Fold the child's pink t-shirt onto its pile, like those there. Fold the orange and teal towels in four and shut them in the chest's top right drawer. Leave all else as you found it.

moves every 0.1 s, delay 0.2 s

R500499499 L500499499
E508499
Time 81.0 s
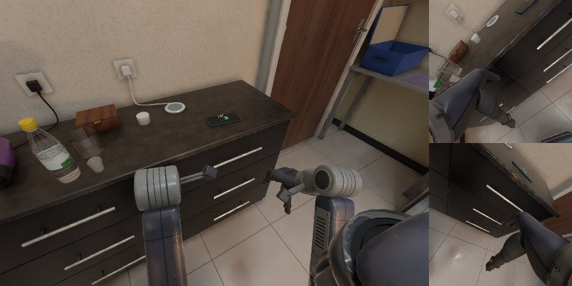C541 R549635335500600500464500593096t515488623i521606624m504606625r487607622l472604602e556640260 L468620324500600500536500407096t515512623i521394624m504394625r487393622l472396602e488623245 E479541

L499500499 E528496
L499500499 E558492
E590487
E618483
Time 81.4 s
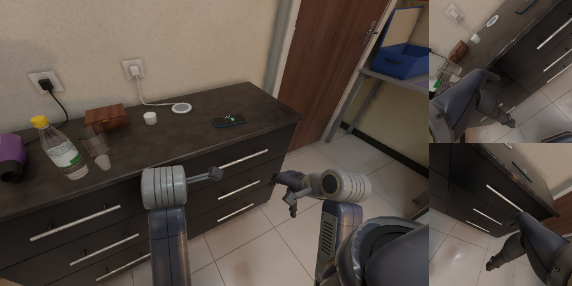C540 R556635331500600500470500595096t515488623i521606624m504606625r487607622l472604602e558640257 L475620325500600500530500405096t515512623i521394624m504394625r487393622l472396602e489623246 E482541

E640481
E653479
E656478
E649479
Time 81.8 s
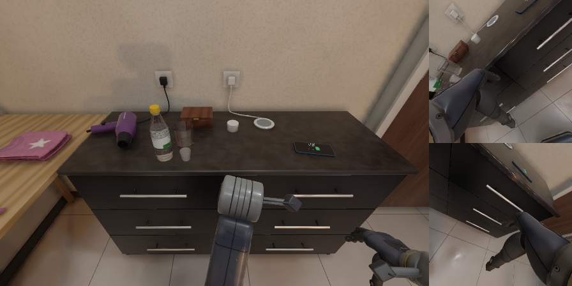C536 R599637290500600500521500598096t515488623i521606624m504606625r487607622l472604602e564641223 L525622324500600500479500402096t515512623i521394624m504394625r487393622l472396602e498624248 E512537

E633481
E608485
E577490
hold
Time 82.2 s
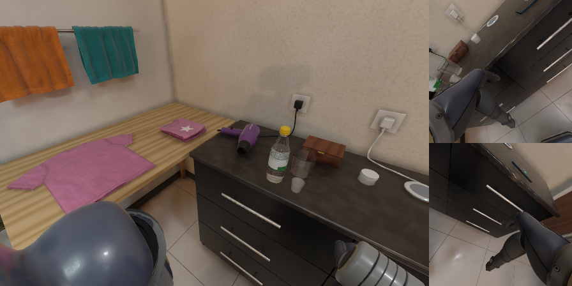C531 R615639218500600500575500566096t515488623i521606624m504606625r487607622l472604602e548643185 L576624289500600500425500434096t515512623i521394624m504394625r487393622l472396602e510626244 E548532

hold
hold
hold
hold
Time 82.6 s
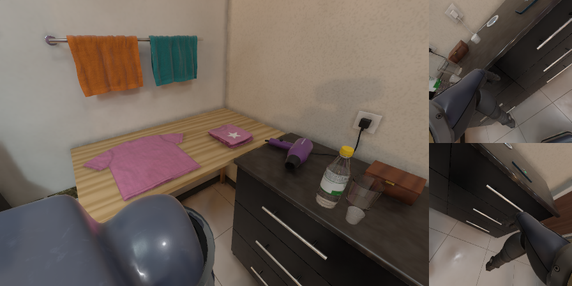C530 R611639194500600500587500550096t515488623i521606624m504606625r487607622l472604602e538644176 L587624273500600500413500450096t515512623i521394624m504394625r487393622l472396602e513627242 E560530

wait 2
E505501
E524509
E554520
E580531
E590535
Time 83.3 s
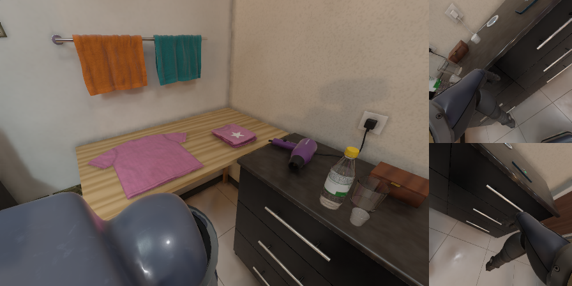C530 R610639191500600500588500547096t515488623i521606624m504606625r487607622l472604602e537644175 L588624270500600500412500453096t515512623i521394624m504394625r487393622l472396602e513627241 E562531

E577530
E548518
hold
hold
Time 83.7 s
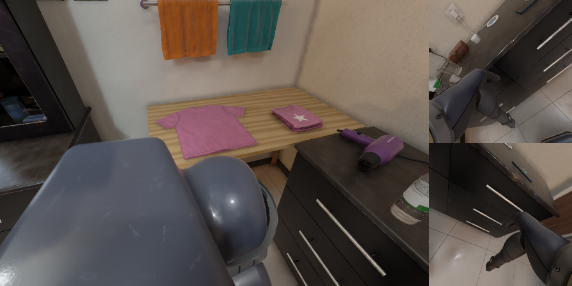C538 R590636156500600500599500514096t515488623i521606624m504606625r487607622l472604602e516641165 L597621238500600500401500485096t515512623i521394624m504394625r487393622l472396602e516624236 E581538

hold
hold
hold
hold
R499499501 L499499501
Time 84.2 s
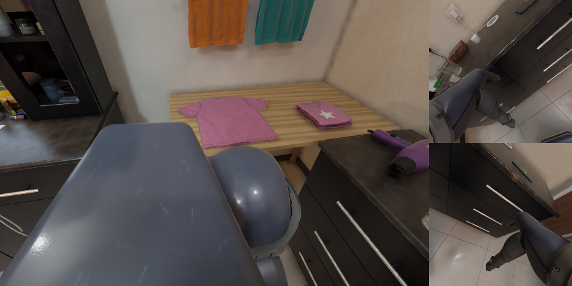C539 R584636149500600500600500507096t515488623i521606624m504606625r487607622l472604602e511640164 L597621230500600500400500493096t515512623i521394624m504394625r487393622l472396602e517623235 E586540

R499496501e500497501 L499496501e500497500
R499492501e500492501 L499492501e500492500
R499487501e500487501 L499487501e500488500
R499483501e500483501 L499483501e500483500
R499478501e500480498 L499479501e500480500
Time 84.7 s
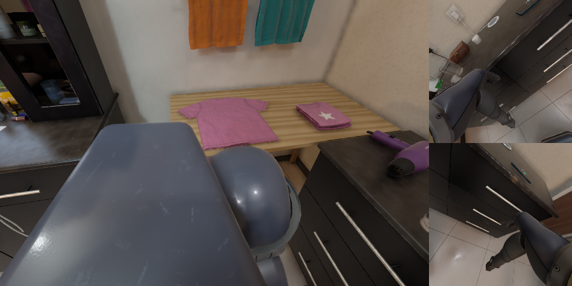C539 R584636149500600500600500507096t515488623i521606624m504606625r487607622l472604602e511641164 L597620230500600500400500493096t515512623i521394624m504394625r487393622l472396602e517624235 E586540

R499475500e501478494 L499475500e502477498
R500474500e501478493 L499474500e502477498
R500476501e501478496 L499476501e501478499
R499478501e500479500 L499479501e500479500
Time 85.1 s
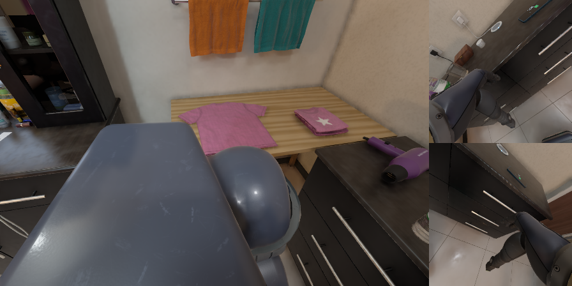C539 R584634149500600500600500506096t515488623i521606624m504606625r487607622l472604602e511641163 L597619230500600500400500493096t515512623i521394624m504394625r487393622l472396602e517624234 E586540

R499479501e500480501 L499479501e500479500
R499479501e500480500 L499479501e500479500
R499478501e500479499 L499478501e500479499
R499479501e500479501 L499480501e500480500
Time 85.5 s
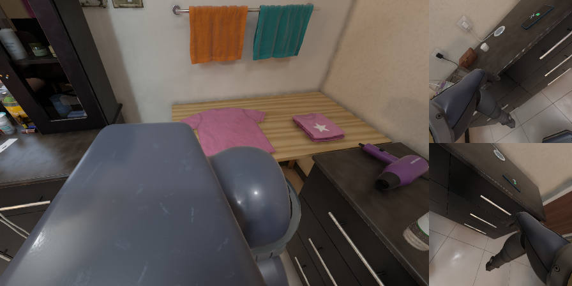C539 R584634149500600500600500507096t515488623i521606624m504606625r487607622l472604602e512641162 L597619230500600500400500493096t515512623i521394624m504394625r487393622l472396602e518624234 E586540

R499479501e500479500 L499479501e500480500
R499479501e500480500 L499480501e500480500
R499478501e500480499 L499479501e500479500
R499480501e500480501 L499480501e500480501
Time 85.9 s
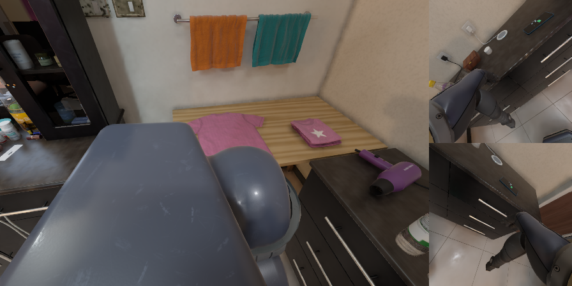C539 R584634149500600500600500507096t515488623i521606624m504606625r487607622l472604602e512641162 L597619230500600500400500493096t515512623i521394624m504394625r487393622l472396602e518623234 E586540

R499479500e500480500 L499479501e500480500
R499480501e500480501 L499480501e500480500
R499480501e500480500 L499479500e500480500
R499479501e500480500 L499480501e500480500
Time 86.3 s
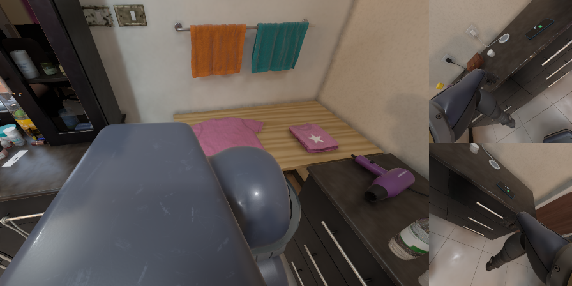C539 R584634149500600500600500507096t515488623i521606624m504606625r487607622l472604602e512641162 L597619230500600500400500493096t515512623i521394624m504394625r487393622l472396602e518624234 E586540

R499479501e500480500 L499480501e500480500
R499479501e500480499 L499479501e500480500
R499479501e500480499 L499479501e500480500
R499480501e500480501 L499480501e500480501
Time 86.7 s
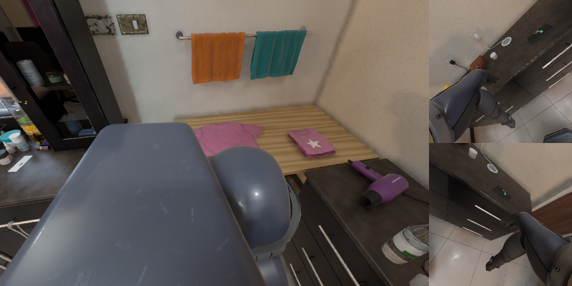C539 R584634149500600500600500507096t515488623i521606624m504606625r487607622l472604602e512641162 L597619230500600500400500493096t515512623i521394624m504394625r487393622l472396602e518623234 E586540

R499480501e500480501 L499480501e500480501
R499480501e500480501 L499480501e500480500
R499482501e499481504 L499482501e498481501
R499486501e498482509 L498486501e497484503
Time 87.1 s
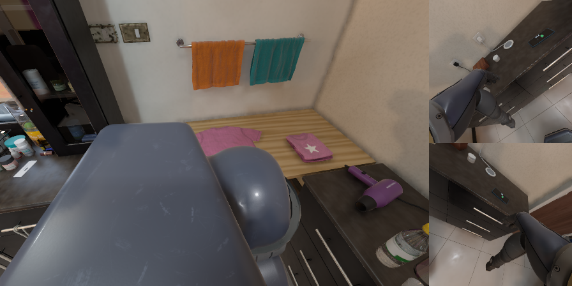C539 R584634149500600500600500507096t515488623i521606624m504606625r487607622l472604602e512641162 L597619230500600500400500493096t515512623i521394624m504394625r487393622l472396602e518624234 E586540

R499491501e499488506 L498491501e498490503
R499495501 L499496501
R499498500
hold
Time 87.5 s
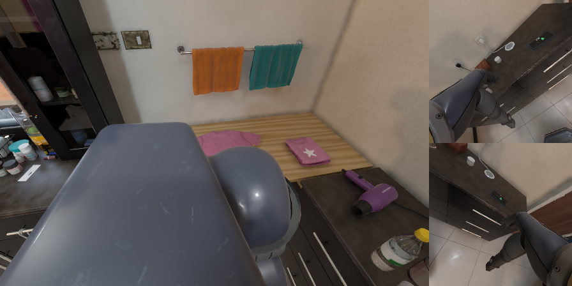C539 R585636149500600500600500507096t515488623i521606624m504606625r487607622l472604602e511641165 L597621230500600500400500493096t515512623i521394624m504394625r487393622l472396602e517624235 E586540

hold
hold
hold
B500500503
B500500508
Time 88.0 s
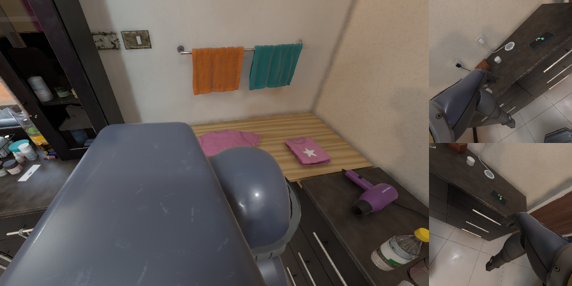C539 R584636149500600500600500507096t515488623i521606624m504606625r487607622l472604602e511640165 L597621230500600500400500493096t515512623i521394624m504394625r487393622l472396602e517623235 E586540

B500500515
B500500522
B500500528
B500500534
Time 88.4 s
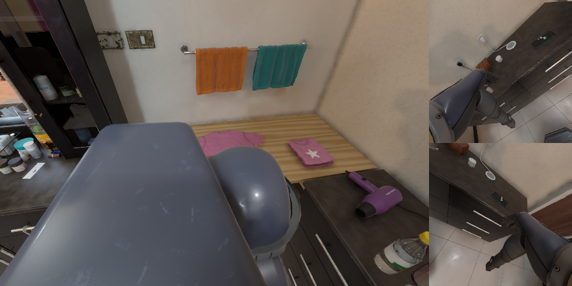C539 R584636149500600500600500507096t515488623i521606624m504606625r487607622l472604602e511640165 L597621230500600500400500493096t515512623i521394624m504394625r487393622l472396602e517623235 E586540

B500500540
B500500546
B500500551
B500500556
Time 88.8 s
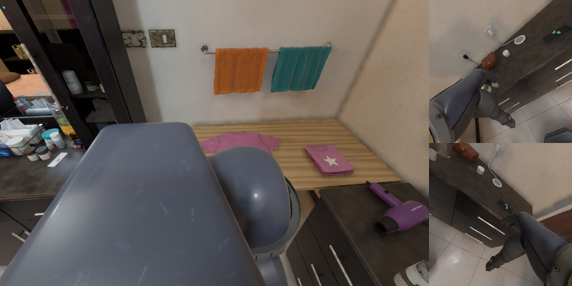C539 R584636149500600500600500507096t515488623i521606624m504606625r487607622l472604602e511640165 L597621230500600500400500493096t515512623i521394624m504394625r487393622l472396602e517623235 E586540

B500500561
B500500566
B500500569
B500500573
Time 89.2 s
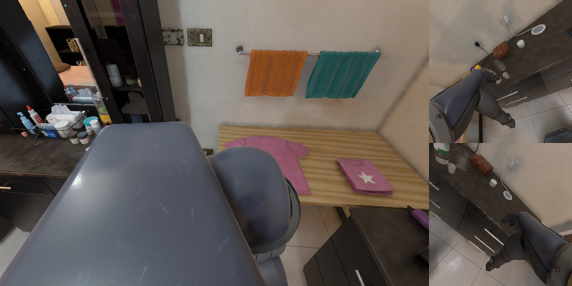C539 R584636149500600500600500507096t515488623i521606624m504606625r487607622l472604602e511640164 L597621230500600500400500493096t515512623i521394624m504394625r487393622l472396602e517623235 E586540

B500500576
B500500578
B500500580
B500500583
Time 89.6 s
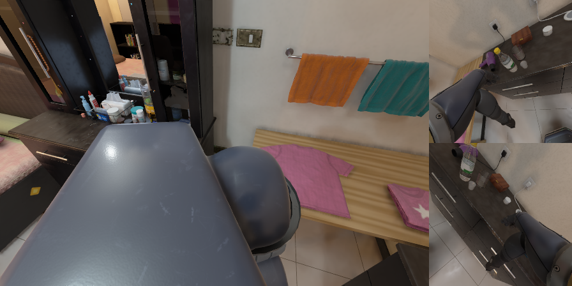C539 R584636149500600500600500507096t515488623i521606624m504606625r487607622l472604602e511640164 L597621230500600500400500493096t515512623i521394624m504394625r487393622l472396602e517623235 E586540

B500500584
B500500584
B500500584
B500500584
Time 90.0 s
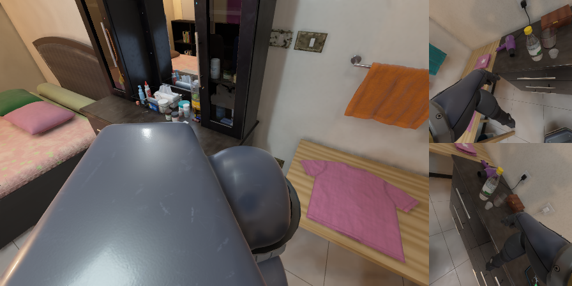C539 R584636149500600500600500507096t515488623i521606624m504606625r487607622l472604602e511640164 L597621230500600500400500493096t515512623i521394624m504394625r487393622l472396602e517623235 E586540

B500500583
B500500581
B500500579
B500500577
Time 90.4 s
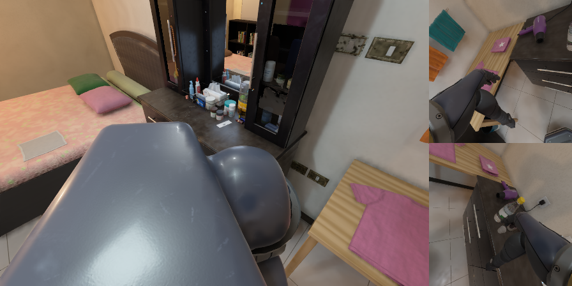C539 R584636149500600500600500507096t515488623i521606624m504606625r487607622l472604602e511640164 L597621230500600500400500493096t515512623i521394624m504394625r487393622l472396602e517623235 E586540

B500500575
B500500571
B500500567
B500500563
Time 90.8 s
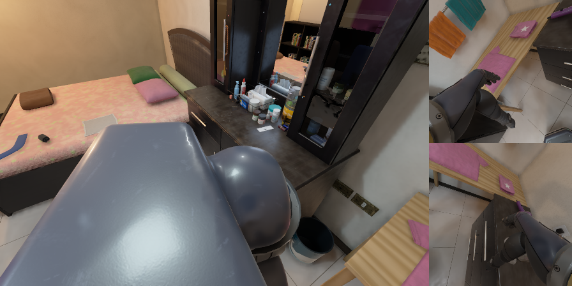C539 R584636149500600500600500507096t515488623i521606624m504606625r487607622l472604602e511640164 L597621230500600500400500493096t515512623i521394624m504394625r487393622l472396602e517623235 E586540

B500500559
B500500554
B500500548
B500500542
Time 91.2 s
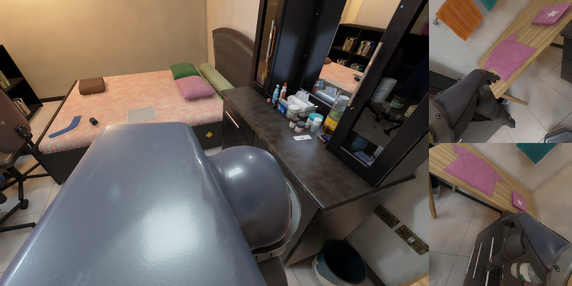C539 R584636149500600500600500507096t515488623i521606624m504606625r487607622l472604602e511640164 L597621230500600500400500493096t515512623i521394624m504394625r487393622l472396602e517623235 E586540

B500500537
B500500531
B500500525
B500500518
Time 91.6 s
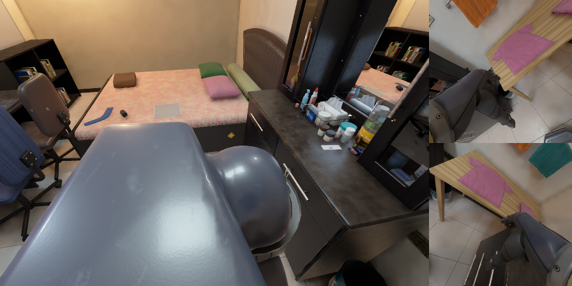C539 R584636149500600500600500507096t515488623i521606624m504606625r487607622l472604602e511640164 L597621230500600500400500493096t515512623i521394624m504394625r487393622l472396602e517623235 E586540

B500500512
hold
B504498501
B513495500
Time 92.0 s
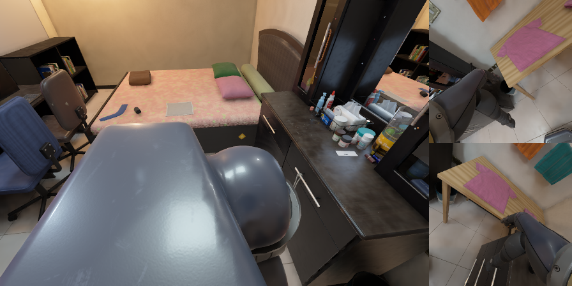C539 R584636149500600500600500507096t515488623i521606624m504606625r487607622l472604602e511640164 L597621230500600500400500493096t515512623i521394624m504394625r487393622l472396602e517623235 E586540

B524491500
B534486499
B543482499
B549480500
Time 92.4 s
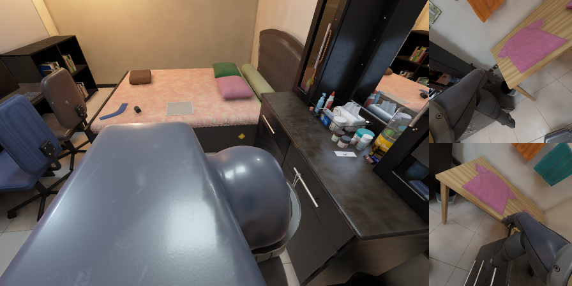C539 R585635149500600500600500507096t515488623i521606624m504606625r487607622l472604602e513640164 L598620230500600500400500493096t515512623i521394624m504394625r487393622l472396602e519623234 E586540

B553479500
B556478500
B556477499
B554478499
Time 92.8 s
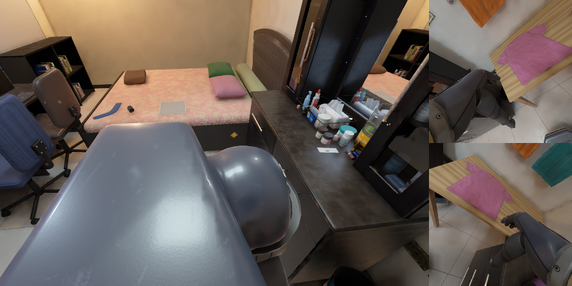C539 R585636149500600500600500507096t515488623i521606624m504606625r487607622l472604602e511640164 L597621230500600500400500493096t515512623i521394624m504394625r487393622l472396602e517623235 E586540

B550479500
B544482500
B536485500
B527489500
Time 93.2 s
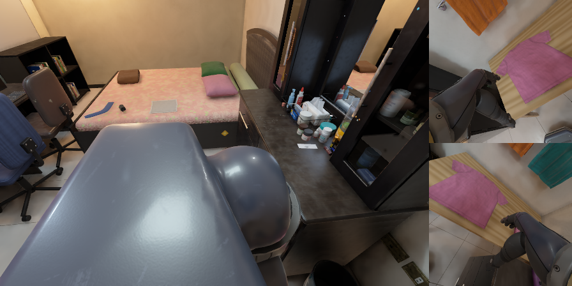C539 R584636149500600500600500507096t515488623i521606624m504606625r487607622l472604602e510640165 L597621230500600500400500493096t515512623i521394624m504394625r487393622l472396602e516623235 E586540

B518493500
hold
hold
hold
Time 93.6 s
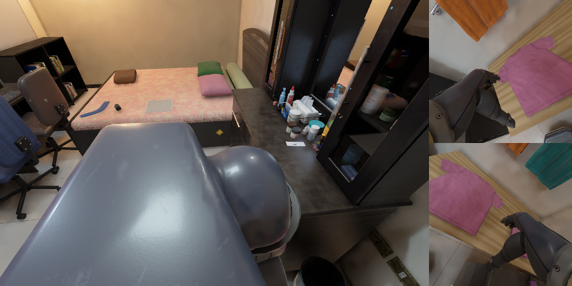C539 R583636150500600500600500507096t515488623i521606624m504606625r487607622l472604602e510640165 L596621230500600500400500493096t515512623i521394624m504394625r487393622l472396602e515623235 E586540

hold
hold
hold
hold
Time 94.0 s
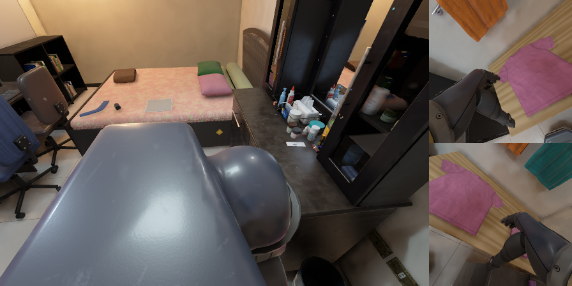C539 R585635149500600500600500507096t515488623i521606624m504606625r487607622l472604602e512640164 L597620230500600500400500493096t515512623i521394624m504394625r487393622l472396602e518623235 E586540

hold
hold
hold
E499500
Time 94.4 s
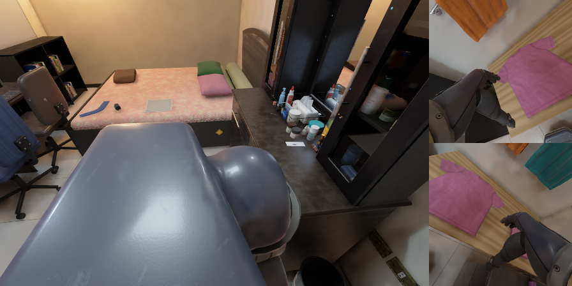C539 R584636149500600500600500507096t515488623i521606624m504606625r487607622l472604602e511640164 L597621230500600500400500493096t515512623i521394624m504394625r487393622l472396602e517623235 E586540

E486501
E462501
E432502
E401502
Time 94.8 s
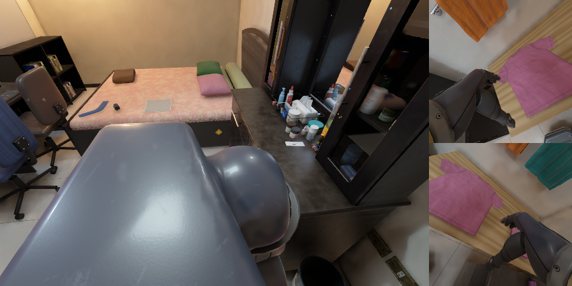C539 R585636150500600500600500508096t515488623i521606624m504606625r487607622l472604602e512640165 L597621231500600500400500492096t515512623i521394624m504394625r487393622l472396602e517623235 E585540

E375503
E355503
E344504
E342504
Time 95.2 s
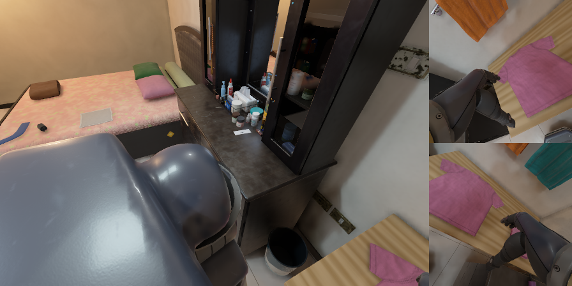C540 R608635187500600500590500544096t515488623i521606624m504606625r487607622l472604602e535640174 L590620267500600500410500456096t515512623i521394624m504394625r487393622l472396602e513623241 E564540

E349504
E365503
E389502
E419502
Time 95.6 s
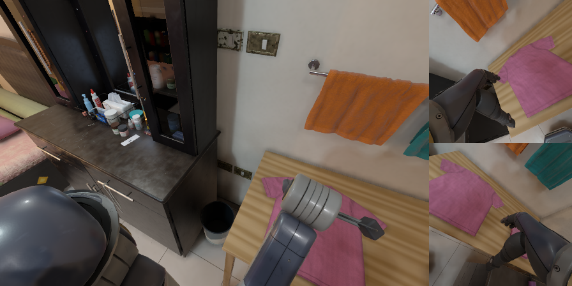C541 R610635266500600500543500590096t515488623i521606624m504606625r487607622l472604602e561640209 L546620316500600500457500410096t515512623i521394624m504394625r487393622l472396602e502623248 E525541

E452501
hold
hold
hold
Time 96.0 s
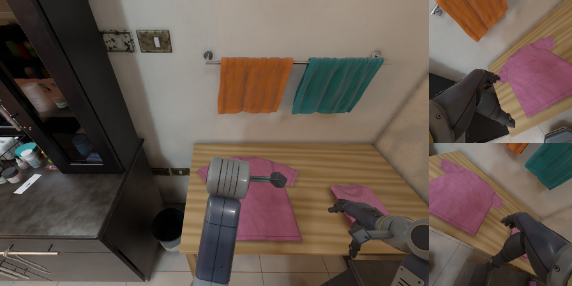C542 R586635307500600500503500600096t515488623i521606624m504606625r487607622l472604602e564639236 L507620328500600500497500400096t515512623i521394624m504394625r487393622l472396602e495623248 E502542

hold
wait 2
B501499500
B507495500
B518488500
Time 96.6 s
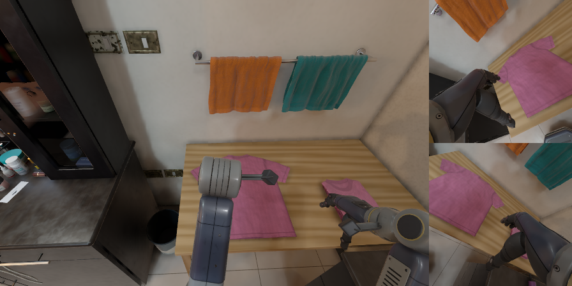C542 R584635310500600500500500600096t515488623i521606624m504606625r487607622l472604602e564639237 L505620328500600500500500400096t515512623i521394624m504394625r487393622l472396602e494623248 E500542

B530480499
B539473499
B545468499
B547467499
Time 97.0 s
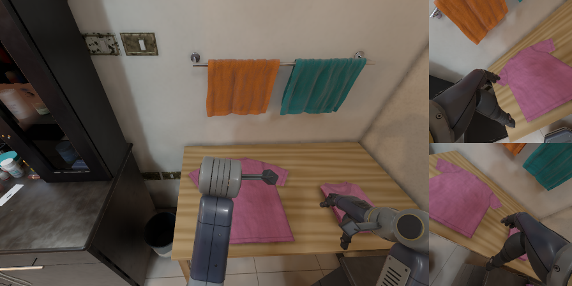C541 R585634310500600500501500600096t515488623i521606624m504606625r487607622l472604602e565640240 L505619329500600500500500400096t515512623i521394624m504394625r487393622l472396602e496623251 E500542

B545469499
B538474500
B529480500
B518488500
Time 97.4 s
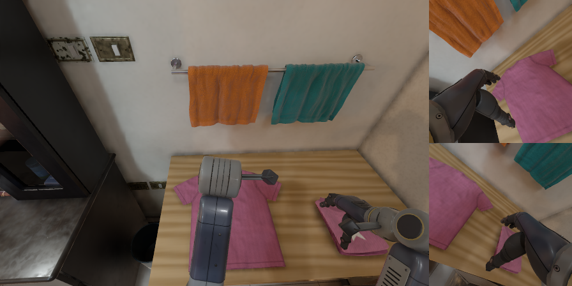C542 R584635309499600500500500600096t515488623i521606624m504606625r487607622l472604602e563639237 L504620328500600499500499400096t515512623i521394624m504394625r487393622l472396602e493622247 E500542

hold
hold
B500500500
R499503499e503503500 L499503499e501502502
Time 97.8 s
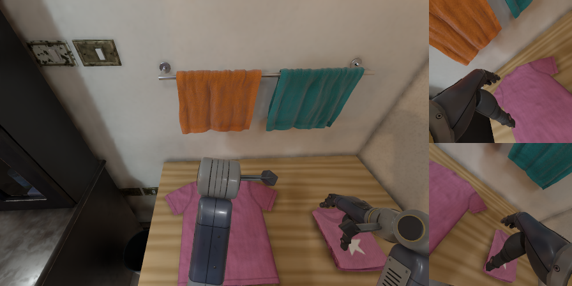C542 R583635308499600500500500600096t515488623i521606624m504606625r487607622l472604602e562639236 L504620327500600500500500400096t515512623i521394624m504394625r487393622l472396602e493623246 E500542

R502512503e503510500 L502512503e501509501
R502520503e500517500 L501519503e500517500
R499523499e495521500 L499523500e498522499
R497523497e493522500 L498524497e497524499
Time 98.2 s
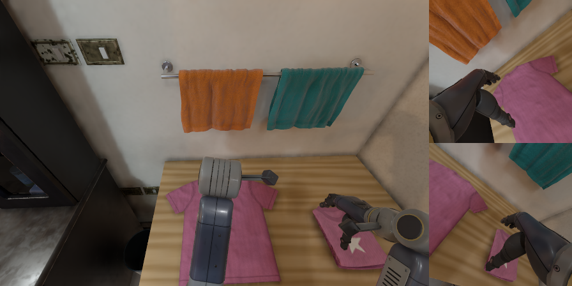C542 R584635310500600500501500600096t515488623i521606624m504606625r487607622l472604602e564640238 L505620328500600500500500400096t515512623i521394624m504394625r487393622l472396602e494623248 E500542

R498521498e497521500 L498522497e498522500
R499516499e505519501 L499516499e502518502
R500509499e511514501 L500508500e505511503
hold
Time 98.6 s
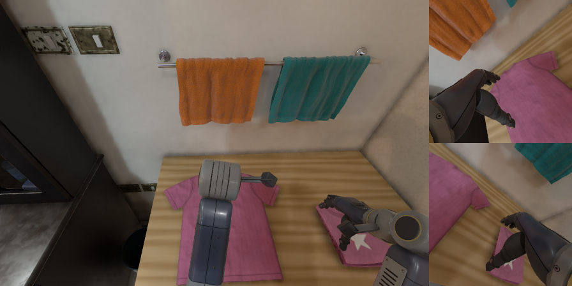C542 R584636310500600500501500600096t515488623i521606624m504606625r487607622l472604602e561640237 L505621328500600500500500400096t515512623i521394624m504394625r487393622l472396602e493624248 E500542

R499499499
L498500498
hold
hold
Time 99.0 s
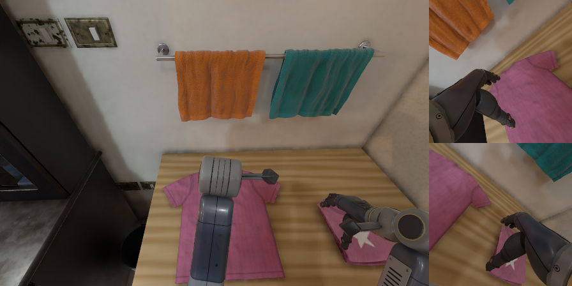C542 R584635309500600500500500600096t515488623i521606624m504606625r487607622l472604602e564639237 L505619328500600500500500400096t515512623i521394624m504394625r487393622l472396602e494622248 E500542

E495511
E483534
E472556
E469563
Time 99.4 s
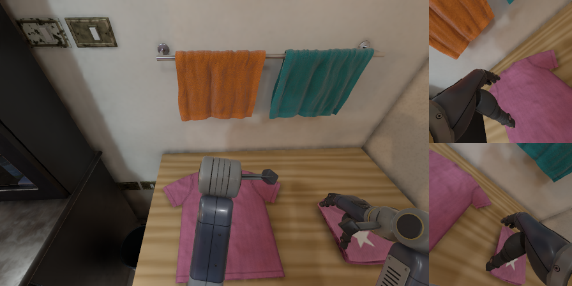C542 R584635310500600500500500600096t515488623i521606624m504606625r487607622l472604602e564639238 L504620328500600500500500400096t515512623i521394624m504394625r487393622l472396602e494622248 E500542

E476548
hold
hold
hold
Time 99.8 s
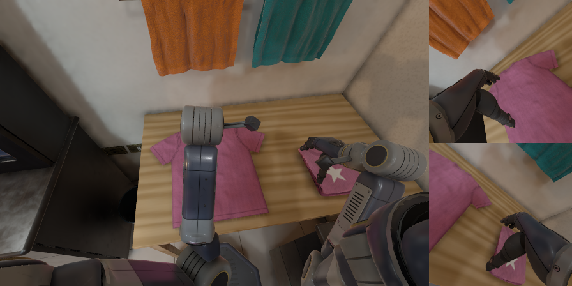C555 R574630322500600500488500599096t515488623i521606624m504606625r487607622l472604602e563635248 L493615330500600500512500401096t515512623i521394624m504394625r487393622l472396602e492618250 E493556

hold
hold
hold
R494502506500493500500t500502501i500498501m500498500r500498500l500498501 L505504494500507500500t500498501i500502501m500502500r500503500l500502501
R489504512500486500500t500510501i500490501m500489500r500489500l500492504 L512508489500513500500t500490501i500510501m500511500r500511500l500508504
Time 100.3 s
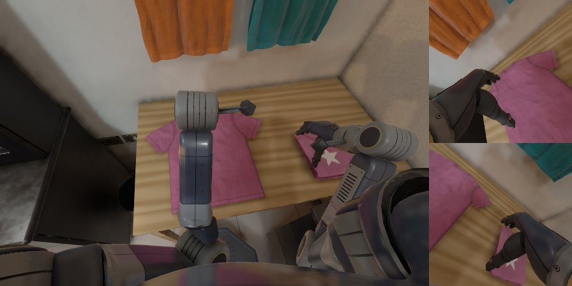C558 R572629324500600500486500599096t515488623i521606624m504606625r487607622l472604602e562634249 L491614331500600500514500401096t515512623i521394624m504394625r487393622l472396602e491617250 E492558

R488504515500484500500t500511501i500489501m500488500r500488500l500492504 L514510488500515500500t500489501i500511501m500512500r500512500l500508504
R488504515500484500500t500513500i500488500m500488500r500489500 L514510488500516500500t500487500i500512500m500512500r500512500
R487504514501484500500t500512500i500489500m500488500r500488500l501495503 L514510488500516500500t500488500i500511500m500512500r500512500l501505503
R487504514501484500500t500513500i500488500m500488500r500488500l501488503 L514510487500515499500t500487500i500512500m500512500r500512500l501512503
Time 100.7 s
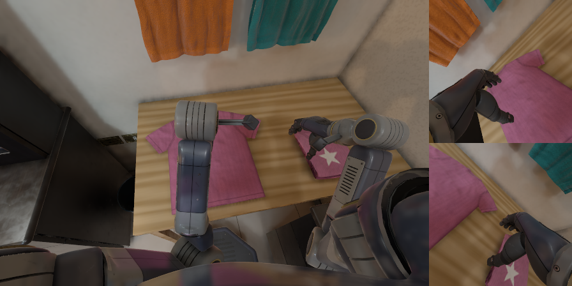C558 R568631329500600499468501595082t515498624i521595626m504596625r488596622l472597606e568633251 L496618327499600500495500400082t515502624i521405626m504404625r488404622l472403606e489620247 E492558

R487505514500484500500t500513500i500488500m500488500r500488500l501491503 L514510487500515499500t500487500i500512500m500512500r500512500l501509503
R488505515500484500500t500506500i500495500m500495500r500495500l500488501 L514510488500515500500t500494500i500505500m500505500r500505500l500512501
R488504515501484500500t500503500i500495500m500495500r500495500 L514509488500515500500t500497500i500505500m500505500r500505500
R488504515501484500500t500503500m500496500r500496500 L514509488500516499500t500497500i500503500m500504500r500503500
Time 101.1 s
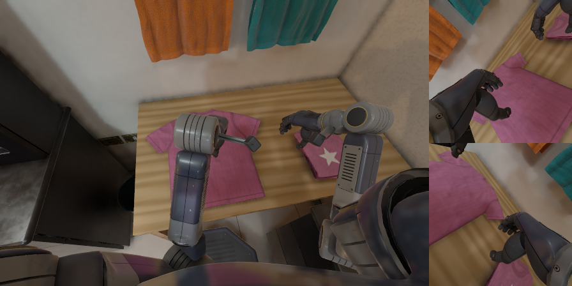C558 R563633336500600499445501584053t515513624i521580626m504581625r488582622l474584611e575630256 L502623322500600500472500404053t515487624i521420625m504419625r488419622l474416611e484624243 E492558

R487504514501484500500t500505500i500496500m500498500 L513510488500516499500t500495500i500504500m500502500e493505493
R487504514500484500500t500502500i500499500m500498500 L513510488500515500500t500498500i500501500m500502500
R488504515500484501500t500505499i500496499m500497499 L514510487500515500500t500495499i500504499m500502499
R488504515501484501500t500499500i500501500m500499500e513487519 L514510488500515500500t500501500i500499500m500501500
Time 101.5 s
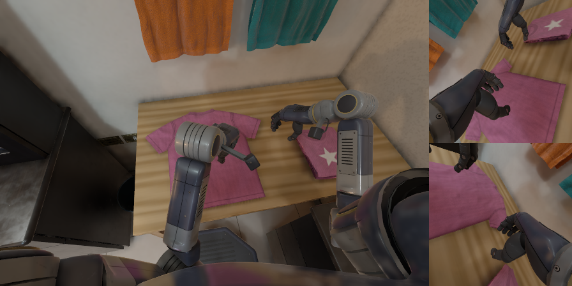C558 R557636343500600500426501568045t515517624i521577626m504578625r488577622l473579609e582626263 L509627317500600500450500413045t515483624i521423626m504422625r488422622l473421609e480626241 E492558

R488504514501484500500i500501500 L514510488500515500500i500499500
R488504514501484500500 L514510488500516499500
R487504514500484500500 L514510487500516499500
R487504515500484500500 L513510488500515500500
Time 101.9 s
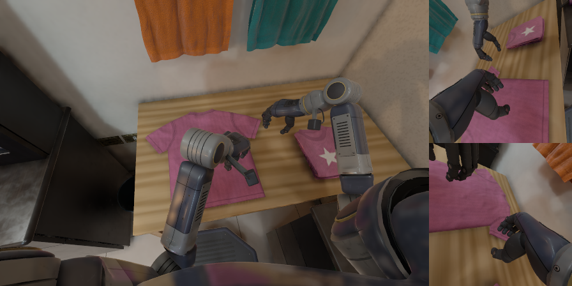C558 R552638350500600500412500547044t515517624i521577625m504576625r488577622l473580609e587621272 L515632312500600500432500427044t515483624i521423625m504423625r488422622l473420609e476628239 E492558

R487505515501484500500 L514509488500515500500
R488505514501484500500 L514509488500515500500
R488504514500484500500 L514510488500515500500
R488504514500484500500 L514510488500516499500
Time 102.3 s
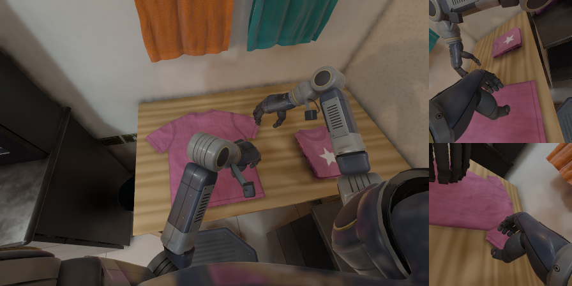C558 R547640357500600500403500524045t515517624i521577625m504577625r488577622l473580609e588615282 L522636307500600500416500445045t515483624i521423625m504423625r488422622l473420609e473629238 E492558

R488504515501484500500 L513510488500516499500
R487504515501484500500 L513510488500515500500e503499500
R487504514500484500500 L514510487500515500500e505498500
R489504513500485500500 L514509488500514499500
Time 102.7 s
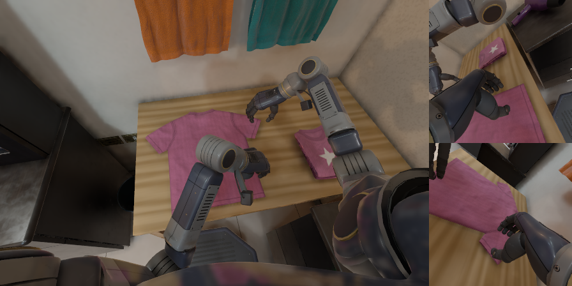C558 R542643363500600500400500500045t515517624i521577625m504577625r488577622l473580609e586609294 L528641302500600500406500467045t515483624i521423625m504423625r488422622l473420609e472630239 E492558

R493501508501491500500 L508505493500509499500
L502501497500503500500
R499499498
L499499498
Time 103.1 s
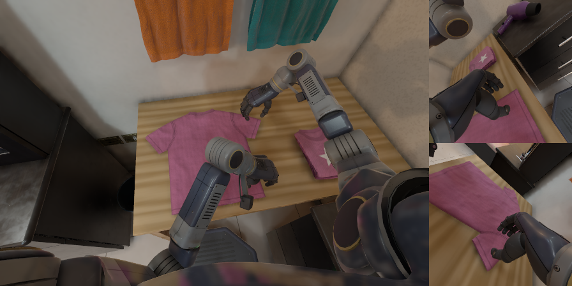C558 R538644368500600500402500482045t515517624i521577625m504577625r488577622l473580609e581602303 L533644298500600500401500483045t515483624i521423625m504423625r488422622l473420609e474629239 E492558

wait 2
R499499499
L498499499
R499498498
hold
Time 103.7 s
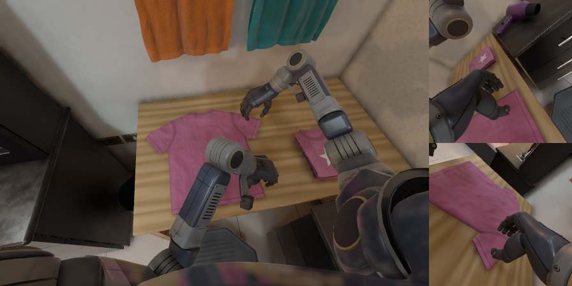C558 R538644368500600500402500483045t515517624i521577625m504577625r488577622l473580609e581603303 L533644298500600500402500483045t515483624i521423625m504423625r488422622l473420609e474629239 E492558

hold
R499500499
R500502501t500505500i500495500m500495500r500495500l500496500 L500503499t500495500i500505500m500505500r500505500l500504500
R502507504 L502508498
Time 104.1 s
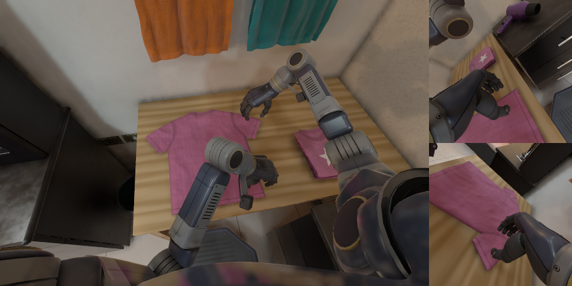C558 R538644368500600500402500483045t515517624i521577625m504577625r488577622l473580609e582603303 L532644298500600500402500482045t515483624i521423625m504423625r488422622l473420609e473629239 E492558

R504510506t500505500i500495500m500495500r500495500l500496500 L503511498i500505500m500505500r500505500l500504500
R504511507t500504500i500496500m500496500r500496500l500496500 L504511499t500496500i500504500m500504500r500504500l500504500
R504511507t500505499m500498499l500496500 L504511499t500494499m500502499l500504500
R504511507t500502500m500499500l500498500 L504511499t500498500m500501500l500502500
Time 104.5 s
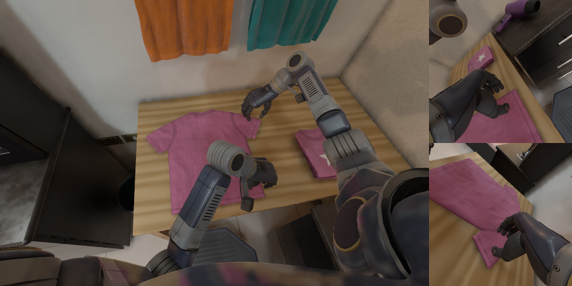C558 R540647370500600500402500483035t515522624i521572625m504571625r488572622l473575609e581602304 L534647298500600500402500482035t515479624i521428625m504429625r488428622l473425609e472630238 E492558

R504511507t500505499i500497499m500498499l500499500 L503511499t500495499i500503499m500502499l500501500
R504511507t501511498i500494499m500496500 L503511499t501489498i500507499m500504500
R504511506t500499500i500501500m500500501 L503511499t500501500i500499500m500500501
R504510507i500502501m500501501 L504512499i500497501m500499501
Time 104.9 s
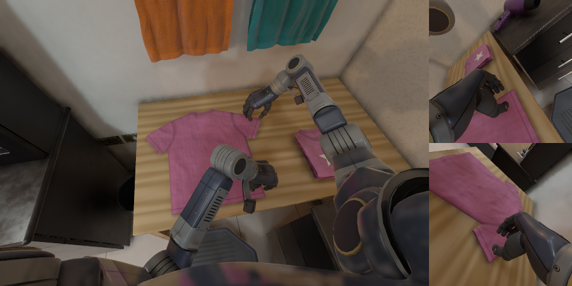C558 R542653374500600500402500483027t515526624i521568625m504569625r488570622l472572609e578601307 L535653298500600500402500482027t515474624i521432625m504431625r488430622l472428609e471631238 E492558

R504510506m500502500 L503512499
R503511505 L503512499i500499500
R502512503 L502512499
R500513501 L500514498
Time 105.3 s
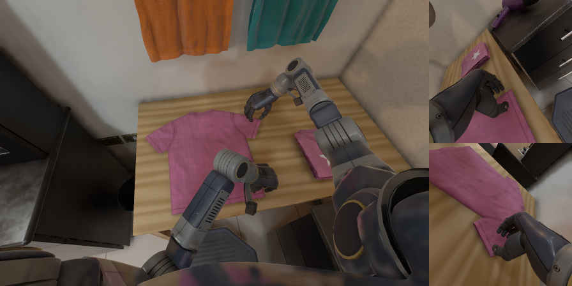C558 R544658377500600500402500483029t515525624i521569626m504569625r488570622l472572609e575598310 L537658298500600500402500482029t515475624i521431626m504431626r488430622l472428609e469631237 E492558

R499514499 L499515499
R499514498 L499515499
R499511499 L499510499e500500498
R499505499 L499505499
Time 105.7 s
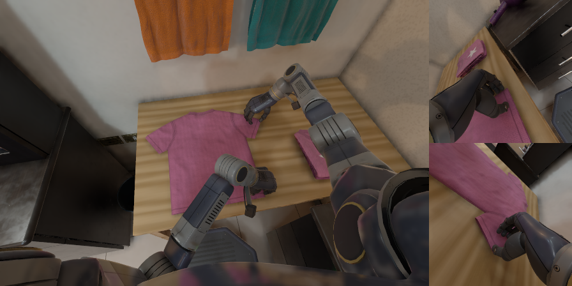C558 R544664378500600500402500483030t515525624i521569626m504569625r488570622l472572609e572597312 L538664298500600500402500483029t515475624i521431625m504431626r488430622l472428609e467632237 E492558

R500502498i500501500 Lm500499500
Lt500500501
hold
R499502498t500504500i500495500m500496500r500495500l500495500 Lt500496500i500504500m500505500r500505500l500505500
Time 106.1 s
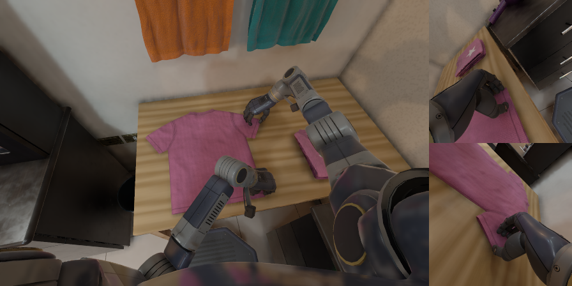C558 R544666378500600501402500483030t515524624i521569625m504569625r488570622l472572609e570597313 L538666299500600500402500482030t515476624i521431625m504431625r488430622l472428609e468632237 E492558

R498502498 L497503499t500495500m500505500
R497502498i500495500m500496500r500495500l500495500 L496503499t500495500i500504500m500505500r500505500l500505500
R497502498t500503500i500495500m500496500r500495500l500495500 L496503499t500495500i500504500m500505500r500505500l500505500
R497503498t500503500i500495500m500496500r500495500l500495500 L496504499t500495500i500504500m500505500r500505500l500505500
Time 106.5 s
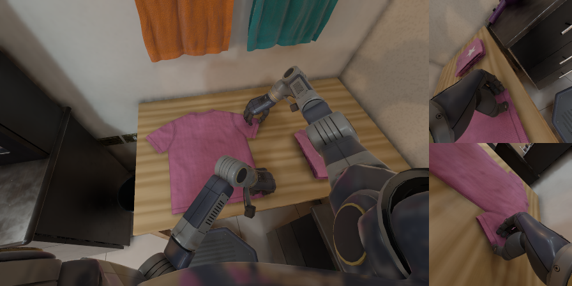C558 R544666378500600501402500483024t515527624i521565625m504566625r488565622l472568609e570597313 L538666299500600500402500482024t515474624i521434625m504435625r488434622l472432609e468632237 E492558

R497503498i500495500m500496500r500494500l500494500 L496504499t500495500i500504500m500505500r500505500l500506500
R497503498t500504501i500494500m500496501r500494500l500494500 L495504499t500495500i500504500m500505500r500505500l500506500
R498503498i500494500m500496501r500494500l500494500 L496504499t500495500i500504500m500505500r500505500l500506500
R498503498t500505500i500494500m500495500r500494500l500494500 L496504499t500495500i500505500m500505500r500505500l500506500
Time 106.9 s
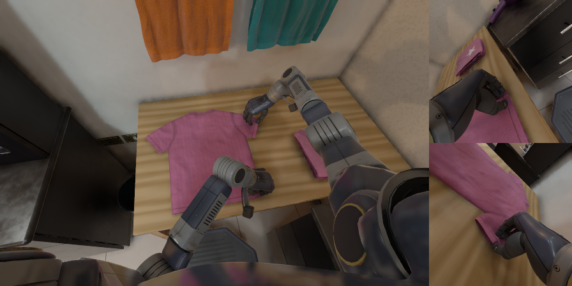C558 R543666378500600500402500483017t515529624i521560626m504561625r488559622l472562609e570598313 L537666298500600500402500482014t515469624i521439625m504441625r488440622l472438609e467632237 E492558

R497504498t500507500i500493500m500494500r500494500l501494500 L496504499t500495500i500505500m500505500r500506500l501506500
Rt500508499i500493499m500494499r500494500l501494500 Lt500495500i500505500m500505500r500506500l501506500
Rt500507500i500493499m500495500r500494500l501494500 Lt500495500i500505500m500506500r500506500l501506500
Rt500507499i500495498m500495499 Lt500499500i500506500m500506500r500506500
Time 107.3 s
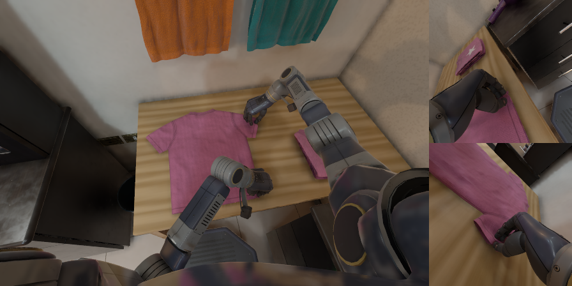C558 R541666378500600501402500483006t515533625i521553626m504555626r488552622l472554610e570598313 L535666298500600500402500482004t515464625i521444625m504446626r488447622l472446610e466632237 E492558

Rt500502499m500495500 Li500506499
Rt500505499m500499500 Li500507498m500502499
Rt502517494i499492497m500497498 Lt501483495i499507497m500504497
Rt503530488i498486494m500495496 Lt503471489i498513494m501507495
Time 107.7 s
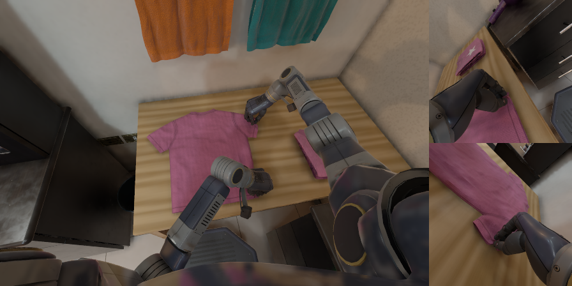C558 R541666378500600501402500483000t515535625i521549625m504549625r488547622l473549610e570598313 L536666298500600500402500483001t515465625i521448626m504451627r487453622l473451610e465632237 E492558

Rt505537482i497482491m501492495 Lt505463482i498517491m501510494
R499503498t505536483m501494497
Rt505535483 Lt505465483
L498504499
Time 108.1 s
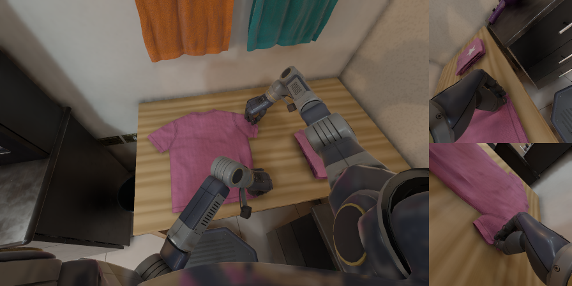C558 R542666378500600501402500483000t514537625i522549625m505548624r488547622l473549610e570598313 L535666298500600500402500482000t515462625i520448626m505450626r487453622l473451610e465632237 E492558

Rm500493496
hold
R499500497 L498502499
R498494497 L498498499
R497488498 L498494499
R497483498e507497501 L498491498
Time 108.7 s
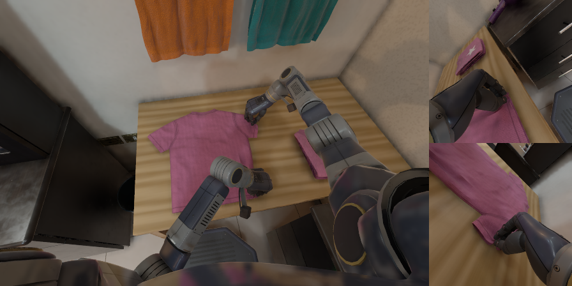C558 R541666378500600501402500483000t514538625i522549625m505549624r488547622l473549610e570599312 L535666298500600500402500483000t516461625i521447626m505450626r488453622l473451610e465632236 E492558

R496483497e506497501 L497490498
R494485497500500500500e504498500 L496491498
R492487497 L495493498
R491487497 L495494498
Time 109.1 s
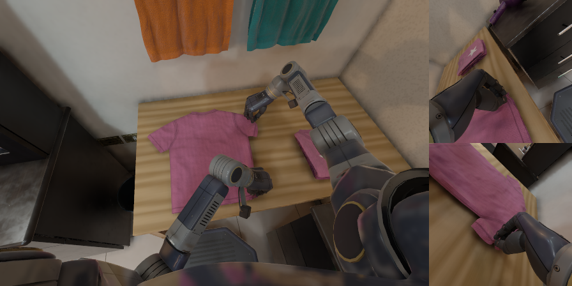C558 R540660377500600500402500482000t514539624i522549625m505549624r488547622l473549610e573598311 L534663298500600500402500483000t516461625i521447626m505450626r488453622l473451610e465632236 E492558

R490487497 L495494498
R490487497 L495494498
R491487497 L495494498
R491487497 L495494499
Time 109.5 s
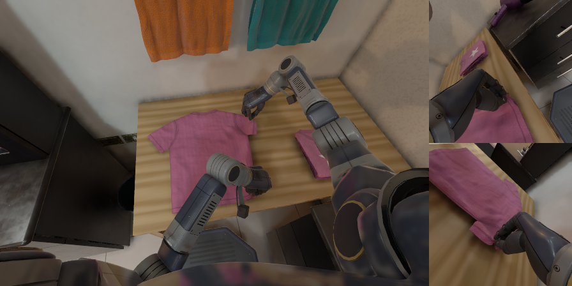C558 R536655376500600500402500482000t514539624i522549625m505549624r488547622l473549610e574599310 L532660297500600500402500482000t516461625i521447626m505450626r488453622l473451610e465633236 E492558

R493490498 L496495499
hold
R499498499 L499499499
hold
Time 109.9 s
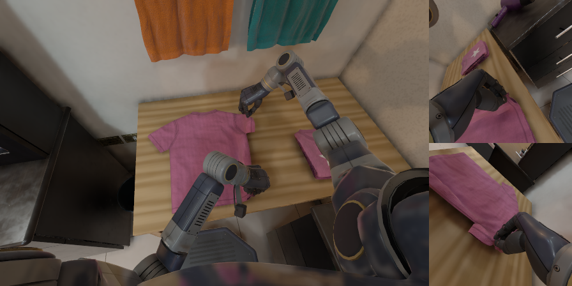C558 R533650376500600500402500483000t514539624i522549625m505549624r488547622l473549610e574599310 L531657297500600500402500482000t516461625i521447626m505450626r488453622l473451610e464633236 E492558

hold
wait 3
R490494497501500497500 L496500498501500496500
R481488495501500494500 L493499497501500493500
R477486494501500493500 L490499497501500492500
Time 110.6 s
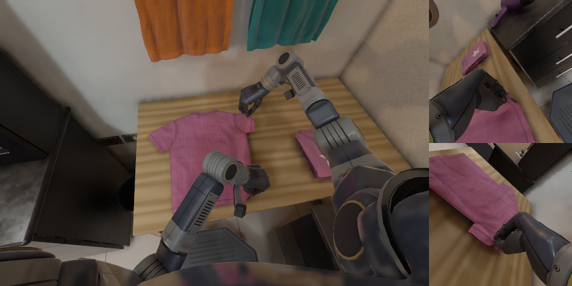C558 R533649376500600500402500483000t514539624i522549625m505549624r488547622l473549610e574598310 L531657297501600500402501483000t516461625i521447626m505450626r488453622l473451610e464633236 E492558

R477487495501500493500 L490499498501500492500
R477491495501500494500 L492500498502500492500
R477494495501500494500 L493500498502500493500i498520491
R476495495501500494500e490493507 L492500498501500493500
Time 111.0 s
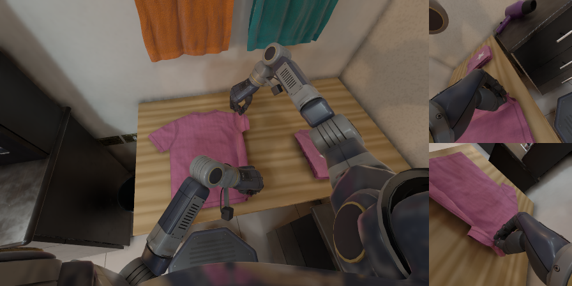C558 R524644374511599502402511483000t514539624i522549625m505549624r488547622l473549610e573598311 L528657297512599502402513483000t516461625i521447626m505450626r488453622l473451610e456634234 E492558

R475495496502500494500 L492500497501500492500
R475499495502500494500 L492501497501500492500
R476503494501500494500 L492501497501500493500
R476504495501500494500 L492502498502500493500
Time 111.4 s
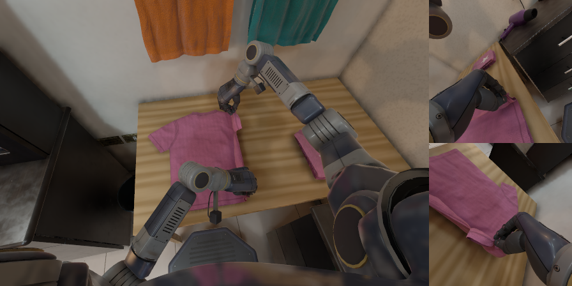C558 R514642373520598504404520483000t514539624i522549625m504549624r488547622l473549610e568596314 L525657296524597504404524483000t516461625i521447626m505450626r488453622l473451610e446635233 E492558

R477505495501500494500 L492502498502500493500
R478507495501500494500 L493503498501500493500
R478510495502500494500 L493503497501500493500
R479512496502500495500 L493504497501500493500
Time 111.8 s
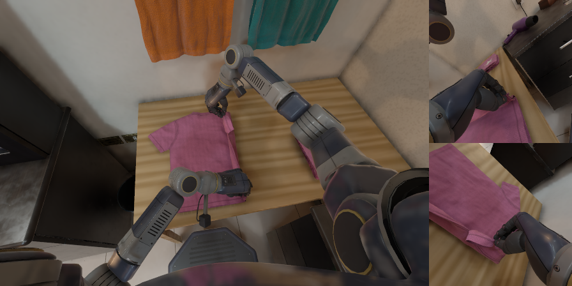C558 R504645371529596505406529483000t514539624i522549625m504549624r488547622l473549610e561595316 L522658295534594506407534484000t516461624i521446626m504450626r488453622l473451610e436635231 E492558

R480513496501500495500 L493504498501500494500
R481514496501500495500 L493504498501500494500
R482515496501500494500 L494504498501500493500
R483516496501500494500 L494505498501500493500
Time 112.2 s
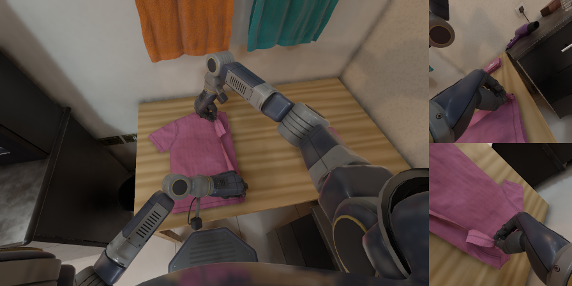C558 R495650369537593506409537484000t514539624i522549625m504549624r488547622l473549610e553594318 L520660295543590507411543484000t516461624i521446626m504450626r488453622l473451610e428633230 E492558

R483516496502500494500 L494505498502500493500
R484517496502500494500 L494505498502500493500
R485516496501500495500 L494505498501500493500
R491509497501500497500
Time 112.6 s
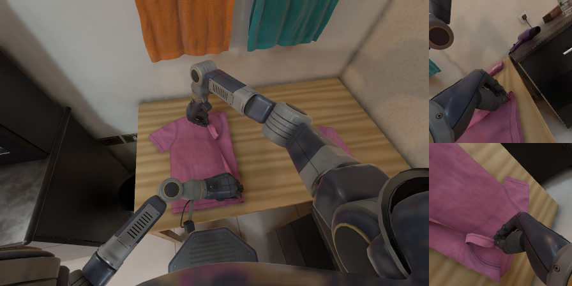C558 R488657368546589508413546485000t514539624i522549625m504550624r488547622l473549610e542593318 L517662295552585509416553485000t516460624i521446626m504450626r488453622l473451610e422631228 E492558

hold
L501500499500500500500
hold
R501500499
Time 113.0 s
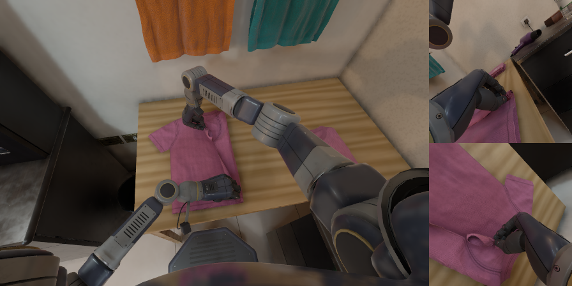C558 R485661368549587509415550485000t514540624i522549625m504550624r488547622l473549610e536593317 L516663294556582510419557486000t516460624i521446626m504450625r488453622l473451610e421631227 E492558

hold
hold
L501499499
R501499499 L502499499
hold
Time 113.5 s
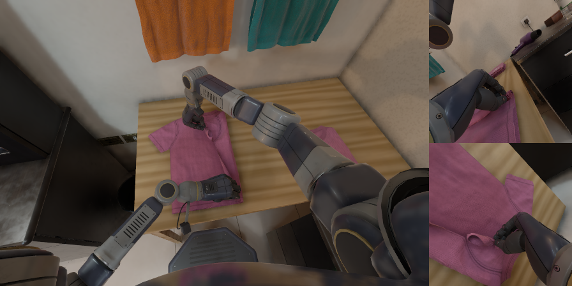C558 R485661368549587509415550485000t514540624i522549625m504550624r488547622l473549610e536593317 L516663294556582510419557485000t516460624i521446626m504450625r488453622l473451610e421631227 E492558

hold
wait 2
Rt504529486i497485493m500495497r500502500l499502500 Lt503472486i499517492m500508496r500498500l499498500
R500499499t502512494i498499498m500505499r500507500l498509501 L500499499t501488494i500504497m500497498r500493500l498491501
R499499499t501492500i500513501m500514501r499517501l498517501 L499499498t499508499i499490499m500486500r499484500l498483501
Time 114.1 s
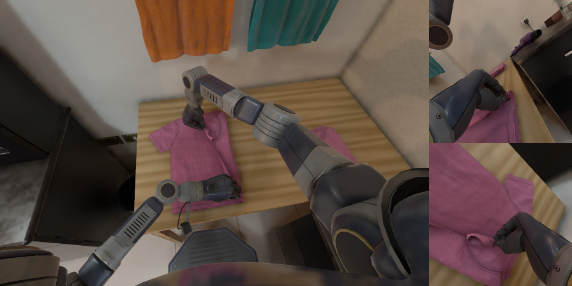C558 R485661368549587509415550485000t514540624i522549625m504550624r488547622l473549610e536593317 L516662294556582510419557486000t516460624i521446626m504450625r488453622l473451610e421631227 E492558

Rt502484501i500516501m500518501r500517500l500517500 L499499498t498516501i497485500m500481502r500483500l500483500
R499498498t502480502i500517500m500516501l501511499 L499498499t499519501i498484499m500483500
Rt500488500m500508500r501508499l501506499 L499498499t499512501i499491500m500491500r501491500l501494499
R500499499t500496500i500504499m500502500r500505500l501505499 L499499499t500504500i499498500m500497499r500494500l501495499
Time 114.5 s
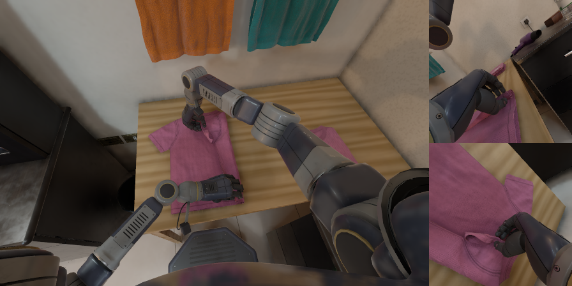C558 R485661368549587509415550485018t515531624i521563626m504565625r487563622l471566610e535593317 L516662294556582510419557485019t515469624i522435626m504436626r487437622l471434610e420631227 E492558

R500499499r500504500 L499499499
Rt500501500 Lt500499500
hold
hold
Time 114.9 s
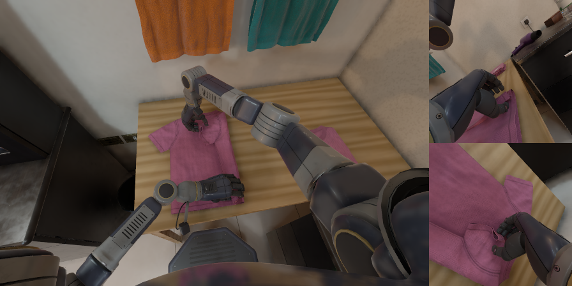C558 R484661368549587509415550485031t515524624i521569625m504570625r488569622l473572609e535593317 L515662294556582510419557485031t515476624i521430625m504430625r487430622l473428609e420630227 E492558

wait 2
R491500497500500501500 L492500497
R482501495499500503500 L484501496
R478500495499500504500 L481500496
R479499495500500504500 L481499498500500501500
R480497495500500505500 L482497499500500503500
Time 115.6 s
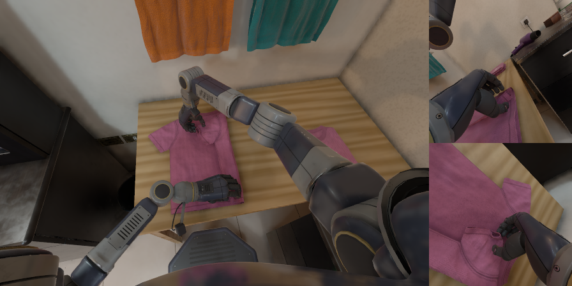C558 R480661367547588508414548485030t515524624i521569625m504569625r488570622l473572609e532592317 L512662293556582510419557485030t515476624i521431625m504430625r487430622l473428609e417629225 E492558

R484495494499500506500 L483494500500500504500
R493489493499500507500e512501503 L485490504499500505500e494498502
R502483491499500507500 L488486507498500506500
R507481490499500507500 L490484508499500507500
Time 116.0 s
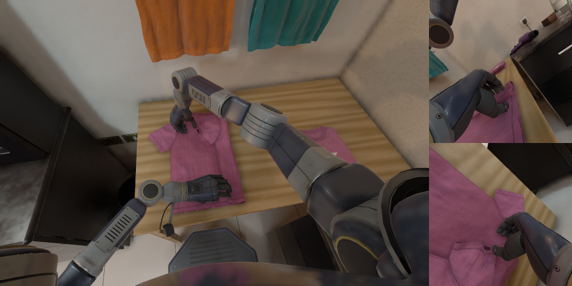C558 R471660365541591507410541484030t515524624i521569625m504569625r488570622l473572609e528592316 L504661293553584510417554485030t515476624i521431625m504430625r487430622l473428609e414627223 E492558

R508481489498500507500 L490483508499500508500
R507480489498500507500 L490482508499500508500
R506481489499500506500 L489483509499500507500e518509508
R506481490499500506500 L489483509499500507500e530513507
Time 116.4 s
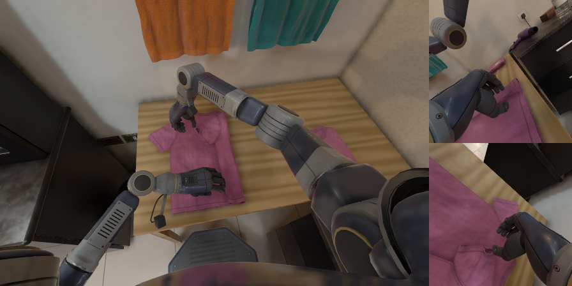C558 R472653361531595506406531484030t515524624i521569625m504569625r488570622l473572609e539595317 L498654297545589508412545485030t515476624i521431625m504430625r487430622l473428609e414628225 E492558

R507483490498500506500 L490484507499500507500e537513507
R505489494499500504500 L493491503499500504500e527508505
L498497500e511503502
Le503501501
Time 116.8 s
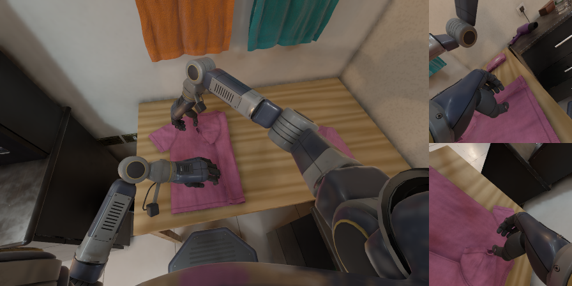C558 R474645357521598504404522483030t515524624i521569625m504569625r488570622l473572609e548598316 L493647301535593507408536484030t515476624i521431625m504430625r487430622l473428609e425632228 E492558

L500500499
hold
Le513502499
Le522504497
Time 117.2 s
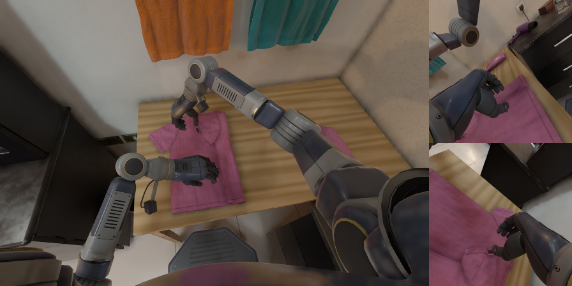C558 R475644356520598504404521483030t515524624i521569625m504569625r488570622l473572609e549598316 L492646301534594506408535484030t515476624i521431625m504430625r487430622l473428609e427633229 E492558

Le523504497
Le519503499
Le516502500
hold
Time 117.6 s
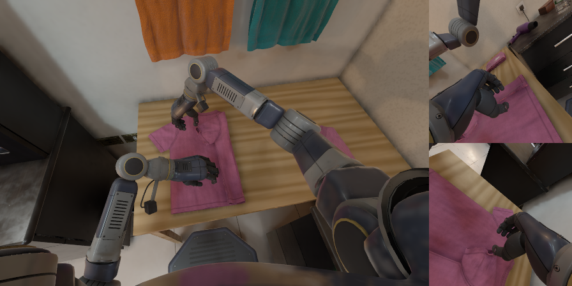C558 R474644356520598504404521483030t515524624i521569625m504569625r488570622l473572609e549598316 L492646301534594506408535484030t515476624i521431625m504430625r487430622l473428609e433634227 E492558

Le511501500
hold
Le509500501
hold
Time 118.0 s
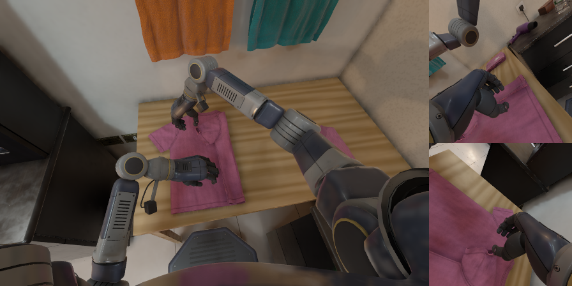C558 R475644357520598504404521483030t515524624i521569625m504569625r488570622l473572609e549598316 L492646301534594506408535484030t515476624i521431625m504430625r487430622l473428609e438634227 E492558

Le507500501
hold
hold
Le506501501
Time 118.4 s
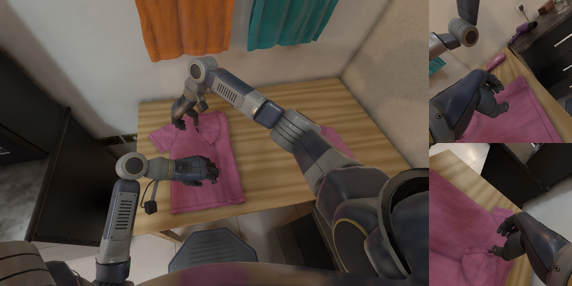C558 R474644357520598504404521483030t515524624i521569625m504569625r488570622l473572609e549598316 L492646301534594506408535484030t515476624i521431625m504430625r487430622l473428609e441635227 E492558

hold
hold
Le505500501
hold
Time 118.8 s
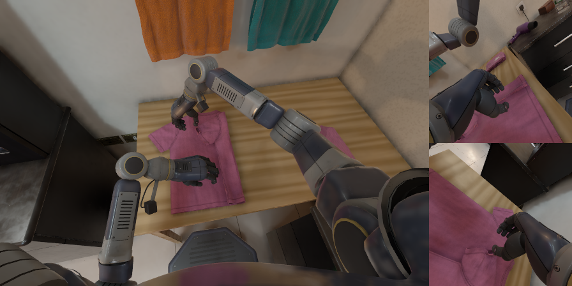C558 R474644356520598504404521483030t515524624i521569625m504569625r488570622l473572609e549598316 L492646301534594506408535484030t515476624i521431625m504430625r487430622l473428609e443635226 E492558

hold
Le504500501
hold
hold
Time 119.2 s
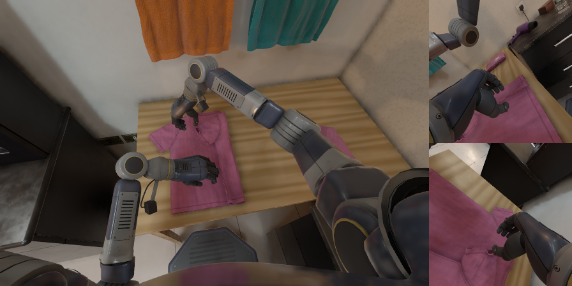C558 R474644357520598504404521483030t515524624i521569625m504569625r488570622l473572609e549598316 L492646301534594506408535484030t515476624i521431625m504430625r487430622l473428609e444635226 E492558

Le504500502
hold
hold
Le505500501
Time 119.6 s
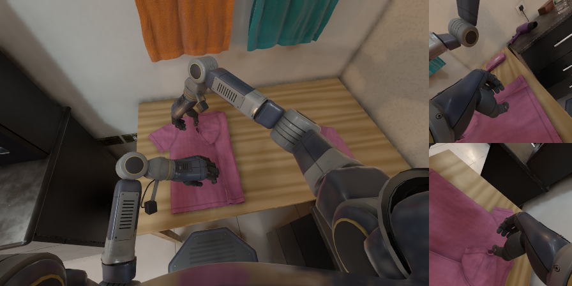C558 R474644357520598504404521483030t515524624i521569625m504569625r488570622l473572609e549598316 L492646301534594506408535484030t515476624i521431625m504430625r487430622l473428609e445635226 E492558

hold
Le506500502
hold
Le505500502
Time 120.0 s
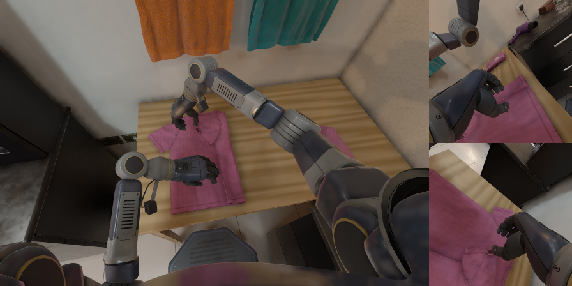C558 R474644357520598504404521483030t515524624i521569625m504569625r488570622l473572609e549598316 L492646301534594506408535484030t515476624i521431625m504430625r487430622l473428609e447635226 E492558

R507497494500500501500 L489497499500500502500
R519494488500500502500 L470494500499500505500
R527492485499500503500 L460492499499500506500
R528492484499500503500 L457491499499500506500
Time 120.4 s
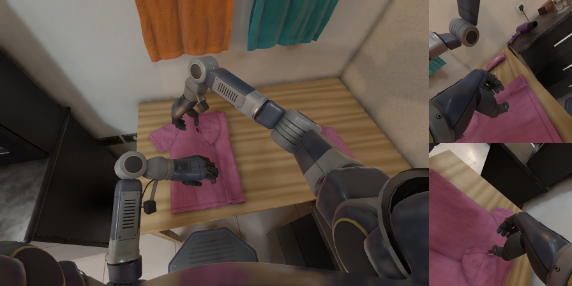C558 R475643356520598504404520483030t515524624i521569625m504569625r488570622l473572609e550599315 L490646301533594506407533484030t515476624i521431625m504430625r487430622l473428609e449635227 E492558

R527492483499500503500e527510488 L457492501499500506500
R525493481499500503500 L458492503499500506500
R518496474499500502500 L463495512498500506500
R509500463499500502500 L469500525498500506500e463496528
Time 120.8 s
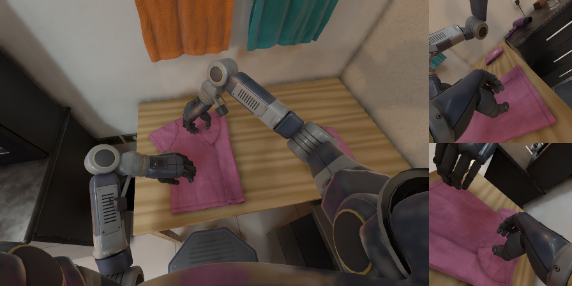C558 R487640349515599503403515483030t515524624i521569625m504569625r488570622l473572609e563604310 L471642301525597505405525483030t515476624i521431625m504430625r487430622l473428609e445635233 E492558

R503502457499500502500 L473503534499500505500
R502503456499500502500 L474503536500500504500
R502503456499500502500 L475502535500500504500e466486529
R502503456500500502500 L475502535500500505500
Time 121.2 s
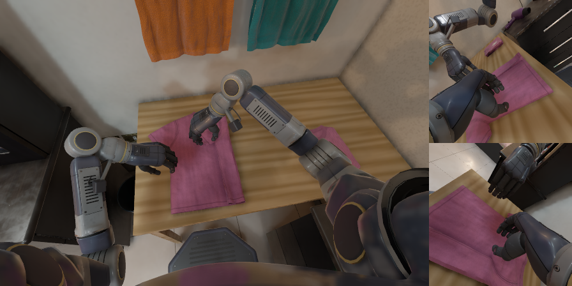C558 R492640335511599502402511483030t515524624i521569625m504569625r488570622l473572609e570612301 L456642311516599502403517483030t515476624i521431625m504430625r487430622l473428609e431634244 E492558

R499504457500500502500e504517473 L476503534500500505500
R493506459499500502500e500515476 L480505534500500504500
R485510464499500502500 L485508533500500503500
R476513468499500503500 L490510532500500503500
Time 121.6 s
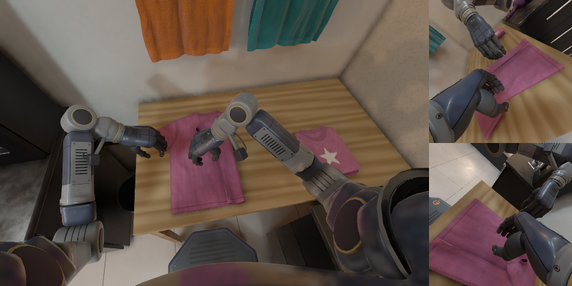C558 R492641316508600502402508483030t515524624i521569625m504569625r488570622l473572609e573621288 L445644327510599501402510483030t515476624i521431625m504430625r487430622l473428609e418627257 E492558

R471515469499499503500 L492512531500499504500
R470516470 L493512531500499504500
R471516470500500502500 L493512531500500503500
R471515470500500503500 L493512531500500503500
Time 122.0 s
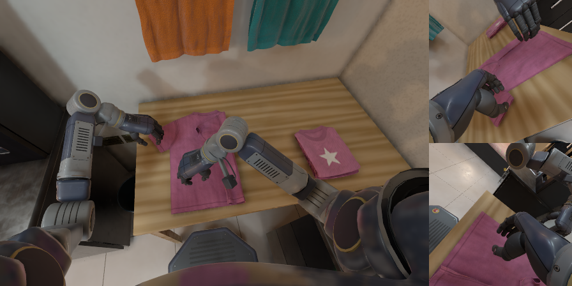C558 R482647301504600501402504482030t515524624i521569625m504569625r488570622l473572609e569627280 L440648341505600500402505483030t515476624i521431625m504430625r487430622l473428609e413620268 E492558

R474520473500500503500 L494517528501500503500
R478527478 L496526523501500502500
R486523486 L498523514
R494511494500500501500 L499510505
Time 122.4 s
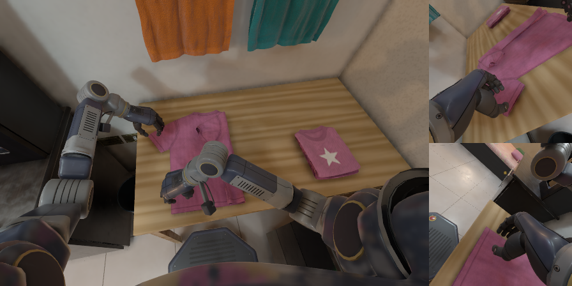C558 R470655289501600500402501482030t515524624i521569625m504569625r488570622l473572609e563630274 L436655355501600499402501483030t515476624i521431625m504430625r487430622l473428609e413613279 E492558

hold
hold
hold
hold
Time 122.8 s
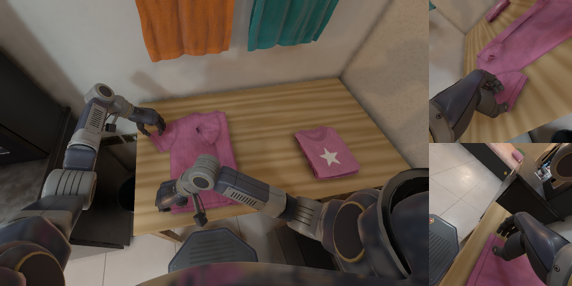C558 R466661285500600500402500482030t515524624i521569625m504569625r488570622l473572609e561632271 L435661359500600500402500483030t515476624i521431625m504430625r487430622l473428609e414611283 E492558

R501505499 L500505498
R501510499e502500498 L499510497
R501513499 L499513497
R501512500 L500512498
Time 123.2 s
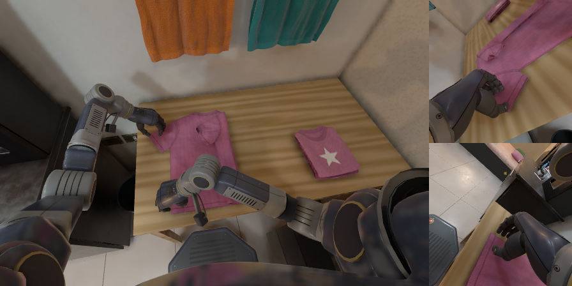C558 R466662285500600500402500482030t515524624i521569625m504569625r488570622l473572609e561632270 L435662359500600500402500483030t515476624i521431625m504430625r487430622l473428609e414611282 E492558

R501507499 L501507499
hold
hold
Lm500500501
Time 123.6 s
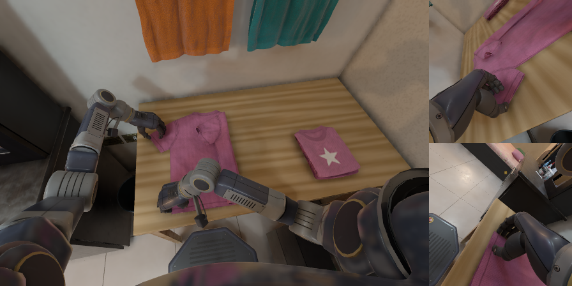C558 R466666286500600500402500483030t515524624i521569625m504569625r488570622l473572609e562632269 L435666359500600500402500483030t515476624i521431625m504430625r487430622l473428609e415612283 E492558

Rt500503500i500496500m500496500r500495500l500496500 Lt500496500i500504500m500503501r500505500l500504500
R501503500i500495500r500494500l500495500 L502503499i500505500m500504500r500506500l500505500
R502503500t500504500i500495500m500495500r500494500l500495500 L503503499t500495500m500505500r500506500l500505500
R503503500i500495500m500495500r500494500l500495500 L504504500t500496500i500505500m500505500r500506500l500505500
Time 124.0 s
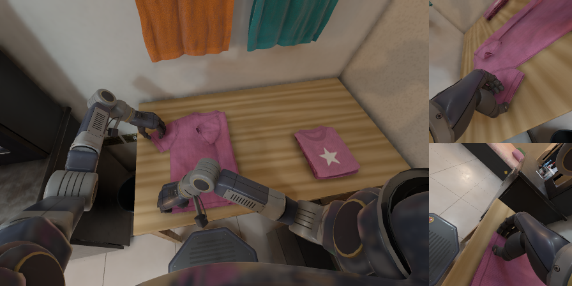C558 R466666286500600500402500482029t515525624i521569625m504569625r488569622l473571609e562632269 L435666359500600500402500483029t515476624i521432625m504431625r487431622l473429609e415611283 E492558

R503503500t500503500i500495500m500495500r500494500l500495500 L504504500t500496500i500505500m500505500r500506500l500505500
R503503500t500503501i500495500m500495500r500494500l500495500 L504504499t500495500i500505500m500505500r500506500l500505500
R504503501i500494500m500495500r500494500l500496500 L504504499i500505500m500505500r500506500l500505500
R504503501t500503501i500494500m500495500r500494500l500495500 L504504499t501495500i500505500m500505500r500506500l500505500
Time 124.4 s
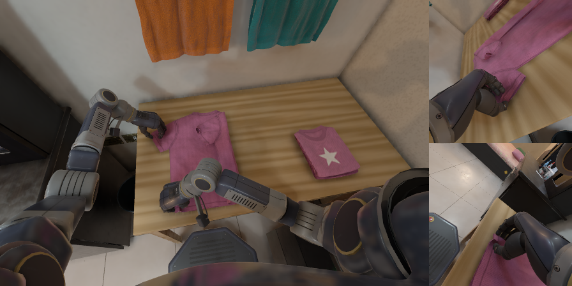C558 R467666286500600501402500483018t515529624i521562626m504562625r488561622l472564609e562632268 L436666360500600500402500483019t515472624i521438625m504438625r487439622l472436609e415611283 E492558

R504503500t500503500i500494500m500495500r500494500l500495500 L504504499t501495500i500505500m500505500r500506500l500505500
R504503500t500504500i500494500m500495500r500494499l500495500 L505504499t501494500i500505500m500505500r500506499l500505500
R504504500t500504501i500494500m500495500r500494499l500495500 L505504499t501494500i500505500m500505500r500506499l500505500
Ri500493499m500494500r500495500l500495500 L505504499t501493500i500505500m500505500r500505500l500505500
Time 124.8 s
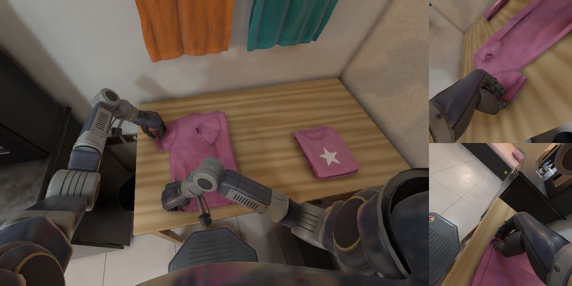C558 R468666286500600500402500483007t515534624i521556626m504557625r487554622l472558609e563632267 L438666360500600500402500483009t514468625i521444625m504444625r487446622l472442609e416612283 E492558

Rt500504500i500493498m500494499l500495500 L505504499t501493499i500505499m500505500l500505500
Rt501502499m500493499r500498500l501495500 Lt501498499i500505499m500505500l501505500
Rt502514495i498490496m500495497 Lt501490497m500502499
Rt504526489i497485493m501492495 Lt503477492i499510496m500504497
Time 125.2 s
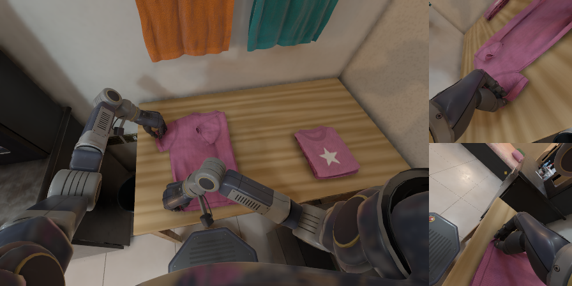C558 R469666286499600500402499482001t514537625i522552626m504553627r487548622l472552609e564632266 L439666360500600500402500482000t514465625i521450626m504449625r487453622l472448609e416612284 E492558

R502504501t505536483i497480491m501490494 Lt504466486i498515493m501506496
Lt505464483i498518492m501507496
hold
hold
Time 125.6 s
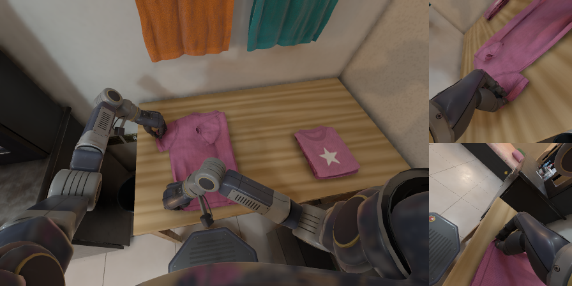C558 R469666286500600500402500482000t512537624i518551626m504552626r487547622l473549609e564632266 L439666360500600500402500482000t514463625i522450625m504451625r487453622l473451609e416612284 E492558

L501504499t505465483m500508496
hold
hold
R501500501 L502498499
R501496501 L503491499
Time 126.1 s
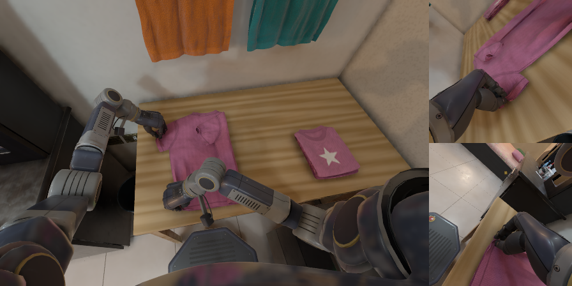C558 R469666286499600500402500482000t513538624i522549625m503552626r487547622l473549609e564632266 L440666360500600500402500482000t514462625i521450625m504451625r487453622l473451609e417612284 E492558

R501492500 L503486500i498519491
R502490499 L503483500
R503491498 L505484499
R504493499 L508486500
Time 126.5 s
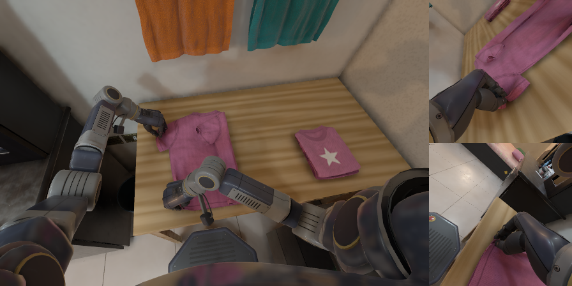C558 R469664286500600500402500482000t513538624i522549625m503552626r487547622l473549609e564632266 L440663359500600500402500483000t514462625i521450625m503451625r487453622l473451609e417612282 E492558

R505494500 L509487501
R505494500 L510487501
R505494500 L510487500
R505494500 L509487500
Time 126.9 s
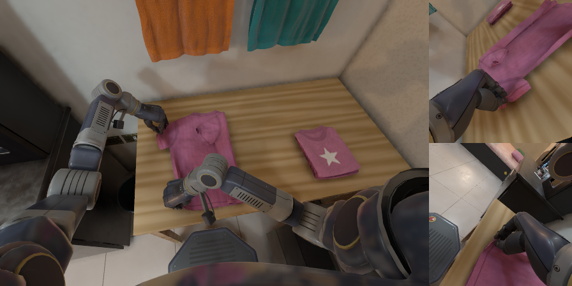C558 R471661286500600500402500482000t513538624i522549625m503552626r487547622l473549609e564632267 L443657360500600500402500483000t514462625i522451625m503451625r487453622l473451609e416611283 E492558

R505493500 L509487501
R505494499 L509488501
L506492500
hold
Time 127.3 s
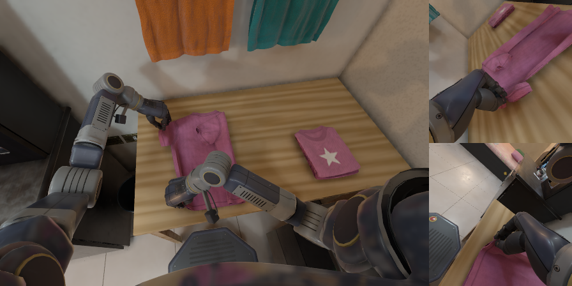C558 R472658287500600500402500482000t513538624i522549625m503552626r487547622l473549609e565632267 L447651361500600500402500483000t514462625i522451625m503451625r487453622l473451609e417611285 E492558

hold
hold
hold
hold
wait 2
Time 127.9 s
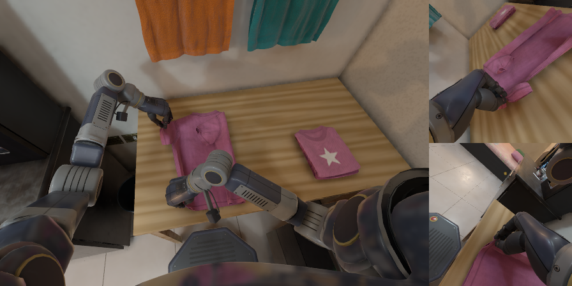C558 R473657287500600500402500482000t513538624i522549625m503552626r487547622l473549609e565632267 L448649361500600500402500483000t514462625i522451625m503451625r487453622l473451609e417610285 E492558

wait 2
R501499499 L502499499
R505499500499500503500 L509494500500500502500
R508499501499500506500e510501484 L518488502499500505500
R509499501499500508500e514499486 L522485503499500506500
R509499500498500508500e518496493 L522486503499500506500
R509499500498500508500e521494497 L522490503499500506500
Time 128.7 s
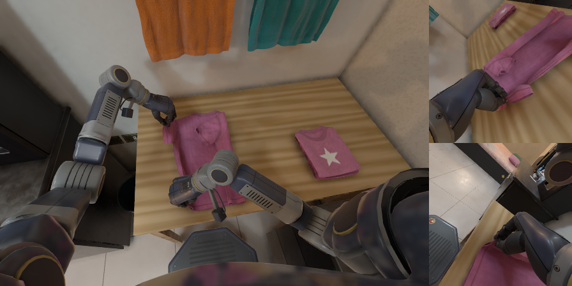C558 R475657287494600499402494483000t513538624i522549625m503552626r487547622l473549609e568632264 L453646362496600499402495483000t514462625i522451625m503451625r487453622l473451609e419609287 E492558

R508500500499500507500 L523493503499500505500
R508500500499500507500 L524494503500500505500
R508500500498500507500 L525495503500500505500
R508501500498500507500 L525498503499500505500
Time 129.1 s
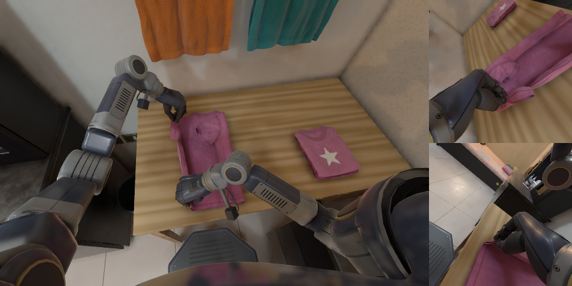C558 R478657288483598497403482483000t513538624i522549625m503552626r487547622l473549609e576629262 L463642363487599497402487483000t514462625i522451625m503451625r487453622l473451609e423606292 E492558

R508502500499500507500 L524501504499500505500
R508502500499500507500 L523504503500500504500
R507502501499500507500 L524505503500500504500
R507502501499500507500 L523507503499500505500
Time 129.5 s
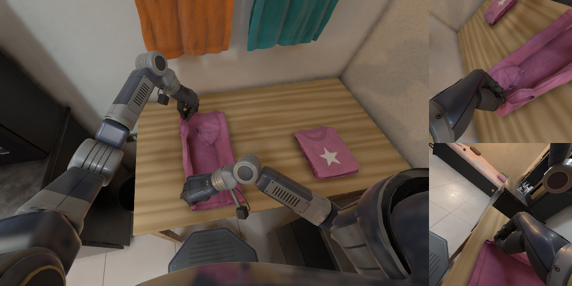C558 R481657288472596495406471483000t512539624i522549625m503553627r487547622l473549609e585625261 L473642365480598496404479483000t514462625i522451625m503451625r487453622l473451609e429602296 E492558

R507503500499500506500 L522509503499500505500
R507504500499500506500 L521511502500500505500
R507504500499500507500 L520513502500500504500
R506504500498500507500 L519514502500500504500
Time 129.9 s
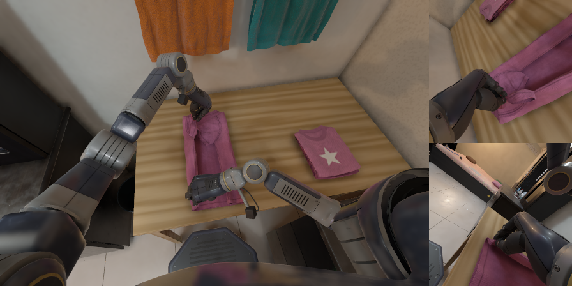C558 R483658289462592493409462484000t512539624i522549625m503552627r487547622l473549609e590623258 L483646367473596495405472483000t514462625i522451625m503451625r487453622l473451609e437599300 E492558

R506504500498500507500 L519514501500500505500
R506505500499499507500 L518515501500500505500
R506506500499500507500e503498496 L517517502499500504500
R506506500499500507500e503497498 L516518502499500504500
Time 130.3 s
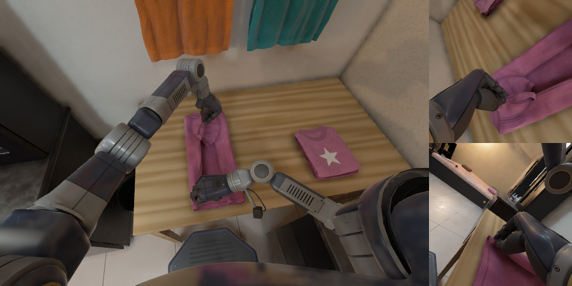C558 R486660289453588491414452485000t512539624i522549625m503553627r487547622l473549609e592621254 L491652368466594494408465484000t514462625i522451625m503451625r487453622l473451609e446596302 E492558

R506506500499500507500e502498497 L515516501500500504500
R503503500 L509509500
hold
hold
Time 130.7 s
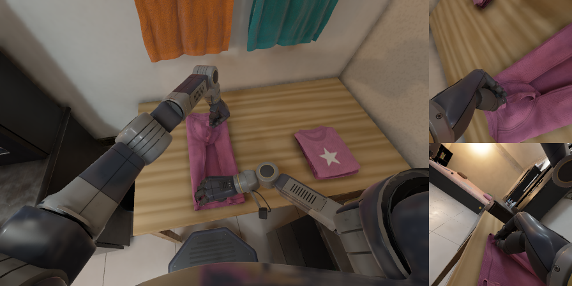C558 R488663289444582490419443486000t512540624i522549625m503553627r487547622l473549609e593620252 L498660369460591493410459484000t514462625i522451625m503451625r487453622l473451609e460588304 E492558

R498500499500500500500
hold
hold
hold
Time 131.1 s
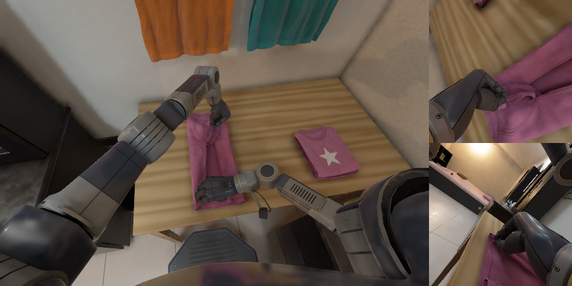C558 R488662290443582490419443486000t512540624i522549625m503553627r487547622l473549609e594620252 L498660369460591493410459484000t514462625i522451625m503451625r487453622l473451609e462587304 E492558

hold
L498499497
hold
hold
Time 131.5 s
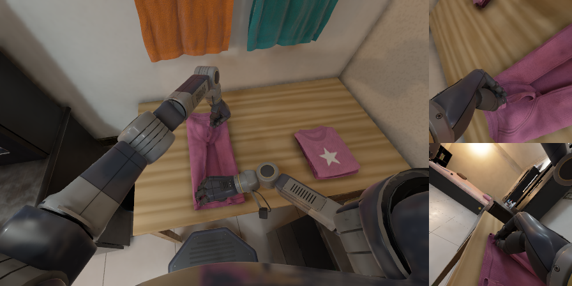C558 R488663290443582490419443486000t512540624i522549625m503553627r487547622l473549609e593620252 L498660369460591493410459484000t514462625i522451625m503451625r487453622l473451609e462587304 E492558

hold
R500499499t506529487i498485493m501491495r500502500l499502500 L499498498t505469486i498515493m501506497r500498500l499498500
R501498499t504512494i499499498m501501497r499511501l498509501 L500498498t503486494i499501499m501496499r500493500l497491501
Rt503492500i500513501m501509498r499519500l499518501 Lt502507499i500486500m501483501r499483500l498480501
R500498499t504484501i501517501m501514499r500516500l500519500 L500498498t503515501i502482500m501487500r500481501l500479500
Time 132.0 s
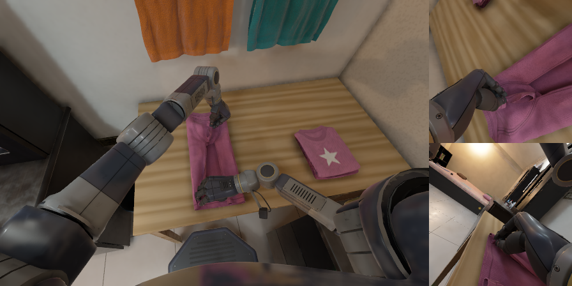C558 R488662290443582490419443486000t512540624i521549625m503553627r487547622l473549609e593620252 L498660369460591493410459484000t513461625i521450625m503451625r487453622l473451609e461588304 E492558

R500498499t504481502i500518500m501515500r501508499 L500498498t502519501i501482499m501485500r501487500l502488499
R501499499t501488500m500509500r501507500l501507499 Lt500512501i500490500m500492500r501492499l502494499
R501499499t500496500i500504499m500503500 L500499497t500504500i500497500m500495500r500496499
Rt499500500r500504500 Li500501500
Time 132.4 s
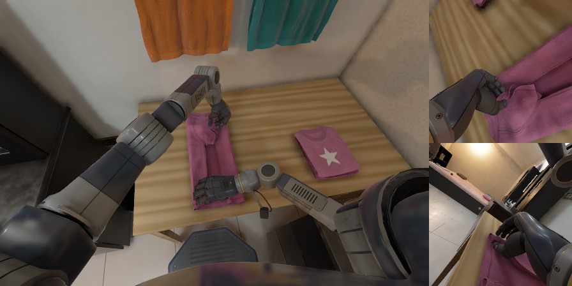C558 R489662290443582490419443486023t515528624i521565626m504566625r487565622l472569610e594620252 L498659369460591493410459484023t515472625i521433625m504435625r487434622l471430610e461588304 E492558

R500499499 Lt500499500
Rt500501500 L499499498
hold
hold
hold
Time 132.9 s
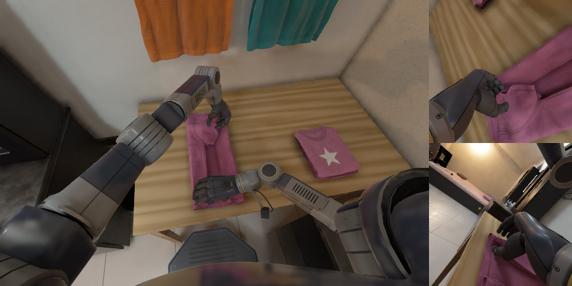C558 R489661290443582490419443486031t515524624i521570625m504569625r487570622l472572609e594620252 L498659369460591493410459484031t515476625i521431625m504430625r487430621l472428609e460589304 E492558

R507499501e507494504 L507499499501499495500
R516499502e514489506 L515499500502497490500
R519498503500500499500e514488503 L518498500502496488500
R518497504500500498500e510491500 L518496499502496488500
R517495505501500497500e509491499 L514495497503497489500
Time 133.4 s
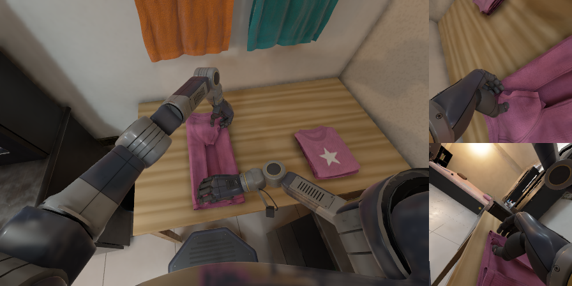C558 R494661290444582490419443486031t515524624i521570625m504569625r487570622l472572609e597617253 L503659369469595493407468481031t515476625i521431625m504430625r487430621l472428609e459590303 E492558

R516493505501501497500e510490500 L508493496503497491500
R514490506501502496500e511489501 L498489493502496493500
R512489506500503495500 L489486491501496495500
R510488506500504495500 L485486489501496496500
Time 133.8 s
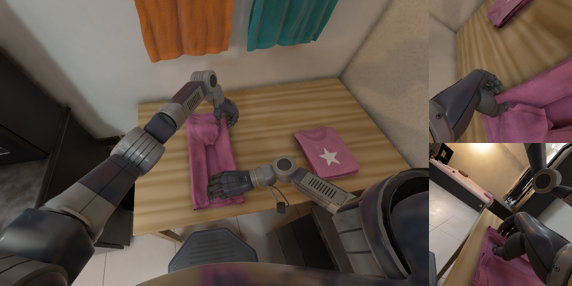C558 R502659293447584491417446486031t515524624i521570625m504569625r487570622l472572609e602613252 L509657368484599496405483475031t515476625i521431625m504430625r487430621l472428609e454597301 E492558

R510488506501504495500 L485485489501496497500e476513491
R511488506501503495500 L485485490501496497500
R511488506500503495500 L485485490501496497500
R510487506500504496500 L486486490501496497500
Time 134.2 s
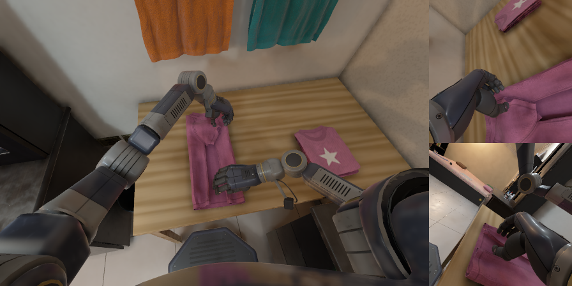C558 R507654296453588495412453490031t515524624i521570625m504569625r487570622l472572609e607608252 L503651364490599497406489469031t515476625i521431625m504430625r487430621l472428609e444605296 E492558

R510488506501504496500 L486486490501496496500
R510488507501503495500 L485485490501496496500
R510488506500503495500 L485485490501496497500
R510488506500504495500 L485486490501496497500
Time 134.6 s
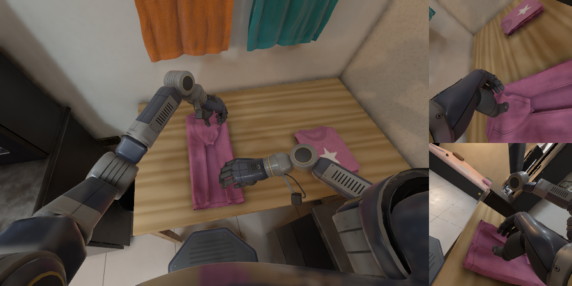C558 R512649300459591498409459495031t515524624i521570625m504569625r487570622l472572609e611602253 L497645361495600499407495463031t515476625i521431625m504430625r487430621l472428609e436610292 E492558

R510489506501504495500 L486487491501497497500
R506492503 L491491494
hold
hold
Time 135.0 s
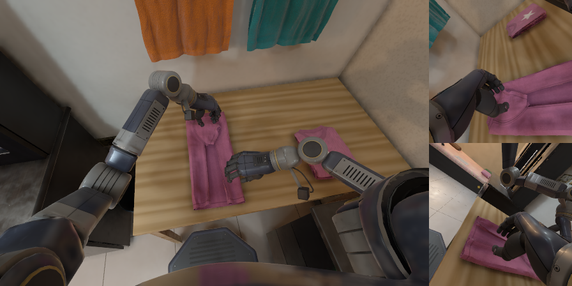C558 R517644303466594500406466500031t515524624i521570625m504569625r487570622l472572609e614597254 L492639357500600500409500458031t515476625i521431625m504430625r487430621l472428609e431614287 E492558

hold
hold
R499500499
L500500499
hold
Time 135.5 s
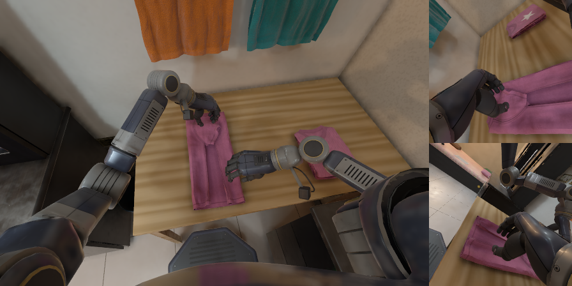C558 R517644303466594500406466500031t515524624i521570625m504569625r487570622l472572609e614596254 L492639357500600500409500458031t515476625i521431625m504430625r487430621l472428609e431614287 E492558

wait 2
Re497505498
Re489518490
Re482529483
Re477531482
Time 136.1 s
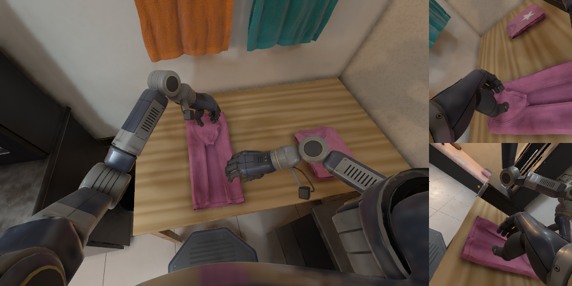C558 R517644303466594500406466500031t515524624i521570625m504569625r487570622l472572609e614597253 L492639357500600500409500458031t515476625i521431625m504430625r487430621l472428609e431614286 E492558

R499499499e474530483
Re472529485
Re470528486
Re469525489
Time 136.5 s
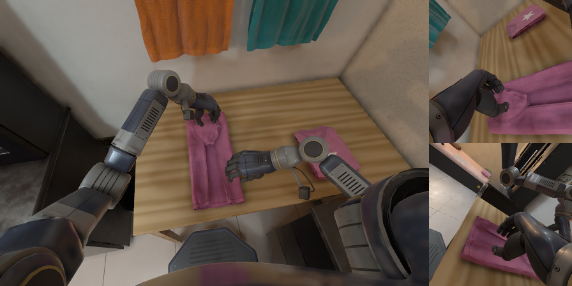C558 R517644303465594500406465500031t515524624i521570625m504569625r487570622l472572609e605610245 L492639357500600500409500458031t515476625i521431625m504430625r487430621l472428609e431614287 E492558

Re476518493
L500499499
hold
hold
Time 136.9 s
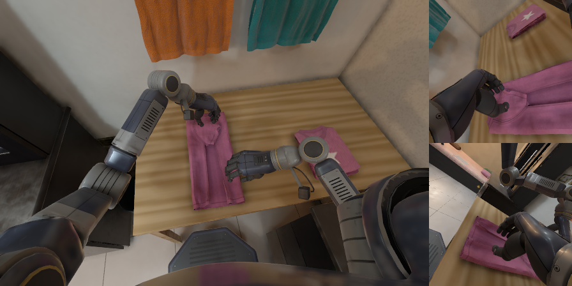C558 R517644303466594500406466500031t515524624i521570625m504569625r487570622l472572609e593620240 L492639357500600500409500458031t515476625i521431625m504430625r487430621l472428609e431614287 E492558

hold
R504501502500504498500t500498500i500502500m500502500r500502500l500502500e506495500 L491501486500497500500t500502500i500498500m500498500r500498500l500498500
R508502505499508495500e512491499 L483503473500494500500
R509501505499510495500e514489499 L480503468500492499500m500499500
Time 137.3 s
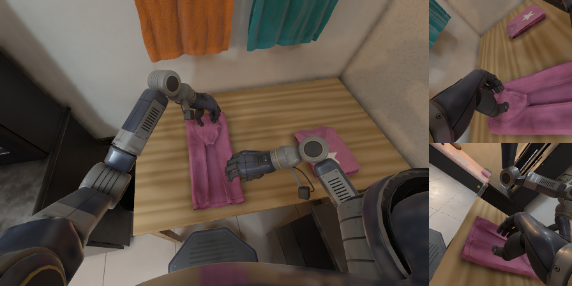C558 R517644303466594500406466500031t515524624i521570625m504569625r487570622l472572609e592620240 L492639357500600500409500458031t515476625i521431625m504430625r487430621l472428609e431614287 E492558

R509501505500510495500e513489499 L480503468500493500500
R510502506500510494500e512489499 L481504469500493500500
R510502507499510495500e513487502 L481504469500493500500
R509503506499509495500e516485504 L481504469499493500500
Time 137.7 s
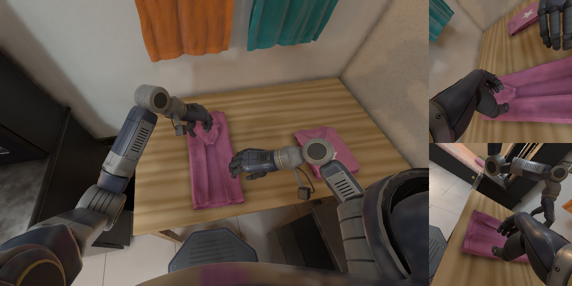C558 R521645306473596503405473513034t515522624i521571625m504571625r487572622l472573609e598616239 L484640345500600500414500449034t515478625i521429625m504429625r487428621l472426609e428623274 E492558

R508503505499509495500e516484504 L483504469499494500500
R504504502499509495500e512487503 L489506468500494501500
R500505497499508495500e508491501 L497508467500493501500
R496507493499507495500e505494501 L503510466499493500500
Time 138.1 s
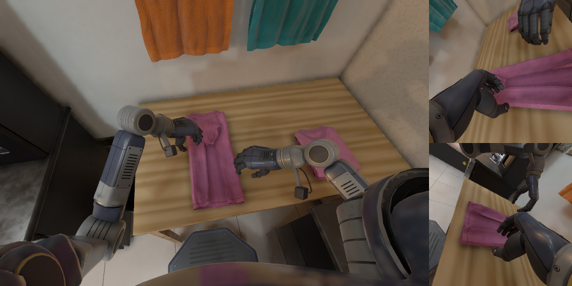C558 R526646309481598505406481527034t515522624i521571625m504571625r487572622l472573609e604609240 L476642332501600500420501440034t515478625i521429625m504429625r487428621l472426609e429631257 E492558

R494507492499507496500e504496501 L506510466499494500500
R494508491498507496500e502498502 L507511467500494501500
R493508491498507496500e500499502 L508511467500493501500
R493508491498507496500e499501502 L508511466500493500500
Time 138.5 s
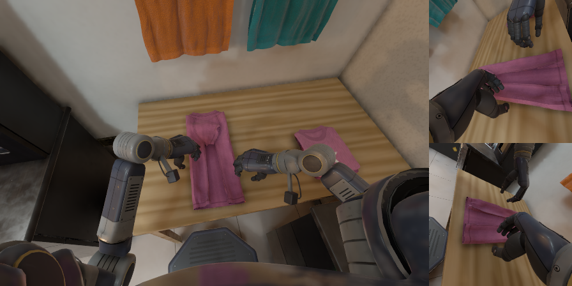C558 R525649307489599504408488538034t515522624i521571625m504571625r487572622l472573609e607606240 L477646317501600500426500432034t515478625i521429625m504429625r487428621l472426609e439635239 E492558

R493508490499506496500e498502502 L508512466500494500500
R493510486499504496500e500500501 L508514467500495500500
R492512482499503497500e503496502 L508516469
R491514478499502497500e506492505 L508518470
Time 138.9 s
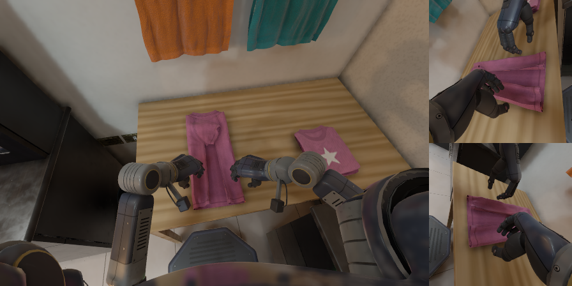C558 R522653304495600502412495547034t515522624i521571625m504571625r487572622l472573609e607607241 L480651303500600500434500425034t515478625i521429625m504429625r487428621l472426609e454632216 E492558

R492514477499500497500e507492507 L508518472
R495509485e504495505 L504512483
L501504494
R499500500
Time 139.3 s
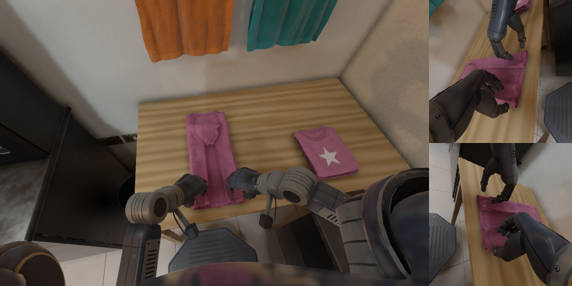C558 R519659295500600501413500550034t515522624i521571625m504571625r487572622l472573609e609604243 L484659290500600500435500424034t515478625i521429625m504429625r487428621l472426609e463621197 E492558

hold
hold
hold
R500506499e503496506 L499506500
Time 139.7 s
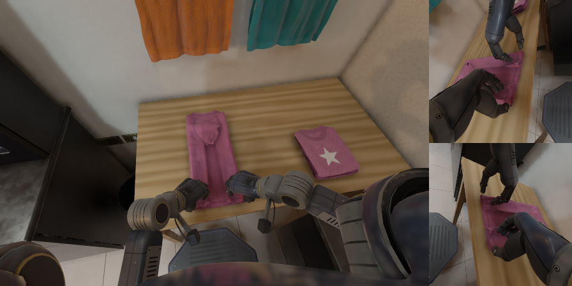C558 R519660294500600500413500550034t515522624i521571625m504571625r487572622l472573609e609604244 L484660289500600500435500424034t515478625i521429625m504429625r487428621l472426609e463620195 E492558

R500512499e506493512 L499512500
R500515500e506493514 L500515499
R500514500e504495513 L500513499500499500500
R500508499e503497508 L500508499
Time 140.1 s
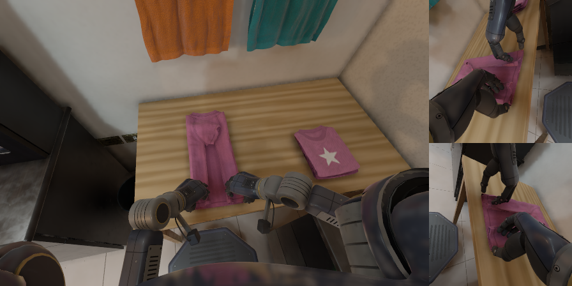C558 R519663294500600500413500549034t515522624i521571625m504571625r487572622l472573609e610602246 L484663289500600500435500424034t515478625i521429625m504429625r487428621l472426609e463620195 E492558

L499504499
Rm500501501
Ri500500501 Lm500499501
Rt500504500i500497501m500497501r500496500l500495500 Lt500495500i500503501m500503501r500504500l500504500
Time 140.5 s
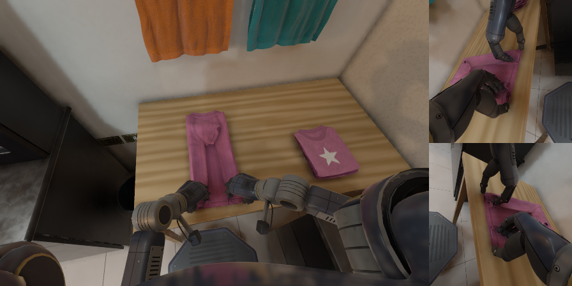C558 R519665294499600501413499549034t515522624i521571625m504571625r487572622l472573609e612601250 L485665290500600501436501423033t515478625i521429625m504429625r487428621l472426609e463619195 E492558

R499504500t500505500i500496500m500496500r500495500 L499503500t500494500m500504501r500505500l500505500
R498504501i500494500m500495500r500495500l500495500e500500508 L500504501t500494500i500504500m500504500l500505500
R499504501t500504500i500494500m500495500r500495500l500495500e501498512 L501504501t500495500i500507500m500505500r500505500l500505500
R499504501t500504500m500496500r500495500l500495500e501499510 L501504501t500495500m500505500r500505500l500505500
R499504501t500504500i500494500m500496500r500495500l500495500e500500509 L500504501t500495500i500505500m500504500r500505500l500505500
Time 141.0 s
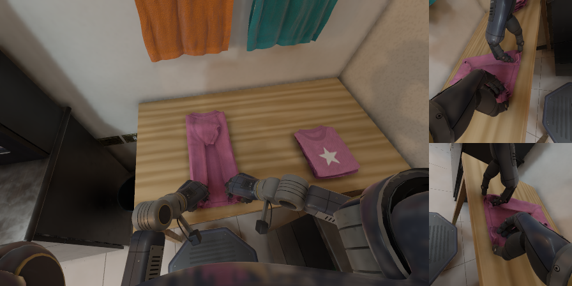C558 R518666295499600501413499549026t515526624i521568625m504567625r487567622l472569609e612601251 L485665290501600501436501423025t515473625i521432626m504433625r487433621l472431609e463620195 E492558

R499504501t500504500i500494500m500496500r500495500l500495500e500500510 L500504501t500495500i500507500m500505501r500505500l500505500
R499504501t500504500i500494500m500496501r500495500l500495500e500499510 L500504501t500495500r500505500l500505500
R499505501t500504500i500494500m500496501r500495500l501495500e499499509 L500505501t500495499i500507499m500505500r500505500l500505500
R499505501t500505500i500494499m500495500r500495500l501495500e499501506 L501505501t500494499i499508499m500506499r500505500l500505500
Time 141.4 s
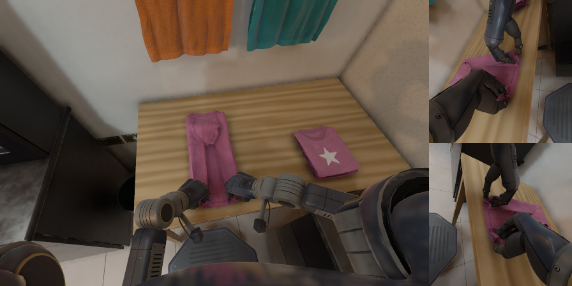C558 R517665295499600501413499549017t515530624i521562626m504562625r487561622l472563609e612600256 L486665291501600501436501423014t515468625i521438626m504438625r487438622l472437609e463620196 E492558

R499505501t500505500i500493500m500495500r500495500l500495500 Lt500494500i499502500m500505500r500505500l500505500
R499505501t500505500i500498500m500495500r500494500l500495500 L500505500m500504500r500505500l501505500
Rt500506500m500495500r500494500l500495500 L500505501t500493499m500505500r500505500l501506500
R500505500t500507499m500495500r500494500l500495500 Lt500494499i500499500m500505500r500506500l500506500
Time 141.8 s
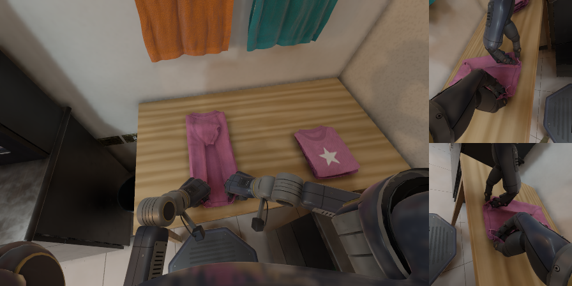C558 R516665296499600501413499549007t515534625i521555626m504556625r487555622l472556609e612600259 L487665292501600501436501423005t515465625i521444626m504444625r487445622l472443609e463621197 E492558

Rt500503499m500495500l500496500 Lt501496499m500505500r500506500
Rt502515495i500493498m501496498 Lt501489497i500504499m500501499r500503500l500501500
Rt503526490i499486495m501494497 Lt503476491i500511496m500504497
Rt505536483i499481492m501492495 Lt504465484i499516493m501507496
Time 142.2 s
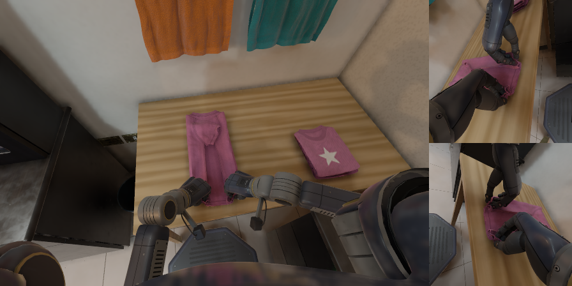C558 R515665296499600501413499549003t514536625i521554626m504552626r487548622l472550609e611601259 L487665293500600501436501423003t514464626i521445625m504448626r487451622l472450609e463622198 E492558

Rt505535483 Lt505464482i499518492m501508496
hold
hold
Li492514494m500509496
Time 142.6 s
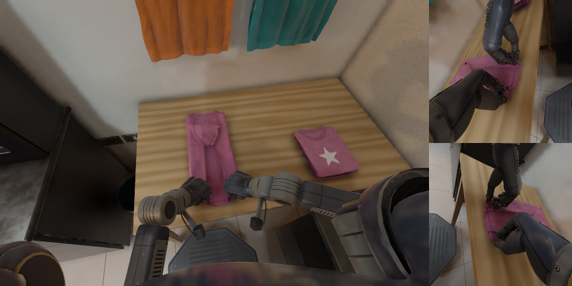C558 R515665296499600501413499549000t514537625i519553626m504552625r487548622l472549609e611601259 L487665293500600501436501423000t516461625i526447625m505447625r487452622l472450609e463622198 E492558

Li492513494
hold
Li497516492
R502503501 L499503500t505466483
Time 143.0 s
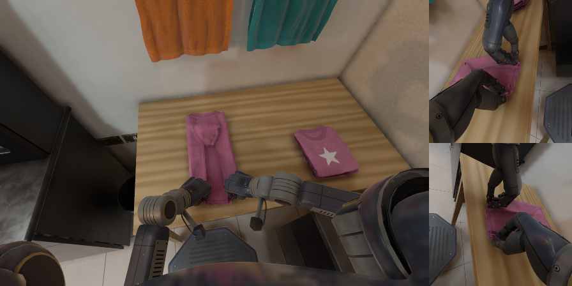C557 R515665296499600501413499549000t514538625i519553626m504552625r487548622l472549609e611601259 L487665293500600501436501423000t514460625i523446625m504447625r487452622l472450609e463622198 E492558

R502496502 L498496501i498517492
R502489503 L496489503
R501484505 L496484505
R500482506 L497482506
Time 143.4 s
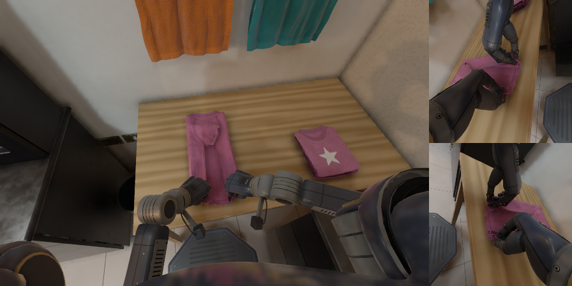C558 R516664296500600500413500549000t514538625i519553626m504552625r487548622l472549609e612600260 L487664293500600500436500423000t512460624i517446625m504447625r487452622l472450609e463622198 E492558

R499482508 L497482507
R499484509 L496483508
R499484508 L497484508
R499484508 L497484508
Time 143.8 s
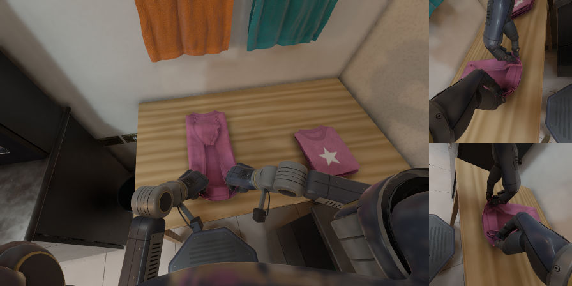C558 R516657300500600500413500550000t514538625i519553626m504553625r487548622l472549609e613597263 L486656296500600500436500423000t512460624i517446625m504447625r487452622l472450609e461625203 E492558

R499484509 L497484508
R499485508 L497485507
R499491504 L498491504
hold
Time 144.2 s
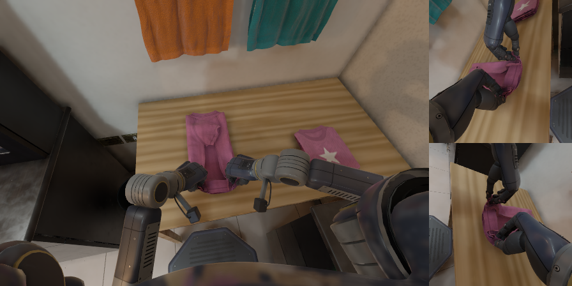C558 R516650304500600500413500549000t514538625i519553626m504553625r487548622l472549609e613595268 L484649299500600500436500423000t512460624i517446625m504447625r487452622l472450609e457630211 E492558

hold
hold
hold
hold
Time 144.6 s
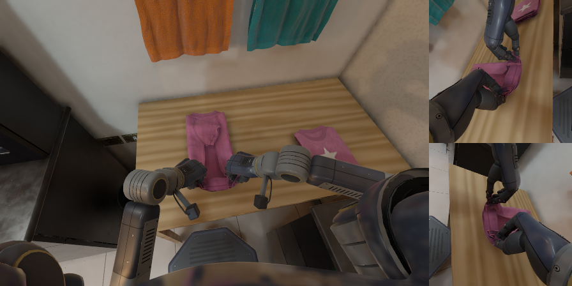C558 R516648304500600500413500549000t514538625i519553626m504553625r487548622l472549609e613594269 L484648300500600500436500423000t512460624i517446625m504447626r487452622l472450609e455631214 E492558

hold
R500498501 L499499501
R500492508499501500500 L498491508499500500500
R499485517497502499500 L497484516498499499500
R498481521497502499500 L495482521497498499500
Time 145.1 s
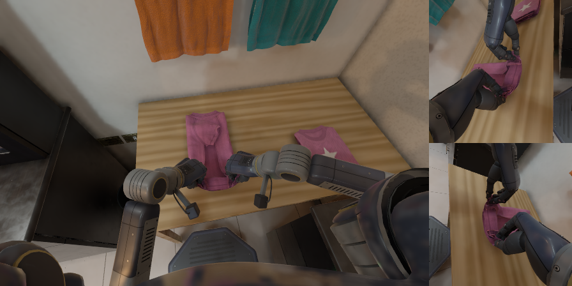C558 R516648305500600500413500550000t514538625i519553626m504553625r487548622l472549609e613594270 L484648301500600500436500423000t512460624i517446625m504447626r487452622l472450609e455631215 E492558

R498480521497501499500 L494482521497499500500
R499481520497501499500 L494481520497499500500
R498481520498501500500 L495481519497498499500
R498485522498502500500 L496484521497498499500e472488545
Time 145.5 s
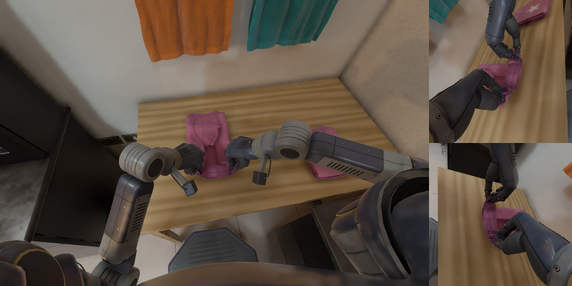C558 R516640314501600495414504552000t514538625i519553626m504553625r487548622l472549609e612589278 L483640309500600496437497422000t512460624i517446625m504446626r487452622l472450609e440635235 E492558

R497489525498502499500 L496488524498499499500e477487540
R496491526498501499500 L495491526498499500500e484487535
R495492527498501499500 L495492527498499500500
R495492526498501500500 L495492527498499499500
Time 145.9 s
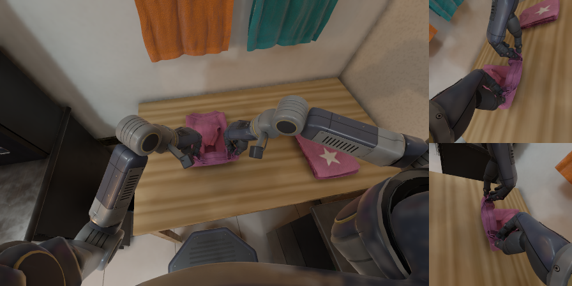C558 R514634324502600491416506553000t514538625i519553626m504553625r487548622l472549609e610585287 L481634320501600491439494421000t512460624i517446625m504446626r487452622l472450609e428631256 E492558

R496493526498501500500 L495493526498498499500
R496494526498502499500 L495494526498498500500
R495495526498502499500 L495495526498499500500
R495500526498501499500 L495500526498499499500
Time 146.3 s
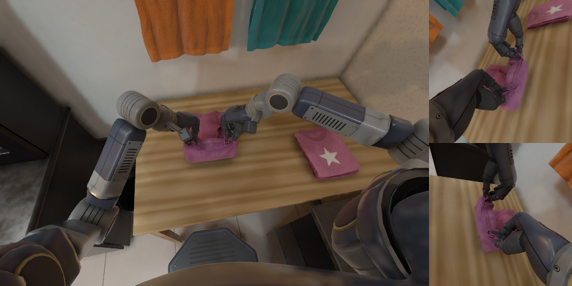C558 R513631336502599488417508554000t514538625i519553626m504553625r487548622l472549609e605583295 L479631331502599487441491420000t512460624i517446625m504446626r487452622l472450609e424625268 E492558

R496504527497501499500 L495504527498498499500
R496506527497502499500e485499515 L495507526497498500500
R496507526498502499500e484498515 L495507526
R495507526498501500500e483499515 L495507526498499500500
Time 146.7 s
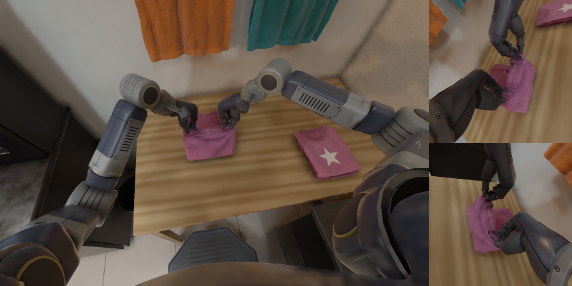C558 R511631348503598483418512556000t514538625i519553626m504553625r487548622l472549609e599582302 L477631343503599483442488419000t512460624i517446625m504446626r487452622l472450609e423620277 E492558

R495507526498501500500 L495507526497498500500
R496511524498502499500 L496511524498498500500
R497516521498502499500 L496515522498498500500
R497518520498502499500 L496517520497498499500
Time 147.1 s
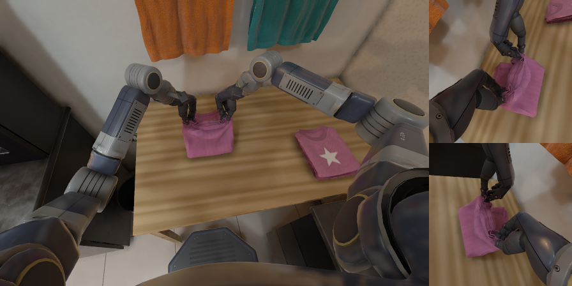C558 R509634360503598479419515557000t514538625i519553626m504553625r487548622l472549609e592581309 L475634355503598479444484419000t512460624i517446625m504446626r487452622l472450609e424614284 E492558

R497517521497502499500 L496518520497498499500
R497517521497501499500 L496518520498499500500
R497518520498501499500 L497519520498499500500
R497520518497502498500e474502510 L497520518497498500500
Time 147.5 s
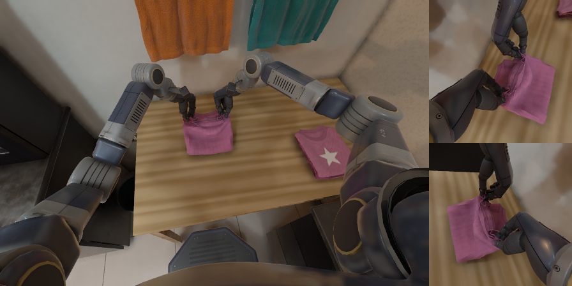C558 R508642369504596474421519558000t514538625i519553626m504553625r487548622l472549609e583584313 L474642364505596474446481418000t512460624i517446625m504446626r487452622l472450609e426611288 E492558

R498522517497502498500e472502510 L497522516496497500500
R498522516497502499500e470504509 L497522516496498500500
R498521514497502499500 L498521514497498500500
R499513508498502499500 L499512508
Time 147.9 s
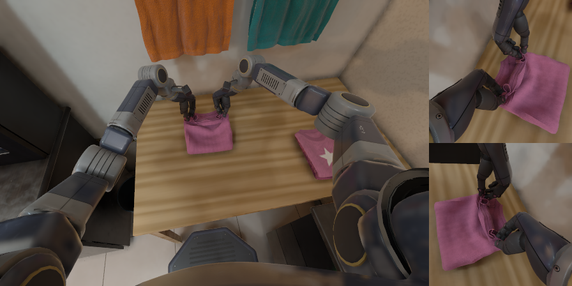C558 R507652377506595469423524559000t514538625i519553626m504553625r487548622l472549609e572585317 L473652372506595468448476418000t512460624i517446625m504446626r487452622l472450609e430606294 E492558

L499504501
L499499498500500501500
hold
hold
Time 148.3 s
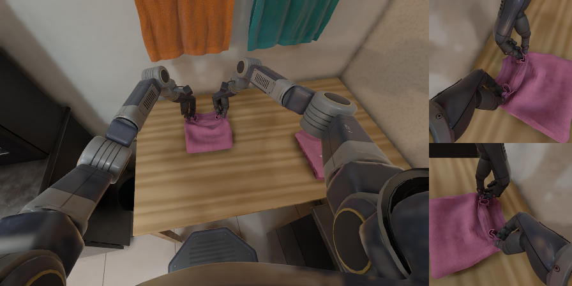C558 R506657380506594466424526560000t514538625i519553626m504553625r487548622l472549609e564587319 L473657376506594466449474418000t512460624i517446625m504446626r487452622l472450609e434602297 E492558

hold
hold
R501501501499502499500 L497501501499498500500
R503503504498503498500 L495503502497496501500
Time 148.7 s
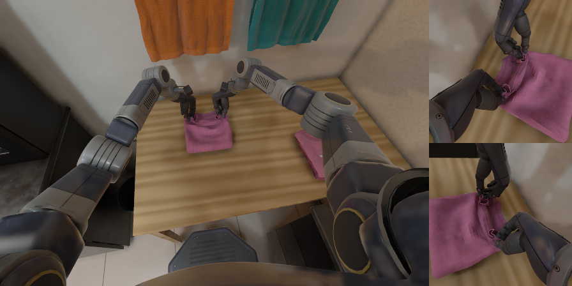C558 R506657380506594466424526560000t514538625i519553626m504553625r487548622l472549609e564587319 L472657376506594466449473418000t512460624i517446625m504446626r487452622l472450609e434601298 E492558

R504504505497504497500 L494504503497496501500
R504504505497504497500 L495504503497496501500
R503502502 L496502501
hold
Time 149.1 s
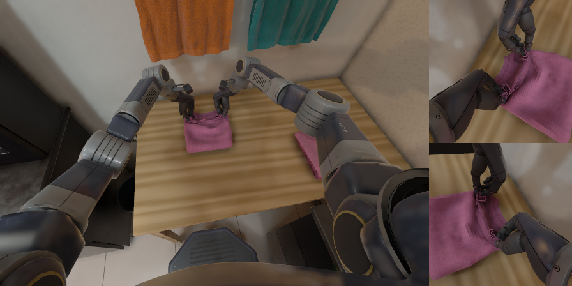C558 R507658382507592462428531562000t514538625i519553626m504553625r487548622l472549609e560586320 L471658377507593463454470417000t512460624i517446625m504446626r487452622l472450609e436599299 E492558

hold
hold
hold
hold
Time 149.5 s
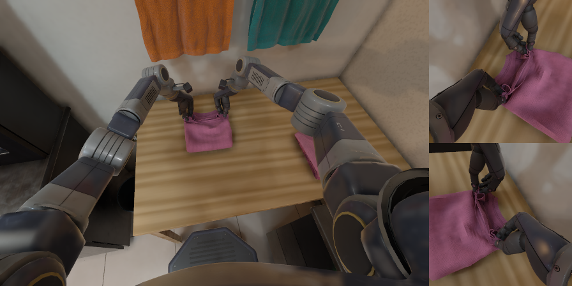C558 R508659383507592462429532563000t514538625i519553626m504553625r487548622l472549609e558586320 L470659378507592462455469416000t512460624i517446625m504446626r487452622l472450609e437597301 E492558

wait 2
R499498499 L500499499
R498499500t504525489i501488495m500495497r500504500l499504501 L501499500t506476489i503513495m500505497r500496500l499496500
R498499500t502506496i502502498m500506499r499514501l499510501 L502499501t504496497i503500499m500495499r500486501l499488501
R497499500t502491500i502511500m500511500r500517500l499517501 L502499502t503512500i503489500m500489499r500484500l500484500
R497498500t501487500i502515500m500513500r501512500l501516499 L502499501t502515500i501487500m500488499r501489499
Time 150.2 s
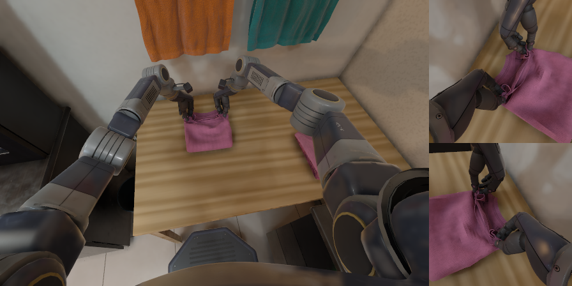C558 R508659383507592462429532563000t514538625i519553626m504553625r487548622l472550609e557586321 L470659378507592462455469416000t512460624i518446625m504446626r487451622l472449609e437597301 E492558

R497498500t500485501i501513500m500510500r501508499l501511499 L502499500t501517501i501487500m500490500r501492499l501494499
R497499500t500493500i500506500m500505500r500505499 L502499500t500507500i501495500m500496500l501495500
R497499500i500501500 L502498501500500500500
Rt500501500i500498500r500502500 Lt500499500l500497500
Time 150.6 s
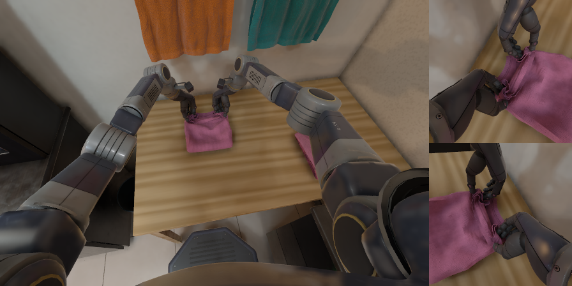C558 R507659384507592462429532563024t515528624i521567625m504566625r488564622l472568609e555585321 L471659379507592462455469416024t515473624i521433625m504433625r488436621l472434609e439595302 E492558

Rt500502500i500501500r500498500l501498500
Rt500506500i500499500m500499500r500496500l501496500 Lt500499500i499499500r500502500l500502500
Rt501510498i500497499m500498499 Lt500495499i499501500r500504500l500504500
Rl500498500 Lt500490498i499503500m500502500
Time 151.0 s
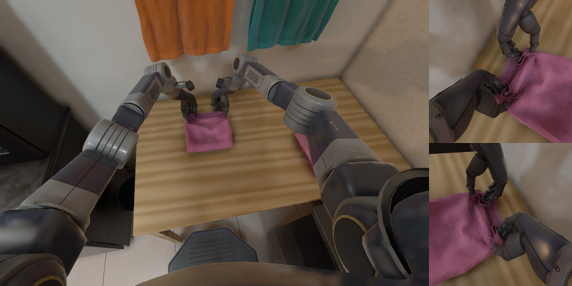C558 R506659385507592462429532563027t515526624i521568625m504568625r487568621l472569609e554585321 L472659380507592461455468416027t515474624i522432625m504432625r488433622l472430609e440593303 E492558

Rt500504499m500498500r500498500l500499500
Rt500499500m500500501 Li500503500l500502500
Rt499497501i500501501 Lt500499500m500502500r500502500l500503500
R500498497t499497501l500499500 L500498497t500502501m500501500
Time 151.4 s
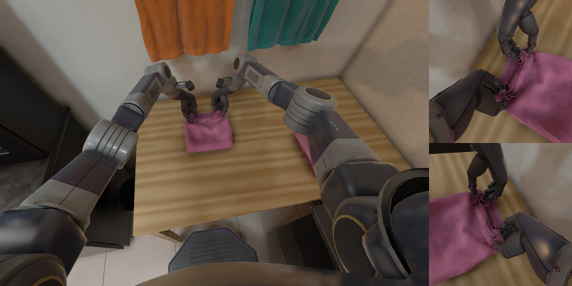C558 R506659385507592462429532563016t516535622i521565624m504566624r487564621l473566609e554585321 L472659380507592461455468416017t515466623i520434625m504434625r488436622l472434609e440593303 E492558

Rt500497501 Lt500503501r500502500
Rt500498501r500499500l500498500 Lr500502500l500501500
Rm500499500 Lt500502501i500499500l500501500
Lt500502501
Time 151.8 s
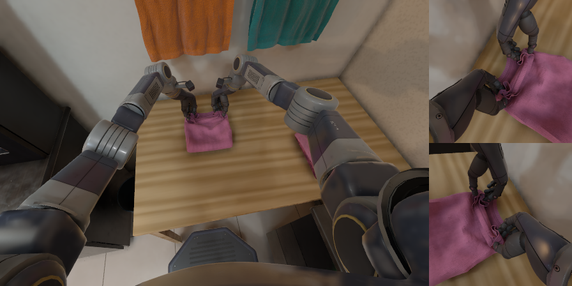C558 R506659385507592462429532563020t515532623i521567625m504566625r487563621l473565609e554585321 L472659380507592462455468416016t515466623i521436625m504435625r488438622l472437609e440593303 E492558

Rr500499500
Ll500501500
hold
hold
Lt500501500
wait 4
R499499503507501501500 L499500503507500501500
R498500508513501503500 L498500508513500502500
R498500510516500503500 L497500510516500503500
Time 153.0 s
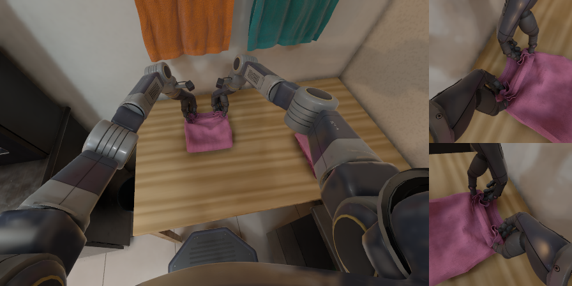C558 R506659385507593463429531563021t515530624i521566625m504565625r487561621l473563609e554585321 L472659380507593463455469416020t515470624i521435625m504435625r488440622l472438609e440593303 E492558

R498500511516499503500 L498499511516500503500
R498500513516500503500e510506497 L497500513516500503500
R498500514515500503500e508504496 L496499514515500502500
R499497511513500502500 L496497511513500502500e493506494
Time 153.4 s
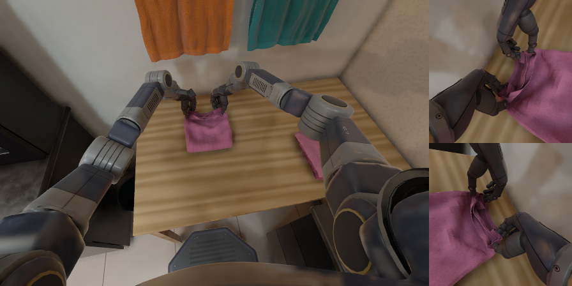C558 R505659391503599485428512568021t515530624i521566625m504565625r487561621l473563609e563588319 L471659387503599485456488411020t515470624i521435625m504435625r488440622l472438609e435602298 E492558

R501494507511500502500t500496500i500501500m500502500r500507500l500507500 L496495506511500502500t500504500i500498500m500497500r500492500l500492500
R504489499508500502500 L496490498508500501500
R506486492504500501500 L496486491504500501500t500503500
R507483489503500500500 L496483489503500501500
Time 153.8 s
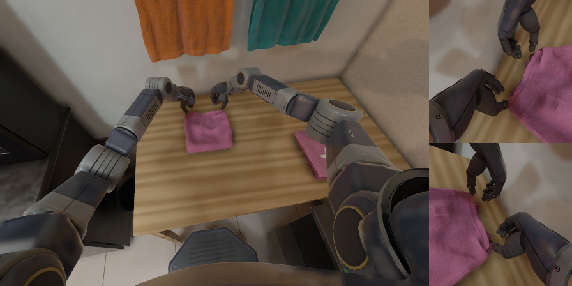C558 R505658397499600504428497569023t515529624i521567625m504566625r487564621l473566609e568590317 L469658392499600503456503410023t515472624i521434625m504434625r488436622l472434610e432606294 E492558

R507483489503500500500 L496483489
R507484490 L496484489502500500500
R507484490502500501500 L496484489503500500500
R506484490502500501500 L496485489
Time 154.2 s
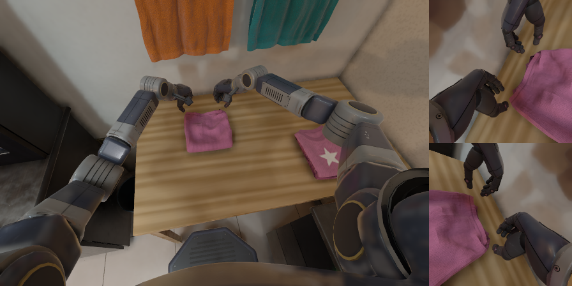C558 R508651393499600509428493569026t515527624i521567625m504567625r487568621l473570609e577588314 L467651388499600508456506410026t515474624i521433625m504432625r488432622l472431609e427610289 E492558

R506484490502500500500e514492495 L496484489502500501500
R507484490502500500500e514491495 L497483489503500501500
R507484491503500500500 L496485490
R504490494 L498490494501500500500
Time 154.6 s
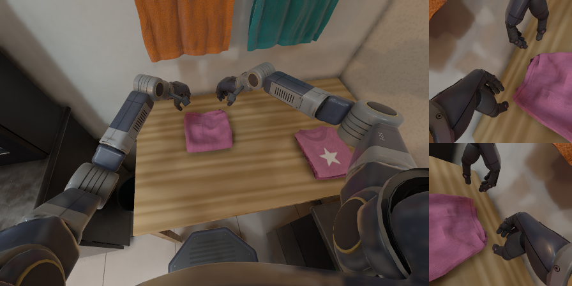C558 R511644389498599512428490569026t515527624i521567625m504567625r487568621l473570609e585586311 L465644384498599512456510411026t515474624i521433625m504432625r488432622l472431609e424613285 E492558

L499497497
hold
R499500499
hold
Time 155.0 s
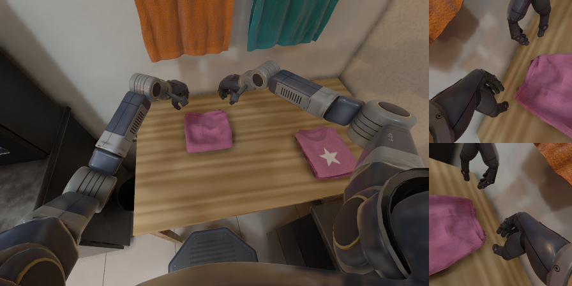C558 R512641388498599514428489569026t515527624i521567625m504567625r487568621l473570609e588584310 L465641382497599514456511411026t515474624i521433625m504432625r488432622l472431609e423614284 E492558

hold
L500499499
L500499500
hold
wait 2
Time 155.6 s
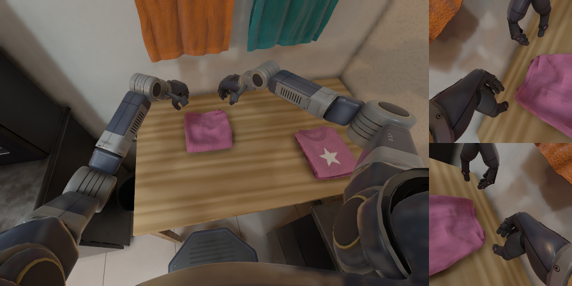C558 R512641388498599514428489568026t515527624i521567625m504567625r487568621l473570609e588584310 L465641382497599513456511411026t515474624i521433625m504432625r488432622l472431609e423614284 E492558

R495499483499506501500t500492500i500508500m500508500r500508500l500508500 L488495488499505499500
R491499468497512501500 L477491478498509498500
R488499462497515502500 L472489473498511498500
R488499463497515502500t500497500 L472488473498511498500
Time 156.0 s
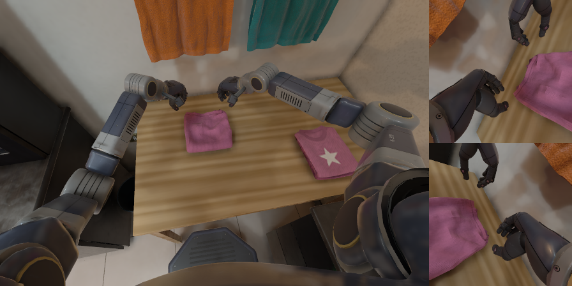C558 R511642383498599512432489573033t515523624i521571625m504571625r487572621l473574610e589584308 L461640379499599512452510413026t515474624i521433625m504432625r488432622l472430609e421614282 E492558

R489499463496515502500e499513495 L472489474497511497500e482500488
R489500464496515501500e495513497 L473490475496511498500
R488504466497515500500e491516498 L474491475497512499500
R486508467497514500500e486517500 L475492474498512500500
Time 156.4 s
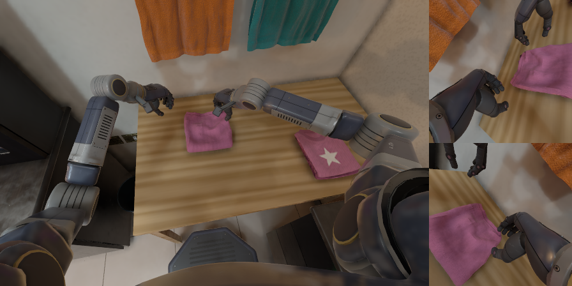C558 R506641367497600508451492587042t515519624i521575625m504575625r487576621l473578609e592589305 L450635368504600509439510422026t515474624i521433625m504432625r488432622l472430609e414616276 E492558

R484511468496513500500e482517502 L477494473498511500500
R483513469496512499500e479517503 L478495473498511501500
R483515469497512499500e476517503 L478495474498511501500
R485514471497511499500e477515503 L480495476498511501500
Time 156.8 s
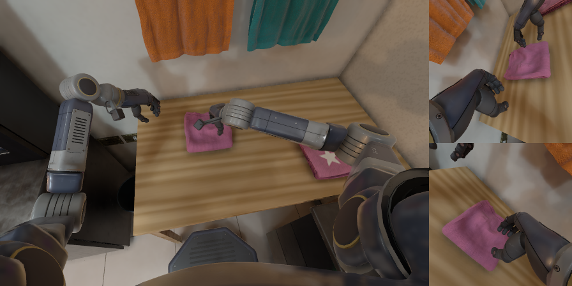C558 R500645353498600504470496595042t515519624i521575625m504575625r487576621l473578609e586597305 L440633357506600505426508433026t515474624i521433625m504432625r488432622l472430609e409616271 E492558

R491508482498507499500 L488497485499507501500
R497502494 L496498494
L501499499
R501500500
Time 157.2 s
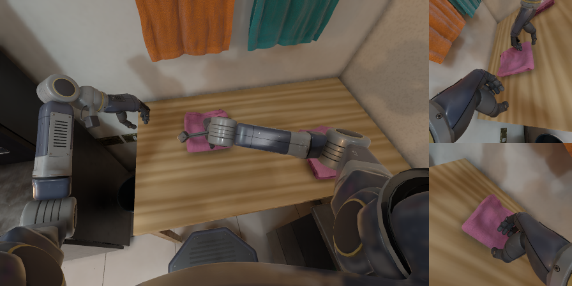C558 R495649344500600501483500598042t515519624i521575625m504575625r487576621l473578609e578603306 L433631349505600503418506443026t515474624i521433625m504432625r488432622l472430609e406616267 E492558

hold
hold
R500500499
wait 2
R501500500
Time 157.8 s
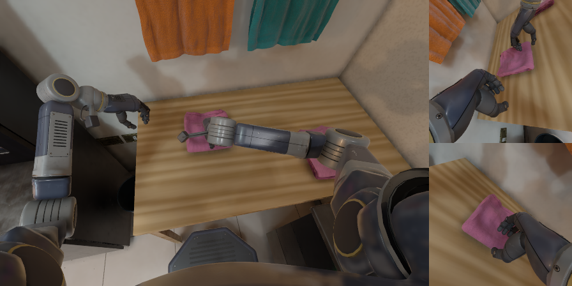C558 R495650344500600500482500598042t515519624i521575625m504575625r487576621l473578609e578603306 L433631349505600503418505443026t515474624i521433625m504432625r488432622l472430609e405616267 E492558

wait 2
R499505499t500503500i500499500r500498500l500498500
R499512499t501508499i500496499m500498499
R499515499t500502500i500499500m500499500l500498500
R499514499t500507499i500497500m500498500
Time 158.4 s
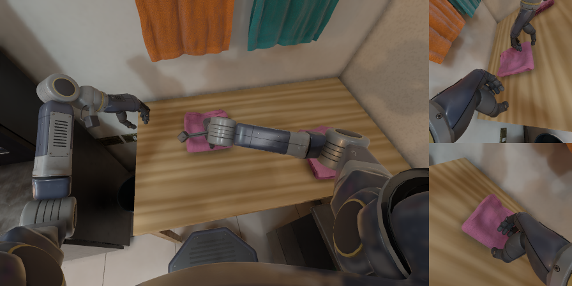C558 R494651344500600500482500598041t515519624i521575625m504575625r487576621l473577609e577603305 L433631349505600503418505443026t515474624i521433625m504432625r488432622l472430609e405616267 E492558

R499514498t499500500i500500501m500500501
R499514498t500497500m500499500
R500514499t500495501
R500514500t500497501e499502498
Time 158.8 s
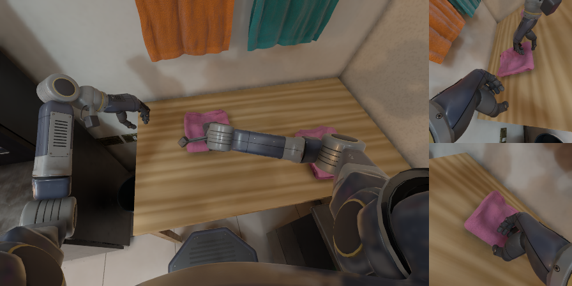C558 R494657344500600500482500598033t515525624i521572625m504573625r487574621l473576609e577606304 L433631349505600503418505443026t515474624i521433625m504432625r488432622l472430609e405616267 E492558

R500514499e499501499
R500513499
R501508499
Ri500501500
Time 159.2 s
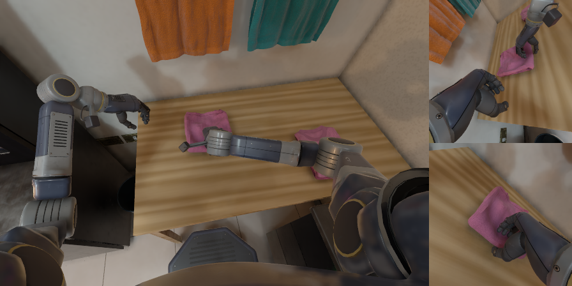C558 R493664344500600500482500598037t515521625i521573626m504573625r487574621l473576609e576608302 L433631349505600503418505443026t515474624i521433625m504432625r488432622l472430609e405616267 E492558

Rm500501501
hold
Rt500505500i500497500m500497501r500497500l500496500
R501504499t500506500i500496501m500496501r500496500
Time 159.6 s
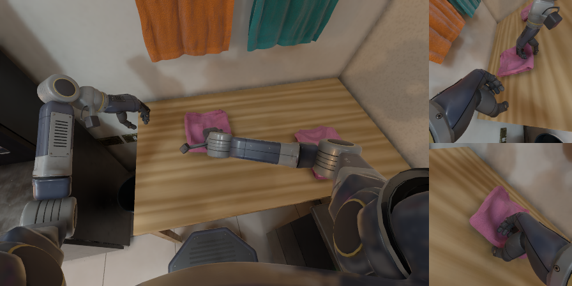C558 R493665345500600501482499598036t515521625i521572625m504572625r487574621l473576609e576608302 L433631349505600503418505443026t515474624i521433625m504432625r488432622l472430609e405616268 E492558

R501504500i500496500m500496500r500496500l500496500
R500504500t500505500i500495500m500495500r500496500l500495500
R500505500t500505500i500494500m500495500r500496500l500495500
Rt500505500r500496500l500495500
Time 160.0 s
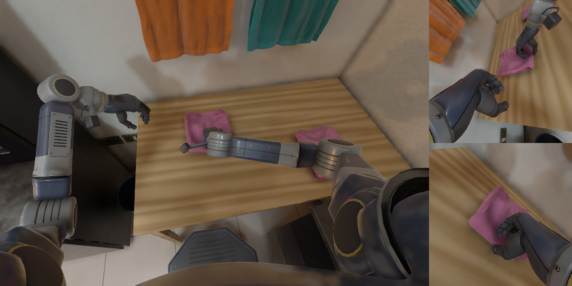C558 R493665345500600502482498598028t515526625i521569626m504569625r487570621l472572609e576608302 L433631349505600503418505443026t515474624i521433625m504432625r488432622l472430609e405616267 E492558

R501504499t500505500i500495500m500495500r500496500l500495500
R501505500t500505500i500494500m500495500r500496500l500494500
R501505500t500506500i500494500m500495500r500496500l500494500
R501505499t500506500i500494500m500495500r500496500l500494500
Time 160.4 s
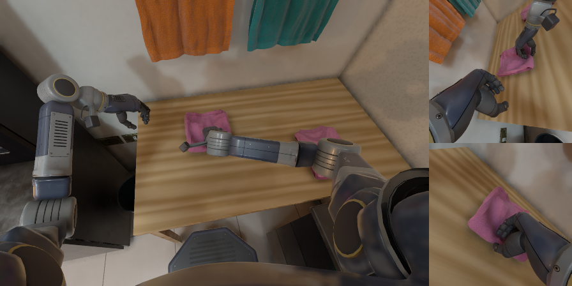C558 R493665346500600502482498598018t515531625i521564626m504564625r487565621l472566609e576608303 L433631349505600503418505443026t515474624i521433625m504432625r488432622l472430609e405616267 E492558

R501505499t499506499i500499499m500495500r500496500l500494500
R501505499t499506499m500495500r500496500l500494500
R501505499t500506500m500495500r500496500l500494500
R501505499t500506500i500502501m500499500r500496500l501494500
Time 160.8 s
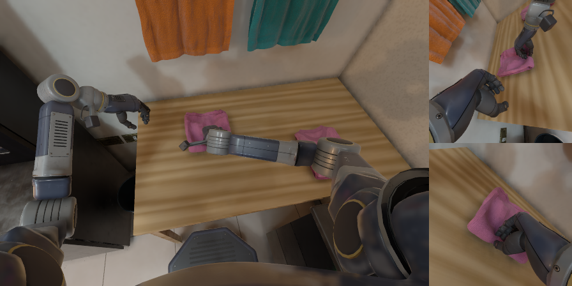C558 R493665347500600502482498598007t515537625i521559626m504559625r487560621l472558609e575608303 L433631349505600503418505443026t515474624i521433625m504432625r488432622l472430609e405616267 E492558

Rt500508499m500501500r500496500l501495500
Rt500506499i500502501m500499500r500496500l500499500
Rt501516494i500496499m500495499l500504500
Rt503527488i500489496m501492497
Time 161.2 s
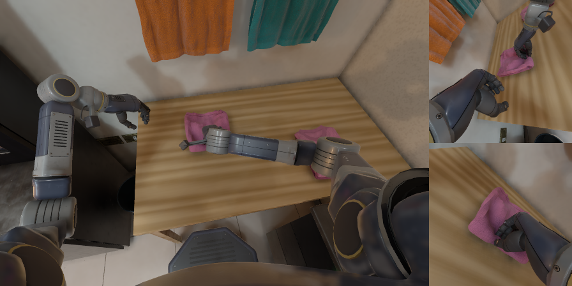C558 R493665348500600501482499598004t515539626i521559625m504557625r487556621l472551610e575608303 L433631349505600503418505443026t515474624i521433625m504432625r488432622l472430609e405616268 E492558

Rt504534482i499485494m501490496
Rr500499500
hold
hold
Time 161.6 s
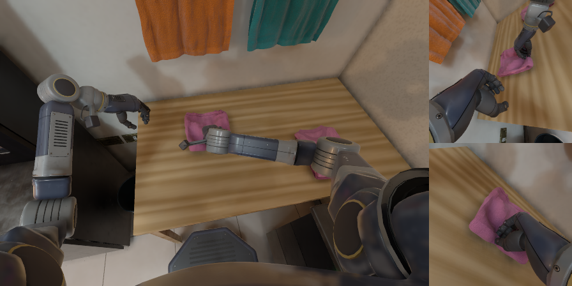C558 R493665348500600501482499598000t516544624i521559625m504556625r487553621l472555610e575608303 L433631349505600503418505443026t515474624i521433625m504432625r488432622l472430609e405616268 E492558

hold
R502498493499501500500
R502492487499502500500
R501491481499503500500
R500493476500504500500e498504497
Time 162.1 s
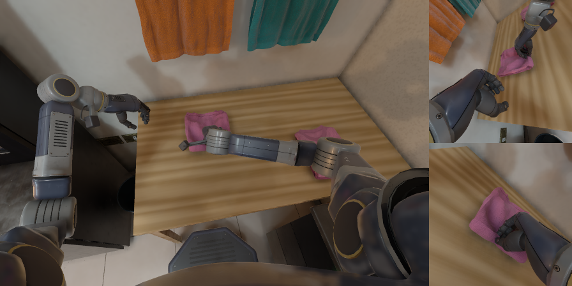C558 R493664345500600501483499599000t516544624i520559625m504556625r487553622l472555610e575608303 L433631349505600503418505443026t515474624i521433625m504432625r488432622l472430609e405616267 E492558

R499497474500505500500e496505497
R497499475500505500500
R496500476500505500500
R496500476500505500500
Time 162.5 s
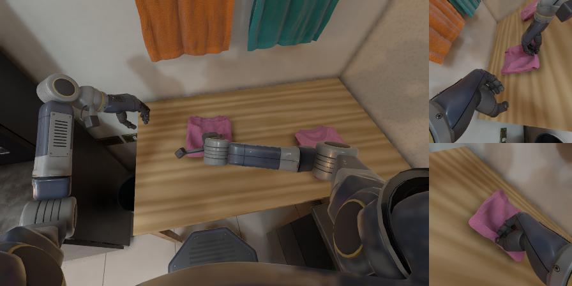C558 R493662336500600500489500599000t516545624i520559625m504556625r487553622l472555610e575610301 L433631349505600503418505443026t515474624i521433625m504432625r488432622l472430609e405616267 E492558

R496500475500505500500
R496500475500504500500e491507496
R499500476e495504497
R503499476499498500500
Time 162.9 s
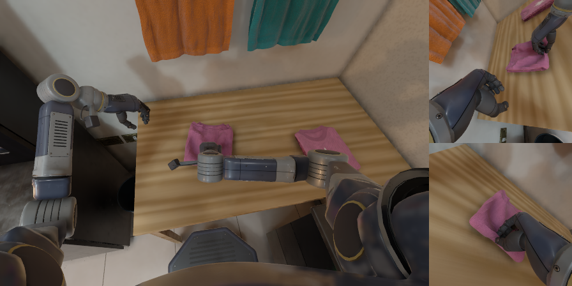C558 R491662325500600501497499600000t516545624i520559625m504556625r487553622l472555610e571614298 L433631349505600503418505443026t515474624i521433625m504432625r488432622l472430609e405616267 E492558

R508500478499494500500
R512500480500491499500
R515500484500489500500
R517500488500487500500
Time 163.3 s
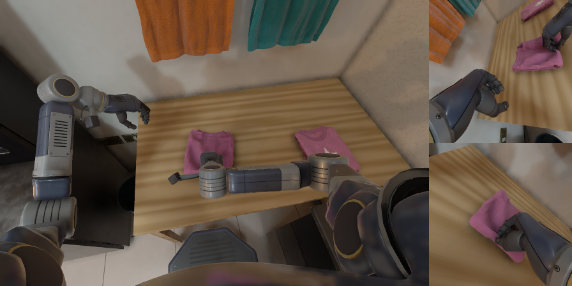C558 R493662316500600500492500600000t516545624i520559625m504556625r487553622l472555610e572615296 L433631349505600503418505443026t515474624i521433625m504432625r488432622l472430609e405616267 E492558

R518500493500486500500
R518500496500487500500
R517500498500487500500e526473505
R517499498499487500500
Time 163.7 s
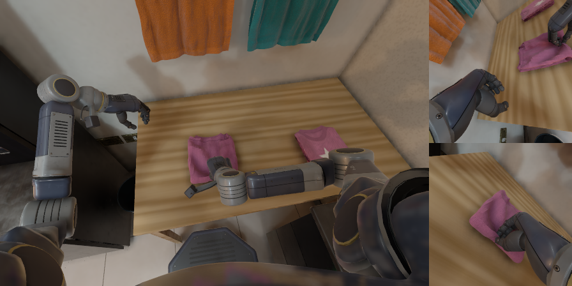C558 R500662311500600501473499596000t516545624i520559625m504556625r487553622l472555610e584609296 L433631349505600503418505443026t515474624i521433625m504432625r488432622l472430609e405616267 E492558

R517499499499487500500
R517500500500487500500
R517500501500487500500
R517500502500487500500
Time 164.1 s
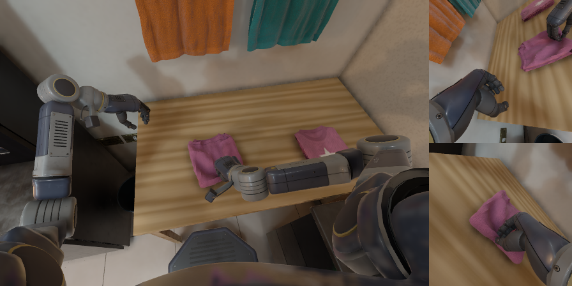C558 R507662311500600500454500589000t516545624i520559625m504556626r487553622l472555610e595597297 L433631349505600503418505443026t515474624i521433625m504432625r488432622l472430609e405616267 E492558

R517500503500487500500
R517499504500487500500
R517500505500487500500
R515500505500487500500
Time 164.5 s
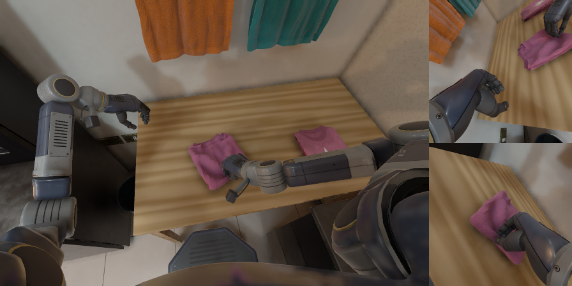C558 R514662312500600500437500578000t516545624i520559625m504556626r487553622l472555610e604584297 L433631349505600503418505443026t515474624i521433625m504432625r488432622l472430609e405616267 E492558

R509499502500492500500
R503499500
hold
hold
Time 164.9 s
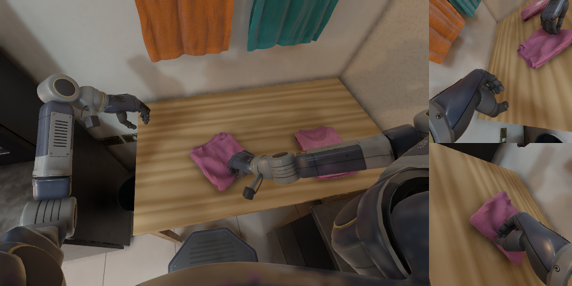C558 R519662314500600500427500568000t516545624i520559625m504556626r487553622l472555610e607572297 L433631349504600503418505443026t515474624i521433625m504432625r488432622l472430609e405616267 E492558

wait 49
R508500503500495500500
R515501507500491500500
R516501509500489500500
R514501509500487500500
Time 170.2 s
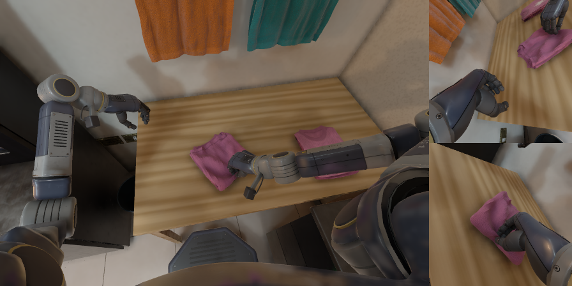C558 R520662315500600500425500566000t516545624i520559625m504556626r487553622l472555610e608570297 L433631349505600503418505443026t515474624i521433625m504432625r488432622l472430609e405616267 E492558

R514500509500486500500
R514500510500487500500
R512499511500487500500
R512499511500487500500
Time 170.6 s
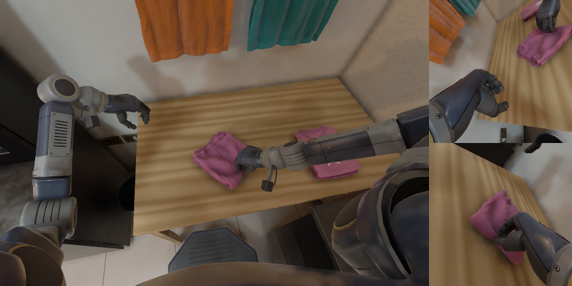C558 R527663319500600500414500551000t516545624i520559625m504556626r487553622l472555610e606559299 L433631349504600503418505443026t515474624i521433625m504432625r488432622l472430609e405616267 E492558

R512499512500487500500
R511500512500487500500
R509500513500486500500e491492508
R509500513500486500500
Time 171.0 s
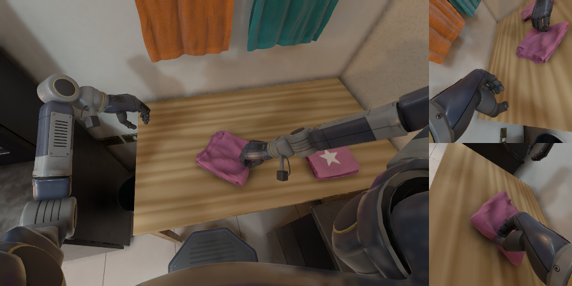C558 R532663324500600500405500533000t516545624i520559625m504556626r487553622l472555610e602550303 L433631349504600503418505443026t515474624i521433625m504432625r488432622l472430609e405616267 E492558

R509499513500487500500
R508499514500487500500
R507499515500487500500e493504507
R506500515500487500500e496508505
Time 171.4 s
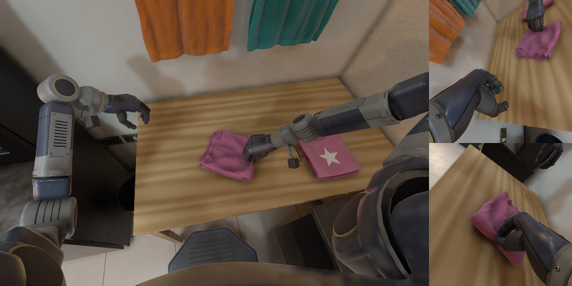C558 R536663330500600500401500512000t516545624i520559625m504556626r487553622l472555610e598548306 L433631349504600503418505443026t515474624i521433625m504432625r488432622l472430609e405616267 E492558

R505500515500487500500e497513505
R504500515500487500500e496512505
R504500516501487500500e495515506
R503499516501487500500e495517506
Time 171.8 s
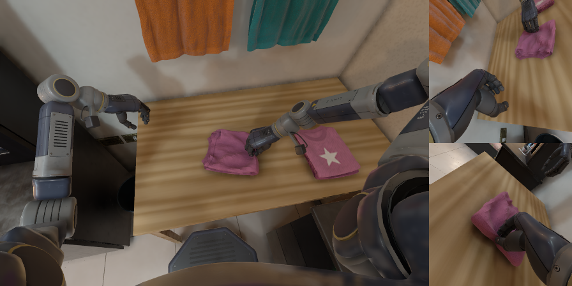C558 R539663337499600500400499492000t516545624i520559625m504556626r487553622l472555610e597551308 L433631349505600503418505443026t515474624i521433625m504432625r488432622l472430609e405616267 E492558

R502499516500487500500e493518507
R501500516500487500500e491518508
R500500516500487500500e489519508 Le499498501
R499499516500487499500e487521509
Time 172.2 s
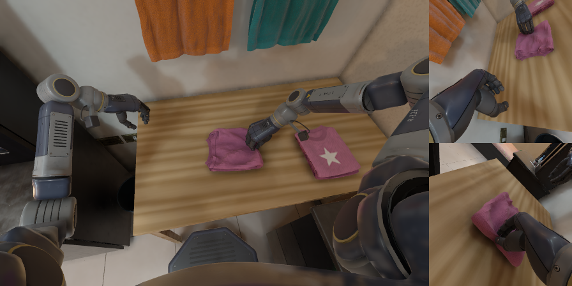C558 R541663344499600500404499472000t516545624i520559625m504556626r487553622l472555610e594557310 L433631349504600503418505443026t515474624i521433625m504432625r488432622l472430609e405616267 E492558

R498499516500486499500e485519508
R498499516501486500500e482519510
R497500516500487500500
R497500516500487500500t503529484
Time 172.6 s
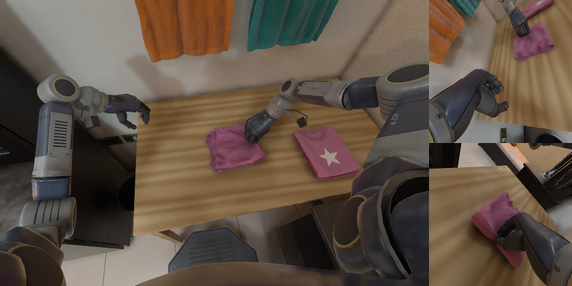C558 R541663352500600500412500453000t516545624i520559625m504556626r487553622l472555610e589565314 L433631349504600503418505443026t515474624i521433625m504432625r488432622l472430609e405616267 E492558

R499500518501488500500
R502499517501489500500
R502499510
R501499503500498499500
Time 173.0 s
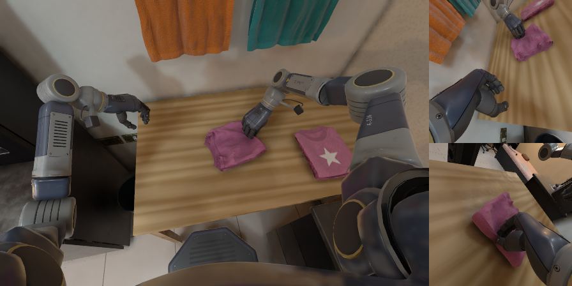C558 R540663360500600500422500437000t516545624i520559625m504556626r487553622l472555610e579571319 L433631349504600503418505443026t515474624i521433625m504432625r488432622l472430609e405616267 E492558

hold
R500500498500500500500
hold
hold
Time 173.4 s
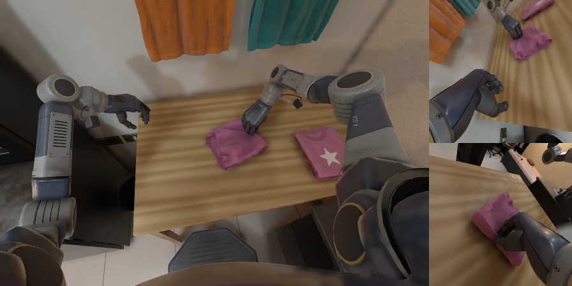C558 R540663363500600500426500432000t516545624i520559625m504556626r487553622l472555610e574573320 L433631349504600503418505443026t515474624i521433625m504432625r488432622l472430609e405616267 E492558

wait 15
Rt502519490i500490496m500496497r500504501l499504500
Rt500497498i501502499m500507499r500508500l500509500
R500500499t499478501i501511501m500515500r500519500l500518500
Rt499475501i501513501m500516500
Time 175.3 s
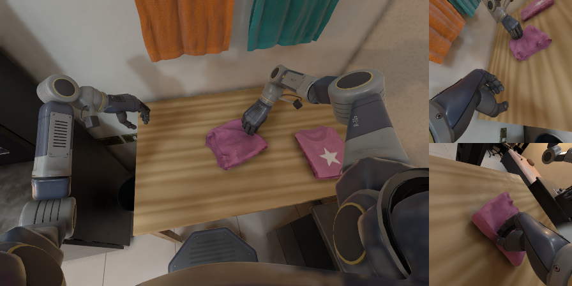C558 R540663363500600500426500433000t516545624i520559625m504556625r487553622l472555610e574574320 L433631349505600503418505443026t515474624i521433625m504432625r488432622l472430609e405616267 E492558

Rt499478501i500511501l500511499
Rt500491500m500504500r500504500
Rt500498500i500501500
hold
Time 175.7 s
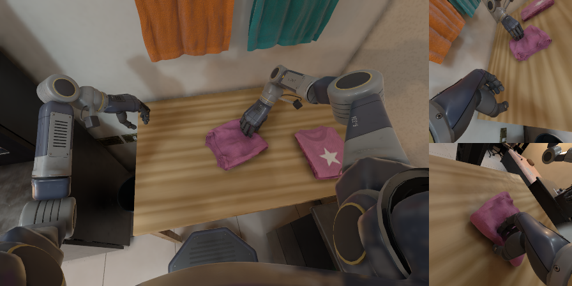C558 R540663363500600500426500433034t515523624i521571625m504572625r487571622l472573610e574574320 L433631349505600503418505443026t515474624i521433625m504432625r488432622l472430609e405616267 E492558

Rl501500500e500504498
hold
R500500498
hold
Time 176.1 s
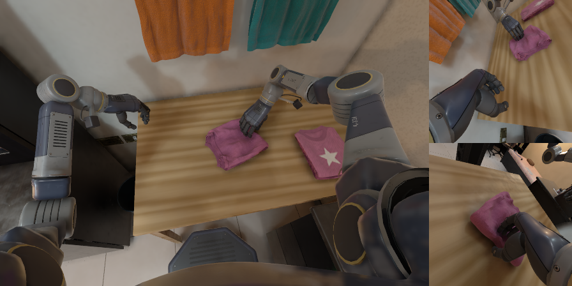C558 R540663363500600500426500433037t515521624i521572625m504572625r487573622l472575609e574574320 L433631349505600503418505443026t515474624i521433625m504432625r488432622l472430609e405616267 E492558

R500500499
R500500499
hold
hold
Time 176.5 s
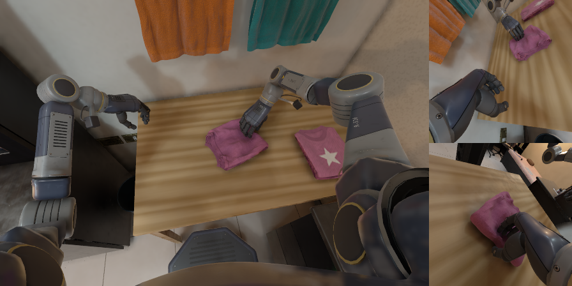C558 R540663363500600500426500433037t515521624i521572625m504572625r487573622l473575609e574575320 L433631349505600503418505443026t515474624i521433625m504432625r488432622l472430609e405616267 E492558

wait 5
R501485499500501500500
R502472498500503500500
R499472494501508500500
R495479489500512500500
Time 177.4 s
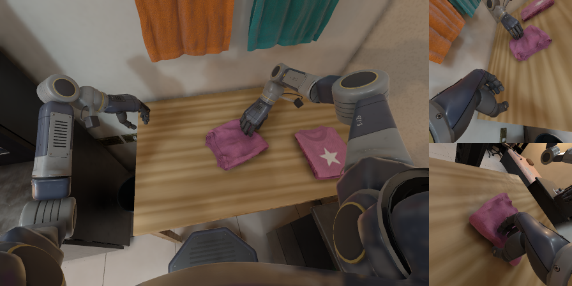C558 R541659363500600500425500434037t515521624i521572625m504572625r487573622l473575609e575573320 L433631349505600503418505443026t515474624i521433625m504432625r488432622l472430609e405616266 E492558

R493482486500515500500
R492483486500517500500
R491484486500517501500
R491484486500517501500
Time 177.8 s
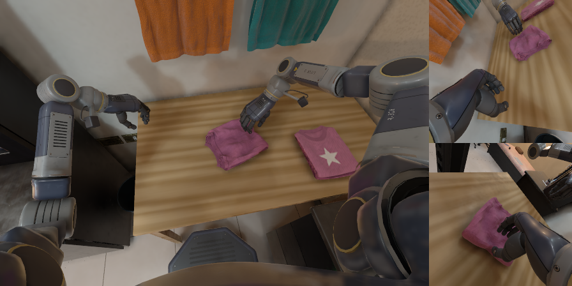C558 R538650358501600500414501449037t515521624i521572625m504572625r487573622l473575609e586563316 L433631349505600503418505443026t515474624i521433625m504432625r488432622l472430609e405616267 E492558

R491484485500517500500
R492484485500517500500
R492484485500517501500
R492486487500516501500
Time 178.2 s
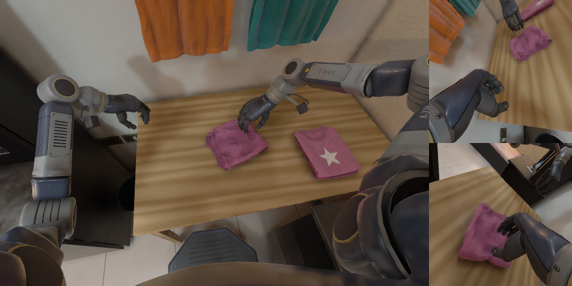C558 R534644353501600500404501473037t515521624i521572625m504572625r487573622l473575609e595554310 L433631349505600503418505443026t515474624i521433625m504432625r488432622l472430609e405616267 E492558

R495491492500510500500
hold
R500499499
hold
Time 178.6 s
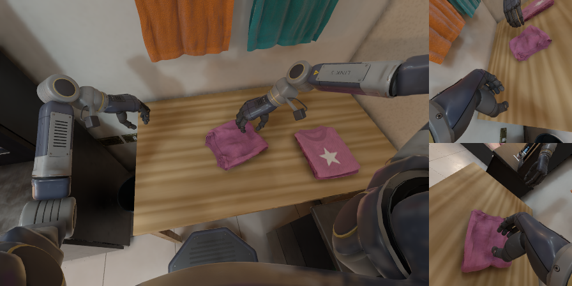C558 R532639349500600500400500492037t515521624i521572625m504572625r487573622l473575609e599547305 L433631349505600503418505443026t515474624i521433625m504432625r488432622l472430609e405616267 E492558

B500500499
B502500491
B505499477
B508498460
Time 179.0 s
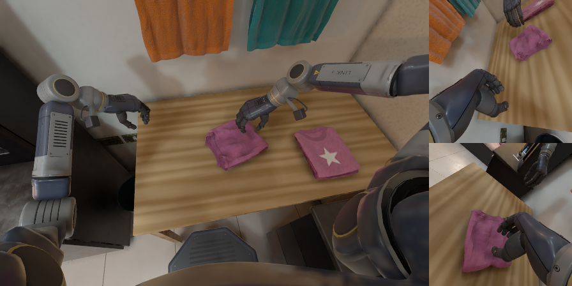C558 R532639349500600500400500491037t515521624i521572625m504572625r487573622l473575609e599547305 L433631349504600503418505443026t515474624i521433625m504432625r488432622l472430609e405616267 E492558

B511497447
B513496438
R501500499 B514496433
B513496433
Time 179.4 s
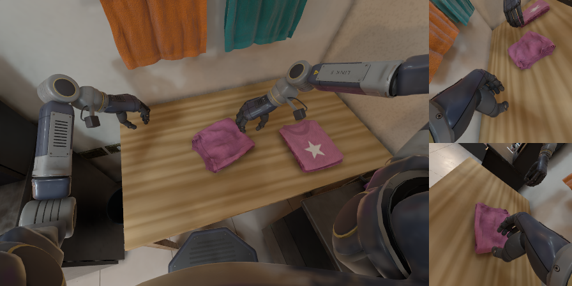C558 R532639349500600500400500491037t515521624i521572625m504572625r487573622l473575609e598547306 L433631349505600503418506443026t515474624i521433625m504432625r488432622l472430609e404616264 E492558

B512496437
B511497446
B509498458
B505499474
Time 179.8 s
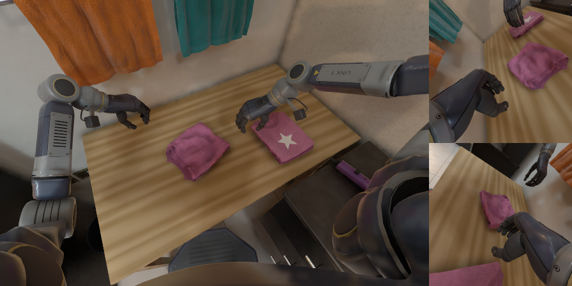C558 R532639348500600500400500491037t515521624i521572625m504572625r487573622l473575609e598547306 L433631349504600503418505443026t515474624i521433625m504432625r488432622l472430609e404616264 E492558

hold
hold
hold
hold
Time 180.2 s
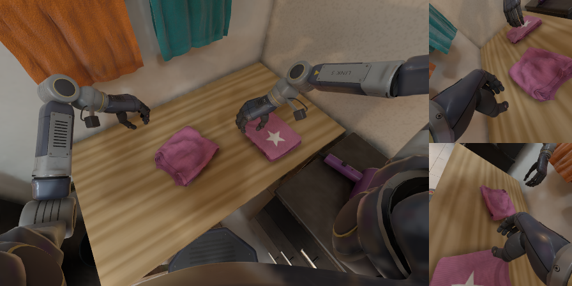C558 R532639348500600500400500491037t515521624i521572625m504572625r487573622l473575609e599547304 L433631348504600503418505443026t515474624i521433625m504432625r488432622l472430609e405616266 E492558

hold
hold
hold
hold
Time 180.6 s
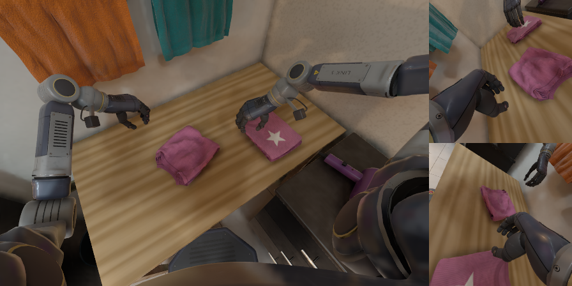C558 R532639349500600500400500491037t515521624i521572625m504572625r487573622l473575609e600547304 L433631349505600503418505443026t515474624i521433625m504432625r488432622l472430609e405616267 E492558

hold
R499499499
R494500500501500502500
R486501500503501506500
R478502501505501510500e503514500
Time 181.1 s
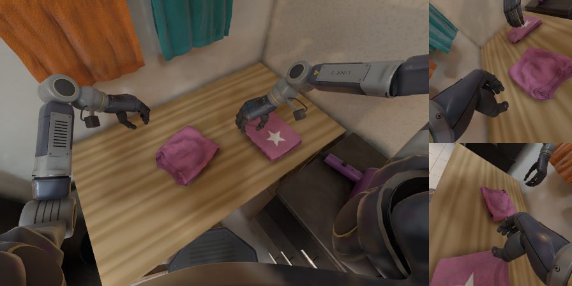C558 R532639349500600500400500491037t515521624i521572625m504572625r487573622l473575609e600547305 L433631349504600503418505443026t515474624i521433625m504432625r488432622l472430609e405616267 E492558

R471501502507502513500e503518500
R464498503509504515500e503525500
R460495505510507517500e506531497
R460492508511510519500e506534495
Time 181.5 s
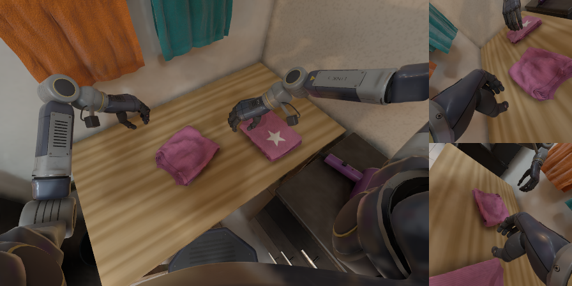C558 R522639350487599507401487493037t515521624i521572625m504572625r487573622l473575609e601552305 L433631349504600503418505443026t515474624i521433625m504432625r488432622l472430609e405616267 E492558

R462489510512513519500e505538493
R465486512511516518500e503543491
R472484514510519516500e501546488
R481486515508522513500e499548485
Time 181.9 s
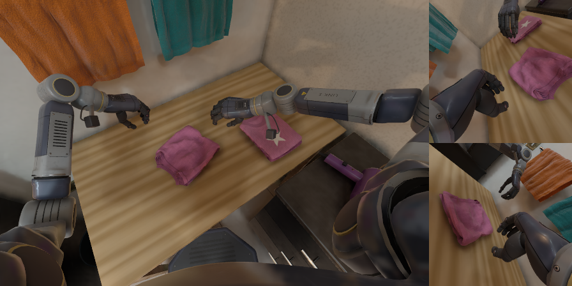C558 R504636354464589526408462502037t515521624i521572625m504572625r487573622l473575609e603566302 L433631349504600503418505443026t515474624i521433625m504432625r488432622l472430609e405616267 E492558

R489489513505524510500
R497493510501524506500e493549479
R504498505497524503500e489546478
R508505499493522500500e487544477
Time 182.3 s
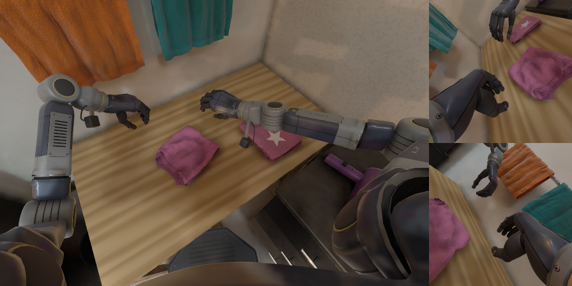C558 R494630362459577548421443525037t515521624i521572625m504572625r487573622l473575609e603586296 L433631349505600503418505443026t515474624i521433625m504432625r488432622l472430609e405616267 E492558

R510509492490519497500e484542476
R511513484487515495500e482539475
R510515477485511495500e480534475
R507514473484507495500e479530477
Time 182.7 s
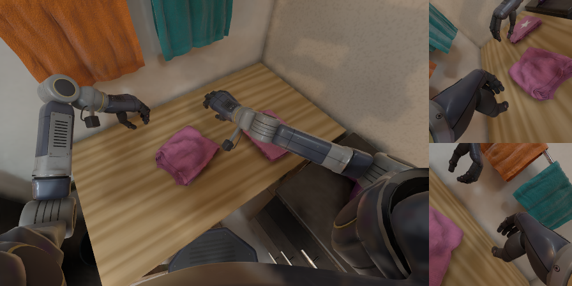C558 R498632362475582552435447554037t515521624i521572625m504572625r487573622l473575609e597605286 L433631349505600503418505443026t515474624i521433625m504432625r488432622l472430609e405616267 E492558

R504512470484503495500e479525479
R503511468485500495500e480521482
R502508469486498496500e482517484
R500506472488497497500e483514487
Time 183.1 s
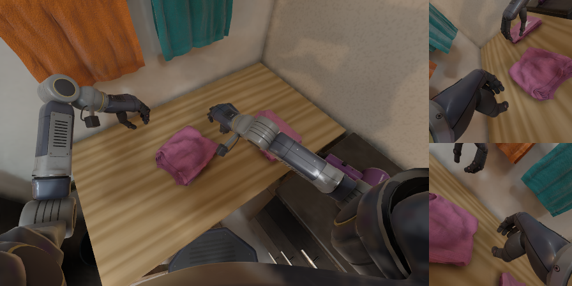C558 R501638350487594533439466572037t515521624i521572625m504572625r487573622l473575609e589619275 L433631349505600503418505443026t515474624i521433625m504432625r488432622l472430609e405616267 E492558

R499504476490496498500e486510489
R500502481493496499500e489507492
R500500487495498499500e493505495
R500500493e496502499
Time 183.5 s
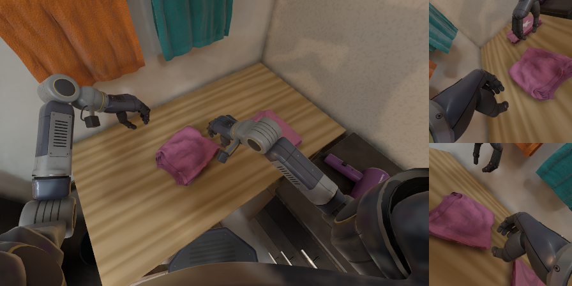C558 R501641338490598515435482574037t515521624i521572625m504572625r487573622l473575609e581626268 L433631349505600503418505443026t515474624i521433625m504432625r488432622l472430609e405616267 E492558

R500500497499499500500e499500501
Re501500501
hold
hold
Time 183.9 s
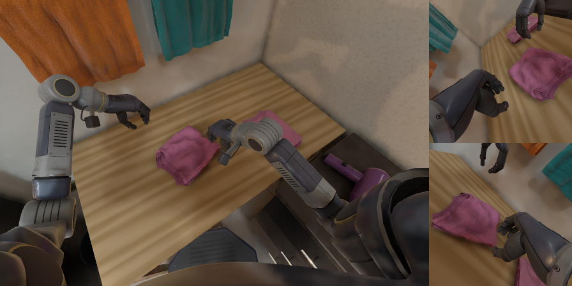C558 R501642334491599510433486573037t515521624i521572625m504572625r487573622l473575609e579627266 L433631349505600503418505443026t515474624i521433625m504432625r488432622l472430609e405616267 E492558

R492502493499507499500t500497500i500503500m500503500r500503500l500503500 L504505494500502501500t500507500i500492500m500493500r500493500l500492500
R483504487498513499500 L508511490499503501500t500508500m500492500r500492500
R480504485498516499500t500498500 L509513488499503501500
R480505485498516499500 L508512487499504501500
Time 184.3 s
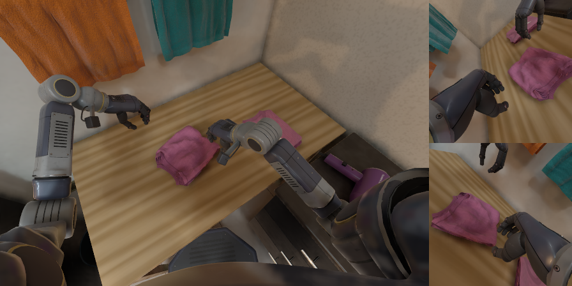C558 R500642333492599509435487575038t515521624i521573625m504573625r487573622l473575609e577628266 L433632348504600503417505444029t515475624i521431625m504431625r488430622l472429610e405616266 E492558

R481506485498516499500 L508512488500504502500
R482506486498516498500 L509513488500504502500
R482505486498516498500 L510513488499504501500
R481505486498515499500 L509513488499504501500
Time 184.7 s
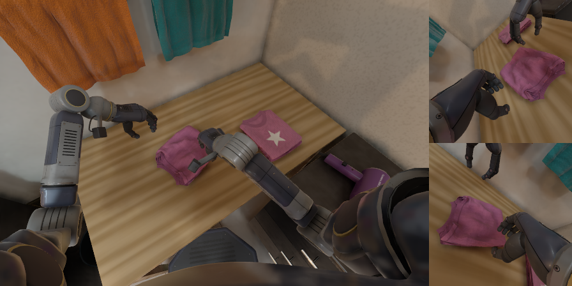C558 R492645327495600507455491589042t515519624i521575625m504575625r487576622l473578609e566632264 L437638343502600502414503448042t515481624i521425625m504424625r488424622l472423609e408620263 E492558

R481508486498515499500 L509514490499505501500
R480510485498516499500 L510516491499507501500
R480512485498516500500 L510518492500509501500
R480513485497515500500 L510518494500510500500
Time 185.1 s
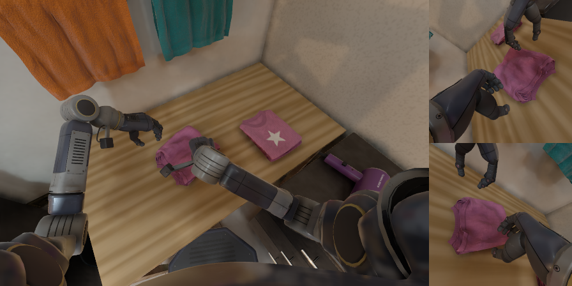C558 R484648321499600505477495597042t515519624i521575625m504575625r487576622l473578609e558632272 L441644339500600500411501454042t515482624i521425625m504424625r488424622l472423609e411623260 E492558

R481513484497515500500 L510518494500511500500
R482512485498514500500 L510517495500510500500
R489507490499509501500 L507511497500506500500
R496502496 L503503498
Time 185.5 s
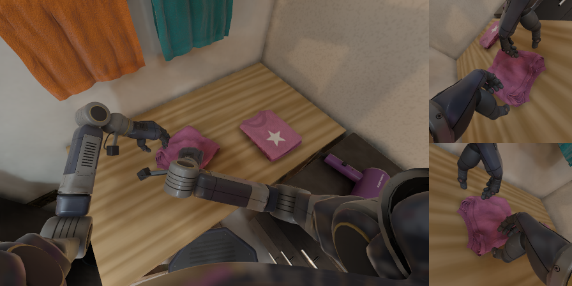C558 R475653315500600501501499600042t515519624i521575625m504575625r487576622l473578609e548629280 L445652336500600500405500468042t515482624i521425625m504424625r488424622l472423609e413624259 E492558

hold
hold
hold
hold
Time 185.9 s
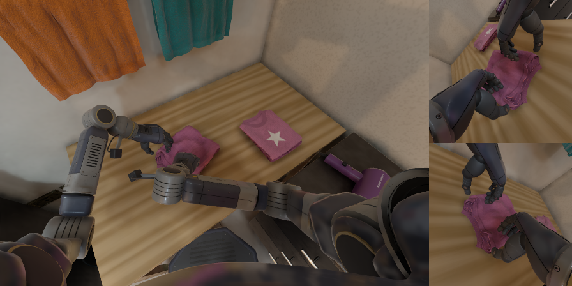C558 R472655313500600500509500600042t515519624i521575625m504575625r487576622l473578609e544629282 L447655335500600500404500473042t515482624i521425625m504424625r488424622l472423609e414625259 E492558

R501505499 L500505499
R502510499 L499510499
R502513499 L499512499
R501513498 L500512498
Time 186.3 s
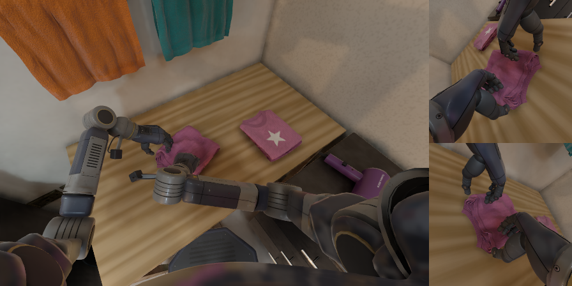C558 R472657313500600500509500600042t515519624i521575625m504575625r487576622l473578609e544629281 L446657335500600500404500473042t515482624i521425625m504424625r488424622l472423609e414625259 E492558

R500512499 L500513498
R501512499e502501500 L500512499
R501513499e503501500 L501512499
R501511499e502501498 L501511499
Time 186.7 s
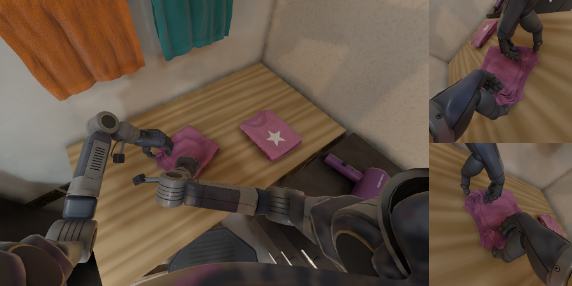C558 R472663312500600500509500600042t515519624i521575625m504575625r487576622l473578609e546630279 L446663335500600500404500473042t515482624i521425625m504424625r488424622l472423609e415626257 E492558

R501507499e501500497 L501508499
Rm500501501e500501498 Lm500500501
Li501498501m500499502
Lr499500500
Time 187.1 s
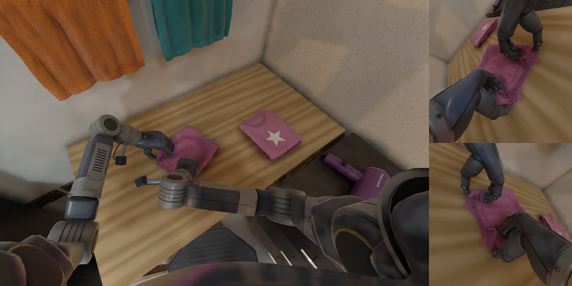C558 R472665313499600502509499600041t515519624i521575625m504575624r487575622l473578609e546630279 L446665336501600501404501473041t515482624i521426625m504425624r488424621l472423609e415627257 E492558

Rt500504500i500497500m500498501r500496500l500495500 Lt500496500i500502501m500502502r499504500l500504500
R501506499t500505500i500496500m500497501r500495500l500494500 Lt500495500i500504500m500503501r500505500
R501506500m500497501r500495500 L501506499i500504500m500504501r500505500l500504500
Rt500504500i500496500m500496501r500495500l500495500 L501506499t500496500i500505500m500504501r500505500l500505500
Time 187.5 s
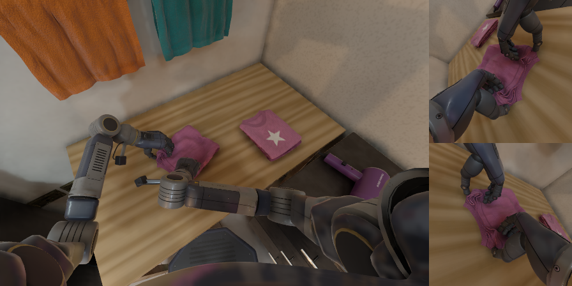C558 R472665314499600502509498600039t515520624i521574625m504574624r487574622l473575609e546630279 L446665336501600501404502473038t515480624i521427625m504426625r487426621l472425609e415626257 E492558

R501506499t500504500r500495500l500495500 L500506499t500496500m500504501r500505500l500505500
Ri500497501m500496501r500495500l500495500 L500506499t500496500i500504500r500505500l501505500
R500506498t500504500i500497501m500496501r500494500l500495500 Lt500496500i500504500m500504501r500505500l501506500
R500506498t500504500i500496500r500494500l500495500 L499507499t500496500i500504500m500498501r500505500l500506500
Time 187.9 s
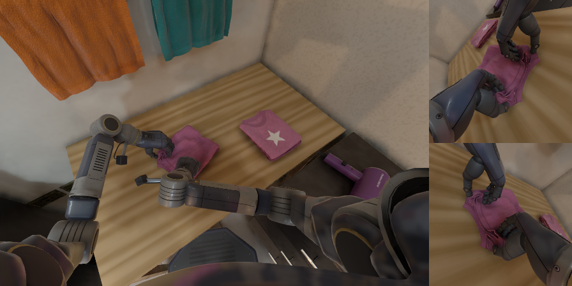C558 R472665314499600502509498600030t515525624i521570625m504569625r487568622l473568609e546630279 L447665336501600501404502473030t515476624i521431625m504431625r487432622l472431609e415626257 E492558

R501507498t500504500i500495500m500496500r500494500l500496500 L500507499t500496500i500504500r500505500l500506500
R501507498t500504500i500495500m500496500r500494500l500495500 Lt499495500i500505500r500505500l500506500
R501507498t500504500m500496500r500494500l500496500 L500507499t499495500i500500501r500505500l500506500
R500507498t500504500i500495500m500496501r500494499l500495500 Lt499495500i500499500r500505500l500506500
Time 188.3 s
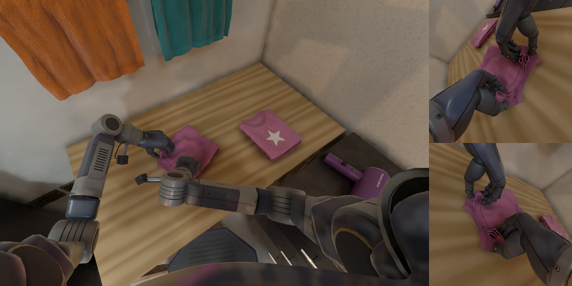C558 R472665315499600502509498600022t515529624i521566625m504566625r487562622l472563609e546630280 L447665336501600501404501473024t516472625i521434625m504432624r487438622l472438609e415626258 E492558

R500507498t499504500i500499500m500496501r500493499l500495500 L500507499t499495500i500499500r500506500l500506500
Rt499505500i500501500m500496501r500494499l500495500 L501507499t499494500r500506500l500506500
R501507497t499505500m500500501r500495500l500495500 Lt499494499r500506500l500506500
R501507497t500505500m500501500r500495500l500495500 Lt499494499r501507499l500505500
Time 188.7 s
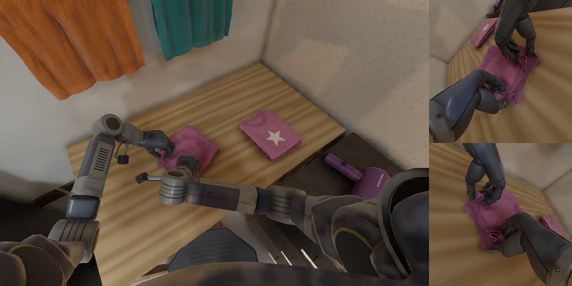C558 R472665316499600502509498600014t515533625i521563625m504562625r487555622l472557609e546630280 L447665336501600501404501473019t516467625i521434625m504433624r487443622l472445610e416626258 E492558

Rt500506499r501495500l500495500 Lt499494499r501507499
Rt500506499r501495500 Lr501507499
Rt500506500 Lt499495500r500503499
Rm500501501 L500507499t499495500
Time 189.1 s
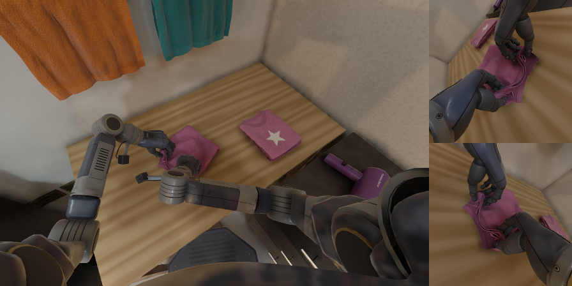C558 R472665316499600502509498600010t515538625i521563625m504562625r487550622l472551609e547630280 L448665336501600501404501473013t516462625i521435625m504433624r487448623l472451610e416626258 E492558

Rt499507500 Lt499494499
Rt499508499 Lt499493499
Rt500509496i500497499m500499500r500510499l500508500
Rt501523491i500489497m500494499r500508499l500509500 Lt499494499
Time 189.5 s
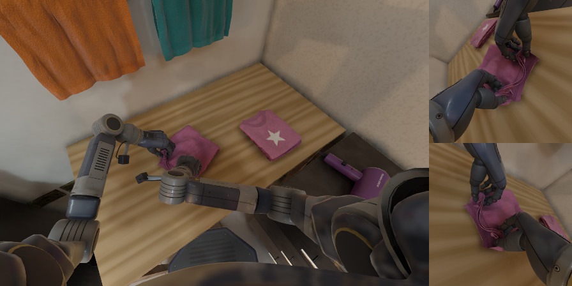C558 R472665316499600502509498600008t516540626i521564625m504562625r488549623l472549609e547630280 L448665337501600501404501473010t516459625i521435625m504433624r487449622l472451610e416626258 E492558

Rt503533484i499483495m500490497 Lt501486494i500506498m500501500r501489499l500486500
R501507498t503533483i499482494 Lt502475488i500512496m500504499l501485500
Lt503468482i499517494m500507498
Ri500482494 Lt503473484i499516495
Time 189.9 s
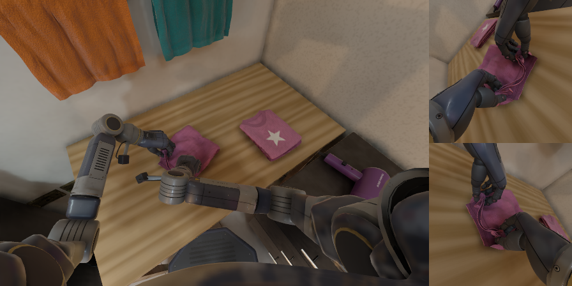C558 R472665316499600502509498600002t516545624i520563625m504562625r488556621l472558609e547630280 L448665336501600501404501473005t516454624i521435625m504433624r487444621l472445610e416626258 E492558

R502502498 L500501499499501501500t503474485m500506499r500502499
R502495498498501499500 L500494500499502501500
R503489499m501491497 L501488501500502501500e494495505
R504484500500500499500 L502484501501501500500e493495504
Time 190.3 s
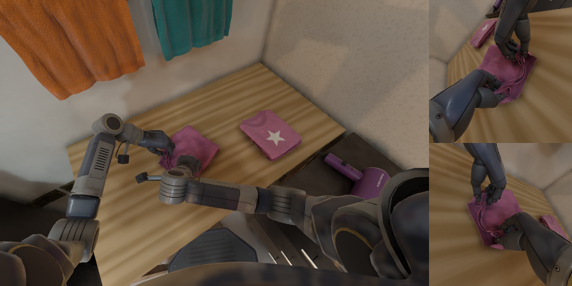C558 R472664316500600501509499600002t516546624i521563625m503561625r488556621l472558609e547630280 L448664336501600500404501474001t516451622i521435625m504435623r488440621l473436610e416626258 E492558

R504482501501500499500 L503482501502500499500r500501500
R504483501502500499500 L504483501502500499500
R504484501502500499500 L503483502502500498500
R505484502502500498500 L503484503r500499500
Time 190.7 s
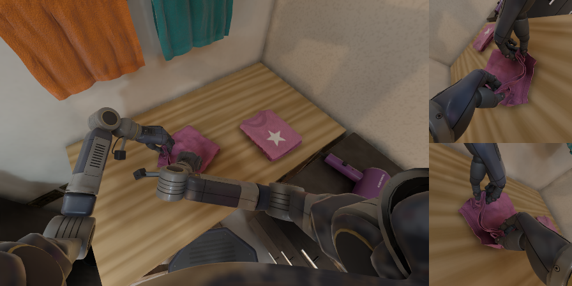C558 R474658316501600501510499600002t516546624i521563625m504561625r488556622l472558609e546629281 L449658337501600502403502475001t516451622i521435625m504435624r488441620l473436610e414625259 E492558

R504484503502500498500 L503484503502500499500
R504484502502499498500 L504484503502499498500
R504489501 L503488501r500501500
hold
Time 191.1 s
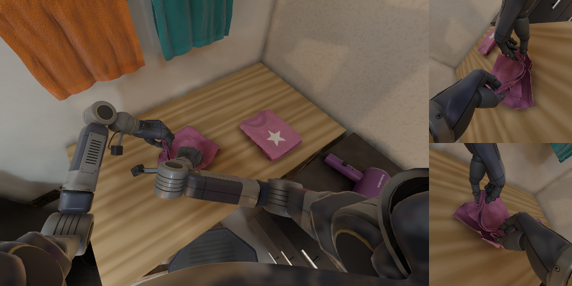C558 R475651317504600504509495599002t516546624i521563625m504562625r487557622l472558609e545628283 L450651338504600505403505475001t516451622i521435625m504435624r488441620l473436610e413624260 E492558

hold
R500500499 Lr500499500
hold
hold
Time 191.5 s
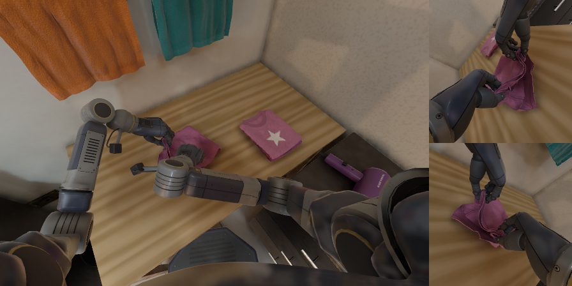C558 R476649317504600505509495599002t516546624i521563625m504562625r487557622l472558609e545627285 L450649339505600505404506474001t516451622i521435625m504435624r488442620l473436610e413623261 E492558

L501500500r500501500
L501501500
hold
hold
Lr500499500
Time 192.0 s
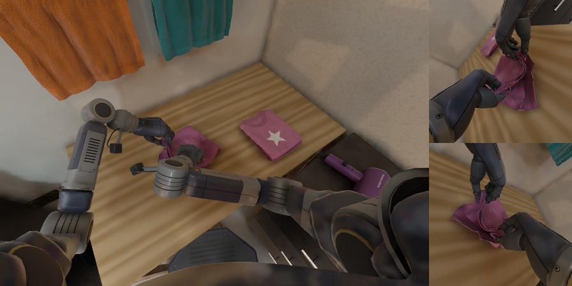C558 R476649317505600505509495599002t516546624i521563625m504562625r487557622l472558609e544627285 L450649339505600505404506474001t516451622i521435625m504435624r488441620l473436610e413623261 E492558

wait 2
Lr500501500
R501501499 L500501498
R499507498500500501500 L499507497499500501500
R497512496499500502500 L498513496
R497513496499500502500 L497515495498499500500r500499500
R497513496499500502500 L497514494498499500500
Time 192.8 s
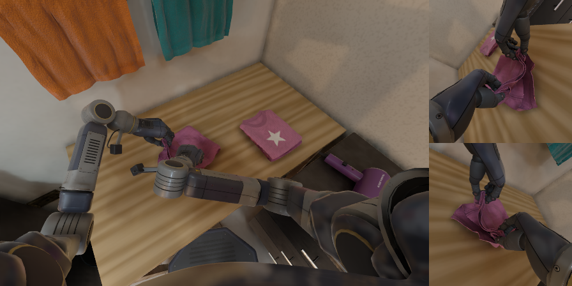C558 R475650317504600505509495599002t516546624i521563625m504562625r487557622l472558609e545628284 L450650338504600504404505474001t516451622i521435625m504435624r488441620l473436610e413624261 E492558

R496514496499500502500e503501497 L496514495498499501500
R496513496498500502500 L495514495498500502500r500501500
R496513496497500501500 L494514496499500503500
R497511495 L494512496499500503500
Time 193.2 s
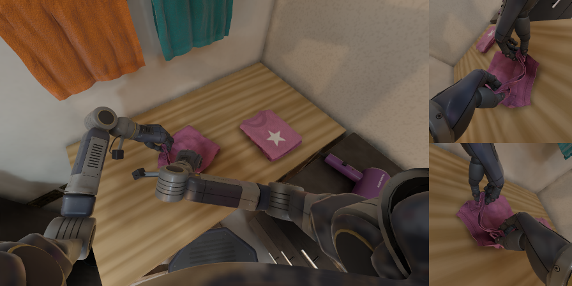C558 R474656316501600503509497600002t516546624i521563625m504561625r487557622l472558609e546629282 L448657336504600502404504473001t516451622i521435625m504435624r488440621l473436610e414625258 E492558

R498505497499500501500 Lr500499500
R500501499 L500501499500500501500
hold
L501499499r500501500
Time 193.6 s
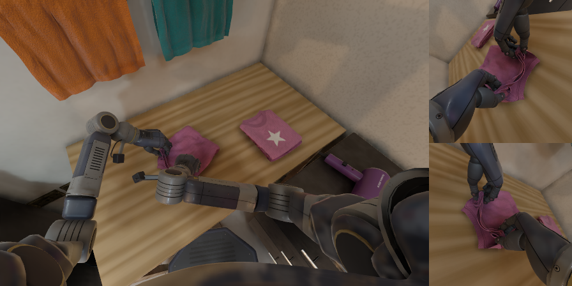C558 R472661314500600500509500600002t516546624i521563625m504561625r487557622l472558609e546629281 L446662335500600500404500473001t516451622i521435625m504435624r488441621l473436610e415626257 E492558

Lr500502500
Lt503475486
L500499499500500499500t502483490i500512496m500502499r500498500l499497500
L499498499501501498500t500507500i500500499m500494501r500490501l499490500
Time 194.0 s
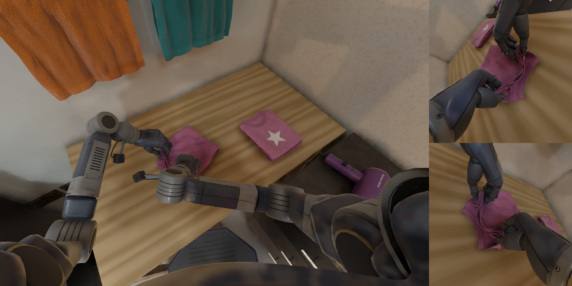C558 R472661314500600500509500600002t516546624i521563625m504561625r487557622l472558609e546629280 L446662335500600500404500473001t516451622i521435625m504435624r488441621l473436610e415626257 E492558

L498497499501501497500t500525502i500488500m500487501r500484501l500487500
L498497499501501497500t500531502i500484501m500486501r500481501l500487500
L498497499501501497500t499532501i500486501m500490501l500490499
L498497498501501498500t499517500l500494499
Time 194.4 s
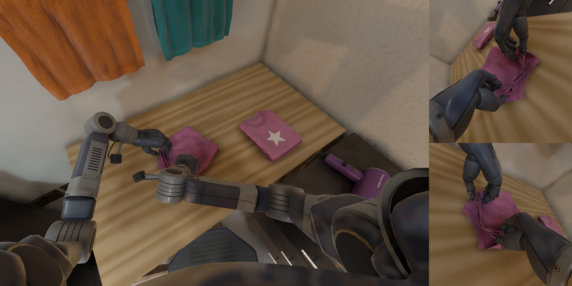C558 R472661314500600500509500600002t516546624i521563625m504561625r487557622l472558609e546629280 L445661335503600501404504474021t516464624i521429625m504426625r488429622l472425610e415626257 E492558

L498497498501501498500i500499500m500499500
L499497499500501497500
L499497499500501497500
L499498499501501497500
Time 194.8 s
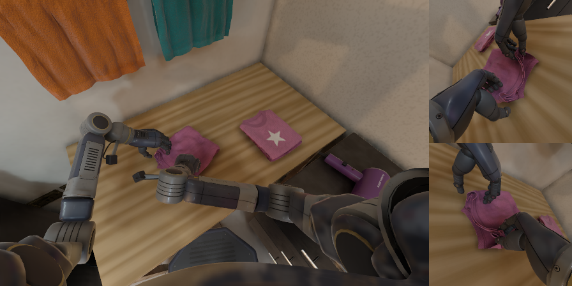C558 R472661314500600500509500600002t516546624i521563625m504561625r487557622l472558609e546629280 L444660335507600502403508475053t515487624i521419625m504420625r488420622l472418609e414626256 E492558

L498497498501501497500
L498497498501501497500
L498497499501501498500
L499497499501501498500
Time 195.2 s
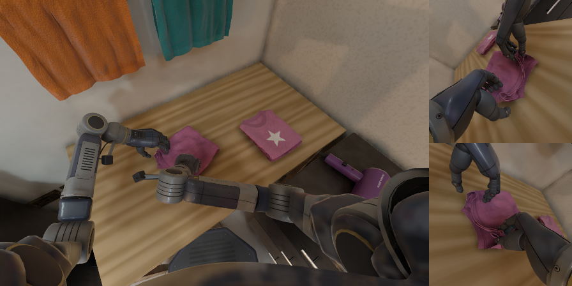C558 R472661314500600500509500600002t516546624i521563625m504561625r487557622l472558609e546629280 L443659334512599503403512477053t515487624i521420625m504420625r488419622l472417609e414626256 E492558

L499498499500500498500
L500499499500500499500
hold
hold
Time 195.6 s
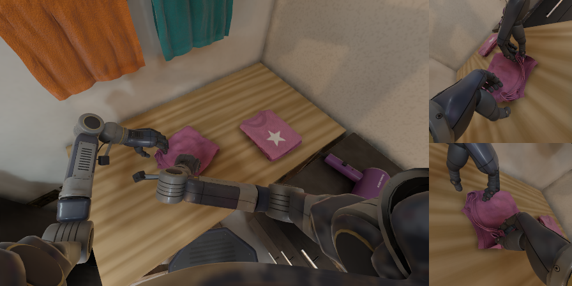C558 R472661314500600500509500600002t516546624i521563625m504561625r487557622l472558609e546629280 L442659334515599503404516478053t515487624i521420625m504420625r488419622l472417609e414626256 E492558

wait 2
L505502498500499500500
L509505498500498499500
L510506497
L509506497500499499500
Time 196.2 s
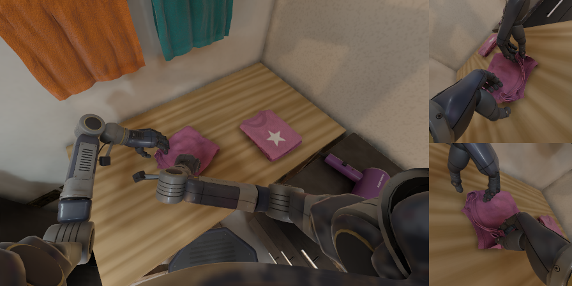C558 R472661314500600500509500600002t516546624i521563625m504561625r487557622l472558609e546629280 L444659334516599504404516477053t515487624i521420625m504420625r488419622l472417609e414626256 E492558

L507507498
L506508498501499500500
L504509498
L502509499500499500500
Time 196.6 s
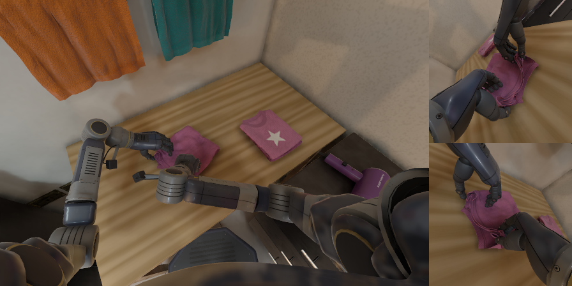C558 R472661314500600500509500600002t516546624i521563625m504561625r487557622l472558609e546629280 L447663334517599504405517476053t515487624i521420625m504420625r488419622l472417609e417627254 E492558

L500506499
hold
hold
hold
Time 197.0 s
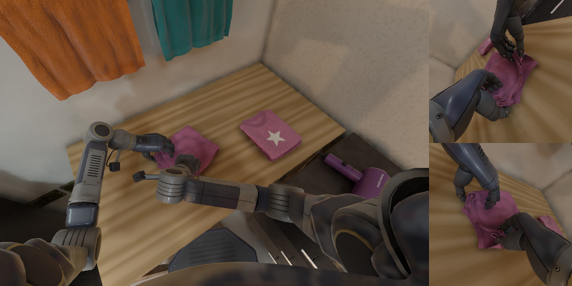C558 R472661314500600500509500600002t516546624i521563625m504561625r487557622l472558609e546629281 L447665334516599505405517475052t515486624i521420625m504420625r488419622l472417609e418628253 E492558

hold
Lt500501501
Lt500496501i500504500m500504500r500504500l500506500
L502504500500500498500t500495500i500505500m500505500r500505500
L503505500t500495500i500505500r500505500l500506500
L504505500501500497500i500505500m500505500r500505500l500506500
L505506500i500505500m500505500r500506500l500506500
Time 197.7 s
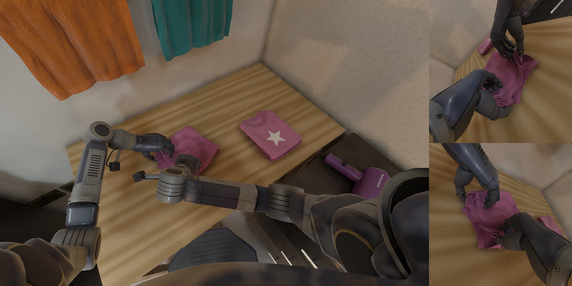C558 R472661314500600500509500600002t516546624i521563625m504561625r487557622l472558609e546629281 L447665334516599504405517475048t515486624i521423625m504422625r488422622l472422609e418628254 E492558

L505506500501500497500i500505500m500505500r500506500l500506500
L506506499500501496500t500495500i500505500m500505500r500506500l500505500
L505507499500501496500i500505500m500505500r500506500l500505500
L505507499t500495500i500505500m500505500r500506500l500505500
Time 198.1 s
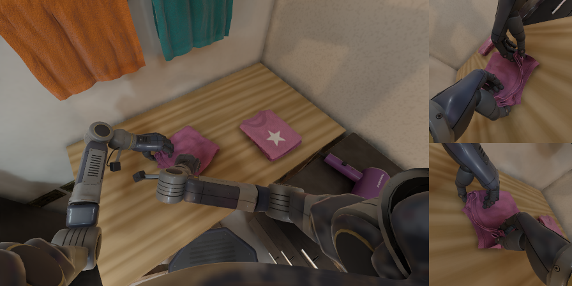C558 R472661315500600500509500600002t516546624i521563625m504561625r487557622l472558609e546629281 L448665334518598506405519474041t515484624i521429625m504428625r488429622l472429609e418628254 E492558

L505507499501500497500t500496500i500505500m500505500r500506500l501505500
L506507499501500496500t500496501i500505500m500505500r500506500l501505500
L505508499t500496501i500505500m500505500r500506500l500505500
L506508499500500497500t500496501i500505500m500505500r500506499l500504500
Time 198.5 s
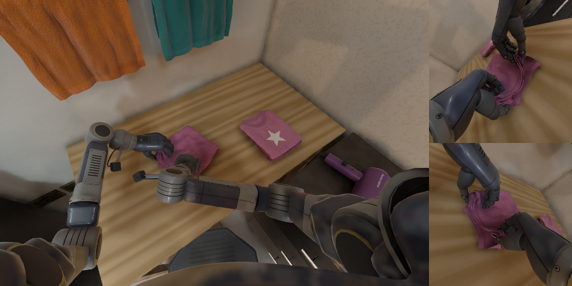C558 R472661315500600500509500600002t516546624i521563625m504561625r487557622l472558609e546629281 L449665335521598506406521475031t515480624i521435625m504433625r488436622l472435609e418628254 E492558

L506509499500500497500t500496500i500505500m500505500r500506499l500504500
L506509499500501497500t499495500i500505500m500506500r500506500l500504500
L506509499500501497500i500505500m500506500r500505500l500504500
L505508499501500497500t499497501i500506500m500506500r500505500l500505500
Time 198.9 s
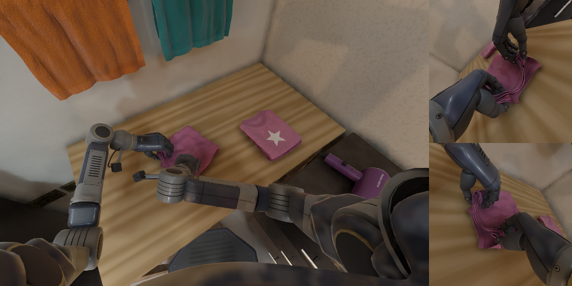C558 R472661315500600500509500600002t516546624i521563625m504561625r487557622l472558609e546629281 L450665335523597507406524475020t516475624i521441626m504439626r487443622l472441609e419629254 E492558

Lt499497501i500506500m500507499r500506500l500505500
Lt499497501i500507499m500507499r500506500l500505500
L503508499499500499500t499496500i500508498m500507499l500505500
Lt500493499m500504498
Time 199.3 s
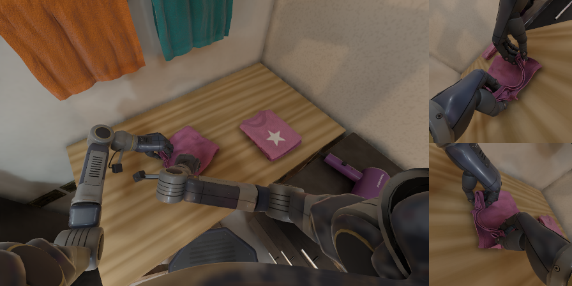C558 R472661315500600500509500600002t516546624i521563625m504561625r487557622l472558609e546629281 L451665335526596508407527475010t516470624i521445626m504444626r487449622l472447609e419629253 E492558

Lt501480494i499513495m501508496
L501509498t503468487i498519491m501511494
Lt503467486i497520491
Li497520491m501511495r502505497
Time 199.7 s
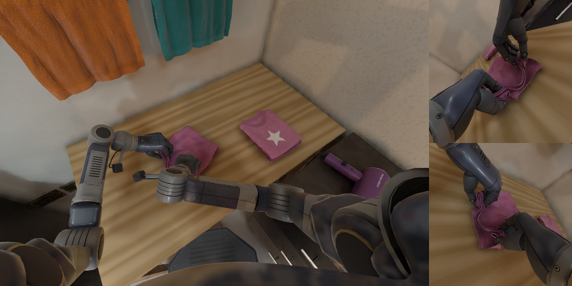C558 R472661315500600500509500600002t516546624i521563625m504561625r487557622l472558609e545629281 L451665335526596508407527475005t516468624i522449626m504447626r487452623l472451609e419629254 E492558

hold
Lt503467485i497521490m502512495
hold
Lr500503498
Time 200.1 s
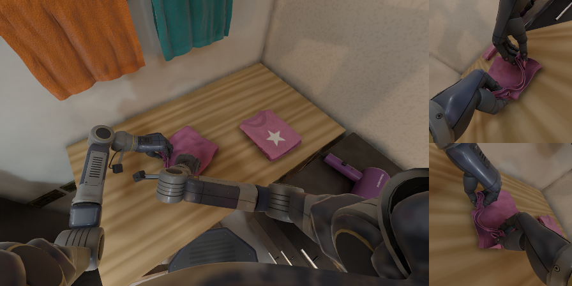C558 R472661315500600500509500600002t516546624i521563625m504561625r487557622l472558609e545629281 L451665335527596508407528475003t516467624i522449626m503448625r488452622l472451609e419629253 E492558

hold
hold
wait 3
R501497500501500500500 L500502499499500501500
R501495500502500499500 L499496500499500502500e494497502
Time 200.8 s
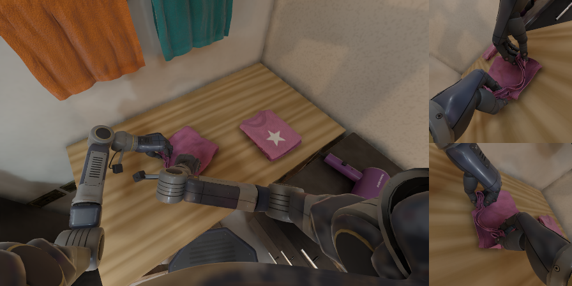C558 R472661315500600500509500600002t516546624i521563625m504561625r487557622l472558609e545629281 L451665335527596508407528475003t516466624i521449626m506448626r488453621l472451609e419629253 E492558

R502494501502500499500 L498490500499500503500m499512494
R502493501502500500500 L498486501499500503500
R503491500502500500500 L500485502
R504489500503500500500 L501485503
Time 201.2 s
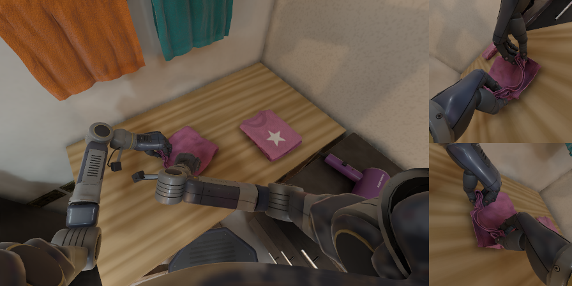C558 R472659315501600503509497600002t516546624i521563625m504561625r487557622l472558609e546629281 L451662335524597507406525475002t516466624i521449626m505449626r488454620l472451609e418628253 E492558

R505489502 L501485503500500501500
R505489502502500500500 L501485503
R504489502502500500500 L501486503500500501500t503466485
R504489502502500500500 L501486503499500501500
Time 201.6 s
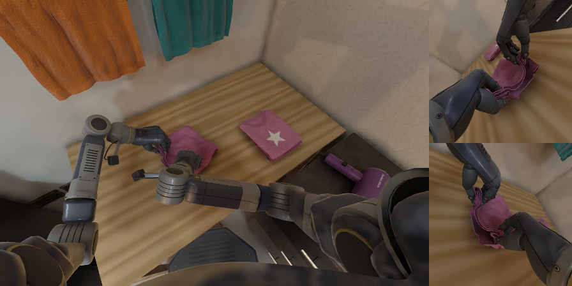C558 R474654316500600506509494599002t516546624i521563625m504561625r487557622l472558609e546629281 L451656337522597506406523475002t516466624i521449626m504449626r488454620l472451609e416627255 E492558

R505489502503500499500 L501486503
R505489502 L501486503500500501500
R503493500501500500500 L501491502
hold
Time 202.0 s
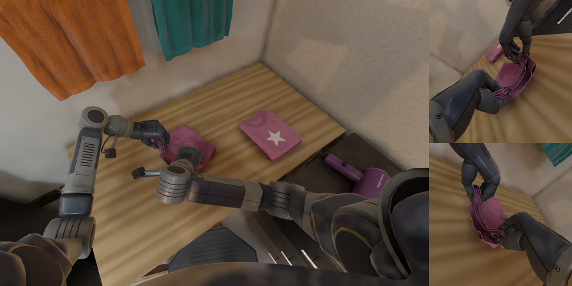C558 R475650317501600510509490599002t516546624i521563625m504562625r487557622l472558609e546629282 L451650338521598505406522475002t516466624i521449626m504449626r488454620l472451609e414625258 E492558

R501500499
hold
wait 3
R506490503501500498500e501497508 L505490502502499500500
R511481508502499496500e501494512 L510480506504498500500
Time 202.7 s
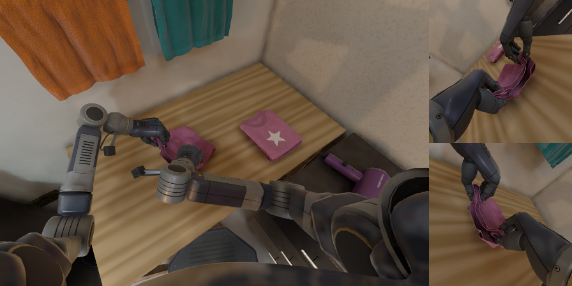C558 R476649317501599510509490599002t516546624i521563625m504562625r487557622l472558609e546628282 L451649339521598505406521475002t516466624i521449626m504449626r488454620l472451609e414624259 E492558

R513477510502498495500e502494512 L511477508506498500500
R514477510502498495500e502494512 L511477508506498500500
R514477509502498495500e502494513 L511477508505498500500
R513478509503498495500e502493512 L511477508505498499500
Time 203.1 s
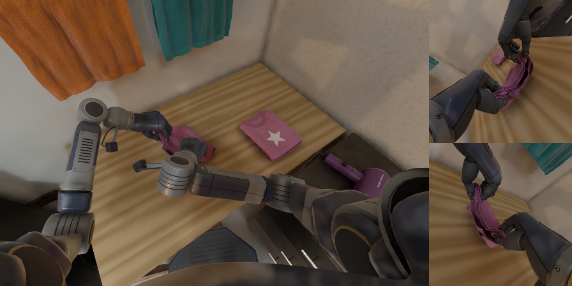C558 R480641321507599513506487599002t516546624i521563625m504562625r487557622l472558609e546626286 L455641342521597512406523474002t516466624i521449626m504449626r488454620l472451609e413624261 E492558

R514479509503497496500e505494510 L511478507505497499500
R516479509503496496500e509495508 L512479505504495500500
R518480509504495497500e512496506 L513480504504494500500
R519481508505494497500 L514481503504493500500
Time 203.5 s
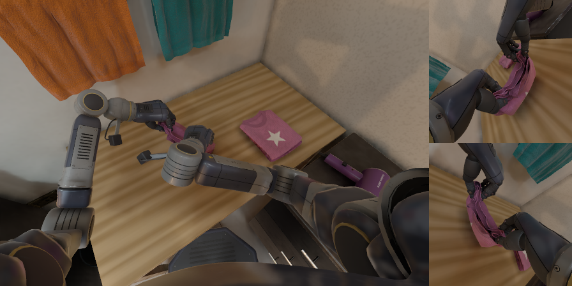C558 R486631326512598517501483598001t516546624i521563625m504562625r487557622l472558609e548624291 L459631345521596519408526471002t516466624i521449626m504449626r488454620l472451609e413622263 E492558

R519481508505493497500 L513481503503492500500
R519481509504493497500 L513481503503492500500
R519482509504494497500 L513481503504493500500
R519482508504494497500t503531484 L514481502504493500500
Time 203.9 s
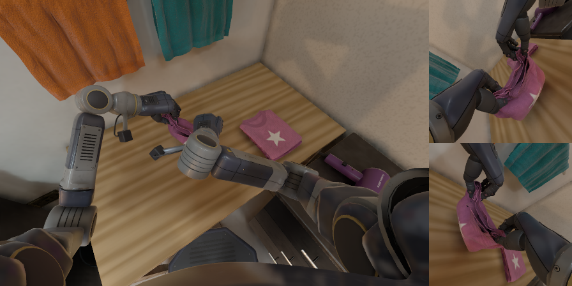C558 R494623330514596525491476597001t516546624i521563625m504562625r487557622l472558609e554622293 L465623347518595526411527463002t516466624i521449626m504449626r488454620l472451609e414622265 E492558

R521482507504492498500 L515482500503492500500
R522483506504491498500e526498495 L516484497503491500500
R524485504503491499500e527499492 L518485494503490500500
R525485504502491499500e527501487 L520485493503489500500
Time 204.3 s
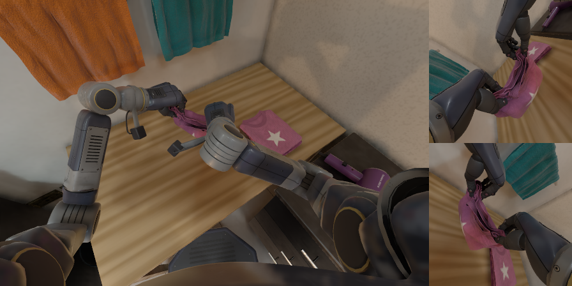C558 R502615334514593532479471593001t516547624i522564626m504562626r487557622l472558609e561621293 L471615348515593532416530454002t515466624i521449626m504449626r488455620l472451609e416622267 E492558

R525485503502490499500e527502484 L521486492503489500500
R525485503503490499500e527501482 L520486491503490499500
R525486503503490499500e526500480 L519486491502490499500
R523486503502490500500e523499481 L518487492502490500500
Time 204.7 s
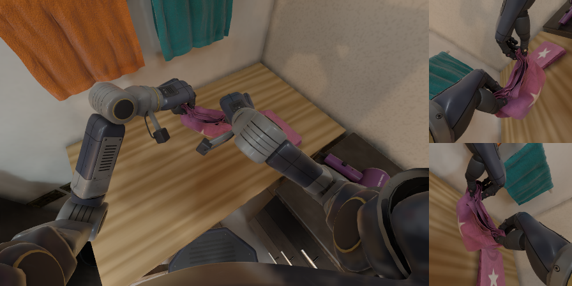C558 R512609337511592538465468588001t517547624i522564626m504562626r487557622l472558609e573621288 L480609346510592539424533443002t515466624i521449626m504448626r488455620l472451609e419622269 E492558

R515491502501494500500 L511492495501493500500
hold
L498500499
hold
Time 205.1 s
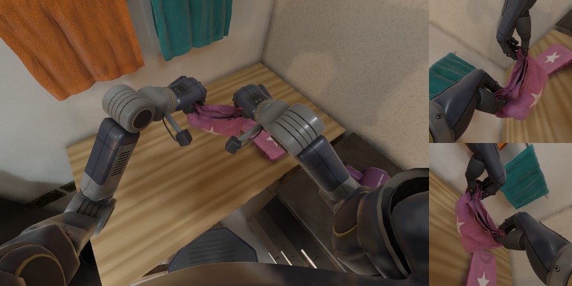C558 R519604338507591541455466582001t517547624i522564626m504562626r487557622l472558609e581621281 L486604344507591542432535436002t515466624i521449626m504448626r488455620l472451609e422622273 E492558

hold
hold
hold
hold
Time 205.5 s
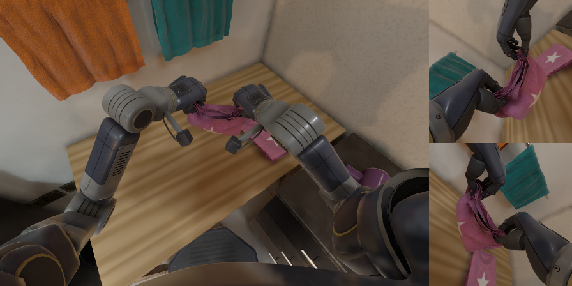C558 R520604338507591541455466582001t517547624i522564626m504562626r487557622l472558609e582621281 L486604344507591542432535436002t515466624i521449626m504448627r488455620l472451609e422622273 E492558

hold
hold
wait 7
R512499501500497500500 L510500496500496501500
R523498502499493500500 L521499492499492501500
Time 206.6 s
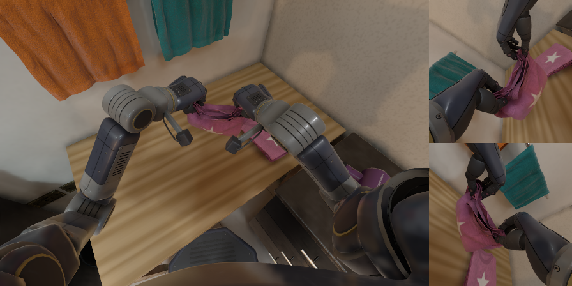C558 R520604338507591541455466582001t517547624i522564626m504562626r487557622l472558609e581621281 L486604344507591542432535436002t515466624i521449626m504448627r488455620l472451609e422622273 E492558

R529496502498491500500 L527497490498491501500
R529496502498490500500 L528498490498491500500e516491520
R529497503498491501500 L527498491499490500500
R528497503498491501500e515495480 L525497491499490500500
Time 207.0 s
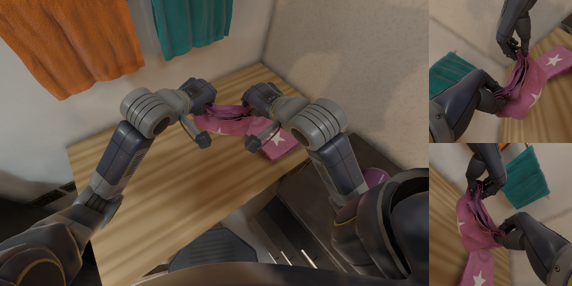C558 R527603339504591540447467579001t517547624i521564626m504562626r487557622l472558609e586621273 L494603341503591541438533429002t515466624i521449626m504448626r488455620l472451609e427620278 E492558

R527496503499491500500e515493483 L525497491498491500500
R527496503499491500500e514493487 L526497491498491501500
R527497503498491500500 L526498491498491500500
R527498503497491500500 L526498491498491500500
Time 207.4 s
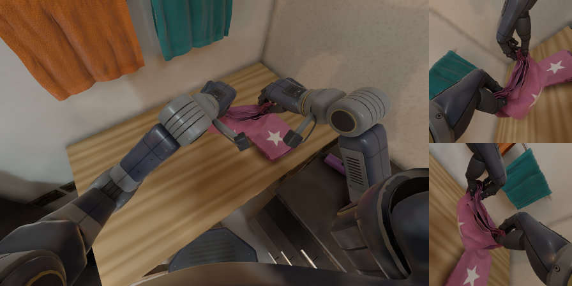C558 R539602340498592538437469571001t517547624i521564626m504562626r487557622l472558609e593619265 L505602338498592539449532420002t514466624i521449626m504448626r488455620l472451609e436616286 E492558

R526498503497492500500 L526499492497491500500
R525498504497492499500 L526499493497492499500
R525499504497492499500 L526500493497492499500
R525499504497492499500 L526500493497492499500
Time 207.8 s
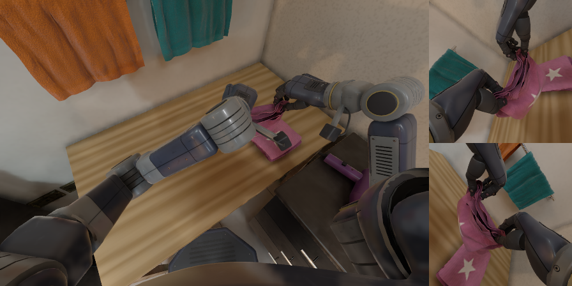C558 R550602341493594534428471563001t517548624i521565626m504562626r488557622l472558609e597616262 L517602334493594535460529413002t514466624i521449626m504448626r488455620l472451609e449610292 E492558

R525499503497492499500 L526500493497492499500
R524498504497492499500e513486504 L526499493497491499500
R524498504497492499500e513485505 L526499493496491499500
R524499504496492499500e511485507 L526500494496492499500
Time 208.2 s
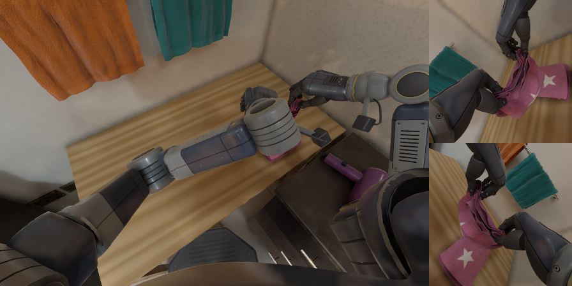C558 R560602343490595529420475554001t518548624i521565626m504562626r487557622l472558609e602611263 L529602332490595530472526408002t514466624i521449626m504448626r488455620l472451609e463605294 E492558

R524500505496493498500e510485508 L525501496496493499500
R524501506496494498500 L525503498496494498500
R523502508496495497500 L525504500495495497500
R523502509495495497500 L526504502494495497500
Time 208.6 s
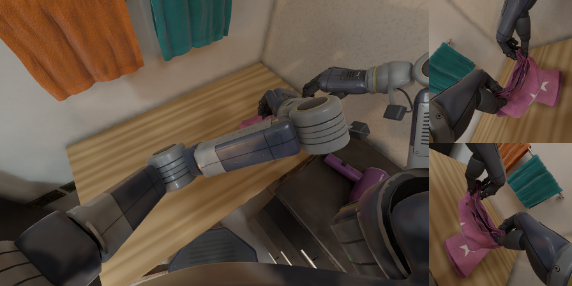C558 R571602345489597522413479545001t518548624i521565626m504562626r488557622l472558609e607605265 L541602329489597523485521403002t514466624i521449626m504448626r488455620l472451609e475599293 E492558

R524503509494495497500 L526504503494495497500
R522503508495496497500 L524504502495496497500
R513501504498497498500 L514503501
hold
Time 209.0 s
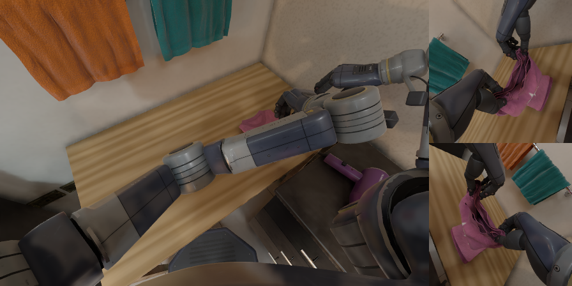C558 R582604348491599514409486539001t518548624i521565626m504562626r487557622l472558609e610598271 L553603330491599515494514401002t514466624i521449626m504448626r488455620l472451609e486593290 E492558

R499498499500500499500 L497501498499500500500
hold
L498501499
R499500499
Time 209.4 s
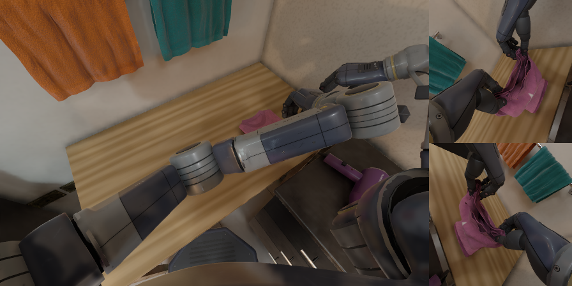C558 R585604349492599512408488537000t518548624i521565626m504562626r487557622l472558609e611596272 L556604331493599512496512401002t514466624i521449626m504448626r488455620l472451609e489591288 E492558

hold
hold
hold
hold
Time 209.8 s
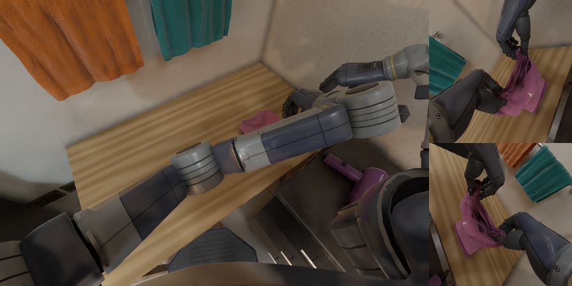C558 R585604349492599511408488537000t518548624i521565626m504562626r488557622l472558609e611596272 L557604331493599512496512401002t514466624i521449626m504448626r488455620l472451609e489591288 E492558

hold
hold
R500508497499500499500 L499509497498500500500
R501517496498500498500 L500518495497500499500
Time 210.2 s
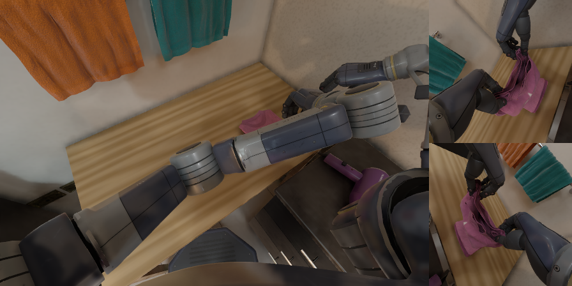C558 R585604349492599511408489537000t518548624i521565626m504562626r487557622l472558609e611596272 L557604331493599512496512401002t514466624i521449626m504448626r488455620l472451609e489591288 E492558

R500520498498501498500e498505496 L498522497497501498500
R497519502497501498500e499503499 L496520502497501498500
R494516507497500498500 L492518507496501499500e490507504
R491514512497500498500 L490516512496500498500
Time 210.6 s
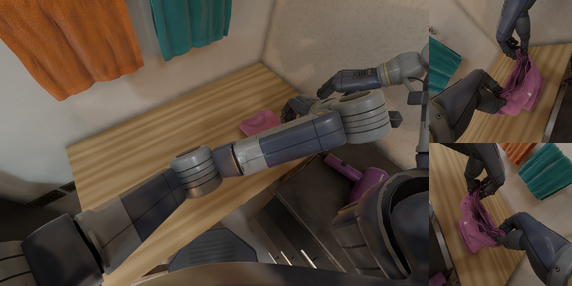C558 R586610348494599509408491537000t518548624i521565626m504562626r487557622l472558609e610598271 L557610330495599510496509401002t514466624i521449626m504448626r488455620l472451609e488594287 E492558

R489511515498501498500 L487513515497500498500
R488508517498501498500 L486510516497501498500
R488506517497500497500 L486508516496501498500
R487506517497500497500 L486509517496500498500
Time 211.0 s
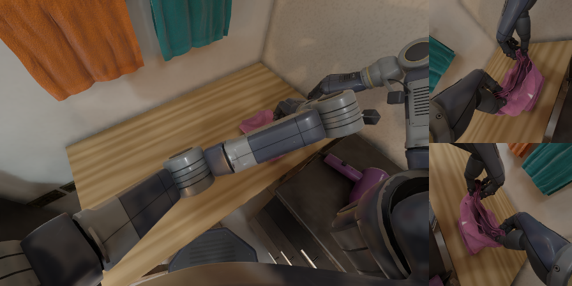C558 R583616353496600504407495538000t518548624i521565626m504562626r487557622l472558609e609597275 L554616334497600505497505400002t514466624i521449626m504449626r488455620l472451609e483597289 E492558

R488507516498500498500 L486509517497500499500
R488507516498500498500 L486509516497501499500
R489509516498500498500 L487511516496501498500
R489511515498501498500 L487513515496500498500
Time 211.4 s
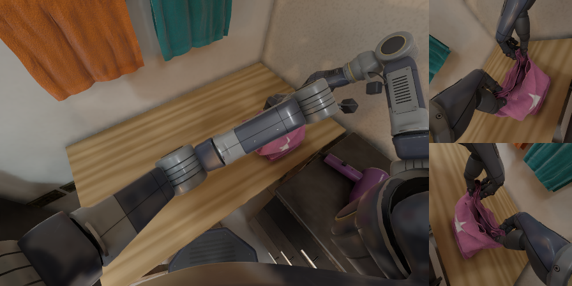C558 R578620361500600499407500537000t518548624i521565626m504562626r488557622l472558609e606595283 L549620342500600501497501400002t514466624i521450626m504449626r488455620l472451609e479598290 E492558

R489512514497501497500 L487513515497500498500
R489511514497500497500 L487513514497500498500
R490511514498500498500 L487514514496500498500
R490512514498500498500e491492517 L488515514496501498500
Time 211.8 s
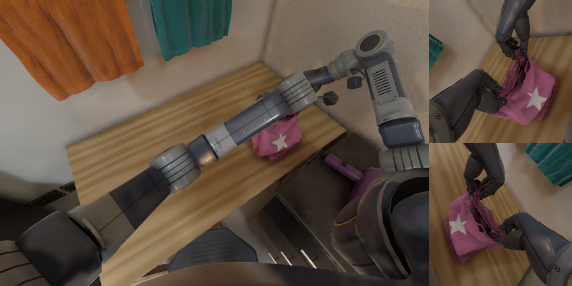C558 R573625367503600495408505538000t518548624i521565626m504562626r487557622l472558609e603593290 L545624349503600496497496400002t514466624i521450626m504449626r488455620l472451609e476600292 E492558

R490513514497500498500 L488514514497501497500
R491513513497500498500 L487515514497500497500
R491514512497500497500 L488517512496500498500
R492516511498500497500 L489518511496500498500
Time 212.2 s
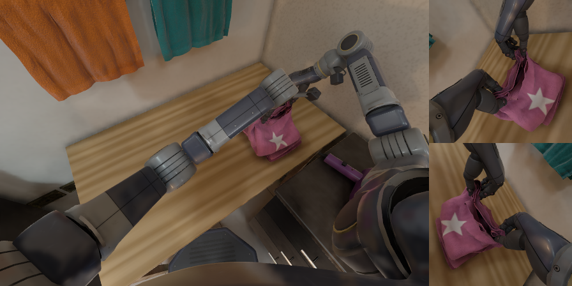C558 R569631374506599490408509537000t518548624i521565626m504562626r487557622l472558609e598591297 L541630355506599491496492400002t514466624i521450626m504449626r488455620l472451609e473601292 E492558

R493516511498500498500 L490518510496500498500
R493516510497500498500 L490518510496501498500m501512494
R493517510497500497500 L490518510496501497500
R493517510496500497500 L489519509496500497500
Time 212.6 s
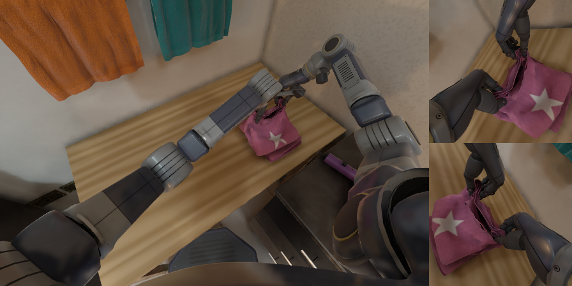C558 R566638379509599485408514537000t518548624i521565626m504562626r487557622l472558609e592589304 L538638360509599486496486401002t514466624i521450626m504449626r488455620l472451609e471601293 E492558

R494518510496500497500 L489520508495500497500
R495517508496500496500 L490519507495500496500
R497510504 L493512504497500497500
hold
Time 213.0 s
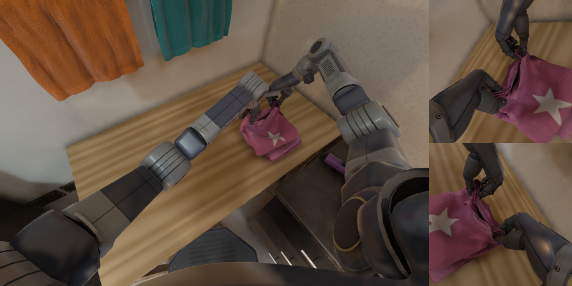C558 R563646384513597479408519535000t518548624i522565626m504562626r487557622l472558609e583586312 L535645364513597480495480402002t514466624i521450626m503449626r488455620l472451609e470601293 E492558

hold
hold
hold
hold
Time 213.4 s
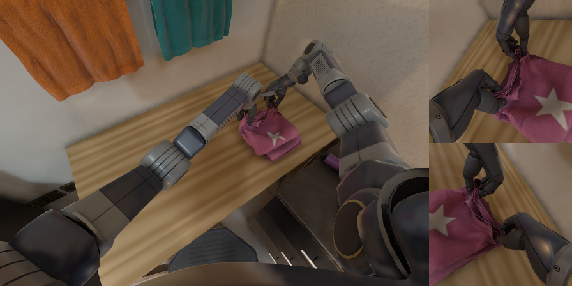C558 R563649385515596477409522535000t518548624i522565626m504562626r487557622l472558609e578585315 L534648365515596477495478403002t514466624i521450626m503449626r488455620l472451609e470601294 E492558

hold
hold
R504489494502501501500 L500492494501500502500
R507480489504501502500 L504483490503500503500
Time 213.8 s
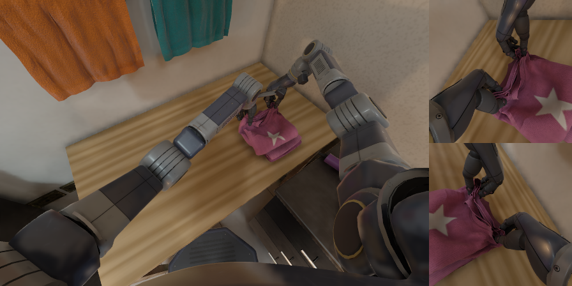C558 R563649385515596477409522535000t518548624i522565626m504562626r487557622l472558609e578585315 L534648365515596477495478403002t514466624i521450626m503449626r488455620l472451609e470601294 E492558

R510476487505500503500 L506478488505501503500
R509476487505500503500 L506478487505501503500
R508476488504500503500e520501483 L505479488504500503500
R508477488504500503500e519499485 L504479489503500503500e502495503
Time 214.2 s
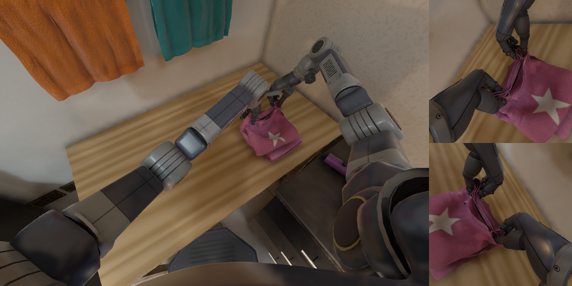C558 R565643382512597481409518536000t518548624i522565626m504562626r487557622l472558609e587588309 L536642363512598482495482402002t514466624i521450626m503449626r488455620l472451609e470601293 E492558

R509477488505500503500 L506479488504501503500e503494503
R510478487505500503500 L507479487504501503500
R511478486504500503500 L508480486504500503500
R511478486504500503500 L507480486504500503500
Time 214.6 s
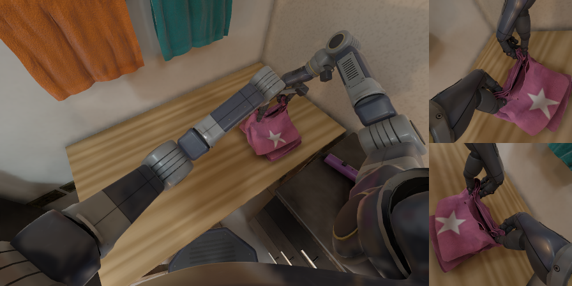C558 R568633378508599488408512537000t518548624i522565626m504562626r487557622l472558609e595589302 L539633359508599489496489401002t514466624i521450626m503449626r488455620l472451609e472600293 E492558

R510478487505500503500 L507480487504501503500
R510478487505501503500 L508480487504501503500
R510478487505501503500 L508480487504500504500
R511479486504500503500 L508480486504500504500
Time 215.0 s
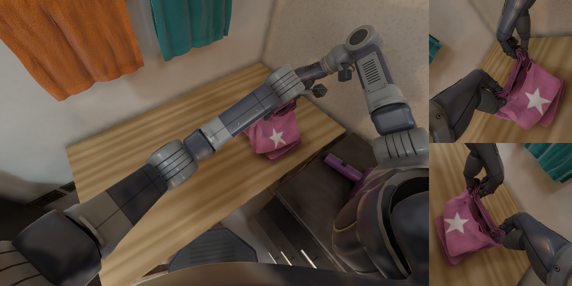C558 R572625373503600495407505537000t518548624i522565626m504562626r487557622l472558609e601590295 L543624354504600496496496400002t514466624i521449626m503449627r488455620l472451609e475598293 E492558

R511479485504500503500 L508481486504501503500
R511480485504501502500 L509483485503501503500
R513483483504501502500e510500484 L510485484503501503500
R514485482504502502500e510501483 L511486482503502502500
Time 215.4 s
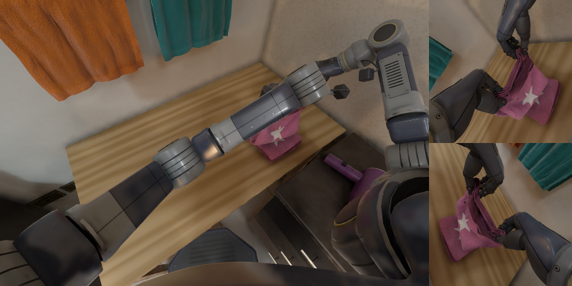C558 R577616368499600501407498538000t518549624i522565626m504562626r488557622l472558609e605591289 L548616349499600502496502400002t514466624i521449626m503448627r488455620l472451609e479595293 E492558

R515485482503502502500e509501483 L512487482503503502500
R515485482503502502500 L512487482503503503500
R514485482503502502500 L512488482502502503500
R514487482503502502500 L512489482502502503500
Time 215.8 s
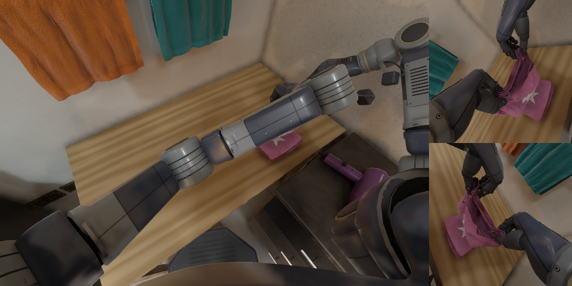C558 R583610362496600507408493540000t518549624i522565626m504562626r487557622l472558609e609592282 L553609342496600508494507400002t514466624i521449626m503448627r488455620l472451609e484592292 E492558

R514492481503502502500 L512493481502502502500
R514497479 L512500480
R514502479 L511505479
R514505479 L511507479
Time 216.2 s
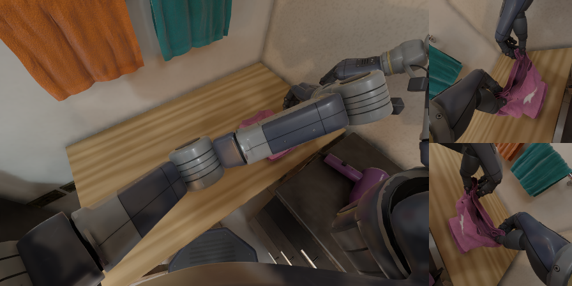C558 R588605355493599511410489542000t518549624i522565626m504562626r487557622l472558609e611593275 L559605335493599512491511401002t514466624i521449626m503448627r488455620l472451609e489588289 E492558

R513506480 L511508480
R512506481 L509508482
R507504488e502501490 L504506488
L500503495
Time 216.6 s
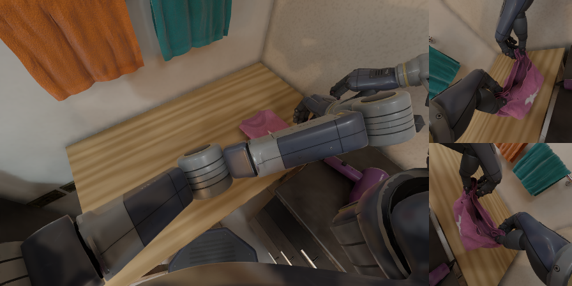C558 R594607347492599511410488542000t518549624i522565626m504562626r487557622l472558609e611597268 L565607327493599512491511401002t514466624i521449626m503448627r488455620l472451609e494588285 E492558

L498502499
hold
R500498498
hold
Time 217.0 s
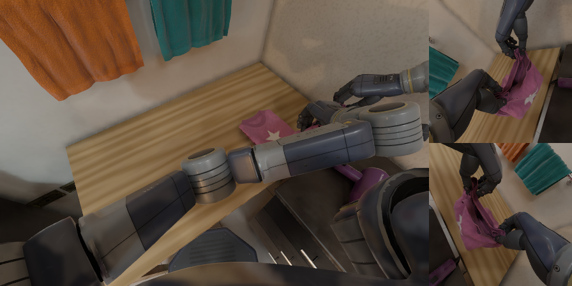C558 R596609344492599511410488542000t518549624i522565626m504562626r487557622l472558609e611597266 L567608325493599512491512401002t514466624i521449626m503448627r488455620l472451609e495589284 E492558

R500498498
hold
hold
R500509498499500499500 L498511498498501500500
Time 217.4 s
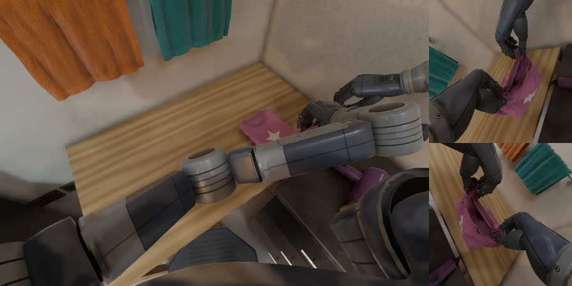C558 R596609344492599511410488542000t518549624i522565626m504562626r487557622l472558609e611597266 L567608325493599512491511401002t514466624i521449626m503448627r488455620l472451609e495589284 E492558

R500518498498500498500 L498521498497501499500
R496517505497500498500 L493521505496500498500
R491512513498500498500 L488514513497500498500
R487509517498500498500 L485511517497501499500e486505510
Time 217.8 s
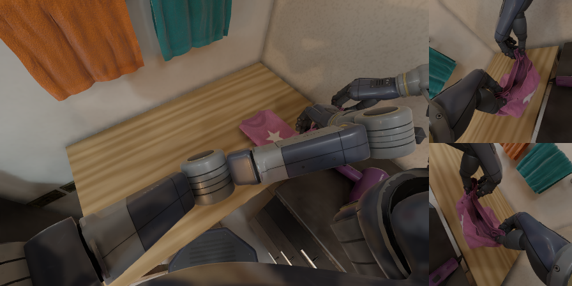C558 R596613344494599509410490542000t518549624i522565626m504562626r487557622l472558609e611599265 L567612324494599510491510401002t514466624i521449626m503448627r488455620l472451609e494591283 E492558

R486508518498501498500 L484511519497501499500
R487508519498501498500 L485510519497500499500
R487507518498500498500 L485510518497500499500
R488507518 L485510518497501499500
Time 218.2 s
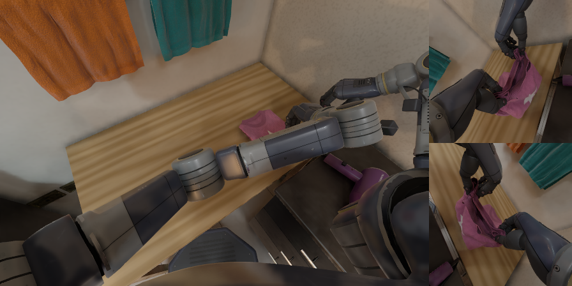C558 R592618350496600505410494542000t518549624i522565626m504562626r487557622l472558609e609599271 L563618331496600507491506401002t514466624i521449626m503448627r488455620l472451609e489594286 E492558

R488509518499501498500 L485511518497501498500
R487510518499501498500e496495516 L484513518497501498500
R487510517498501498500 L484513518
R487510517 L485513518498501499500
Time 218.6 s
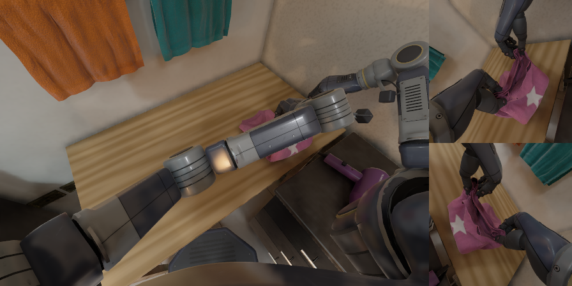C558 R587622359498600502410498543000t518549624i522565626m504562626r487557622l472558609e607597279 L558622339499600503491503400002t514466624i521449626m503448627r488455620l472451609e484596289 E492558

R488511517499501499500 L485514517497501499500
R488511517499501498500 L485514517497501499500
R488510517499501498500 L485513517497501499500
R488511517498501498500 L485514516497501499500
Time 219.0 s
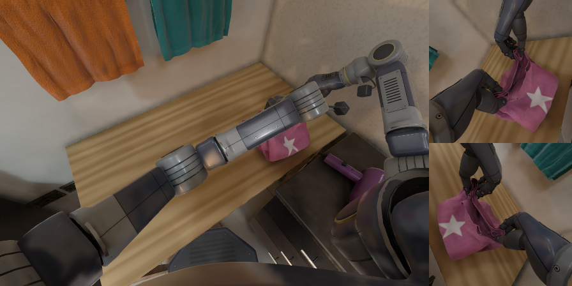C558 R581628366500600499410501543000t518549624i522565626m504562626r487557622l472558609e604596285 L552627347501600500490500400002t514466624i521449626m503448627r488455620l472451609e479598291 E492558

R488513516498501498500 L485516516498501498500
R489514516498501498500 L485517515498501498500
R489515516499501498500 L486517515497501498500
R489514515499501498500 L486517515497501498500
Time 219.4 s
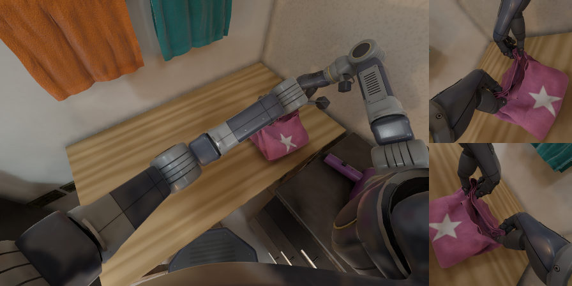C558 R576633374502600495410504544000t518549624i522565626m504562626r487557622l472558609e600594293 L547633355503600496489497401002t514466624i521449626m503448627r488455620l472451609e476599292 E492558

R490514515498501498500 L486517514497502499500
R490514515498501498500 L485517514497501499500
R489515515499500498500 L485517515497500498500
R489515515499500498500 L485518515498500498500
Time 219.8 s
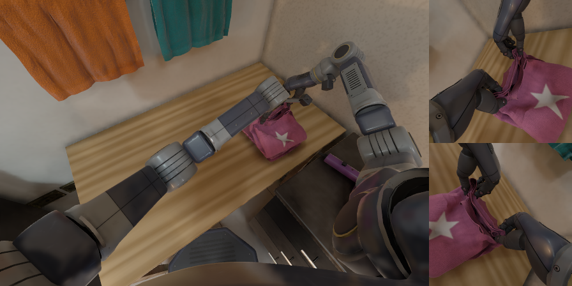C558 R572640381505599491411508545000t518549624i522565626m504562626r487557622l472558609e594593300 L543640361505600492488493401002t514466624i521449626m503448627r488455620l472451609e473600293 E492558

R490513514499501498500 L486517513498501498500
R494507508 L490510508
hold
hold
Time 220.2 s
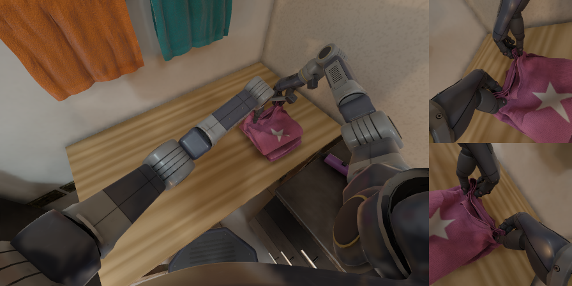C558 R568647387507599488411512545000t518549624i522565626m504562626r487557622l472558609e586590308 L538647368507599489487490401002t514466624i521449626m503449627r488455620l472451609e472599294 E492558

R501498499500500500500 L497501498
hold
hold
hold
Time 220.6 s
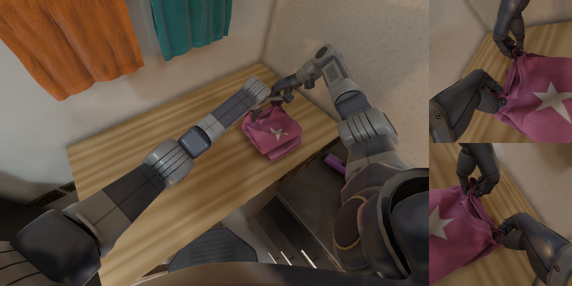C558 R567648388507599488412512545000t518549624i522565626m504561626r487557622l472558609e585590309 L538648369508599489487490401002t514466624i521449626m503449627r488455620l472451609e472599294 E492558

hold
hold
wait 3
R500501498499500499500 L496504498498499499500
R500505498498500498500 L496507497496498498500
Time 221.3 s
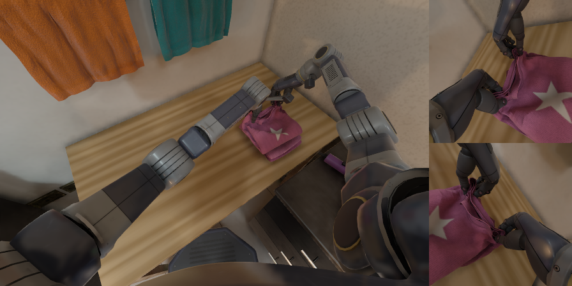C558 R567648388507599487411512545000t518549624i522565626m504561626r487557622l472558609e584589310 L538648369508599489487490401002t514466624i521449626m503449627r488455620l472451609e472599294 E492558

R500506498497500497500 L496509497495498498500
R500506498497500497500 L495508497496498498500
R500503499498500498500 L495505498497499499500
L496503498
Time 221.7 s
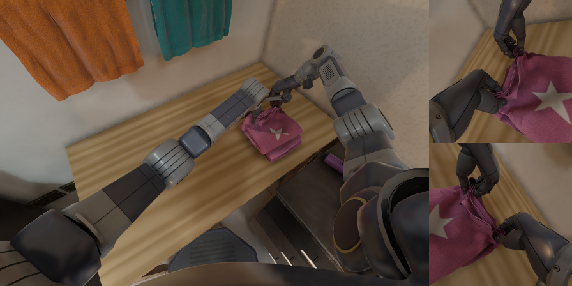C558 R567650388510598484412516544000t518549624i522565626m504561626r487557622l472558609e582588311 L538650368510598485489486402002t514466624i521449626m503449627r488455620l472451609e473599294 E492558

hold
hold
hold
R500498499t501528485 L495501499t505467486l500499500
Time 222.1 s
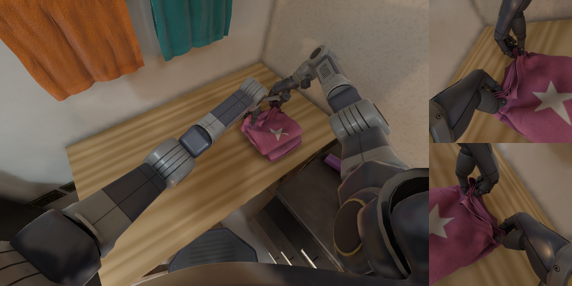C558 R567652388511598482412518544000t518549624i522565626m504561626r487557622l472558609e580587313 L538651368511598483490484402002t514466624i521449626m503449627r488455620l472451609e473598294 E492558

R499498499t500516491i499486495m501495497r500504500l500504500 L495501500t503477491i499511495m501505496r499494501l498494501
R498498499t498493499i499497498m500504499r500509500l500509501 L496501501t502497498i500494500m500489500r499486502l499485501
R498498499t498481501i499505500m500509500r500510500l500513500 L496501500t501511500i500482500m500483499r499475503l500479500
R498498499t498474500i499507500m500510500r500509500l501511500 L496500500t501514500i499482500m501485499r500481501
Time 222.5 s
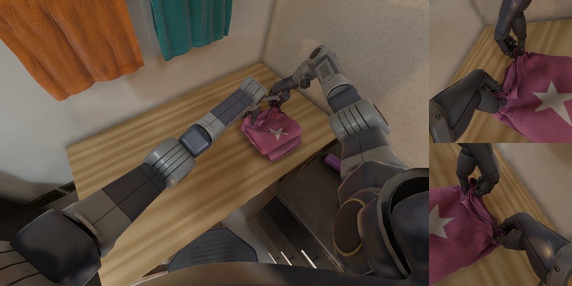C558 R567652388511598482412518544000t518548624i522565626m504561625r487559622l472560609e580587313 L537651368511598483490484402003t514465624i521448626m504447627r488452620l471448610e473598294 E492558

R497498499t498476500i500508500r500508500l501507499 L497500501t500515501i499482498m501488499r501490499
R496498499t499488500i500503500 L498499501t500506500i500493499m500495499r501495499l501494500
Rt499497500 L499499501i500499500m500498500
R497498498 L499498501t500499500
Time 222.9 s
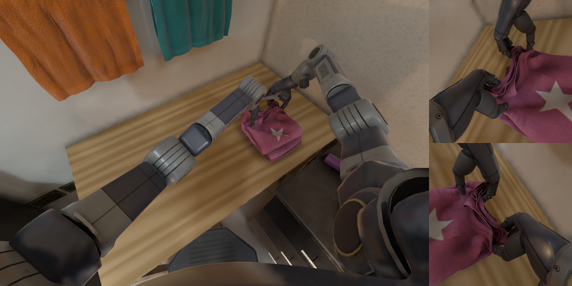C558 R566652388511598482412518544034t515522624i521572625m504571625r487570622l473573609e580587313 L537651369511598482490483402035t515478624i521428625m504429625r488431621l472429609e473597294 E492558

R497498498 L499498501
R497498498
hold
hold
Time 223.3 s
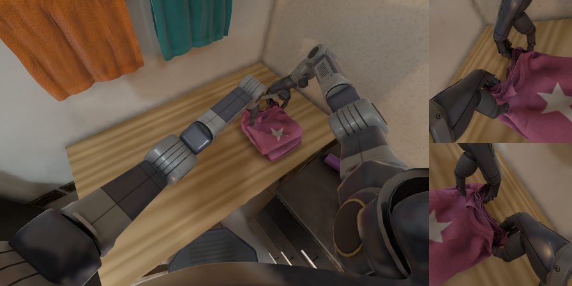C558 R565651389511598482412518544035t515522624i521571625m504572625r487572622l473574609e579587313 L537651370511598482490484402034t515478624i521428626m504429625r488429621l472426610e474596295 E492558

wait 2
L498499498
R499498497 L497498497
R498498497
hold
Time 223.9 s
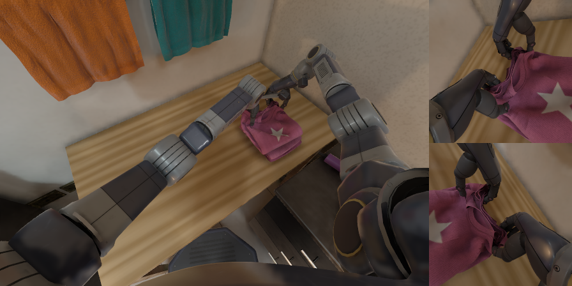C558 R565651389511598482412518544035t515522624i521571625m504572625r487572622l473574609e579587313 L537651370511598482490483402034t515478624i521429626m504429625r488429621l472426610e474596295 E492558

hold
L499499499
hold
R496498502503500502500 L496499503503499502500
R492498508507500504500 L492498508507498504500
R491498510508500505500 L490498511508498505500
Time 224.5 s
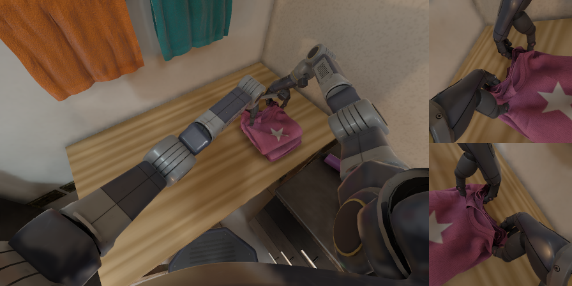C558 R565651388511598482412518544035t515522624i521571625m504572625r487572622l473574609e580588313 L536651370511598482490483402034t515478624i521429626m504429625r488429621l472426610e473597295 E492558

R491499510508500505500 L490499511508498506500
R490500510509500505500 L491500511508498506500
R490500511509500505500 L491500511509499505500
R491500511509500506500 L490501511509500505500
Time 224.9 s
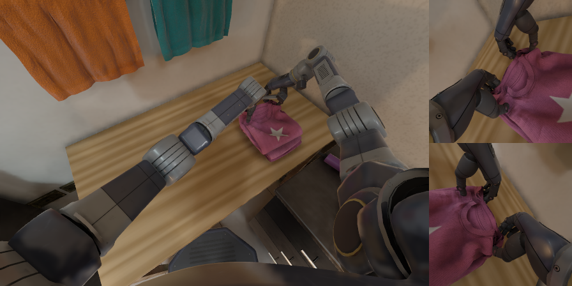C558 R561651394504600493411507545035t515522624i521571625m504572625r487572622l473574609e579589312 L533651375504600493494493400034t515478624i521429626m504429625r488429621l472426610e473596295 E492558

R491500510508500506500 L490501511508500505500
R491499510508500505500 L490499510508500505500
R492497511509500505500 L490497509509500506500
R495495509508501505500 L490496507508500505500
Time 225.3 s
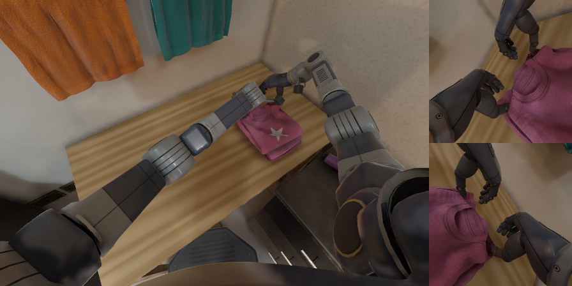C558 R557652400496600505411494545035t515522624i521571625m504572625r487572622l473574609e578591312 L529652381496600505495505400034t515478624i521429626m504429625r488429621l472426610e473596295 E492558

R497492505506500504500 L492493503506500504500
R499489501505500503500e506499498 L493490497504500503500
R502486497 L494487492503500501500
R504485495502500501500 L494485490502500501500e487507501
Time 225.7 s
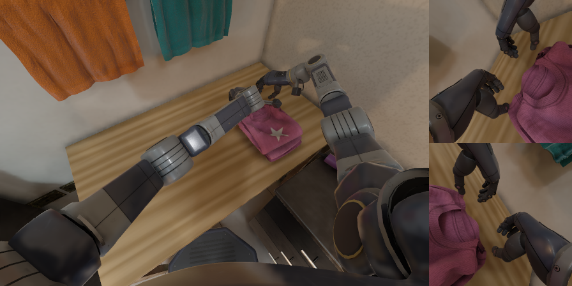C558 R555650405489598516412483544035t515522624i521571625m504572625r487572622l473574609e576592312 L525650385489598517494516401034t515478624i521429626m504429625r488429621l472426610e471597295 E492558

R504485495502500501500 L495485490502500501500e489504502
R504486495502500501500 L495486491502500501500
R504486495502500501500 L495486491502500501500
R504485496502500501500 L495486490
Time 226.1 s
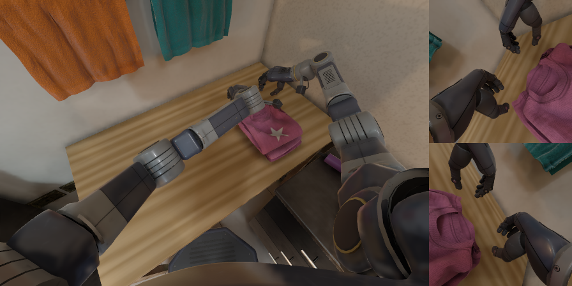C558 R557644404487597520412479544035t515522624i521571625m504572625r487572622l473574609e582593309 L523644382487597521493520402034t515478624i521429626m504429625r488429621l472426610e466601295 E492558

R504484496502500501500 L495485490501500501500
R504484496502500501500 L495486490502500502500
R503485495501500501500 L495486491502500502500
R504486496501500501500 L495485491502500501500
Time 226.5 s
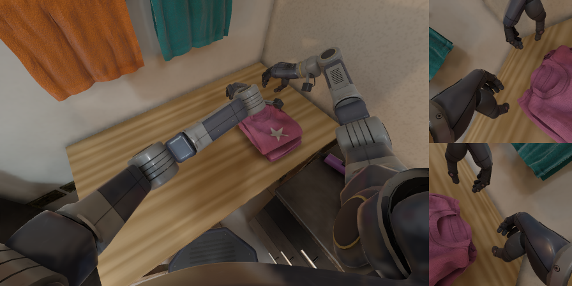C558 R559638403485596523413476543035t515522624i521571625m504572625r487572622l473574609e585594306 L521638379486596523493522403034t515478624i521429626m504429625r488429621l472426610e462604295 E492558

R504486496502500501500 L495486491502500501500
R502490497 L497491493
hold
hold
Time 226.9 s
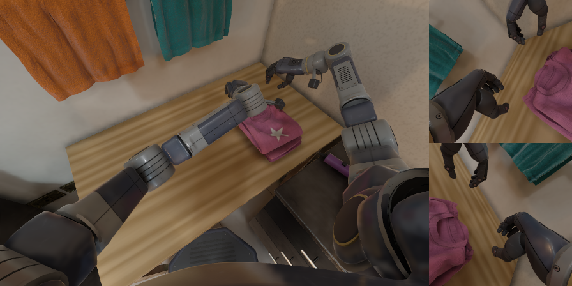C558 R561632402484595526413474542035t515522624i521571625m504572625r487572622l473574609e588594305 L519632375484595526492525404034t515478624i521429626m504429625r488429621l472426610e459605294 E492558

hold
hold
L499499499
hold
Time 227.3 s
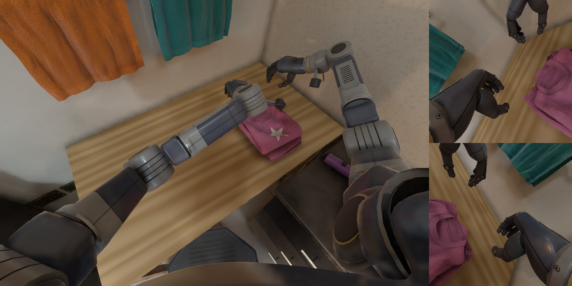C558 R561631402484595526413474542035t515522624i521571625m504572625r487572622l473574609e588594304 L519632375483595526492525404034t515478624i521429626m504429625r488429621l472426610e459605294 E492558

L499499500
hold
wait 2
R498497490499504503500 L490496486498503497500
R498495481498508506500 L480494474497505495500
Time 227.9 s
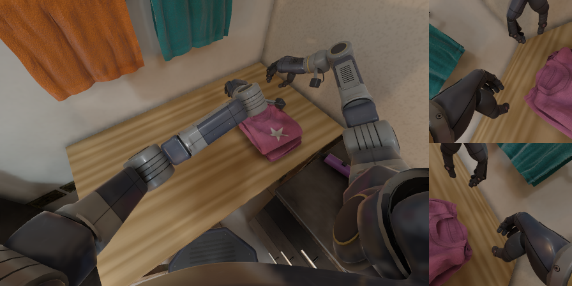C558 R561631402484595526413474542035t515522624i521571625m504572625r487572622l473574609e588594304 L519632375483595526492525403034t515478624i521429626m504429625r488429621l472426610e459605294 E492558

R498494477498510506500 L474493469497506494500
R497494478499511506500 L475492469496506494500
R497495479498510507500e508517475 L476493470496506494500
R498496480498510507500 L476494471496506494500
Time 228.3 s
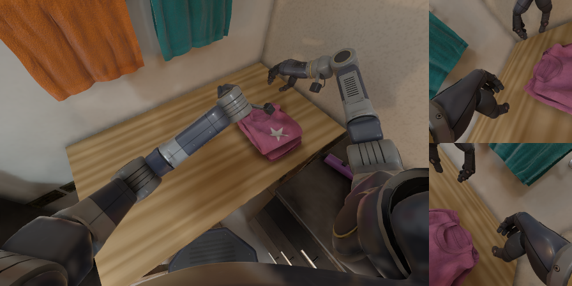C558 R560630395480594526421469553035t515522624i521571625m504572625r487572622l473574609e592601297 L511629365492597523487522403034t515478624i521429626m504429625r488429621l472426610e450613290 E492558

R498496479499510506500 L476494471496506495500
R497497477499511505500 L476495470496506496500e481513480
R497499474501512504500 L477497469497505498500
R497501472503513503500 L478499469498504500500
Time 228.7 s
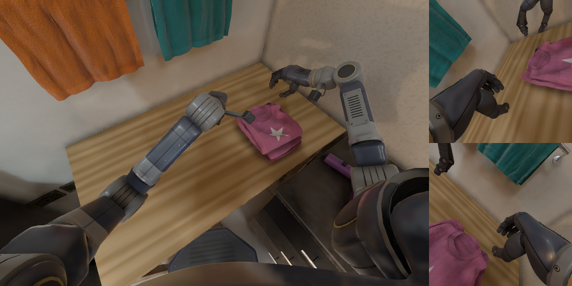C558 R559628386475593528434463565035t515522624i521571625m504572625r487572622l473574609e594609285 L501627352502598518480518404034t515478624i521429626m504429625r488429621l472426610e440621280 E492558

R497501472503513502500 L479500470498503500500
R497501473503514502500 L478500470498503500500
R497502473503514502500 L478500470498503501500
R497501475503512502500 L479500471499503501500
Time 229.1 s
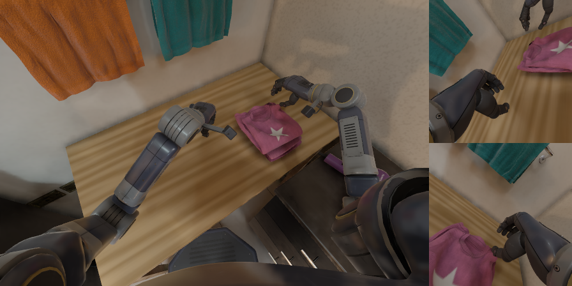C558 R559628375477590536450457575035t515522624i521571625m504572625r487572622l473574609e589621269 L492626340504599515474516405034t515478624i521429626m504429625r488429621l472426610e435627270 E492558

R498500484502507501500e481511481 L487499482
R499499494 L495499494499501500500
R500500500500500500500
hold
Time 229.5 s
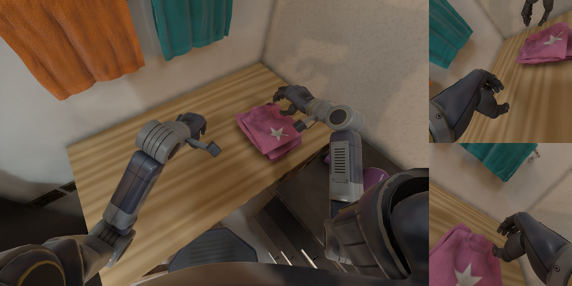C558 R558629368481588543463453580035t515522624i521571625m504572625r487572622l473574609e578629257 L486626330504599514471515405034t515478624i521429626m504429625r488429621l472426610e434632258 E492558

hold
hold
L500499497
L500500498
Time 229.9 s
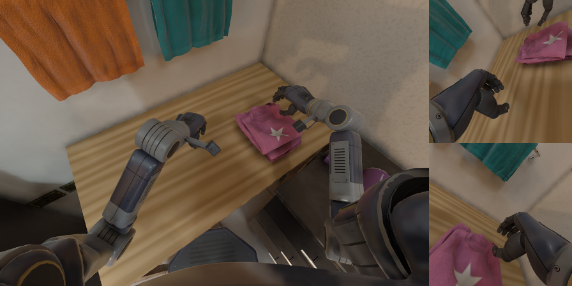C558 R558629368480588543463453580035t515522624i521571625m504572625r487572622l473574609e578629256 L485626330504599513471514405034t515478624i521429626m504429625r488429621l472426610e434631258 E492558

hold
L499500499
hold
hold
Rt505502501i500504500m500500501
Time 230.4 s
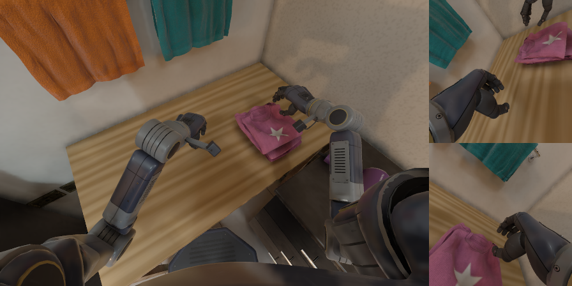C558 R558629368480588543463453580035t515522624i521571625m504572625r487572622l473574609e578629257 L486627330504599513471514405034t515478624i521429626m504429625r488429621l472426610e434631258 E492558

Rt528515498i501523499m500511503r500505501l499501500
Rt547535486i503546491m499542501r498525501l496510500
Rt547553469i505556481m500562490r497546495l492527494
Rt522561457i504546476m500559481r496558481l490540483
Rt496551461i502523484m501540477r497542480l492533481
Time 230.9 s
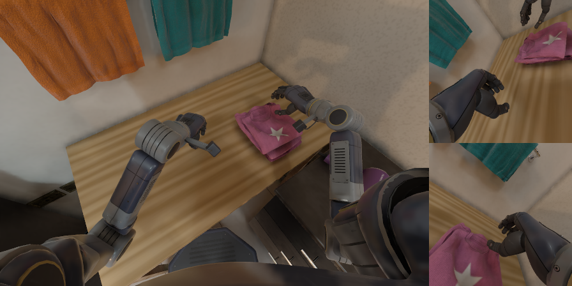C558 R558629368480588543463453580041t542535622i522595625m504587629r487580623l471576609e578629257 L486626330504599513471514405034t515478624i521429626m504429625r488429621l472426610e434631258 E492558

Rt486531477i501508492l496518487
Rt493511491i501505494m500509491r499510491l498508493
Rt494504499i501505494m500504496r500506494l499506494
R501505494499500500500r500505495
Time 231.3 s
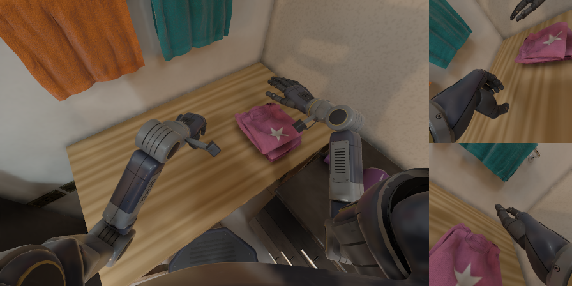C558 R558629368480588543463453580029t562600576i526638603m504649606r483637604l461617591e578629257 L486626330504599513471514405034t515478624i521429626m504429625r488429621l472426610e434631258 E492558

R505516484498500499500m500501499r500503497
R507523478497500498500t498501500
R508525476496500498500
R508525476496500498500
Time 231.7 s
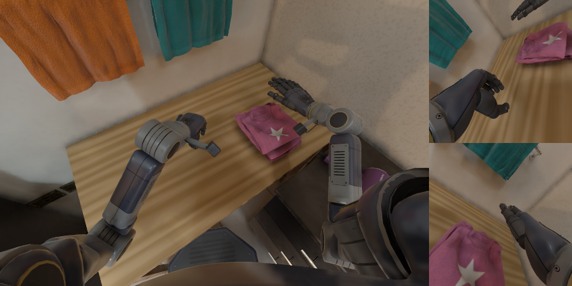C558 R559632365481589541463454581030t557604574i527643597m504653602r483644598l460623585e574631254 L486627330504599513471514405034t515478624i521429626m504429625r488429621l472426610e434631258 E492558

R508525477496500498500t501499500e464507492
R508526478496500498500e462506497
R507528480t499500500e466503498
R506530483497500499500t499500500e473501498
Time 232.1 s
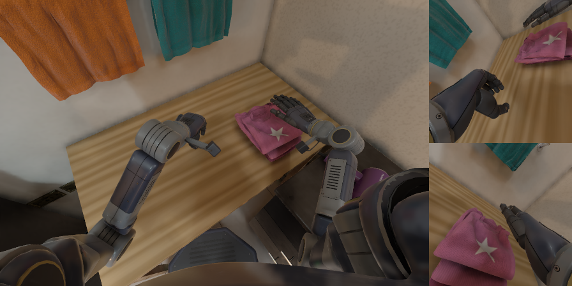C558 R563644355483591537462460583029t556604574i527643597m504653602r482645597l460623585e560634248 L486626330504599513471514405034t515478624i521429626m504429625r488429621l472426610e434631258 E492558

R505531486
R502525490
R502512495499500499500
hold
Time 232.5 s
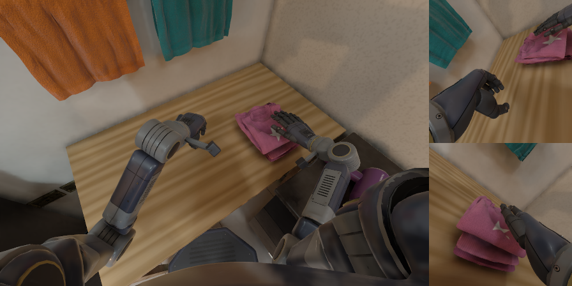C558 R566657347484593533461463585030t555604574i527643597m504653602r482645597l460623585e546635247 L486626330504599513471514405034t515478624i521429626m504429625r488429621l472426610e434631258 E492558

hold
hold
hold
R499499500
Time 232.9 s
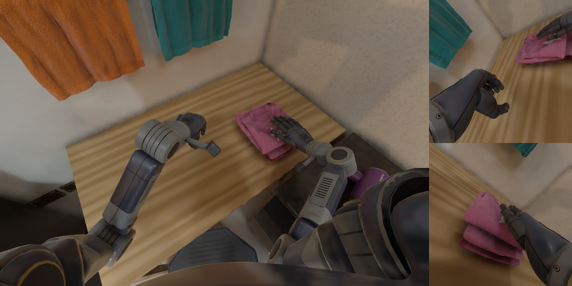C558 R567660346485593532461464585030t555604574i527643597m504653602r482645597l460623585e545635247 L486626330504599513471514405034t515478624i521429626m504429625r488429621l472426610e434631258 E492558

R500499501
hold
hold
hold
R500503499
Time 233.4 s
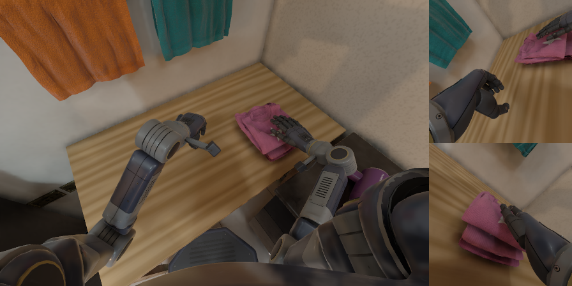C558 R567660347485593532461465585030t555604574i527643597m504653602r482645597l460623585e546635247 L486626330504599513471514405034t515478624i521429626m504429625r488429621l472426610e434631258 E492558

R500506498
R500506498
R500506499
R500506499
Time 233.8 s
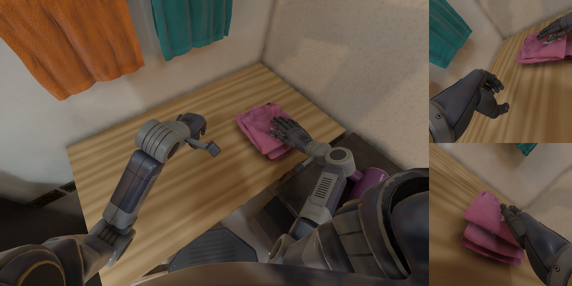C558 R567662346485593532461465585030t555604574i527643597m504653602r482645597l460623585e545635247 L486626330504599513471514405034t515478624i521429626m504429625r488429621l472426610e434631258 E492558

R500506499
R500506499
R500506498
R500504498
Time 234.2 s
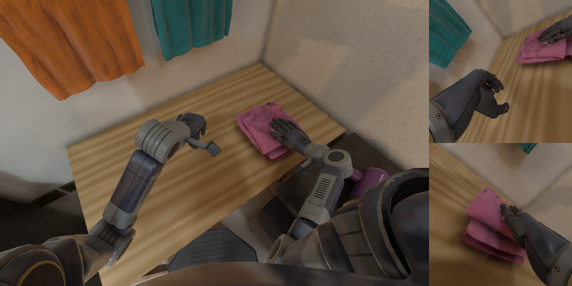C558 R567665346485593532461464585030t555604574i527643597m504653602r482645597l460623585e545635247 L486626330504599513471514405034t515478624i521429626m504429625r488429621l472426610e434631258 E492558

hold
hold
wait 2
R499502500502500501500
R499505501503500502500
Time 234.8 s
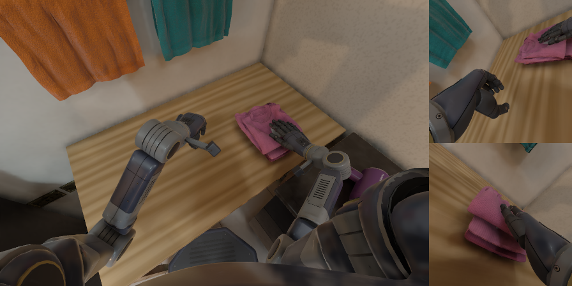C558 R567666346485593532461464585030t555604574i527643597m504653602r482645597l460623585e544635247 L486626330504599513471514405034t515478624i521429626m504429625r488429621l472426610e434631258 E492558

R499507501504500502500
R499507501504500501500
R498506501503500501500
R498506501503500501500
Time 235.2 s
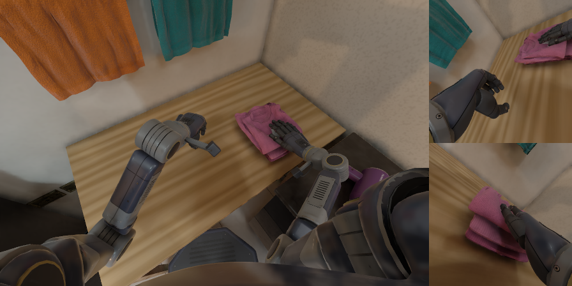C558 R567668347483592536462460583030t555604574i527643597m504653602r482645597l460623585e543635247 L486626330504599513471514405034t515478624i521429626m504429625r488429621l472426610e434631258 E492558

R499504500502500501500
R499501499
hold
hold
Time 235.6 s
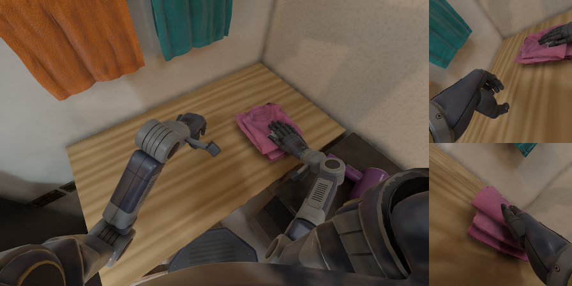C558 R566671348482590540462456582030t555604574i527643596m504653602r482645597l460623585e542635247 L486626330504599513471514405034t515478624i521429626m504429625r488429621l472426610e434631258 E492558

hold
hold
hold
Rl499500500
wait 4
Rt499501500
Rt498501500
Rl501500500
Rt500501500
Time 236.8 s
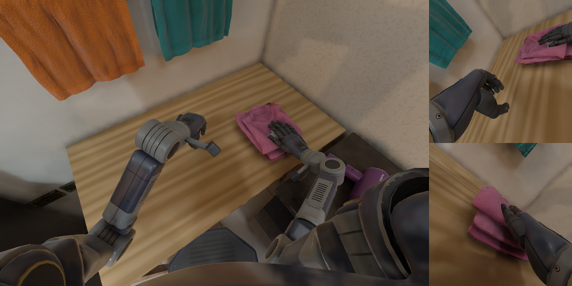C558 R566671348482590540462456582029t555604574i527643596m504653602r482645597l460623585e542635247 L486626330504599513471514405034t515478624i521429626m504429625r488429621l472426610e434631258 E492558

Rt502500500
hold
Rt501499500
hold
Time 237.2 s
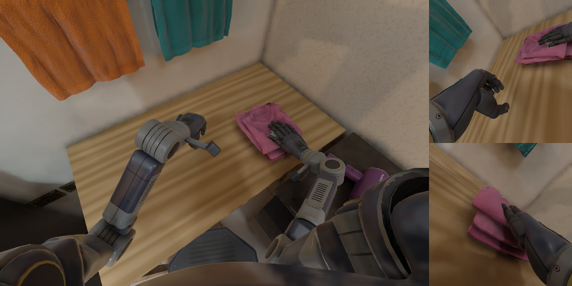C558 R566671348482590540462456582029t555604574i527643596m504653602r482645597l460623585e542635247 L486626330504599513471514405034t515478624i521429626m504429625r488429621l472426610e434631258 E492558

R500500498
R501500497
R502499496
R502499495
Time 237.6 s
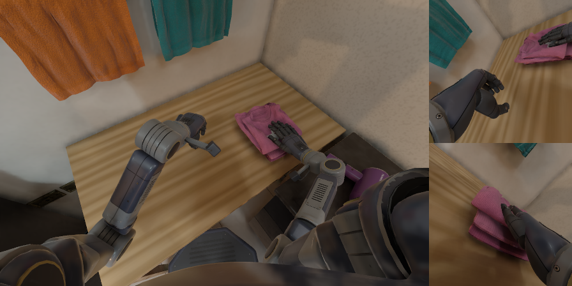C558 R566671347482590540462456582030t555604574i527643596m504653602r482645597l461623585e542635247 L486626330504599513471514405034t515478624i521429626m504429625r488429621l472426610e434631258 E492558

R503500495
R503500495t500500501
R502500496
hold
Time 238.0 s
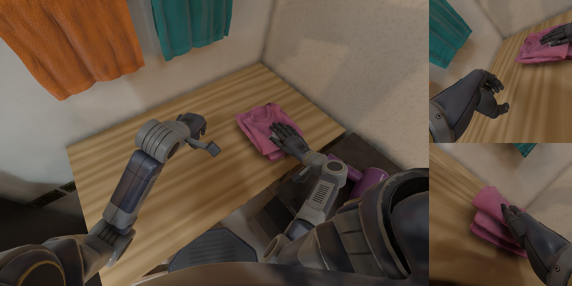C558 R567671346482590540462456582030t556604574i527643596m504653602r482645597l461623585e541635247 L486626330504599513471514405034t515478624i521429626m504429625r488429621l472426610e434631258 E492558

hold
Rl499500501
hold
hold
hold
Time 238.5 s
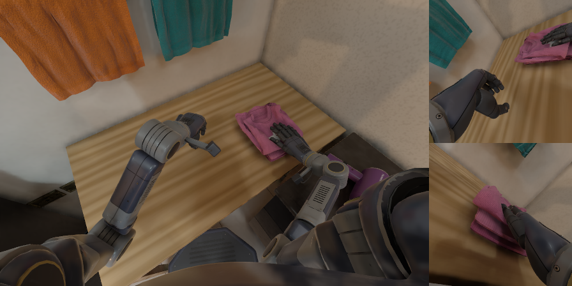C558 R568671345482590540462456582030t556604575i527643596m504653602r482645597l460623585e541635247 L486626330504599513471514405034t515478624i521429626m504429625r488429621l472426610e434631258 E492558

R498482501499500500500
R497466502498499499500l500500499
R496459501498498499500
R496459500498498499500l500500499
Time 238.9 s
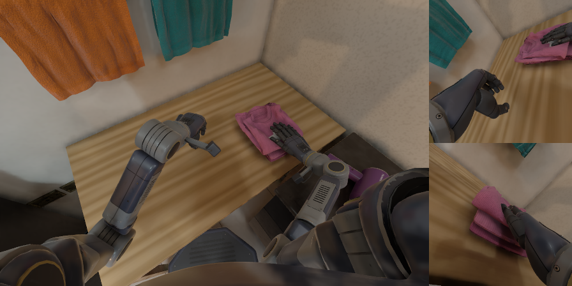C558 R567668345482590539462457582030t556604575i527643596m504653602r482645597l460623585e541635247 L486626330504599513471514405034t515478624i521429626m504429625r488429621l472426610e434631258 E492558

R496460499497497499500
R494461498497496499500
R490463495498494498500
R485465491498491498500l500500501
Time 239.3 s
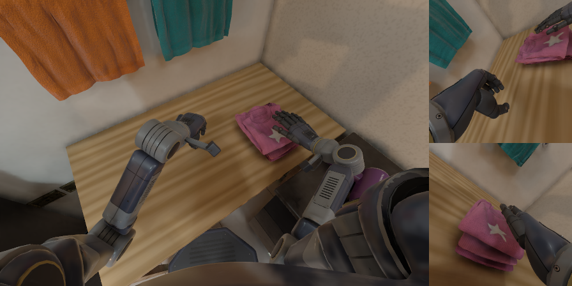C558 R566651346482592535459461582030t556604575i527643596m504653602r482645597l460623585e548635248 L486626330504599513471514405034t515478624i521429626m504429625r488429621l472426610e434631258 E492558

R481467488497488499500
R480468487497488499500
R480468487498488498500
R481470487498489498500
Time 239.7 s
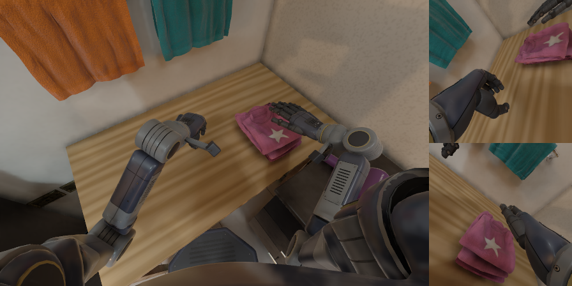C558 R560636342481594529447465578030t556604575i527643596m504653602r482645597l460623585e558635250 L486626330504599513471514405034t515478624i521429626m504429625r488429621l472426610e434631258 E492558

R488481492498493499500
hold
hold
R500500499
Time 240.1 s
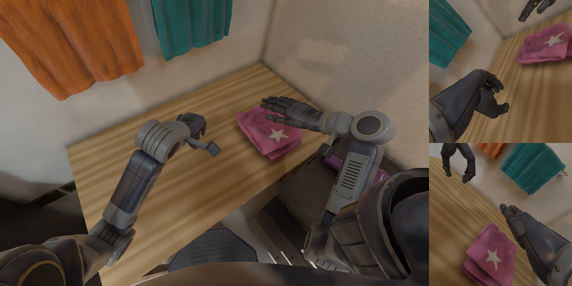C558 R553624338480595523435470570030t556604575i527643596m504653602r482645597l460623585e568633254 L486626330504599513471514405034t515478624i521429626m504429625r488429621l472426610e434631258 E492558

Ri500500501
Rt511492504i499495506m500498503r500499501
Rt523467520i497484516m500487511r501494506l501499501
Rt514438538i496475521m500471519r502488511l504494506
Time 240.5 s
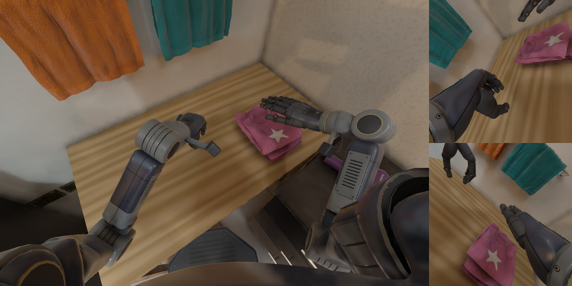C558 R553624338479595522435470570030t556604575i527644596m504653602r482645597l460623586e568633254 L486626330504599513471514405034t515478624i521429626m504429625r488429621l472426610e434631258 E492558

R499499499t480415545i495469521m500466518r504473519l507490511
Rt441414531m500469511r504473518l509488512
Rt449446514i498487506m500480505r503477512l508486511
Rt466470499r501487505l505492506
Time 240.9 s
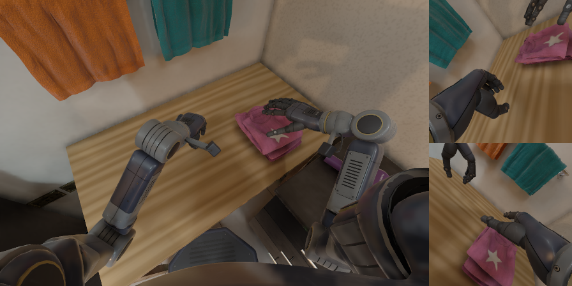C558 R553624338479595522436470570061t572547611i523619618m504627620r485631609l464618591e568633254 L486626330504599513471514405034t515478624i521429626m504429625r488429621l472426610e434631258 E492558

Rt487488497i500498501l502496503
Rl501499501
hold
hold
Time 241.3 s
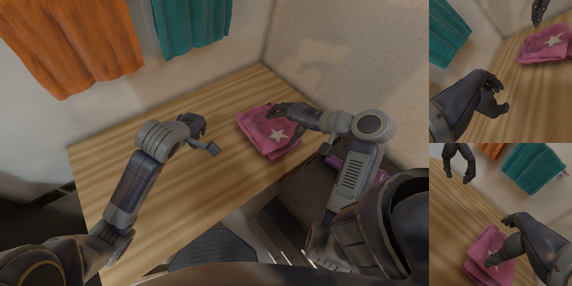C558 R552624338479595522435470570096t518490624i521606624m504607625r487608621l471605601e568633254 L486626330504599513471514405034t515478624i521429626m504429625r488429621l472426610e434631258 E492558

R500495499e501496499 L500496499e498495501
R500488499e501489499 L500489499e498488501
R499481499e501482500 L499481499e500482501
R499476498e503479501 L499476498e500479503
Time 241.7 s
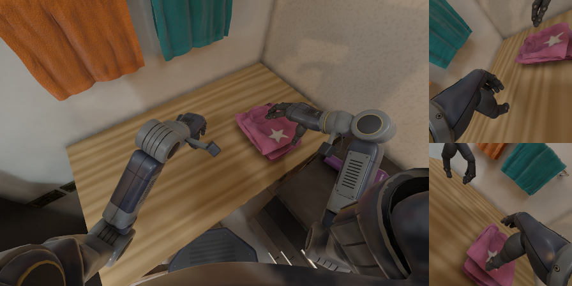C558 R553624338479595522436470570096t516488623i521606624m504607625r487607621l472605602e568633254 L486626330504599513471514405034t515478624i521429626m504429625r488429621l472426610e434631258 E492558

R499473498e505478502 L500473498e499477506
R500476499e503479501 L500476499e499478504
R500480500e500480500 L499480500e500479500
R500480499e499480500 L499480499e500480499
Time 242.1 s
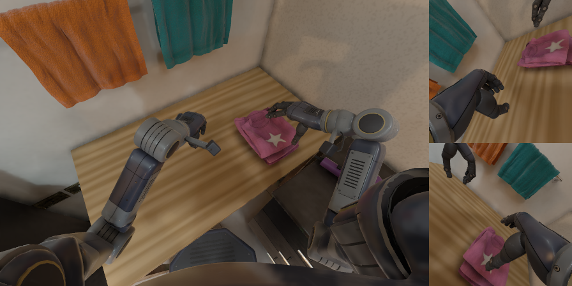C558 R552622338479595522435469570096t516488623i521606624m504607625r487607621l472605602e570632255 L486625330504599513471514405034t515478624i521429626m504429625r488429621l472426610e433631260 E492558

R499479499e500480500 L499479499e500479500
R499479499e500479500 L500478499e500479501
R500479499e500479500 L500479499e500479500
R500481499e498480499 L499482499e500480497
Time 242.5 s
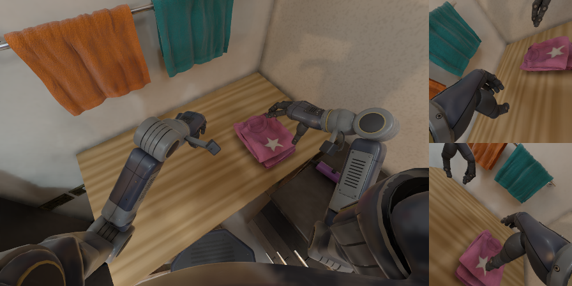C558 R552622338479595522435470570096t516488623i521606624m504607625r487607621l472605602e570632255 L486625330504599513471514405034t515478624i521429626m504429625r488429621l472426610e433631260 E492558

R499487499e494483497 L499488499e501483493
R499494498
L500498498
hold
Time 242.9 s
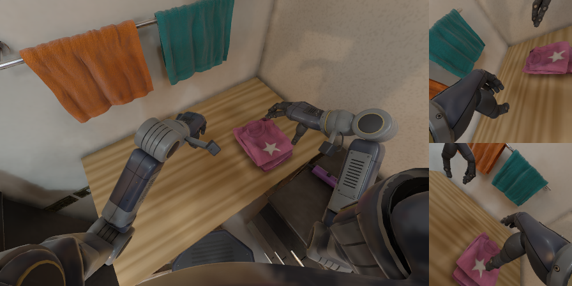C558 R553624338479595522436470570096t516488623i521606624m504607625r487607621l472605602e568633254 L485626330504599513471514405034t515478624i521429626m504429625r488429621l472426610e433631259 E492558

hold
hold
B500500501
B499499508
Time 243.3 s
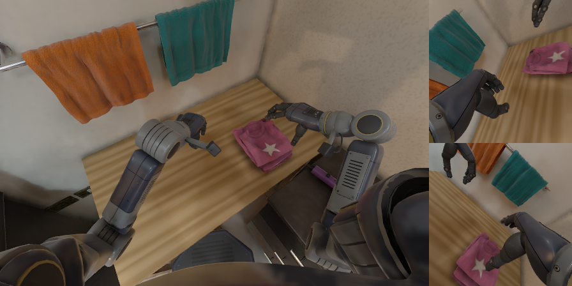C558 R553624338479595522435470570096t516488623i521606624m504607625r487607621l472605602e568633254 L486626330504599513471514405034t515478624i521429626m504429625r488429621l472426610e433631258 E492558

L499500499 B499499522
B498498539
B497497552
B497496562
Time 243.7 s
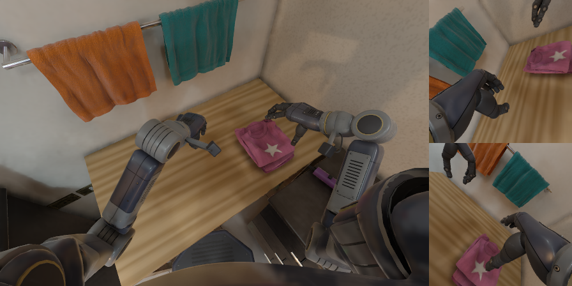C558 R552624338479595522436469570096t516488623i521606624m504607625r487607621l472605602e568633254 L486626330504599513471514405034t515478624i521429626m504429625r488429621l472426610e433631258 E492558

B497495567
B496495569
B496496567
R500499499 B497496562
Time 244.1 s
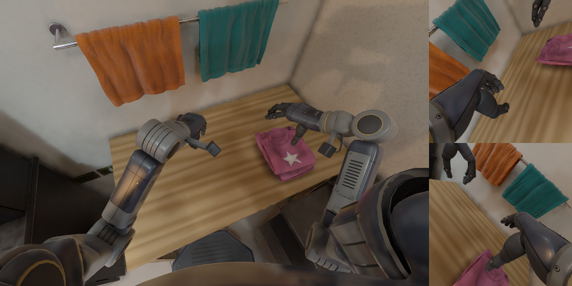C558 R553624338479595522435470570096t516488623i521606624m504607625r487607621l472605602e568633254 L486627330504599513471514405034t515478624i521429626m504429625r488429621l472426610e434631258 E492558

B498497552
B498498538
B499499523
hold
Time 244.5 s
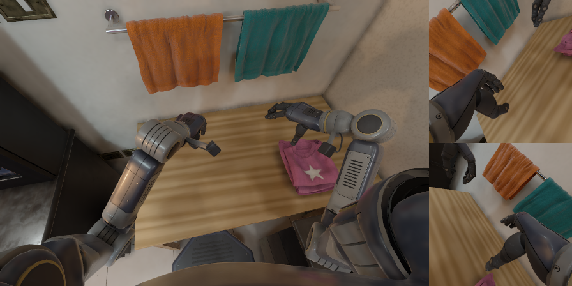C558 R553624338479595522435470570096t516488623i521606624m504607625r487607621l472605602e568633254 L486626330504599513471514405034t515478624i521429626m504429625r488429621l472426610e434631259 E492558

hold
hold
hold
hold
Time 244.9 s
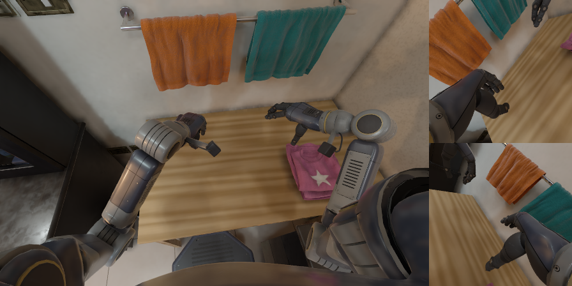C558 R553624338479595522435470570096t516488623i521606624m504607625r487607621l472605602e568633254 L486627330504599513471514405034t515478624i521429626m504429625r488429621l472426610e434631258 E492558

E501496
E504477
E508449
E511428
E511427
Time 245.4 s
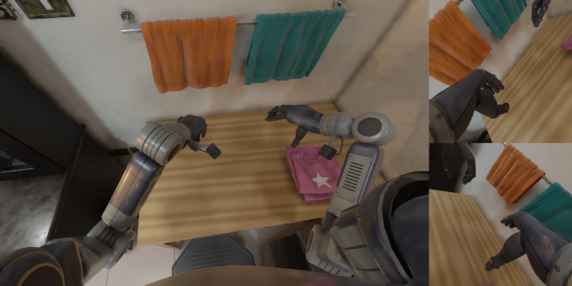C556 R553624337479595522436470570096t516488623i521606624m504607625r487607621l472605602e568633253 L486627330504599513470514406034t515478624i521429626m504429625r488429621l472426610e434632258 E492557

E507448
hold
hold
hold
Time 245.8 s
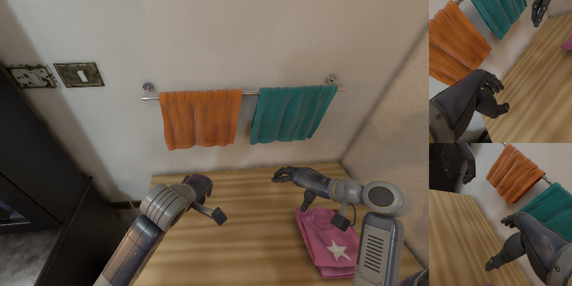C540 R558630332480595523439470573096t516488623i521606624m504607625r487607621l472605602e569639248 L491633328505599513466514407034t515478624i521429626m504429625r488429621l472426610e435637259 E495540

hold
hold
hold
R491485506501503500500t499508501i500497501m500496500r500496500l500498501 L493485506502498499500t500503500i500497500m500497500r500496500l500497500
R483472514502506501500t499516501i500489501m500488500r500488500l500491505 L487470513504497499500t500508500i500492500m500492500r500492500l500492500
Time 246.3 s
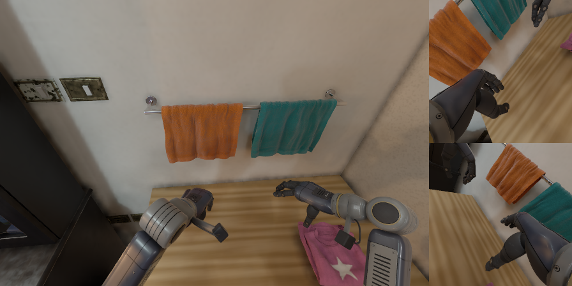C538 R558631331481595523439470574096t516488623i521606624m504607625r487607621l472605602e569640247 L491633328505599513465514407034t515478624i521429626m504429625r488429621l472426610e435638259 E495538

R480467517503507501500t500515501i500489501m500488500r500487500 L485464516505496499500
R481467517503508502500t500512500i500488500m500488500r500488500 L485464516506496498500
R481466517503508502500t500512500i500490500m500488500r500487500l501490503 L485464516506496498500
R481466516503508501500t500506500i500489500m500488500r500487500l501489503 L485464515505496499500
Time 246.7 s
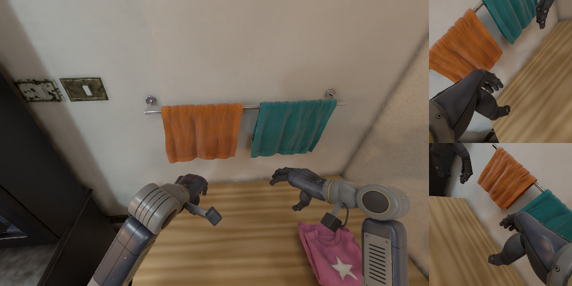C538 R552619338482594528446467578077t515503624i521594626m504595625r487595621l472597606e576637252 L486621334506598519470520407048t515485624i521421626m504421626r488421621l472419610e433635267 E495538

R481467516503508501500t500507500i500490500m500489500r500494500l500491502 L485465515505496499500
R481467517503507502500t500509500i500498500m499500500r500498500 L485465516505496499500
R480467517503507502500t500502500i500498500m500498500r500497500l500497500e514476537 L484465516505496498500
R480467516502508502500t500505500i500495500m500497500l500497500 L485465516506496498500
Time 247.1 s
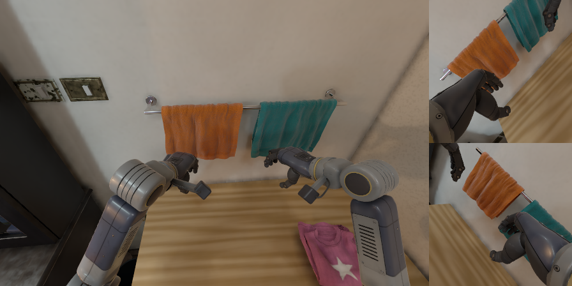C538 R544605346483593533457463582054t515512624i521581626m504581625r487583621l472585609e584630266 L480606341507596527476528407050t515485624i521421626m504421625r488421621l472418610e432628278 E495538

R481468517502507501500t501514498i500489499m500492499 L486466517505496499500e493479521
R481468519503507501500t500501500i500499500m500499500 L487467518505495500500e494477521
R481469520503507501500t500495500m500501500 L488468520505495499500
R481468519503507501500 L490469520505495499500
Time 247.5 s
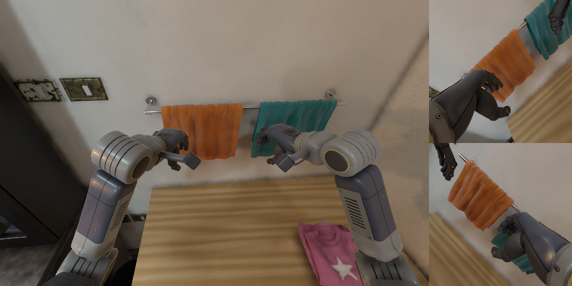C538 R536591354485591538466459585038t515523624i521575625m504578625r487580621l472582609e589619283 L474591349507594534483535408050t515486624i521421626m504421625r488421621l472418610e429619288 E495538

R481468519503506501500 L489469520505495500500
R481469520503506501500 L489469520506495500500
R481469520503507501500 L489469520506494499500
R482470521503506501500 L490471521505495499500
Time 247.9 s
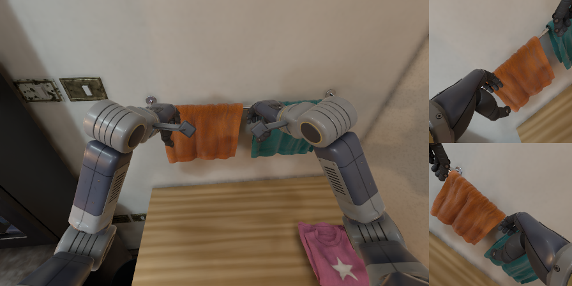C538 R528577364488590543475456586049t515515624i521579626m504580625r487580621l472582609e585606298 L469577359504591541490542410050t515486624i521421626m504421625r488421621l472418610e429609296 E495538

R484476527502504500500e486473519 L491476527503497500500
R487483533 L491483533
R489487536 L492487536
R490489534 L492489534
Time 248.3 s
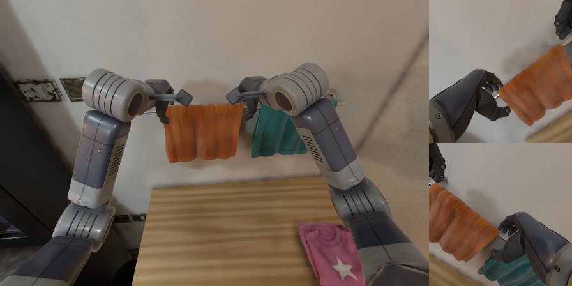C538 R521566375491589546482453587050t515515624i521579626m504580625r487580621l472582609e579593309 L465566371502589546496546411050t515486624i521421626m504421625r488421621l472418610e429600301 E495538

R494493521 L495493520
hold
hold
hold
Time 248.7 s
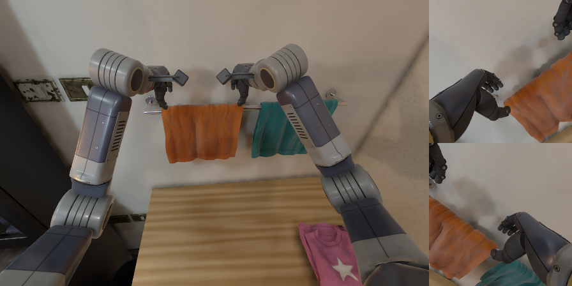C538 R517562387491589545482454587050t515515624i521579626m504580625r487580621l472582609e573586313 L462563382502589546496546411050t515486624i521421626m504421625r488421621l472418610e430593304 E495538

hold
hold
R500501500 L500501501
R500501500
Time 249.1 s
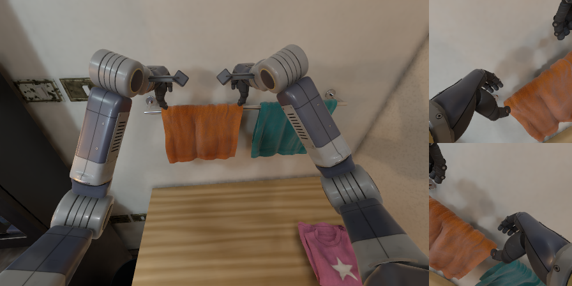C538 R517562387491588546482453586050t515515624i521579626m504580625r487580621l472582609e573586314 L462562382502588547496547412050t515486624i521421626m504421625r488421621l472418610e430594304 E495538

hold
hold
hold
L500500499
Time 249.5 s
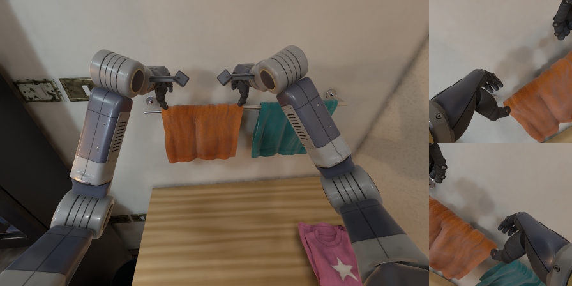C538 R518563387491588546482453587050t515515624i521579626m504580625r487580621l472582609e573586313 L463563383502588547496547412050t515486624i521421626m504421625r488421621l472418610e430594304 E495538

R499503500t500502500i500499500r500497500l500497500 L500504501t500496500i500502500m500501500r500502500l500503500
R499510504t500509499i500495499m500498499 L499510505t500491499i500504499m500502499
R499516507t500503500i500498500m500499500 L498515508t500497500i500501500m500501500
R499517509t500509499i500495499m500497500 L498517508t500493499i500504499m500503499e496510495
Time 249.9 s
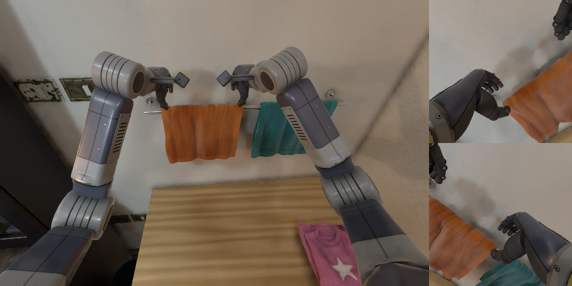C538 R517564388491588546482453587049t515516624i521579626m504580625r487578621l472581609e573587313 L463564383502588547495547412047t515484624i521422626m504421625r488422621l472420610e430594304 E495538

R499516508t500497500i501500500 L498517508t500503500i500501500m500502500
R499516507i500501500 L498516508
R499516507t500495501i500502501e501507497 L498516508i500499501
R499517508i500501500 L498516507i500499500
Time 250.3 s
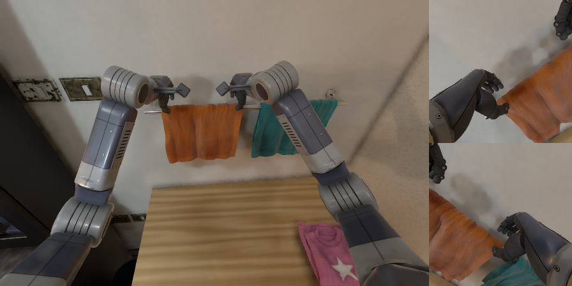C538 R517571392491588546482453587040t515521624i521575625m504577625r487577621l472579609e573591312 L462571388502588547495547412040t515479624i521425625m504424625r488423621l472421610e429598302 E495538

R500512506 L499512505
R499505502 L500506502
hold
R500499498
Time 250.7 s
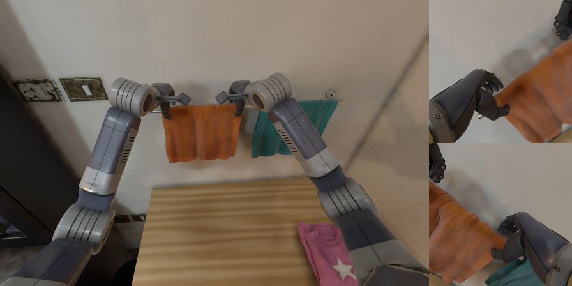C538 R517577395491588546482453587044t515517625i521576625m504576625r487577621l472579609e573594310 L461578391502589546496546412043t515482624i521424625m504424625r488423621l472421610e429602300 E495538

hold
R500499498
hold
R499498498 L500498498
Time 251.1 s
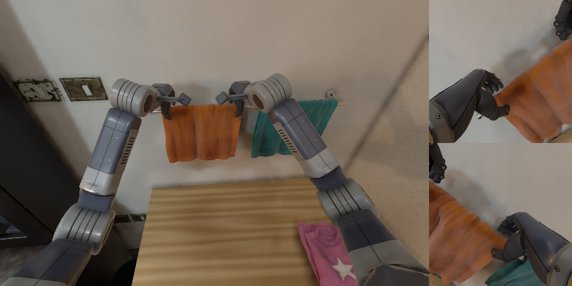C538 R517578395491588546482453587044t515517625i521576625m504576625r487577621l472579609e573595310 L462578391502588547495547412043t515482624i521424625m504424625r488423621l472421610e429602300 E495538

hold
R500498497
hold
hold
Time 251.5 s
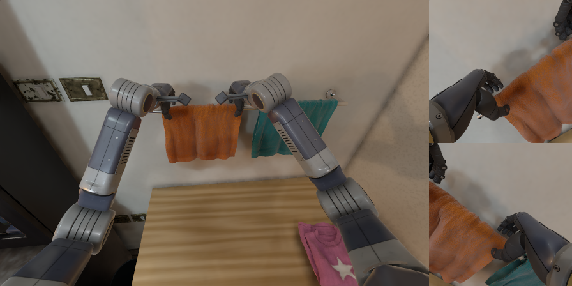C538 R517577395491588546482453587044t515517625i521576625m504576625r487577621l472579609e573595310 L462577391502588547496547412043t515482624i521424625m504424625r488423621l472421610e429602300 E495538

Rt500505500i500496500m500496500r500496500l500497500 Lt500497500i500504500m500504500r500504500l500503500
Rt500513500i500489500m500489500r500488500l500489500 Lt500489500i500511500m500511500r500512500l500510500
Ri500489500m500489500r500488500l500489500 Li500511500m500511500l500510500
Rt500503499i500499500m500499500r500495500l501494500 Lt500493500i500504500m500503500r500505500
Rt501513496i500494498m500497499r500495500l501494500 Lt500493499i500503500m500501500r500505500l500506500
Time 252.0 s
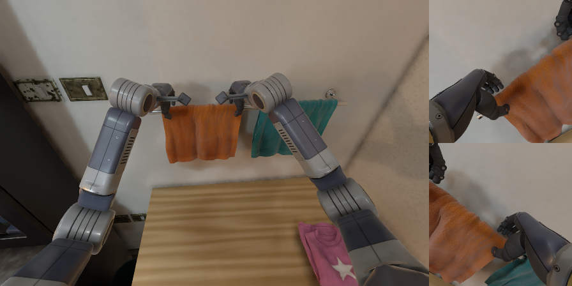C538 R517577395491588546482453587035t515522625i521572625m504572625r487573622l472575610e573595310 L462577391502588547495547412036t515479624i521428625m504428625r488427622l472425610e429602300 E495538

Rt500504499i500499500m500499500r500496500l500495500 Lt500499500i500503500m500503500r500503500l500503500
Rt501513497i499492499m500495499 Lt500496500
Rt502523492i499489497m500494498 Lt500498500i500501500m499500500r500502500l501502500
Rt503529489i499486496m500493498 Lt501484496i500507498m500502499r500504500l501505500
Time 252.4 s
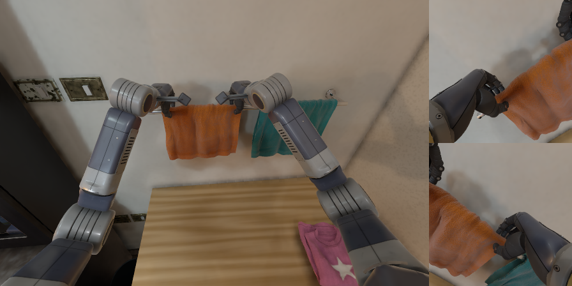C538 R517577395491588546482453587022t515529624i521565624m504566625r487564622l473565610e573595311 L462577391502588547495547412025t515474624i521435625m504434625r488436622l472434610e429602300 E495538

Rt503526490i500488496r500499500l500499500 Lt502474492i500512496m500505498r500505500
Rt502523492i500489497m500496499
Rt502520493r500498500l500498500 Lt502479494i499510497
Rt501516495i500491498m500497499r500498500 Lt501482495i499509498r500502500l500502500
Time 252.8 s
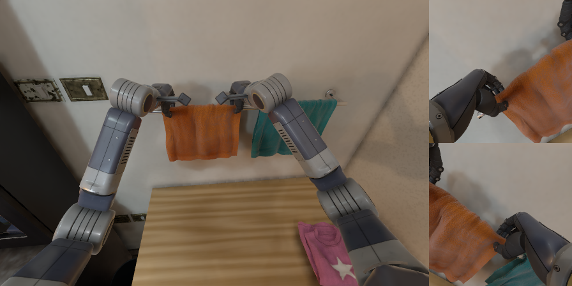C538 R517577395491588546482453587017t516532623i521564625m504563624r487562622l472564610e573595311 L462577391502589546496546412020t515472624i521438625m504437624r488439622l473438610e429602301 E495538

Rt500513496i500493498r500498500 Lt501485496i500508498m500502500
Rt500510498i500495499m500499500l501499500 Lt501487497i500506499r500503499
Rt500508498i500496499 Lt501490498i500505499
R500504503t500507498i500497499r500499500 Lt500491498i500504499r500503499l500501500
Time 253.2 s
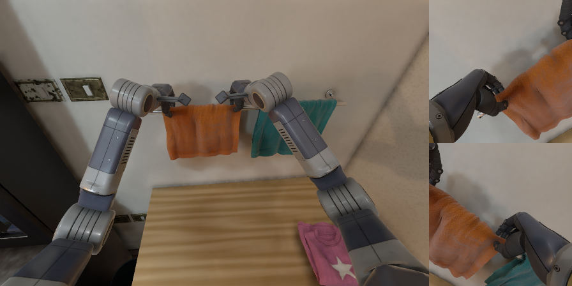C538 R517576395491588546482453586013t516534623i521562625m504562624r487560622l472562610e573594312 L462577391502588547495547412019t515472625i521438625m504438624r488440622l473440610e429602301 E495538

Rt500505499i500498500l500499500 Lt500492498m500501500
Rt499504500i500499500m500500501 Lt500493498i500503499
Lt500494499
Rt500505499r500499500 Lt500494499i500502500
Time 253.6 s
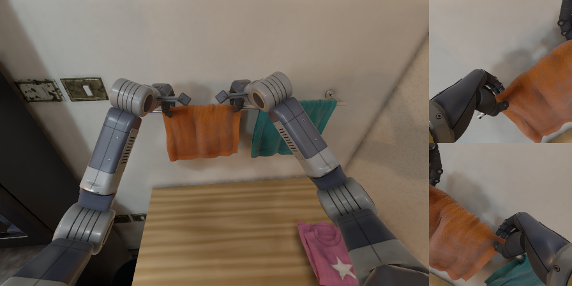C538 R517576395491588546482453586014t516533623i521562625m504562624r487559622l473561610e573594312 L462577392502588547495547412020t515473625i521438626m504438625r488441622l473441610e429602301 E495538

Rt500505499r500498500l500499500 Lt500494499
Rt500505499 Lt500495499
Rt500504499i500499500 L499501501
Lr500503500l500501500
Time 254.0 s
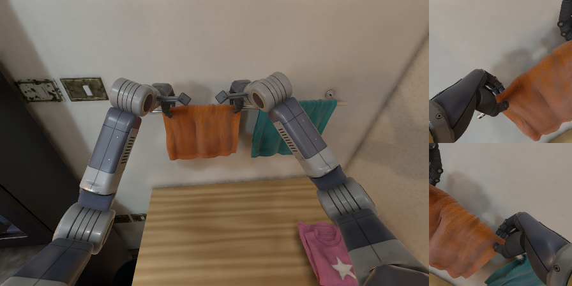C538 R517576395491588546482453586018t516530625i521563625m504562625r487559622l472560610e573594311 L462577391502588547495547412021t515474625i521438626m504438625r488442622l473441610e429602301 E495538

Rt499504499
Ri500499500
Rt499504500
hold
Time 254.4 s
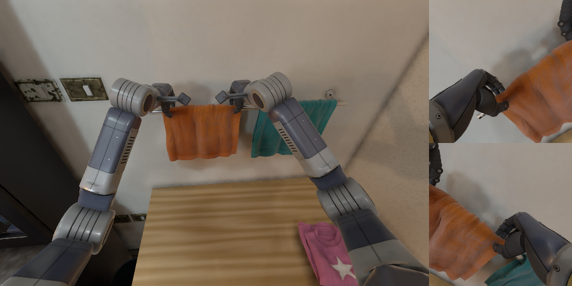C538 R517576395491588546482453586019t516529625i521563625m504562625r487558622l472559610e573594311 L461577392502588547495547412021t515474625i521438626m504439625r487442622l473442610e429602301 E495538

Rt500504499i500499500
Rt500505499l500499500
hold
hold
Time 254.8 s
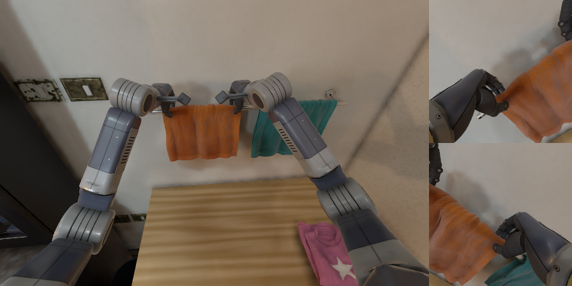C538 R517577395491588546482453586020t515528625i521563626m504562625r487558622l472559610e573594311 L461577391502588547495547412021t515475625i521438626m504439625r487443622l473442610e429602301 E495538

hold
hold
hold
hold
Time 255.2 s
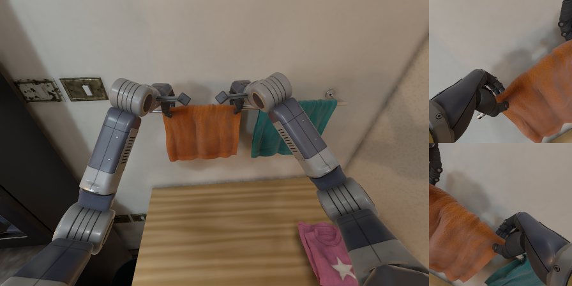C538 R517577395491588546482453586020t515528625i521563626m504562625r487559622l472558609e573594311 L461577391502588547495547412021t515475625i521438626m504439625r487443623l473442610e429602301 E495538

hold
hold
hold
hold
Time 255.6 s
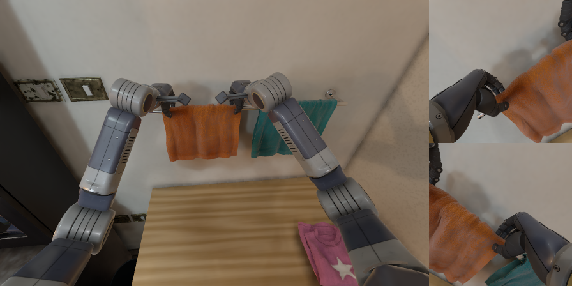C538 R517577395491588546482453586020t515528625i521563626m504562625r487559622l472558609e573594311 L461577391502588547495547412021t515474625i521438626m504439625r487443623l473442610e429602301 E495538

hold
hold
hold
hold
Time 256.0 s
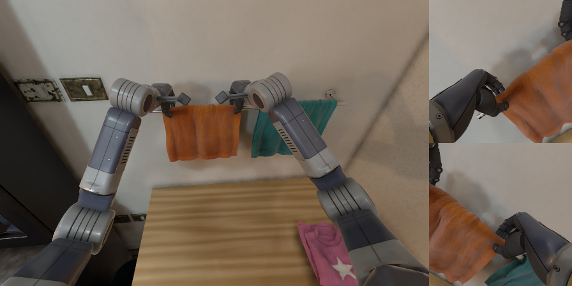C538 R517577395491588546482453586020t515528625i521563626m504562625r487559622l472558609e573594311 L461577391502588547495547412021t515474625i521438626m504439625r487443623l473442610e429602301 E495538

hold
hold
hold
R500499499 L500498499
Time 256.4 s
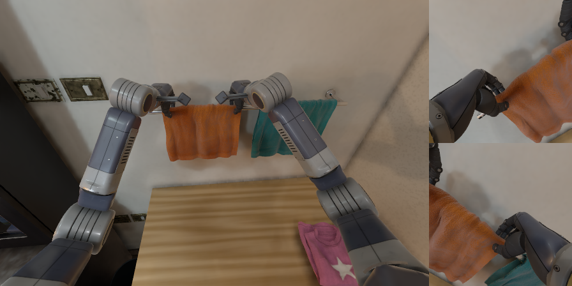C538 R517577395491588546482453586020t515528625i521563626m504562625r487559622l472558609e573594311 L461577391502588547495547412021t515474625i521438626m504439625r487443623l473442610e429602301 E495538

R500498498t500512497i500495498m500498499 L500497498t500487497i499505498m500502499
R500496497t501523493i499489497m500495498r500498499 L500495497t501477493i499510496m500504498
R500494496t503534487i499484494m500492497 L500493496t503466487i499516494m500507497
R501494496t504535485i499483494m500492497 L500492496t503463485i499517493m501507497
R501496498r500499500 L500492496i499516494r500502499
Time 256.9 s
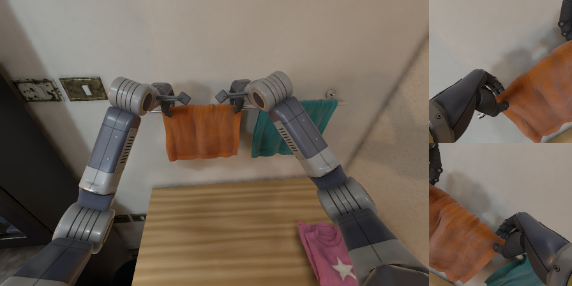C538 R517576394491588546482453587015t515531625i521561625m504560624r487558622l472558609e573594311 L461577390502589546495546411019t515474625i521440625m504440624r487442623l473442610e429601300 E495538

R500498499t503525488m501493497r500498500l500499500 L500494498
R500498500i499487495 L500500501t502476489i500513495m500504499r500501500l500501500
Rm501493497 Li500514495r500502500
Rt503525488i499486494r500499500l500499500 L500499498m500505499l500502500
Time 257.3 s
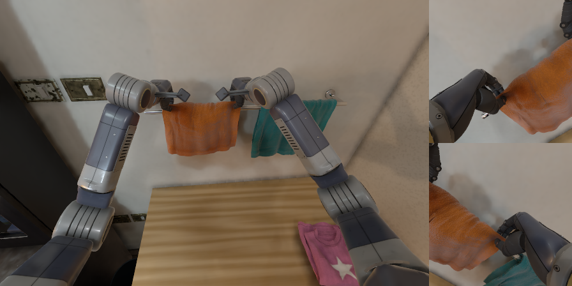C538 R517574394491588546482453587003t516541622i521558624m504559624r487556622l472558610e573593312 L462574390502588547496547412002t516460622i520443624m505444623r487444622l473442610e429600302 E495538

Rm500492497 Lt502475488i500516494m500506498r500502500
R500500499t503525488 Lr500502500l500502500
Ri500485494r500499500l500499500 Lm500506498
Lt502474488i499516494l500502500
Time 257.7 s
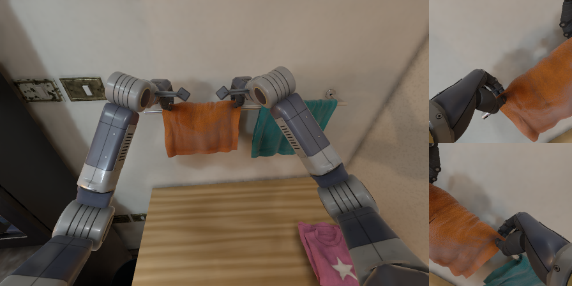C538 R517573393491588546482453587002t516541622i520558624m504558624r487555622l472557609e573593312 L462573389502588547496547412001t517460622i521444625m504444624r487446622l473444610e429600302 E495538

Ri500484494 Lr500501500
Li499517493m500507497
Lt502473487i499518493r500502500l500501500
Lm500508497
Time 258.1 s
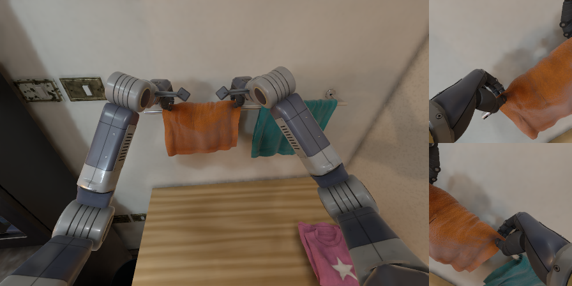C538 R517573393491588546482453587002t516541622i520558624m504558624r487554622l472556609e573593311 L462573389502588547496547412001t517460623i521444625m504444624r487448622l472446610e429600302 E495538

Ll500501500
Lt502472487
Rr500499500 Li496518492r500501500l500501500
hold
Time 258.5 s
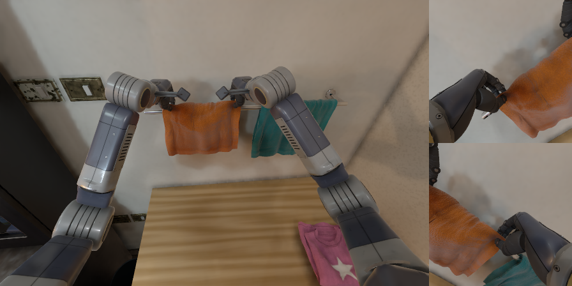C538 R517573393491588546482453587002t516541622i520558625m504558624r487554622l472556609e573593311 L462573389502588547496547412000t517460623i524445626m504445624r487449622l472447610e429600302 E495538

Lt502472486m501509496l500501500
Rt503525487 Lr500501500
hold
hold
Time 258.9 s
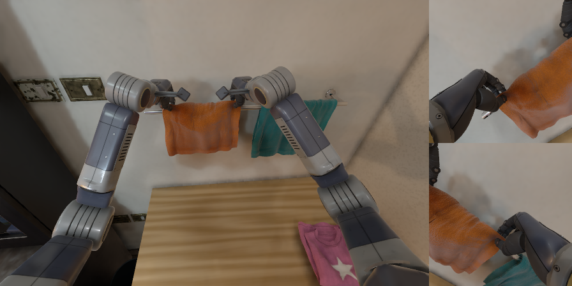C538 R517573393491588546482453587002t516541622i520558625m504558624r487554622l472556609e573593312 L462573389502588547496547412000t517459623i524444626m504445625r487450622l472448610e429600302 E495538

hold
hold
hold
Rm500492497l500499500
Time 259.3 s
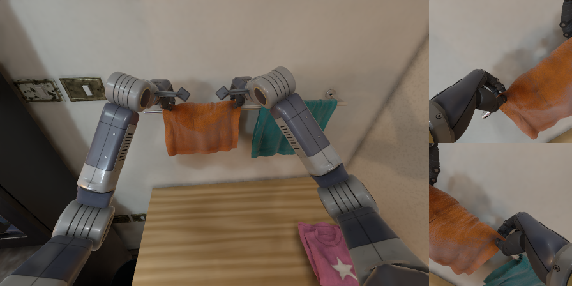C538 R517573393491588546482453587002t516541622i520558625m504558624r487554622l472556609e573593312 L462573389502588547496547412000t517459623i524444626m504445625r487451622l472449610e429600302 E495538

hold
hold
Rm501492497
Rt503526487
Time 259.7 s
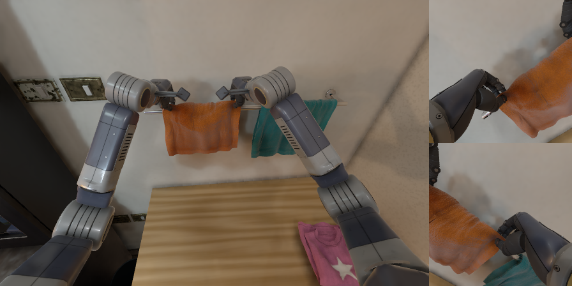C538 R517573393491588546482453587002t516541622i520558625m503558625r487554622l472555609e573593312 L462573389502588547496547412000t517459623i524444626m504445625r487451622l472449610e429600302 E495538

R500490498 L500490499
R500476496 L499476498
R501467495501500500500i500483494 L499467496501500499500
R501465493502500501500 L499466493502500499500
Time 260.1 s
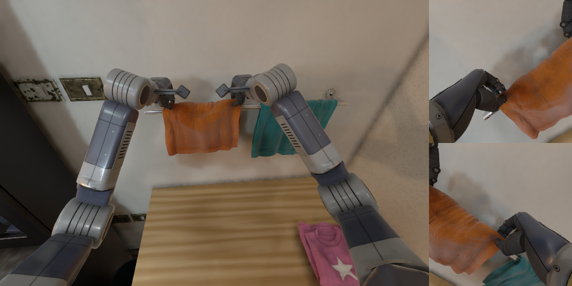C538 R517570393491588546482453587002t516541622i520558625m504557625r487553622l472555609e573592312 L462571389502589546495547412000t517459623i524444626m504445625r487451622l472449610e429599302 E495538

R501465492503500501500r500499500e501479505 L500466491504500500500
R501466491504500501500t502527487m500492496l500499500 L500466491504500500500
R502467492504500501500 L500466492504500500500
R501467493504500501500i497483493 L499467493504500500500
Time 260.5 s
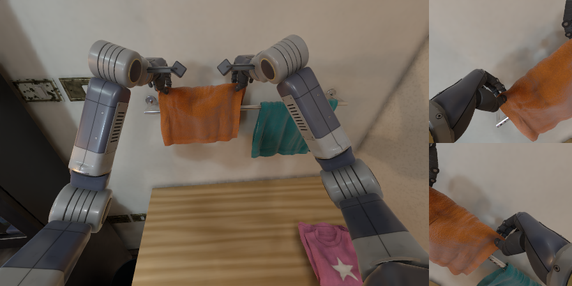C538 R517556391490587549483450585002t517541623i523558625m504557625r487553622l472555609e572583314 L461556387502587550496550413000t517459623i524444626m504445625r487451622l472449610e430590305 E495538

R501467493504500500500m501491497 L499467493504500500500e497480504
R501467492504500500500 L499467492504500500500
R501467491504500501500 L499467491504500500500
R501467490503500501500r500499500 L500467489504500499500
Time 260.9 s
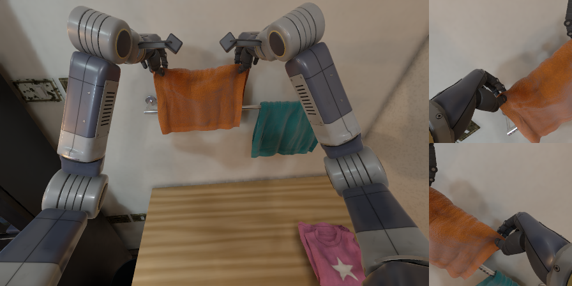C538 R518541388489584554483445582002t516541623i521558625m504557625r487552622l472554609e572575316 L461542384502584555496555416000t517459623i524444626m504445625r487451622l472449610e430581308 E495538

R502468489503500501500t503527487i499482493 L500467489504500499500
R502468489504500501500e499480500 L500468489504500500500
R501472486503500500500m500491496e501482499 L501473486
R502478481502500500500t503528486i500481492l501499500e501487499 L501478481502500500500
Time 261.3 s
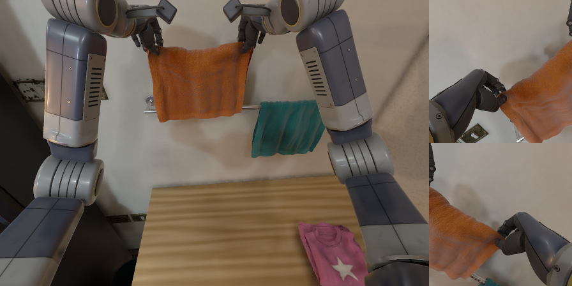C538 R519527385488581558484441579001t516541623i520558626m504557625r487552622l472554609e570566317 L461527381503580559496559420000t517459623i524444626m504445625r487451622l472449610e430572309 E495538

R502486474e505494498 L501486474
R502493469501500500500 L502493469
R502497466 L503497467
R503499467r500499500 L502499466
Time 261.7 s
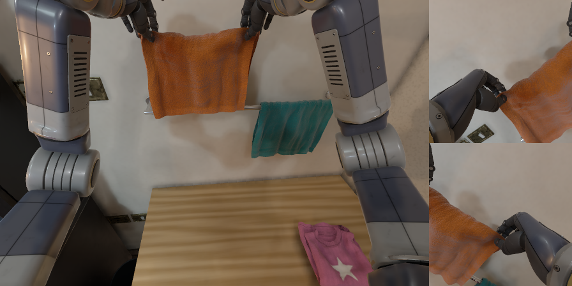C538 R520519376488579560484439577001t517541623i523558626m504557625r487552622l473553609e572560316 L462520372503579561496561421000t517459623i524444626m504445625r487451622l472449610e430567309 E495538

R503507471498500500500 L502507470499500500500
R501519476497500500500 L502519477497500500500
R501526480497500499500 L501526481496500500500
R501527481497500499500 L501527481497500500500
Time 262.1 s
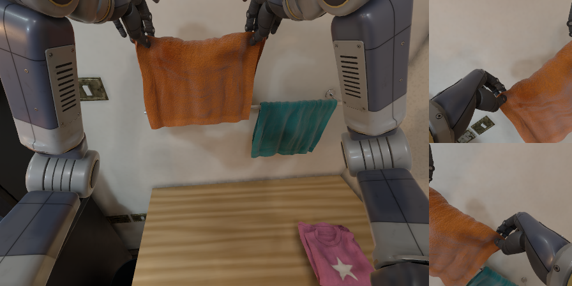C538 R521521363488579560484439578001t517541623i523558626m504557625r487551622l473553609e574561316 L463522359503579561496561421000t517459623i524444626m504445625r487451622l472449610e430567310 E495538

R501526481496500499500 L501526481497500501500
R501526481496500499500 L501526481496500501500
R501528486497500499500e508518496 L501528485496500500500e495520496
R500531493497500499500 L501531492497500500500
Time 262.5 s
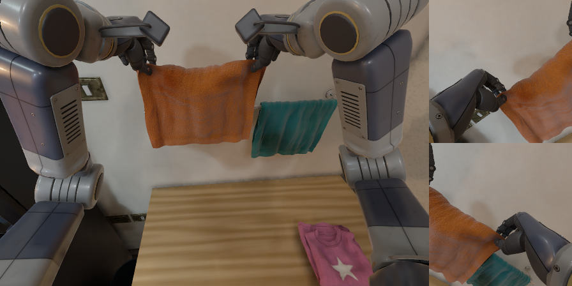C538 R521533355489582556484443581001t517541623i523558626m504557625r487551622l473553609e576568315 L463534351502582557496557418000t517459623i524444626m504445625r487451622l472449610e429575309 E495538

R500532497497500500500 L500532497497500500500
R500533498497500500500 L500533498497500500500
R500532497497500499500 L500532497497500500500
R500532496497500499500 L500532496497500500500
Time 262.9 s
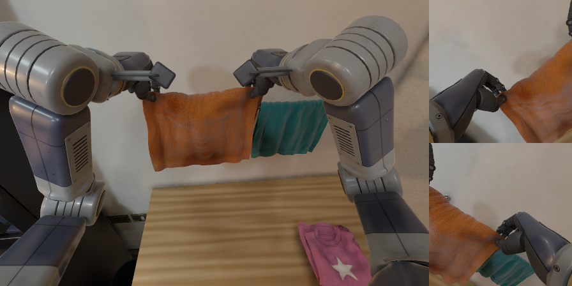C538 R521547352489584553484446583001t517541623i523558626m504557625r487551622l473553609e578577313 L463548349503585553496553416000t517459623i524444626m504445625r487451622l472449610e428586307 E495538

R500532496497500499500 L500532496497500500500
R499532496497500499500e507525489 L500532496497500501500
R499532497497500499500e507524488 L500532497497500501500
R500531497e505526486 L500532497497500500500
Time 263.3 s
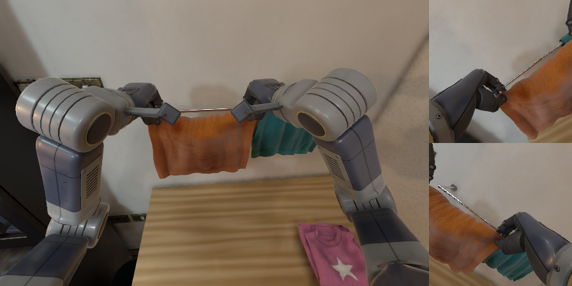C538 R521562351490587549483450585002t517541623i523558626m504557625r487551622l473553609e580589310 L464562347503587550496550413000t517459623i524444626m504445625r487451622l472449610e427598302 E495538

R500522497498500500500e503519490 L500522498
L500508498
hold
hold
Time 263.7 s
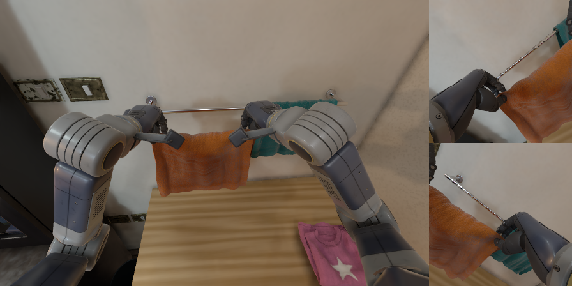C538 R521573350491588546483453587002t517541623i523558626m504557625r487551622l473553609e582599305 L464574347502588547496547412000t517459623i524444626m504445625r487451622l472449610e426609295 E495538

hold
hold
hold
L499499498
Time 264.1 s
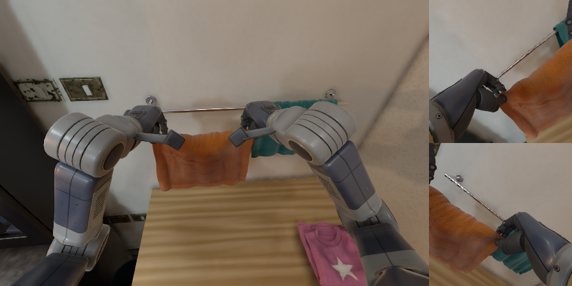C538 R521573351491589546483453587002t517541623i523558626m504557625r487551622l473553609e582599305 L464574347502588547496547412000t517459623i524444626m504445625r487451622l472449610e426609295 E495538

hold
hold
L500499498
hold
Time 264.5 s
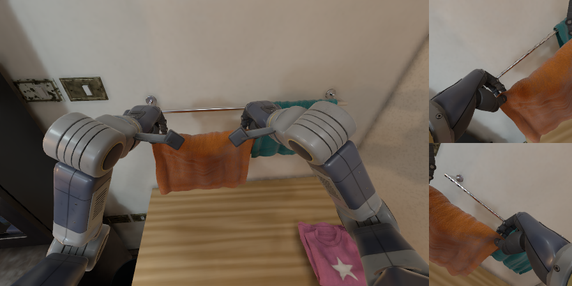C538 R521573351491589546483454587002t517541623i523558626m504557625r487551622l473553609e582599305 L464573347502588547496547412000t517459623i524444626m504445625r487451622l472449610e426609295 E495538

hold
hold
hold
hold
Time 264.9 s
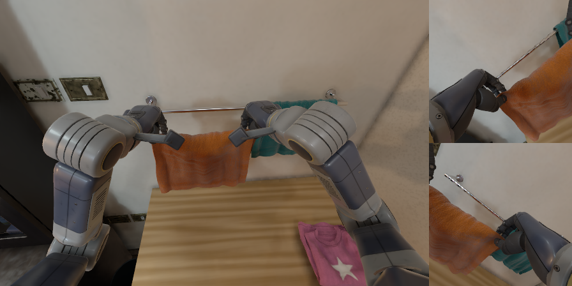C538 R521573351491589546483453587002t517541623i523558626m504557625r487551622l473553609e582599305 L464573346502588547496547412000t517459623i524444626m504445625r487451622l472449610e426609295 E495538

hold
hold
hold
hold
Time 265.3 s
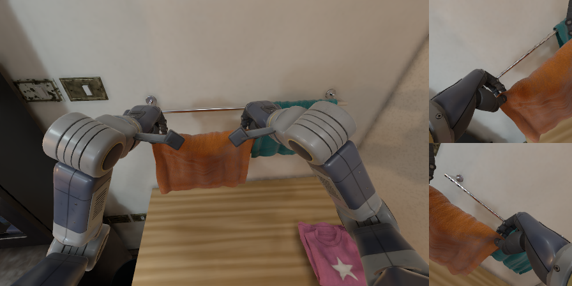C538 R521573351491589546483453587002t517541623i523558626m504557625r487551622l473553609e582599305 L464573346502588547496547412000t517459623i524444626m504445625r487451622l472449610e426609295 E495538

hold
R500501499 L500501499
R500507499e500509499 L500507499e498507499
R500515498e500517499 L500514498e497515500
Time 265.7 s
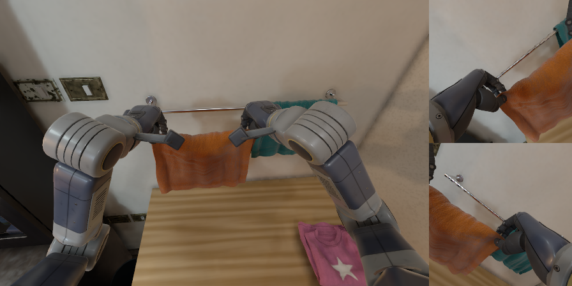C538 R521573351491589546483453587002t517541623i523558626m504557625r487551622l473553609e582599305 L464573347502588547496547412000t517459623i524444626m504445625r487451622l472449610e426609295 E495538

R499521498e500523498 L500521498e499522498
R499523499e501524497 L499523499e500524496
R500521499e501522498 L499521499e499522498
R500518498e500520500 L500518499e499519501
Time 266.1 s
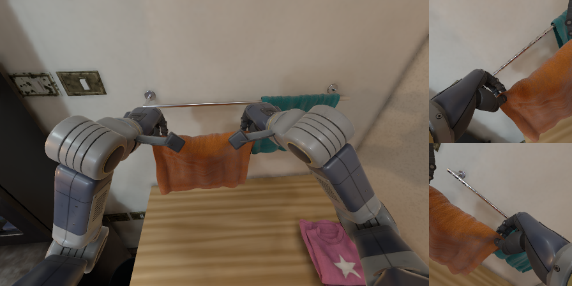C538 R521575351491588546483453587002t517541623i523558626m504557625r487551622l473553609e582599304 L464575346502588547496547412000t517459623i524444626m504445625r487451622l472449610e425609295 E495538

R500518498e500520500 L500518498e500520500
R500518499e500520499 L500518498e500520500
R500518499e501519500 L500518499e500519500
R500517499e500519500 L500518499e500519501
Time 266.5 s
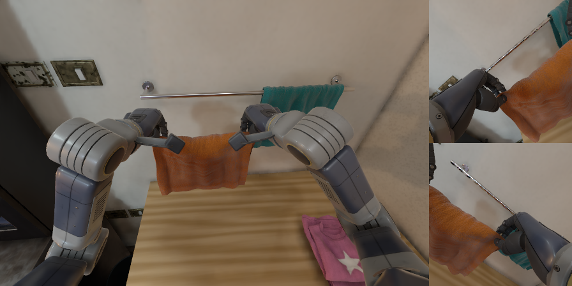C538 R521575351491588546483453587002t517541623i523558626m504557625r487551622l473553609e582600304 L464575346502588547496547412000t517459623i524444626m504445625r487451622l472449610e425609294 E495538

R500517499e500518501 L500517499e500518501
R499512498e500514503 L500512499e500514505
R499505498e500507503 Le500506505
hold
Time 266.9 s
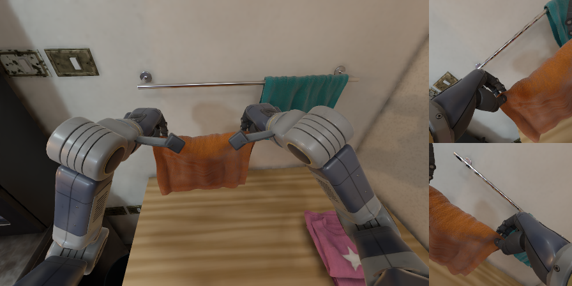C538 R521575351491589546483453587002t517541623i523558626m504557625r487551622l473553609e582599304 L464575347502588547496547412000t517459623i524444626m504445625r487451622l472449610e425609294 E495538

hold
hold
L499500498
hold
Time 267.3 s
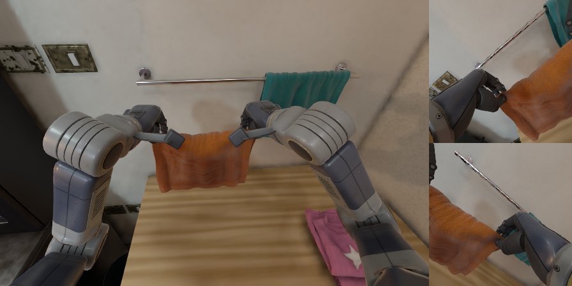C538 R521573350491588546483453587002t517541623i523558626m504557625r487551622l473553609e582599305 L464573347502588547496547412000t517459623i524444626m504445625r487451622l472449610e425608296 E495538

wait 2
E500502
E500518
E500543
E500565
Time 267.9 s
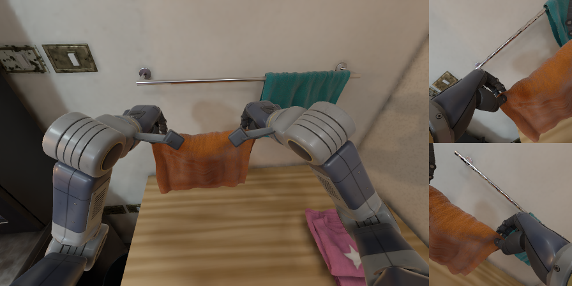C538 R521573351491589546483454587002t517541623i523558626m504557625r487551622l473553609e582599305 L464573347502588547496547412000t517459623i524444626m504445625r487451622l472449610e425608295 E495538

E500568
E500549
hold
hold
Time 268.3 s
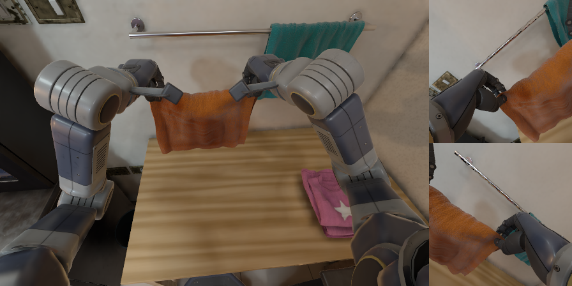C550 R521569352491589546482453587002t517541623i523558626m504557625r487551622l473553609e582594307 L463569348502588547496547412000t517459623i524444626m504445625r487451622l472449610e425604297 E495551

hold
hold
hold
hold
hold
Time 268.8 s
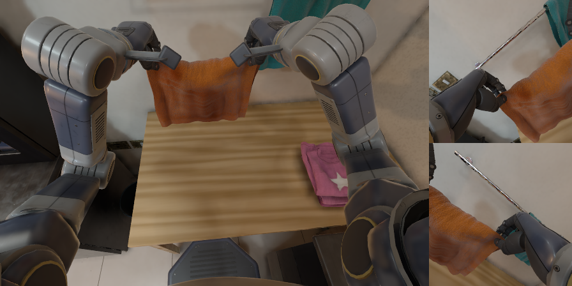C556 R521567353491589546482453587002t517541623i523558626m504557625r487551622l473553609e582592308 L463567349502588547496547412000t517459623i524444626m504445625r487451622l472449610e425602298 E495556

hold
hold
R500499499e489510501
R500499499501500500500e476519501
Re470522500
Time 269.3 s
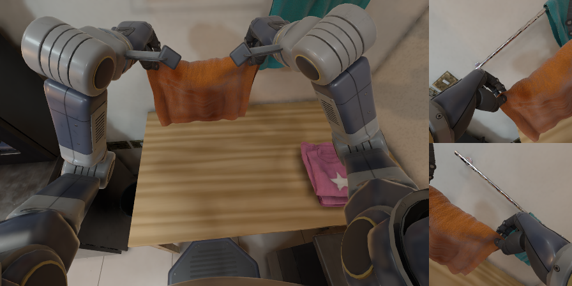C556 R521567353491588546482453587002t517541623i523558626m504557625r487551622l473553609e582592308 L463567349502588547496547412000t517459623i524444626m504445625r487451622l472449610e425602298 E495556

Re469520500
Re468517499
R500505502499500500500e476516495 L500505502
R500514508e490517490 L499514509499500500500
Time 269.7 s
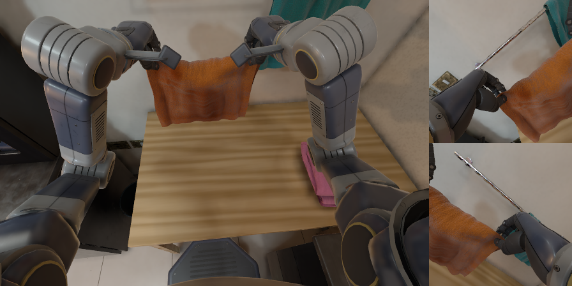C556 R521567353490588546482453586002t517541623i523558626m504557625r487551622l473553609e570601308 L463567349502588547496547412000t517459623i524444626m504445625r487451622l472449610e425602298 E495556

R500521513499500499500 L499521513498500500500
R499523515498500499500 L498523515498500500500
R499522516498500499500 L498522515498500500500
R499522515498500500500 L498523514498500500500
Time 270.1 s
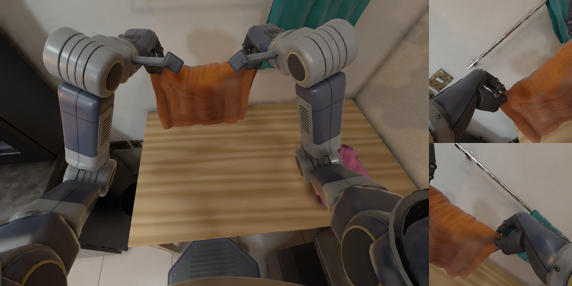C556 R521574358491589544482455587002t517541623i523558626m504557625r487551622l473553609e564608304 L463574354502589545496545411000t517459623i524444626m504445625r487451622l472449610e425606295 E495556

R499523514498500500500 L498523514498500500500
R499523514 L498522514
R499523514499500500500 L498522514499500500500
R499523513498500500500 L498523514498500500500
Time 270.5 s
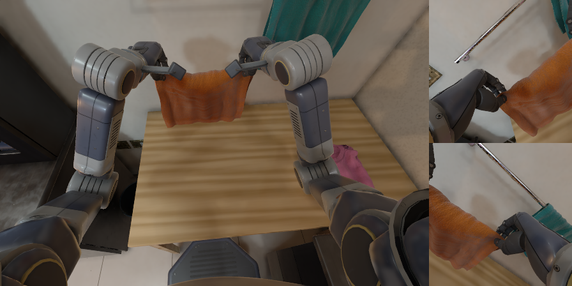C556 R520584365492591541482458589002t517541623i523558626m504557625r487551622l473553609e564614299 L462584361502591542496542409000t517459623i524444626m504445625r487451622l472449610e425612289 E495556

R500523513498500499500 L499524513
R500523513 L499524512499500500500
R500523512499500500500 L498524512499500500500
R499524512499500500500 L498523512499500500500
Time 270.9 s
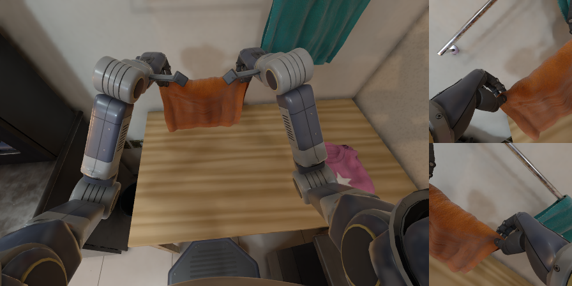C556 R520595371492592539481461590002t517541623i523558626m504557625r487551622l473553609e564618294 L461595367502592540496540408000t517459623i524444626m504445625r487451622l472449610e425617285 E495556

R499524508499500500500 L499523508499500500500
R500523500 L500523500499501500500e499508487
R501522492 L501523492
R501522486500499500500 L501522486
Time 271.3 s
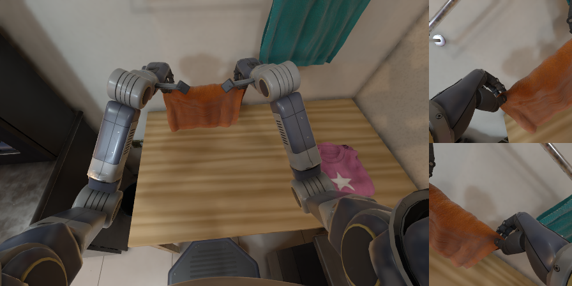C556 R520606376492593537481462591002t517541623i523558625m504557625r487551622l473553609e563622289 L461606371502593538496538407000t517459623i524444626m504445625r487451622l472449610e426620280 E495556

R501522483 L501521483500501500500
R502521482500499500500 L501521482
R502520481500499500500 L502520481
R502519479 L502519479500501500500
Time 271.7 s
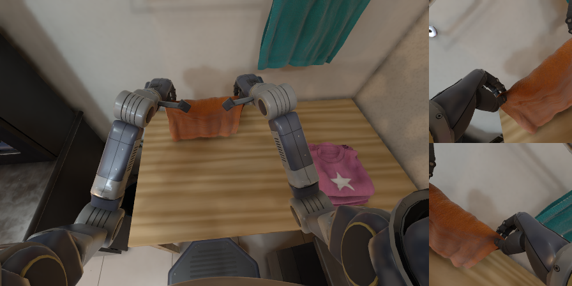C556 R520616370492593537480462590002t517541623i523558625m504557625r487551622l473553609e562628279 L461616366502593538495538408000t517459623i524444626m504445625r487451622l472449610e427626271 E495556

R502518478500499500500 L502518477
R502517477 L501518477
R502517477 L502518478
R501517478499499500500 L501517478500501501500
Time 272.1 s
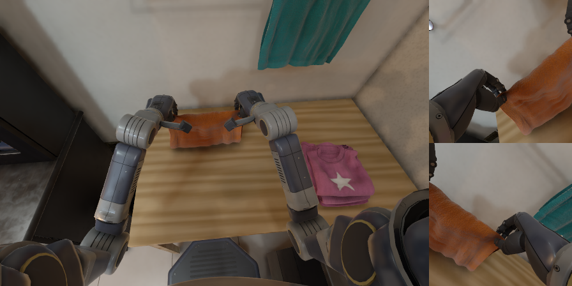C556 R521624361491593537479462590002t517541623i523558626m504557625r487551622l473553609e559633265 L462624357503593538494538408000t517459623i524444626m504445625r487451622l472449610e432632258 E495556

R502517479 L501517478
R502518478500499500500 L502518478500501500500
R502518478 L502518478
R502518478 L501518478
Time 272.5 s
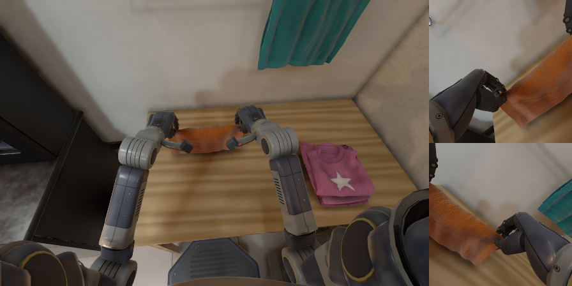C556 R522632352491593536478463590002t517541623i523558625m504557625r487551622l473553609e554636250 L463632348503593538493538408000t517459623i524444626m504445625r487451622l472449610e439636243 E495556

R502518478501500500500 L502517478
R502518478501499500500e477490461 L502518478501501500500
R502518478 L502518478
R501518478501499500500 L502518478501501500500
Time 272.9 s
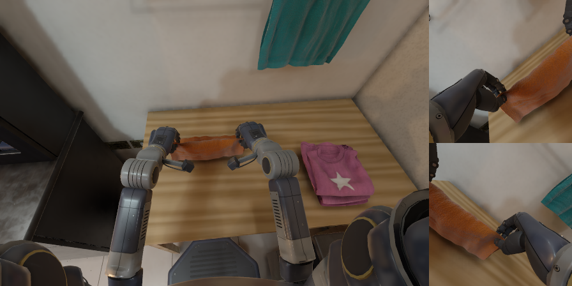C556 R523640343491592537477462590002t518541623i523558626m504557625r487551622l473553609e546634233 L464640339503592538492538408000t517459623i524444626m504445625r487451622l472449610e449635227 E495556

R501518478e492487468 L502518478e521486468
R502518478 L502518477
R502518477500499500500 L502517478500501500500
R502518477 L502518478501501500500
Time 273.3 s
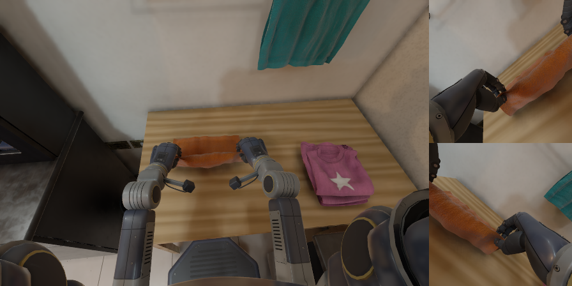C556 R523648334490592538476461589002t518541623i523558626m504557625r487551622l473553609e538629218 L464648329504592539491539409000t517459623i524444626m504445625r487451622l472449610e459629212 E495556

R501517478501499500500 L501518477
R501517478 L502518477500501500500
R502517477501499501500 L502517477501501500500
R502516476 L502515477501501500500
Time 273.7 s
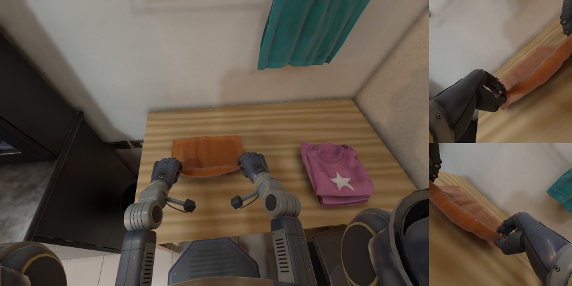C556 R524656324490592539475460588001t518541623i523558626m504557625r487551622l473553609e539622206 L465656320504591540490540409000t517459623i524444626m504445625r487451622l472449610e462623200 E495556

R502515476501499500500 L502514476
R502514476501499500500 L502514475501501500500
R502511481 L501511481
R501505491 L500506491
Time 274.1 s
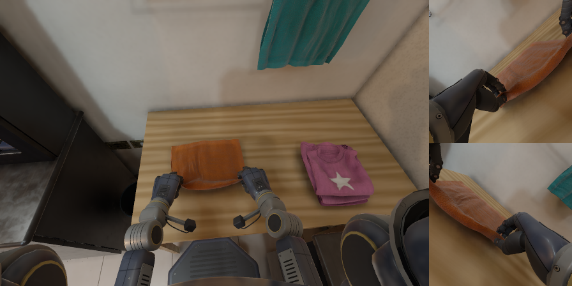C555 R525663314488591540474458587001t518541623i523558626m504557625r487551622l473553609e546615197 L466663310505591541489542410000t517459623i524444626m504445625r487451622l472449610e458616190 E495556

Ll500501500
hold
hold
hold
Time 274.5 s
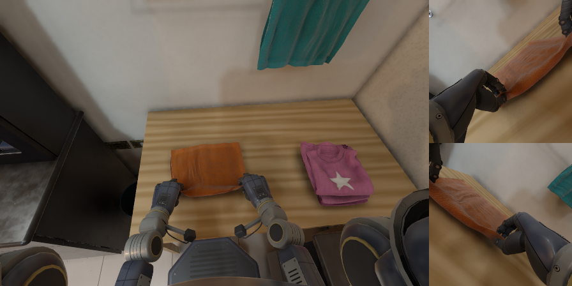C555 R525665311488591540474458587001t518541623i523558626m504557625r487551622l473553609e552612194 L466665306505591542489542410000t517459623i524444626m504445625r487451622l472449610e455613186 E495556

hold
R500501501 L501500501
hold
hold
hold
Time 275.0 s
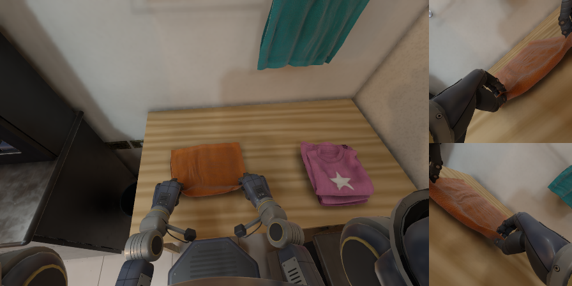C555 R525665311488591540474458587001t518541623i523558626m504557625r487551622l473553609e551612194 L466665306505591542489542410000t517459623i524444626m504445625r487451622l472450610e455613187 E495556

Rt501525488i497484494m501493496r500502500l499501500 L500499499t501475488i496516493m501507497r500499500l500498500
R500499499t499509495i498495497m500501498r500509501l499508500 Lt500491496i497505497m500498499r500493500l499493500
Rt498490500i498507499m500510500r500516501l499515500 L500499499t498509500i499492499m500489500r499480502l499485501
R500499499t498483501i499511499m500512500r501512500l499515500 L500499499t498516501i498487499m500488500r500485500l501485500
R500499498t498481502i499511501m500511501r501508499l501510500 L500499498t499519502i498487500m500488501r501491499l501488499
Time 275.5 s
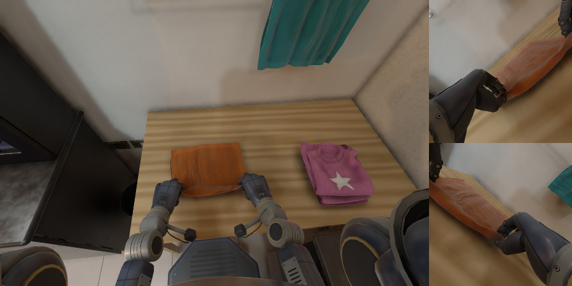C555 R525665311488591540474458587002t517541623i522558626m504557625r487553622l472555609e551612194 L466665306505591542489542410000t517459623i523443626m504444625r487449622l472447610e455613186 E495556

Rt499489502i500507501m500505501r500506499l501506500 Lt499512501i499492500m500494500r501495498l501494499
Rt500497500i500502500m500501500 Lt500504500i500498500m500498500l500495499
R501499499t500501500 L500500499t500499500i500501500l500497500
Ri500499500
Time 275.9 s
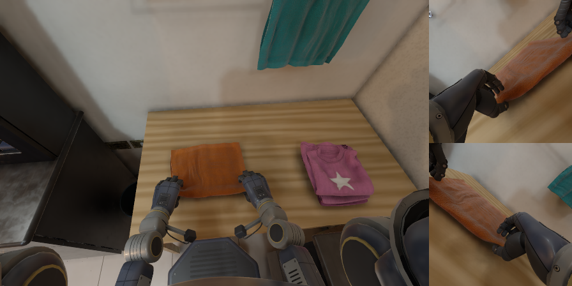C555 R525665310488591540474458587032t515523624i521570625m504570625r488567621l472570610e552612193 L466665306505591542489542410031t515476624i521430625m504430625r488434622l472431609e455613186 E495556

hold
hold
hold
R502497493500498500500 L498496493500502500500
R505493488500496500500 L496493487500504500500
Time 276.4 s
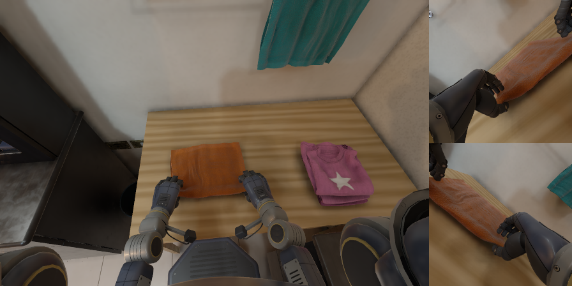C555 R526665310488591540474458587030t515524624i521569625m504569625r487570621l472572610e552612193 L466665306505591542489542410030t515476624i521431625m504431625r488431621l472428609e455613186 E495556

R506489489499496500500 L494489488499505500500
R505485493498496499500 L494485492498505500500
R503484496497495498500e500497497 L493483496497504500500
R502485498497495499500e498500499 L494485498496504501500e493499499
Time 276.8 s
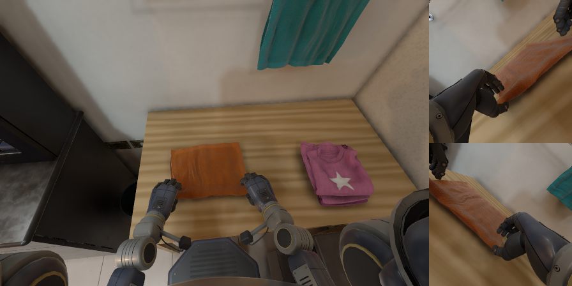C555 R527662306486591539470458586030t515524624i521569625m504569625r487570621l472572610e559608191 L465662302507591541484542410030t515476624i521431625m504431625r488431621l472428609e447610183 E495556

R502490499498497500500e499500500 L496491498e497500500
L499496499499501500500e499500500
hold
hold
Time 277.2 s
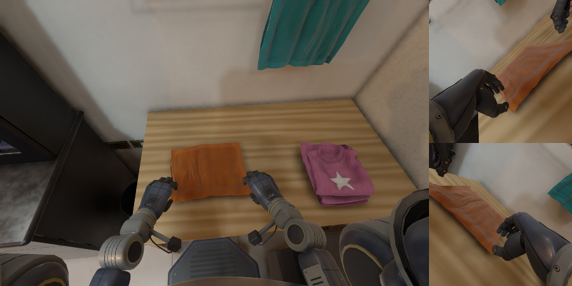C555 R528656305485593535464462585030t515524624i521569625m504569625r487570621l472572610e559607190 L463656300509593537479538410030t515476624i521431625m504431625r488431621l472428609e443609182 E495556

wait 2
R500500501 L500501501
L499501501
L499501500
hold
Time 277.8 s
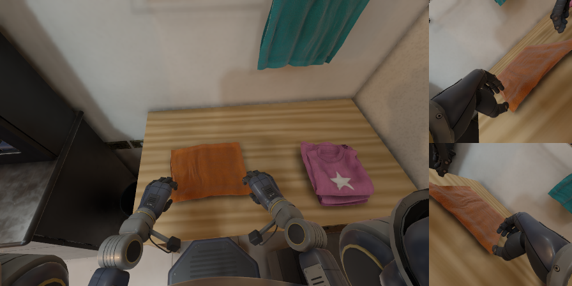C555 R528656305485593535464462585030t515524624i521569625m504569625r487570621l472572610e559608191 L462656300509593536479537410030t515476624i521431625m504431625r488431621l472428609e443609182 E495556

hold
hold
R497495505498494498500 L495495510498506501500
R494489509496488497500 L490489520496512502500
R492486511495485497500 L489486525495515502500
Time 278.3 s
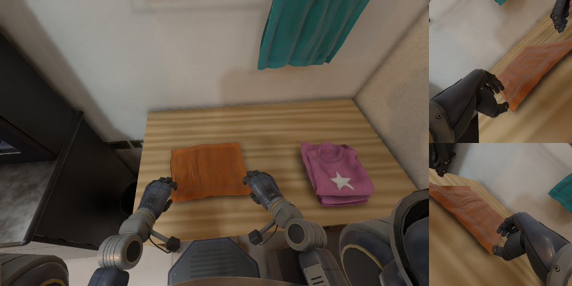C555 R528656305485593535464462585030t515524624i521569625m504569625r487570621l472572610e559608191 L462656300509593536479537410030t515476624i521431625m504431625r488431621l472428609e443609182 E495556

R492487511495485497500 L490486525495515502500
R493487511496486497500 L491486524495514503500
R493487510496486497500 L490487522495514503500
R492489507496485497500 L491489521496515502500
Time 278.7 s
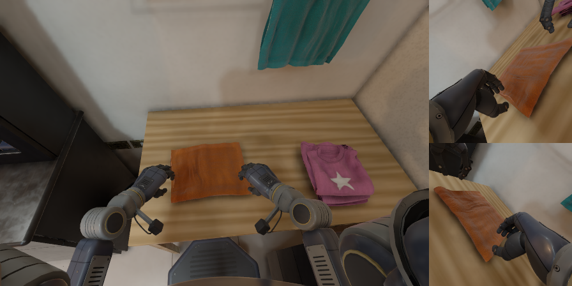C556 R526651309483595525446470579030t515524624i521569625m504569625r487570621l472572610e562618201 L458651309513595528459531414030t515476624i521431625m504431625r488431621l472428609e432622198 E495556

R489492505497485497500 L494493521496515502500
R487496503497486497500 L496497521497515503500
R485499502498486498500 L498499520498515503500
R485500501498486498500 L499499519498515503500
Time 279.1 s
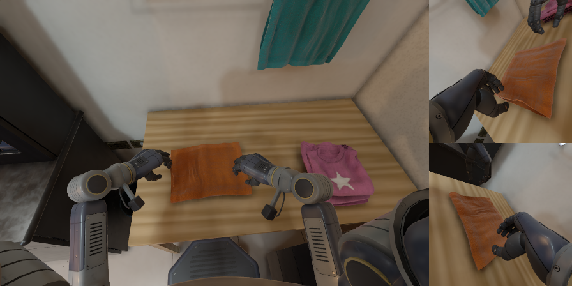C556 R522646312483597517429476566030t515524624i521569625m504569625r487570621l472572610e560628217 L455646319515597519440524423030t515476624i521431625m504431625r488431621l472428609e440634222 E495556

R485499501498486497500 L499499519498515502500
R485499501499486497500 L498499519498515502500
R484499501499486498500 L498499519498515503500
R484499501498486498500 L498499520498515503500
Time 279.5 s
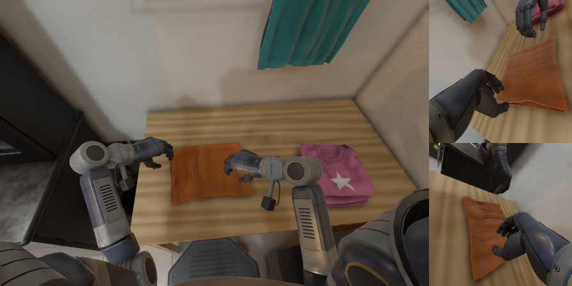C556 R515646313484598510415481550030t515524624i521569625m504569625r487570621l472572610e557633229 L454646327515598513424519439030t515476624i521431625m504431625r488431621l472428609e452635246 E495556

R486499500498487498500 L499499518498514503500
R492500500499492498500 L499499511499508502500
R497500499
hold
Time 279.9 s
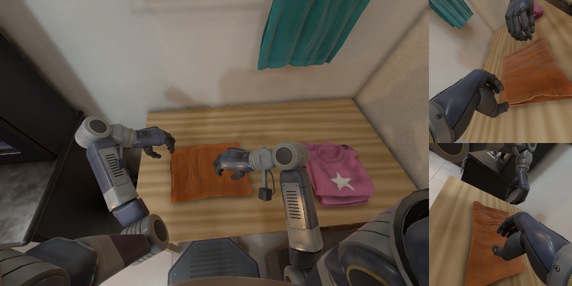C556 R508646313486599504406485532030t515524624i521569625m504569625r487570621l472572610e552636240 L453646336513599506411514457030t515476624i521431625m504431625r488431621l472428609e456630265 E495556

hold
hold
hold
L500499499
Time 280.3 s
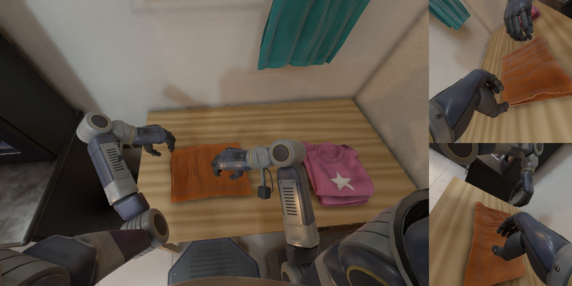C556 R508646313487599504405487529030t515524624i521569625m504569625r487570621l472572610e551636241 L453646337512599506410514459030t515476624i521431625m504431625r488431621l472428609e455630267 E495556

hold
L501499498
hold
hold
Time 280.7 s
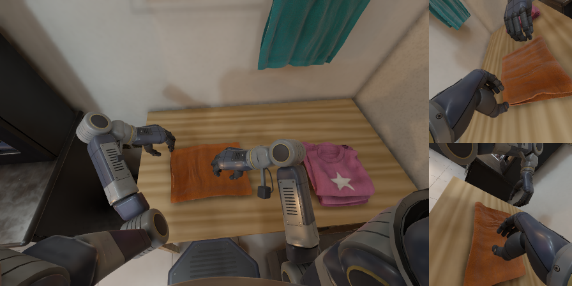C556 R508646313487599504405486530030t515524624i521569625m504569625r487570621l472572610e551636241 L453646337512599506410514459030t515476624i521431625m504431625r488431621l472428609e455630267 E495556

hold
R487503496500496499500 L501503503500504500500
R473506493500493497500 L502506507500507500500
R468506492500492496500 L502508508500508500500
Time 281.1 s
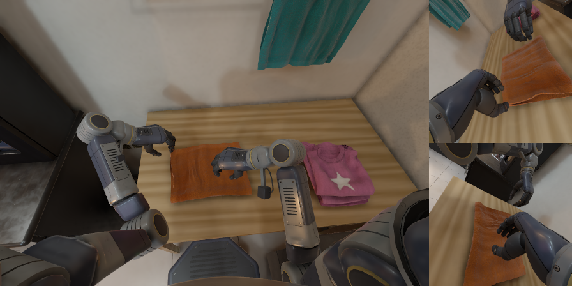C556 R507646313487599504405487529030t515524624i521569625m504569625r487570621l472572610e551636241 L453646337512599506410514459030t515476624i521431625m504431625r488431621l472428609e455630266 E495556

R468506492499492496500 L502508508500508500500
R468507492499492496500 L502507508500509501500
R469507492500492497500 L502508508500508501500
R469506492500492497500 L503508508500508501500
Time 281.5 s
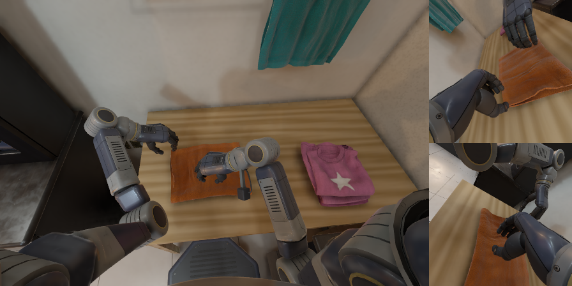C556 R494649310493600501402493517030t515524624i521569625m504569625r487570621l472572610e550636245 L454650340513599504405514471030t515476624i521431625m504431625r488431621l472428609e455628271 E495556

R469506492500491496500 L503508508500508500500
R469508491500492497500 L503509507500508500500
R471511492500493497500 L502510506500507500500
R473514492500494498500 L503513504500505501500
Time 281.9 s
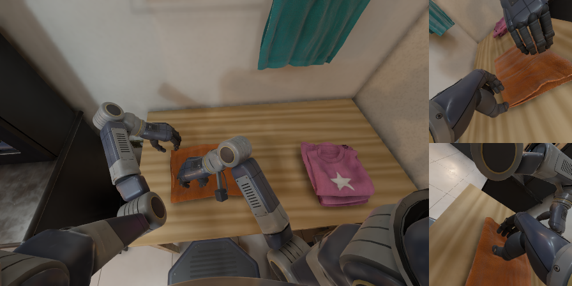C556 R480652307499600501400499504030t515524624i521569625m504569625r487570621l472572610e546636252 L455654344513599502402513483030t515476624i521431625m504431625r488431621l472428609e453625276 E495556

R474517493500495498500 L504515503501503500500
R475519493500495498500 L504516502501503500500
R477518493500495499500 L504515501
R486511496 L503509500500501500500
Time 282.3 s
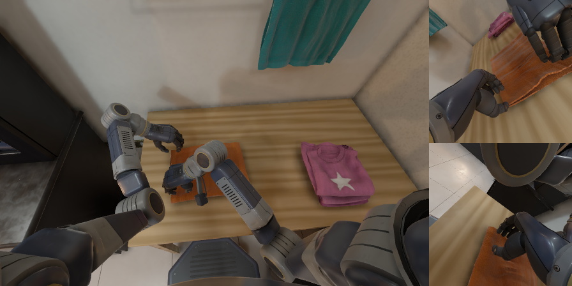C556 R468659304503600500400503495030t515524624i521569625m504569625r487570621l472572610e542635256 L457660346513599501401513490030t515476624i521431625m504431625r488431621l472428609e452624278 E495556

R496503498
hold
hold
hold
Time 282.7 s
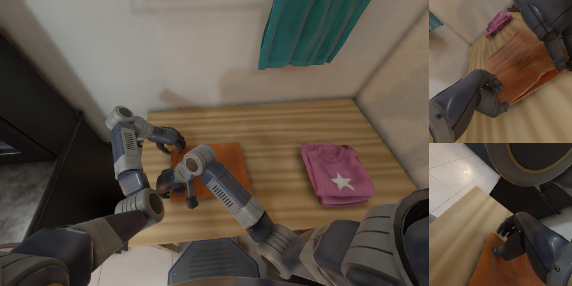C556 R463664302504600500400504492030t515524624i521569625m504569625r487570621l472572610e540635258 L458664347512599501401512492030t515476624i521431625m504431625r488431621l472428609e452624278 E495556

hold
R501499499
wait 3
R501505498 L501506500
R501512498 L501512500
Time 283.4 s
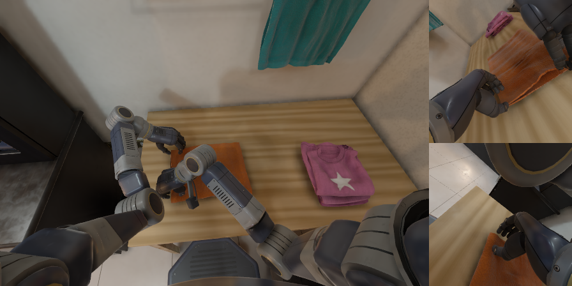C556 R463663302503600500400503492030t515524624i521569625m504569625r487570621l472572610e540635257 L457663347512599501401512492030t515476624i521431625m504431625r488431621l472428609e452624278 E495556

R501515499 L501514499
R501513499 L501513499
R501507499 L501508499
R501505499
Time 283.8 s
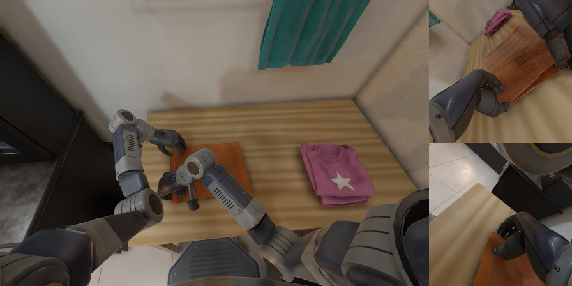C556 R463668302503600500400503492030t515524624i521569625m504569625r487570621l472572610e541635256 L458668347512599501401513492029t515475624i521431625m504431625r488431621l472428609e452625278 E495556

L501506499
Lt500502501
Rt501504500i500496500m500497501r500496500l500496500 Lt500498500i500503500m500504500r500504500l500504500
R502504500t501505500i500495500m500496500l500495500 L502506499t500497500i500504500l500505500
R504504500i500495500m500496500r500496500 L503506499m500504500r500504500l500505500
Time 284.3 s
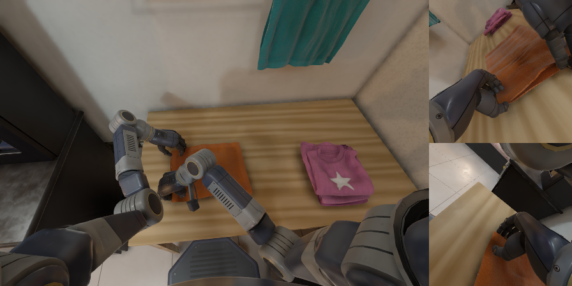C555 R463669303503600501400503492030t514524624i521569625m504569625r487570621l472572610e541635257 L457668348512599501401512492029t515475624i521431625m504431625r488431621l472429609e451625279 E495556

R504505499t500505500i500495500m500495500r500495500l500494500 L504506499t500498501i500504500m500505500r500504500l500505500
R504505499t500505500i500495500l500494500 L504506499i500504500r500504500l500505500
R504505499i500495500m500495500r500495500l500494500 L504506498t500498500i500504500m500504500r500504500l500505500
R504505500t501505500i500494500m500495500r500495500l500494500 L505507498t500503500i500505500m500505500r500504500l500505500
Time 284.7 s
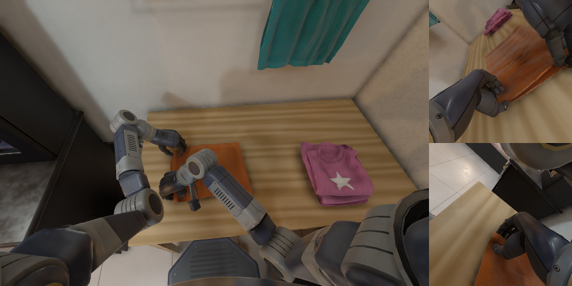C555 R464668303503600501400503492021t515527624i521563626m504563625r487564621l472565610e541635257 L458668348512599501401512492022t515472624i521435625m504435625r488436621l472435609e451625279 E495556

R505505500t501505500i500494500m500495500r500495500l500494500 L505507499i500505500r500504500l500505500
R505505500t500505500i500494500m500495500r500495500l500494500 L504507499i500505500m500504500r500504500l500505500
R505506499t500505500i500493499m500495500r500495500l500494499 L504507498i500505500m500504501r500505500l500506500
R505506499t500505500i500492499m500495500r500495500l501494499 L504507498t500501501i500505500m500504501r500505500l501506500e504500499
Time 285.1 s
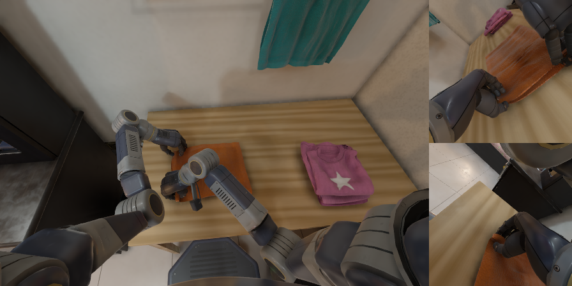C555 R465668303503600501400503492011t515532624i521557626m504558625r487559622l472557610e542635257 L460668348512599501401512492019t515474624i521440625m504441625r488441621l472442609e452625279 E495556

Rt500501500m500495500r500495500l501494500 L504508499i500505500m500504501r500505500l501506500
Ri500497499m500494500r500495500 L505508499i500506500m500505500r500505500l501505500
Rt500500499m500494499r500495500 Li500506500m500505500r500505500
Rt501504499i500497499m500498499r500495500 Li500506499m500506500r500505500
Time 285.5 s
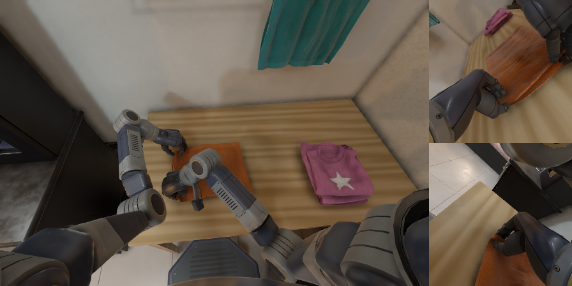C555 R466668303503600501400503492006t515533625i521554627m504554626r487553622l472550609e542635256 L461668348512599502401512492017t515478624i521445626m504445626r488447622l473449609e453624279 E495556

Rt502517495i499489496m501496497 Li500505499m500506500
Rt503529490i498484493m501493496 L501509498t501483497i499508497m500504498
Rt505536484i498480491m501490495 Lt502470492i498513494m500506496
Lt503463486i498517491m501509494
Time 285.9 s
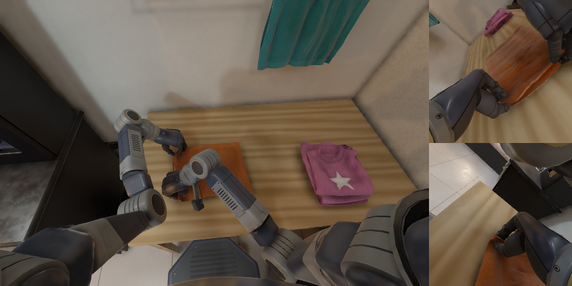C555 R466668303503600501400503492004t514532625i521551626m504552626r487547622l473549609e542635256 L462668348512599502401512492012t515478625i521452625m504450626r488452622l473451609e453624279 E495556

Rt504536484 Lt504467487m501508496
Li501517492m501507497
Ri498479490 Lt504468487i499518491
R502505499m501489494 L501506498m500507497
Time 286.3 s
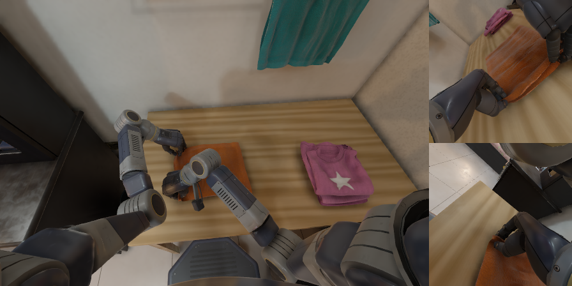C555 R466668303503600501400503492003t514534624i521551626m504553626r487547622l473549609e542635256 L461668348512599502401512492001t515469624i520452625m505454623r488453622l473451609e453625279 E495556

R502498499 L502499498t503467487
R503489499 L503490498m501507497
R505482500500500501500 L505483499500501501500t504467486m502507497
R507479499500500502500 L507479500500500502500t504467486
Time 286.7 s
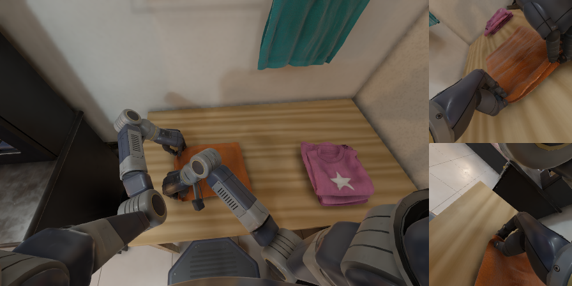C556 R467667303503600500400503492003t514535624i521552626m505553626r487547622l473549609e543635255 L462667347512599501401512492000t515469624i521452625m503455624r488453622l473451609e454624278 E495556

R509480499500500503500 L509479499500500502500m499508496
R511481500500500503500 L511481500500500503500
R514483501499500503500 L513483501500500503500
R515485501499500504500 L514485502499500504500
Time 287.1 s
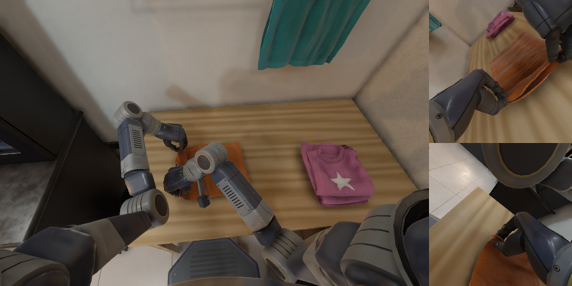C556 R470659303500600501400500492003t514535624i521552626m505553626r487547622l473549609e543635255 L465659347510600501401510492000t515468624i521452625m507454624r488453622l473451609e455624278 E495556

R516486501500500505500 L516485501499500504500
R516487501500499504500 L515486501500500504500
R510492500 L509492500
R503498499500500501500 L503497499
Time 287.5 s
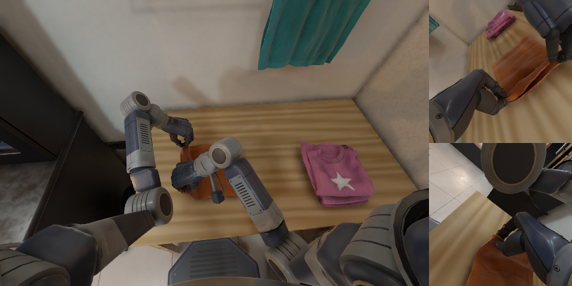C556 R476652303493600500401493492003t514535624i521552626m505554627r487547622l473549609e545636253 L471652348504600500400504492000t515468624i521452625m506454625r488453622l473451609e458623279 E495556

hold
hold
hold
hold
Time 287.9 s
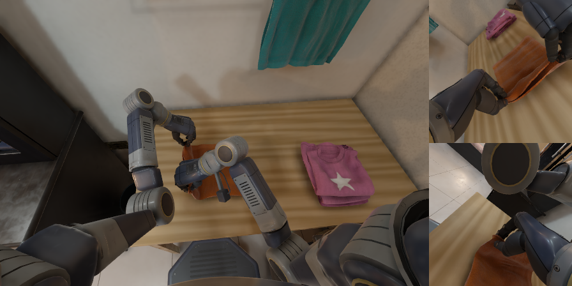C556 R477651304492600500401492492003t514535624i521552626m505554627r487547622l473549609e545636253 L472651348502600500400502492000t515468624i521452625m506454625r488453622l473451609e459622280 E495556

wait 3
R509496500499500502500 L509496501500500503500
R519493501499500505500 L519493502500500505500
R524492501500500507500 L523491502500500506500
R524492501500500507500 L523491502500500506500
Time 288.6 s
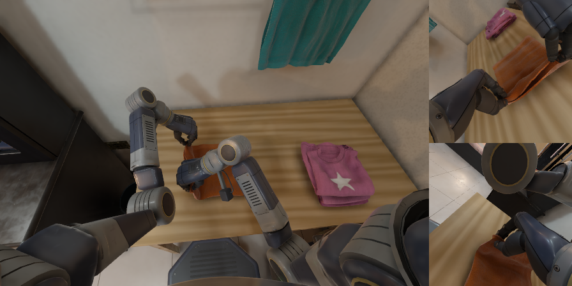C556 R480650304490599499401490492003t514535624i521552626m505554627r487547622l473549609e546636252 L475650349500600500400500492000t515468624i521452625m506454625r488453622l473451609e460622280 E495556

R523493501499500506500 L522492502500500506500
R523495502499500506500 L522495502500500506500e513492505
R523497502499500507500 L522497502499500506500
R524499502500500507500 L523498502500500506500
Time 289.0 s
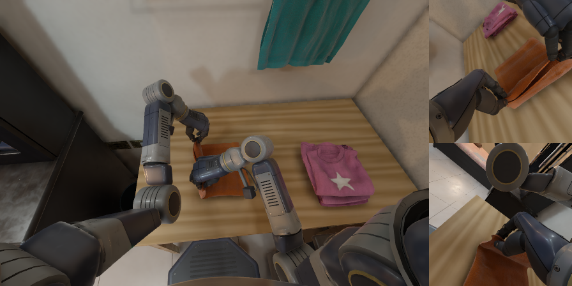C556 R490647305480598498402480492003t514536624i521553626m505554627r487547622l473549609e548636248 L484647350491600499401490492000t515468624i521452625m506454625r488453622l473451609e464620281 E495556

R524500502500499507500 L523499502500500506500
R524500502499500507500 L523499502500500506500
R524502502499500506500 L522502503500500506500
R523505501499500506500 L522505502500500506500
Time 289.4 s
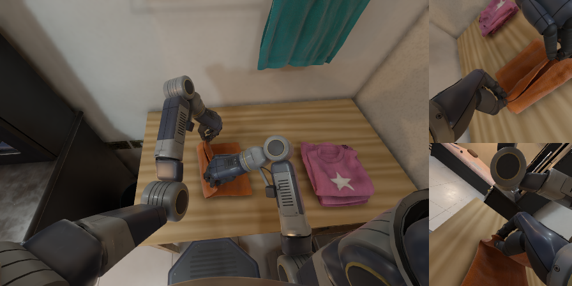C556 R500646306469595498405469492003t515536624i521553626m505554627r487547622l473549609e549636245 L494646351481598498402481492000t515468624i521452625m506454625r488453622l473451609e469617283 E495556

R522507501499500506500 L522506502500500506500
R522508501499500506500 L522506502500500506500
R521509502500500506500 L520508502500500506500
R520512502500500505500m500486493 L518511502500500505500
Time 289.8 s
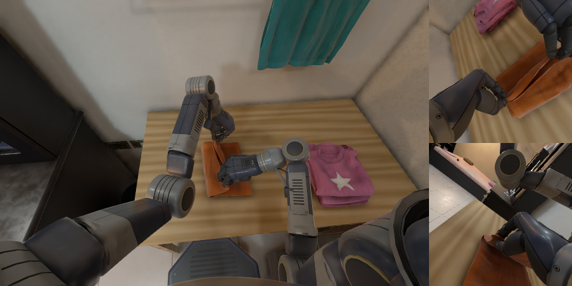C556 R510648307460591497409460493003t514537624i521553627m505555627r487547622l473549609e549636243 L503649353472596497404472492000t515468624i521452625m506454625r488453622l473451609e473613285 E495556

R519514501499499505500 L518513501500500504500
R517515501499499505500 L517515501500501504500
R514516501500500504500 L513516501500500504500
R511519500500500503500 L510519501500500503500
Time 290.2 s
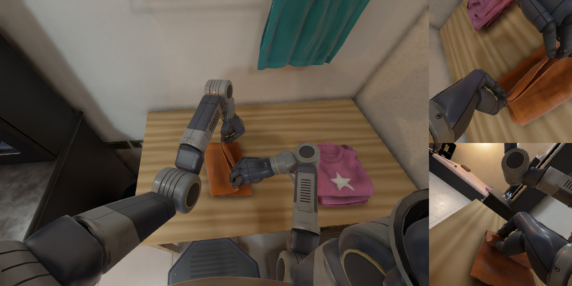C556 R518654308452588496413452493003t514537624i521554627m503555628r487547622l473549610e548636244 L511654354464593497407464492000t515468624i521452625m506454625r488453622l473451609e476609287 E495556

R509521500500500502500 L508520500501500502500
R507520500500500501500 L506519500501500501500
R503512499500500501500 L503512499
L500504499500500500500
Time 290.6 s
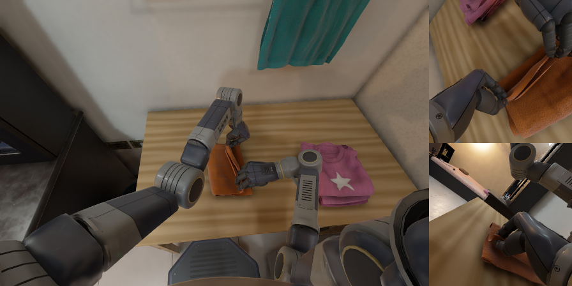C556 R523662309448585496415447493003t514537624i521554627m503555628r487547622l473549610e547636246 L516662354460592497409460492000t515468624i521452625m506454625r488453622l473451609e478605289 E495556

hold
hold
R500500499 L500500499t503468487
R501499499t504522491i499485494m501492495r500505500l499505500 L502500500t502476491i499509495m498501498r499495501l498495501
Rt502503498i500503499m501505498r500510500l498511501 L502499500t500494498i500493501m498489501r500490500l498489501
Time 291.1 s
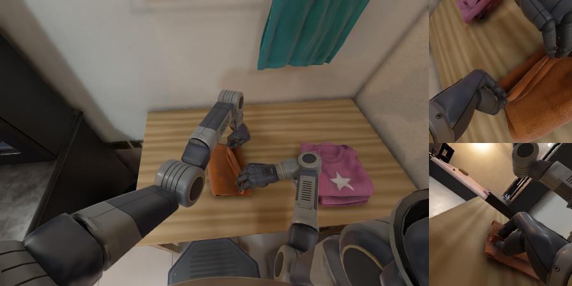C556 R523664309447585496416447493003t514537624i521554627m503555628r487547622l473549610e547636246 L517664355460591497409459492000t515468624i521452625m506454625r488453622l473451609e479605290 E495556

R501499500t501490500i499512499m500515500r499518500l499520500 L502499499t500506500i500481501m498481501r499481500l500482500
R501499500t500487501i498514499m500512499r500513500l500517500 L502499499t499509500i499482501m499484500r500485500
R501498499t500486501i499514498m500509498r501508499l501510499 Lt499511501i499483500m499487500r500489500
Rt500494500i500506499m500502498r501506500l501504499 L501499499t499508501i500494500r501495500l500494499
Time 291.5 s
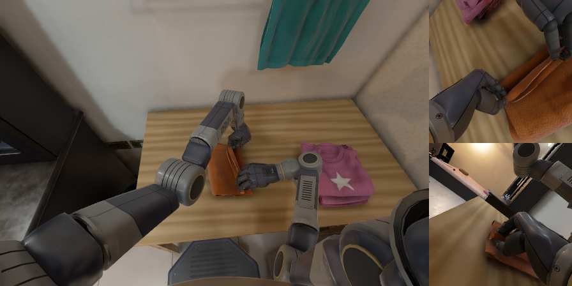C556 R524664309447585496416447493009t515536623i522558626m504561626r487557622l471559610e547636247 L518664355460591497409459492007t516466623i521445626m505444625r487443622l471441610e479604290 E495556

R500499499t500499500i500501500 Lt500505500i500499499m500497500
R500499500 L500499499t500502500
Rt500505500i500501500r500498500l500498500 Lt500498500i500501500
Rt500501500i500499500r500501500l500501500 Lr500502500l500502500
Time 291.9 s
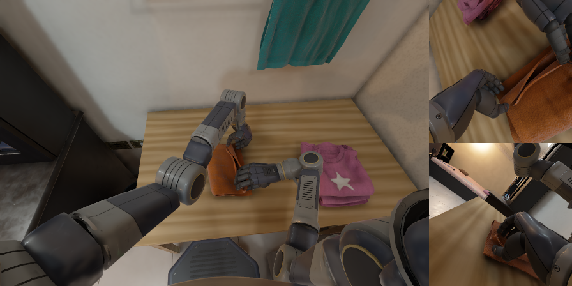C556 R525664309447585496416447493030t515524624i521570625m504569625r488568622l473570609e547636247 L518664355460591497409459492032t515478625i521431626m504432625r488432622l472430609e479603290 E495556

Rr500501500l500501500 Lt501493499i500502500m500501500r500505500l501506500
Rt500498500 Lt501490498i500505499m500503499r500506500
Lt501493498i500504499
Lt500497500i500501500m500502500l500502500
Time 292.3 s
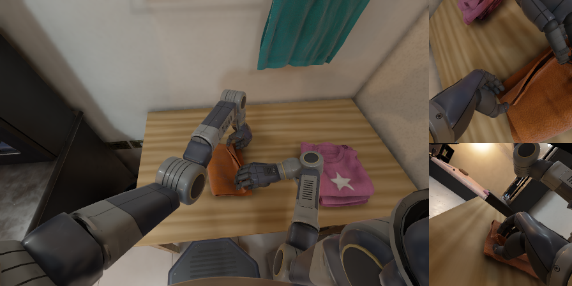C556 R525664309447585496416447493027t515527624i521569625m504569625r487569622l473570609e547636247 L518664355460591497409459492029t515476624i521432626m504432625r488433622l472431609e479603290 E495556

Lt500501500r500501500
L499499498t499503501r500501500l500501500
R498499499 Lt499502501r500502500l500502500
L498499498
hold
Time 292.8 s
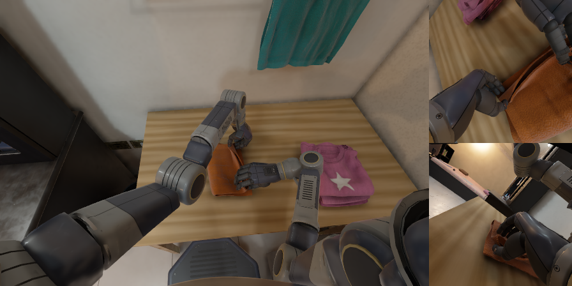C556 R525664309447585496416447493028t515525624i521568625m504569625r487569622l473571609e547636247 L518664355460591497409460492020t516470623i521435625m504435625r488438622l473436609e479603290 E495556

Lm500501500r500501500l500501500
hold
R503500499500501498500 L504500499500500497500
R510500498501502494500 L512500500501498492500i500501500r500501500l500501500
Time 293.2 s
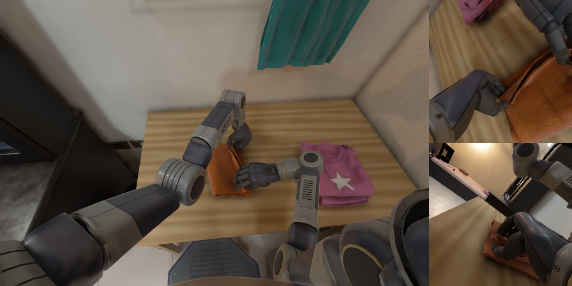C556 R524664309447585496416447493029t515525624i521568625m504569625r487569622l473571609e547636247 L518664355460591497409460492021t515471624i521435625m504435625r488440622l473438609e479604290 E495556

R515500498501503492500 L517500501501497488500
R516500499500504492500 L518501500502497487500t500503500i500497500m500496500r500491500l500491500
R516500500500504492500 L518500500502496487500r500491500
R516500500500505492500 L518500501502496487500
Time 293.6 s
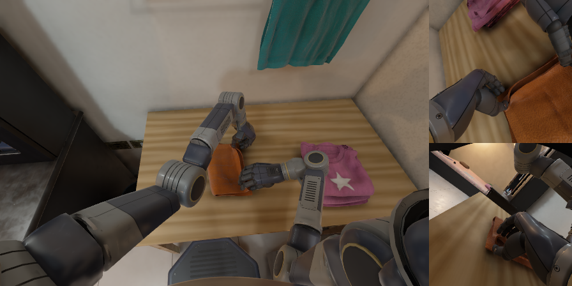C556 R530664309454589498411454496028t515525624i521568625m504569625r487569622l473571609e547636246 L524665355472596496405472489021t515471624i521435625m504435625r488440622l473439609e479604289 E495556

R513496500500506493500 L513496500502495488500
R509491499500507495500 L503490496502494492500
R507486498500507497500 L494485493502494495500
R505484498500507497500 L489482493501493496500
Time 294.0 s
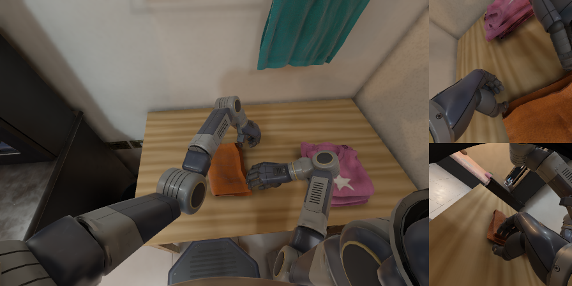C556 R536663309464593501407464503029t515525624i521568625m504569625r487569622l473571609e547636245 L532664355489599498402489482027t515474624i521432625m504432625r488432622l472429609e479608286 E495556

R505484499500507497500 L488481493501493496500e499513485
R504484499499508498500 L488482493501493496500
R504483499499508498500 L489482493501493496500
R505483499500507498500 L489482493501493497500
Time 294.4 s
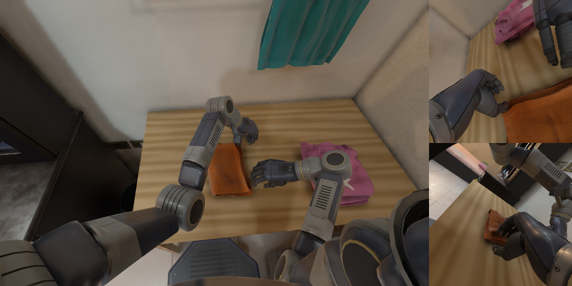C556 R540657309468595505406468514029t515525624i521568625m504569625r487569622l473571609e547636243 L528656353496600500404496472028t515474624i521432625m504432625r488432622l472429609e478615279 E495556

R505484499500507498500 L488482492501493497500
R505484499500508498500 L488482493501493496500
R503487499500506498500 L491486494500495497500
L496493497
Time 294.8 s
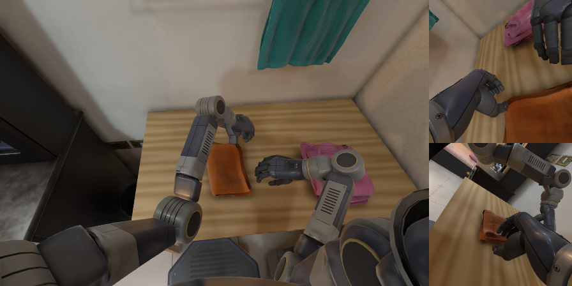C556 R542650309472596507408471525029t515525624i521568625m504569625r487569622l473571609e547636242 L523648350502600501408502461028t515474624i521432625m504432625r488432622l472429609e477620273 E495556

L499498499
hold
hold
hold
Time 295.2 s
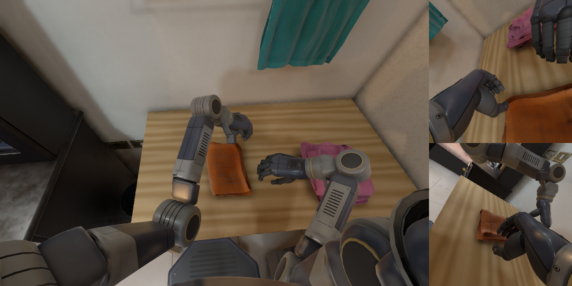C556 R543647309473596508408472529029t515525624i521568625m504569625r487569622l473571609e547636242 L522646349503600501409503459028t515474624i521432625m504432625r488432622l472429609e476621271 E495556

R496500499499506499500t500495500i500505500m500504500r500505500l500505500 L483493492502494498500
R492500500499512498500t500493500i500507500m500506500r500507500l500507500 L466486486504488495500
R489500500499515498500e508495469 L459484483504486494500
R489500500499515498500 L460484483504486495500
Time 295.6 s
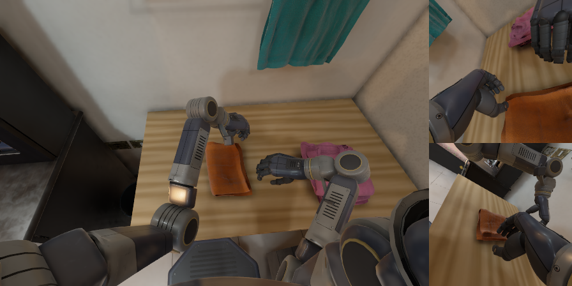C556 R542648309475596509410473534033t515523624i521571625m504571625r487572622l473573609e547636240 L517644347505600503412506453028t515474624i521432625m504432625r488432622l472429609e474623269 E495556

R491501501499515498500 L461485484504486495500
R491501502500515498500 L462485485504486495500
R490501501500514498500 L461485485503486495500
R489501500499514498500 L462485484504487495500
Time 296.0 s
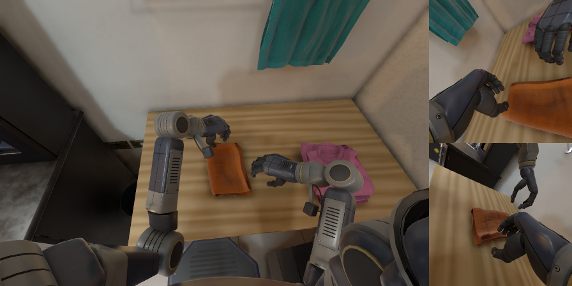C556 R538648311480597512419477554042t515519624i521575625m504575625r487576622l473578609e550633228 L500637341512599512425517436028t515474624i521432625m504432625r488432622l472429609e466631258 E495556

R486503499499515498500 L463488485505487495500
R483505498499516499500 L465490486505487496500
R482506497499516499500 L465491486505487497500
R481507496499516499500 L466492487506486497500
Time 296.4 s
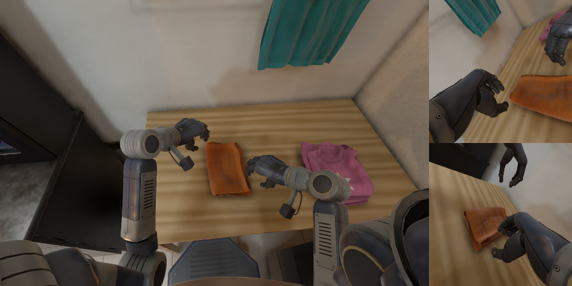C556 R533649311486598514433480571042t515519624i521575625m504575625r487576622l473578609e553629217 L484631335516596522441527424028t515474624i521432625m504432625r488432622l472429609e456635247 E495556

R481507496499517499500 L466492487506486497500
R481506497499517499500 L466492487506487497500
R481506497499516499500 L466492487506487497500e467493464
R481508497499516499500 L467492487506487497500e468490463
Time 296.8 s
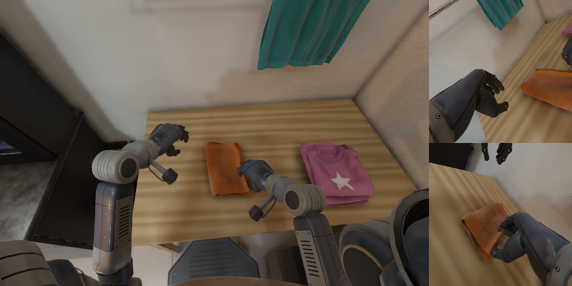C556 R525653310492599515452483586042t515519624i521575625m504575625r487576622l473578609e556624208 L469627331515593533459537416028t515474624i521432625m504432625r488432622l472429609e444636233 E495556

R482511496499517499500 L470492488506488497500
R483514496499517500500 L472494489505488498500
R484516497499516500500 L473494490505488499500
R485515497499515500500 L475495491504489500500
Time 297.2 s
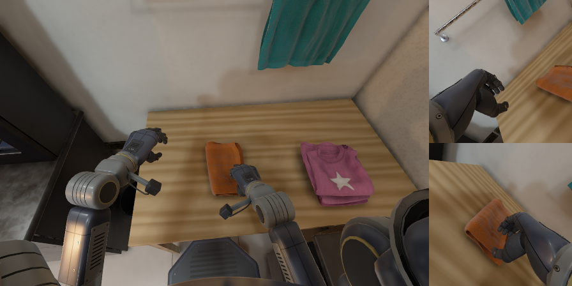C556 R517657309496599515475485596042t515519624i521575625m504575625r487576622l473578609e552622205 L455624326512589544478546414028t515474624i521432625m504432625r488432622l472429609e432632218 E495556

R491508498500509500500 L485497494502494500500
R497502499 L495499498501498500500
hold
hold
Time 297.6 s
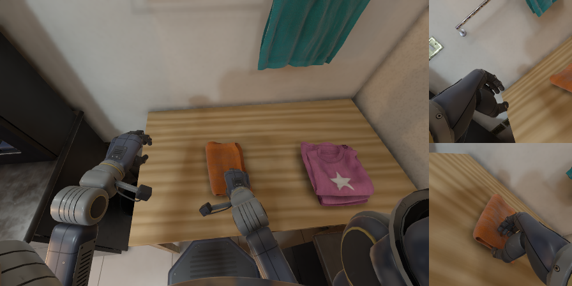C555 R512662308499599514492486599042t515519624i521575625m504575625r487576622l473578609e545621203 L447622323507587550489550414028t515474624i521432625m504432625r488432622l472429609e428627208 E495556

hold
hold
R501500500 L501500500
R502500500 L502500501
hold
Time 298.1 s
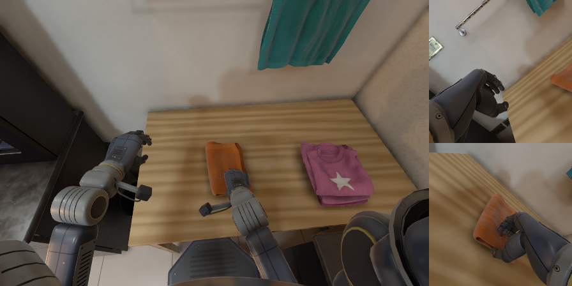C555 R512662308499599514492486599042t515519624i521575625m504575625r487576622l473578609e545621203 L446622323507587550489550414028t515474624i521432625m504432625r488432622l472429609e428627207 E495556

hold
hold
R501505499
R501510499
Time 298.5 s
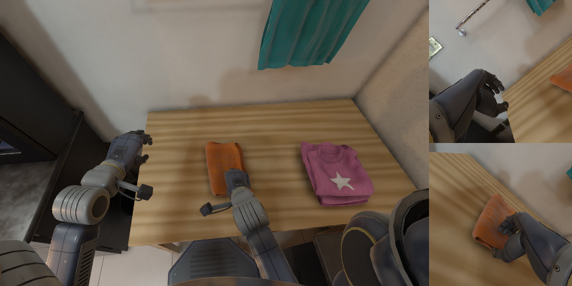C556 R512662308499599514492486599042t515519624i521575625m504575625r487576622l473578609e545621203 L447622324507587550489550414028t515474624i521432625m504432625r488432622l472429609e428627208 E495556

R501511500
R502511500
R502511500
R501511499
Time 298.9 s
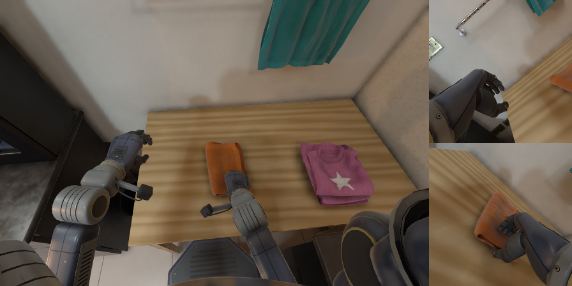C555 R513666308499599514491486599042t515519624i521575625m504575625r487576622l473578609e545620203 L447622324507587550489550414028t515474624i521432625m504432625r488432622l472429609e428627208 E495556

Rm500501501
R501505499
hold
hold
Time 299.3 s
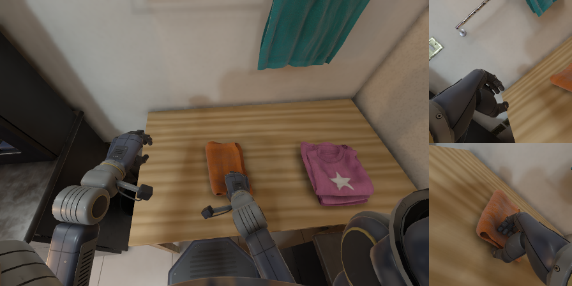C555 R513668309498599515491485598042t515518624i521575625m504575625r487576622l473578609e545620203 L447622324507587550489550414028t515474624i521432625m504432625r488432622l472429609e428627208 E495556

R501505500t500504500i500497500m500497501r500495500l500495500
R501505501500501500500t500505500i500496500m500496500l500494500
R501506501i500496500m500496500r500495500
R501506501500500500500t500504500i500496500m500496500r500494500l500495500
R501506501t500503500i500496500l500495500
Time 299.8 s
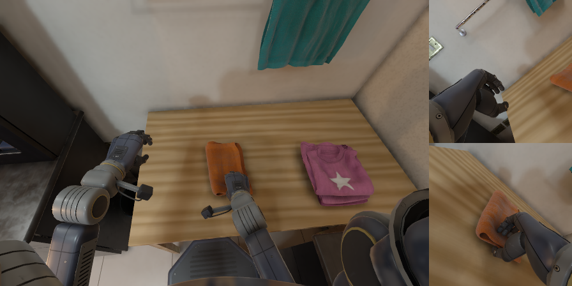C555 R513668309498599517492483598035t515522624i521572625m504571625r487573622l473573609e545620202 L447623324507587550489550414028t515474624i521432625m504432625r488432622l472429609e428627208 E495556

R501506500500500500500t500504500i500497500m500497501r500494500l500495500
R501506500t500504500i500497500m500497501r500494500l500495500
R501507500500500500500t500504500i500497500m500497501r500494499l500495500
R501507501t500504500m500496501r500493499l500495500
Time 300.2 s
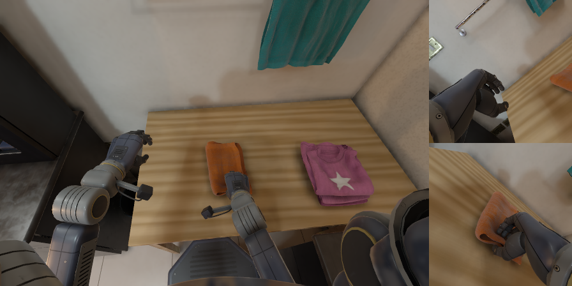C555 R513668310498598519492481598028t515525624i521568625m504568625r487568622l473567609e545620202 L447622324507587550489550414028t515474624i521432625m504432625r488432622l472429609e428627208 E495556

R501507501500501500500t500505500i500497501m500496501r500493499l500495500
Ri500497501m500496501l500495500
R501508501500500500500t500506499i500496500m500495500r500494500l500495500
Rt500502500i500494500m501500500r500495500l500495500
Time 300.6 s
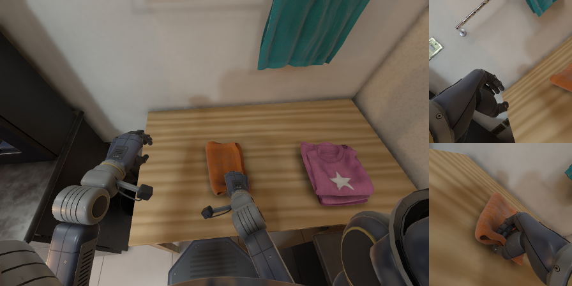C555 R512668312498598522492478597023t515526625i521565625m504564625r487562622l473561609e544620203 L447622324507586550489550414028t515474624i521432625m504432625r488432622l472429609e428627208 E495556

R501509501500500500500i500494500m500501500r500495500l500495500
Ri500494500r500494499l500495500
Ri500494499r501493499l500495500
Rt501516496i500491497m500498500r501499499l500503500
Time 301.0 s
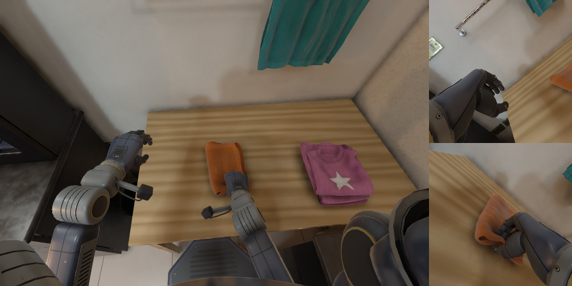C555 R512668312498597524492476597021t515525625i521562626m504562625r487557622l473555609e544620202 L447622324507586550489550414028t515474624i521432625m504432625r488432622l472429609e428627209 E495556

Rt503529491i499485494m500494498r501500499
R501509500t504537485i499480492m501492497r500499499
Rr500496499
Rt504525488r500496499
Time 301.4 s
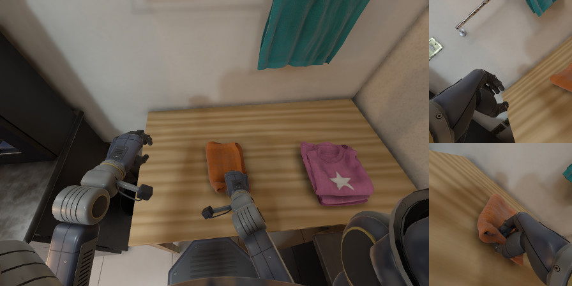C555 R512668312498597524492476597012t515534623i521560626m504560624r488555621l473556609e544620202 L447622324507587550489550414028t515474624i521432625m504432625r488432622l472429609e428627208 E495556

Rt504524489i499480492l500499500
Rt504525489i499479492m500492497r501496498
R501509498
R501502498
R500495499l500499500
R499489501m500491497
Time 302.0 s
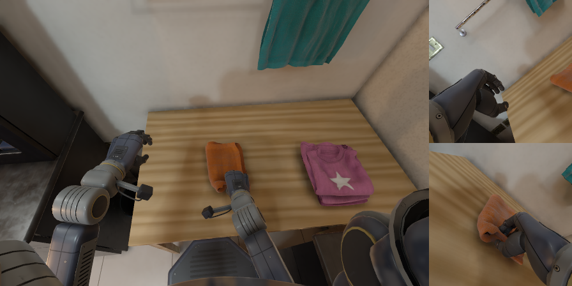C555 R513668313498597524492475597007t515538622i522561626m505560624r488555621l473556609e544620202 L447622324507586550489550414028t515474624i521432625m504432625r488432622l472429609e428627208 E495556

R500484503t503525488i498479492
R500482504501500500500t503526488l500499500
R500482505
R500482506501500500500i496480492m500491496l500499500
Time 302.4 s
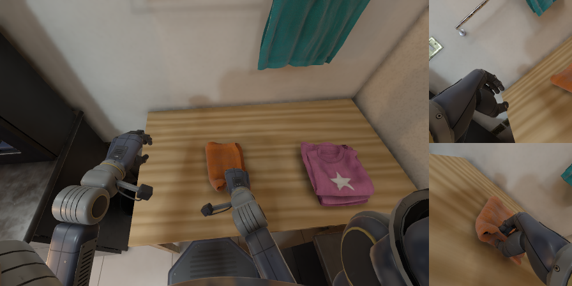C556 R512663313498597523492477597006t516539622i523559626m504560625r488555621l473555609e545620203 L447622324507587550489550414028t515474624i521432625m504432625r488432622l472429609e428627208 E495556

R500483506501500500500m500490496
R500483506i496479491l500499500
R500482506501500500500
R500482506t504527487
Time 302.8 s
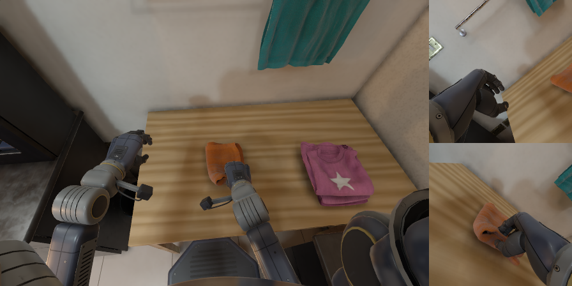C556 R512655315498597524492476597006t515538622i522559626m504559625r488554621l473554609e545623206 L447622324507587550489550414028t515474624i521432625m504432625r488432622l472429609e428627208 E495556

R500484505501500500500
R500490502
hold
hold
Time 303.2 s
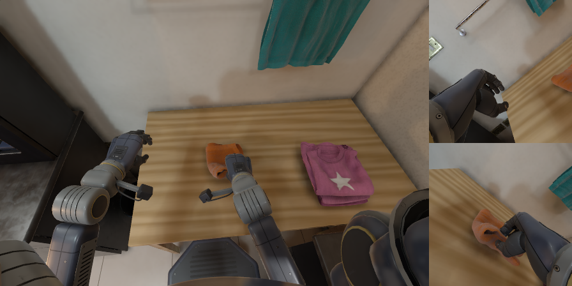C556 R512648318498597525492475596006t513538622i517559626m504559625r488554621l473553609e546626211 L447622324507587550489550414028t515474624i521432625m504432625r488432622l472429609e428627208 E495556

hold
hold
R501488507501500500500
R501477514502500500500
R502472516502501500500
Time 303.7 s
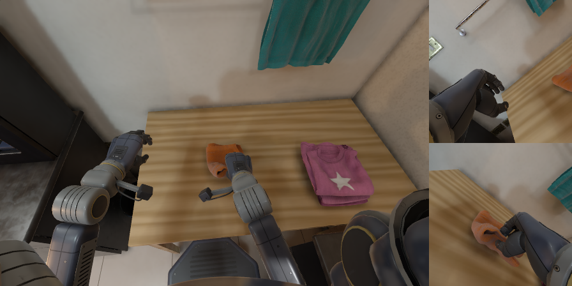C555 R512647319498597525492475596006t513538622i517559626m504559625r488554621l473553609e546626211 L447622324507587550489550414028t515474624i521432625m504432625r488432622l472429609e428627208 E495556

R502472515502501501500
R502472515502500501500
R501472515502500500500
R502471515503500500500
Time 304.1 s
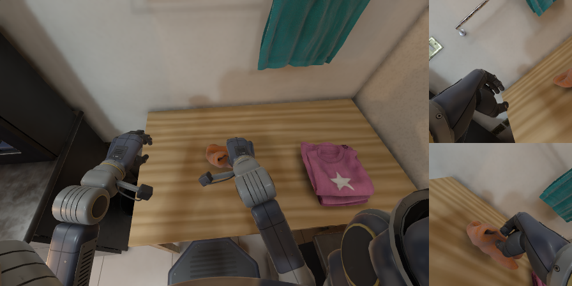C556 R512635326498596528493471596006t513538622i517559626m504559625r488554621l473553609e547632225 L447622323507587550489550414028t515474624i521432625m504432625r488432622l472429609e428627208 E495556

R504472515
R504472515502500500500
R505472514503500500500
R506472514503500501500t505527488
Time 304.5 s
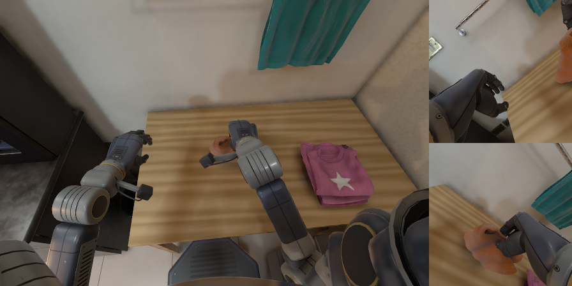C556 R513622333498595531492469595006t513539622i517559626m504559625r488554621l473553609e553636246 L447622323507587550489550414028t515474624i521432625m504432625r488432622l472429609e428627208 E495556

R506472512503500501500
R510472505503500500500
R515473498503500500500e508493523
R518475494503500500500m501490496e509493518
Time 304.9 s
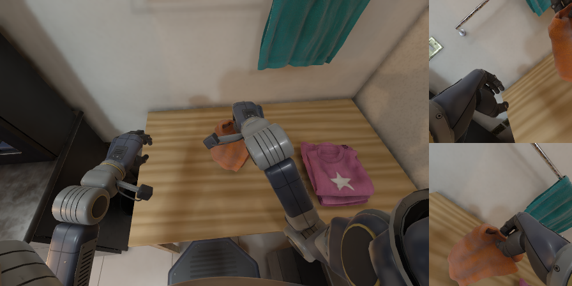C556 R516610339497593535492465593005t513539622i517559626m504559625r488554621l473553609e558633266 L447622323507587550489550414028t515474624i521432625m504432625r488432622l472429609e428627208 E495556

R518477492503500500500i503478491
R512485494l500499500
Rt504527487i499477491
Rt502529487i491481492m500489495
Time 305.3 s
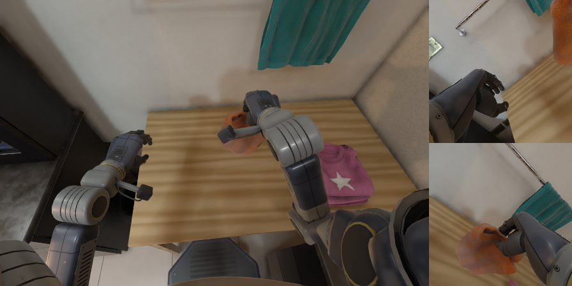C556 R523600337497592539492461592005t517539623i525558626m504560626r488554621l473553609e561630274 L447622323507587550489550414028t515474624i521432625m504432625r488432622l472429609e428627208 E495556

hold
Ri494481492m500489495l500499500
Rt506529486i502479491
Rt507530486
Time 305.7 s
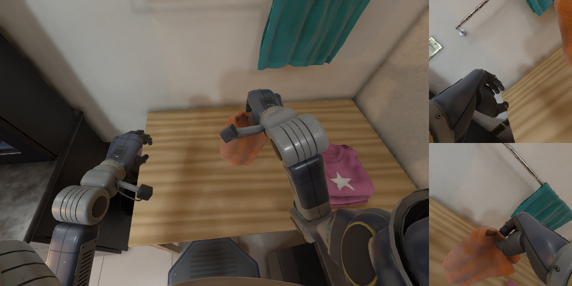C556 R523600337497592539492461592005t512538623i516557626m504559626r488552620l473552609e562630275 L447622323507587550489550414028t515474624i521432625m504432625r488432622l472429609e428627208 E495556

Rm501489495
hold
hold
hold
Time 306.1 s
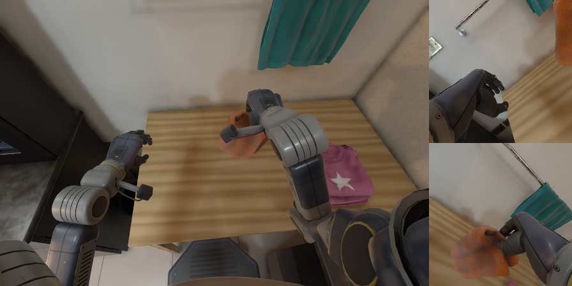C556 R523600337497592539492461592005t512538623i517557626m503558626r488552620l473552609e562630275 L447622323507587550489550414028t515474624i521432625m504432625r488432622l472429609e428627208 E495556

hold
hold
hold
hold
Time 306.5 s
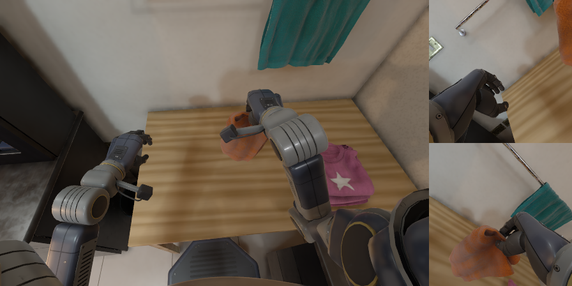C556 R523600337497592539492461592005t512538623i517557626m503558626r488552620l473552609e562630275 L447622323507587550489550414028t515474624i521432625m504432625r488432622l472429609e428627208 E495556

hold
hold
hold
hold
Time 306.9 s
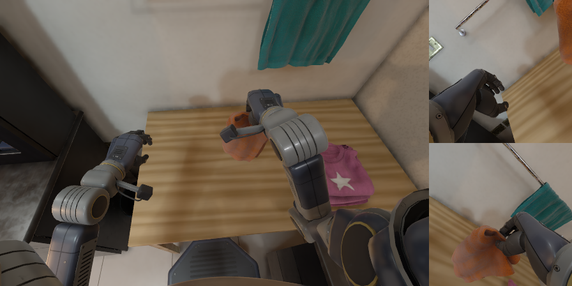C556 R523600337497592539492461592005t512538623i517557626m503558626r488552620l473552609e562630275 L447622323507587550489550414028t515474624i521432625m504432625r488432622l472429609e428627208 E495556

hold
hold
hold
hold
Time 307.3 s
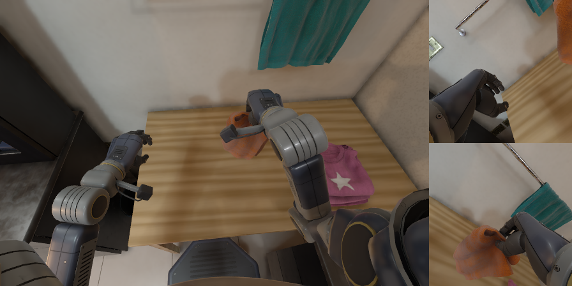C556 R523600337497592539492461592005t512538623i517557626m503558626r488552620l473552609e562630275 L447622323507587550489550414028t515474624i521432625m504432625r488432622l472429609e428627208 E495556

hold
hold
hold
hold
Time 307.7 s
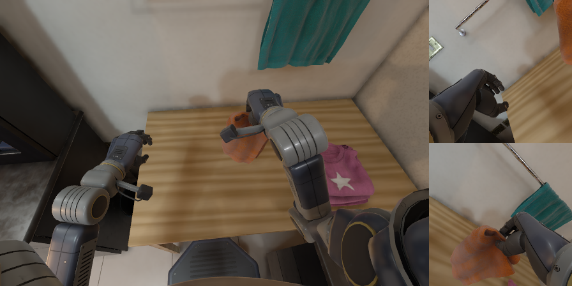C556 R523600337497592539492461592005t512538623i517557626m503558626r488552620l473552609e562630275 L447622323507587550489550414028t515474624i521432625m504432625r488432622l472429609e428627208 E495556

hold
hold
hold
hold
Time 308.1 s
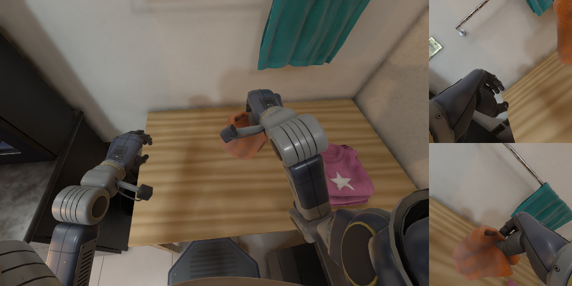C556 R523600337497592539492461592005t512538623i517557626m503558626r488552620l473552609e562630275 L447622323507587550489550414028t515474624i521432625m504432625r488432622l472429609e428627208 E495556

hold
hold
B499501500
B494505500
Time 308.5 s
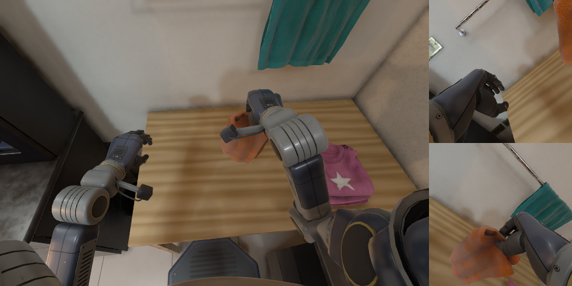C556 R523600337497592539492461592005t512538623i517557626m503558626r488552620l473552609e562630275 L447622323507587550489550414028t515474624i521432625m504432625r488432622l472429609e428627208 E495556

B488510500
B480516500
B474521500
B468526500
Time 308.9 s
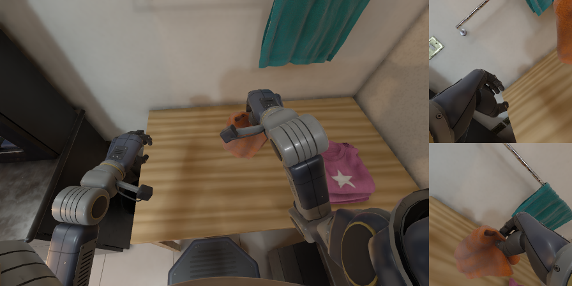C556 R523600336497592539492461592005t512538623i517557626m503558626r488552620l473552609e562630275 L446622323506587549489550414028t515474624i521432625m504432625r488432622l472429609e428627207 E495556

B462530500
B457534500
B454537500
B451540500
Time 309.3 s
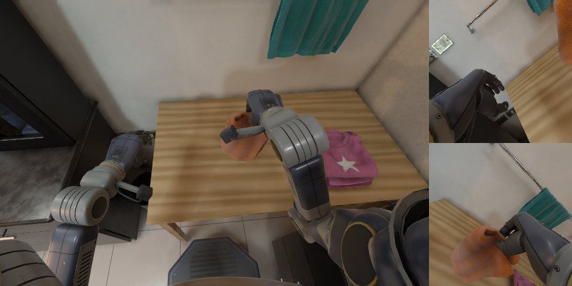C556 R523600336497592539492461592005t512538623i517557626m503558626r488552620l473552609e563630277 L447622323507587549489550414028t515474624i521432625m504432625r488432622l472429609e429627209 E495556

B448542500
B447543500
B446543500
B446543500
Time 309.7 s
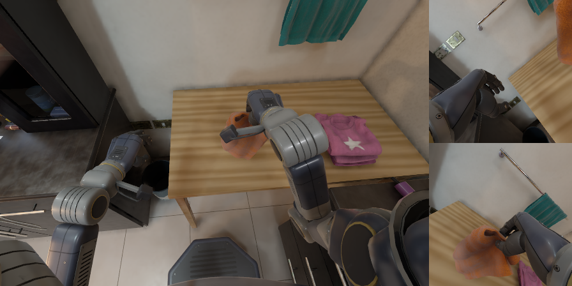C556 R523600337497592539492461592005t512538623i517557626m503558626r488552620l473552609e564630278 L447622323507587550489550414028t515474624i521432625m504432625r488432622l472429609e430627210 E495556

B447542500
B450541500
B453538500
B457535500
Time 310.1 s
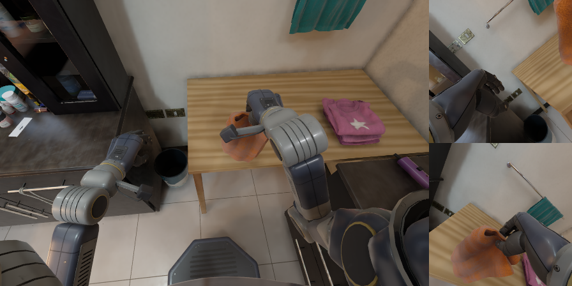C555 R523600337497592539492461592005t512538623i517557626m503558626r488552620l473552609e564630279 L447622324507587550489550414028t515474624i521432625m504432625r488432622l472429609e430627211 E495556

B461532500
B466528500
B472522500
B478517500
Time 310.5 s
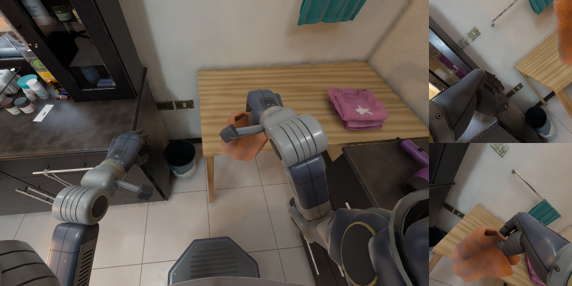C555 R523600337497592539492461592005t512538623i517557626m503558626r488552620l473552609e564630278 L447622324507586550489550414028t515474624i521432625m504432625r488432622l472429609e430627210 E495556

B485512500
B492507500
B497502498
B497498494
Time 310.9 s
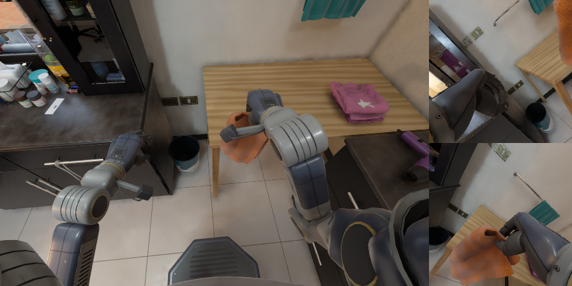C555 R524599337497592539492461592005t512538623i517557626m503558626r488552620l473552609e563630277 L447622324507586550489550414028t515474624i521432625m504432625r488432622l472429609e429627209 E495556

B494495488
B490492481
B486490474
B482488468
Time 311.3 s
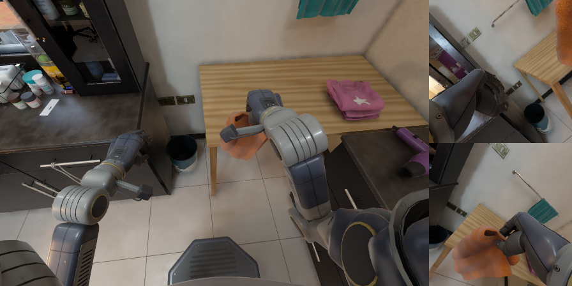C556 R524600337497592539492461592005t512538623i517557626m503558626r488552620l473552609e561630275 L447623323507587549489550414028t515474624i521432625m504432625r488432622l472429609e428627207 E495556

B479486462
B476483456
B474481450
B471480445
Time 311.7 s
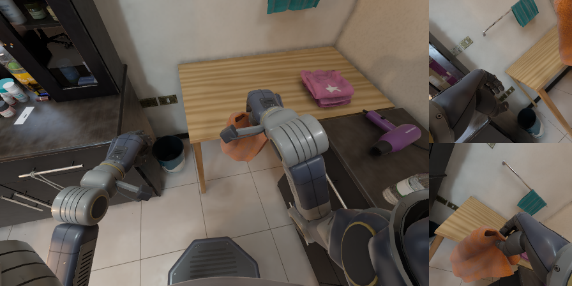C556 R523600337497592539492461592005t512538623i517557626m503558626r488552620l473552609e560630277 L447622323507587550489550414028t515474624i521432625m504432625r488432622l472429609e427627207 E495556

B467478440
Ri502479491 B464477435
B463475431
B461474428
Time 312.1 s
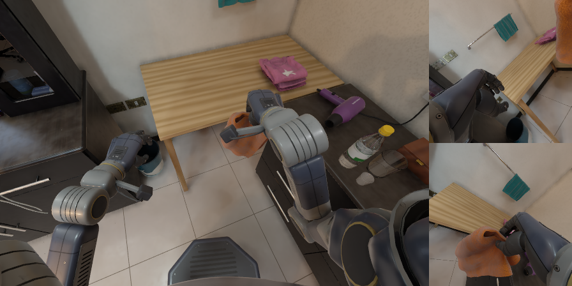C556 R523600336497592539492461592005t512538623i518557626m503558626r488553620l473552609e559630278 L447623323507587549489550414028t515474624i521432625m504432625r488432622l472429609e427627207 E495556

Ri493481492l500499500 B459473425
Ri491483493 B457472421
Ri493481492 B456471419
Ri497479491 B455471418
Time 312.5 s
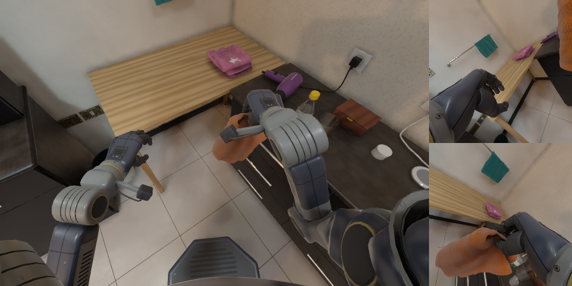C556 R523600337497592539492461592004t514538624i524555626m503558626r488552620l473551609e558630279 L447622323507587549489550414028t515474624i521432625m504432625r488432622l472429609e426627207 E495556

Rt506531485 L500499498 B454471417
B454471416
Rt506532485m501488495 B454471416
B455471417
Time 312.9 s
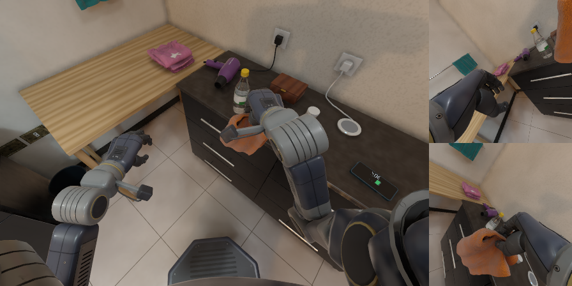C556 R523600337497592539492461592005t513537624i523555626m503559626r488552620l473551609e558630279 L447622323507587549489550414028t515474624i521432625m504432625r488432622l472429609e426627207 E495556

B455471418
Rl500499500 B456471419
B457472421
B459473424
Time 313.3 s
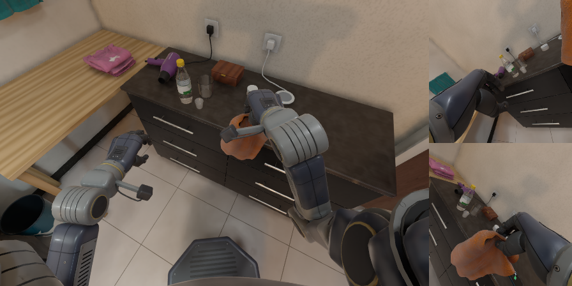C556 R523600337497592539492461592004t512537624i524554626m503558626r488552620l473551609e558630279 L447622323507587549489550414028t515474624i521432625m504432625r488432622l472429609e426627207 E495556

B461474428
B463475432
B465477436
B467478440
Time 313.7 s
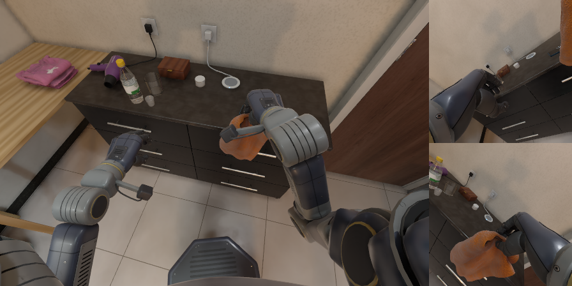C556 R523600337497592539492461592004t511537624i524554626m503558626r488553620l473550609e558630279 L447622323506587550489550414028t515474624i521432625m504432625r488432622l472429609e426627208 E495556

B470480444
B474482450
B477484456
B480485462
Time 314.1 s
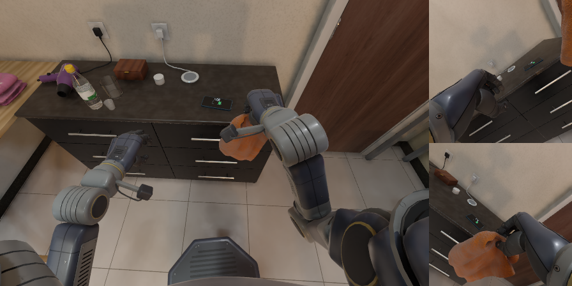C555 R523600337497592539492461592004t511537624i524553626m503558626r488553621l473550609e559630278 L447622323506587550489550414028t515474624i521432625m504432625r488432622l472429609e427627208 E495556

B483488468
B487490475
B490493481
B493495488
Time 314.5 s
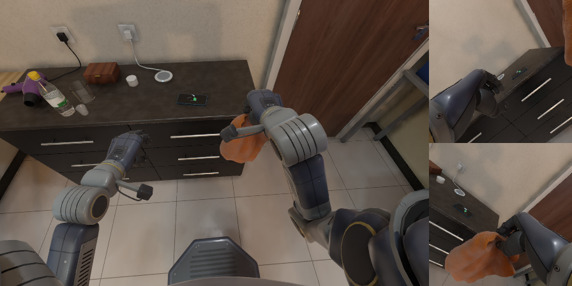C556 R523600337497592539492461592004t510537624i524553626m503558626r488553621l473550609e560630277 L446622324506587550489550414028t515474624i521432625m504432625r488432622l472429609e427627208 E495556

B497498494
hold
hold
hold
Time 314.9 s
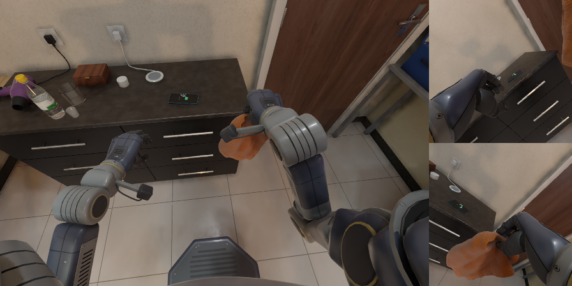C555 R523600337497592539492461592004t510537624i524553626m503558626r488553621l473550609e561630276 L447622324506587550489550414028t515474624i521432625m504432625r488432622l472429609e428627208 E495556

hold
hold
hold
hold
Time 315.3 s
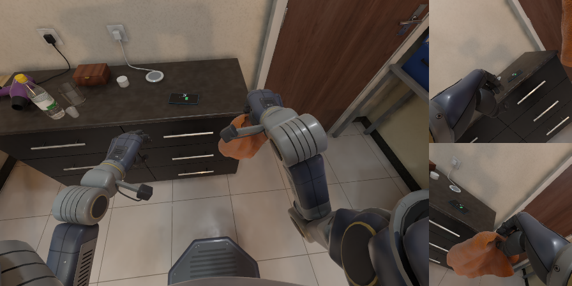C556 R523600337497592539492461592004t510537624i524553626m503558626r488553621l473550609e562630275 L447622323507587550489550414028t515474624i521432625m504432625r488432622l472429609e428627208 E495556

hold
hold
E505497
E520485
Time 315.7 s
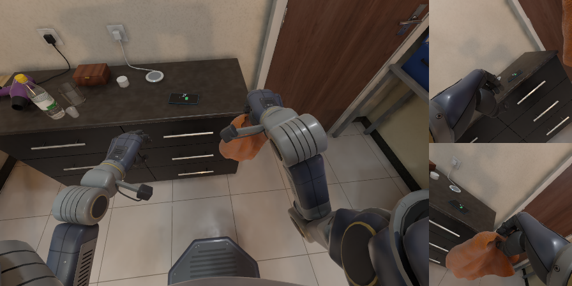C556 R523600337497592539492461592004t510537624i524553626m503558626r488553621l473550609e562630275 L447622323507587550489550414028t515474624i521432625m504432625r488432622l472429609e428627208 E495556

E537471
E542466
E531475
hold
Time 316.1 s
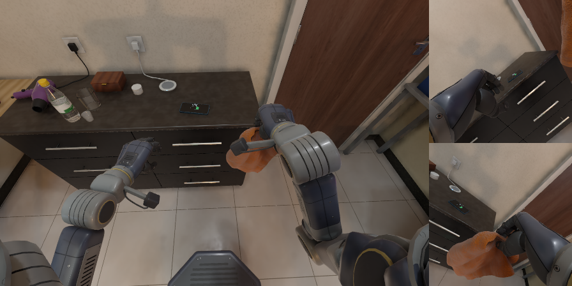C551 R533601333501592539501461592004t510537624i524553626m503558626r488553621l473550609e566631268 L456624327511587549481550416028t515474624i521432625m504432625r488432622l472429609e426628214 E500552

hold
hold
hold
hold
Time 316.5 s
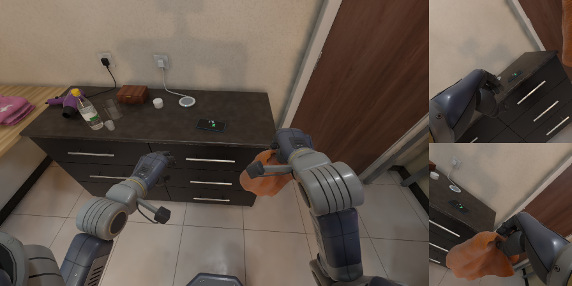C548 R541602329504592539509461592004t510537624i524553626m503558626r488553621l473550609e568633262 L464625330515587548474550417028t515474624i521432625m504432625r488432622l472429609e425630219 E505548

hold
hold
hold
hold
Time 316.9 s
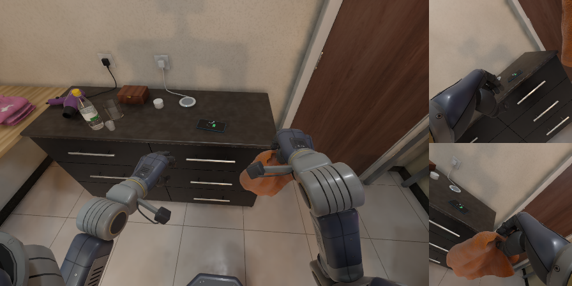C548 R542602329504592539509461592004t510537624i524553626m503558626r488553621l473550609e569633262 L464625330515587548474550417028t515474624i521432625m504432625r488432622l472429609e425630219 E505548

hold
hold
hold
hold
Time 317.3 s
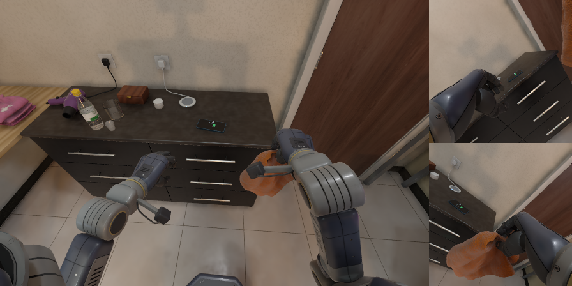C548 R542602329504592539509461592004t510537624i524553626m503558626r488553621l473550609e569633262 L464625330515587548474550417028t515474624i521432625m504432625r488432622l472429609e425630219 E505548

hold
hold
hold
hold
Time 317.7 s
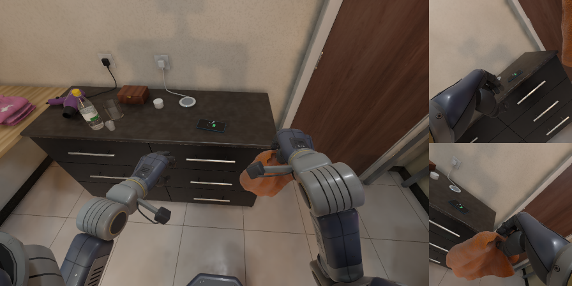C548 R542602329504592539509461592004t510537624i524553626m503558626r488553621l473550609e569633262 L464625330515587548474550417028t515474624i521432625m504432625r488432622l472429609e425630219 E505548

hold
hold
hold
hold
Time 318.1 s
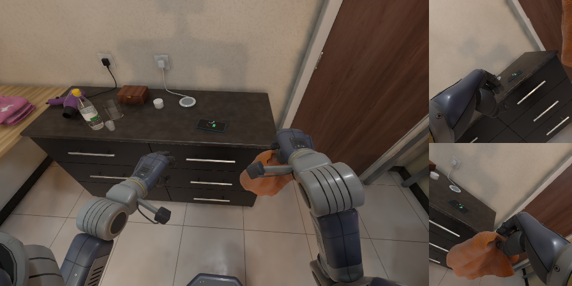C548 R542602329504592539509461592004t510537624i524553626m503558626r488553621l473550609e569633262 L464625330515587548474550417028t515474624i521432625m504432625r488432622l472429609e425630219 E505548

hold
hold
hold
hold
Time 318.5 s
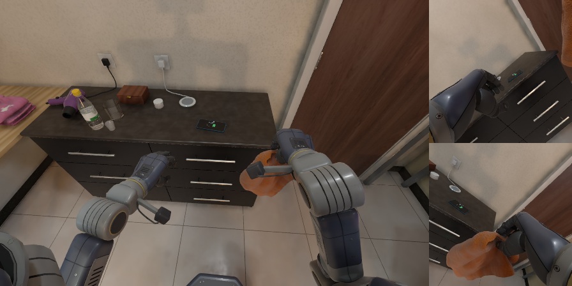C548 R542602329504592539509461592004t510537624i524553626m503558626r488553621l473550609e569633262 L464625330515587548474550417028t515474624i521432625m504432625r488432622l472429609e425630219 E505548

hold
hold
hold
hold
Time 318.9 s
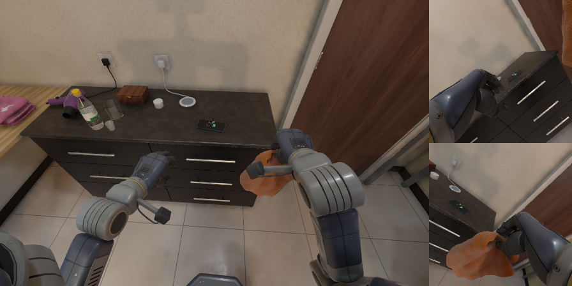C548 R542602329504592539509461592004t510537624i524553626m503558626r488553621l473550609e569633262 L464625330515587548474550417028t515474624i521432625m504432625r488432622l472429609e425630219 E505548

hold
hold
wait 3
R500501499 L500502499
R500505499e500506500 L500506499e500506501
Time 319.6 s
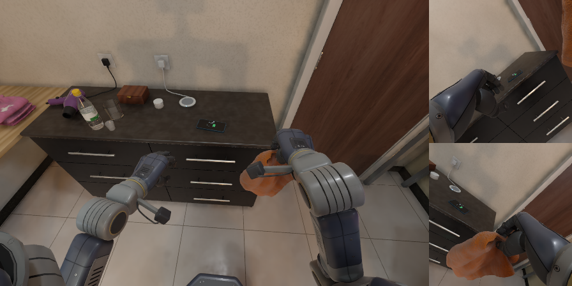C548 R542602329504592539509461592004t510537624i524553626m503558626r488553621l473550609e569633262 L464625330515587548474550417028t515474624i521432625m504432625r488432622l472429609e425630219 E505548

R500510499e501511502 L500510499e501513502
R500515499e501516503 L500514499e502518502
R500519499e500519500 L500518499e501520500
R500523499e499523495 L500523499e499520499
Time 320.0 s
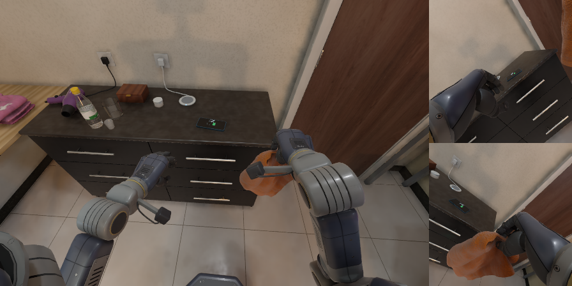C548 R542603329504592539509461592004t510537624i524553626m503558626r488553621l473550609e568632262 L464625330515587548474550417028t515474624i521432625m504432625r488432622l472429609e425629219 E505548

R500525499e497524492 L500525499e498519498
R500524499e498523494 L500524499e498519498
R500521499e500521499 L500521499e500520500
R501519499e500520501 L500520499e500521500
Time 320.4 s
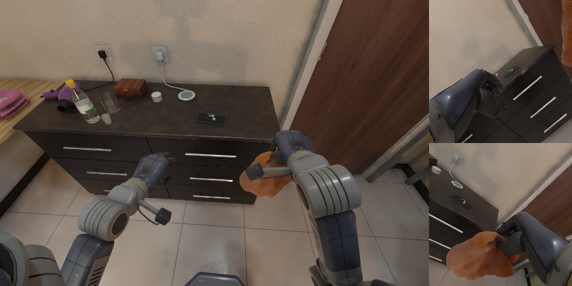C548 R541604329504592539509461592004t510537624i524553626m503558626r488553621l473550609e568632259 L464627330515587548474550417028t515474624i521432625m504432625r488432622l472429609e424628218 E505548

R501520499e500520501 L500520499e500521500
R500520499e500521500 L500521499e500521500
R500519499e501520502 L500519499e501521501
R500520499e500520501 L500520499e501521501
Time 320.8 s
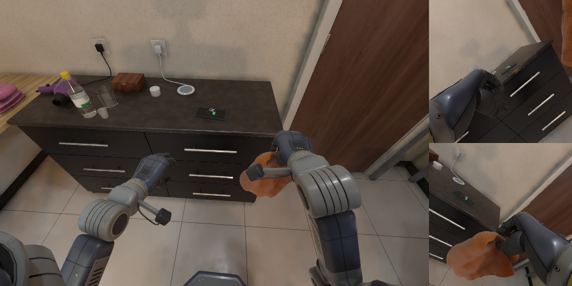C548 R542604329504592539509461592004t510537624i524553626m503558626r488553621l473550609e567633259 L464627330515587548474550418028t515474624i521432625m504432625r488432622l472429609e424628218 E505548

R500519499e501520502 L501519499e501521501
R500520498e500520500 L500520499e500520500
R500519498e500520501 L500519499e500521501
R500519499e500520502 L500520499e500521501
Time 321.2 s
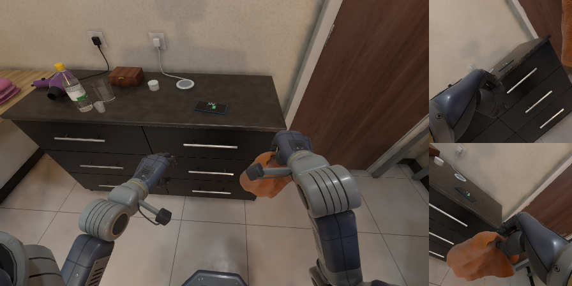C548 R542604330504592539509461592004t510537624i524553626m503558626r488553621l473550609e568633259 L464627330515587548474550418028t515474624i521432625m504432625r488432622l472429609e424628218 E505548

R500520499e500520501 L500520499e500521501
R500520499e500520500 L500520499e501521500
R500519499e501520501 L500519499e501521501
R500518499e501519503 L500518499e501521501
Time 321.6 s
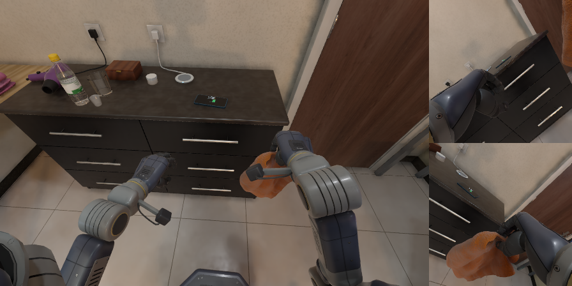C548 R542604329504592539509461592004t510537624i524553626m503558626r488553621l473550609e567633259 L464627330515587548474550417028t515474624i521432625m504432625r488432622l472429609e424628218 E505548

R500519499e501520502 L500519499e500521501
R500520499e500520500 L500520499e500521501
R500521499e500521499 L500521499e500521500
R500520499e500520501 L500520499e500521501
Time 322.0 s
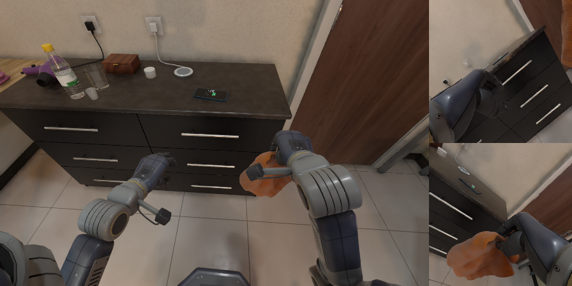C548 R542604329504592539509461592004t510537624i524553626m503558626r488553621l473550609e568632259 L464627330515587548474550417028t515474624i521432625m504432625r488432622l472429609e424628218 E505548

R500517499e502519505 L500517499e501522502
R500513499e504515511 L501513499e503523505
R500508499e503510508 L501508500e503516504
Re501504503 L500503500e501506501
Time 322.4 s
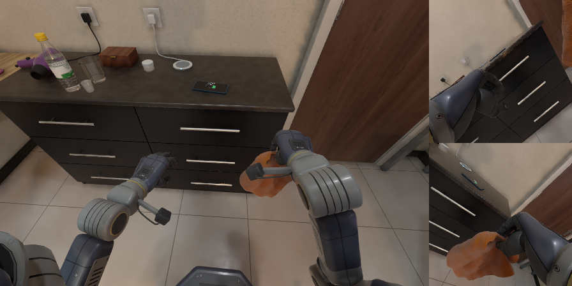C548 R541603329504592539509461592004t510537624i524553626m503558626r488553621l473550609e568632260 L464626330515587548474550417028t515474624i521432625m504432625r488432622l472429609e424628218 E505548

R500500499
hold
hold
hold
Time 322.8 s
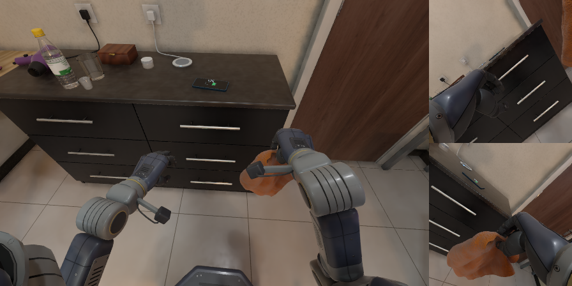C548 R541602329504592539509461592004t510537624i524553626m503558626r488553621l473550609e569632262 L464625330515587548474550418028t515474624i521432625m504432625r488432622l472429609e425630219 E505548

hold
hold
hold
hold
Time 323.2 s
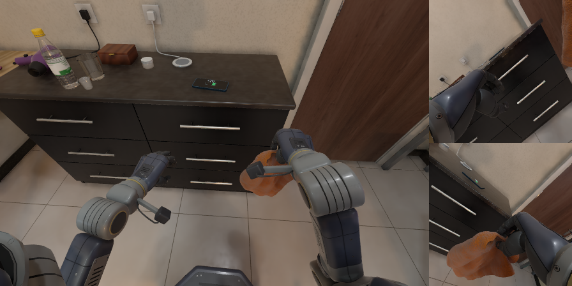C548 R541602329504592539509461592004t510537624i524553626m503558626r488553621l473550609e569633262 L464625330515587548474550417028t515474624i521432625m504432625r488432622l472429609e425630219 E505548

hold
hold
hold
hold
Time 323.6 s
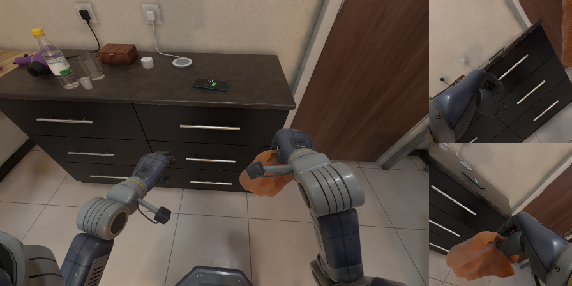C548 R541602329504592539509461592004t510537624i524553626m503558626r488553621l473550609e569633262 L464625330515587548474550417028t515474624i521432625m504432625r488432622l472429609e425630219 E505548

hold
hold
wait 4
R500486506502500500500 L509498513502498500500t500502500i500498500m500498500r500497500l500498500
R499473512504500500500 L519496527504496499500
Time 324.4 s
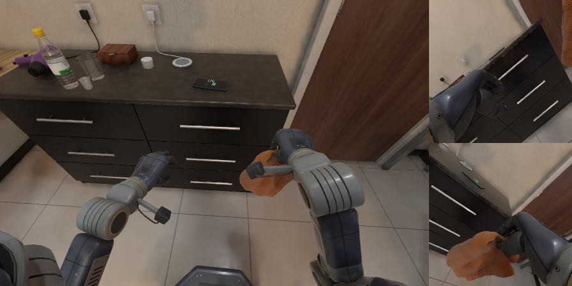C548 R541602329504592539509461592004t510537624i524553626m503558626r488553621l473550609e569633262 L464625330515587548474550417028t515474624i521432625m504432625r488432622l472429609e425630219 E505548

R499469515504500500500 L523495534504495499500r500498500
R499469514504500500500 L522495533504495499500
R499469513504500500500 L522495532505495499500
R499469513505500499500 L522495532505495499500
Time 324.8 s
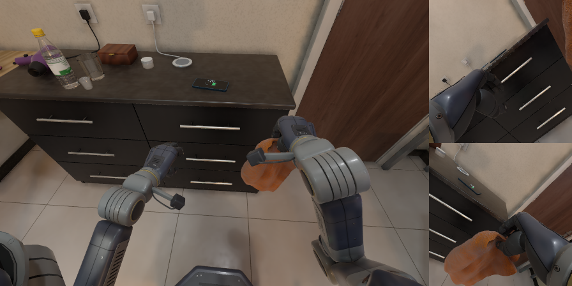C548 R541594334504590543509457590004t510537624i524553626m503558626r488553621l473550609e571626274 L470624340514584552478553418031t515476624i521430625m504430625r488429622l472428609e434636230 E505548

R498468515505499499500 L521497533505496499500
R498469516505499500500 L520500533504496499500
R497469518506500500500 L518504534504496499500
R496469520506500500500e501477519 L515508534505496499500
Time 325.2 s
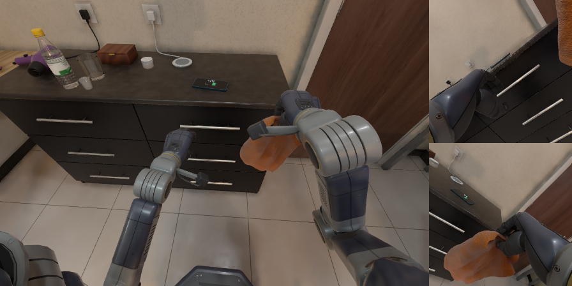C548 R541580341505587548508451587004t510537624i524553626m503559626r488553621l473550609e572616287 L479622355511581558485559421031t515476624i521430625m504430625r488429622l472427609e446639243 E505548

R496469520506500499500 L513510534505496500500
R497469520506500499500 L513510535505497500500
R496469521506500500500 L513510536505497499500
R496471519506500500500 L512509533504496499500
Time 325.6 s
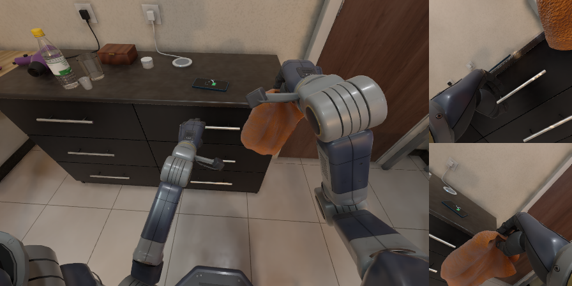C548 R539566350505583555507445583004t510537624i524553626m503559626r488553621l473550609e572606296 L487625370508577563490564424031t515476624i521430625m504430625r488429622l472427609e456638252 E505548

R497482511 L508505519
R499493503 L503501505
L499500499501500500500
R499499498501500500500
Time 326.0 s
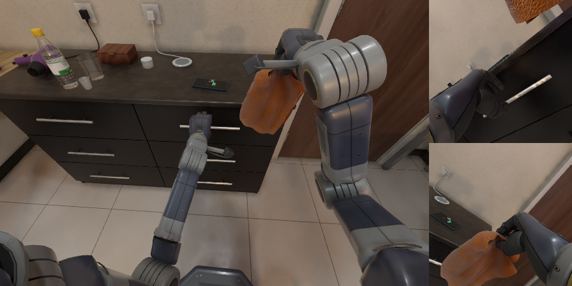C548 R538555358505579561507439579004t510537624i524553626m503559627r488553621l473550609e570598301 L492629383506574567494568427031t515476624i521430625m504430625r488429622l472427609e464635259 E505548

hold
R500500499
hold
L498499499
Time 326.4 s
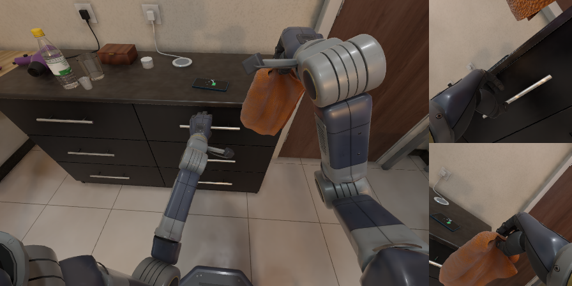C548 R538555358505579561507439579004t510537624i524553626m503559627r488553621l473550609e570598301 L492629383506573568493568427031t515476624i521430625m504430625r488429622l472427609e464635259 E505548

hold
hold
hold
hold
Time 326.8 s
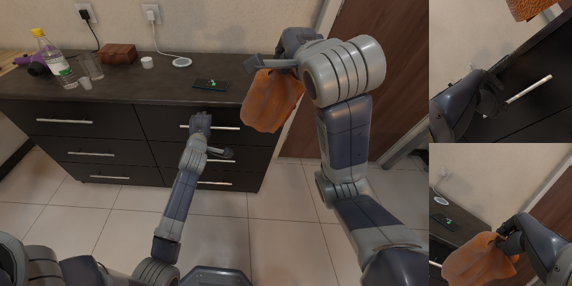C548 R538555358505579561507439579004t510537624i524553626m503559627r488553621l473550609e571599301 L492629383506573568494568427031t515476624i521430625m504430625r488429622l472427609e464636259 E505548

hold
hold
hold
hold
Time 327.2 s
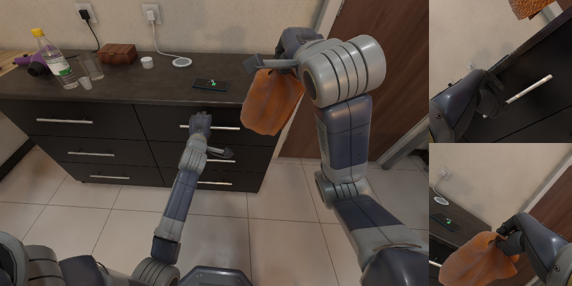C548 R538555358505579561507439579004t510537624i524553626m503559627r488553621l473550609e571599301 L492629383506573568493568427031t515476624i521430625m504430625r488429622l472427609e464636259 E505548

hold
hold
hold
hold
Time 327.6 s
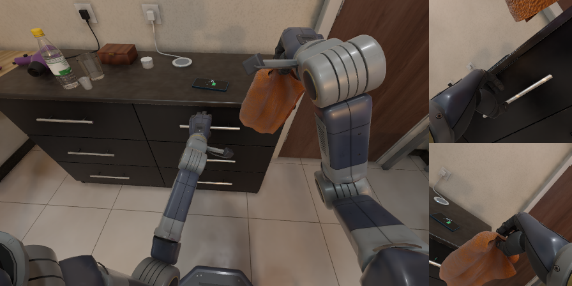C548 R538555358505579561507439579004t510537624i524553626m503559627r488553621l473550609e571599301 L492629383506573568493568427031t515476624i521430625m504430625r488429622l472427609e464636259 E505548

hold
hold
hold
hold
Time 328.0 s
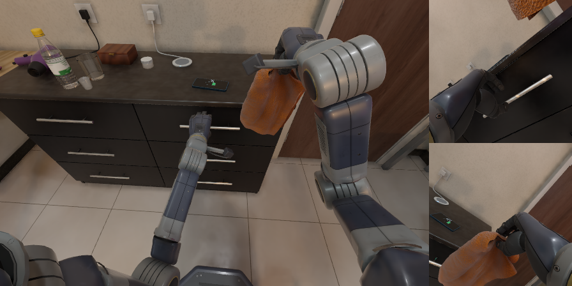C548 R538555358505579561507439579004t510537624i524553626m503559627r488553621l473550609e571599301 L492629383506573568493568427031t515476624i521430625m504430625r488429622l472427609e464636259 E505548

hold
hold
hold
hold
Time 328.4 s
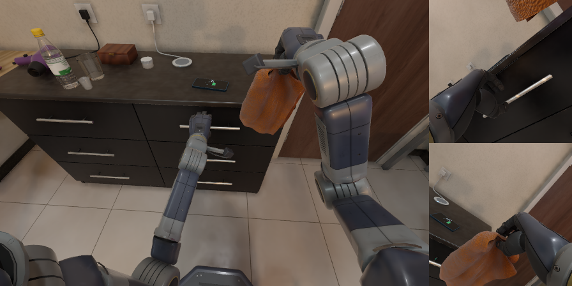C548 R538555358505579561507439579004t510537624i524553626m503559627r488553621l473550609e571599301 L492629383506573568493568427031t515476624i521430625m504430625r488429622l472427609e464636259 E505548

hold
hold
hold
hold
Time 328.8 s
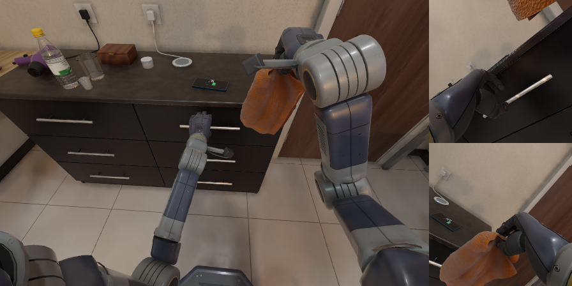C548 R538555358505579561507439579004t510537624i524553626m503559627r488553621l473550609e571599301 L492629383506573568493568427031t515476624i521430625m504430625r488429622l472427609e464636259 E505548

hold
hold
hold
hold
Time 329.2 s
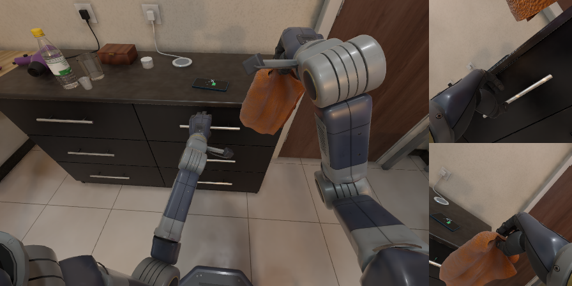C548 R538555358505579561507439579004t510537624i524553626m503559627r488553621l473550609e571599301 L492629383506573568493568427031t515476624i521430625m504430625r488429622l472427609e464636259 E505548

hold
hold
hold
hold
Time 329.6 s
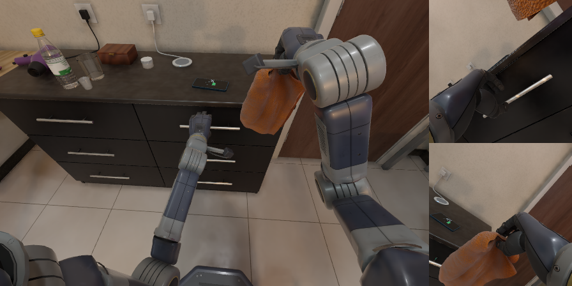C548 R538555358505579561507439579004t510537624i524553626m503559627r488553621l473550609e571599301 L492629383506573568493568427031t515476624i521430625m504430625r488429622l472427609e464636259 E505548

hold
hold
hold
hold
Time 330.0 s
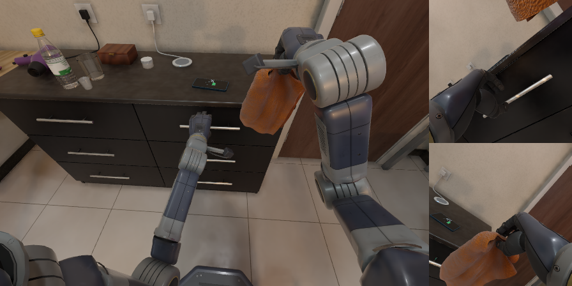C548 R538555358505579561507439579004t510537624i524553626m503559627r488553621l473550609e571599301 L492629383506573568493568427031t515476624i521430625m504430625r488429622l472427609e464636259 E505548

hold
hold
hold
hold
hold
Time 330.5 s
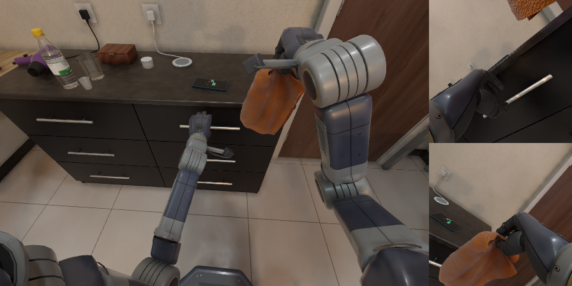C548 R538555358505579561507439579004t510537624i524553626m503559627r488553621l473550609e571599301 L492629383506573568493568427031t515476624i521430625m504430625r488429622l472427609e464636259 E505548

hold
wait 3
L500506505e506498502
L501512511
L502514513
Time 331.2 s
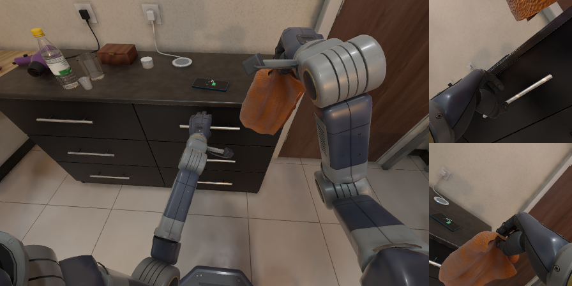C548 R538555358505579561507439579004t510537624i524553626m503559627r488553621l473550609e571599301 L492629383506573568493568427031t515476624i521430625m504430625r488429622l472427609e464636259 E505548

L501514513
L500514513
L500513513
L501514513
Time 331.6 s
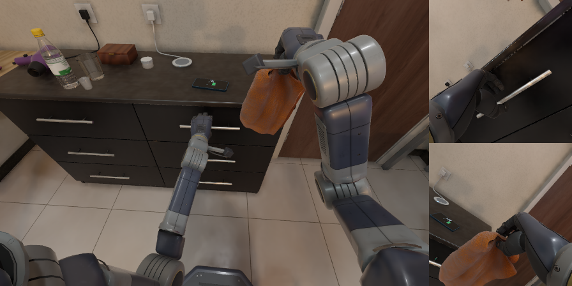C548 R538555358505579561507439579004t510537624i524553626m503559627r488553621l473550609e570599301 L492635389506573568493568427031t515476624i521430625m504430625r488429622l472427609e467634262 E505548

L501513512
L501508507
hold
hold
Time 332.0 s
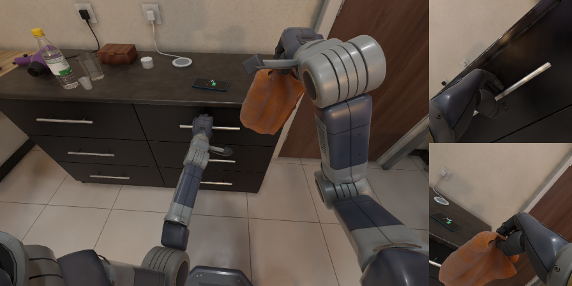C548 R538555358505579561507439579004t510537624i524553626m503559627r488553621l473550609e570599301 L493641395506573568493568427031t515476624i521430625m504430625r488429622l472427609e470632266 E505548

Lm500497501
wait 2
Lt500496500i500503500m500502501r500505500l500504500
Lt500495500i500504500m500503501l500505500
Li500504500m500504500r500506500l500505500
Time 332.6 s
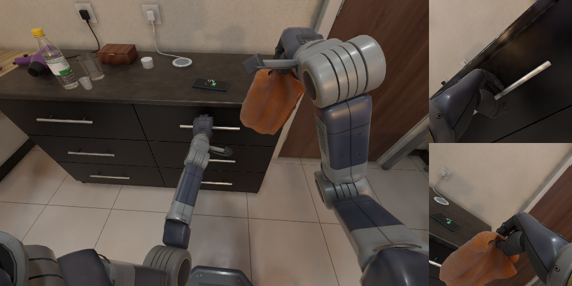C548 R538555358505579561507439579004t510537624i524553626m503559627r488553621l473550609e571599301 L493642396506573568494569427030t515476624i521430625m504432625r488429622l472428609e471632266 E505548

Lt500496500i500504500m500505500r500506500l500505500
Lt500496500i500504500m500505500r500506500l500505500
Li500504500m500505500r500506500l500505500
Lt500496500i500504500m500505500r500506500l500505500
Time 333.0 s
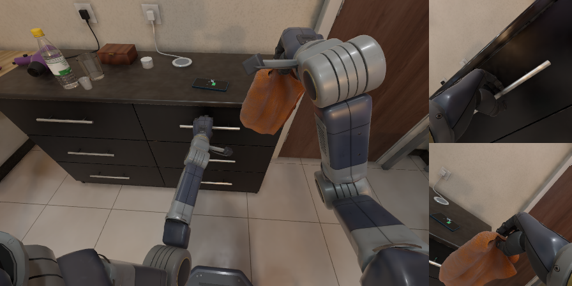C548 R538555358505579561507439579004t510537624i524553626m503559627r488553621l473550609e570599301 L493642396506573568494568427020t515471624i521435625m504437625r488437622l472434609e471632266 E505548

Lt500496500i500505500m500505500r500506500l500505500
Lt500496500i500505500m500505500r500506500l500505500
Lt500496500i500505500m500505500r500501499l500505500
Lt500496500i500505500m500505500r500500499l501499500
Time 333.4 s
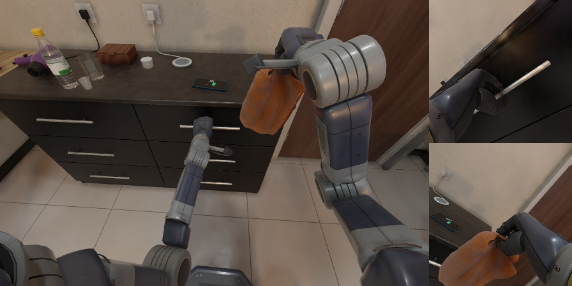C548 R538555358505579561507439579004t510537624i524553626m503559627r488553621l473550609e570599301 L493642396506573568493568427009t515466624i521440625m504443625r488443622l472440609e471632266 E505548

Lt500496500i500505500m500504500
Lt500496500i500503500m500503500
Lt500496500i500500499m500501499
Lt500498499i500504499m500502499
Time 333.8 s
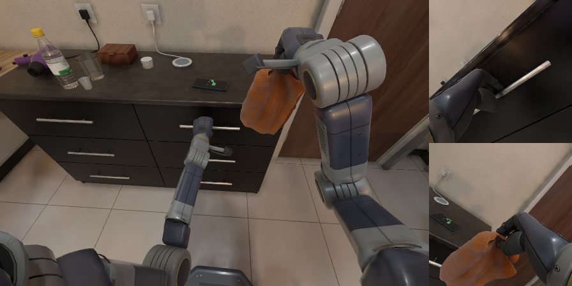C548 R538555358505579561507439579004t510537624i524553626m503559627r488553621l473550609e570599301 L493642396506573568493568427000t515461624i521444626m504448626r488443622l473440609e471632266 E505548

Lt501487495i499510497m500505498r500502499l500501500
Lt503477489i499517494m501508496r500504498
Lt504472485i498520491m501509495r501505498l500502500
Ll500502499
Lt503474487l500503499
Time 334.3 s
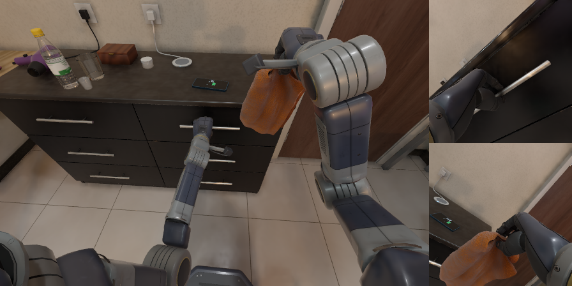C548 R538555358505579561507439579004t510537624i524553626m503559627r488553621l473550609e570599301 L493642396506573568493568427000t515457623i522445626m504450625r487444621l473440609e471632266 E505548

Lr500503499
Lt502475487
hold
hold
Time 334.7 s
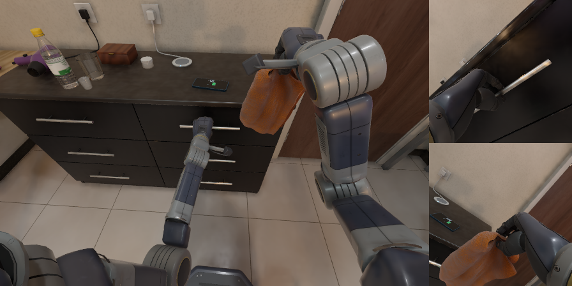C548 R538555358505579561507439579004t510537624i524553626m503559627r488553621l473550609e571599300 L493642396506573568494568427000t516456623i524447625m504451624r488446621l473440609e471632266 E505548

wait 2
L500498496i495519491m500506497l501503499
L500499494
L500499491
L499499487
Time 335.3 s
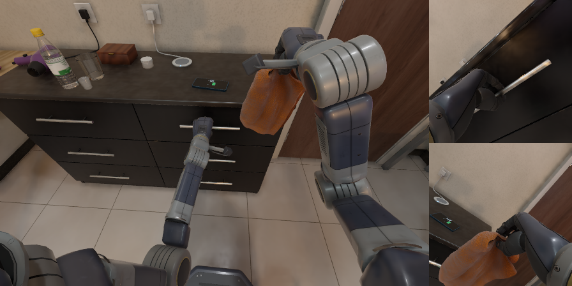C548 R538555358505579561507439579004t510537624i524553626m503559627r488553621l473550609e570599300 L493642396506573568493568427000t516456623i523446626m504451624r488446621l473440609e471632266 E505548

L498499483t504475487i498519492m502508496l500501500
L498499480
L498498478
L499498476
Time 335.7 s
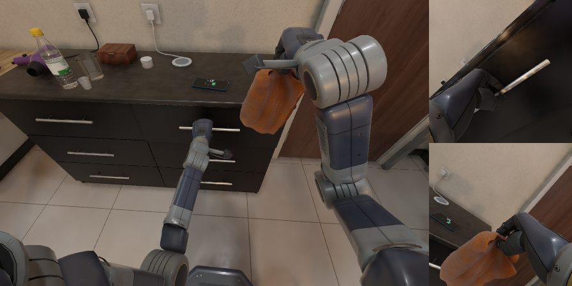C548 R538555358505579561507439579004t510537624i524553626m503559627r488553621l473550609e570599300 L492643392506573568493568427000t516454622i524445626m504450625r488445621l473438609e469633263 E505548

L499499473
L500499471
L499499470
L499499471
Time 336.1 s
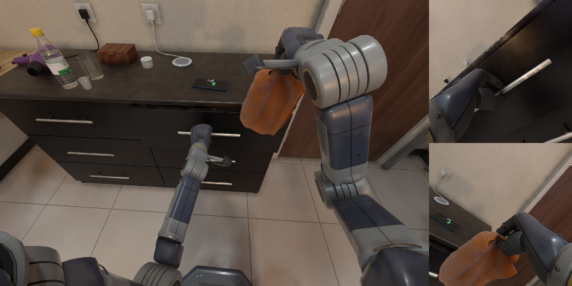C548 R538555358505579561507439579004t510537624i524553626m503559627r488553621l473550609e570599300 L491643384506573568494568427000t518454622i527445626m505451625r488445621l473438609e466635256 E505548

L499499471
L499499471
L500498471
L500498471
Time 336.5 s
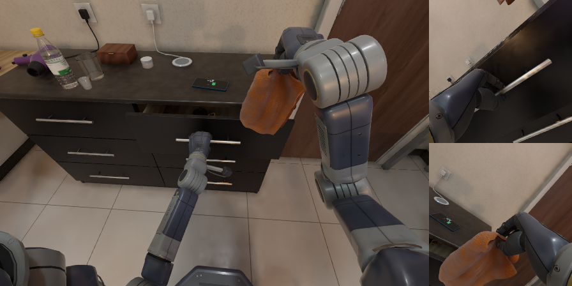C548 R538555358505579561507439579004t510537624i524553626m503559627r488553621l473550609e570599300 L491643374506573568494568427000t518454622i527445626m505451625r488445621l473438609e459638249 E505548

L499498471
L499498471
L499498471
L499498471
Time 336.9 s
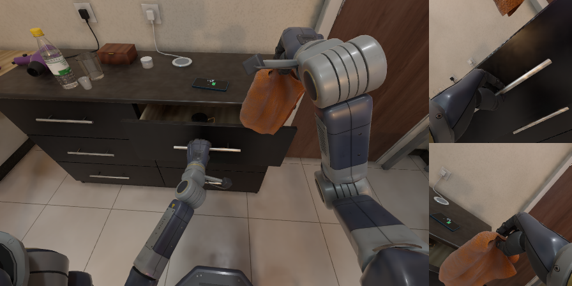C548 R538555358505579561507439579004t510537624i524553626m503559627r488553621l473550609e571599300 L490643364506573568494568427000t518454622i527445626m505451625r488445621l473438609e449638243 E505548

L499498471
L499498470
L499498470
L499498471
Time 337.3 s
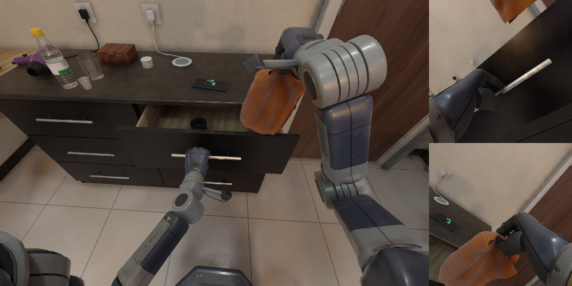C548 R538555358505579561507439579004t510537624i524553626m503559627r488553621l473550609e570599300 L489643354506573568494568427000t518454622i527445626m505451625r488445621l473438609e437638239 E505548

L499498471e473493498
L499498470
L499498470
L499498471
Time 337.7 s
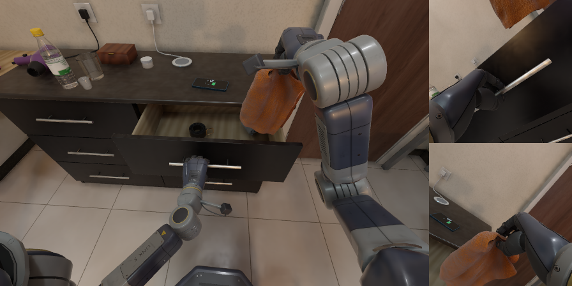C548 R538555358505579561507439579004t510537624i524553626m503559627r488553621l473550609e570599300 L489643344506573568494568427000t518454622i527445626m505451625r488445621l473438609e427635237 E505548

L500498473
L500498474
L500498476
L500498479
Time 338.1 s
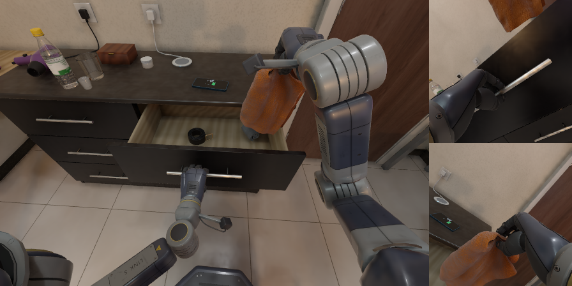C548 R538555358505579561507439579004t510537624i524553626m503559627r488553621l473550609e571599300 L488643335506573568494568427000t518454622i527445626m505451625r488445621l473438609e419632237 E505548

L500498481
L500498483
L500498486
L500498488
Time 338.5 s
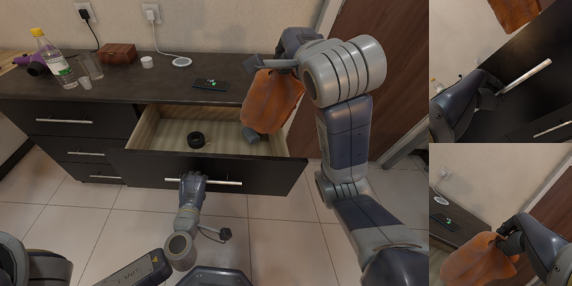C548 R538555358505579561507439579004t510537624i524553626m503559627r488553621l473550609e571599300 L488643329506573568494568427000t518454622i527445626m505451625r488445621l473438609e414630236 E505548

hold
hold
hold
L501498491
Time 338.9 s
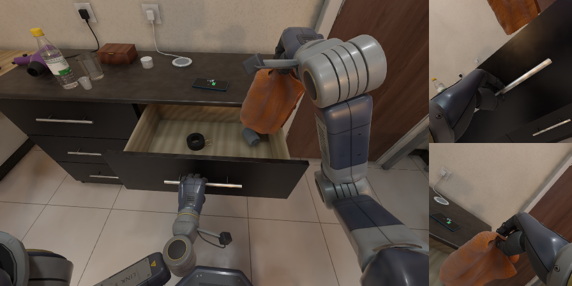C548 R538555358505579561507439579004t510537624i524553626m503559627r488553621l473550609e571599300 L487643327506573568494568427000t518454622i527445626m505451625r488445621l473438609e413629236 E505548

L500498489
L500498489
L500498489
hold
hold
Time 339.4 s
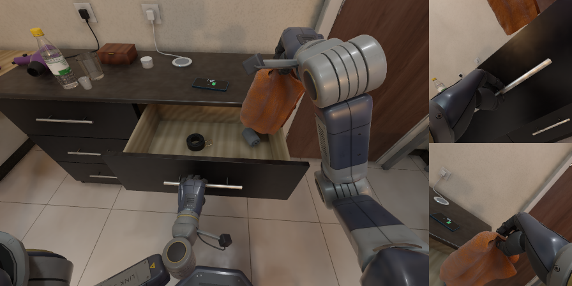C548 R538555358505579561507439579004t510537624i524553626m503559627r488553621l473550609e571599300 L487643326506573568494568427000t518454622i527445626m505451625r488445621l473438609e412629236 E505548

hold
L501498490
L500498487
L500498486e492496504
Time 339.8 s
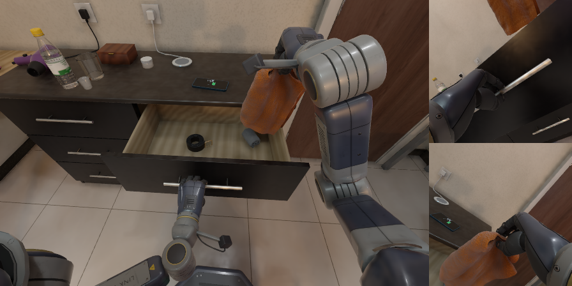C548 R538555358505579561507439579004t510537624i524553626m503559627r488553621l473550609e571599300 L487643325506573568494568427000t518454622i527445626m505451625r488445621l473438609e412629236 E505548

L500498487
hold
hold
L501498492
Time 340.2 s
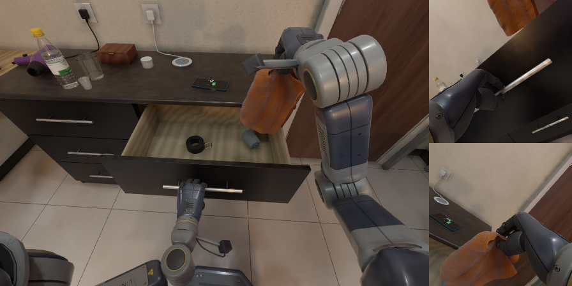C548 R538555358505579561507439579004t510537624i524553626m503559627r488553621l473550609e571599300 L487643322506573568494568427000t518454622i527445626m505451625r488445621l473438609e410628237 E505548

hold
hold
L500498490
L500498487
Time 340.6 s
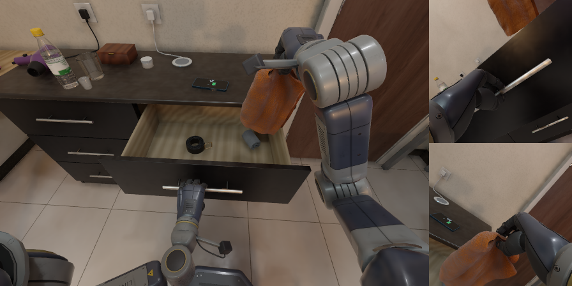C548 R538555358505579561507439579004t510537624i524553626m503559627r488553621l473550609e571599300 L487643322506573568494568427000t518454622i527445626m505451625r488445621l473438609e410628237 E505548

L500498486
L500498486
hold
hold
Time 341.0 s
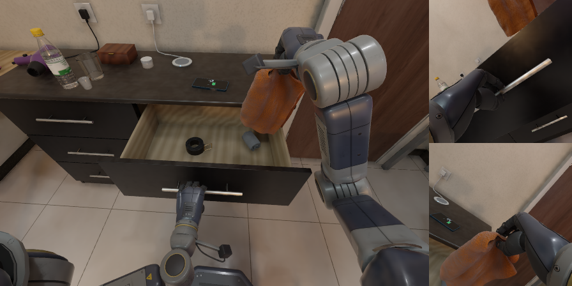C548 R538555358505579561507439579004t510537624i524553626m503559627r488553621l473550609e571599300 L487643320506573568494568427000t518454622i527445626m505451625r488445621l473438609e409627237 E505548

hold
L500498490
L500498487
L500498486
L500498486
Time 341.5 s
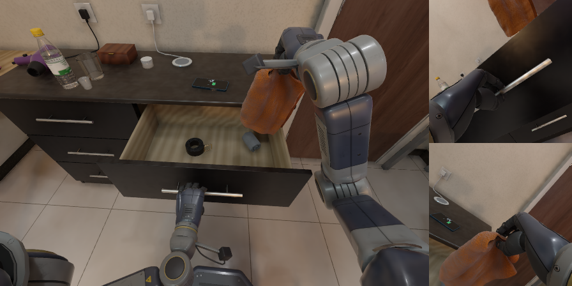C548 R538555358505579561507439579004t510537624i524553626m503559627r488553621l473550609e571599300 L487643319506573568494568427000t518454622i527445626m505451625r488445621l473438609e408627237 E505548

hold
hold
hold
hold
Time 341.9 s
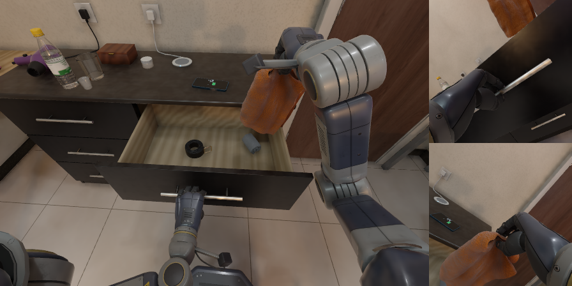C548 R538555358505579561507439579004t510537624i524553626m503559627r488553621l473550609e571599300 L487643316506573568494568427000t518454622i527445626m505451625r488445621l473438609e407626237 E505548

hold
L501496495t501481491i493515494m500506497r500503499
L501495497t500493498i497505499m500502499r500501500l500501500
L501495498t500501500i501499500m500499500r500499500l500499500
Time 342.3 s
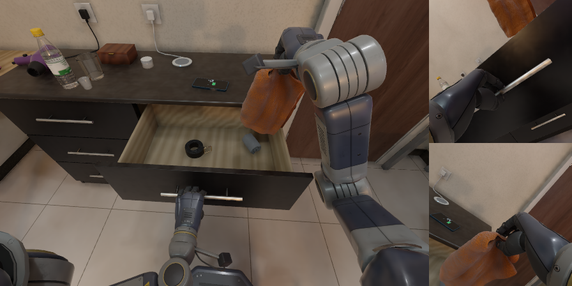C548 R538555358505579561507439579004t510537624i524553626m503559627r488553621l473550609e571599300 L487643316506573568494568427000t518454622i527445626m505451625r488445621l473438609e407626237 E505548

Lt500502500i503498500m500498500r500498500l500497500
Lt500502499i502497499m500497499r500496500l500496500
Lt500502499i501497499m500496499r500496500l500495500
Lt499514500i499489499m500482501r500489500l500491500
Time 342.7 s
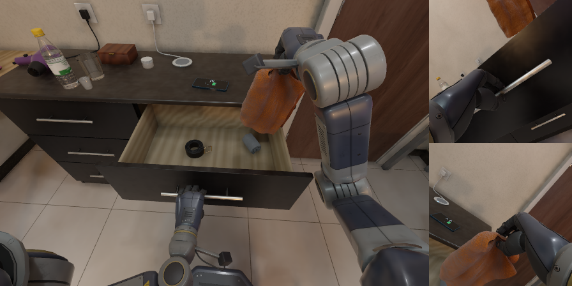C548 R538555358505579561507439579004t510537624i524553626m503559627r488553621l473550609e571599301 L487642317506574568493568427000t518458623i527443627m505449626r487443622l473437609e407626237 E505548

Lt498521501i496487500m500484500r500486500l500490500
L500499499i496490500m500485499r500491500l499493500
L500499499t498507501i495496500m500495499l499499500
L500496497m499497500
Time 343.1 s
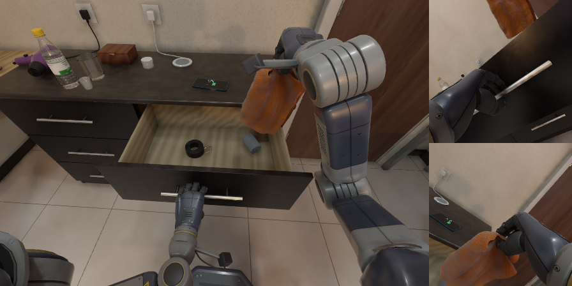C548 R538555358505579561507439579004t510537624i524553626m503559627r488553621l473550609e571599301 L487642316506573568493568427021t517470623i527433626m505434626r487433622l473428610e407626238 E505548

L499494494
L499492492i499501500
L499490491m500501500
L499490490
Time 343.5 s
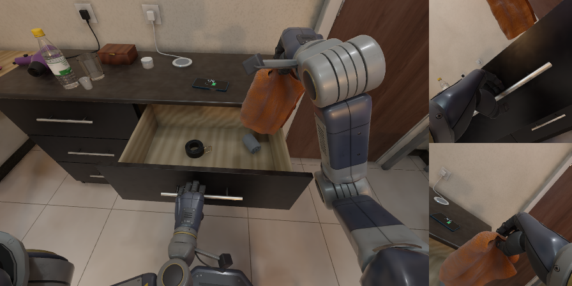C548 R538555358505579561507439579004t510537624i524553626m503559627r488553621l473550609e571599301 L487640315506573568493568427033t515477624i522429626m504429625r487429622l472426610e407626238 E505548

L499491491
L500494494
hold
hold
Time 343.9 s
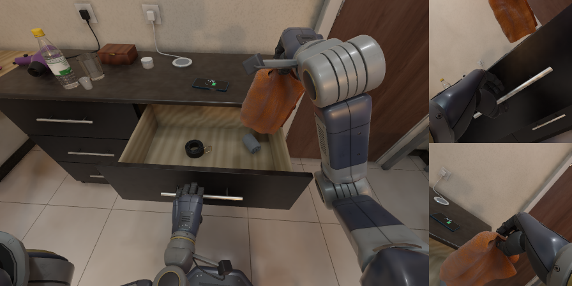C548 R538555358505579561507439579004t510537624i524553626m503559627r488553621l473550609e571599301 L487636311506573568493568427032t515477624i521430626m504430625r487429622l472426610e405625238 E505548

hold
hold
hold
L501500499
hold
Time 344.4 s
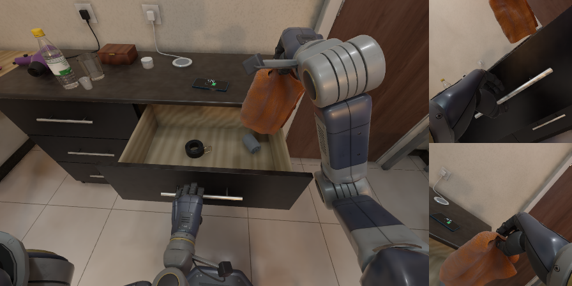C548 R538555358505579561507439579004t510537624i524553626m503559627r488553621l473550609e571599301 L487636311506573568493568427032t515477624i521430626m504430625r487429622l472426610e405625238 E505548

L501499499
hold
hold
hold
R500496499 L500497499
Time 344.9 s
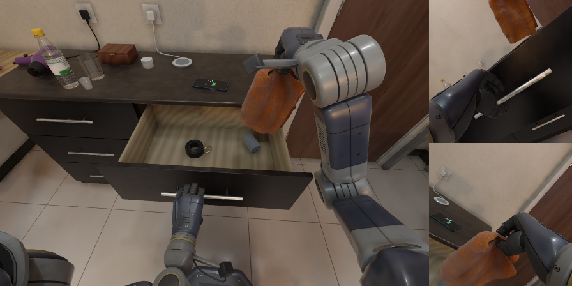C548 R538555358505579561507439579004t510537624i524553626m503559627r488553621l473550609e571599301 L487636311506573568494568427032t515477624i521430626m504430625r487429622l472426610e406626238 E505548

R500491499e501491500 L500492499e499492502
R500486499e502486499 L500486499e499485502
R500481498e501482499 L500482499e500480501
R500477498e500478501 L500478499e500480500
R500473499e499474503 L500473500e501480500
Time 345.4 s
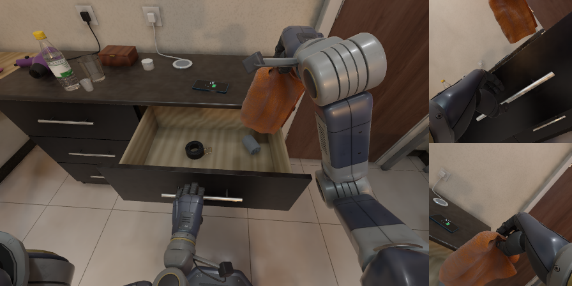C548 R538555358505579561507439579004t510537624i524553626m503559627r488553621l473550609e571598301 L487635311506573568493568427032t515477624i521430626m504430625r487429622l472426610e406626238 E505548

R500476499e499477502 L500475500e501480500
R500477499e499478501 L500478499e500480499
R500479499e500480500 L500480499e500480499
R500480499e500481500 L500480499e500480500
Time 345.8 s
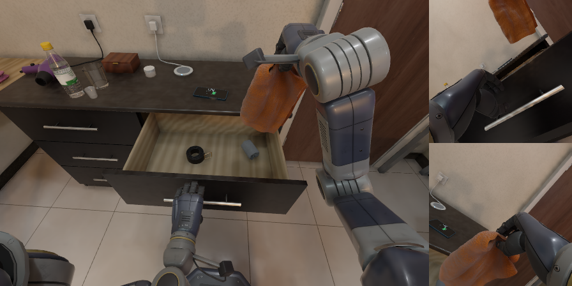C548 R538553358505579561507439579004t510537624i524553626m503559627r488553621l473550609e571597302 L487634311506573568493568427032t515477624i521430626m504430625r487429622l472426610e406626239 E505548

R500481498e500482499 L500481499e500480500
R500479498e500480500 L500480499e500480500
R500478499e500479500 L500479499e500480500
R500479499e500480500 L500480499e500479500
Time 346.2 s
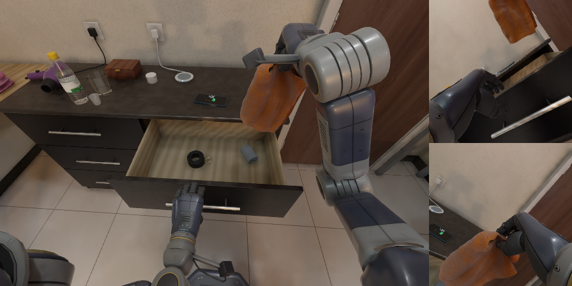C548 R538553358505579561507439579004t510537624i524553626m503559627r488553621l473550609e571597302 L487634311506573568494568427032t515477624i521430626m504430625r487429622l472426610e406626238 E505548

R500480499e500481499 L500480499e500479500
R500480499e500481499 L500479499e500479500
R500478499e500479500 L500478499e500479500
R500477498e500478500 L500478499e500479500
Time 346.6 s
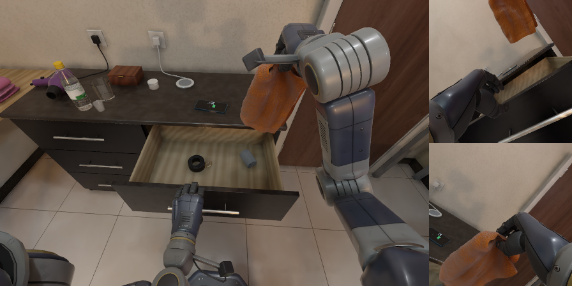C548 R538553358505579561507439579004t510537624i524553626m503559627r488553621l473550609e571597302 L487634311506573568494568427032t515477624i521430626m504430625r487429622l472426610e406626238 E505548

R500478498e500479500 L500479499e500479500
R500479499e500480500 L500479499e500479499
R500479499e500480500 L500479499e500480499
R500481499e500481499 L500481499e500480500
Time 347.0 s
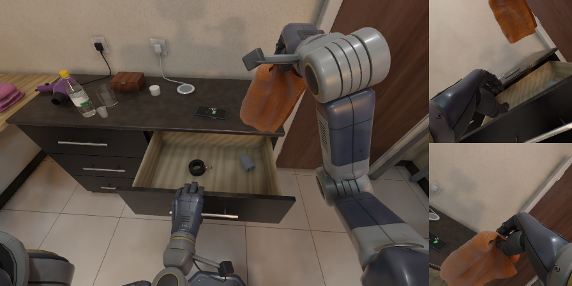C548 R538553358505579561507439579004t510537624i524553626m503559627r488553621l473550609e571597302 L487634311506573568494568427032t515477624i521430626m504430625r487429622l472426610e406626238 E505548

R500484499e501485497 L500485499e499479500
R501490498e501490497 L500490499e499484500
R501496498
hold
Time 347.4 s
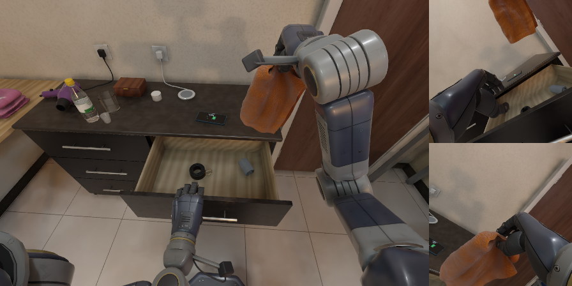C548 R538554358505579561507439579004t510537624i524553626m503559627r488553621l473550609e571598301 L487635311506573568494568427032t515477624i521430626m504430625r487429622l472426610e406626238 E505548

hold
hold
hold
L500499499
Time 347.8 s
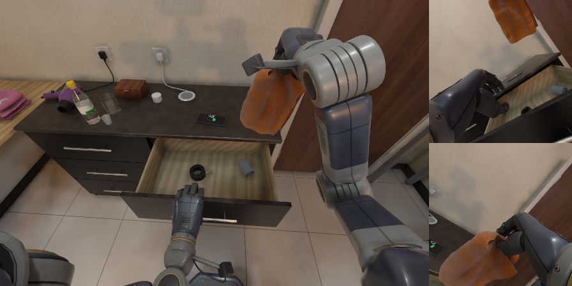C548 R538555358505579561507439579004t510537624i524553626m503559627r488553621l473550609e571599301 L487636311506573568493568427032t515477624i521430626m504430625r487429622l472426610e406625238 E505548

hold
hold
hold
hold
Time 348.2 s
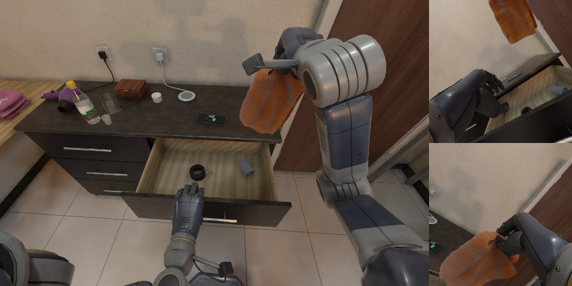C548 R538555358505579561507439579004t510537624i524553626m503559627r488553621l473550609e571599301 L487636311506573568494568427032t515477624i521430626m504430625r487429622l472426610e406625238 E505548

B505503500
B516509500
B530516500
B541521500
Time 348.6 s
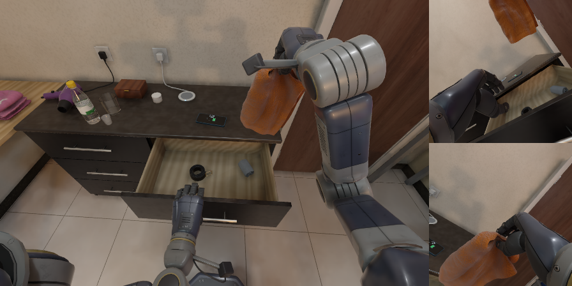C548 R538555358505579561507438578004t510537624i524553626m503559627r488553621l473550609e571599302 L487635311506573568493568427032t515477624i521430626m504430625r487429622l472426610e405626239 E505548

B548525500
B550527499
B549526499
B543523500
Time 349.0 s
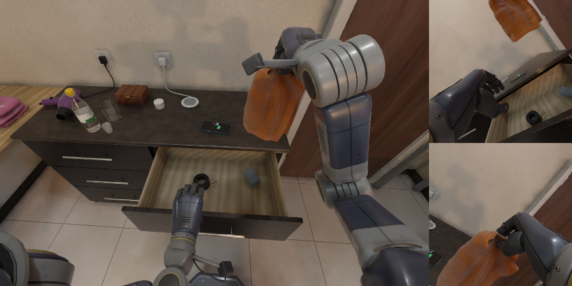C548 R538555358505579561507439579004t510537624i524553626m503559627r488553621l473550609e571599301 L487636311506573568494568427032t515477624i521430626m504430625r487429622l472426610e405626239 E505548

B534518500
B523512500
B510506500
hold
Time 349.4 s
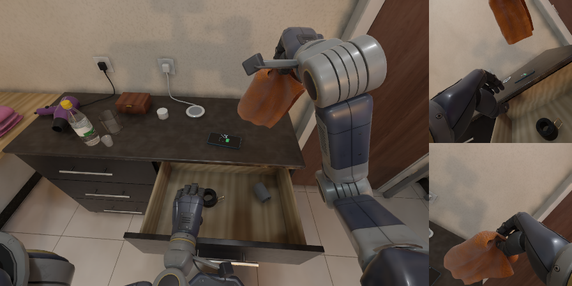C548 R538555358506579561507439579004t510537624i524553626m503559627r488553621l473550609e572598299 L487636310506573568494568427032t515477624i521430626m504430625r487429622l472426610e406625237 E505548

hold
hold
hold
hold
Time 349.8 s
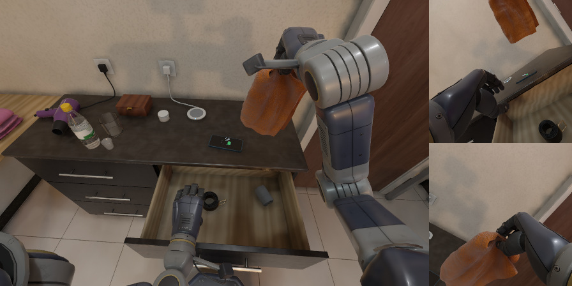C548 R538555357505579561507438578004t510537624i524553626m503559627r488553621l473550609e571598301 L487635310506573568493568427032t515477624i521430626m504430625r487429622l472426610e405625239 E505548

hold
hold
hold
hold
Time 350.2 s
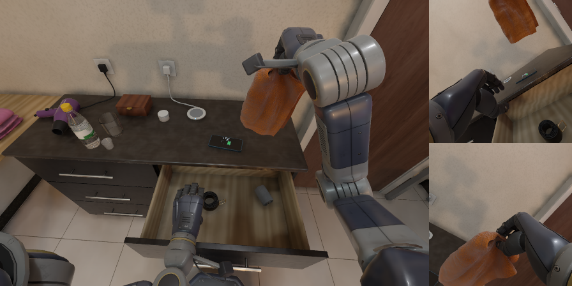C548 R538555358505579561507439579004t510537624i524553626m503559627r488553621l473550609e571598300 L487636311506573568494568427032t515477624i521430626m504430625r487429622l472426610e406625238 E505548

hold
hold
hold
hold
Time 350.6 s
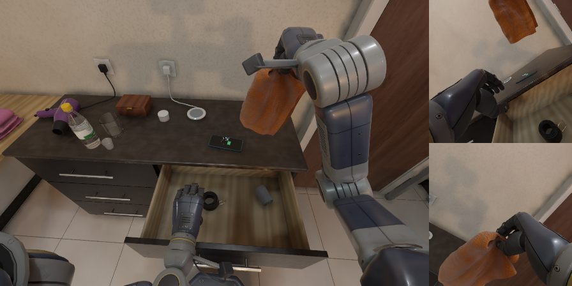C548 R538555358505579561507439579004t510537624i524553626m503559627r488553621l473550609e571598301 L487635311506573568493568427032t515477624i521430626m504430625r487429622l472426610e406625238 E505548

hold
E502512
E506535
E510560
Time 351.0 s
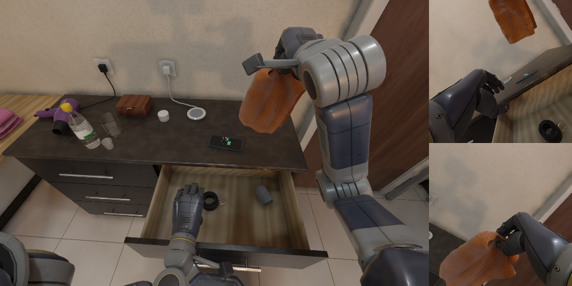C548 R538555358505579561507439579004t510537624i524553626m503559627r488553621l473550609e571598301 L487635311506573568493568427032t515477624i521430626m504430625r487429622l472426610e406625238 E505548

E511569
E509556
hold
hold
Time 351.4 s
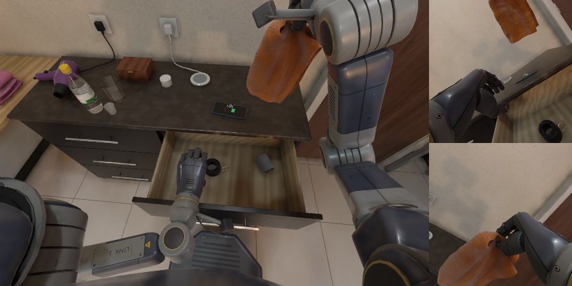C559 R542551359507579561509439578004t510537624i524553626m503559627r488553621l473550609e573595301 L489632313508573568491568427032t515477624i521430626m504430625r487429622l472426610e406622243 E507559

hold
hold
hold
hold
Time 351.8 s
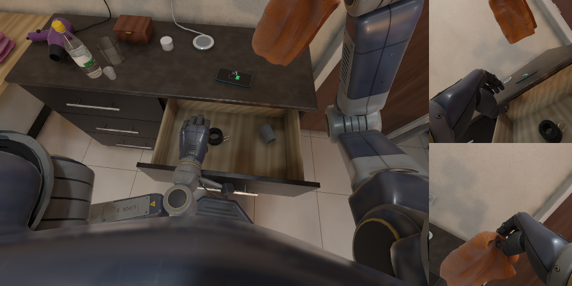C566 R544549360508579561511439578004t510537624i524553626m503559627r488553621l473550609e574593301 L491630315509573568490568427032t515477624i521430626m504430625r487429622l472426610e406620246 E508566

hold
hold
hold
hold
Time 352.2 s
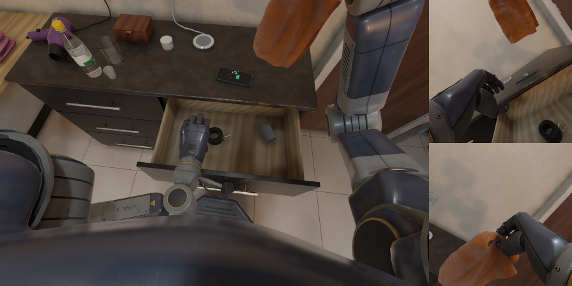C566 R544549360508579561511439578004t510537624i524553626m503559627r488553621l473550609e574593301 L491630315509573568490568427032t515477624i521430626m504430625r487429622l472426610e406620247 E508566

hold
hold
hold
hold
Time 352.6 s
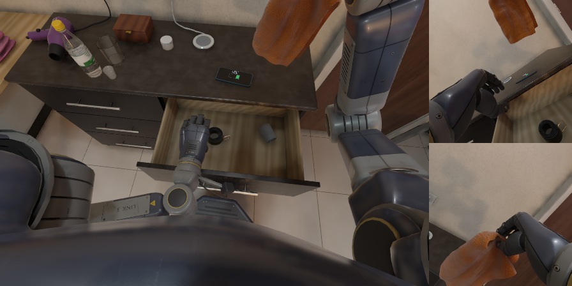C566 R544549360508579561511439578004t510537624i524553626m503559627r488553621l473550609e574593301 L491630315509573568490568427032t515477624i521430626m504430625r487429622l472426610e406620246 E508566

hold
R493509491499495500500 L496500507498500500500
R485518484498490501500 L492501515495500501500
R483521481498488501500 L491501518494499501500
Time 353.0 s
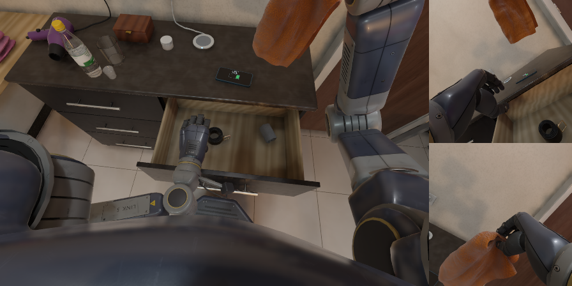C566 R544549360508579561511439578004t510537624i524553626m503559627r488553621l473550609e574593301 L491630315509573568490568427032t515477624i521430626m504430625r487429622l472426610e406620246 E508566

R483521481497488501500 L491500518494499501500
R483522481497488501500 L491500518494500501500
R483522482497488500500 L490500518495500500500
R483522482497488500500 L491500518495499500500
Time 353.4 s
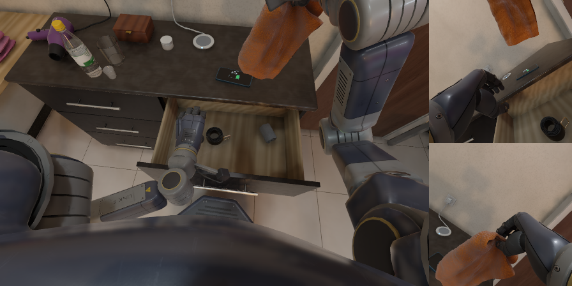C566 R537558353498581558498442581004t511537624i524553626m503559627r488553621l473550609e574601296 L487631323507579561490562422032t515477624i521430626m504430625r487429622l472426610e407620243 E508566

R482521481497488501500t508533485 L491500518495499501500
R483521481497488501500 L491500518495500501500
R483521483497488501500 L490500517495500500500e510506502
R480520486497487500500m501487494 L484499514495499500500e504503501
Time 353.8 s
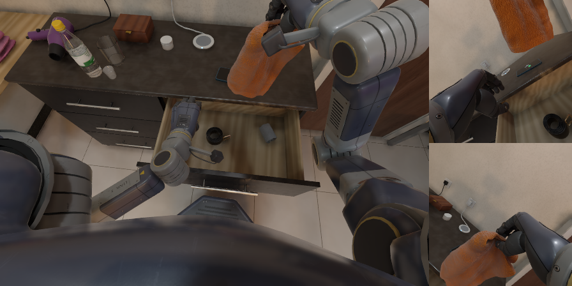C566 R529568345487584553484445582004t511537624i524554626m503559627r488553620l473550609e572610289 L483631331506584554490555417032t515477624i521430626m504430625r487429622l472426610e411622241 E508566

R477519488496487500500i495480491 L479498511496499501500
R476519490496487500500 L476498510497499501500
R476519490496487500500m502487494 L475498510498499500500
R476519490496487500500l500499500 L476497509498499500500
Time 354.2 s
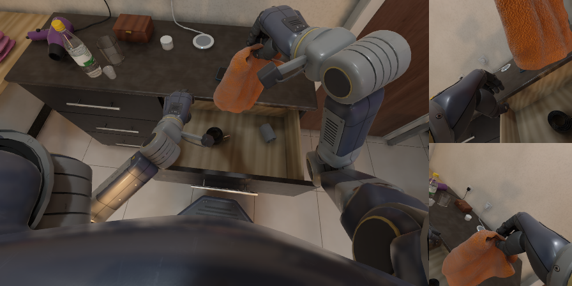C566 R520577338477586545468449580004t512537624i524554626m503559627r488552620l473550609e570617282 L476631337505588548490548413032t515477624i521430626m504430625r487429622l472426610e413623241 E508566

R476519491496487500500 L476497509497499501500e494496500
R476519491495487500500 L476497510497499501500e493496502
R476519490495487500500 L476498510498499500500e494497502
R476519490496487500500 L476498510498499500500e494497502
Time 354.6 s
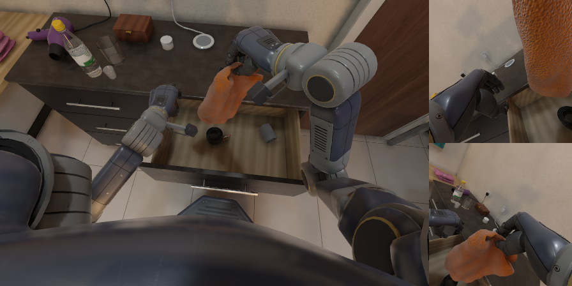C566 R509586334469589535453454575004t513537624i524554626m504558627r488552620l473549609e568621276 L466630342504590544491544411032t515477624i521430626m504430625r487429622l472426610e411622240 E508566

R476519491496487500500 L476498509497499500500e492496505
R477519490496487499500 L476497509497499500500
R477519490496487499500 L476497509498500501500
R477520492496487500500 L475496507498500501500
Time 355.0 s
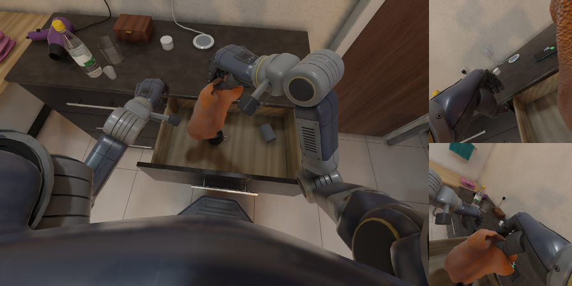C566 R498595330464591522439459568004t513537624i524554626m504558626r488552620l473549609e566623273 L455630346504592540492540409032t515477624i521430626m504430625r487429622l472426610e408620241 E508566

R477522494497488500500 L473496505
R478524495497489499500 L471496502499499500500
R479525495497489498500 L470495501
R479525495497489498500e499498503 L471495501
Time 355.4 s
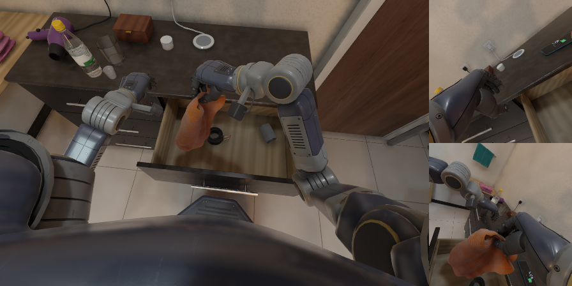C566 R487605327462592509426464557004t514537624i524554626m504558626r488551620l473549609e564624272 L444629350503593537492537408032t515477624i521430626m504430625r487429622l472426610e402616242 E508566

R480525495497489499500 L471495500499500500500
R480524496497489499500 L471495500
R479524496497489499500 L471495501e487483494
R479524496498490498500 L471495501500500501500e495493494
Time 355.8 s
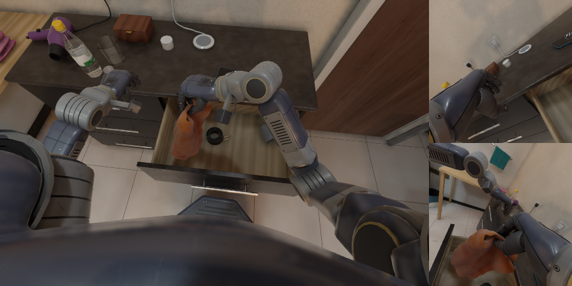C566 R478616325464593499416469545004t514537624i524554626m504558626r488551620l473549609e563624273 L431627350503593536493536407032t515477624i521430626m504430625r487429622l472426610e394608239 E508566

R479525495498490498500 L471495501499500501500e501500495
R479525495497489499500 L471495500e501500497
R481523496497490499500 L473496500e502501498
R489514497499494499500 L483497500e502503500
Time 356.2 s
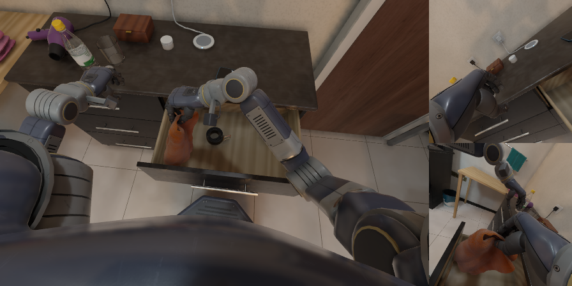C566 R468627323468594489409473532004t514537624i524554626m504557626r488551620l473549609e560622276 L417625351503594535492535407032t515477624i521430626m504430625r487429622l472426610e391604236 E508566

R497503499500498500500 L495498499500500500500e501502501
R501499499 Le501501501
hold
hold
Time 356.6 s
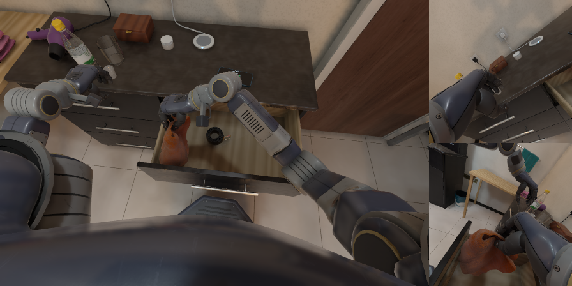C566 R463634321471594483406475524004t515537624i524554626m504557626r488551620l473549609e558621279 L410624351503594534492534406032t515477624i521430626m504430625r487429622l472426610e392604235 E508566

hold
hold
hold
L501499499
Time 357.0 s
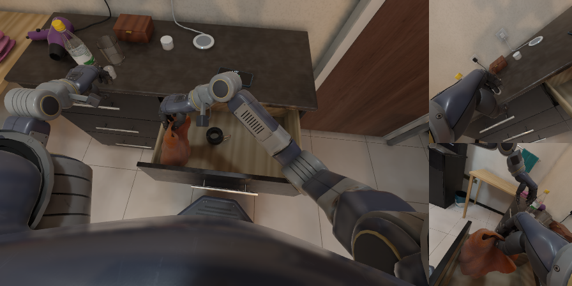C566 R463634322470594483406475524004t515537624i524554626m504557626r488551620l473549609e558621279 L410624351503594534492534406032t515477624i521430626m504430625r487429622l472426610e392604235 E508566

hold
hold
hold
hold
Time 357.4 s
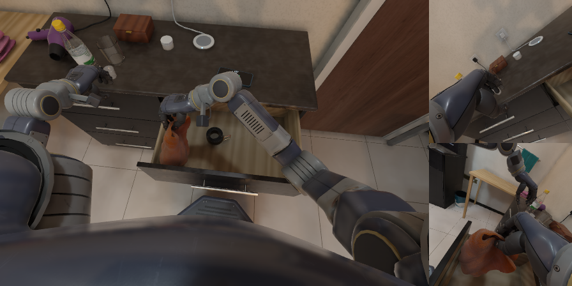C566 R463634322470594483406475524004t515537624i524554626m504557626r488551620l473549609e558621279 L410624351503594534492534406032t515477624i521430626m504430625r487429622l472426610e392604235 E508566

hold
hold
hold
hold
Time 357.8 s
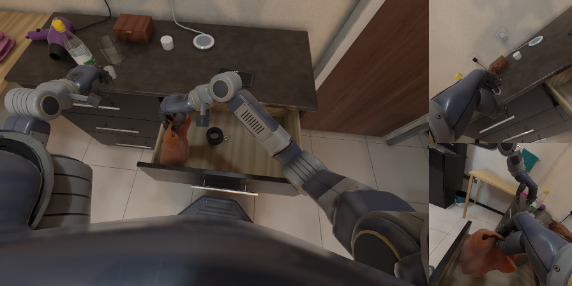C566 R463634322470594483406475524004t515537624i524554626m504557626r488551620l473549609e558621279 L410624351503594534492534406032t515477624i521430626m504430625r487429622l472426610e392604235 E508566

hold
hold
hold
hold
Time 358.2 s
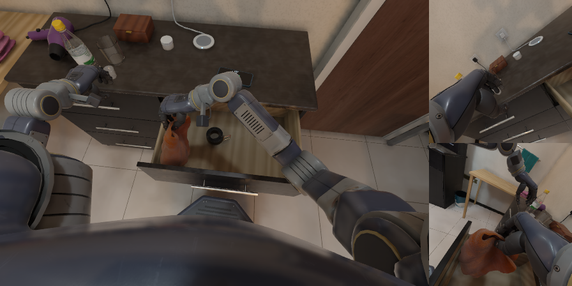C566 R463634322470594483406475524004t515537624i524554626m504557626r488551620l473549609e558621279 L410624351503594534492534406032t515477624i521430626m504430625r487429622l472426610e392604235 E508566

hold
hold
hold
hold
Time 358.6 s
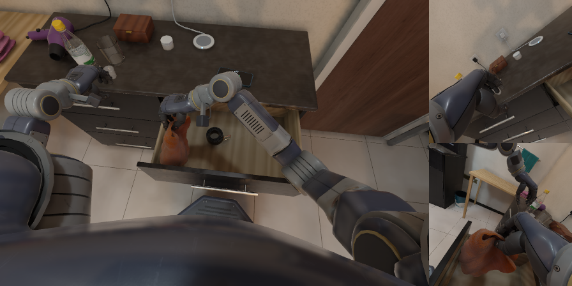C566 R463634322470594483406475524004t515537624i524554626m504557626r488551620l473549609e558621279 L410624351503594534492534406032t515477624i521430626m504430625r487429622l472426610e392604235 E508566

hold
hold
hold
hold
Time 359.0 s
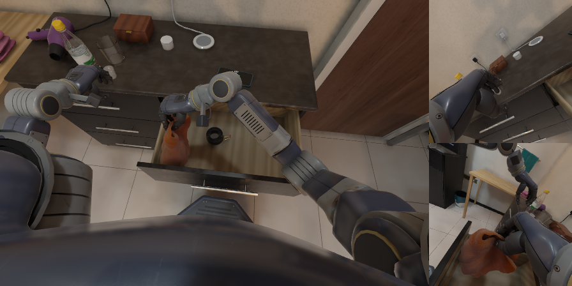C566 R463634322470594483406475524004t515537624i524554626m504557626r488551620l473549609e558621279 L410624351503594534492534406032t515477624i521430626m504430625r487429622l472426610e392604235 E508566

hold
R496506500500499500500
R490512502500497500500
R488515503499497499500
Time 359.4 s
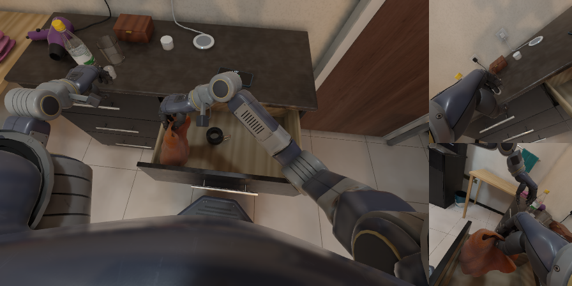C566 R463634322470594483406475524004t515537624i524554626m504557626r488551620l473549609e558621279 L410624351503594534492534406032t515477624i521430626m504430625r487429622l472426610e392604235 E508566

R488514503499498500500
R489514503500498500500
R489514503500497500500
R489514502
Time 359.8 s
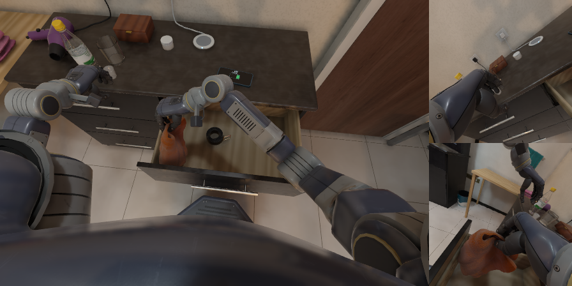C566 R458640323472594481405476521004t515537624i524554626m504557626r488551620l473549609e554619282 L410624351503594534492534406032t515477624i521430626m504430625r487429622l472426610e392604235 E508566

R490514502500498500500
R491516501
R491516500
R491516500500500500500
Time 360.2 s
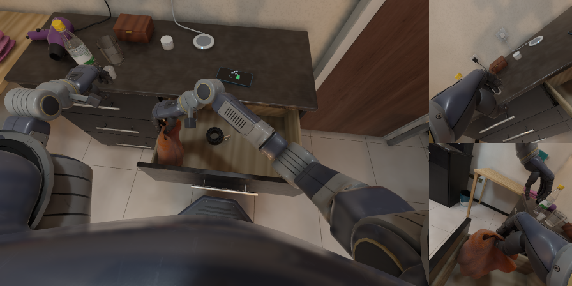C566 R453647324473594480404476517004t515537624i524554626m504557626r488551620l473549609e550618284 L410624351503594534492534406032t515477624i521430626m504430625r487429622l472426610e392604235 E508566

R493516501
R500515499
R507514498
R513514497
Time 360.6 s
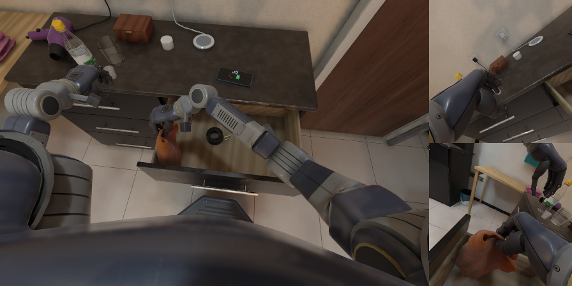C566 R449655325473594479404477517004t515537624i524554626m504557626r488551620l473549609e547617284 L410624351503594534492534406032t515477624i521430626m504430625r487429622l472426610e392604235 E508566

R515513497
R516511498
R517511497
R517510497
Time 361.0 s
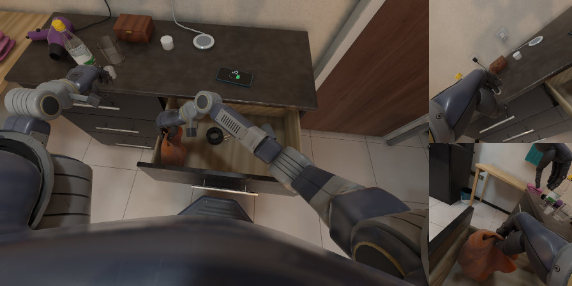C566 R453661324473594480404476517004t515537624i524554626m504557626r488551620l473549609e549620281 L410624351503594534492534406032t515477624i521430626m504430625r487429622l472426610e392604235 E508566

R516510497
R516511498
R515513498499500499500
R514513497
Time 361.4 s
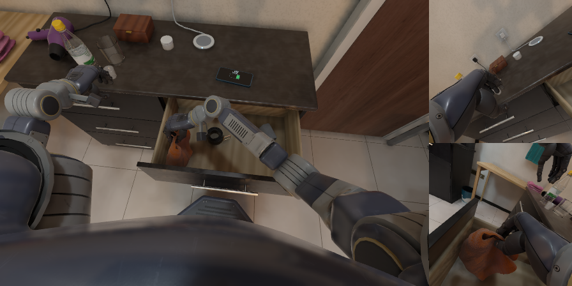C566 R460666324473594480404476517004t515537624i524554626m504557626r488551620l473549609e553622277 L410624351503594534492534406032t515477624i521430626m504430625r487429622l472426610e392604235 E508566

R514513497
R515513498
R515513498499499499500
R514513498
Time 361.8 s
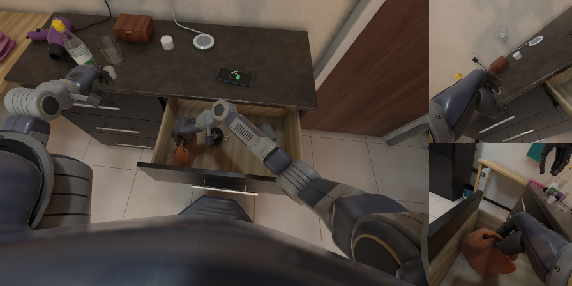C566 R466672323474594479404477517004t515537625i524554626m504557626r488551620l473549609e555624274 L410624351503594534492534406032t515477624i521430626m504430625r487429622l472426610e392604235 E508566

R513512498
R509508498
hold
hold
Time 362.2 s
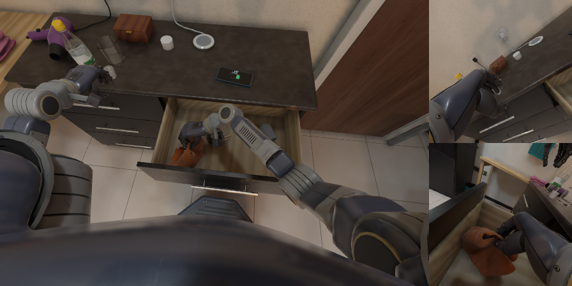C566 R472678322475594478404478517004t515537625i524554626m504557626r488551620l473549609e556625271 L410624351503594534492534406032t515477624i521430626m504430625r487429622l472426610e392604235 E508566

hold
hold
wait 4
R507505498
R513511497
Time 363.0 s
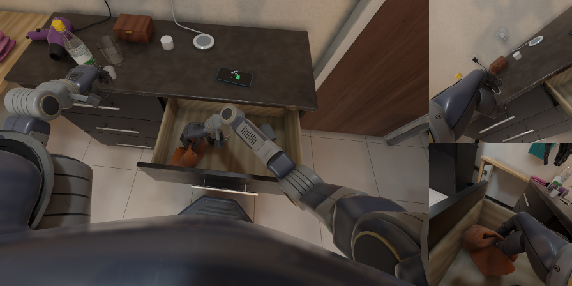C566 R473679322475594478404478517004t515537625i524554626m504557626r488551620l473549609e556625271 L410624351503594534492534406032t515477624i521430626m504430625r487429622l472426610e392604235 E508566

R516513497e506501496
R516513498500500499500e506501497
R515513498e504502497
R515513497e503502496
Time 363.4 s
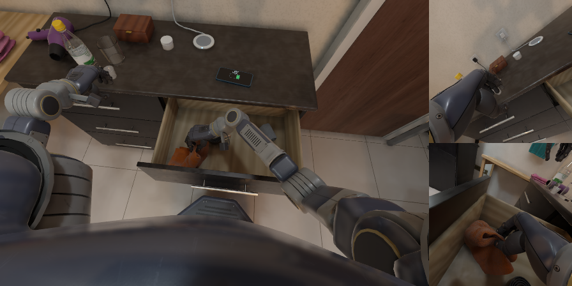C566 R478683322475594478404478517004t515537625i524554626m504557626r488551620l473549609e558626269 L410624351503594534492534406032t515477624i521430626m504430625r487429622l472426610e392604235 E508566

R515513497
R516513498
R516513498500500499500
R516513497
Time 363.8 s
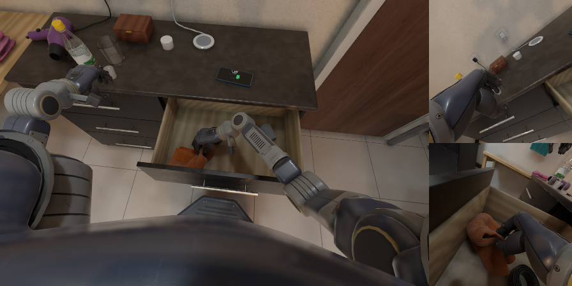C566 R485689321476594477404479517004t515537625i524554626m504557626r488551620l473549609e559627267 L410624351503594534492534406032t515477624i521430626m504430625r487429622l472426610e392604235 E508566

R516513497
R516512497500499499500
R516511498
R516511498
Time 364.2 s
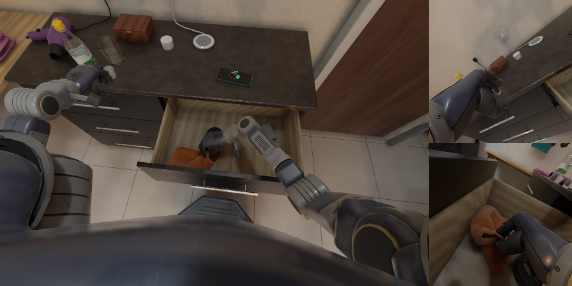C566 R492695320477595477403480517004t515536625i524554626m504557626r488551620l473549609e560628265 L410624352503594534492534406032t515477624i521430626m504430625r487429622l472426610e392604235 E508566

R516512497
R517512497500500499500
R517511498
R518509498500500499500
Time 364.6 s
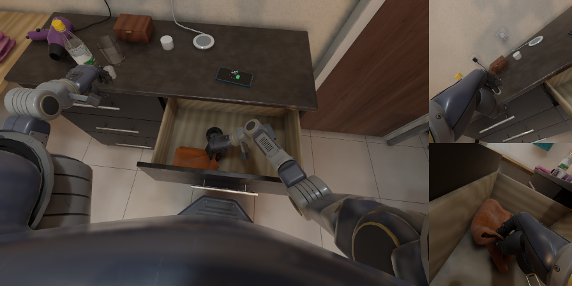C566 R498701319477595477403481516004t515536625i524554626m504557626r488551620l473549609e561628265 L410624352503594534492534406032t515477624i521430626m504430625r487429622l472426610e392604235 E508566

R518508498500500499500
R517509497500499499500
R511506498500499499500
hold
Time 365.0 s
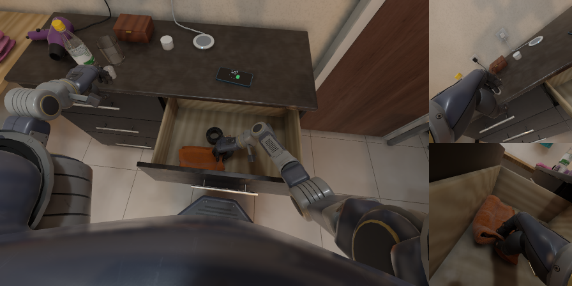C566 R506705318479595477403482517004t515536625i524554626m504557626r488551620l473549609e562628264 L410624352503594534492534406032t515477624i521430626m504430625r487429622l472426610e392604235 E508566

hold
hold
R502500498t504531486i496483492m500491496r500501501l499502500
R503501498t502515494i497495497m500499498r499508501l498509501
R504501498t500496499i496509499m500508499r499512501l498517501
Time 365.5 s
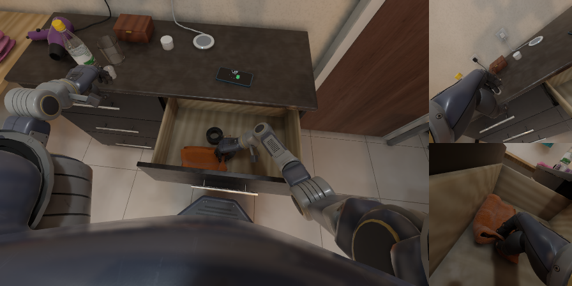C566 R508706318479595477403483516004t515536625i524554626m504557626r488551620l473549609e563628264 L410624352503594534492534406032t515477624i521430626m504430625r487429622l472426610e392604235 E508566

R504501499t499489499i495512499m500511499r500510501l500517500
R504501499t501488500i497513499m500510500r500512501
R504500499t501490500i498511499m500508500l501507499
R503500499t500497500i499504500r500507500l501504500
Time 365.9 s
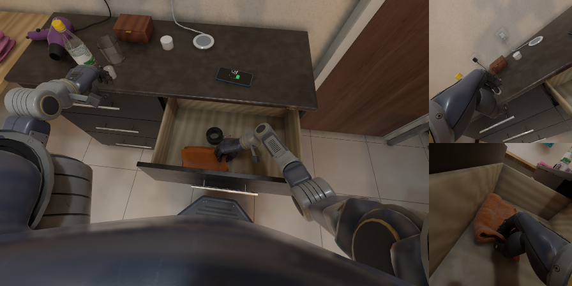C566 R509706318479595477403483516020t515530624i522563625m504566625r488562621l471566610e563628264 L410624352503594534492534406032t515477624i521430626m504430625r487429622l472426610e392604235 E508566

R503500499m500500501r500504500
R504500499t500503500i501501500m500501500r500499500l500499500
R505500499t501508499i500499500m500499500r500497500
R512499497t501513497i500496499m500497499
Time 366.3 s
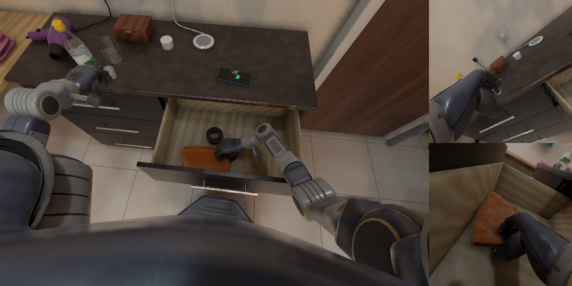C566 R511706318480595477403483516031t515524624i521570625m504571625r488570621l473571609e563628264 L410624352503594534492534406032t515477624i521430626m504430625r487429622l472426610e392604235 E508566

R520498496t501515496i500494499
R522495497t501510498m500497499r500498500l500499500
R519492497t500503500r500498500l500498500
R515486497t499497501i500500501m500499500r500497500l500497500
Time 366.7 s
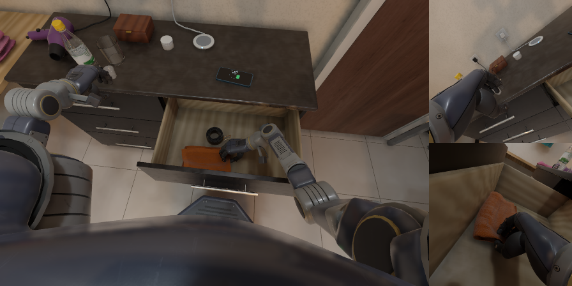C566 R517706317480595477403483516014t516538621i521566624m504568625r488567621l472569609e565628262 L410624352503594534492534406032t515477624i521430626m504430625r487429622l472426610e392604235 E508566

R510480498t499485503i500504501m500501501r500503500l500502500
R505477499
R502477500500501499500
R500477501501501500500e503501493
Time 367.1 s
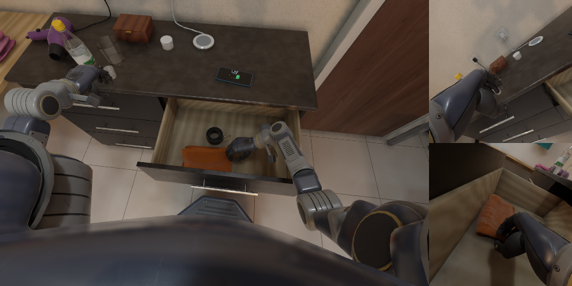C566 R522699316479595477403483516021t515532623i521567625m504568625r488567621l472568609e566629257 L410624352503594534492534406032t515477624i521430626m504430625r487429622l472426610e392604235 E508566

R499477501501501500500l500501500
R500476501
R500476501501501500500
R499477501
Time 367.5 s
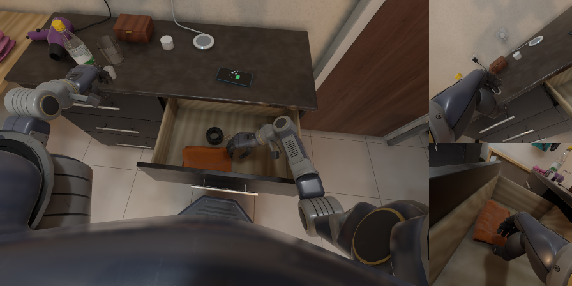C566 R522689317480596478403483517028t515525624i521569625m504568625r488569621l472571609e567630254 L410624352503594534492534406032t515477624i521430626m504430625r487429622l472426610e392604235 E508566

R499477501
R500476501501501500500
R500476502
R499477501501502500500
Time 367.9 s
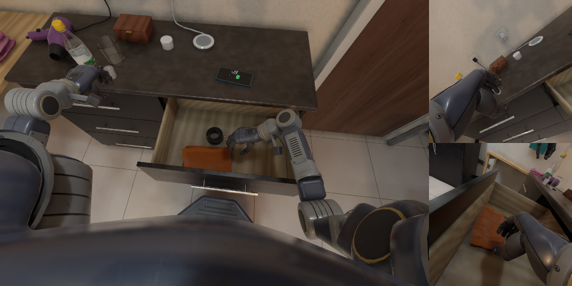C566 R522679318480596480403483518028t515525624i521569625m504568625r488569621l472571609e566630252 L410624352503594534492534406032t515477624i521430626m504430625r487429622l472426610e392604235 E508566

R498477502502503500500
R498477501503503500500
R498477501503503499500
R498477502503504499500
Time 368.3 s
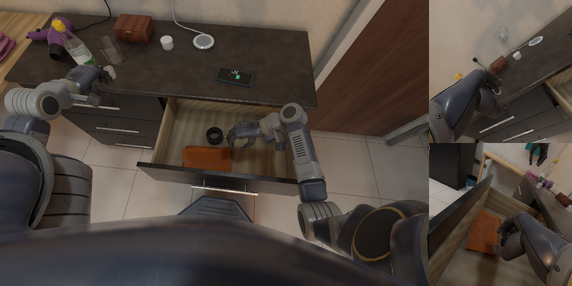C566 R521669319479596483404483521028t515525624i521569625m504568625r488569621l472571609e566631251 L410624352503594534492534406032t515477624i521430626m504430625r487429622l472426610e392604235 E508566

R498477502503504500500
R498477502503503500500
R498478501502503500500
R499486500501502500500
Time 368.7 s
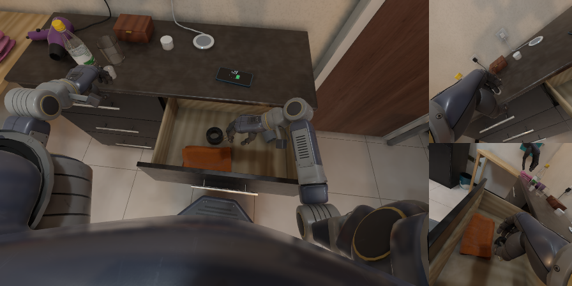C566 R520659320479597489405483526028t515525624i521569625m504568625r488569621l472571609e565631249 L410624352503594534492534406032t515477624i521430626m504430625r487429622l472426610e392604235 E508566

hold
hold
hold
R505489501502507501500
R510479503504514502500
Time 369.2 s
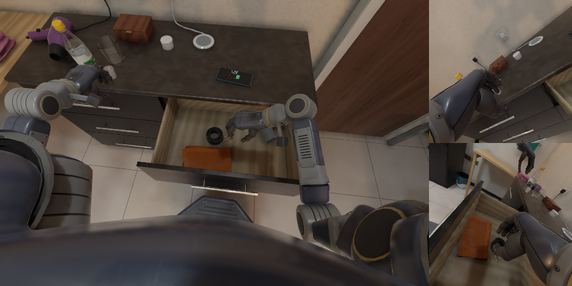C566 R519654321480597491405483528028t515525624i521569625m504568625r488569621l472571609e565631250 L410624352503594534492534406032t515477624i521430626m504430625r487429622l472426610e392604235 E508566

R512475503504516502500
R512475502504516502500
R511475502504516503500
R511476503504516503500
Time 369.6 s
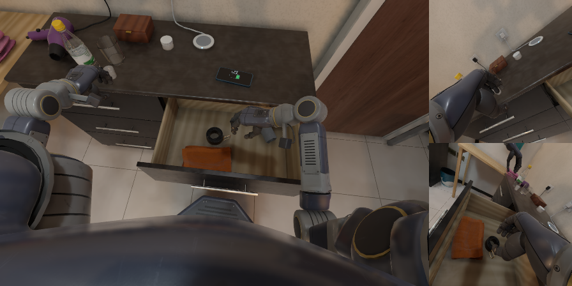C566 R523647323477597499411479542028t515525624i521569625m504568625r488569621l472571609e562632245 L410624352503594534492534406032t515477624i521430626m504430625r487429622l472426610e392604235 E508566

R511476503504516502500
R511476503503516502500
R512477503504516502500
R514478502504516502500
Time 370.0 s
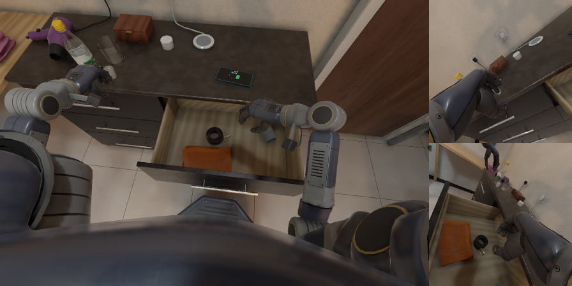C566 R527636325474596511425473560028t515525624i521569625m504568625r488569621l472571609e558633240 L410624352503594534492534406032t515477624i521430626m504430625r487429622l472426610e392604235 E508566

R516479502504516501500
R517481502504516500500
R518482502504516500500
R518482502504516500500
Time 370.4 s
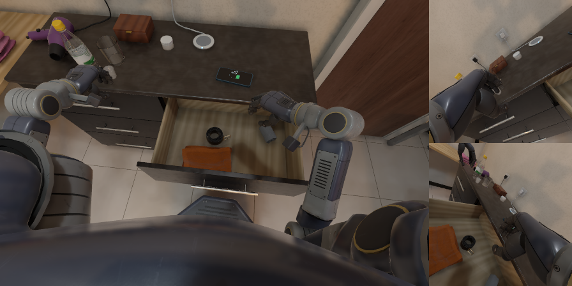C566 R533626327476594522443468575028t515525624i521569625m504568625r488569621l472571609e555633237 L410624352503594534492534406032t515477624i521430626m504430625r487429622l472426610e392604235 E508566

R518482502504516500500
R518482502504516500500
R518482502504516500500
R518483502504516500500
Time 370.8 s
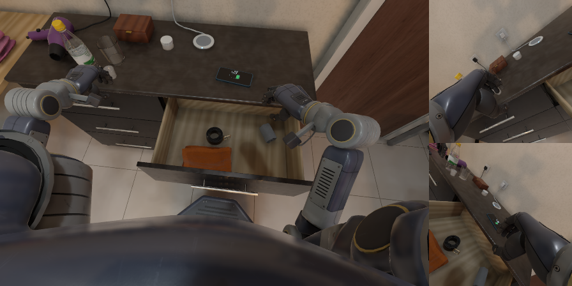C566 R541618328482593533463463585028t515525624i521569625m504568625r488569621l472571609e553633236 L410624352503594534492534406032t515477624i521430626m504430625r487429622l472426610e392604235 E508566

R518483502504516499500
R518483502504516499500
R518482503504517500500
R516483503504515500500
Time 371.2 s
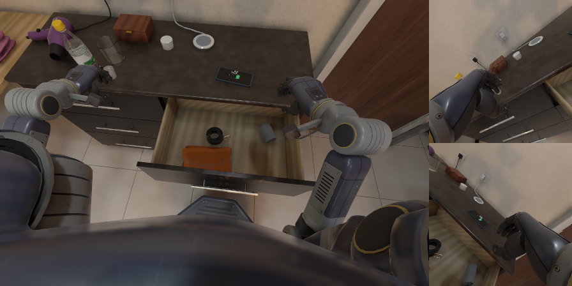C566 R549611330492591541484458589028t515525624i521569625m504568625r488569621l472571609e553633236 L410624352503594534492534406032t515477624i521430626m504430625r487429622l472426610e392604235 E508566

R510489501503509500500
hold
hold
hold
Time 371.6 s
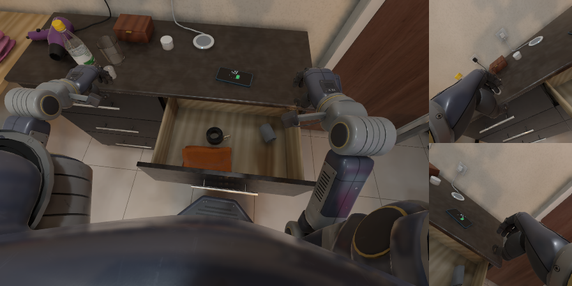C566 R556604332501588547502453588028t515525624i521569625m504568625r488569621l472571609e556633239 L410624352503594534492534406032t515477624i521430626m504430625r487429622l472426610e392604235 E508566

R501498499 L501498499
R501494499e502494500 L501493499e499493501
R501487499e501486498 L501486499e500486500
R501481499e499480498 L501481499e500481500
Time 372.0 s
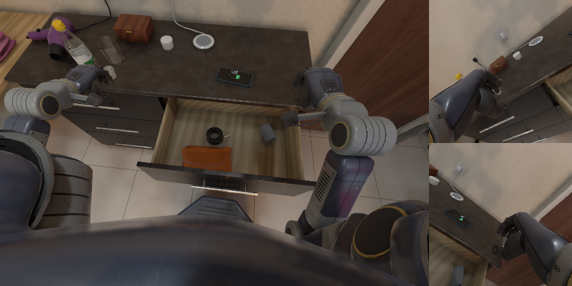C566 R556604332501588547502453588028t515525624i521569625m504568625r488569621l472571609e556633239 L410624352503594534492534406032t515477624i521430626m504430625r487429622l472426610e392604235 E508566

R501477498e502479503 L500476499e499478501
R500474499e507479508 L500473499e497477502
R500476499e505479506 L501476499e499479501
R501479499e501480501 L501479499e500480501
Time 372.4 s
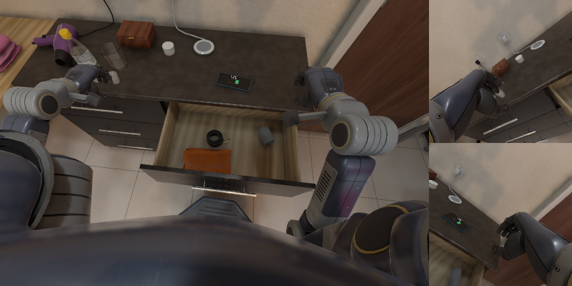C566 R556603332501588547502453588028t515525624i521569625m504568625r488569621l472571609e557634239 L409623352503594534492535406032t515477624i521430626m504430625r487429622l472426610e392605236 E508566

R501480499e500480500 L501479499e500480500
R501479499e500480500 L500479498e500480500
R501479499e500480500 L501479499e500480500
R501480499e499480499 L501479499e500480501
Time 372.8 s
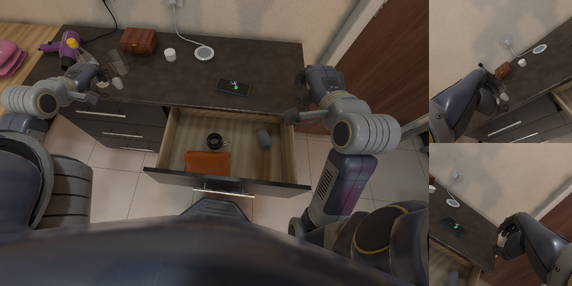C566 R556602332501588547502453588028t515525624i521569625m504568625r488569621l472571609e559634241 L410622352503594534492534406032t515477624i521430626m504430625r487429622l472426610e391604236 E508566

R500481499e499480498 L501480499e500480500
R500480498e499480499 L500480499e501480500
R501479498e500480500 L500479499e500480500
R501479499e500480500 L501479499e500480500
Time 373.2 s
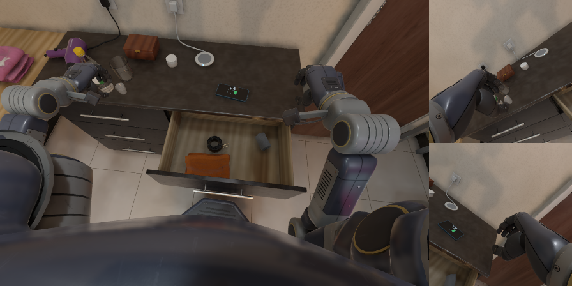C566 R556602332501588547502453588028t515525624i521569625m504568625r488569621l472571609e558634241 L410622352503594534492534406032t515477624i521430626m504430625r487429622l472426610e391604236 E508566

R501481499e498480497 L501481499e501480500
R501486499e492480491 L501485499e503482499
R501492499e493487492 L501491498e502489499
hold
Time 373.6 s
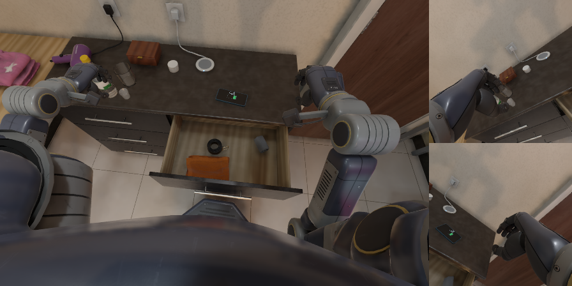C566 R556603332501588547502453588028t515525624i521569625m504568625r488569621l472571609e558634240 L410623352503594534492534406032t515477624i521430626m504430625r487429622l472426610e391605236 E508566

L500499499
hold
hold
hold
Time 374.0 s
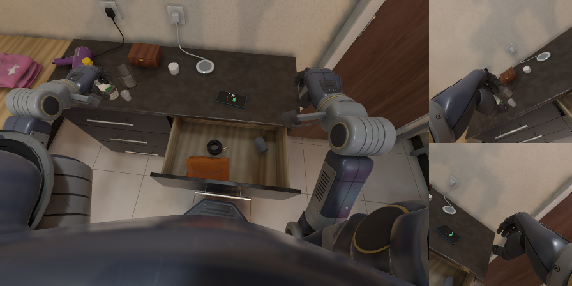C566 R556604332501588547502453588028t515525624i521569625m504568625r488569621l472571609e556633238 L410624352503594534492534406032t515477624i521430626m504430625r487429622l472426610e392604235 E508566

B500502500
B500507502
B499515504
B499523506
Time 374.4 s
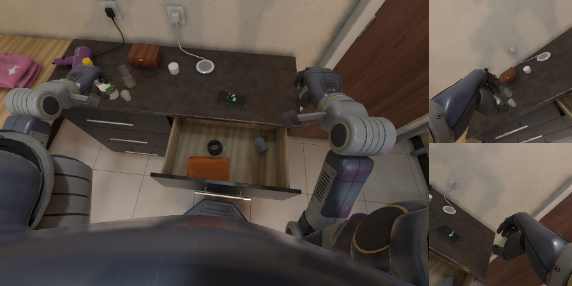C566 R556604332501588547502453588028t515525624i521569625m504568625r488569621l472571609e556633238 L409624352503594534492534406032t515477624i521430626m504430625r487429622l472426610e392604235 E508566

R496499499 B499531508
B498538509
B497545511
B497550512
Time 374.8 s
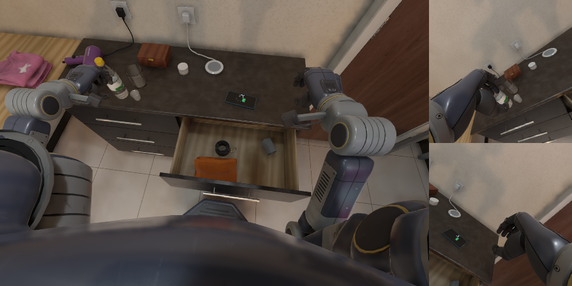C566 R555604332501588547503453588028t515525624i521569625m504568625r488569621l472571609e557633238 L409624352502594534492534406032t515477624i521430626m504430625r487429622l472426610e393604236 E508566

B497554514
B497557514
B497560515
B497562516
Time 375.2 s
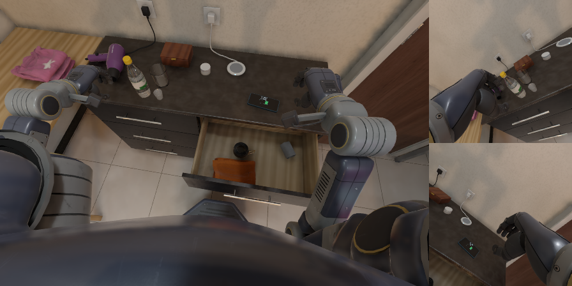C566 R556604332501588547502453588028t515525624i521569625m504568625r488569621l472571609e559633238 L409624352503594534492534406032t515477624i521430626m504430625r487429622l472426610e395604236 E508566

B496563516
B496563516
B497562515
B497560515
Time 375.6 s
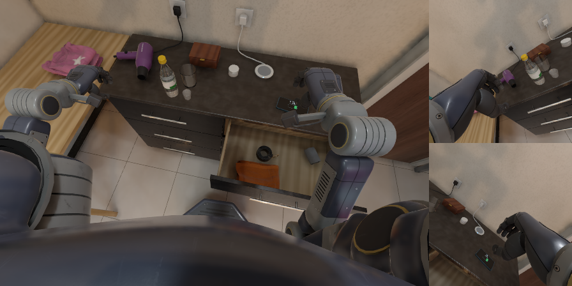C566 R556604332501588547502453588028t515525624i521569625m504568625r488569621l472571609e560633237 L410624352503594534492534406032t515477624i521430626m504430625r487429622l472426610e395604235 E508566

B497556514
B497552513
B498547512
B498541510
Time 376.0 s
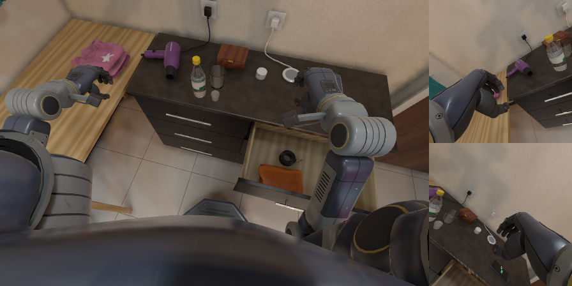C566 R556604332501588547502453588028t515525624i521569625m504568625r488569621l472571609e560633237 L410624352503594534492534406032t515477624i521430626m504430625r487429622l472426610e396604235 E508566

B498534509
B498527507
B499520505
B500512503
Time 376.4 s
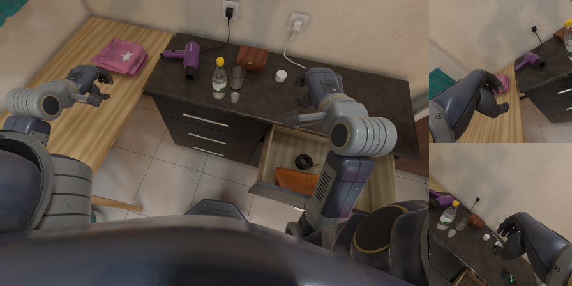C566 R556604332501588547502453588028t515525624i521569625m504568625r488569621l472571609e559633238 L410624352503594534492534406032t515477624i521430626m504430625r487429622l472426610e395604235 E508566

hold
B503501505
B509502513
B516504522
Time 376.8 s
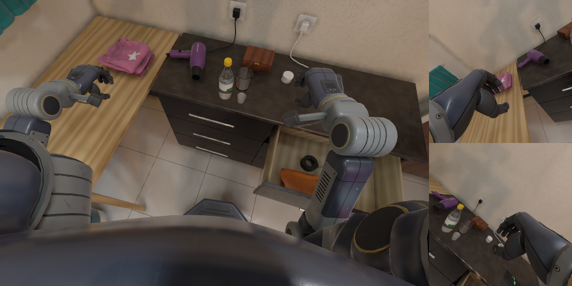C566 R557604332501588547502453588028t515525624i521569625m504568625r488569621l472571609e557633238 L410624352503594534492534406032t515477624i521430626m504430625r487429622l472426610e393604235 E508566

B522506530
B527508538
B532510546
R500500500 B537511553
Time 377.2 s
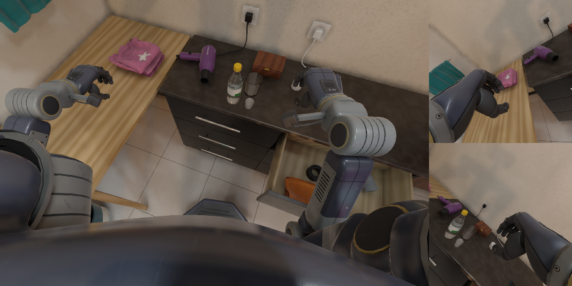C565 R556604332501588547502453588028t515525624i521569625m504568625r488569621l472571609e556633237 L409624352503594535492535407032t515477624i521430626m504430625r487429622l472426610e392604236 E508566

B541512559
B545513564
B549515570
B552516574
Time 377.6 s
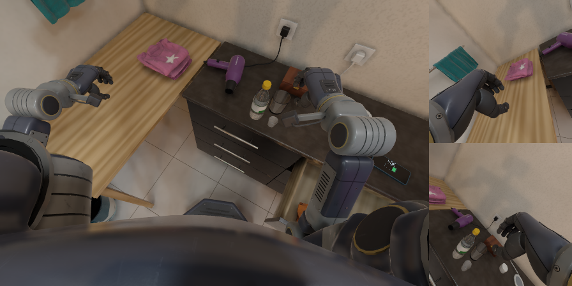C565 R556604332501588547502453588028t515525624i521569625m504568625r488569621l472571609e556633235 L409624352503594534492535406032t515477624i521430626m504430625r487429622l472426610e392604236 E508566

B553517577
B555518579
B556519581
B556518582
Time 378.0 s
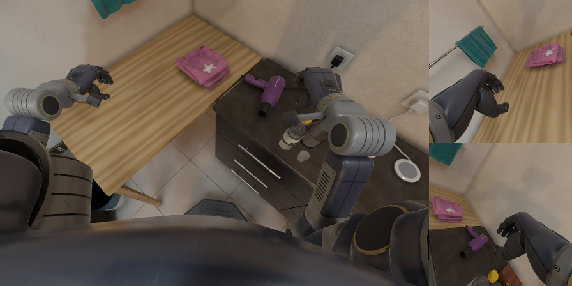C566 R556604332501588547502453588028t515525624i521569625m504568625r488569621l472571609e556633233 L409624352503594534492534406032t515477624i521430626m504430625r487429622l472426610e392604235 E508566

B556518581
B555518580
B554517577
B551516574
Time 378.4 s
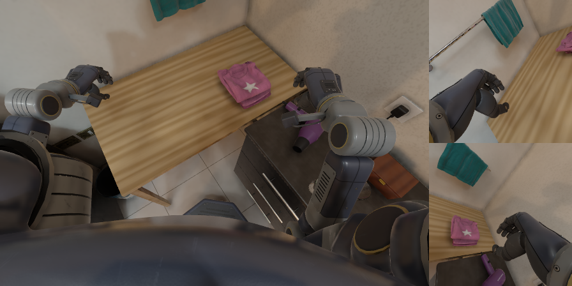C566 R556604332501588547502453588028t515525624i521569625m504568625r488569621l472571609e557633233 L409624352503594534492534406032t515477624i521430626m504430625r487429622l472426610e392604235 E508566

B549515570
B545514565
B541512559
B537511553
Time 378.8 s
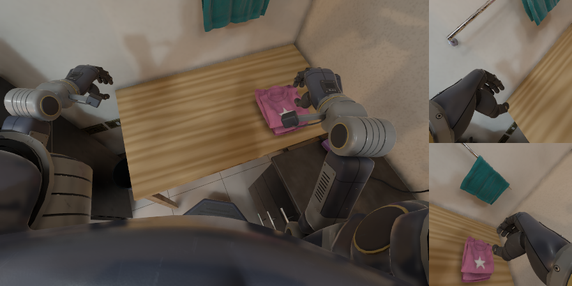C566 R556604331501588547502453588028t515525624i521569625m504568625r488569621l472571609e556633233 L409624351503594534492534406032t515477624i521430626m504430625r487429622l472426610e392604235 E508566

B533509547
B527508539
B521506531
B516504522
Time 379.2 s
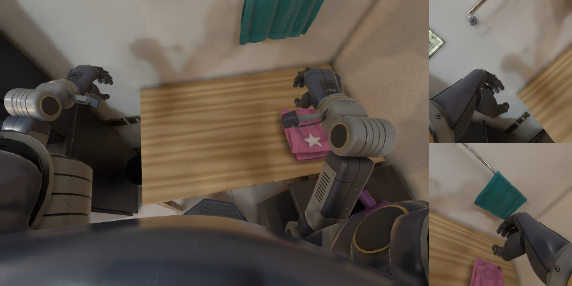C566 R556604331501588547502453588028t515525624i521569625m504568625r488569621l472571609e557633235 L410624351503594534492534406032t515477624i521430626m504430625r487429622l472426610e392604234 E508566

B510502514
hold
hold
hold
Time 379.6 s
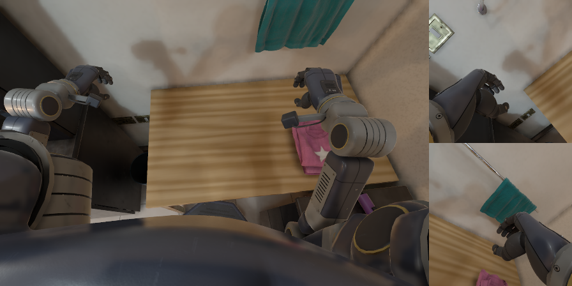C566 R556604331501588547502453588028t515525624i521569625m504568625r488569621l472571609e556633237 L410624351503594534492534406032t515477624i521430626m504430625r487429622l472426610e392604234 E508566

hold
hold
hold
hold
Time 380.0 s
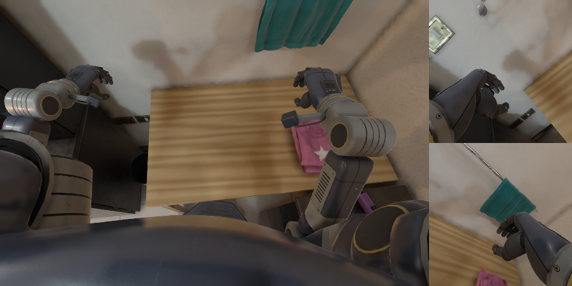C565 R556604332501588547502453588028t515525624i521569625m504568625r488569621l472571609e556633239 L409624352503594534492535406032t515477624i521430626m504430625r487429622l472426610e392604236 E508566

hold
hold
hold
E499498
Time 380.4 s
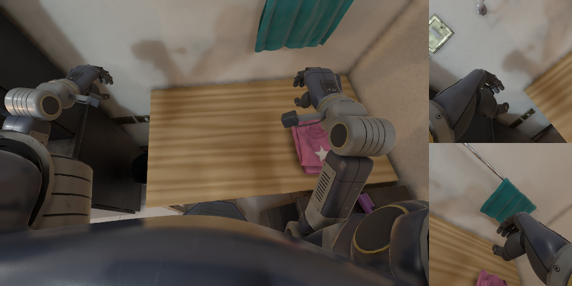C566 R556604332501588547502453588028t515525624i521569625m504568625r488569621l472571609e556633238 L410624352503594534492534406032t515477624i521430626m504430625r487429622l472426610e392604235 E508566

E492482
E480453
E465419
E453393
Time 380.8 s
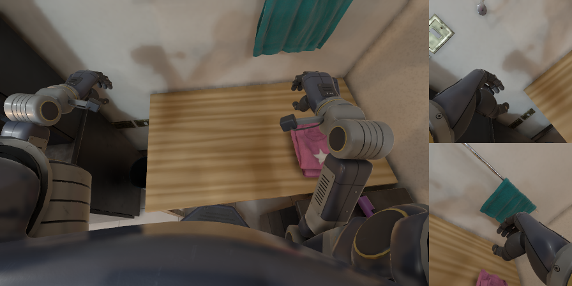C563 R554605332500588547501453588028t515525624i521569625m504568625r488569621l472571609e556634239 L408625350502594534494534406032t515477624i521430626m504430625r487429622l472426610e392605233 E507564

E448383
E452391
E463416
E478450
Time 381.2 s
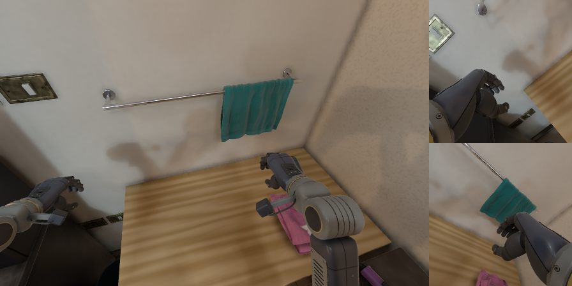C538 R534613336492588546484453587028t515525624i521569625m504568625r488569621l472571609e554642245 L387633326496594534512534407032t515477624i521430626m504430625r487429622l472426610e394613209 E496538

hold
hold
hold
hold
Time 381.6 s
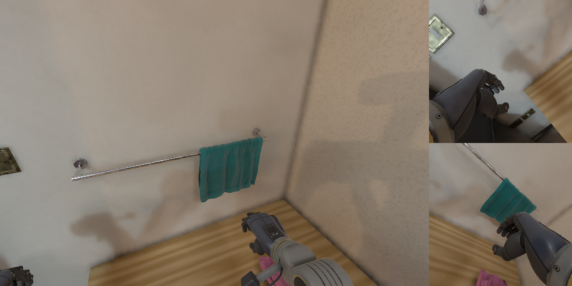C525 R524618339487588545476453585028t515525624i521569625m504568625r488569621l472571609e552647250 L378638314492594534521534408032t515477624i521430626m504430625r487429622l472426610e396618198 E490525

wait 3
L502500500
L504501501
L506503502
L508505504500501500500e506510505
L511507506501502501500e509513508
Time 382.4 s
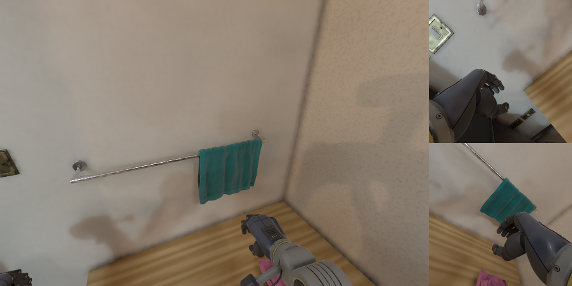C525 R524618339487588545476453585028t515525624i521569625m504568625r488569621l472571609e552647250 L379639314492594534521534408032t515477624i521430626m504430625r487429622l472426610e396619198 E490525

L514508508e510515508
L516509509501501501500e511516510
L519510510501502501500e514518512
L522510512501502501500e517519514
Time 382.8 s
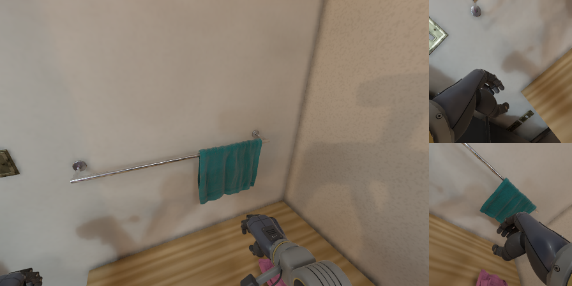C525 R524618339487588545476453585028t515525624i521569625m504568625r488569621l472571609e552647250 L383642317492594534519535408032t515477624i521430626m504430625r487429622l472426610e400624201 E490525

L525510514501502501500e520520516
L528510515501502501500e523520517
L531509515501502501500e526520517
L534507516502503501500e529520518
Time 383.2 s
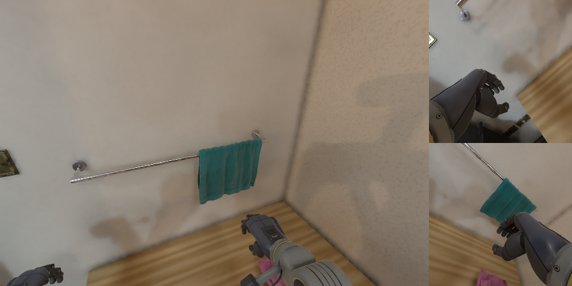C525 R523618339487588545476453585028t515525624i521569625m504568625r488569621l472571609e552647250 L392646323492593536516537408032t515477624i521430626m504430625r487429622l472426610e407632206 E490525

L537506517502503501500e532520519
L540503518502502501500e535518520
L542500518502502502500e538515521
L543497517502503502500e540512520
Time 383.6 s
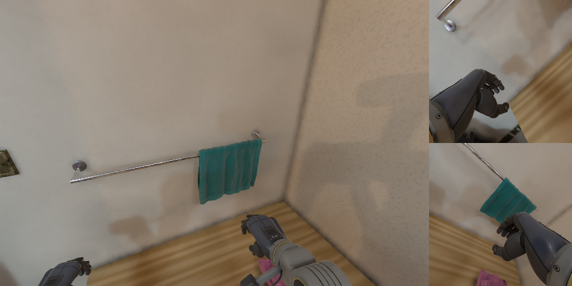C525 R524618339487588545476453585028t515525624i521569625m504568625r488569621l472571609e552647250 L406650330492592538512539409032t515477624i521430626m504430625r487429622l472426610e420641214 E490525

L544494516503502501500e543510520
L545490516503502501500e545506519
L544486515503501501500e547502519
L545484513503501501500e548499517
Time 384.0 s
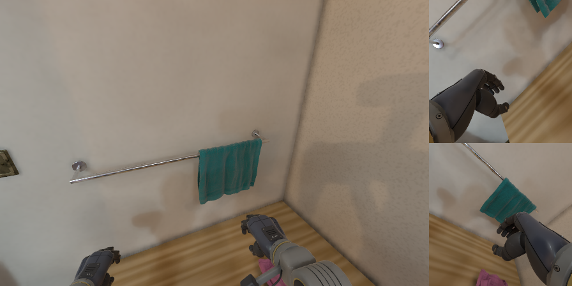C525 R523618339487588545476453585028t515525624i521569625m504568625r488569621l472571609e552647250 L425649338492590542508542410032t515477624i521430626m504430625r487429622l472426610e437646223 E490525

L542479511503500501500e548495516
L541476509503500500500e548491514
L538473507503500500500e547487513
L536472505503500500500e546484511
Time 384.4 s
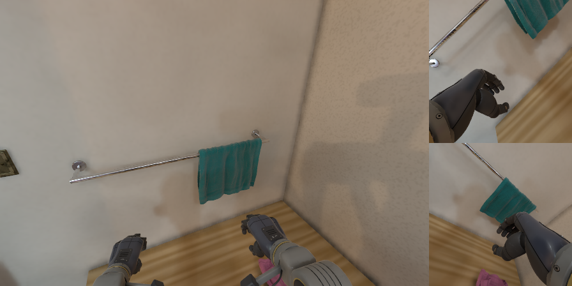C525 R523618339487588545476453585028t515525624i521569625m504568625r488569621l472571609e552647249 L444642345491589546506546412032t515477624i521430626m504430625r487429622l472426610e458646230 E490525

L533470503502499500500e545481510
L529468502502499500500e542478508
L525467500502498500500e539475506
L522468498502498499500e537474504
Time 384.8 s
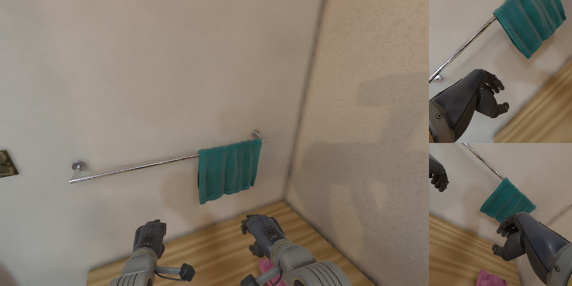C525 R523618339487588545476453585028t515525624i521569625m504568625r488569621l472571609e552647250 L460630348490587549507549413032t515477624i521430626m504430625r487429622l472426610e478639235 E490525

L519469496501498499500e534474503
L515469496501498499500e530473503
L512470495501498499500e527472501
L509473494500497499500e524473500
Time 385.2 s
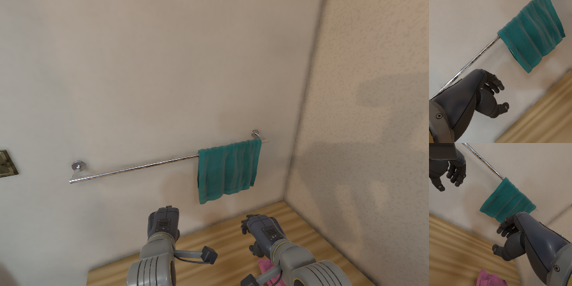C525 R523618339487588545476453585028t515525624i521569625m504568625r488569621l472571609e551647250 L470616347490586550510551415032t515477624i521430626m504430625r487429622l472426610e494628237 E490525

L506475494500497499500e520474500
L504478494500498499500e517475499
L503480493500498499500e515477499
L501482493500498499500e512480499
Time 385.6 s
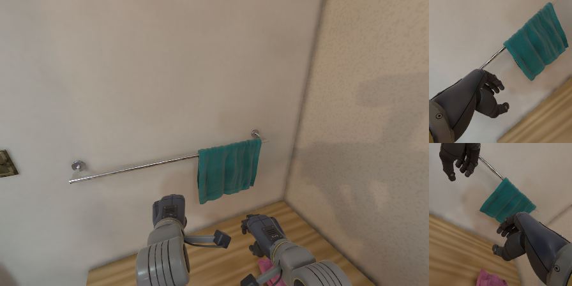C525 R523618339487588545476453585028t515525624i521569625m504568625r488569621l472571609e551647250 L474604346489586550514551415032t515477624i521430626m504430625r487429622l472426610e505616237 E490525

L500485494499499499500e510483500
L500488495499499499500e508485499
L499491496500499499500e506488499
L499493496500499499500e504492499
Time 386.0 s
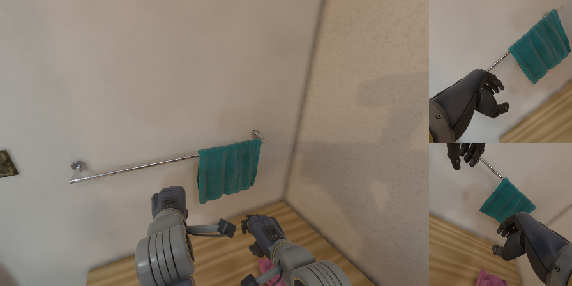C525 R523618339487588545476453585028t515525624i521569625m504568625r488569621l472571609e551647250 L475596343489586549517550415032t515477624i521430626m504430625r487429622l472426610e511607236 E490525

L499495497e503494500
hold
hold
hold
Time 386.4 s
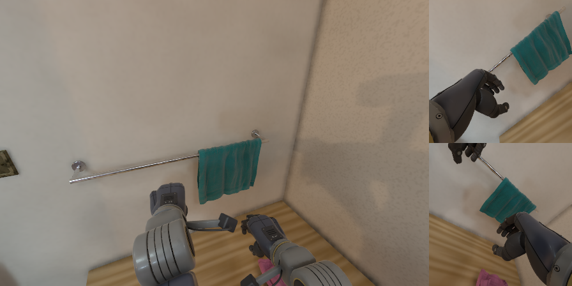C525 R523618339487588545476453585028t515525624i521569625m504568625r488569621l472571609e551647250 L475593342489587549519550415032t515477624i521430626m504430625r487429622l472426610e513603236 E490525

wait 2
L498500498
hold
L498499498
hold
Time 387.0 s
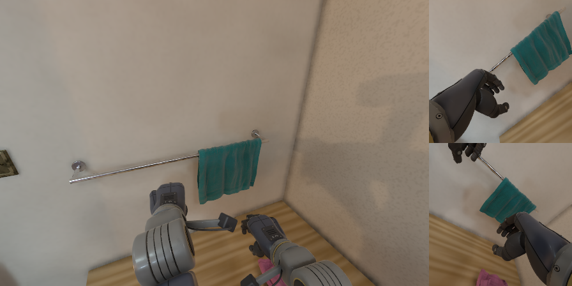C525 R523618339487588545476453585028t515525624i521569625m504568625r488569621l472571609e551647250 L475593342489587549518550415032t515477624i521430626m504430625r487429622l472426610e513603236 E490525

hold
R504488511500499500500t500493500i500507500m500507500r500507500l500507500 L503494507t500506500i500494500m500494501r500494500l500495500
R510476524501498500500t500492500i500508500m500508500r500508500l500508500 L508488517500499500500
R513472531501497500500 L510486522m500495500
R513473530 L510486522500499500500
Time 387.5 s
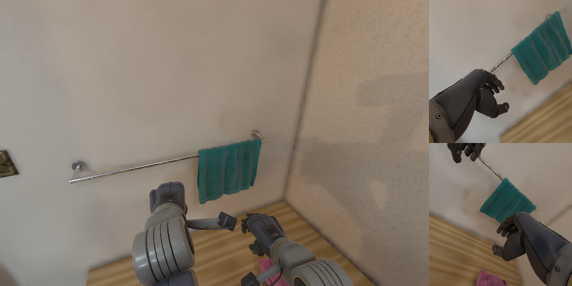C525 R524616341487588545475453585031t515524624i521570625m504570625r488571621l472572609e554647255 L475592344489587549519550415034t515478624i521429626m504429625r487428622l472426610e513602238 E490525

R512472528501498501500 L510486519
R510471526501497501500 L509485517500499500500
R511471526501497500500 L508485518e501483517
R512471528502497500500 L509485519
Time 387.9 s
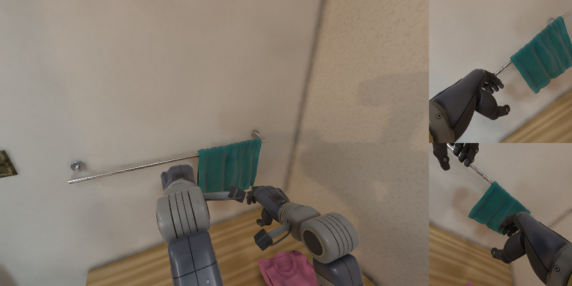C525 R530605354484588545472452583044t515518624i521577625m504576625r488577621l472579609e565639276 L480586353488587548520549415044t515483624i521424626m504424625r487423622l472422610e514596244 E490525

R512472529 L509486520500499499500
R512472529501498500500 L509486520
R511472528501497500500 L509486520
R510473529501497500500 L509486520500500500500
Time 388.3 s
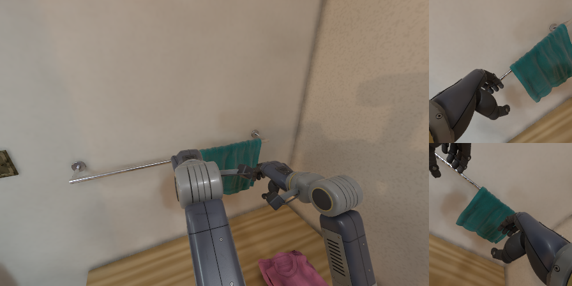C525 R535592367482587546469451582044t515517624i521577625m504576625r488577621l472579609e571629292 L484580362488587547521549415044t515483624i521424626m504424625r487423622l472422610e514589252 E490525

R508476531501498500500 L507488520500499500500
R508479534501498500500 L506489520
R507480535500497500500 L506490521e493486520
R507480535500497500500 L506490521499500499500e492485519
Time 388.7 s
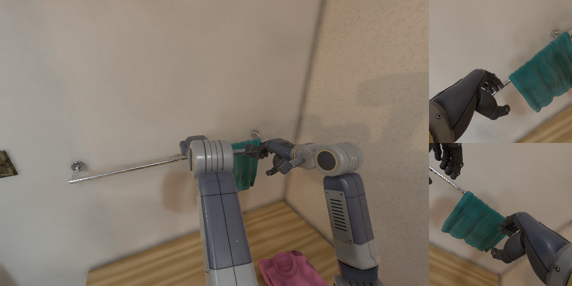C525 R540581380480587545466451580044t515517624i521577625m504576625r488577621l472579609e575616302 L489575371488588546522548415044t515483624i521424626m504424625r487423622l472422610e512584260 E490525

R507480535500497500500 L506489521e490485521
R507481535500497500500 L505489521500499500500e488487522
R506486536500497499500 L504493523e486490523
R504491537500498499500 L503497526e484491523
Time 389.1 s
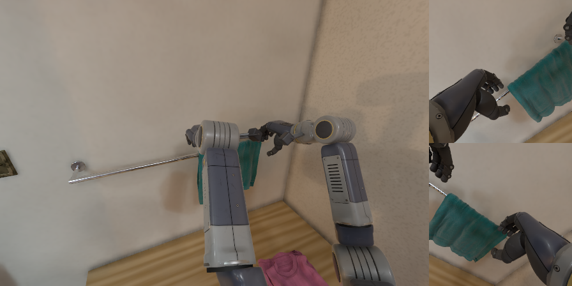C525 R544573396478587543462451579044t515517624i521577625m504576625r488577621l472579609e575603311 L492570381488588545523547415044t515483624i521424626m504424625r487423622l472422610e509578268 E490525

R502499539500498499500 L502502528e482491525
R501504537500498499500 L500505528e480493524
R500505522500498500500 L499504517
hold
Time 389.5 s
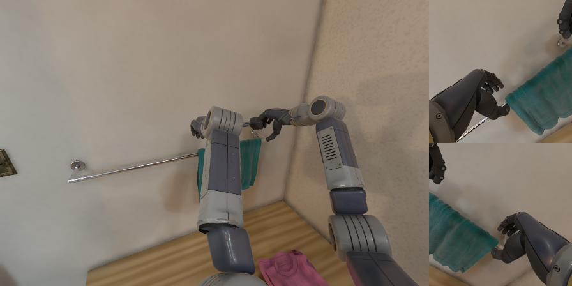C525 R546568413477588541458453578044t515517624i521577625m504576625r488577621l472579609e573588317 L494569393487588545523547415044t515483624i521424626m504424625r487423622l472422610e502573278 E490525

hold
R500498496
hold
hold
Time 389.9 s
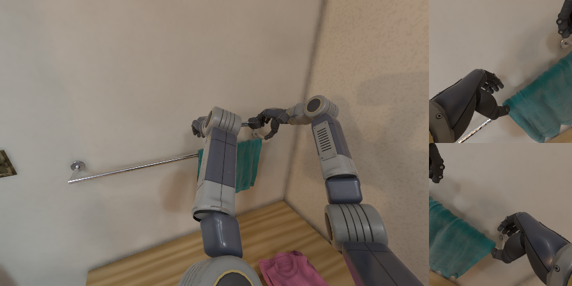C525 R547570419476588540456453577044t515517624i521577625m504576625r488577621l472579609e571584318 L494570397487588545523547415044t515483624i521424626m504424625r487423622l472422610e500572281 E490525

Re499498501 Le493505507
Le490511511
Le488513512
Le486513513
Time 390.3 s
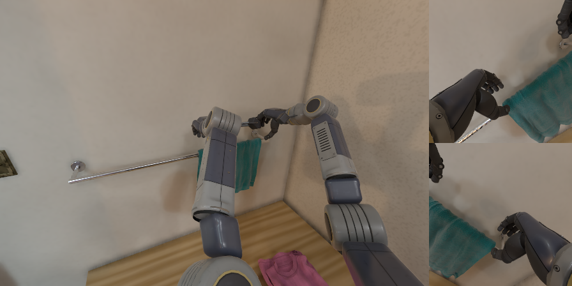C525 R547570419476588541457453577044t515517624i521577625m504576625r488577621l472579609e571584318 L494570398487588545523547415044t515483624i521424626m504424625r487423622l472422610e499574282 E490525

Le485512513
Le485510512
Le483509513
Le482508513
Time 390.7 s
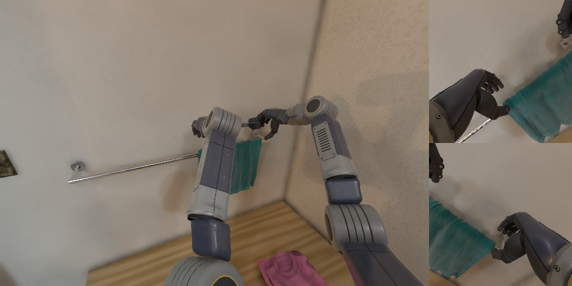C525 R547570419476588541457453577044t515517624i521577625m504576625r488577621l472579609e571584318 L494570398487588545523547415044t515483624i521424626m504424625r487423622l472422610e494580286 E490525

Le483506511
hold
L499499498
hold
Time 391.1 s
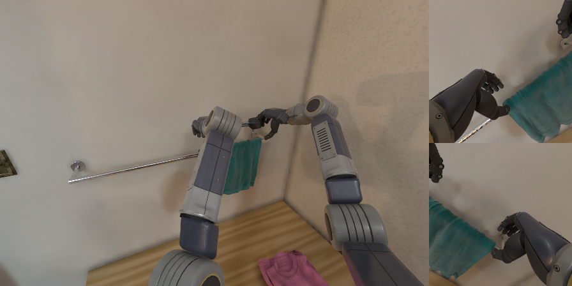C525 R547571419476588541457453577044t515517624i521577625m504576625r488577621l472579609e571584318 L494571398487588545523547415044t515483624i521424626m504424625r487423622l472422610e487584291 E490525

hold
hold
R497506501 L497506501
R496512504 L496513504
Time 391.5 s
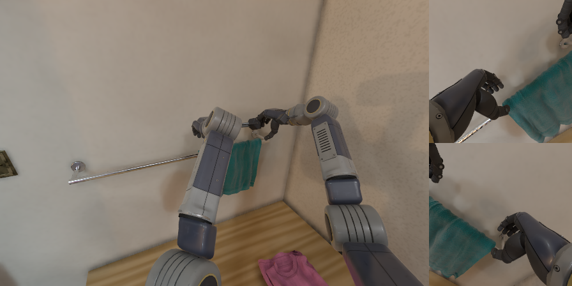C525 R547571419476588541457453577044t515517624i521577625m504576625r488577621l472579609e571584318 L494571398487588545523547415044t515483624i521424626m504424625r487423622l472422610e486584291 E490525

R495515506 L495516505
R495515506 L496515505
R496515505 L496515504
R496514505 L496515504
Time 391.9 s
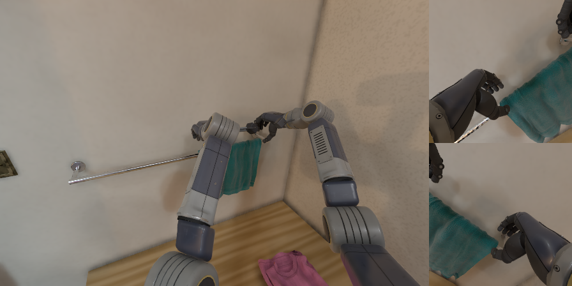C525 R546575421476588541457453577044t515517624i521577625m504576625r488577621l472579609e570586318 L493575400487588545523547415044t515483624i521424626m504424625r487423622l472422610e485587291 E490525

R495514505 L496515504
R495514505 L496513503
R497508502 L497508501
hold
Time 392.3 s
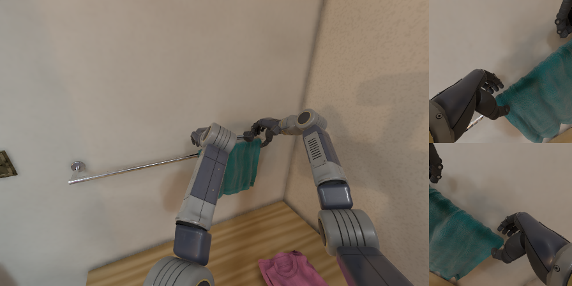C525 R544582425476588541457453577044t515517624i521577625m504576625r488577621l472579609e568588318 L492582402487588545523547415044t515483624i521424626m504424625r487423622l472422610e484590291 E490525

hold
hold
hold
hold
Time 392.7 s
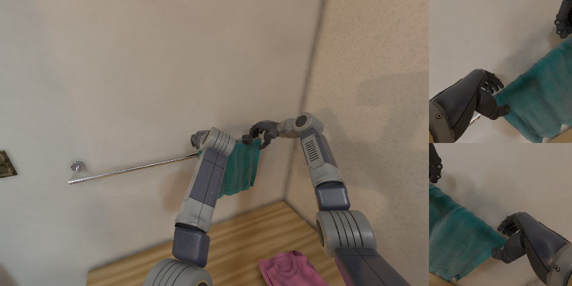C525 R544585426476588541457453577044t515517624i521577625m504576625r488577621l472579609e567589318 L492585403487588545523547415044t515483624i521424626m504424625r487423622l472422610e483591291 E490525

R497499497
L498498498
hold
R499498497
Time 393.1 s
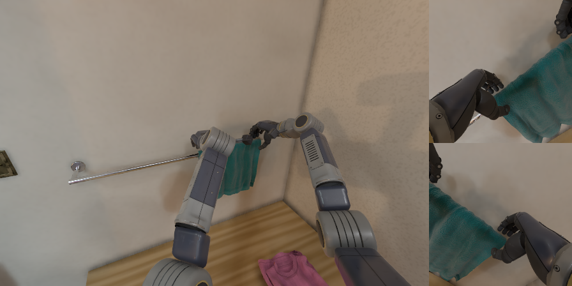C525 R544584426476588541457453577044t515517624i521577625m504576625r488577621l472579609e567589318 L492585403487588545523547415044t515483624i521424626m504424625r487423622l472422610e483591291 E490525

hold
Rt500502500i500498500m500498500r500498500l500498500 Lt500496500i500503500m500502500r500503500l500501500
Rt500511500i500490500m500489500r500489500l500489500 Lt500487500i500512500m500511500r500512500l500509500
Rt500512500i500489500m500488500r500488500l500488500 Li500512500m500512500r500513500l500511500
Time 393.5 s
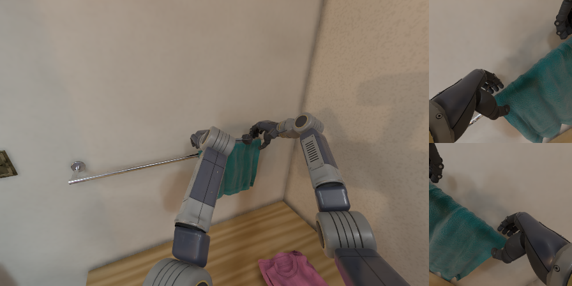C525 R544584425476588541457453577044t515517624i521577625m504576625r488577621l472579609e567589318 L492584403487588545523547415044t515483624i521424626m504424625r487423622l472422610e483591291 E490525

Rt500507500i500492500m500493500r500493500l500494500 Lt500497500i500502500m500501500r500506499l500507500
Rt500506499r500496500l500496500 Lt501488497i499507498m500503499r500506499l500507500
Rt501518495i500491498m500496499r500496500l500496500 Lt502479493i499512496m500505498r500505500l500506500
Rt503528489i499485495m501492497 Lt503473490i499516495m500509497
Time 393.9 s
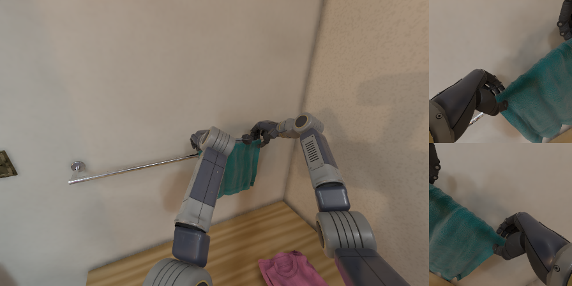C525 R544584425476588541457453577024t515528624i521567625m504566625r488566621l472568609e568589318 L492584403487588545523547415023t515472625i521434626m504434625r487435622l472431610e483591291 E490525

Rt503526490i499485495m501492497r500496500l500497500 L499499498t502477492i500513496m500506498
Rt502521492i499488496r500497500l500498500 Lt502481493i500512496m500503499
Rt501510497i500492498m500496499r500497500l500497500 Lt501485495i500511497l500501500
Rt500507498i500493498 Lt500494498i499508498r500501500l500502500
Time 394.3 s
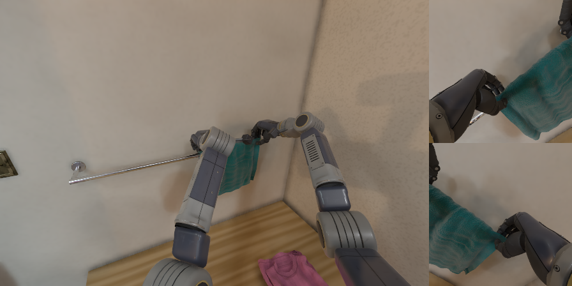C525 R544583425476588541457452577005t517542620i520561624m504562624r488562621l472564609e567589319 L492584403487588546523547415014t516465623i521436625m504436624r487439622l472437610e483591292 E490525

Rt500504499i500494499m500496499r500498500l500498500 Lt499497500i499506499m500500501r500501500
Rt499501500i500496499m500497499r500498500l500498500 Lt499500500i500505499r500502500
Rt499498501i500498500m500498500 Lt499502501i500504499
Rt499496502i500499500 Lt499503502i500503500l500501500
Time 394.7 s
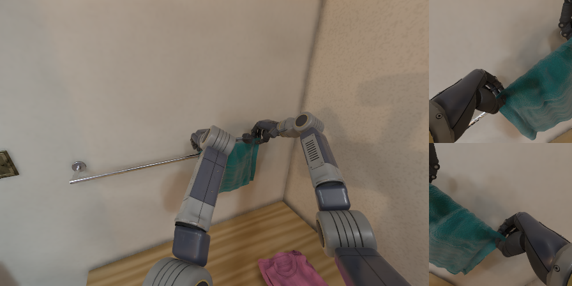C525 R544583426476588541457452577005t517542621i520561624m504562624r488559621l472561609e567589320 L492583403487588546523548415005t517459621i521438625m504438624r487440622l472439610e483591293 E490525

Rt499496501m500499500 Lt499505502i500502500m500499501
Rt499496501i501500500r500499500
Rt499497501l500499500 Lt498505502r500501500l500501500
Rt499497501 Li500501500
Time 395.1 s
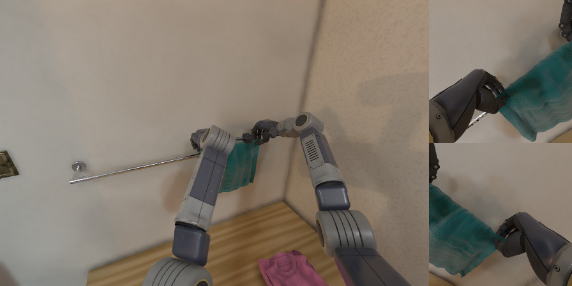C525 R544583426476588541457452577009t516537623i520561625m504562625r488558621l472560609e567589320 L492583403488588546523548415008t517461622i521438625m504438625r487441622l472440610e483590293 E490525

Ri500500501 Lt499502501
Rm500500501 Lr500502499l500501500
Lm500501500
R499502499t501506499i499497499m500498500 L499502499t500492498i500506498m500502499
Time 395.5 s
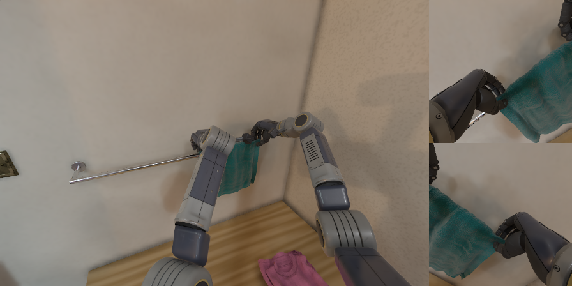C525 R543583426476588541457452577015t515532624i521562625m504561625r488557621l472559609e567589319 L492583403487588546523548415017t516469625i521437626m504437625r487442622l473441610e483591293 E490525

R499500498t502517495i499491497m500495498 L499500498t501481494i500511497m501505498
R499499497t503528489i499485494m500492496 L499498497t503471488i499517494m501508497
R499497497t504531486i499483493m500491496r500499500 L500497496t503467485i499519493m501508497
R499498497t503524489i500487495l500499500 L499497497m500507497
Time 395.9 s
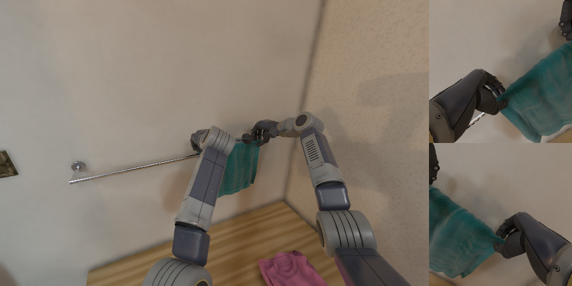C525 R544583425476588541457453577014t515532624i521562625m504562625r488557621l472559609e568589319 L492583403487588546523547415016t516469625i521437626m504438625r487442622l473441610e483591292 E490525

R500498497 L499499498t502477489l500501500
R500496496i500486495m501491497r500499500 L499497497r500501500
R500495495t502523489i499485494r500498500l500498500 L500496496i499516494m500506498
R500495495i499484494m501490496 L500496495t502477489r500502500l500501500
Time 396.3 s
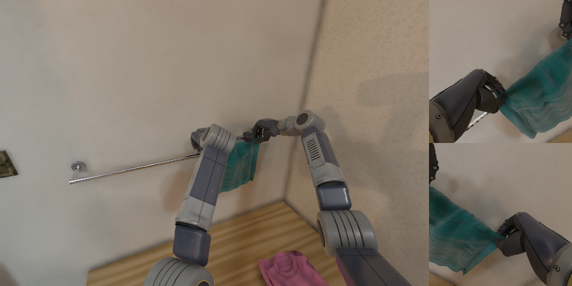C525 R544582424476588541457453577003t516542622i521559624m504561625r488556621l472558609e568589318 L492582402487588546523547415002t517458622i521441625m504441624r487443621l473441610e484590291 E490525

Rm500490496 Lm500507498
R499498498r500499500 L499498498t502476488i500517493l500501500
Rt502523488m500490496l500499500 Li500518493l500501500
Rt502524488i498484494 Lm501507497r500501500l500501500
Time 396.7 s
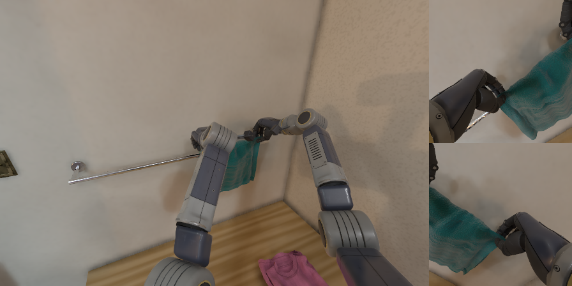C525 R544581423476588541457453577002t517542622i522559625m504560625r488554621l472556609e568589318 L492581401487588546523547415002t516458622i520441625m504441624r487445621l473443610e484590291 E490525

Rm501490496 Lt502476488m501508497
Rr500499500 Ll500501500
Rm501489496l500499500
Ri500484493 Li498518493
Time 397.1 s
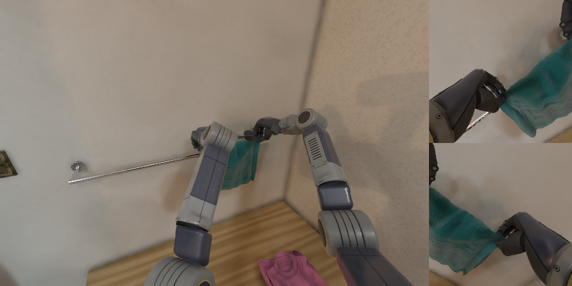C525 R544581423476588541457453577002t516542622i521558625m504559625r488554622l472555609e568588318 L492581401487588545523547415001t517458622i522441625m504441625r487446621l473444610e484590291 E490525

Rt503525488 Lt502475488
hold
Rr500499500 Li498519493r500501500l500501500
Ri498483493 Lm500509496
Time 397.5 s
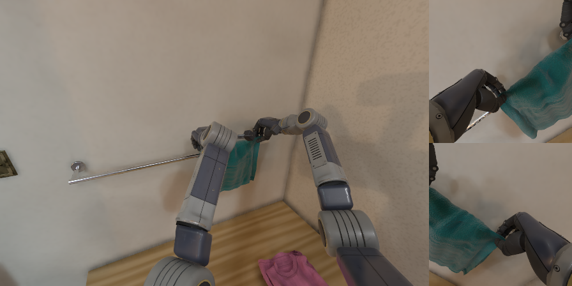C525 R544580423476588541457453577002t517541622i522558625m504559626r488553621l472555609e568588318 L492580401487588545523547415001t517458622i522441625m504442625r487446621l473444610e484590291 E490525

hold
Lt502474487r500501500l500501500
Rt502526487l500499500
Li499520492
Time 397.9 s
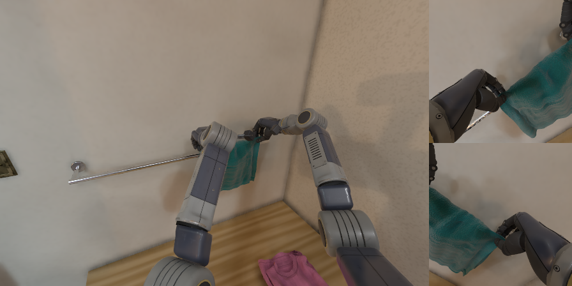C525 R544580423476588541457453577002t517542622i522558625m505559626r488552622l472554609e568588318 L492580401487588545523547415001t517458623i521441626m503442625r487447621l473445610e484590291 E490525

hold
R499495497 L498495498
R500483496 L498483497
R501471495 L498471496
R502465493501500500500m500488495 L499466495501500500500
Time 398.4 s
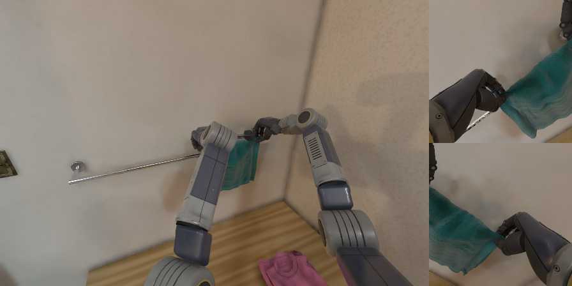C525 R544580423476588541457453577002t517542622i522558625m505559626r488552621l472554609e568588318 L492580401487588545523547415001t516458623i519441626m503442625r487448621l473446610e484589291 E490525

R502465492503500501500 L500466493502500500500
R502466492503500501500 L500467492503500501500
R502467493503500502500 L501467493504500501500t503473487
R501467494504500502500e504481501 L500467493504500501500
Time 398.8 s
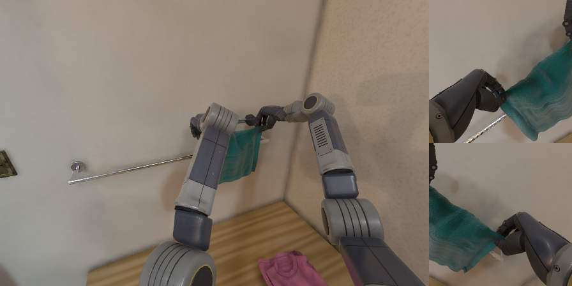C525 R545567422476587542457451576002t517542622i522558625m504559626r488552621l472554609e569581319 L492567400487588546523548416001t516458623i519442626m503442625r487448621l473446610e485581293 E490525

R501467493504500502500 L500467493504500501500m502509496r500501500l500501500
R502467492503500502500 L500467492504500501500t503473486m502510496
R502467492503500502500 L501467491504500501500
R503467491504500502500 L501468490504500501500i500521491
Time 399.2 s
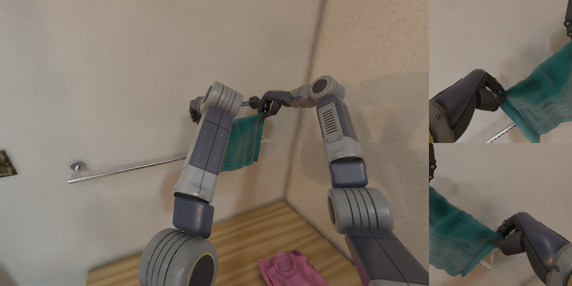C525 R546552420473584547458446573002t517542622i522558625m504559626r488552621l472554609e571573319 L493552398486585551522553418001t516457623i519441626m503442625r487448621l473446610e485574293 E490525

R503468490504500502500 L501468490504500501500
R503468490503500501500 L501468489503500501500
R503469489503500501500 L502469488503500501500
R504474484 L503474484503500500500i504521492
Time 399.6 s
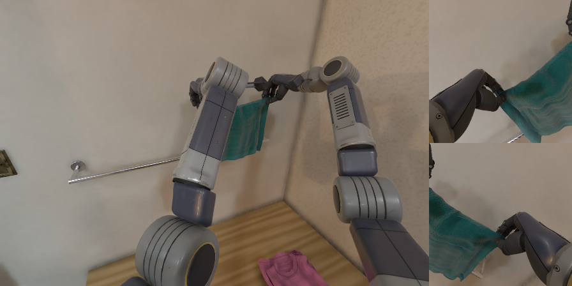C525 R548538417471581551460441570002t517542622i522558625m504559626r488552621l472554609e571566319 L494538395484581556522558422000t516457623i516441626m504442625r487449621l473447610e486566293 E490525

R506480479501500501500 L504480479502500500500
R508487473 L506487473
R509493469 L508493468
R509496467500501500500 L508496467
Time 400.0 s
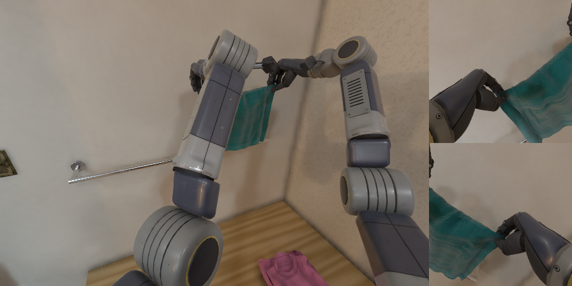C525 R550527411470579553461439569002t517542622i522558625m504559626r488552621l472554609e573561318 L496527389484579559521561424000t518457623i519441626m505443625r487449621l473447610e487561291 E490525

R504498468 L504498470500501500500
R494504470499503500500 L492504476499503500500
R485509472499505499500e508520498 L482510482498505500500r500501500
R481512473499506499500 L477513485498506500500
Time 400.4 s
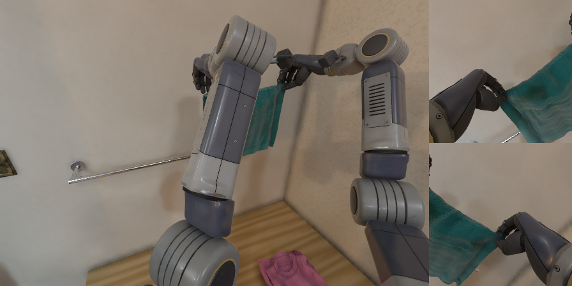C525 R554525398470579554462438569002t517542622i522558625m504559626r488552621l472554609e578567316 L499525376484579560520562424000t518457623i520441626m505443625r487449621l473447610e492566288 E490525

R482512472498505499500 L478513485499506499500
R484511472498505500500 L480512483499506499500m500509496
R485511471498506500500 L481511482498506500500
R485512471499506499500 L481511483498506500500
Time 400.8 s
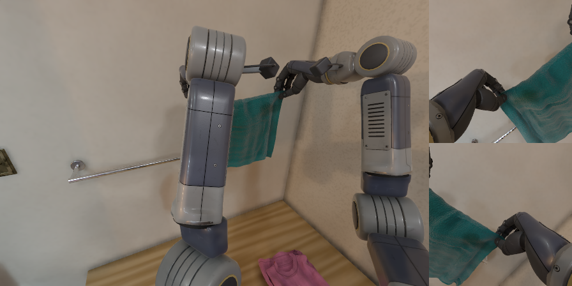C525 R548529387475580555467440573002t517542622i522558625m504559626r488552621l472554609e581576315 L491529369489580559514560421000t519457623i520441626m505443625r487450621l473447610e493575287 E490525

R484512472499505499500 L480512484498505500500l500501500e500511498
R482512473498505499500 L479513484498505500500
R481513475498505499500 L478513484498505500500
R480516480498502499500 L477516485
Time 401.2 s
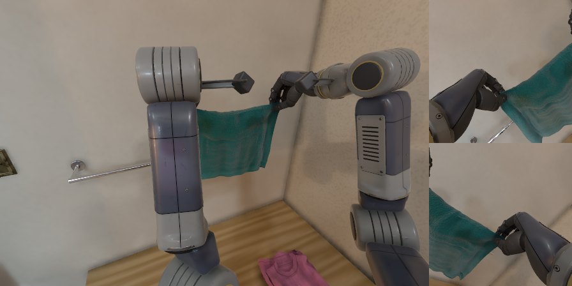C525 R541535375480581556474441576002t517542622i522558625m504559626r488552621l472554609e581582315 L483535363495581558507558419000t519457623i520441626m504444625r487450621l473447610e493581287 E490525

R478519484497500499500 L478519486498500500500
R477520486 L478520486497500500500
R477520486498500500500 L477520486
R477520486497500499500 L477520485498500499500
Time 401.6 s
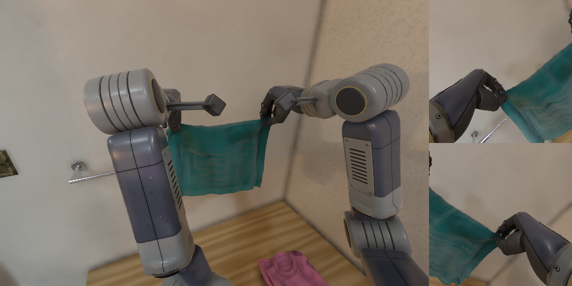C525 R533543367484583554476444579002t516542622i522558625m504559626r488552621l472554609e579586315 L474543357497583556504556417000t519457623i520441626m504444625r487450621l473448610e492587287 E490525

R477520485 L477520485497499499500
R477520485498500499500 L477520485497500500500
R478520486497500499500r500499500 L478521486
R479522488 L480522488498500500500e497513497
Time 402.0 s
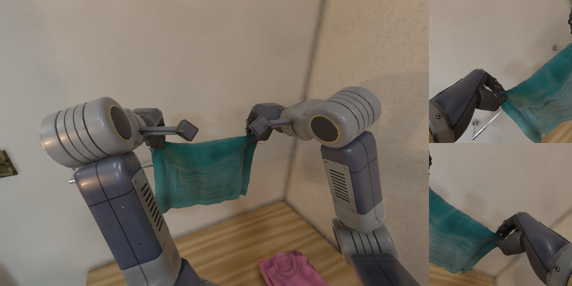C525 R524552361485584551476446581002t516542622i522558625m504559626r488552621l472554609e575591316 L465552351498584554504554416000t519458623i520441626m504444625r487450621l473448610e489593287 E490525

R481524490498500500500e495515497 L481524490
R482525490498499500500e496515496 L482525491498500500500i500521491
R482525491498499499500 L482526491498500500500
R482526491498500499500 L482526491497500500500
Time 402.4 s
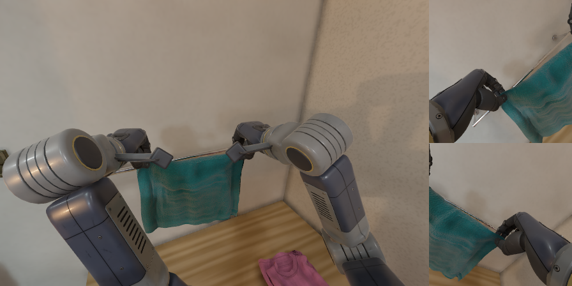C525 R515562356485586549476449583002t516542622i522558625m504559626r488551621l472554609e572596315 L456562346498586551504551414000t519458623i520441626m504444625r487450621l473448610e488599286 E490525

R482526491 L482526491
R482526491498500499500 L482527491498500500500
R484523492 L484523492498500500500
R491513494 L491512495
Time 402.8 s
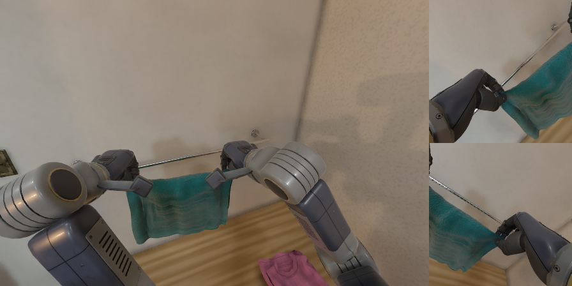C525 R508574353486587546475452584002t516542622i522558625m504559626r488551621l472554609e569603313 L449574343498588548504548413000t518458623i518442626m504444625r487450621l473448610e484607284 E490525

R497503497
hold
hold
hold
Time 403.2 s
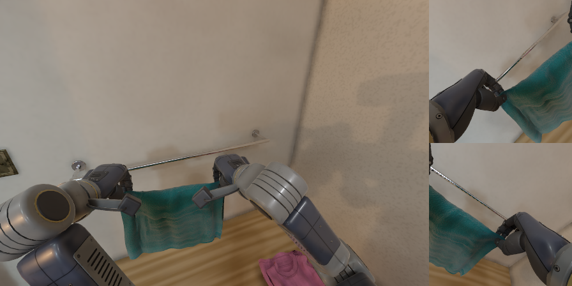C525 R503580351487588545475453584002t516542622i522558625m504559626r488551621l472554609e567607312 L445580341498588547504547412000t518458623i518442626m504444625r487450621l473448610e482612282 E490525

L499500498
R500499499 L499500499
R500500500
hold
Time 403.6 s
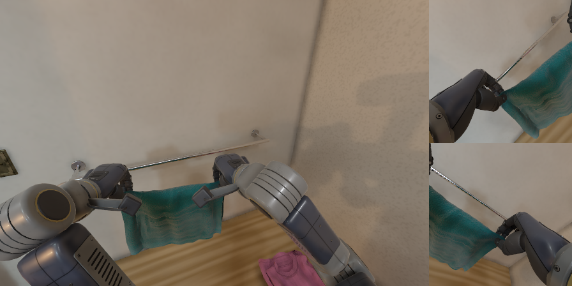C525 R503580351486588545475453585002t516542622i522558625m504559626r488551621l472554609e567607312 L445580341498588547504547412000t518458623i518442626m504444625r487450621l473448610e482612282 E490525

hold
hold
hold
hold
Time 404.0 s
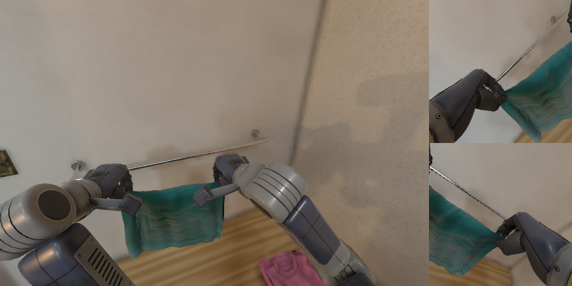C525 R504581351487588545475453585002t516542622i522558625m504559626r488551621l472554609e567607312 L445580342498588547504547412000t518458623i518442626m504444625r487450621l473448610e482612282 E490525

hold
hold
hold
E508513
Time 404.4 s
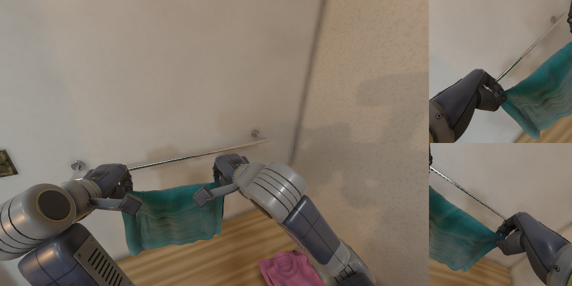C525 R504581351487588545475453585002t516542622i522558625m504559626r488551621l472554609e567607312 L445580342498588547504547412000t518458623i518442626m504444625r487450621l473448610e482612282 E490525

E522537
E535560
E539566
E529550
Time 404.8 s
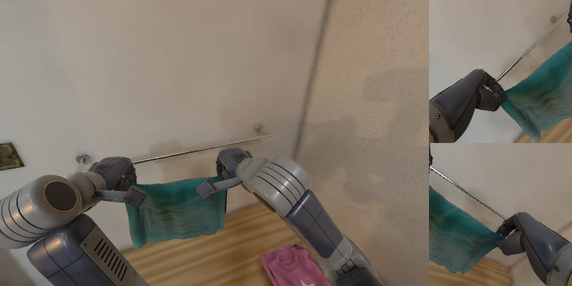C528 R507579351488588545477453585002t516542622i522558625m504559626r488551621l472554609e569606310 L448579343499588547501547412000t518458623i518442626m504444625r487450621l473448610e483610283 E492528

hold
hold
hold
hold
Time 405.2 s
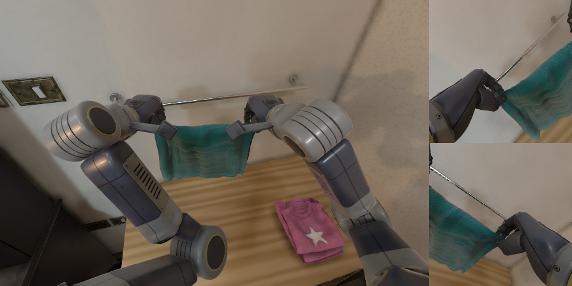C541 R524574350494588547489453588002t516542622i522558625m504559626r488551621l472554609e580601301 L464574350506588546489547412000t518458623i518442626m504444625r487450621l473448610e491606285 E500541

hold
hold
hold
hold
hold
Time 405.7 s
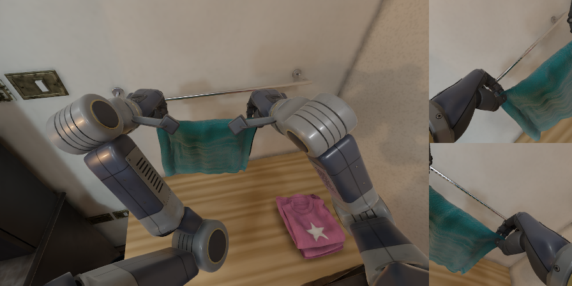C542 R524574350494588547489453588002t516542622i522558625m504559626r488551621l472554609e580601300 L465574350506588546489547412000t518458623i518442626m504444625r487450621l473448610e491605286 E500542

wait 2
R499502498 L499503498
R499509498e502509499 L499510498e501510498
R499517498e502517499 L500517499e501517499
R499523499e501523498 L500522499e500523498
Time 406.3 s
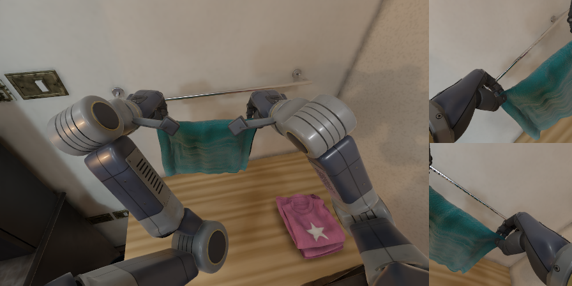C542 R524575350494588547489453588002t516542622i522558625m504559626r488551621l472554609e580601300 L465575350506588546489547412000t518458623i518442626m504444625r487450621l473448610e491606285 E500542

R500522500e500523498 L499522499e499523498
R500521499e500522499 L499521499e499522499
R499519498e500520500 L499519499e500520500
R499517498e500519501 L499518498e500519501
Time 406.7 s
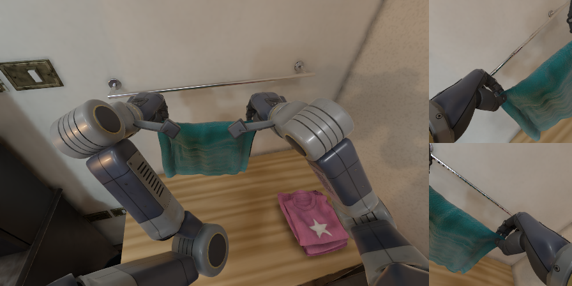C542 R524576350494588547489453588002t516542622i522558625m504559626r488551621l472554609e581601299 L465576350506588546489547412000t518458623i518442626m504444625r487450621l473448610e491606284 E500542

R499518498e500520500 L499519498e500520500
R499519499e500520500 L499519499e500520500
R499518499e500519500 L499518499e500519501
R500514499e500516502 L499515499e500516503
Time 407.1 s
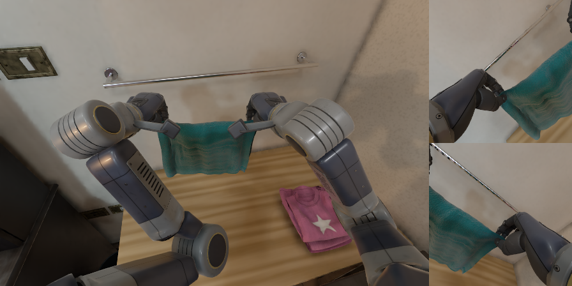C542 R524576350494588547489453588002t517542622i522558625m504559626r488551621l472554609e581601299 L465576350506588546489547412000t518458623i518442626m504444625r487450621l473448610e491606284 E500542

R500508498e499510504 L499508499e501510505
R499502498e500503503
hold
hold
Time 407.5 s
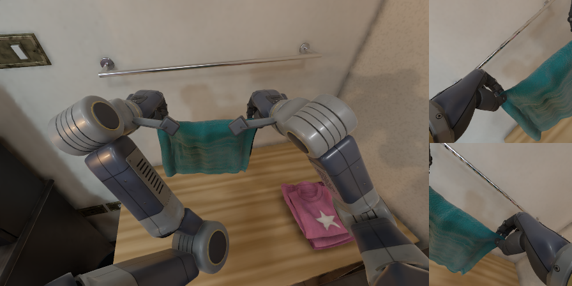C542 R525574350494588547489453588002t516542622i522558625m504559626r488551621l472554609e581600300 L465574350506588546489547412000t518458623i518442626m504444625r487450621l473448610e491605285 E500542

L500500498
hold
hold
hold
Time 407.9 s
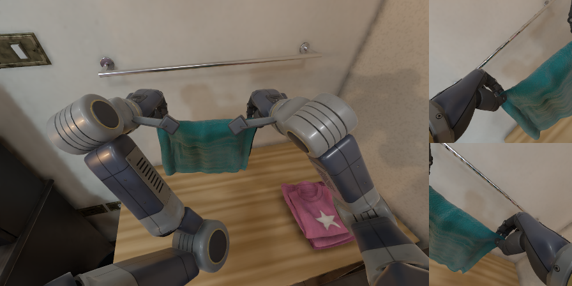C542 R524574350494588547489453588002t516542622i522558625m504559626r488551621l472554609e581600300 L465574350506588546489547412000t518458623i518442626m504444625r487450621l473448610e492605285 E500542

hold
hold
hold
hold
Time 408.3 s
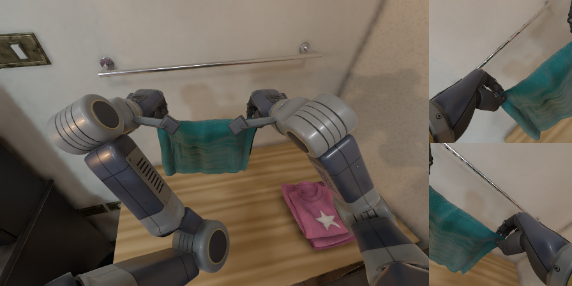C542 R524574350494588547489453588002t516542622i522558625m504559626r488551621l472554609e581600300 L465574350506588546489547412000t518458623i518442626m504444625r487450621l473448610e492605285 E500542

hold
hold
hold
hold
hold
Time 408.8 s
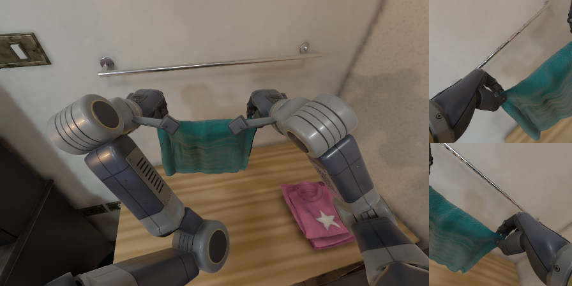C542 R524574350494588547489453588002t516542622i522558625m504559626r488551621l472554609e581600300 L465574350506588546489547412000t518458623i518442626m504444625r487450621l473448610e492605285 E500542

hold
hold
R499499499e494506500
Re486511500
R499500499e483513499 L499500499
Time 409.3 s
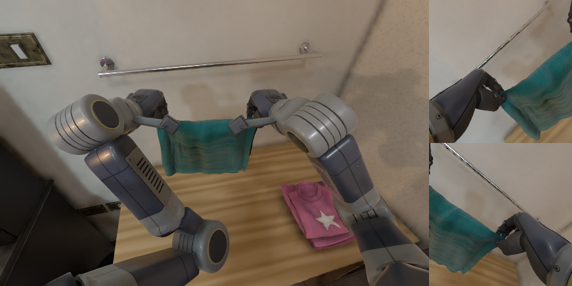C542 R524574350494588547489453588002t516542622i522558625m504559626r488551621l472554609e581600300 L465574350506588546489547412000t518458623i518442626m504444625r487450621l473448610e492605285 E500542

R499508504e489516494 L498508503
R498517510499500500500 L498518509499499500500
R498523513498500500500 L499522513
R498523514 L499523514499500500500
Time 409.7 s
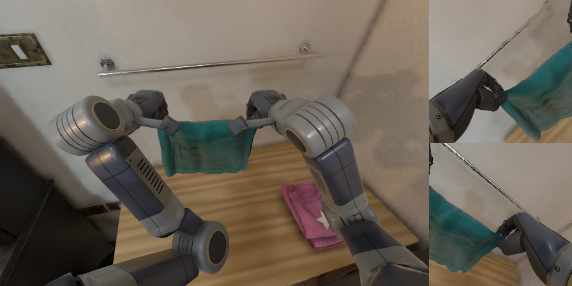C542 R524576351494588547489453588002t516542622i522558625m504559626r488551621l472554609e575606299 L465576351506588546489547412000t518458623i518442626m504444625r487450621l473448610e491607285 E500542

R498523514499500500500 L498523513498500500500
R498523513499500500500 L498523513
R498523513499500499500 L498523513499500500500
R498523513498500499500i498483493 L498523513499500500500
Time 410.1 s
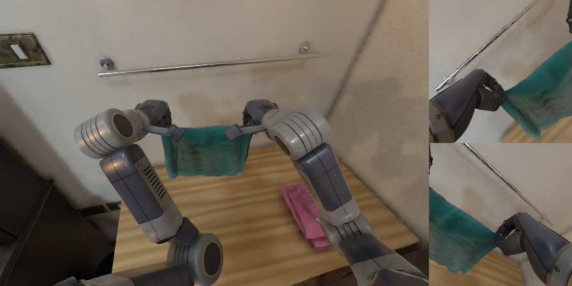C542 R524586357494589544489455589002t517542623i522558625m504559626r488551621l472554609e575613294 L464586357505590544489544411000t518458623i518442626m504444625r487450621l473448610e488613281 E500542

R498523513 L498523513e496509492
R499523513 L499524513499500500500
R500524512e501510488 L500524512
R500523512e501509489 L499524512
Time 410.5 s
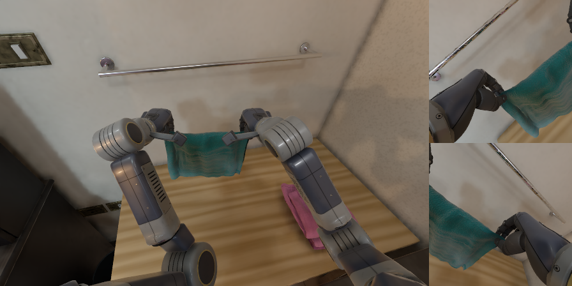C542 R523597363495591542489458590002t517541623i522557625m504558626r488551621l472554609e574618289 L464596363505590543489543410000t518458623i518442626m504445625r487450621l473448610e486618277 E500542

R499523512e499508490 L500523512
R499524511e498508490 L499524511
R500523505 L499523505
R500523497 L500523497
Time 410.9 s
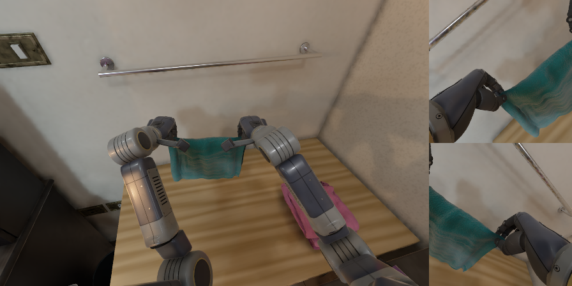C542 R523607369495591542489458590002t517541623i522557625m504558626r488551621l472554609e574622284 L464607369505591542489542410000t518458623i518442626m504445625r487450621l473448610e483622274 E500542

R500523490 L500523489
R499522485 L500522484
R499521482 L499521482
R500520481 L499521481
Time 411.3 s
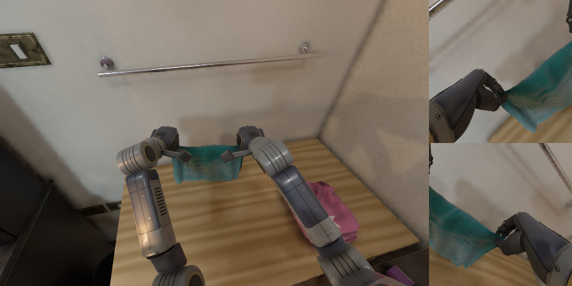C542 R523618369495591542489458590002t517541623i522557625m504558626r488551621l472554609e573628277 L464618369505591542489542410000t518458623i518442626m504445625r487450621l473448610e479628267 E500542

R500520480499500500500 L500520480
R500518478 L500518479499500500500
R500518478 L499518478
R499518478499500500500 L500517477499500500500
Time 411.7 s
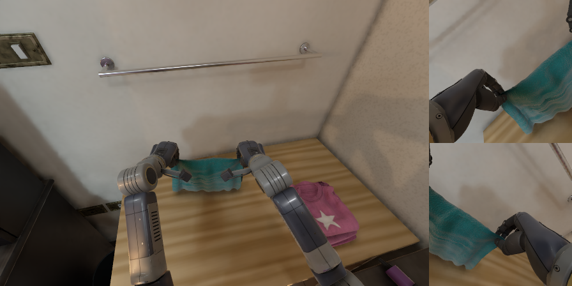C542 R523627362495591542489458590002t517541623i522557625m504558626r488551621l472554609e569635264 L464627362505591542489542410000t518458623i518442626m504445625r487450621l473448610e471635255 E500542

R499518477 L500518477
R500517478 L500518478499500500500
R500517478499500500500 L499517478
R500518478 L499517478
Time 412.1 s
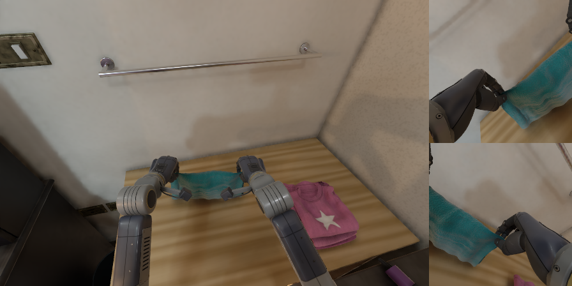C542 R523635352495591541489459590002t517541623i522557625m504558626r488551621l472554609e562640249 L464635352505591541489541410000t518458623i518442626m504445625r487450621l473448610e456640242 E500542

R500518478499501499500 L500518478499500500500e442492483
R500518478e460492460 L500518478
R500517478499500500500 L500517479
R500517478 L500518478499500499500
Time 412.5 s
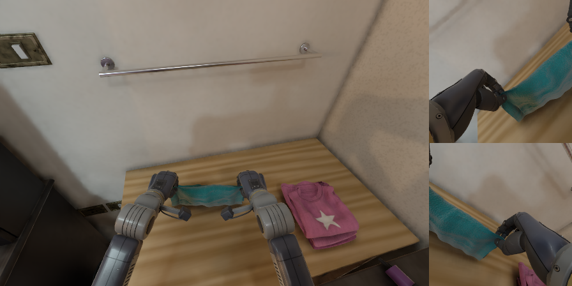C542 R523643343495592540489460591002t517541623i522557625m504558626r488551621l472554609e547640231 L464643343505592540489540409000t518458623i518442626m504445625r487450621l473448610e432639232 E500542

R500518478 L501518478
R501518478 L501518478499500500500
R501518478499500500500e497488474 L501518478
R501518478e505489476 L500518477499500500500
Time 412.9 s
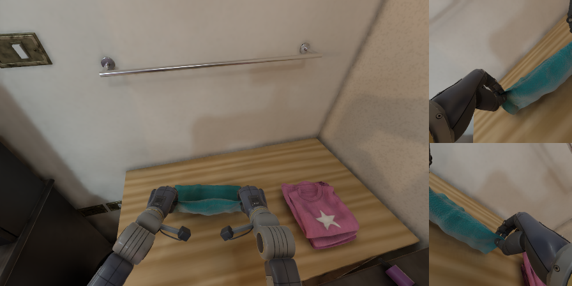C542 R523651334495592539489461591002t517541623i522557625m504558626r488551621l472554609e534634215 L464651334505592539489540409000t518458623i518442626m504445625r487450621l473448610e417633225 E500542

R501518478499500500500e504488477 L500517477
R500518478 L501517478499500501500
R500517478499500499500 L501518478e493490486
R501517477 L500517478499500500500
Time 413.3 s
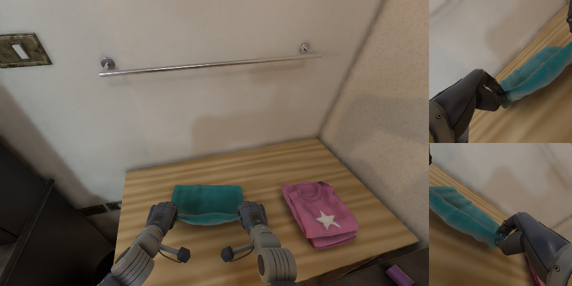C542 R523659325495592538489461592002t517541623i522557625m504558626r488551621l472554609e534629204 L464659324505592539489539409000t518458623i518442626m504445625r487450621l473448610e411628218 E500542

R501516477499500500500 L500516477
R501515476 L500515476
R501514476 L501514475
R500514476 L501514476e502489481
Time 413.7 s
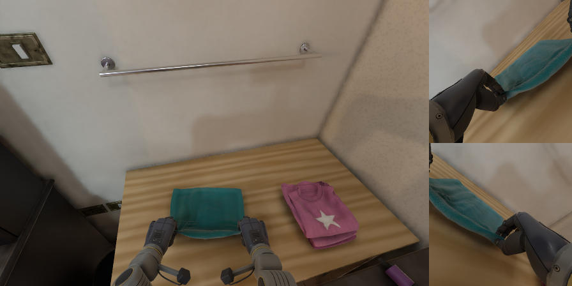C542 R523667315496593537489463592002t517541623i522557625m504558626r488551621l472554609e534622195 L464667315505593538489538408000t518458623i518442626m504445625r487450621l473448610e409623210 E500542

R500509484 L501509484e501492489
R500503494 L500503494499500500500
L500501499
hold
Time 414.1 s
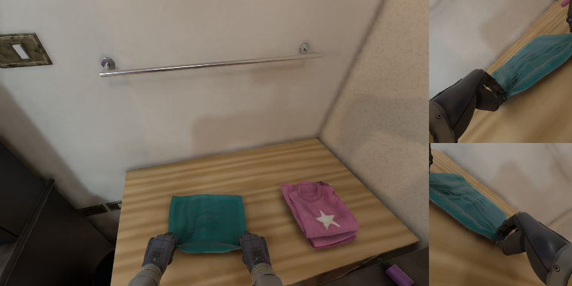C542 R523672306496593537489463592002t517541623i522557625m504558626r488551621l472554609e536616188 L464672306505592538489538408000t518458623i518442626m504445625r487450621l473448610e410619203 E500542

R501500500
hold
hold
L501499501
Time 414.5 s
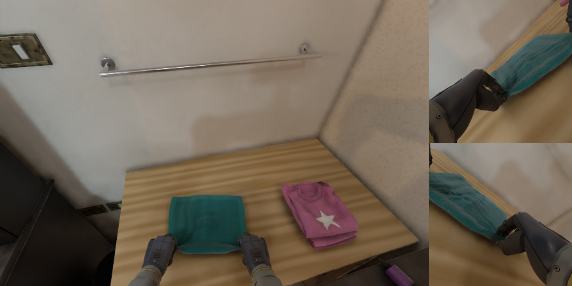C542 R523672305496593537489463592002t517541623i522557625m504558626r488551621l472554609e536616188 L464673305505593537489537408000t518458623i518442626m504445625r487450621l473448610e410618203 E500542

hold
L501500500
hold
hold
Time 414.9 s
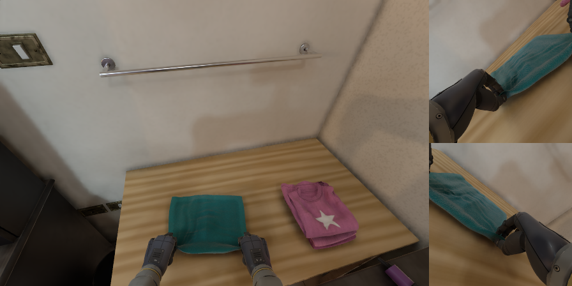C542 R523672306496593537489463592002t517541623i522557625m504558626r488551621l472554609e536616188 L464672306505593537489537408000t518458623i518442626m504445625r487450621l473448610e410619203 E500542

R500500497 L500500497
R500500494 L500500494
R500500492 L501500492
R500501491 L501500491
R501501492 L500500492
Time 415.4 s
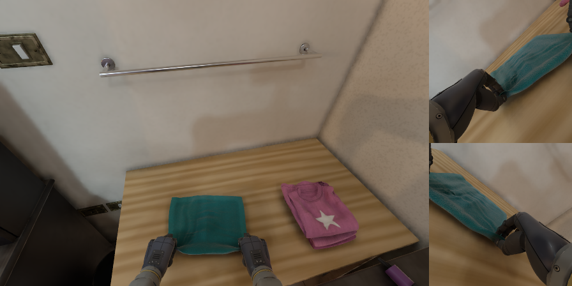C542 R523672304496593537489463592002t517541623i522557625m504558626r488551621l472554609e536615187 L464673305505593537489537408000t518458623i518442626m504445625r487450621l473448610e410618202 E500542

R501500493 L500500493
L501500495
R500500498
hold
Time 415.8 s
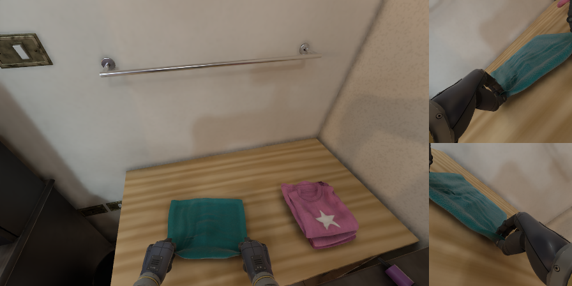C542 R523673301496593537489463592002t517541623i522557625m504558626r488551621l472554609e537613185 L464673301505593537489537408000t518458623i518442626m504445625r487450621l473448610e410616199 E500542

hold
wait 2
R501500501
R502501501
hold
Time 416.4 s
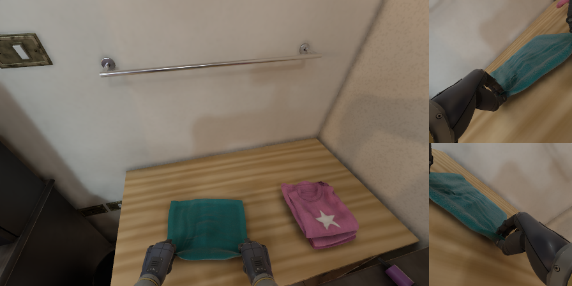C542 R523673301496593537489463592002t517541623i522557625m504558626r488551621l472554609e537612184 L464673301505593537489537408000t518458623i518442626m504445625r487450621l473448610e410616199 E500542

hold
hold
R500500498t502523489i498485494m501491496r500502500l500501500 L501500498t501476488i502518493m500506497r500498501l499498500
R500500497t500508496i498496498m500499498r499509501l499507501 L501500497t499492496i502507497m500498499r500491501l500495500
R500499496t499490501i499508500m500508499r500512500l499513500 L500500496t497511500i503494499m500489500r500487501l499485500
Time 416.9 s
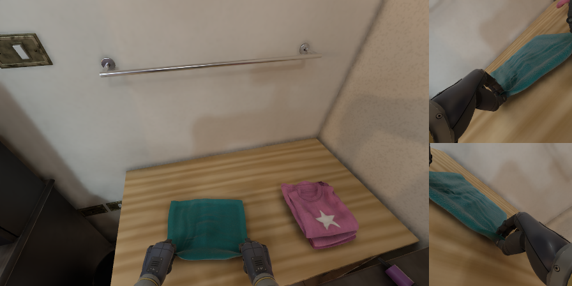C542 R523673301496593537489463592002t517541623i522557625m504558626r488551621l472554609e537613185 L464673301505593537489537408000t518458623i518442626m504445625r487450621l473448610e410616199 E500542

R501499496t498483501i499512500m500511499r500516500l500516500 L500499496t496518501i501490499m500487500r500483500l499484500
R501500496t499481502i500512500m500511500l501511499 L501499496t496520502i501489499m500488501r500489499l500491500
R500500496t499489501i500507500m500505500l501506500 L501500496t498512501i500493500m500495501r500493499l500493499
R500500496i500502500 L500500496t500503500i500498500
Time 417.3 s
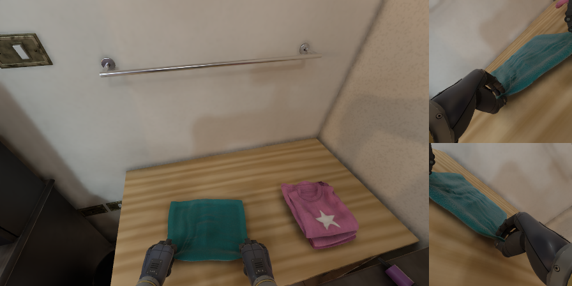C542 R523673299496593537489463592015t515534623i521563625m504565625r487563622l472565610e537611184 L464673299505593537489537408014t516466623i521437625m504436624r487437622l472435610e410615198 E500542

R500500496t500501500i500499500m500499500l500501500 L500499496
R500500496 L500499496
R500500496 L500500496
R501499496 L501500496
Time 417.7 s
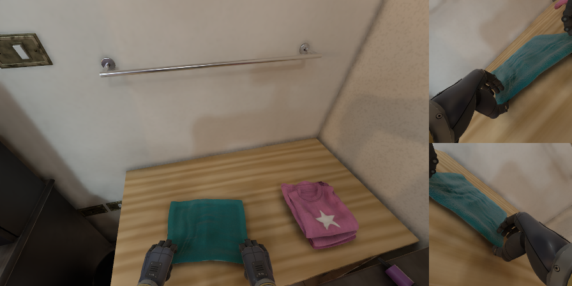C542 R523673298496593537489463592032t515523624i521570625m504570625r487570622l473571610e537610183 L464673298505593537489537408031t515476624i521430625m504431625r487430621l472429609e410613196 E500542

R501498496500499500500 L502498496500501500500
R503489494498496500500 L505489491498504501500
R506479495496492499500 L509480488495508501500e476490510
R509476508495488498500 L513478494494511502500e469496525
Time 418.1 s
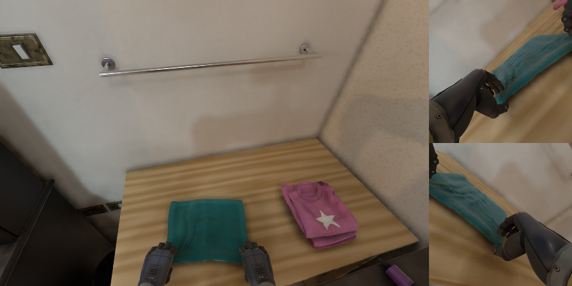C542 R523672296495593537488463592030t515524624i521569625m504569625r487570622l473572609e538608181 L464672296505593537489537408030t515476624i521431625m504431625r487430621l472428609e410612195 E500542

R511477524495486498500 L517480503494514502500
R510477533495485499500 L519481509494516502500
R509477534495484499500e529541550 L520482509494516502500
R507479531496484498500 L521483507495516502500
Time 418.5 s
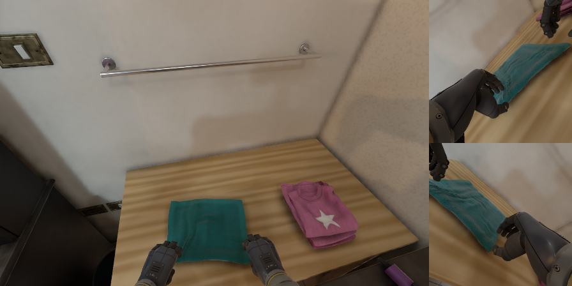C541 R527663300492595530473469591030t515524624i521569625m504569625r487570622l473572609e557616186 L469664294508596529473530408030t515476624i521431625m504431625r487430621l472428609e399610205 E500542

R506483528496484498500 L521486506495516502500
R504491524497484498500 L523491505496517503500
R501497522498484498500 L526497505497517503500
R501500522498483498500 L526500505497516503500e513518535
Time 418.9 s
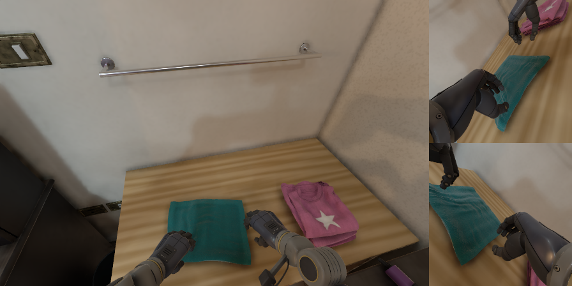C542 R530654313488597521451476584030t515524624i521569625m504569625r487570622l473572609e563632208 L478657296510598518450521416030t515476624i521431625m504431625r487430621l472428609e392615225 E500542

R501499522498483498500 L526500505497516503500e521521526
R501499521498484498500 L526499505497516503500e528524519
R500500521498484498500 L526499505497516503500e534525514
R500500521498484498500 L526500505498517503500e542526509
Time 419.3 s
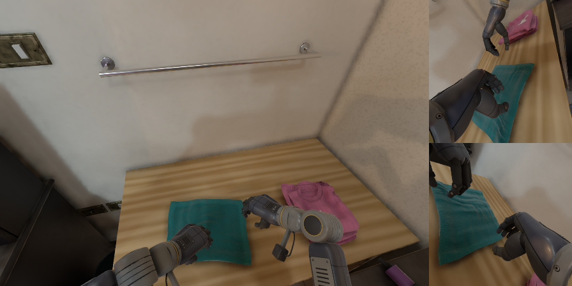C542 R530653322486598515430480569030t515524624i521569625m504569625r487570622l473572609e553640230 L489656298509599511430514430030t515476624i521431625m504431625r487430621l472428609e397623240 E500542

R500500521498484498500 L526500505498517503500e551527503
R499503519499483498500 L526502504498516503500e563527493
R497506516500483499500 L525504503499516503500e578523481
R497508513500485499500 L523506501500516503500e590514473
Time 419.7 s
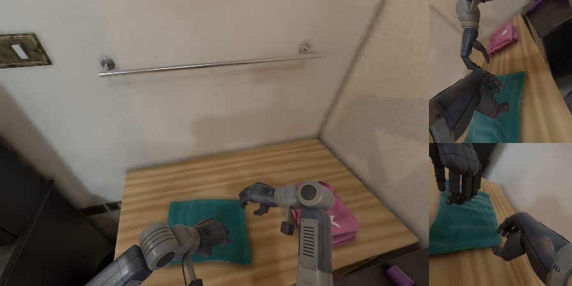C542 R530654332486599508415484550030t515524624i521569625m504569625r487570622l473572609e544640251 L501656301506600504414508449030t515476624i521431625m504431625r487430621l472428609e416634245 E500542

R497508512500486499500 L521507500499515503500e588503477
R496508513500485498500 L522507500499516504500e573494490
R495509514500484498500 L524505503500516503500e555491504
R495510515500484499500 L524506504500517503500e543490510
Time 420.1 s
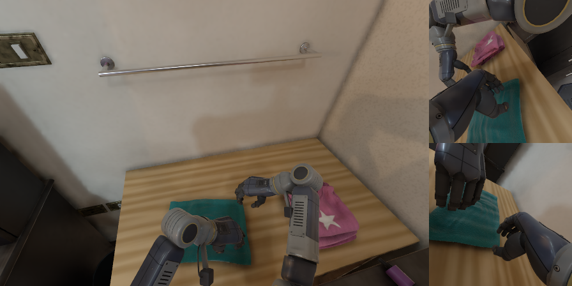C542 R529657338486599504405485529030t515524624i521569625m504569625r487570622l473572609e541636265 L510659301503600500404503471030t515476624i521431625m504431625r487430621l472428609e451640235 E500542

R495510514500484499500 L523506503500517503500
R496506509500489499500 L517503502500512502500
R499501503500495499500
hold
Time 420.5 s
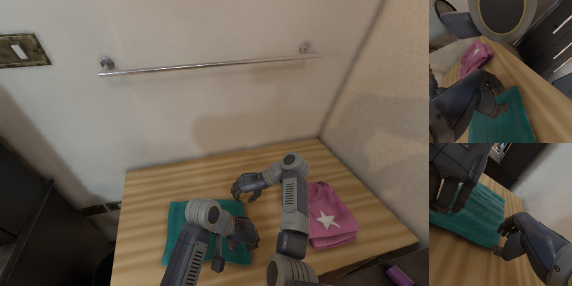C542 R527662345487599500401487504030t515524624i521569625m504569625r487570622l473572609e542631276 L521662303498600499400498496030t515476624i521431625m504431625r487430621l472428609e471636238 E500542

R499499498
L499500499
hold
hold
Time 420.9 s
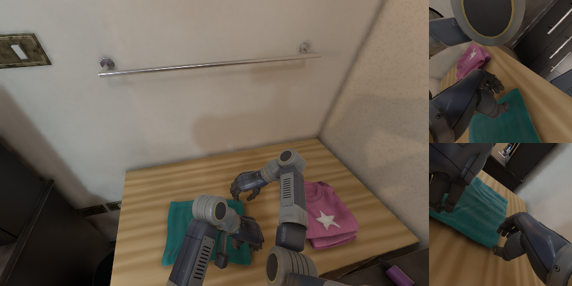C542 R526662346488599500401488500030t515524624i521569625m504569625r487570622l473572609e542630278 L523662303497600500400497500030t515476624i521431625m504431625r487430621l472428609e474635239 E500542

R499499499 L499500499
hold
hold
R499499499 L499500499
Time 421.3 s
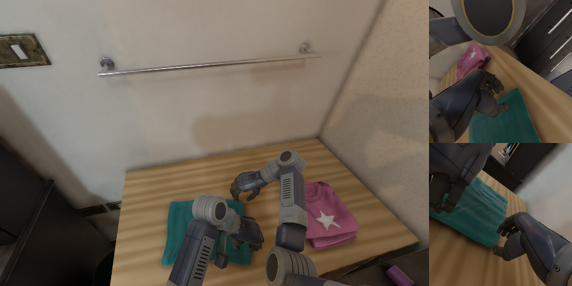C542 R526662346488599500401488500030t515524624i521569625m504569625r487570622l473572609e542630278 L523662303497600500400497500030t515476624i521431625m504431625r487430621l472428609e473635239 E500542

hold
E500504
E500521
E500545
E500562
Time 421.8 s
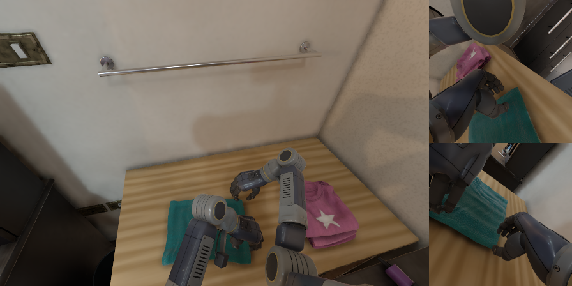C542 R526662346488599500401488500030t515524624i521569625m504569625r487570622l473572609e542630278 L522662303497600500400497500030t515476624i521431625m504431625r487430621l472428609e473635239 E500543

E500558
hold
hold
hold
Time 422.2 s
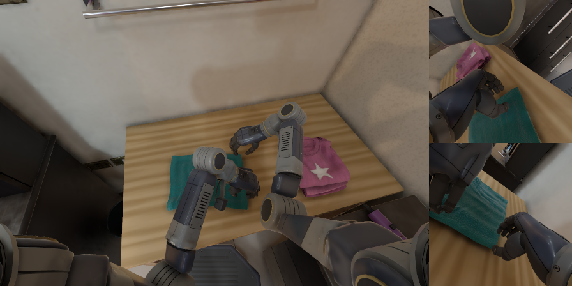C556 R526657348488599500401488500030t515524624i521569625m504569625r487570622l473572609e542626280 L522658305497600500400497500030t515476624i521431625m504431625r487430621l472428609e473631241 E500556

hold
hold
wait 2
R497507500 L501506497
R495514501 L503514496
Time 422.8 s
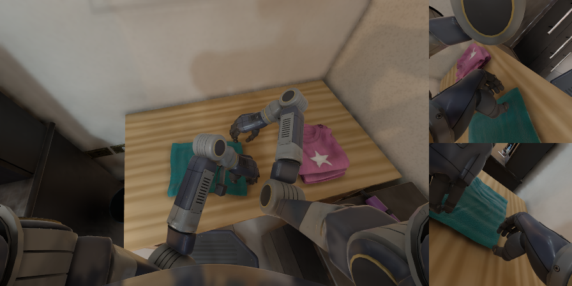C558 R526657348488599500401488500030t515524624i521569625m504569625r487570622l473572609e542625281 L522657306497600500400497499030t515476624i521431625m504431625r487430621l472428609e473630242 E500558

R494516501 L504517496
R495516501 L504517495
R496516501 L503516496
R497517500 L502517497
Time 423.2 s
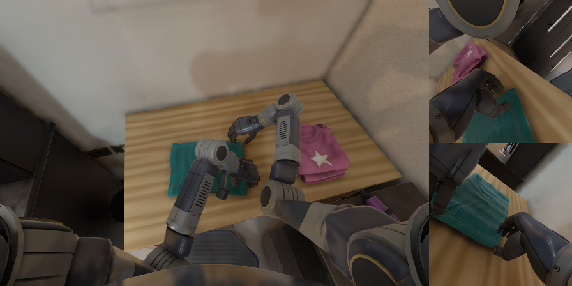C558 R524663349488599499401488500030t515524624i521569625m504569625r487570622l473572609e542625280 L524663304497600499400497500030t515476624i521431625m504431625r487430621l472428609e471631241 E500558

R498517500 L501517498
R499515499 L500516498501500500500
R499509499 L500510499
L499505499
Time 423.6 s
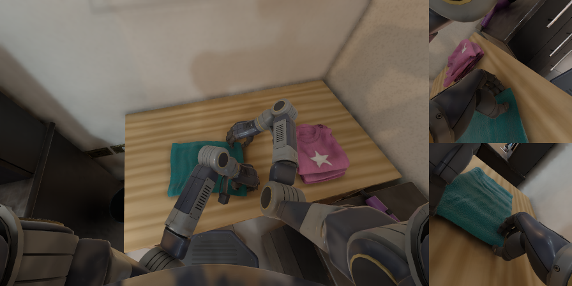C558 R523670350488599499401488500030t515524624i521569625m504569625r487570622l473572609e542626280 L525670304497600500400497499030t515476624i521431625m504431625r487430621l472428609e467632240 E500558

Lt501497500m500501499r500505500l500505500
Ri500501501m500501501 Lt502493499i500503499m500502499
Rt500503501i500498501m500497501r500496500l500496500 Lt502488498i500505499m500503499
R498505499i500496500m500496500r500495500l500495500 L498505500t503479495i500510498m500505499
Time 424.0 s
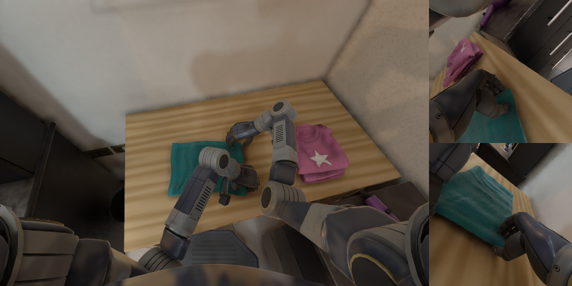C557 R523671350488599500401488500029t515524624i521569625m504569625r487570622l473572609e542626281 L525671304496600501400496499031t514477624i521431625m504431625r487433621l472431609e467632241 E500558

R497505499t500504500i500494500m500495500r500495500l500495500 L497505500t504470490i500513497m500507498
R496505499t500507500i500494500m500495500r500495500l500495500 L497504500t504474491i500512497m500507498r500502500l500502500
R495506498500500501500i500495500m500495500r500495500l500495500 L497503500t503480492i499511497m500508498r500504500l500504500e500500498
R495505498t500507500i500494500m500495500r500495500l500495500 L496503499t503483493
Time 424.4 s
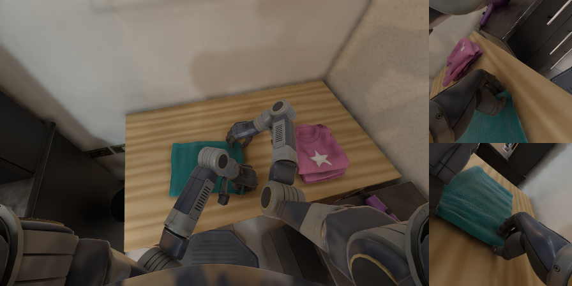C557 R523670351489599500401489500026t515524625i521565626m504565625r487565622l473567609e542626281 L524671304496600501400496499008t515460620i521439623m504436624r487435621l472433609e466632241 E500558

R495506498t500509499i500494500m500495500r500495500l500495500 L496503499t503482493i499512496m501508498r500504500l500504500
R495506498t500510499i500493500m500495500r500495500l500495500 L495504499t504482492i500513496m501509498r500504500l500503500
R494506498t500511499i499492499m500495500r500495500l500495500 L494504499t504481492l500503500
R495506498t499505499i499492499m500495500r500494500l500495500 L494504499i500514495m500510497r500504500
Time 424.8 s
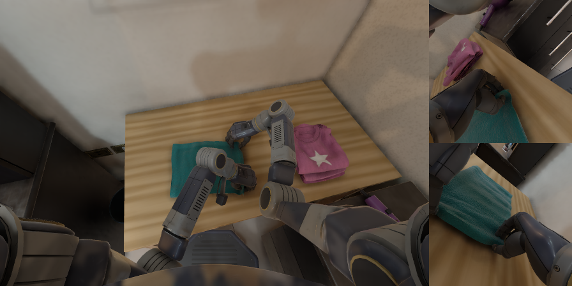C557 R521670351488599500401488500018t515527626i522559626m504560625r487558622l473560609e541626280 L523671304497600501400497499005t515458620i520439624m504437624r487439621l472438609e466633240 E500558

R496506498t499502499i500493499m500495500r500494500l500495500 L494504499t503480491i499515495l500502500
Ri500499499m500495500r500494500l500494500 Lm500510497r501504500l500502500
R498506499m500495500r500495500l500494500
Rm500495500 Lt504479490i500516494m501510496l500502500
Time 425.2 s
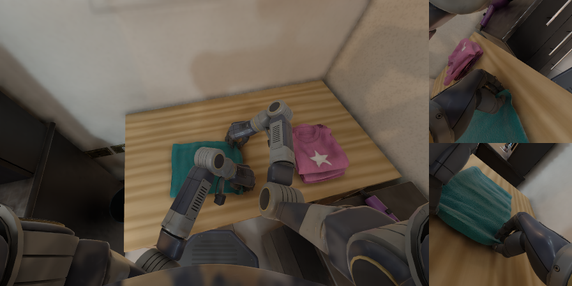C558 R519670350487599500401487500010t516528626i521552626m504553625r487551622l472554609e541626280 L522671304498600501400498499004t515458621i521439624m503438625r487441622l472441609e465633240 E500558

Rt499507499i500499500m500499500 Lm501510496r500503499
Rt501519495i499493498m500497498
Rt502531489i499487495m501494496
Rt504538484i498483492m501491495
Li498516494
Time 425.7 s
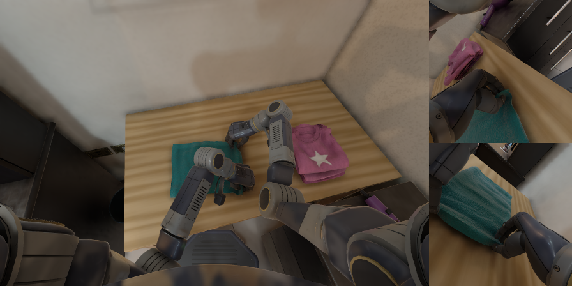C558 R519670350487599500401487500008t516529625i521552625m504551625r487547622l472549609e541626280 L522671305498600501400498499004t515458621i522440625m504439625r487443622l472443609e465633240 E500558

Rt503533485i497483492 Lm501510496
hold
Rt501533485m500491496
Ri497482492 Lt503478490
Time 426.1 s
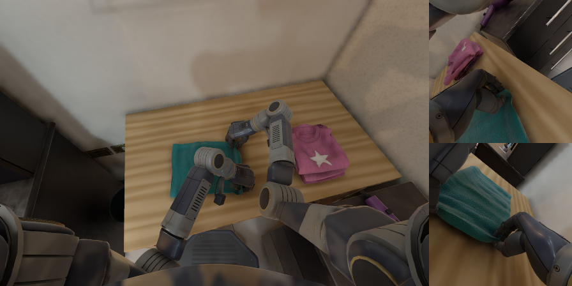C558 R519670351487599501401487500002t518534624i525552625m505551625r487547622l472549609e541626280 L522671304498600501400498499004t515458621i521440625m504439625r487443622l472443609e465633240 E500558

R499504498i498481492m501490496 L496503499
R496495498t503533485 L494493499499500500500m500510496l500501500
R493484499500500498500 L491482499i499517494m500511496r500503500
R492475499500500497500t503533485i499480491m500490495 L490475499500500498500
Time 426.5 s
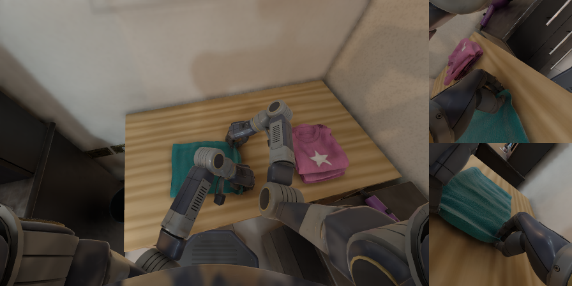C558 R519670350487599500401487500002t516535624i521552626m504551625r487547622l472549609e541626280 L522671304498600501400498499003t515458621i521439625m504439625r487443622l472443609e465633240 E500558

R491472498500500497500 L489473498500500497500t504478489i500518493r500502500l500501500
R486475498500500497500t503533485 L485475498500500496500t504477489m501510496
R480478499500500496500i497479490m502488494 L481479499500500495500i500518493r500501500e496501500
R478481499500500495500 L477482499500500495500l500501500e493502499
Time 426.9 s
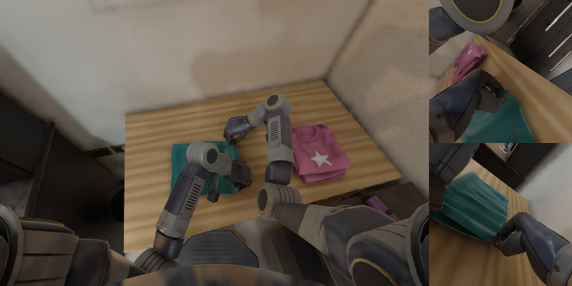C558 R516661349491600500400491500000t516536624i521553626m503551626r487547622l472549609e540625279 L518661304500600500400500500003t515458622i520440625m503441625r487446622l472444609e464633240 E500558

R477484499500500494500 L476484499500500494500r500501500
R476486499500500494500t502533484e486494505 L474487499500500493500t503476489i498519493
R475489499500500494500i496479491 L473490499500500493500
R474491499500500494500 L472492499499500493500t503476488m501511495r500501499l500501500
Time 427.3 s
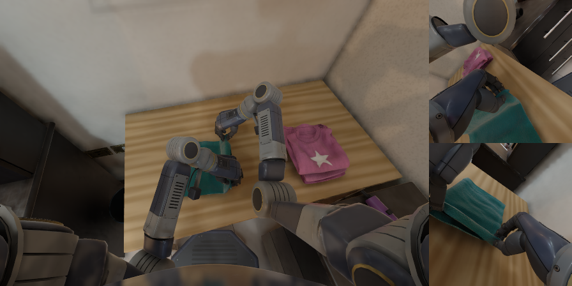C558 R507653349498600500400498500000t518536624i523552626m507551626r487547622l472549609e536624281 L509653304508600500400508499002t516458622i522439625m504441626r487446622l472445609e460634240 E500558

R473492499500500493500 L471493499499500493500t503476488i498520492r500502499
R473495499500500493500 L471496499500500493500
R473497499501500493500 L471499499500500493500m500512495
R472498498501500494500 L471500499500500492500e463497495
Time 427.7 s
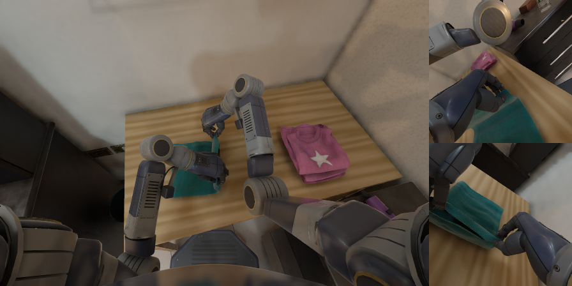C558 R497648349508600500400508500000t517536624i521552626m507550626r487547622l472549609e530621283 L498648304519598500402519499002t516457622i522439626m505441626r487447622l473446609e451635239 E500558

R473500498500500494500 L471500499500500492500l500501500e465496493
R473503499500500493500 L472503498500500493500t503476488i497521492
R474506499500500493500 L472507499500500493500
R475508499501500494500 L473509499500500493500
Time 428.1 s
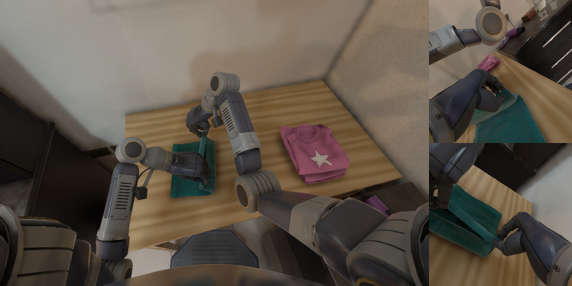C558 R485648349518598500402518500000t517536624i521552626m507550626r487547622l472549609e525617285 L485648304530595500405530500002t516457622i523439626m504441626r487448621l473446609e435634237 E500558

R475509499501500494500 L474510498500500493500t504475488r500501500
R477512499500500494500 L475513498500500493500
R479515498500500495500 L478517499500500494500
R482519498501500496500 L481520499499500495500
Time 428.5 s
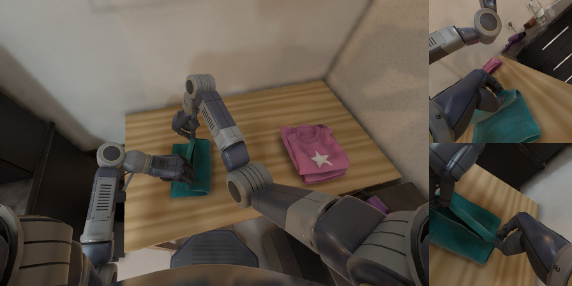C558 R474651349528596500404528500000t517536624i521551626m507550626r487547622l472549609e519612287 L473651304541591500409541499002t514457622i519439626m504442626r487448621l473447609e430633233 E500558

R484521499501500497500 L484521498500500496500i501522491m501513494e487497499
R488523499500500497500 L488523498500500497500l500501500e481495499
R491523499500500498500 L490524499500500498500e487496501
R496514499 L495515499r501501500e495498502
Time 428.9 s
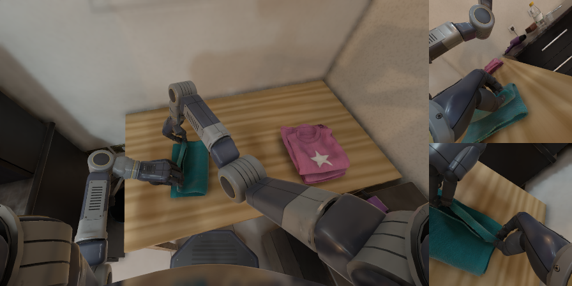C558 R466660349535594500406535500000t517536624i521551626m507550626r487547622l472549609e515608289 L465659304548587500413548499002t515456622i519439627m504441626r487448622l473447609e427632232 E500558

R500504500
Ri498480491 L502500498
Lr500501500
L501500499
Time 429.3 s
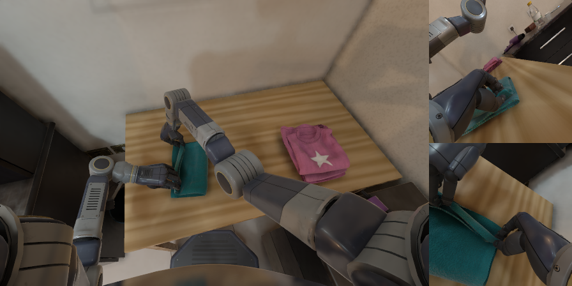C558 R463666349537593500407537500000t517536624i521551626m507550626r487547622l472549609e513605291 L462666304550586500414550499002t515457622i521439627m504441627r488449622l473448609e424631233 E500558

Rt502533485 Lm500512494
R500500499t500523490i498489495m497495496r500505500l499505500 Lt502485493i500515494m500507496r500496500l499495501
Rt498504497i499506500m498507499r500512500l498512501 L500500499t501503500i500503498m500498498r500489500l499489501
R499500499500500501500t497490500i499515500m498513500r500520500l499518500 Lt500516502i500494499m501491499r500486500l499485501
R499500499t498488500i499515499m499518500r500517501 L500500498t499519503i500493499m501491499r500490499l500488500
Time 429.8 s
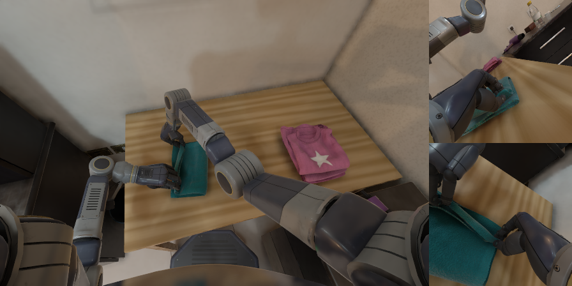C558 R463666349537593500407537500000t518536625i522552626m507551626r487548622l472550609e513605291 L462666304550587500413550499002t515457622i521439627m503441627r488448622l473447609e424631233 E500558

R499499499500500501500t498486501i499514498m499514499r500510500l501508499 L500500498500500501500t499518502i500492500m500492500r500491500l500491499
R499499499t500493500i500506499m499507499l501506499 Lt500508501i500497500m500497500r500495500l501496499
R499499500500500501500t500498500i500501500m500501500r500501499l501504500 L500500499t500501500
R500499499500500501500t500501501 Lm500501500
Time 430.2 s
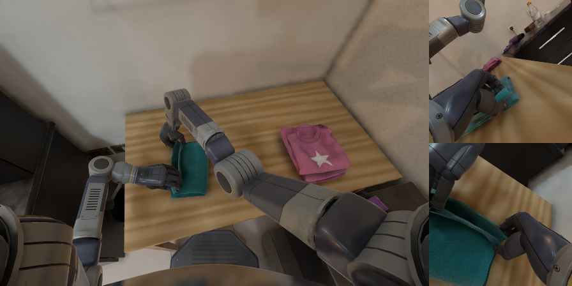C558 R462666349536593500407536500027t515526624i521568625m504568625r487568622l471567609e513605291 L461667303550587500413550499027t515474625i521432625m504432625r488434621l472431610e424631232 E500558

R500499500t500506500i500501500m500501500r500498500l500498500 L499499499
R498500499500500502500t501510499i500499500m500499500r500497500 L499499499500500501500
R494500499500500504500t501511497i500497499m500498499r500497500l500497500 L495500499500500503500
R490500499500500506500t501506499i500498500r500498500l500498500 L490500499500500504500
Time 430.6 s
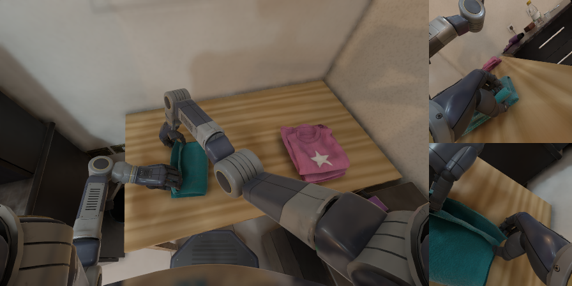C558 R461666349535594500406535500029t515525625i521569625m504569625r487568622l472570609e513604291 L461667303549587500413549499029t515475625i521431625m504431625r488431622l473430609e424631232 E500558

R488499499500500507500t500501500m500499500r500498500l500498500 L487500499500500504500
R487499499501500507500t499498501i500501500 L487500499500500504500
R487500499501500507500t499497501 L488500499500500504500
R488500499500500507500t499492501i500501500m500501500r500505500l500504500 L488499499501500504500
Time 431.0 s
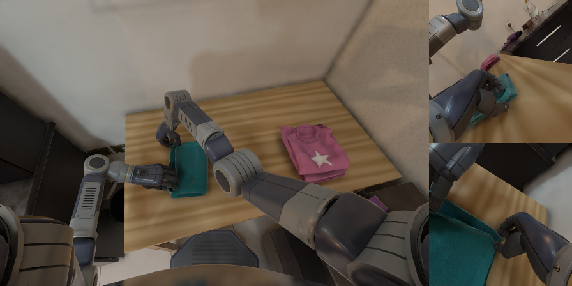C558 R457667350528596500404528500018t516534623i521568625m504568624r487565622l472567609e512604291 L457667303545589500411545499029t515475625i521431625m504432625r488431622l473430609e421630233 E500558

R488499499500500507500r500505500 L488499499501500504500
R489498499500500507500 L488499499500500504500
R493492499500501506500 L492494498500499503500
R497485499500503505500 L496487498500497502500
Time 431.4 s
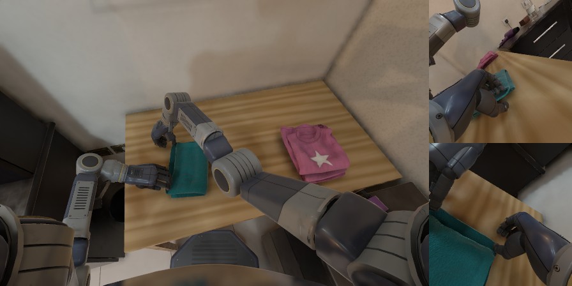C558 R451667350518598500402518500026t515528624i521568625m504568625r487568622l472569609e512603291 L451667303540592500408540499029t515475625i521431625m504432625r488431622l473430609e418629232 E500558

R500482499500503504500 L497484498500496502500
R500482499500503504500 L497484498500496502500
R500481500500503504500 L497484498500496502500
R500483500500503503500 L498485498500497501500
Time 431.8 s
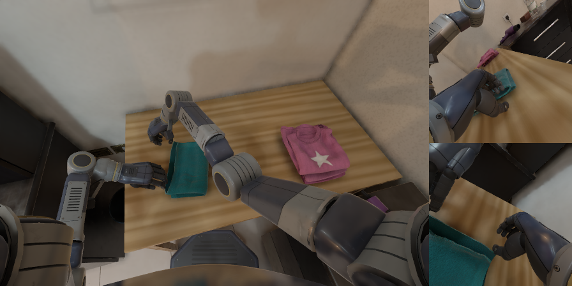C558 R448662350510599500401510503028t515526624i521569625m504569625r487569622l472570609e512605289 L448663303536593502407536496029t515475625i521431625m504432625r488431622l473430609e417628231 E500558

R501489499500502502500 L499491499500498500500
R501496499
L501499499
hold
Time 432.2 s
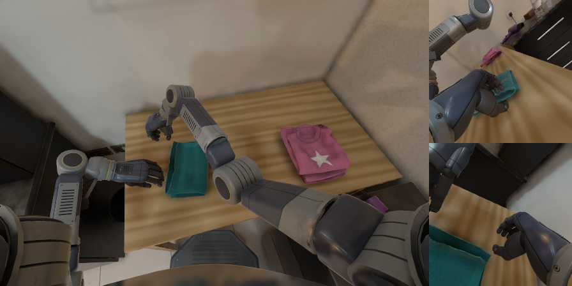C558 R447655350505600499400505507028t515526624i521569625m504569625r487569622l472570609e513607288 L446657303535594503407535492029t515475625i521431625m504432625r488431622l473430609e417628229 E500558

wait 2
R502499499 L502499499
hold
R502499499 L502499499
hold
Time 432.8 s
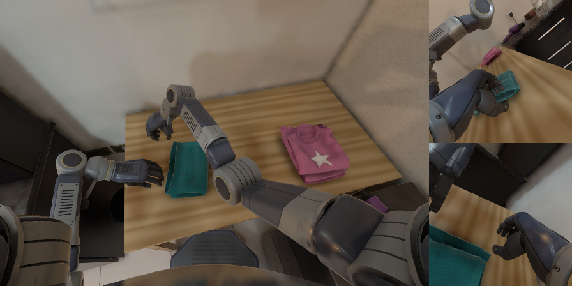C558 R448655350505600499400505507028t515526624i521569625m504569625r487569622l472570609e513607288 L446657303535594503407535491029t515475625i521431625m504432625r488431622l473430609e417628229 E500558

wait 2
R517492497501506503500 L503497497499494501500t500507500i500493500m500493500r500493500l500493500
R534486495502513505500 L506496497499487502500
R542484493503516506500e519533470 L508494497499485503500l500494500
R542483492503516506500 L507494497499485503500t500502500
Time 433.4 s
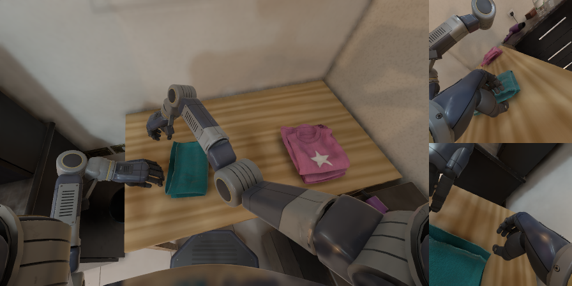C558 R450654350504600500401504510028t515526624i521569625m504569625r487569622l472571609e515611285 L447656303534594504407534488031t515476625i521430626m504430625r488430622l473428609e419628228 E500558

R541483493502515506500 L506495497499485502500
R540484494502515506500 L506495498500485502500
R540484495502516506500 L506495498500485502500
R540484494502515506500 L507494497499485502500
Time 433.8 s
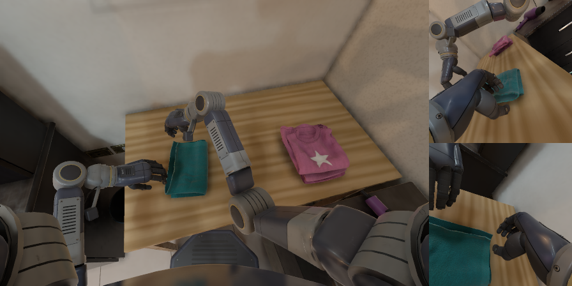C558 R467647348495600504406493533028t515526624i521569625m504569625r487569622l472571609e523623273 L449654303529595510411531466042t515482625i521424625m504425625r488424622l473422609e426628220 E500558

R540484494502515506500 L507495497499485502500
R540484493502515505500 L507495498499485502500
R538486493503515505500 L509497498499485502500
R537488492503514504500 L511500498499485501500
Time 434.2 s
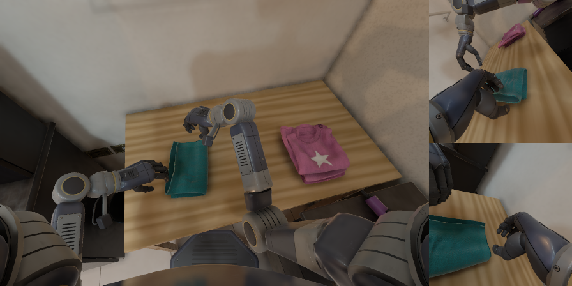C558 R484640346487599510417483554028t515526624i521569625m504569625r487569622l472571609e531630264 L451652302523596515420527446042t515482625i521424625m504425625r488424622l473422609e428624209 E500558

R536489491503514503500 L513503498498484501500
R535489490504514502500 L515504498498483501500
R534490489504513502500 L515504499498484501500
R534490490504513502500 L515504499498484501500
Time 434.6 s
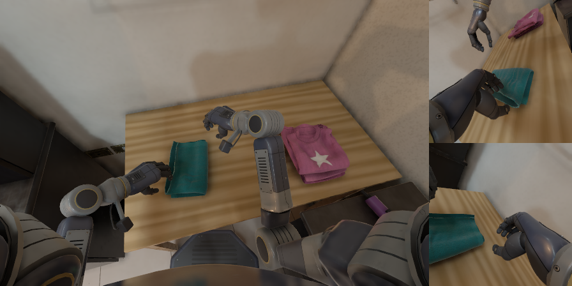C558 R500634343483597518433475570028t515526624i521569625m504569625r487569622l472571609e539634255 L456652302517597517435524428042t515482625i521424625m504425625r488424622l473422609e429619201 E500558

R534490490504514502500 L515504499498484502500
R534490490504514502500 L515504498498484502500
R534490490504513503500 L514503498498483501500
R534490490504513503500 L514504499498483501500
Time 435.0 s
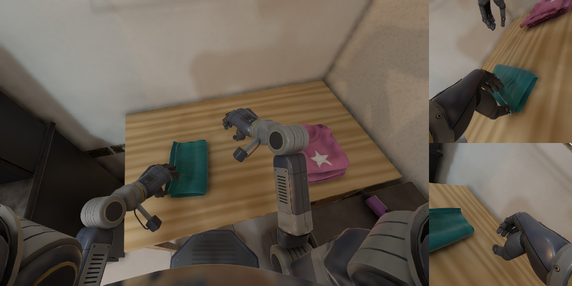C558 R515630339485595528449469580028t515526624i521569625m504569625r487569622l472571609e547635245 L462655302511598517454520414042t515482625i521424625m504425625r488424622l473422609e434616195 E500558

R534490490504514502500 L515505499498484501500
R534490490504514502500 L515505499498484501500
R534490490505514502500 L514504499498484501500
R531490490504513502500e517494477 L513503499498485501500
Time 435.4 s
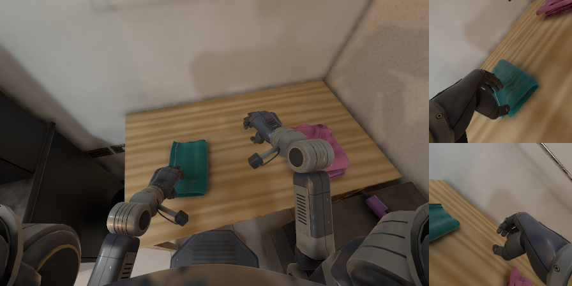C558 R530625335488592536468462587028t515526624i521569625m504569625r487569622l472571609e555635234 L468656302505599516477517404042t515482625i521424625m504425625r488424622l473422609e446615192 E500558

R519494494502508501500 L509502499499491501500
R505498498
L499500500
L498500500500500500500
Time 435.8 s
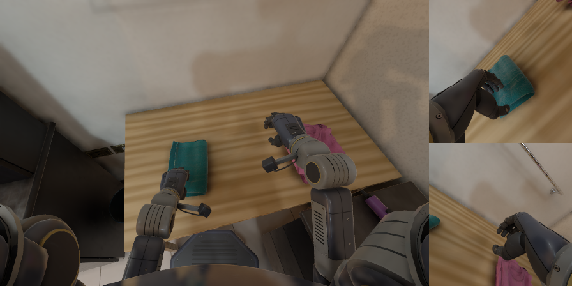C558 R542621332492590543484456589028t515526624i521569625m504569625r487569622l472571609e561632226 L472658302501599514497514401042t515482625i521424625m504425625r488424622l473422609e461611191 E500558

hold
hold
hold
hold
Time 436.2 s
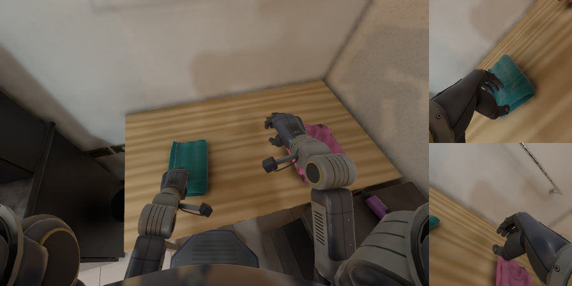C558 R542621332492590543485456589028t515526624i521569625m504569625r487569622l472571609e561632225 L473658301500599514497514401042t515482625i521424625m504425625r488424622l473422609e462611191 E500558

R499500500 L499500500
L498500500
R499500500
hold
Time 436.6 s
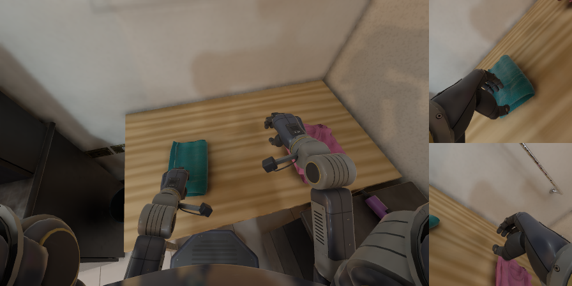C558 R542622332492590543485456589028t515526624i521569625m504569625r487569622l472571609e561632225 L472658302500599514497514401042t515482625i521424625m504425625r488424622l473422609e461611191 E500558

hold
L500506500500499500500
L501513499500498500500
L501516499
L500515499500498500500
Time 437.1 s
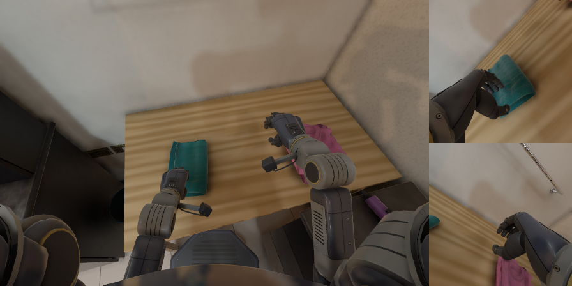C558 R542622332492590543485456589028t515526624i521569625m504569625r487569622l472571609e561632226 L472659302500599514498514401042t515482625i521424625m504425625r488424622l473422609e461611191 E500558

L500515500e499501501
L501515499e498502501
R499500499 L500515499
L499514499
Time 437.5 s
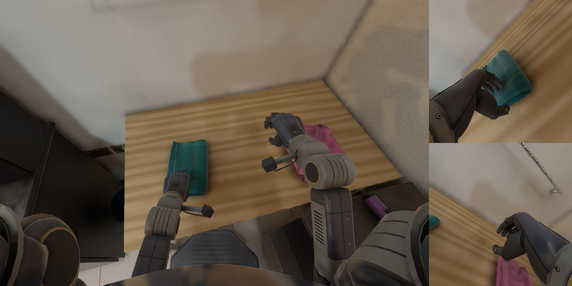C558 R542622332492590543485456589028t515526624i521569625m504569625r487569622l472571609e561632226 L473666302500599514500514401042t515482625i521424625m504425625r488424622l473422609e462611192 E500558

L500509499
hold
hold
Lm500499501
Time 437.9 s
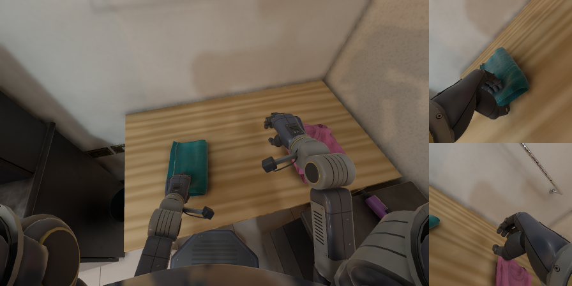C557 R542622332492590543485456589028t515526624i521569625m504569625r487569622l472571609e561632226 L473670302500599515500515401042t515482625i521425625m504425625r488425622l473422609e462612192 E500558

L500506499t500495500i500504500m500503501r500504500l500505500
L500506500499500500500t500494500m500504501r500505500
L500506500500500500500i500505500r500505500l500505500
L500507499500500500500t500495500i500504500m500504500r500505500l500505500
L500507499t500495499i500504500m500504500r500505500l500505500
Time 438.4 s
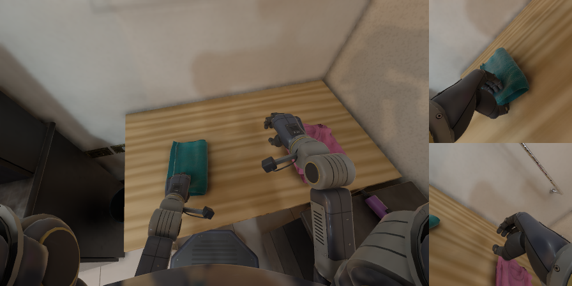C557 R542622332492590543485456589028t515526624i521569625m504569625r487569622l472571609e561632226 L473670303500599516500516401036t515479625i521427625m504427625r488427622l473426609e462612192 E500558

L500507500499500500500i500504500m500504500r500505500l500505500
L500507500500500500500t500495500i500505500r500506500l500505500
L500507499500500500500i500504500m500504501r500506500l500505500
L500507499t500496500i500504500r500506500l500505500
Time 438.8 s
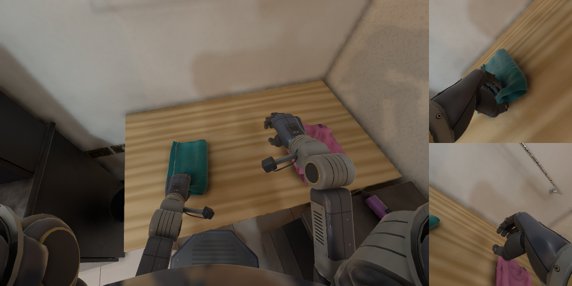C557 R542622332492590543485456589028t515526624i521569625m504569625r487569622l472571609e561632226 L473670304500598518500518402028t515474624i521431625m504431625r487432622l473432609e463612192 E500558

L499508500499500500500t500495500i500504500m500503501r500507499l500505500
L500508500500500500500t500494499i500505500m500504500r500507499l500504500
L500508499i500504500m500504500r500507499l500505500
L500509499499500499500t500494499i500504500r500506499l500505500
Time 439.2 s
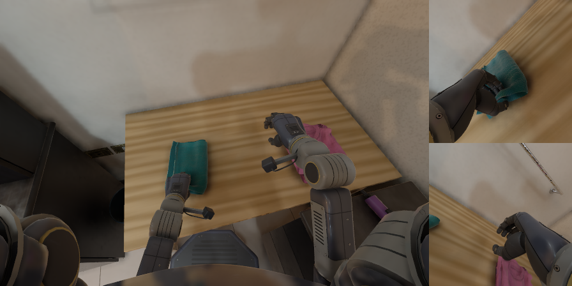C557 R542622332492590543485456589028t515526624i521569625m504569625r487569622l472571609e561632226 L473670305500598521500521402022t515472625i521435625m504435625r487437622l473438609e463612192 E500558

L499509500500500499500i500505500m500503501r500507499l500505500
Lt500494500m500503501l500505500
L500509498t500499500i500505500m500503501r501506500l500505500
Li500499500m500504501r501501499l500505500
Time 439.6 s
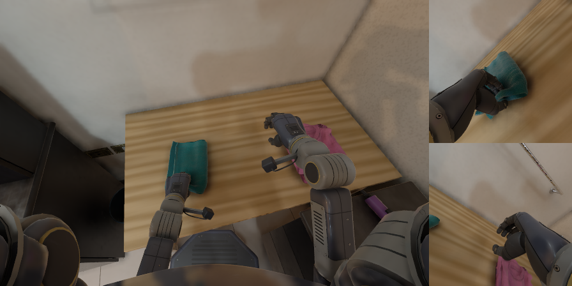C557 R542622332492590543485456589028t515526624i521569625m504569625r487569622l472571609e561632226 L473670306500597524500524403016t515470625i521439625m504440624r487442622l473444609e463612192 E500558

Li500499500l500504500
Lt501490498i500504499m500501500r500503499l500498500
Lt502478493i500510497m500503498r500502499l500495500
Lt504467487i499516494m501507497r501504499
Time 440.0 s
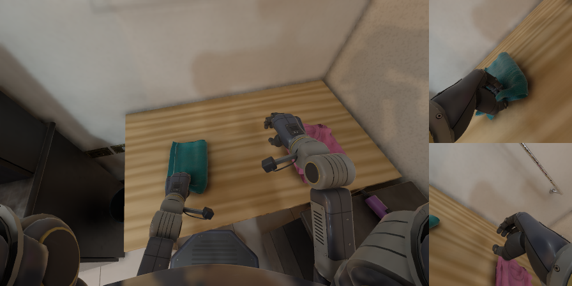C557 R542622332492590543485456589028t515526624i521569625m504569625r487569622l472571609e561632226 L473669306500597525500525403015t515471625i521440625m504442625r487443622l473450609e463611192 E500558

Lt504466485i499518493m501508497r501505498
Lr501504498
Lr500504498
L500508497i498519493
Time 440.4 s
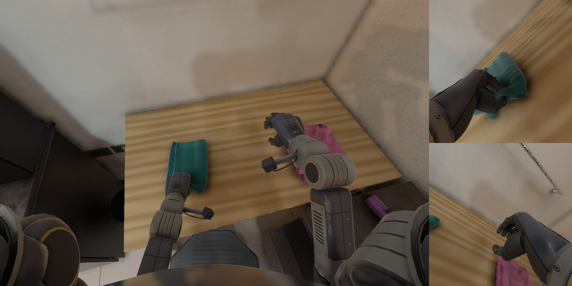C557 R542622332492590543485456589028t515526624i521569625m504569625r487569622l472571609e561632226 L473670306500597525500525403008t515464624i521441625m504441624r488444622l473445609e463612192 E500558

L500503498498500500500t504470486m500509497r500503499l500501500
L500497499
L500491500499500500500t505469486i500520492
L499487501500500500500m501510496l500501500
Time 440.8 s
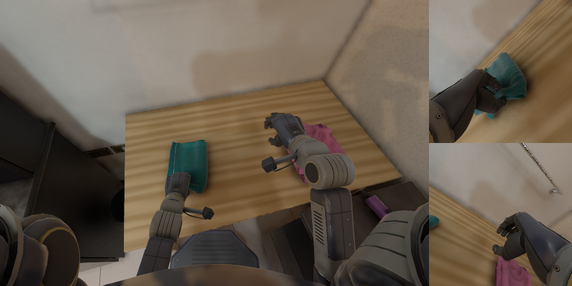C558 R542622332492590543485456589028t515526624i521569625m504569625r487569622l472571609e561632226 L473669306500597524500524403007t514463624i520441626m504442625r487445621l473445609e463611192 E500558

L499485501501500500500
L500485503502500500500r500503499l500501500
L500485504
L500484504502500500500
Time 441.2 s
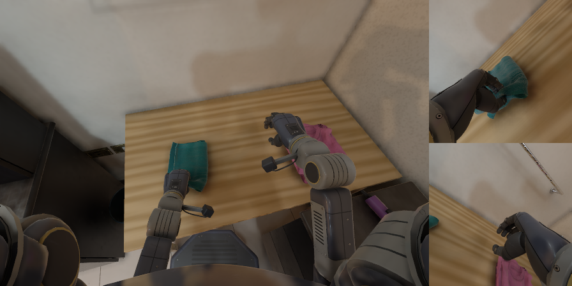C558 R542622332492590543485456589028t515526624i521569625m504569625r487569622l472571609e561632226 L473663306500597525500525403006t515462624i522441626m505442625r488445621l473446609e463611191 E500558

L500484504r501503499
L499486503
L499492502501499500500
L500497500
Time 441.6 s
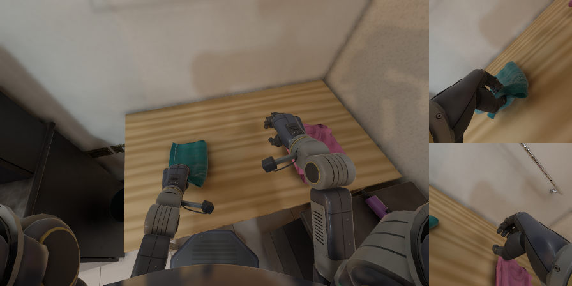C558 R542622332492590543485456589028t515526624i521569625m504569625r487569622l472571609e561632226 L473657308500596527500527404006t515462624i522441626m505442625r488446621l473447609e463612192 E500558

hold
hold
L499489505501500500500
L499479510502500500500
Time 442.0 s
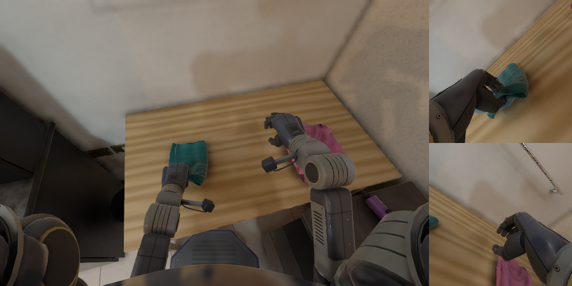C558 R542622332492590543485456589028t515526624i521569625m504569625r487569622l472571609e561632226 L473655309500596528501528404006t515462624i522441626m505442625r488446621l473447609e463611192 E500558

L500475512503500500500
L500475512503500500500
L500474512502500500500
L500475512502500500500
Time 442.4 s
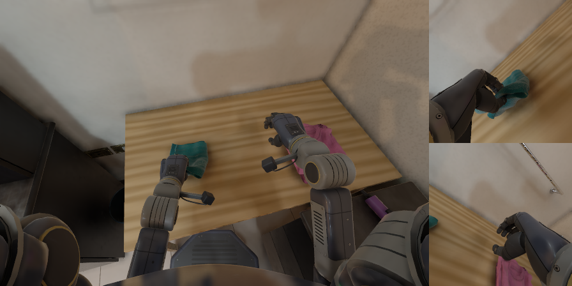C558 R542622332492590543485456589028t515526624i521569625m504569625r487569622l472571609e561632225 L473647313500595531501531405006t515462624i522441626m505442625r488446621l473447609e463614195 E500558

L499475512503500500500
L499475512503500499500
L499476514503500499500
L498477516503500500500
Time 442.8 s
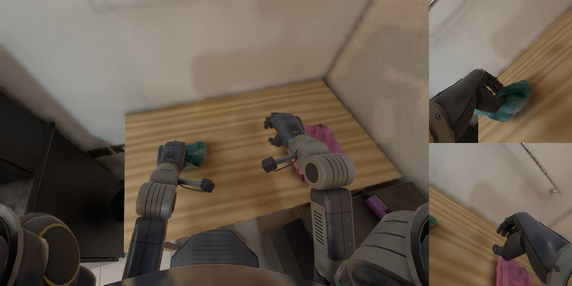C558 R542622332492590543485456589028t515526624i521569625m504569625r487569622l472571609e561632225 L473636319500594534501534406006t515462624i522441626m505442626r488446621l473447609e462621203 E500558

L497478516503500500500
L497478516503500500500
L498478516503501500500
L497477516503501500500
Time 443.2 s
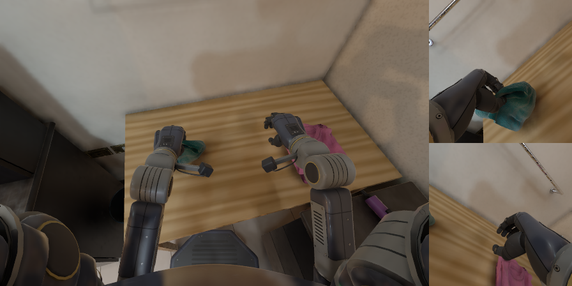C558 R542622332492590543485456589028t515526624i521569625m504569625r487569622l472571609e561632225 L472626326500593537501537407006t515462624i522441626m505442626r488446621l473447609e459629216 E500558

L496477514503500500500i497521491
L495476511
L493475508502500500500
L492474506503500500500
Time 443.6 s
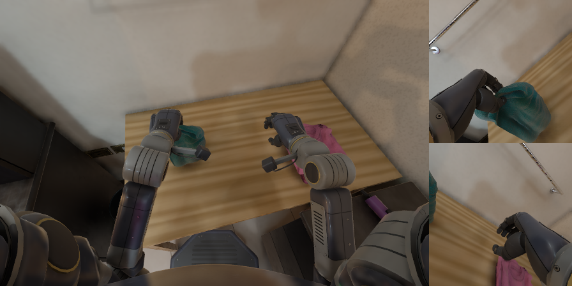C558 R542622332492590543485456589028t515526624i521569625m504569625r487569622l472571609e561632225 L471616333500591541500541409006t514462623i519440626m505442626r488446621l473447609e446635236 E500558

L492473504503500500500
L492473504503500500500
L492473505503500500500e480486536
L492475505503500500500e483485532
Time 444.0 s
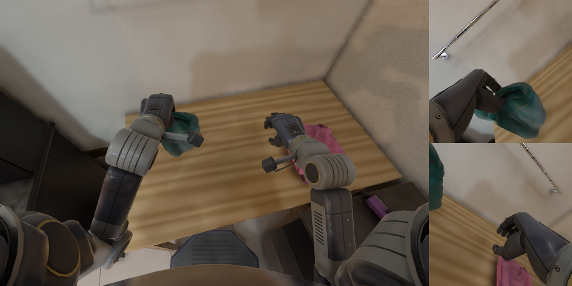C558 R542622332492590543485456589028t515526624i521569625m504569625r487569622l472571609e561632225 L467605336500590544500544410006t513462623i516441626m504442626r488446621l473447609e432633257 E500558

L495484503
hold
hold
hold
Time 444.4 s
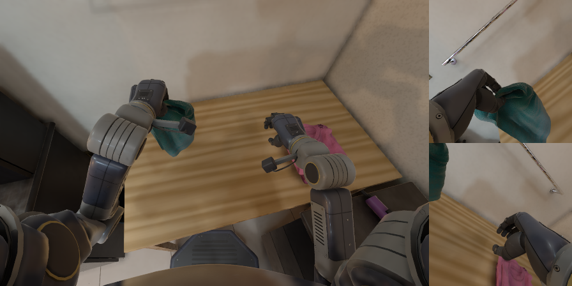C558 R542622332492590543485456589028t515526624i521569625m504569625r487569622l472571609e561632225 L465597338500588547500547412005t513462623i516441626m504442626r488446621l473447609e425628270 E500558

hold
hold
hold
hold
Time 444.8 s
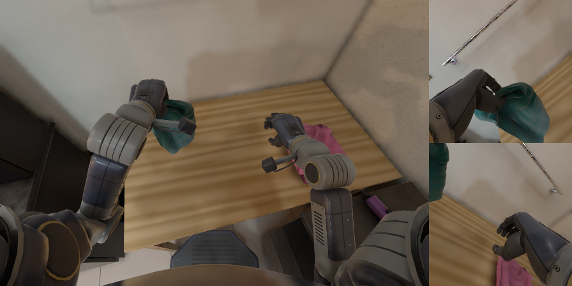C558 R542622332492590543485456589028t515526624i521569625m504569625r487569622l472571609e561632225 L465597338500588547500547412005t513462623i516441626m504442626r488446621l473447609e425628270 E500558

hold
hold
hold
hold
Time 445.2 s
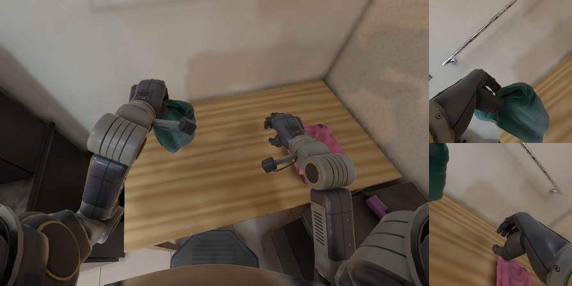C558 R542622332492590543485456589028t515526624i521569625m504569625r487569622l472571609e561632225 L465597338500588547500547412005t513462623i516441626m504442626r488446621l473447609e425628270 E500558

hold
hold
hold
hold
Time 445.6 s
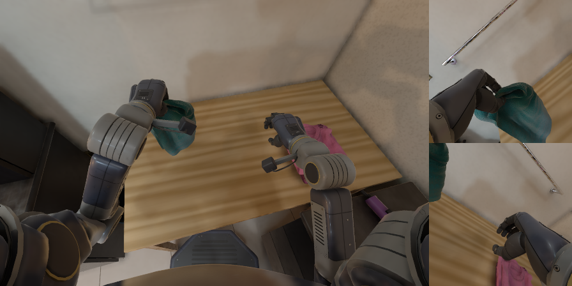C558 R542622332492590543485456589028t515526624i521569625m504569625r487569622l472571609e561632225 L465597338500588547500547412005t513462623i516441626m504442626r488446621l473447609e425628270 E500558

hold
hold
hold
hold
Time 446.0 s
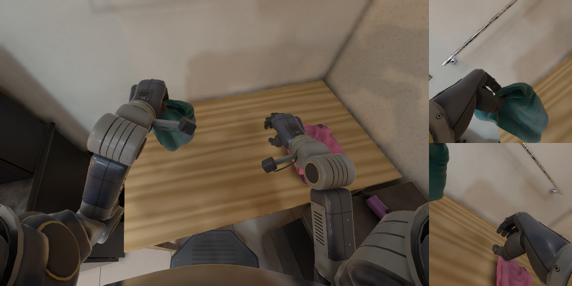C558 R542622332492590543485456589028t515526624i521569625m504569625r487569622l472571609e561632225 L465597338500588547500547412005t513462623i516441626m504442626r488446621l473447609e425628270 E500558

hold
hold
hold
hold
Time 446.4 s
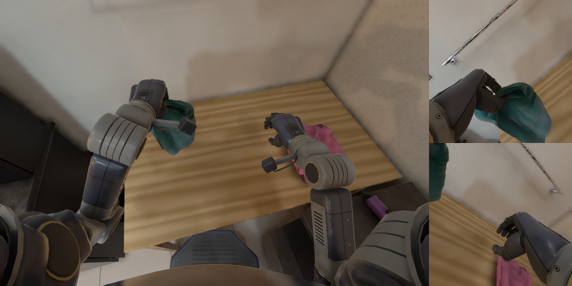C558 R542622332492590543485456589028t515526624i521569625m504569625r487569622l472571609e561632225 L465597338500588547500547412005t513462623i516441626m504442626r488446621l473447609e425628270 E500558

hold
hold
hold
hold
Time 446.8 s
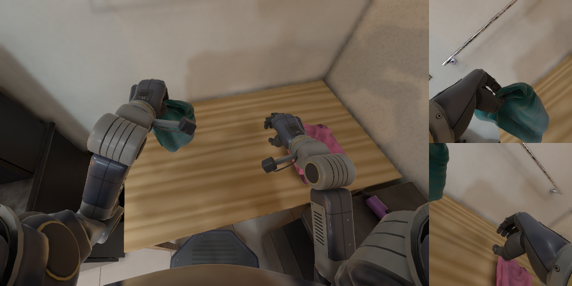C558 R542622332492590543485456589028t515526624i521569625m504569625r487569622l472571609e561632225 L465597338500588547500547412005t513462623i516441626m504442626r488446621l473447609e425628270 E500558

hold
hold
hold
hold
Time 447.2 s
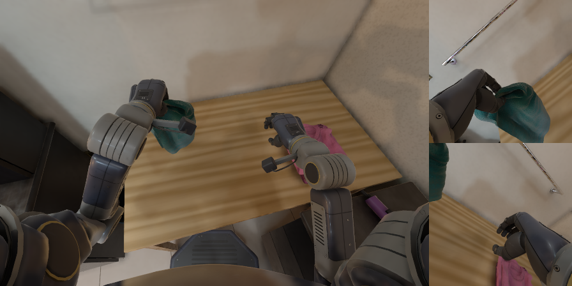C558 R542622332492590543485456589028t515526624i521569625m504569625r487569622l472571609e561632225 L465597338500588547500547412005t513462623i516441626m504442626r488446621l473447609e425628270 E500558

hold
B497501498
B490503493
B480505486
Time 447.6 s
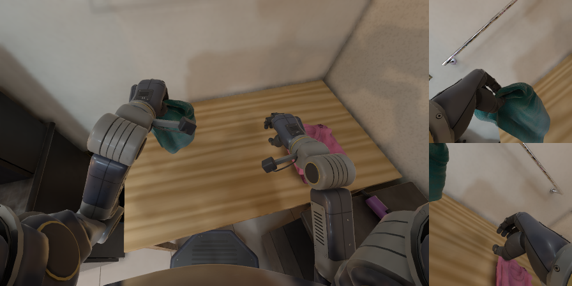C558 R542622332492590543485456589028t515526624i521569625m504569625r487569622l472571609e561632225 L465597338500588547500547412005t513462623i516441626m504442626r488446621l473447609e425628270 E500558

B470508479
B461511473
Lt505470486 B453514468
B447515464
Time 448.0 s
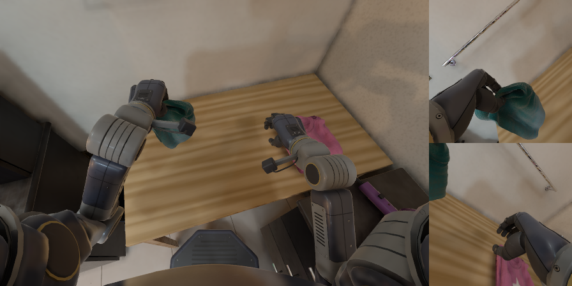C558 R542622331492590543485457589028t515526624i521569625m504569625r487569622l472571609e562632226 L465597337500588547500547412005t514462623i516441626m504442626r488446621l473447609e425628270 E500558

B442517460
B439518457
B436520455
B436520455
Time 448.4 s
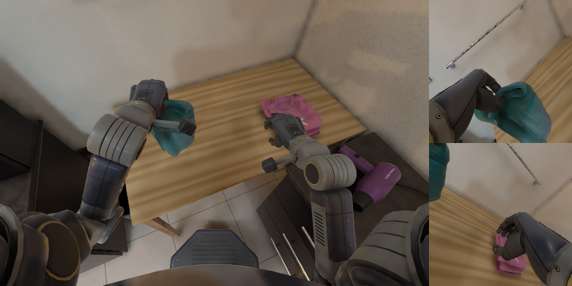C558 R542622332492590543485456589028t515526624i521569625m504569625r487569622l472571609e562632229 L465597338500588547500547412005t514461623i516440626m504442626r488446621l473447609e425628272 E500558

B437519456
B439518458
B443517460
B449515464
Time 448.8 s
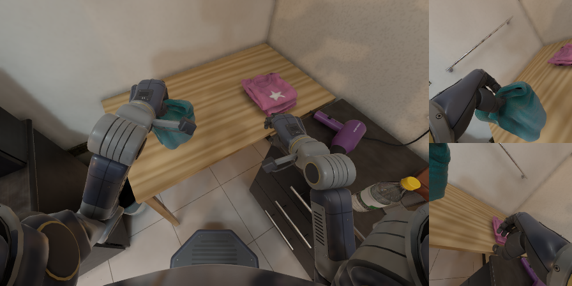C558 R542622332492590543485456589028t515526624i521569625m504569625r487569622l472571609e562632230 L465597338500588547500547412005t515461623i516440626m504442626r488446621l473447609e425628273 E500558

B456513469
B464510475
B473508481
B482505487
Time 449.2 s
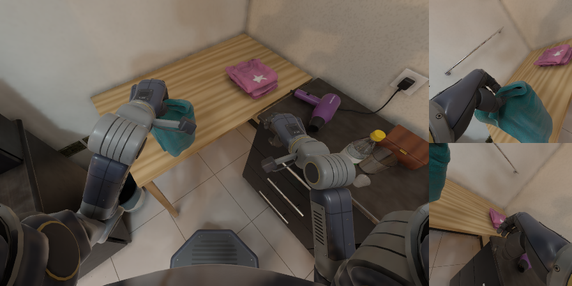C557 R542622333492590543485456589028t515526624i521569625m504569625r487569622l472571609e562632229 L465597338500588547500547412005t515461623i516440626m504442626r488447621l473447609e425628272 E500558

B491502494
B496498495
B495493487
B489487475
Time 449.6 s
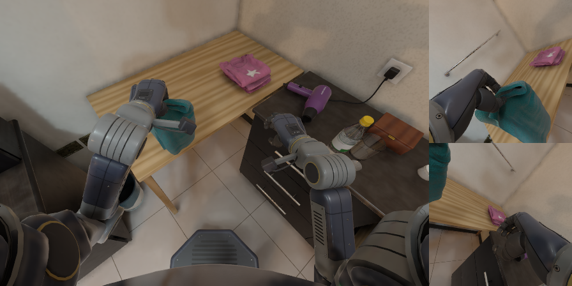C557 R542622332493590543485456589028t515526624i521569625m504569625r487569622l472571609e562632226 L465597338500588547500547412005t515461623i516440626m504442626r488447621l473447609e425628271 E500558

B483482463
B478478453
B474474444
B470471437
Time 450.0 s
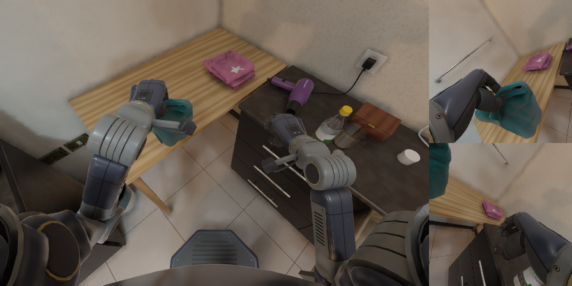C558 R543622331493590543485457589028t515526624i521569625m504569625r487569622l472571609e561632226 L465597337500588547500547412005t516461624i516440626m504442625r488447621l473447609e424628268 E500558

B467468431
B466467426
Lt503471486 B464466423
B463465422
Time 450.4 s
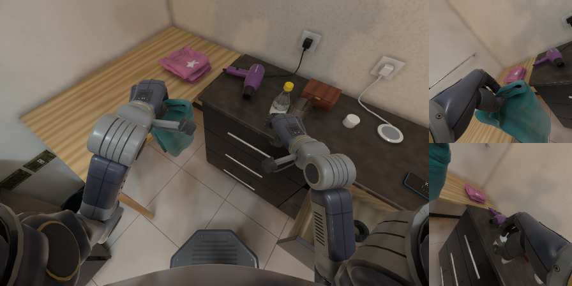C558 R542622332492590543485457589028t515526624i521569625m504569625r487569622l472571609e560632228 L465597338500588547500547412005t516461624i516440626m504442625r488447621l473447609e422628269 E500558

B464465423
B466466426
B468468430
B470471436
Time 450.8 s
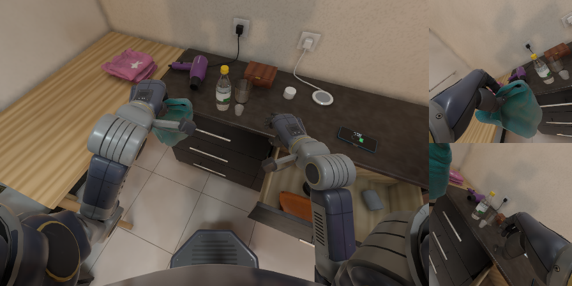C558 R542622332492590543485456589028t515526624i521569625m504569625r487569622l472571609e559632228 L465597338500588547500547412004t517461624i516440626m504443625r488448621l473447609e421628269 E500558

Ll500501500 B474474444
B478478453
B483483463
B488488473
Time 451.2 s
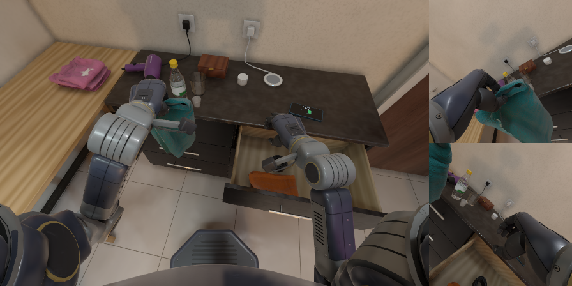C558 R542622332492590543485456589028t515526624i521569625m504569625r487569622l472571609e559632228 L465597338499588547500547412004t518461624i516440626m504443625r488448620l473447609e422628270 E500558

B494493485
B499495495
Lm500509496 B502491498
B505481496
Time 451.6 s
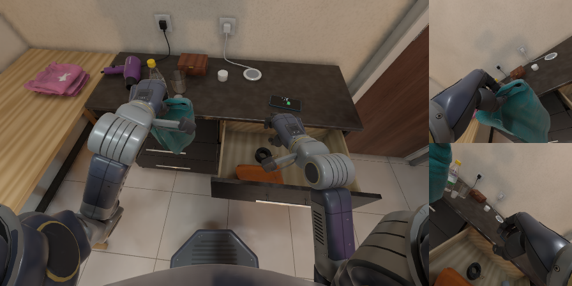C557 R542622332492590543485456589028t515526624i521569625m504569625r487569622l472571609e560632226 L464597338499588547500547412004t518460624i516440626m504443625r488448620l473448609e424628270 E500558

B507469492
B509458489
B511450487
B513444486
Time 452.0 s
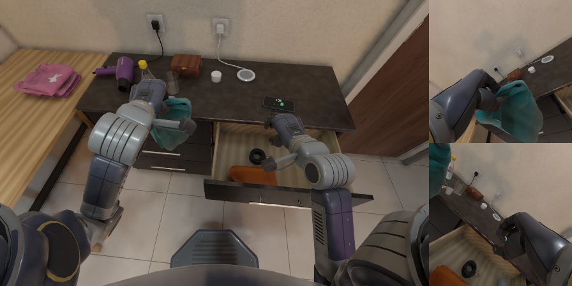C558 R543622332493590543484456589028t515526624i521569625m504569625r487569622l472571609e561632225 L466597338500588547500547412004t518460624i516440626m504443625r488448620l473448609e425628269 E500558

B513439485
B514437484
B514438484
B513440484
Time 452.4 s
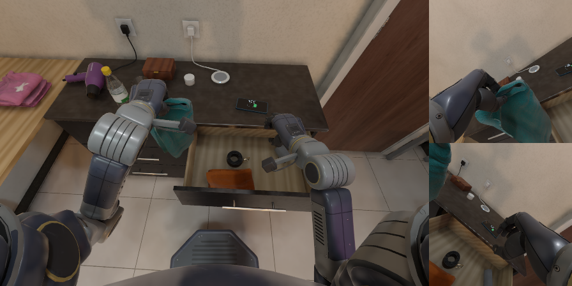C558 R542622332493590543485457589028t515526624i521569625m504569625r487569622l472571609e558632224 L465597338500588547500547412004t518460624i516440626m504443625r488448620l473448609e422628268 E500558

B512443486
Lr500501500 B512449487
B510458489
B507468492
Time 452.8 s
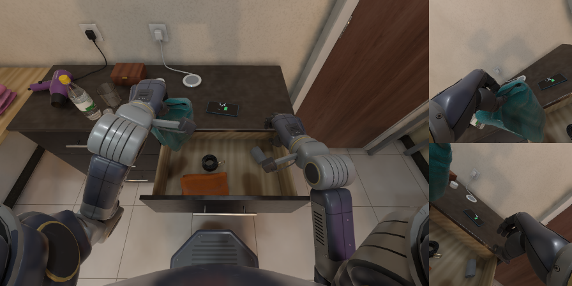C558 R542622332492590543485456589028t515526624i521569625m504569625r487569622l472571609e558632224 L465597338500588547500547412004t519460624i516440626m504443625r488448620l473448609e421628269 E500558

Lr500501500 B505478495
B503490497
hold
Lr500501499
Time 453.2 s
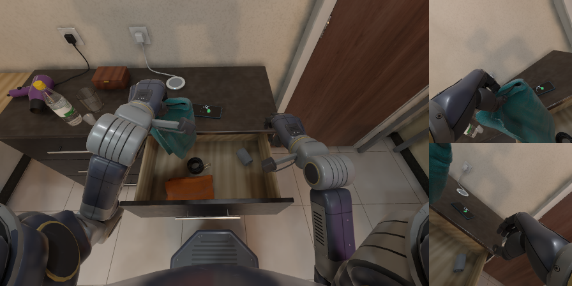C558 R541622332492590543485456589028t515526624i521569625m504569625r487569622l472571609e560632224 L464597338499588547500547412004t519460624i516440626m504444625r488449620l473448609e423628269 E500558

hold
hold
hold
hold
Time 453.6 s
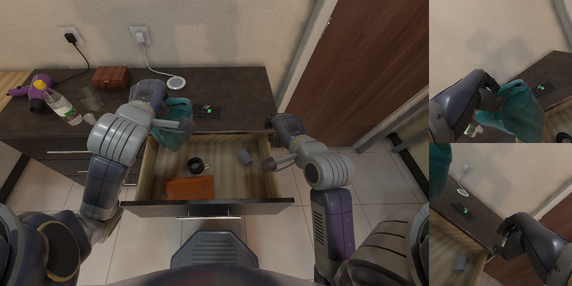C558 R542622332493590543484456589028t515526624i521569625m504569625r487569622l472571609e562632225 L465597338500588547500547412004t519460624i516440626m504444625r488450620l473448609e426628270 E500558

hold
hold
hold
hold
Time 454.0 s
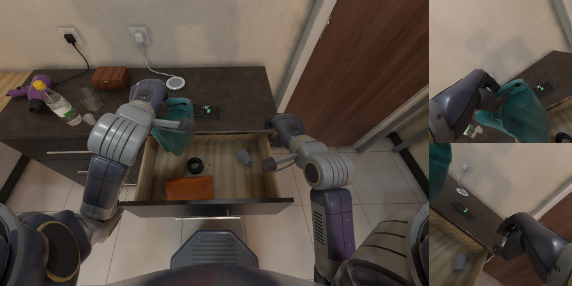C558 R542622332492590543485456589028t515526624i521569625m504569625r487569622l472571609e561632225 L465597338500588547500547412004t519460624i516440626m504444625r488450620l473448609e425628270 E500558

hold
hold
hold
R500502499e500503501 L500502499e500503500
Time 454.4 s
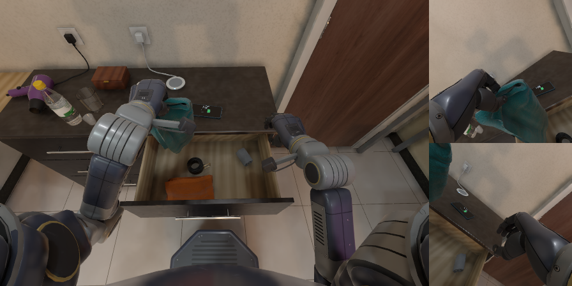C558 R542622332492590543485456589028t515526624i521569625m504569625r487569622l472571609e561632225 L465597338500588547500547412004t519460624i516440626m504444625r488450620l473448609e425628270 E500558

R500509499e500510501 L500509499e500510500
R500517499e500517500 L500517499e500517500
R500522499e500520499 L500521499e500521498
R500521499e500521500 L500521499e500521499
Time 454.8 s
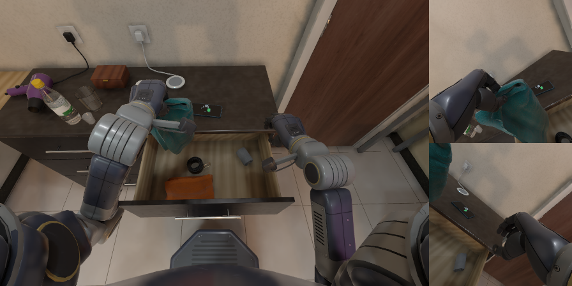C558 R542622332492590543485456589028t515526624i521569625m504569625r487569622l472571609e562631225 L465597338500588547500547412004t519460624i516440626m504444625r488450620l473448609e425627269 E500558

R500516499e498520503 L500516499e499517504
R500507499e498512503 L500507498e499509504
R500501499e499503501
L500499499
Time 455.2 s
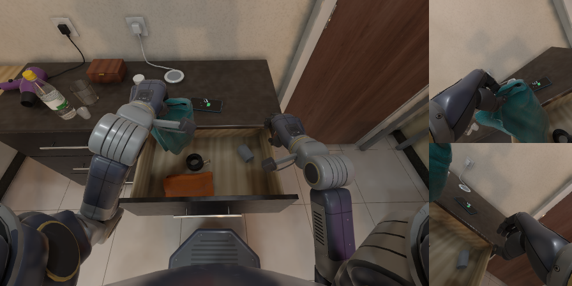C558 R542622332492590543485457589028t515526624i521569625m504569625r487569622l472571609e562631225 L465597338500588547500547412004t519460624i516440626m504444625r488450620l473448609e425627269 E500558

hold
hold
hold
hold
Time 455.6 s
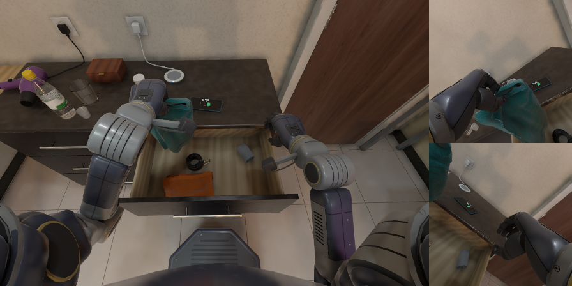C558 R542622332492590543485456589028t515526624i521569625m504569625r487569622l472571609e561632225 L465597338500588547500547412004t519460624i516440626m504444625r488450620l473448609e425628270 E500558

hold
hold
hold
E500507
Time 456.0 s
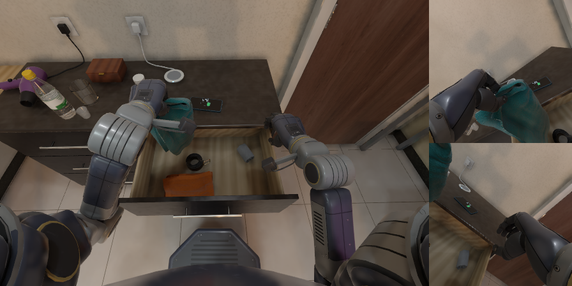C558 R542622332492590543485456589028t515526624i521569625m504569625r487569622l472571609e561632225 L465597338500588547500547412004t519460624i516440626m504444625r488450620l473448609e425628270 E500558

E500520
E500527
E500522
hold
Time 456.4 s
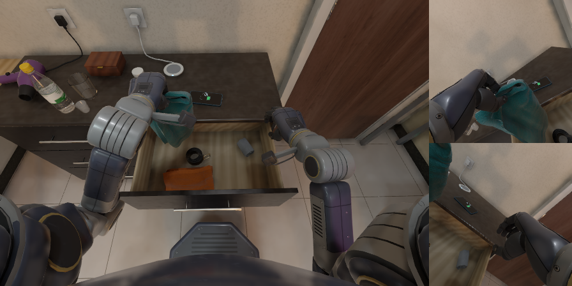C560 R542621333492590543485456589028t515526624i521569625m504569625r487569622l472571609e561631226 L465596339500588547500547412004t519460624i516440626m504444625r488450620l473448609e425627270 E500561

hold
hold
hold
hold
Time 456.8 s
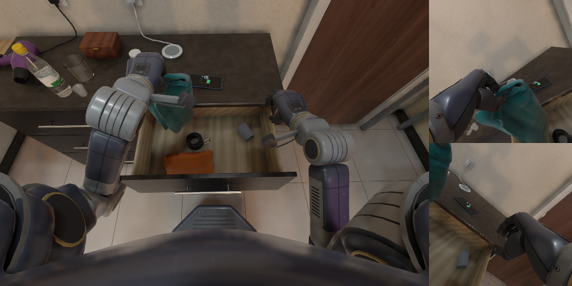C564 R542620333492590543484456589028t515526624i521569625m504569625r487569622l472571609e561630226 L465595339500588547500547412004t519460624i516440626m504444625r488450620l473448609e425626271 E500564

hold
hold
Re505500501
Re511499501
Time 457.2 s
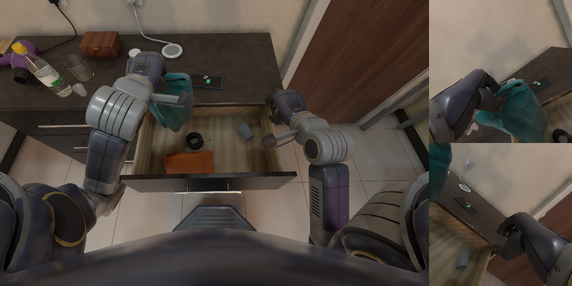C564 R542620333492590543484456589028t515526624i521569625m504569625r487569622l472571609e561630226 L465595339500588547500547412004t519460624i516440626m504444625r488450620l473448609e425626271 E500564

Re514498501
Re516497501
Re517496501
Re519495501
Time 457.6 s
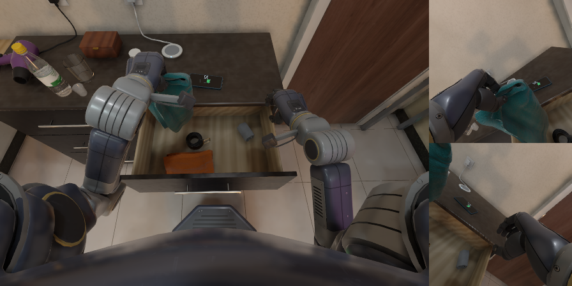C564 R542620334492590543484456589028t515526624i521569625m504569625r487569622l472571609e565630227 L465595339500588547500547412004t519460624i516440626m504444625r488450620l473448609e425626271 E500564

Re521494502
Re522494503
R501503494499501500500t500505500i500494500m500496500r500495500l500495500e524490497 L503500498500502500500
R501510483498502500500i500492500e524485484 L510501498500507499500
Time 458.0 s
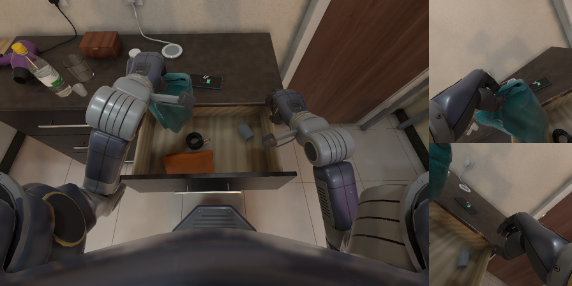C564 R542620333492590543484456589028t515526624i521569625m504569625r487569622l472571609e574628227 L465595339500588547500547412004t519460624i516440626m504444625r488450620l473448609e425626271 E500564

R502515474496504500500t500505500i500496500m500496500r500495500l500495500e522481474 L515501497499511499500
R502516471496504499500t500504500i500496500m500496500r500495500l500496500 L516502497499512499500
R501516472496504499500m500496500 L517502497499512499500
R501516473496504500500t501502499i500499500m500499500 L517503498499512498500
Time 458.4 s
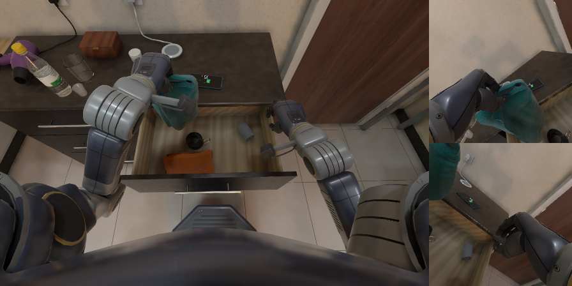C564 R543625326494592539488460591018t515531624i521562625m504564625r487564622l472565609e584621221 L470596339506589546490546412003t519460624i516440626m504444625r488450620l473448609e425626270 E500564

R502516473495504500500t501509497i500495498m500498499 L517502498499512498500i504522492
R502517472495504500500t500501500i500499500m500500501 L516502498499512499500
R501517472496504500500t500506499i500497500m500498500 L516502498499512499500
R502517472496504499500t501509497i499496499m500497499e500478475 L516502498499512498500t498471485i501523491m501509496
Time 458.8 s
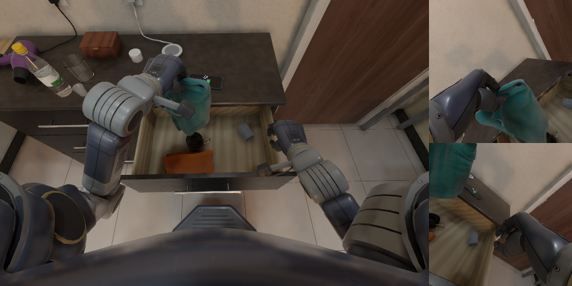C564 R544632314497594534493466594008t516537623i521559624m504562625r487561622l472563609e588612209 L478597338516589542475545414003t521460624i518440626m504444625r488450620l473448609e425626269 E500564

R502516474496503499500t500497501i500502501m500499500e499479478 L517503497499512499500
R501514477496502500500e497480480 L519505496498513499500l499501500
R500512480497502500500e495481482 L520507495498513499500t495469485
R500511481i500501500e493481483 L520507494497513500500i490519492
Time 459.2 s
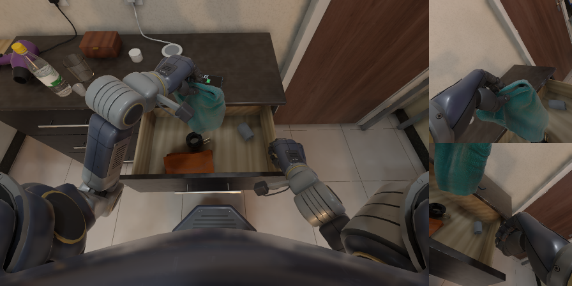C564 R545639302500596528498472596005t516539622i521558625m504560625r487561622l472563609e588602197 L486598338524590537461543419002t525462624i529442626m504446624r488450620l473448609e424626271 E500564

R500510482498501500500 L520508494497513500500m500507497l500501500
R500510482 L520508495497512500500i491520492
R500510482499501500500 L520508495497512500500i495522491
R500511482498501500500e493483487 L520507494497513500500t498469485i496523491
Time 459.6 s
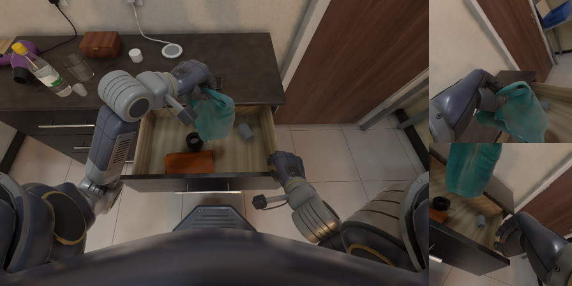C564 R545644295500597525500475597011t515534624i521560625m504560625r487561622l472563609e585595189 L495602335530591527446540426002t522461624i524441627m504448624r488450620l472449609e424625272 E500564

R500510482e497483490 L520507494497513500500
R500511482498500500500e513484499 L521508495497513500500m501507497
R500511482497500500500e549489525 L520508495497512500500t497468484l500501500
R500508486e573496552 L517506496498510500500
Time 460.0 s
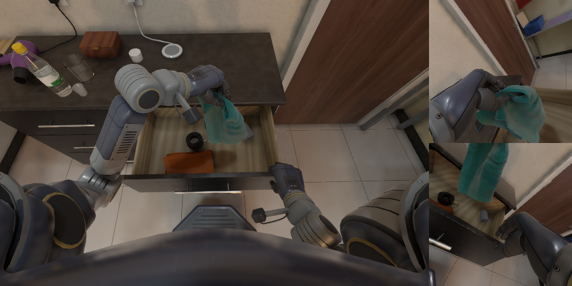C564 R545649287501597523501477597012t515534624i521560625m504560625r487561622l472563609e581587183 L504606333534593516432536436001t523462624i529444626m504448624r488450620l472449609e423623276 E500564

R501506489500501500500e562500558 L514505497498508500500
R501507491e537502544 L514507497498508500500t496467484
R499512493e514506522 L517512496498510500500
R497517495499501500500e500510506 L520517495498512501500
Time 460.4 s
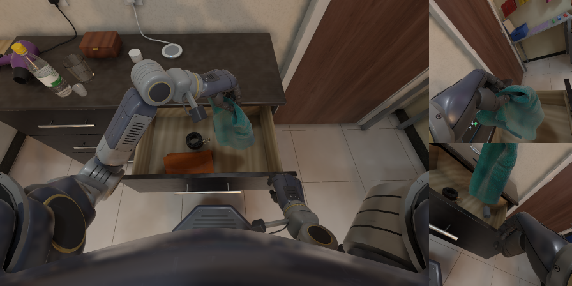C564 R545653281501598521502479598012t515534624i521560625m504560625r487561622l472563609e604584200 L511609331535593508423534445001t524462624i530444626m505448624r488450620l472450609e423621280 E500564

R497520496e496511501 L522520496498513501500
R498521498 L523521497498513501500
R499521499 L523522497498513501500
R499520498 L523521497497513501500
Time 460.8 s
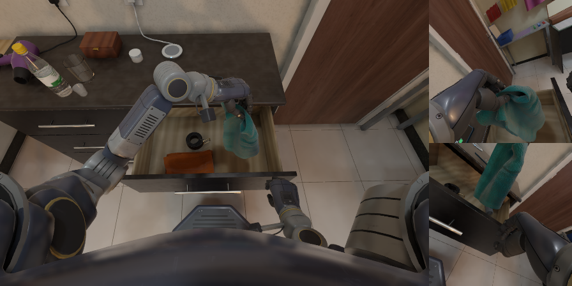C564 R544661279501598520503480598012t515534624i521560625m504560625r487561622l472563609e608587206 L521617330535594498414531459000t524462624i530444626m505449624r488450620l472450609e426620284 E500564

R498520498499499500500 L523521497497512501500
R498520498 L523521497498512501500
R498520498 L523521496498513501500
R499518498 L520518497498511501500
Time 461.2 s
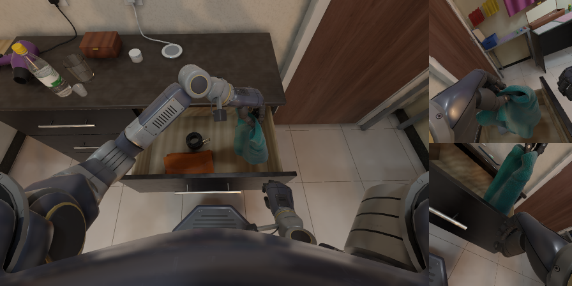C564 R544670279501598519502481598012t515534624i521560625m504560625r487561622l472563609e605592206 L531627328531594488407527475000t524462624i530444626m505449624r488450620l472450609e431617290 E500564

R499510499 L511509498499506501500
Re501502503
hold
hold
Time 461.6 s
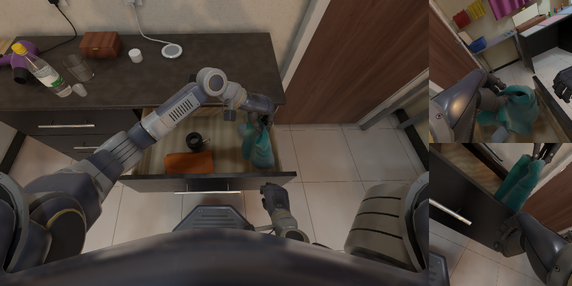C564 R543676278500598519502481598012t515534624i521560625m504560625r487561622l472563609e603595206 L538634327527594482404525487000t524462625i530444626m505450623r488450620l472450609e437614295 E500564

hold
hold
hold
hold
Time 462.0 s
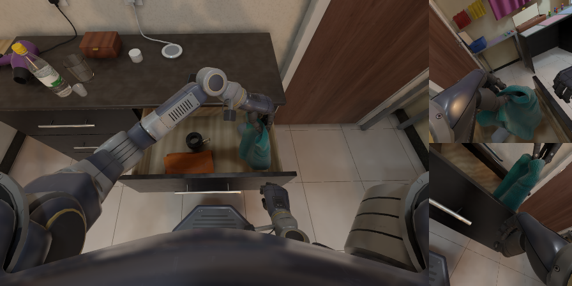C564 R544676278501598519502481598012t515534624i521560625m504560625r487561622l472563609e604595207 L538633327527594482404525487000t524462625i530444626m505450623r488450620l472450609e437614295 E500564

hold
hold
hold
hold
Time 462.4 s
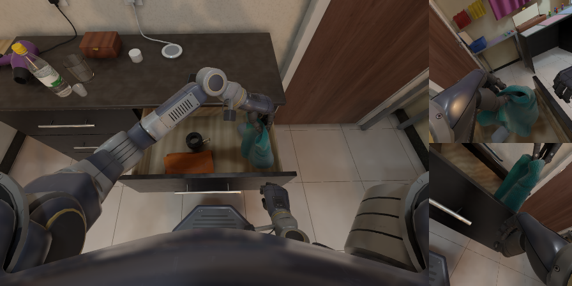C564 R544676278501598519502481598012t515534624i521560625m504560625r487561622l472563609e604595207 L538633327528594482404525486000t524462625i530444626m505450623r488450620l472450609e437614295 E500564

hold
hold
hold
hold
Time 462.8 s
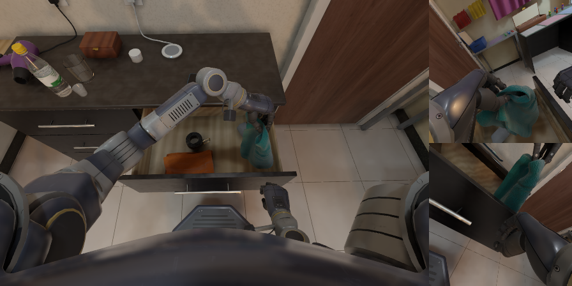C564 R544676278501598519502481598012t515534624i521560625m504560625r487561622l472563609e604595207 L538633327528594482404525486000t524462625i530444626m505450623r488450620l472450609e437614295 E500564

hold
hold
hold
hold
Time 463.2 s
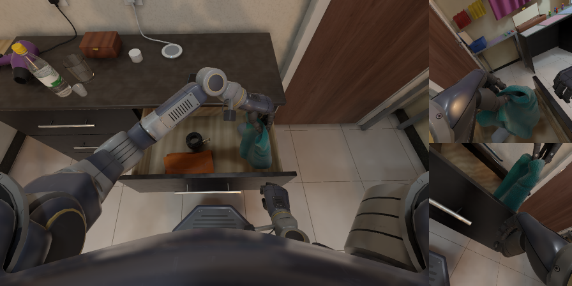C564 R544676278501598519502481598012t515534624i521560625m504560625r487561622l472563609e604595207 L538633327528594482404525486000t524462625i530444626m505450623r488450620l472450609e437614295 E500564

hold
hold
hold
hold
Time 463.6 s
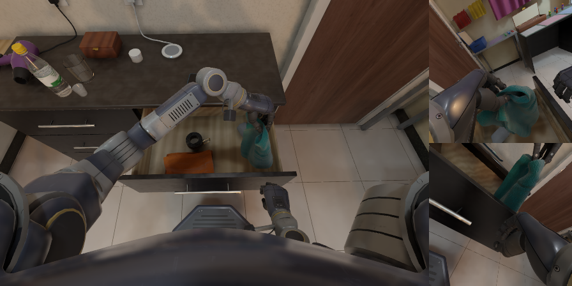C564 R544676278501598519502481598012t515534624i521560625m504560625r487561622l472563609e604595207 L538633327528594482404525486000t524462625i530444626m505450623r488450620l472450609e437614295 E500564

hold
hold
hold
hold
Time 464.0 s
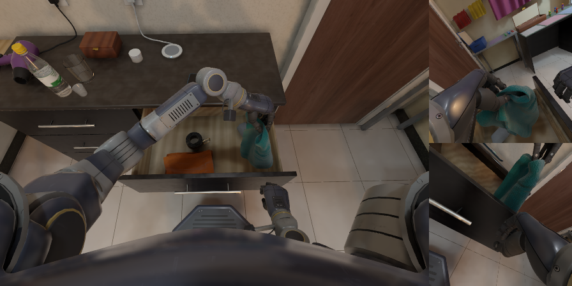C564 R544676278501598519502481598012t515534624i521560625m504560625r487561622l472563609e604595207 L538633327528594482404525486000t524462625i530444626m505450623r488450620l472450609e437614295 E500564

hold
hold
hold
hold
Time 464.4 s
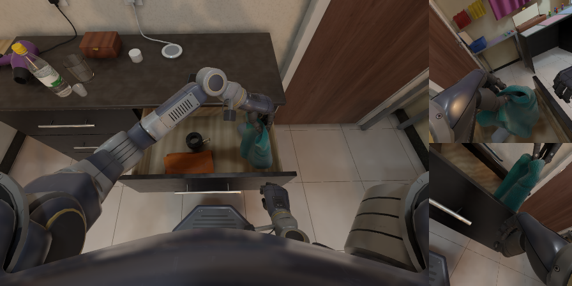C564 R544676278501598519502481598012t515534624i521560625m504560625r487561622l472563609e604595207 L538633327528594482404525486000t524462625i530444626m505450623r488450620l472450609e437614295 E500564

hold
hold
hold
L505506499500501500500
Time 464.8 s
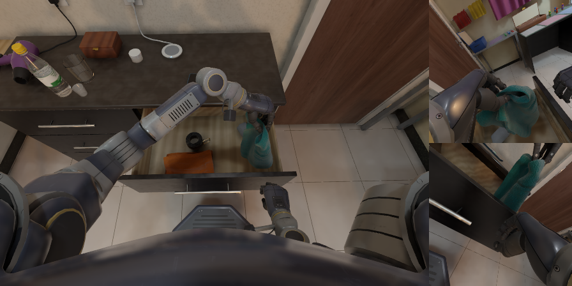C564 R544676278501598519502481598012t515534624i521560625m504560625r487561622l472563609e604595207 L538633327528594482404525486000t524462625i530444626m505450623r488450620l472450609e437614295 E500564

L511512498500502500500e507497505
L513515498500503501500
L513514498499503501500
L513514497499503500500
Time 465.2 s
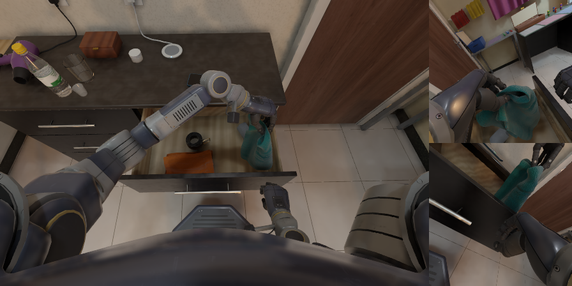C564 R544676278501598519502481598012t515534624i521560625m504560625r487561622l472563609e604595207 L541637327527595481404525488000t524462625i530444626m505450623r488450620l472450609e438614296 E500564

L512514498500503500500
L512514498500502500500
L512514498500502500500
L510515498
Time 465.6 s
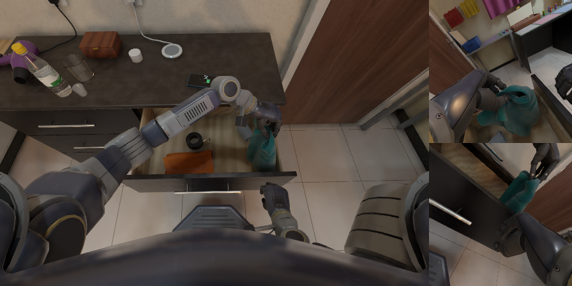C564 R544676278501598519502481598012t515534624i521560625m504560625r487561622l472563609e604595207 L547644326525595479403524492000t524462625i530444626m505450623r488450620l472450609e443613297 E500564

L508516499
L508517500
L507517499
L503516499
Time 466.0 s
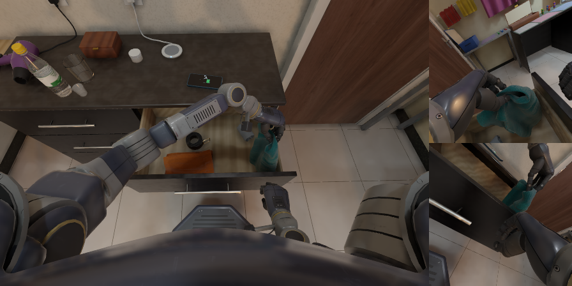C564 R544676278501598519502481598012t515534624i521560625m504560625r487561622l472563609e604595207 L551651326524595478403524493000t524462625i530444626m505450623r488450620l472450609e448613297 E500564

L498516499
L493515499
L489515499
L486513499
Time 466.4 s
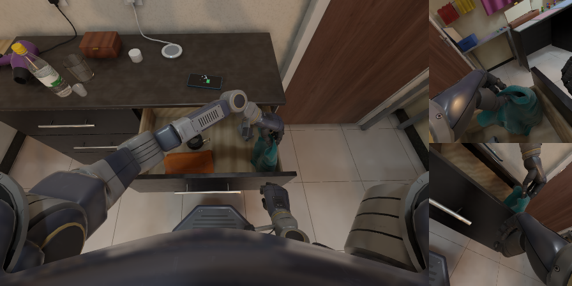C564 R543676278501598519502481598012t515534624i521560625m504560625r487561622l472563609e604595207 L552658326524595478403524493000t524462625i530444626m505450623r488450620l472450609e451614296 E500564

L484511499
L483510499
L483511499e490504495
L484512499
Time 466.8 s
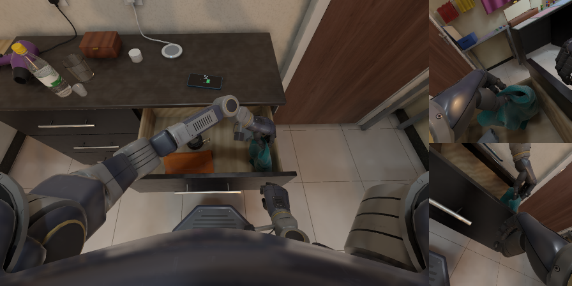C564 R543676278500598519502481598012t515534624i521560625m504560625r487561622l472563609e604595207 L546664326525595479403524493000t524462625i530444626m505450623r488450620l472450609e448617292 E500564

L485513499499500501500
L486514499
L486514499
L486514499499501500500
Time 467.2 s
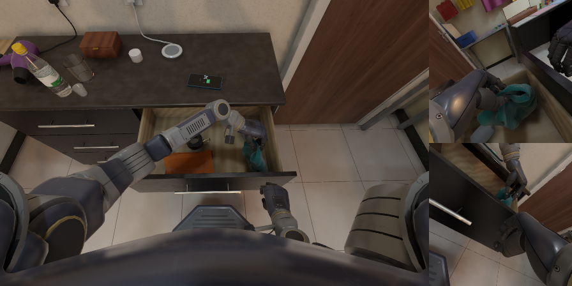C564 R544676278501598519502481598012t515534624i521560625m504560625r487561622l472563609e604595207 L540670326524595478403523493000t524462625i530444626m505450623r488450620l472450609e444619290 E500564

L486514500499501501500
L487515499
L488513499
L492508499
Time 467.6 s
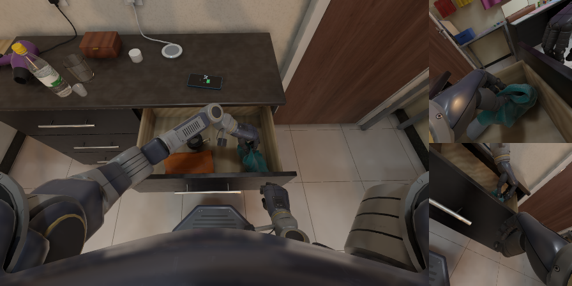C564 R544676278501598519502481598012t515534624i521560625m504560625r487561622l472563609e604595207 L534677326523594477403522493000t524462625i529444626m505450623r488450620l472450609e442621287 E500564

hold
hold
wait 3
L494504499
L488510499
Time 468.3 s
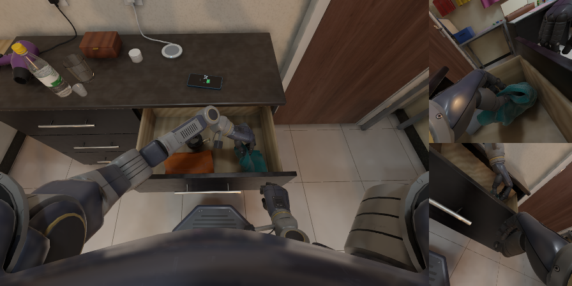C564 R544676278501598519502481598012t515534624i521560625m504560625r487561622l472563609e604595207 L531680326523595477403522493000t524462625i529444626m505450623r488450620l472450609e442622286 E500564

L486512499
L486512499500501501500
L486512499
L487512499
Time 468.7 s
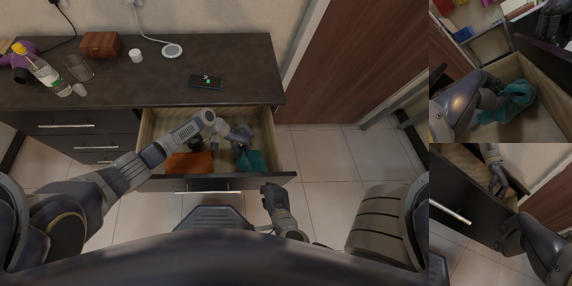C564 R544676278501598519502481598012t515534624i521560625m504560625r487561622l472563609e604595207 L528683326523594477403522493000t524462625i529444626m505450623r488450620l472450609e441623284 E500564

L487512499
L486512499500500501500
L486512499
L487512500
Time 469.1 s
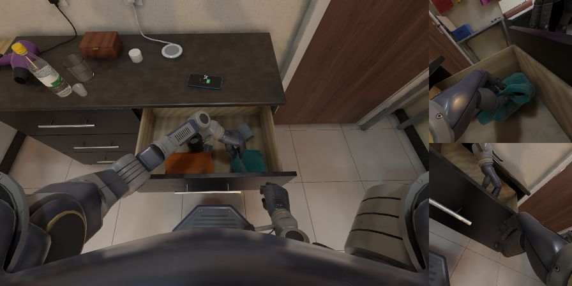C564 R544676278501598519502481598012t515534624i521560625m504560625r487561622l472563609e604595207 L522689326522595477402521494000t524462625i529444626m505450623r488450620l472450609e440623282 E500564

L487512500
L487511499500501501500
L487511499
L486512499
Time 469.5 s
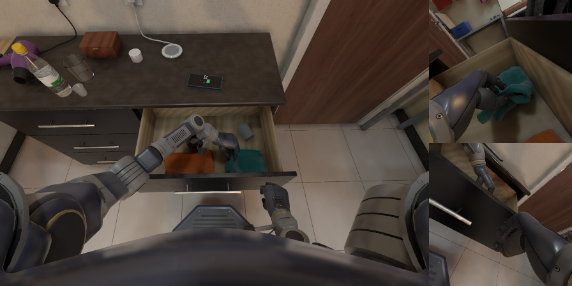C564 R544676278501598519502481598012t515534624i521560625m504560625r487561622l472563609e604595207 L516695326521595476402520494000t524462625i529444626m505450623r488450620l472450609e439624281 E500564

L486512499500500501500e497499501
L487512499e497499502
L486511500e498499502
L486511500500501501500
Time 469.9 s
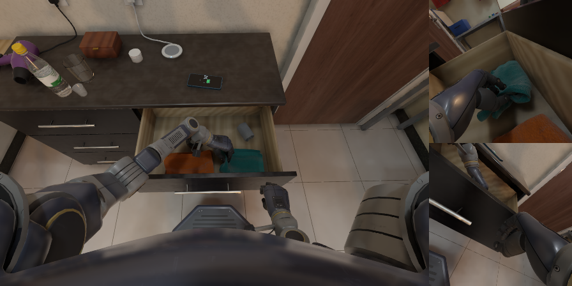C564 R544676278501598519502481598012t515534624i521560625m504560625r487561622l472563609e604595207 L511700325520595476402519494000t524462625i529444626m505450623r488450620l472450609e438624281 E500564

L486510500
L486509499500500502500
L491506499
hold
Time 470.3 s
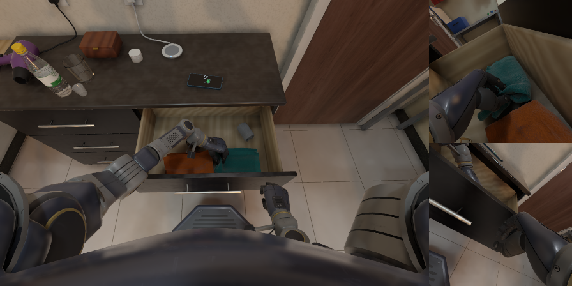C564 R544676278501598519502481598012t515534624i521560625m504560625r487561622l472563609e604595207 L505705326519595476402518495000t524462625i529444626m505450623r488450620l472450609e438624282 E500564

hold
L499499499i490519492r500499501
L498499499t494477489i491513494m500499499r500495501l499495501
L498499499t493497497i494500498m499489501r500491501l499489501
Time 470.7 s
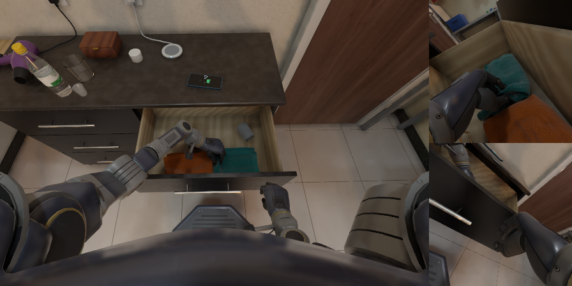C564 R544676278501598519502481598012t515534624i521560625m504560625r487561622l472563609e604595207 L502707326518595476402517494000t524462625i529444626m505450623r488450620l472450609e438624282 E500564

Lt493512500i498491499m500487502r500487501l499482501
L499499500t493515500i498490499m500485502l500487500
L498499500t495514501i499490499m500488502r499490501l500490499
Lt498507500i500496499m500494500l501495499
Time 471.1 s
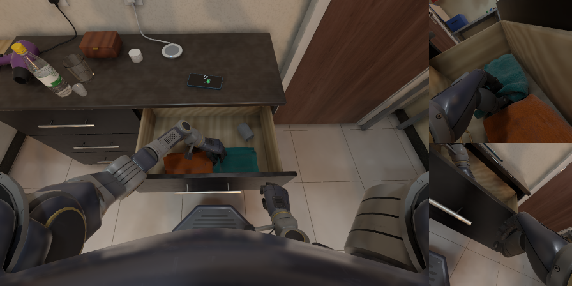C564 R544676279501598519502481598012t515534624i521560625m504560625r487561622l472563609e604595207 L502707326517595476402517494009t519464624i522439626m504441624r488441621l471440610e437624282 E500564

L499499499t500501500i500500499m500499500
L499499499i500501500
L497498499
L489498499t500499500
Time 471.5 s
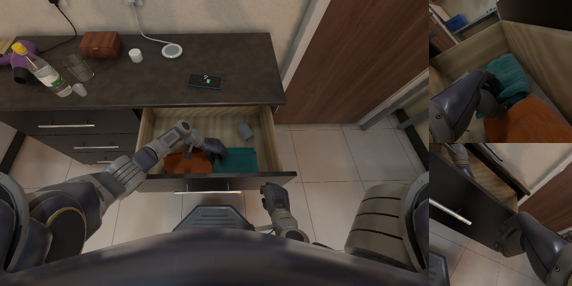C564 R544676278501598519502481598012t515534624i521560625m504560625r487561622l472563609e604595207 L501706326517595476402516494030t515476624i521431625m504431625r487432622l472430610e437624281 E500564

L481498499
L477498499
L477497499
L482491499
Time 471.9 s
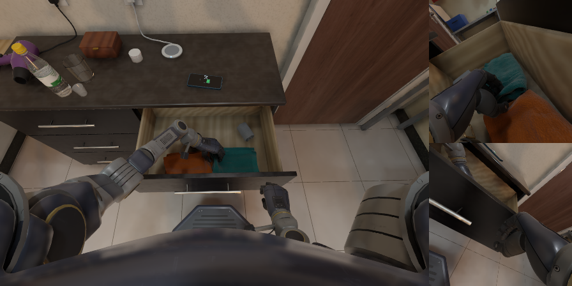C564 R544676278501598519502481598012t515534624i521560625m504560625r487561622l472563609e604595207 L497706326517596476402517494028t515475624i521431625m504432625r487431622l472429609e435624280 E500564

L488484499
L492479499501500500500
L494478500
L497477500
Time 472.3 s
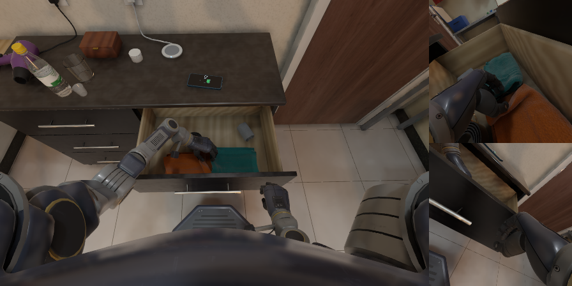C564 R544676278501598519502481598012t515534624i521560625m504560625r487561622l472563609e604595207 L489702325517596476402517494028t515474624i521431625m504431625r487431622l472429609e430625275 E500564

L499477500500499500500e492500494
L500477500501499500500
L500476500501499500500
L500477500501499500500
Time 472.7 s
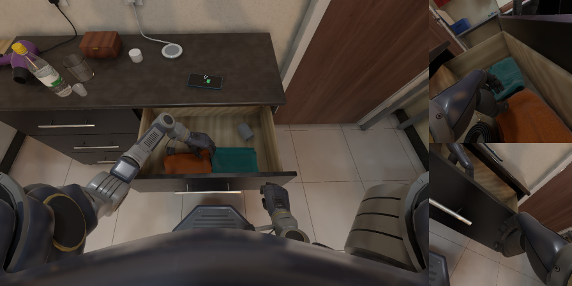C564 R544676279501598519502481598012t515534624i521560625m504560625r487561622l472563609e604595207 L488692326518596477402517494028t515474624i521431625m504432625r487431622l472429609e427626271 E500564

L500477501
L500477501501499500500
L499476501
L499476500501498500500
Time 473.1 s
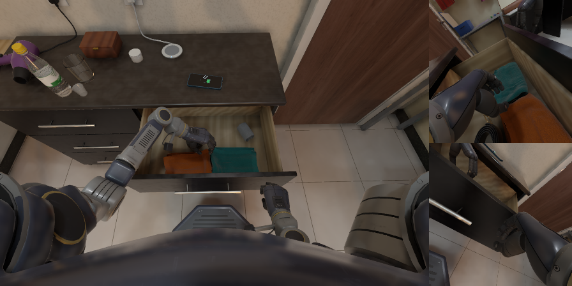C564 R544676279501598519502481598012t515534624i521560625m504560625r487561622l472563609e604595207 L488682326518596479402517493028t515474624i521431625m504432625r487431622l472429609e425627269 E500564

L500477500502497500500
L500477499502497500500
L500477500502497500500
L500476501503496500500
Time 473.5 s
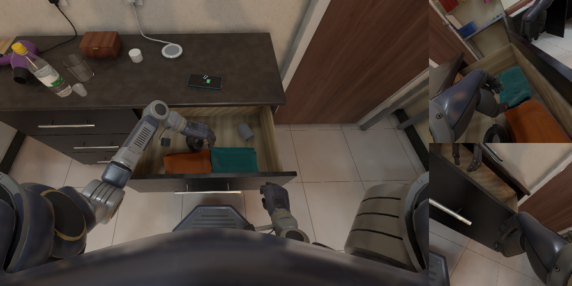C564 R544676279501598519502481598012t515534624i521560625m504560625r487561622l472563609e604595207 L488672327518597482402517490028t515474624i521431625m504432625r487431622l472429609e425627266 E500564

L500477500503496500500e497500496
L500477500502497500500
L499478500502497500500
L499486500
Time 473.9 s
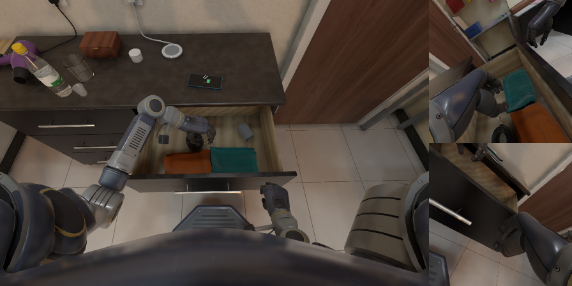C564 R544676279501598519502481598012t515534624i521560625m504560625r487561622l472563609e604595207 L488662328519597487403517485028t515474624i521431625m504432625r487431622l472429609e424628264 E500564

hold
hold
hold
R500503500501500500500 L494487500502495499500
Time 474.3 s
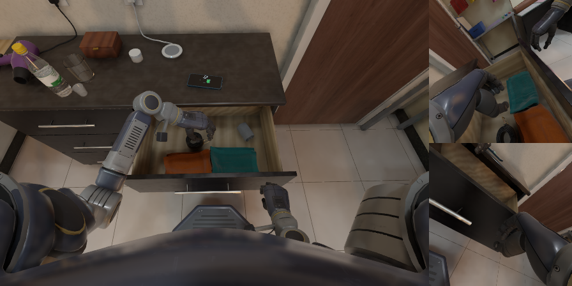C564 R544676279501598519502481598012t515534624i521560625m504560625r487561622l472563609e604595207 L488656328519598489403517483028t515474624i521431625m504432625r487431622l472429609e423628264 E500564

R500506502502500500500 L488473500503491498500
R500508502502501500500 L486468499503489497500
R501508503502500500500 L486470500503489497500
R501507503503500500500 L485472500504488497500
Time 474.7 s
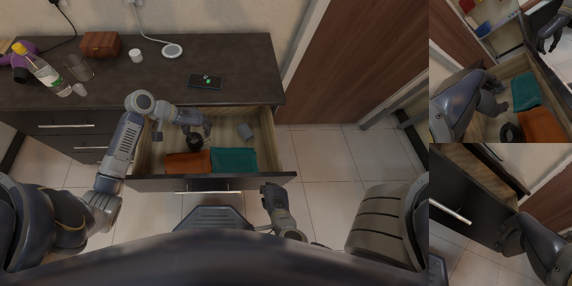C564 R544678279501598521502479598012t515534624i521560625m504560625r487561622l472563609e603596207 L485649328522597494405520475028t515474624i521431625m504432625r487431622l472429609e424629261 E500564

R500507503503500500500 L484476500504487498500
R500507504502500500500 L483480499504486498500
R501506505502500500500 L482484498504485499500
R501505505503500500500 L482486497504484499500
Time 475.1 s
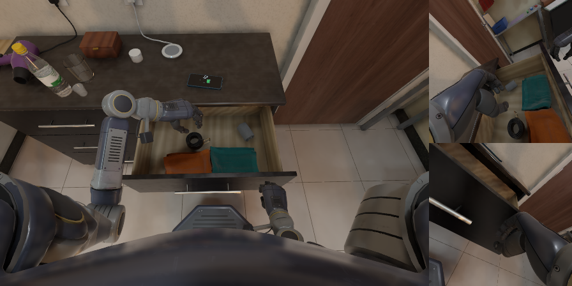C564 R544681281501597524502476597012t515534624i521560625m504560625r487561622l472563609e602598208 L478637329526596504413525458028t515474624i521431625m504432625r487431622l472429609e427631254 E500564

R501506505 L482487497504484499500
R501506505502500500500 L482486497504484498500
R501506506502500500500 L482486498504484498500
R501504508502500500500 L482487499504484499500
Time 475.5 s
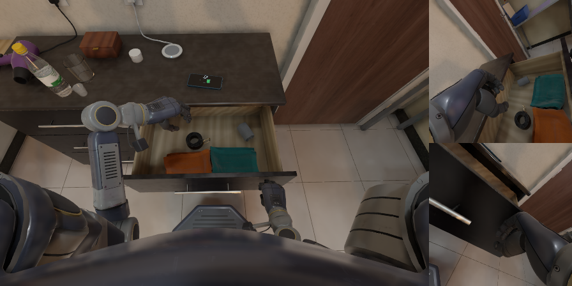C564 R545684284501596527502473596011t515534624i521560625m504559625r487561622l472563609e601601209 L470631329526595517426530440028t515474624i521431625m504432625r487431622l472429609e438633246 E500564

R500502511m500504501 L482488499504484499500
R500501515501500500500m500507502 L482489499503484499500
R500502519m500511503 L482490500503484499500
R500502523500500500500m499514503 L481492500503484499500
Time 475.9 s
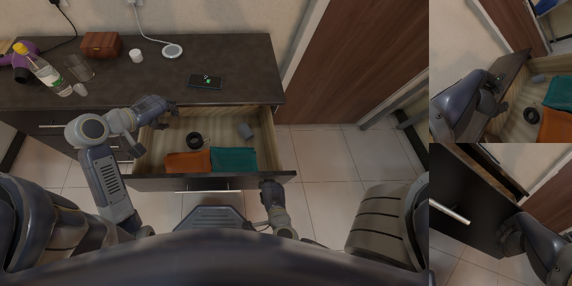C563 R545685287501595532502468595007t515534624i521560625m504552623r487561622l472563609e600602211 L462625329523593529443537426028t515474624i521431625m504432625r487431622l472429609e450633241 E500564

R501502526500500500500m499515503 L481494498502484499500e533493492
R501501528500500500500m499517504 L481494498502483499500e533491493
R501501529501500500500m499517504 L481494498502483499500
R502500530501500500500m499518504e496511511 L481495497502484500500
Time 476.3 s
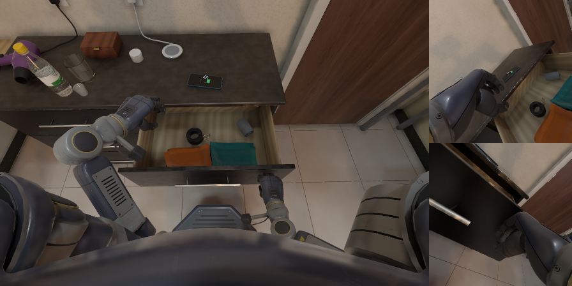C563 R545685294501594535502465594008t515534624i521560625m504553623r487561622l472563609e599605212 L454621328516591537464541416028t515474624i521431625m504432625r487431622l472429609e463631237 E500564

R502500530501500500500m499517503 L483495498502485500500
R502499530501500500500m499518503 L489497500501490500500
R502499530501500500500m499517503
R502498530502501500500m499517503 L500501501500500500500
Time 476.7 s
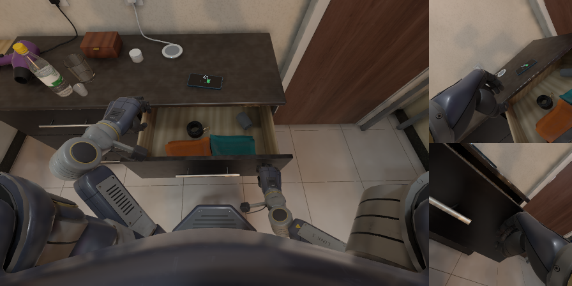C563 R544686304501592539502461592011t515534624i521560625m504558625r487561622l472563609e597610216 L446618326508590543484544412028t515474624i521431625m504432625r487431622l472429609e474627233 E500564

R502498530502501500500
R502498530502500500500m499517502
R503498530502500500500
R503497529502501500500
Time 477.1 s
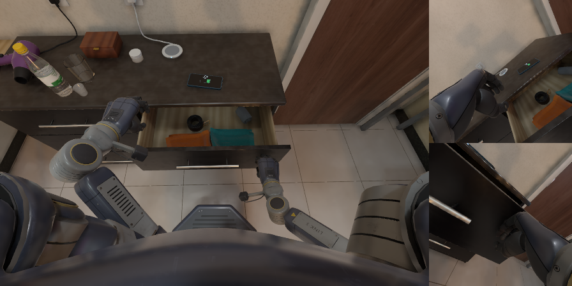C563 R544686314501591542502458591011t515534624i521560625m504559625r487561622l472563609e593614219 L446618326507590543485544411028t515474624i521431625m504432625r487431622l472429609e475626233 E500564

R503497529502501500500e491510511
R502498529502501500500m498516502e491511512
R502498530501501500500e489511511
R502497529501501500500
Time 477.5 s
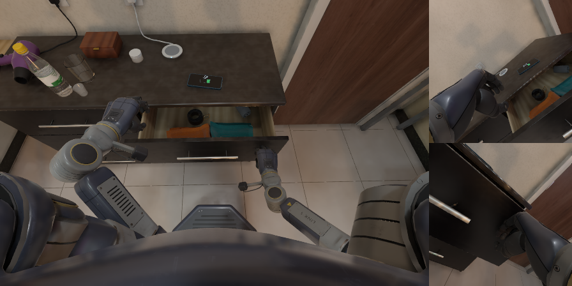C563 R545687324501589547501453588012t515534624i521560625m504561625r487561622l472563609e590618223 L446618326507590543485544411028t515474624i521431625m504432625r487431622l472429609e475626233 E500564

R503497529502501500500m498515502
R503498529
R503498529501500500500
R503498528502501500500
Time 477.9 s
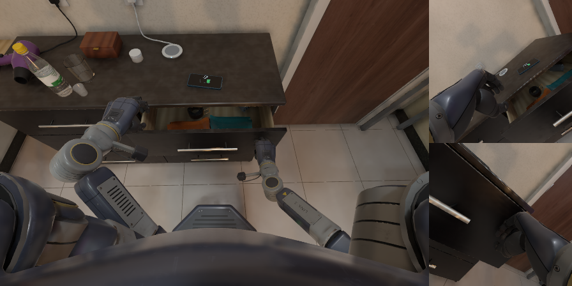C563 R544687334501587550502450587012t515534624i521560625m504561625r487561622l472563609e585622227 L446618326507590543485544411028t515474624i521431625m504432625r487431622l472429609e475626233 E500564

R503498529502501500500m499515503
R503498529502501500500
R504498529502501500500
R503498528
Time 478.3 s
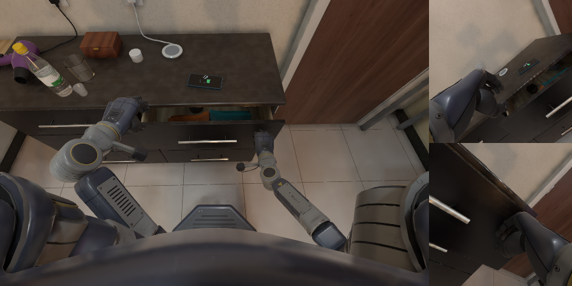C563 R544687344501584553501446584011t515534624i521560625m504559624r487561622l472563609e579627231 L446618326507590543485544411028t515474624i521431625m504432625r487431622l472429609e475626233 E500564

R503498528501500500500m498518504
R504498526502500500500
R504498524502501501500m498519504
R504498522502501501500m498520505
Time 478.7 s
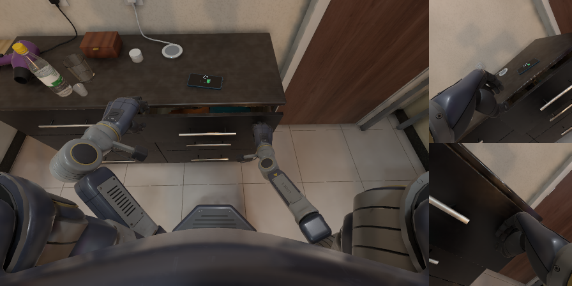C563 R544687354501583556501444583010t515534624i521560625m504558624r487561622l472563609e571630235 L446618326507590543485544411028t515474624i521431625m504432625r487431622l472429609e476626232 E500564

R504499519501501500500m498521505
R504498516m498522505 L500500501
R504499513500501500500m498523505
Rm498524506
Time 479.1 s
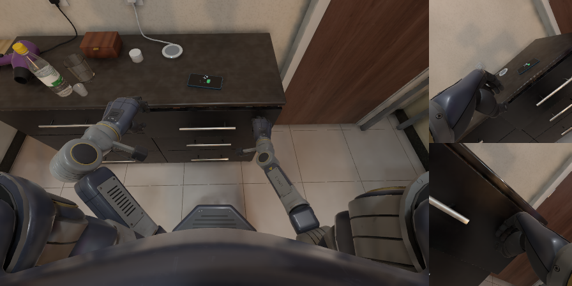C563 R544687361501581559501441581010t515534624i521560625m504557624r487561622l472563609e564632240 L446618326507590543485544411028t515474624i521431625m504432625r487431622l472429609e476626233 E500564

hold
Rm498524506
hold
Rm498524505
Rm498524505
L500500502
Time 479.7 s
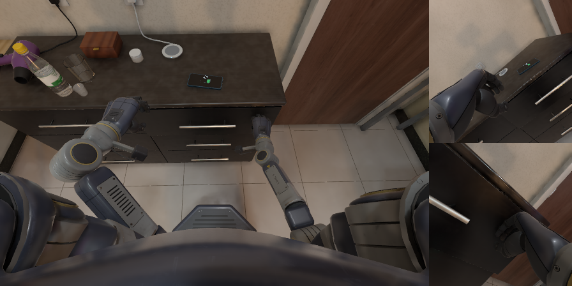C563 R544687363501581559502441581011t515534624i521560625m504559625r487561622l472563609e560633242 L446618326507590543485544411028t515474624i521431625m504432625r487431622l472429609e475626233 E500564

Rm498525505 L501501503
L501501502
hold
Rm498525505
hold
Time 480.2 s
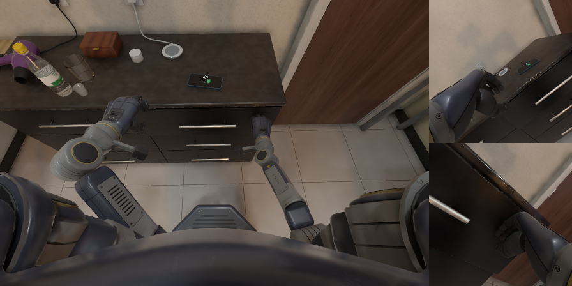C563 R544687363501581559502441581011t515534624i521560625m504559625r487561622l472563609e560633242 L446618327507590543485544411028t515474624i521431625m504432625r487431622l472429609e475626233 E500564

hold
Rm498526505e491501499
Re486501499
Re486501499
hold
Re490501500
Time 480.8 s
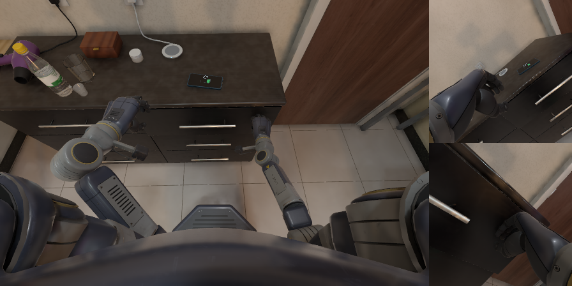C563 R544687363501581559501441581011t515534624i521560625m504560626r487561622l472563609e558633241 L446618327507590543485544411028t515474624i521431625m504432625r487431622l472429609e475626233 E500564

R504497504
R504497504
hold
Rm497524504e493501500
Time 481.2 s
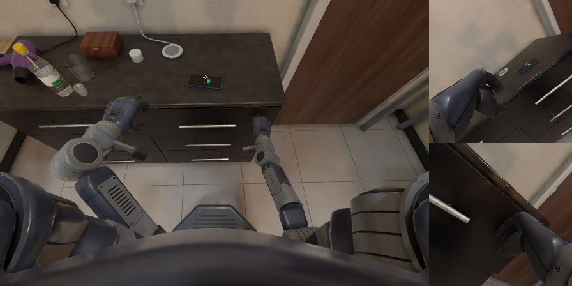C563 R544687363501581559501441581012t515534624i521560625m504560626r487561622l472563609e554633241 L446619327507590543485544411028t515474624i521431625m504432625r487431622l472429609e475626233 E500564

hold
Rm497522503
hold
hold
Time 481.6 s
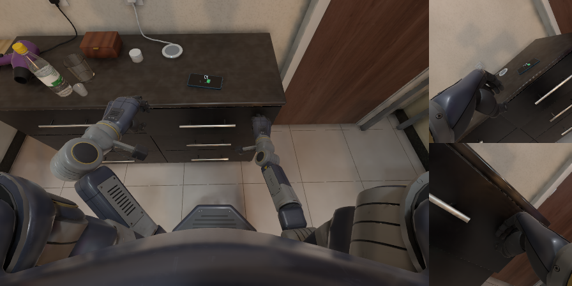C563 R545687363502581559501441581013t515534624i521560625m504562626r487561622l472563609e553633240 L446618327507590543485544411028t515474624i521431625m504432625r487431622l472429609e475626233 E500564

R503496504m498521504
hold
Rm498520504
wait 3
Rm498519504
Re493500502
hold
R503496505501501500500m498518504
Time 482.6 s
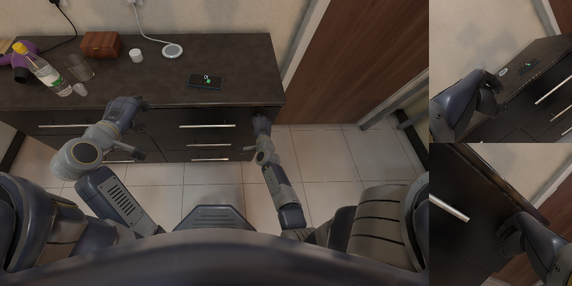C563 R545687363501581558501442581012t515534624i521560625m504561626r487561622l472563609e553633240 L446618326507590543485544411028t515474624i521431625m504432625r487431622l472429609e475627233 E500564

Rm498517504
hold
Rm498516503
hold
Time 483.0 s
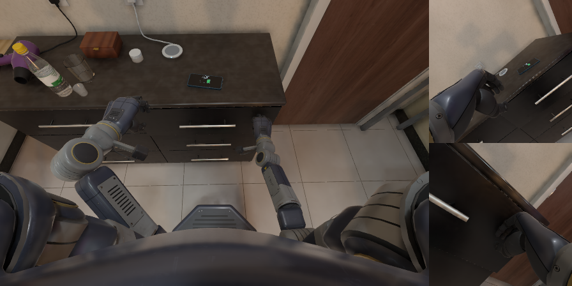C563 R545687362502581559501441581013t515534624i521560625m504562626r487561622l472563609e552633240 L446619326507590543485544411028t515474624i521431625m504432625r487431622l472429609e475626232 E500564

Rm498516503
Rm498516503
R502497507m498515503
R501497510e497501508
R501497511e500501509
R501497513m499518505e503501511
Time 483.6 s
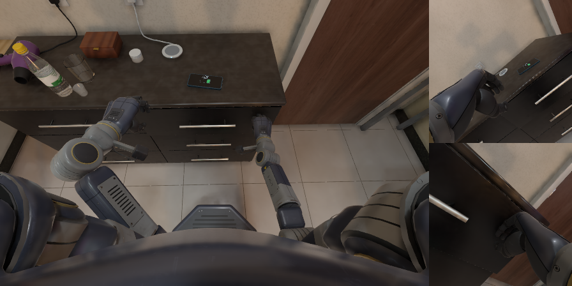C563 R545687363502581559501441581011t515534624i521560625m504559625r487561622l472563609e552633241 L446619327507590543485544411028t515474624i521431625m504432625r487431622l472429609e475626233 E500564

R501498516e505501514
R501498517
R501498518m499521506
R501499516m500522506
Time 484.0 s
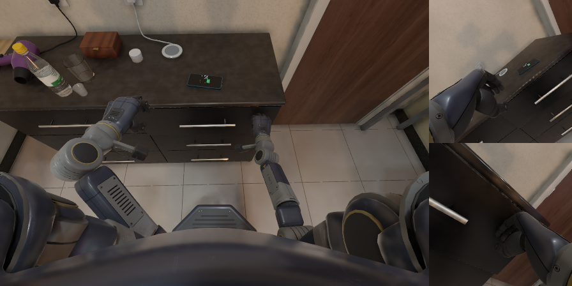C563 R544687365502580560503440580010t515534624i521560625m504557624r487561622l472563609e551633242 L446618327507590543485544411028t515474624i521431625m504432625r487431622l472429609e475626233 E500564

R501499511
Rm500522505
hold
Rm500523505
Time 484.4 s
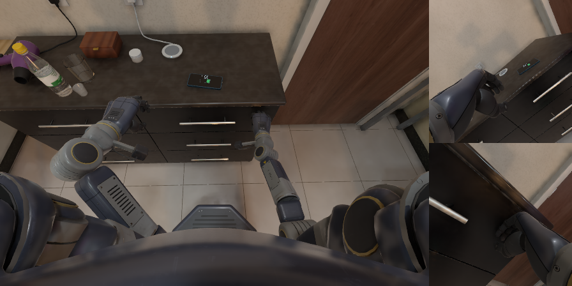C563 R544687368502580559503441580011t515534624i521560625m504558625r487561622l472563609e553634245 L446618327507590543485544411028t515474624i521431625m504432625r487431622l472429609e475626233 E500564

R501498504t500494500i500506500m500529503r500506500l500506500
R501497497500499500500t500486500i500514500m501534502r501509500l500511500
R500494490501500500500t500478500i500522500m502547497r500521500l499519500
R500492485502500500500t500481500i500518500m502541496r500518500l499518500
R501492483503500499500i500511500m501534495r500514500l501512500
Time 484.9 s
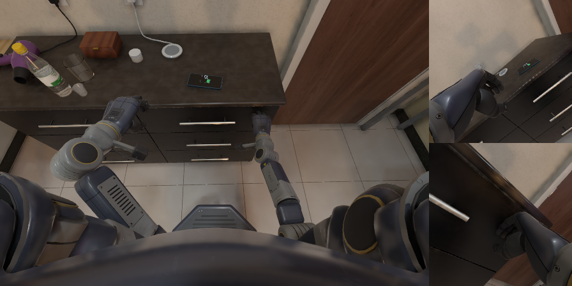C564 R544687365502581559503441581030t515525624i521569625m504570626r488568622l472571609e552633243 L446618326507590543485544411028t515474624i521431625m504432625r487431622l472429609e475626232 E500564

R501492483m500519496l501505500
R500493481502501500500m499505498
R500492480502501500500m499483503
R500490480503501500500m499478504e502495480
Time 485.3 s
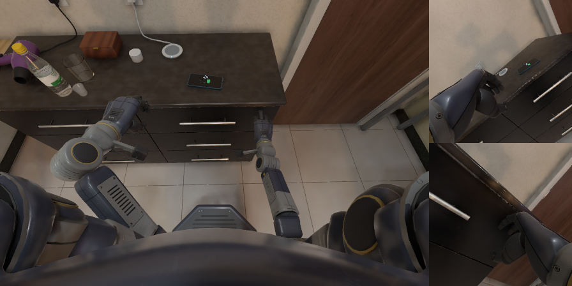C564 R545684357503579562503438579072t515509624i521584625m505608622r488584622l472587609e548633234 L446619326507590543485544411028t515474624i521431625m504432625r487431622l472429609e475626232 E500564

R500489481503501500500m499481503e503495480
R501490481502501500500e503495481
R501491481502501500500m500496500e503494481
R500490481503501500500e504494482
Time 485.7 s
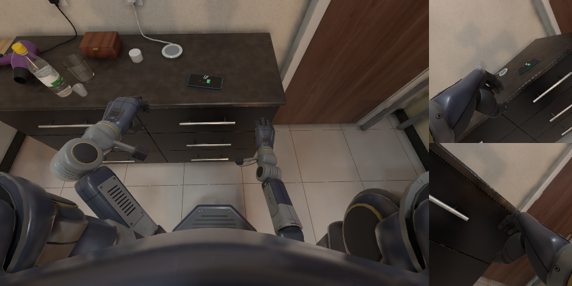C564 R545680349504576565504435576062t515509624i521584625m504587625r488585622l472587610e548631225 L446619326507590543485544411028t515474624i521431625m504432625r487431622l472429609e475626232 E500564

R500490481503501499500e505493482
R500490481503501499500e505493483
R500490482503501500500e506492483
R500490482502502500500e508492483
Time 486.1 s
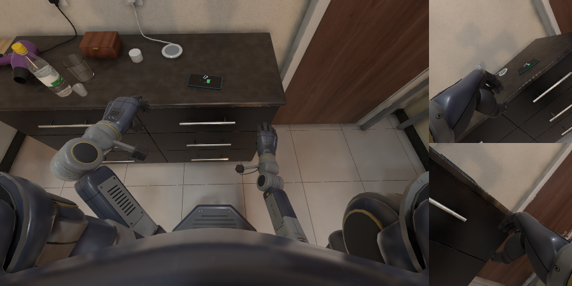C564 R545676341505574567505432573060t515509624i521584625m504585625r488585622l472587610e550628217 L446619326507590543485544411028t515474624i521431625m504432625r487431622l472429609e475626232 E500564

R500490481502501500500
R501492483502501500500
R500495491
R499498498501500500500
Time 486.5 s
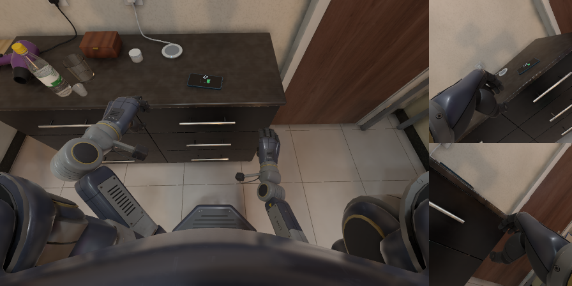C564 R545672333506571570506430571060t515509624i521584625m504584625r488585622l472587610e553624209 L446619326507590543485544411028t515474624i521431625m504432625r487431622l472429609e475626232 E500564

R500500500
hold
hold
E504498
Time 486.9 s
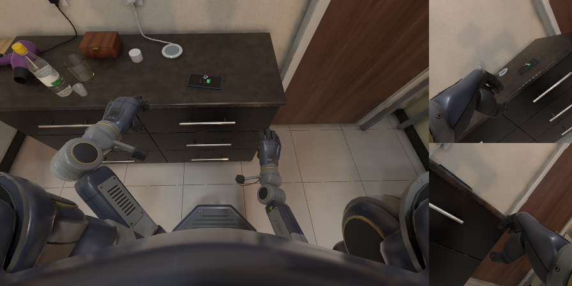C564 R546671332507571571507429570060t515509624i521584625m504584625r488585622l472587610e554623208 L446619326507590543485544411028t515474624i521431625m504432625r487431622l472429609e475626232 E500564

E523486
E553466
E587444
E613427
E626418
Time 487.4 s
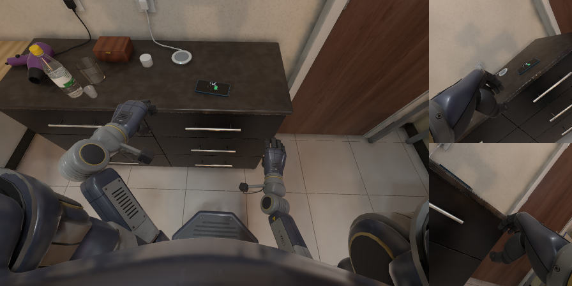C561 R554672327513571570513429569060t515509624i521584625m504584625r488585622l472587610e551624202 L454619330511590543478544413028t515474624i521431625m504432625r487431622l472429609e475627233 E505561

E623420
E604433
E571455
hold
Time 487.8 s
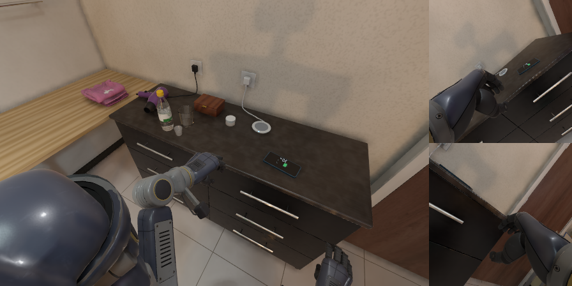C542 R593678285545571555545429554060t515509624i521584625m504584625r488585622l472587610e530630177 L507626336530590532438544435028t515474624i521431625m504432625r487431622l472429609e478634241 E534542

hold
hold
hold
hold
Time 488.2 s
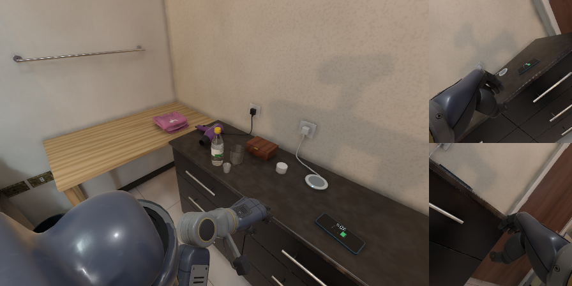C533 R603682259557571542557429542060t515509624i521584625m504584625r488585622l472587610e516634170 L532629330537590524424544452028t515474624i521431625m504432625r487431622l472429609e482637245 E548533

hold
hold
hold
hold
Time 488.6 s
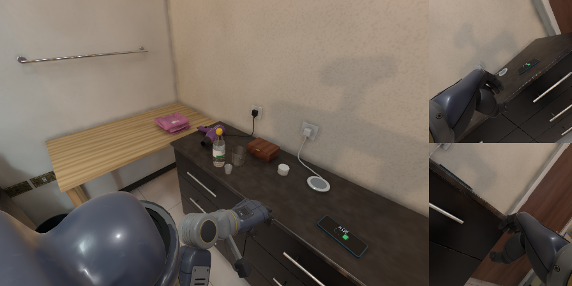C533 R603682259557571542557429542060t515509624i521584625m504584625r488585622l472587610e516634170 L533629330537590523424544452028t515474624i521431625m504432625r487431622l472429609e482637245 E548533

hold
hold
hold
hold
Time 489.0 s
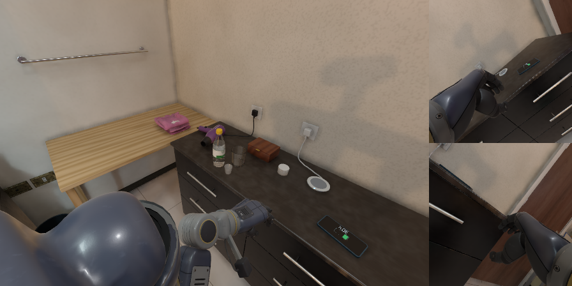C533 R603682259557571542557429542060t515509624i521584625m504584625r488585622l472587610e516634170 L533629330537590523424544452028t515474624i521431625m504432625r487431622l472429609e482637245 E548533

done
